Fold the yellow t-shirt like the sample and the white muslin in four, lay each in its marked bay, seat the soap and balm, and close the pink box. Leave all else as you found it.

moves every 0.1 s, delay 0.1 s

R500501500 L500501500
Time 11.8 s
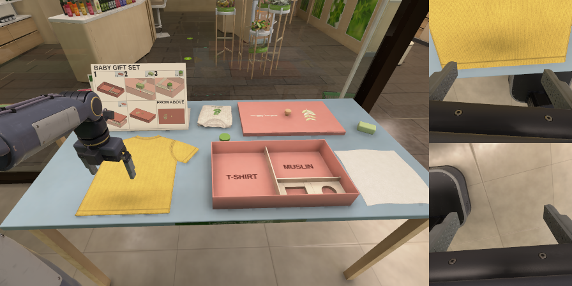C542 R645608277500600500599500486110e580534237 L428616350500600500599500486110e427536275 E508542

E496510
E488534
E478562
E472580
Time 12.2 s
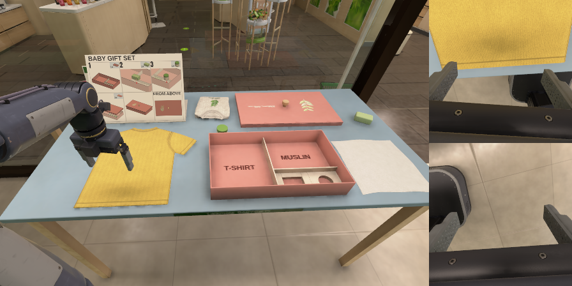C548 R643606284500600500599500490110e580531241 L424614349500600500599500490110e425534274 E505548

E473576
E482551
hold
hold
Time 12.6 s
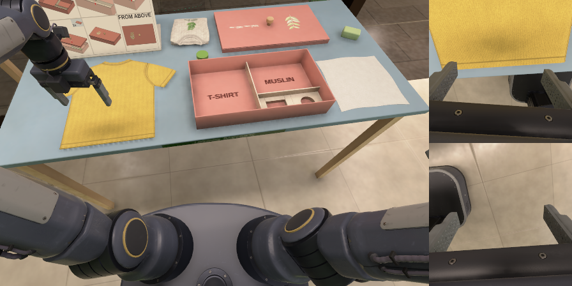C562 R638602301500600500600500499110e579527253 L413610346500600500600500498110e422530272 E500562

hold
hold
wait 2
B500501500
B503506502
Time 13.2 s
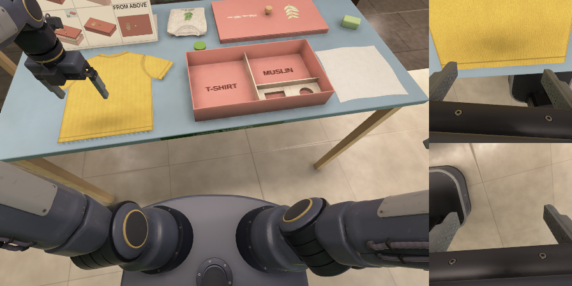C563 R638601302500600500600500499110e578527254 L413610346500600500600500499110e421529271 E500563

B507516506
B511527510
B516538513
B519547515
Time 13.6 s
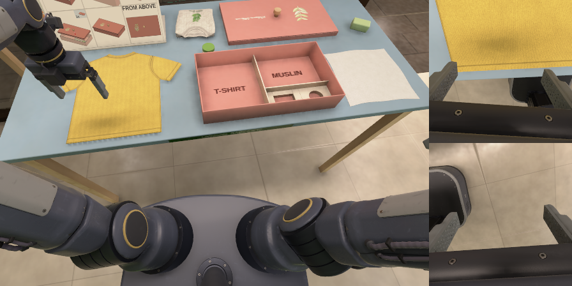C563 R638601302500600500600500499110e578527254 L413609346500600500600500499110e421529272 E500563

B522554518
B524559520
B525563522
B526566522
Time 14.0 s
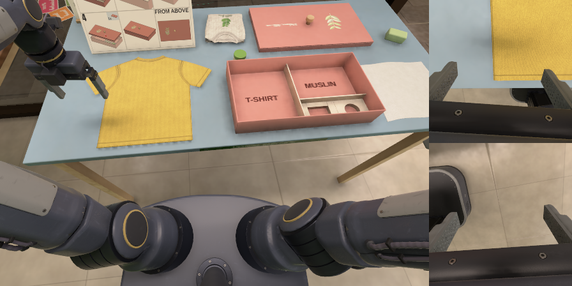C563 R638602302500600500600500499110e578527254 L413610346500600500600500499110e421529271 E500563

R499500499 L499501499 B525564522
B525561521
B523555520
B520549517
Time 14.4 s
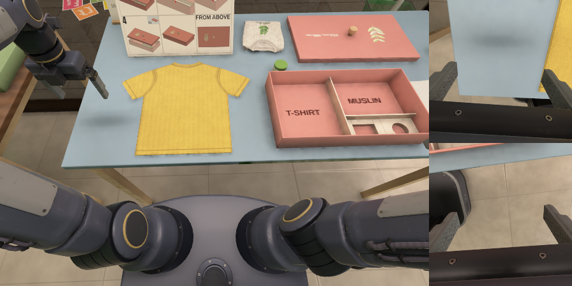C563 R638601302500600500600500499110e579527254 L413610346500600500600500499110e422529271 E500563

B516540514
B512530510
B508519506
hold
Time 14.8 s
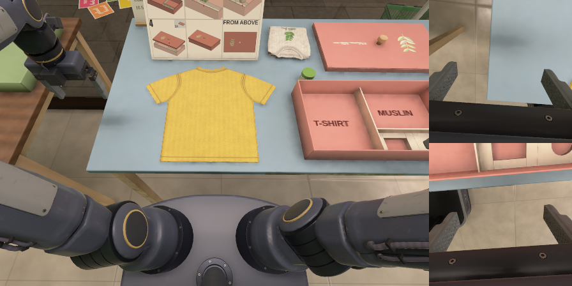C563 R638601302500600500600500499110e579527253 L413610346500600500600500499110e422529271 E500563

hold
hold
hold
R499501500 L500501499
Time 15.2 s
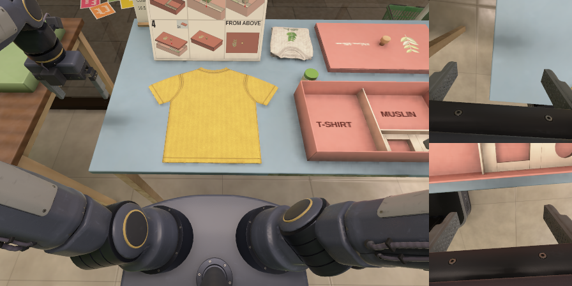C563 R638601302500600500600500499110e578527254 L413610346500600500600500499110e421529271 E500563

R495501502 L505501498
R489501504500500500494 L511501497500500500495
R480501508 L520501494
R473501511500500500489 L527501492500500500490
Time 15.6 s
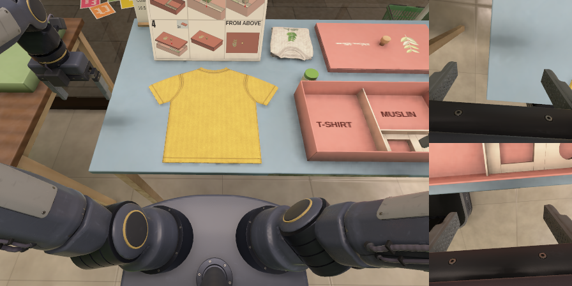C563 R633601304500600500600500499110e577526252 L417610345500600500600500499110e422529270 E500563

R466501515 L535502490
R461501519500500500485 L540502489500500500487
R459502521 L542502488
R458502522500500500494 L543503487500500499495
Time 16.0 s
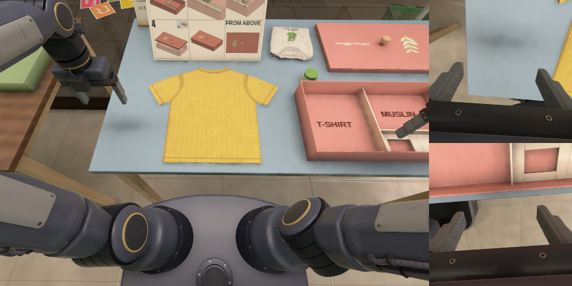C563 R618602311501600500600499499093e575526249 L433610340500600500600500499095e423528266 E500563

R459503523 L544504487
R460503523500500501494 L544504487500500500495
R461503524 L542505488500500500500
R460504526500500501494 L543505488500500499494
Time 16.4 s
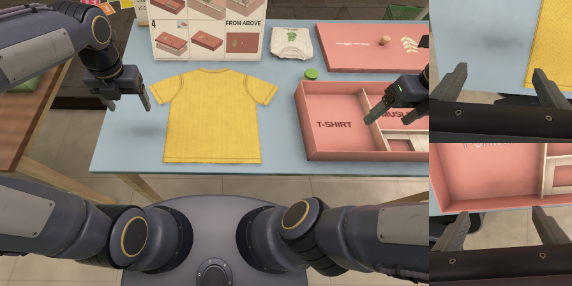C563 R602602321500600500600500499081e577526250 L451611335499600500600501499085e424528266 E500563

R463504526 L542506489
R463505527501500500493 L543506488500500500495
R464504528 L542507488
R463505528500500501494 L542507488500500500494
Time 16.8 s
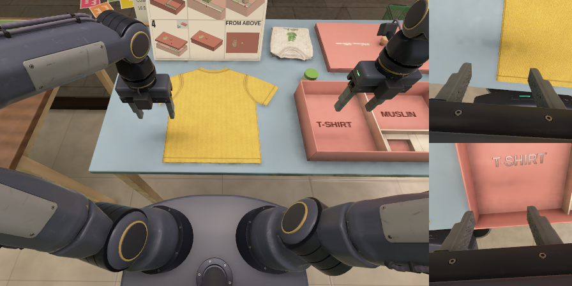C563 R586604333501600500600499499068e582528257 L468614330499600500600501499074e426528270 E500563

R465505529 L542508488
R465506530500500500494 L543508488500501499494
R467507531 L542509488
R467508532501500500496 L542509488500500499494
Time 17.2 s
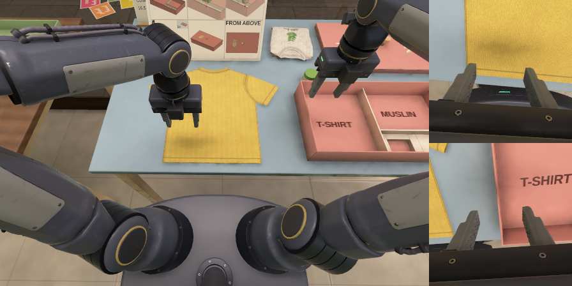C563 R572606345501600499600499498056e586531271 L486617325500600500600500498062e432528278 E500563

R469510533 L542510488
R471512533501500500495 L542510489500500500494
R472515534 L542511489
R473518534500500501494e497518543 L542512488500500499494
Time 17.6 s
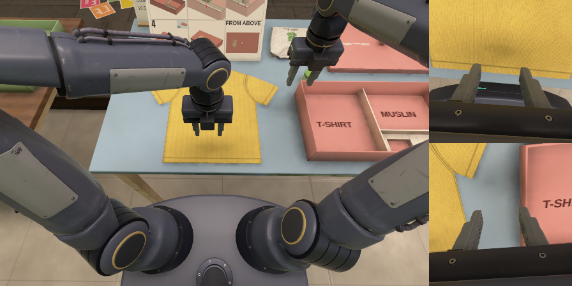C563 R560611359501600500600499498047e586536288 L503621320499600500600501499050e442528287 E500563

R476522532e496519540 L540514488500500499500
R479526529501500500497e493519537 L539518489500500499494
R483533523 L537522490
R487539517 L535525490500500500496
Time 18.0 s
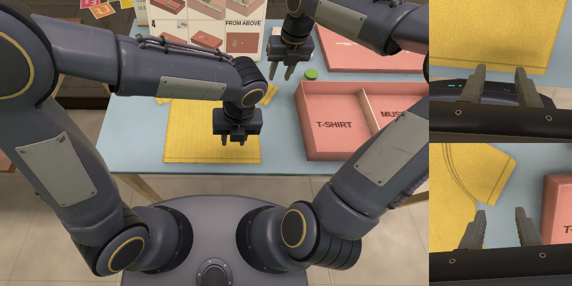C563 R551621372500600500600500498038e584544303 L519628316500600500600500499038e455531294 E500563

R493539509 L530524491
R496534504 L525521492
R499526502 L518516494
R500517501 L512511496
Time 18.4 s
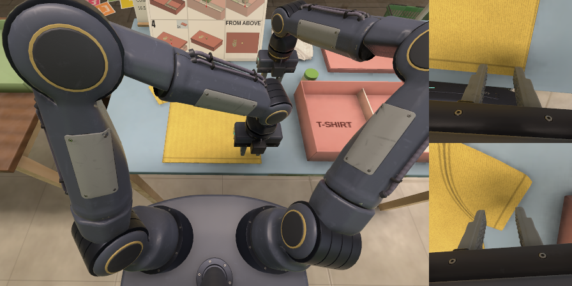C563 R549635375500600500600500498038e583549310 L530636313499600500600501499034e467535298 E500563

R499508499
R499503499 L502502499
hold
hold
hold
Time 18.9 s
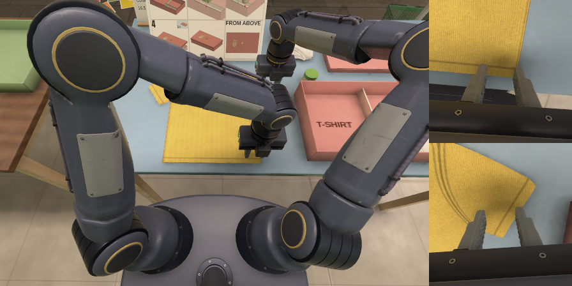C563 R549637375500600500600500498038e583550311 L532637312500600500600500499034e469535299 E500563

hold
L499501498
hold
L499501499
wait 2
R500502499 L500502499
R500504499 L500504499
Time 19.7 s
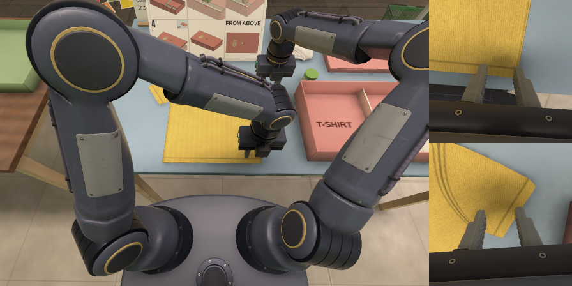C563 R549637375500600500600500498038e583550311 L531637312500600500600500499034e469535299 E500563

R501506499 L500506499
R501506499 L500506499
R501506499 L500506499
R501506500 L500506500501501499500
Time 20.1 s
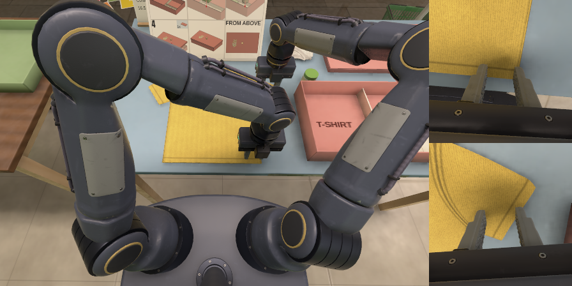C563 R550639375500600500600500498038e583550311 L532639312500600500600500499034e470536299 E500563

R501506500 L501506500
L500504500500500500500
R500502499 L500503499
hold
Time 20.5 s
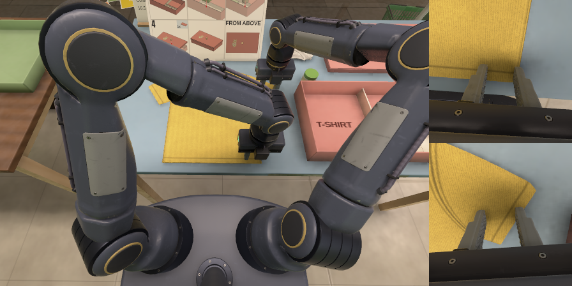C563 R550641375500600500600500498038e583551312 L532641312500600500600500498034e470536300 E500563

hold
hold
hold
hold
R499501499
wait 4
R499502499 L500502499
R499503499 L500503499
R500504499 L499504499
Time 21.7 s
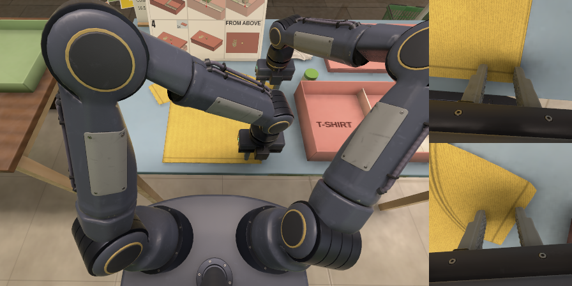C563 R550642375500600500600500498038e583551312 L532642312500600500600500498034e471537300 E500563

R500504499 L499504500
R500504499500500500497 L500504500500500500497
R500504499499500500508 L500504499
R500505499 L500504499
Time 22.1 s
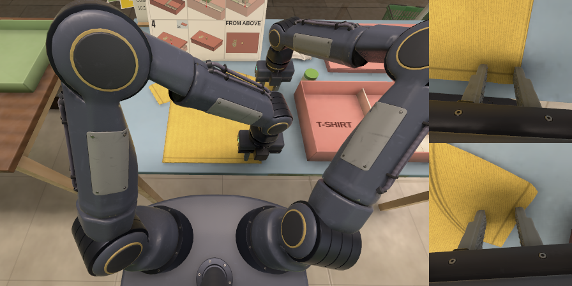C563 R550643375500600500600500498038e583551312 L532643312500600500600500498032e471537301 E500563

hold
hold
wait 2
R499504499500500501504 L499504499500500499495
R498504499 L498503499
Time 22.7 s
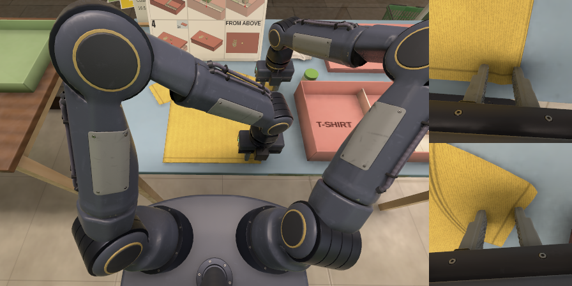C563 R550643375500600500600500498036e583552313 L532643312500600500600500498031e471537301 E500563

R497503499500500500490 L497503499500500500490
R496503499 L497503499
R496504499500499500493 L496503499500500500496
R496504499
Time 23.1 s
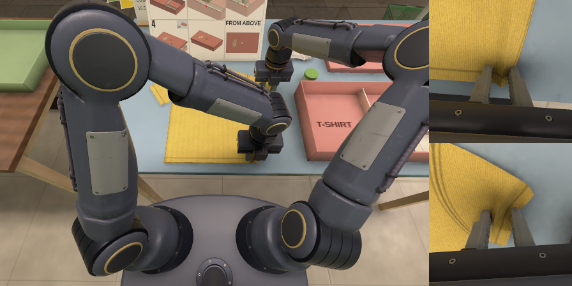C563 R549643375500600500600500499020e582551313 L531643312500600500600500498017e470537300 E500563

R496503499500500501495 L496503499500500500495
R495503499 L496504499
R496504499500500500495 L496504500500500500497
R496504499 L495503500
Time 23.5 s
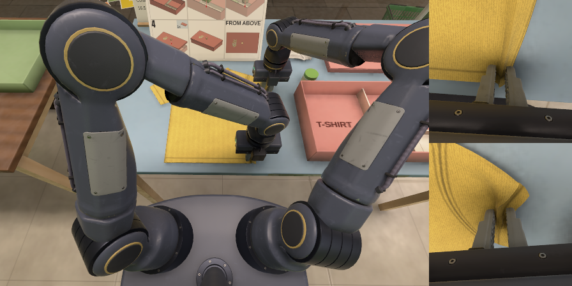C563 R547643375500600500600500499009e582551313 L530643312500600500600500498009e470536300 E500563

R496503499499500500497 L496503499500500500497
R496503499 L496504499
R496504499
hold
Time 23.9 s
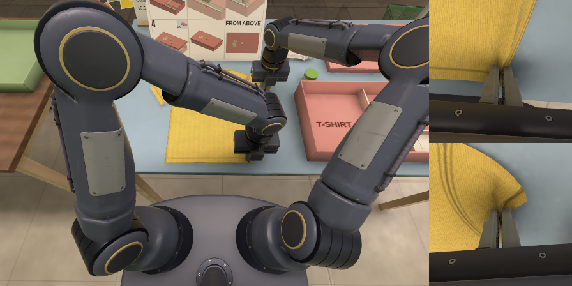C563 R546643375500600500600500499004e581552314 L529643313501600501600499498004e469536300 E500563

R498503499
L498503499500500501490
hold
L498504499500500500500
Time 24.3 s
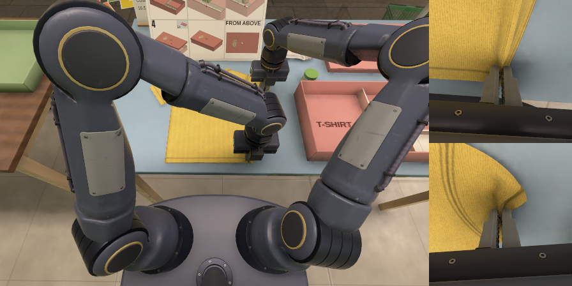C563 R546643375500600500600500499004e581552314 L529643313500600501600500498004e469536300 E500563

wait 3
R499504499
L498503499
R499503499
hold
L499504499
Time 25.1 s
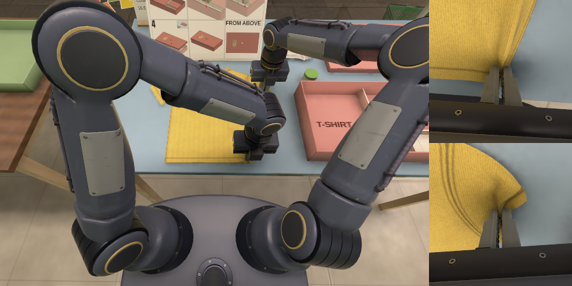C563 R546643375500600500600500499004e581552314 L529643313501600501600499498004e469536300 E500563

hold
hold
R499504499 L499503499
hold
R499503499
L499504499
hold
hold
L499503499
R499504499
hold
R499503499 L499504499
hold
hold
hold
R499504499 L499503499
hold
R499503499
L499504499
hold
hold
R499504499
L499503499
hold
R499503499
L499504499
hold
hold
L499503499
R499504499
L499504499
hold
R499503499
hold
L499503499
hold
R499504499
hold
R499503499 L499504499
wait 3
R499504499
hold
hold
R497499499500501500500 L498502499499500499500
R496495499 L498501499499500498500
R494490499501500499500 L497499499500500497500
R493486499501500498500 L497498499500500496500
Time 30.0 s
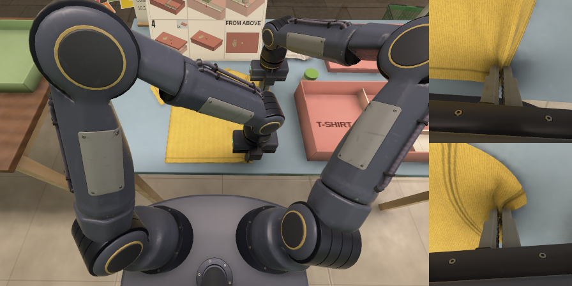C563 R545641375501600500600499498004e580551313 L529642312502600500600498499004e467535300 E500563

R490485499500500498500 L497497499500500496500
R488485500500500498500 L496496499500500495500
R487485499500500497500 L496495499500500495500
R484484499500500497500 L495496499500500494500
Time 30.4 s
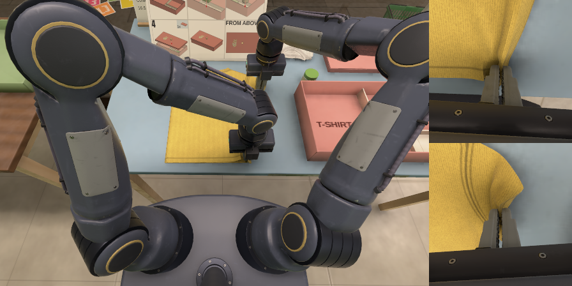C563 R541635375504600500600496498004e576548312 L527641312509600500600491499004e462534299 E500563

R482485499500500497500 L495496499500500494500
R480486499500500497500 L494496499500500494500
R478488499500500497500 L493497500500500494500
R476490499500500497500 L493497500500500494500
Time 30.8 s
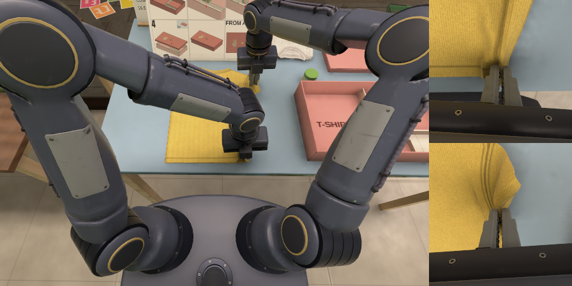C563 R533628375508600500600492498004e570547314 L525639312517599500599483499004e455533297 E500563

R475493500500500497500 L493497499500500493500
R474495499500500497500 L492498499500500493500
R474499499500500497500 L492500499500500494500
R473501499500500497500 L492500499500500494500
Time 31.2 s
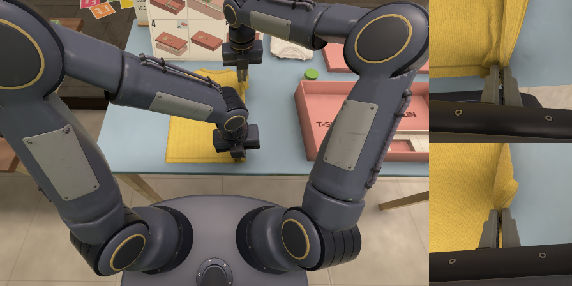C563 R523625375512599500599488498004e562548316 L522637312526597500597474499003e448532296 E500563

R475504499500500496500 L493500499500500493500
R476506499e481509509 L493501500500500493500
R477509500500500497500e481510510 L493502500500500493500
R479512500500500497500e481510509 L494502499500500494500
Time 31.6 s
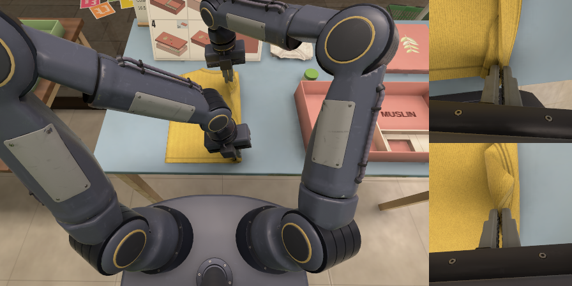C563 R513627375517599500599483498004e554552320 L519637313534594499594466499003e441532295 E500563

R481513499501500497500 L494503499500500494500
R483515499501500497500 L495504499500500494500
R485515499500500497500 L496504499500500495500
R488515499 L497504499500500495500
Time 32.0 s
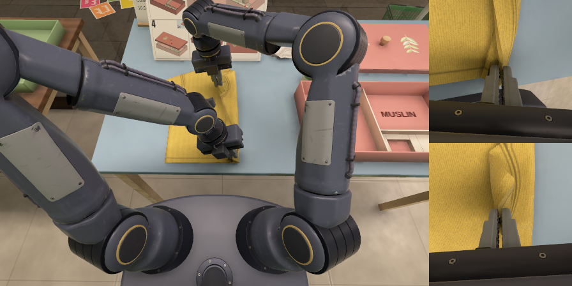C563 R505632375521598500598479498004e546556323 L517638313542591499591458499003e437533295 E500563

R491514499500500498500 L498504499500500495500
R492513499 L498504499500500496500
R493513499500499498500 L498504499500500496500
R495511500 L498503499500500497500
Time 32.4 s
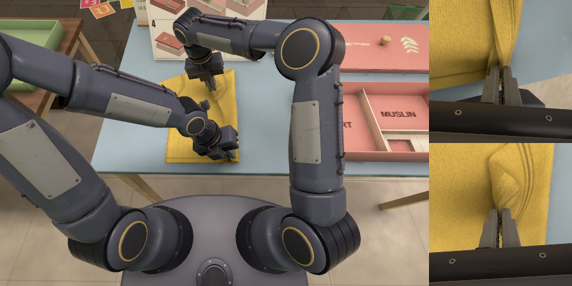C563 R501638375524597499597476498004e542559325 L516639312548588499588452499003e433535297 E500563

R497507500500500499500 L499503499500500498500
R500502499
L501501499
hold
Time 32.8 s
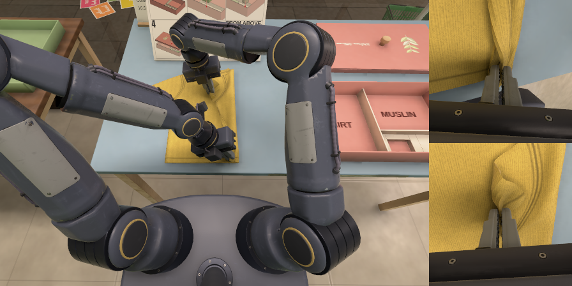C563 R500640375525597499597475498004e541560325 L515640312550587499587450499003e432535297 E500563

hold
hold
hold
L501502499
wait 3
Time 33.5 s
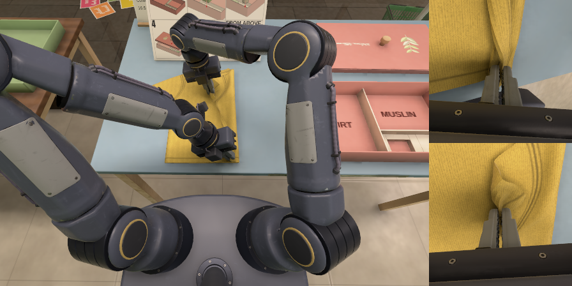C563 R500640375525597499597475498004e541560325 L515640312550587499587450499003e433535297 E500563

R500500500501500499508 L500500500500500500510
R500500500501499499516 L500499500500500500517
R499500499500499502500 L500499499500500505500
R498500499500500506519 L499500499500500511517
R497499499500500508500 L497501499500500516500
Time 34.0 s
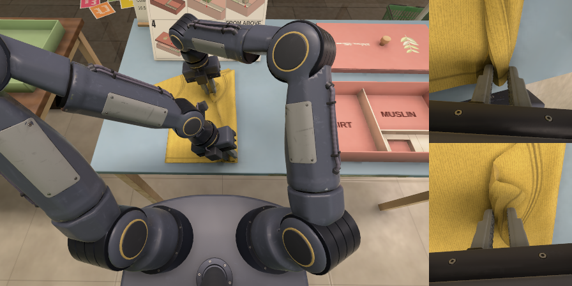C563 R500640375524597500597476499027e542559325 L515639313546589499589454499027e436533296 E500563

R496500499500500509504 L495501499500500518504
R495502499500500509500 L495502499500500518500
R494502500500500509500 L494503499501500518500
R492502499500500509500 L493503500501500517500
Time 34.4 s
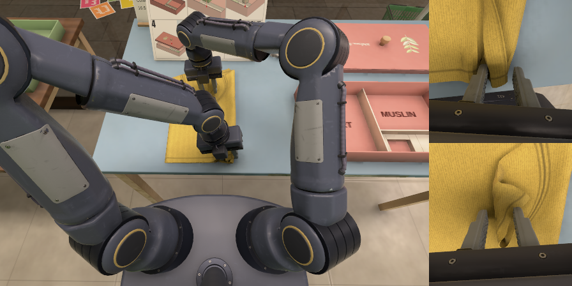C563 R498640375512599500599488499033e547558325 L513640313523597499597477499032e446531294 E500563

R492503499500500508500 L492502500501500515500
R489503499500500506500 L489502499500500512500
R486502499500500504500 L486502499500500509500
R485501499 L485502499500500505500
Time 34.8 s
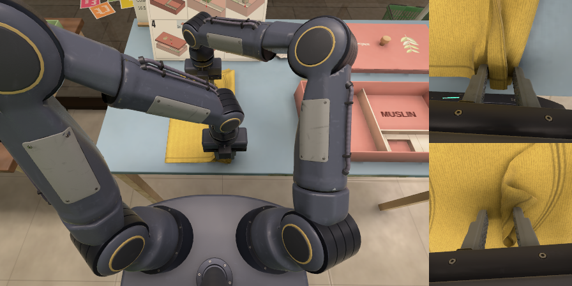C563 R494641375502600500600498499033e548559326 L509640313503600500600497499032e452531294 E500563

R485501499 L485502499
R485501499 L484501499
R485501499e491506503 L485500499
R485500500 L485500499
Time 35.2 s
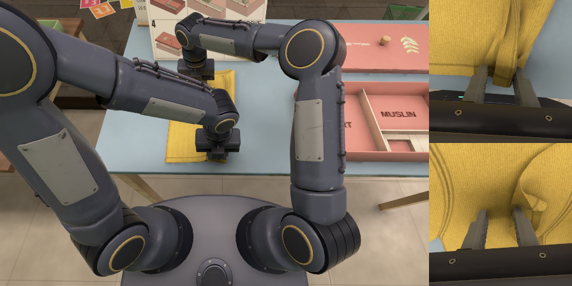C563 R488641375501600500600499499033e544561327 L503641313500600500600500499032e448530292 E500563

R485497500 L486498500
R485491499 L485492500
R485484499 L485484499
R483476499 L484476499
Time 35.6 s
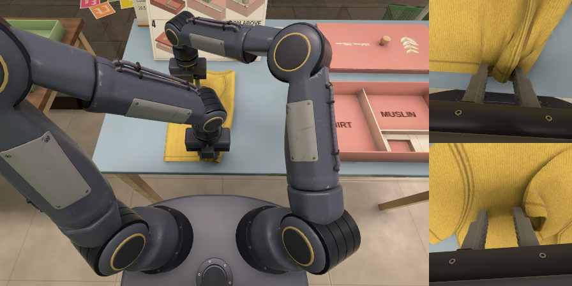C563 R482638375501600500600499499033e539562327 L497638313500600500600500499032e442529287 E500563

R483472499 L483472499
R485474499 L485475499
R488481499 L488481499
R492490499 L493490499
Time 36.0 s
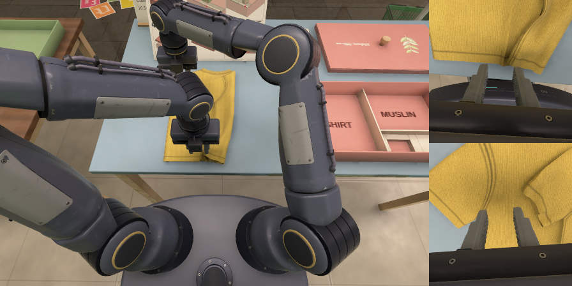C563 R475628375501600500600499499033e533561325 L491628313501600500600499499032e434527278 E500563

L497497500
hold
hold
hold
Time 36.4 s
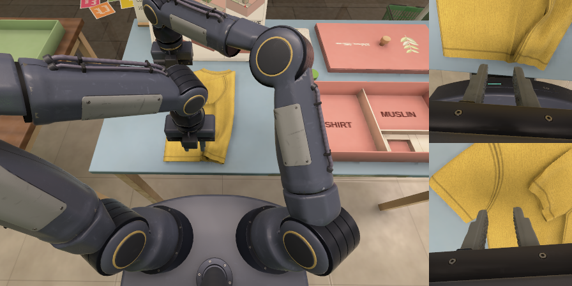C563 R474626375501600500600499499033e533561325 L489626313500600500600500499032e433527277 E500563

hold
R501500500
hold
R501501499
R501501499
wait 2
L505501499500500500497
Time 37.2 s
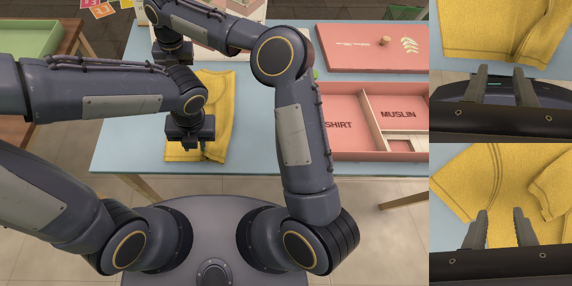C563 R474626376501600500600499499033e533561325 L489626313500600500600500499032e433527277 E500563

L510503499500500500490
L518506498
L523509498500500500478
L528515498
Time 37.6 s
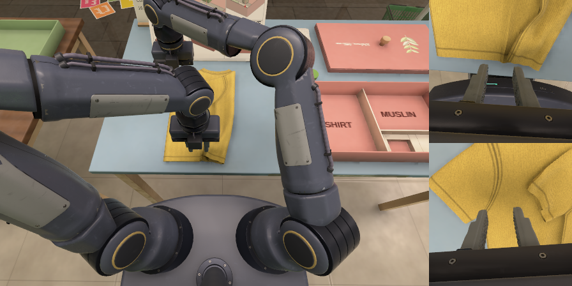C563 R474626376501600500600499499033e533561325 L494627313500600500600500499018e438527282 E500563

L528521498500500500495
L523524497
L516524498501500500495e519507520
L509520498
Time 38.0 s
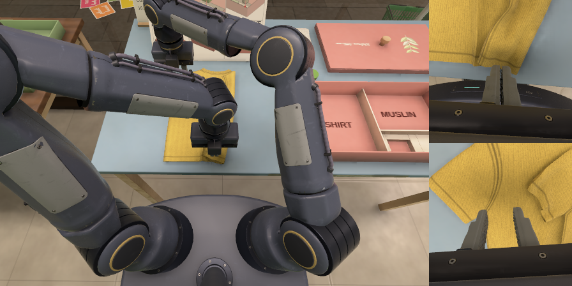C563 R474626376501600500600499499033e533561325 L504635312500600500600500499000e448530291 E500563

L504514499
L502507499
hold
hold
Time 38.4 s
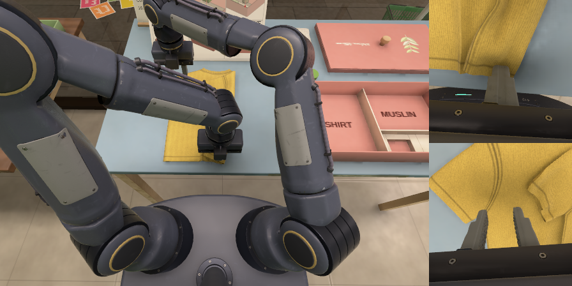C563 R474626376501600500600499499033e533561325 L506640312500600500600500499000e450531293 E500563

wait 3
L500501499
L500502499
hold
L500502499
hold
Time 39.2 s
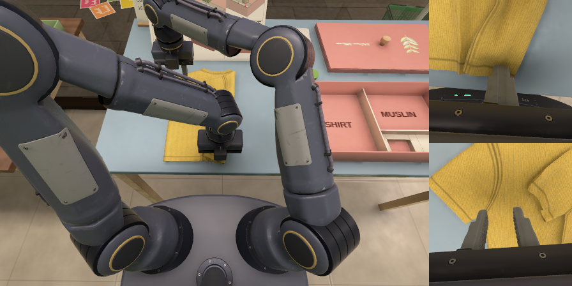C563 R474626376501600500600499499033e533561325 L506641312500600500600500499000e450531294 E500563

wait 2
L501501500
L503502500
L505502500
L507502499
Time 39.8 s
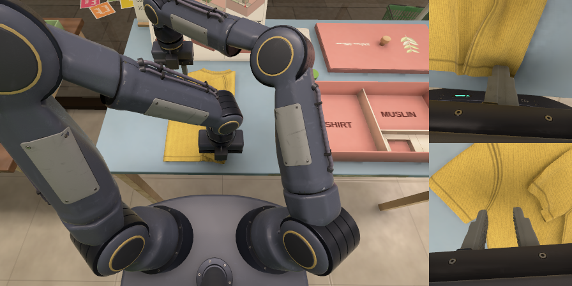C563 R474626376501600500600499499033e533561325 L507641312500600500600500499000e451531294 E500563

L508502499
L509502500
L509502500
L509502500
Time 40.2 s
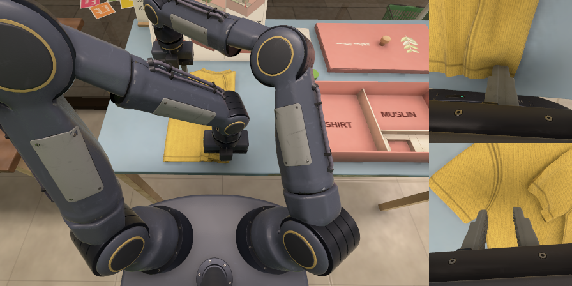C563 R474626376501600500600499499033e533561325 L511641312500600500600500499000e454532295 E500563

L509502500
L509502500
L509502499
L509502499
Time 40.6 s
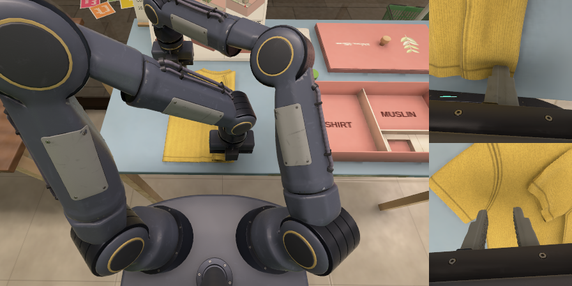C563 R474626376501600500600499499033e533561325 L514642312500600500600500499000e457532297 E500563

L509501500
L507502500
L506502500
L504502499
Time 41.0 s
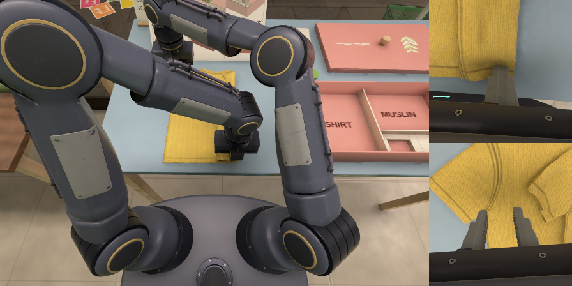C563 R474626376501600500600499499033e533561325 L517642312500600500600500499000e460533298 E500563

L503502499
hold
hold
hold
R505500499 L500496499
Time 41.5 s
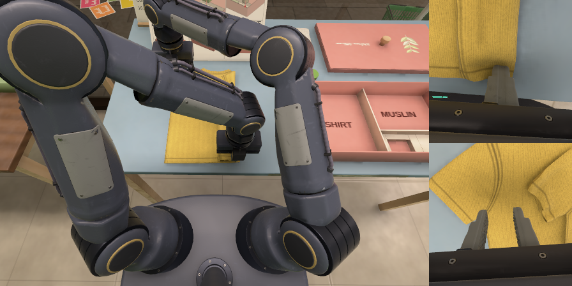C563 R474626376501600500600499499033e533561325 L518642312500600500600500499000e461533298 E500563

R511501498500500501500 L499489499
R519500498 L497481499
R526501497 L493475500499500500510
R533500495 L480476501
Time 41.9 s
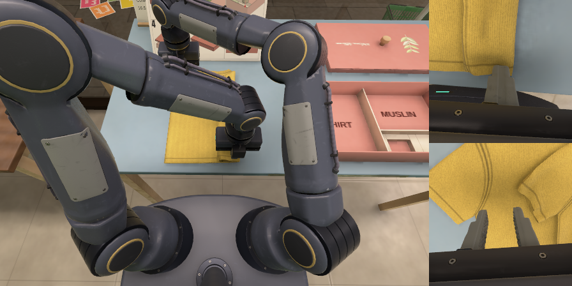C563 R481626375500600500600500499033e540558324 L516635312500600500600500498000e456531295 E500563

R538501492500501500500e536485493 L467481502500500500514
R539500489e538485491 L458487502
R538501487500500500500 L457491502500500500511
R537500483 L455494503
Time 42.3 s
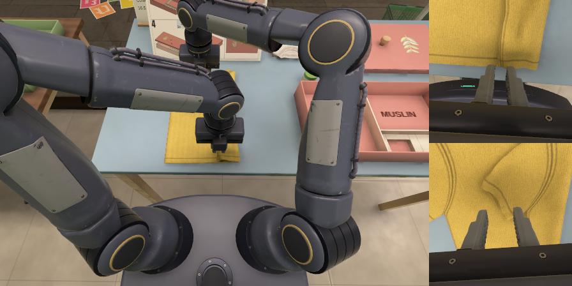C563 R497626371500600500600500498033e554551320 L501629314501600500600499498020e441528286 E500563

R534501479 L455497504500500500503
R526501471 L456499505
R518501465 L456500507
R510500461 L456501509
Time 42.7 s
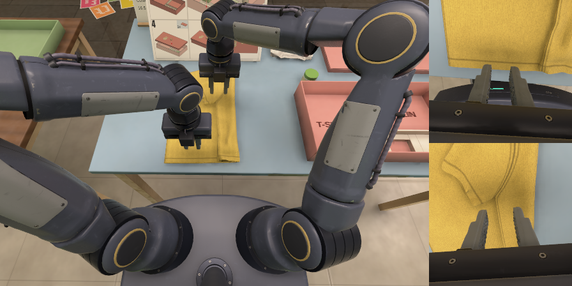C563 R508626360500600501600500499033e565544312 L483627316501600500600499498023e430527276 E500563

R505501459 L455501512500500501505
R502502458 L457501513
R502502457 L457501516500500501503
R502502459 L460501517
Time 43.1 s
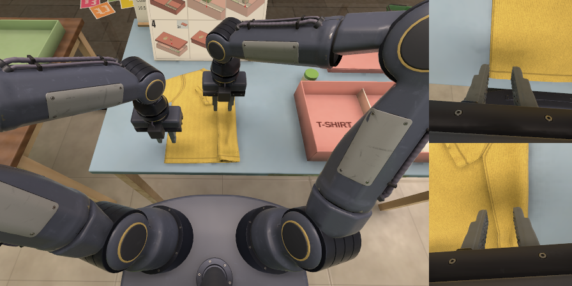C563 R509627343500600501600500499033e568538302 L465628322501600500600499498031e426528269 E500563

R501502459e508490480 L460501520500499501503
R498503460e506492483 L464501525
R493504462 L468501530
R481504468 L479501536
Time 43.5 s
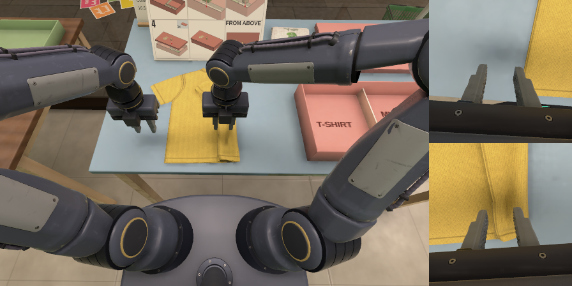C563 R508628327500600501600500498033e570534295 L450627332500600499600500499034e424528271 E500563

R471503475 L492502541
R465503481 L500503544
R463504485 L503504544501500500503
R462505487 L505504544
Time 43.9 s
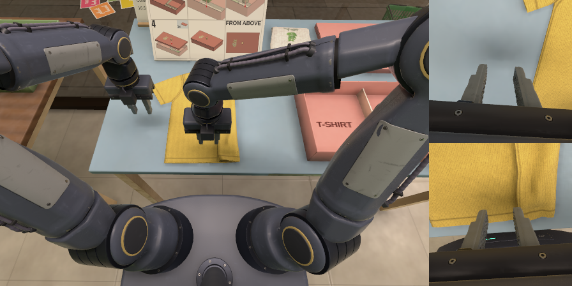C563 R495629318500600500600500498033e561534298 L448628350500600499600500499034e426532286 E500563

R461505488 L506505544
R461506489 L507507543
R463508490e469509512 L508509541
R469513492e472510512 L508514534
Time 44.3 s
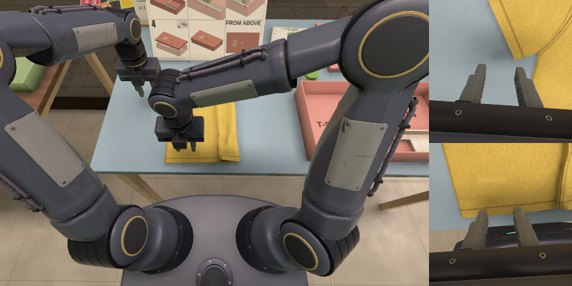C563 R479631314500600500600500498033e547537304 L451631368500600499600500499037e430538301 E500563

R477517494 L508517525
R485516496 L506517514
R490512497 L505514508
R496506499 L502507503
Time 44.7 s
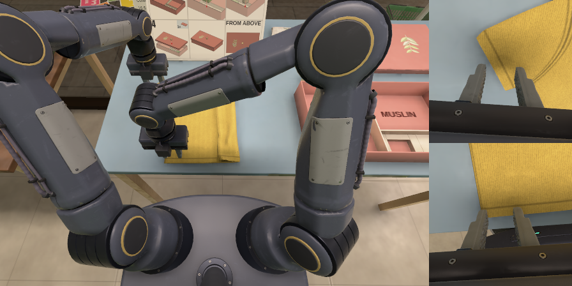C563 R471637312500600500600500499033e539541307 L454637376500600500600500499037e433543310 E500563

hold
L500500499
hold
R500501499 L501501499
R500505499 L503504499
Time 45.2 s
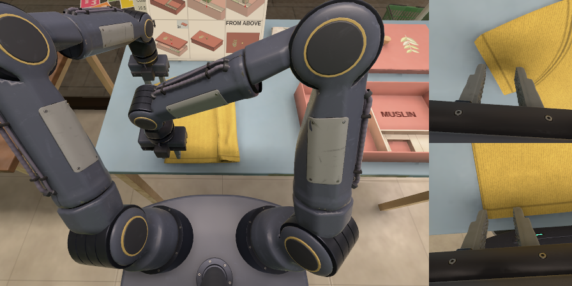C563 R471637313500600500600500499033e539541307 L454638376500600500600500499037e433544310 E500563

R499508499 L504508499500501500500
R499510500 L505509499
R499510500 L505509500
R500507500
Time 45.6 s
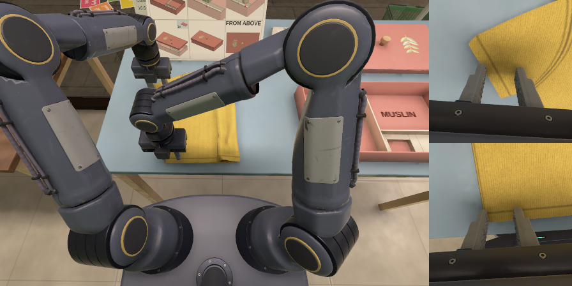C563 R470641313500600500600500499033e537542308 L456641376500600500600500498037e434545311 E500563

hold
L500500499
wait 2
R501502499 L500502499
R501503499 L500503499
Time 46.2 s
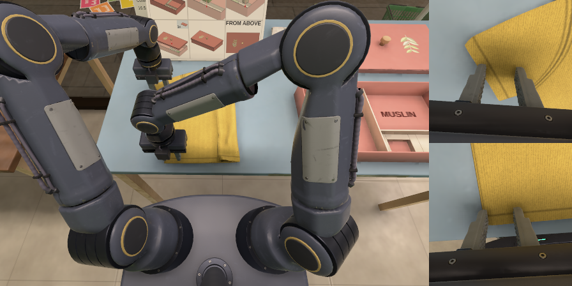C563 R470642313500600500600500499033e537542308 L456642376500600500600500498037e434545312 E500563

R501504499 L500504499
R500504499 L501504500
R500504499 L501504499
R500504500 L500504499500500501497
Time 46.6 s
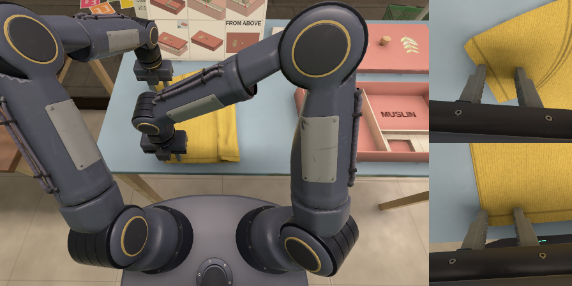C563 R470643313500600500600500499033e536542309 L456643376500600500600500498037e434545312 E500563

L500504499500500500508
R501504499
hold
hold
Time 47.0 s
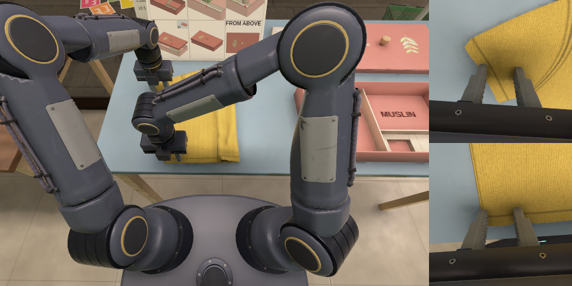C563 R470643313500600500600500499033e536542309 L456643376500600500600500498035e434545313 E500563

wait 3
R501504500500500500492 L501504499500500500494
R502504500 L503504499
R504503499500500500490 L504504499500500500490
R505503499 L505503499
R504504499500500500490 L504503499499500500490
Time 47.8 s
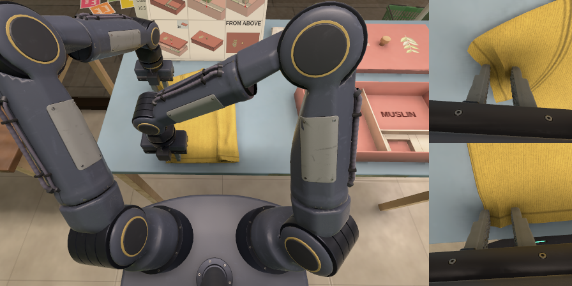C563 R471643313500600500600500499022e537542308 L457643376500600500600500498025e434545313 E500563

R504504499500500500500 L505504499499500500490
R504503500500500500497 L504504499500500500496
R505503500 L505503498
R504504499500500500497 L505503498500500499496
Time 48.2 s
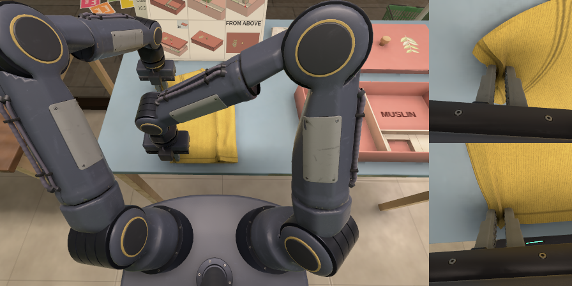C563 R472643313500600500600500499010e538542308 L458643376499600500600501498012e435545313 E500563

R505503499 L505504499
L504504499500500500495
R503504499 L504503499
hold
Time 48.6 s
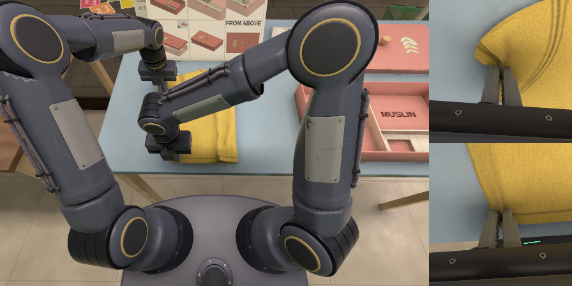C563 R473643313500600500600500499005e539541308 L459643376500600500600500499003e436545313 E500563

hold
L501504499
hold
hold
hold
hold
L501503499
hold
hold
R502503499 L501504499
hold
hold
R501504500
hold
L501503499
hold
L501504499
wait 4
R501503499
hold
L501503499
R501504500
hold
L501504499
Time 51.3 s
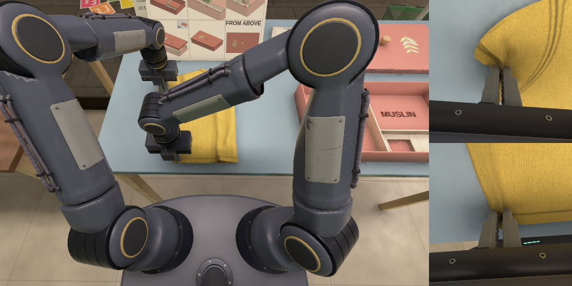C563 R474643313500600500600500498005e539541308 L459643376499600500600501499003e436545313 E500563

hold
hold
hold
hold
R501503499
hold
R501504499
L501503499
hold
L501504499
hold
hold
hold
hold
L501503499
hold
L501504499
R501503500
hold
R501504499
hold
L501503499
hold
L501504499
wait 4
R502502499500500501500 L503500499
R502501499500500502500 L504495499499500500500
R503500499500500502500 L506491499499500501500
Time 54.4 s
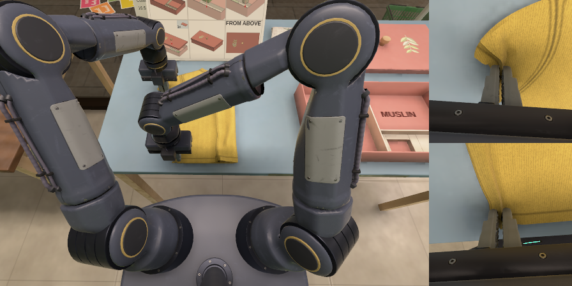C563 R474643313499600500600501498005e540541308 L460642376500600500600500499003e436545313 E500563

R503498500500500503500 L507489499500500502500
R503497500500500503500 L508488499500501502500
R503497499500500504500 L510487499500500502500
R503497499500500504500 L512486499500500503500
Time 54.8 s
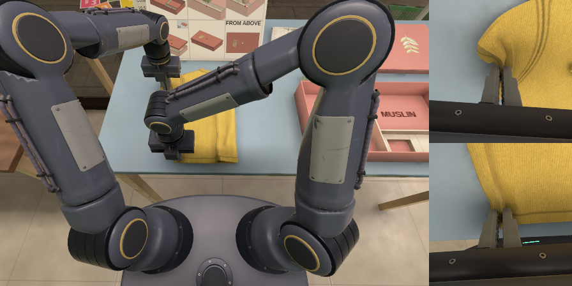C563 R475641313495600500600505499005e543540307 L463638376497600499600503498003e439544312 E500563

R504496499500500504500 L514486499500500503500
R505496499500500504500 L515487499500500503500
R506496499500500504500 L516488499500500503500
R506496499500500505500 L519489499500501503500
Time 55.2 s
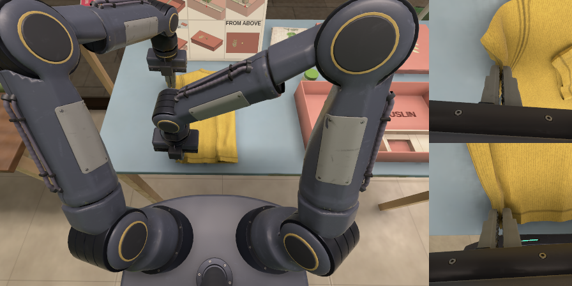C563 R477640313489599500599511498005e548538306 L468632376493600499600507499003e443542311 E500563

R506497499500500505500 L520490499500501503500
R507498500500500505500 L521493499500500503500
R507498499500500504500 L522495499500500503500
R507498499500500504500 L522497499500500503500
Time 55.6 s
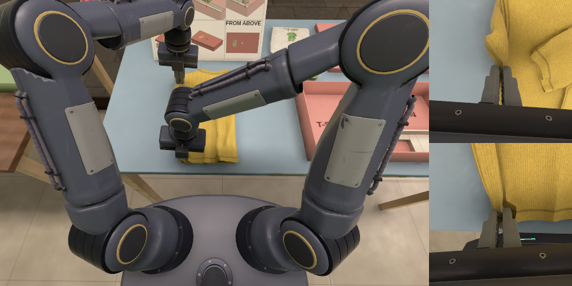C563 R479638313482598500598518499005e554537304 L477628376489599499599511498003e449543312 E500563

R507499499500500505500 L523499498500500504500
R507500499500500505500 L522502499501500504500
R506500500501500505500 L521505499501500503500
R506501499501500504500 L519507499500500503500
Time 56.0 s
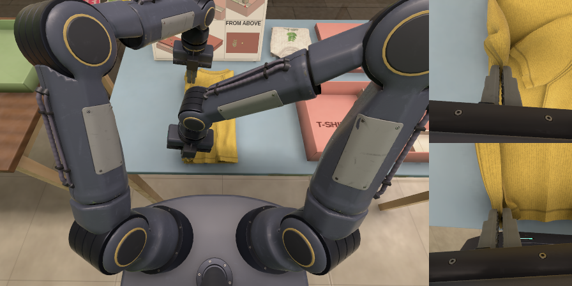C563 R482637313476597500597524498005e560536302 L486627376484599500599516498003e456544314 E500563

R506502499500500504500 L517509499500500503500
R505502499500500504500 L516510499500500503500
R504502500500500504500 L514511499500500502500
R504503499500500504500 L513512499500500502500
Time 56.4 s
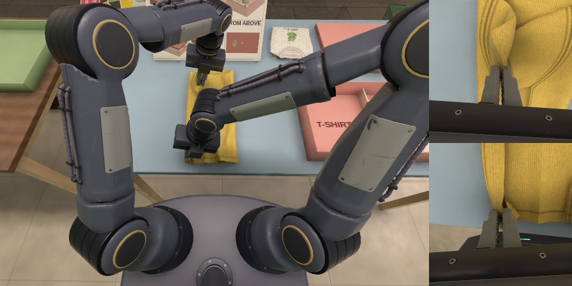C563 R484638313470595501595530499005e564536301 L493631375480598500598520498003e463547316 E500563

R503503499500500504500 L511512499500500503500
R503503499500500504500 L508512499
R502503499500500503500 L507511499501500502500
R501503499500500503500 L505510499501500502500
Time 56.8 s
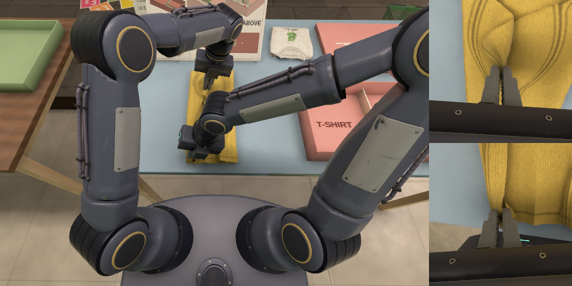C563 R485638313465594501594535499005e567536300 L497636375477597499597523498003e467550318 E500563

R501503499 L504509498
L502506499500500501500
hold
hold
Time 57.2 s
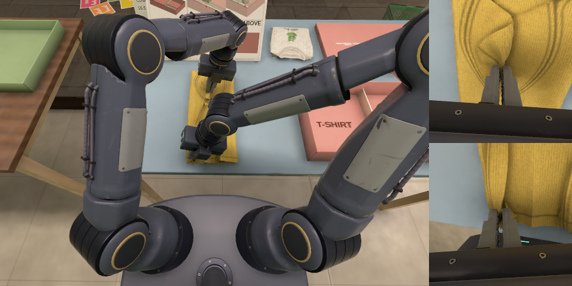C563 R486639313463593501593537499005e567536300 L498638375475597500597525499003e469551319 E500563

R500501499500500501500
hold
R500501499500500500500
hold
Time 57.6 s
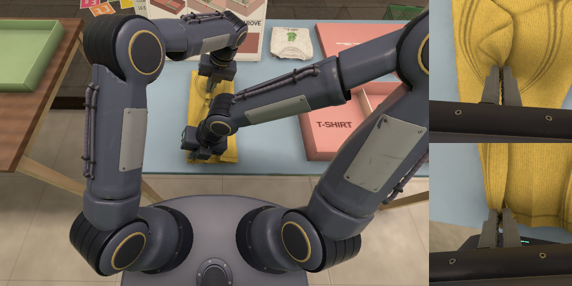C563 R486639313462593501593538499005e568537300 L498638375475597500597525499003e469551319 E500563

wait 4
R499501499
hold
hold
hold
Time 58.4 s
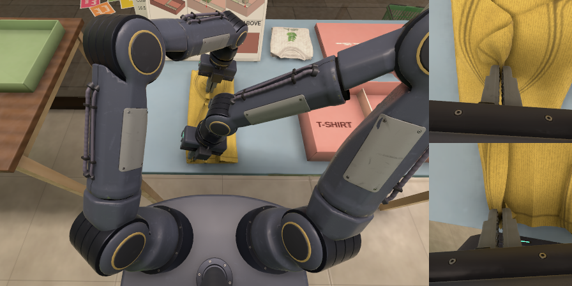C563 R486639313463593501593537499005e567537301 L498638375475597500597525499003e469551319 E500563

R500500499500500498507 L500500499500500499510
R500500499500500495515 L500499499500500497517
R501499499500500491500 L500499500500500494500
R502500499500500488523 L501499500500500492525
R502501500500500486500 L503501499500500491500
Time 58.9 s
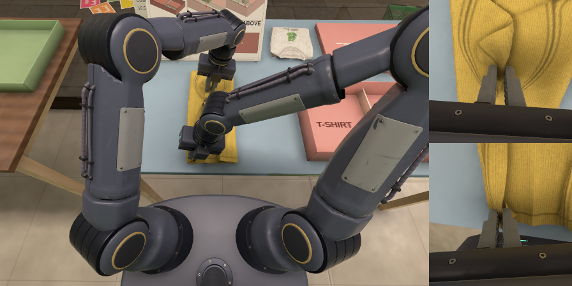C563 R486639313471596500596529499018e563536301 L498638375480598500598520499024e466550318 E500563

R503502499500500485509 L504501499500500490506
R505502499500500485500 L504502499501500490500
R506502499500500486500e483503505 L505502499500500491500
R507502500500500489500e489503504 L507502499500500493500
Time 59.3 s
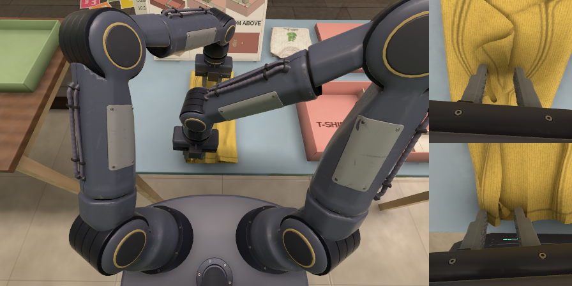C563 R488639313491600500600509499034e555536302 L500638375494600500600506499034e460549318 E500563

R509502499500500493500e496501501 L510502499500500495500
R513501499e504498497 L514501499
R515501499e510496495 L518501499500500499500
R516501499e513496494 L521501499
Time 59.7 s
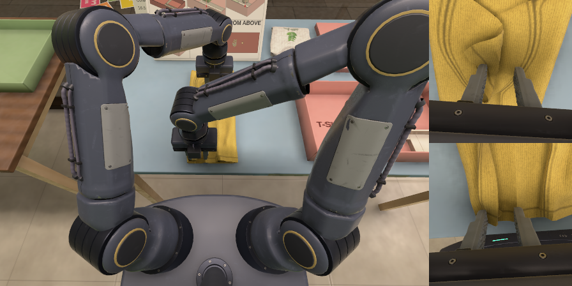C563 R492639313500600500600500498034e556536302 L505638375499600500600501499034e461550319 E500563

R516501499 L520500499
R516499499 L521499499
R516497499 L520496499
R515491499 L517491499
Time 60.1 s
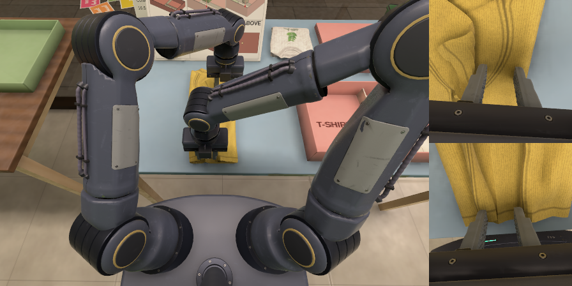C563 R498639313499600500600501498034e561534299 L513638375500600500600500499034e467552320 E500563

R513484499 L514483499
R511476499 L512476499
R509473499 L510473499
R508476499 L507476499
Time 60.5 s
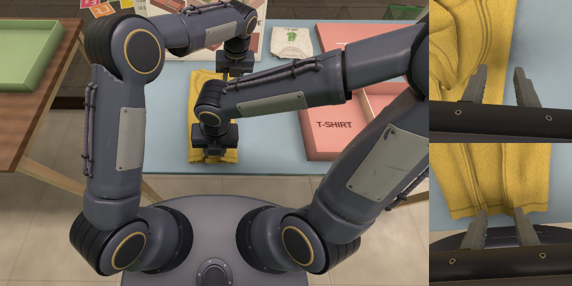C563 R504631312499600500600501498034e568531291 L519630375500600500600500499034e469551318 E500563

R505482499 L505481499
R503490499 L503489499
hold
hold
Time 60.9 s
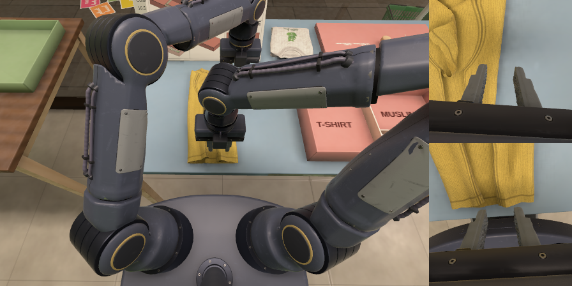C563 R506624312500600500600500498034e570530287 L521623375500600500600500498034e470550317 E500563

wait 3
L499501499
hold
L499500499
hold
hold
R504500503500498500500 L496500500500502500500
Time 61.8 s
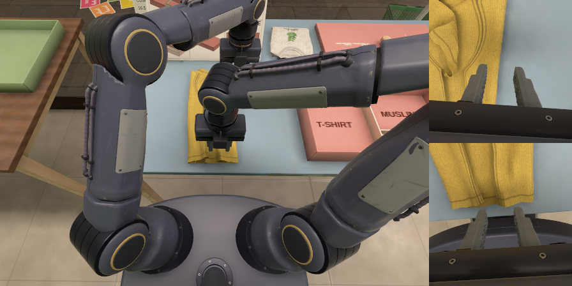C563 R506624312500600500600500498034e570530287 L521624375500600500600500499034e470550317 E500563

R510499507500496500500 L491500501500505499500
R517498512501493500500 L484500502501508499500
R524498516501491501500 L478500502501511499500
R530498521500488501500 L474499503501513498500
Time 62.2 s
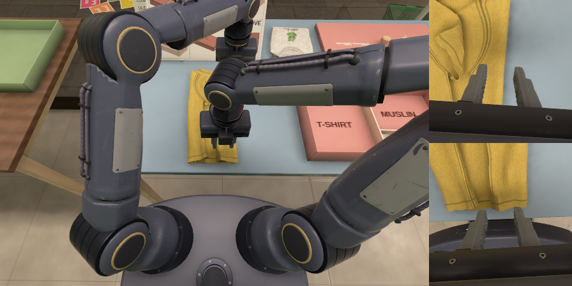C563 R511624316499600500600501506034e574530284 L516623376501600500600499490034e465548317 E500563

R534498525500486501500 L471500504500515498500
R534497528501485501500 L470500505500517498500
R531497530501484501500 L471500505500517499500
R522499531501483500500 L473500505501517498500e476500501
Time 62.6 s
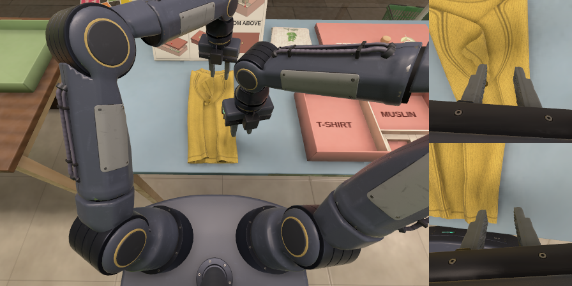C563 R524622327497600500597503525034e580531281 L504623378504600500595497469034e455547317 E500563

R514500532501482500500 L475500506501517498500
R506501531501482500500 L478500506501516498500
R502501532501482501500e504512526 L482501506501516498500
R499502533501483501500 L484501506501517499500
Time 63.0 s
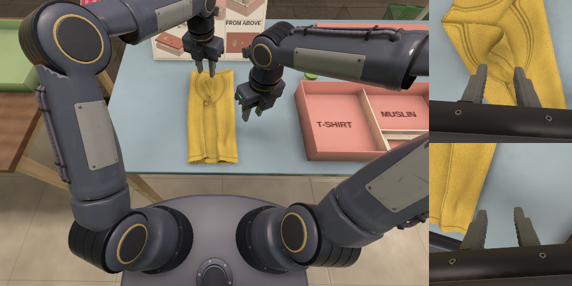C563 R530622340496600500587503549034e582535289 L495623380507600500585495447034e447547317 E500563

R499501533501483501500 L486501507501517500500
R498502532501483500500 L487501507501517500500
R498502533502482500500 L486502508501517500500
R497503533502482500500 L487502509501517500500
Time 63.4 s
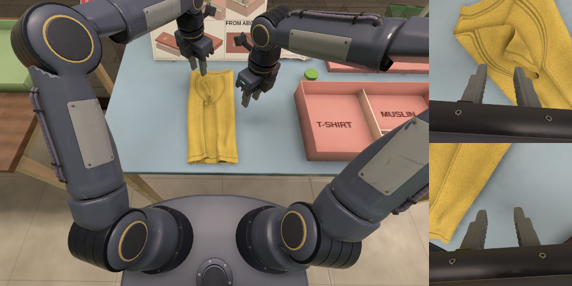C563 R529623354495600500573503569034e582541300 L489623384507600500569495428034e444550319 E500563

R497503532502483501500 L488503509501516500500
R496504532501483501500 L490503510501516500500
R497504532501483501500 L491503509501516500500
R496504532501483500500 L492504510502517500500
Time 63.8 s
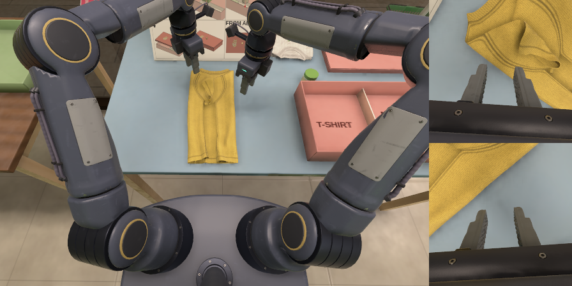C563 R528624368494600500553503585034e580548310 L484624388508600500550496414034e442553321 E500563

R496505532502483500500 L492505510502517501500
R495505531502483501500 L494506510502517501500
R495507531501483501500 L496506509501517500500
R489512530501483500500 L498509509501516500500
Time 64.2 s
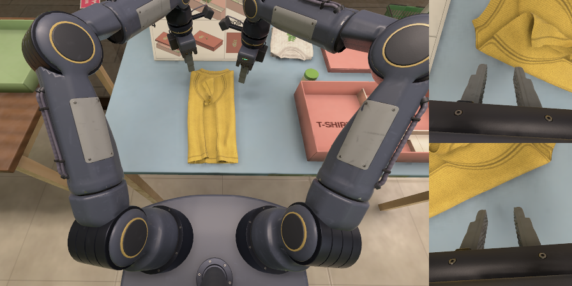C563 R527625381493600500531502595034e576556320 L482626392507600500528498404034e441557324 E500563

R484519529502483500500 L500512509501516500500
R483521525502485500500e481528523 L505517507501515500500
R484520521502488500500 L507521506501513500500
R486516515501491500500 L507520504501509500500
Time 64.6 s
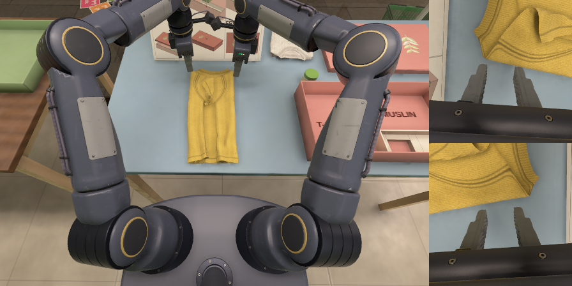C563 R521632393493600500508501600034e568567329 L483631396507600499506499400034e443562328 E500563

R491510509501494500500 L504514502501506500500
R495506505 L502507500
L501503500
hold
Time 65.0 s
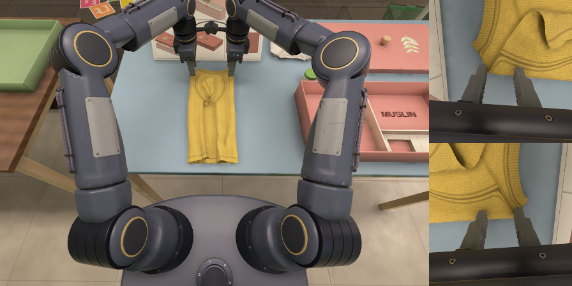C563 R518636396493600500501500600034e565570331 L484636397507600500498500400034e443564329 E500563

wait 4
R500500499
hold
hold
R500505498 L501505497
R501509497 L502509495
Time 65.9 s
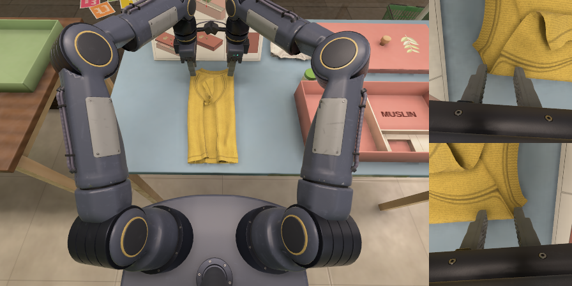C563 R518636396493600500501500600034e565570331 L484636397507600500498500400034e443564329 E500563

R501512497 L502512494
R501511497 L502510495
R501508497 L502507497
L501503498
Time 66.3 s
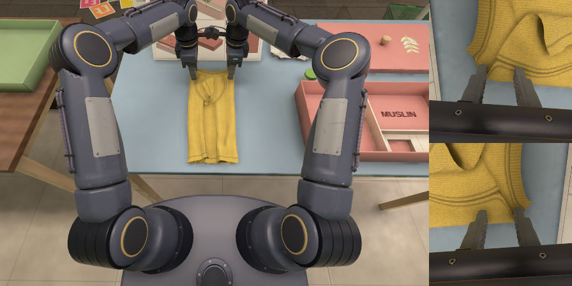C563 R518640395493600500501500600034e566571332 L485640395507600500498500400034e443564329 E500563

hold
hold
hold
R499502500 L500502499
R499503500 L500503499
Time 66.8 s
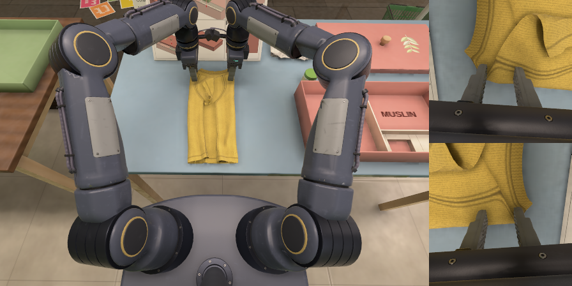C563 R518641395493600500501500600034e566571332 L485641395507600500498500400034e443564329 E500563

R500504499 L500504499
R500504499 L500504499
R500505499 L500504499
R500505499 L500504499
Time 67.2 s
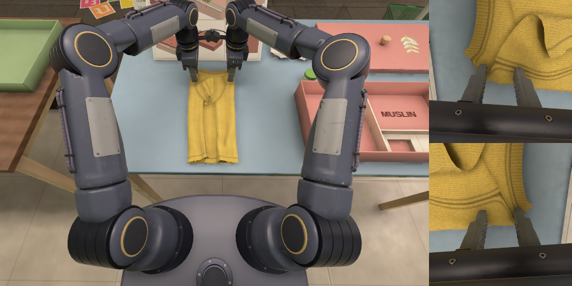C563 R518642396493600500501500600034e566572332 L485642395507600500498500400034e443564330 E500563

R500505499
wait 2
R500504499500500500490 L500504499500500500490
R500504497500500500490 L500504497500500500490
R500504495500500500490 L500503496500500500490
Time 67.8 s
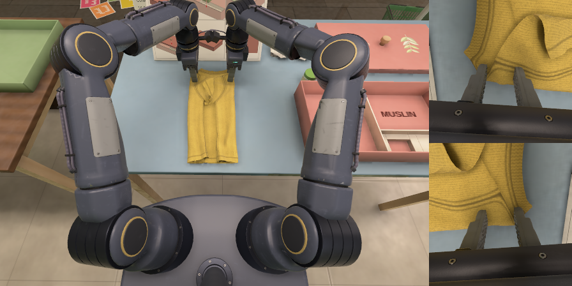C563 R518642395493600500501500600030e566572332 L485642395507600500498500400034e443564330 E500563

R500504495500500500490 L500503494
R500504495500499500490 L500503495500500500490
R500504495 L500504495
R500503495501500500493 L500504495500500500490
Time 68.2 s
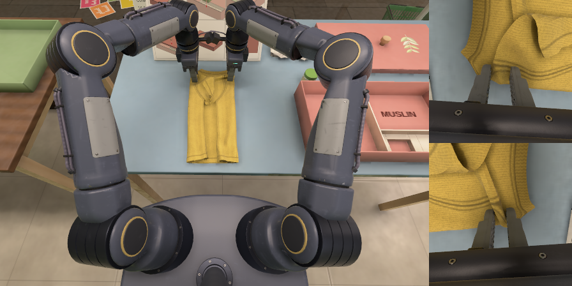C563 R518642394493600500501500600015e567571331 L485642393507600500498500400024e442563329 E500563

R500503494 L500503494
R500504495500500500500 L500503496501500499493
R500504496 L500503496500500499493
R500504497
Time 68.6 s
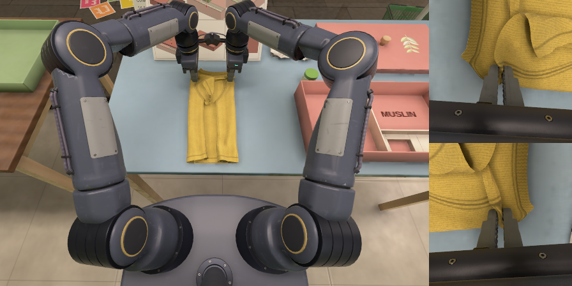C563 R518642392493600501501499600007e568570331 L485642392507600500498500400006e441562328 E500563

L500504498
hold
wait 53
R501500496 L500500497500500501500
R501495494500500500500 L500495495501499501500
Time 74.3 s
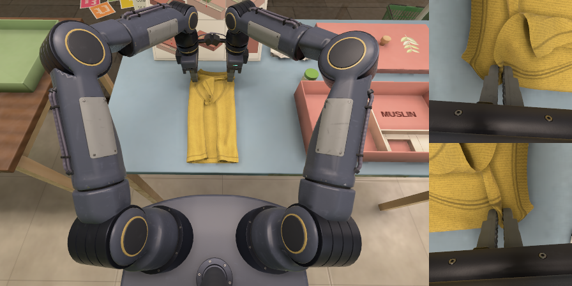C563 R518642392493600500501500600007e568569330 L485642391507600500498500400006e441561328 E500563

R500491494501500500500 L500491494502499500500
R500488494502500500495 L499487493502500500500
R500486493502500500500 L500486493502500500500
R500484491503501500500 L500484492503500500500
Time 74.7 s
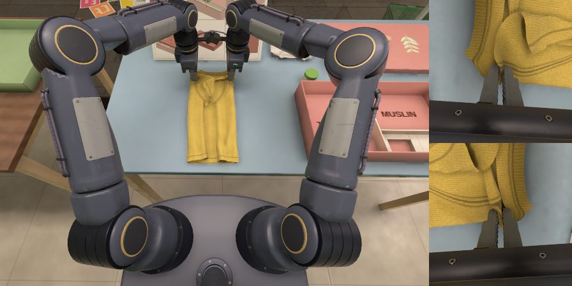C563 R518637389493600503501498600007e570565328 L485637389507600503499503400006e440557324 E500563

R500484490 L500484490503500500500
R500484489503500500500 L500484489503500500500
R500484488503500500500 L501484488502500500500
R500483486503500500500 L500483486503500500500
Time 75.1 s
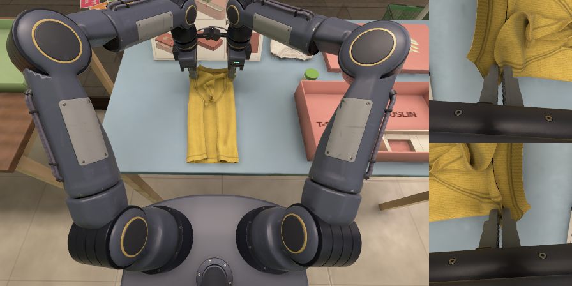C563 R518630385493600507502493600004e572559323 L485630385507600507499507400006e438551319 E500563

R500483485503500500500 L500483485503500500500
R500483484503500500500 L500483483503500500500
R500483482503500500500 L500483482503500500500
R500484481503500500500 L500484481503500500500
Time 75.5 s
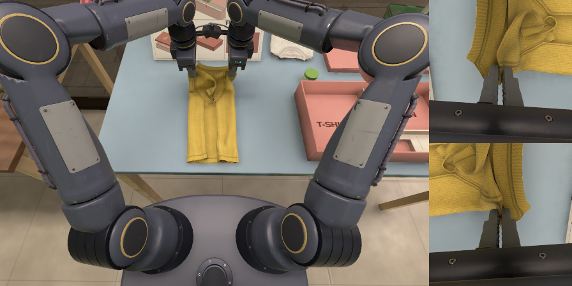C563 R518623379493599511502489599004e575552317 L485623379507599512499512401006e436544312 E500563

R501484479504500500500 L500485479503500500500
R501486478504500500500 L500486478503500500500
R500487476504500500500 L500487477504500500500
R499489478503500500500e508488482 L500489477504500500500
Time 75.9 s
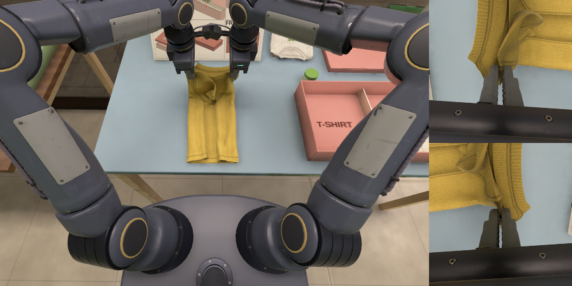C563 R518617370493598517502484599004e578545308 L485617370507598517499517401005e433538303 E500563

R500493485 L500494484
hold
R500501499500500500500 L500501499
hold
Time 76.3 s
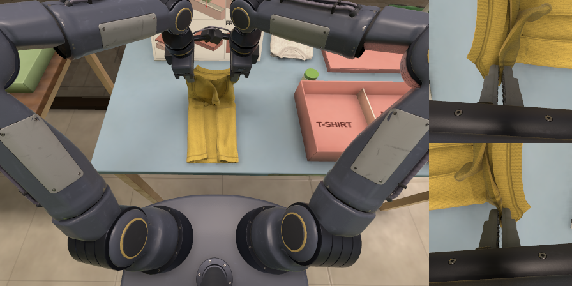C563 R518615367493598518502482598004e579543305 L485615366507598519499519402005e432536299 E500563

hold
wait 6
R500495489503500500500 L500495490502499500500
R500491479505500500500 L500490480504499500500
R500490472505500500500 L500490473505500500500
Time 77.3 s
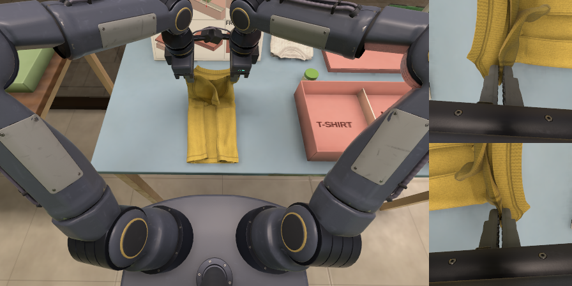C563 R518613364493598520502480598004e580541301 L485614364507598520500520402005e431534294 E500563

R500495473504500500500 L500495473504500500500
R500498473503500500500 L500498473503500500500
R500500473504500500500 L500500473503500500500
R500502473504500500500 L500502473504500500500
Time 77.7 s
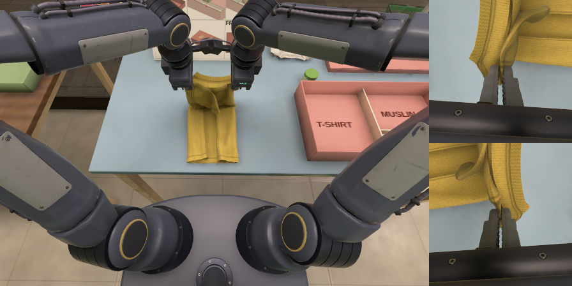C563 R517611353493596526502474597004e581535291 L485611353507596526500526403005e429530284 E500563

R500504473504500500500 L500504473504500500500
R500506474503500500500 L500506474504500500500
R500509476503500500500 L500509476503500500500
R500511476504500500500 L500511476503500500500
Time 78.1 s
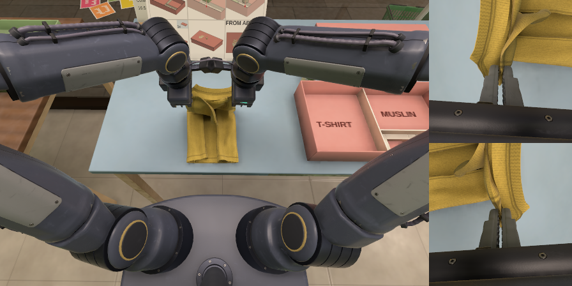C563 R517613343494595531502469595004e582532282 L485613343507595531500531405005e427528275 E500563

R500511477504500500500 L500511477503500500500
R500512479503500500500 L500513479503500500500
R500514481503500500500 L500514480503500500500
R500515482504500500500 L500515482503500500500
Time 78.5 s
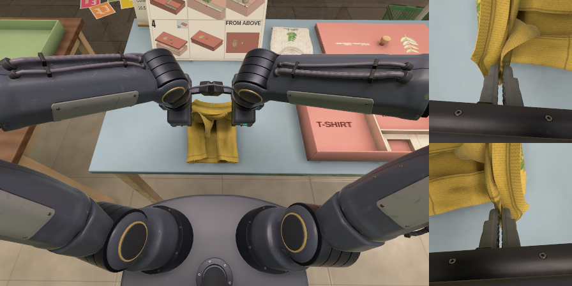C563 R517617334494593536502464593004e581530276 L485618334507593536500536407005e426528270 E500563

R500515483504500500500 L501515483503500500500
R500516484503500500500 L501516484503500500500
R500517486503500500500 L500517486503500500500
R500517487 L500517487503500499500
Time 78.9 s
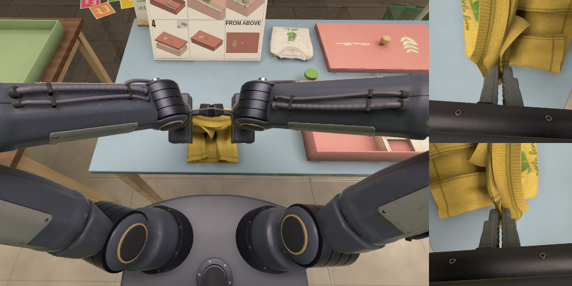C563 R517624327494591541502460591004e580529275 L485624327507591540500540408005e426527269 E500563

R500516489502500500500 L500516489503500499500
R500516490503501500500 L500516490503500500500
R500515492503500500500 L500515492
R500515493503500500500 L500515493502499500500
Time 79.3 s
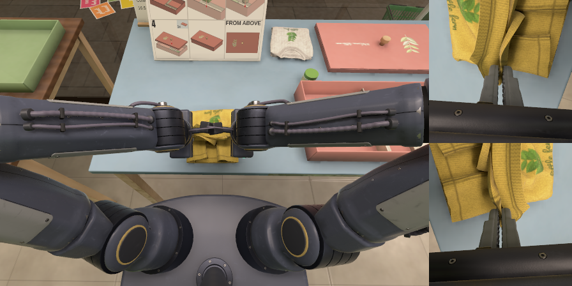C563 R517630323494590544503456590004e578529278 L485630323507590544500544410005e428527271 E500563

R500514494 L500514494503499500500
R500513494502500500500 L500514494
R500511495502500500500 L500511495502500500500
R500508497 L500508497
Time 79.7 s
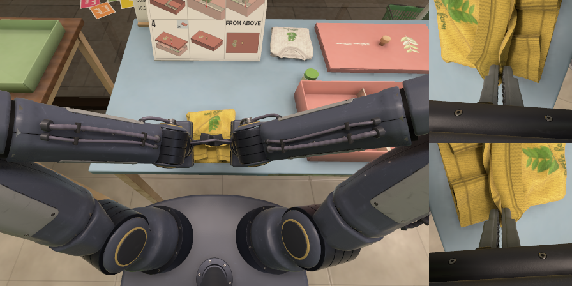C563 R517635320494588547503453588003e576530283 L485635320507588546501546411005e431527276 E500563

R500503499 L500503499
hold
hold
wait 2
R500502500
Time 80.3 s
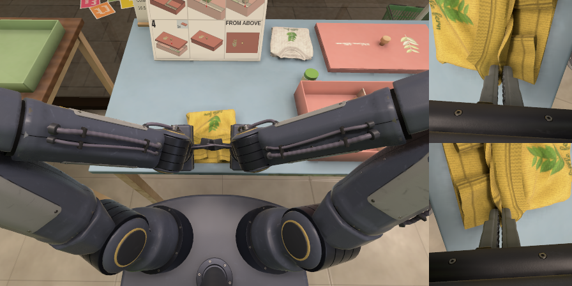C563 R517636320494588547503453588003e576530283 L485636320507588547501547412005e431527276 E500563

hold
R501502500
hold
hold
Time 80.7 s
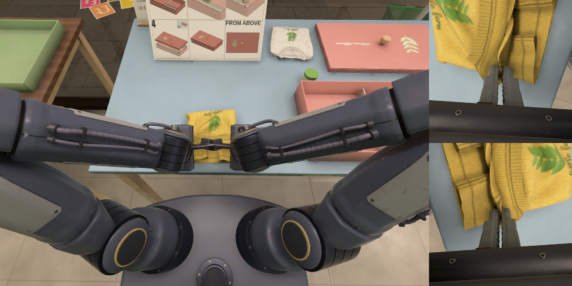C563 R517637320494588547503453588003e576530284 L485636320507588547501547412005e431527276 E500563

hold
R499501499496500500510e504502502 L500502500496501500508
R499501499492500500517 L500502499491501500515
R500502498488500500500 L500502499487501500500
R500502497485500500523 L500502497485501501521
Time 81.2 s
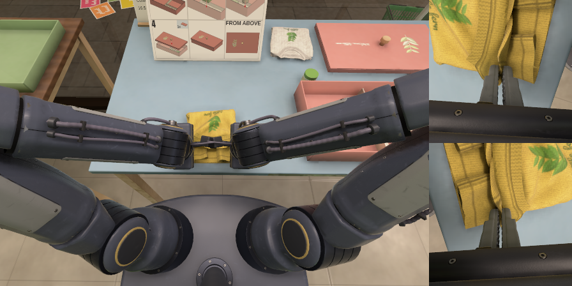C563 R517637320494591540503460591011e578531284 L485637320507591540500540408006e430528276 E500563

R500503496483500500500 L500503496483501501500
R500503495483499500504 L500503495483501500504
R500503494484499500500 L500504494484501499500
R500503493485499500500 L501504493485500500500
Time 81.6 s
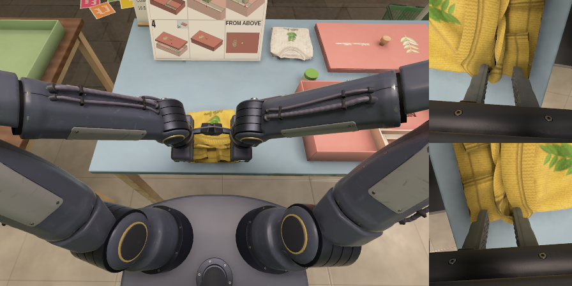C563 R517637318493598518502482598031e581534289 L485637318507598518499518402030e428529281 E500563

R500504492487500500500 L500505492487500501500
R500504491490500500500 L500504490490500500500
R500503488494500500500 L499503488494500500500
R500501486 L499502486
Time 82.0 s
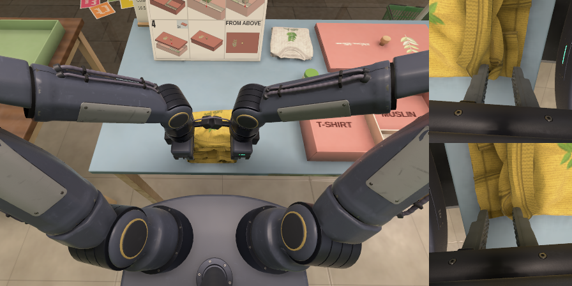C563 R517638315493600501502499600031e582537293 L485638315507600501499501400030e428531285 E500563

R500501484 L500501485
R500502484 L500501485
R499503484 L500502485
R499502484 L500502485
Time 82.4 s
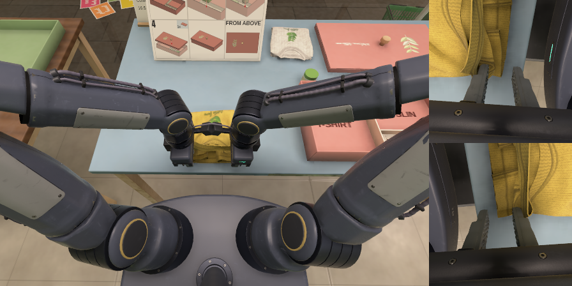C563 R517639309493600501502499600030e582535290 L485639309507600500499500400030e428530282 E500563

R500501485 L500501485
R501499485500500500505 L500499485500500500505
R500494488 L500495488
R499488491500500500515 L500488492500500500515
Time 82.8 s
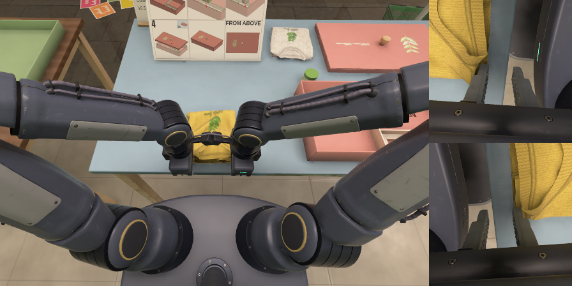C563 R517638303493600501502499600030e582533286 L485638303507600500499500400030e427529278 E500563

R500481498 L500481498
R500477504500500500510 L500476504500500500517
R500479511 L501479511
R500484515 L500484515
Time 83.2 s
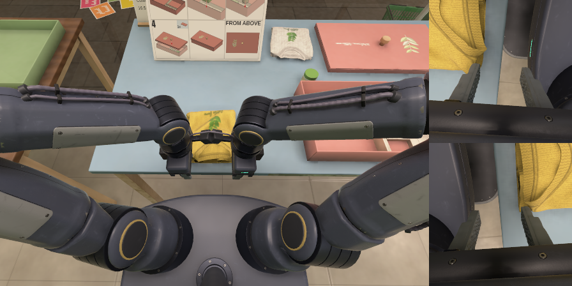C563 R517630303493600501502499600056e583531278 L485630303507600500499500400056e425528270 E500563

R500491517 L500491517
R500496515e503504510 L500496515
R500499509 L500500510
hold
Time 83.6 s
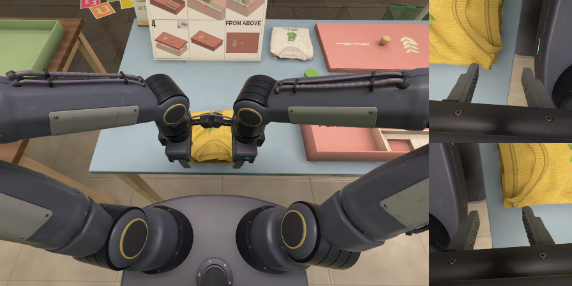C563 R517626309493600501502499600056e584532280 L485626309507600500499500400056e425528272 E500563

R500501500500500500500
hold
R500501501 L500501500
R499502505 L501501504
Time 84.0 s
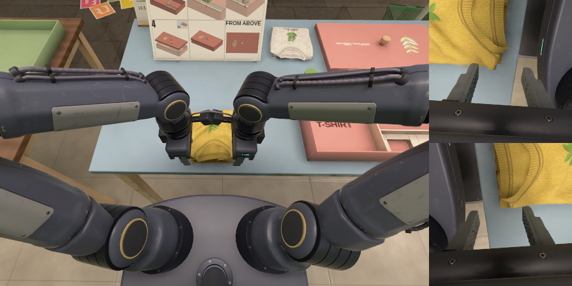C563 R517626310493600500502500600056e584532280 L485626310507600500499500400056e425528273 E500563

R498503511 L502503511
R497507519 L504507519
R497512523 L504511524
R497519523 L504518522500501499500
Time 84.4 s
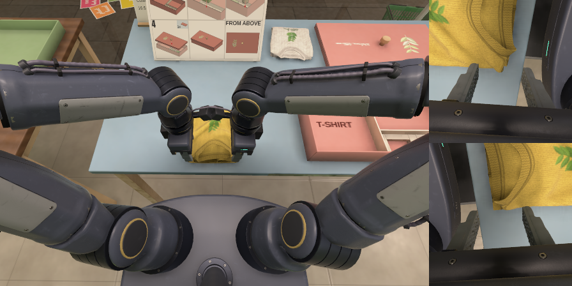C563 R516628315493600500502500600056e584535288 L486628316507600500499500400056e427530280 E500563

R497523518500500500500 L503524517
R498522510 L502522510e503508524
R499517504 L501516504e501506515
R500509500 L500508500
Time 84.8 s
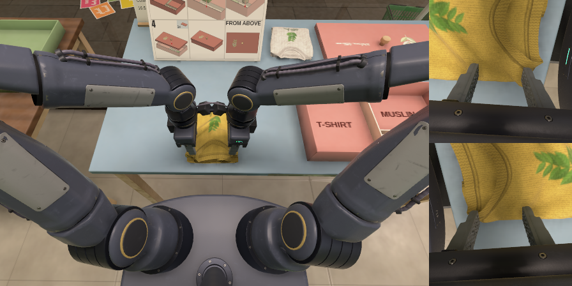C563 R515636322493600500501500600056e582539297 L487636322507600499498499400056e428533290 E500563

hold
hold
L500501499
R500501499
R500503499 L500504500
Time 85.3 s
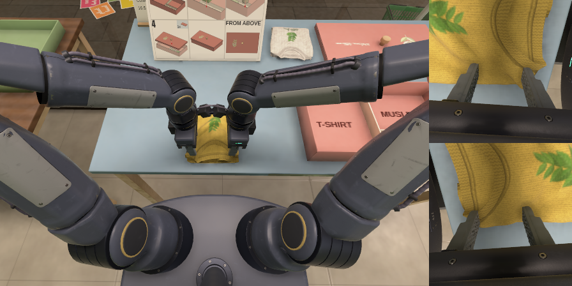C563 R515637322493600500501500600056e582539298 L487637322507600500498500400056e428533290 E500563

R500506499 L500507500500499501500
R500508499 L499509500
R499507499 L499508500
R499505499
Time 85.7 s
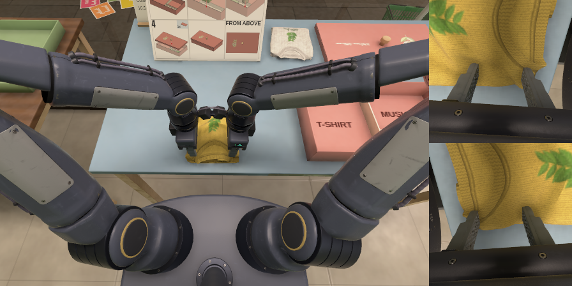C563 R515640322493600500501500600056e581540299 L487640322507600500499500400056e429533292 E500563

hold
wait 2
L500502499
R500502500 L500503499
R500503500
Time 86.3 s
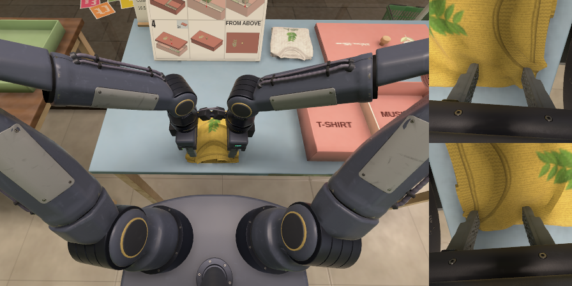C563 R515640322493600500501500600056e581540299 L487640322507600500499500400056e429534293 E500563

R500504500 L500503499
R500504499
L500503499
R500503499
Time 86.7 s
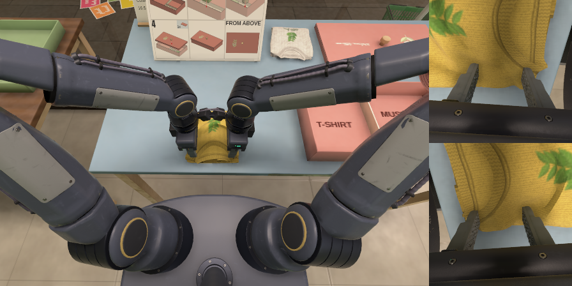C563 R515641322493600500501500600055e581540300 L487641322507600500499500400056e430534293 E500563

L500503500
L500503500
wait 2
R500503501499500500490 L500503500500500500490
R500503502499500500490 L500503502500500500490
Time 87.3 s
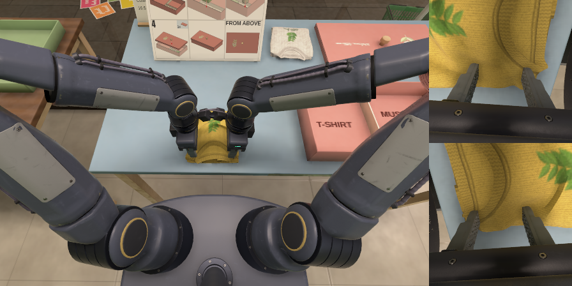C563 R515641322493600500501500600055e581540300 L487641322507600500499500400055e430534293 E500563

R500503504500500500490 L500503504500500500490
R500504504500500500490 L500503505
R500504504500500500490 L500503505500500500490
R500503504499500500490 L500503505500500500490
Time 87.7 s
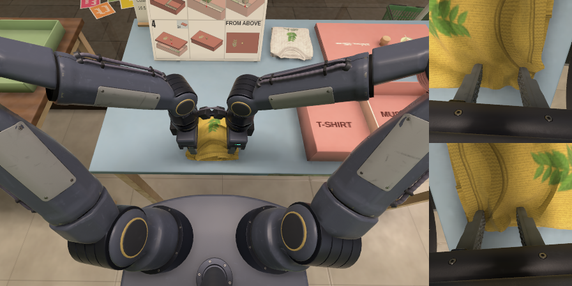C563 R515641324493600501501499600036e581541301 L487641324507600500499500400041e430534294 E500563

R500503504499500500490 L499504505500500500490
R500504504499500500490 L499504505499500500490
R500504504500500500490 L499503504499500500490
R501504504 L500504504500500500490
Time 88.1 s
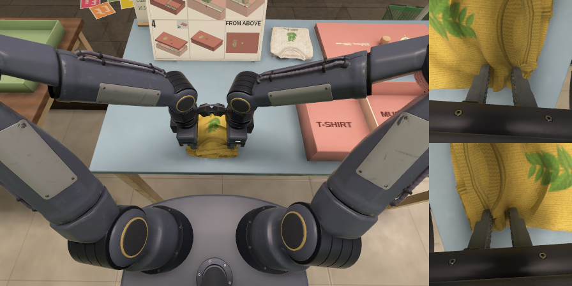C563 R515641326493600500501500600018e581542302 L487641326507600500499500400023e430535295 E500563

R501504503500500499491 L500504504500500501490
R501504503 L499503505500500501491
R500504502499500500494 L499504504500500500492
R500504501499500500494 L499504502501499500493
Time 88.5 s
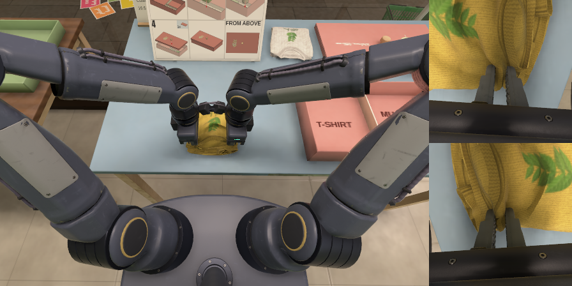C563 R515641327493600500501500600009e581542303 L487641327507600499498499400011e430535296 E500563

R501504500500500500495 L499504501501499500495
R501503500500500500495 L499503501500500500495
L499503501500500500495
hold
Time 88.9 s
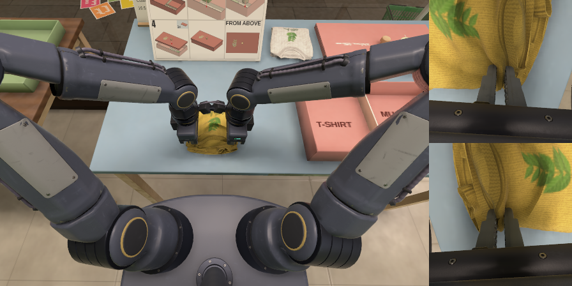C563 R515641327492600500501500600009e581542303 L487641327507600499499499400010e430535296 E500563

R500504500 L499504500
hold
hold
R501504500
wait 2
R501502500 L499502501
R501499501 L499499501
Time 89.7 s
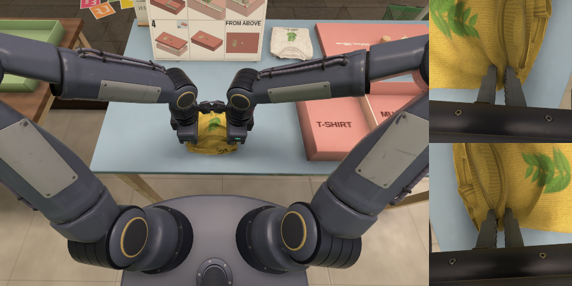C563 R515641327492600500501500600009e581542303 L487641327507600500499500400010e430535296 E500563

R500495502501500499500 L499495502
R500491502 L500491503
R500487503 L500488504500501501500
R500485504 L500486505
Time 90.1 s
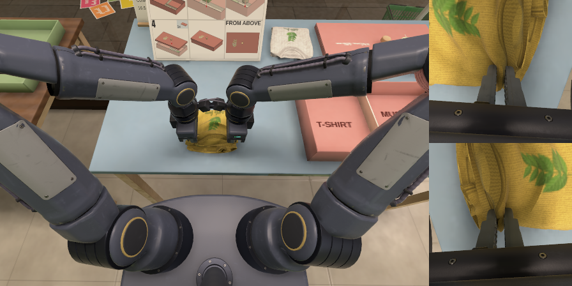C563 R515638328493600500501500600009e582541300 L487638328507600500499500400010e429534294 E500563

R500485505 L500485505
R500485506 L500485506
R500485508 L500485508
R500486509 L500486509
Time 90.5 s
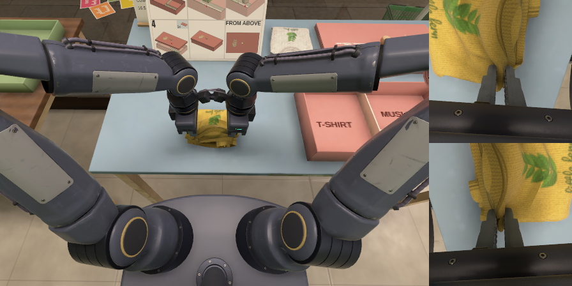C563 R515631330493600500501500600009e582540298 L487631331506600500498500400010e428533292 E500563

R500488508 L500489508
R500491507 L500491507
R500494506 L500493505
R500496504 L500496504
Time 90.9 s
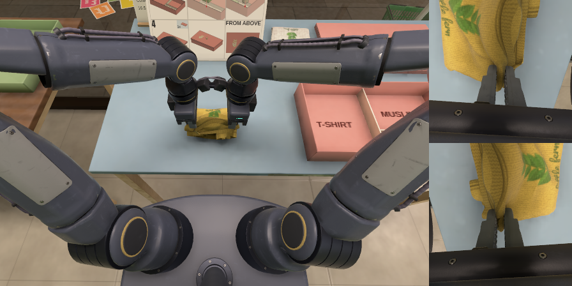C563 R515626334493600500501500600009e582539298 L487626334506600500498500400010e428533291 E500563

hold
hold
L500501499
hold
hold
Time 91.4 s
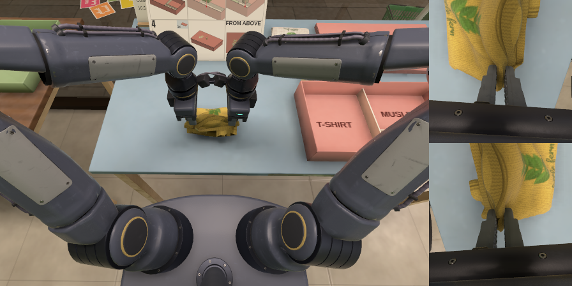C563 R515625335493600500501500600009e582539298 L487625335506600500498500400010e428533292 E500563

hold
R500498502 L500498502
R500495505 L500495505
R500491509 L500491508
R500488512 L500488511
R500483515 L500483514
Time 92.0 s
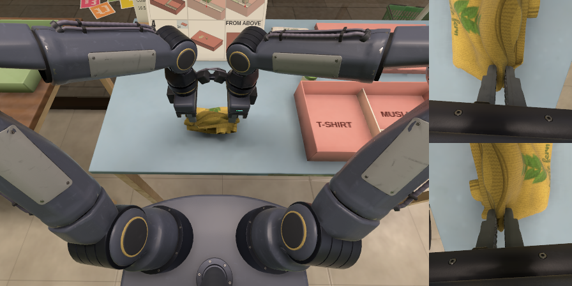C563 R515623337493600500501500600009e582540298 L487622338506600500498500400010e428534292 E500563

R500480516 L500479516
R500477516 L500477516501499499500
R500476515 L500477515
R500475513 L500475513500500500500
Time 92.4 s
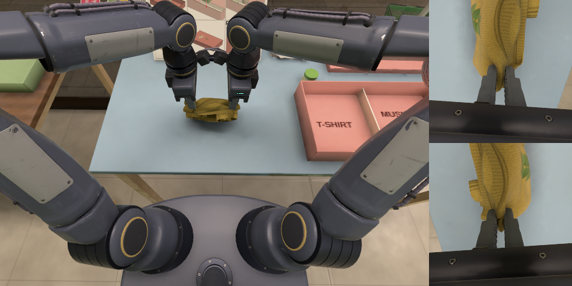C563 R515614344493600500501500600009e581540299 L487614344507600500499501400010e429534293 E500563

R501475512 L501474512
R500474511 L500474511
R500474510e497502504 L500475510
R500474509 L500474509
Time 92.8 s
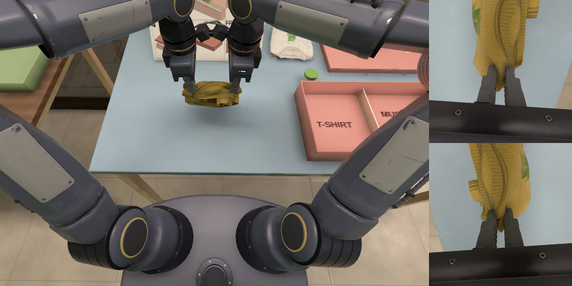C563 R515603349493600500501500600009e580540300 L487603350507600500499500400010e430534294 E500563

R500474508 L500474507
R500476506 L500476505
R500480504 L500480504
R500486502 L500485503
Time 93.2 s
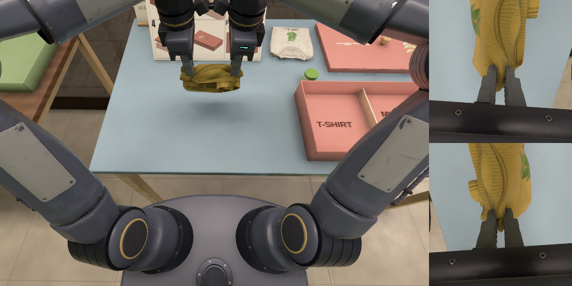C563 R516592353493600500501500600009e578540301 L488592353507600500499500400010e432534295 E500563

R500491501 L500490501
R500496500 L500496500
hold
hold
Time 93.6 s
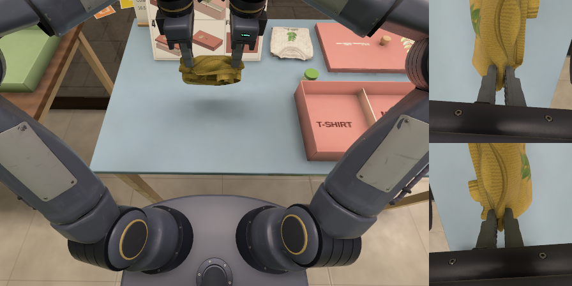C563 R516588353493600500501500600009e577539301 L488588353507600500499500400010e432534295 E500563

hold
hold
hold
R500500499
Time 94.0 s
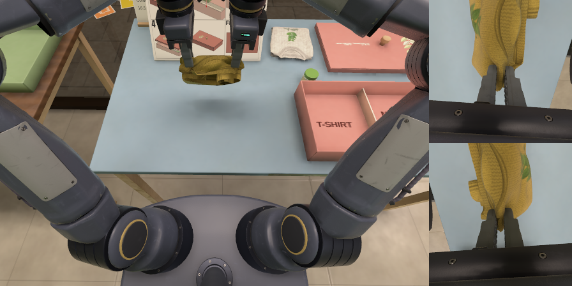C563 R516588353493600500501500600009e577539301 L488588354507600500499500400010e432534295 E500563

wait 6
B500497500
B500490500
B500480500
B500469500
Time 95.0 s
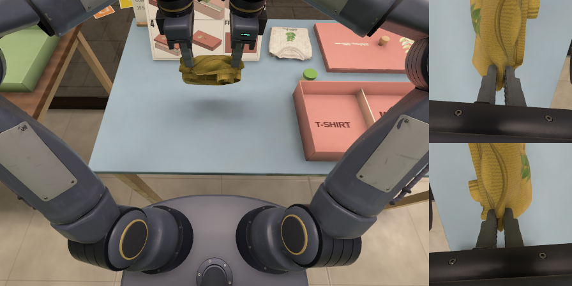C563 R516588353494600500501500600009e577539301 L488588354507600500499500400010e433534295 E500563

B499460499
B499451499
B499444499
B499437499
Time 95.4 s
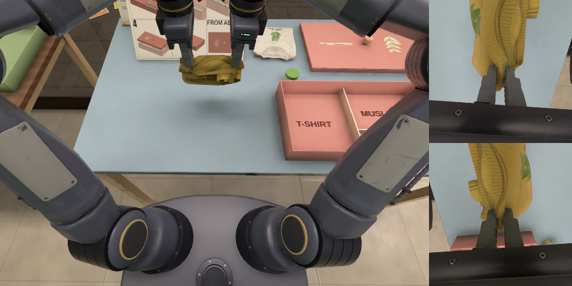C563 R516588353493600500501500600009e577539301 L488588354507600500499500400010e432534295 E500563

B499433499
B499429499
B499428499
B499429499
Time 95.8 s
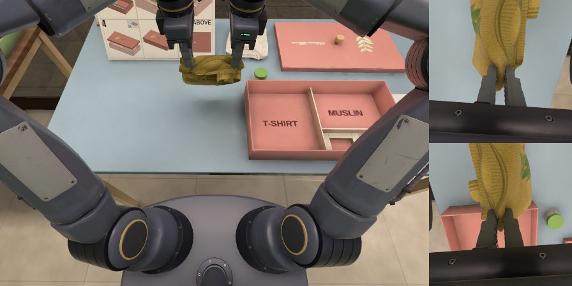C563 R515588353493600500501500600009e577539301 L488588353507600500499500400010e432534295 E500563

B499429499
B499431499
B499436498
B499443499
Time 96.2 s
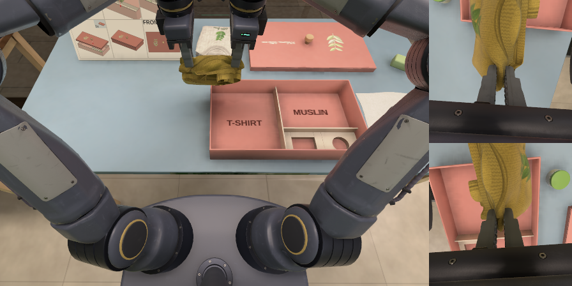C563 R515588353493600500501500600009e577539301 L488588353507600500499500400010e432534295 E500563

B499450499
B500458499
B500466499
B500476500
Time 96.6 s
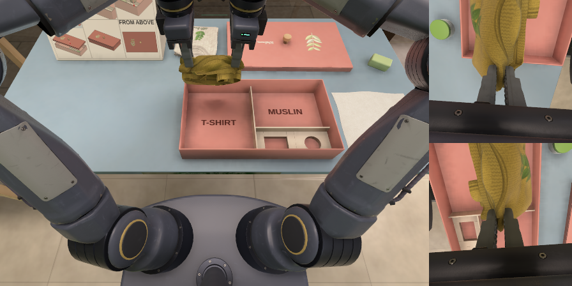C563 R515588353493600500501500600009e577539301 L487588354507600500499500400010e432534295 E500563

B499488500
R498500498
hold
hold
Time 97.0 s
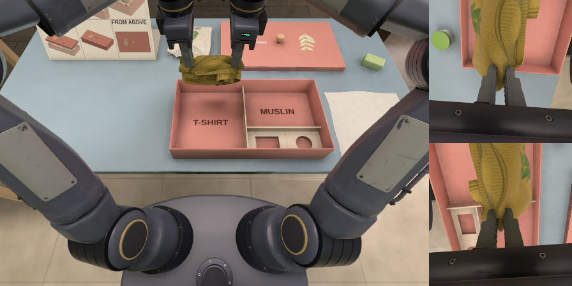C563 R516588353493600500501500600009e577539301 L488588354507600500499500400010e432534295 E500563

hold
hold
R500503500 L500503500
R499506501 L499506501
R498510502 L498510502
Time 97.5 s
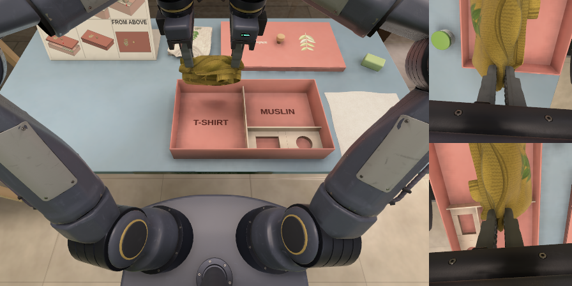C563 R515589353493600500501500600009e577540301 L487589354507600500499500400010e432534295 E500563

R498513503 L497513502
R498517504 L498518503
R498520504500499500500 L498520504500499500500
R498522504 L498522504
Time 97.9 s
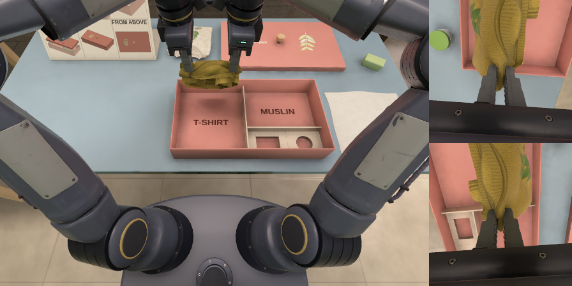C563 R514596355493600500501500600009e577541303 L487596356507600500499500400010e432535297 E500563

R498522503 L498521502
R499521501 L499522500
R500522500 L499522500
R500522499 L500522499
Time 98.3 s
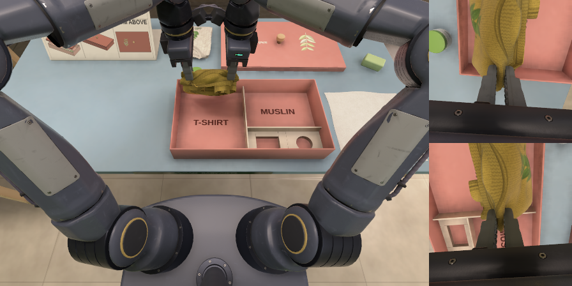C563 R514605356493600500500500600009e577543306 L486605356507600500500500400010e431536298 E500563

R500522499 L500521499
R500521499 L500521499
R500522498 L499522499
R500521495499500500500 L500521495499500500500
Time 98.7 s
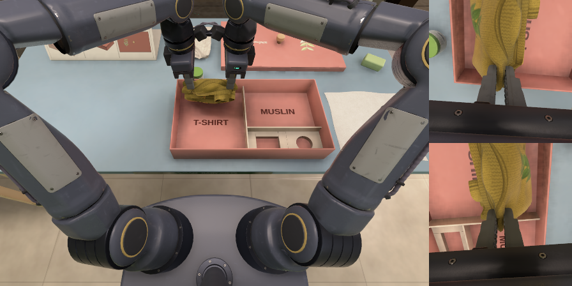C563 R514614356493600500501500600009e578544307 L486614356507600500500500400010e431537300 E500563

R500520492498499500500 L500520492497500500500
R500518488497499500500 L500518488497500500500
R501516486497500500500e505504503 L500516485497500500500
R500515483496500500500 L500515482496500500500
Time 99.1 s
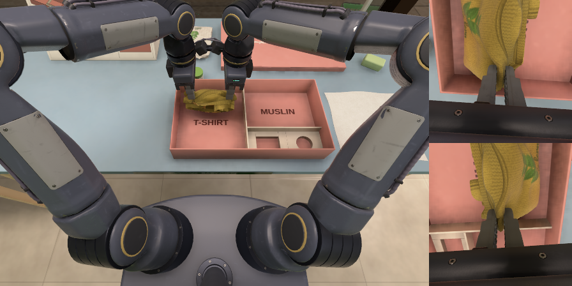C563 R514621352493600496500504600009e579546309 L486621352507600496500496400010e431538301 E500563

R500516482494500500500 L500516482494500500500
R500515481493500500500 L500515482493500500500
R501514480493500500500 L500514480493500500500
R500512480493499500500 L500512480493500500500
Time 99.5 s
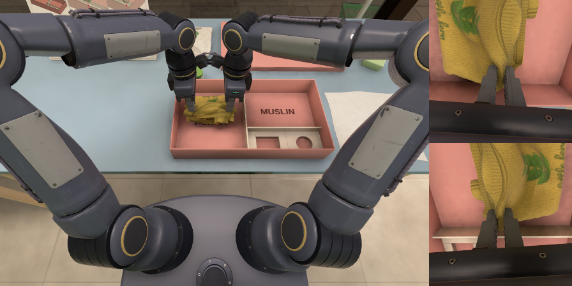C563 R514627345493599488500512599009e580548310 L486627345507599487500487401010e430539302 E500563

R500512480493499500500 L500513480493500500500
R500513480494500500500 L500513481494501500500
R500514481496500500500 L500513481496501500500
R500514489500500500500 L500513488500500500500
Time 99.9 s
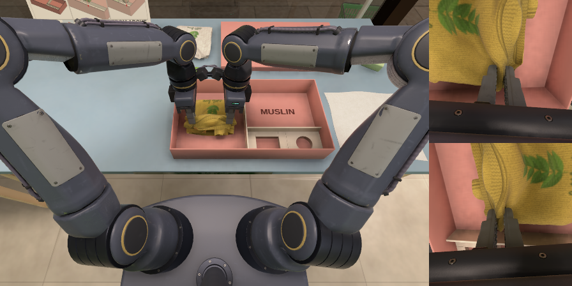C563 R514632337493598480500520598008e581549311 L486632337507598480499480402009e430540304 E500563

R501514496505500500500 L500514496505499500500
R500512501509500500500 L500512501509500500500
R500510501510500501500 L500510501510500500500
R500507502510500501500 L500508502510500500500
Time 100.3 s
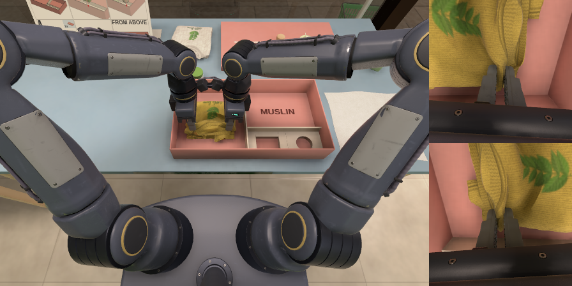C563 R514637337493599490500510599009e581547309 L486637337507599490499490401009e430538302 E500563

R500506502508500500500 L500507502508500500500
R500504501506500500500 L499505501507499500500
R500503501505501500500 L499503501505499500500
L500502500
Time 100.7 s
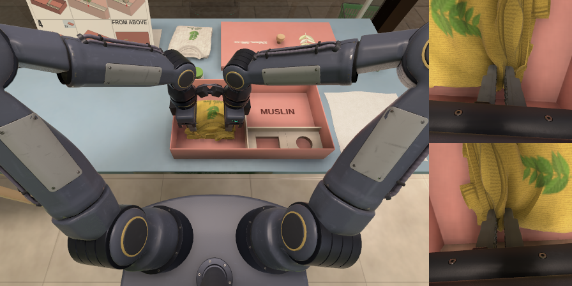C563 R514639338492600499500501600008e580545307 L486639338507600499500499400009e430537299 E500563

R500502500 L500502500
hold
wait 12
R500501499500500499510 L500502499500500501510
R501501497500500499508 L500502497500500501507
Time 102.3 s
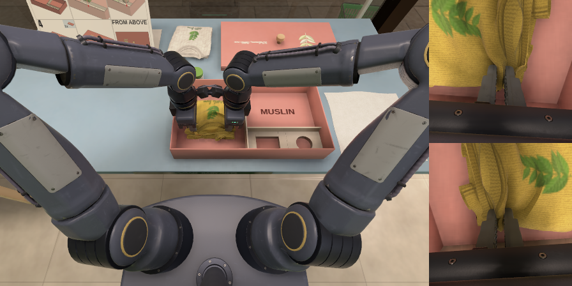C563 R514639338493600500500500600008e580545307 L486639338507600500500500400009e430537299 E500563

R501502496500500500515 L499501496500500500514
R500501495 L499501495
R499501495500500500511 L500501495500500500513
R500501495 L500501495
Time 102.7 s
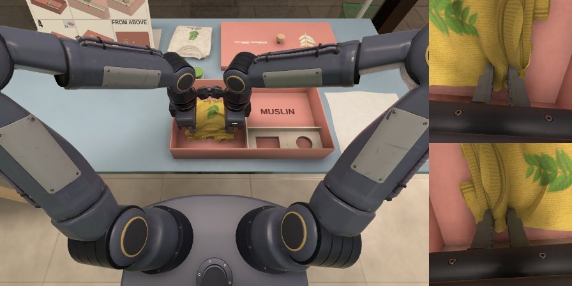C563 R514639336493600500501500600017e580544306 L486639336507600500500500400019e430536298 E500563

R500501496501500500520 L500501495500500500510
R500500496 L500501495
R500501495500500500506 L501501495500500500506
R500501495 L501501495
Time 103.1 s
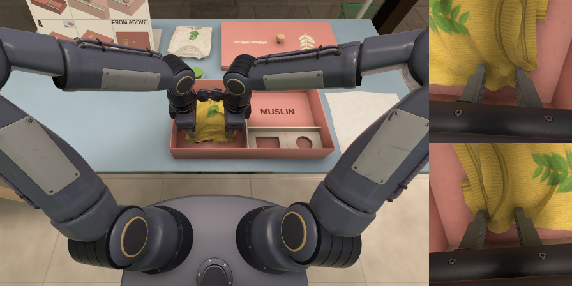C563 R514639335493600500501500600042e580543305 L486639335507600500500500400042e430536297 E500563

R500501495500500500507 L500501495500501500507
R500501495 L500501496
R500501495500500500507 L500501496501500500507
R500501496 L500501496
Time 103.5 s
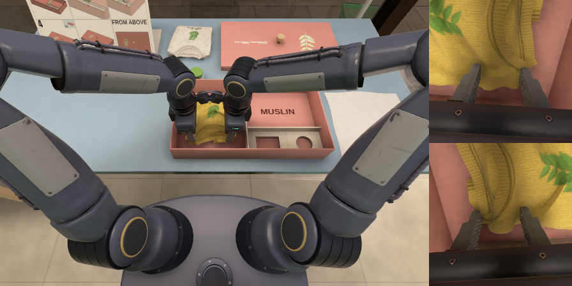C563 R514639333493600500501500600056e580543304 L486639333507600500500500400056e430535296 E500563

R500501496 L500501496
hold
R500501499500500500497
R500501500500500500509
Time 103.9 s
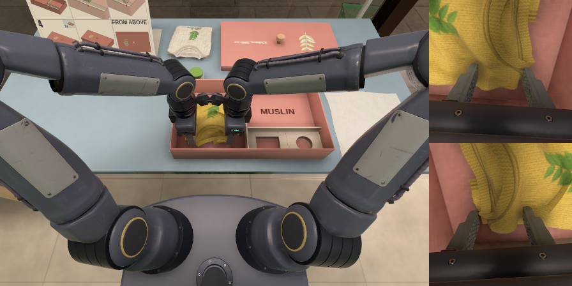C563 R514639332493600500501500600057e580543304 L486639332507600500500501400057e430535296 E500563

hold
R500501499
hold
hold
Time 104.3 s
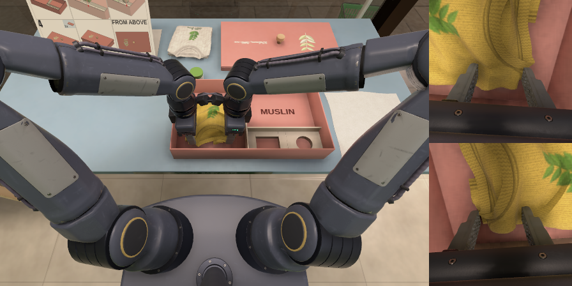C563 R514639332493600500501500600055e580543304 L486639332507600500500500400057e430535296 E500563

hold
hold
R500497499 L500497499
R500492499 L500494499
R500486499 L500488499499500500500
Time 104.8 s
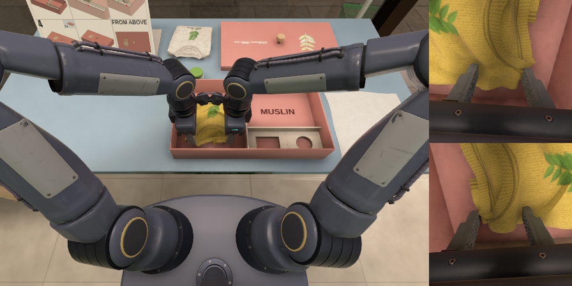C563 R514637332493600500501500600056e580542303 L486638332507600500500500400056e430535295 E500563

R500482500 L500484499
R502477500500501500500 L499479500500499500500
R505473500500502500500 L499476500500498500500
R511474499500504500500 L497476499500497501500
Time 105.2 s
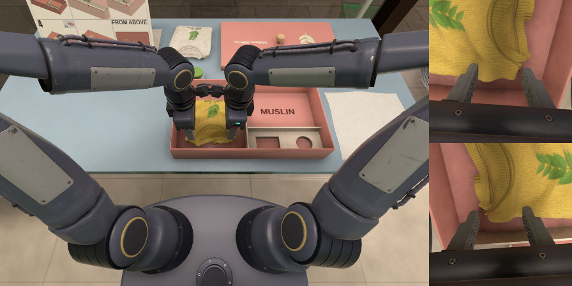C563 R515628332493600500502500600056e582539297 L486629332507600500501500400056e428533290 E500563

R516476499499504500500 L495476499499496500500
R517482499499504500500 L494479499499496500500
R516486500500503500500 L493482500500496500500
R513491500 L495488499
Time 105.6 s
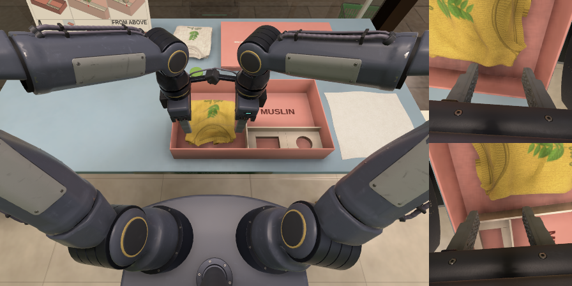C563 R521619332493600500507501600056e585535288 L483620332507600499507499400056e427531284 E500563

R509494499500501500500 L496492500500498500500
L498497500
hold
R500501500 L500501499
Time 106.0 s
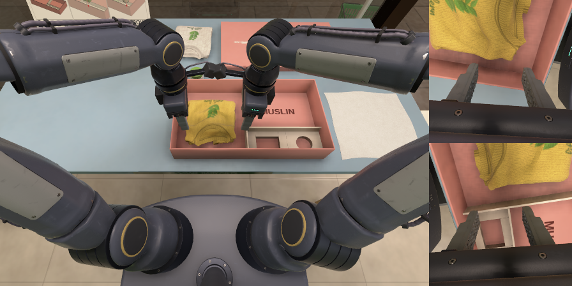C563 R524618332493600500508501600056e586535285 L482618332507600499509499400056e426530282 E500563

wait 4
L501501500
hold
hold
hold
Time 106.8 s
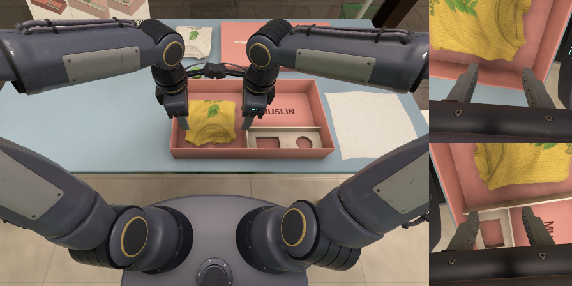C563 R524618332493600500508501600056e586535285 L482618332507600499509499400056e426530282 E500563

R498503498500500500495 L501503497500501500493
R495506497500499500481 L502506495500502500478
R490510495500498499500 L503511493500503500500
R487513494500497499460 L504515492501503500461
R486518493500496500500 L505520491501504500500
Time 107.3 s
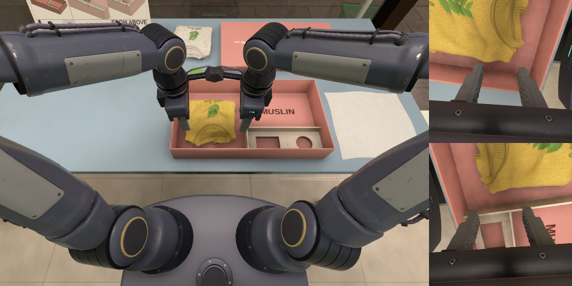C563 R521620331494600500506501600050e584536289 L483621330507600499506499400029e427531283 E500563

R486522492500496500464 L505523491501505500485
R488525493501497500500 L504525493500504500500
R491526494501497500486 L503525495500502500495
R495525496 L503524497500501500500
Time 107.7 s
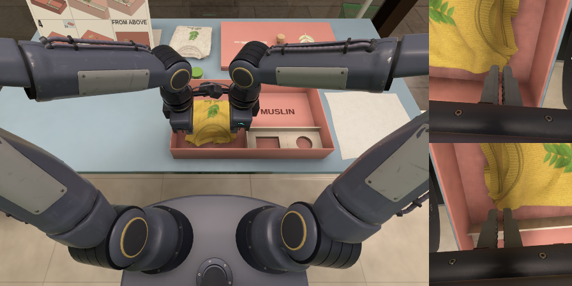C563 R516629328494600500502500600000e582538296 L485630327507600500500500400000e428532288 E500563

R497522497e498509514 L502521498
R499516498 L500515498
R499511499 L500510499
R500506499
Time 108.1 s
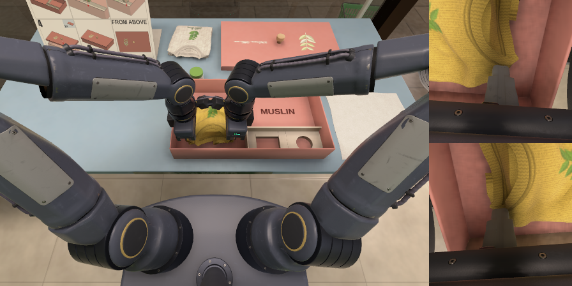C563 R515637327494600500500500600000e581541300 L486637327507600500500500400000e429533292 E500563

L500502499
hold
L500501499
hold
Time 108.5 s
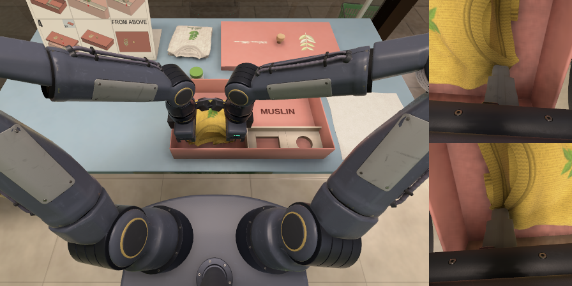C563 R515638327494600500500500600000e581541301 L486638327507600500499500400000e429533292 E500563

hold
R500502500 L500502499
R500503500 L500503499
hold
R499502499 L500502500
R499502499 L500502500
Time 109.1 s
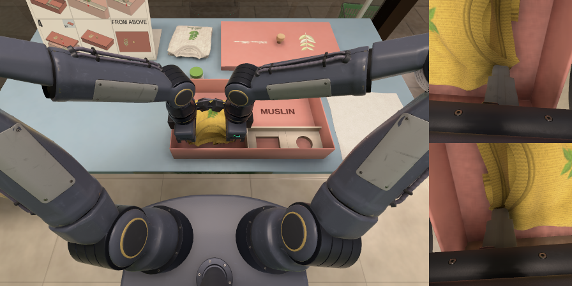C563 R515638327494600500500500600000e581541301 L486638327507600500499500400000e430533293 E500563

R500503499 L500503500
hold
R500502499 L500502499
hold
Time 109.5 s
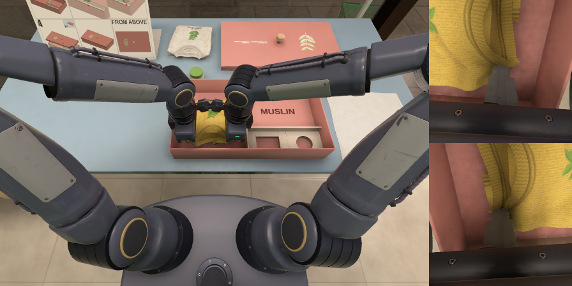C563 R514639327494600500500500600000e580541301 L486639327507600500499500400000e430534293 E500563

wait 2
R500501499 L501501499
R500501498 L501502497
R500502496 L500502496
R500502494 L500502495
R500502493 L500502495
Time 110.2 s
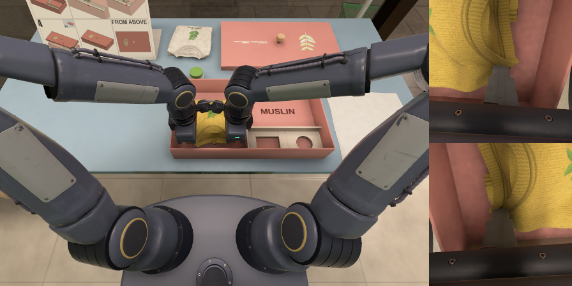C563 R514639326494600500500500600000e580541301 L486639326507600500499500400000e430533293 E500563

R500502493 L500502494
R500503493 L500502493
R500503493 L500502493
R500502493 L500502493
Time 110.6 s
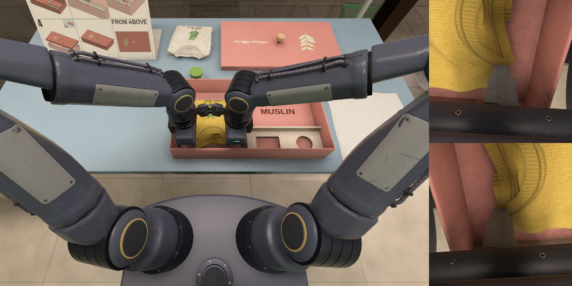C563 R515640324494600500500500600000e580540300 L486640323507600500499500400000e430533292 E500563

R499502493 L500502494
R500502493 L500503494
R500502495 L500503495
R500502496 L500502496
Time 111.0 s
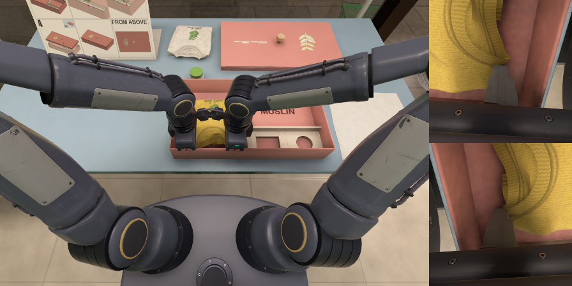C563 R514640321494600500500500600000e580540300 L486640321507600500500500400000e430533291 E500563

R500503497 L500502498
hold
hold
L500501499
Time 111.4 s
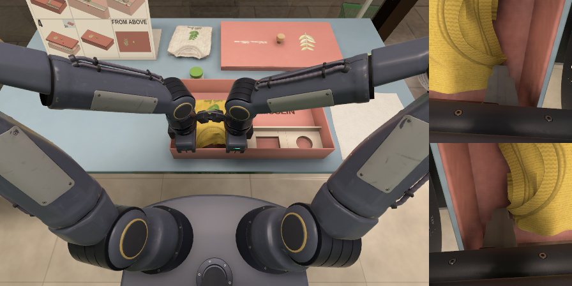C563 R514641320494600500500500600000e580540300 L486641320507600500499500400000e430533291 E500563

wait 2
R500499499 L500499499
R500497499 L500497499
R500493499 L500494498
R500490499 L500491498
R500488500 L500488500
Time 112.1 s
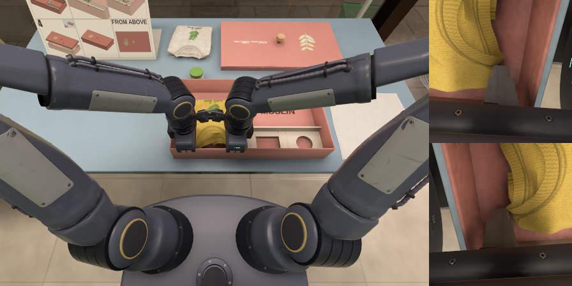C563 R514639320494600500500500600000e580539297 L486639320507600500499500400000e429532289 E500563

R500487502500500501500 L500487502
R500488506 L500488506
R500491509 L500491509
R499498513 L500498512
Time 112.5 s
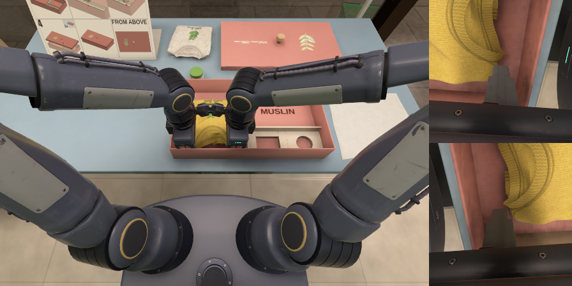C563 R514634322493600500500500600000e582538295 L486633322507600500499500400000e428531286 E500563

R500504513 L500505512
R500510511 L500510510
R500513506 L500513505
R500514503 L500513502
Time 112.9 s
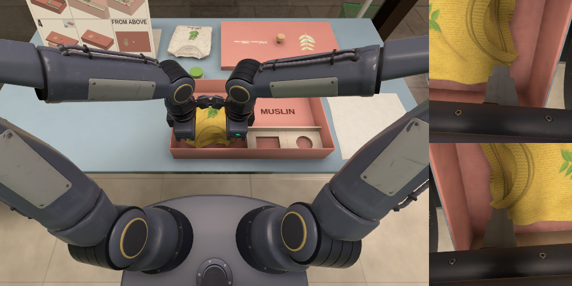C563 R514635327493600500500500600000e581540299 L486635326507600500499500400000e429533291 E500563

R500512501 L500512500
R500509499 L500510500
R500507499 L500507499
L500504499
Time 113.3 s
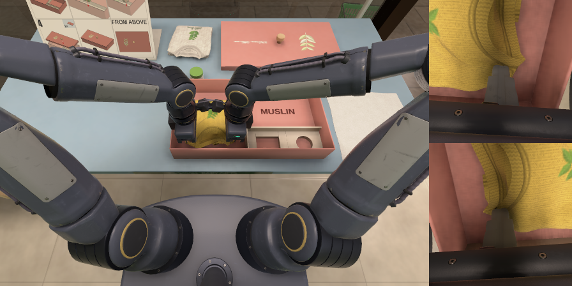C563 R514640327493600500500500600000e580541302 L486640327507600500499500400000e430534294 E500563

hold
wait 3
R500502499
R500503499 L500502499
L500503499
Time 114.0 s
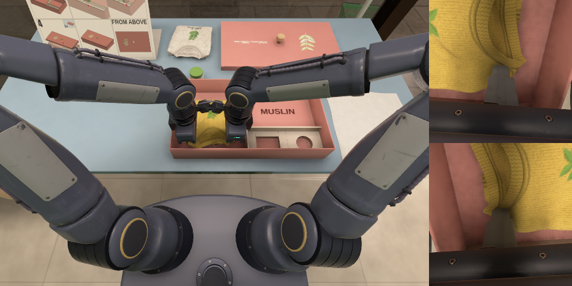C563 R514640327493600500500500600000e580541302 L486640327507600500499500400000e430534294 E500563

hold
hold
R500503500
hold
hold
R500502499
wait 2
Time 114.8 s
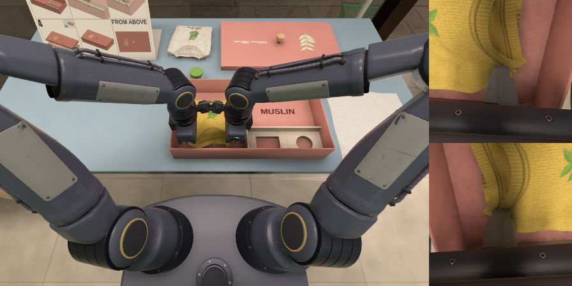C563 R514640327493600500500500600000e580541302 L486640327507600500499500400000e430534294 E500563

hold
R500502497 L499502498
R500502496 L499502497
R500502494 L500502495
R500502494 L500502494
R500502493 L500502493500500500500
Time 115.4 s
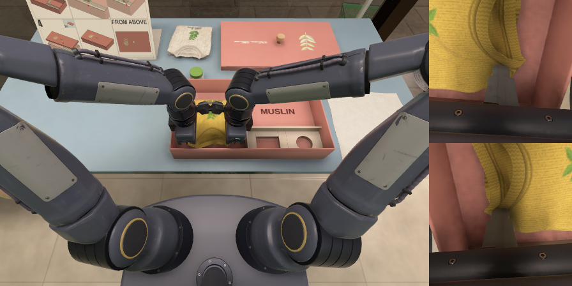C563 R514640326493600500500500600000e580541301 L486640326507600500500500400000e430533293 E500563

R500502492 L500503494
R500502492 L500502494
R500502492 L500502493
R500502493 L500502493
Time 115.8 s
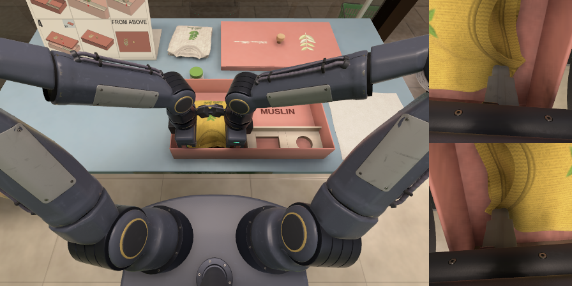C563 R514641323493600500500500600000e580540300 L486640324507600500500500400000e430533292 E500563

R500503493 L500502494
R500503494 L500503495
R500502495 L500503496
L500502497
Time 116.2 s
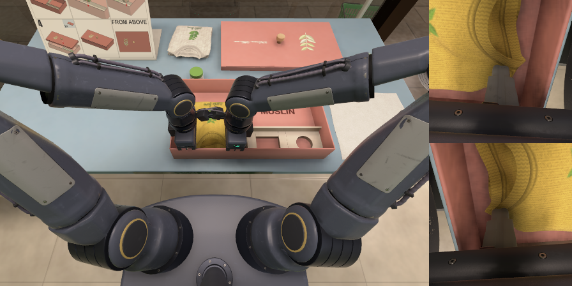C563 R514641321493600500500500600000e580539299 L486640322507600501500501400000e430533291 E500563

hold
hold
L499502498
hold
hold
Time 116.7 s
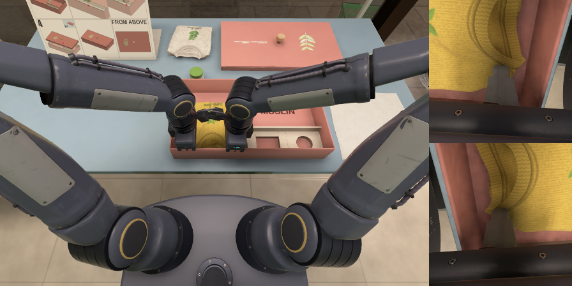C563 R514641321493600500500500600000e580539299 L486640322507600500500500400000e430532291 E500563

R501497498 L500497499
R501490499499500500510 L500490499499500500510
R500480501499501499507 L500480500499499500507
R501472503499502499515 L499473501500498501515
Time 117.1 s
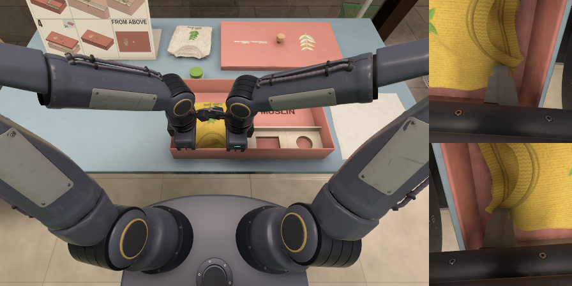C563 R514638321493600500500501600000e581538296 L486637322507600500500500400000e429532288 E500563

R506465506500507499500 L496465501500493501500
R513462510500512499514 L492461501499487501517
R518468514499515498500 L489467500499484501500
R522475517499517498519 L487476500499483502500
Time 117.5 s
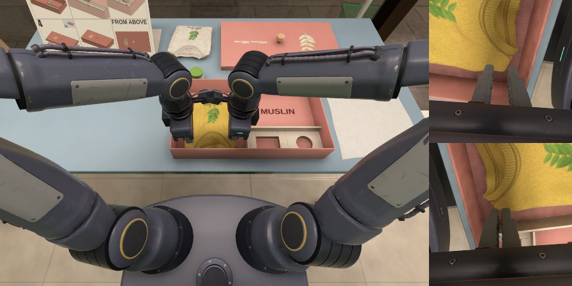C563 R518623324494600500512501599008e583534286 L484623322506600500512499401021e426529277 E500563

R523483518499517498500 L487484499499483503500
R524488518500517498503 L487488498499483502505
R523491518500517498500 L487491496499483502500
R524493518500517497500 L487493495499483502500
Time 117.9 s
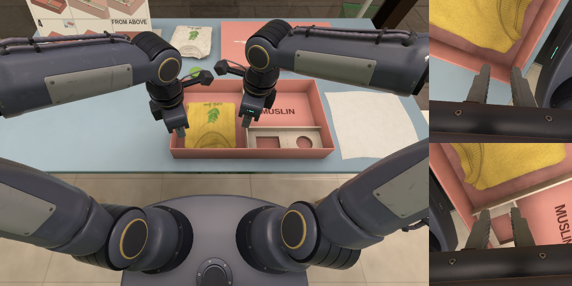C563 R528616332497600500536501593026e584533281 L478616322503600500536499407026e425528270 E500563

R522496517499515497500 L488496496500486502500
R519498515499513498500 L489498496500488502500
R514499511500510499500 L491499496500491502500
R510500507501506499503 L494500497500493501503
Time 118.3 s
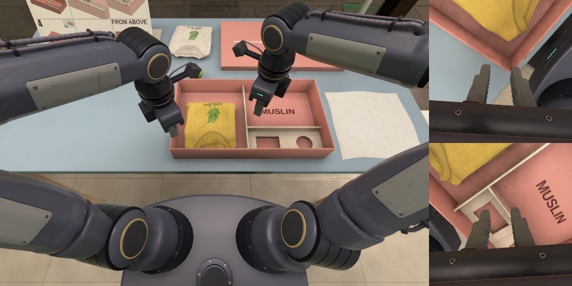C563 R536614338499600499554501584026e585533282 L474613320500600500554500416026e424528266 E500563

R505501504500503499500
R502501501
R500501500500500500500
hold
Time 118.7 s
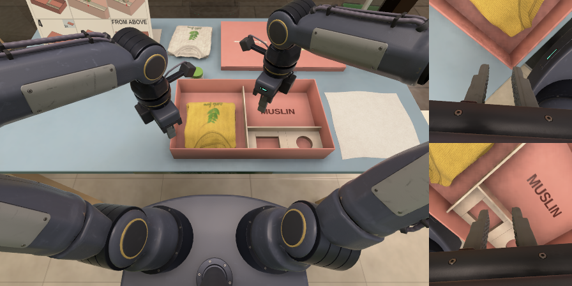C563 R538614340500600499558501582029e585533282 L473613320500600500557500418029e424528265 E500563

hold
hold
B500498500
B499492500
B498484500
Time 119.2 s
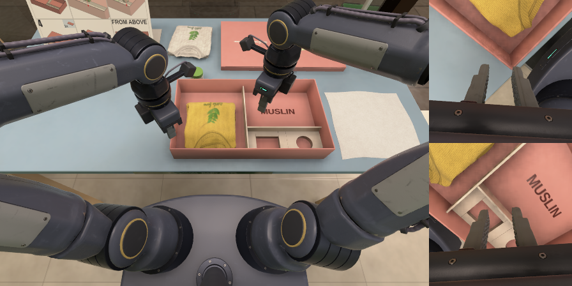C563 R538614340500600499558500582029e586533282 L473613320500600500557500418029e425528265 E500563

B497475500
R501501499 B496466500
B495459500
B495452500
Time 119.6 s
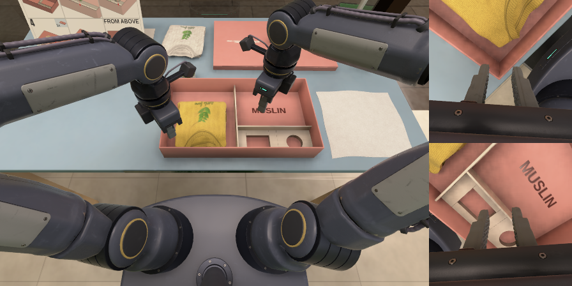C563 R538614340500600499558500582029e587533282 L473613320500600500557500418029e426528265 E500563

B494445501
B493439501
B493435500
B492431500
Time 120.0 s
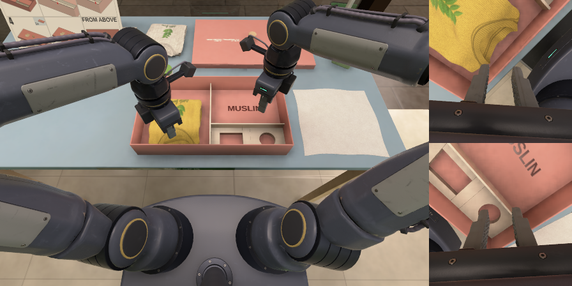C563 R538614340500600499558500582029e588533282 L473613320500600500557500418029e427528265 E500563

B492427500
B491427500
B492426500
L500501499 B492426501
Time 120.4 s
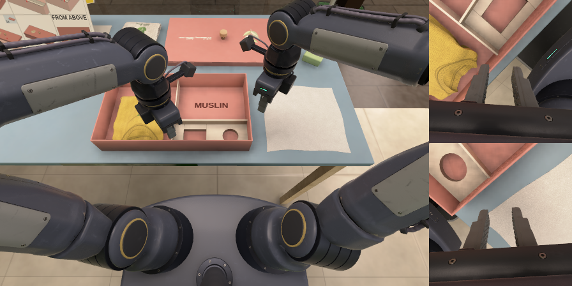C563 R538614340500600499558501582029e589533281 L473613320500600500557500418029e428528265 E500563

B492428501
B492431500
B492434500
B493438500
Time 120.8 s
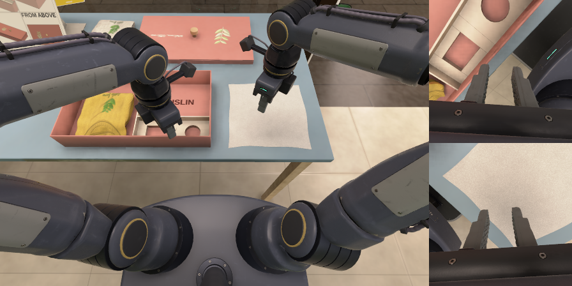C563 R538614340500600499558500582029e588533282 L473613320500600500557500418029e428528265 E500563

B494446500
B495451500
B495458501
B496466500
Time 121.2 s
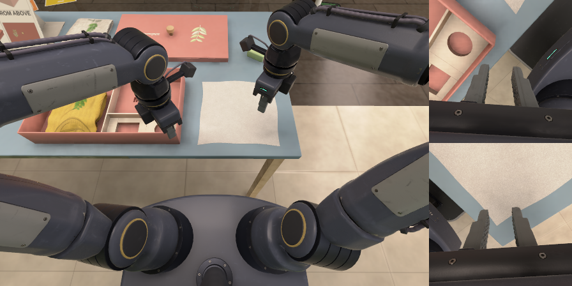C563 R538614340500600499558501582029e586533282 L473613320500600500557500418029e426528265 E500563

B497475500
B498484500
B499492500
hold
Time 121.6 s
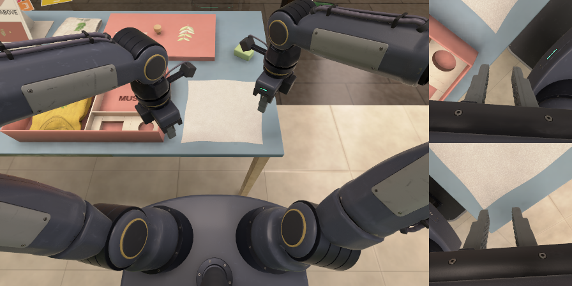C563 R538614340500600499558501582029e585533282 L473613320500600500557500418029e424528265 E500563

hold
hold
hold
R497501504500502500500 L501501500500498500500
R494501510500504500500 L501501501500496500500
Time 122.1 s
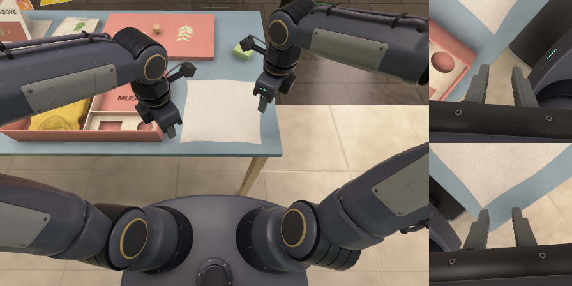C563 R538614340500600499558500582029e585533283 L473613320500600500557500418029e424528266 E500563

R489502518500507500500 L502501502500493500500
R484502524500510500500 L503502502500491500500
R478503530500513500500 L504503503500488500500
R474504534501514500500 L505504503500486500500
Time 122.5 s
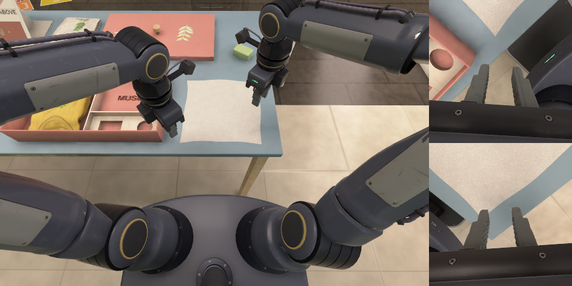C563 R533614348500600499567501574029e581537294 L474614321500600500566500425029e424528268 E500563

R472505535501515500500 L505505504500486500500
R470506534501516500500 L505506504500486500500
R469507532501516500500 L504506504500485500500
R467508531501516500500 L504507504500485500500
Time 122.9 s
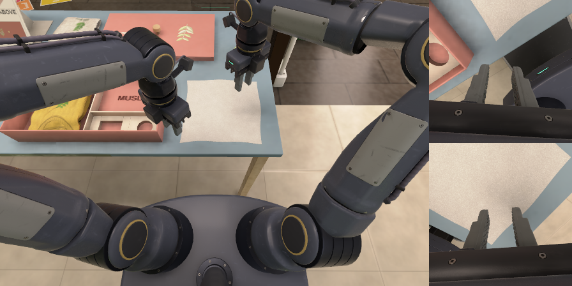C563 R521616363500600499581500558029e572543308 L476616323500600500580500440029e426528271 E500563

R465508529501517500500 L505508505501485500500
R465509526501517500500 L505509505501486500500
R463509524501516500500 L504510504500485500500
R461509523501515500500 L504511504500485499500
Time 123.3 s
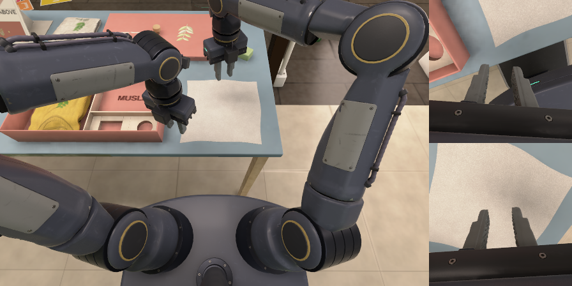C563 R507619375500600500593500537029e557551319 L478619325500600500591500458029e427528276 E500563

R460510520501515500500 L504512504500486499500
R461513519501515501500 L504514504500486500500
R466517516500516501500 L504520505500485500500
R472521514500515500500 L503526505500485500500
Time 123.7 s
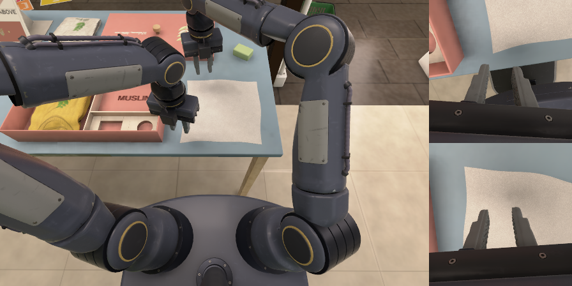C563 R491623384500600500599500516029e541560326 L479624327500600500598500478029e429529281 E500563

R480525510501511500500e481523510 L503528504500487500500
R489528506501507500500e491518508 L503525503501490500500
R496524503 L503519502501492500500
R498517501500502500500 L501514501500494500500
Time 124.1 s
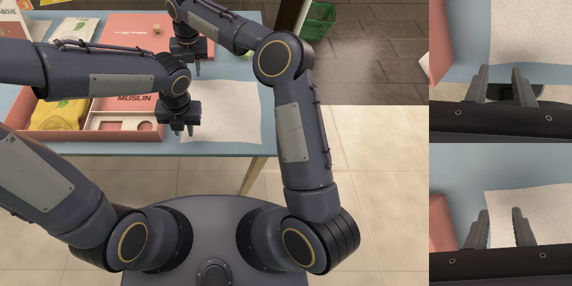C563 R484634387501600500600500501029e535568329 L480634329500600500600500496029e433531288 E500563

R499509500 L500508500
L500503500
R500500499501500501500
hold
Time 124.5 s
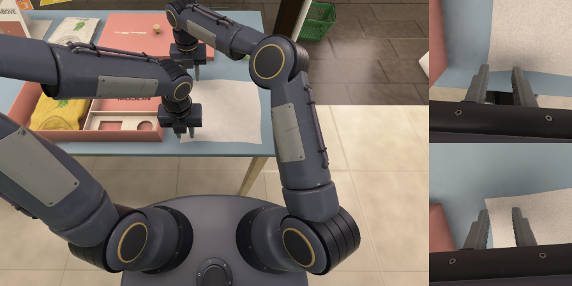C563 R483637388500600499600500500029e535569330 L481637329500600500600500500029e433531289 E500563

R501500499
hold
R501501499 L500502499
R501505500 L501505499
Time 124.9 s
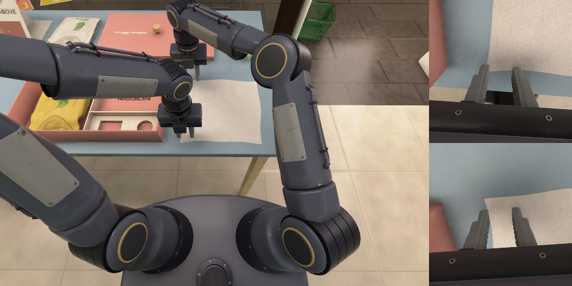C563 R483637388500600500600500500029e535569330 L481637329500600500600500500029e433531289 E500563

R501510500 L501510499
R501513500 L501512499
R501511500500501499500 L501511500501500500500
R501507500 L501507500
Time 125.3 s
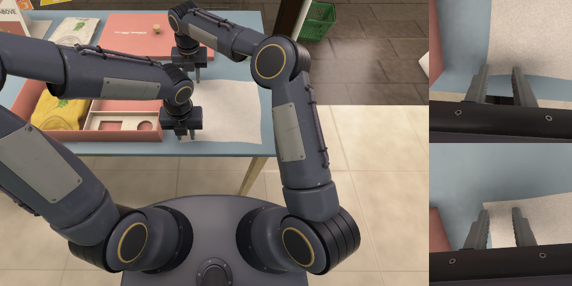C563 R484641388500600500600500499029e535570330 L481641329500600500600500500029e434532292 E500563

R500503499500500500500
L500501499
hold
hold
R500502500 L500501499
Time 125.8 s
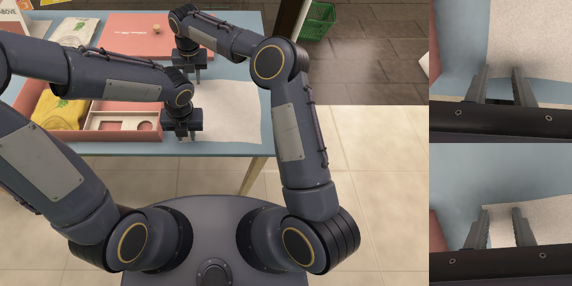C563 R483642388500600500600500499029e535570331 L481642329500600500600500499029e435532293 E500563

R500503500 L500502499
R501504499 L500504499
R501504499 L500504499
R501504499500500500497 L500504499
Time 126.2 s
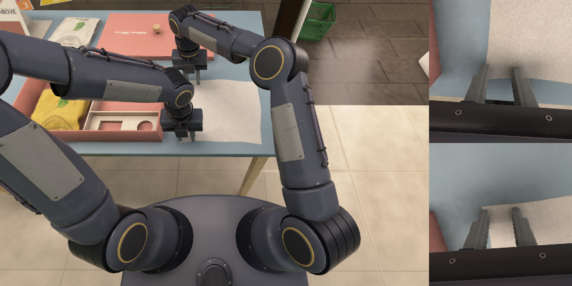C563 R484643388500600500600500499029e535571331 L481643329500600500600500499029e435532293 E500563

R500505499500500500496 L500503499
R500505499500500500509 L500504499500500500497
hold
hold
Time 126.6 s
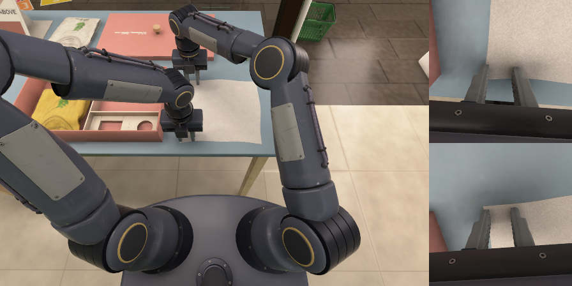C563 R483643388500600500600500499026e535571331 L481643330500600501600500500026e435532293 E500563

hold
hold
hold
R501504499500500500493 L501504499500500500495
R503504499 L502503499
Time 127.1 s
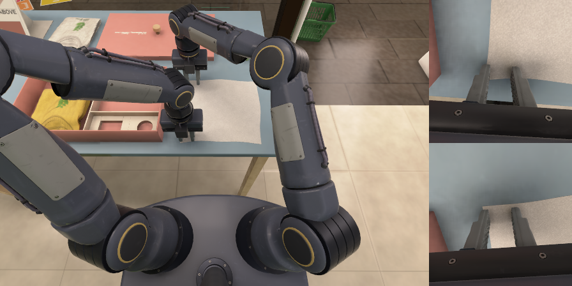C563 R484643388500600500600500499028e535571331 L481643330500600501600500500022e435532293 E500563

R504504499499500500490 L503503499500500500493
R504504499 L504503499
R504504499500500500490 L504503499500500500495
R504504499 L505503499
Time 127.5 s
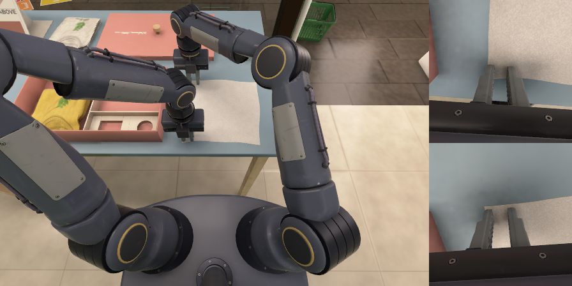C563 R485643388500600500600500499014e536570331 L482643330500600501600500500011e436532294 E500563

R504504499500500499493 L504503499500500500496
R505504499 L504503499
R504504500500500500495 L504503499500500500495
R505504500500500500495 L504504499
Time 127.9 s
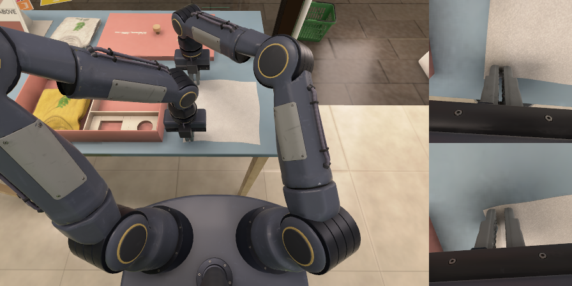C563 R486643388500600500600500499010e537570331 L484643330500600501600500500000e437533295 E500563

R503504500500500499495
R503504499500500499500 L501503499
hold
hold
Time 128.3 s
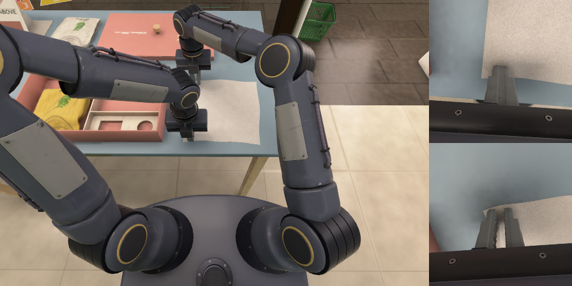C563 R487643388500600500600500499010e537569331 L484643330500600501600500500000e437533295 E500563

R501504500
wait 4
R501502500500500500510 L501500499499501500510
R501499499500499500519 L501496499498501500525
R501495499 L501493500
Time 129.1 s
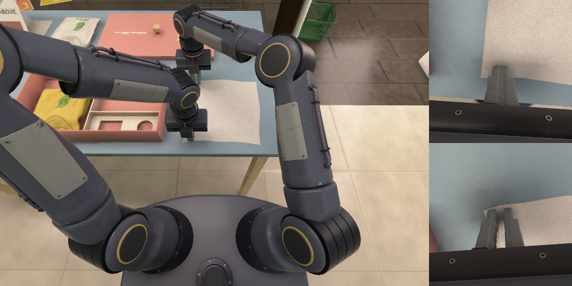C563 R487642388500600500600500499009e537569331 L484642329500600500600500499000e437533295 E500563

R501492498501500500531 L501490500500500500532
R502493498 L502491501
R502491497500500500529 L503492502500500500514
R502494497
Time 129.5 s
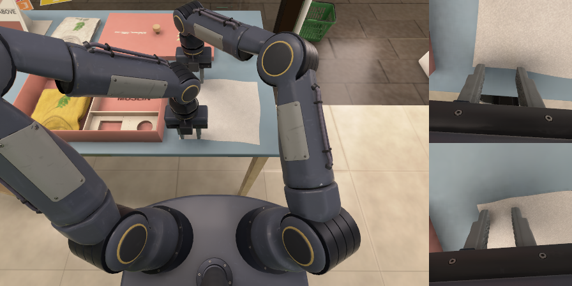C563 R487639388500600500600500499042e538567330 L485638330500600499600500499047e436532293 E500563

L501499501
hold
hold
hold
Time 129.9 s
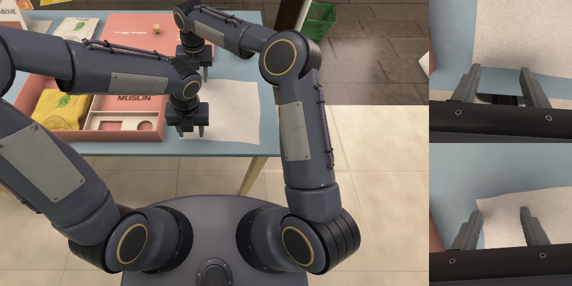C563 R488638387500600500600500500050e539567329 L485637330500600499600500499050e436532293 E500563

R500504498 L498505502501500500500
R500507498 L495509506
R500509498 L494511508
R500509498 L494510507501499499500
R500506498 L497506504
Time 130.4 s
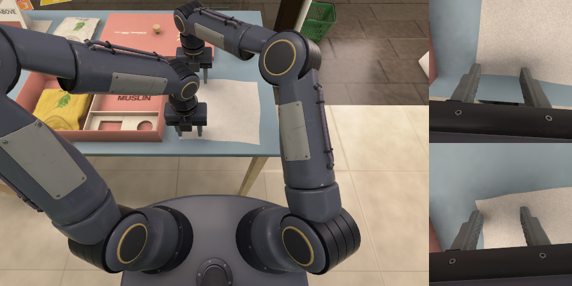C563 R487641387500600500600500500050e539567330 L483641333500600500600500499050e436533295 E500563

hold
L500501500
hold
R500501499
R500502499 L500502499
R500504499 L500504499
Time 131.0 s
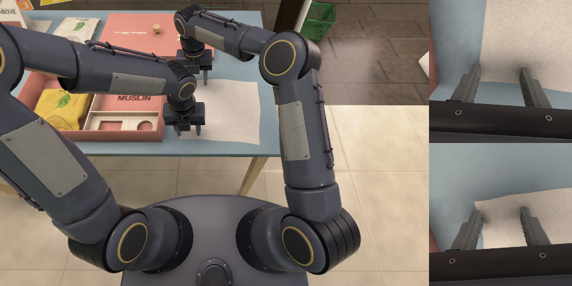C563 R487642386500600500600500500050e539567330 L483642334501600501600499500050e436533296 E500563

R500505499 L500505499
R500506499 L500505499
R500506499 L500504499
L500505499
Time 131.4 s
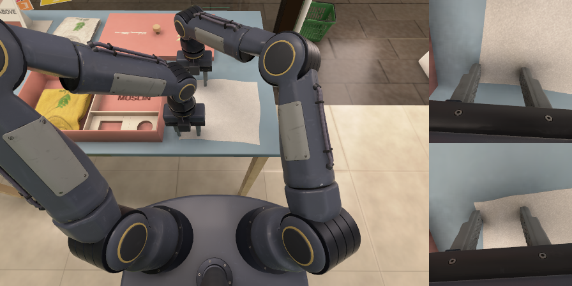C563 R487643387500600500600500500050e539568330 L482643334501600501600499500050e436534296 E500563

R500506499500500500500
hold
L500504499
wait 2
R501505499500500500496 L501504499500500500495
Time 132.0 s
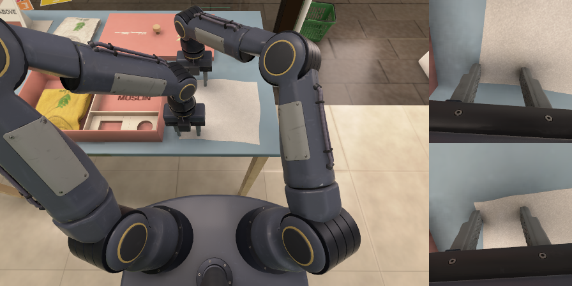C563 R487643387500600501600500499050e539567330 L482643334500600501600500500050e436534297 E500563

L502504499
R502505499499500500490 L502504499500500500490
R503505499 L503504499500500500490
R503505499500500500497 L503504499
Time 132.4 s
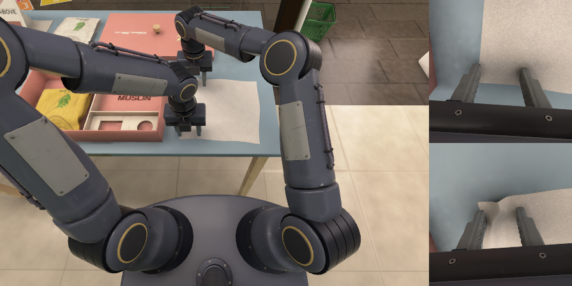C563 R488643387500600500600500499040e539567330 L483643334500600501600500500041e437534297 E500563

R504505499500500500490 L503504499500500500497
R504505499500500500497 L503504499500500500494
R503505499499500500506 L503503499
R504505499499500500503 L503504499500500500497
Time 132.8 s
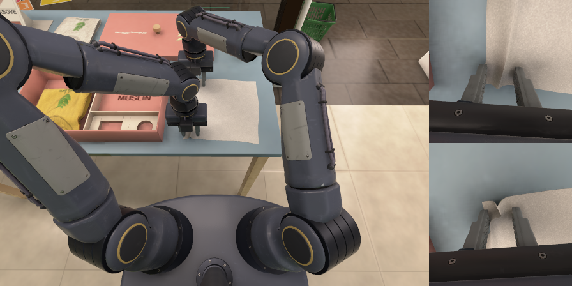C563 R489643387500600501600500499029e540567330 L484643334500600501600500500034e438534297 E500563

L503504499
R504505499500500500497 L503503499500500500497
R504505499500500500490 L503504499
L503504499500500500496
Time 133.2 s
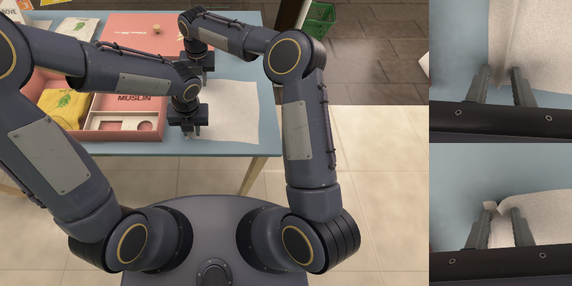C563 R490643387500600501600500499025e541566330 L485643334500600501600500500028e438534297 E500563

R503505499 L503504499
R504505499499500500495 L502504499500500500497
L503504499
R503505499500500499497 L503504499500500500496
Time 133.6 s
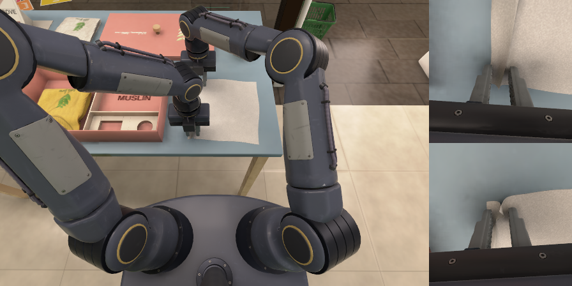C563 R490643387499600500600501499020e542566330 L486643334500600501600500500021e438534298 E500563

R504505499
R504505499500500500496 L502504498500500500496
L503504498
R504505499499500500496 L503504499500500500497
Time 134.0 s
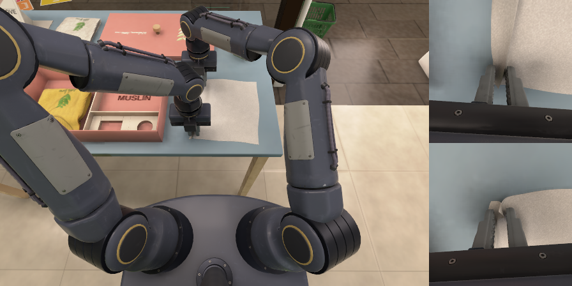C563 R491643387499600501600501499014e542566330 L487643334500600501600500500014e439534298 E500563

R504505499 L503504499
R504505499499500499497 L503504499500500500497
R504505499 L503504499
R503505500500500500497 L503504498500500500497
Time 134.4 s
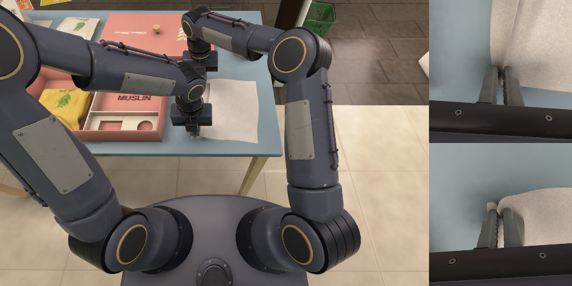C563 R492643386500600500600500499007e543566330 L487643334500600501600500500007e440534298 E500563

R504505500 L503504498
R504506500 L503504498
R504505499
L502504499
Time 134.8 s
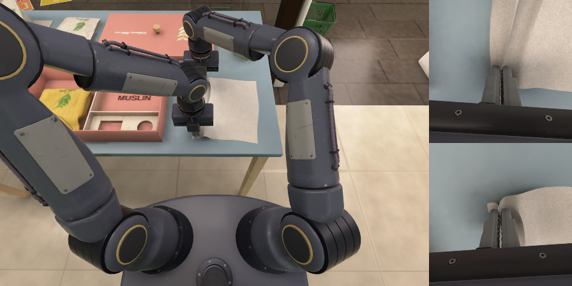C563 R493643386499600501600501499003e544565330 L488643334500600501600500500002e440534299 E500563

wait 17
R502504500
hold
R502505500
hold
hold
hold
hold
hold
hold
hold
hold
hold
hold
hold
R502504500
hold
R502505500
hold
hold
hold
hold
hold
hold
hold
hold
hold
R502504500
hold
R502505500
hold
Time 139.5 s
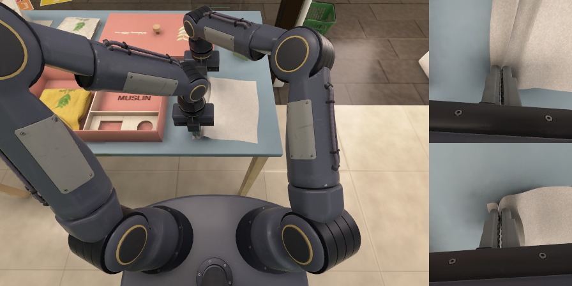C563 R493643387499600500600501499003e544565330 L489643334500600501600500500002e440534299 E500563

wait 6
R503501499 L502501498499500500500
R505497499 L503497498
R506492500499500500500 L504492498499500500500
R505489499500500501500 L505489499
R506488499500500502500 L507488499500500501500
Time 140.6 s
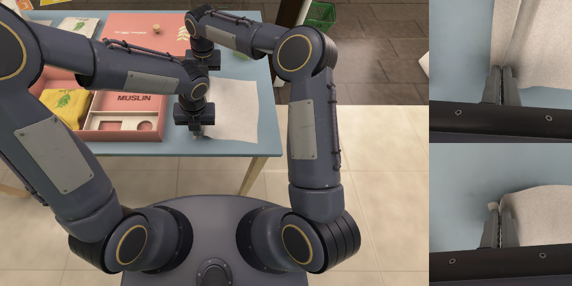C563 R495640386499600499600501499002e545564329 L490640334500600500600500500002e440534298 E500563

R507487499500500502500 L508487498
R509486499500500502500 L510486498500500501500
R511486498500500502500 L510487498
R513486499500500503500 L512487498500500501500
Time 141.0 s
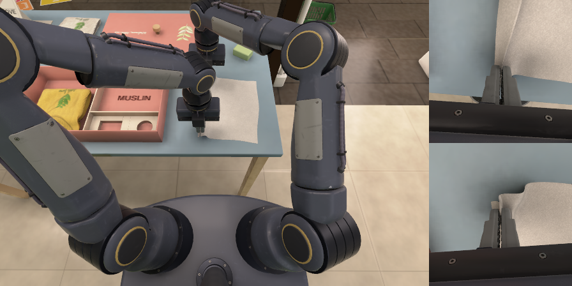C563 R498635386496600500600504499002e549560327 L493635333499600500600501500002e441533296 E500563

R513487499500500503500 L513487498500500501500
R515488499500500503500 L515488497
R516489498 L516490497500500501500
R518490498500500502500 L518491497500500502500
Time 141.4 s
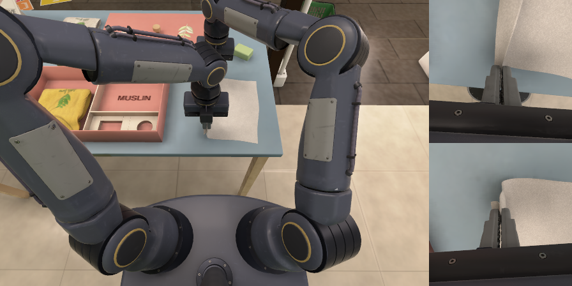C563 R504629386492600500600508499002e556557324 L499629333498600500600502500002e444532296 E500563

R519491498500500503500 L519492497
R520494499500500503500 L520494497
R520496499500500503500 L519497497500500501500
R520499499500500503500 L520499496
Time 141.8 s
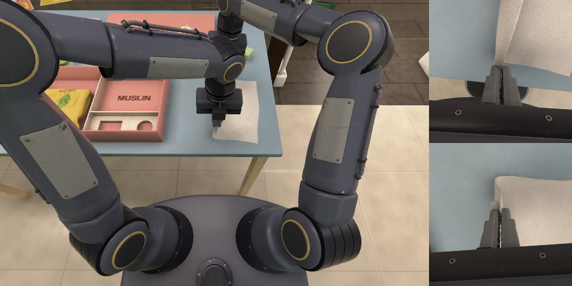C563 R511626385489599499599511500002e563554322 L507626332496600500600504500002e450533297 E500563

R520501499500500503500 L520501496500500501500
R520503499501500503500 L519504496
R520505499501500503500 L519506497499500501500
R519507499500500503500 L518507497499500501500
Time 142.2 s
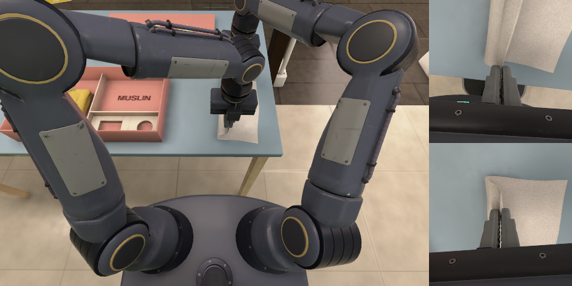C563 R520626384484599500599516500002e570553319 L514626331494600500600506500002e456534300 E500563

R517509499500500503500 L517509496500500501500
R516510499 L515511496500500501500
R514511500501500502500e515504499 L514512496500500501500
R513513500501501502500 L512514497500500501500
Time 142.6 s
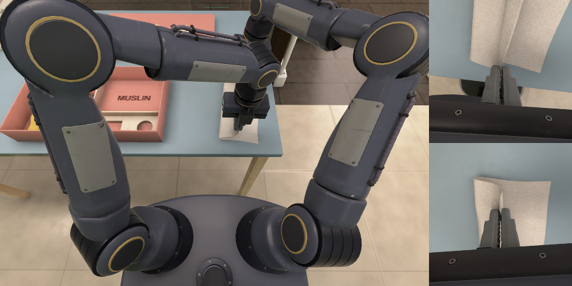C563 R526629384481598499598519500002e575554318 L521629330492600500600508500002e463537303 E500563

R512514500501501503500 L511514497
R510513500 L509514497499500501500
R509513501500500502500 L508514497
R507513501500500502500 L506513497
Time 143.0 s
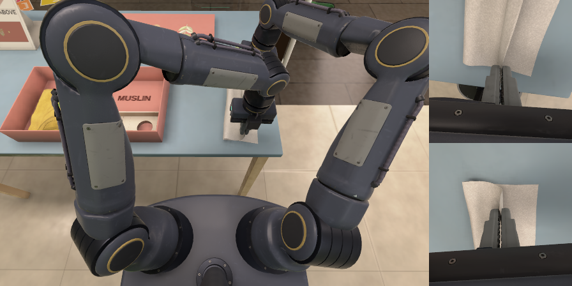C563 R531635383478597499597522499002e580556318 L526635330491600500600509500002e468539305 E500563

R506512501501500502500 L505513497500500501500
R505511500 L504511497
R504510500501500501500 L503510497
L501506498
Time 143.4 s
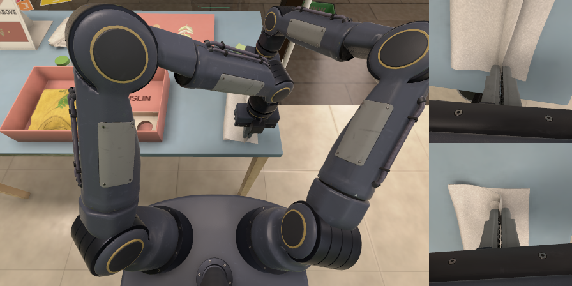C563 R533639383475597499597525500002e582557318 L528639330490599500599510500002e472541306 E500563

hold
L499502498
hold
hold
R499499502 L498499498
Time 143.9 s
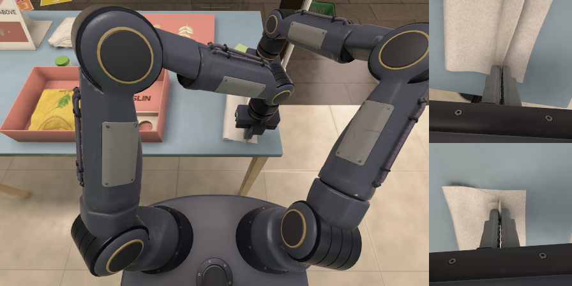C563 R534640383475597499597525500002e582557318 L529640330490599500599510500002e472541307 E500563

R498497502501500499500 L497497499
R496493502501501498500 L496494499499500499500
R494490501501501497500 L494491500
R492488501501500497500 L491489500500500499500
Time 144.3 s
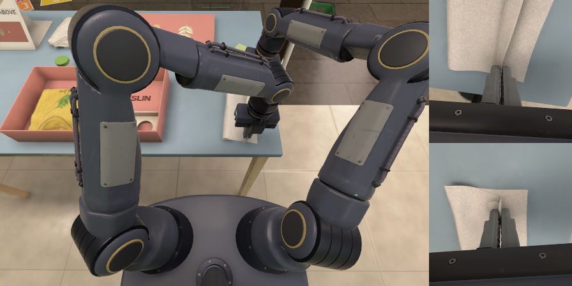C563 R533638383476597500597524499002e580556318 L528638330491600500600509500002e470540306 E500563

R490487501501500496500 L489488501500500498500
R488487501501500496500 L488488501e481494497
R485488502501501495500 L486489501499500498500
R485491501501500496500 L485491501500500498500
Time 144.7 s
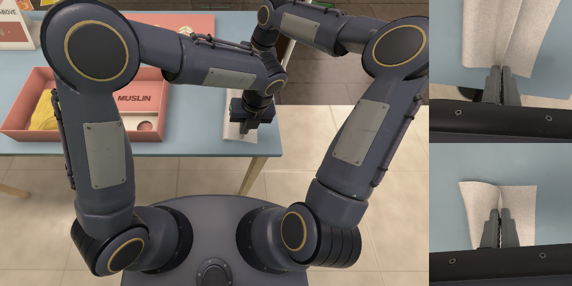C563 R529633384481598500598519499002e575554318 L524633331493600500600507499002e463538304 E500563

R483493501501500497500 L483493501500500498500
R483494500500500497500 L484494500500500498500
R482495501500500497500 L483495501500500498500
R482495500500500497500 L483495500500500497500
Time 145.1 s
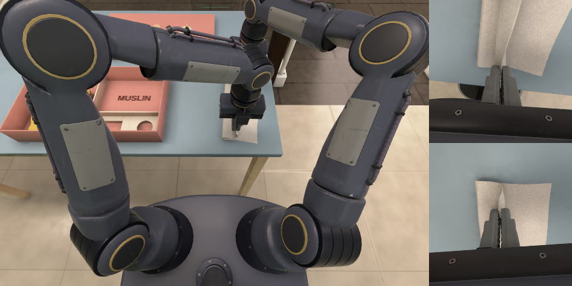C563 R522630384486599500599514499002e569553320 L517630332496600500600504500002e456535302 E500563

R484496500500500497500 L484497500
R492500500500500499500 L492500499
R503505499501500502500 L501503500
R512508499501500504500 L509507499500500502500
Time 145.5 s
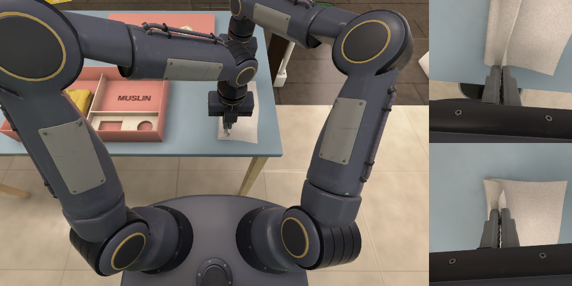C563 R517629385489599500599511499002e567554321 L512629332498600500600502499002e453534301 E500563

R514509498500500504500 L513509498
R514511498500500504500 L514511498500500503500
R513511498500500505500 L512512498500500503500
R512513499500500505500 L510514497500500503500
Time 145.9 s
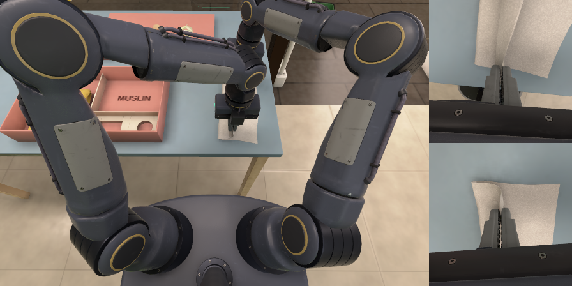C563 R523632384483599501599517499002e573554319 L517632332495600500600505499002e459537304 E500563

R510515499500500505500 L509515497500500503500
R507514499500500504500 L507515497500500503500
R506512499500500504500 L505513498
R503509499501500503500 L503510498500500501500
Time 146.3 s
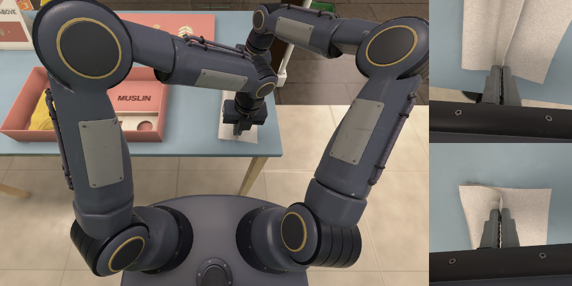C563 R527638384477597500597523499002e578557319 L521638331491600500600509499002e465539306 E500563

R502507499 L501506498500500501500
R500503500500500501500 L500504498
hold
hold
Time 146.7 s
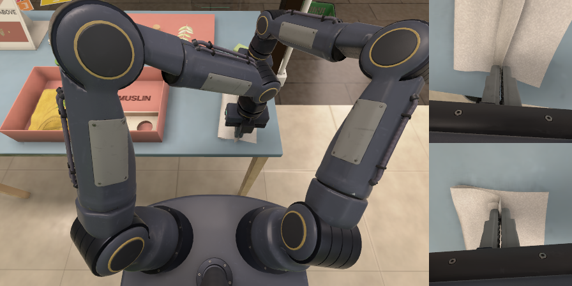C563 R527640384474597500597526499002e579557320 L522640331490599500599510499002e467540307 E500563

hold
R500500499501500498508 L499500499500500500508
R500500498501500496518 L500499499500500499518
R501499498500500494500 L501499499500500498500
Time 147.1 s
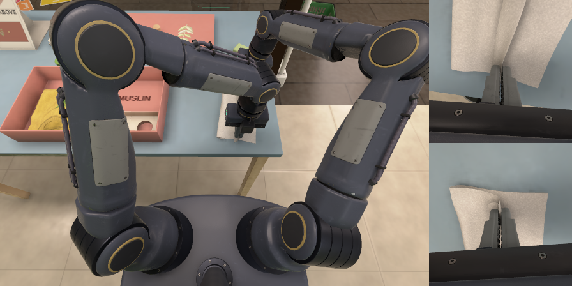C563 R528640384476597501597524499005e578557319 L521640331490599500599510499002e467540306 E500563

R504499499500500492523 L503499499500500496526
R506499499500500490500e491497501 L505500500500500496500
R506500499500500489504 L507500500500500496517
R507502499500500490500 L508501499500500496500
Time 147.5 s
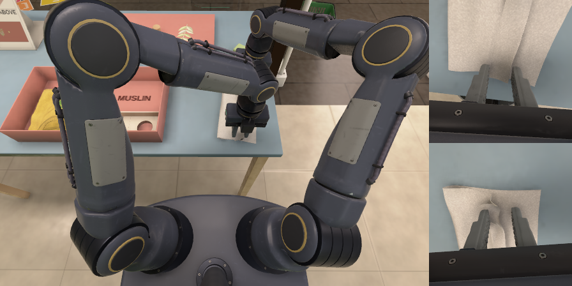C563 R530640384489599500599511499032e574556320 L523640331495600500600505499032e465540307 E500563

R508502499500500491500 L509501499500500496500
R510502498500500493500 L510502499500500497500
R511502498500500495500 L512502499501500498500
R513501498 L513501498
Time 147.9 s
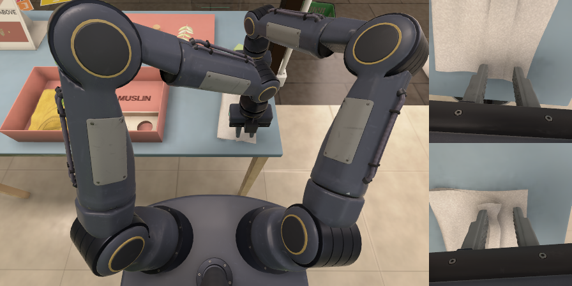C563 R534640383499600500600501499032e571555320 L528640331499600500600501500032e467540307 E500563

R514500498 L513500498
R514500499 L513501498
R513501499 L513501498
R513501498 L513501498
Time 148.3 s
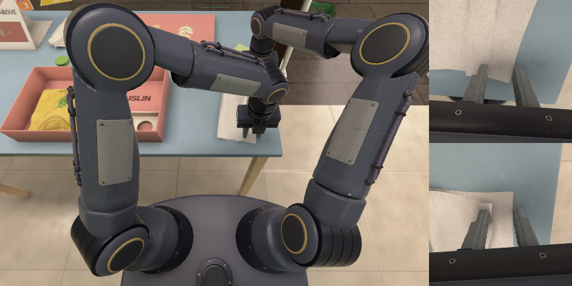C563 R539640383500600500600500499032e574554319 L533640330500600500600500499032e471542307 E500563

R513501498 L513500499
R512500498 L513501498
R512500499 L512500499
R511498499 L510499499
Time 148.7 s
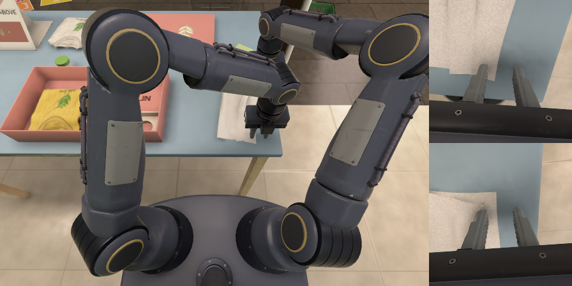C563 R545640383500600500600500499032e577553317 L539640330499600500600501499032e475543308 E500563

R510496499 L510496499
R508489498 L508489498e500501500
R505482498 L506482499
R502476499 L502477500
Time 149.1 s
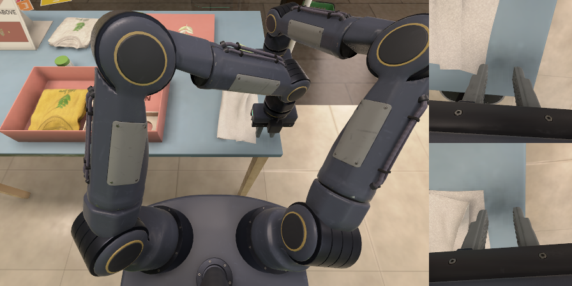C563 R548636382500600500600500499032e578551315 L542636330500600500600500500032e475543308 E500563

R499474499 L500474499
R496478499 L496479499
R494486499 L494486499
R496494500 L495494499
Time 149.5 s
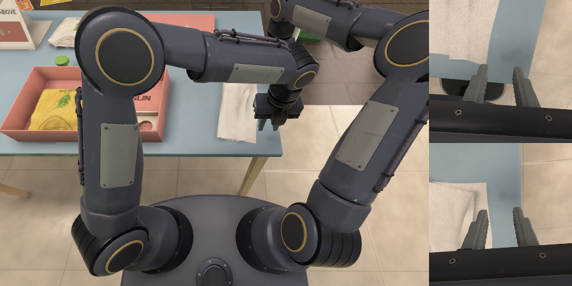C563 R547627382500600500600500499032e577549313 L541627330500600500600500500032e473541305 E500563

R498498499 L498498499
hold
hold
R498500500 L496500500500502500500
R497500500500500500495 L491500501500505500503
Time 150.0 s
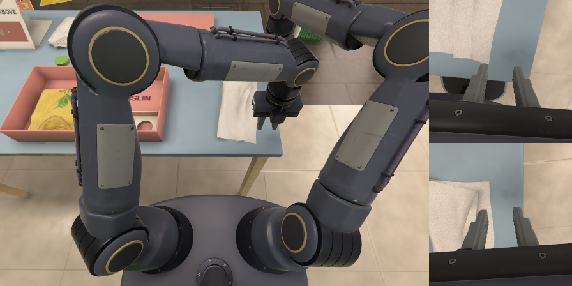C563 R547626382500600500600500499032e577549313 L540626330500600500600500499032e472540305 E500563

R494501501 L484499503500508500500
R492501501500500500490 L479498504500510500505
R490502501 L473497506500513500500
R489502501501500500494 L470496507500515500503
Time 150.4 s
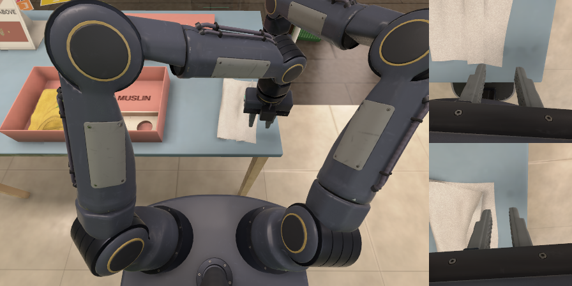C563 R544627383500600500600500499022e575549314 L532625332500600500599500484037e465538305 E500563

R488502501 L469496508500516500500
R488502501500500500494 L469496508499517500500
R488503501 L470497509499517500500
R488504501 L472497509500517500505
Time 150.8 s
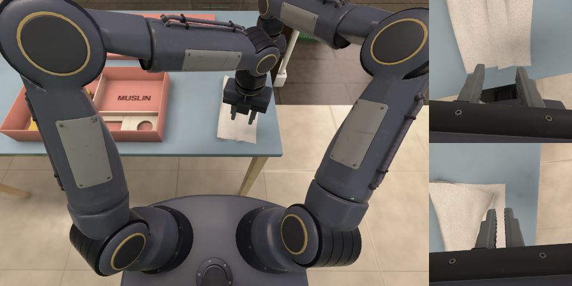C563 R539627384500600500600500499010e573550316 L520623336500600499592500461040e454537305 E500563

R489504501 L475497509500516500500
R489504501 L475497509500516500500
R489506501 L476497510500516500500
R489507501500500500496 L477497509500517500503
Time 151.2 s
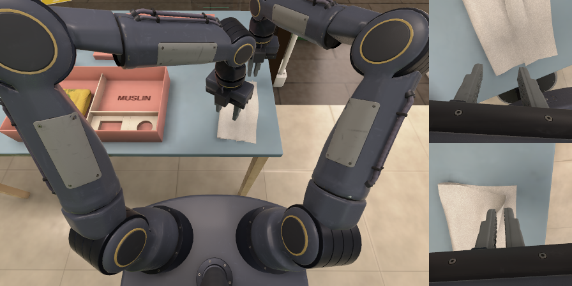C563 R534629385500600500600500499010e570551318 L510622340501600500581499441045e446537304 E500563

R491508501 L478497510500516500500
R492508500500499500490 L478498510500516500500
R493510500e499505505 L479498511500516500500
R494511500e500506505 L480498512500517500504
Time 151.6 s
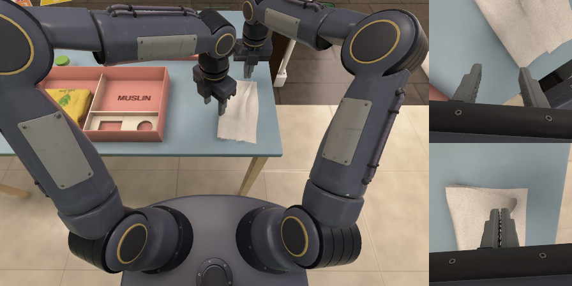C563 R531632385500600500600500500000e568553320 L501621345501600499565499424048e439537303 E500563

R497512500 L481497512501517500500
R498512499 L482497511501516501500
R500512499 L482497512500516501500e488505503
R500512499 L484499512500516500500
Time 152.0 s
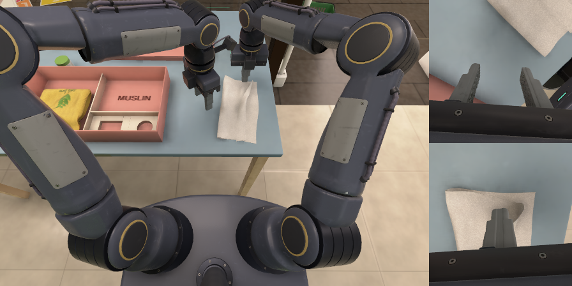C563 R530637385500600500600500500000e568555321 L493619350500600500545500411052e435538304 E500563

R500511500 L486499511500515500500
R500509499 L489499509500512500503
R501507499 L492499507500509500500
R500505499 L495500504500506500500
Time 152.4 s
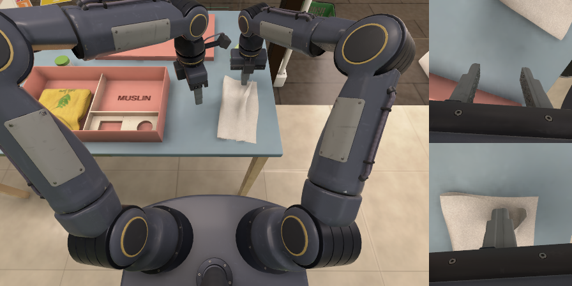C563 R530641385500600500600500500000e568556322 L488619354500600499528499404052e432540305 E500563

L498500501
R500501499
hold
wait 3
R502501500
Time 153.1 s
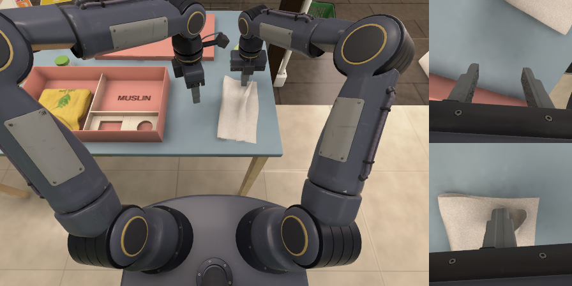C563 R530641385500600500600500500000e568557322 L488618355500600499526499403055e431540305 E500563

R504501499
R506501499
R508500499
R511500499500501500500
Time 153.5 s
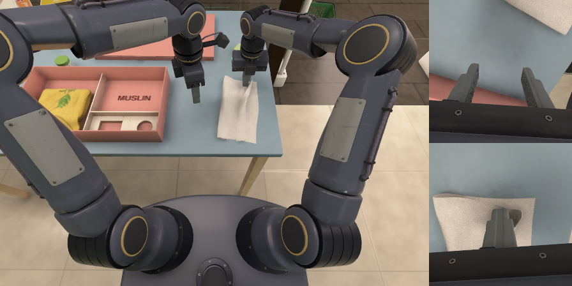C563 R532642385500600500600500500000e570556322 L488618355500600499526499403055e431540305 E500563

R512500498
R513501497
R512501495
R510501493
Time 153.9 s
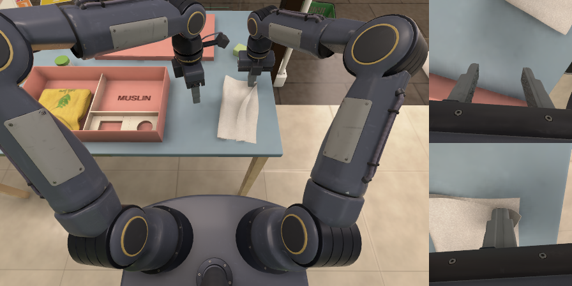C563 R537642384500600500600500499000e573555320 L488618355500600499526499403055e431540305 E500563

R507500491
R504500488
R500500487
R498500486
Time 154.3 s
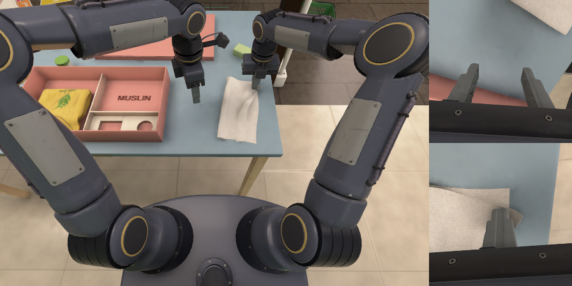C563 R539642380500600500600500499000e575553317 L488618355500600499526499403055e431540305 E500563

R497500486
R498501486
R498501487
R497501487
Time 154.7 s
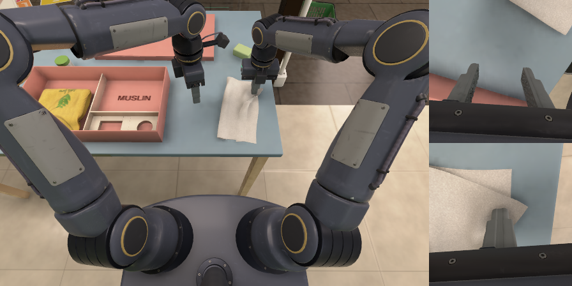C563 R538642375500600500600500499000e575550314 L488618355500600499526499403055e431540305 E500563

R497500486
R497500486
R497500487
R497501487
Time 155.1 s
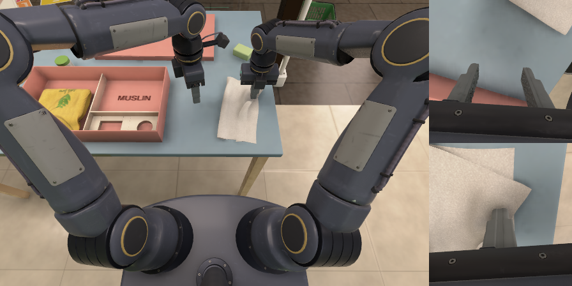C563 R537642370500600500600500499000e576547312 L488618355500600499526499403055e431540305 E500563

R497501486
R497501486
R497500487
R497500488
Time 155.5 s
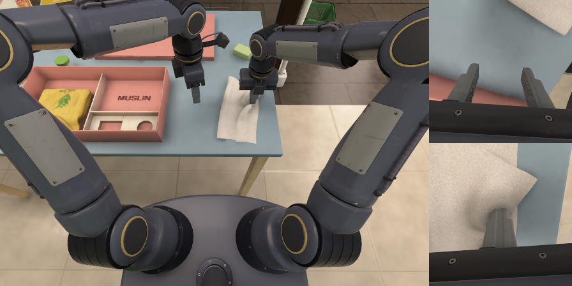C563 R536642364500600500600500499000e576545309 L488618355500600499526499403055e431540305 E500563

R497500490e503498496
R498500492
R499501495
R499501497
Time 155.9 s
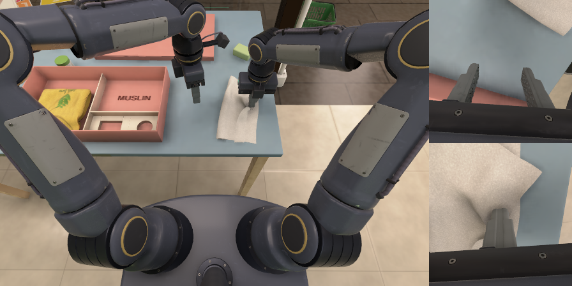C563 R535642361500600500600500499000e576544308 L488618355500600499526499403055e431540305 E500563

hold
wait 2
R500500502
R500500505
R499501510
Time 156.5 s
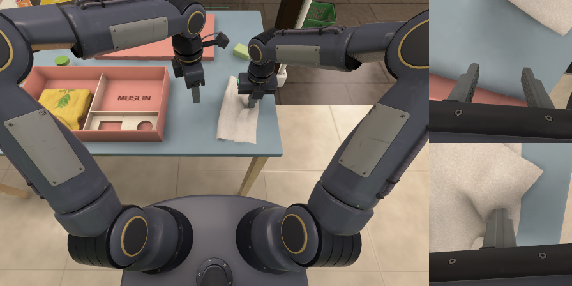C563 R535641362500600500600500499000e576545308 L488618355500600499526499403055e431540305 E500563

R499501513
R499499517
R500497519501499500500
R501492518501498500500
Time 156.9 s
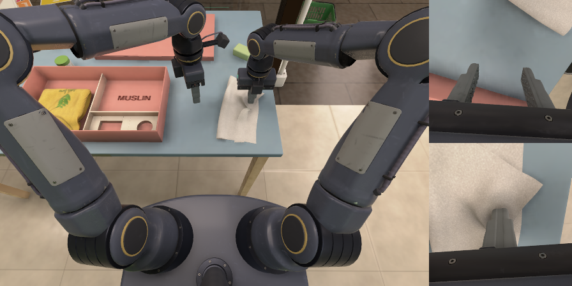C563 R535641368500600500600500499000e575547312 L488618355500600499526499403055e431540305 E500563

R502487513500497500500
R504482507500495500500
R508481504500494500500
R511481502500494500500
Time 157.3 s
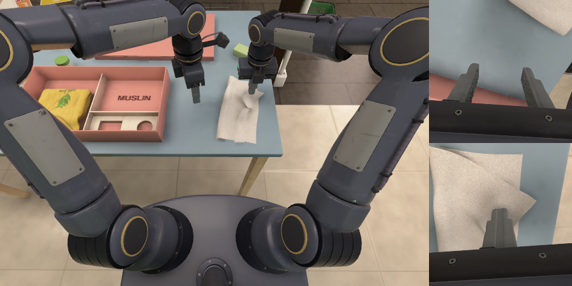C563 R536635373500600500600500505000e575547311 L488618355500600499526499403055e431540305 E500563

R512482501500494500500
R513483500501493500500
R514483499501493500510
R514484499500490499508
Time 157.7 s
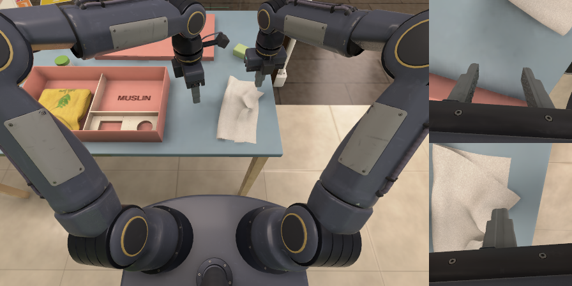C563 R541628373500600501599500514000e578545308 L488618355500600499526499403055e431540305 E500563

R515485499500486499513
R516488498500484500500
R516488497500484500512
R515489497500485500500
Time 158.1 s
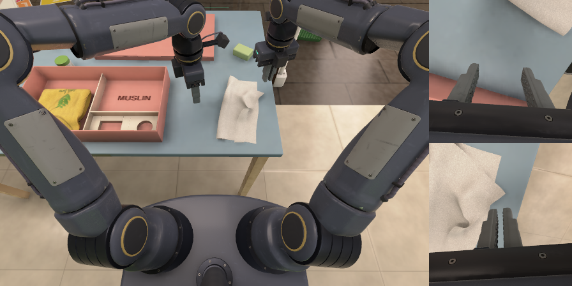C563 R547622373500600501594500533018e581544304 L488618355500600499526499403055e431540305 E500563

R513492497500487500500
R510495498500491500500
R507497498500494500500
hold
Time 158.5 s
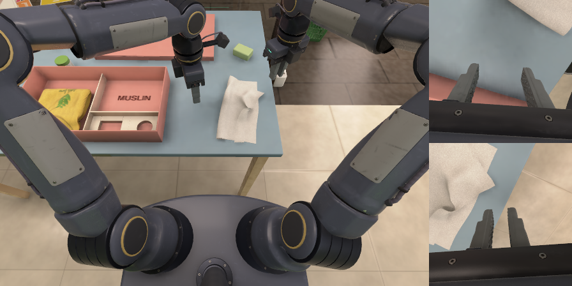C563 R552618372500600501588500548018e584543302 L488618355500600499526499403055e431540305 E500563

R501500498500499500503
hold
R500500499
hold
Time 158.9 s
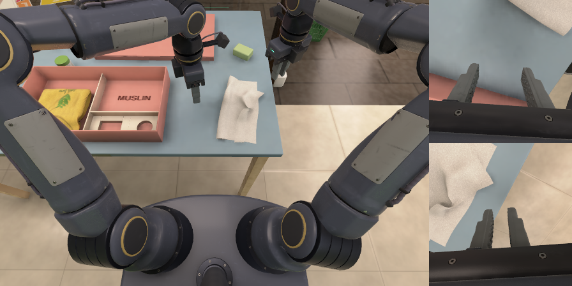C563 R553618372500600501587500550021e584543302 L488618355500600499526499403055e431540305 E500563

hold
hold
R502500500500501500500 L505501499501501500500
R505500500500502500504 L512501500501502500500
R509500501500503500500 L522501500500504500500
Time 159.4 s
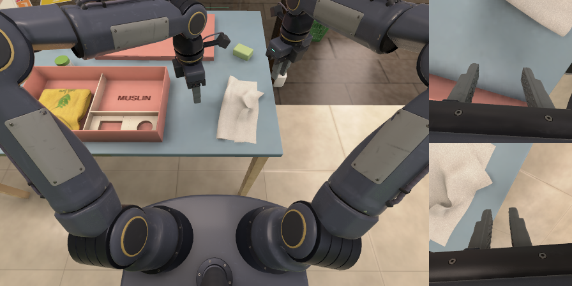C563 R554618372500600501587500549021e584543302 L490618355500600500524500403055e432541306 E500563

R513500502500504500509e506502500 L529502500500505500497
R516499502500505500500 L536504500500507500500
R519499503500506500510 L542507500501508500500
R520498503500506500500 L544510500501508500500
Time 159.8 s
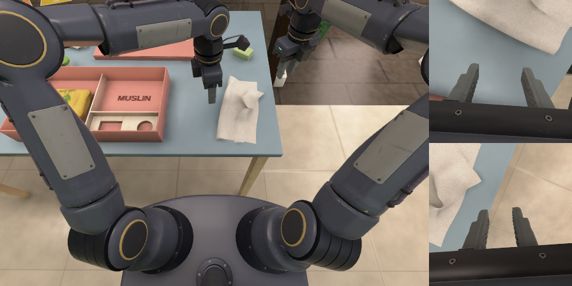C563 R560617374500600500591500542035e586544301 L504620355500600500515500401052e442544313 E500563

R520499503500506499505 L544512500501509500500
R519499503500506499500 L543514501500510500500
R520498503500506500505 L542518501500510499500
R520498503500506500500 L538524501501506499500
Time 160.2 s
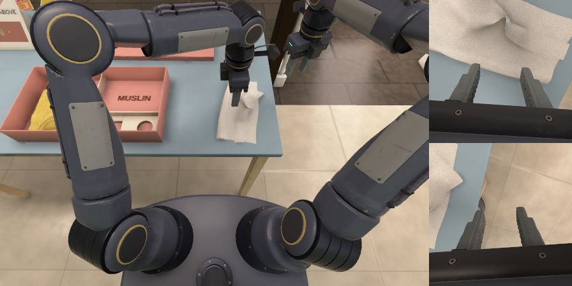C563 R568617375500600500594500534045e588544301 L522626356500600500502500400052e455550320 E500563

R520498503500506500503 L533528501501503500500
R517499503500505500500 L521530501e519519512
R514499502500504500500 L510530501
R510500501500503500500 L502525500
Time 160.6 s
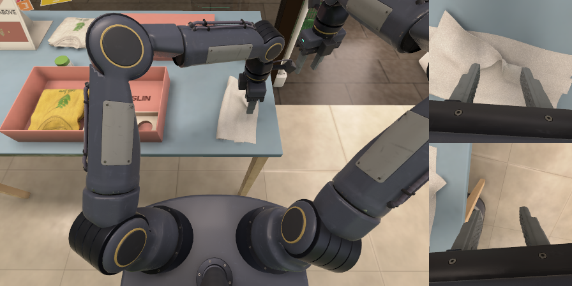C563 R576616376500600500596500527048e589545300 L532637356499600500499500400052e464557324 E500563

R507500501500503500500 L500517499
R503500500 L500509499
R501500499500500499503
hold
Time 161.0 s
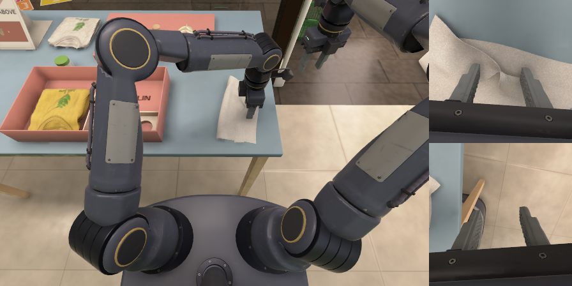C563 R578616377500600500597500525048e589545300 L532642356499600500499500400052e465559326 E500563

R499500499500500500500 L499500499500500499497
hold
hold
hold
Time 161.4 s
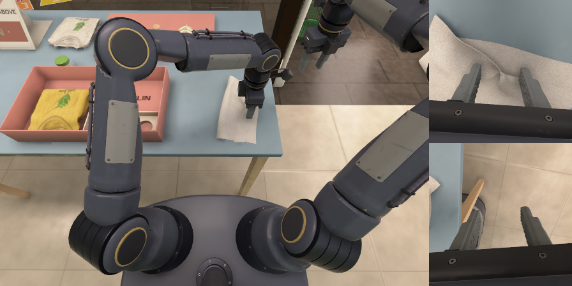C563 R578615377500600500597500525051e589545301 L532642356500600500499500400049e464559326 E500563

hold
L499500499500500500490
L499500499500500500490
L500500499500500500503
L500501500
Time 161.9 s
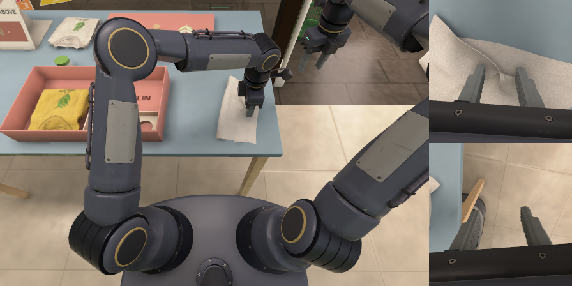C563 R578615377500600500597500525051e589545301 L532642356500600500499500400039e464559326 E500563

L500501500500500500493
L499501499500500500490
L499500499500500500490
hold
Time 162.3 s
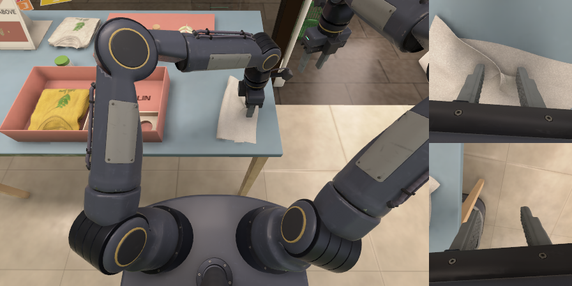C563 R578615377500600500597500525051e589545301 L532642356500600500499500400031e464559326 E500563

L500500499501500500503
L500501499
L500501499500500500492
hold
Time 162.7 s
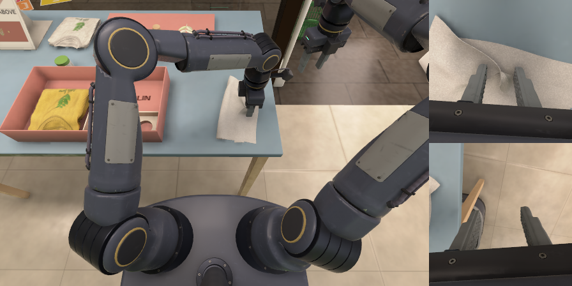C563 R578615377500600500597500525051e589545301 L532642356500600501499501400034e464559326 E500563

hold
hold
hold
hold
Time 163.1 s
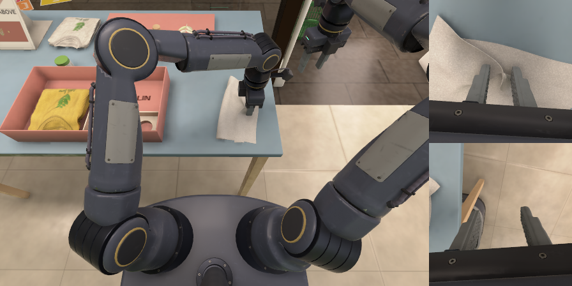C563 R578615377500600500597500525051e589545301 L532642356500600500499500400026e464559326 E500563

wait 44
L499500499500500500490
L499500499500500500490
L499501499500500500490
hold
hold
hold
hold
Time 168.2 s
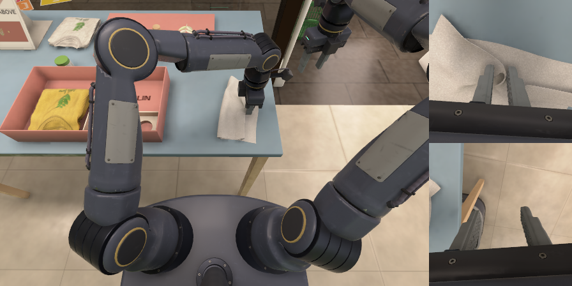C563 R578615377500600500597500525051e589545301 L532642356500600500499500400016e464559326 E500563

hold
L500500499500500500493
hold
hold
hold
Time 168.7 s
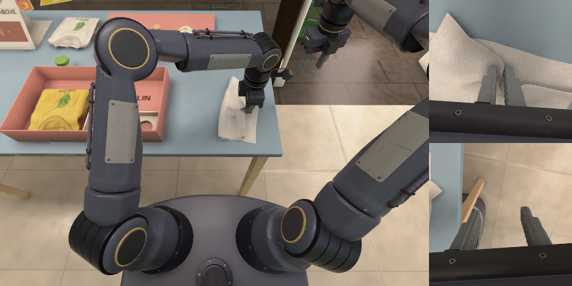C563 R578615377500600500597500525051e589545301 L532642356500600500499500400009e464559326 E500563

L499501499500500500495
L499501499500500500495
hold
hold
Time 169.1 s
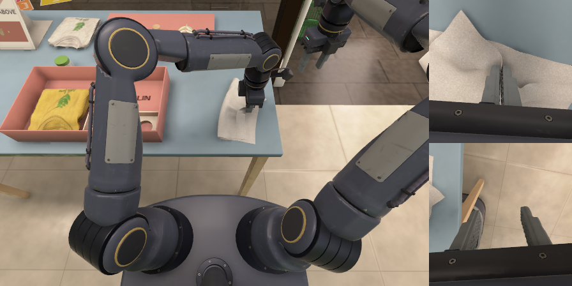C563 R578615377500600500597500525051e589545301 L532641356500600500499500400002e464559325 E500563

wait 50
L499500500
L498497500
L497494500
L496490499
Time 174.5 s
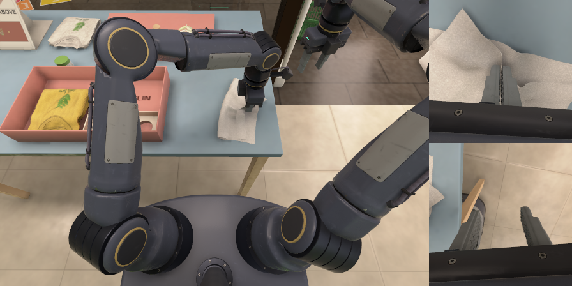C563 R578615377500600500597500525051e589545301 L531640357500600500500500400002e464558325 E500563

L495488500
L494486500
L492486500
L491486500
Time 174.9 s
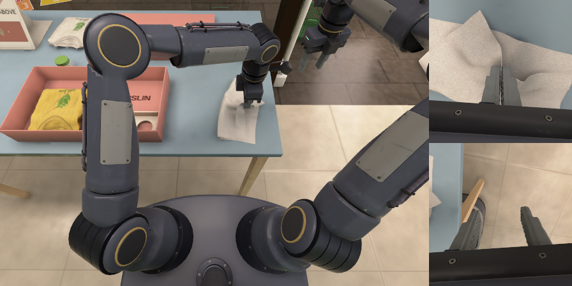C563 R578615377500600500597500525051e589545301 L529635357500600500499500400002e461555324 E500563

L490487501
L489488500
L488488500
L488489501
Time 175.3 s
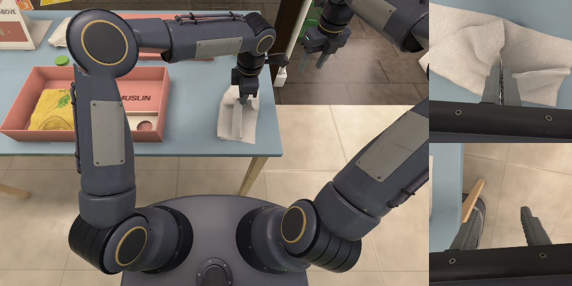C563 R578615377500600500597500525051e589545301 L525629357500600500499500400002e457552322 E500563

L489491501
L490493500500501500500
L493495499
L495497499
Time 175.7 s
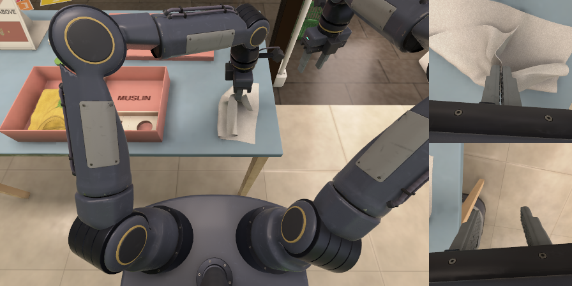C563 R578615377500600500597500525051e590545301 L521626358500600500499500400002e454551320 E500563

L497499499
hold
hold
hold
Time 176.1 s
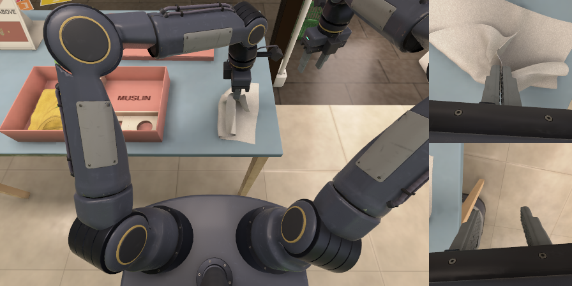C563 R578615377500600500597500525051e589545301 L520625358500600500499500400002e454550320 E500563

hold
hold
hold
L498497500
L496493500
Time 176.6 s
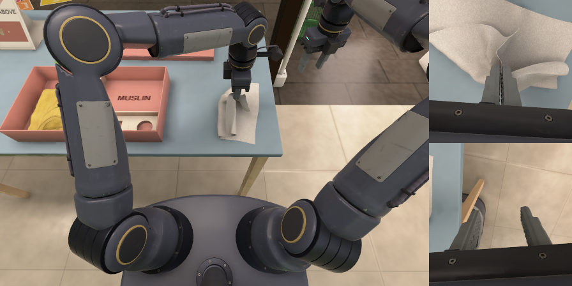C563 R578615377500600500597500525051e589545301 L520625358500600500499500400002e454550320 E500563

L493488500
L490485500
L485482501
L481482501500499500500
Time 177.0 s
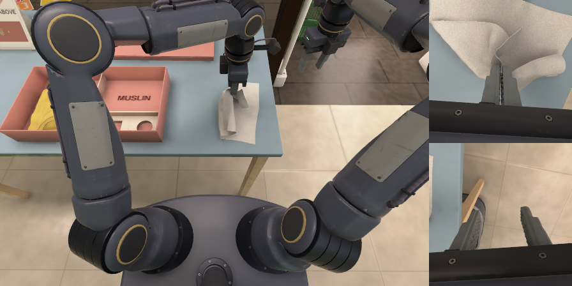C563 R578615377500600500597500525051e589545301 L516619358500600500499500400002e450548318 E500563

L477485501
L473492501
L471499502
L471504502e478497494
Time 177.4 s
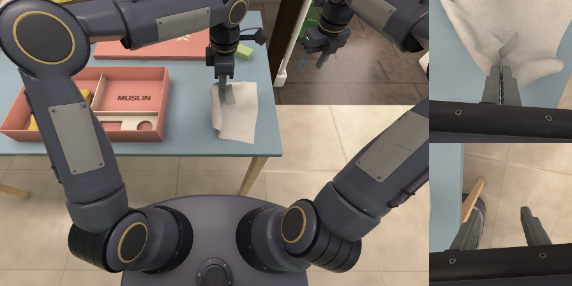C563 R578615377500600500597500525051e590545301 L506615359500600500500500400002e443545314 E500563

L472507501e479499495
L472509500
L472511501
L472512501
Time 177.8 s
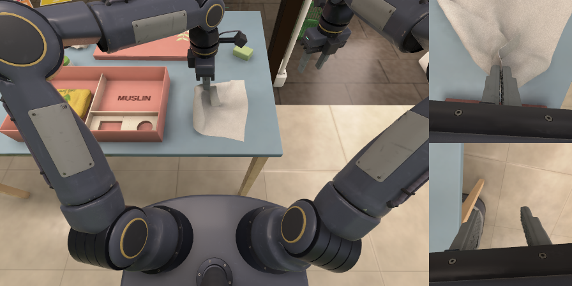C563 R578616377500600500597500525051e590545301 L494618360500600500500500400002e435544312 E500563

L474515501
L476517500
L479520500
L480522500
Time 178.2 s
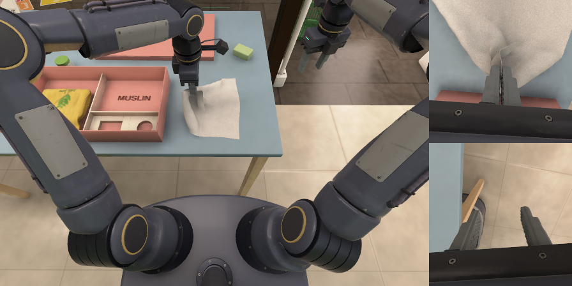C563 R578616377500600500597500525051e590545301 L484625361500600500499500400002e429545310 E500563

L481524500
L484525501
L489523501
L492520500
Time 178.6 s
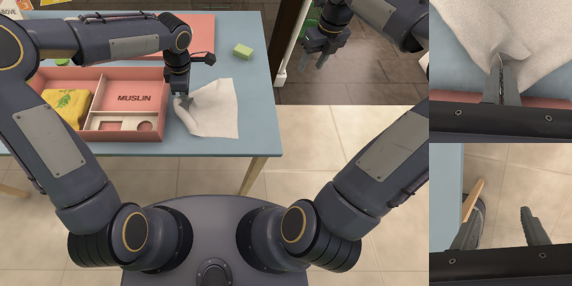C563 R578616377500600500597500525051e590545301 L478635362500600500500500400002e426547311 E500563

L495515499
L497511499
L499506499
hold
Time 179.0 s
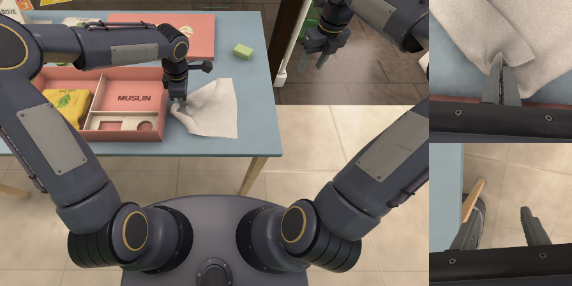C563 R578616377500600500597500525051e590545301 L477639362500600500499500400002e426548312 E500563

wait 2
L500499500500500500513
L500498500500500500528
L500496499
L501493499500500500532
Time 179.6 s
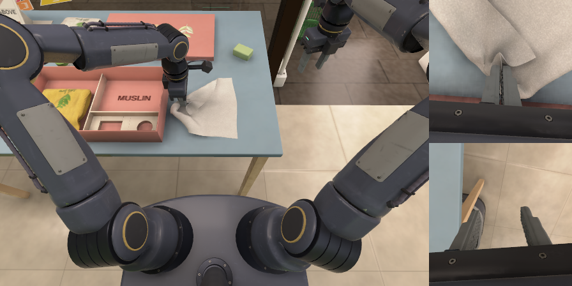C563 R578616377500600500597500525051e590545301 L476639362500600500500500400015e426548312 E500563

L502485499
L503478498500499500513
L504470496501495500500
L505467494500491500500
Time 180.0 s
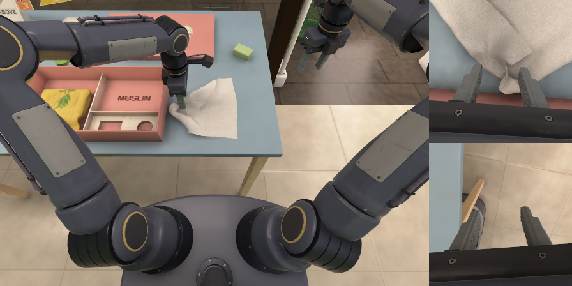C563 R578616377500600500597500525051e590545301 L477632361500600500501500400050e426545308 E500563

L507469491500487500500
L507475489500484500500
L506484490500486500500
L504492492500489500500e500497495
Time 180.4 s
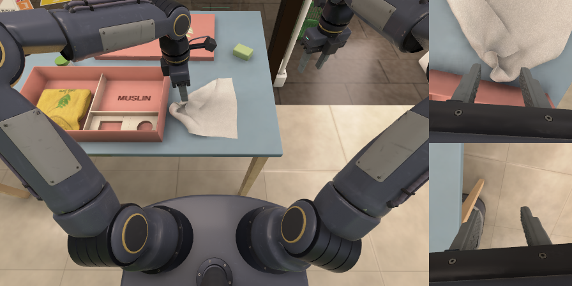C563 R578616377500600500597500525051e590545301 L480619358500600501520501402050e428540303 E500563

L502497495
hold
hold
hold
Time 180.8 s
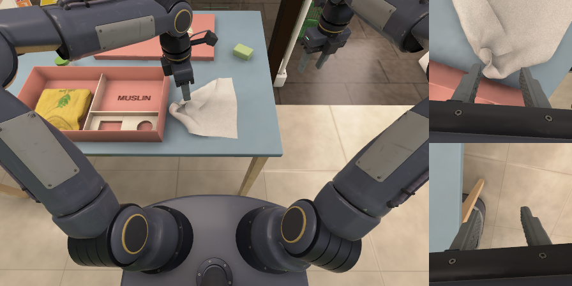C563 R578615377500600500597500525051e590545301 L481618356500600500527500404050e428540302 E500563

R496501501 L501501498500498500500
R491501502500501500500 L503501496500495500500
R485501504500502500500 L505501494500492500500
R480501505500502500497 L506501492500489500500
R474501507500503500500 L508501490500486500500
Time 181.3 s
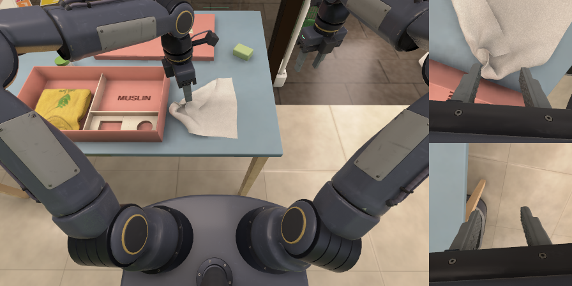C563 R573616378500600500597500523051e587546303 L482618355500600500535500406050e429539302 E500563

R470501508500504500500 L510501489500484500500
R468502509501504500500 L512502489500483500500
R468503508501503500500 L513502488500483500500
R468503507500503500500 L513502489500483500500
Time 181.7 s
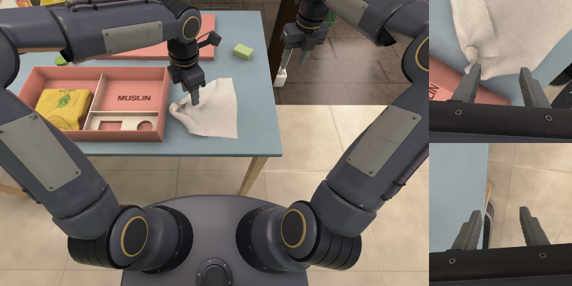C563 R561616382500600500598500518048e582547308 L487619351500600500555500417050e432537301 E500563

R467503507500504500500 L514502489500483500497
R468504506500504500500e487506513 L514503489500483499500
R468505506501504500500 L514504489500483499500
R467505505500504500497 L515504489500483500500
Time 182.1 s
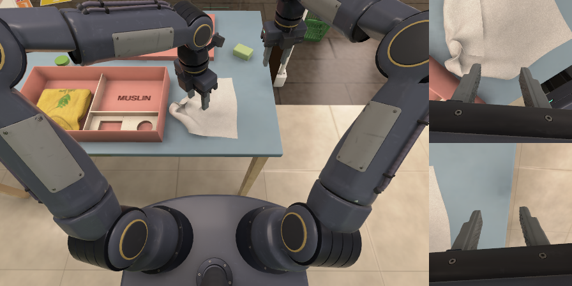C563 R548618385500600500599500513048e576550314 L492620346500600500574500433049e435536300 E500563

R467505504500504500497 L516504489500483500500
R468506503500504500497 L516504489500483500500
R468507502501503500497 L516505489500483500500
R468509502501503500500 L517505490500483500500
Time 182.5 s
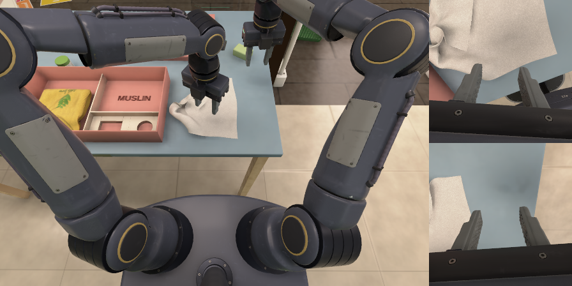C563 R535620387501600499600499507048e568552319 L499621342500600500588500453047e440535300 E500563

R468511501501503500497 L518506490500483500500
R470514501500504500500 L519509489500483500500
R471517501500504500500 L521513489500483500500
R474521500500503501500 L521517490500483499500
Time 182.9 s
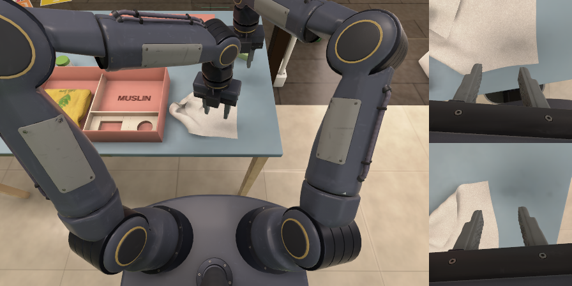C563 R522625388501600500600499502045e560555323 L506624338500600500597500476047e446535302 E500563

R479523500501502501500 L519520491500484499500
R486525499500502500500 L515524493500487500500
R492523499 L510526495500492500500
R497518499e501508505 L505523497500495500500
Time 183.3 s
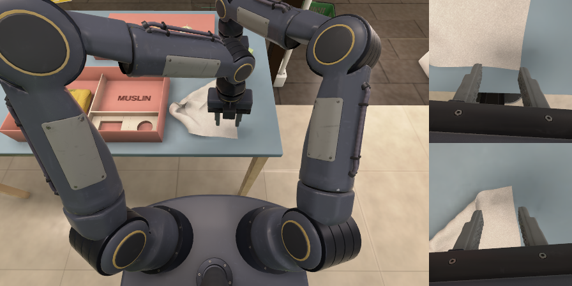C563 R514634389501600500600499499045e556559326 L514633335500600499600500497047e454537305 E500563

R499512499 L502517498
R500507499 L501509499
hold
hold
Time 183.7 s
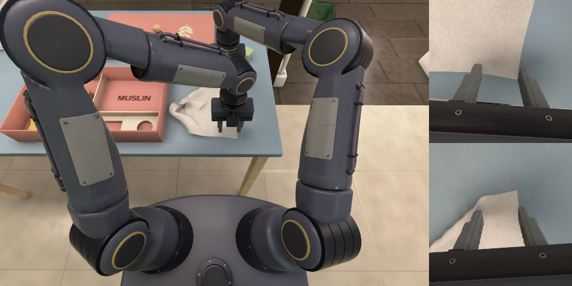C563 R514639389500600500600500499045e557561327 L515638335500600499600500500047e455538306 E500563

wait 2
R500503499 L500504499
R499506499 L500507499e499503504
R500509500 L499509499501500500500
R500508500 L499509499
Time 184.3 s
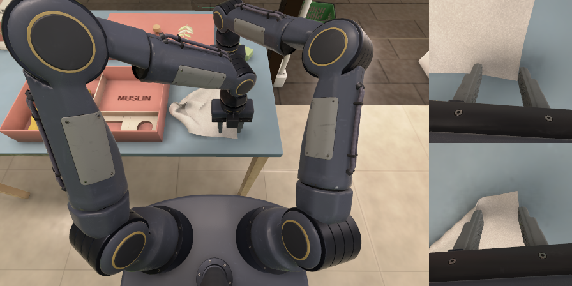C563 R513640389500600500600500499045e557561327 L515640334500600499600500499047e455539307 E500563

R500505499501500501500
hold
hold
hold
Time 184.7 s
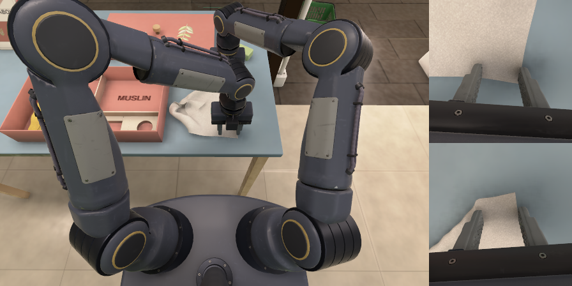C563 R513642389499600500600501499045e557561327 L514642334500600500600500499047e456539308 E500563

R500501499
R500503499 L500502499
R500504499 L500504499
R500505499 L500505499
R500505500 L500505500
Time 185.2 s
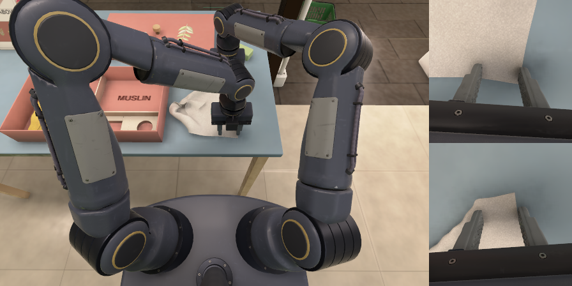C563 R513643389499600500600501499045e557562328 L514643334500600500600500499047e456540308 E500563

R500506500 L500505500
L500505500
R500506499
hold
R500505499
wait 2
R500505499500500499496 L500504500500500500494
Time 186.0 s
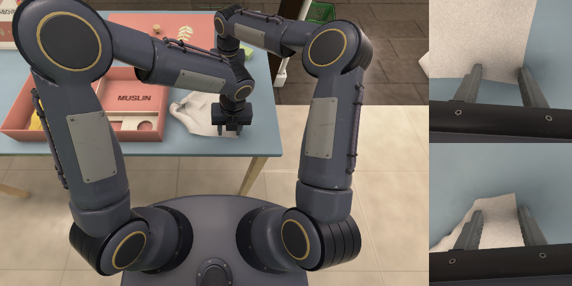C563 R513643389499600501600501499045e557562328 L515643335500600500600500499047e456540309 E500563

hold
L500504499
hold
hold
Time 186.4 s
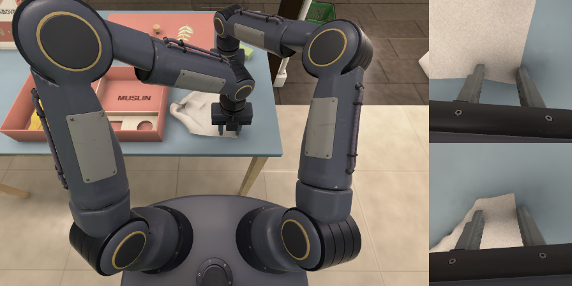C563 R513643389499600501600501499041e557561328 L515643335500600500600500499041e456540308 E500563

hold
R500505499499500499496 L499504499500500500497
R499505499 L498504499
R499505499499500499496 L497504499500500500495
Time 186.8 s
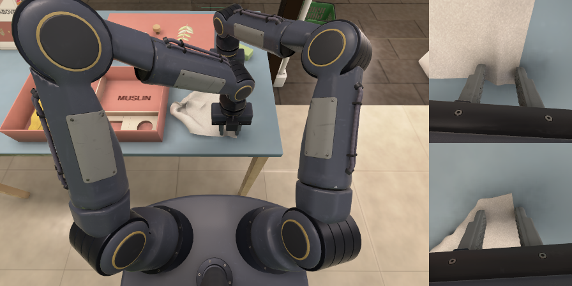C563 R513643389500600501600500499037e557562328 L515643335500600500600500499038e456540308 E500563

R498505499 L496504499
R498505499500500500496 L497504499500500500497
R498505499 L496504499
R498505499500500499497 L496504499500500500496
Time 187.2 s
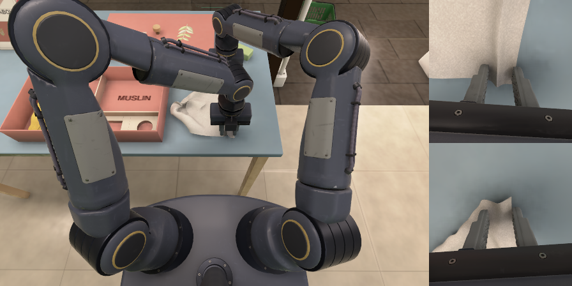C563 R512643389499600501600501499030e557562328 L514643335500600501600500499030e455539308 E500563

R497504499 L496505499
R497505499500500499496 L496505499500500500496
L496504500
R498505499499500500496 L496504500499500500497
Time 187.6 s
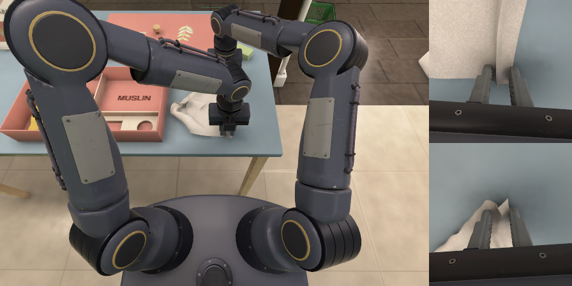C563 R511643389500600501600500499022e556562328 L513643335501600501600499499022e455539308 E500563

R497505499 L496504499
R497505498500500499496 L496504499500500500496
R497505498500499499500 L496504499
R497504498500499499497 L496504499500500501496
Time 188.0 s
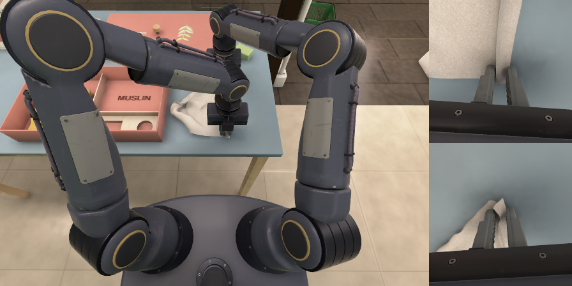C563 R510643389500600501600500499014e555562328 L512643335501600501600499499014e454539308 E500563

R497505499499500500500 L496505499
R497505499499500500497 L497504499500500500497
R497505499 L496504499
R498505499500500499497 L496504499500500500497
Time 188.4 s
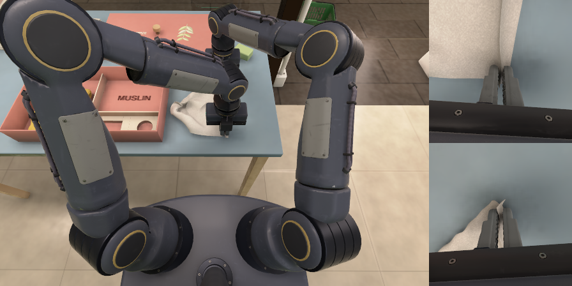C563 R509643389499600500600501500006e554563329 L511643335501600501600499499006e453539307 E500563

R497504499 L496505499
R498505499 L496505499
R497505499 L495504499
hold
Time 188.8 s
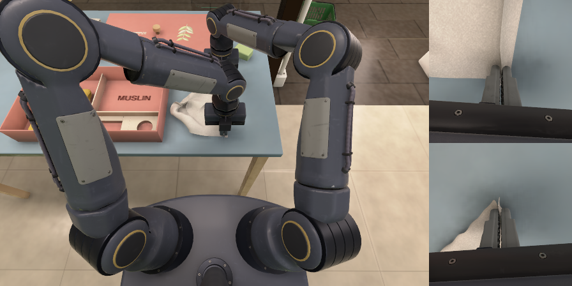C563 R508643389500600501600500499002e554563329 L510643335501600501600499499002e453538307 E500563

R498505498 L497505499
R498505498
hold
R499505499 L497504499
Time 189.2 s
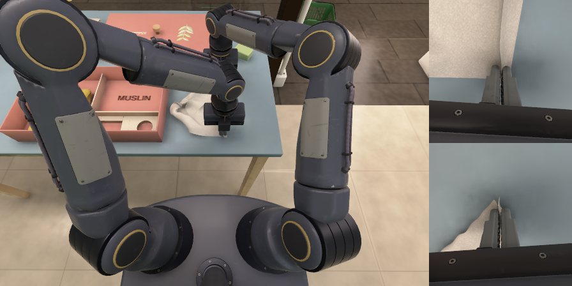C563 R508643389500600501600500499002e553563329 L510643335501600501600499499002e452538307 E500563

hold
hold
hold
R499501499 L497500499
R498496498500500500500 L496495499
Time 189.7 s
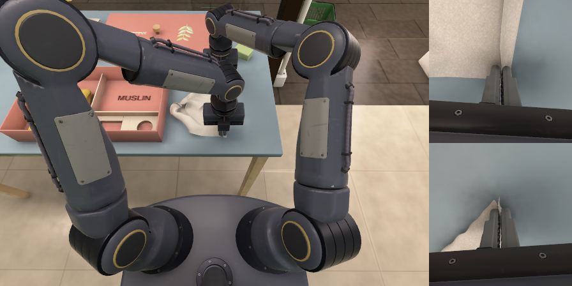C563 R508642389500600501600500499002e553563329 L509643335500600500600500499002e452538307 E500563

R496487498501500500500 L494487499501499501500
R495478498502500500500 L493479499
R493471498503500500500 L491473499502500501500
R491469498503500500500 L488469499503500501500
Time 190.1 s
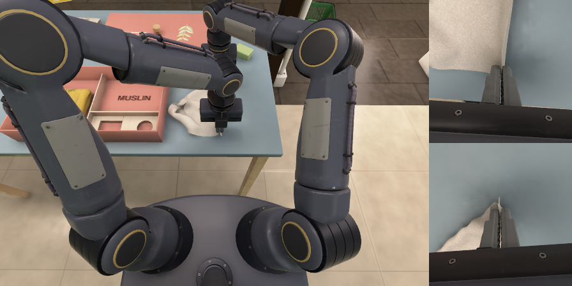C563 R506634388500600503600500499002e552559326 L506635334500600502600500500002e448535301 E500563

R488468498504500501500 L486468499504500501500
R486468498505500502500 L485469499505500502500
R484469498505500502500 L484470498505500502500
R483470498505500502500 L483470497505500502500
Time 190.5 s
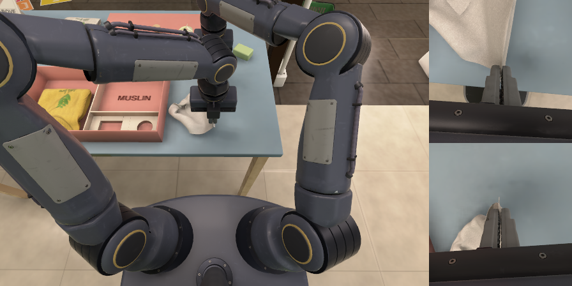C563 R500621388498600509600502499002e550554322 L500621334498600509600502500002e441530291 E500563

R482470498505500502500 L483469497505500502500
R484469498505500502500 L484469498505500503500
R484468498505500502500 L485468498505500503500
R485469498505500502500 L486468498505500502500
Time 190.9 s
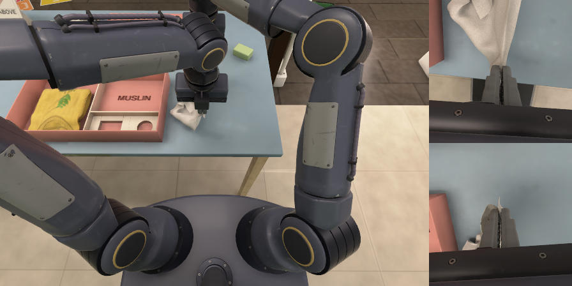C563 R493608388495599516600505500002e547550318 L493608334495599516600505500002e435528281 E500563

R486468498506500501500 L487468498506500502500
R487467498506499501500 L487467498506500502500
R488468498506500502500 L488467498505500502500
R489469499505500502500e494496495 L489468498505500501500
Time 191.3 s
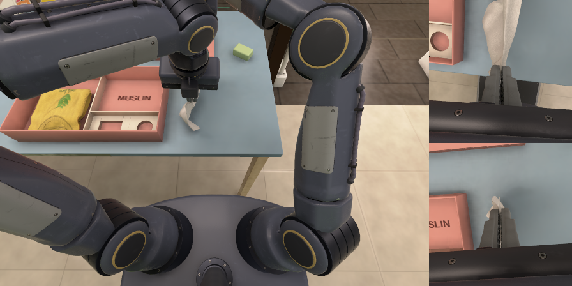C563 R488594387493597524600507500002e544546315 L488594333493597524600507501002e431527272 E500563

R490471498505500501500e493497496 L491472498505500501500
R493476499504500501500 L492476499504500501500
R495482499503500501500 L495482499503500501500
R497488499502500500500 L497488499502500501500
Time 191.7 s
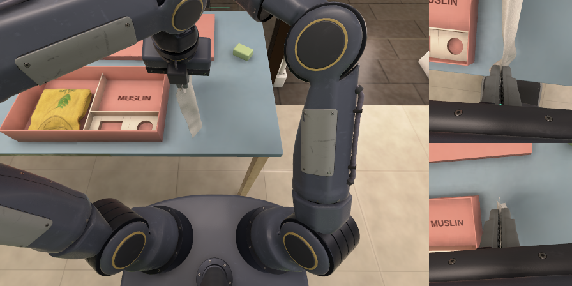C563 R485583387492595529600509501002e541545313 L484583333492595529600508501002e428527267 E500563

R498494499 L498494499
R499499499501500500500
hold
hold
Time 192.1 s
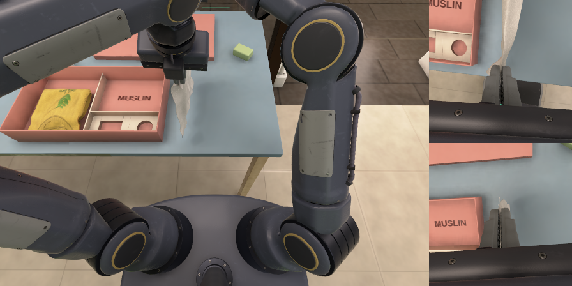C563 R484582387492595531600508501002e540545313 L484581333491595530600509501002e428527267 E500563

hold
hold
hold
hold
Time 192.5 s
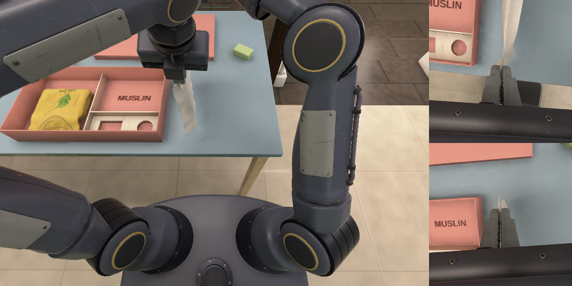C563 R484582387492595531600508501002e540545313 L484581333491595530600509501002e428527267 E500563

hold
hold
hold
hold
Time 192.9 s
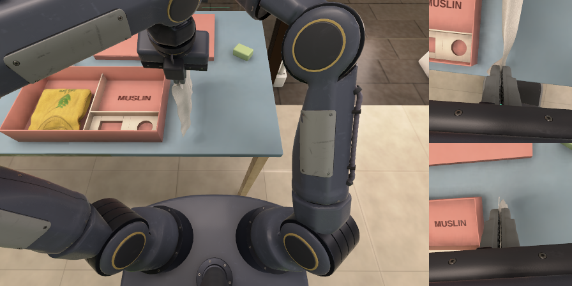C563 R484582387492595531600508501002e540545313 L484581333491595530600509501002e428527267 E500563

hold
hold
hold
hold
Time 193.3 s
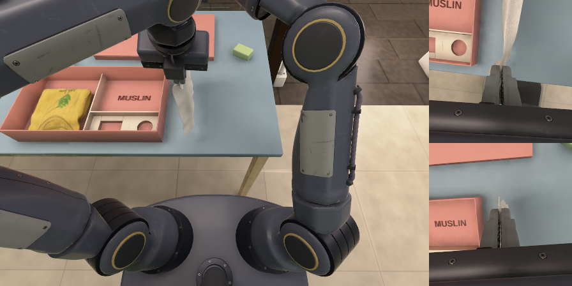C563 R484582387492595531600508501002e540545313 L484581333491595530600509501002e428527267 E500563

hold
hold
hold
hold
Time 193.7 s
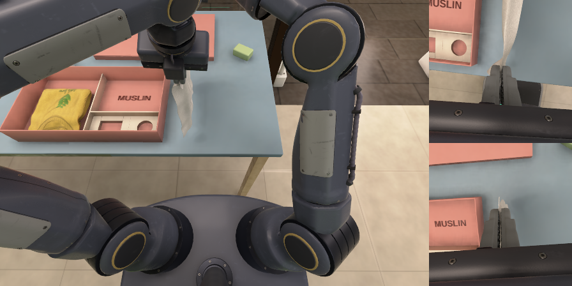C563 R484582387492595531600508501002e540545313 L484581333491595530600509501002e428527267 E500563

hold
hold
hold
hold
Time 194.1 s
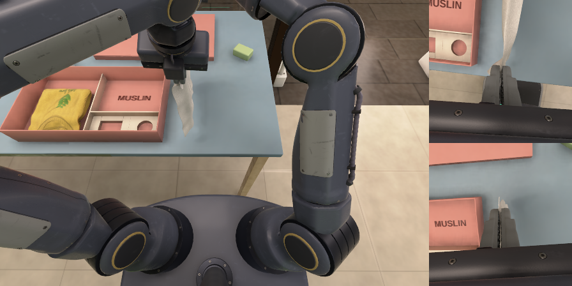C563 R484582387492595531600508501002e540545313 L484581333491595530600509501002e428527267 E500563

hold
hold
hold
hold
hold
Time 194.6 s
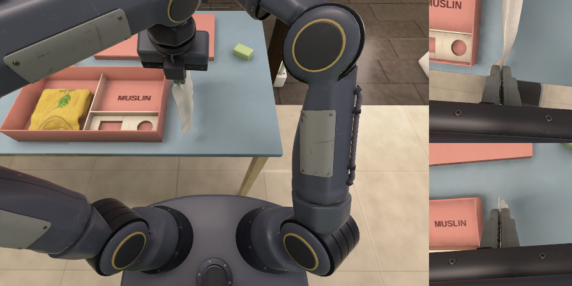C563 R484582387492595531600508501002e540545313 L484581333491595530600509501002e428527267 E500563

hold
R498502500 L498502499
R495504500 L495504499
R491507499499500500500 L491508498
R490511499 L490512498499500500500
R496517499498500501500 L495517498498500500500
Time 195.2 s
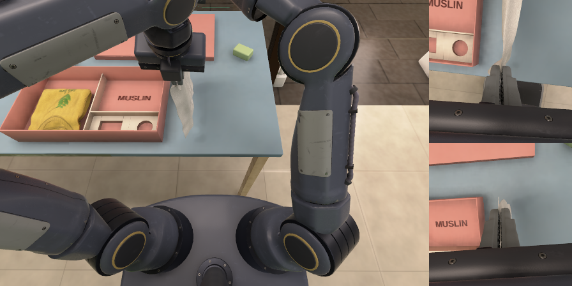C563 R481584387492595530600508501002e538547314 L481584333491595530600509501002e427527265 E500563

R505521499497500501500 L503521499497500500500
R512523500496500500500 L510523499496500500500
R513522500496499500500 L513523499496500500500
R516520499497499500500 L516520499497500500500
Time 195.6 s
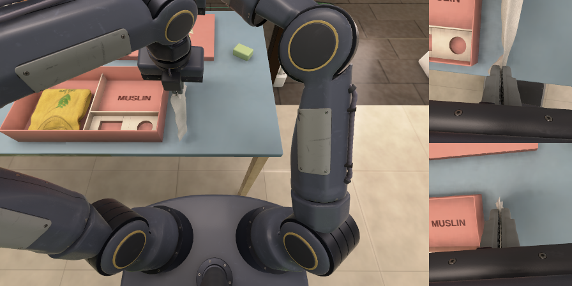C563 R483592387492596526600509500002e542547315 L483592333491596525600509501002e429527269 E500563

R518518499497500500500 L519519499498500500500
R519516499 L519517499498500500500
R520516500497500500500 L520517499497500500500
R520516499497500500500 L520516499497500500500
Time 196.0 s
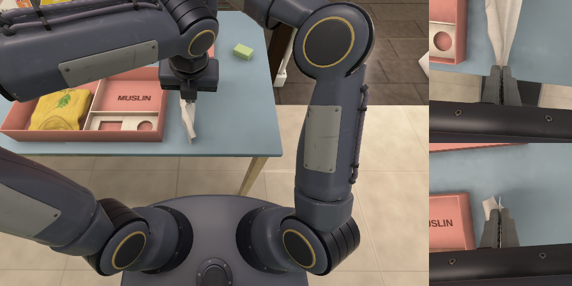C563 R490599387491597522600509500002e548547316 L490599333491597522600509500002e434527277 E500563

R520517499497500500500 L520517499497500500500
R519517499498500500500 L519517499498499499500
R519517499497500499500 L519518499498500499500
R519518499497500499500 L518518499497500499500
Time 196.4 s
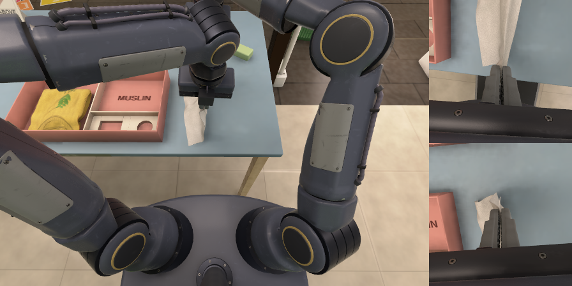C563 R499606387491598518600509500002e554547316 L498606333491598518600509501002e440528284 E500563

R518518499497500499500 L518518500497500499500
R519518499497500499500 L519518500497500499500
R518518499497500499500 L519518499498500499500
R518518499497500499500e512505504 L519518499498500498500
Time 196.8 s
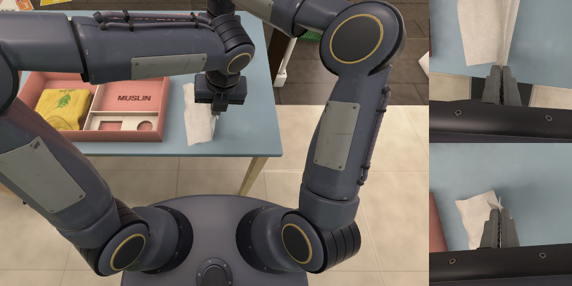C563 R506613387493599513600507500002e558548317 L506613333492599514600508500002e446530291 E500563

R518517499497500499500 L518518499497500498500
R518518499497500499500 L518518499497500499500
R518518499498500499500 L518518499497500499500e514509518
R519518499498500499500 L518517499498500499500
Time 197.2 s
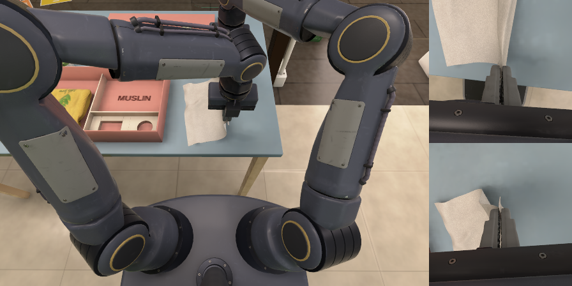C563 R514621387494599509600506499002e562550318 L513621333494599510600506500002e453533297 E500563

R518517500498500498500 L518518500498500498500
R519517499497500498500 L519518500498500498500
R518517499497499498500 L518518499497500498500
R519518499497500498500 L518518499497500497500
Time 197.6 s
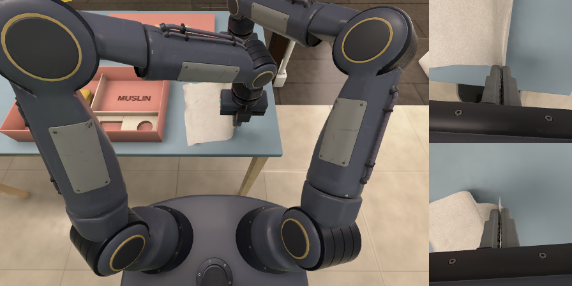C563 R521628386496600506600504499002e565552320 L521628333496600506600504500002e459536303 E500563

R517518499498500498500 L518518499498500497500
R518518499498500498500 L518518499498500498500
R517517499498500498500 L518518499498500499500
R515516500498500499500 L515516500498500499500
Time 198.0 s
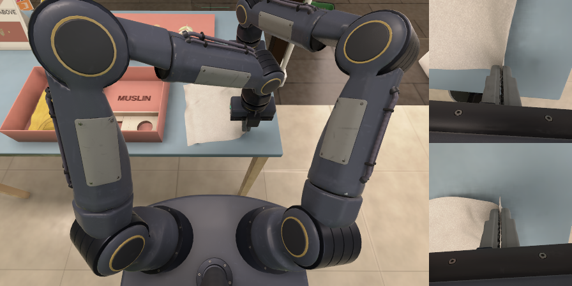C563 R529635386499600502600501500002e568554321 L529635333499600502600501500002e465541308 E500563

R513514499 L512514499
R509510499499500500500 L509510499
R506506499 L506507499500500500500
hold
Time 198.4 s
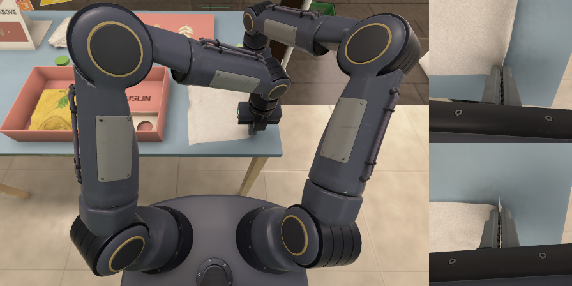C563 R534640386500600500600500500002e569556322 L533640333500600501600500500002e469543310 E500563

hold
L500501499
hold
R499501499 L500501499
R498503499 L497503499499500500500
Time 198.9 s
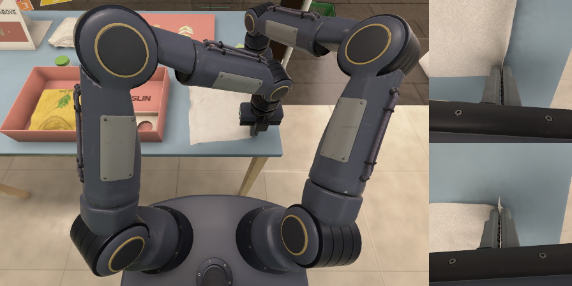C563 R534640386500600500600500500002e570556322 L534640333500600501600500500002e470544310 E500563

R496505499 L495505499
R495506500 L495506499499500499500
R495506499 L495506499
R496505499 L496505499
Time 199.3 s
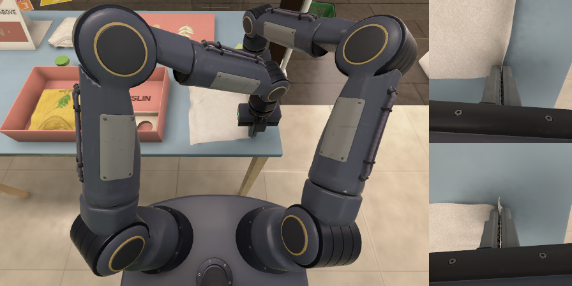C563 R533642387500600500600500500002e569557323 L533642333500600499600500500002e469544311 E500563

R498503499500500500507 L497504499500501500510
R499502500 L499503499500500500507
hold
hold
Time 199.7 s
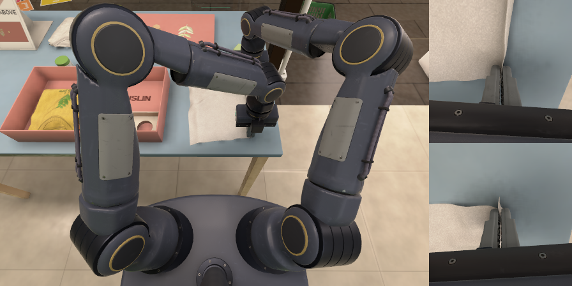C563 R532643387500600500600500500002e568557323 L532643333501600500600499500005e468544311 E500563

R500502499
R500502499500500500497 L499503499500500501496
hold
L500503499500500500503
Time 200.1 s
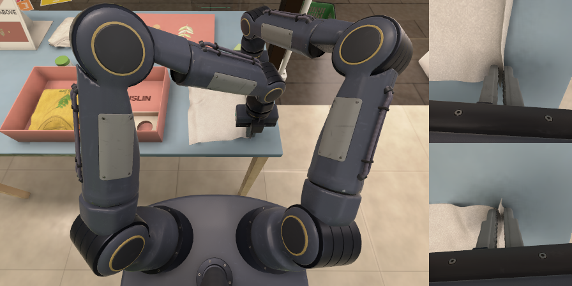C563 R532643387500600500600500500008e568557323 L532643333500600500600500500006e469544311 E500563

R500502499500500500509
hold
hold
hold
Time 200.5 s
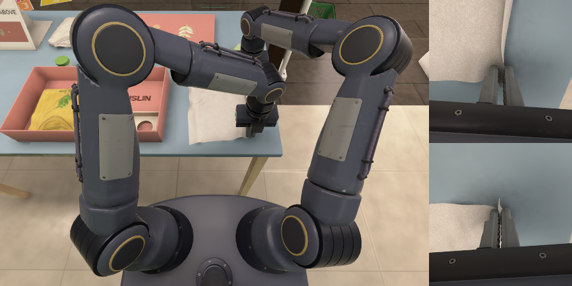C563 R532643387500600500600500500006e568557323 L532643333500600500600500500008e469544311 E500563

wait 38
R501502499500500500506 L500503499500500500505
R502502499 L502503499
R504502499500500500511 L504503499500500500511
R506502499 L505503499
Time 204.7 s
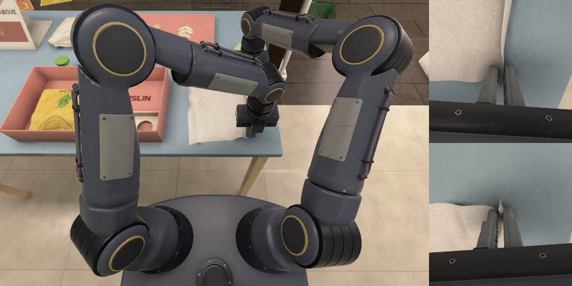C563 R532643387500600500600500500008e569557323 L532643333500600500600500500008e469544311 E500563

R507502499500501500516 L505503499500500500516
R506502500 L505503499
R506502500500500499505 L505503499500500500518
R506502499 L505503499
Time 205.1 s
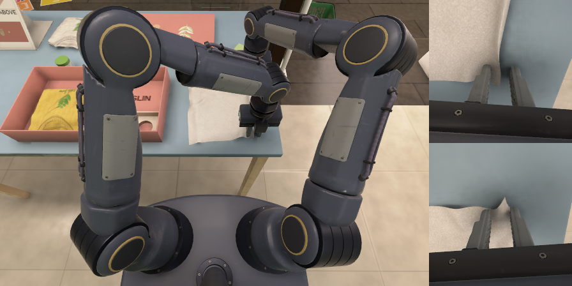C563 R534643387500600500600500499029e570557323 L535643333500600500600500500030e471545311 E500563

R506502499500500500506 L505503499499500500505
R506502499 L506503499
R506502499500500500506 L505503499500500500505
R506502499 L506503498
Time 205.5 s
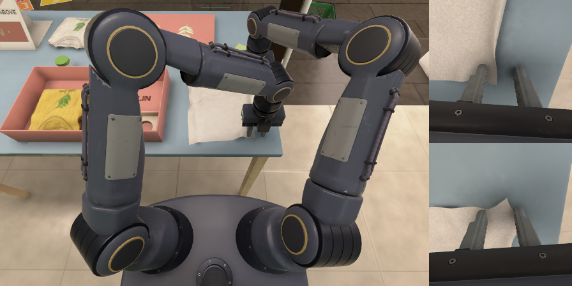C563 R537643387500600500600500499041e571557322 L537643333500600499600500500040e473546312 E500563

R506502499500500500505 L505503498500500499506
R506502499 L505503499
R506502499 L505503499
R506502500 L506503499
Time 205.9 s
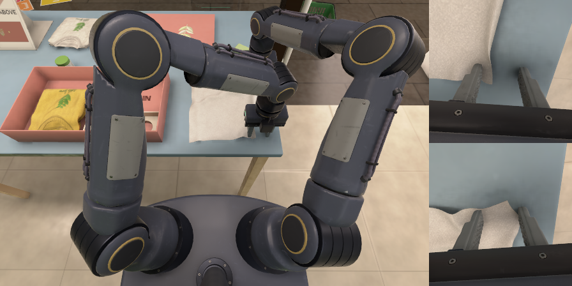C563 R539643386499600500600501499045e572557322 L539643333500600500600500500047e474546312 E500563

R506502500 L506503499500500500500
hold
hold
R501502499
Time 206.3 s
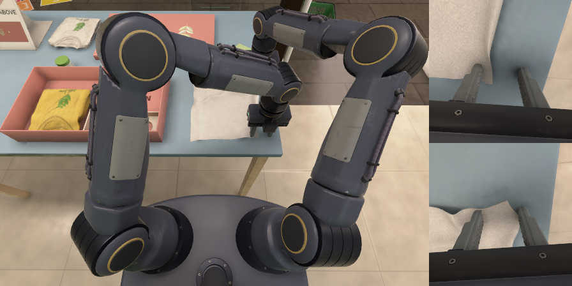C563 R540643387499600500600501499046e573557321 L540643333500600500600500500047e475547312 E500563

hold
R501501499 L500502498
R501497499 L500498498
R500490499501500499500e502498497 L500492499
R497481499e500494495 L498483499
R492474499500500499503e496492495 L494476499501500499503
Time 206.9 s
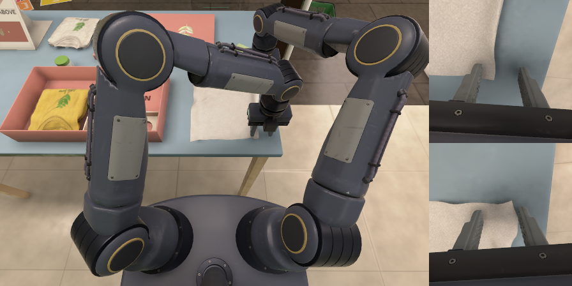C563 R540639386500600500600500499046e573555320 L540639333500600499600500500046e474545311 E500563

R482471499500499500500 L486472498
R472472499500499500504 L478472498
R464479499500500500500 L469477498e469487491
R460487499 L465486498
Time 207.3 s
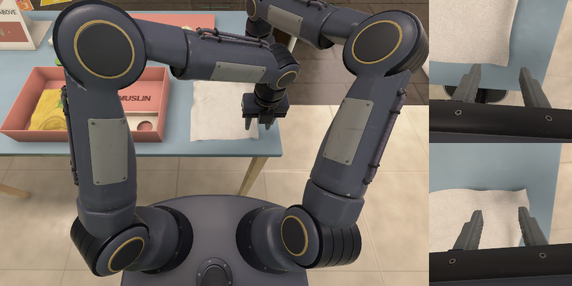C563 R530628386500600500600500500050e567553320 L531628332501600500600499500049e464539307 E500563

R462496499 L466495497
R467501499 L471500497
R476504499 L478504498
R484504499 L486504499
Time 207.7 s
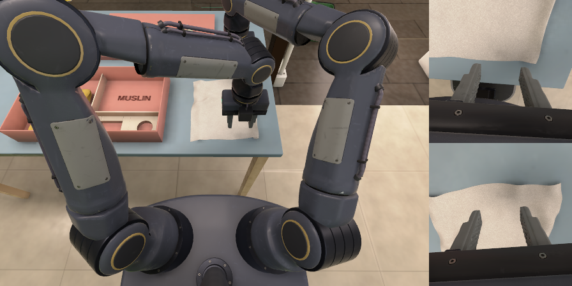C563 R516627386501600500600499500050e559555322 L520627332501600500600499500049e454536303 E500563

R493503499 L493503498
hold
R500501499
hold
hold
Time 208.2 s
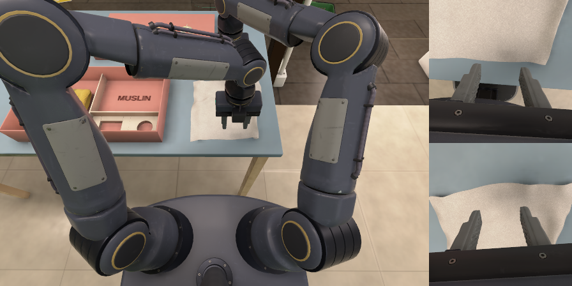C563 R514628386500600500600500500050e558555323 L518628332501600500600499500049e453536303 E500563

R500503500 L499504500
R501507500 L498508501
R501513500 L497513502
R501517500 L496516502
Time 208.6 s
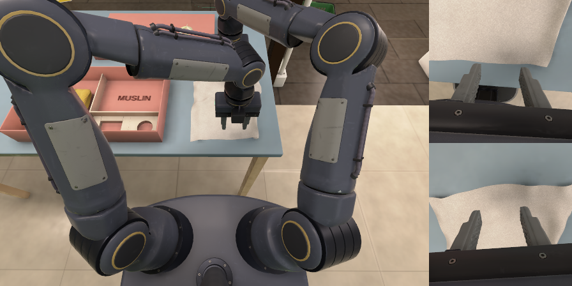C563 R515630387500600500600500500050e558556323 L517630332501600500600499500049e453536304 E500563

R501519501 L496519501499500501500
R501518501 L496518501
R500515501 L497515501
R500510500 L497510501
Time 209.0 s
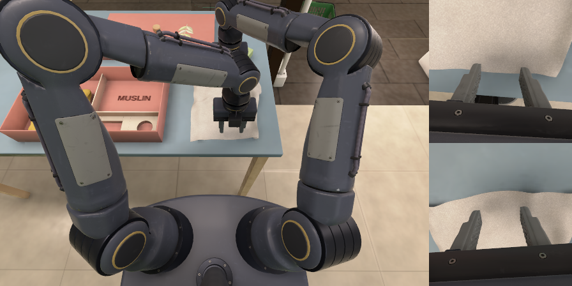C563 R515637387501600500600499500050e558558325 L515637333500600499600500500049e455538306 E500563

hold
R500502499 L500502500
hold
L500501499
hold
R500503499500500501500 L500504499
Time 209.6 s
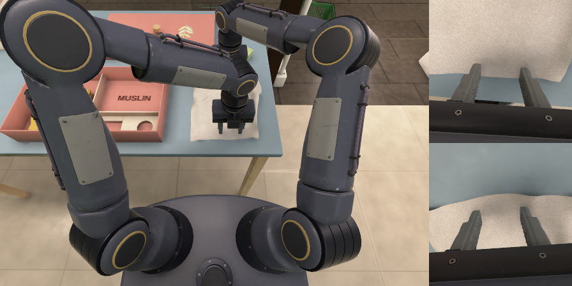C563 R515638387500600500600500500050e558559326 L515638333500600499600500500049e455539307 E500563

R500507499 L500508499501500500500
R500509499 L500510499
R500509499 L499509499501501499500
R500506499
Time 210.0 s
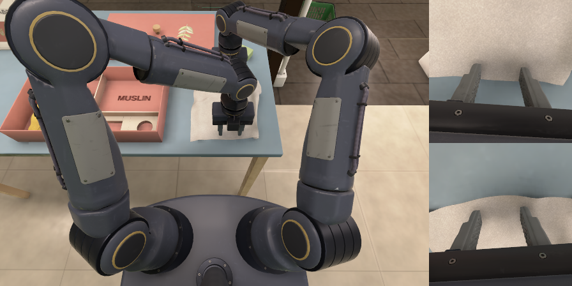C563 R515641387500600500600500500050e558559326 L515641333500600500600500499049e456539308 E500563

L499503499500500500500
hold
hold
R500501499 L500501499
R500503499 L500503499
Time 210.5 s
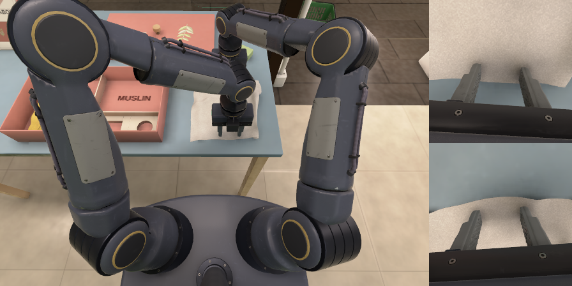C563 R515642387500600500600500500050e558560326 L515642333500600500600500499049e456539308 E500563

R500505499 L500504499
R500506499 L500505499
R500505499 L500504499
R500506499 L500505499
hold
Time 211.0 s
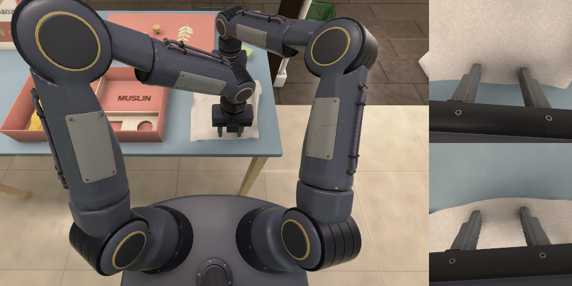C563 R515643387500600501600500500050e558560327 L515643333500600500600500499049e456540309 E500563

R500505499
hold
hold
R500505499499500500495 L500504499500500500496
hold
R500504499
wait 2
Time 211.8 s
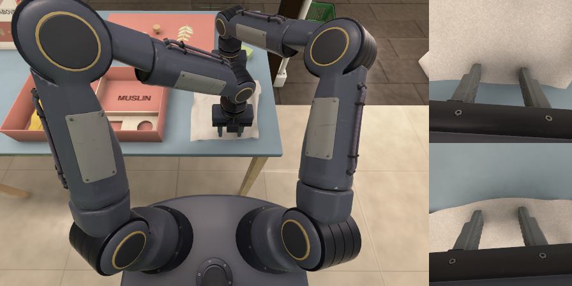C563 R515643387500600500600500500045e558560327 L515643333500600500600500499046e456540308 E500563

R500505499
R500505499500500500497 L500504499500500500496
hold
R500504499
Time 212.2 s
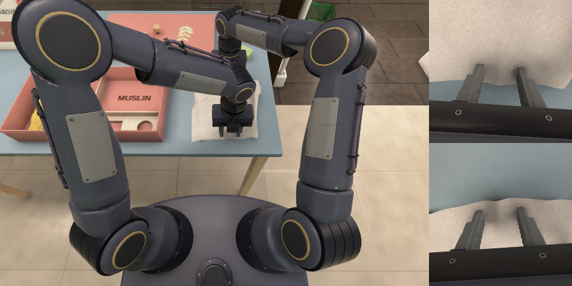C563 R515643387500600500600500500042e558560327 L515643333500600500600500499042e456540308 E500563

hold
R500505499500500500495 L499504499500500500496
hold
hold
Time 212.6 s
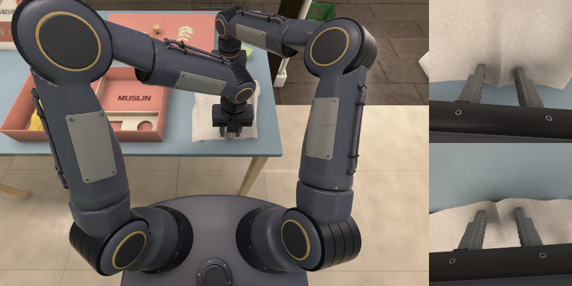C563 R515643387500600501600500500038e558560327 L515643333500600501600500499038e456540308 E500563

hold
R501504499499500500496 L500504499500500500496
hold
R500505499
hold
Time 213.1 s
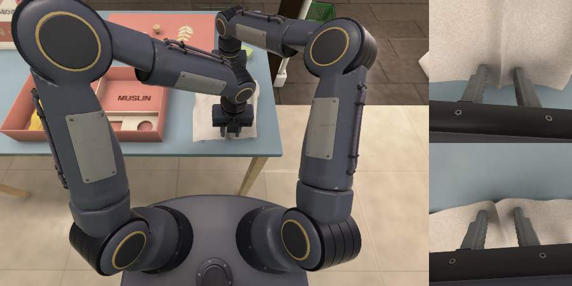C563 R515643388500600500600500500034e558560327 L515643333500600501600500499034e456540308 E500563

R500505499500500500496 L499504500500500500495
hold
hold
L500504499
R501505499499500500496 L500504499500500500497
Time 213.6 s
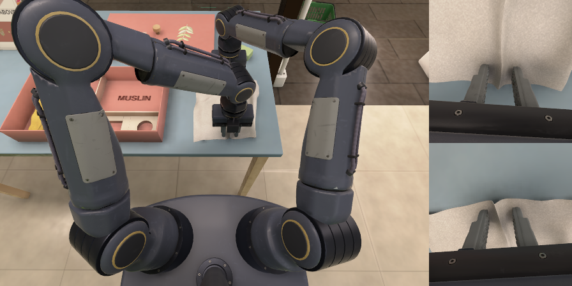C563 R515643388500600501600500500030e558560327 L515643333500600500600500499030e456540308 E500563

hold
hold
hold
R500504499500500500496 L499504500500500500495
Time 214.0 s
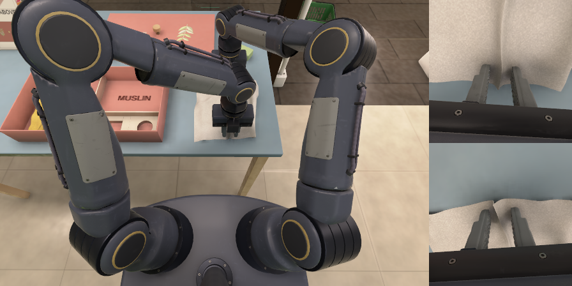C563 R515643388500600500600500500026e558560327 L515643333500600500600500499027e456540308 E500563

hold
R500505498 L499505499
L499504499
R500505499499500500496 L499504499500500500497
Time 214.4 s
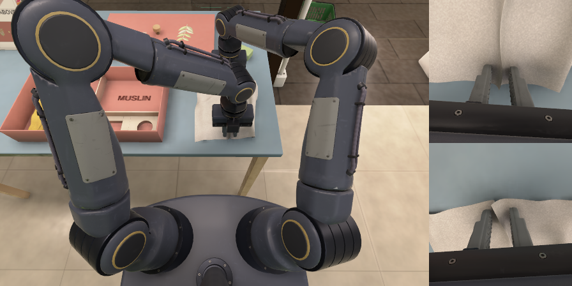C563 R515643388500600501600500499023e558560327 L515643333500600500600500499022e456540308 E500563

L500504499500500500497
hold
hold
R500505499500500500496 L500504500500500500495
hold
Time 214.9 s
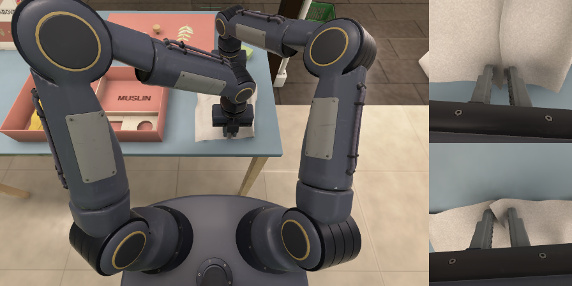C563 R515643388500600500600500499015e557560327 L515643333500600500600500499015e456540308 E500563

L499504499
hold
R501504498500500500495 L499505499500500500496
hold
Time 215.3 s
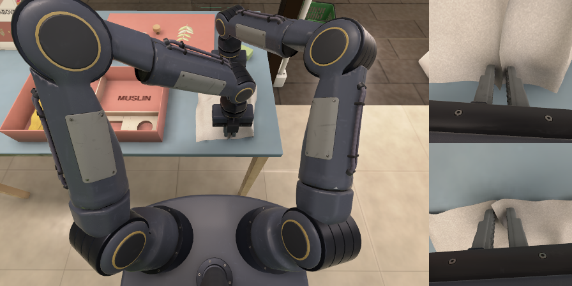C563 R515643388500600501600500499011e558560327 L515643333500600500600500499011e456540308 E500563

R501505499 L499504499
R500505499499500500500
R500505499499500500497 L500504500500500500497
R500505499499500500506
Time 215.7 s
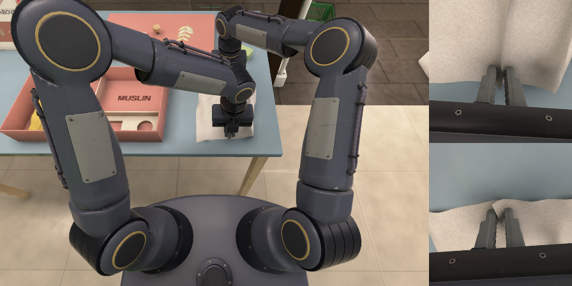C563 R515643388500600500600500499006e558560327 L515643333500600500600500499007e456540308 E500563

L500504499
hold
R500505499500500500497 L500504499500500500497
hold
L499504499500500500505
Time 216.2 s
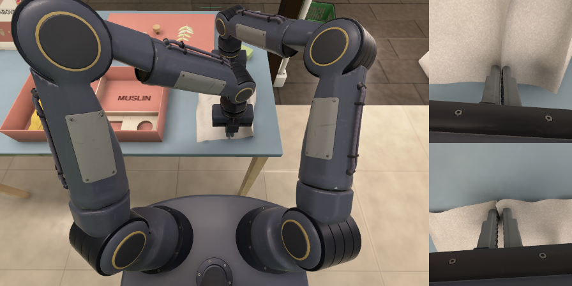C563 R515643388500600500600500499007e558560327 L515643333500600500600500499002e456540308 E500563

R500505499500500500506
R500501500 L500501500
hold
hold
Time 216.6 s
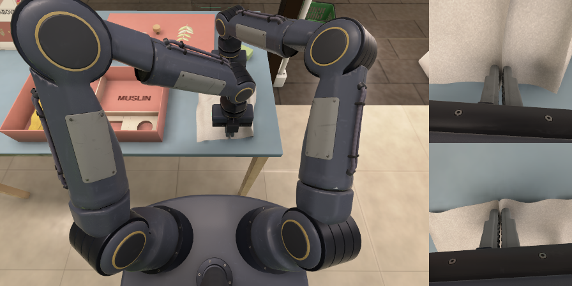C563 R515643388500600500600500499003e557560327 L515643333500600500600500499004e456540308 E500563

hold
L500501499
R500501499500500500495 L500501499500500500495
hold
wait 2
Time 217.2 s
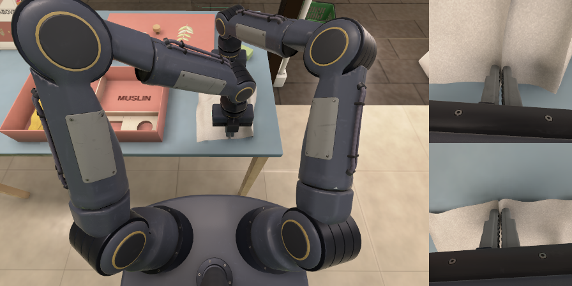C563 R515643388500600500600500499003e557560327 L515643333500600500600500499002e456540308 E500563

hold
hold
L500502499
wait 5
R500499499 L500499499
R500495499 L500495499
R501490499 L500490499
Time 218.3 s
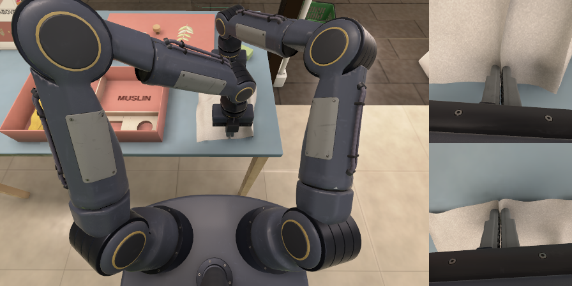C563 R515642387500600500600500499002e557560326 L515642333500600500600500499002e456539308 E500563

R501486499 L500486499
R501482499 L501482499
R502479498 L501479500
R503478499 L501478499
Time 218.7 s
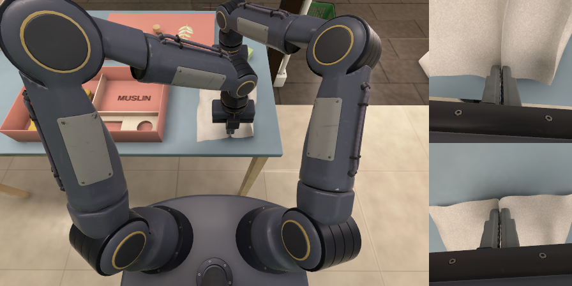C563 R515636387500600500600500499002e558557324 L515636333500600500600500499002e454537305 E500563

R504478499501500499500 L502478499501499500500
R505478499502500500500 L504478499502499500500
R506479499502500500500 L506479499502500500500
R508479499502500500500 L508480499502500500500
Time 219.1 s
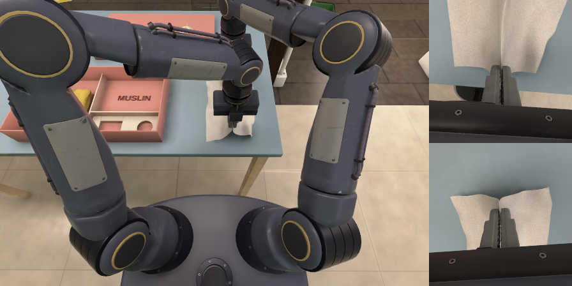C563 R517626387500600502600500499002e559553321 L517626333500600502600500500002e453535301 E500563

R508480499503500500500 L509481500503500500500
R510481499 L511481499503500500500
R512482499502500500500 L512481499503500500500
R514482500502500500500 L514482499
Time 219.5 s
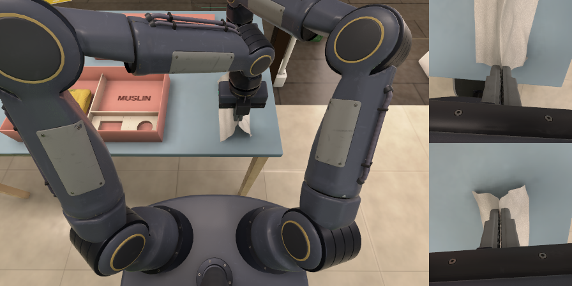C563 R521618387500600505600500499002e562549317 L521618333500600505600500500002e454533299 E500563

R515483499502500500500 L515484499502500500500
R514486499502500500500 L514488499
R513490499 L512490499502500500500
R510493499501500499500 L510493500
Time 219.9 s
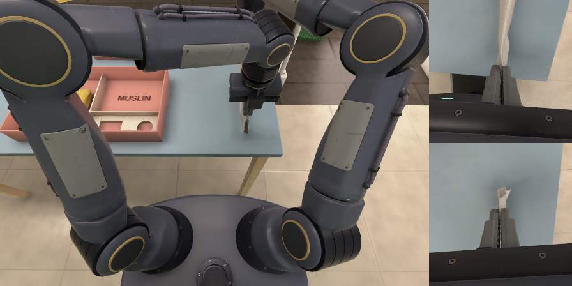C563 R527611387500600508600500499002e565546314 L526612333500600508600500500002e458533298 E500563

R507496499 L507496499
R503498499501500500500 L503499499
L501500499
hold
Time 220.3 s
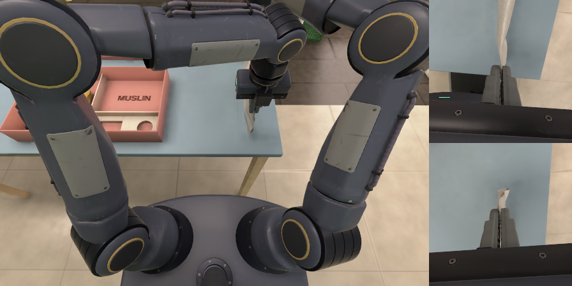C563 R529610387500600509600500499002e566546313 L529610333500600509600500500002e459533298 E500563

hold
hold
hold
hold
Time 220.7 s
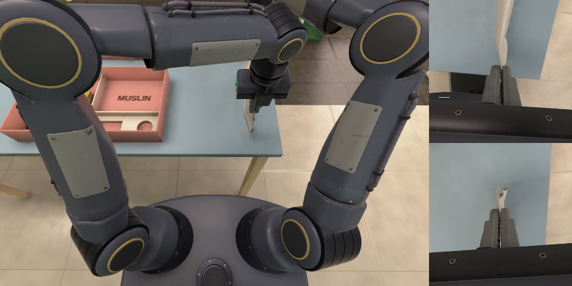C563 R529610387500600509600500499002e566546313 L529610333500600509600500500002e459533298 E500563

hold
hold
hold
hold
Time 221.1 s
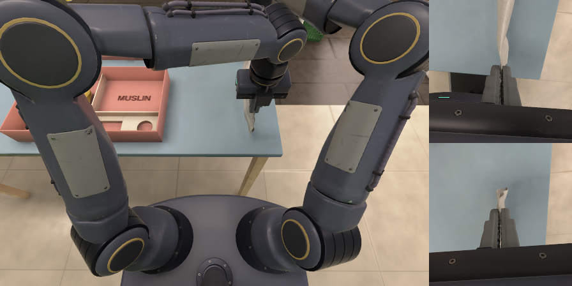C563 R529610387500600509600500499002e566546313 L529610333500600509600500500002e459533298 E500563

hold
R500503499 L500503499
R499506500 L499506499
R498510500499500499500 L498510499500500499500
R497513499499500498500 L497513500499500498500
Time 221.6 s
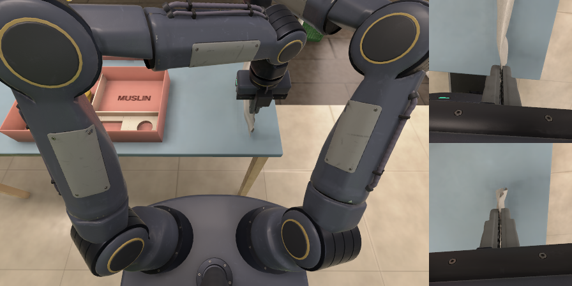C563 R529611387500600509600500499002e565546314 L529611333500600509600500500002e459534299 E500563

R495515499499500498500 L495516500499500497500
R494517499499500498500 L493518499499500497500
R491518499500500497500 L490517499499500495500
R489516499501500495500e490506508 L489516499499501494500
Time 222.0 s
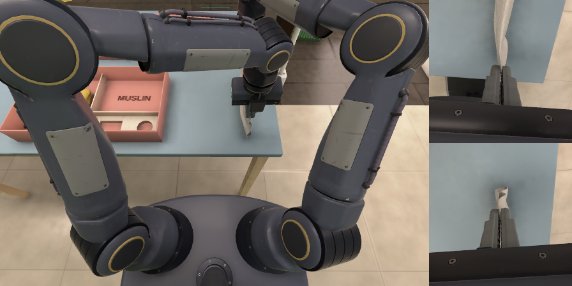C563 R527617387503600507600497499002e563548316 L526618333504600507600496500002e456534299 E500563

R486514499501500495500 L487514499499501493500
R485513499500500495500 L486513499499500493500
R486513499500500495500 L485512499499500494500e479501500
R486512499500500495500 L485513499499500494500
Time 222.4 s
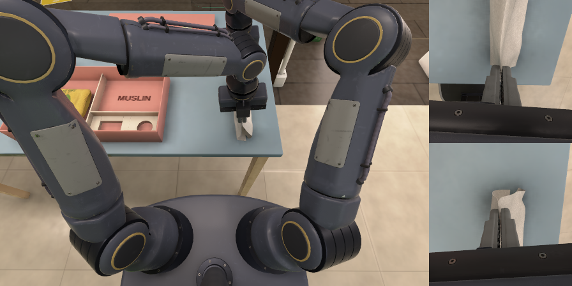C563 R521623387510599507599490499002e557551319 L521623333514599506599486499002e448534299 E500563

R486513499500500495500 L486513499499500494500
R485513499500500495500 L486513499499500494500
R486514499500500495500 L486513499499501494500
R486513499500500496500 L485513499499501494500
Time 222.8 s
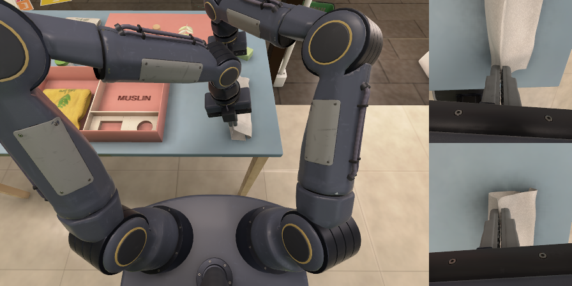C563 R516628387518598507598482499002e550554322 L515628333522597504598478499002e441534299 E500563

R486513499500501496500 L486513499499500494500
R485513499500501495500 L485513499499500493500
R485512499500500495500 L485512500499500493500
R485511499500500495500 L485512500499500494500
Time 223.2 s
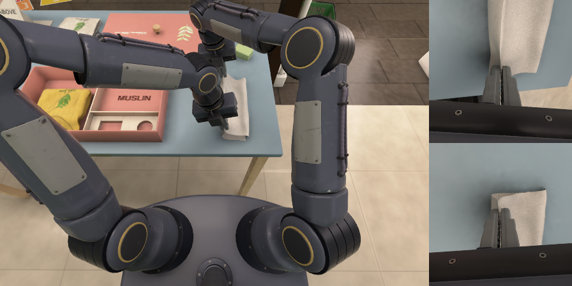C563 R510634387524597506597476498002e542558325 L509633333531595502595469499002e434536299 E500563

R485511499500500495500 L485511499499500494500
R485511499500500495500 L485511499499500494500
R486509499501500496500 L486509499499500494500
R488508499501500497500 L488508499499500495500
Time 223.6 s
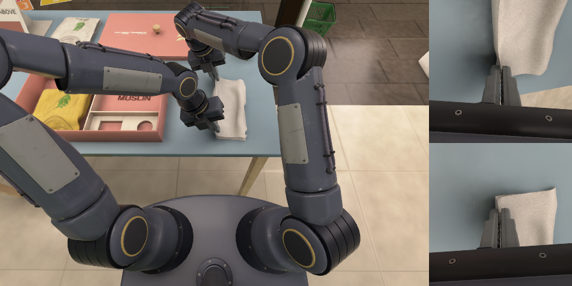C563 R503638387530595506595470499002e534563326 L503638334539592501592461500002e427538299 E500563

R491505499500500498500 L491505499500500496500
R494504500500500498500 L494504499
L497502499500501499500
hold
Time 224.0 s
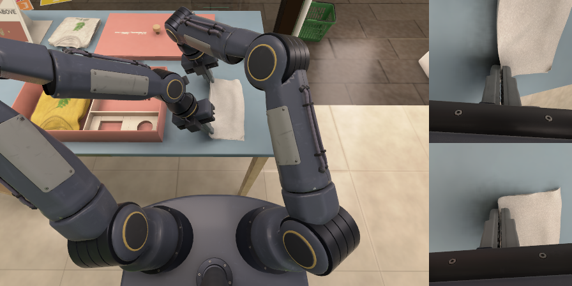C563 R500640387534594507594467498002e530566327 L500639334543590500590457500002e423539299 E500563

hold
hold
hold
R499500499500500500510 L500501499500499500510
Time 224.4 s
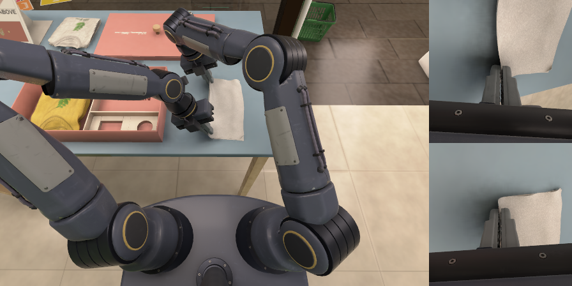C563 R500640387534594507594466498002e530565327 L499639334544590500590456499002e423539299 E500563

R498499499500500500520 L498500499500499500520
R496498499 L496499499
R495498499500500501526 L495498500500500500526
R493499499499500502500 L493498499500500502500
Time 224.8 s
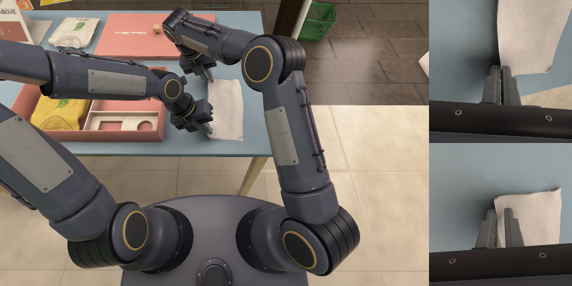C563 R499639387533594507594467498024e529566327 L498639334544590500590456500011e422539297 E500563

R491498499499500504500 L490498499500500505500
R488497499499500506500 L488497499500500508500
R487494499499500507500 L487495500500500509500
R487490500498500508500 L488490499500500511500
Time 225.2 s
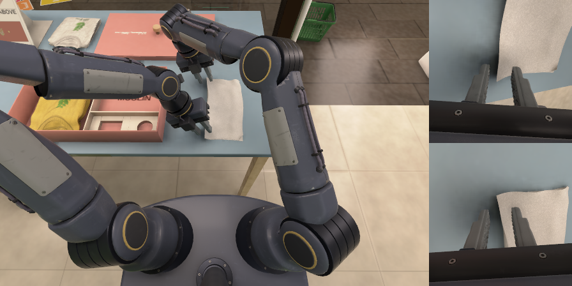C563 R495638387527596505596473499028e529566327 L494638334537593500593463500028e424536294 E500563

R490485500498500509500 L490484499500500512500
R494479499498500509500 L494479499500500513500
R497475499499500509500 L496476499500500513500
R499477499499500509500 L500478499500500511500
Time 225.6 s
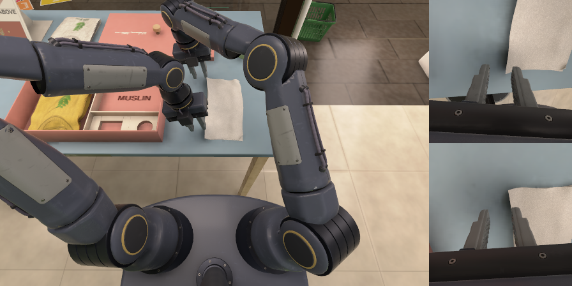C563 R491630387515599503599485499028e532564326 L490630334520598500598480500028e428533290 E500563

R501482499498500508500 L502482500500500510500
R502491499 L502491500
R501497499 L501498499
hold
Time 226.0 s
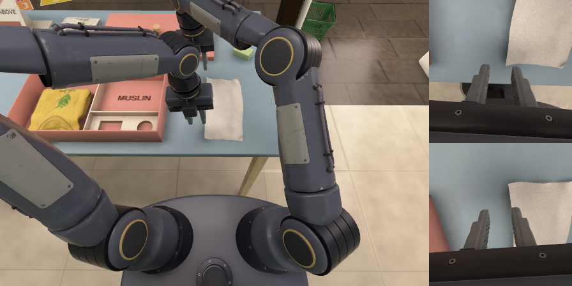C563 R491624387507600501600493500028e536562326 L490624334509600500600491500028e430532289 E500563

hold
R505500500500498501500 L499500499500502501500
R511500499500496501503 L498499499500505501503
R519499499500492501500 L497498500500508501500
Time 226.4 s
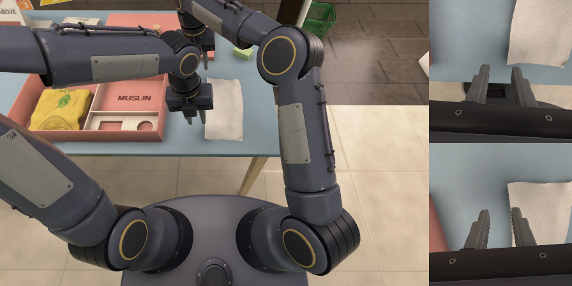C563 R493624387506600501600494502028e538561326 L490624334508600500600492497028e430532289 E500563

R525498498500489501506 L495497500501511502506
R531497499500486502500e532490498 L493496500501514503500
R534497498499484502503 L493496501501517503503
R534498498499483502500 L493497503501518503500
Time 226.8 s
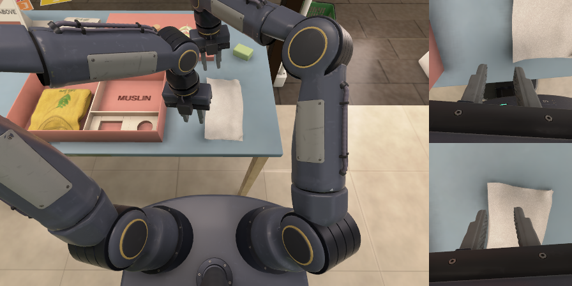C563 R505623387504600501598496521037e550557324 L487622334505600499597495478037e429532289 E500563

R532498497499482502503 L494497503501518503500
R528498497499482502500 L495497503501517503500
R524499497499483502500 L497499503501517503504
R520500497499483502500 L499500503500517502500
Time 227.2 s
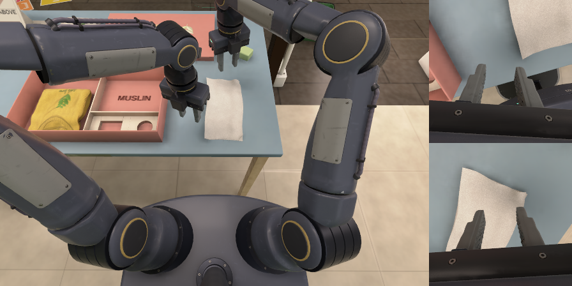C563 R516622386500600501589499545040e561554322 L485621336501600500589499454041e429532290 E500563

R518500496500482501503 L500501504500518501500
R516501494500482501500 L500501506501518500500e496505507
R515501492500483500500 L500501506501518500504
R515501491500483500500 L500501507500517499500
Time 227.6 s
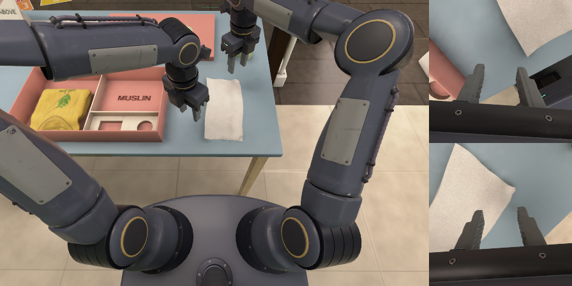C563 R523622384499600500575501566043e567553320 L485621338500600500574500433045e428534293 E500563

R514501490501482501503 L501501509500517499500
R513501489500483501500 L501501510500517499500
R511501488500483500500 L501502510501518500503
R509502487500482500500 L501502512501518500500
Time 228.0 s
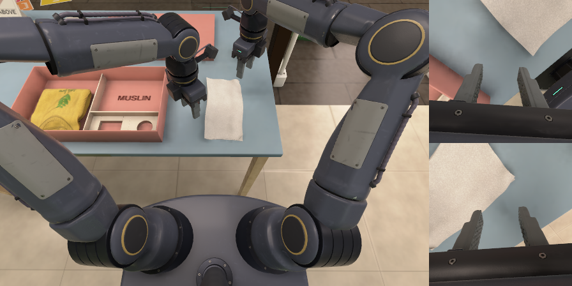C563 R529622380498600501556501583046e573551316 L486621343502600500555499416048e427536297 E500563

R509502485500482500504 L502502512501518500500
R507502484500482501500 L502502513500518499500
R503502483501483501500e514497491 L502503514500518499500
R499505480500483500500 L505505517500517500500
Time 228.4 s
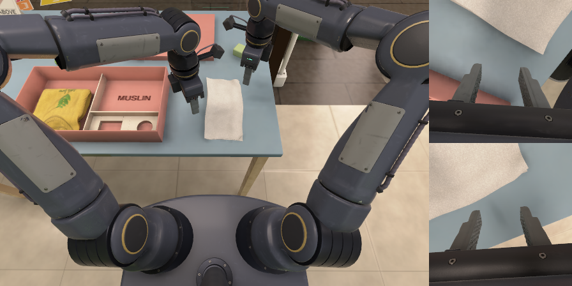C563 R531623374497600501533500594050e579549312 L486622348502600500531499405048e427539302 E500563

R495508475500482500500 L510509519501517500503
R489513472500482500500 L518515522501518500500
R483518470501483500500 L524522523501517500500
R483523478500488500500 L522526517501513500500
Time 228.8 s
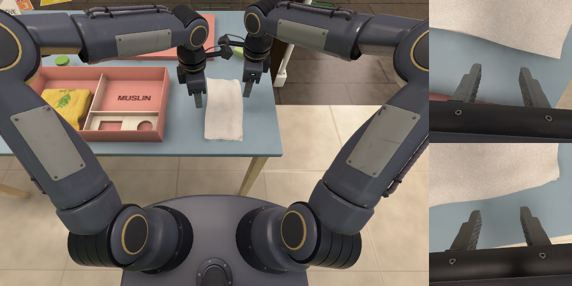C563 R527628363497600501508500600050e581548309 L493627357502600500507499400051e432546313 E500563

R486524487500492500500 L515526509501508500500
R491521495 L508522504
R494515498 L505516501500501500500
R497509499 L502509499
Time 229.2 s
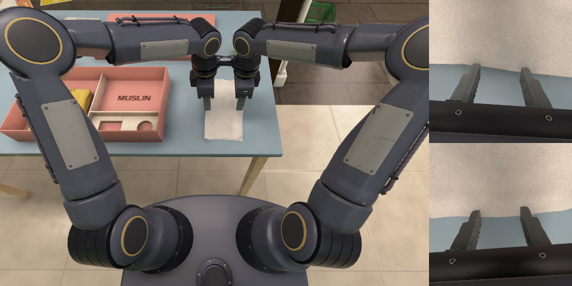C563 R523636360497600500501500600050e579550312 L498636360502600500499500400051e436551319 E500563

hold
hold
R500500499
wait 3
L500500499
hold
hold
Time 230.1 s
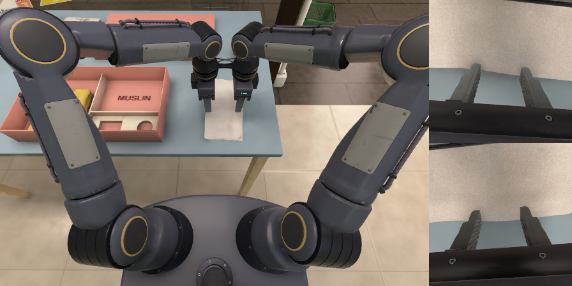C563 R522637360497600500501500600050e579550313 L498637360502600500499500400051e436551319 E500563

hold
R501505499 L500505499
R502509499 L501509500501500499500
R502512499 L502512500e498506505
R502511499 L502511499
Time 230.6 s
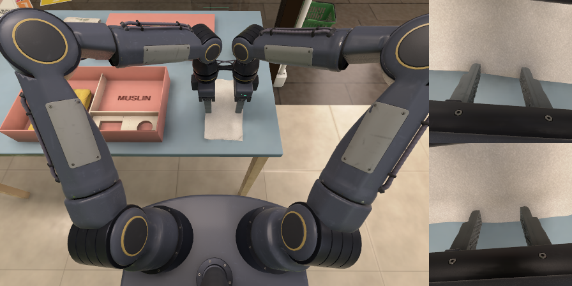C563 R523640360497600500501500600050e579551314 L498640360503600500499500400051e436553320 E500563

L501508499
R501503499 L500504499500500500497
L500501499500500500509
hold
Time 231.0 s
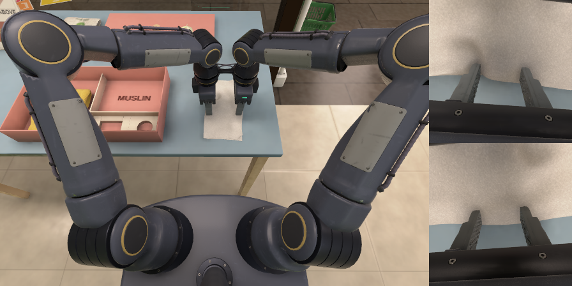C563 R523642360497600500501500600050e580551314 L499642360503600500499500400048e436554321 E500563

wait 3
R500501499 L500501499
R500503499 L500503499
R500504499 L500504499
R500505499 L500505500
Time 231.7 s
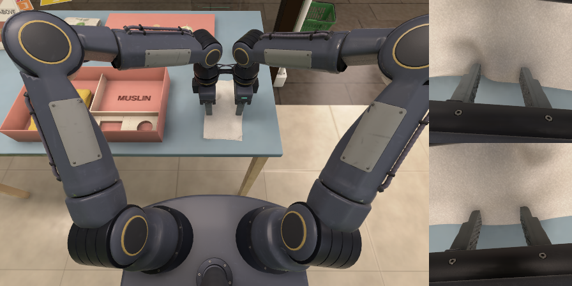C563 R523642360497600500501500600050e579552314 L499642360503600500499500400050e436554321 E500563

R500505499 L500505500
R500505499 L500505499
L500506499
R499506499
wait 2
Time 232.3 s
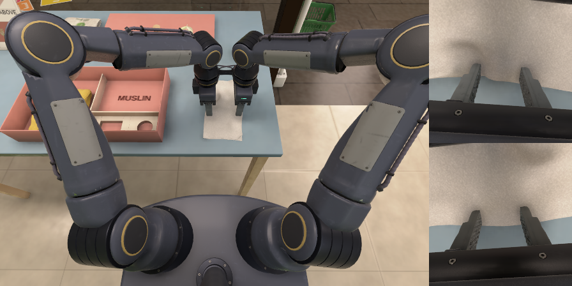C563 R523643360498600500501500600050e579552315 L499643360503600500499500400050e436554322 E500563

R500505499500499501495 L500505500500500500495
hold
R500504499 L500504499
hold
hold
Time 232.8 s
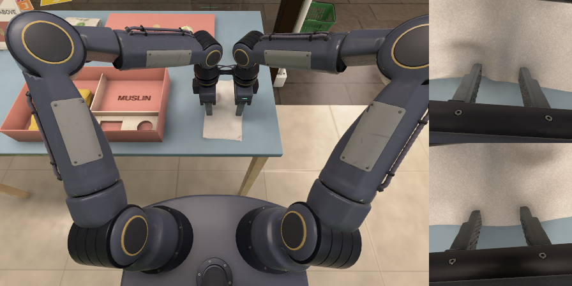C563 R523643360497600500500500600045e580552315 L499643360503600500499500400045e436554322 E500563

hold
R500504500500500500496 L500504499500500500496
hold
hold
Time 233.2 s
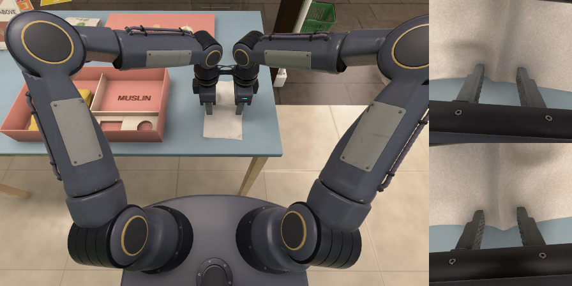C563 R523643360497600500500500600042e580552315 L499643360503600500499500400042e436554322 E500563

R500504499
R500505499500501500496 L500505499500500500496
hold
R500504499500500500500
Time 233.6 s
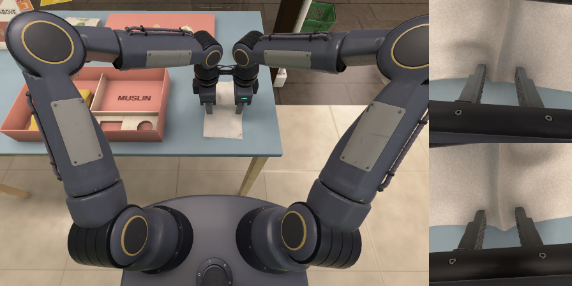C563 R523643360497600500501500600038e579552315 L499643360503600500499500400038e437554322 E500563

hold
R500504499500500500496 L500504499500500500496
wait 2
R500505499
R500505499500500500496 L500505499500500500496
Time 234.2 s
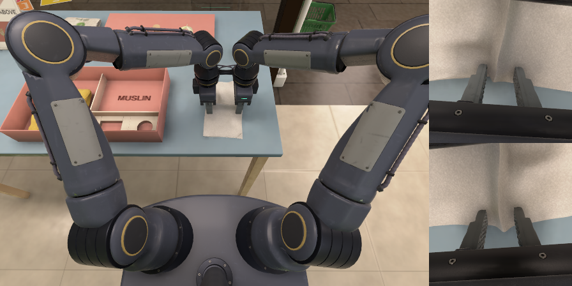C563 R523643360497600500501500600034e579552315 L499643360503600500499500400034e437554322 E500563

R500504499
L499504499
hold
R500505500500500500495 L499505499500500500495
hold
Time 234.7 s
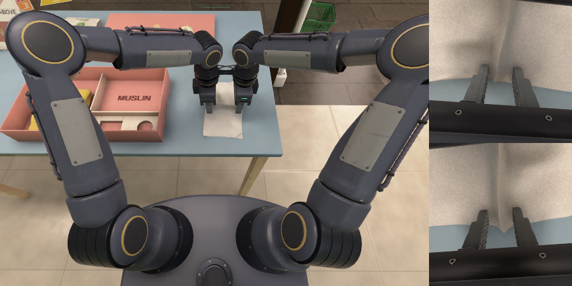C563 R523643360497600500501500600026e579552315 L499643360503600500499500400026e436554322 E500563

R500504499
L500504500
R500504499500500500496 L500504499500500500496
R500505499 L500505499
hold
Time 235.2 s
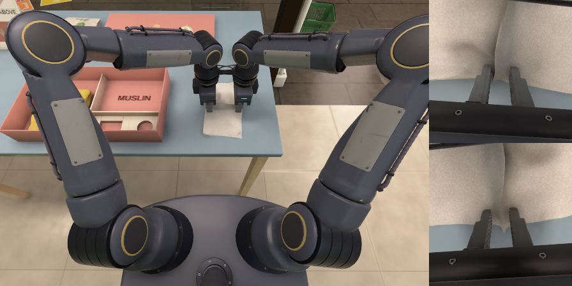C563 R523643360497600500501500600023e579552315 L499643360503600500499500400022e437554322 E500563

hold
R500504499500500501496 L499504499500500500496
hold
L500505499
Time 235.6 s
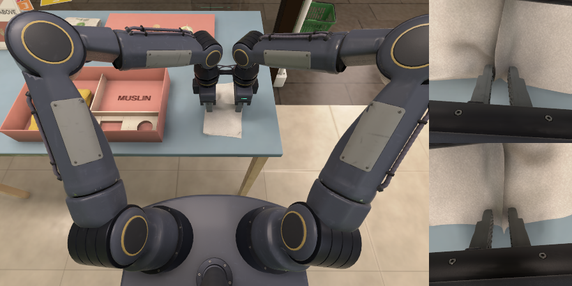C563 R523643360497600500501500600019e580552314 L499643360503600500500500400019e436554322 E500563

R500505500
R500505500500500500495 L500504499500500500495
hold
R500504499 L499505500
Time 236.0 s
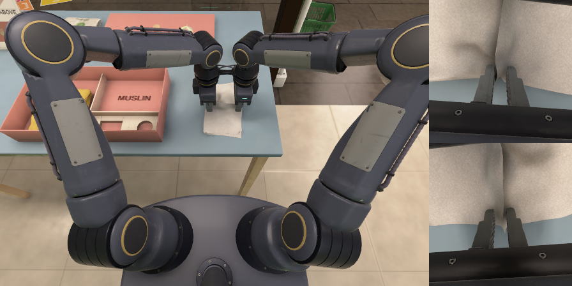C563 R523643360497600500501500600015e579552315 L499643360503600500500500400015e437554322 E500563

hold
R500505499500500500496 L499504499500500500496
L500504499
hold
R500504499 L500505499
R500504499500500500497 L500505499500500500497
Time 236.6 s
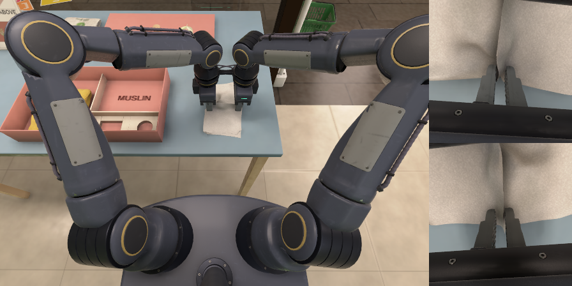C563 R523643360497600500501500600011e579552315 L499643360503600500500500400011e436554322 E500563

hold
R500505500 L499504500
hold
R500504499500500500497 L500505499500500500497
hold
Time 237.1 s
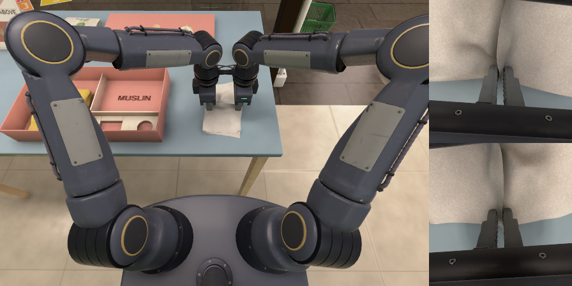C563 R523643360497600500501500600002e579552315 L499643360503600500500500400003e436554322 E500563

R500505499500500500505 L500504499500500500504
hold
R500505499500500500495 L500505499500500500495
hold
R500504499 L499504499
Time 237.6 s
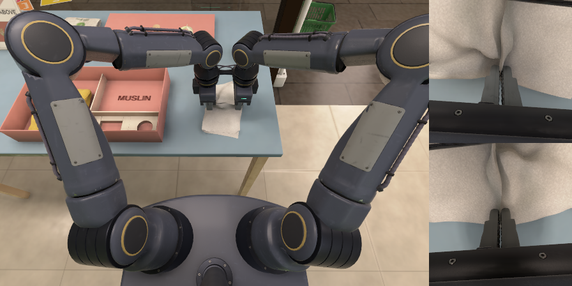C563 R523643360497600501501499600004e579552315 L499643360503600500500500400004e437554322 E500563

hold
L500505499
R501505499
hold
R500505499
L500504500
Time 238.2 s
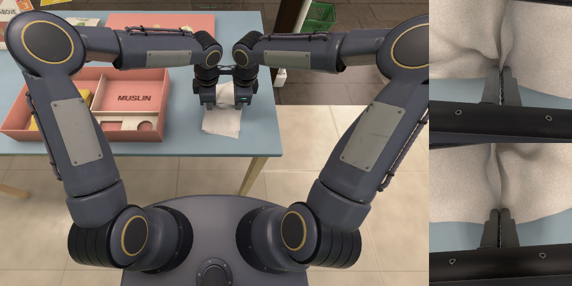C563 R523643360497600501501499600002e579552315 L499643360503600500500500400003e437554322 E500563

hold
R500504499
hold
hold
R500501500
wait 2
R500501499
hold
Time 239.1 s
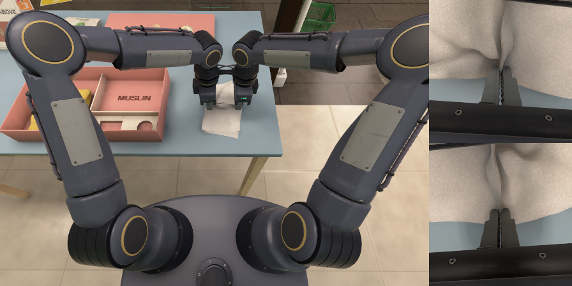C563 R523642360497600500501500600002e579552314 L499643360503600500500500400003e437554322 E500563

R500501499500500500510
R500503499500500500507
R501504499
hold
hold
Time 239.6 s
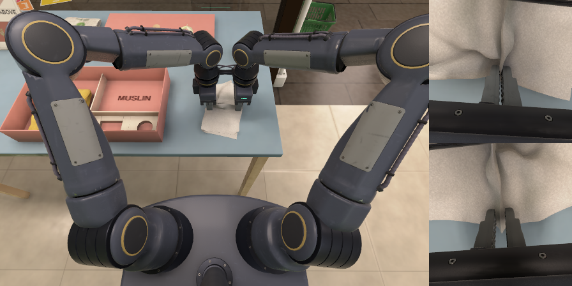C563 R523643360497600501501499600009e579552314 L499643360503600500500500400003e437554322 E500563

R500504499500500500497
hold
R500504499500500500506
hold
hold
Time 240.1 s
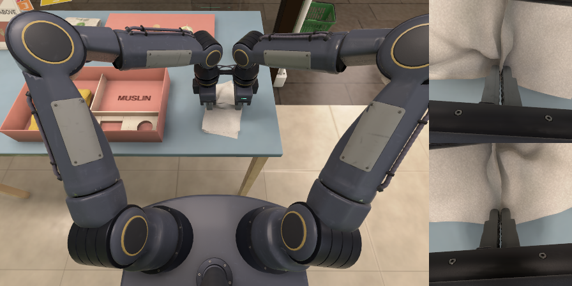C563 R523643360497600501501499600003e579552314 L499643360503600500500500400003e437554322 E500563

hold
hold
R500504499499500500507
hold
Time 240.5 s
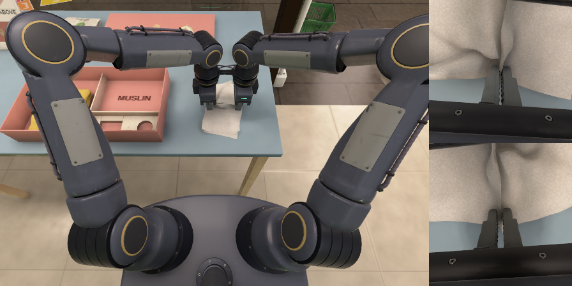C563 R523643360497600501501499600013e579552315 L499643360503600500500500400003e437554322 E500563

R500504499500500500506
hold
R501504499500500500506
hold
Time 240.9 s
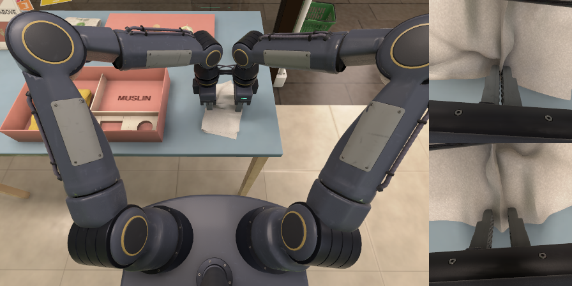C563 R523643360497600501501499600024e579552315 L499643360503600500500500400003e437554322 E500563

R500504499500500500506
L499504499
R501504498500500500506
hold
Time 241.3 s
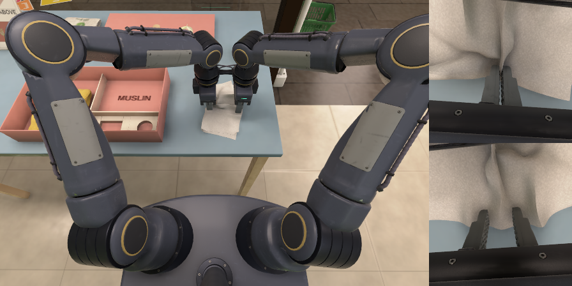C563 R523643360497600501501499600035e579552314 L499643360503600500500500400003e436554322 E500563

hold
R500504499
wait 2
R501503498 L499504499500500499500
R501501498500500500505 L499503499500500498500
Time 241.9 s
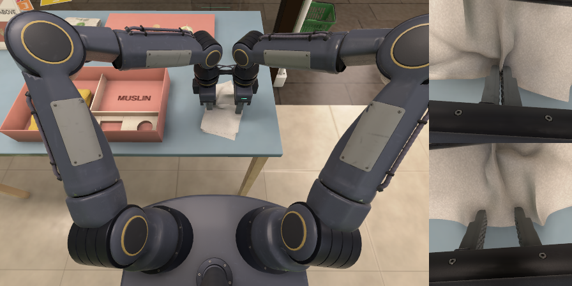C563 R523643360497600500501500600036e579552314 L499643360503600500499500400003e436554322 E500563

R500499498 L499502499500500496500
R500497499499500500510 L499501499500500495500
R499494499499500499500 L499500499500500494500
R498493499500500498514 L499499500500500493500
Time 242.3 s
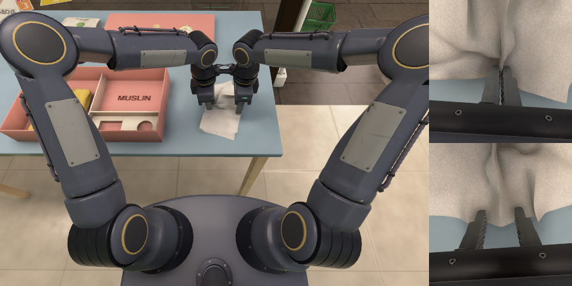C563 R523641360497600499501501600046e579551314 L499642360510600500499500400003e433554321 E500563

R495494499 L499498499500500492500
R494496500500500498500 L499498499500500492500
R493499499 L499499499500500492500
R492500499 L499499499500500492500
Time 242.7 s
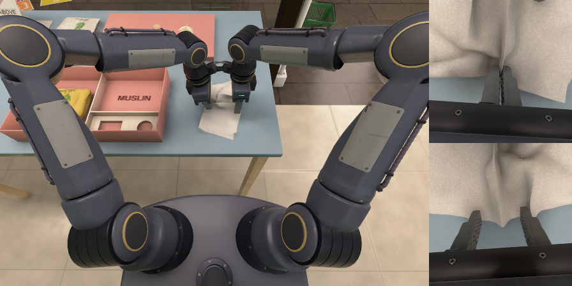C563 R521639360500600499500501600050e577550314 L498641360521598500499500400003e427555319 E500563

R493501499 L500499499500500493500
R493501499 L500500500500500494500
R495501499 L500501499500500495500
R497501500
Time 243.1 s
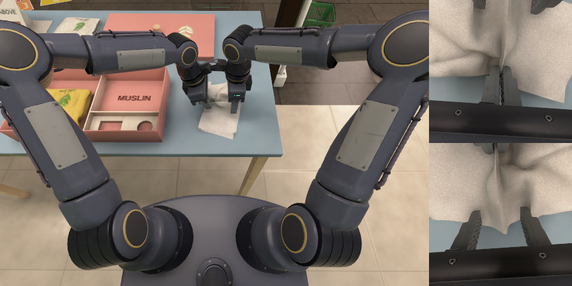C563 R518639360500600499500501600050e575551315 L498641360529596500499500400003e422556318 E500563

L500501499500500498500
hold
hold
hold
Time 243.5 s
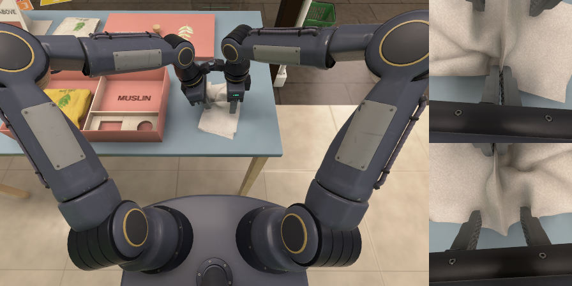C563 R518639360500600499500501600050e575551316 L498641360531595500499500400003e421556318 E500563

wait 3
R500504499
R500507499501500500500
R500508499
R500507499
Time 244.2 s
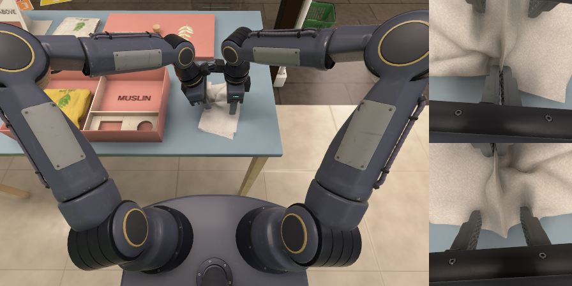C563 R518641360500600500500500600050e575551316 L498641360531595500499500400003e421556318 E500563

R500505499
R500503499
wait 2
R500502499
R500503499
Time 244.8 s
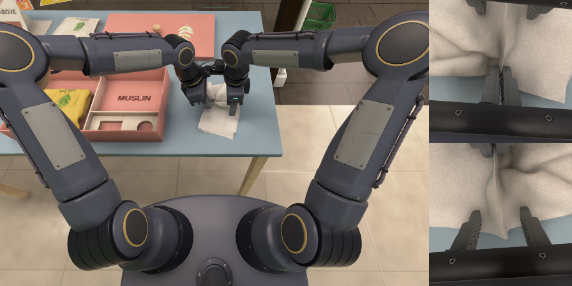C563 R518642360500600500500500600050e575552317 L498641360531595500499500400003e421556318 E500563

R500504499
R500505499
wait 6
R500504499500500500495
hold
hold
hold
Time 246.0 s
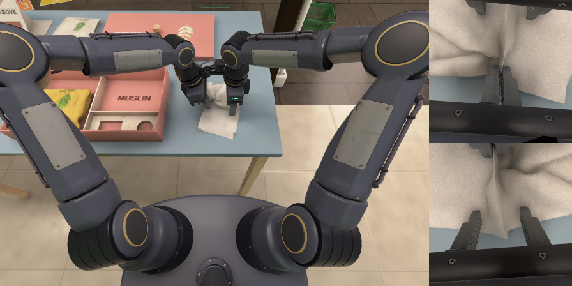C563 R518643360500600500500500600049e574552317 L498641360531595500499500400003e421556318 E500563

hold
hold
R500505499500500500497
R500505499500500500497
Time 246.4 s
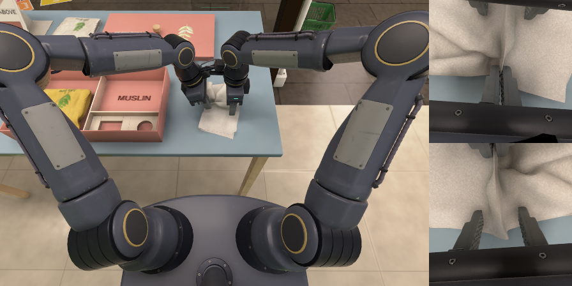C563 R518643360500600500500500600043e574552317 L498641360531595500499500400003e421556318 E500563

hold
R500504499
R500504499500500500495
hold
hold
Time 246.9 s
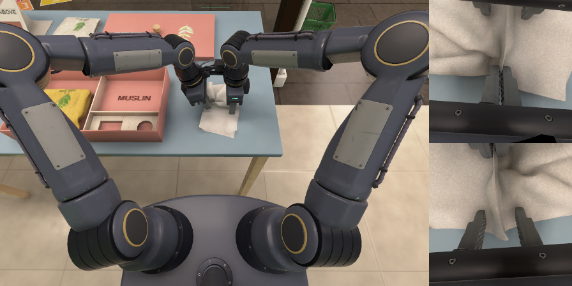C563 R518643360501600500500500600038e574552317 L498641360531595500499500400003e421556318 E500563

hold
R501505499500500501496
hold
R500504499
hold
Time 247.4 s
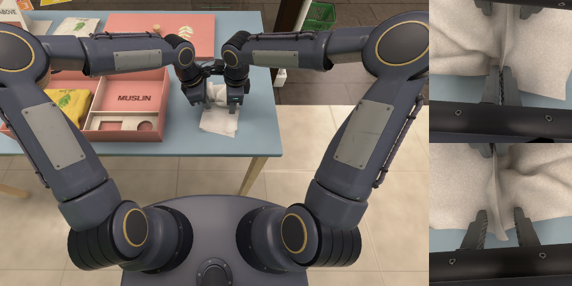C563 R518643360500600500500500600034e575552317 L498641360531595500499500400003e421556318 E500563

R501504499500500500496
hold
R501505498
hold
R501504499500500500496
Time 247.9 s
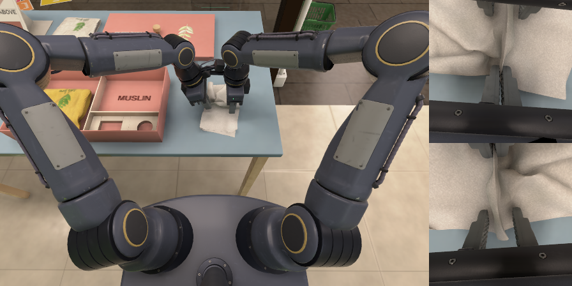C563 R518643360500600501500499600030e575552317 L498641360531595500499500400003e421556318 E500563

hold
R500505499
hold
R501504499500500500496
hold
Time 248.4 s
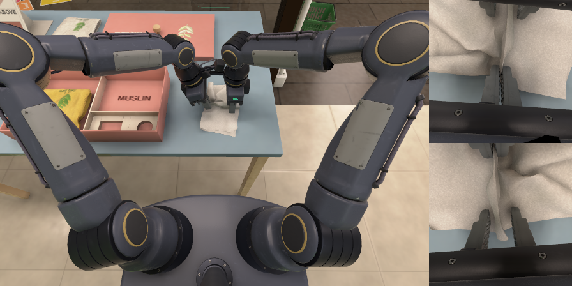C563 R518643360500600500500500600023e574552317 L498641360531595500499500400003e421556318 E500563

hold
R501505499
R501505499500500500495
hold
R500504499
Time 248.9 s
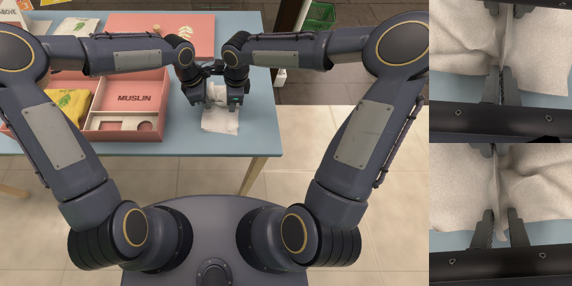C563 R518643360500600500500500600018e575552317 L498641360531595500499500400003e422556318 E500563

hold
R500505499500500500496
hold
R501504499
hold
R501505499500500500496
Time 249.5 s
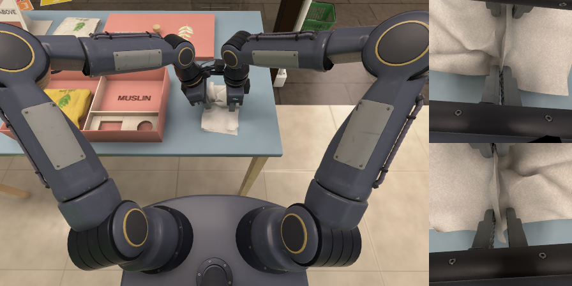C563 R518643360500600500500500600015e575552317 L498641360531595500499500400003e422556318 E500563

hold
R500504499
hold
R500505499500500500497
hold
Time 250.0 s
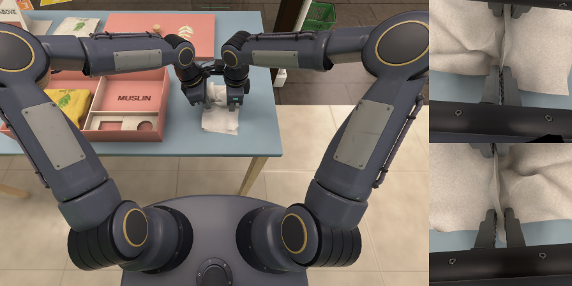C563 R518643360500600501500499600008e574552317 L498641360531595500499500400003e421556318 E500563

R501504499
hold
R501505499500500500497
hold
R500504499500500500504
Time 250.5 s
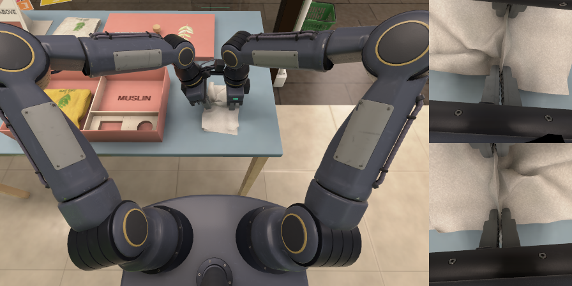C563 R518643360500600501500499600003e574552317 L498641360531595500499500400003e421556318 E500563

hold
R500505499500500500495
hold
R501504499
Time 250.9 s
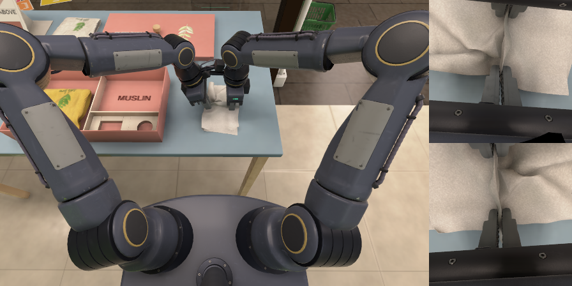C563 R518643360500600501500499600003e574552317 L498641360531595500499500400003e421556318 E500563

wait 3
R500505499
hold
hold
R500504499
hold
hold
R500502499 L500498499
R500499499 L500495499
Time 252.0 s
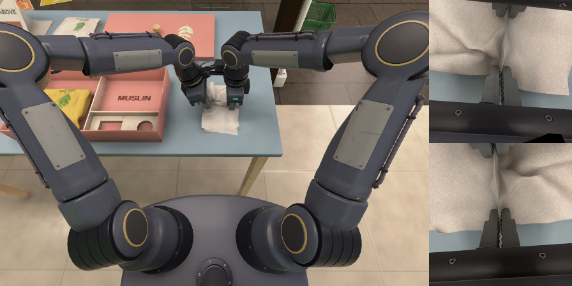C563 R518643360500600501500499600003e574552317 L498641360531595500499500400003e421556318 E500563

R500493499 L500491499
R501488498 L500488499
R501484498 L500484498
R500482498499501500500 L499482498
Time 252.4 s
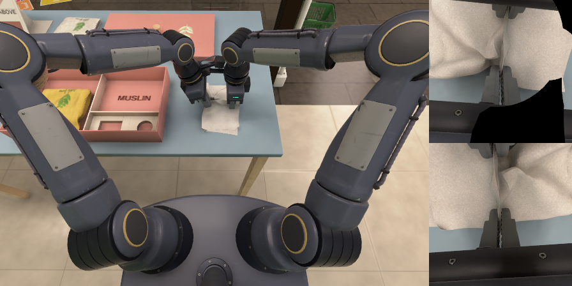C563 R518639360500600501500499600003e575550314 L498637360531595500499500400003e421554316 E500563

R499480499 L500480498
R500480499 L500481499
R500479498 L500480498
R500480498 L499481498
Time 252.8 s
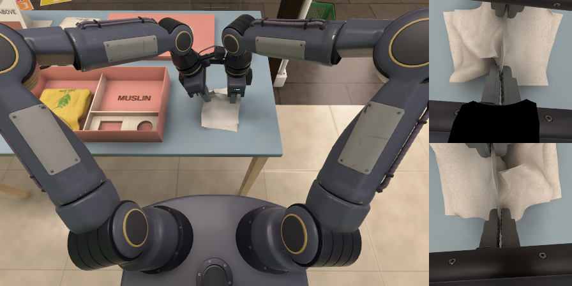C563 R518631359500600500501500600003e575547312 L498629360531595500499500400003e421551313 E500563

R500480498 L500481498
R500480498 L500481498
R500480498 L500481498
R500480498 L500480498
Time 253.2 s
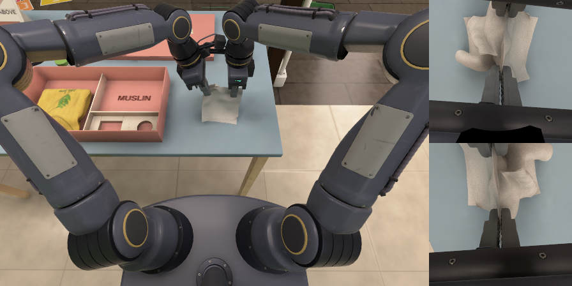C563 R518622359500600500501500600003e575544309 L498620359531595500499500400003e421548310 E500563

R500481498 L500480498
R501480499 L500481498
R500480498 L500481498e500496495
R500480498 L500481497e500497496
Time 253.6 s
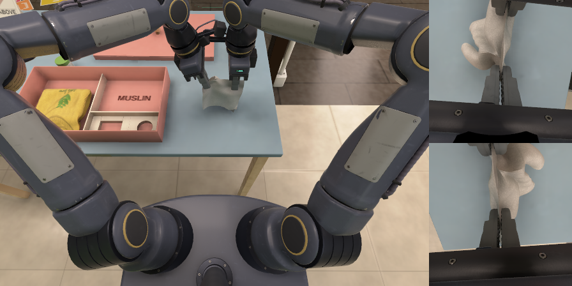C563 R518613359500600500501500600003e575542306 L498612359531595500499500400003e422546307 E500563

R500481498 L500481498e501496496
R500480498 L500480498e502495495
R500480498 L500481498e502495495
R500481498 L500482498e502496496
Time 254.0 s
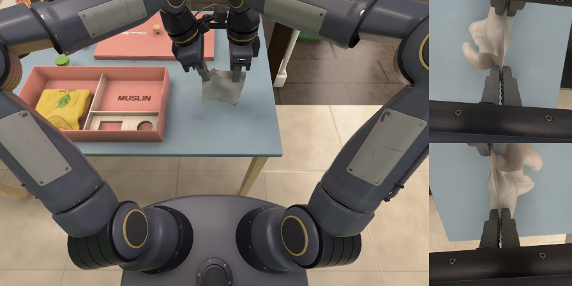C563 R518605358500600500501500600003e574541304 L498604358531595500499500400003e422544305 E500563

R500483498 L500484498e502497497
R500486498 L500486498e502497497
R500490498 L500489498e502498498
R501493498 L501493498e501498499
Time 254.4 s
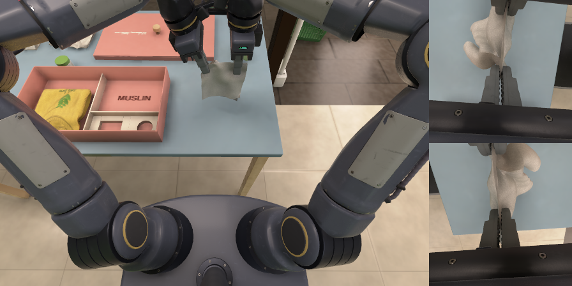C563 R518598358500600500501500600003e574540303 L498597358531595499499500400003e423543304 E500563

R500497499 L500497499e500499500
hold
hold
hold
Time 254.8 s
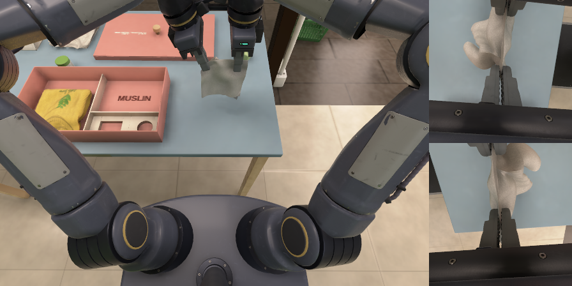C563 R518597357500600500501500600003e574539303 L498596357531595500499500400003e423543304 E500563

hold
hold
hold
hold
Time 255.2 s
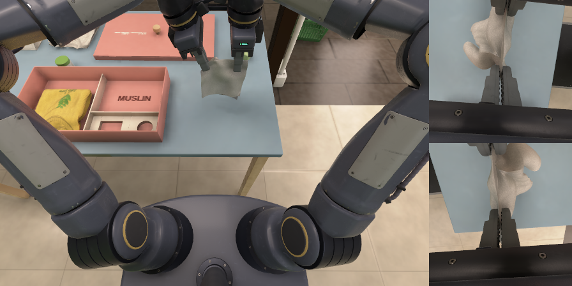C563 R518597357500600500501500600003e574539303 L498596357531595500499500400003e423543304 E500563

B500505500
B501518500
L499501499 B502534500
B502547500
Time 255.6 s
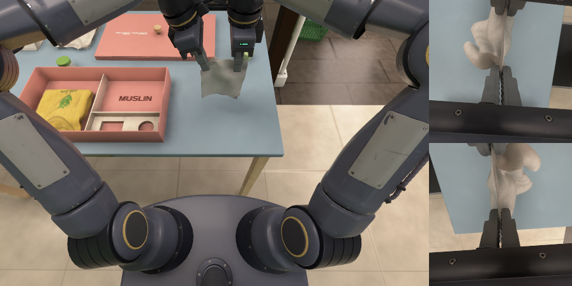C563 R518597358499600500501500600003e571539303 L498596357531595500499500400003e420543304 E500563

B502556500
L499500499501500500500 B502559500
B502555500
B502548500
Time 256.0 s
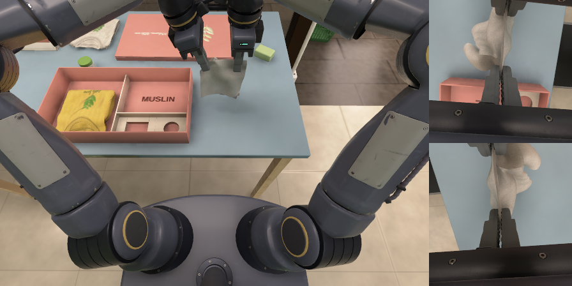C563 R518597357500600500501500600003e571540303 L498596358531595500499500400003e420543304 E500563

B502536500
B501520500
L502501498 B502510500
B507514500
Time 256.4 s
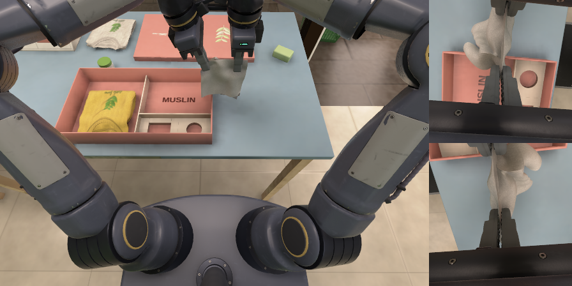C563 R518597357500600500501500600003e574539303 L498596357531595500499500400003e423543304 E500563

B514529501
B520543502
B523551502
B523551502
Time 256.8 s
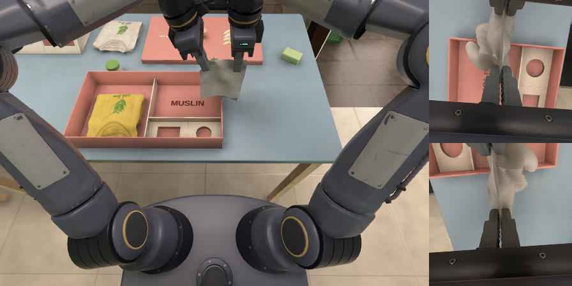C563 R518597357500600500501500600003e571540304 L498596357531595500499501400003e420543305 E500563

B522549502
B519541502
B513529501
B506513501
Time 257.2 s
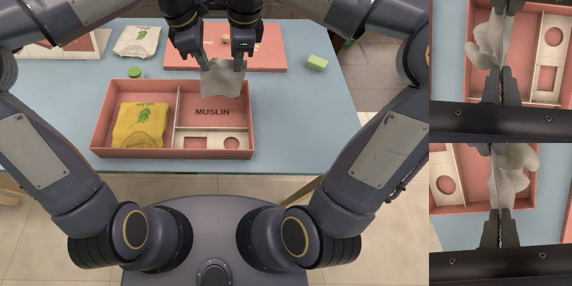C563 R518597357500600500501500600003e573539303 L498596357531595500499500400003e422543304 E500563

hold
hold
hold
hold
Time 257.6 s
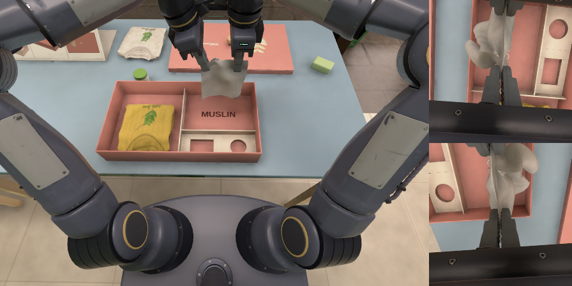C563 R518597357500600500501500600003e574539303 L498596357531595500499501400003e423543304 E500563

hold
hold
hold
hold
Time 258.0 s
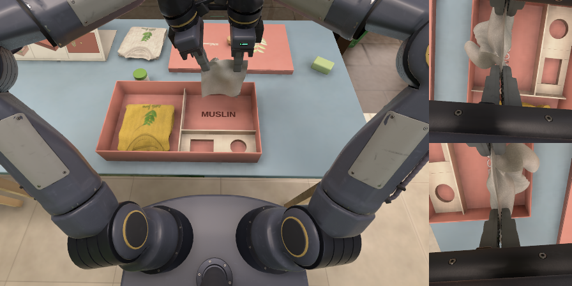C563 R518597357500600500501500600003e574539303 L498596357531595500499501400003e423543304 E500563

hold
hold
hold
hold
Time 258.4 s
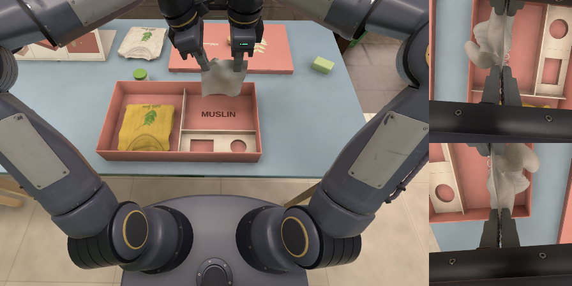C563 R518597357500600500501500600003e574539303 L498596357531595500499501400003e423543304 E500563

hold
hold
hold
hold
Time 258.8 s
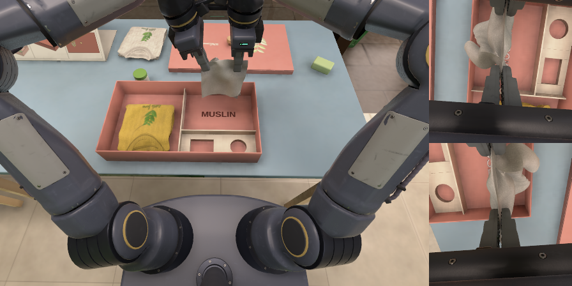C563 R518597357500600500501500600003e574539303 L498596357531595500499501400003e423543304 E500563

hold
hold
R500502500501500500500 L500502499501500500500
R500503500503500501500 L500504500503500501500
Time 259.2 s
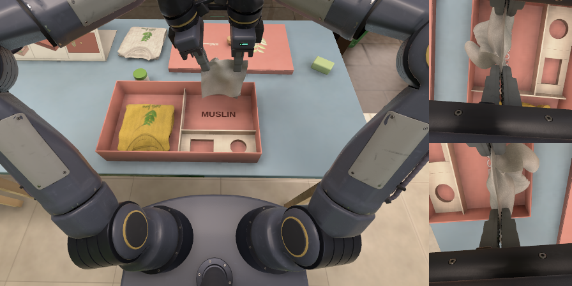C563 R518597357500600500501500600003e574539303 L498596357531595500499501400003e423543304 E500563

R500506501504500501500 L499506502504500502500
R499507503506500502500 L499507503506500503500
R499510505507500502500 L498510505507499503500
R499511505509499503500 L499512505508499503500
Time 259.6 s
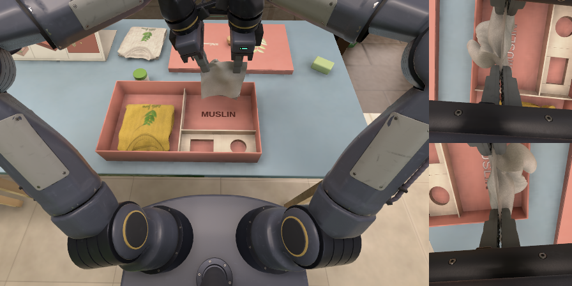C563 R518599359498600506501494600003e575539300 L498598359528596507499507400003e423542302 E500563

R499512505509499503500 L498513506509499504500
R498512505509500503500 L498513505509499504500
R498511505509500503500 L498512505509499504500
R499511505509499503500 L498512506509499504500
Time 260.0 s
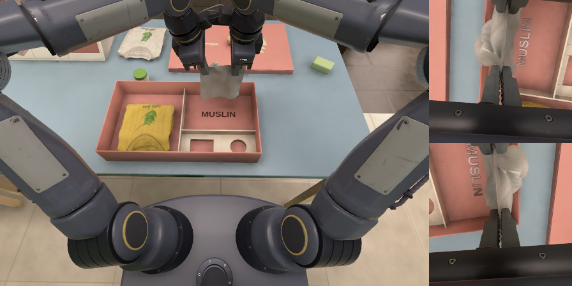C563 R517604361494598519501482598003e578537297 L497604361523596518500519402003e424540301 E500563

R499512505510499503500 L499512506509499504500
R499512505510500502500 L498513505509500504500
R499511505508500502500 L498511505508500504500
R499508504507500502500 L499509504507499503500
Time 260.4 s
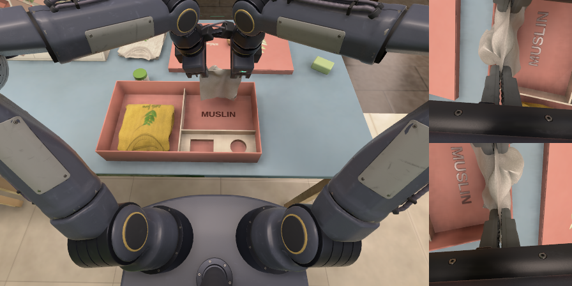C563 R517609364491595531501469595003e579536295 L496608364517594530499531405003e425539300 E500563

R499506502505500502500 L499507503505499502500
R499504501504500501500 L499505501504500501500
hold
hold
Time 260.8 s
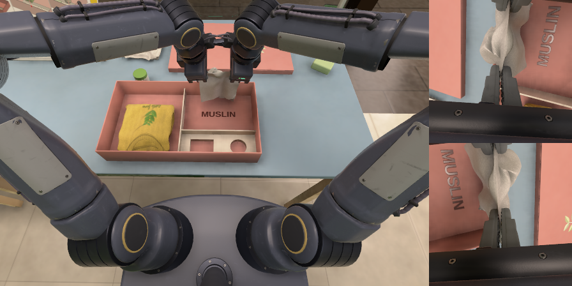C563 R516611365489592537502463593003e579536294 L496611365515592537499537407003e426538299 E500563

L500501499
R500501499
hold
hold
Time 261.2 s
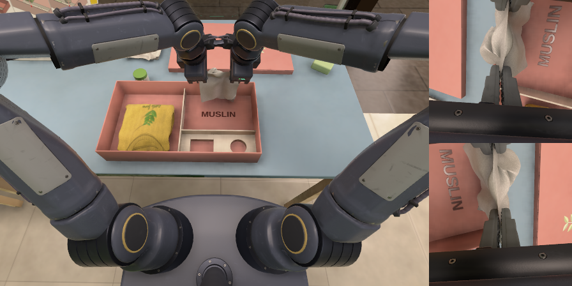C563 R516611365489592537502463593003e579536294 L496611365515592537499537407003e426538299 E500563

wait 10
R500500501 L500500501
R500500503 L500500504
R500500507 L500500507
R501499509 L500499509
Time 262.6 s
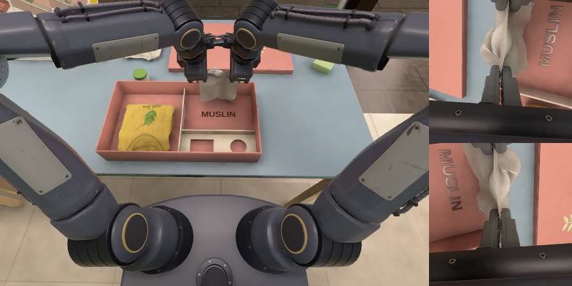C563 R516611366489592537502463593003e579536295 L496611367515592537499537407003e426539300 E500563

R501499512 L501499512501500501500
R500500513 L501500513
R500504514500499501500 L500503514
R500506512 L499506512
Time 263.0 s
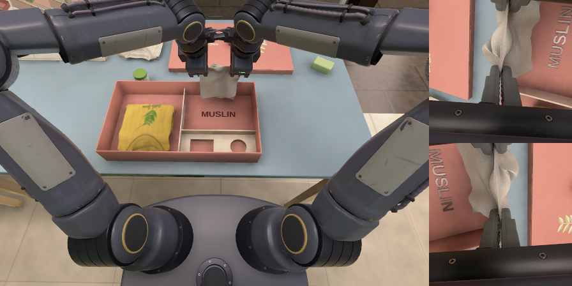C563 R516611371489592537502463593003e578538298 L496611372514592537498538407003e427541304 E500563

R500510507 L500510507
R499513500 L500514500
R500515494 L500515495
R500515492 L500515493
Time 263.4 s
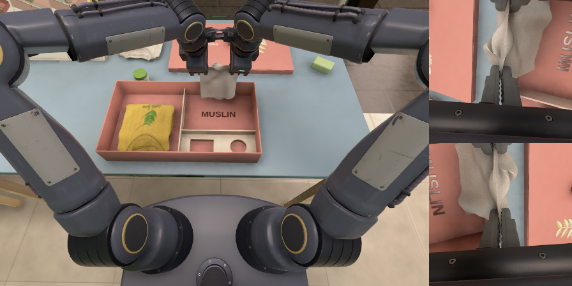C563 R516615374488592537501463593003e578540301 L496615374514592537498538407003e428542306 E500563

R500513490 L500513490
R500512489 L500512488
R500511488 L499511487
R500511487 L500511487
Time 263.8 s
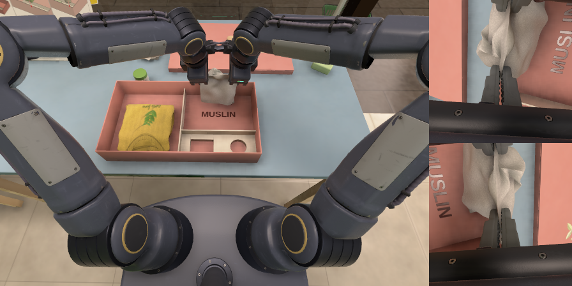C563 R516620370488592537501463593003e578539300 L496620370514592537498538407003e428541305 E500563

R500510487 L500510487
R500510487 L500510487
R500510487 L499510487e497500498
R500510486 L500510487
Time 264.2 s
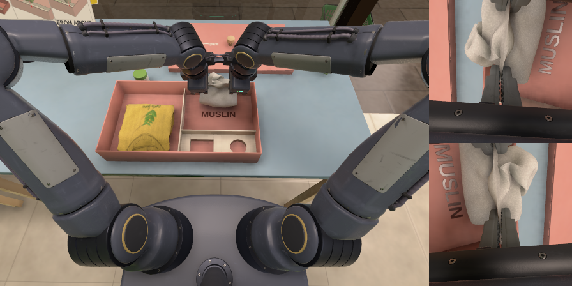C563 R516624365488592537501463593003e578538298 L496624365514592537498538407003e427541304 E500563

R500509486 L500510487
R500510486 L500510487
R500510487 L500510487
R500510487 L500510486
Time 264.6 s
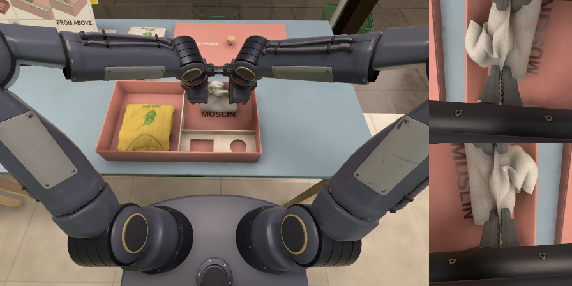C563 R516628360488592537501463593003e578537296 L496628360514592537498538407003e427540303 E500563

R500510487 L500510486
R500510487 L500510487
R500510487e500500499 L500511487
R500510487e500500499 L499511487
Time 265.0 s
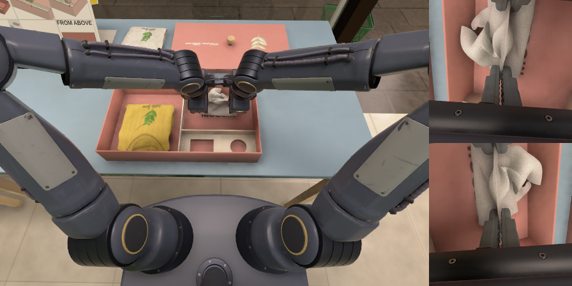C563 R516632355488592537501463593003e578536296 L496632355514592537498538407003e428539302 E500563

R500511487e499499499 L499510487
R500510486e498498499 L500510487
R500510486e498498498 L500510486
R500509487e497498498 L500510486
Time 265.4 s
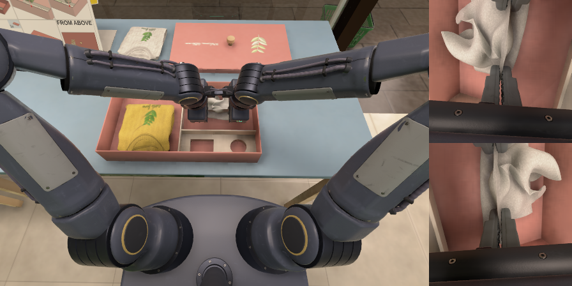C563 R516636349488592537501463593003e577536295 L496636350514592537498538407003e429539301 E500563

R500509488e497499499 L499509488
R500507490e498499499 L500507490
R500506492e498500499 L500506493
R500504494e499499499 L500504495
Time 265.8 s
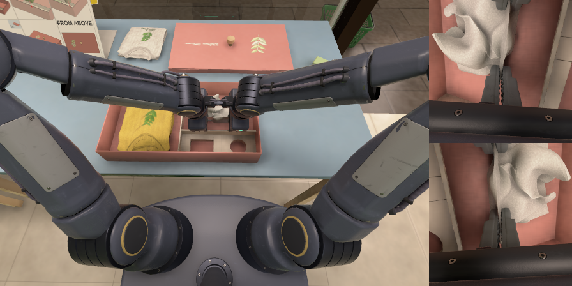C563 R516639345488592537501463593003e576536295 L495639345514592537498538407003e430538301 E500563

Re499499499 L500502497
hold
L500501499
hold
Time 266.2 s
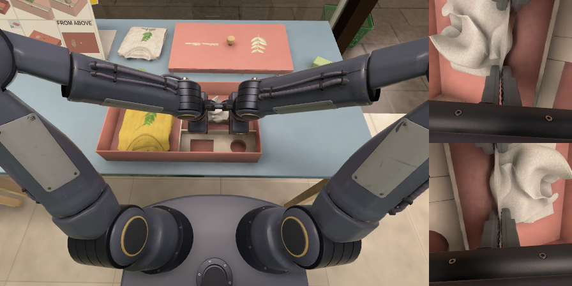C563 R516640344488592537501463593003e576535295 L495640345514592537498538407003e430538301 E500563

L500501499500500500513
L500501500
hold
L500501501
L500500501499500500505
L500498500
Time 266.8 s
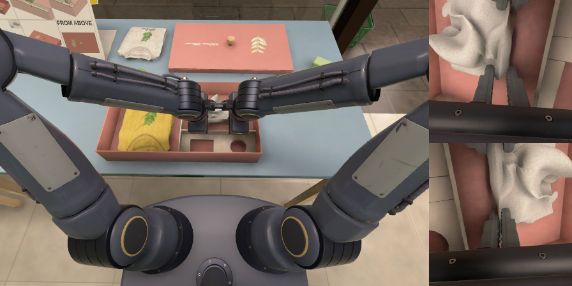C563 R516640344488592537501463593003e576535295 L495640345514592537498538407017e430538301 E500563

L499495499498500499500
L497492499496500500500
L495489499495499500506
L495485499493500500500
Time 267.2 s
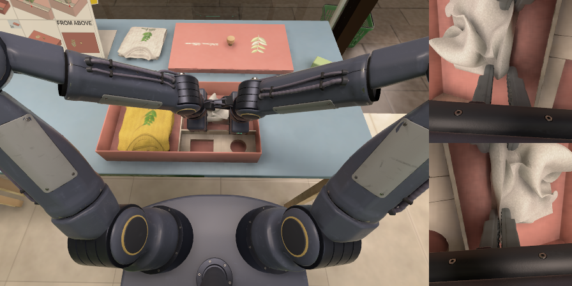C563 R516640344488592537501463593003e576535295 L495637345514593533498534406023e427538299 E500563

L494482500492500500504
L495481502491500500500
L495482502492500500500
L495484502492500500500
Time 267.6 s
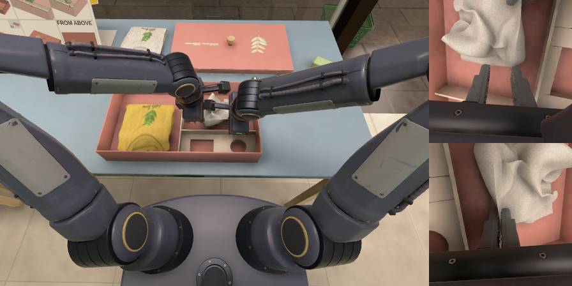C563 R516640344488592537501463593003e576535295 L492629345514596522499523403027e423538297 E500563

L496487502494500500503
L498491502495500500500
L499494501497500500500
hold
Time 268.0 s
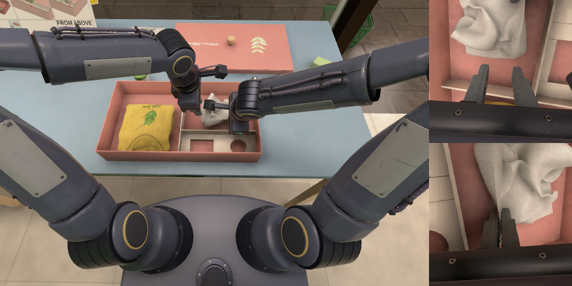C563 R516640344488592537501463593003e576535295 L491624347514598514499514401030e422539298 E500563

hold
L500500500
hold
R500501499501500500513
R500501500501501499500 L500501499
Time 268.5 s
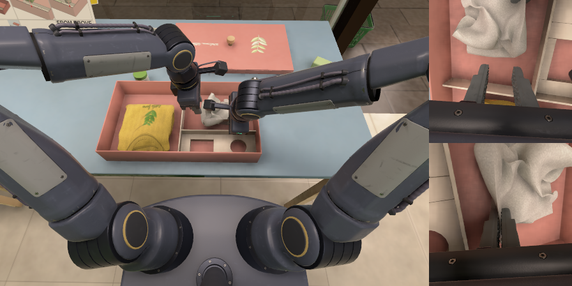C563 R516640344488592537501463593003e576535295 L491623347514598514499514401030e422539298 E500563

hold
R500500501
hold
R500498500
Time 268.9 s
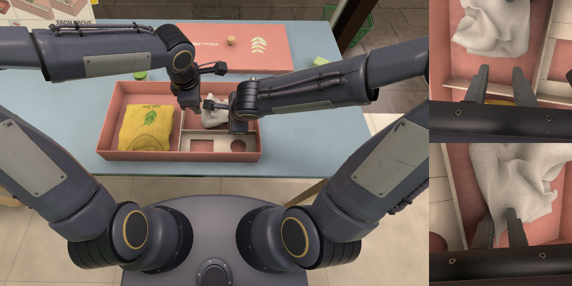C563 R516640345489592538502462593016e575535295 L491624347514598514499514401030e422539298 E500563

R501496498499500500503
R502492498
R503489497498500500500
R505486497496500500500
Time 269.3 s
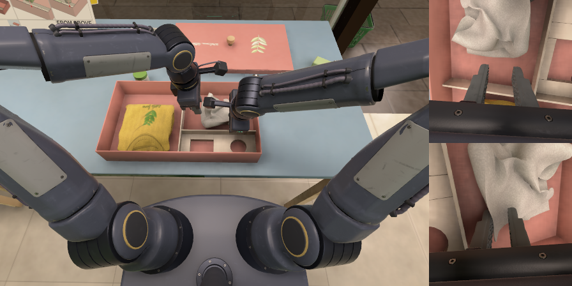C563 R517636344489593536502464593019e577534292 L491624347514598514499514401030e422539298 E500563

R506484498494500500503
R506483500493500500500
R506482500492500500500
R507482500492500500500
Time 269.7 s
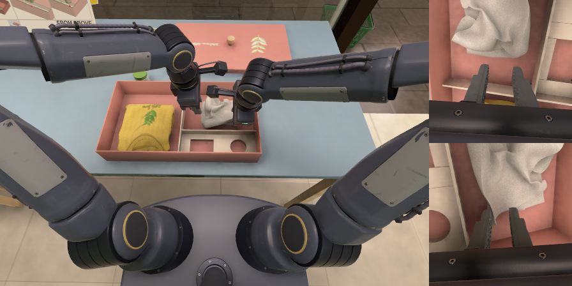C563 R519629344489596527502473596022e581534288 L491624347514598514499514401030e422539298 E500563

R508483500492500500500
R508486501493500500500
R507488501494500500503
R505492501495500500500
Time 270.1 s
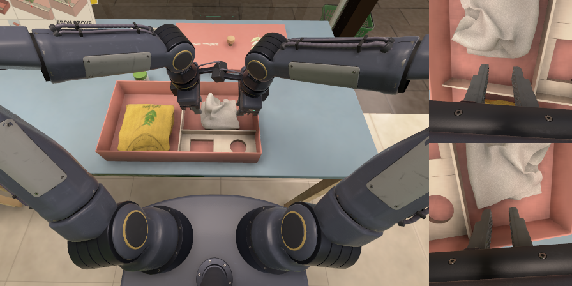C563 R522623344489598517502483598022e583534287 L491624347514598514499514401030e422539298 E500563

R503495501
hold
R500500500500500500500
R500500499
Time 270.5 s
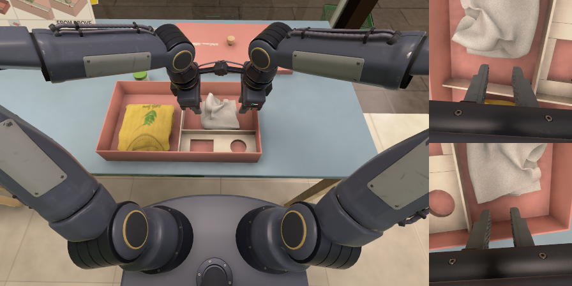C563 R523621345488598515502485599025e583534287 L491624347514598514499514401030e422539298 E500563

hold
hold
hold
R499503501499500501500 L501500500499500499500
R497505502498500502504 L504499502498500499504
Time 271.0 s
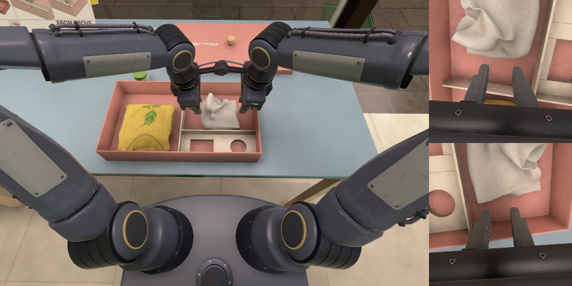C563 R523621345488598515502485599025e583535287 L491623347514598514499514401030e422539298 E500563

R496509504497500504500 L507499504498500498500
R494511505496500506509 L510498504498501496508
R492514506495500507500 L512499505496501495500
R491517507494499508506 L515499507495501494500
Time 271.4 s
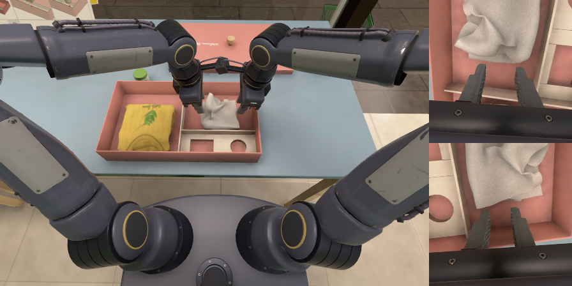C563 R521624347482598510502490600034e585538293 L494623348519598510498511401038e422541301 E500563

R492519506494499509500 L516500508495500494500
R493518505495500508500 L516501507496500494500
R493519503496500506500 L516503506497500494500
R494519503498500505500 L515506506497500494503
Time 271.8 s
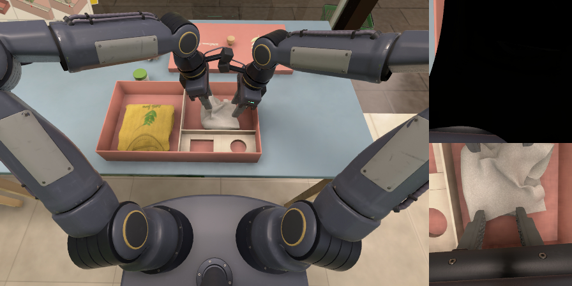C563 R518632349471596502502499600039e587544301 L501623351527596503499504400038e423545308 E500563

R495518502499500504500e505513513 L513507506498500495500
R496515501 L510507504498500496500
R497512500500500501500 L507505502498500497500
R498508500501500501500 L505504501499500498500
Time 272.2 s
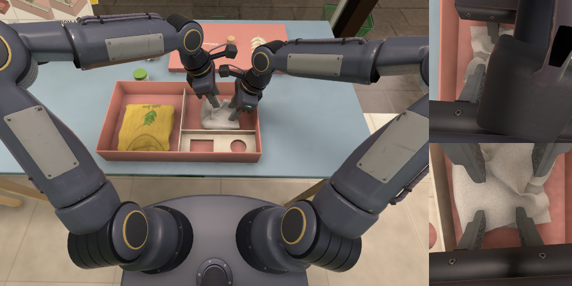C563 R516639350467594500502501600039e588548305 L506625354533594500499500400041e424549312 E500563

hold
R500502499
hold
hold
hold
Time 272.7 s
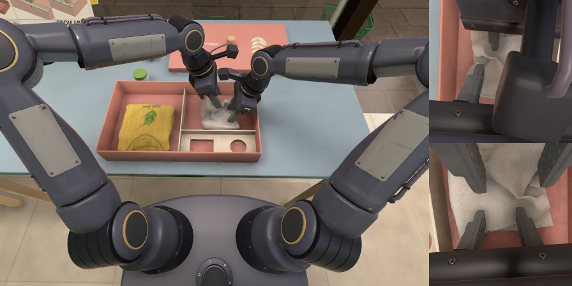C563 R516640350466594501502500600039e588548306 L507626354534594499499500400041e424549313 E500563

R500502499
R500503499
R500504499
hold
R500503500
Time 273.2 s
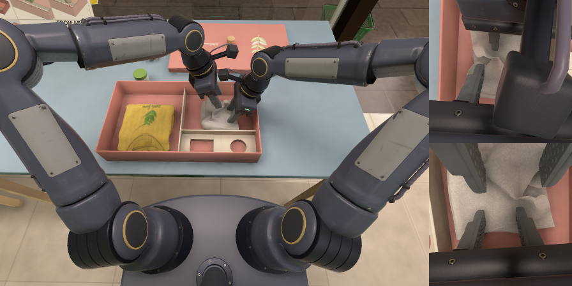C563 R516641351466594501502500600039e588549306 L507626354534594499499500400041e424549313 E500563

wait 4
L500502499
L500503499500500500496
L500505498
L500507498500500500493
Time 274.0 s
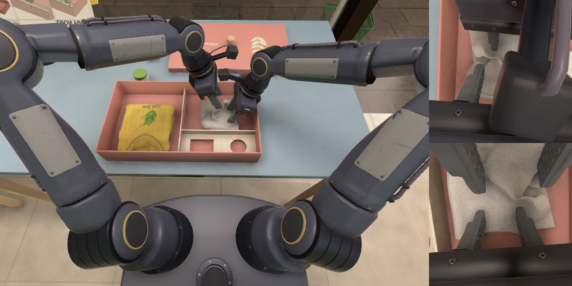C563 R516641351466594500502500600039e588549306 L507626354534594499499500400041e424550313 E500563

L499509498
L499510498
L499511498500500499497
L499511498500501499496
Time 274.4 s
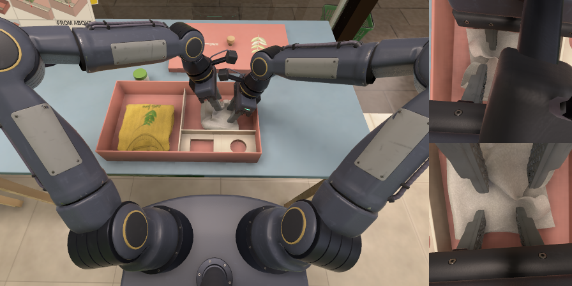C563 R516641351466594500502500600039e588549306 L506630353534594499499499400031e424551314 E500563

L498511499
L498510499501500500500
L496510499e497504502
L495509499
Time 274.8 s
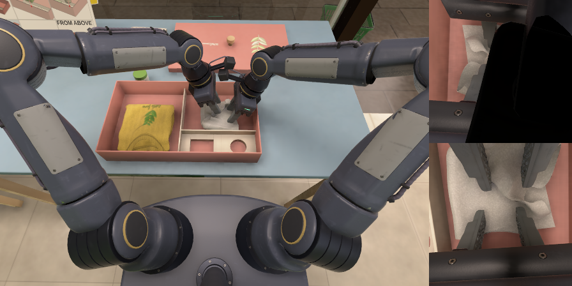C563 R516641351466594500502500600039e588549306 L505634353535594499498500400030e423552315 E500563

L495509500
L495509499
L494509499
L494509499
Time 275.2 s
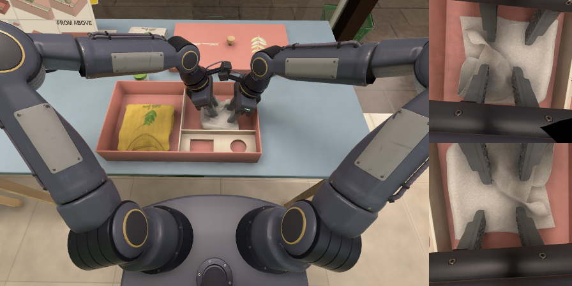C563 R516641351466594500502500600039e588549306 L503638353535594499498500400030e422553315 E500563

L493508500
L492507499
L491506499
L490504499
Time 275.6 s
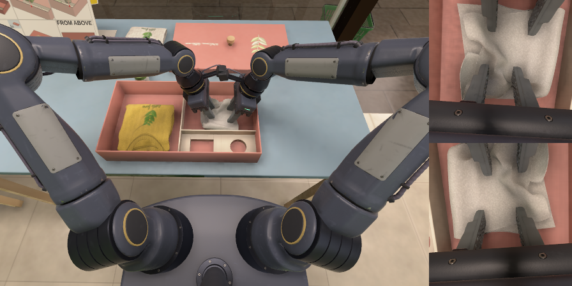C563 R516641351466594500502500600039e588549306 L500640353535594499498500400030e420554315 E500563

L489503500
L489502500
L489502500
L488502499
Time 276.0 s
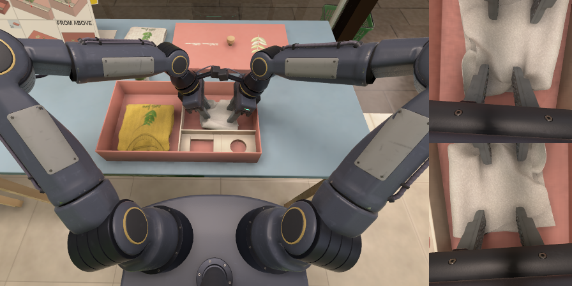C563 R515641351466594501502500600039e588549306 L496641354535594500498500400030e417554313 E500563

L489502499
L491502500
L492502500
L494501500
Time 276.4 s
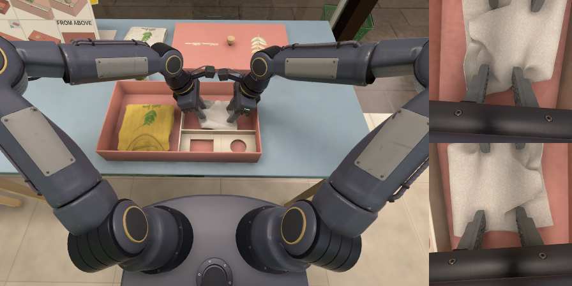C563 R515641351465594501502500600039e588549306 L493641354536593500498500400030e415554312 E500563

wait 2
L497502500
hold
L498501500
R502500498 L499499500500500502500
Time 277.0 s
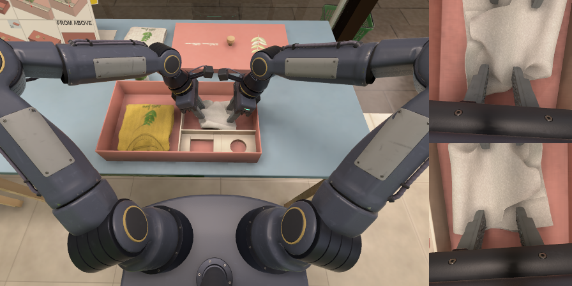C563 R515641351465594501502500600039e588549306 L493641353535594499498500400030e415554312 E500563

R503497498 L501497500
R503492498500499499500 L502492499500500503500
R503487499500499498500 L503487498500500503500
R505483498500499496500 L501483497500500504500
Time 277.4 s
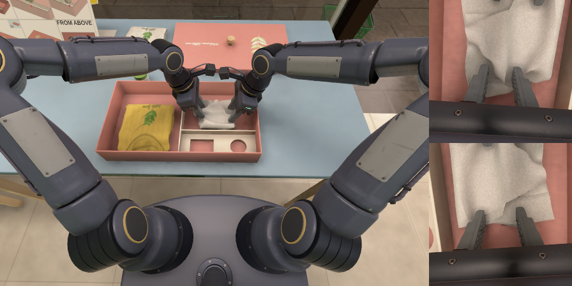C563 R517638350467594500501500600039e588547304 L493637353532595499499500400030e417552311 E500563

R507481498500500495500 L499480496500500505500
R508480498501500494500 L497479496501500506500
R509480499501500494500 L495479496502500506500
R510480498502500494500 L493479496502500506500
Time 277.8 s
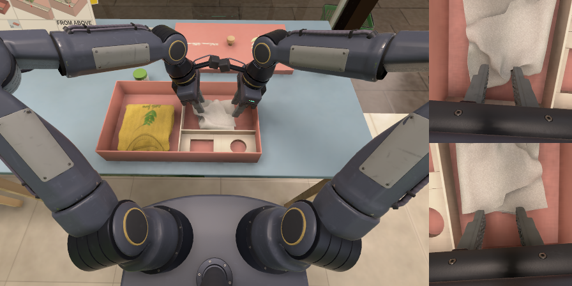C563 R520629350474597501501499600039e587543299 L492629352525597501499501400030e419547307 E500563

R510481498502500495500 L492481496502500505500
R509484498503500495500 L491484496502500505500
R508487499503500496500 L491487497502500504500
R506491498502500497500 L493491497502500503500
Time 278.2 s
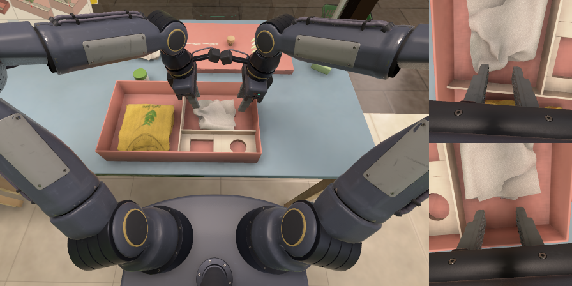C563 R524622349481598504501496600039e586539294 L489622351518598504498504400030e420542302 E500563

R505494499501500498500 L495494498
R502497499
hold
hold
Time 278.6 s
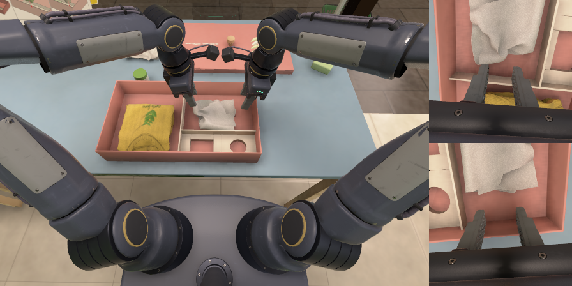C563 R525620349483598505501495600039e586538292 L487620351517598505498505400030e420541300 E500563

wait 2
R499501500500502499500 L498500499
R498501500499505499500 L497499498500500500503
R497501501499508499500 L496498498500500499500
R497501502498511499500 L495497498500500498505
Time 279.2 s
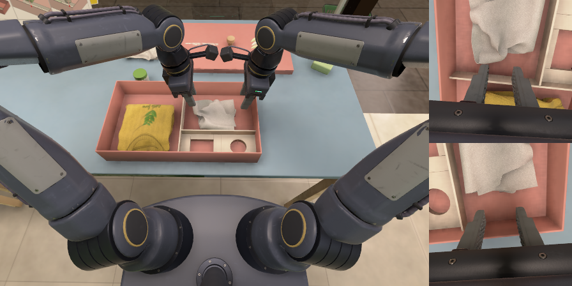C563 R524620349484599505505496600039e585538293 L486619350517598504498505400030e419541299 E500563

R495500503497515499500 L493496497499500497500e491501493
R493500503497517498500 L492496496499500497506
R493500503497518498500 L491496497499501496500
R493500504497518498500 L491495497499500496500
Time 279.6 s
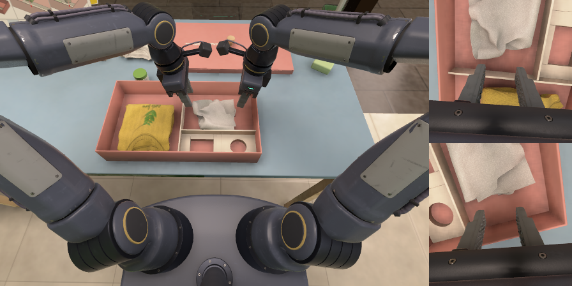C563 R522620351487599504527499596039e581538296 L484617350521598504498504400038e416541295 E500563

R493501504497518498500 L491495497499500496500
R492501504497518498500 L492494497499500497505
R493500504497518498500 L491495497499500497500
R493500504497518498500 L492494498499500496503
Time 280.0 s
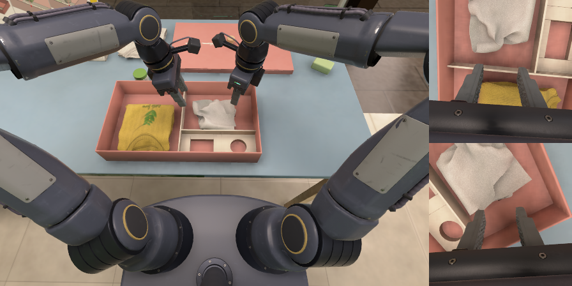C563 R519620353491600503551502586039e577538299 L480615349526597502498502400043e413540291 E500563

R492501504497518498500 L492494498499500496500
R492501504497518499500 L491494498499500497503
R492502504498518499500 L491495498499501497500
R492502504499518498500 L492494498499501496500
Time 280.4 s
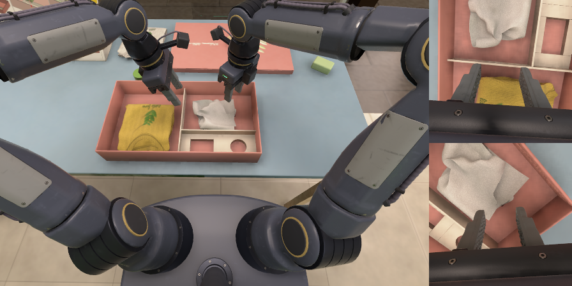C563 R516620355493600500571505570039e572539302 L476612348531595501499501400049e411540288 E500563

R492504505500519498500 L492493499500500495500
R492506505500519499500 L492493499500499495504
R492508505500518499500 L493494500500500494500
R491510505499518498500 L493494500500500494500
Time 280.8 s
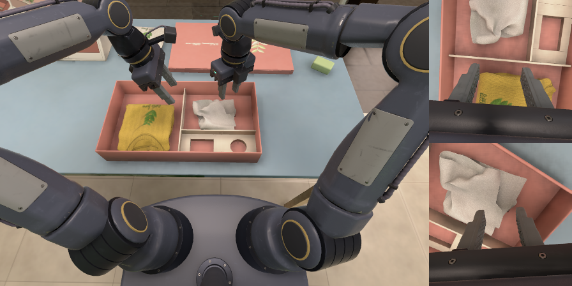C563 R513621357495600501587504549039e567539305 L473609348537593500498501400053e409539284 E500563

R491511505500518498500e489505510 L492493500500500494500
R491512504500518499500 L492493499500500494505
R492513505500518499500 L493493499500500494500
R491513505500518499500 L494494499500500494500
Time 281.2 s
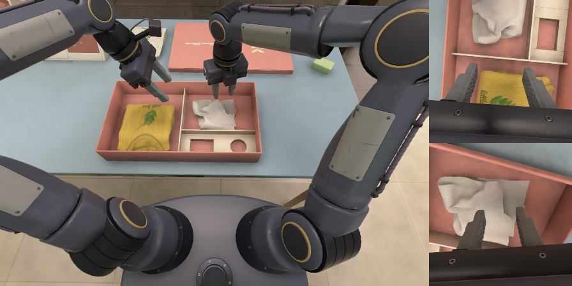C563 R509626359498600501597502524039e562541309 L470606348545589500498501400058e407539280 E500563

R492512505500516499500 L494494499500500495500
R494511504499513499500 L495495499500500496500
R495508503500510499500 L496496499500500497500
R496506501500507499500 L498498499499500498500
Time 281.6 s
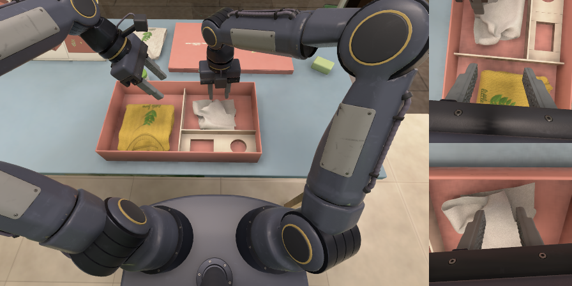C563 R506631362500600500600500503039e558543312 L468604348551586500498501400058e406539278 E500563

R498503500 L499499499
R500502500500501500500 L500500499500500499500
hold
hold
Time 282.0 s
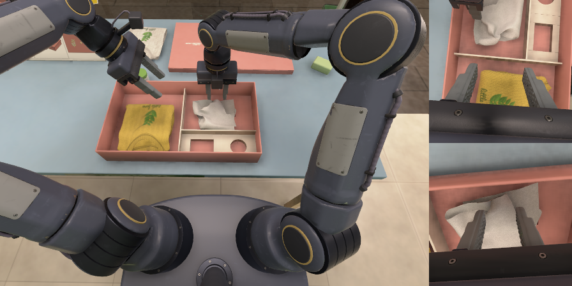C563 R505632362501600500600499498039e557543312 L467603348553585499498500400058e406539278 E500563

hold
hold
L501501499
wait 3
R500502499
R500504499
R500508499
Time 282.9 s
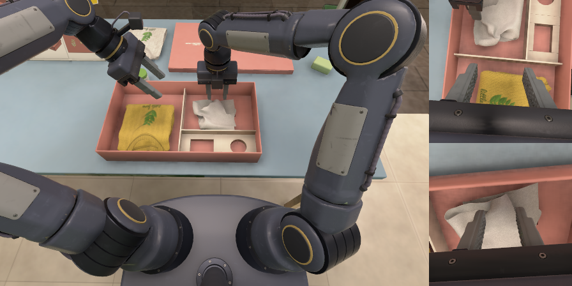C563 R505632362501600500600499499039e557544312 L467603348553585499498500400058e406539278 E500563

R500510499
R500513499
R500514499
R500514499
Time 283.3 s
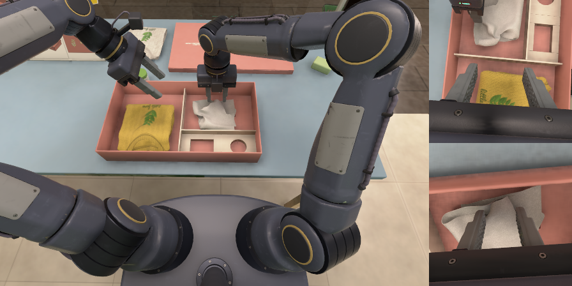C563 R505636362501600500600499499039e556545314 L467603348553585499498500400058e406539278 E500563

R500512499
R500509499
R500506499500500501500
hold
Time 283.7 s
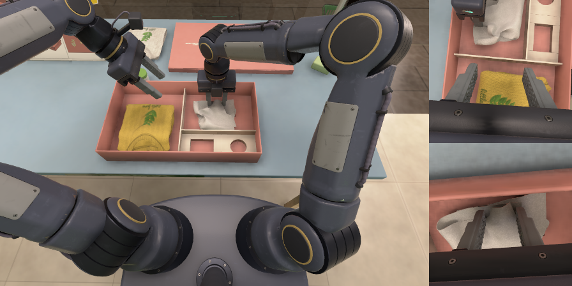C563 R505640362500600500600500499039e556546315 L467603348553585499498500400058e406539278 E500563

hold
hold
R500501500500500500490
R500501500500500500490
R500501499500500500490
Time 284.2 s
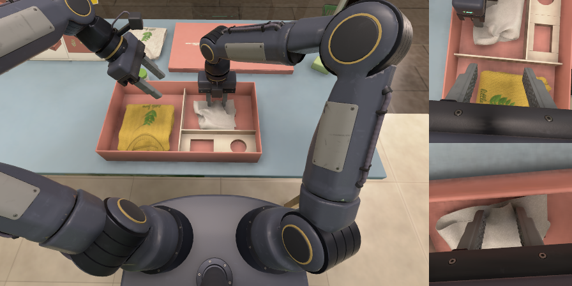C563 R505641362500600500600500499039e556546315 L467603348553585499498500400058e406539278 E500563

hold
R501500499500500500496
R501500499500500500503
R500501500501500500493
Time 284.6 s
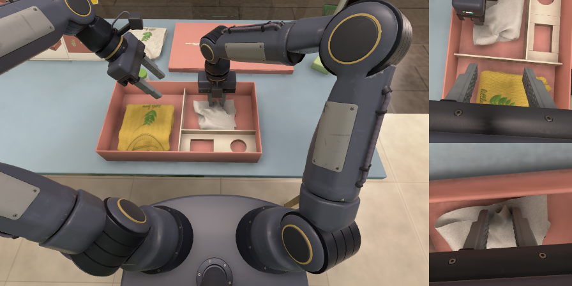C563 R505641362500600500600500499029e556546315 L467603348553585499498500400058e406539278 E500563

R500501500
hold
R500500499500500500490
hold
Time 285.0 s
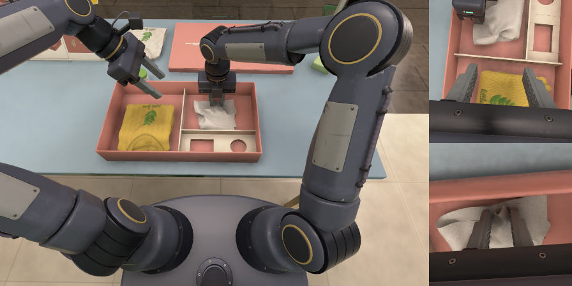C563 R505641362500600500600500499022e556546315 L467603348553585499498500400058e406539278 E500563

hold
R500501499500500500492
hold
hold
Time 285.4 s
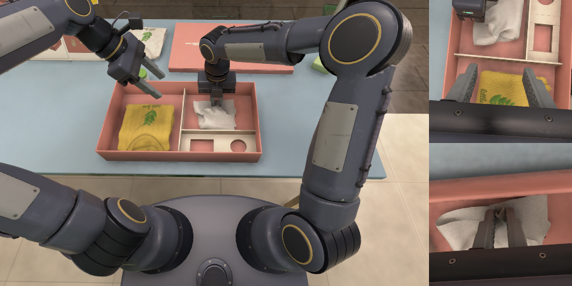C563 R505641362500600500600500499014e556546315 L467603348553585499498500400058e406539278 E500563

hold
R501500499500500500494
hold
R501501499500500500503
R500501500
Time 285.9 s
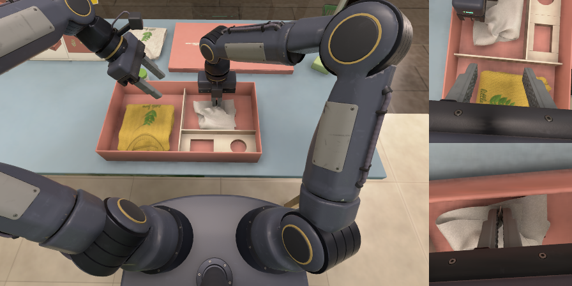C563 R505641362500600500600500499006e556546315 L467603348553585499498500400058e406539278 E500563

R500501500500500500495
hold
hold
hold
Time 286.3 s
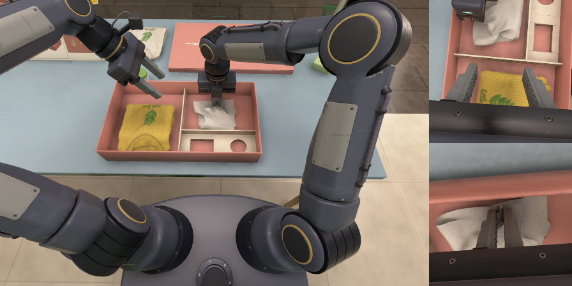C563 R505641362500600500600500499008e556546315 L467603348553585499498500400058e406539278 E500563

hold
hold
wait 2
R500498498
R500494498
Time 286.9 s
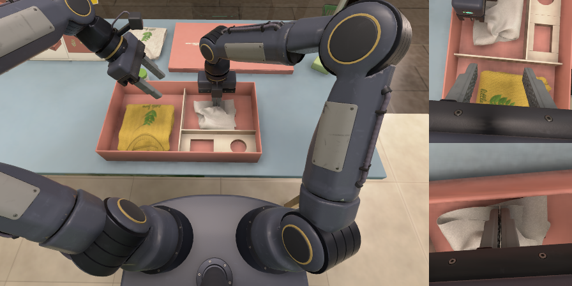C563 R505641362500600500600500499002e556546315 L467603348553585499498500400058e406539278 E500563

R500489498
R501486498
R501482497
R501478496
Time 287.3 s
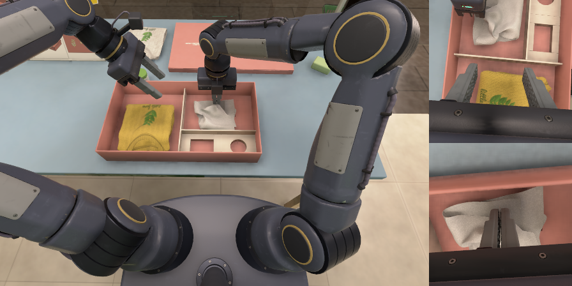C563 R505635361500600500600500499002e557544312 L467603348553585499498500400058e406539278 E500563

R501477496501501500500
R501478496501501501500
R501478495502500502500
R502477494503500502500
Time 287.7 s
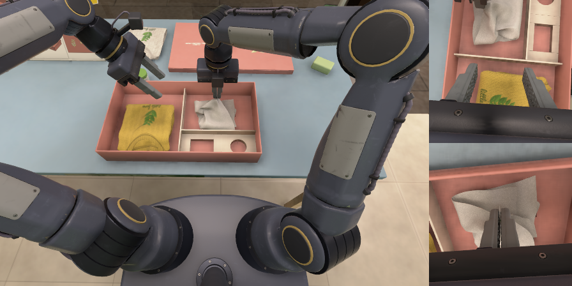C563 R505625360499600502600501498002e559540308 L467603348553585499498500400058e406539278 E500563

R502478494504500502500
R502478494503500502500
R502479493503500502500
R503478493504500502500
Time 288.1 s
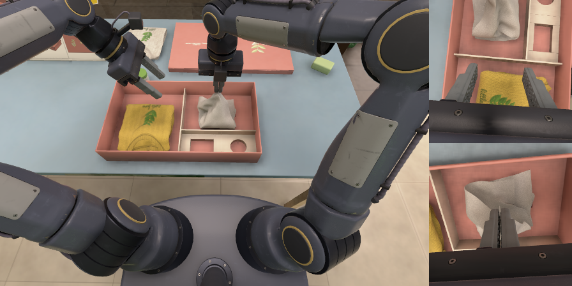C563 R506616358496600507600504498002e562536301 L467603348553585499498500400058e406539278 E500563

R503478493504500502500
R503479493503499502500
R503482493503499502500
R503485493503500502500
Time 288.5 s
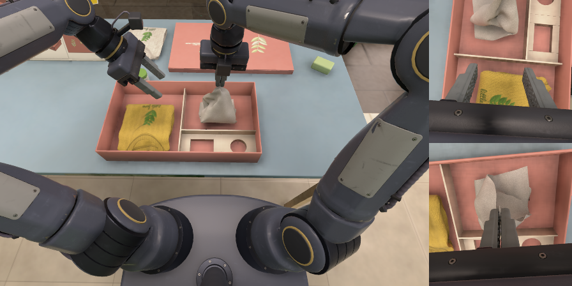C563 R507607355493599512600507499002e565533294 L467603348553585499498500400058e406539278 E500563

R502489495
R502493496501500501500
R501497498
R501499499
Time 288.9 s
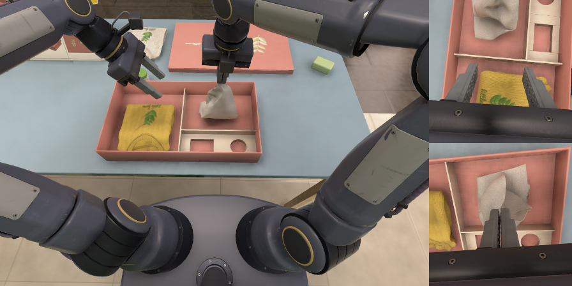C563 R508603354491599514600509499002e567531291 L467603348553585499498500400058e406539278 E500563

hold
hold
R500501499
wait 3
R501497499502499500500
R501493499504497500500
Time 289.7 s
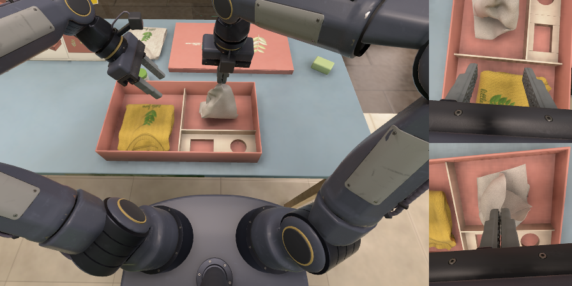C563 R508603354491599515600509500002e567531291 L467603348553585499498500400058e406539278 E500563

R501487499506494500500
R501482499508492501500
R502477499511490501500
R502474499512489501500
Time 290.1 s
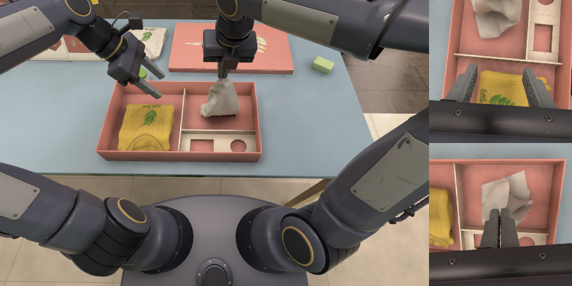C563 R508596354489596525599509511002e570529285 L467603348553585499498500400058e406539278 E500563

R502472498513488501500
R502472499513488501500
R503472499513488501500
R502473499513488501500
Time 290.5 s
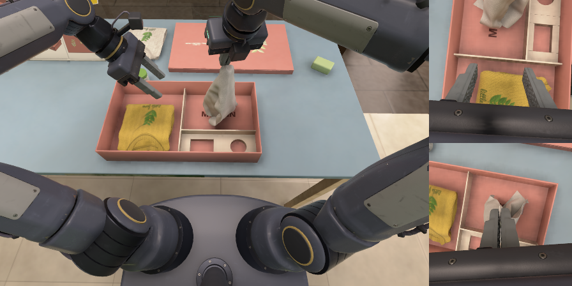C563 R509584353482590539595506530002e575528275 L467603348553585499498500400058e406539278 E500563

R502473498513488501500
R502473499513487501500
R502473499512487503500
R501474499510487506500
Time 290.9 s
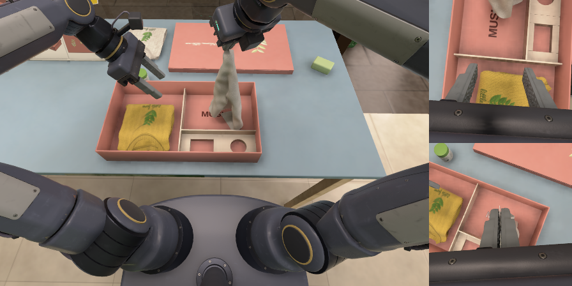C563 R510572353472581551588501547002e579527266 L467603348553585499498500400058e406539278 E500563

R502474498510487508500
R502473499509487509500
R502474499509488509500
R502473500509487509500
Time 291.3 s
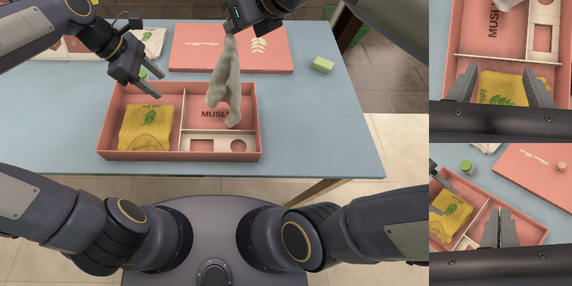C563 R510561353454570554578503562002e582528257 L467603348553585499498500400058e406539278 E500563

R503475499509487509500
R503475499509487509500
R502475499509487509500
R502475499509487509500
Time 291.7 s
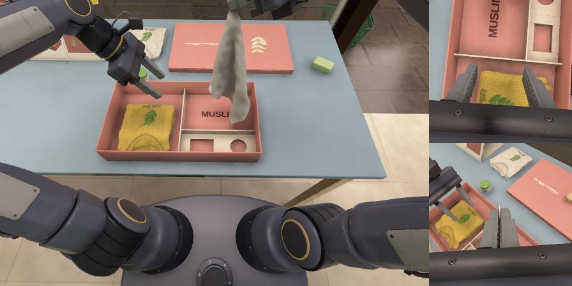C563 R511550353436556552565503576002e582528252 L467603348553585499498500400058e406539278 E500563

R502477499509488508500
R502480499508490507500
R501486499505493505500
R500491499503495503500
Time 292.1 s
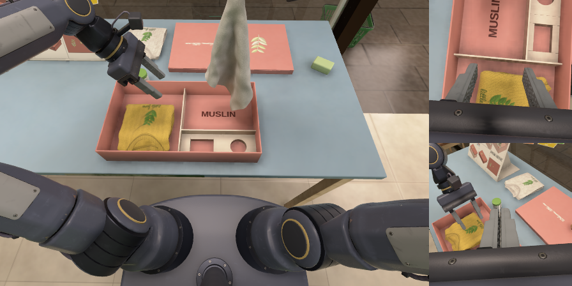C563 R512542353424544548554501584002e582528251 L467603348553585499498500400058e406539278 E500563

hold
R500500499501499500500
hold
hold
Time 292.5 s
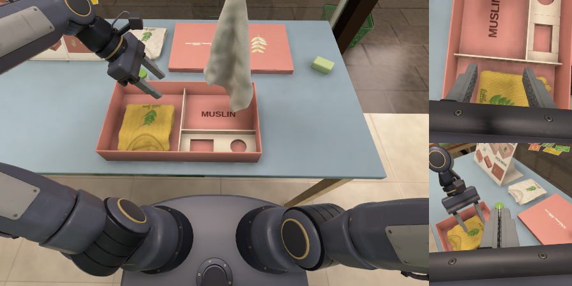C563 R512541352422542547551500586002e582528252 L467603348553585499498500400058e406539278 E500563

hold
hold
hold
L501500500500500498500
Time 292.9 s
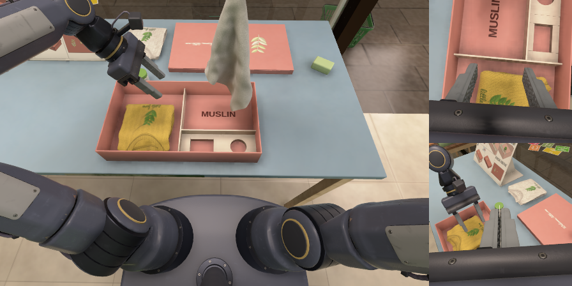C563 R512541352422542547552500586002e582528252 L467603348553585499498500400058e406539278 E500563

L501499500500500496500
L501498500500500493500
L501497500500500490500
L502496501500500487500
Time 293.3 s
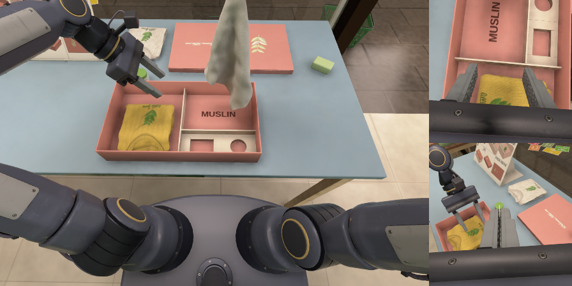C563 R512541352422543547552500586002e582528252 L468602348560580499498500400058e404541278 E500563

L502496501500500485500e484512501
L503495501500500485500e482514501
L503495500500500485500e483515501
L503495501500500484500e484516502
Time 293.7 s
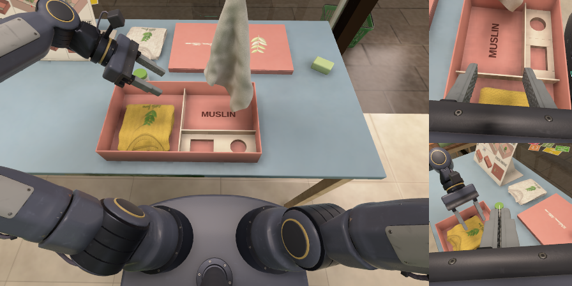C563 R512541352422543547552500586002e582528252 L469600349576565499498500400058e397546278 E500563

L502495501500500484500
L502495501500500486500
L502496500500500488500
L502498500499500491500
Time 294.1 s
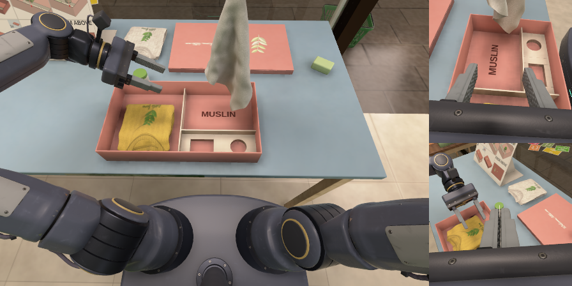C563 R512541352423543547552500586002e582528252 L469598350587549499499500400058e391552279 E500563

L501499499500500494500
hold
L500500499500500499500
hold
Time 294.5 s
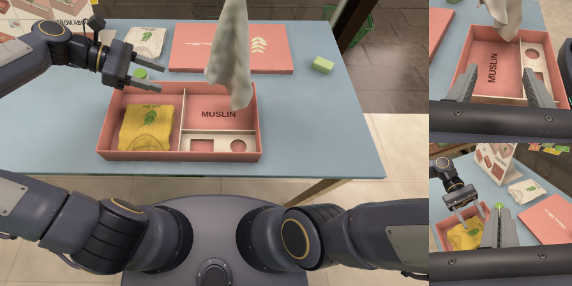C563 R512541352423543547552500586002e582528252 L470597350590544499499500400058e389554279 E500563

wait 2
R501501499500498500500 L501501500500501500500
R501501497500496500500 L502501500
R502500496500493500500 L503500500500502500500
R503500494500491500500 L504500499500503500500
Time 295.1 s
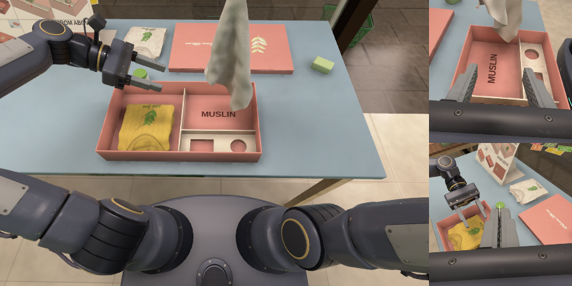C563 R512541352421543544548500588002e582528253 L470597350590544498498500400058e389555280 E500563

R504501493500489500500 L505500500500503499500
R504500492500487500500 L505499501500503499500
R504500491500485499500 L506499501500503499500
R504500491500485499500 L506499500500504499500
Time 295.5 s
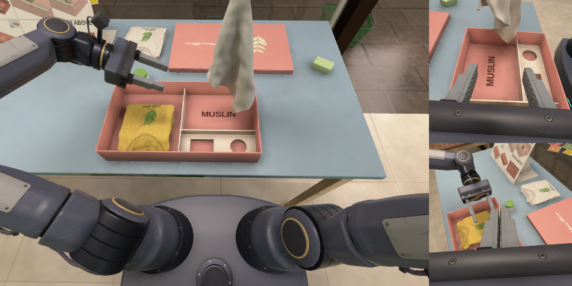C563 R514541349415543530533500594002e582528257 L472596350590543494493500400058e389557284 E500563

R504500491500486500500 L506500500500504499500
R504501492500486500500 L506499501500504499500
R504501492500485500500 L506499501500503500500
R504500491500485499500 L505499500500503500500
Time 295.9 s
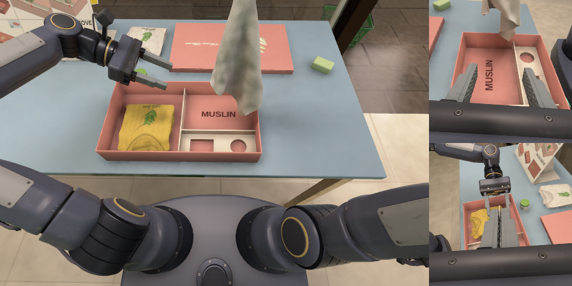C563 R515540346411544513514499599002e581528263 L474596350590542489487500401058e390558288 E500563

R504500491500485499500 L506499500500504499500
R504500491500486499500 L506499500500504499500
R504501491500486500500 L506499500500504499500
R504500491500485500500 L506499500500504499500
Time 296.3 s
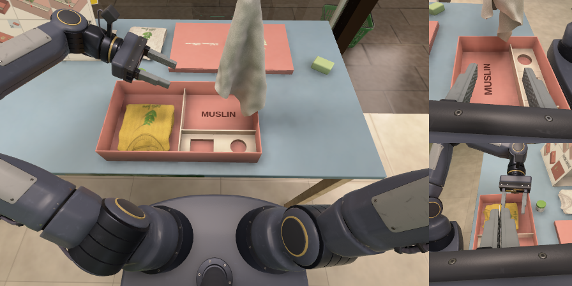C563 R517540343411545494493499600002e581529271 L477595351590541484482500402058e390560291 E500563

R504500491500485500500 L506500500500503499500
R504501491500486499500 L505500500500503499500
R504501491500486499500 L505499500500503499500
R504501491500485499500 L505499501500504499500
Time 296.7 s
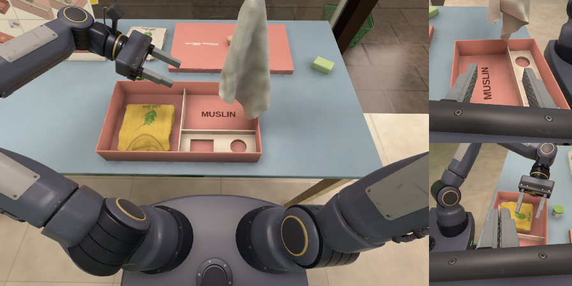C563 R519540339414545476473499596002e580530278 L479595351589540479477500403058e391562295 E500563

R504500491500486500500 L506499500500504500500
R504500491500486500500 L506499500500504500500
R504500491500486499500e500507518 L506499500500503499500
R503501491500486499500e508511521 L505499500499503499500
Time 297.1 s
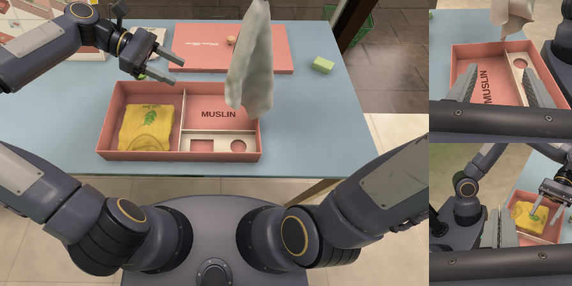C563 R520540336421546460454499589002e579532286 L481594351588539474472500404058e392564299 E500563

R503501492500488500500e517517524 L505499500500503499500
R503500493500490500500e522522526 L505499500500503499500
R503500494500492500500e520523525 L504500499
R502500495500493500500e516520522 L503500499500502500500
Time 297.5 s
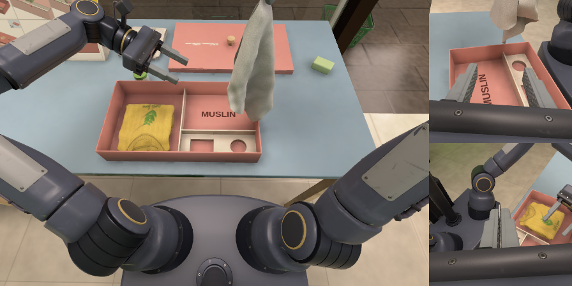C563 R521540333429547447440500580002e587540295 L483593352588538470468500405058e393565302 E500563

R501500496e509513514 L501500499500501500500
R501500498
hold
hold
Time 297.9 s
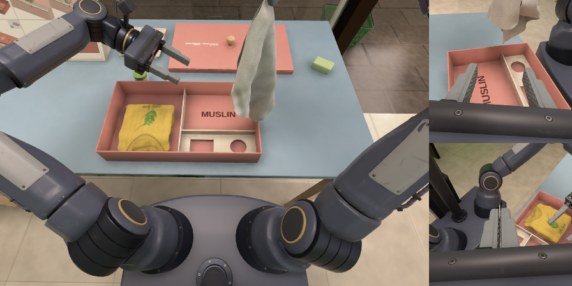C563 R522540333431547444437500578002e589544299 L484594352588537469467500406058e394565302 E500563

hold
hold
hold
hold
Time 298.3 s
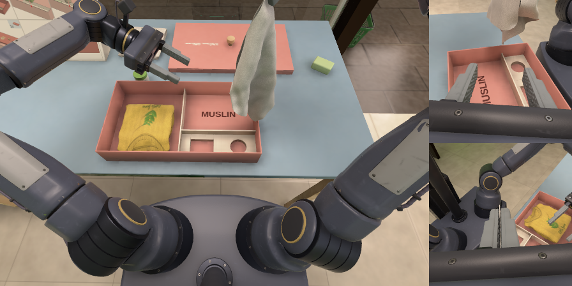C563 R522540333431547444437500578002e589544299 L484593352588537469467500406058e394565302 E500563

hold
hold
hold
hold
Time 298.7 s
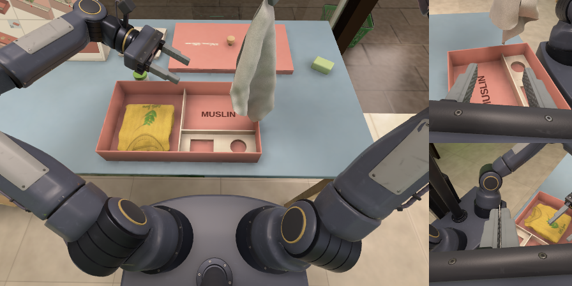C563 R522540333431547444437500578002e589544299 L484593352588537470467500406058e394565302 E500563

hold
hold
hold
hold
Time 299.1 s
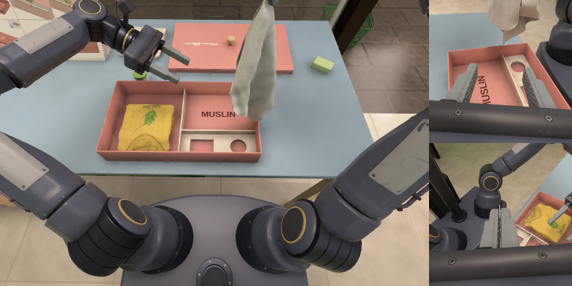C563 R522540333431547444437500578002e589544299 L484593352588537470467500406058e394565302 E500563

hold
hold
R500500499500501500500 L501501499500499500500
R500500500500502500500 L502501498500497499500
R500501502500503500500 L504500497500495498500
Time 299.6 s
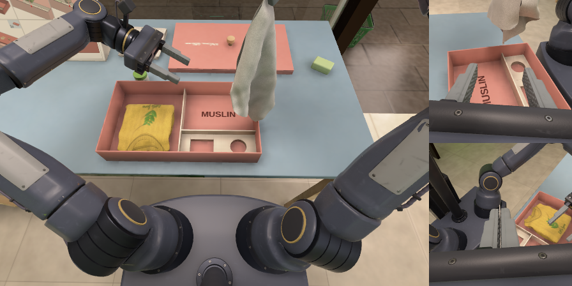C563 R522540333431547445438500578002e589543298 L484594352588537470468500405058e393565301 E500563

R500501503500504500500 L505500497500493497496
R500501504500506500500 L507500497501491496500
R500500505501507500500 L507499496501490496493
R501500505501507500500 L507499496500490496500
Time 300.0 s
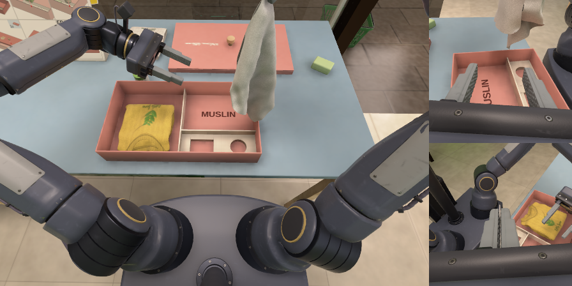C563 R522540334427547450443500582002e590543296 L486593351592533480479501402058e391564296 E500563

R501501506500507500500 L508499496500489495500
R500501506500507500500 L508500496500489495500
R500500505500508500500 L508499496500489496500
R500500505500508500500 L508499497500489496494
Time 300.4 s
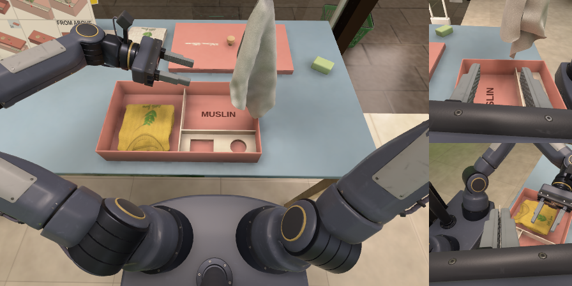C563 R522540337423547457452500588002e591541293 L489593350596527495494502400051e388562290 E500563

R500501505500507500500 L508500497501489496491
R500501506500507500500 L507500497501489495500
R500501506500508500500 L508499496500489495500
R500501506500508500500 L508499496500490495500
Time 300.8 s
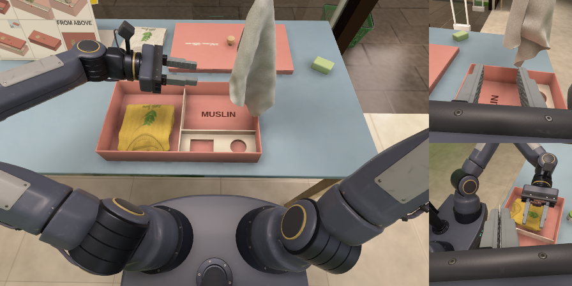C563 R522540340418547466461500592002e592540290 L493592349597521510510502401042e385564285 E500563

R500501505501507500500 L508500496500490496495
R500500505501507500500 L508500496500489496500
R500500505500508500500 L508499496501489496500
R500500505500507500500 L507499497501490496500
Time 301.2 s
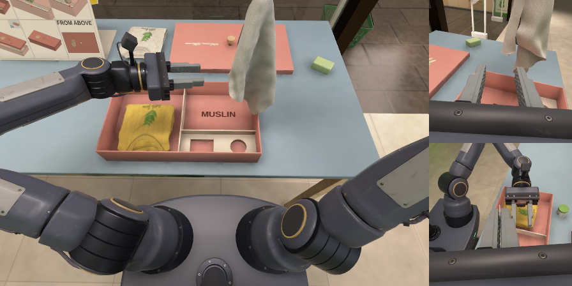C563 R522540343415547475471500596002e592539286 L496592347596515525525501403037e381568283 E500563

R500500504500506500500 L506500497500492496497
R500501503500504500500 L504500498500494497500
R500501501500503500500 L503500498500496498500
R500501500
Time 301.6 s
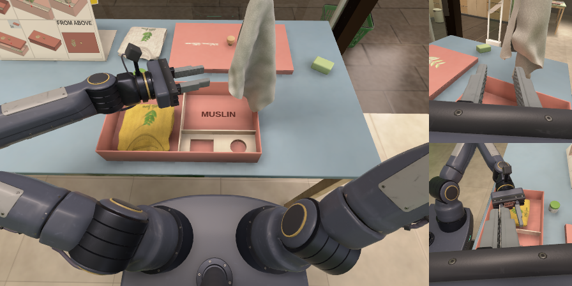C563 R522540345414547481478500598002e592538284 L498591347593511535535500406034e379574284 E500563

hold
hold
hold
hold
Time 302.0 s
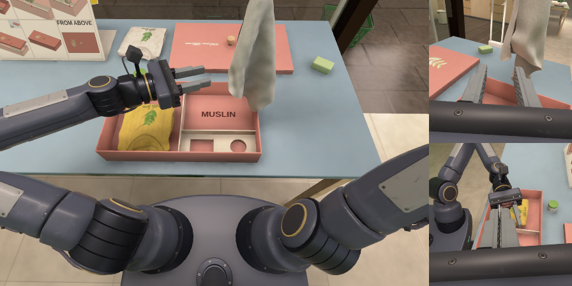C563 R522540345414547482479500598002e592538284 L498591346593510536536500407034e379575284 E500563

hold
hold
hold
hold
hold
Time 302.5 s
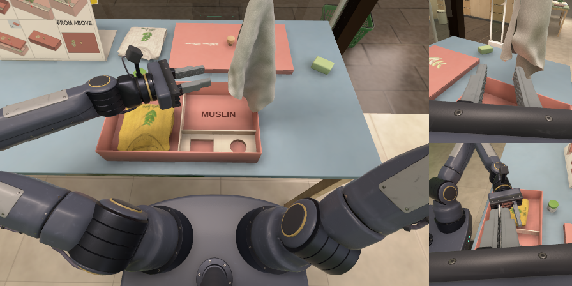C563 R522540345414547482479500598002e592538284 L498591346593510536536500407034e379575284 E500563

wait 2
L502501500
L503501500
L506501501
L508501501
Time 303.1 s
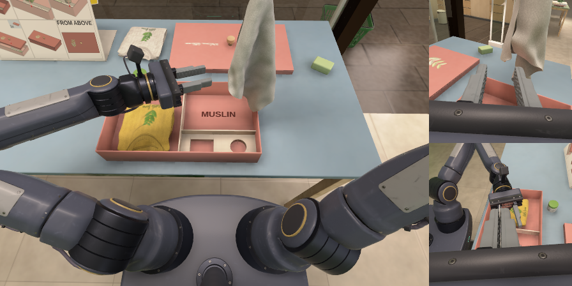C563 R522540345414547482479500598002e592538284 L500591347593510536536500407034e379575286 E500563

L511501502
L512501502
L513501501
L513501501
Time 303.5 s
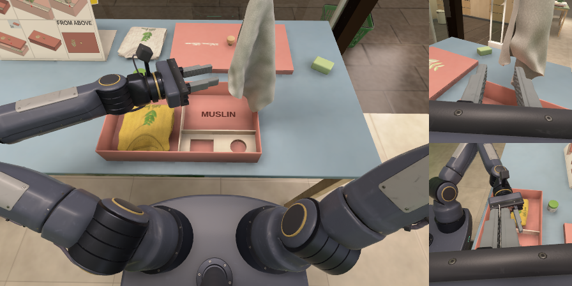C563 R522540345414547482479500598002e592538284 L504592348593510536536500407034e381576292 E500563

L513501501
L513500501
L513500500
L512501500
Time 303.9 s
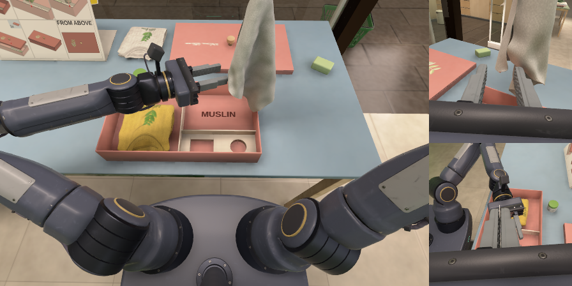C563 R522540345414547482479500598002e592538284 L510591348593510536536500407034e384578298 E500563

L513501499
L513501500
L513501501
L512501503
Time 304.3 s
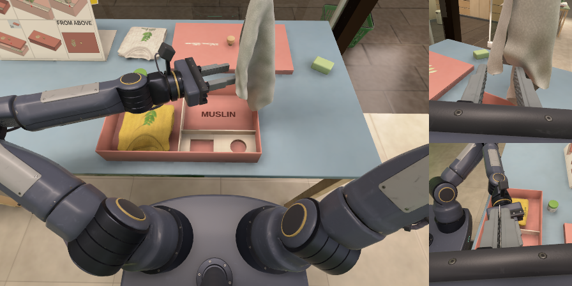C563 R522540345414547482479500598002e592538284 L515592349593510536536500407034e387579304 E500563

L511501503
L509501503
L506501503
L504501502
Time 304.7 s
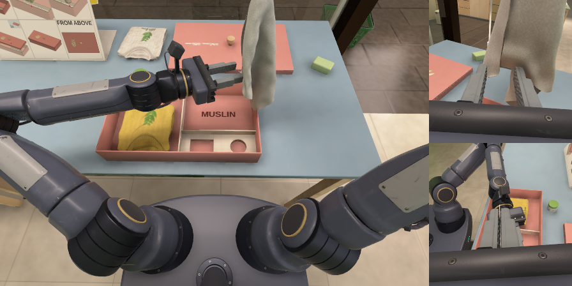C563 R522540345414547482479500598002e592538284 L519592350593510536536500407034e390580308 E500563

hold
hold
hold
hold
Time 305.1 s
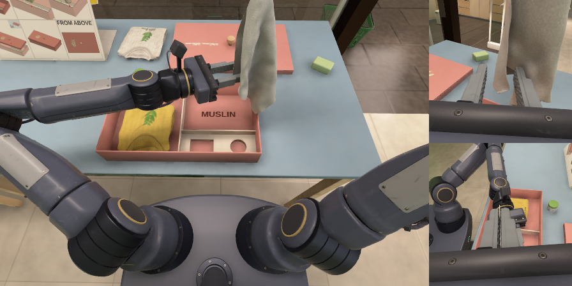C563 R522540345414547482479500598002e592538284 L519592351593510536536500407034e390580309 E500563

hold
hold
hold
hold
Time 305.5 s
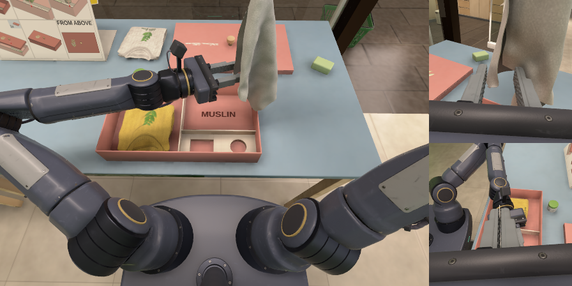C563 R522540345414547482479500598002e592538284 L519592351593510536536500407034e390580308 E500563

hold
hold
hold
hold
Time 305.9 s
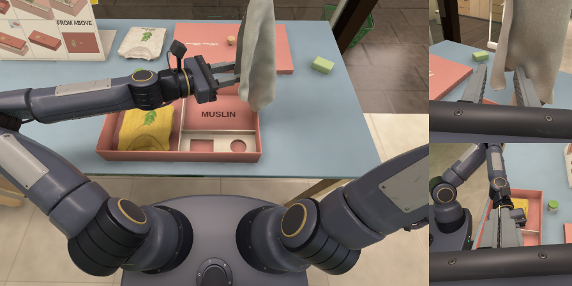C563 R522540345414547482479500598002e592538284 L519592351593510536536500407034e390580308 E500563

hold
hold
hold
hold
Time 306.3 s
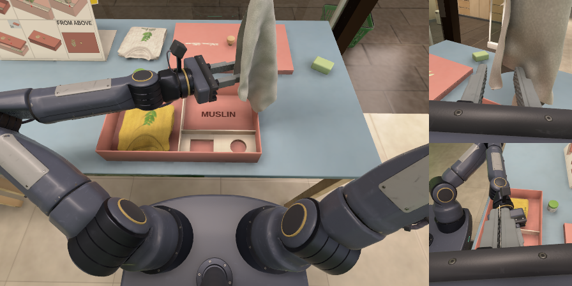C563 R522540345414547482479500598002e592538284 L519592351593510536536500407034e390580308 E500563

hold
hold
L500501499500500501490
L499500499500500501478
hold
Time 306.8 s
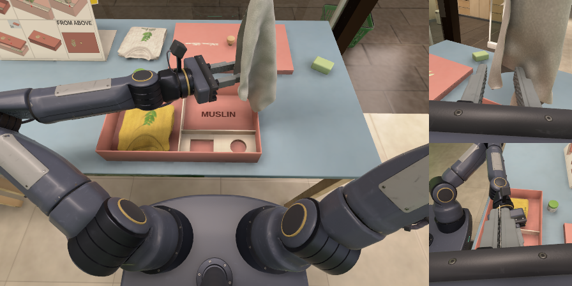C563 R522540345414547482479500598002e592538284 L519592351593511536536500407034e390578308 E500563

hold
L500501500
hold
hold
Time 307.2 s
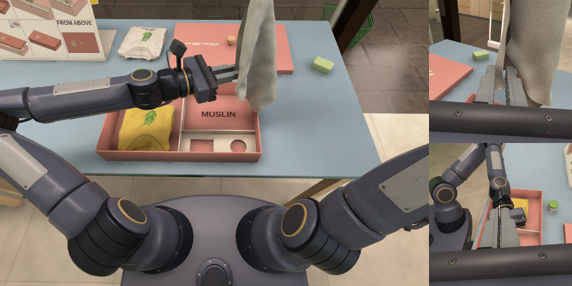C563 R522540345414547482479500598002e592538284 L519592351593511536536500407012e390578308 E500563

hold
hold
hold
hold
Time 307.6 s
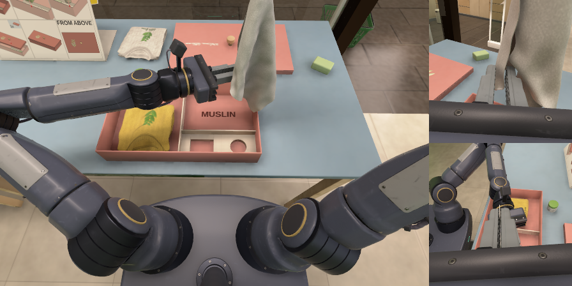C563 R522540345414547482479500598002e592538284 L519592351593511536536500407012e390578308 E500563

hold
hold
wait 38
L500501499500500500494
L500501499500500500494
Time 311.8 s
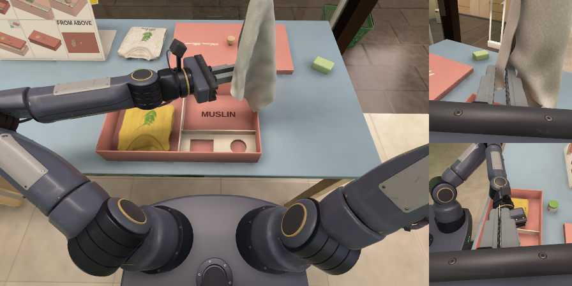C563 R522540345414547482479500598002e592538284 L519592351593511536536500407012e390578308 E500563

L500501499500500500494
hold
L500500499500500500495
hold
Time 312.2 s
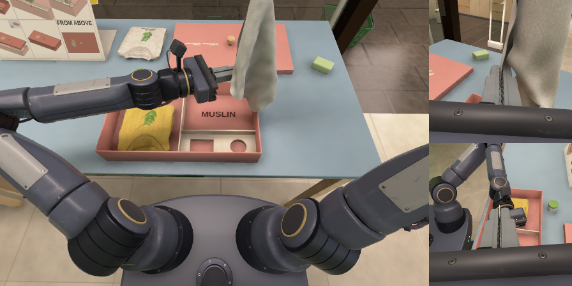C563 R522540345414547482479500598002e592538284 L519592351593511536536500407002e390578308 E500563

hold
L500501499
hold
hold
hold
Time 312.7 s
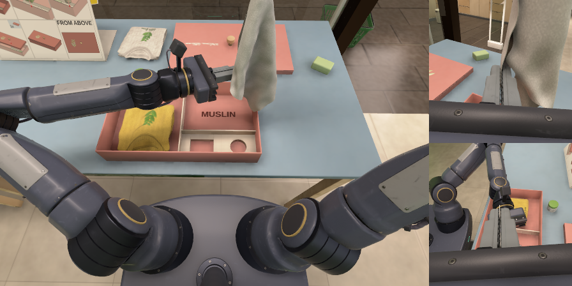C563 R522540345414547482479500598002e592538284 L519592351593511536536500407002e390578308 E500563

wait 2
R503501499502500499500 L501501499500500501500
R506501499504500499500 L501501499500500503500
R510502499507501499500 L502500499501500505500
R513503499510502498500 L503500499501500506500
R518504500513503497500 L505501499500501508500
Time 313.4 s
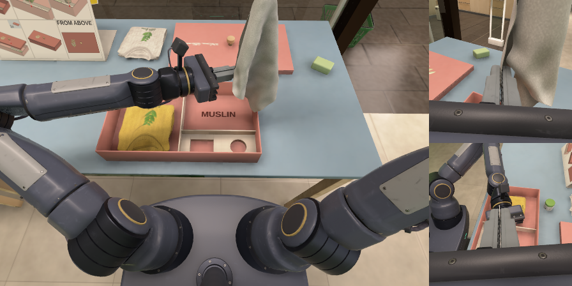C563 R525540345414549486480493598002e592536280 L520592351592515536536502407002e393571306 E500563

R520504500516502497500 L505501499500501509500
R521505500517502497500 L506501498500500510500
R521505500516502496500 L505500499500500510500
R521506500516502495500 L506500499500500510500
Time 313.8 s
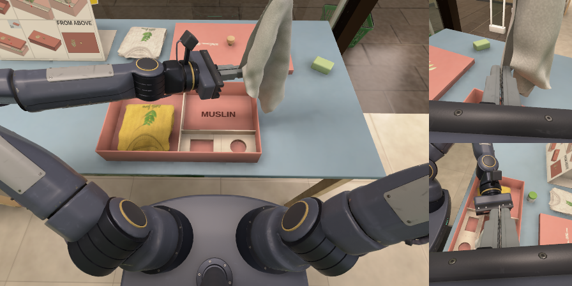C563 R533542345416555500482473595002e591533270 L522592351590527535535507406002e402553299 E500563

R521506500516501495500 L505499499500500510500
R521506500516501495500 L506500499500500510500
R521506500516500495500 L505499499501501510500
R521506500516500494500 L506499499501501510500
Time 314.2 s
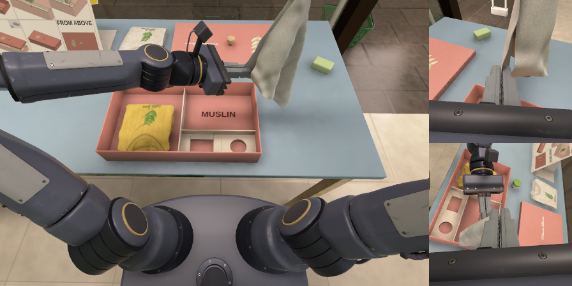C563 R542544346420559514481453586002e586529261 L525592351585539535533511406002e415539291 E500563

R521506500515500494500 L505497499500500510500
R521507500516500494500 L506497499500500510500
R521507500515499493500 L505497499500500510500
R522508500515499492500 L506498499500500510500
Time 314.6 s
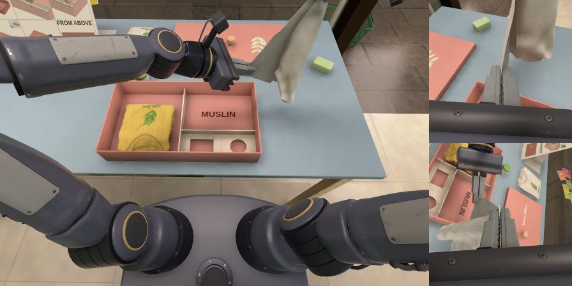C563 R550546346425561527476437574002e579527254 L527590350579551534530516406002e426531284 E500563

R523508500514498492500 L506498499501500510500
R523509500514497491500 L507498499501500510500
R523509501513497490500 L506498500500500509500e518494494
R523509501513497489500 L507498499500501510500
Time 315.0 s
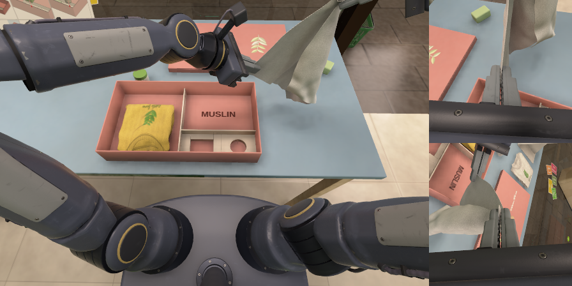C563 R560549346432563537465427559002e574526251 L530589350572561534527521406002e433528281 E500563

R524510501512496489500 L507497499500501510500
R524510501511495488500 L507498499500500510500
R525510501510495488500 L507498500500500510500
R522509500509495489500 L506498499500500509500
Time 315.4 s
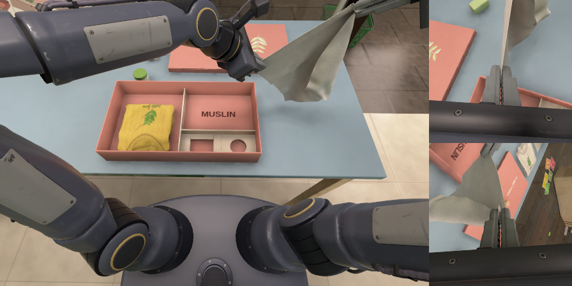C563 R569553347440567543450426545002e573525251 L533587350563570534524524406002e440527281 E500563

R521509500508495489500 L505498499500500509500
R517506500506496490500e508502496 L504499499501500507500
R512503500504498493500e513504494 L502500500501500505500
R508502500503499495500e513505494 L501501499500500504500
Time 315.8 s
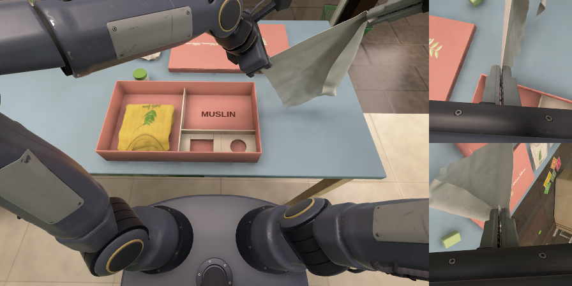C563 R577557347446570546437430534002e576526250 L536586350555576534521527406002e444526281 E500563

R507503500503499496500e512504495 L500501500499500503500
R507502500502499496500e512504495 L500501500499500503500
R507501500502499496500e512504495 L500501500500500503500
R507501500502500496500e512505495 L500502499500500503500
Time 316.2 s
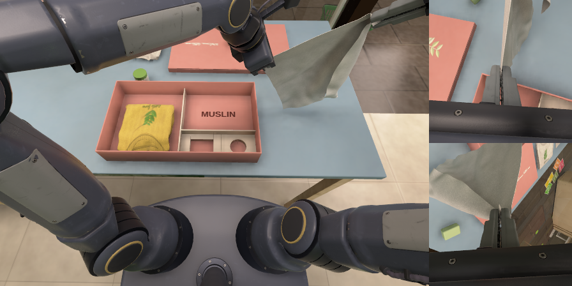C563 R579558347448572547433432530002e581528248 L537585350552578534520528406002e446526282 E500563

R507502500503499496500e513506495 L500501499500500503500
R509503500503499495500e516508494 L500501499500500504500
R511504500503498494500e519509494 L501500499500501505500
R511504500504498493500e520510495 L502500499500501505500
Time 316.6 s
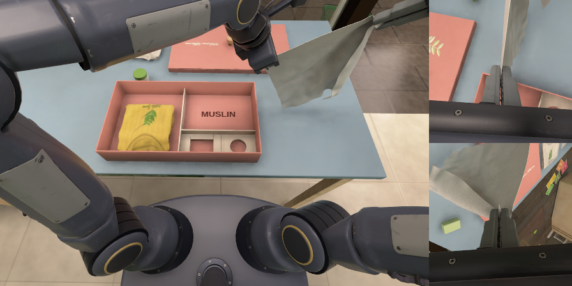C563 R581559347451573547428436525002e587531246 L538584350549580534518529406002e449526282 E500563

R512504500504498493500e519510495 L502500500500500505500
R515505500504497491500e524514495 L503500499500500507500
R518507501505495488500e530518496 L505498499500500509500
R520509501506494486500e533522497 L506498500499500510500
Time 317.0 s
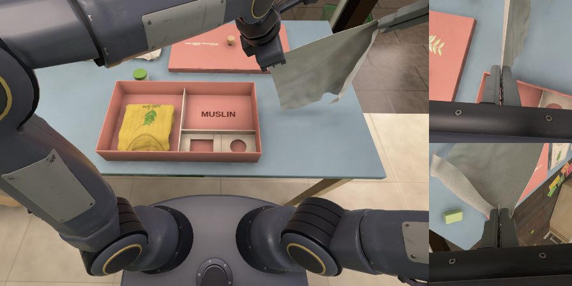C563 R586561347457576548420443517002e597536245 L540583350542584535515531406002e454527283 E500563

R520510501506494485500e533524498 L506497500499500510500
R520509501506494485500e532525501 L507497499500501511500
R520509501505494485500e531526504 L507496499500501511500
R519509501505494485500e530528507 L507496499500500511500
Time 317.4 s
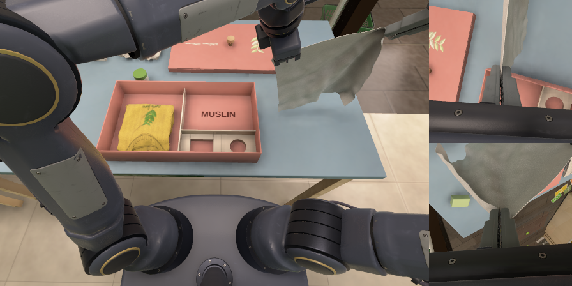C563 R593565348466580550409459504002e610546245 L544581350531589534510533406002e463528285 E500563

R519509501504494485500e530531510 L507496500500500510500
R519510500504493485500e530534514 L508496499500500511500
R518509501504493485500e530537519 L507496499500500511500
R517510501503494484500e529543527 L508496499500500511500
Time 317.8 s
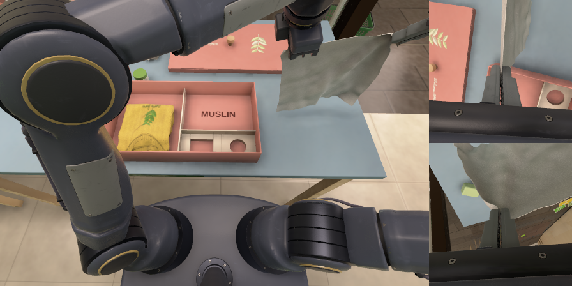C563 R600570348477582552403478491002e623560251 L548578349518592535506534406002e474531287 E500563

R516509501502494484500e527549538 L508495500500501510500
R515509500502494486500e523555550 L507496500499501509500
R513507500502495488500e515563566 L506496500499500508500
R509506500501499492500e504549560 L504498500500500507500
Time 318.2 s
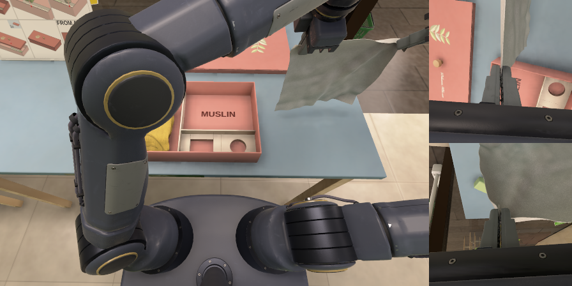C563 R605573348487584553402498479002e632584270 L553576349506594535501535406002e485536289 E500563

R505505500499501496500e498524534 L502499500500500505500
Re498506512
hold
hold
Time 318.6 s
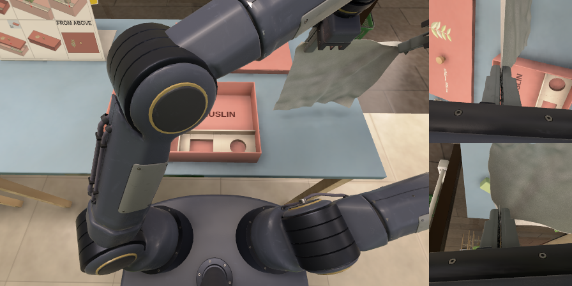C563 R607574349490585552403503477002e632590279 L554574349501594535499535406002e489538289 E500563

hold
E496499
E476495
E445487
E412478
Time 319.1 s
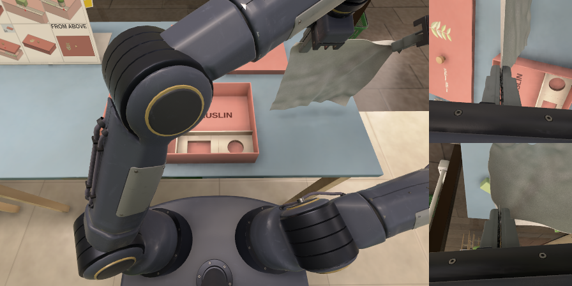C562 R597575356486585551405503470002e628590289 L545575353498594535507535407002e484538288 E496562

E392473
E391473
E412478
L498501498 E445486
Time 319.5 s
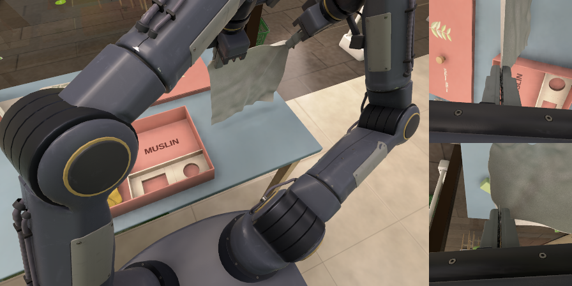C556 R538576383466585541426503433002e594592335 L492577358484594531545535418002e464540273 E471556

hold
hold
hold
hold
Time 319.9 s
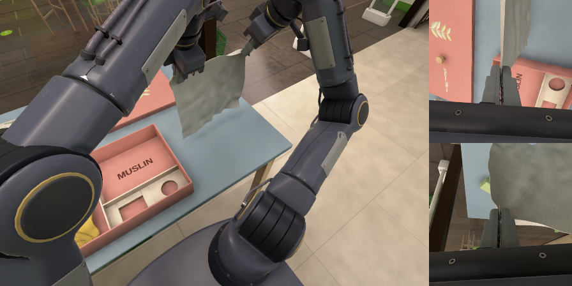C555 R524577385462585538433503426002e584592342 L481577356481594529553535422002e460541269 E466554

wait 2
R502502498500502500500 L499502497499501501500
R502504496500503500500e508498493 L500503495
R504506494499504500500e512497489 L502505492498500501500
R504508492499504500500e513498488 L503506489498499502500
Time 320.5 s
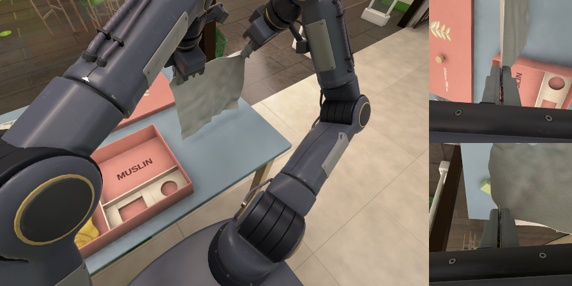C555 R524578384463585538431502428002e586592340 L481578355480594528552535422002e461540269 E466554

R505512490498505501500e515500486 L505509487497499503500
R506515489498505501500e518500482 L505511487496500503500
R506516490497505501500e518497480 L505514488496500501500
R505516491497506501500e517495479 L503517490496500500500
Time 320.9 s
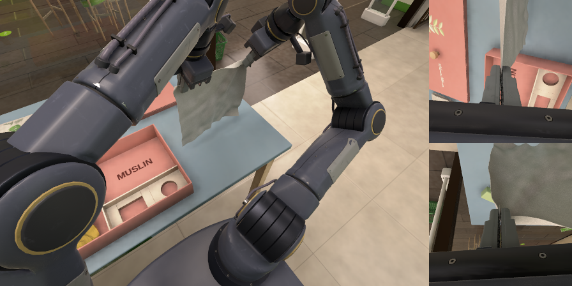C555 R526584380464585537427499431002e593592333 L484581350476594525552534421002e462540267 E466554

R505517491496507500500e516494479 L501518493496500498500
R505518493495507500500e514493480 L499518497496500498500
R503518497494507500500e508494487 L496517503496500497500
R500518502494506499500 L493515507496501497500
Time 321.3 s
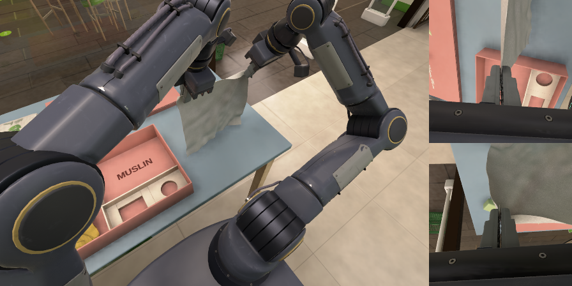C555 R527591378466588534422494437002e598590326 L484588350478595520553529420002e461540269 E466554

R496516507495505498500 L491514509496501497500
R494513510496504498500 L491513508497500498500
R494513511497503498500 L491514508497500499500
R494513511497503498500 L491514509497500499500
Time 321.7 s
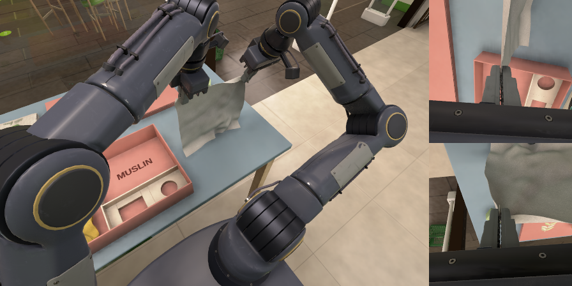C555 R525597381469590529420492441002e596589329 L481593354480597516553525419002e460544273 E466554

R494513511497502498500 L491514509
R494512512497502498500 L491513509498501498500
R494512512498502498500e491502511 L490513509498501498500
R493512512498503498500 L490513509497500498500
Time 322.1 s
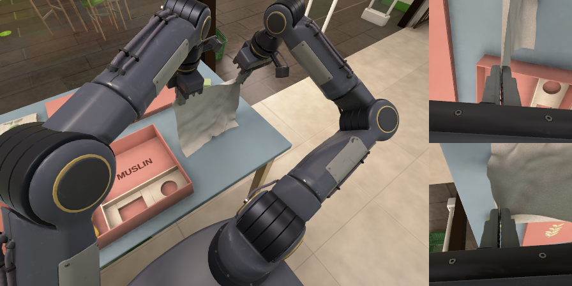C555 R522602386471592525419490442002e593590333 L478598358482597514554521418002e459547278 E466554

R494513511498503498500 L491512509
R494512512498503498500 L491513509498500499500
R494512512498502498500 L490513509498501499500
R494512512497502498500 L490513509498501498500
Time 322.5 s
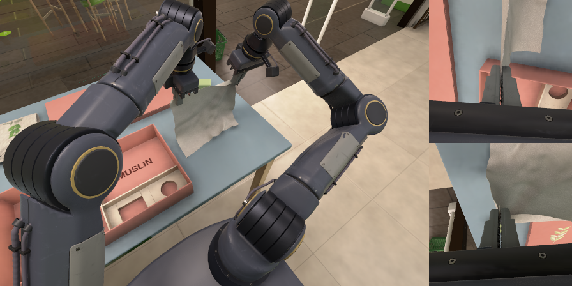C555 R519607391473594522418490443002e589590337 L476602363483598512554519418002e459552282 E466554

R494513512497502498500 L490513509
R494513512498502497500 L490513509
R494512511499502497500 L490513508499500500500
R494512512499502498500 L490513508
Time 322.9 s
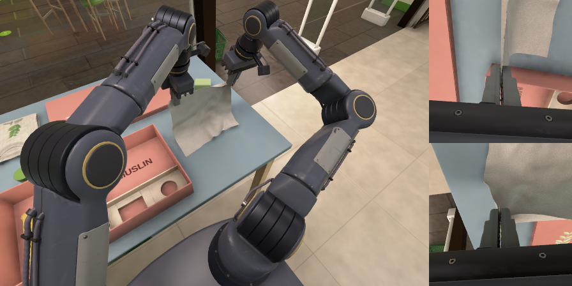C555 R516612395476595518418490444002e585591341 L473607367485598511554517418002e458556286 E466554

R495513512498501498500e489507511 L490513509
R495513512498501497500 L490513509
R494513512498502497500 L490513509
R494512511498502497500 L490513508
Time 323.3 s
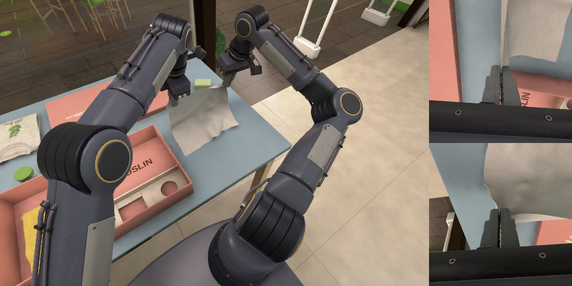C555 R512617400478596514418489444002e580593345 L470612372485598510554517418002e458561290 E466554

R496511510 L491512508
R497509509499502498500 L491511506
R498507507 L493508504
R499505505 L494505502
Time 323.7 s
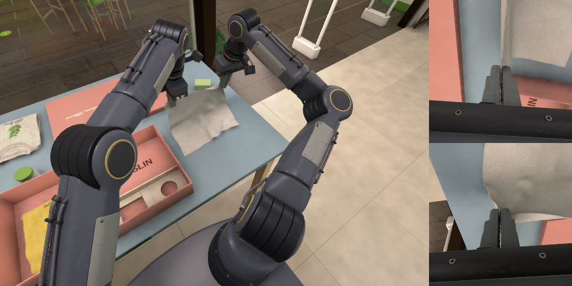C555 R510621403479597512418489444002e576594348 L468616375485598510554517418002e457565293 E466554

hold
R502501501500501499500
hold
hold
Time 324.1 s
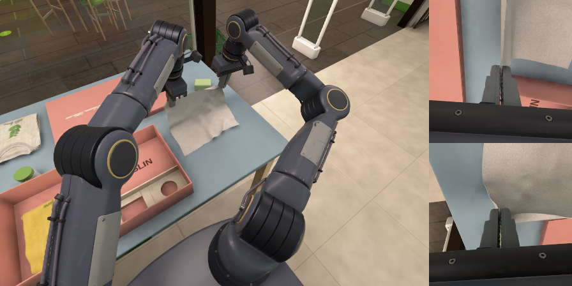C555 R510622404479597511418489444002e575595349 L467617375485598511554517418002e457566293 E466554

R502501499501502498500 L497502497500500501500
R503502498 L498503495501500501500
R503503496501502498500 L500504493503500502500
R503504494501502498500 L501505490504500503500
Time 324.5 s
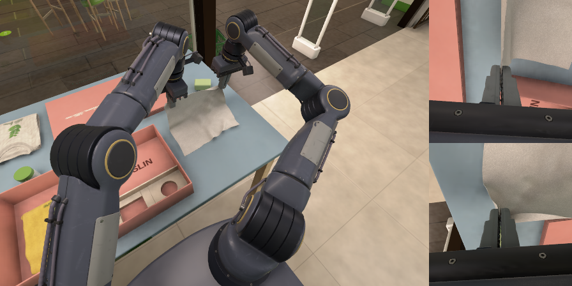C555 R510622403480597512418490444002e576595348 L468617375483598513554520418002e457562291 E466554

R503506492502502497500 L501507488506500504500
R504507491 L502508487507500504500
R504507490501502498500 L503508486507501504500
R504507490501502498500 L503508486506500504500
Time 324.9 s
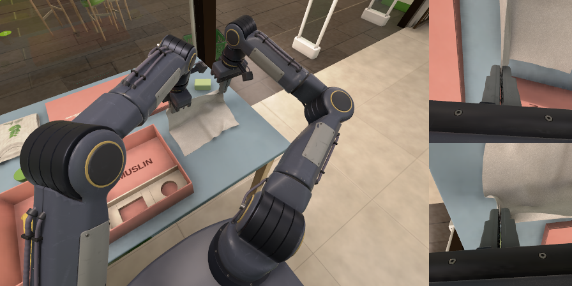C555 R511625400482598513417493444002e578595347 L469620370477595522552531421002e458553284 E466554

R504507490 L503508487505500504500
R504506490 L504509486505500504500
R504506490 L504509486505500503500
R505506490 L504509486505500503500
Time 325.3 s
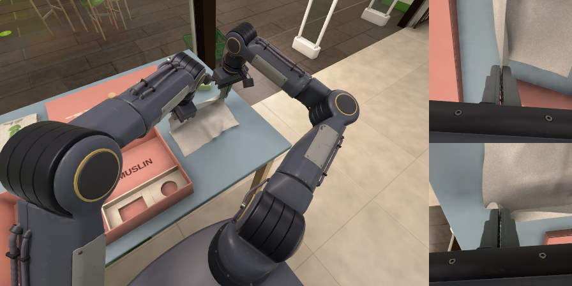C555 R512628396484598514417494445002e581596345 L471623366472591530551540424002e461548278 E466554

R505507490e508506495 L504509486504500503500
R505507490 L504509486504500503500
R504507490 L504509486504500503500
R504507490 L503510487505500503500
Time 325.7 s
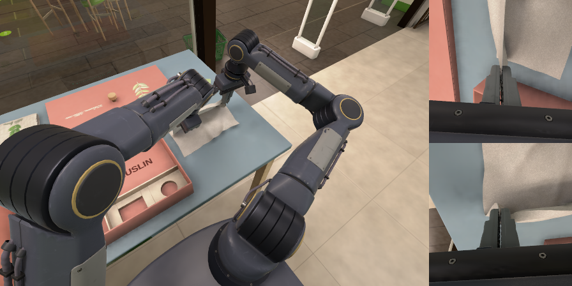C555 R513630392484598514417494445002e584598343 L473626361468588536549548427002e464545274 E466554

R504508491 L503511487504500503500
R504508491 L504512487504500503500
R504508492 L504512488504500503500
R504508492 L503513488504500503500
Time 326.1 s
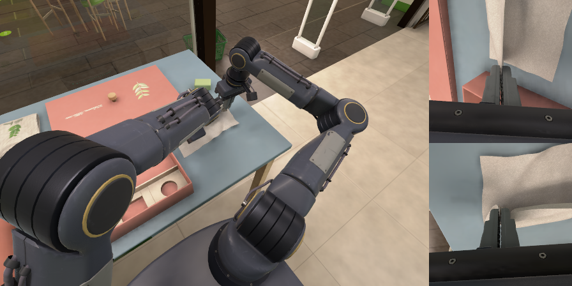C555 R514634389484598514417494445002e587600341 L475630357464583542546555430002e469543270 E466554

R503509492 L503513488504500503500
R504509492 L503513488503500502500
R504509492 L503514488503500502500
R504509492 L502515488503500502500
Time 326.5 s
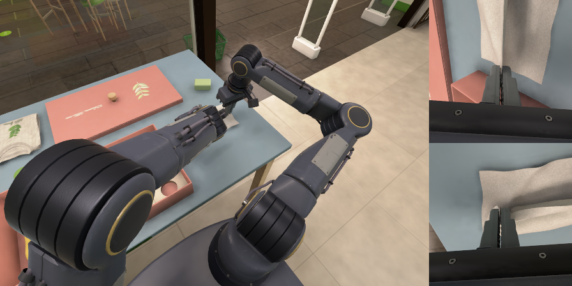C555 R516637385484598514417494445002e590602339 L477634353461579546544560434002e475543267 E466554

R504510493e505507496 L503514488502500502500
R503510493e505507496 L503514489502500502500
R503508494e503505497 L502513490
R503507495 L502513491501500501500
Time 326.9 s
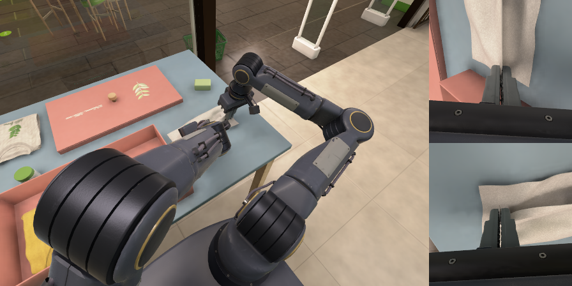C555 R517641383484598514417494445002e591604337 L478639350459576550542564436002e481545265 E466554

R502505497 L500510493501500501500
R502504498 L500507494
hold
hold
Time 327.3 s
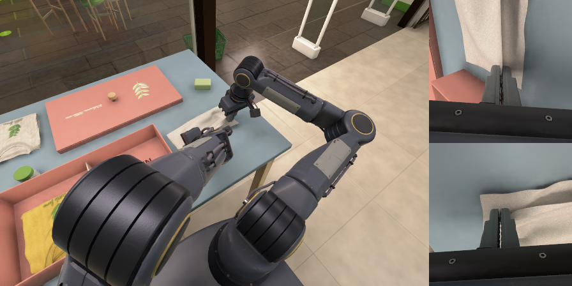C555 R517642382484598514417494445002e592605336 L479641349458575551541566437002e483545264 E466554

hold
L500504496499499500514
L501505496
L501504495
L501502494
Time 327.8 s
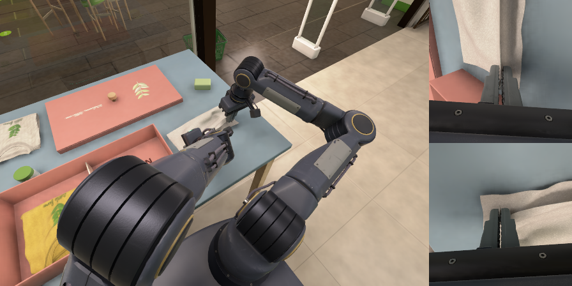C555 R517642382484598514417494445002e592605336 L479642348457575550542566437016e484546264 E466554

L504499493
L506497490
L507492487499500498500
L507485485497501496504
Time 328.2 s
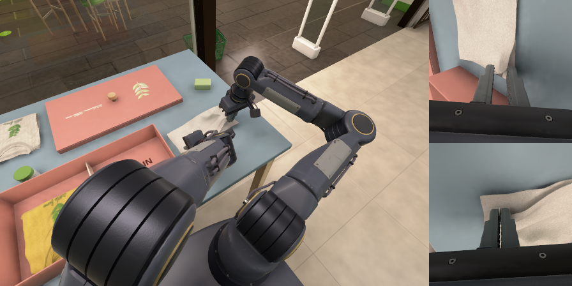C555 R517642382484598514416494446002e592605336 L482640344458576550542565436016e483544261 E466554

L503476487494502492500
L499468490492503488507
L492464493492503487500
L488462495492503487508
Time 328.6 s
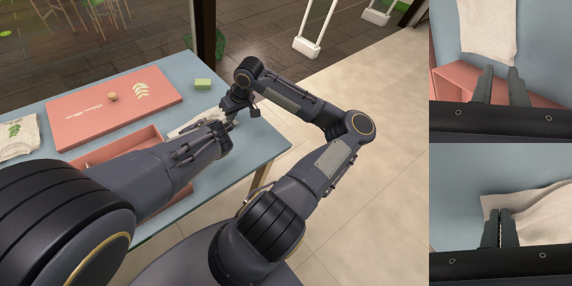C555 R517642382484598514416494446002e592605336 L482628340471585543548552429023e467535257 E466554

L482463495493503488500
L477466495494503489504
L473469493494503489500
L470473492494502489500
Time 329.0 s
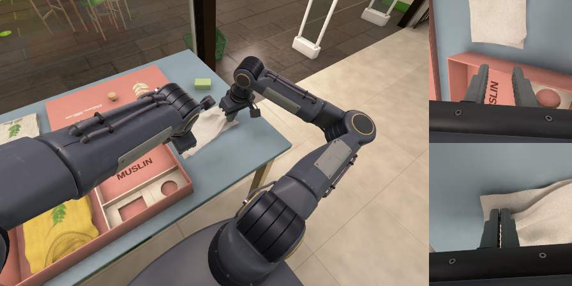C555 R517642382484598514416494446002e592605336 L473613338488592536552537423030e448530252 E466554

L466478488494500490500
L463483486496497492504
L461486484497496494500
L461488483497496495500
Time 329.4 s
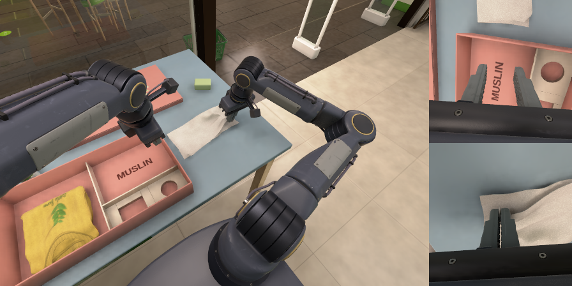C555 R517642382484598514416494446002e593605336 L458605333499595530557525422034e435529244 E466554

L461490482497496495500
L461491482497496496503
L460493481497496496500
L461495481497497496500
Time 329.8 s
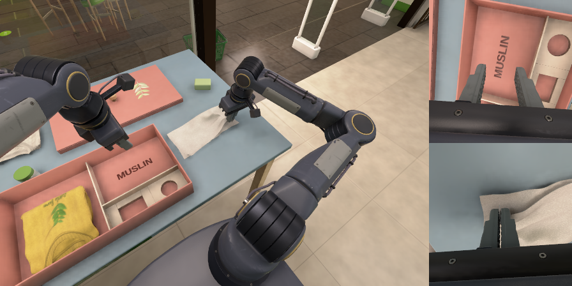C555 R517642382484598514416494446002e593605336 L442600326503596526563518425037e428528235 E466554

L461496480498497496500
L461496480498497496500
L466498481498497496500
L471499484498497497503
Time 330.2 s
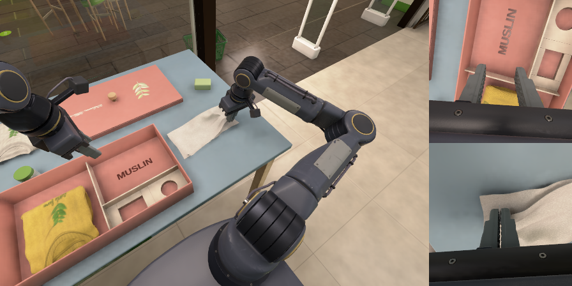C555 R517642382484598514416494446002e593605336 L426599319508597523567512427037e424529228 E466554

L479500488
L485500492499499499500
L493501496
L498501498
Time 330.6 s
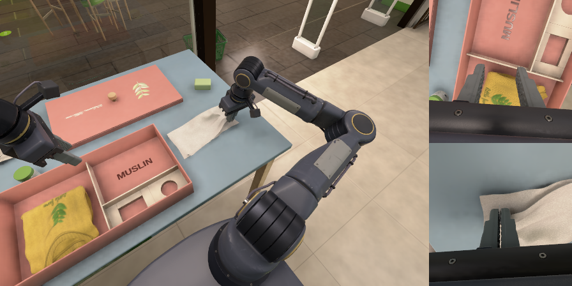C555 R517642382484598514416494446002e593605336 L420598315510597522569509428040e422529226 E466554

L500501499
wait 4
R500501499
L499501499
hold
hold
hold
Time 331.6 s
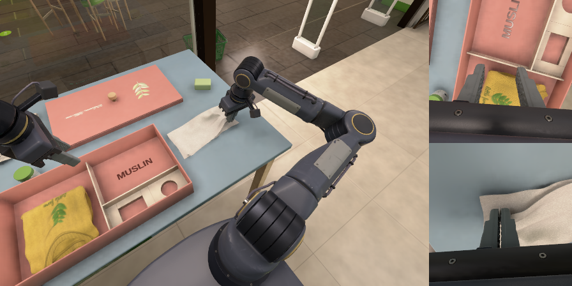C555 R517642382484598514416494446002e593605336 L419599315510597522569509428040e422529226 E466554

R500501499500499500500
R501501499501497500500
R502501499501496500500
R502501498501495501500
R503501497501493501500
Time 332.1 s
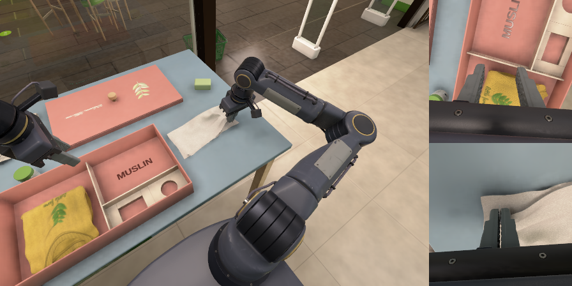C555 R518642382483598514419495442002e594605335 L419599315510597522569509428040e422529226 E466554

R503501497502491501500
R503501497502491501500
R503501497502491501500e506497493
R503501498501492500500
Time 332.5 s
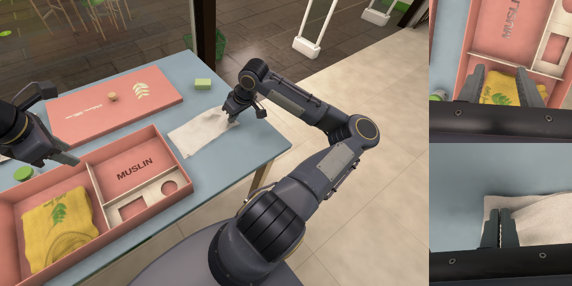C555 R519643381480597515426495433002e596606333 L419599315510597522569509428040e422529226 E466554

R503501498501493500500e505493494
R502502498501495500500
R502501498501497500500
hold
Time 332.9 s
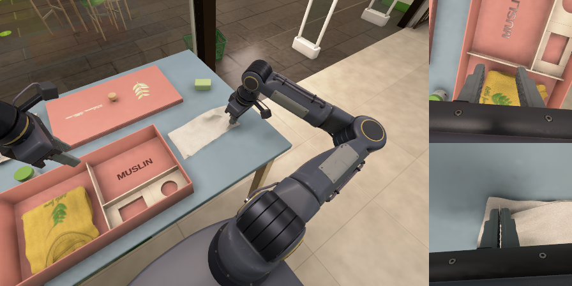C555 R520643380479597514433496426002e597605331 L419599315510597522569509428040e422529226 E466554

hold
hold
R500501500500499501512
R500501499500499501520
R502500499
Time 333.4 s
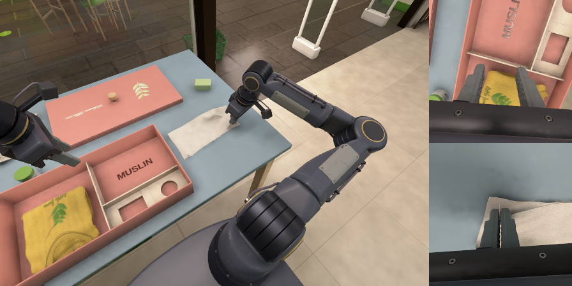C555 R520643380477596514433495425002e597606331 L419599315510597522569509428040e422529226 E466554

R502499498
R503498498
R503495498500500500503
R504491498
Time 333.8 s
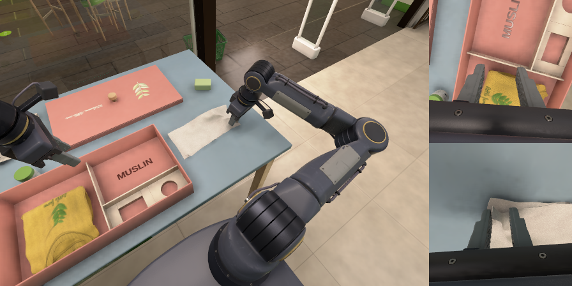C555 R521642380477596514434495425024e598605330 L419599315510597522569509428040e422529226 E466554

R503488497500501499507
R501484497498502498500
R498481498497503497506
R494480499496504496500
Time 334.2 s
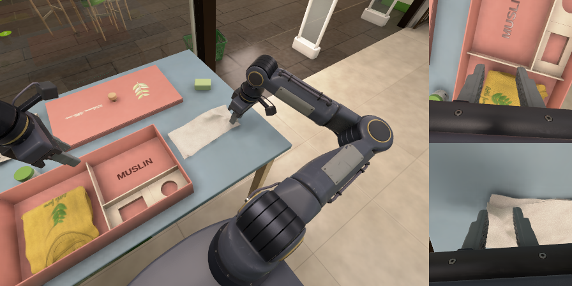C555 R522636379479597513432495427037e597599331 L419599315510597522569509428040e422529226 E466554

R491481499496504495506
R488483500496504496500
R486485500497503496504
R486488500497503497500
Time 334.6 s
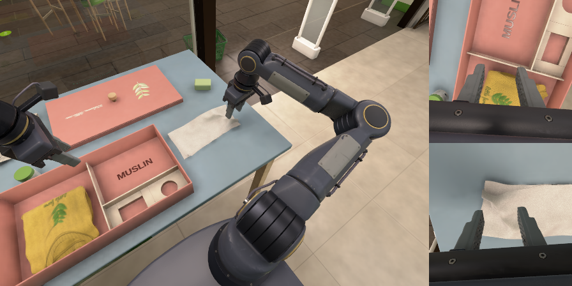C555 R518629379486599508428495431047e590591336 L419599315510597522569509428040e422529226 E466554

R487490500498502498500
R491494500499502498500
R494496500
R497498500499500499500
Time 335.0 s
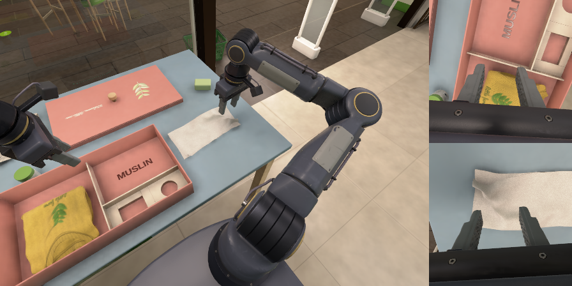C555 R513625379489599506426496433047e585587339 L419599315510597522569509428040e422529226 E466554

R499500500499500500500
hold
hold
R497501498e497502503
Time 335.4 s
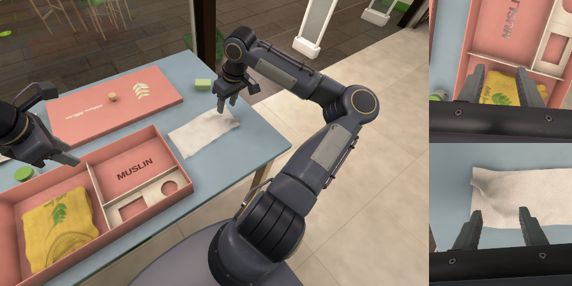C555 R513625379489599505426496433047e585587340 L419599315510597522569509428040e422529226 E466554

R493502497500501499500e494501505
R488504495499502498500e490499508
R484506494499503497500
R480509494498503497500
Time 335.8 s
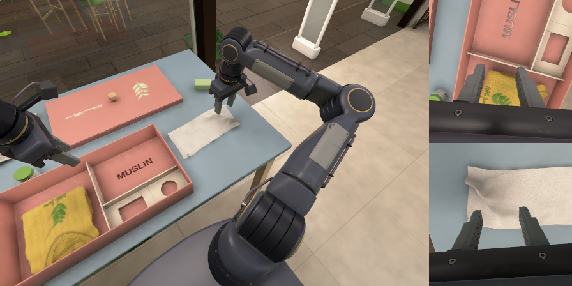C555 R509626378491600505424497435047e581587343 L419599315510597522569509428040e422529226 E466554

R477512494498504496500
R478515494498505496500
R479517494498505496500
R482520495498503497500
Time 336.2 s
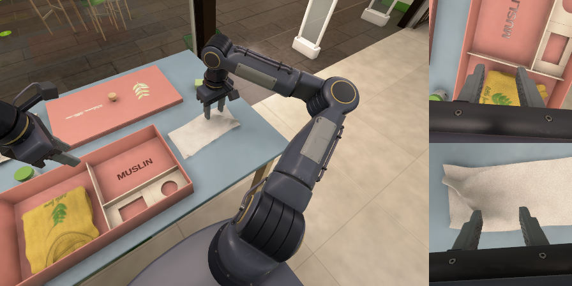C555 R500631376497600502420499440047e573587348 L419599315510597522569509428040e422529226 E466554

R484522496499502498500
R488522497
R491520498
R495515498500500500500
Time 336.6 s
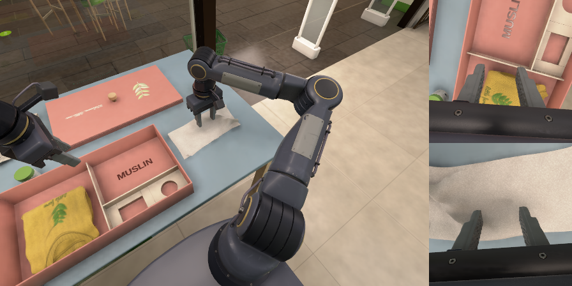C555 R494639375500600500419500442047e568590352 L419599315510597522569509428040e422529226 E466554

R498511499
R499506499
hold
hold
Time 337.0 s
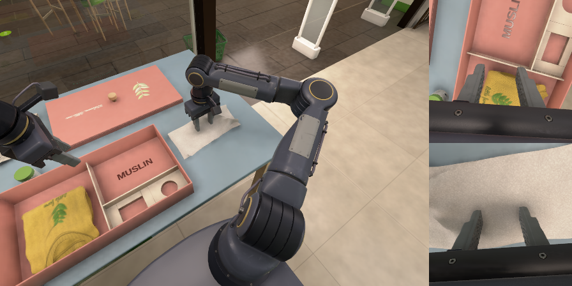C555 R493643375500600500419500442047e568592352 L419599315510597522569509428040e422529226 E466554

hold
R500502500
R500504500
R500505500
R501505500
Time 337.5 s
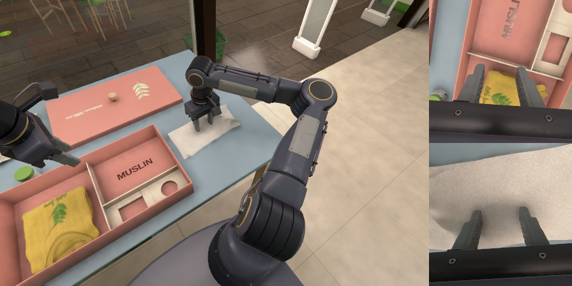C555 R493644375500600500419500442047e568592353 L419599315510597522569509428040e422529226 E466554

hold
R500502499
hold
hold
hold
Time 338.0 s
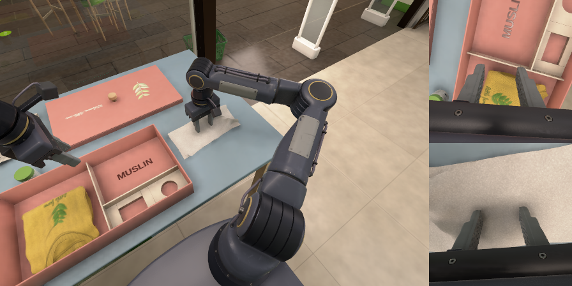C555 R493645375500600500419500442047e568593353 L419599315510597522569509428040e422529226 E466554

R500502499
R500503499
R500504499
R500505500
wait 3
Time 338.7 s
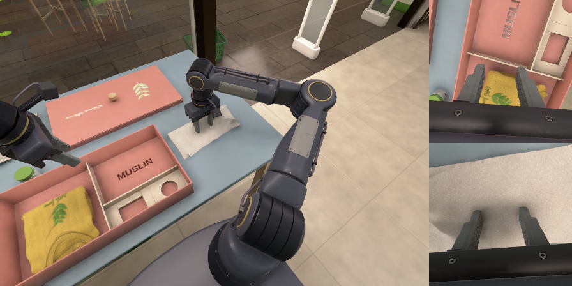C555 R493646375500600500419500442047e568593353 L419599315510597522569509428040e422529226 E466554

hold
R501504500
hold
hold
R500504500500500500496
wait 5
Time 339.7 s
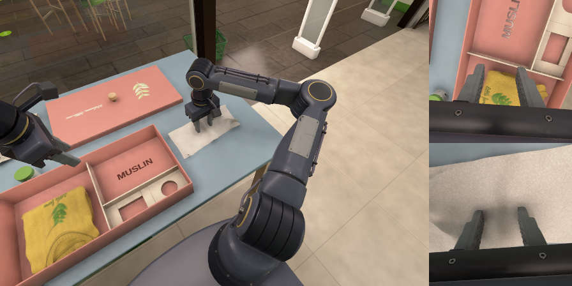C555 R493646375500600500419500442044e568593353 L419599315510597522569509428040e422529226 E466554

R501504499500500500496
hold
hold
hold
R501505499500500500496
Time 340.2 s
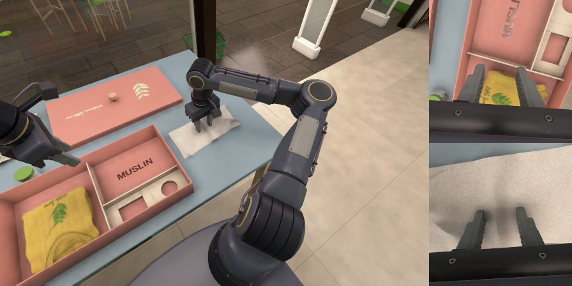C555 R493646375500600500419500442040e568593353 L419599315510597522569509428040e422529226 E466554

hold
R500504500
hold
R501504499500500499496
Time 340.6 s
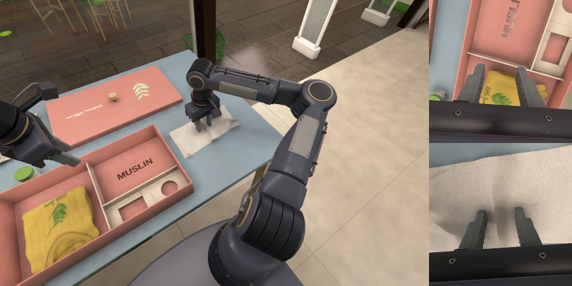C555 R493646375500600500419500442036e568593353 L419599315510597522569509428040e422529226 E466554

hold
R501505499500500500500
hold
R501504499500500500496
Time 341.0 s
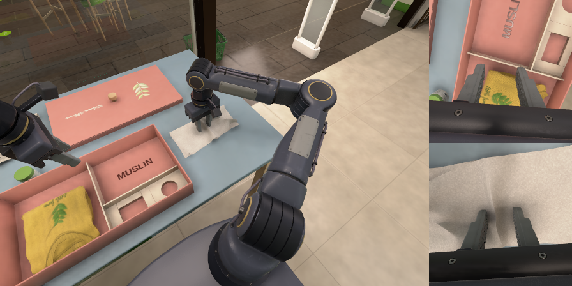C555 R493646375499600500419500442033e568593353 L419599315510597522569509428040e422529226 E466554

hold
hold
hold
R501504500500500499496
hold
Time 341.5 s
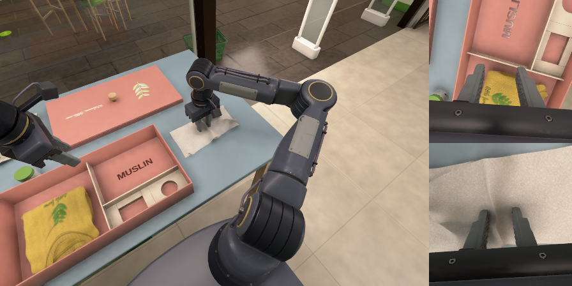C555 R493646375500600500419500442025e568593353 L419599315510597522569509428040e422529226 E466554

R501505500
hold
R501504500500500500496
hold
hold
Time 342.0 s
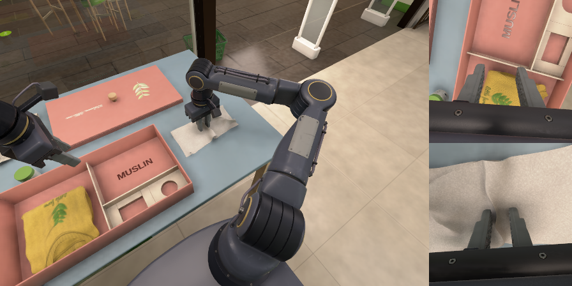C555 R493646375500600500419500441022e568593353 L419599315510597522569509428040e422529226 E466554

hold
R501505499500500500496
hold
hold
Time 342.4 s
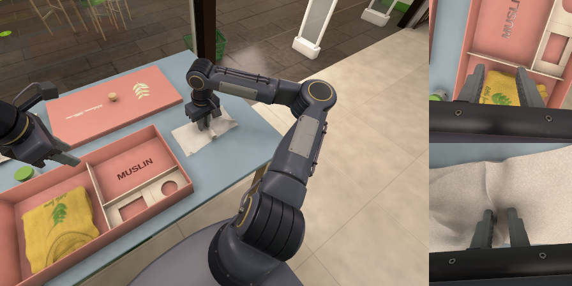C555 R493646375499600500419500441018e568593353 L419599315510597522569509428040e422529226 E466554

R501504499
R501504499500501499495
hold
R500504500500500500500
hold
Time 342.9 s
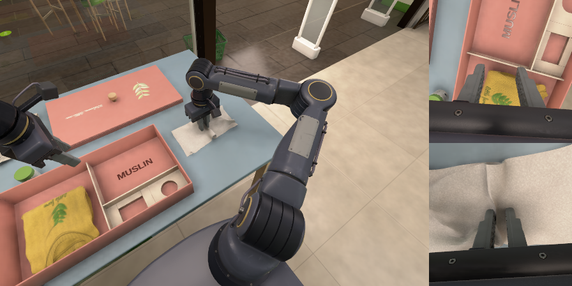C555 R493646375500600500419500442014e568593353 L419599315510597522569509428040e422529226 E466554

R501505500500500500497
hold
R501504499
hold
R501504499500500500497
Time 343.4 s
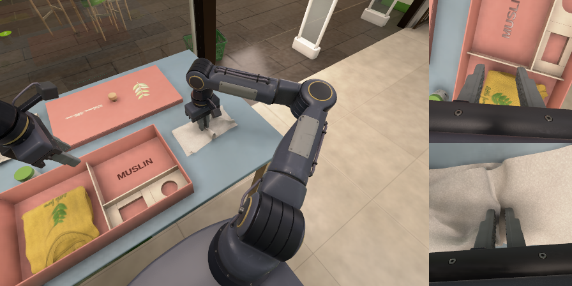C555 R493646375500600500419500442012e568593353 L419599315510597522569509428040e422529226 E466554

R501504500500500500504
R500505499500500500509
R500505499
R500504499500500500497
hold
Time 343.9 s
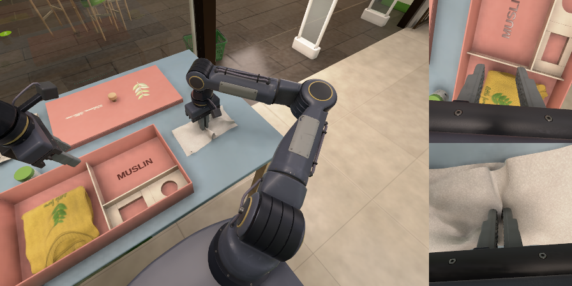C555 R493646375500600501419500442007e568593353 L419599315510597522569509428040e422529226 E466554

hold
R500504499499500500505
hold
R500505499500500500505
R500504499500500500495
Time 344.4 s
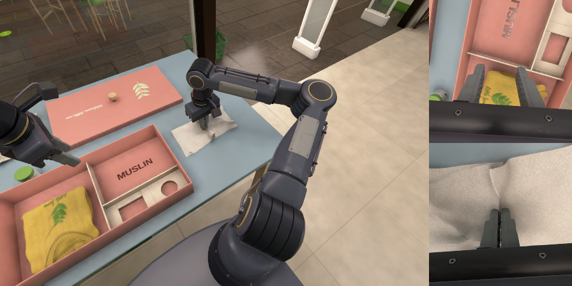C555 R493646375500600500419500442004e568593353 L419599315510597522569509428040e422529226 E466554

hold
hold
hold
R500505499
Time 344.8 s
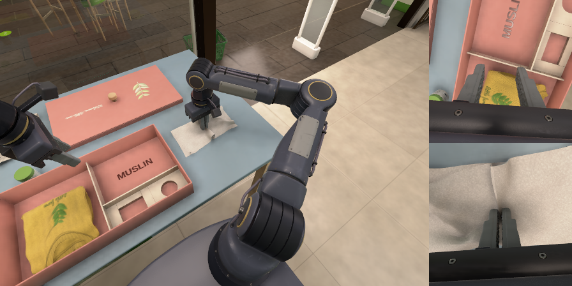C555 R493646375500600500419500442002e568593353 L419599315510597522569509428040e422529226 E466554

hold
hold
R501504499
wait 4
R501503499
R501501499
R500498499
R500494499
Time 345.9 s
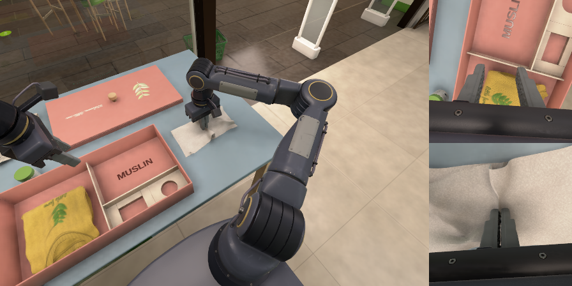C555 R493645375500600500419500442002e568593353 L419599315510597522569509428040e422529226 E466554

R500491499
R500489499
R500488500
R501488500500500499500
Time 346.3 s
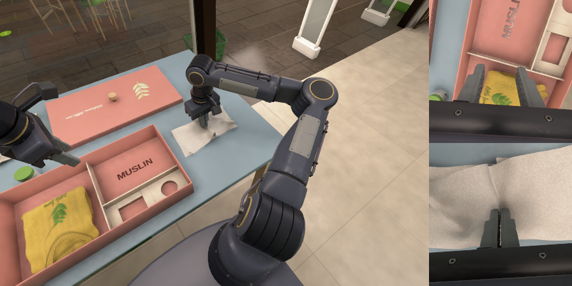C555 R493641375500600500419500442002e568590352 L419599315510597522569509428040e422529226 E466554

R500488499
R500488498
R500490499
R501492500
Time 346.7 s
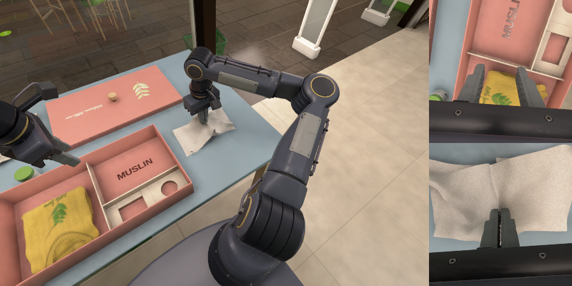C555 R493636375500600500419500442002e567587352 L419599315510597522569509428040e422529226 E466554

R500494500
R500496499
hold
hold
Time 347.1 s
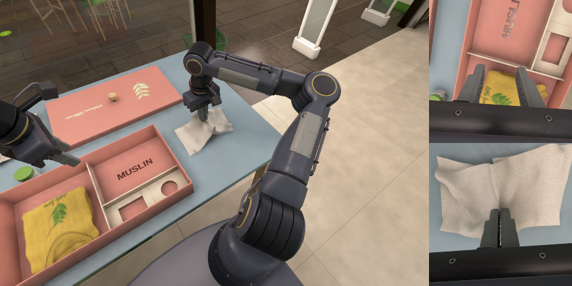C555 R493634375500600500419500442002e567586351 L419599315510597522569509428040e422529226 E466554

hold
R501498499 L498501498
R500495499 L495501496501500499500
R500491499 L491501494501500498500
R500489499 L487501492501500497504
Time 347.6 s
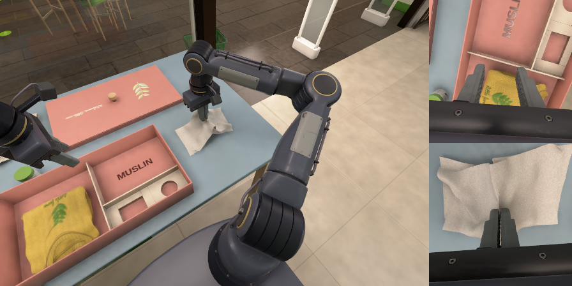C555 R493632375500600500419500442002e566585351 L418599314511597523569509428040e422529225 E466554

R500486499 L484500491502500497500
R500483499 L481500489502500496506
R500482499e498485495 L481501489502501496500
R500481499e498479492 L480501488502501496500
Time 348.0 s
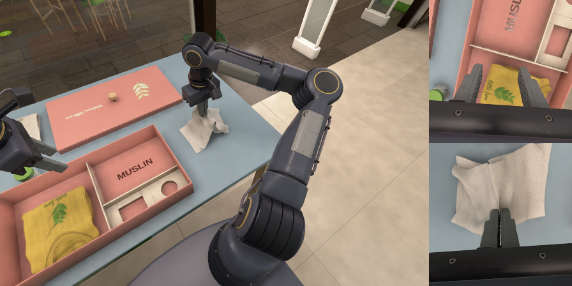C555 R493626375500600500419500442002e566581350 L411599311516596524569507428046e421530222 E466554

R500481499e498481493 L480500488502500496500
R501482499 L480500489502500496504
R501483499500500501500 L480501489502501496500
R500482499501501501500 L480501488502501496500
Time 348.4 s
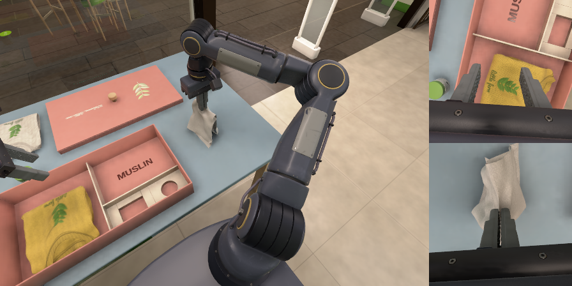C555 R493618374500600500419500442002e565575348 L403599307521594527569505427050e420530220 E466554

R500482498e498484492 L481501489502500496500
R499482496502500501500e498478488 L480501489502500496504
R498482496502500501500e499481489 L480501489502501497500
R498482495502501501500 L479500488502501497500
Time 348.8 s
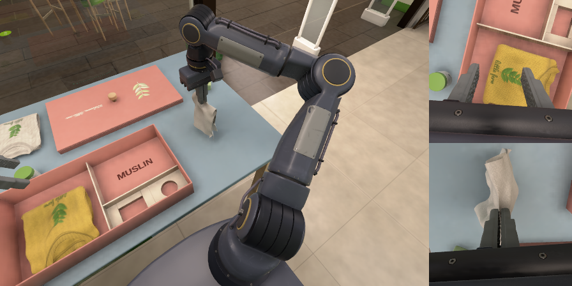C555 R493610374499600502418500442002e565568344 L395599302527592529568503427054e418530219 E466554

R497483494 L480500489502500496500
R497483493501500501500 L481501489502500496504
R497483493501500501500 L481501489502500496500
R497484492502501501500 L481501489502501496500
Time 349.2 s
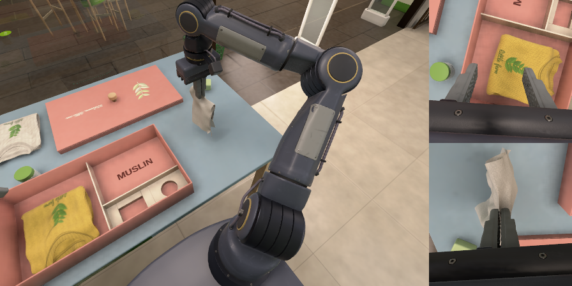C555 R492603372498600504418500443002e564564342 L386599298532589532568502427058e416531221 E466554

R497486493e498486490 L482501489502501496500
R497489494501500501500e498481486 L485501491502500497500
R499492495e499479483 L489500493501500498500
R500494496501501501500e499481483 L493500495
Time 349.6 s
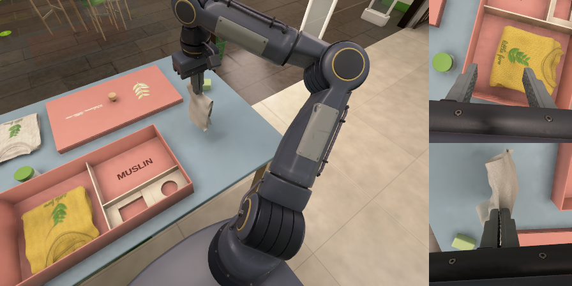C555 R490597369496600505418500443002e563557337 L379599294537587534568500426058e414532222 E466554

Re500488488 L497501498
hold
hold
hold
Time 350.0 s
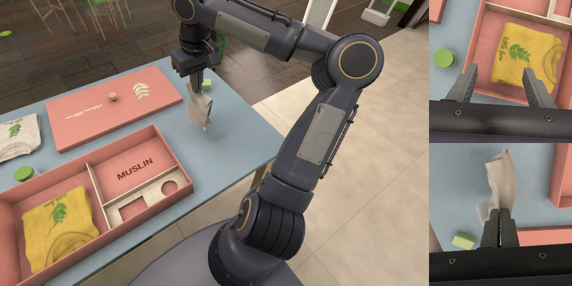C555 R490596369496600506417500444002e563554334 L378598294537586534567500426058e413532223 E466554

hold
hold
hold
R501500497
R503499493
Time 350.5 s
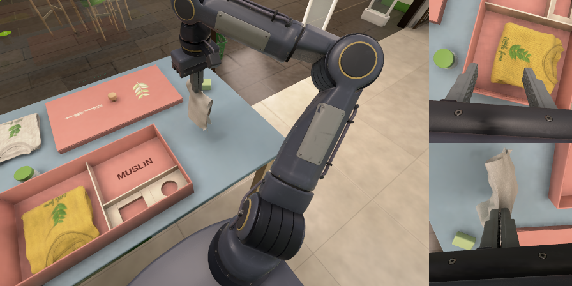C555 R490596368496600506417500444002e563554334 L378598294537586534567500426058e413532223 E466554

R506497487
R508496484
R509496482499500499500
R509497483
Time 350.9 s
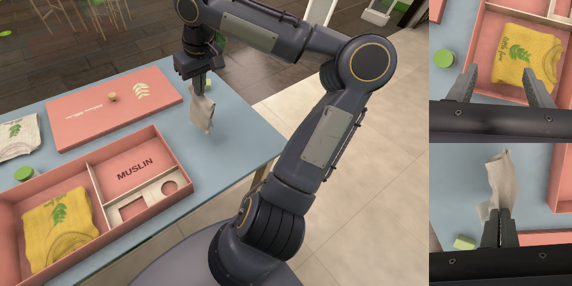C555 R493594363496600506417500444002e566552329 L378598294537586534567500426058e413532223 E466554

R507498486
R505499490
hold
R501500498
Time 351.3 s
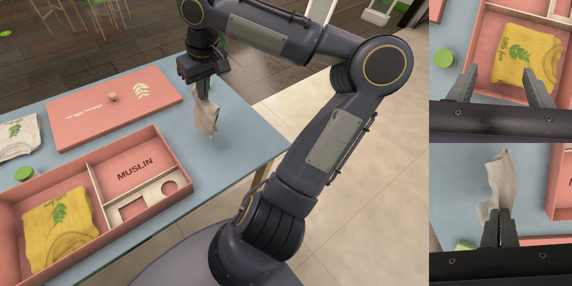C555 R495593358497600506417500444002e568550326 L378598294537586534567500426058e413532223 E466554

hold
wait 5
Re499495495
Re497487486
Re494481479
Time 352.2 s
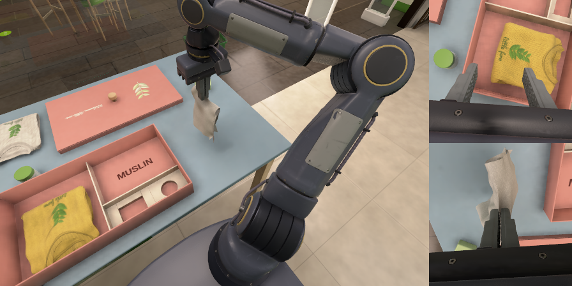C555 R495593358497600505417500444002e568548324 L378599294537586534567500426058e413532223 E466554

Re492480476
Re491482477
R500500498
R499499494
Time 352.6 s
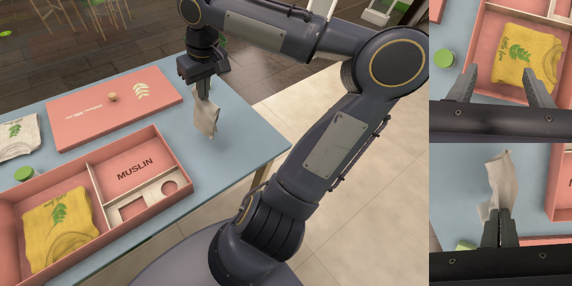C555 R495593358497600505417501444002e564541316 L378598294537586534567500426058e413532223 E466554

R499498489e503500497
R499496484e504499496
R498495480
R496494476
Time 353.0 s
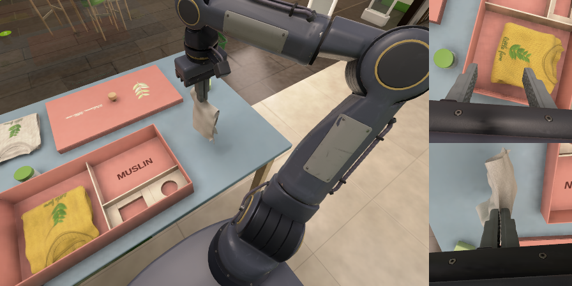C555 R495592354497600506417500444002e565541313 L378598294537586534567500426058e413532223 E466554

R493494474
R493494474e497492483
R491494475500501501500e496492484
R489495475
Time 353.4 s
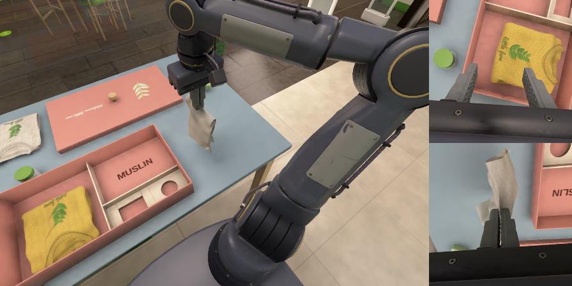C555 R492589344497600506417500444002e564537307 L378598294537586534567500426058e413532223 E466554

R486496476
R484497478
R481498481
R479500485e459474444
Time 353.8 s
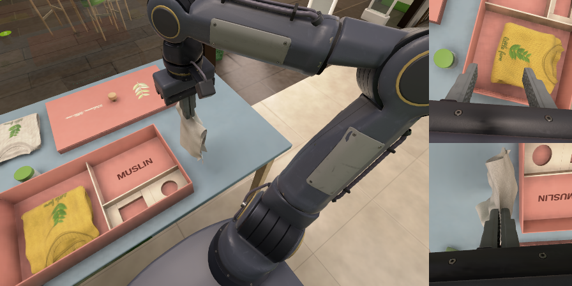C555 R485587334496600506417500445002e558532299 L378598294537586534567500426058e413532223 E466554

R476501490e450477441
R474504496e449486458
R473506501499500500500
R474506504
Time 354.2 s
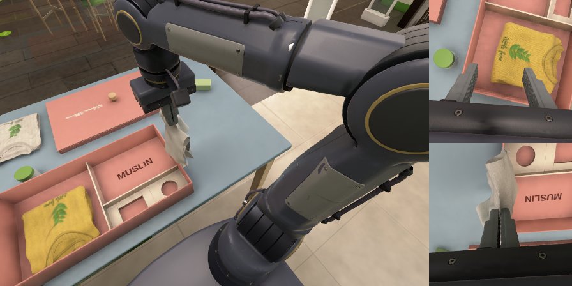C554 R475588331497600506417500445002e538525281 L378599294537586534567500426058e413532223 E466554

R474507506e468499499
R476507508e475500506
R477508510e476501509
R477508511e476503511
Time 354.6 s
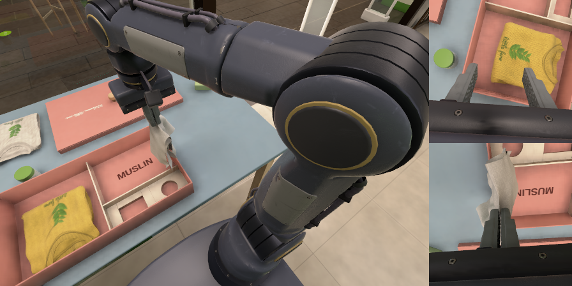C555 R465591334497600505417500445002e525525282 L378599294537586534567500426058e413532223 E466554

R478508512e477504512
R479508513500500500500e476504511
R481508512e478504511
R484508511e483504512
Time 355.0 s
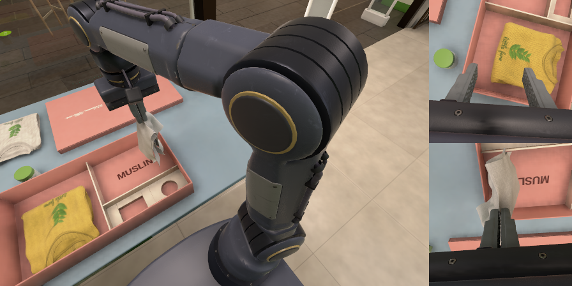C555 R455594339497600505417500445002e515527286 L378599294537586534567500426058e413532223 E466554

R488506509e489504510
R492504506
R496502503
hold
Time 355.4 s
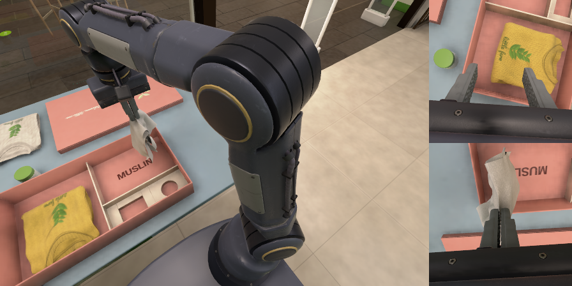C555 R451596343497600505417500445002e511528289 L378599294537586534567500426058e413532223 E466554

hold
hold
hold
E503501
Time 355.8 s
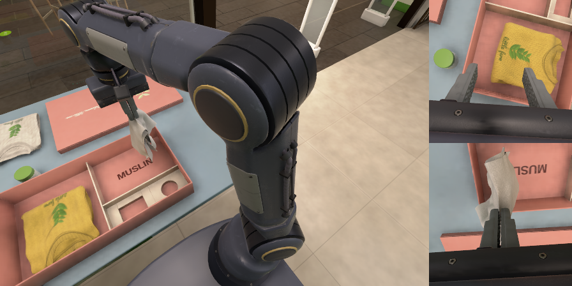C555 R450596343497600505417500445002e511528289 L378599294537586534567500426058e413532223 E466554

E521502
E551505
E583508
E603509
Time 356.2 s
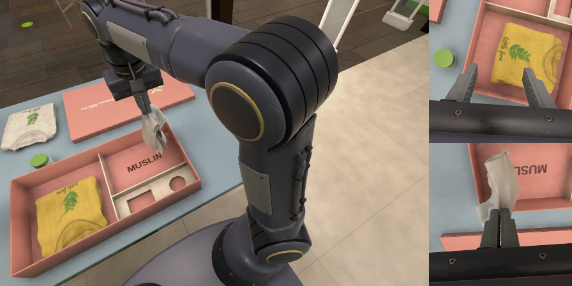C555 R469595350498600505409500458002e520528287 L389598313542586528555500416058e413532237 E475555

E602509
E580507
hold
hold
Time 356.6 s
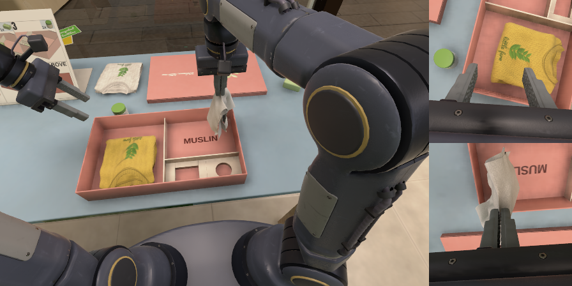C557 R513595355500600506400500494002e538527278 L425598348549586511521500402058e421532269 E496557

hold
hold
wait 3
R501502499
R503504499
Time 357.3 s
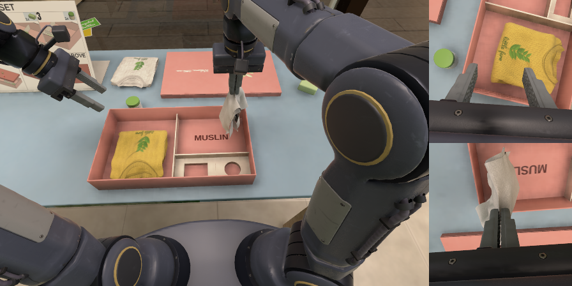C557 R516595354500600506400500496002e540527277 L428598350549586509519500402058e422532272 E497557

R505507499
R506510499500500499500e506500502
R507513499e508500504
R507515499500501499500e506500503
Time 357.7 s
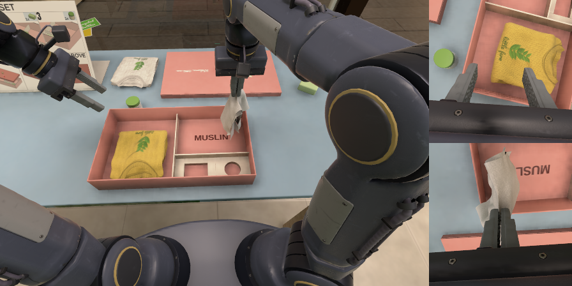C557 R518598354501600505400501496002e542527278 L428598350549586509519500402058e422532272 E497557

R506515499
R505516498500500499500
R503517499500500498500
R502518499500500498500
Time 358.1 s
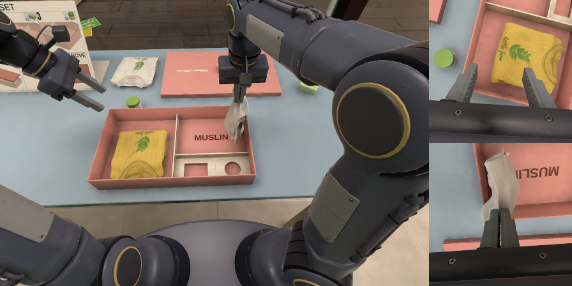C557 R520604354502600505400502497002e542528279 L428598350549586509519500402058e422532272 E497557

R499517499500500497500
R498516499500500496500
R495515499501500495500
R494515499501500494500
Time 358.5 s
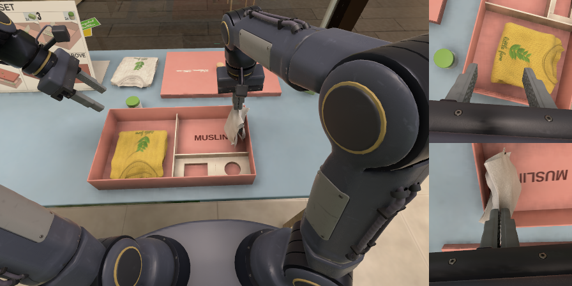C557 R520611354507600505400507497002e538529281 L428598350549586509519500402058e422532272 E497557

R493514499500500495500
R491513499500501495500
R490512499501501495500e480505502
R489511499501500495500e480506501
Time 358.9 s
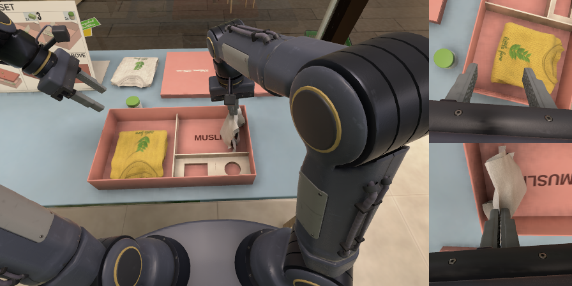C557 R516616354515599505401515498002e531531282 L428598350549586509519500402058e422532271 E497557

R489511499500500496500e481506502
R489511498500500496500e483507503
R489511498500500495500
R489511499500500495500
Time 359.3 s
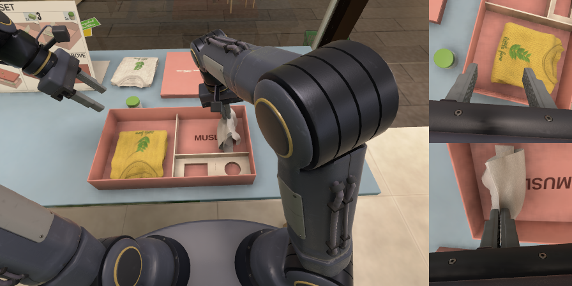C557 R511621354521598506402521498002e523533283 L428598350549586509519500402058e422532272 E497557

R488511499501500496500
R488511499501500496500
R488511499500500496500
R489511499500501496500
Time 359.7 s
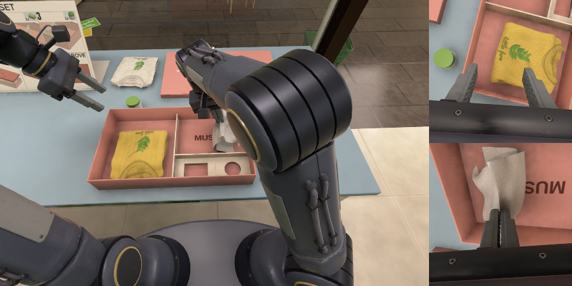C557 R506625354527596506404528498002e517537285 L428598350549586509519500402058e422532272 E497557

R489511499500501496500
R489510498500500497500
R489510499500500497500
R489511499501500496500
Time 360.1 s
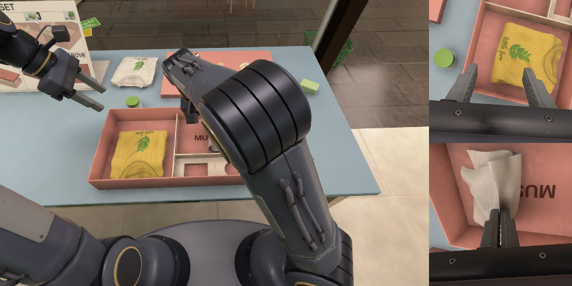C557 R502629353532594506405532498002e511540286 L428598350549586509519500402058e422532272 E497557

R488511499501500496500
R488511498500500497500
R489511499500500497500e484511501
R489511499500500497500e484512500
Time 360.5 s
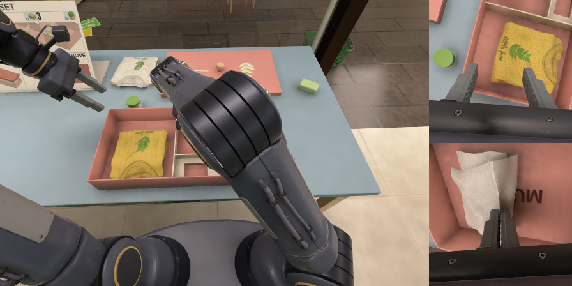C557 R497633353537593506407537499002e504545287 L428598350549586509519500402058e422531272 E497557

R488511499500500497500
R488510499500500498500
R488510499501500498500
R488510498501500498500
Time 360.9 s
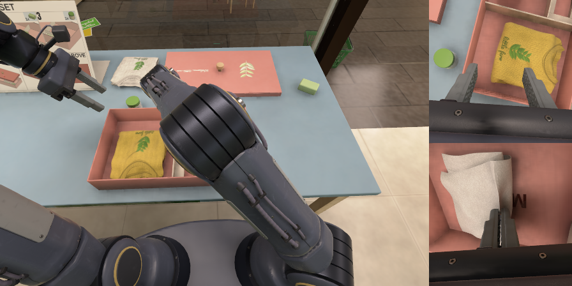C557 R492637353541591506409541499002e499550288 L428598350549586509519500402058e422532272 E497557

R489509498500500498500
R491508499
R493506499500500499500
R495504499
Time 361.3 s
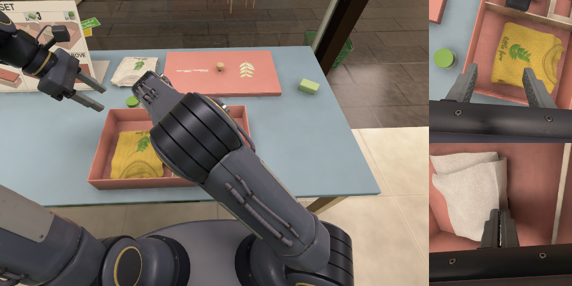C557 R487641353543590506410543499002e496553288 L428598350549586509519500402058e422532272 E497557

hold
hold
R502503499
hold
hold
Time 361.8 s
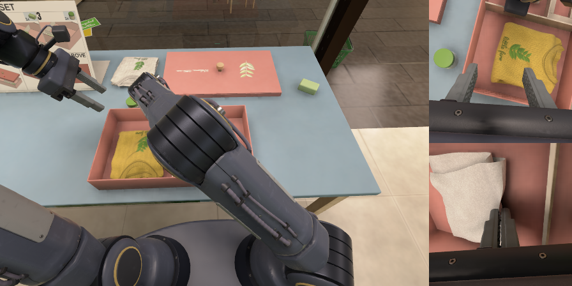C557 R486641353543590506410544499002e495554288 L428598350549586509519500402058e422532272 E497557

R503502499500501501500
R504501499500501502512
R504500499
R503500499500500501514
R502500499
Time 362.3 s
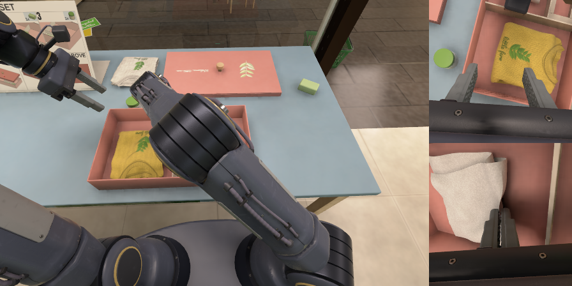C557 R487640353542591506409542499002e496553288 L428598350549586509519500402058e422532272 E497557

R500498499
R498494499500500501500
R496490499500500503500
R497483499500501506500
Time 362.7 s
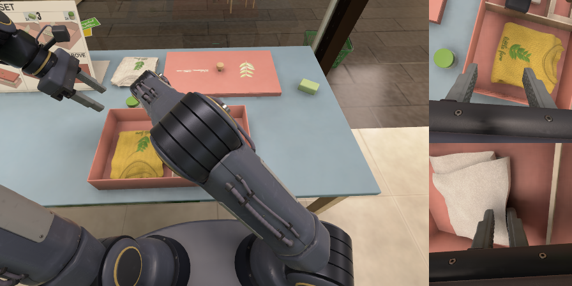C557 R486639353541591506409541499016e498551288 L428598350549586509519500402058e422532272 E497557

R499477499501503508503e515483494
R505471500502506511500e522478492
R510469500502509513507e528475491
R514470500502512513500
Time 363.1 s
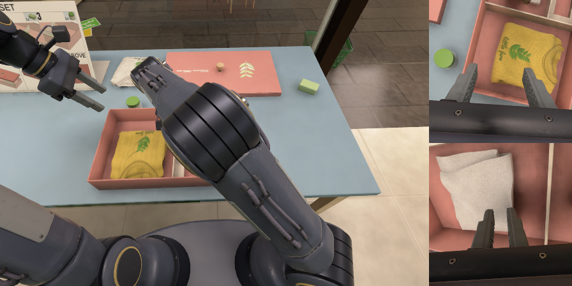C557 R486629353529595506404529505023e506543285 L429598350549586509519500402058e422532272 E497557

R516475500502513511504
R516480500501514509500
R517481501501516508503
R518483501501517507500
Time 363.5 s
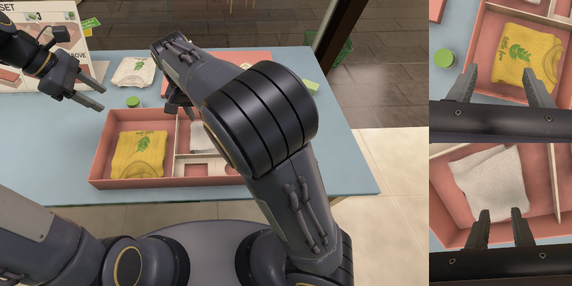C557 R493618353515599504404514525030e516536283 L428598350549586509519500402058e422532272 E497557

R519483502501516507504
R521484503501516507500
R522485503501516507504e516493495
R523486503501516506500
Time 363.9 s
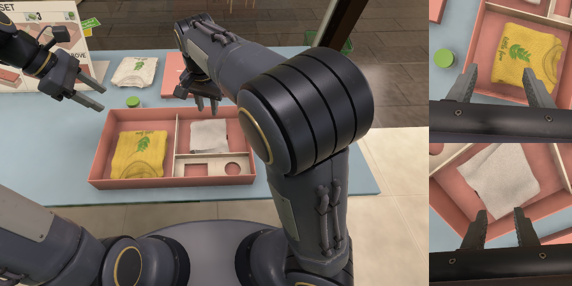C557 R501611354506600503412504547038e524532281 L428598350549586509519500402058e422532272 E497557

R524487503501516507504
R526489504501516507500
R527491505501516507504
R528493505500516507500
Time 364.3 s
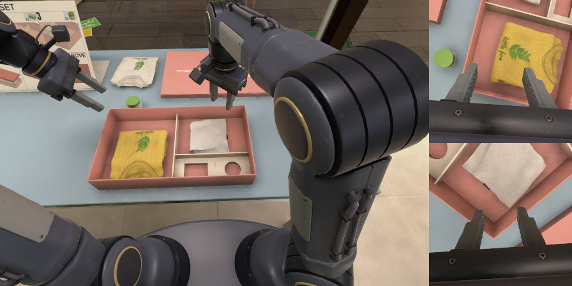C557 R511606356496600504425494566046e533529279 L428598350549586509519500402058e422532272 E497557

R529494505500516507503
R527496505501514506500e514496497
R523498504501512505500
R517499503501509503500
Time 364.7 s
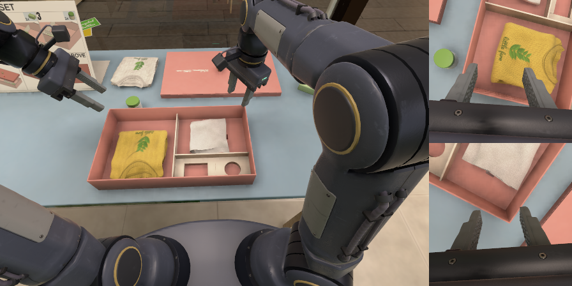C557 R522603358488599507442487580049e539528278 L428598350549586509519500402058e422532272 E497557

R513500502500506502500
R507501500500503501500
R503501500
hold
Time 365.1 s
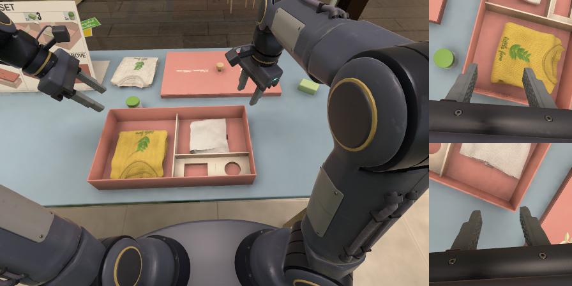C557 R526603359486599508448486584049e541528278 L428598350549586509519500402058e422532272 E497557

hold
R505501502500499499503
R511501506501498498507
R520501512501496497500
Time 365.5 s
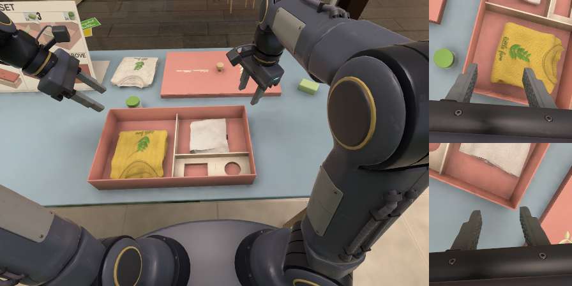C557 R528603360487599508447486584055e541528279 L428598350549586509519500402058e422532272 E497557

R527501516502495496507
R534503521502494495500e500506517
R539504524502493493506
R541505526502492492500
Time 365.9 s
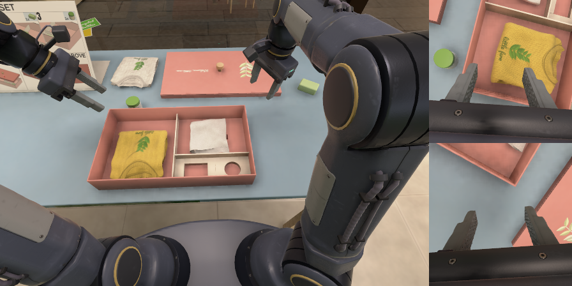C557 R542604369494599509439489579068e542530287 L428598350549586509519500402058e422532271 E497557

R541505526503492492507
R542507527503492493500
R541507527503492493506e503512525
R540509528503491492500
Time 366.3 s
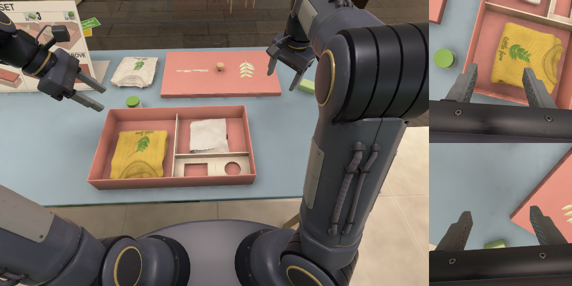C557 R558606380503599512430493571081e544534297 L428598350549586509519500402058e422532271 E497557

R540509528503491492506
R541511528502492492500
R539512527502493494503
R537516526502494496500
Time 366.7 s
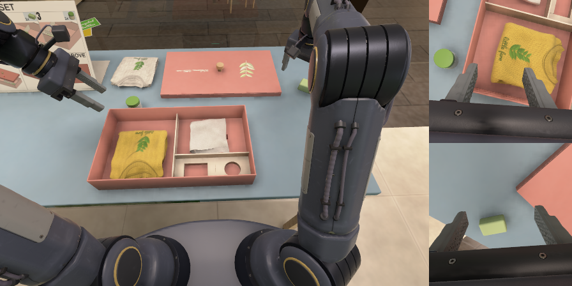C557 R575610391512598515421500562090e547541308 L428598350549586509519500402058e422532271 E497557

R536520525502494498503
R532525524502495499500
R530527523501496500500e515525526
R526526520501496500500e514525523
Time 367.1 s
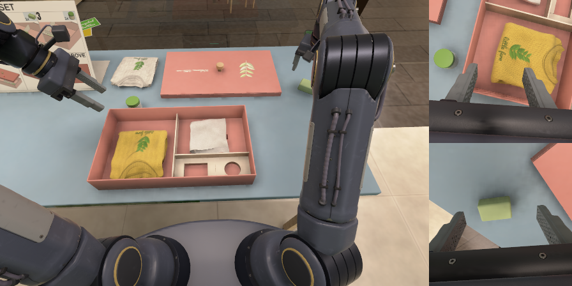C557 R588620401512598518417500556093e555551318 L428598350549586509519500402058e422532271 E497557

R522523517501497500503e513523519
R515517511501498500500
R510512507501498500500
R506507503
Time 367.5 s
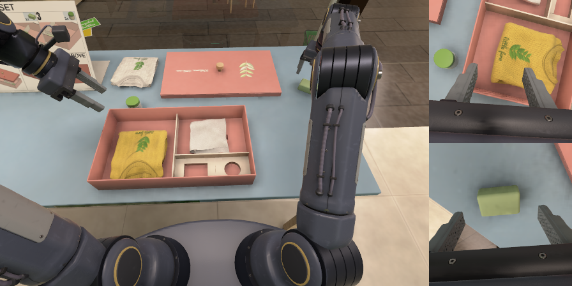C557 R596627407511598519415500552096e559558325 L428598350549586509519500402058e422532271 E497557

R502502501
hold
hold
R501502500
R502505502500500499497
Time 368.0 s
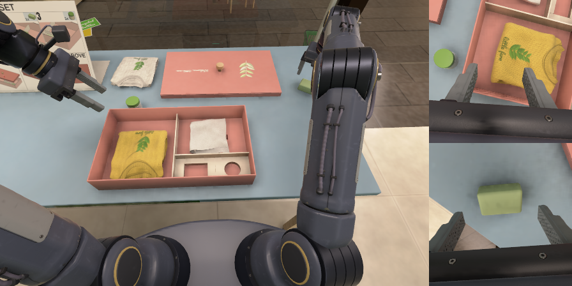C557 R596628408511597519415500552096e560559325 L428598350549586509519500402058e422532271 E497557

R503509503
R503512504
R503515504
R503519503500500500493
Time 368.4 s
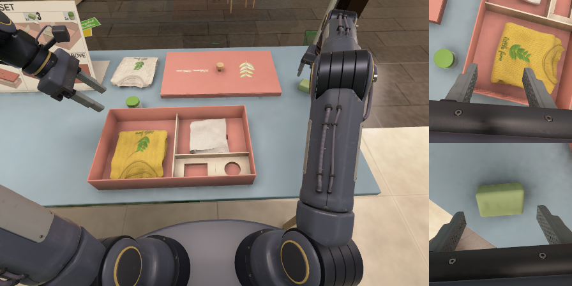C557 R597632409512597519415500552093e561562327 L428598350549586509519500402058e422532271 E497557

R502518502
R501516500
R500512499
R500508499
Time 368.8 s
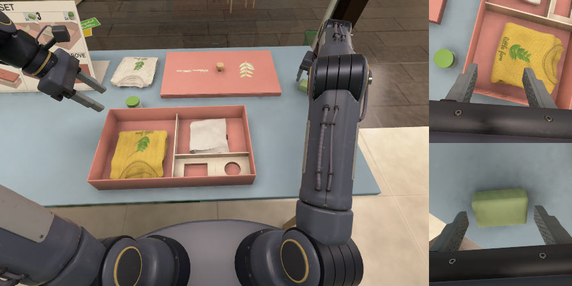C557 R598639410512597519415501552086e561565329 L428598350549586509519500402058e422532271 E497557

hold
hold
R500500499501501500494
hold
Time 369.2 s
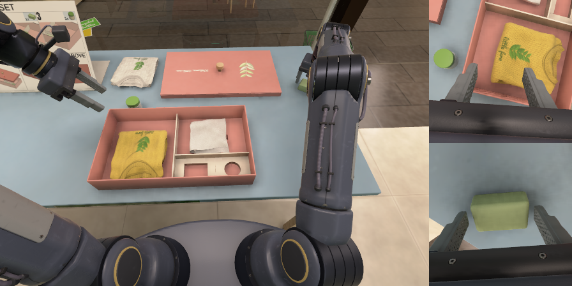C557 R598640410512597519415500553086e561565329 L428598350549586509519500402058e422532271 E497557

R500500499500500500500
hold
R500501500
hold
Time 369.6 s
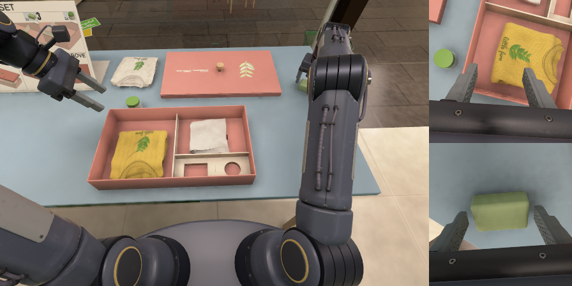C557 R598640410512597519415500552080e561565329 L428598350549586509519500402058e422532271 E497557

R500501499500500500494
hold
R500500499500500500494
hold
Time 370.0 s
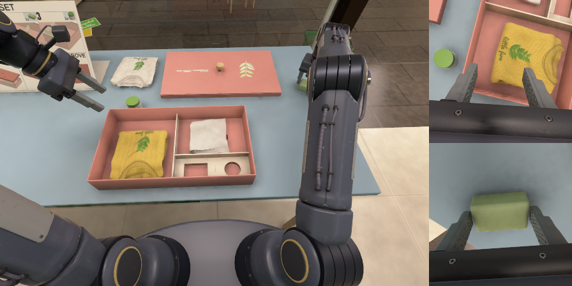C557 R598640410512597519415500552070e561565329 L428598350549586509519500402058e422532271 E497557

R501500499500500500494
hold
R500500499501500500494
hold
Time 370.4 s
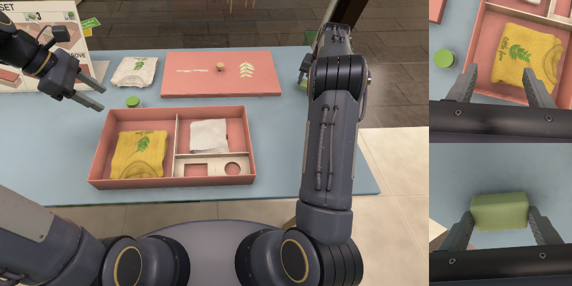C557 R598640410512597519415500553070e561565329 L428598350549586509519500402058e422532271 E497557

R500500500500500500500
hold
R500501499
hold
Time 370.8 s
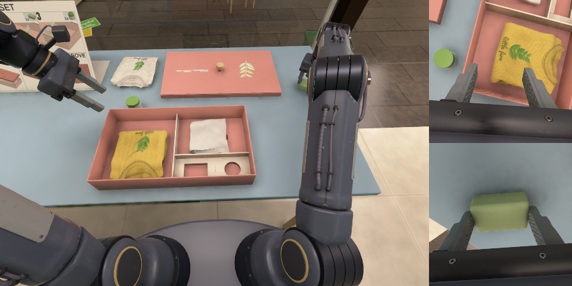C557 R598640410512597519415500553069e561565329 L428598350549586509519500402058e422532271 E497557

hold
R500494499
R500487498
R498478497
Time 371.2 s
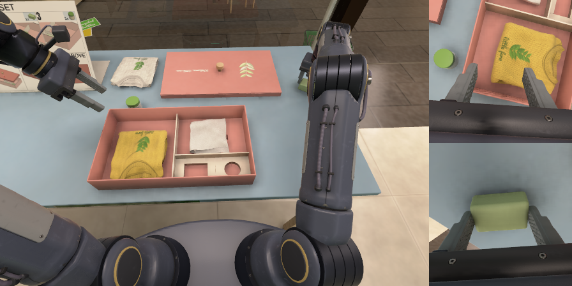C557 R598637410512597519415500553069e561564328 L428598350549586509519500402058e422532271 E497557

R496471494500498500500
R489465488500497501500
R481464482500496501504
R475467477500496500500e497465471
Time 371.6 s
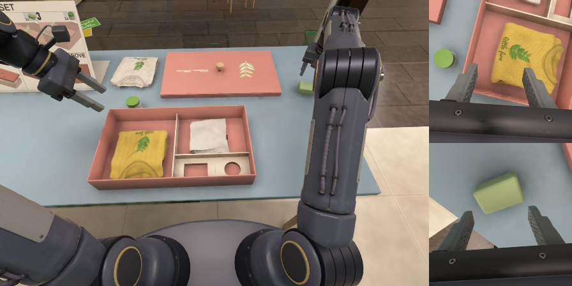C557 R594624406511597520413499549064e559555322 L428598350549586509519500402058e422532271 E497557

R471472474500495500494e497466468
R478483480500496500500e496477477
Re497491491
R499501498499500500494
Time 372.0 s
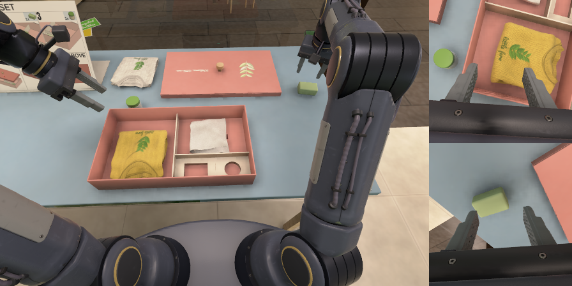C557 R585616399510597521411500545058e558545313 L428598350549586509519500402058e422532272 E497557

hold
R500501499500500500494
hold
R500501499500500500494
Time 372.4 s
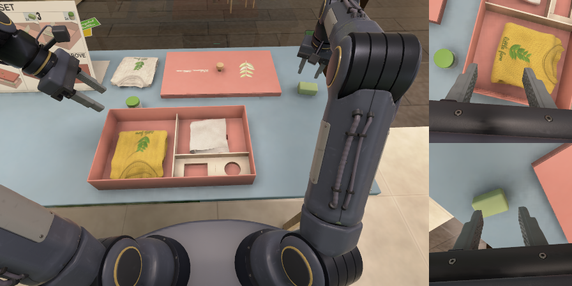C557 R585616399510597520411500545046e558545313 L428598350549586509519500402058e422532271 E497557

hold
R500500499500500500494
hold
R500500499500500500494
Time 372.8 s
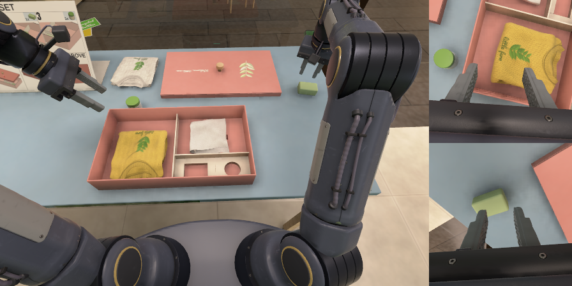C557 R585616399510597520411500545034e558545313 L428598350549586509519500402058e422532271 E497557

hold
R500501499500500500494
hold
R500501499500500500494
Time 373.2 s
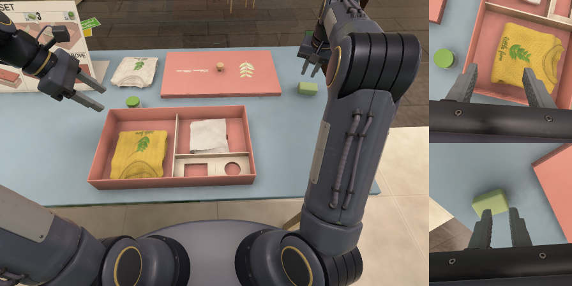C557 R585616399510597520411500545022e558545313 L428598350549586509519500402058e422532271 E497557

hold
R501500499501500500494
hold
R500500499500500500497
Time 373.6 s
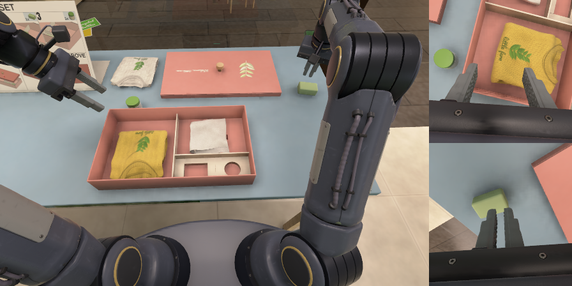C557 R585616399510597521411500545009e558545312 L428598350549586509519500402058e422532271 E497557

hold
R500502500500500500540
R502503500500499500540
R504505501500497500540e508502502
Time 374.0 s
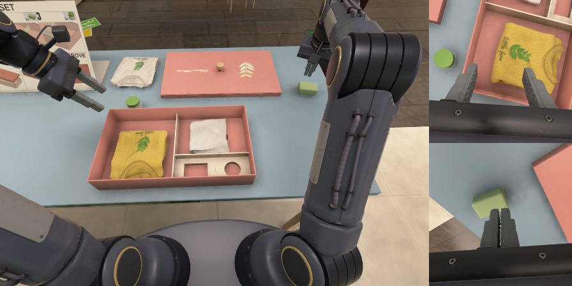C557 R585617399510597520410500545010e558546313 L428598350549586509519500402058e422532271 E497557

R506507503500496500540e511504503
R507510504500495500540e513505504
R509513506500493500540e517508505
R510514507500492500540e526509504
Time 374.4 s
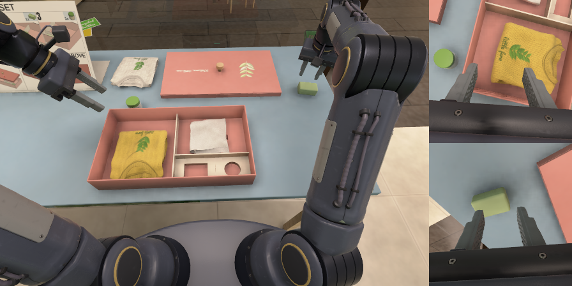C557 R588621401509597521407500538052e564548315 L428598350549586509519500402058e422532271 E497557

R511515507500492500540e532511502
R511514506501492500528e535513501
R510514506500492500500e534516501
R510513506500493500500e533518502
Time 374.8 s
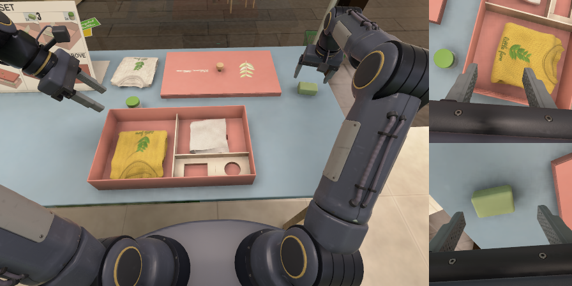C557 R592626404506597521404501527094e577553316 L428598350549586509519500402058e422532271 E497557

R509512506500494501500e530519502
R507510504501495501500e525517501
R505507503501496500500e518513500
R503504502500497500500e511509500
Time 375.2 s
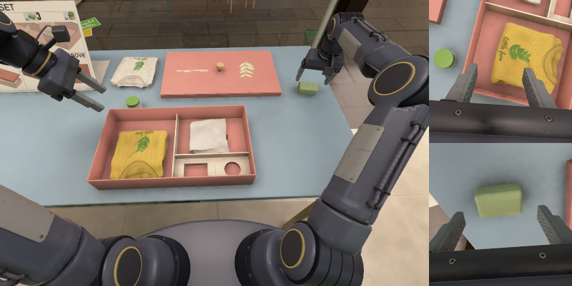C557 R596630406504597522402500519094e588560316 L428598350549586509519500402058e421532271 E497557

hold
hold
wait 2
R500502500
R500505501
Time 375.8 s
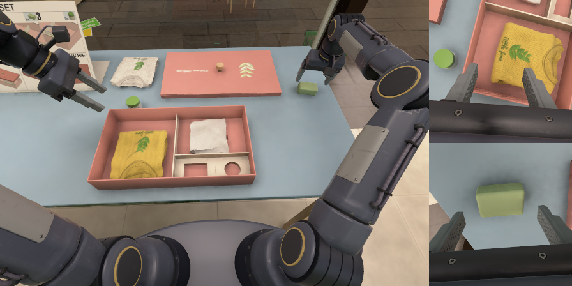C557 R596631406504598522402500518094e589562317 L428598350549586509519500402058e422532271 E497557

R500509502501500500500
R501511502501500500496
R501515502
R501517502500500499492
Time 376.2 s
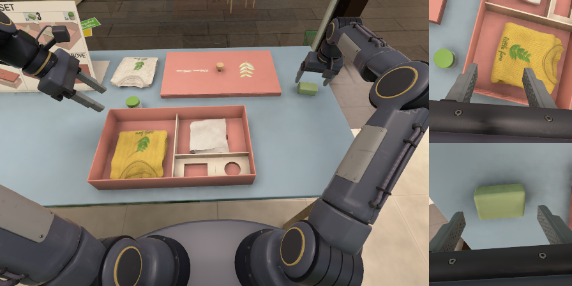C557 R596635407504597522402500518094e589564318 L428598350549586509519500402058e422532271 E497557

R500516500
R500514499500500500490
R500511499
R500508500
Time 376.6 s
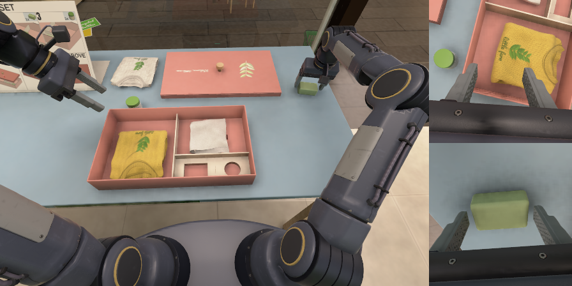C557 R596641408504597522402500518084e590566319 L428598350549586509519500402058e422532271 E497557

hold
hold
R500500499501500500460
R500500499501500500460
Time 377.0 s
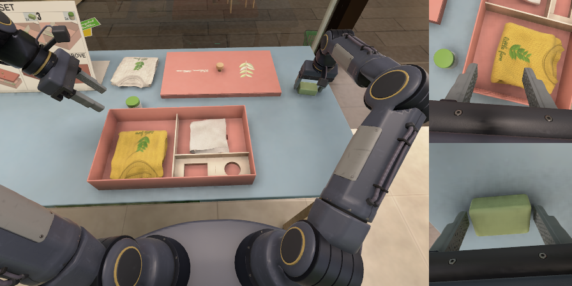C557 R596642408504597522402500518077e590566319 L428598350549586509519500402058e421532271 E497557

R500500499500500500460
R500500499500500500490
R500500499500500500490
R500500499500500500490
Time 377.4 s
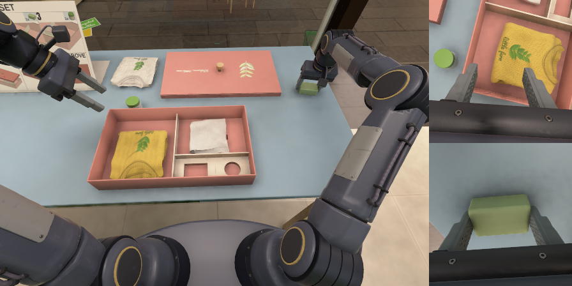C557 R596642408504597522402500518069e590566319 L428598350549586509519500402058e421532271 E497557

hold
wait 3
R500499499
R500498499
R500496499
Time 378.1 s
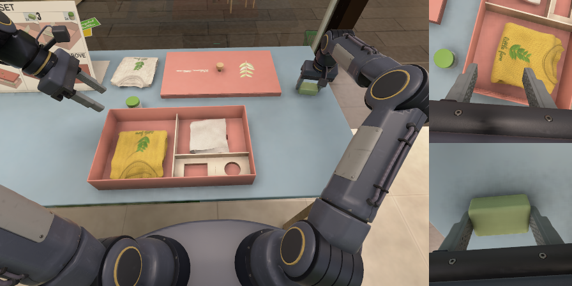C557 R596642408504597522402500518069e590566319 L428598350549586509519500402058e421532271 E497557

R499495499
R499493498
R499493498
R500493498
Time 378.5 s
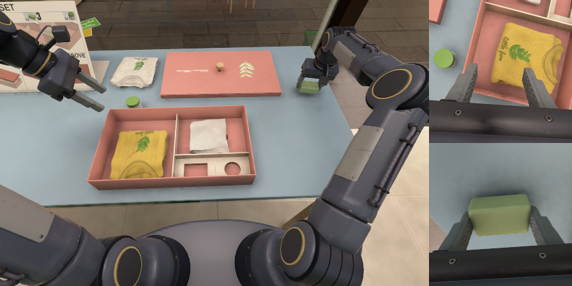C557 R596639408504597522402500518069e590565318 L428598350549586509519500402058e421532271 E497557

R500494499
R500495499
R500497499
hold
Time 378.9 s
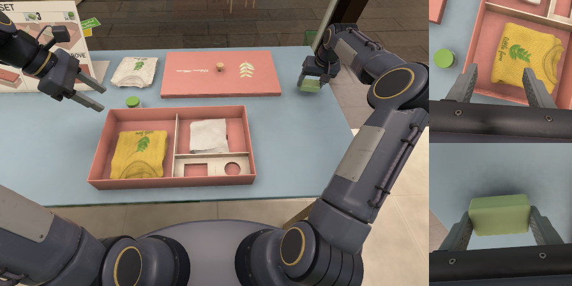C557 R596637407504597522402500518069e589564318 L428598350549586509519500402058e421532271 E497557

hold
R500500499
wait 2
R497498497
R494495494
R490491490
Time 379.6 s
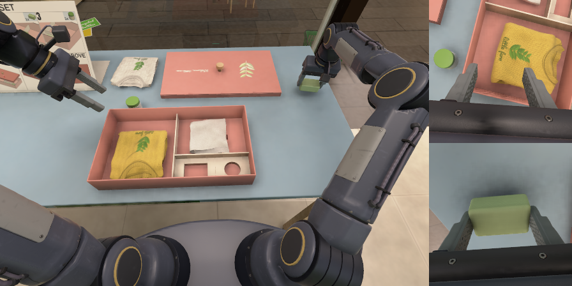C557 R595636406504597523402500518069e589562317 L428598350549586509519500402058e421532271 E497557

R487489487
R483486483499499500500
R479484481
R478485480500499500500
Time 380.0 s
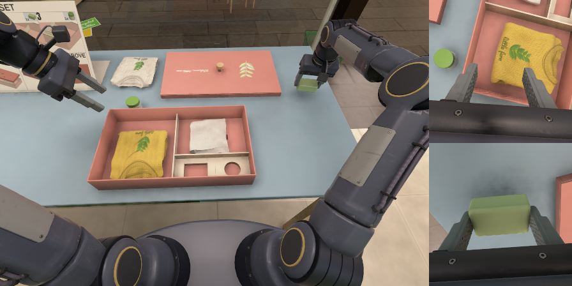C557 R588631400504597522402500517069e588555312 L428598350549586509519500402058e421532271 E497557

R477486479500499500500
R476488478500498500500
R475489477
R476491477
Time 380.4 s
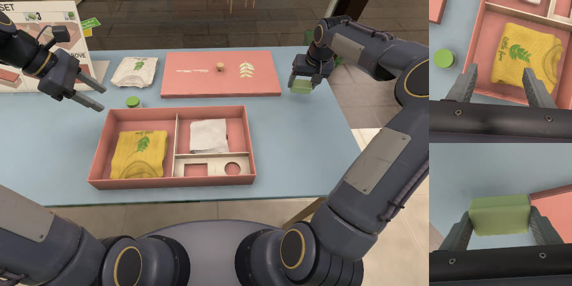C557 R579626392504597522401501515069e586547304 L428598350549586509519500402058e422532272 E497557

R475491477500499501500
R476491478499498501500
R476492478499498500500
R475492477500498500500
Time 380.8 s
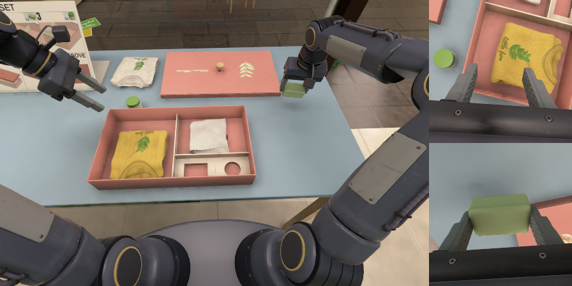C557 R568622383503598522401500513069e584542298 L428598350549586509519500402058e422532272 E497557

R476493477
R475493477500499500500
R475494478499498500500
R475494477
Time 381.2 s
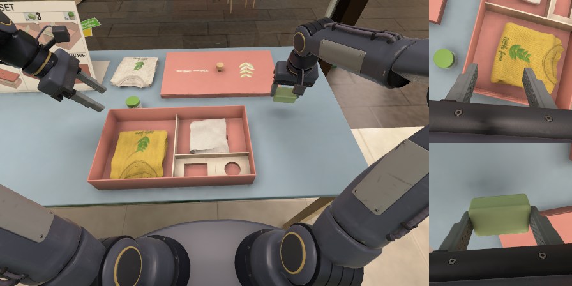C557 R558619374503597522401500511069e581537291 L428598350549586509519500402058e422532272 E497557

R476495478500498500500
R474496477
R474496478500499500500
R474497477500499500500
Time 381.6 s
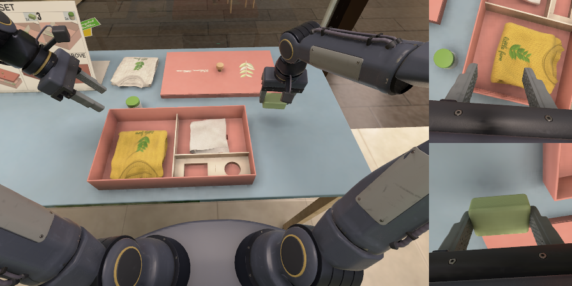C557 R547617365503597522400500509069e579534286 L428598350549586509519500402058e422532272 E497557

R474498477500498500500
R475499478
R475500478500498501500
R474500478
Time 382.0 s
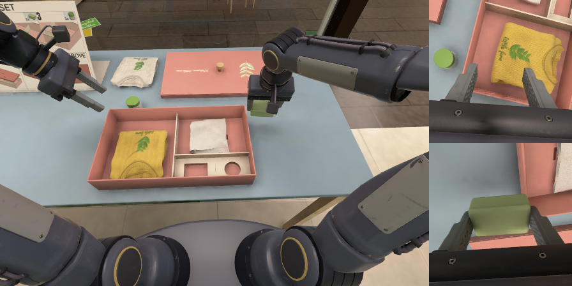C557 R537616356502597523400500507069e578533283 L428598350549586509519500402058e422532272 E497557

R473501478499498500500
R473501478
R473501479500498500500
R474501479
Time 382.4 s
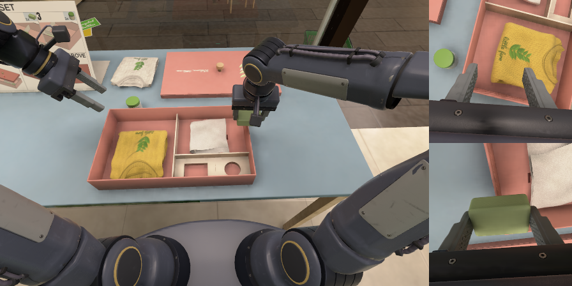C557 R526616348501597522400500505069e575532282 L428598350549586509519500402058e422532272 E497557

R473502479500498500500
R473502479
R473502479
R474502479500498501500
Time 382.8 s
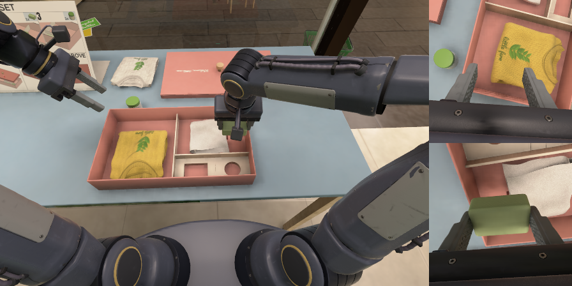C557 R514617340501597522400501503069e572531284 L428598350549586509519500402058e422532272 E497557

R473503479
R474503480500498500500
R473503479
R473503478500498500500
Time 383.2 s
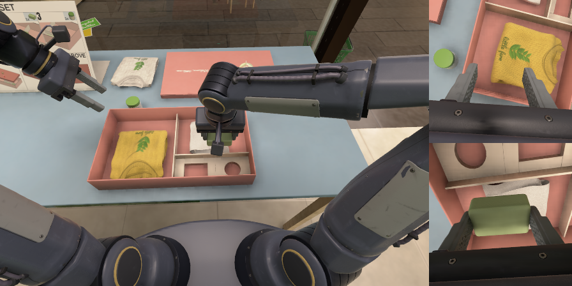C557 R503618331500597522400500500069e568531286 L428598350549586509519500402058e422532272 E497557

R474505478
R476509479500498500500
R477513481
R481520483
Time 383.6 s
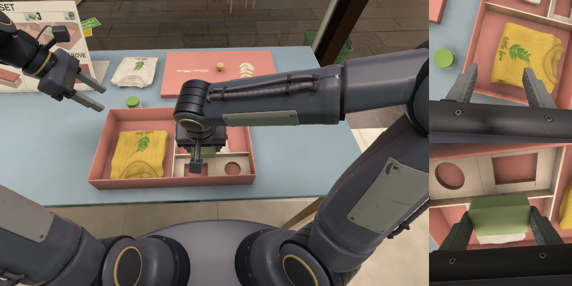C557 R493621323500597522400501498069e561531290 L428598350549586509519500402058e422532272 E497557

R484524486500499501500
R491526491
R496524495
R500519498
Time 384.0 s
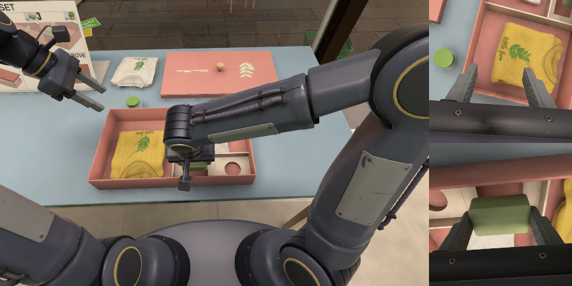C557 R488631319499597522400500497069e554533295 L428598350549586509519500402058e422532272 E497557

R500513499
R501506499
hold
hold
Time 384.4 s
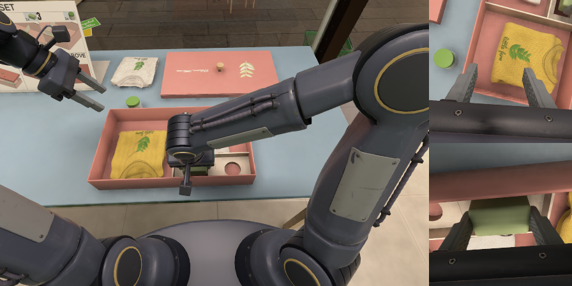C557 R488634319499597522400500497069e553533296 L428598350549586509519500402058e422532272 E497557

R500501500
hold
R500503500
R501504500
R501505500
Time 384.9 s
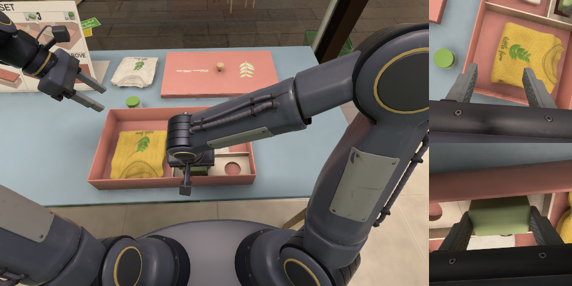C557 R488635319499597522400500497069e552534296 L428598350549586509519500402058e422532272 E497557

R501505500
R501506500
R501506499
R500506499
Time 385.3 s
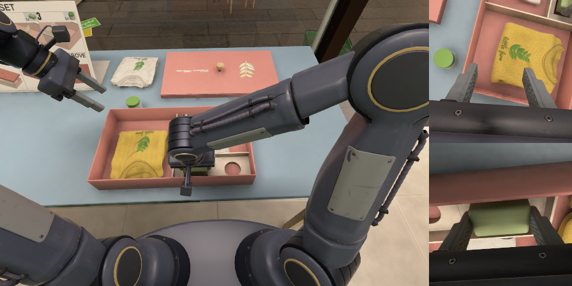C557 R489637319499597522400500497069e551534297 L428598350549586509519500402058e422532272 E497557

R500505499
R500505500
R500505500
hold
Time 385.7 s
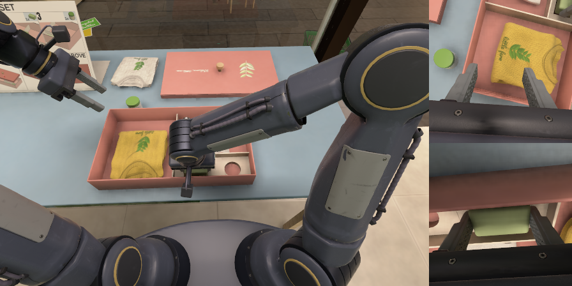C557 R488639319499597522400500497069e550535298 L428598350549586509519500402058e422532272 E497557

hold
hold
R501501499500500500510
R501501499500500500508
hold
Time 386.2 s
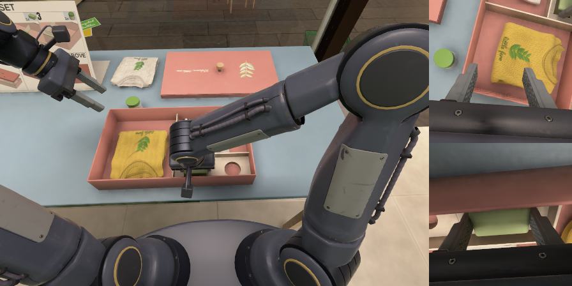C557 R489639319499597522400500497073e550535298 L428598350549586509519500402058e422532272 E497557

hold
hold
R500500500
R500498500
R500496499
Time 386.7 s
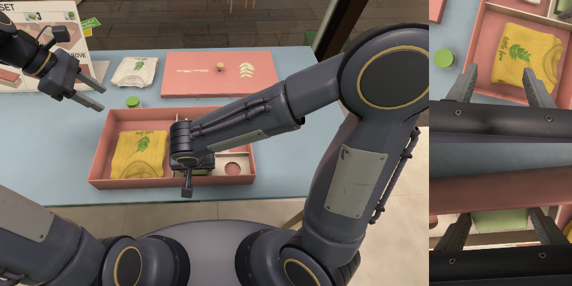C557 R488639320499597522400500497077e550535298 L428598350549586509519500402058e422532272 E497557

R500497499
hold
hold
hold
R501495499 L500501500
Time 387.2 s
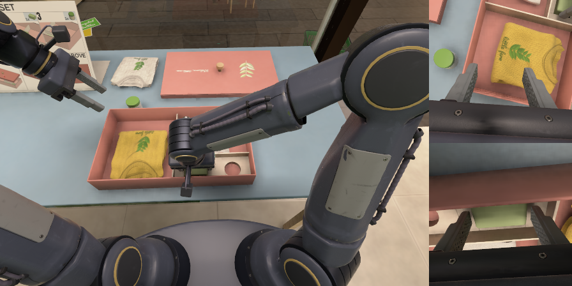C557 R488638319499597522400500497077e551534298 L428598350549586509519500402058e422532272 E497557

R501488499 L500501501499499501503
R500478500 L499501503499497502500
R501472501500500499497 L499500505499496502500
R502464505500500500497 L498500506498495502500
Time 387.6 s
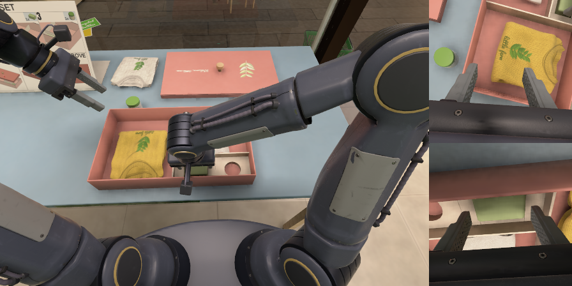C557 R488631320499597522400500497077e555533294 L428598351548587510521499402058e422532272 E497557

R505461509500501500500 L498501506497495503500
R507469511500508502500 L498502506497495503500
R509479512499515504500 L498502507498495503500
R512486513499518505500 L498502507498494503500
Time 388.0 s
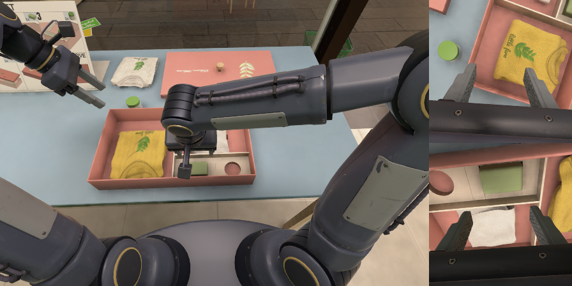C557 R490617323499597522400498504074e561531289 L427598354544589510528496404061e423532275 E497557

R515488514499519506500 L499502507497494503503
R516489514499519506500 L499503507497494503500
R518489515499519506497 L499503507498495503504
R520490515499518505500 L499503507498495503500
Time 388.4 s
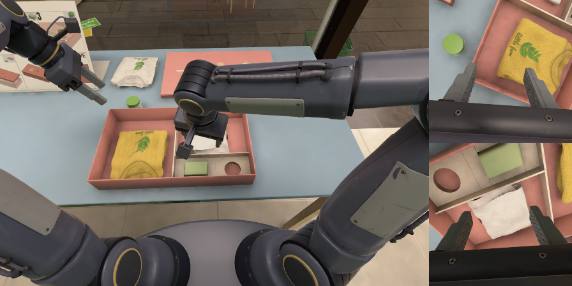C557 R497612329497598521405490531074e566530285 L426599358539592509536494407065e423533278 E497557

R522490516499519505496 L499503507498495503500
R522491517499519505500 L499504507497494503500
R522492516500519505500 L499504506497494503500
R522493517500518505500 L500504506497494502500
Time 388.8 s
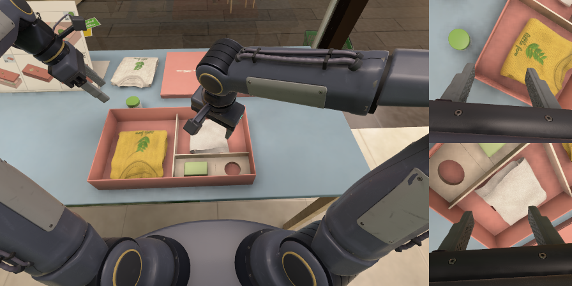C557 R505608336495598521418484555070e571530281 L426600361535593509544492410065e425533281 E497557

R523493517499518506500 L500503507498495502503
R522494518499519506500 L500504507498495503500
R521496517499519505497 L500504507498495503504
R520496518499519505500 L499504507497494503500
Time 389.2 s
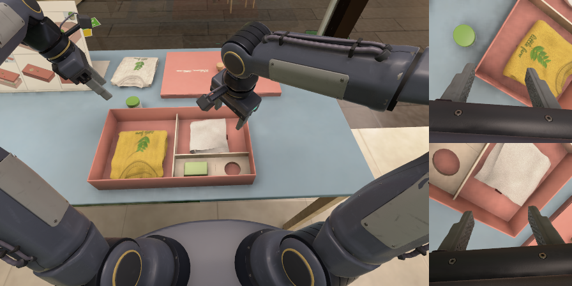C557 R514605343492597521437479575070e574530278 L426601364531595508551491414069e426534284 E497557

R519497518499518505500 L499504506497494503500
R517497518500519506500 L500505506497494503500
R515498518500519505500 L500504507498495503500
R513498518499519505500 L500505507498495503500
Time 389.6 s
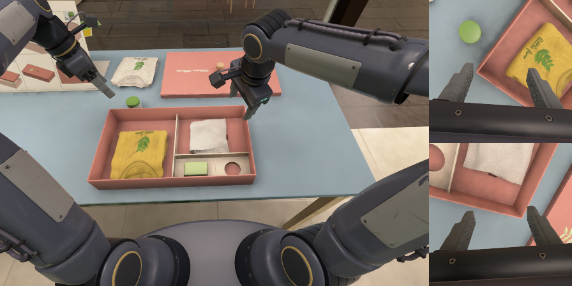C557 R522603351491597522461476589067e575530278 L426603367526596506558490419069e428535288 E497557

R510499518499518505500 L499505506498495503503
R507500518499518506497 L500505506497494503500
R504501517500518506500 L500505506497494503500
R502501518500518507500 L500505507498494503500
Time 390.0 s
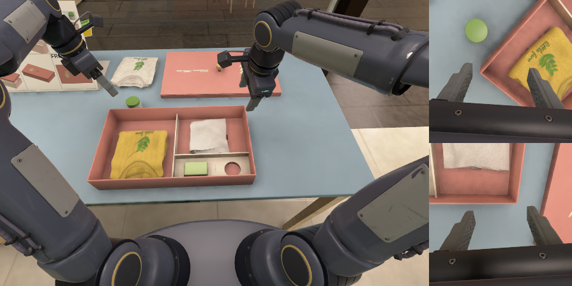C557 R526602359489597523487475596067e574531281 L425605370521598504565489425072e429537292 E497557

R501500518501518507500 L500505506499495503500
R502500519501518507500 L500506506499494502500
R501501518501518507500 L501507506499494502500
R501501519501518507500 L501507507499494503500
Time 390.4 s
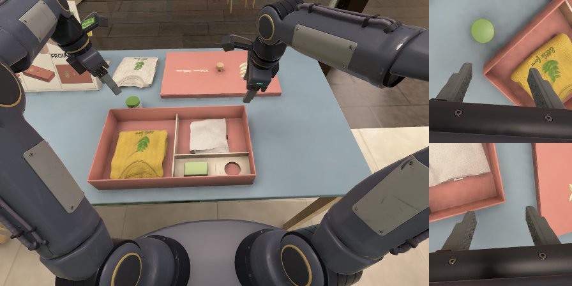C557 R526602367486595527515475596064e573532285 L425607373518598504571490431072e431538295 E497557

R501501518501518507500 L501507506499494503500
R500500519501518507500 L501508506499494503500
R500501519501518507500 L501508506499494503500
R501501520501518507500 L502509506499494503500
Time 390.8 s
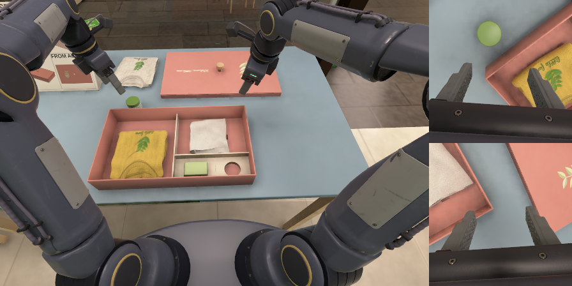C557 R527602375484593532542477588064e571533288 L426610376513599504577492437072e433539298 E497557

R501501520501518507500 L502510506499494503500
R500501520501518507500 L502510506499494502500
R500502520501518507497 L502510506499494502500
R500502520502518507500 L503510506499494503500
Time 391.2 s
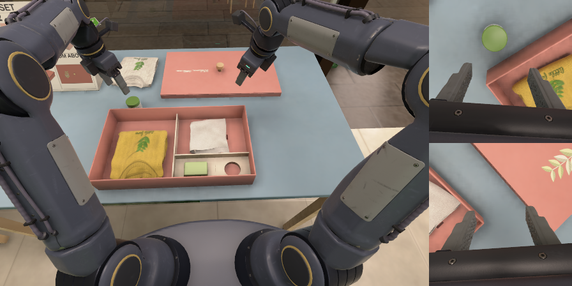C557 R527603383484591537565482573064e568534293 L426614379509600503583494444072e435541302 E497557

R500502520502517507500 L503510506499495503503
R500502521501518508500 L503511506499494503500
R500502522501518508500 L502512507499494503500
R500502521501518507500 L503512506499494503500
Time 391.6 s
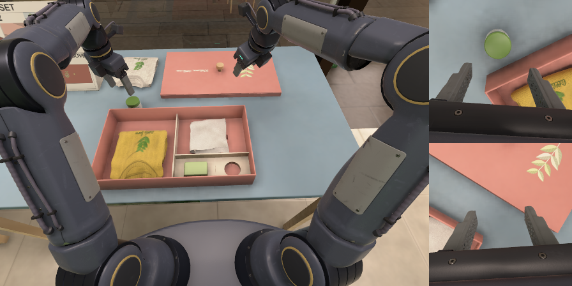C557 R527604392485589543584489554061e565536297 L428618381505600502587497452075e438544305 E497557

R499503521501518507500 L503511506499494502500
R499503519501516506500 L503510505499495502500
R499503516501513505500 L503509504500496502500
R500501511501510504500 L502507503500497502500
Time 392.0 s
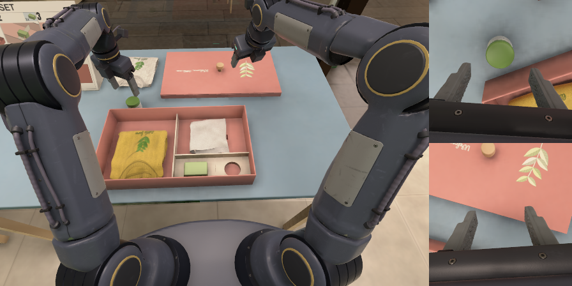C557 R527605401487587547595497532061e561538302 L429622384501600500591499458075e441546309 E497557

R500502507501506503500 L501504502500498501500
R500500504501503501500
R500501500500501500500 L500501499
hold
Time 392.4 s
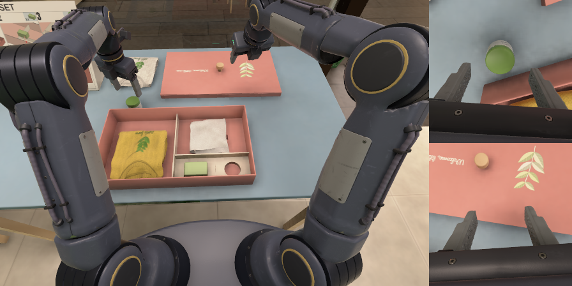C557 R527605404488587549597499524061e560539303 L429624385500600500592500461075e441547310 E497557

hold
R500500499 L500503499
L500506499
L500510498
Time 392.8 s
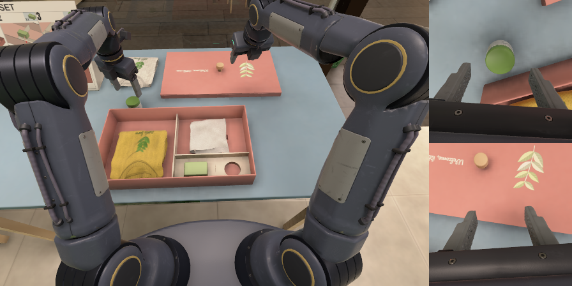C557 R527605404488587548597499524061e560539304 L429624385500600500592500461075e441547310 E497557

L500513498500499500497
L499516498
L499518499
L500519499
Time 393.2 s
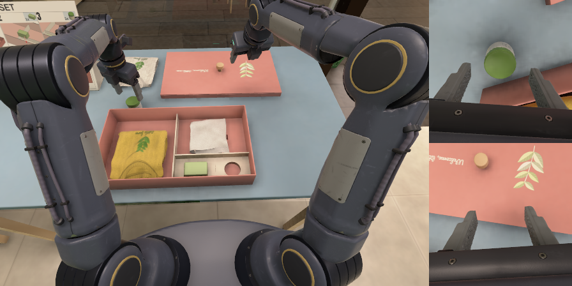C557 R527605404488587548597499524061e560539304 L429630385500600500592500462075e441548311 E497557

L500520499
L500518499500500500493
L500515499500500500492
L500511499
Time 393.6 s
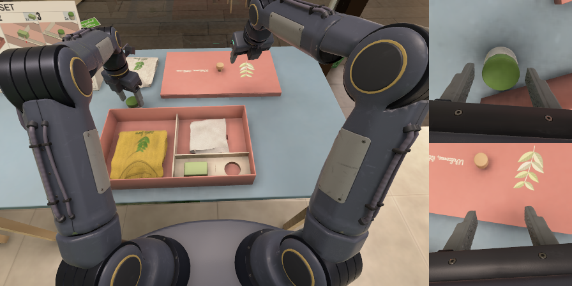C557 R527605404488587548597499524061e560539304 L429637385500600500592500462064e441550313 E497557

L500508499
hold
hold
hold
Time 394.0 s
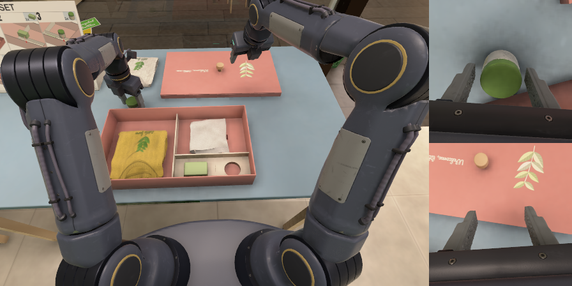C557 R527605404488587548597499524061e560539304 L429640384500600500592500462064e441551314 E497557

L500500499500500500460
L500500499500500500460
L500500499500500500460
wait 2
L500501500500500500460
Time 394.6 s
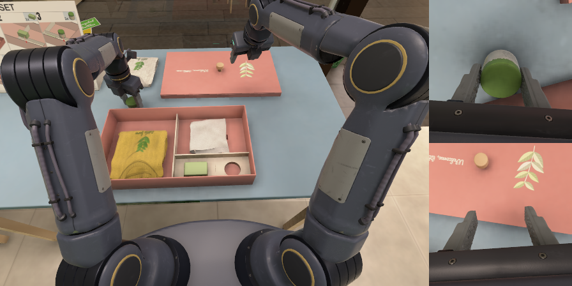C557 R527605404488587548597499524061e560539304 L429640384500600500592500462047e441551314 E497557

L500501500500500500490
L501501499500500500490
L501501499500500500490
hold
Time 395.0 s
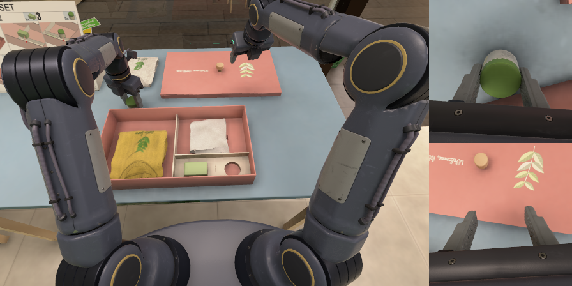C557 R527605404488587548597499524061e560539304 L429640385500600500592500462047e441551314 E497557

L500501499
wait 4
L500497499e504499499
L500491499
L500483500
L500478499
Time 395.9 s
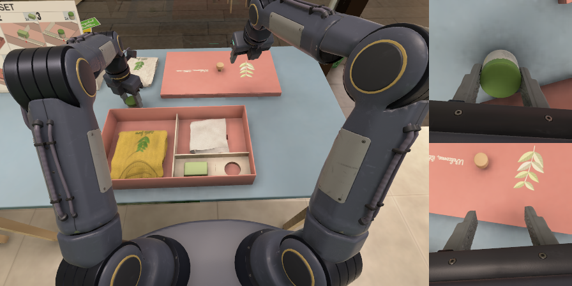C557 R527605404488587548597499524061e560539303 L429637385500600500592500461047e442550313 E497557

L503472497
L506468495
L510468492500501500500
L514471489
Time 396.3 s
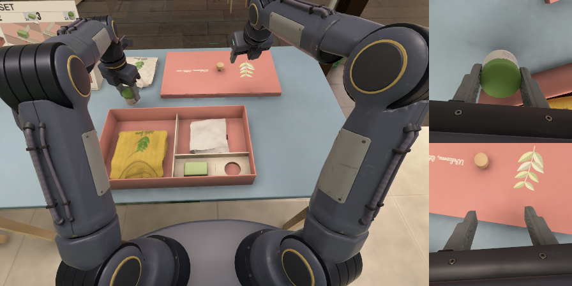C557 R527605404488587548597499524061e560539303 L430626383500600500592500461047e442545308 E497557

L520477486
L523483483
L526488481
L528492479
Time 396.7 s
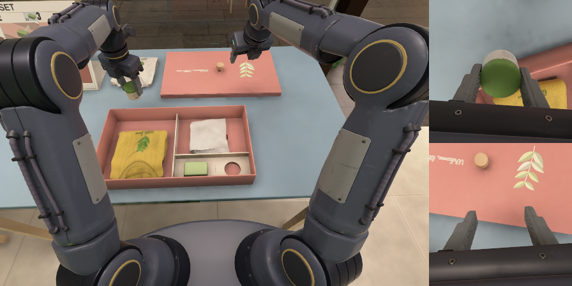C557 R527605404488587548597499524061e560539304 L438616378500600500592500461047e445539301 E497557

L529495478
L528496479
L529496479
L529497479
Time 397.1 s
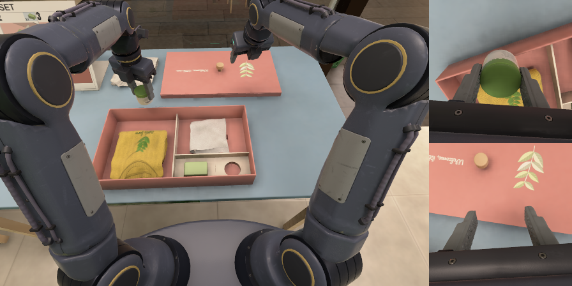C557 R527605404488587548597499524061e560539304 L450614369500600500592500461047e447534293 E497557

L528497478
L528498478500500500500
L529498478
L530499479e508493485
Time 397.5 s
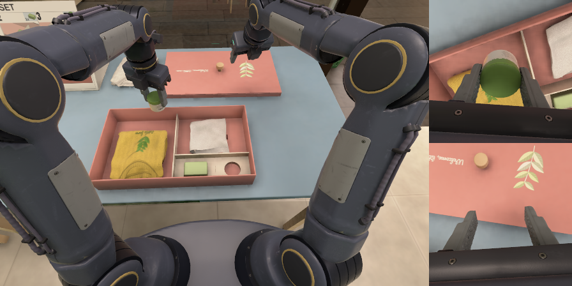C557 R527605404488587548597499524061e560539304 L462613360500600500592500461047e449531286 E497557

L528499479e508494486
L528500478
L528501478
L528501479
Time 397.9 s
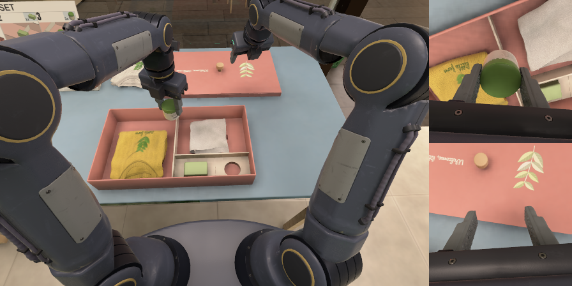C557 R527605404488587548597499524061e560539304 L474613352500600500592500461047e452529281 E497557

L528501478
L528501478
L529502477
L528503478
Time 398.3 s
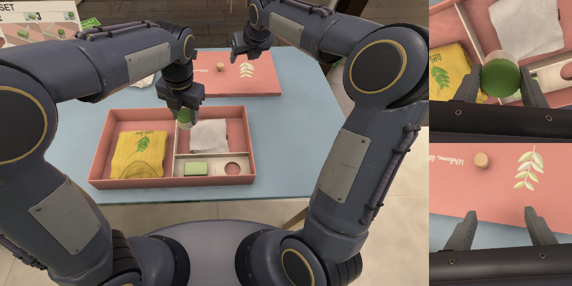C557 R527605404488587548597499524061e560539304 L485613343500600500592500461047e454528276 E497557

L527503479
L528504478
L528504478
L528504478
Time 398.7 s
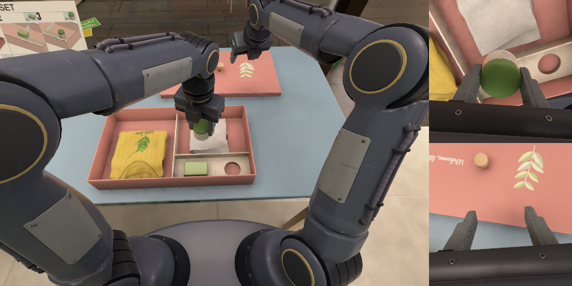C557 R527605404488587548597499524061e559539304 L497614334500600500592500461047e457527273 E497557

L528505478
L527506479
L526509480
L526513480
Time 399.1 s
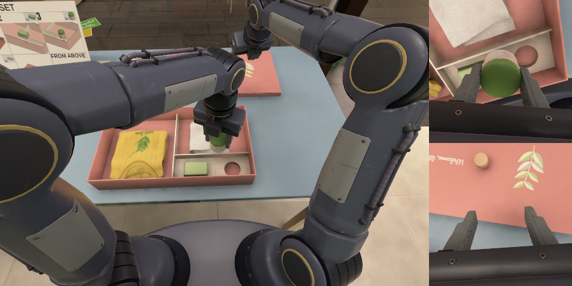C557 R527605404488587548597499524061e559539304 L508616326500600500592500461047e462527272 E497557

L521520483
L515525487e518503499
L509526493
L504524496
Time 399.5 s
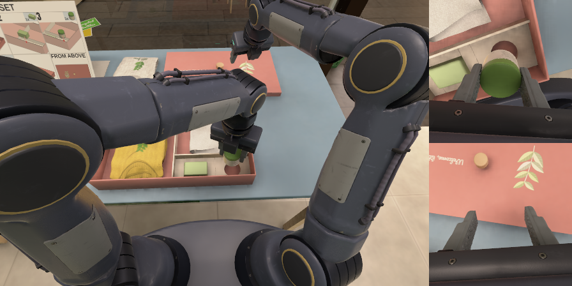C557 R527605404488587548597499524061e559539304 L516625319500600500592500461047e469528271 E497557

L500520499
L499514499
hold
L500502499
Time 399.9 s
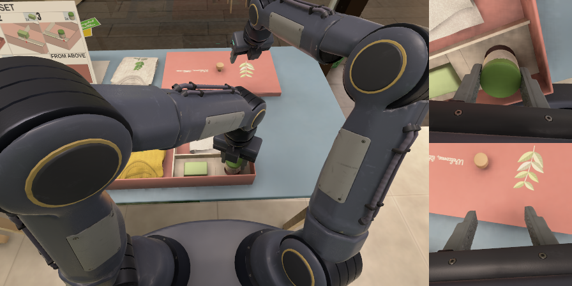C557 R526605404488587548597500524061e559539304 L516632319500600500592500461047e471529273 E497557

hold
hold
L500502499
L499504499
L499506499
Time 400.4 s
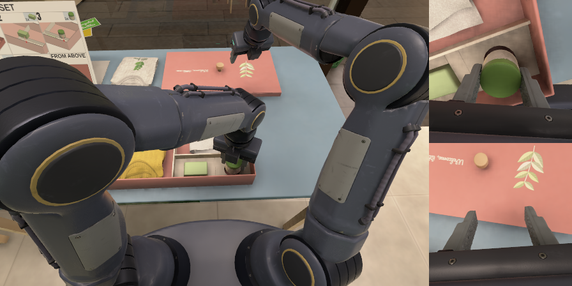C557 R527605404488587548597500524061e559539304 L516633319500600500592500461047e472529274 E497557

L499506499
L500506499501499500500
L500506499
L500507499
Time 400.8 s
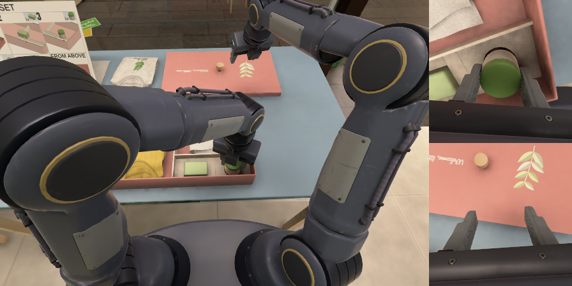C557 R526605404488587548597500524061e559539304 L516635319500600500592500462047e473530274 E497557

L500507499
L499506499
L499506499
L500506500
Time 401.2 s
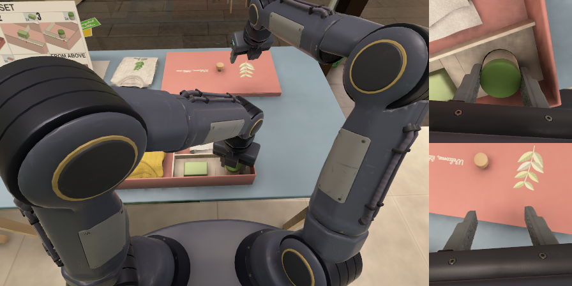C557 R527605404488587548597500524061e559539304 L516638319500600500592500462047e474530275 E497557

L500507500
L500505499
hold
L500501499
hold
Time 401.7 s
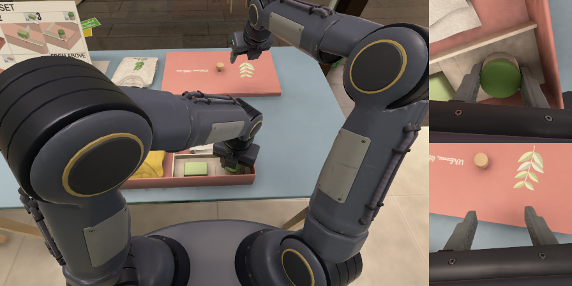C557 R527605404488587548597500524061e559539304 L516639319500600500592500462047e475531275 E497557

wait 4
L499501499500500500510
L499501499500500500509
hold
hold
L500500499
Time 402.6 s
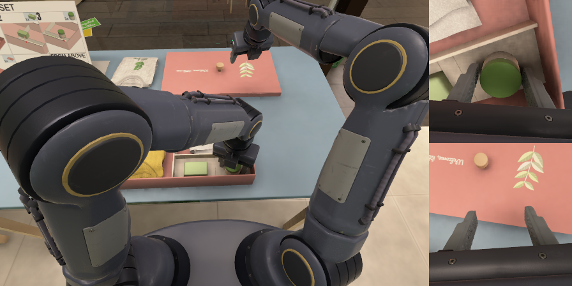C557 R527605404488587548597500524061e559539304 L516639319500600500592500462056e474531275 E497557

L500499499
L500496499
L500491500
L500484500500501499500
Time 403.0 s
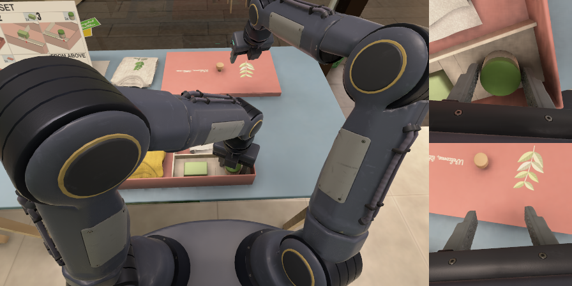C557 R527605404488587548597500524061e559539304 L516637319500600500592500462056e473530275 E497557

L500475500
L497466501
L493460504
L486460508500503499503
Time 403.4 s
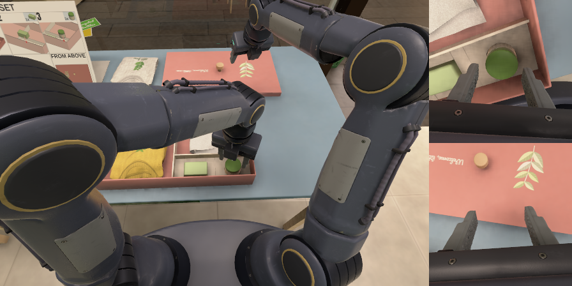C557 R527605404488587548597500524061e559539304 L515624320501600500592500461056e466528271 E497557

L476465511501509496500
L465473512501512494505
L458480511502513494500
L457485510502512495500
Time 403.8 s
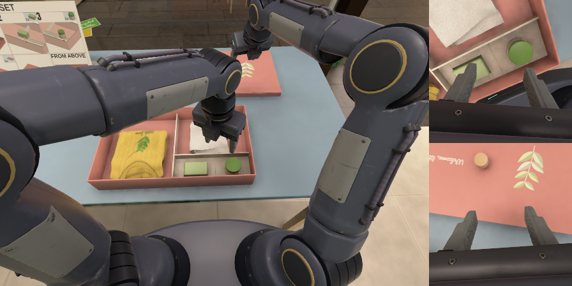C557 R527605404488587548597500524061e560539304 L502611325508600501585494448061e450526268 E497557

L455487509502511496500
L453489508501510497504
L452490507501509496500
L453492506501508496500
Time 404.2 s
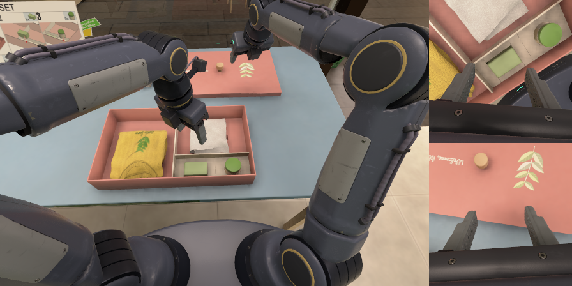C557 R527605404488587548597500524061e560539304 L483606329515599502576490436065e436526264 E497557

L453494505501509496500
L453495504502509497504
L452496503502509496500
L453497502502510496500
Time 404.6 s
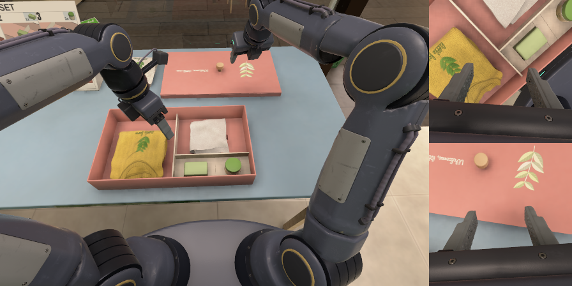C557 R527605404488587548597500524061e560539304 L464603331521598502566487426069e427528258 E497557

L452499501502510495500
L452500499503510494505
L452500497504509492500
L453501495505509491503
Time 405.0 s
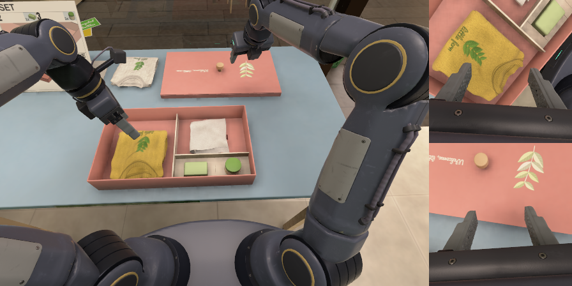C557 R527605404488587548597499524061e560539304 L444603331530595502554485417074e423529254 E497557

L454501494506509491500
L454501493506509491500
L453501492506509491500
L453501491506509491505
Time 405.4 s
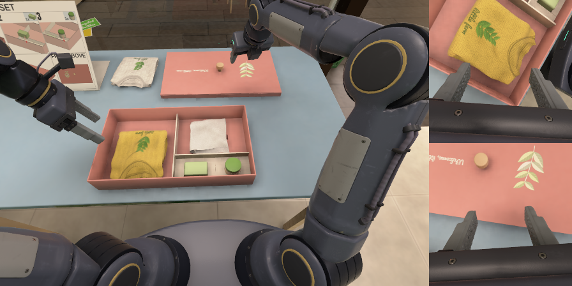C557 R527605404488587548597499524061e560539304 L425603329543590505541485410077e423529254 E497557

L454501490506510491500e506500528
L454501489505510491503
L455501488505509491500
L454502486505508491500
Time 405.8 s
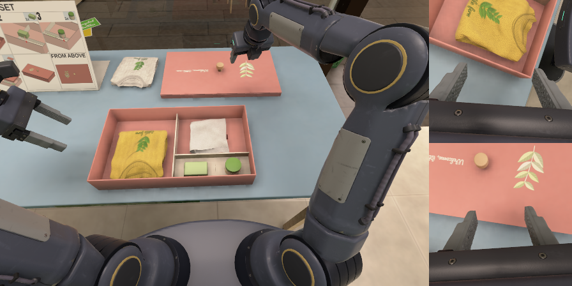C557 R527605404488587548597499524061e560539304 L405603325556583505527487404085e424530268 E497557

L456502485506509491500
L459501485505509491504
L464501486504507492500
L472502488503506494500
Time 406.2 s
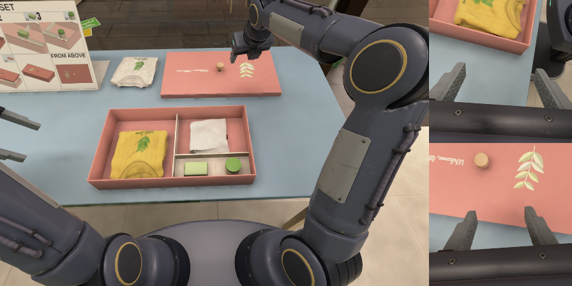C557 R527605404488587548597499524061e560539304 L388603319567575503514491401089e416538283 E497557

L479501490503504496500e479513504
L488501494502502498500e485507496
L495500496e493502496
Le498500499
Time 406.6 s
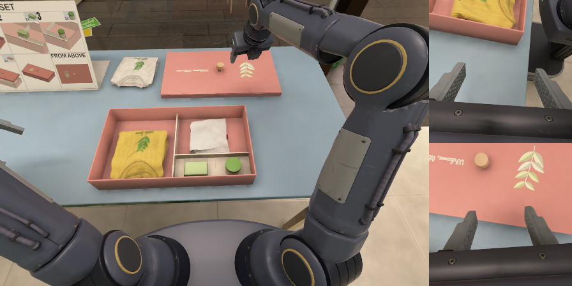C557 R527605404488587548597499524061e560539304 L382603316570572503510494401089e410542284 E497557

hold
L500501499500500500500
hold
R500502500
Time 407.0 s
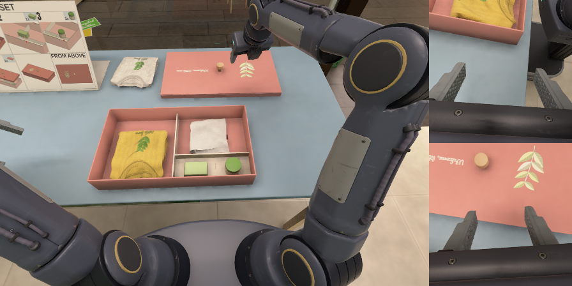C557 R527605404488587548597499524061e560539304 L382603316570572502510494401089e410542284 E497557

R498504503500501500500
R495507507500503500500
R491511512500505500500
R488514516500506500500
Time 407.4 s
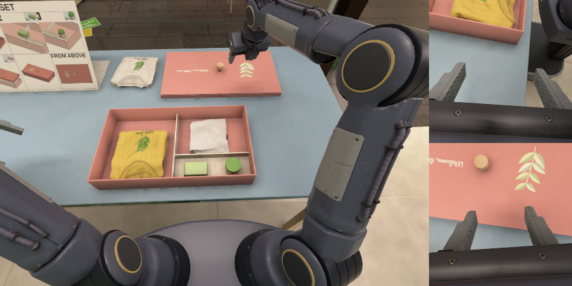C557 R524607407490587549598499521061e557541307 L382603316570572502510494401089e410542284 E497557

R486518520499508500500
R484520522499509500500
R483520523500509500500
R484520523500508500500
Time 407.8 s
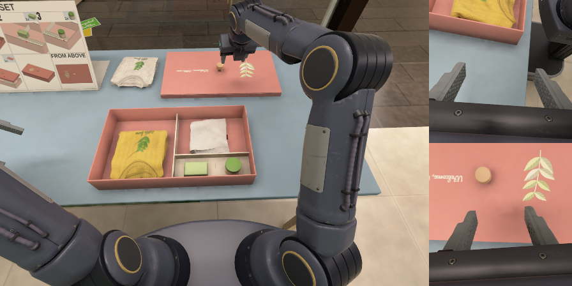C557 R518615416496588548600500509061e547548316 L382603316570572502510494401089e410542284 E497557

R484521523500508500500
R484520521500508500500
R486516518500507500500
R489513515500506501500 L501500499
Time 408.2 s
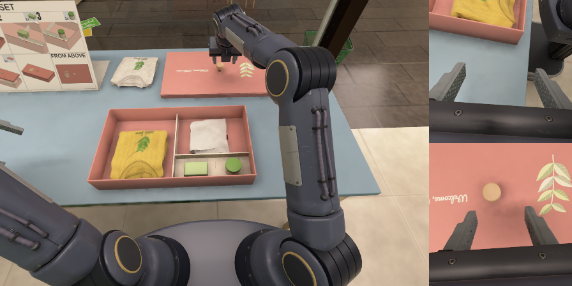C557 R512623425501588547600500498061e537560325 L382603316570572502510494401089e410542284 E497557

R493510511500505501500
R496506506
R499503502
R500501500501500500500
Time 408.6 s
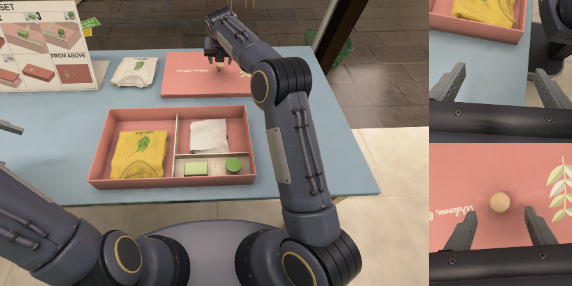C557 R509626429503588547600500493061e534566328 L382603316570572502510494401089e410542284 E497557

hold
hold
R501502500500500500497
R501504501500500500496
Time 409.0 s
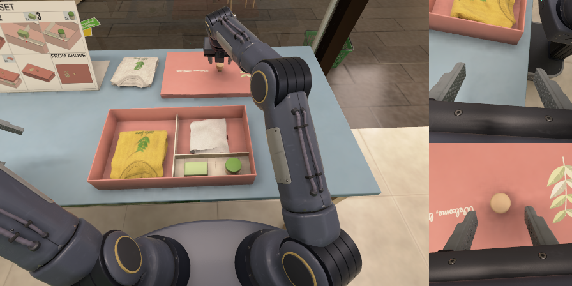C557 R509626429503588548600500493061e534566328 L382603316570572502510494401089e410542284 E497557

R501507503
R501508504
R501511505
R501513506500500500494
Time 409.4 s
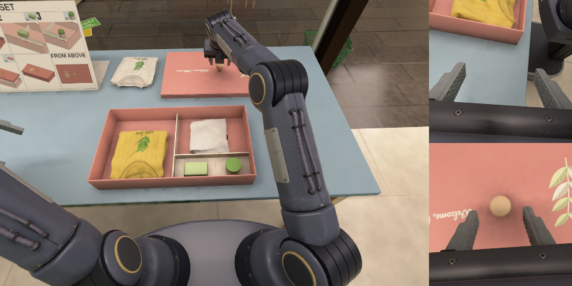C557 R509629431503588548600500493057e534569329 L382603316570572502510494401089e410542284 E497557

R501514506
R502513506
R501511506
R501510505501500500497
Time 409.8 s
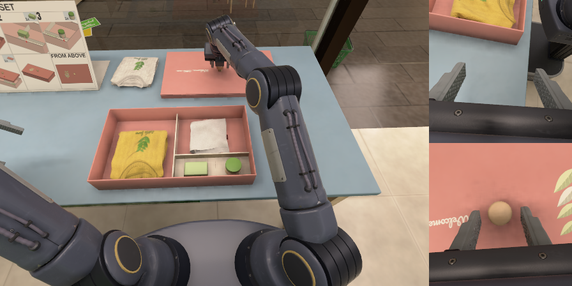C557 R510634434503588547600500493051e533574332 L382603316570572502510494401089e410542284 E497557

R501508503
R501505502
hold
hold
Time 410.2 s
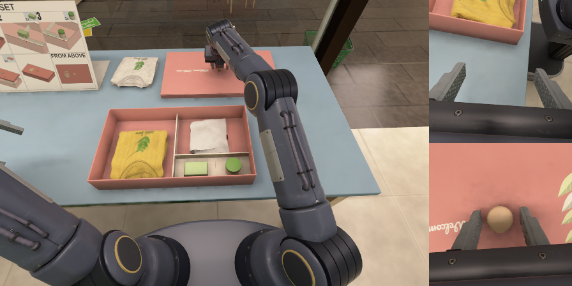C557 R510636435503588548600500493048e533576333 L382603316570572502510494401089e410542284 E497557

hold
R501500499500500500460
R501500499500500500460
R501501499500500500460
R501501499500500500460
R501501499500500500469
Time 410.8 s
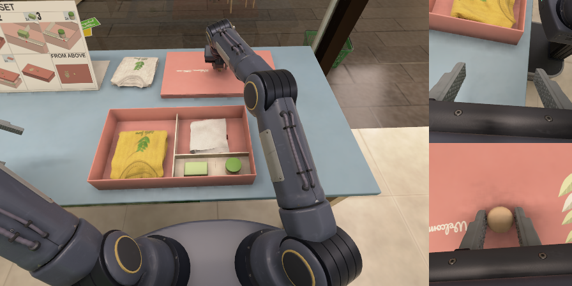C557 R510636435503588548600500493031e533576333 L382603316570572502510494401089e410542284 E497557

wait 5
R501500499
R501499499
R501497498
R501495498
R500492498
R500491498
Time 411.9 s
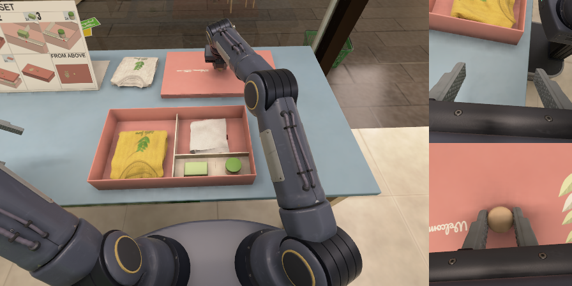C557 R510635434503588548600500493031e533576332 L382603316570572502510494401089e410542284 E497557

R501491498
R501492498
R501493498
R500494497499500500500
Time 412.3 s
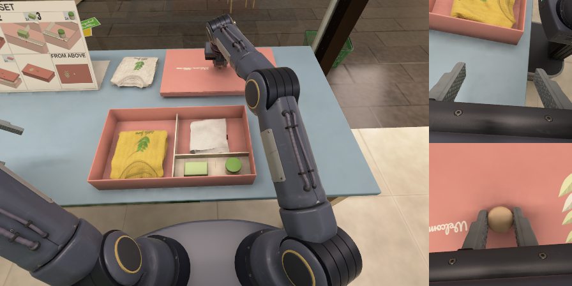C557 R510632434503588548600500493031e533574332 L382603316570572502510494401089e410542284 E497557

R501496498
R500497499
R501498499
hold
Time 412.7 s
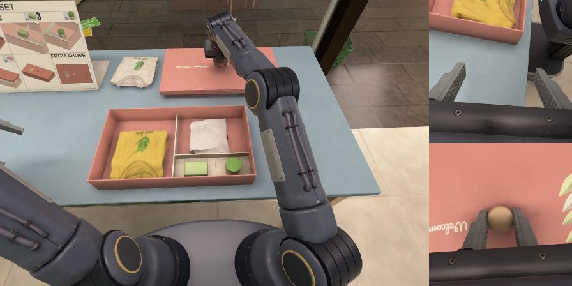C557 R510630434503588547600500493031e533574332 L382603316570572502510494401089e410542284 E497557

hold
hold
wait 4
R501496497
R501491494
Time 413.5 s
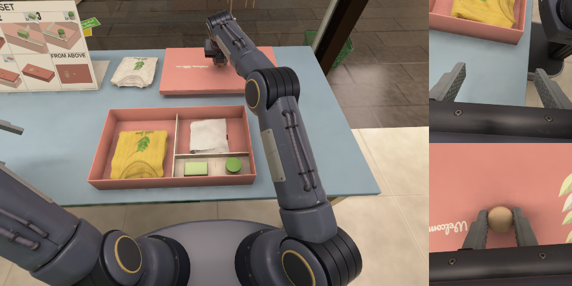C557 R510630433503588547600500493031e533574332 L382603316570572502510494401089e410542284 E497557

R500484491501500501500
R500480488501499501500
R499477483501498500500
R498476479501496500500
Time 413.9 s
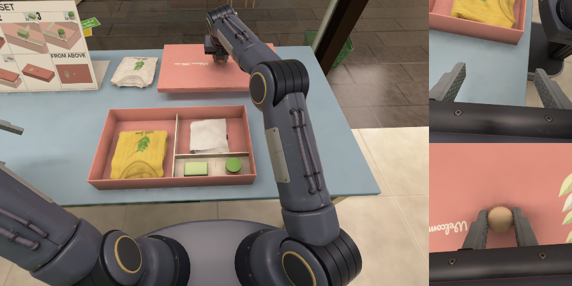C557 R510622429502588548600500495031e535564327 L382603316570572502510494401089e410542284 E497557

R497479478501492500500
R497483478500488500500
R496489480500487500500
R496493481500486500500
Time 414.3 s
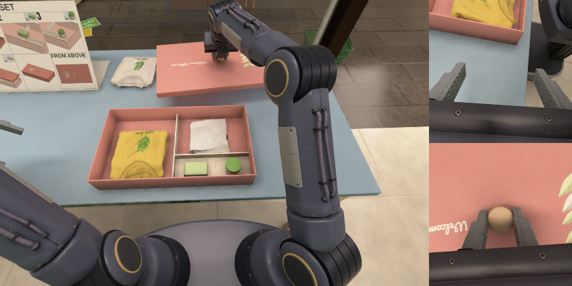C557 R508615420495587549600500510031e540553320 L382603316570572502510494401089e410542284 E497557

R496496483500486500500
R497498485500486500500
R497498486500486500500
R498499487500486500500
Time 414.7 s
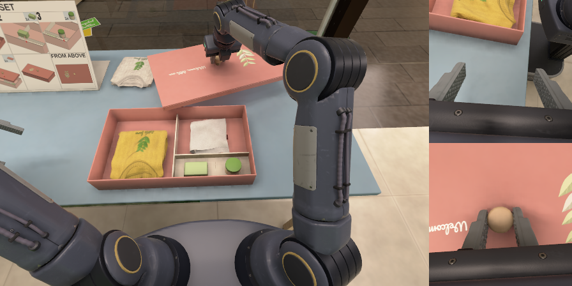C557 R506614414486587547595500530031e546549317 L382603316570572502510494401089e410542284 E497557

R497499487500486500500
R497500487500487500500
R496500486499487501500
R497500486500487501500
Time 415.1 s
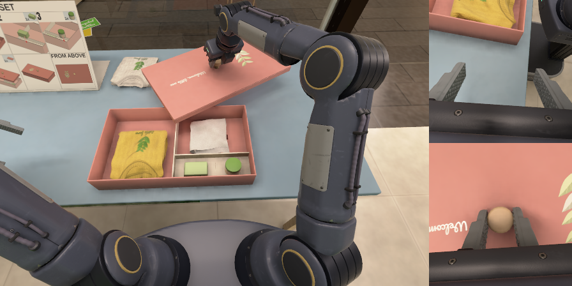C557 R504614409477587543587500548031e552547315 L382603316570572502510494401089e410542284 E497557

R497499486500486500500
R496500485500486500500
R495500485500486500500
R495500486500486500500
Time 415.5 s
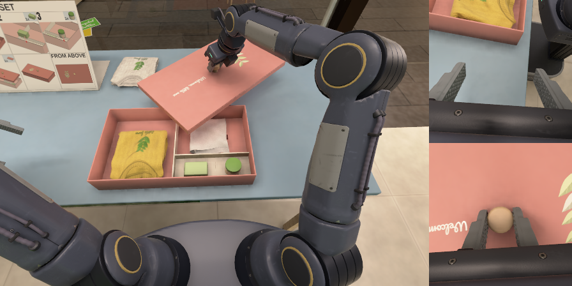C557 R502614404468587537576500565031e557547314 L382603316570572502510494401089e410542284 E497557

R495500486500486500500
R496500486500486500500
R495500485500486500500
R495499485500486500500
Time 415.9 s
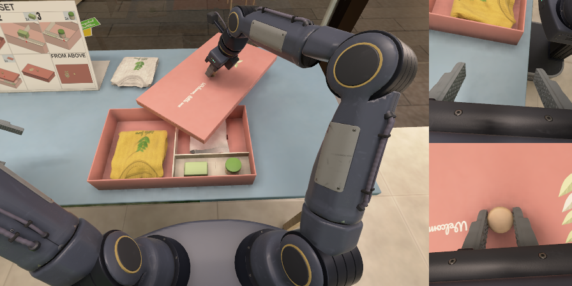C557 R500614398462587530561499580031e561547314 L382603316570572502510494401089e410542284 E497557

R495500485500486500500
R495500485500486501500
R494500485500486501500
R494500485500486500500
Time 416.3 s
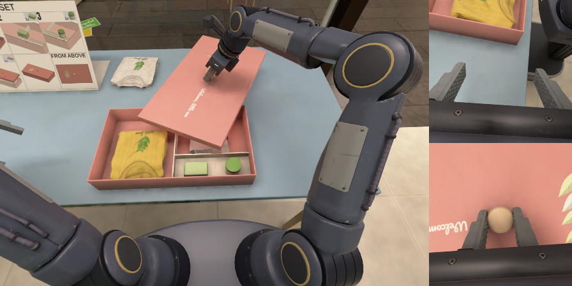C557 R498614392456587521543500590031e564548315 L382603316570572502510494401089e410542284 E497557

R494500485500486500500
R494500485500487500500
R493500485500487500500
R493500485500486500500
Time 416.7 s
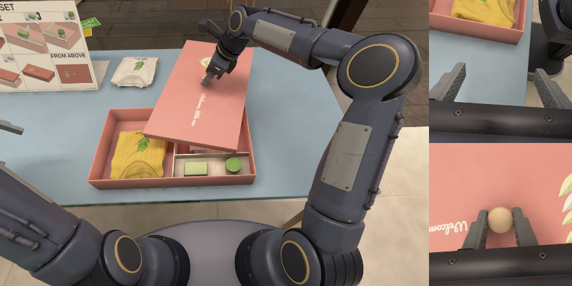C557 R495614386453587512524499597031e566549316 L382603316570572502510494401089e410542284 E497557

R494500485500486500500
R494500485500486500500
R493500485500486500500
R493500485500486500500
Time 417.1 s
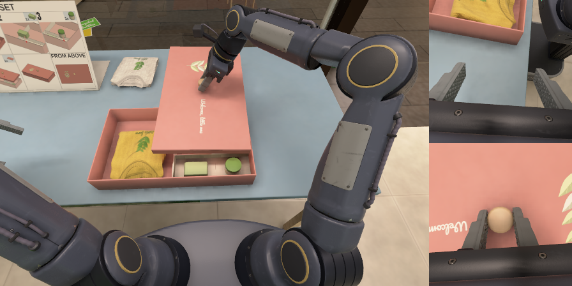C557 R492614381452588502504500600031e566551317 L382603316570572502510494401089e410542284 E497557

R493500485500486500500
R493500485500486500500
R492500485500486500500
R493500485500486500500
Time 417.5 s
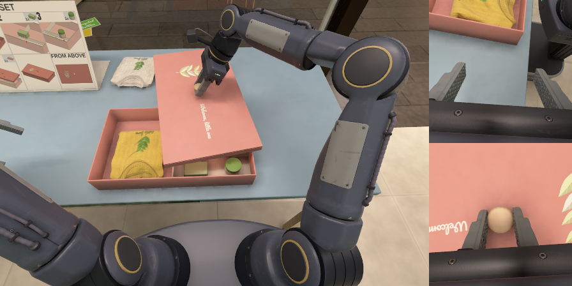C557 R488614375452588492483500599031e565552319 L382603316570572502510494401089e410542284 E497557

R493500485500486501500
R493500485500486501500
R493500485500486500500
R493500485500486500500
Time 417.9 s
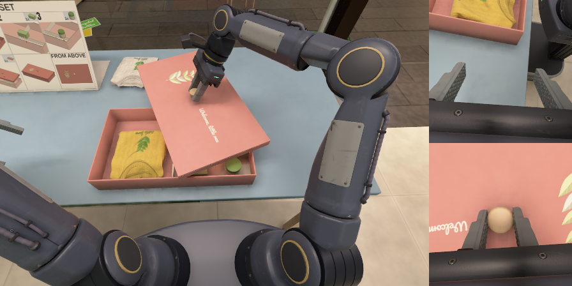C557 R485614369455587483463499593031e563554321 L382603316570572502510494401089e410542284 E497557

R494500485500486500500
R494500485500486500500
R494500485500486500500
R494500486500486500500
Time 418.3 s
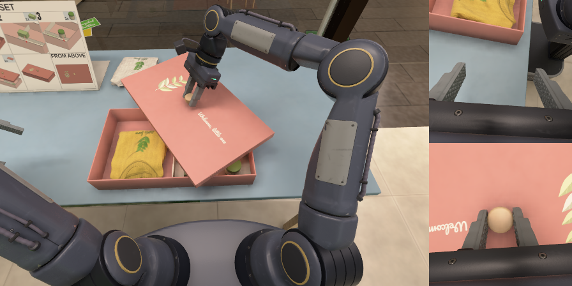C557 R482614363459588474445500584031e561556323 L382603316570572502510494401089e410542284 E497557

R495500486500486500500
R494500485500486500500
R495500485500487500500
R495500485500486500500
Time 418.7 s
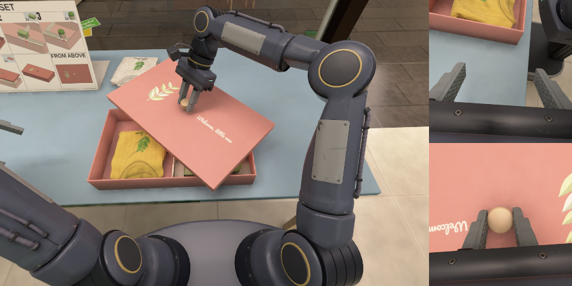C557 R480614357466588466429500570031e557557324 L382603316570572502510494401089e410542284 E497557

R496500486500486500500
R495500485500486500500
R495500485500486501500
R495500484500486501500
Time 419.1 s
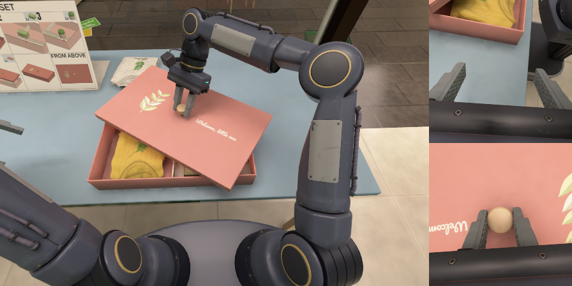C557 R478614352473588460416499555031e553559325 L382603316570572502510494401089e410542284 E497557

R496501485500486500500
R496501484501486500500
R496501485500486500500
R496501484500486500500
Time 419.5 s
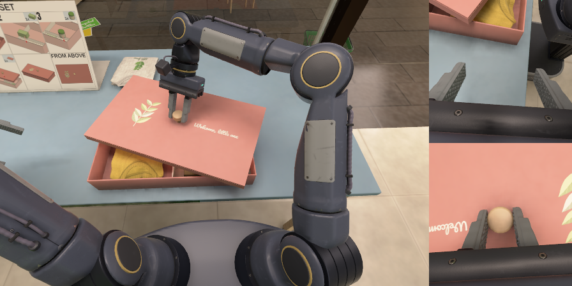C557 R476614345482588455407499536031e550559326 L382603316570572502510494401089e410542284 E497557

R496502485500486500500
R497502484500486500500
R497502486500488500500
R498502488500490500500
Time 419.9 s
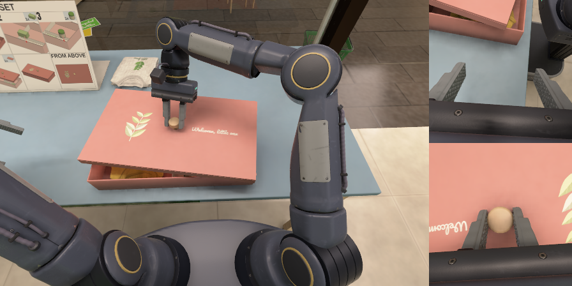C557 R474615340491588453401500517031e545560326 L382603316570572502510494401089e410542284 E497557

R498502492500493500500
R499501494500495500500
R500500496
R501500498500499500500
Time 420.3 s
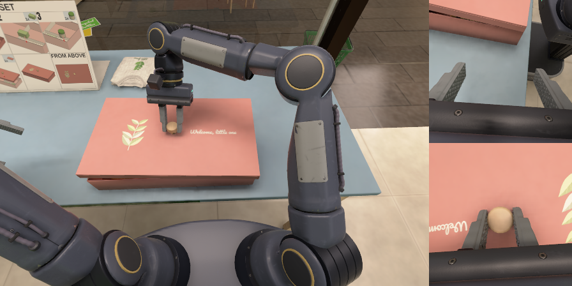C557 R473616337495588452400500510031e544561326 L382603316570572502510494401089e410542284 E497557

hold
hold
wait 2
R501501500500499501500
R501502500500498501500
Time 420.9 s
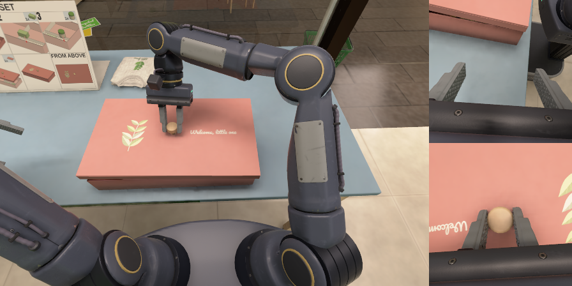C557 R473616337495588452400499509031e544561326 L382603316570572502510494401089e410542284 E497557

R501503500500498500500
R500503501501498500500
R500504501501498500500
hold
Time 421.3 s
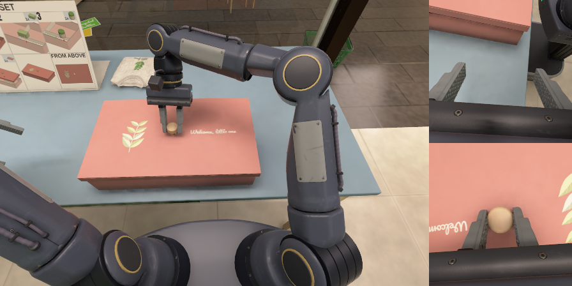C557 R473617338496588453400499506031e543561327 L382603316570572502510494401089e410542284 E497557

R501502500500499500500
hold
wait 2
R501501499
hold
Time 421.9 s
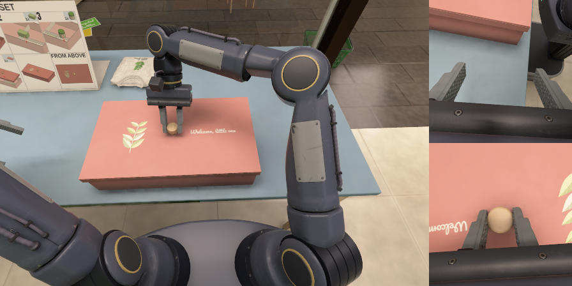C557 R473617338497588453400499505031e543562327 L382603316570572502510494401089e410542284 E497557

R501502499
R501502499
R501503499
R501504499
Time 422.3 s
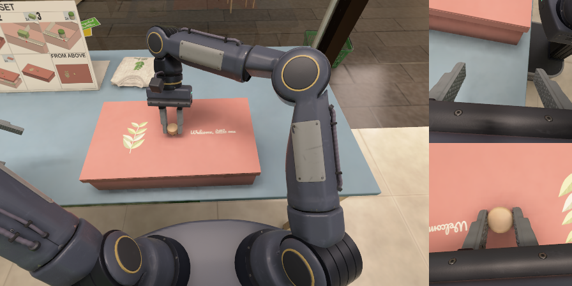C557 R473618338497588453400499505031e543562327 L382603316570572502510494401089e410542284 E497557

R501505499
R501505499
R500504499
R500504499
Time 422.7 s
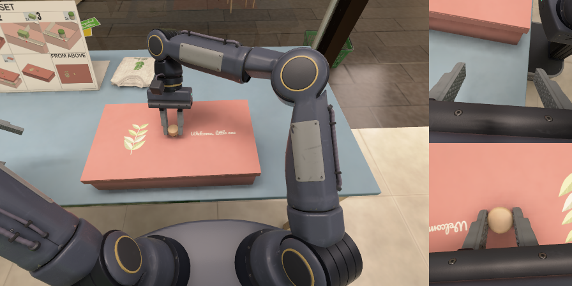C557 R473620338497588452400500505031e543563327 L382603316570572502510494401089e410542284 E497557

R501504499
R501505500
R501505500
R501504499
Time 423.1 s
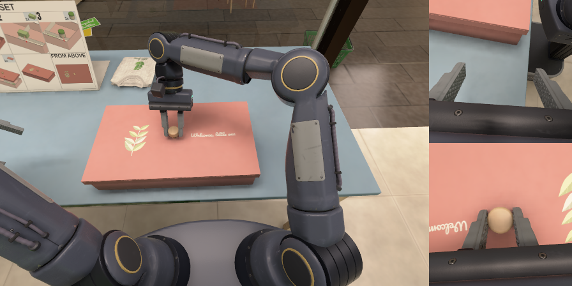C557 R473622338497588452400499505031e543563328 L382603316570572502510494401089e410542284 E497557

R501504499
R501504499
R500504499
R501504500
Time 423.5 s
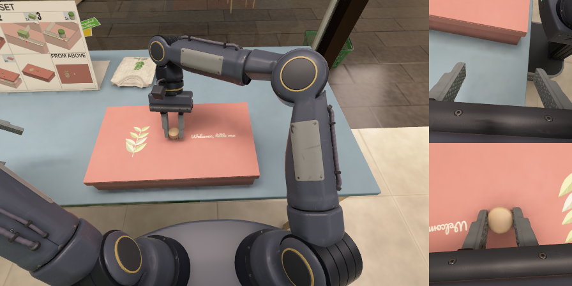C557 R473623338497588453400499505031e543563328 L382603316570572502510494401089e410542284 E497557

R501504500
R501500499
hold
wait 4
R500501499500500500537
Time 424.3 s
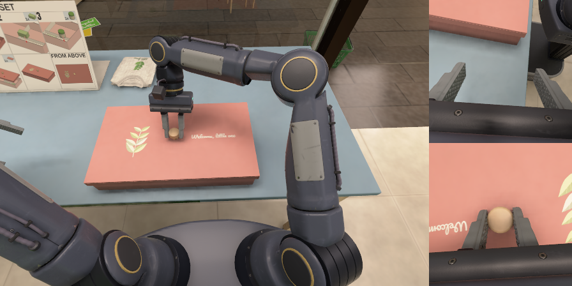C557 R473623338497588452400499505031e543564328 L382603316570572502510494401089e410542284 E497557

hold
hold
R501500500
hold
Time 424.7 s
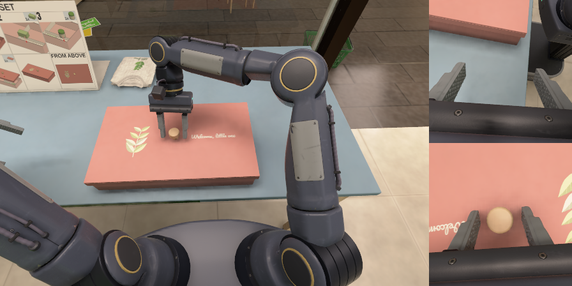C557 R473623338497588452400499505068e543564328 L382603316570572502510494401089e410542284 E497557

hold
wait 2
R501496500500500500504
R501490501500500500512
R500482502
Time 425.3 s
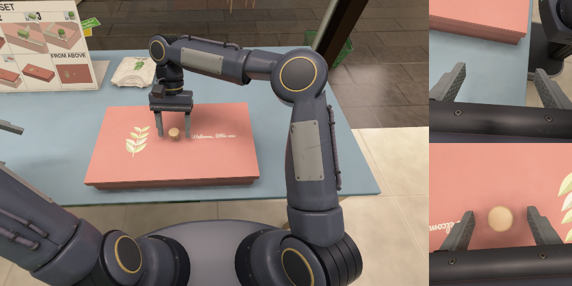C557 R473621338497588452400499505068e543563328 L382603316570572502510494401089e410542284 E497557

R501476503500500501521
R502469503500504501500
R505464504500508500506
R510462504500512500500
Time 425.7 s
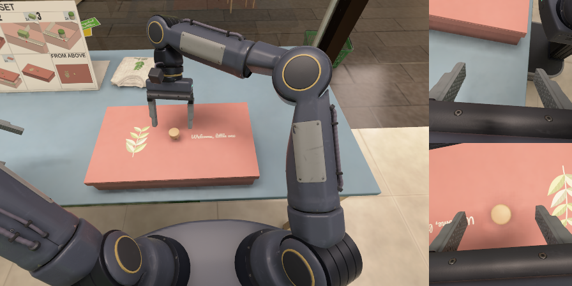C557 R474609340494588453401499511095e543559325 L382603316570572502510494401089e410542284 E497557

R516466503500513500506
R522468503500514500500
R526471503500513500505
R530473503500513500500
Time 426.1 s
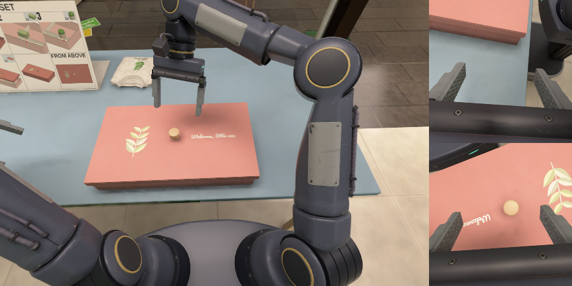C557 R482595342485588455404499529106e552553320 L382603316570572502510494401089e410542284 E497557

R531477502500512500503
R529481501500510500500
R524486501499508500500
R519490501500506499500
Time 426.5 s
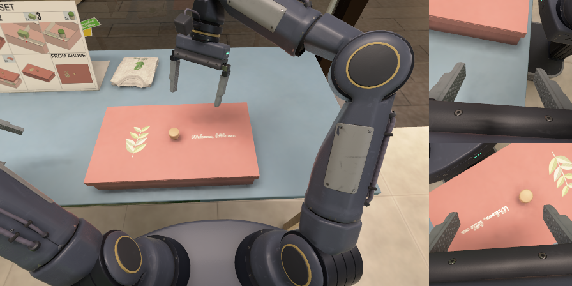C557 R493587343478588457410498543109e562547315 L382603317570572502510494401089e410542284 E497557

R514493500500504499500
R507497499500502500500
hold
R501501499
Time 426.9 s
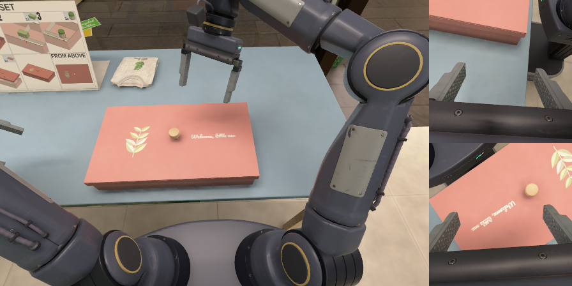C557 R497585343477588458412499547109e565546313 L382603317570572502510494401089e410542284 E497557

hold
hold
hold
hold
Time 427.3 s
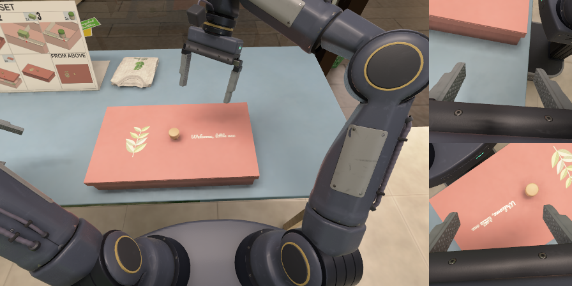C557 R497585343477588458412499547109e565546313 L382603317570572502510494401089e410542284 E497557

hold
hold
hold
hold
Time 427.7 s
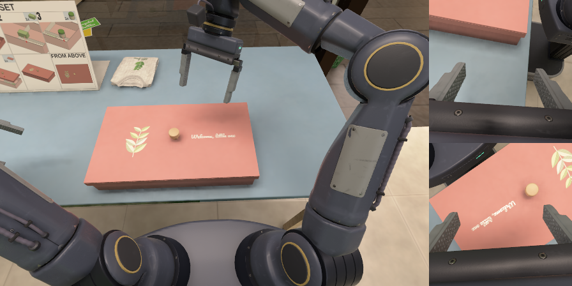C557 R497585343477588458412499547109e565546313 L382603317570572502510494401089e410542284 E497557

done
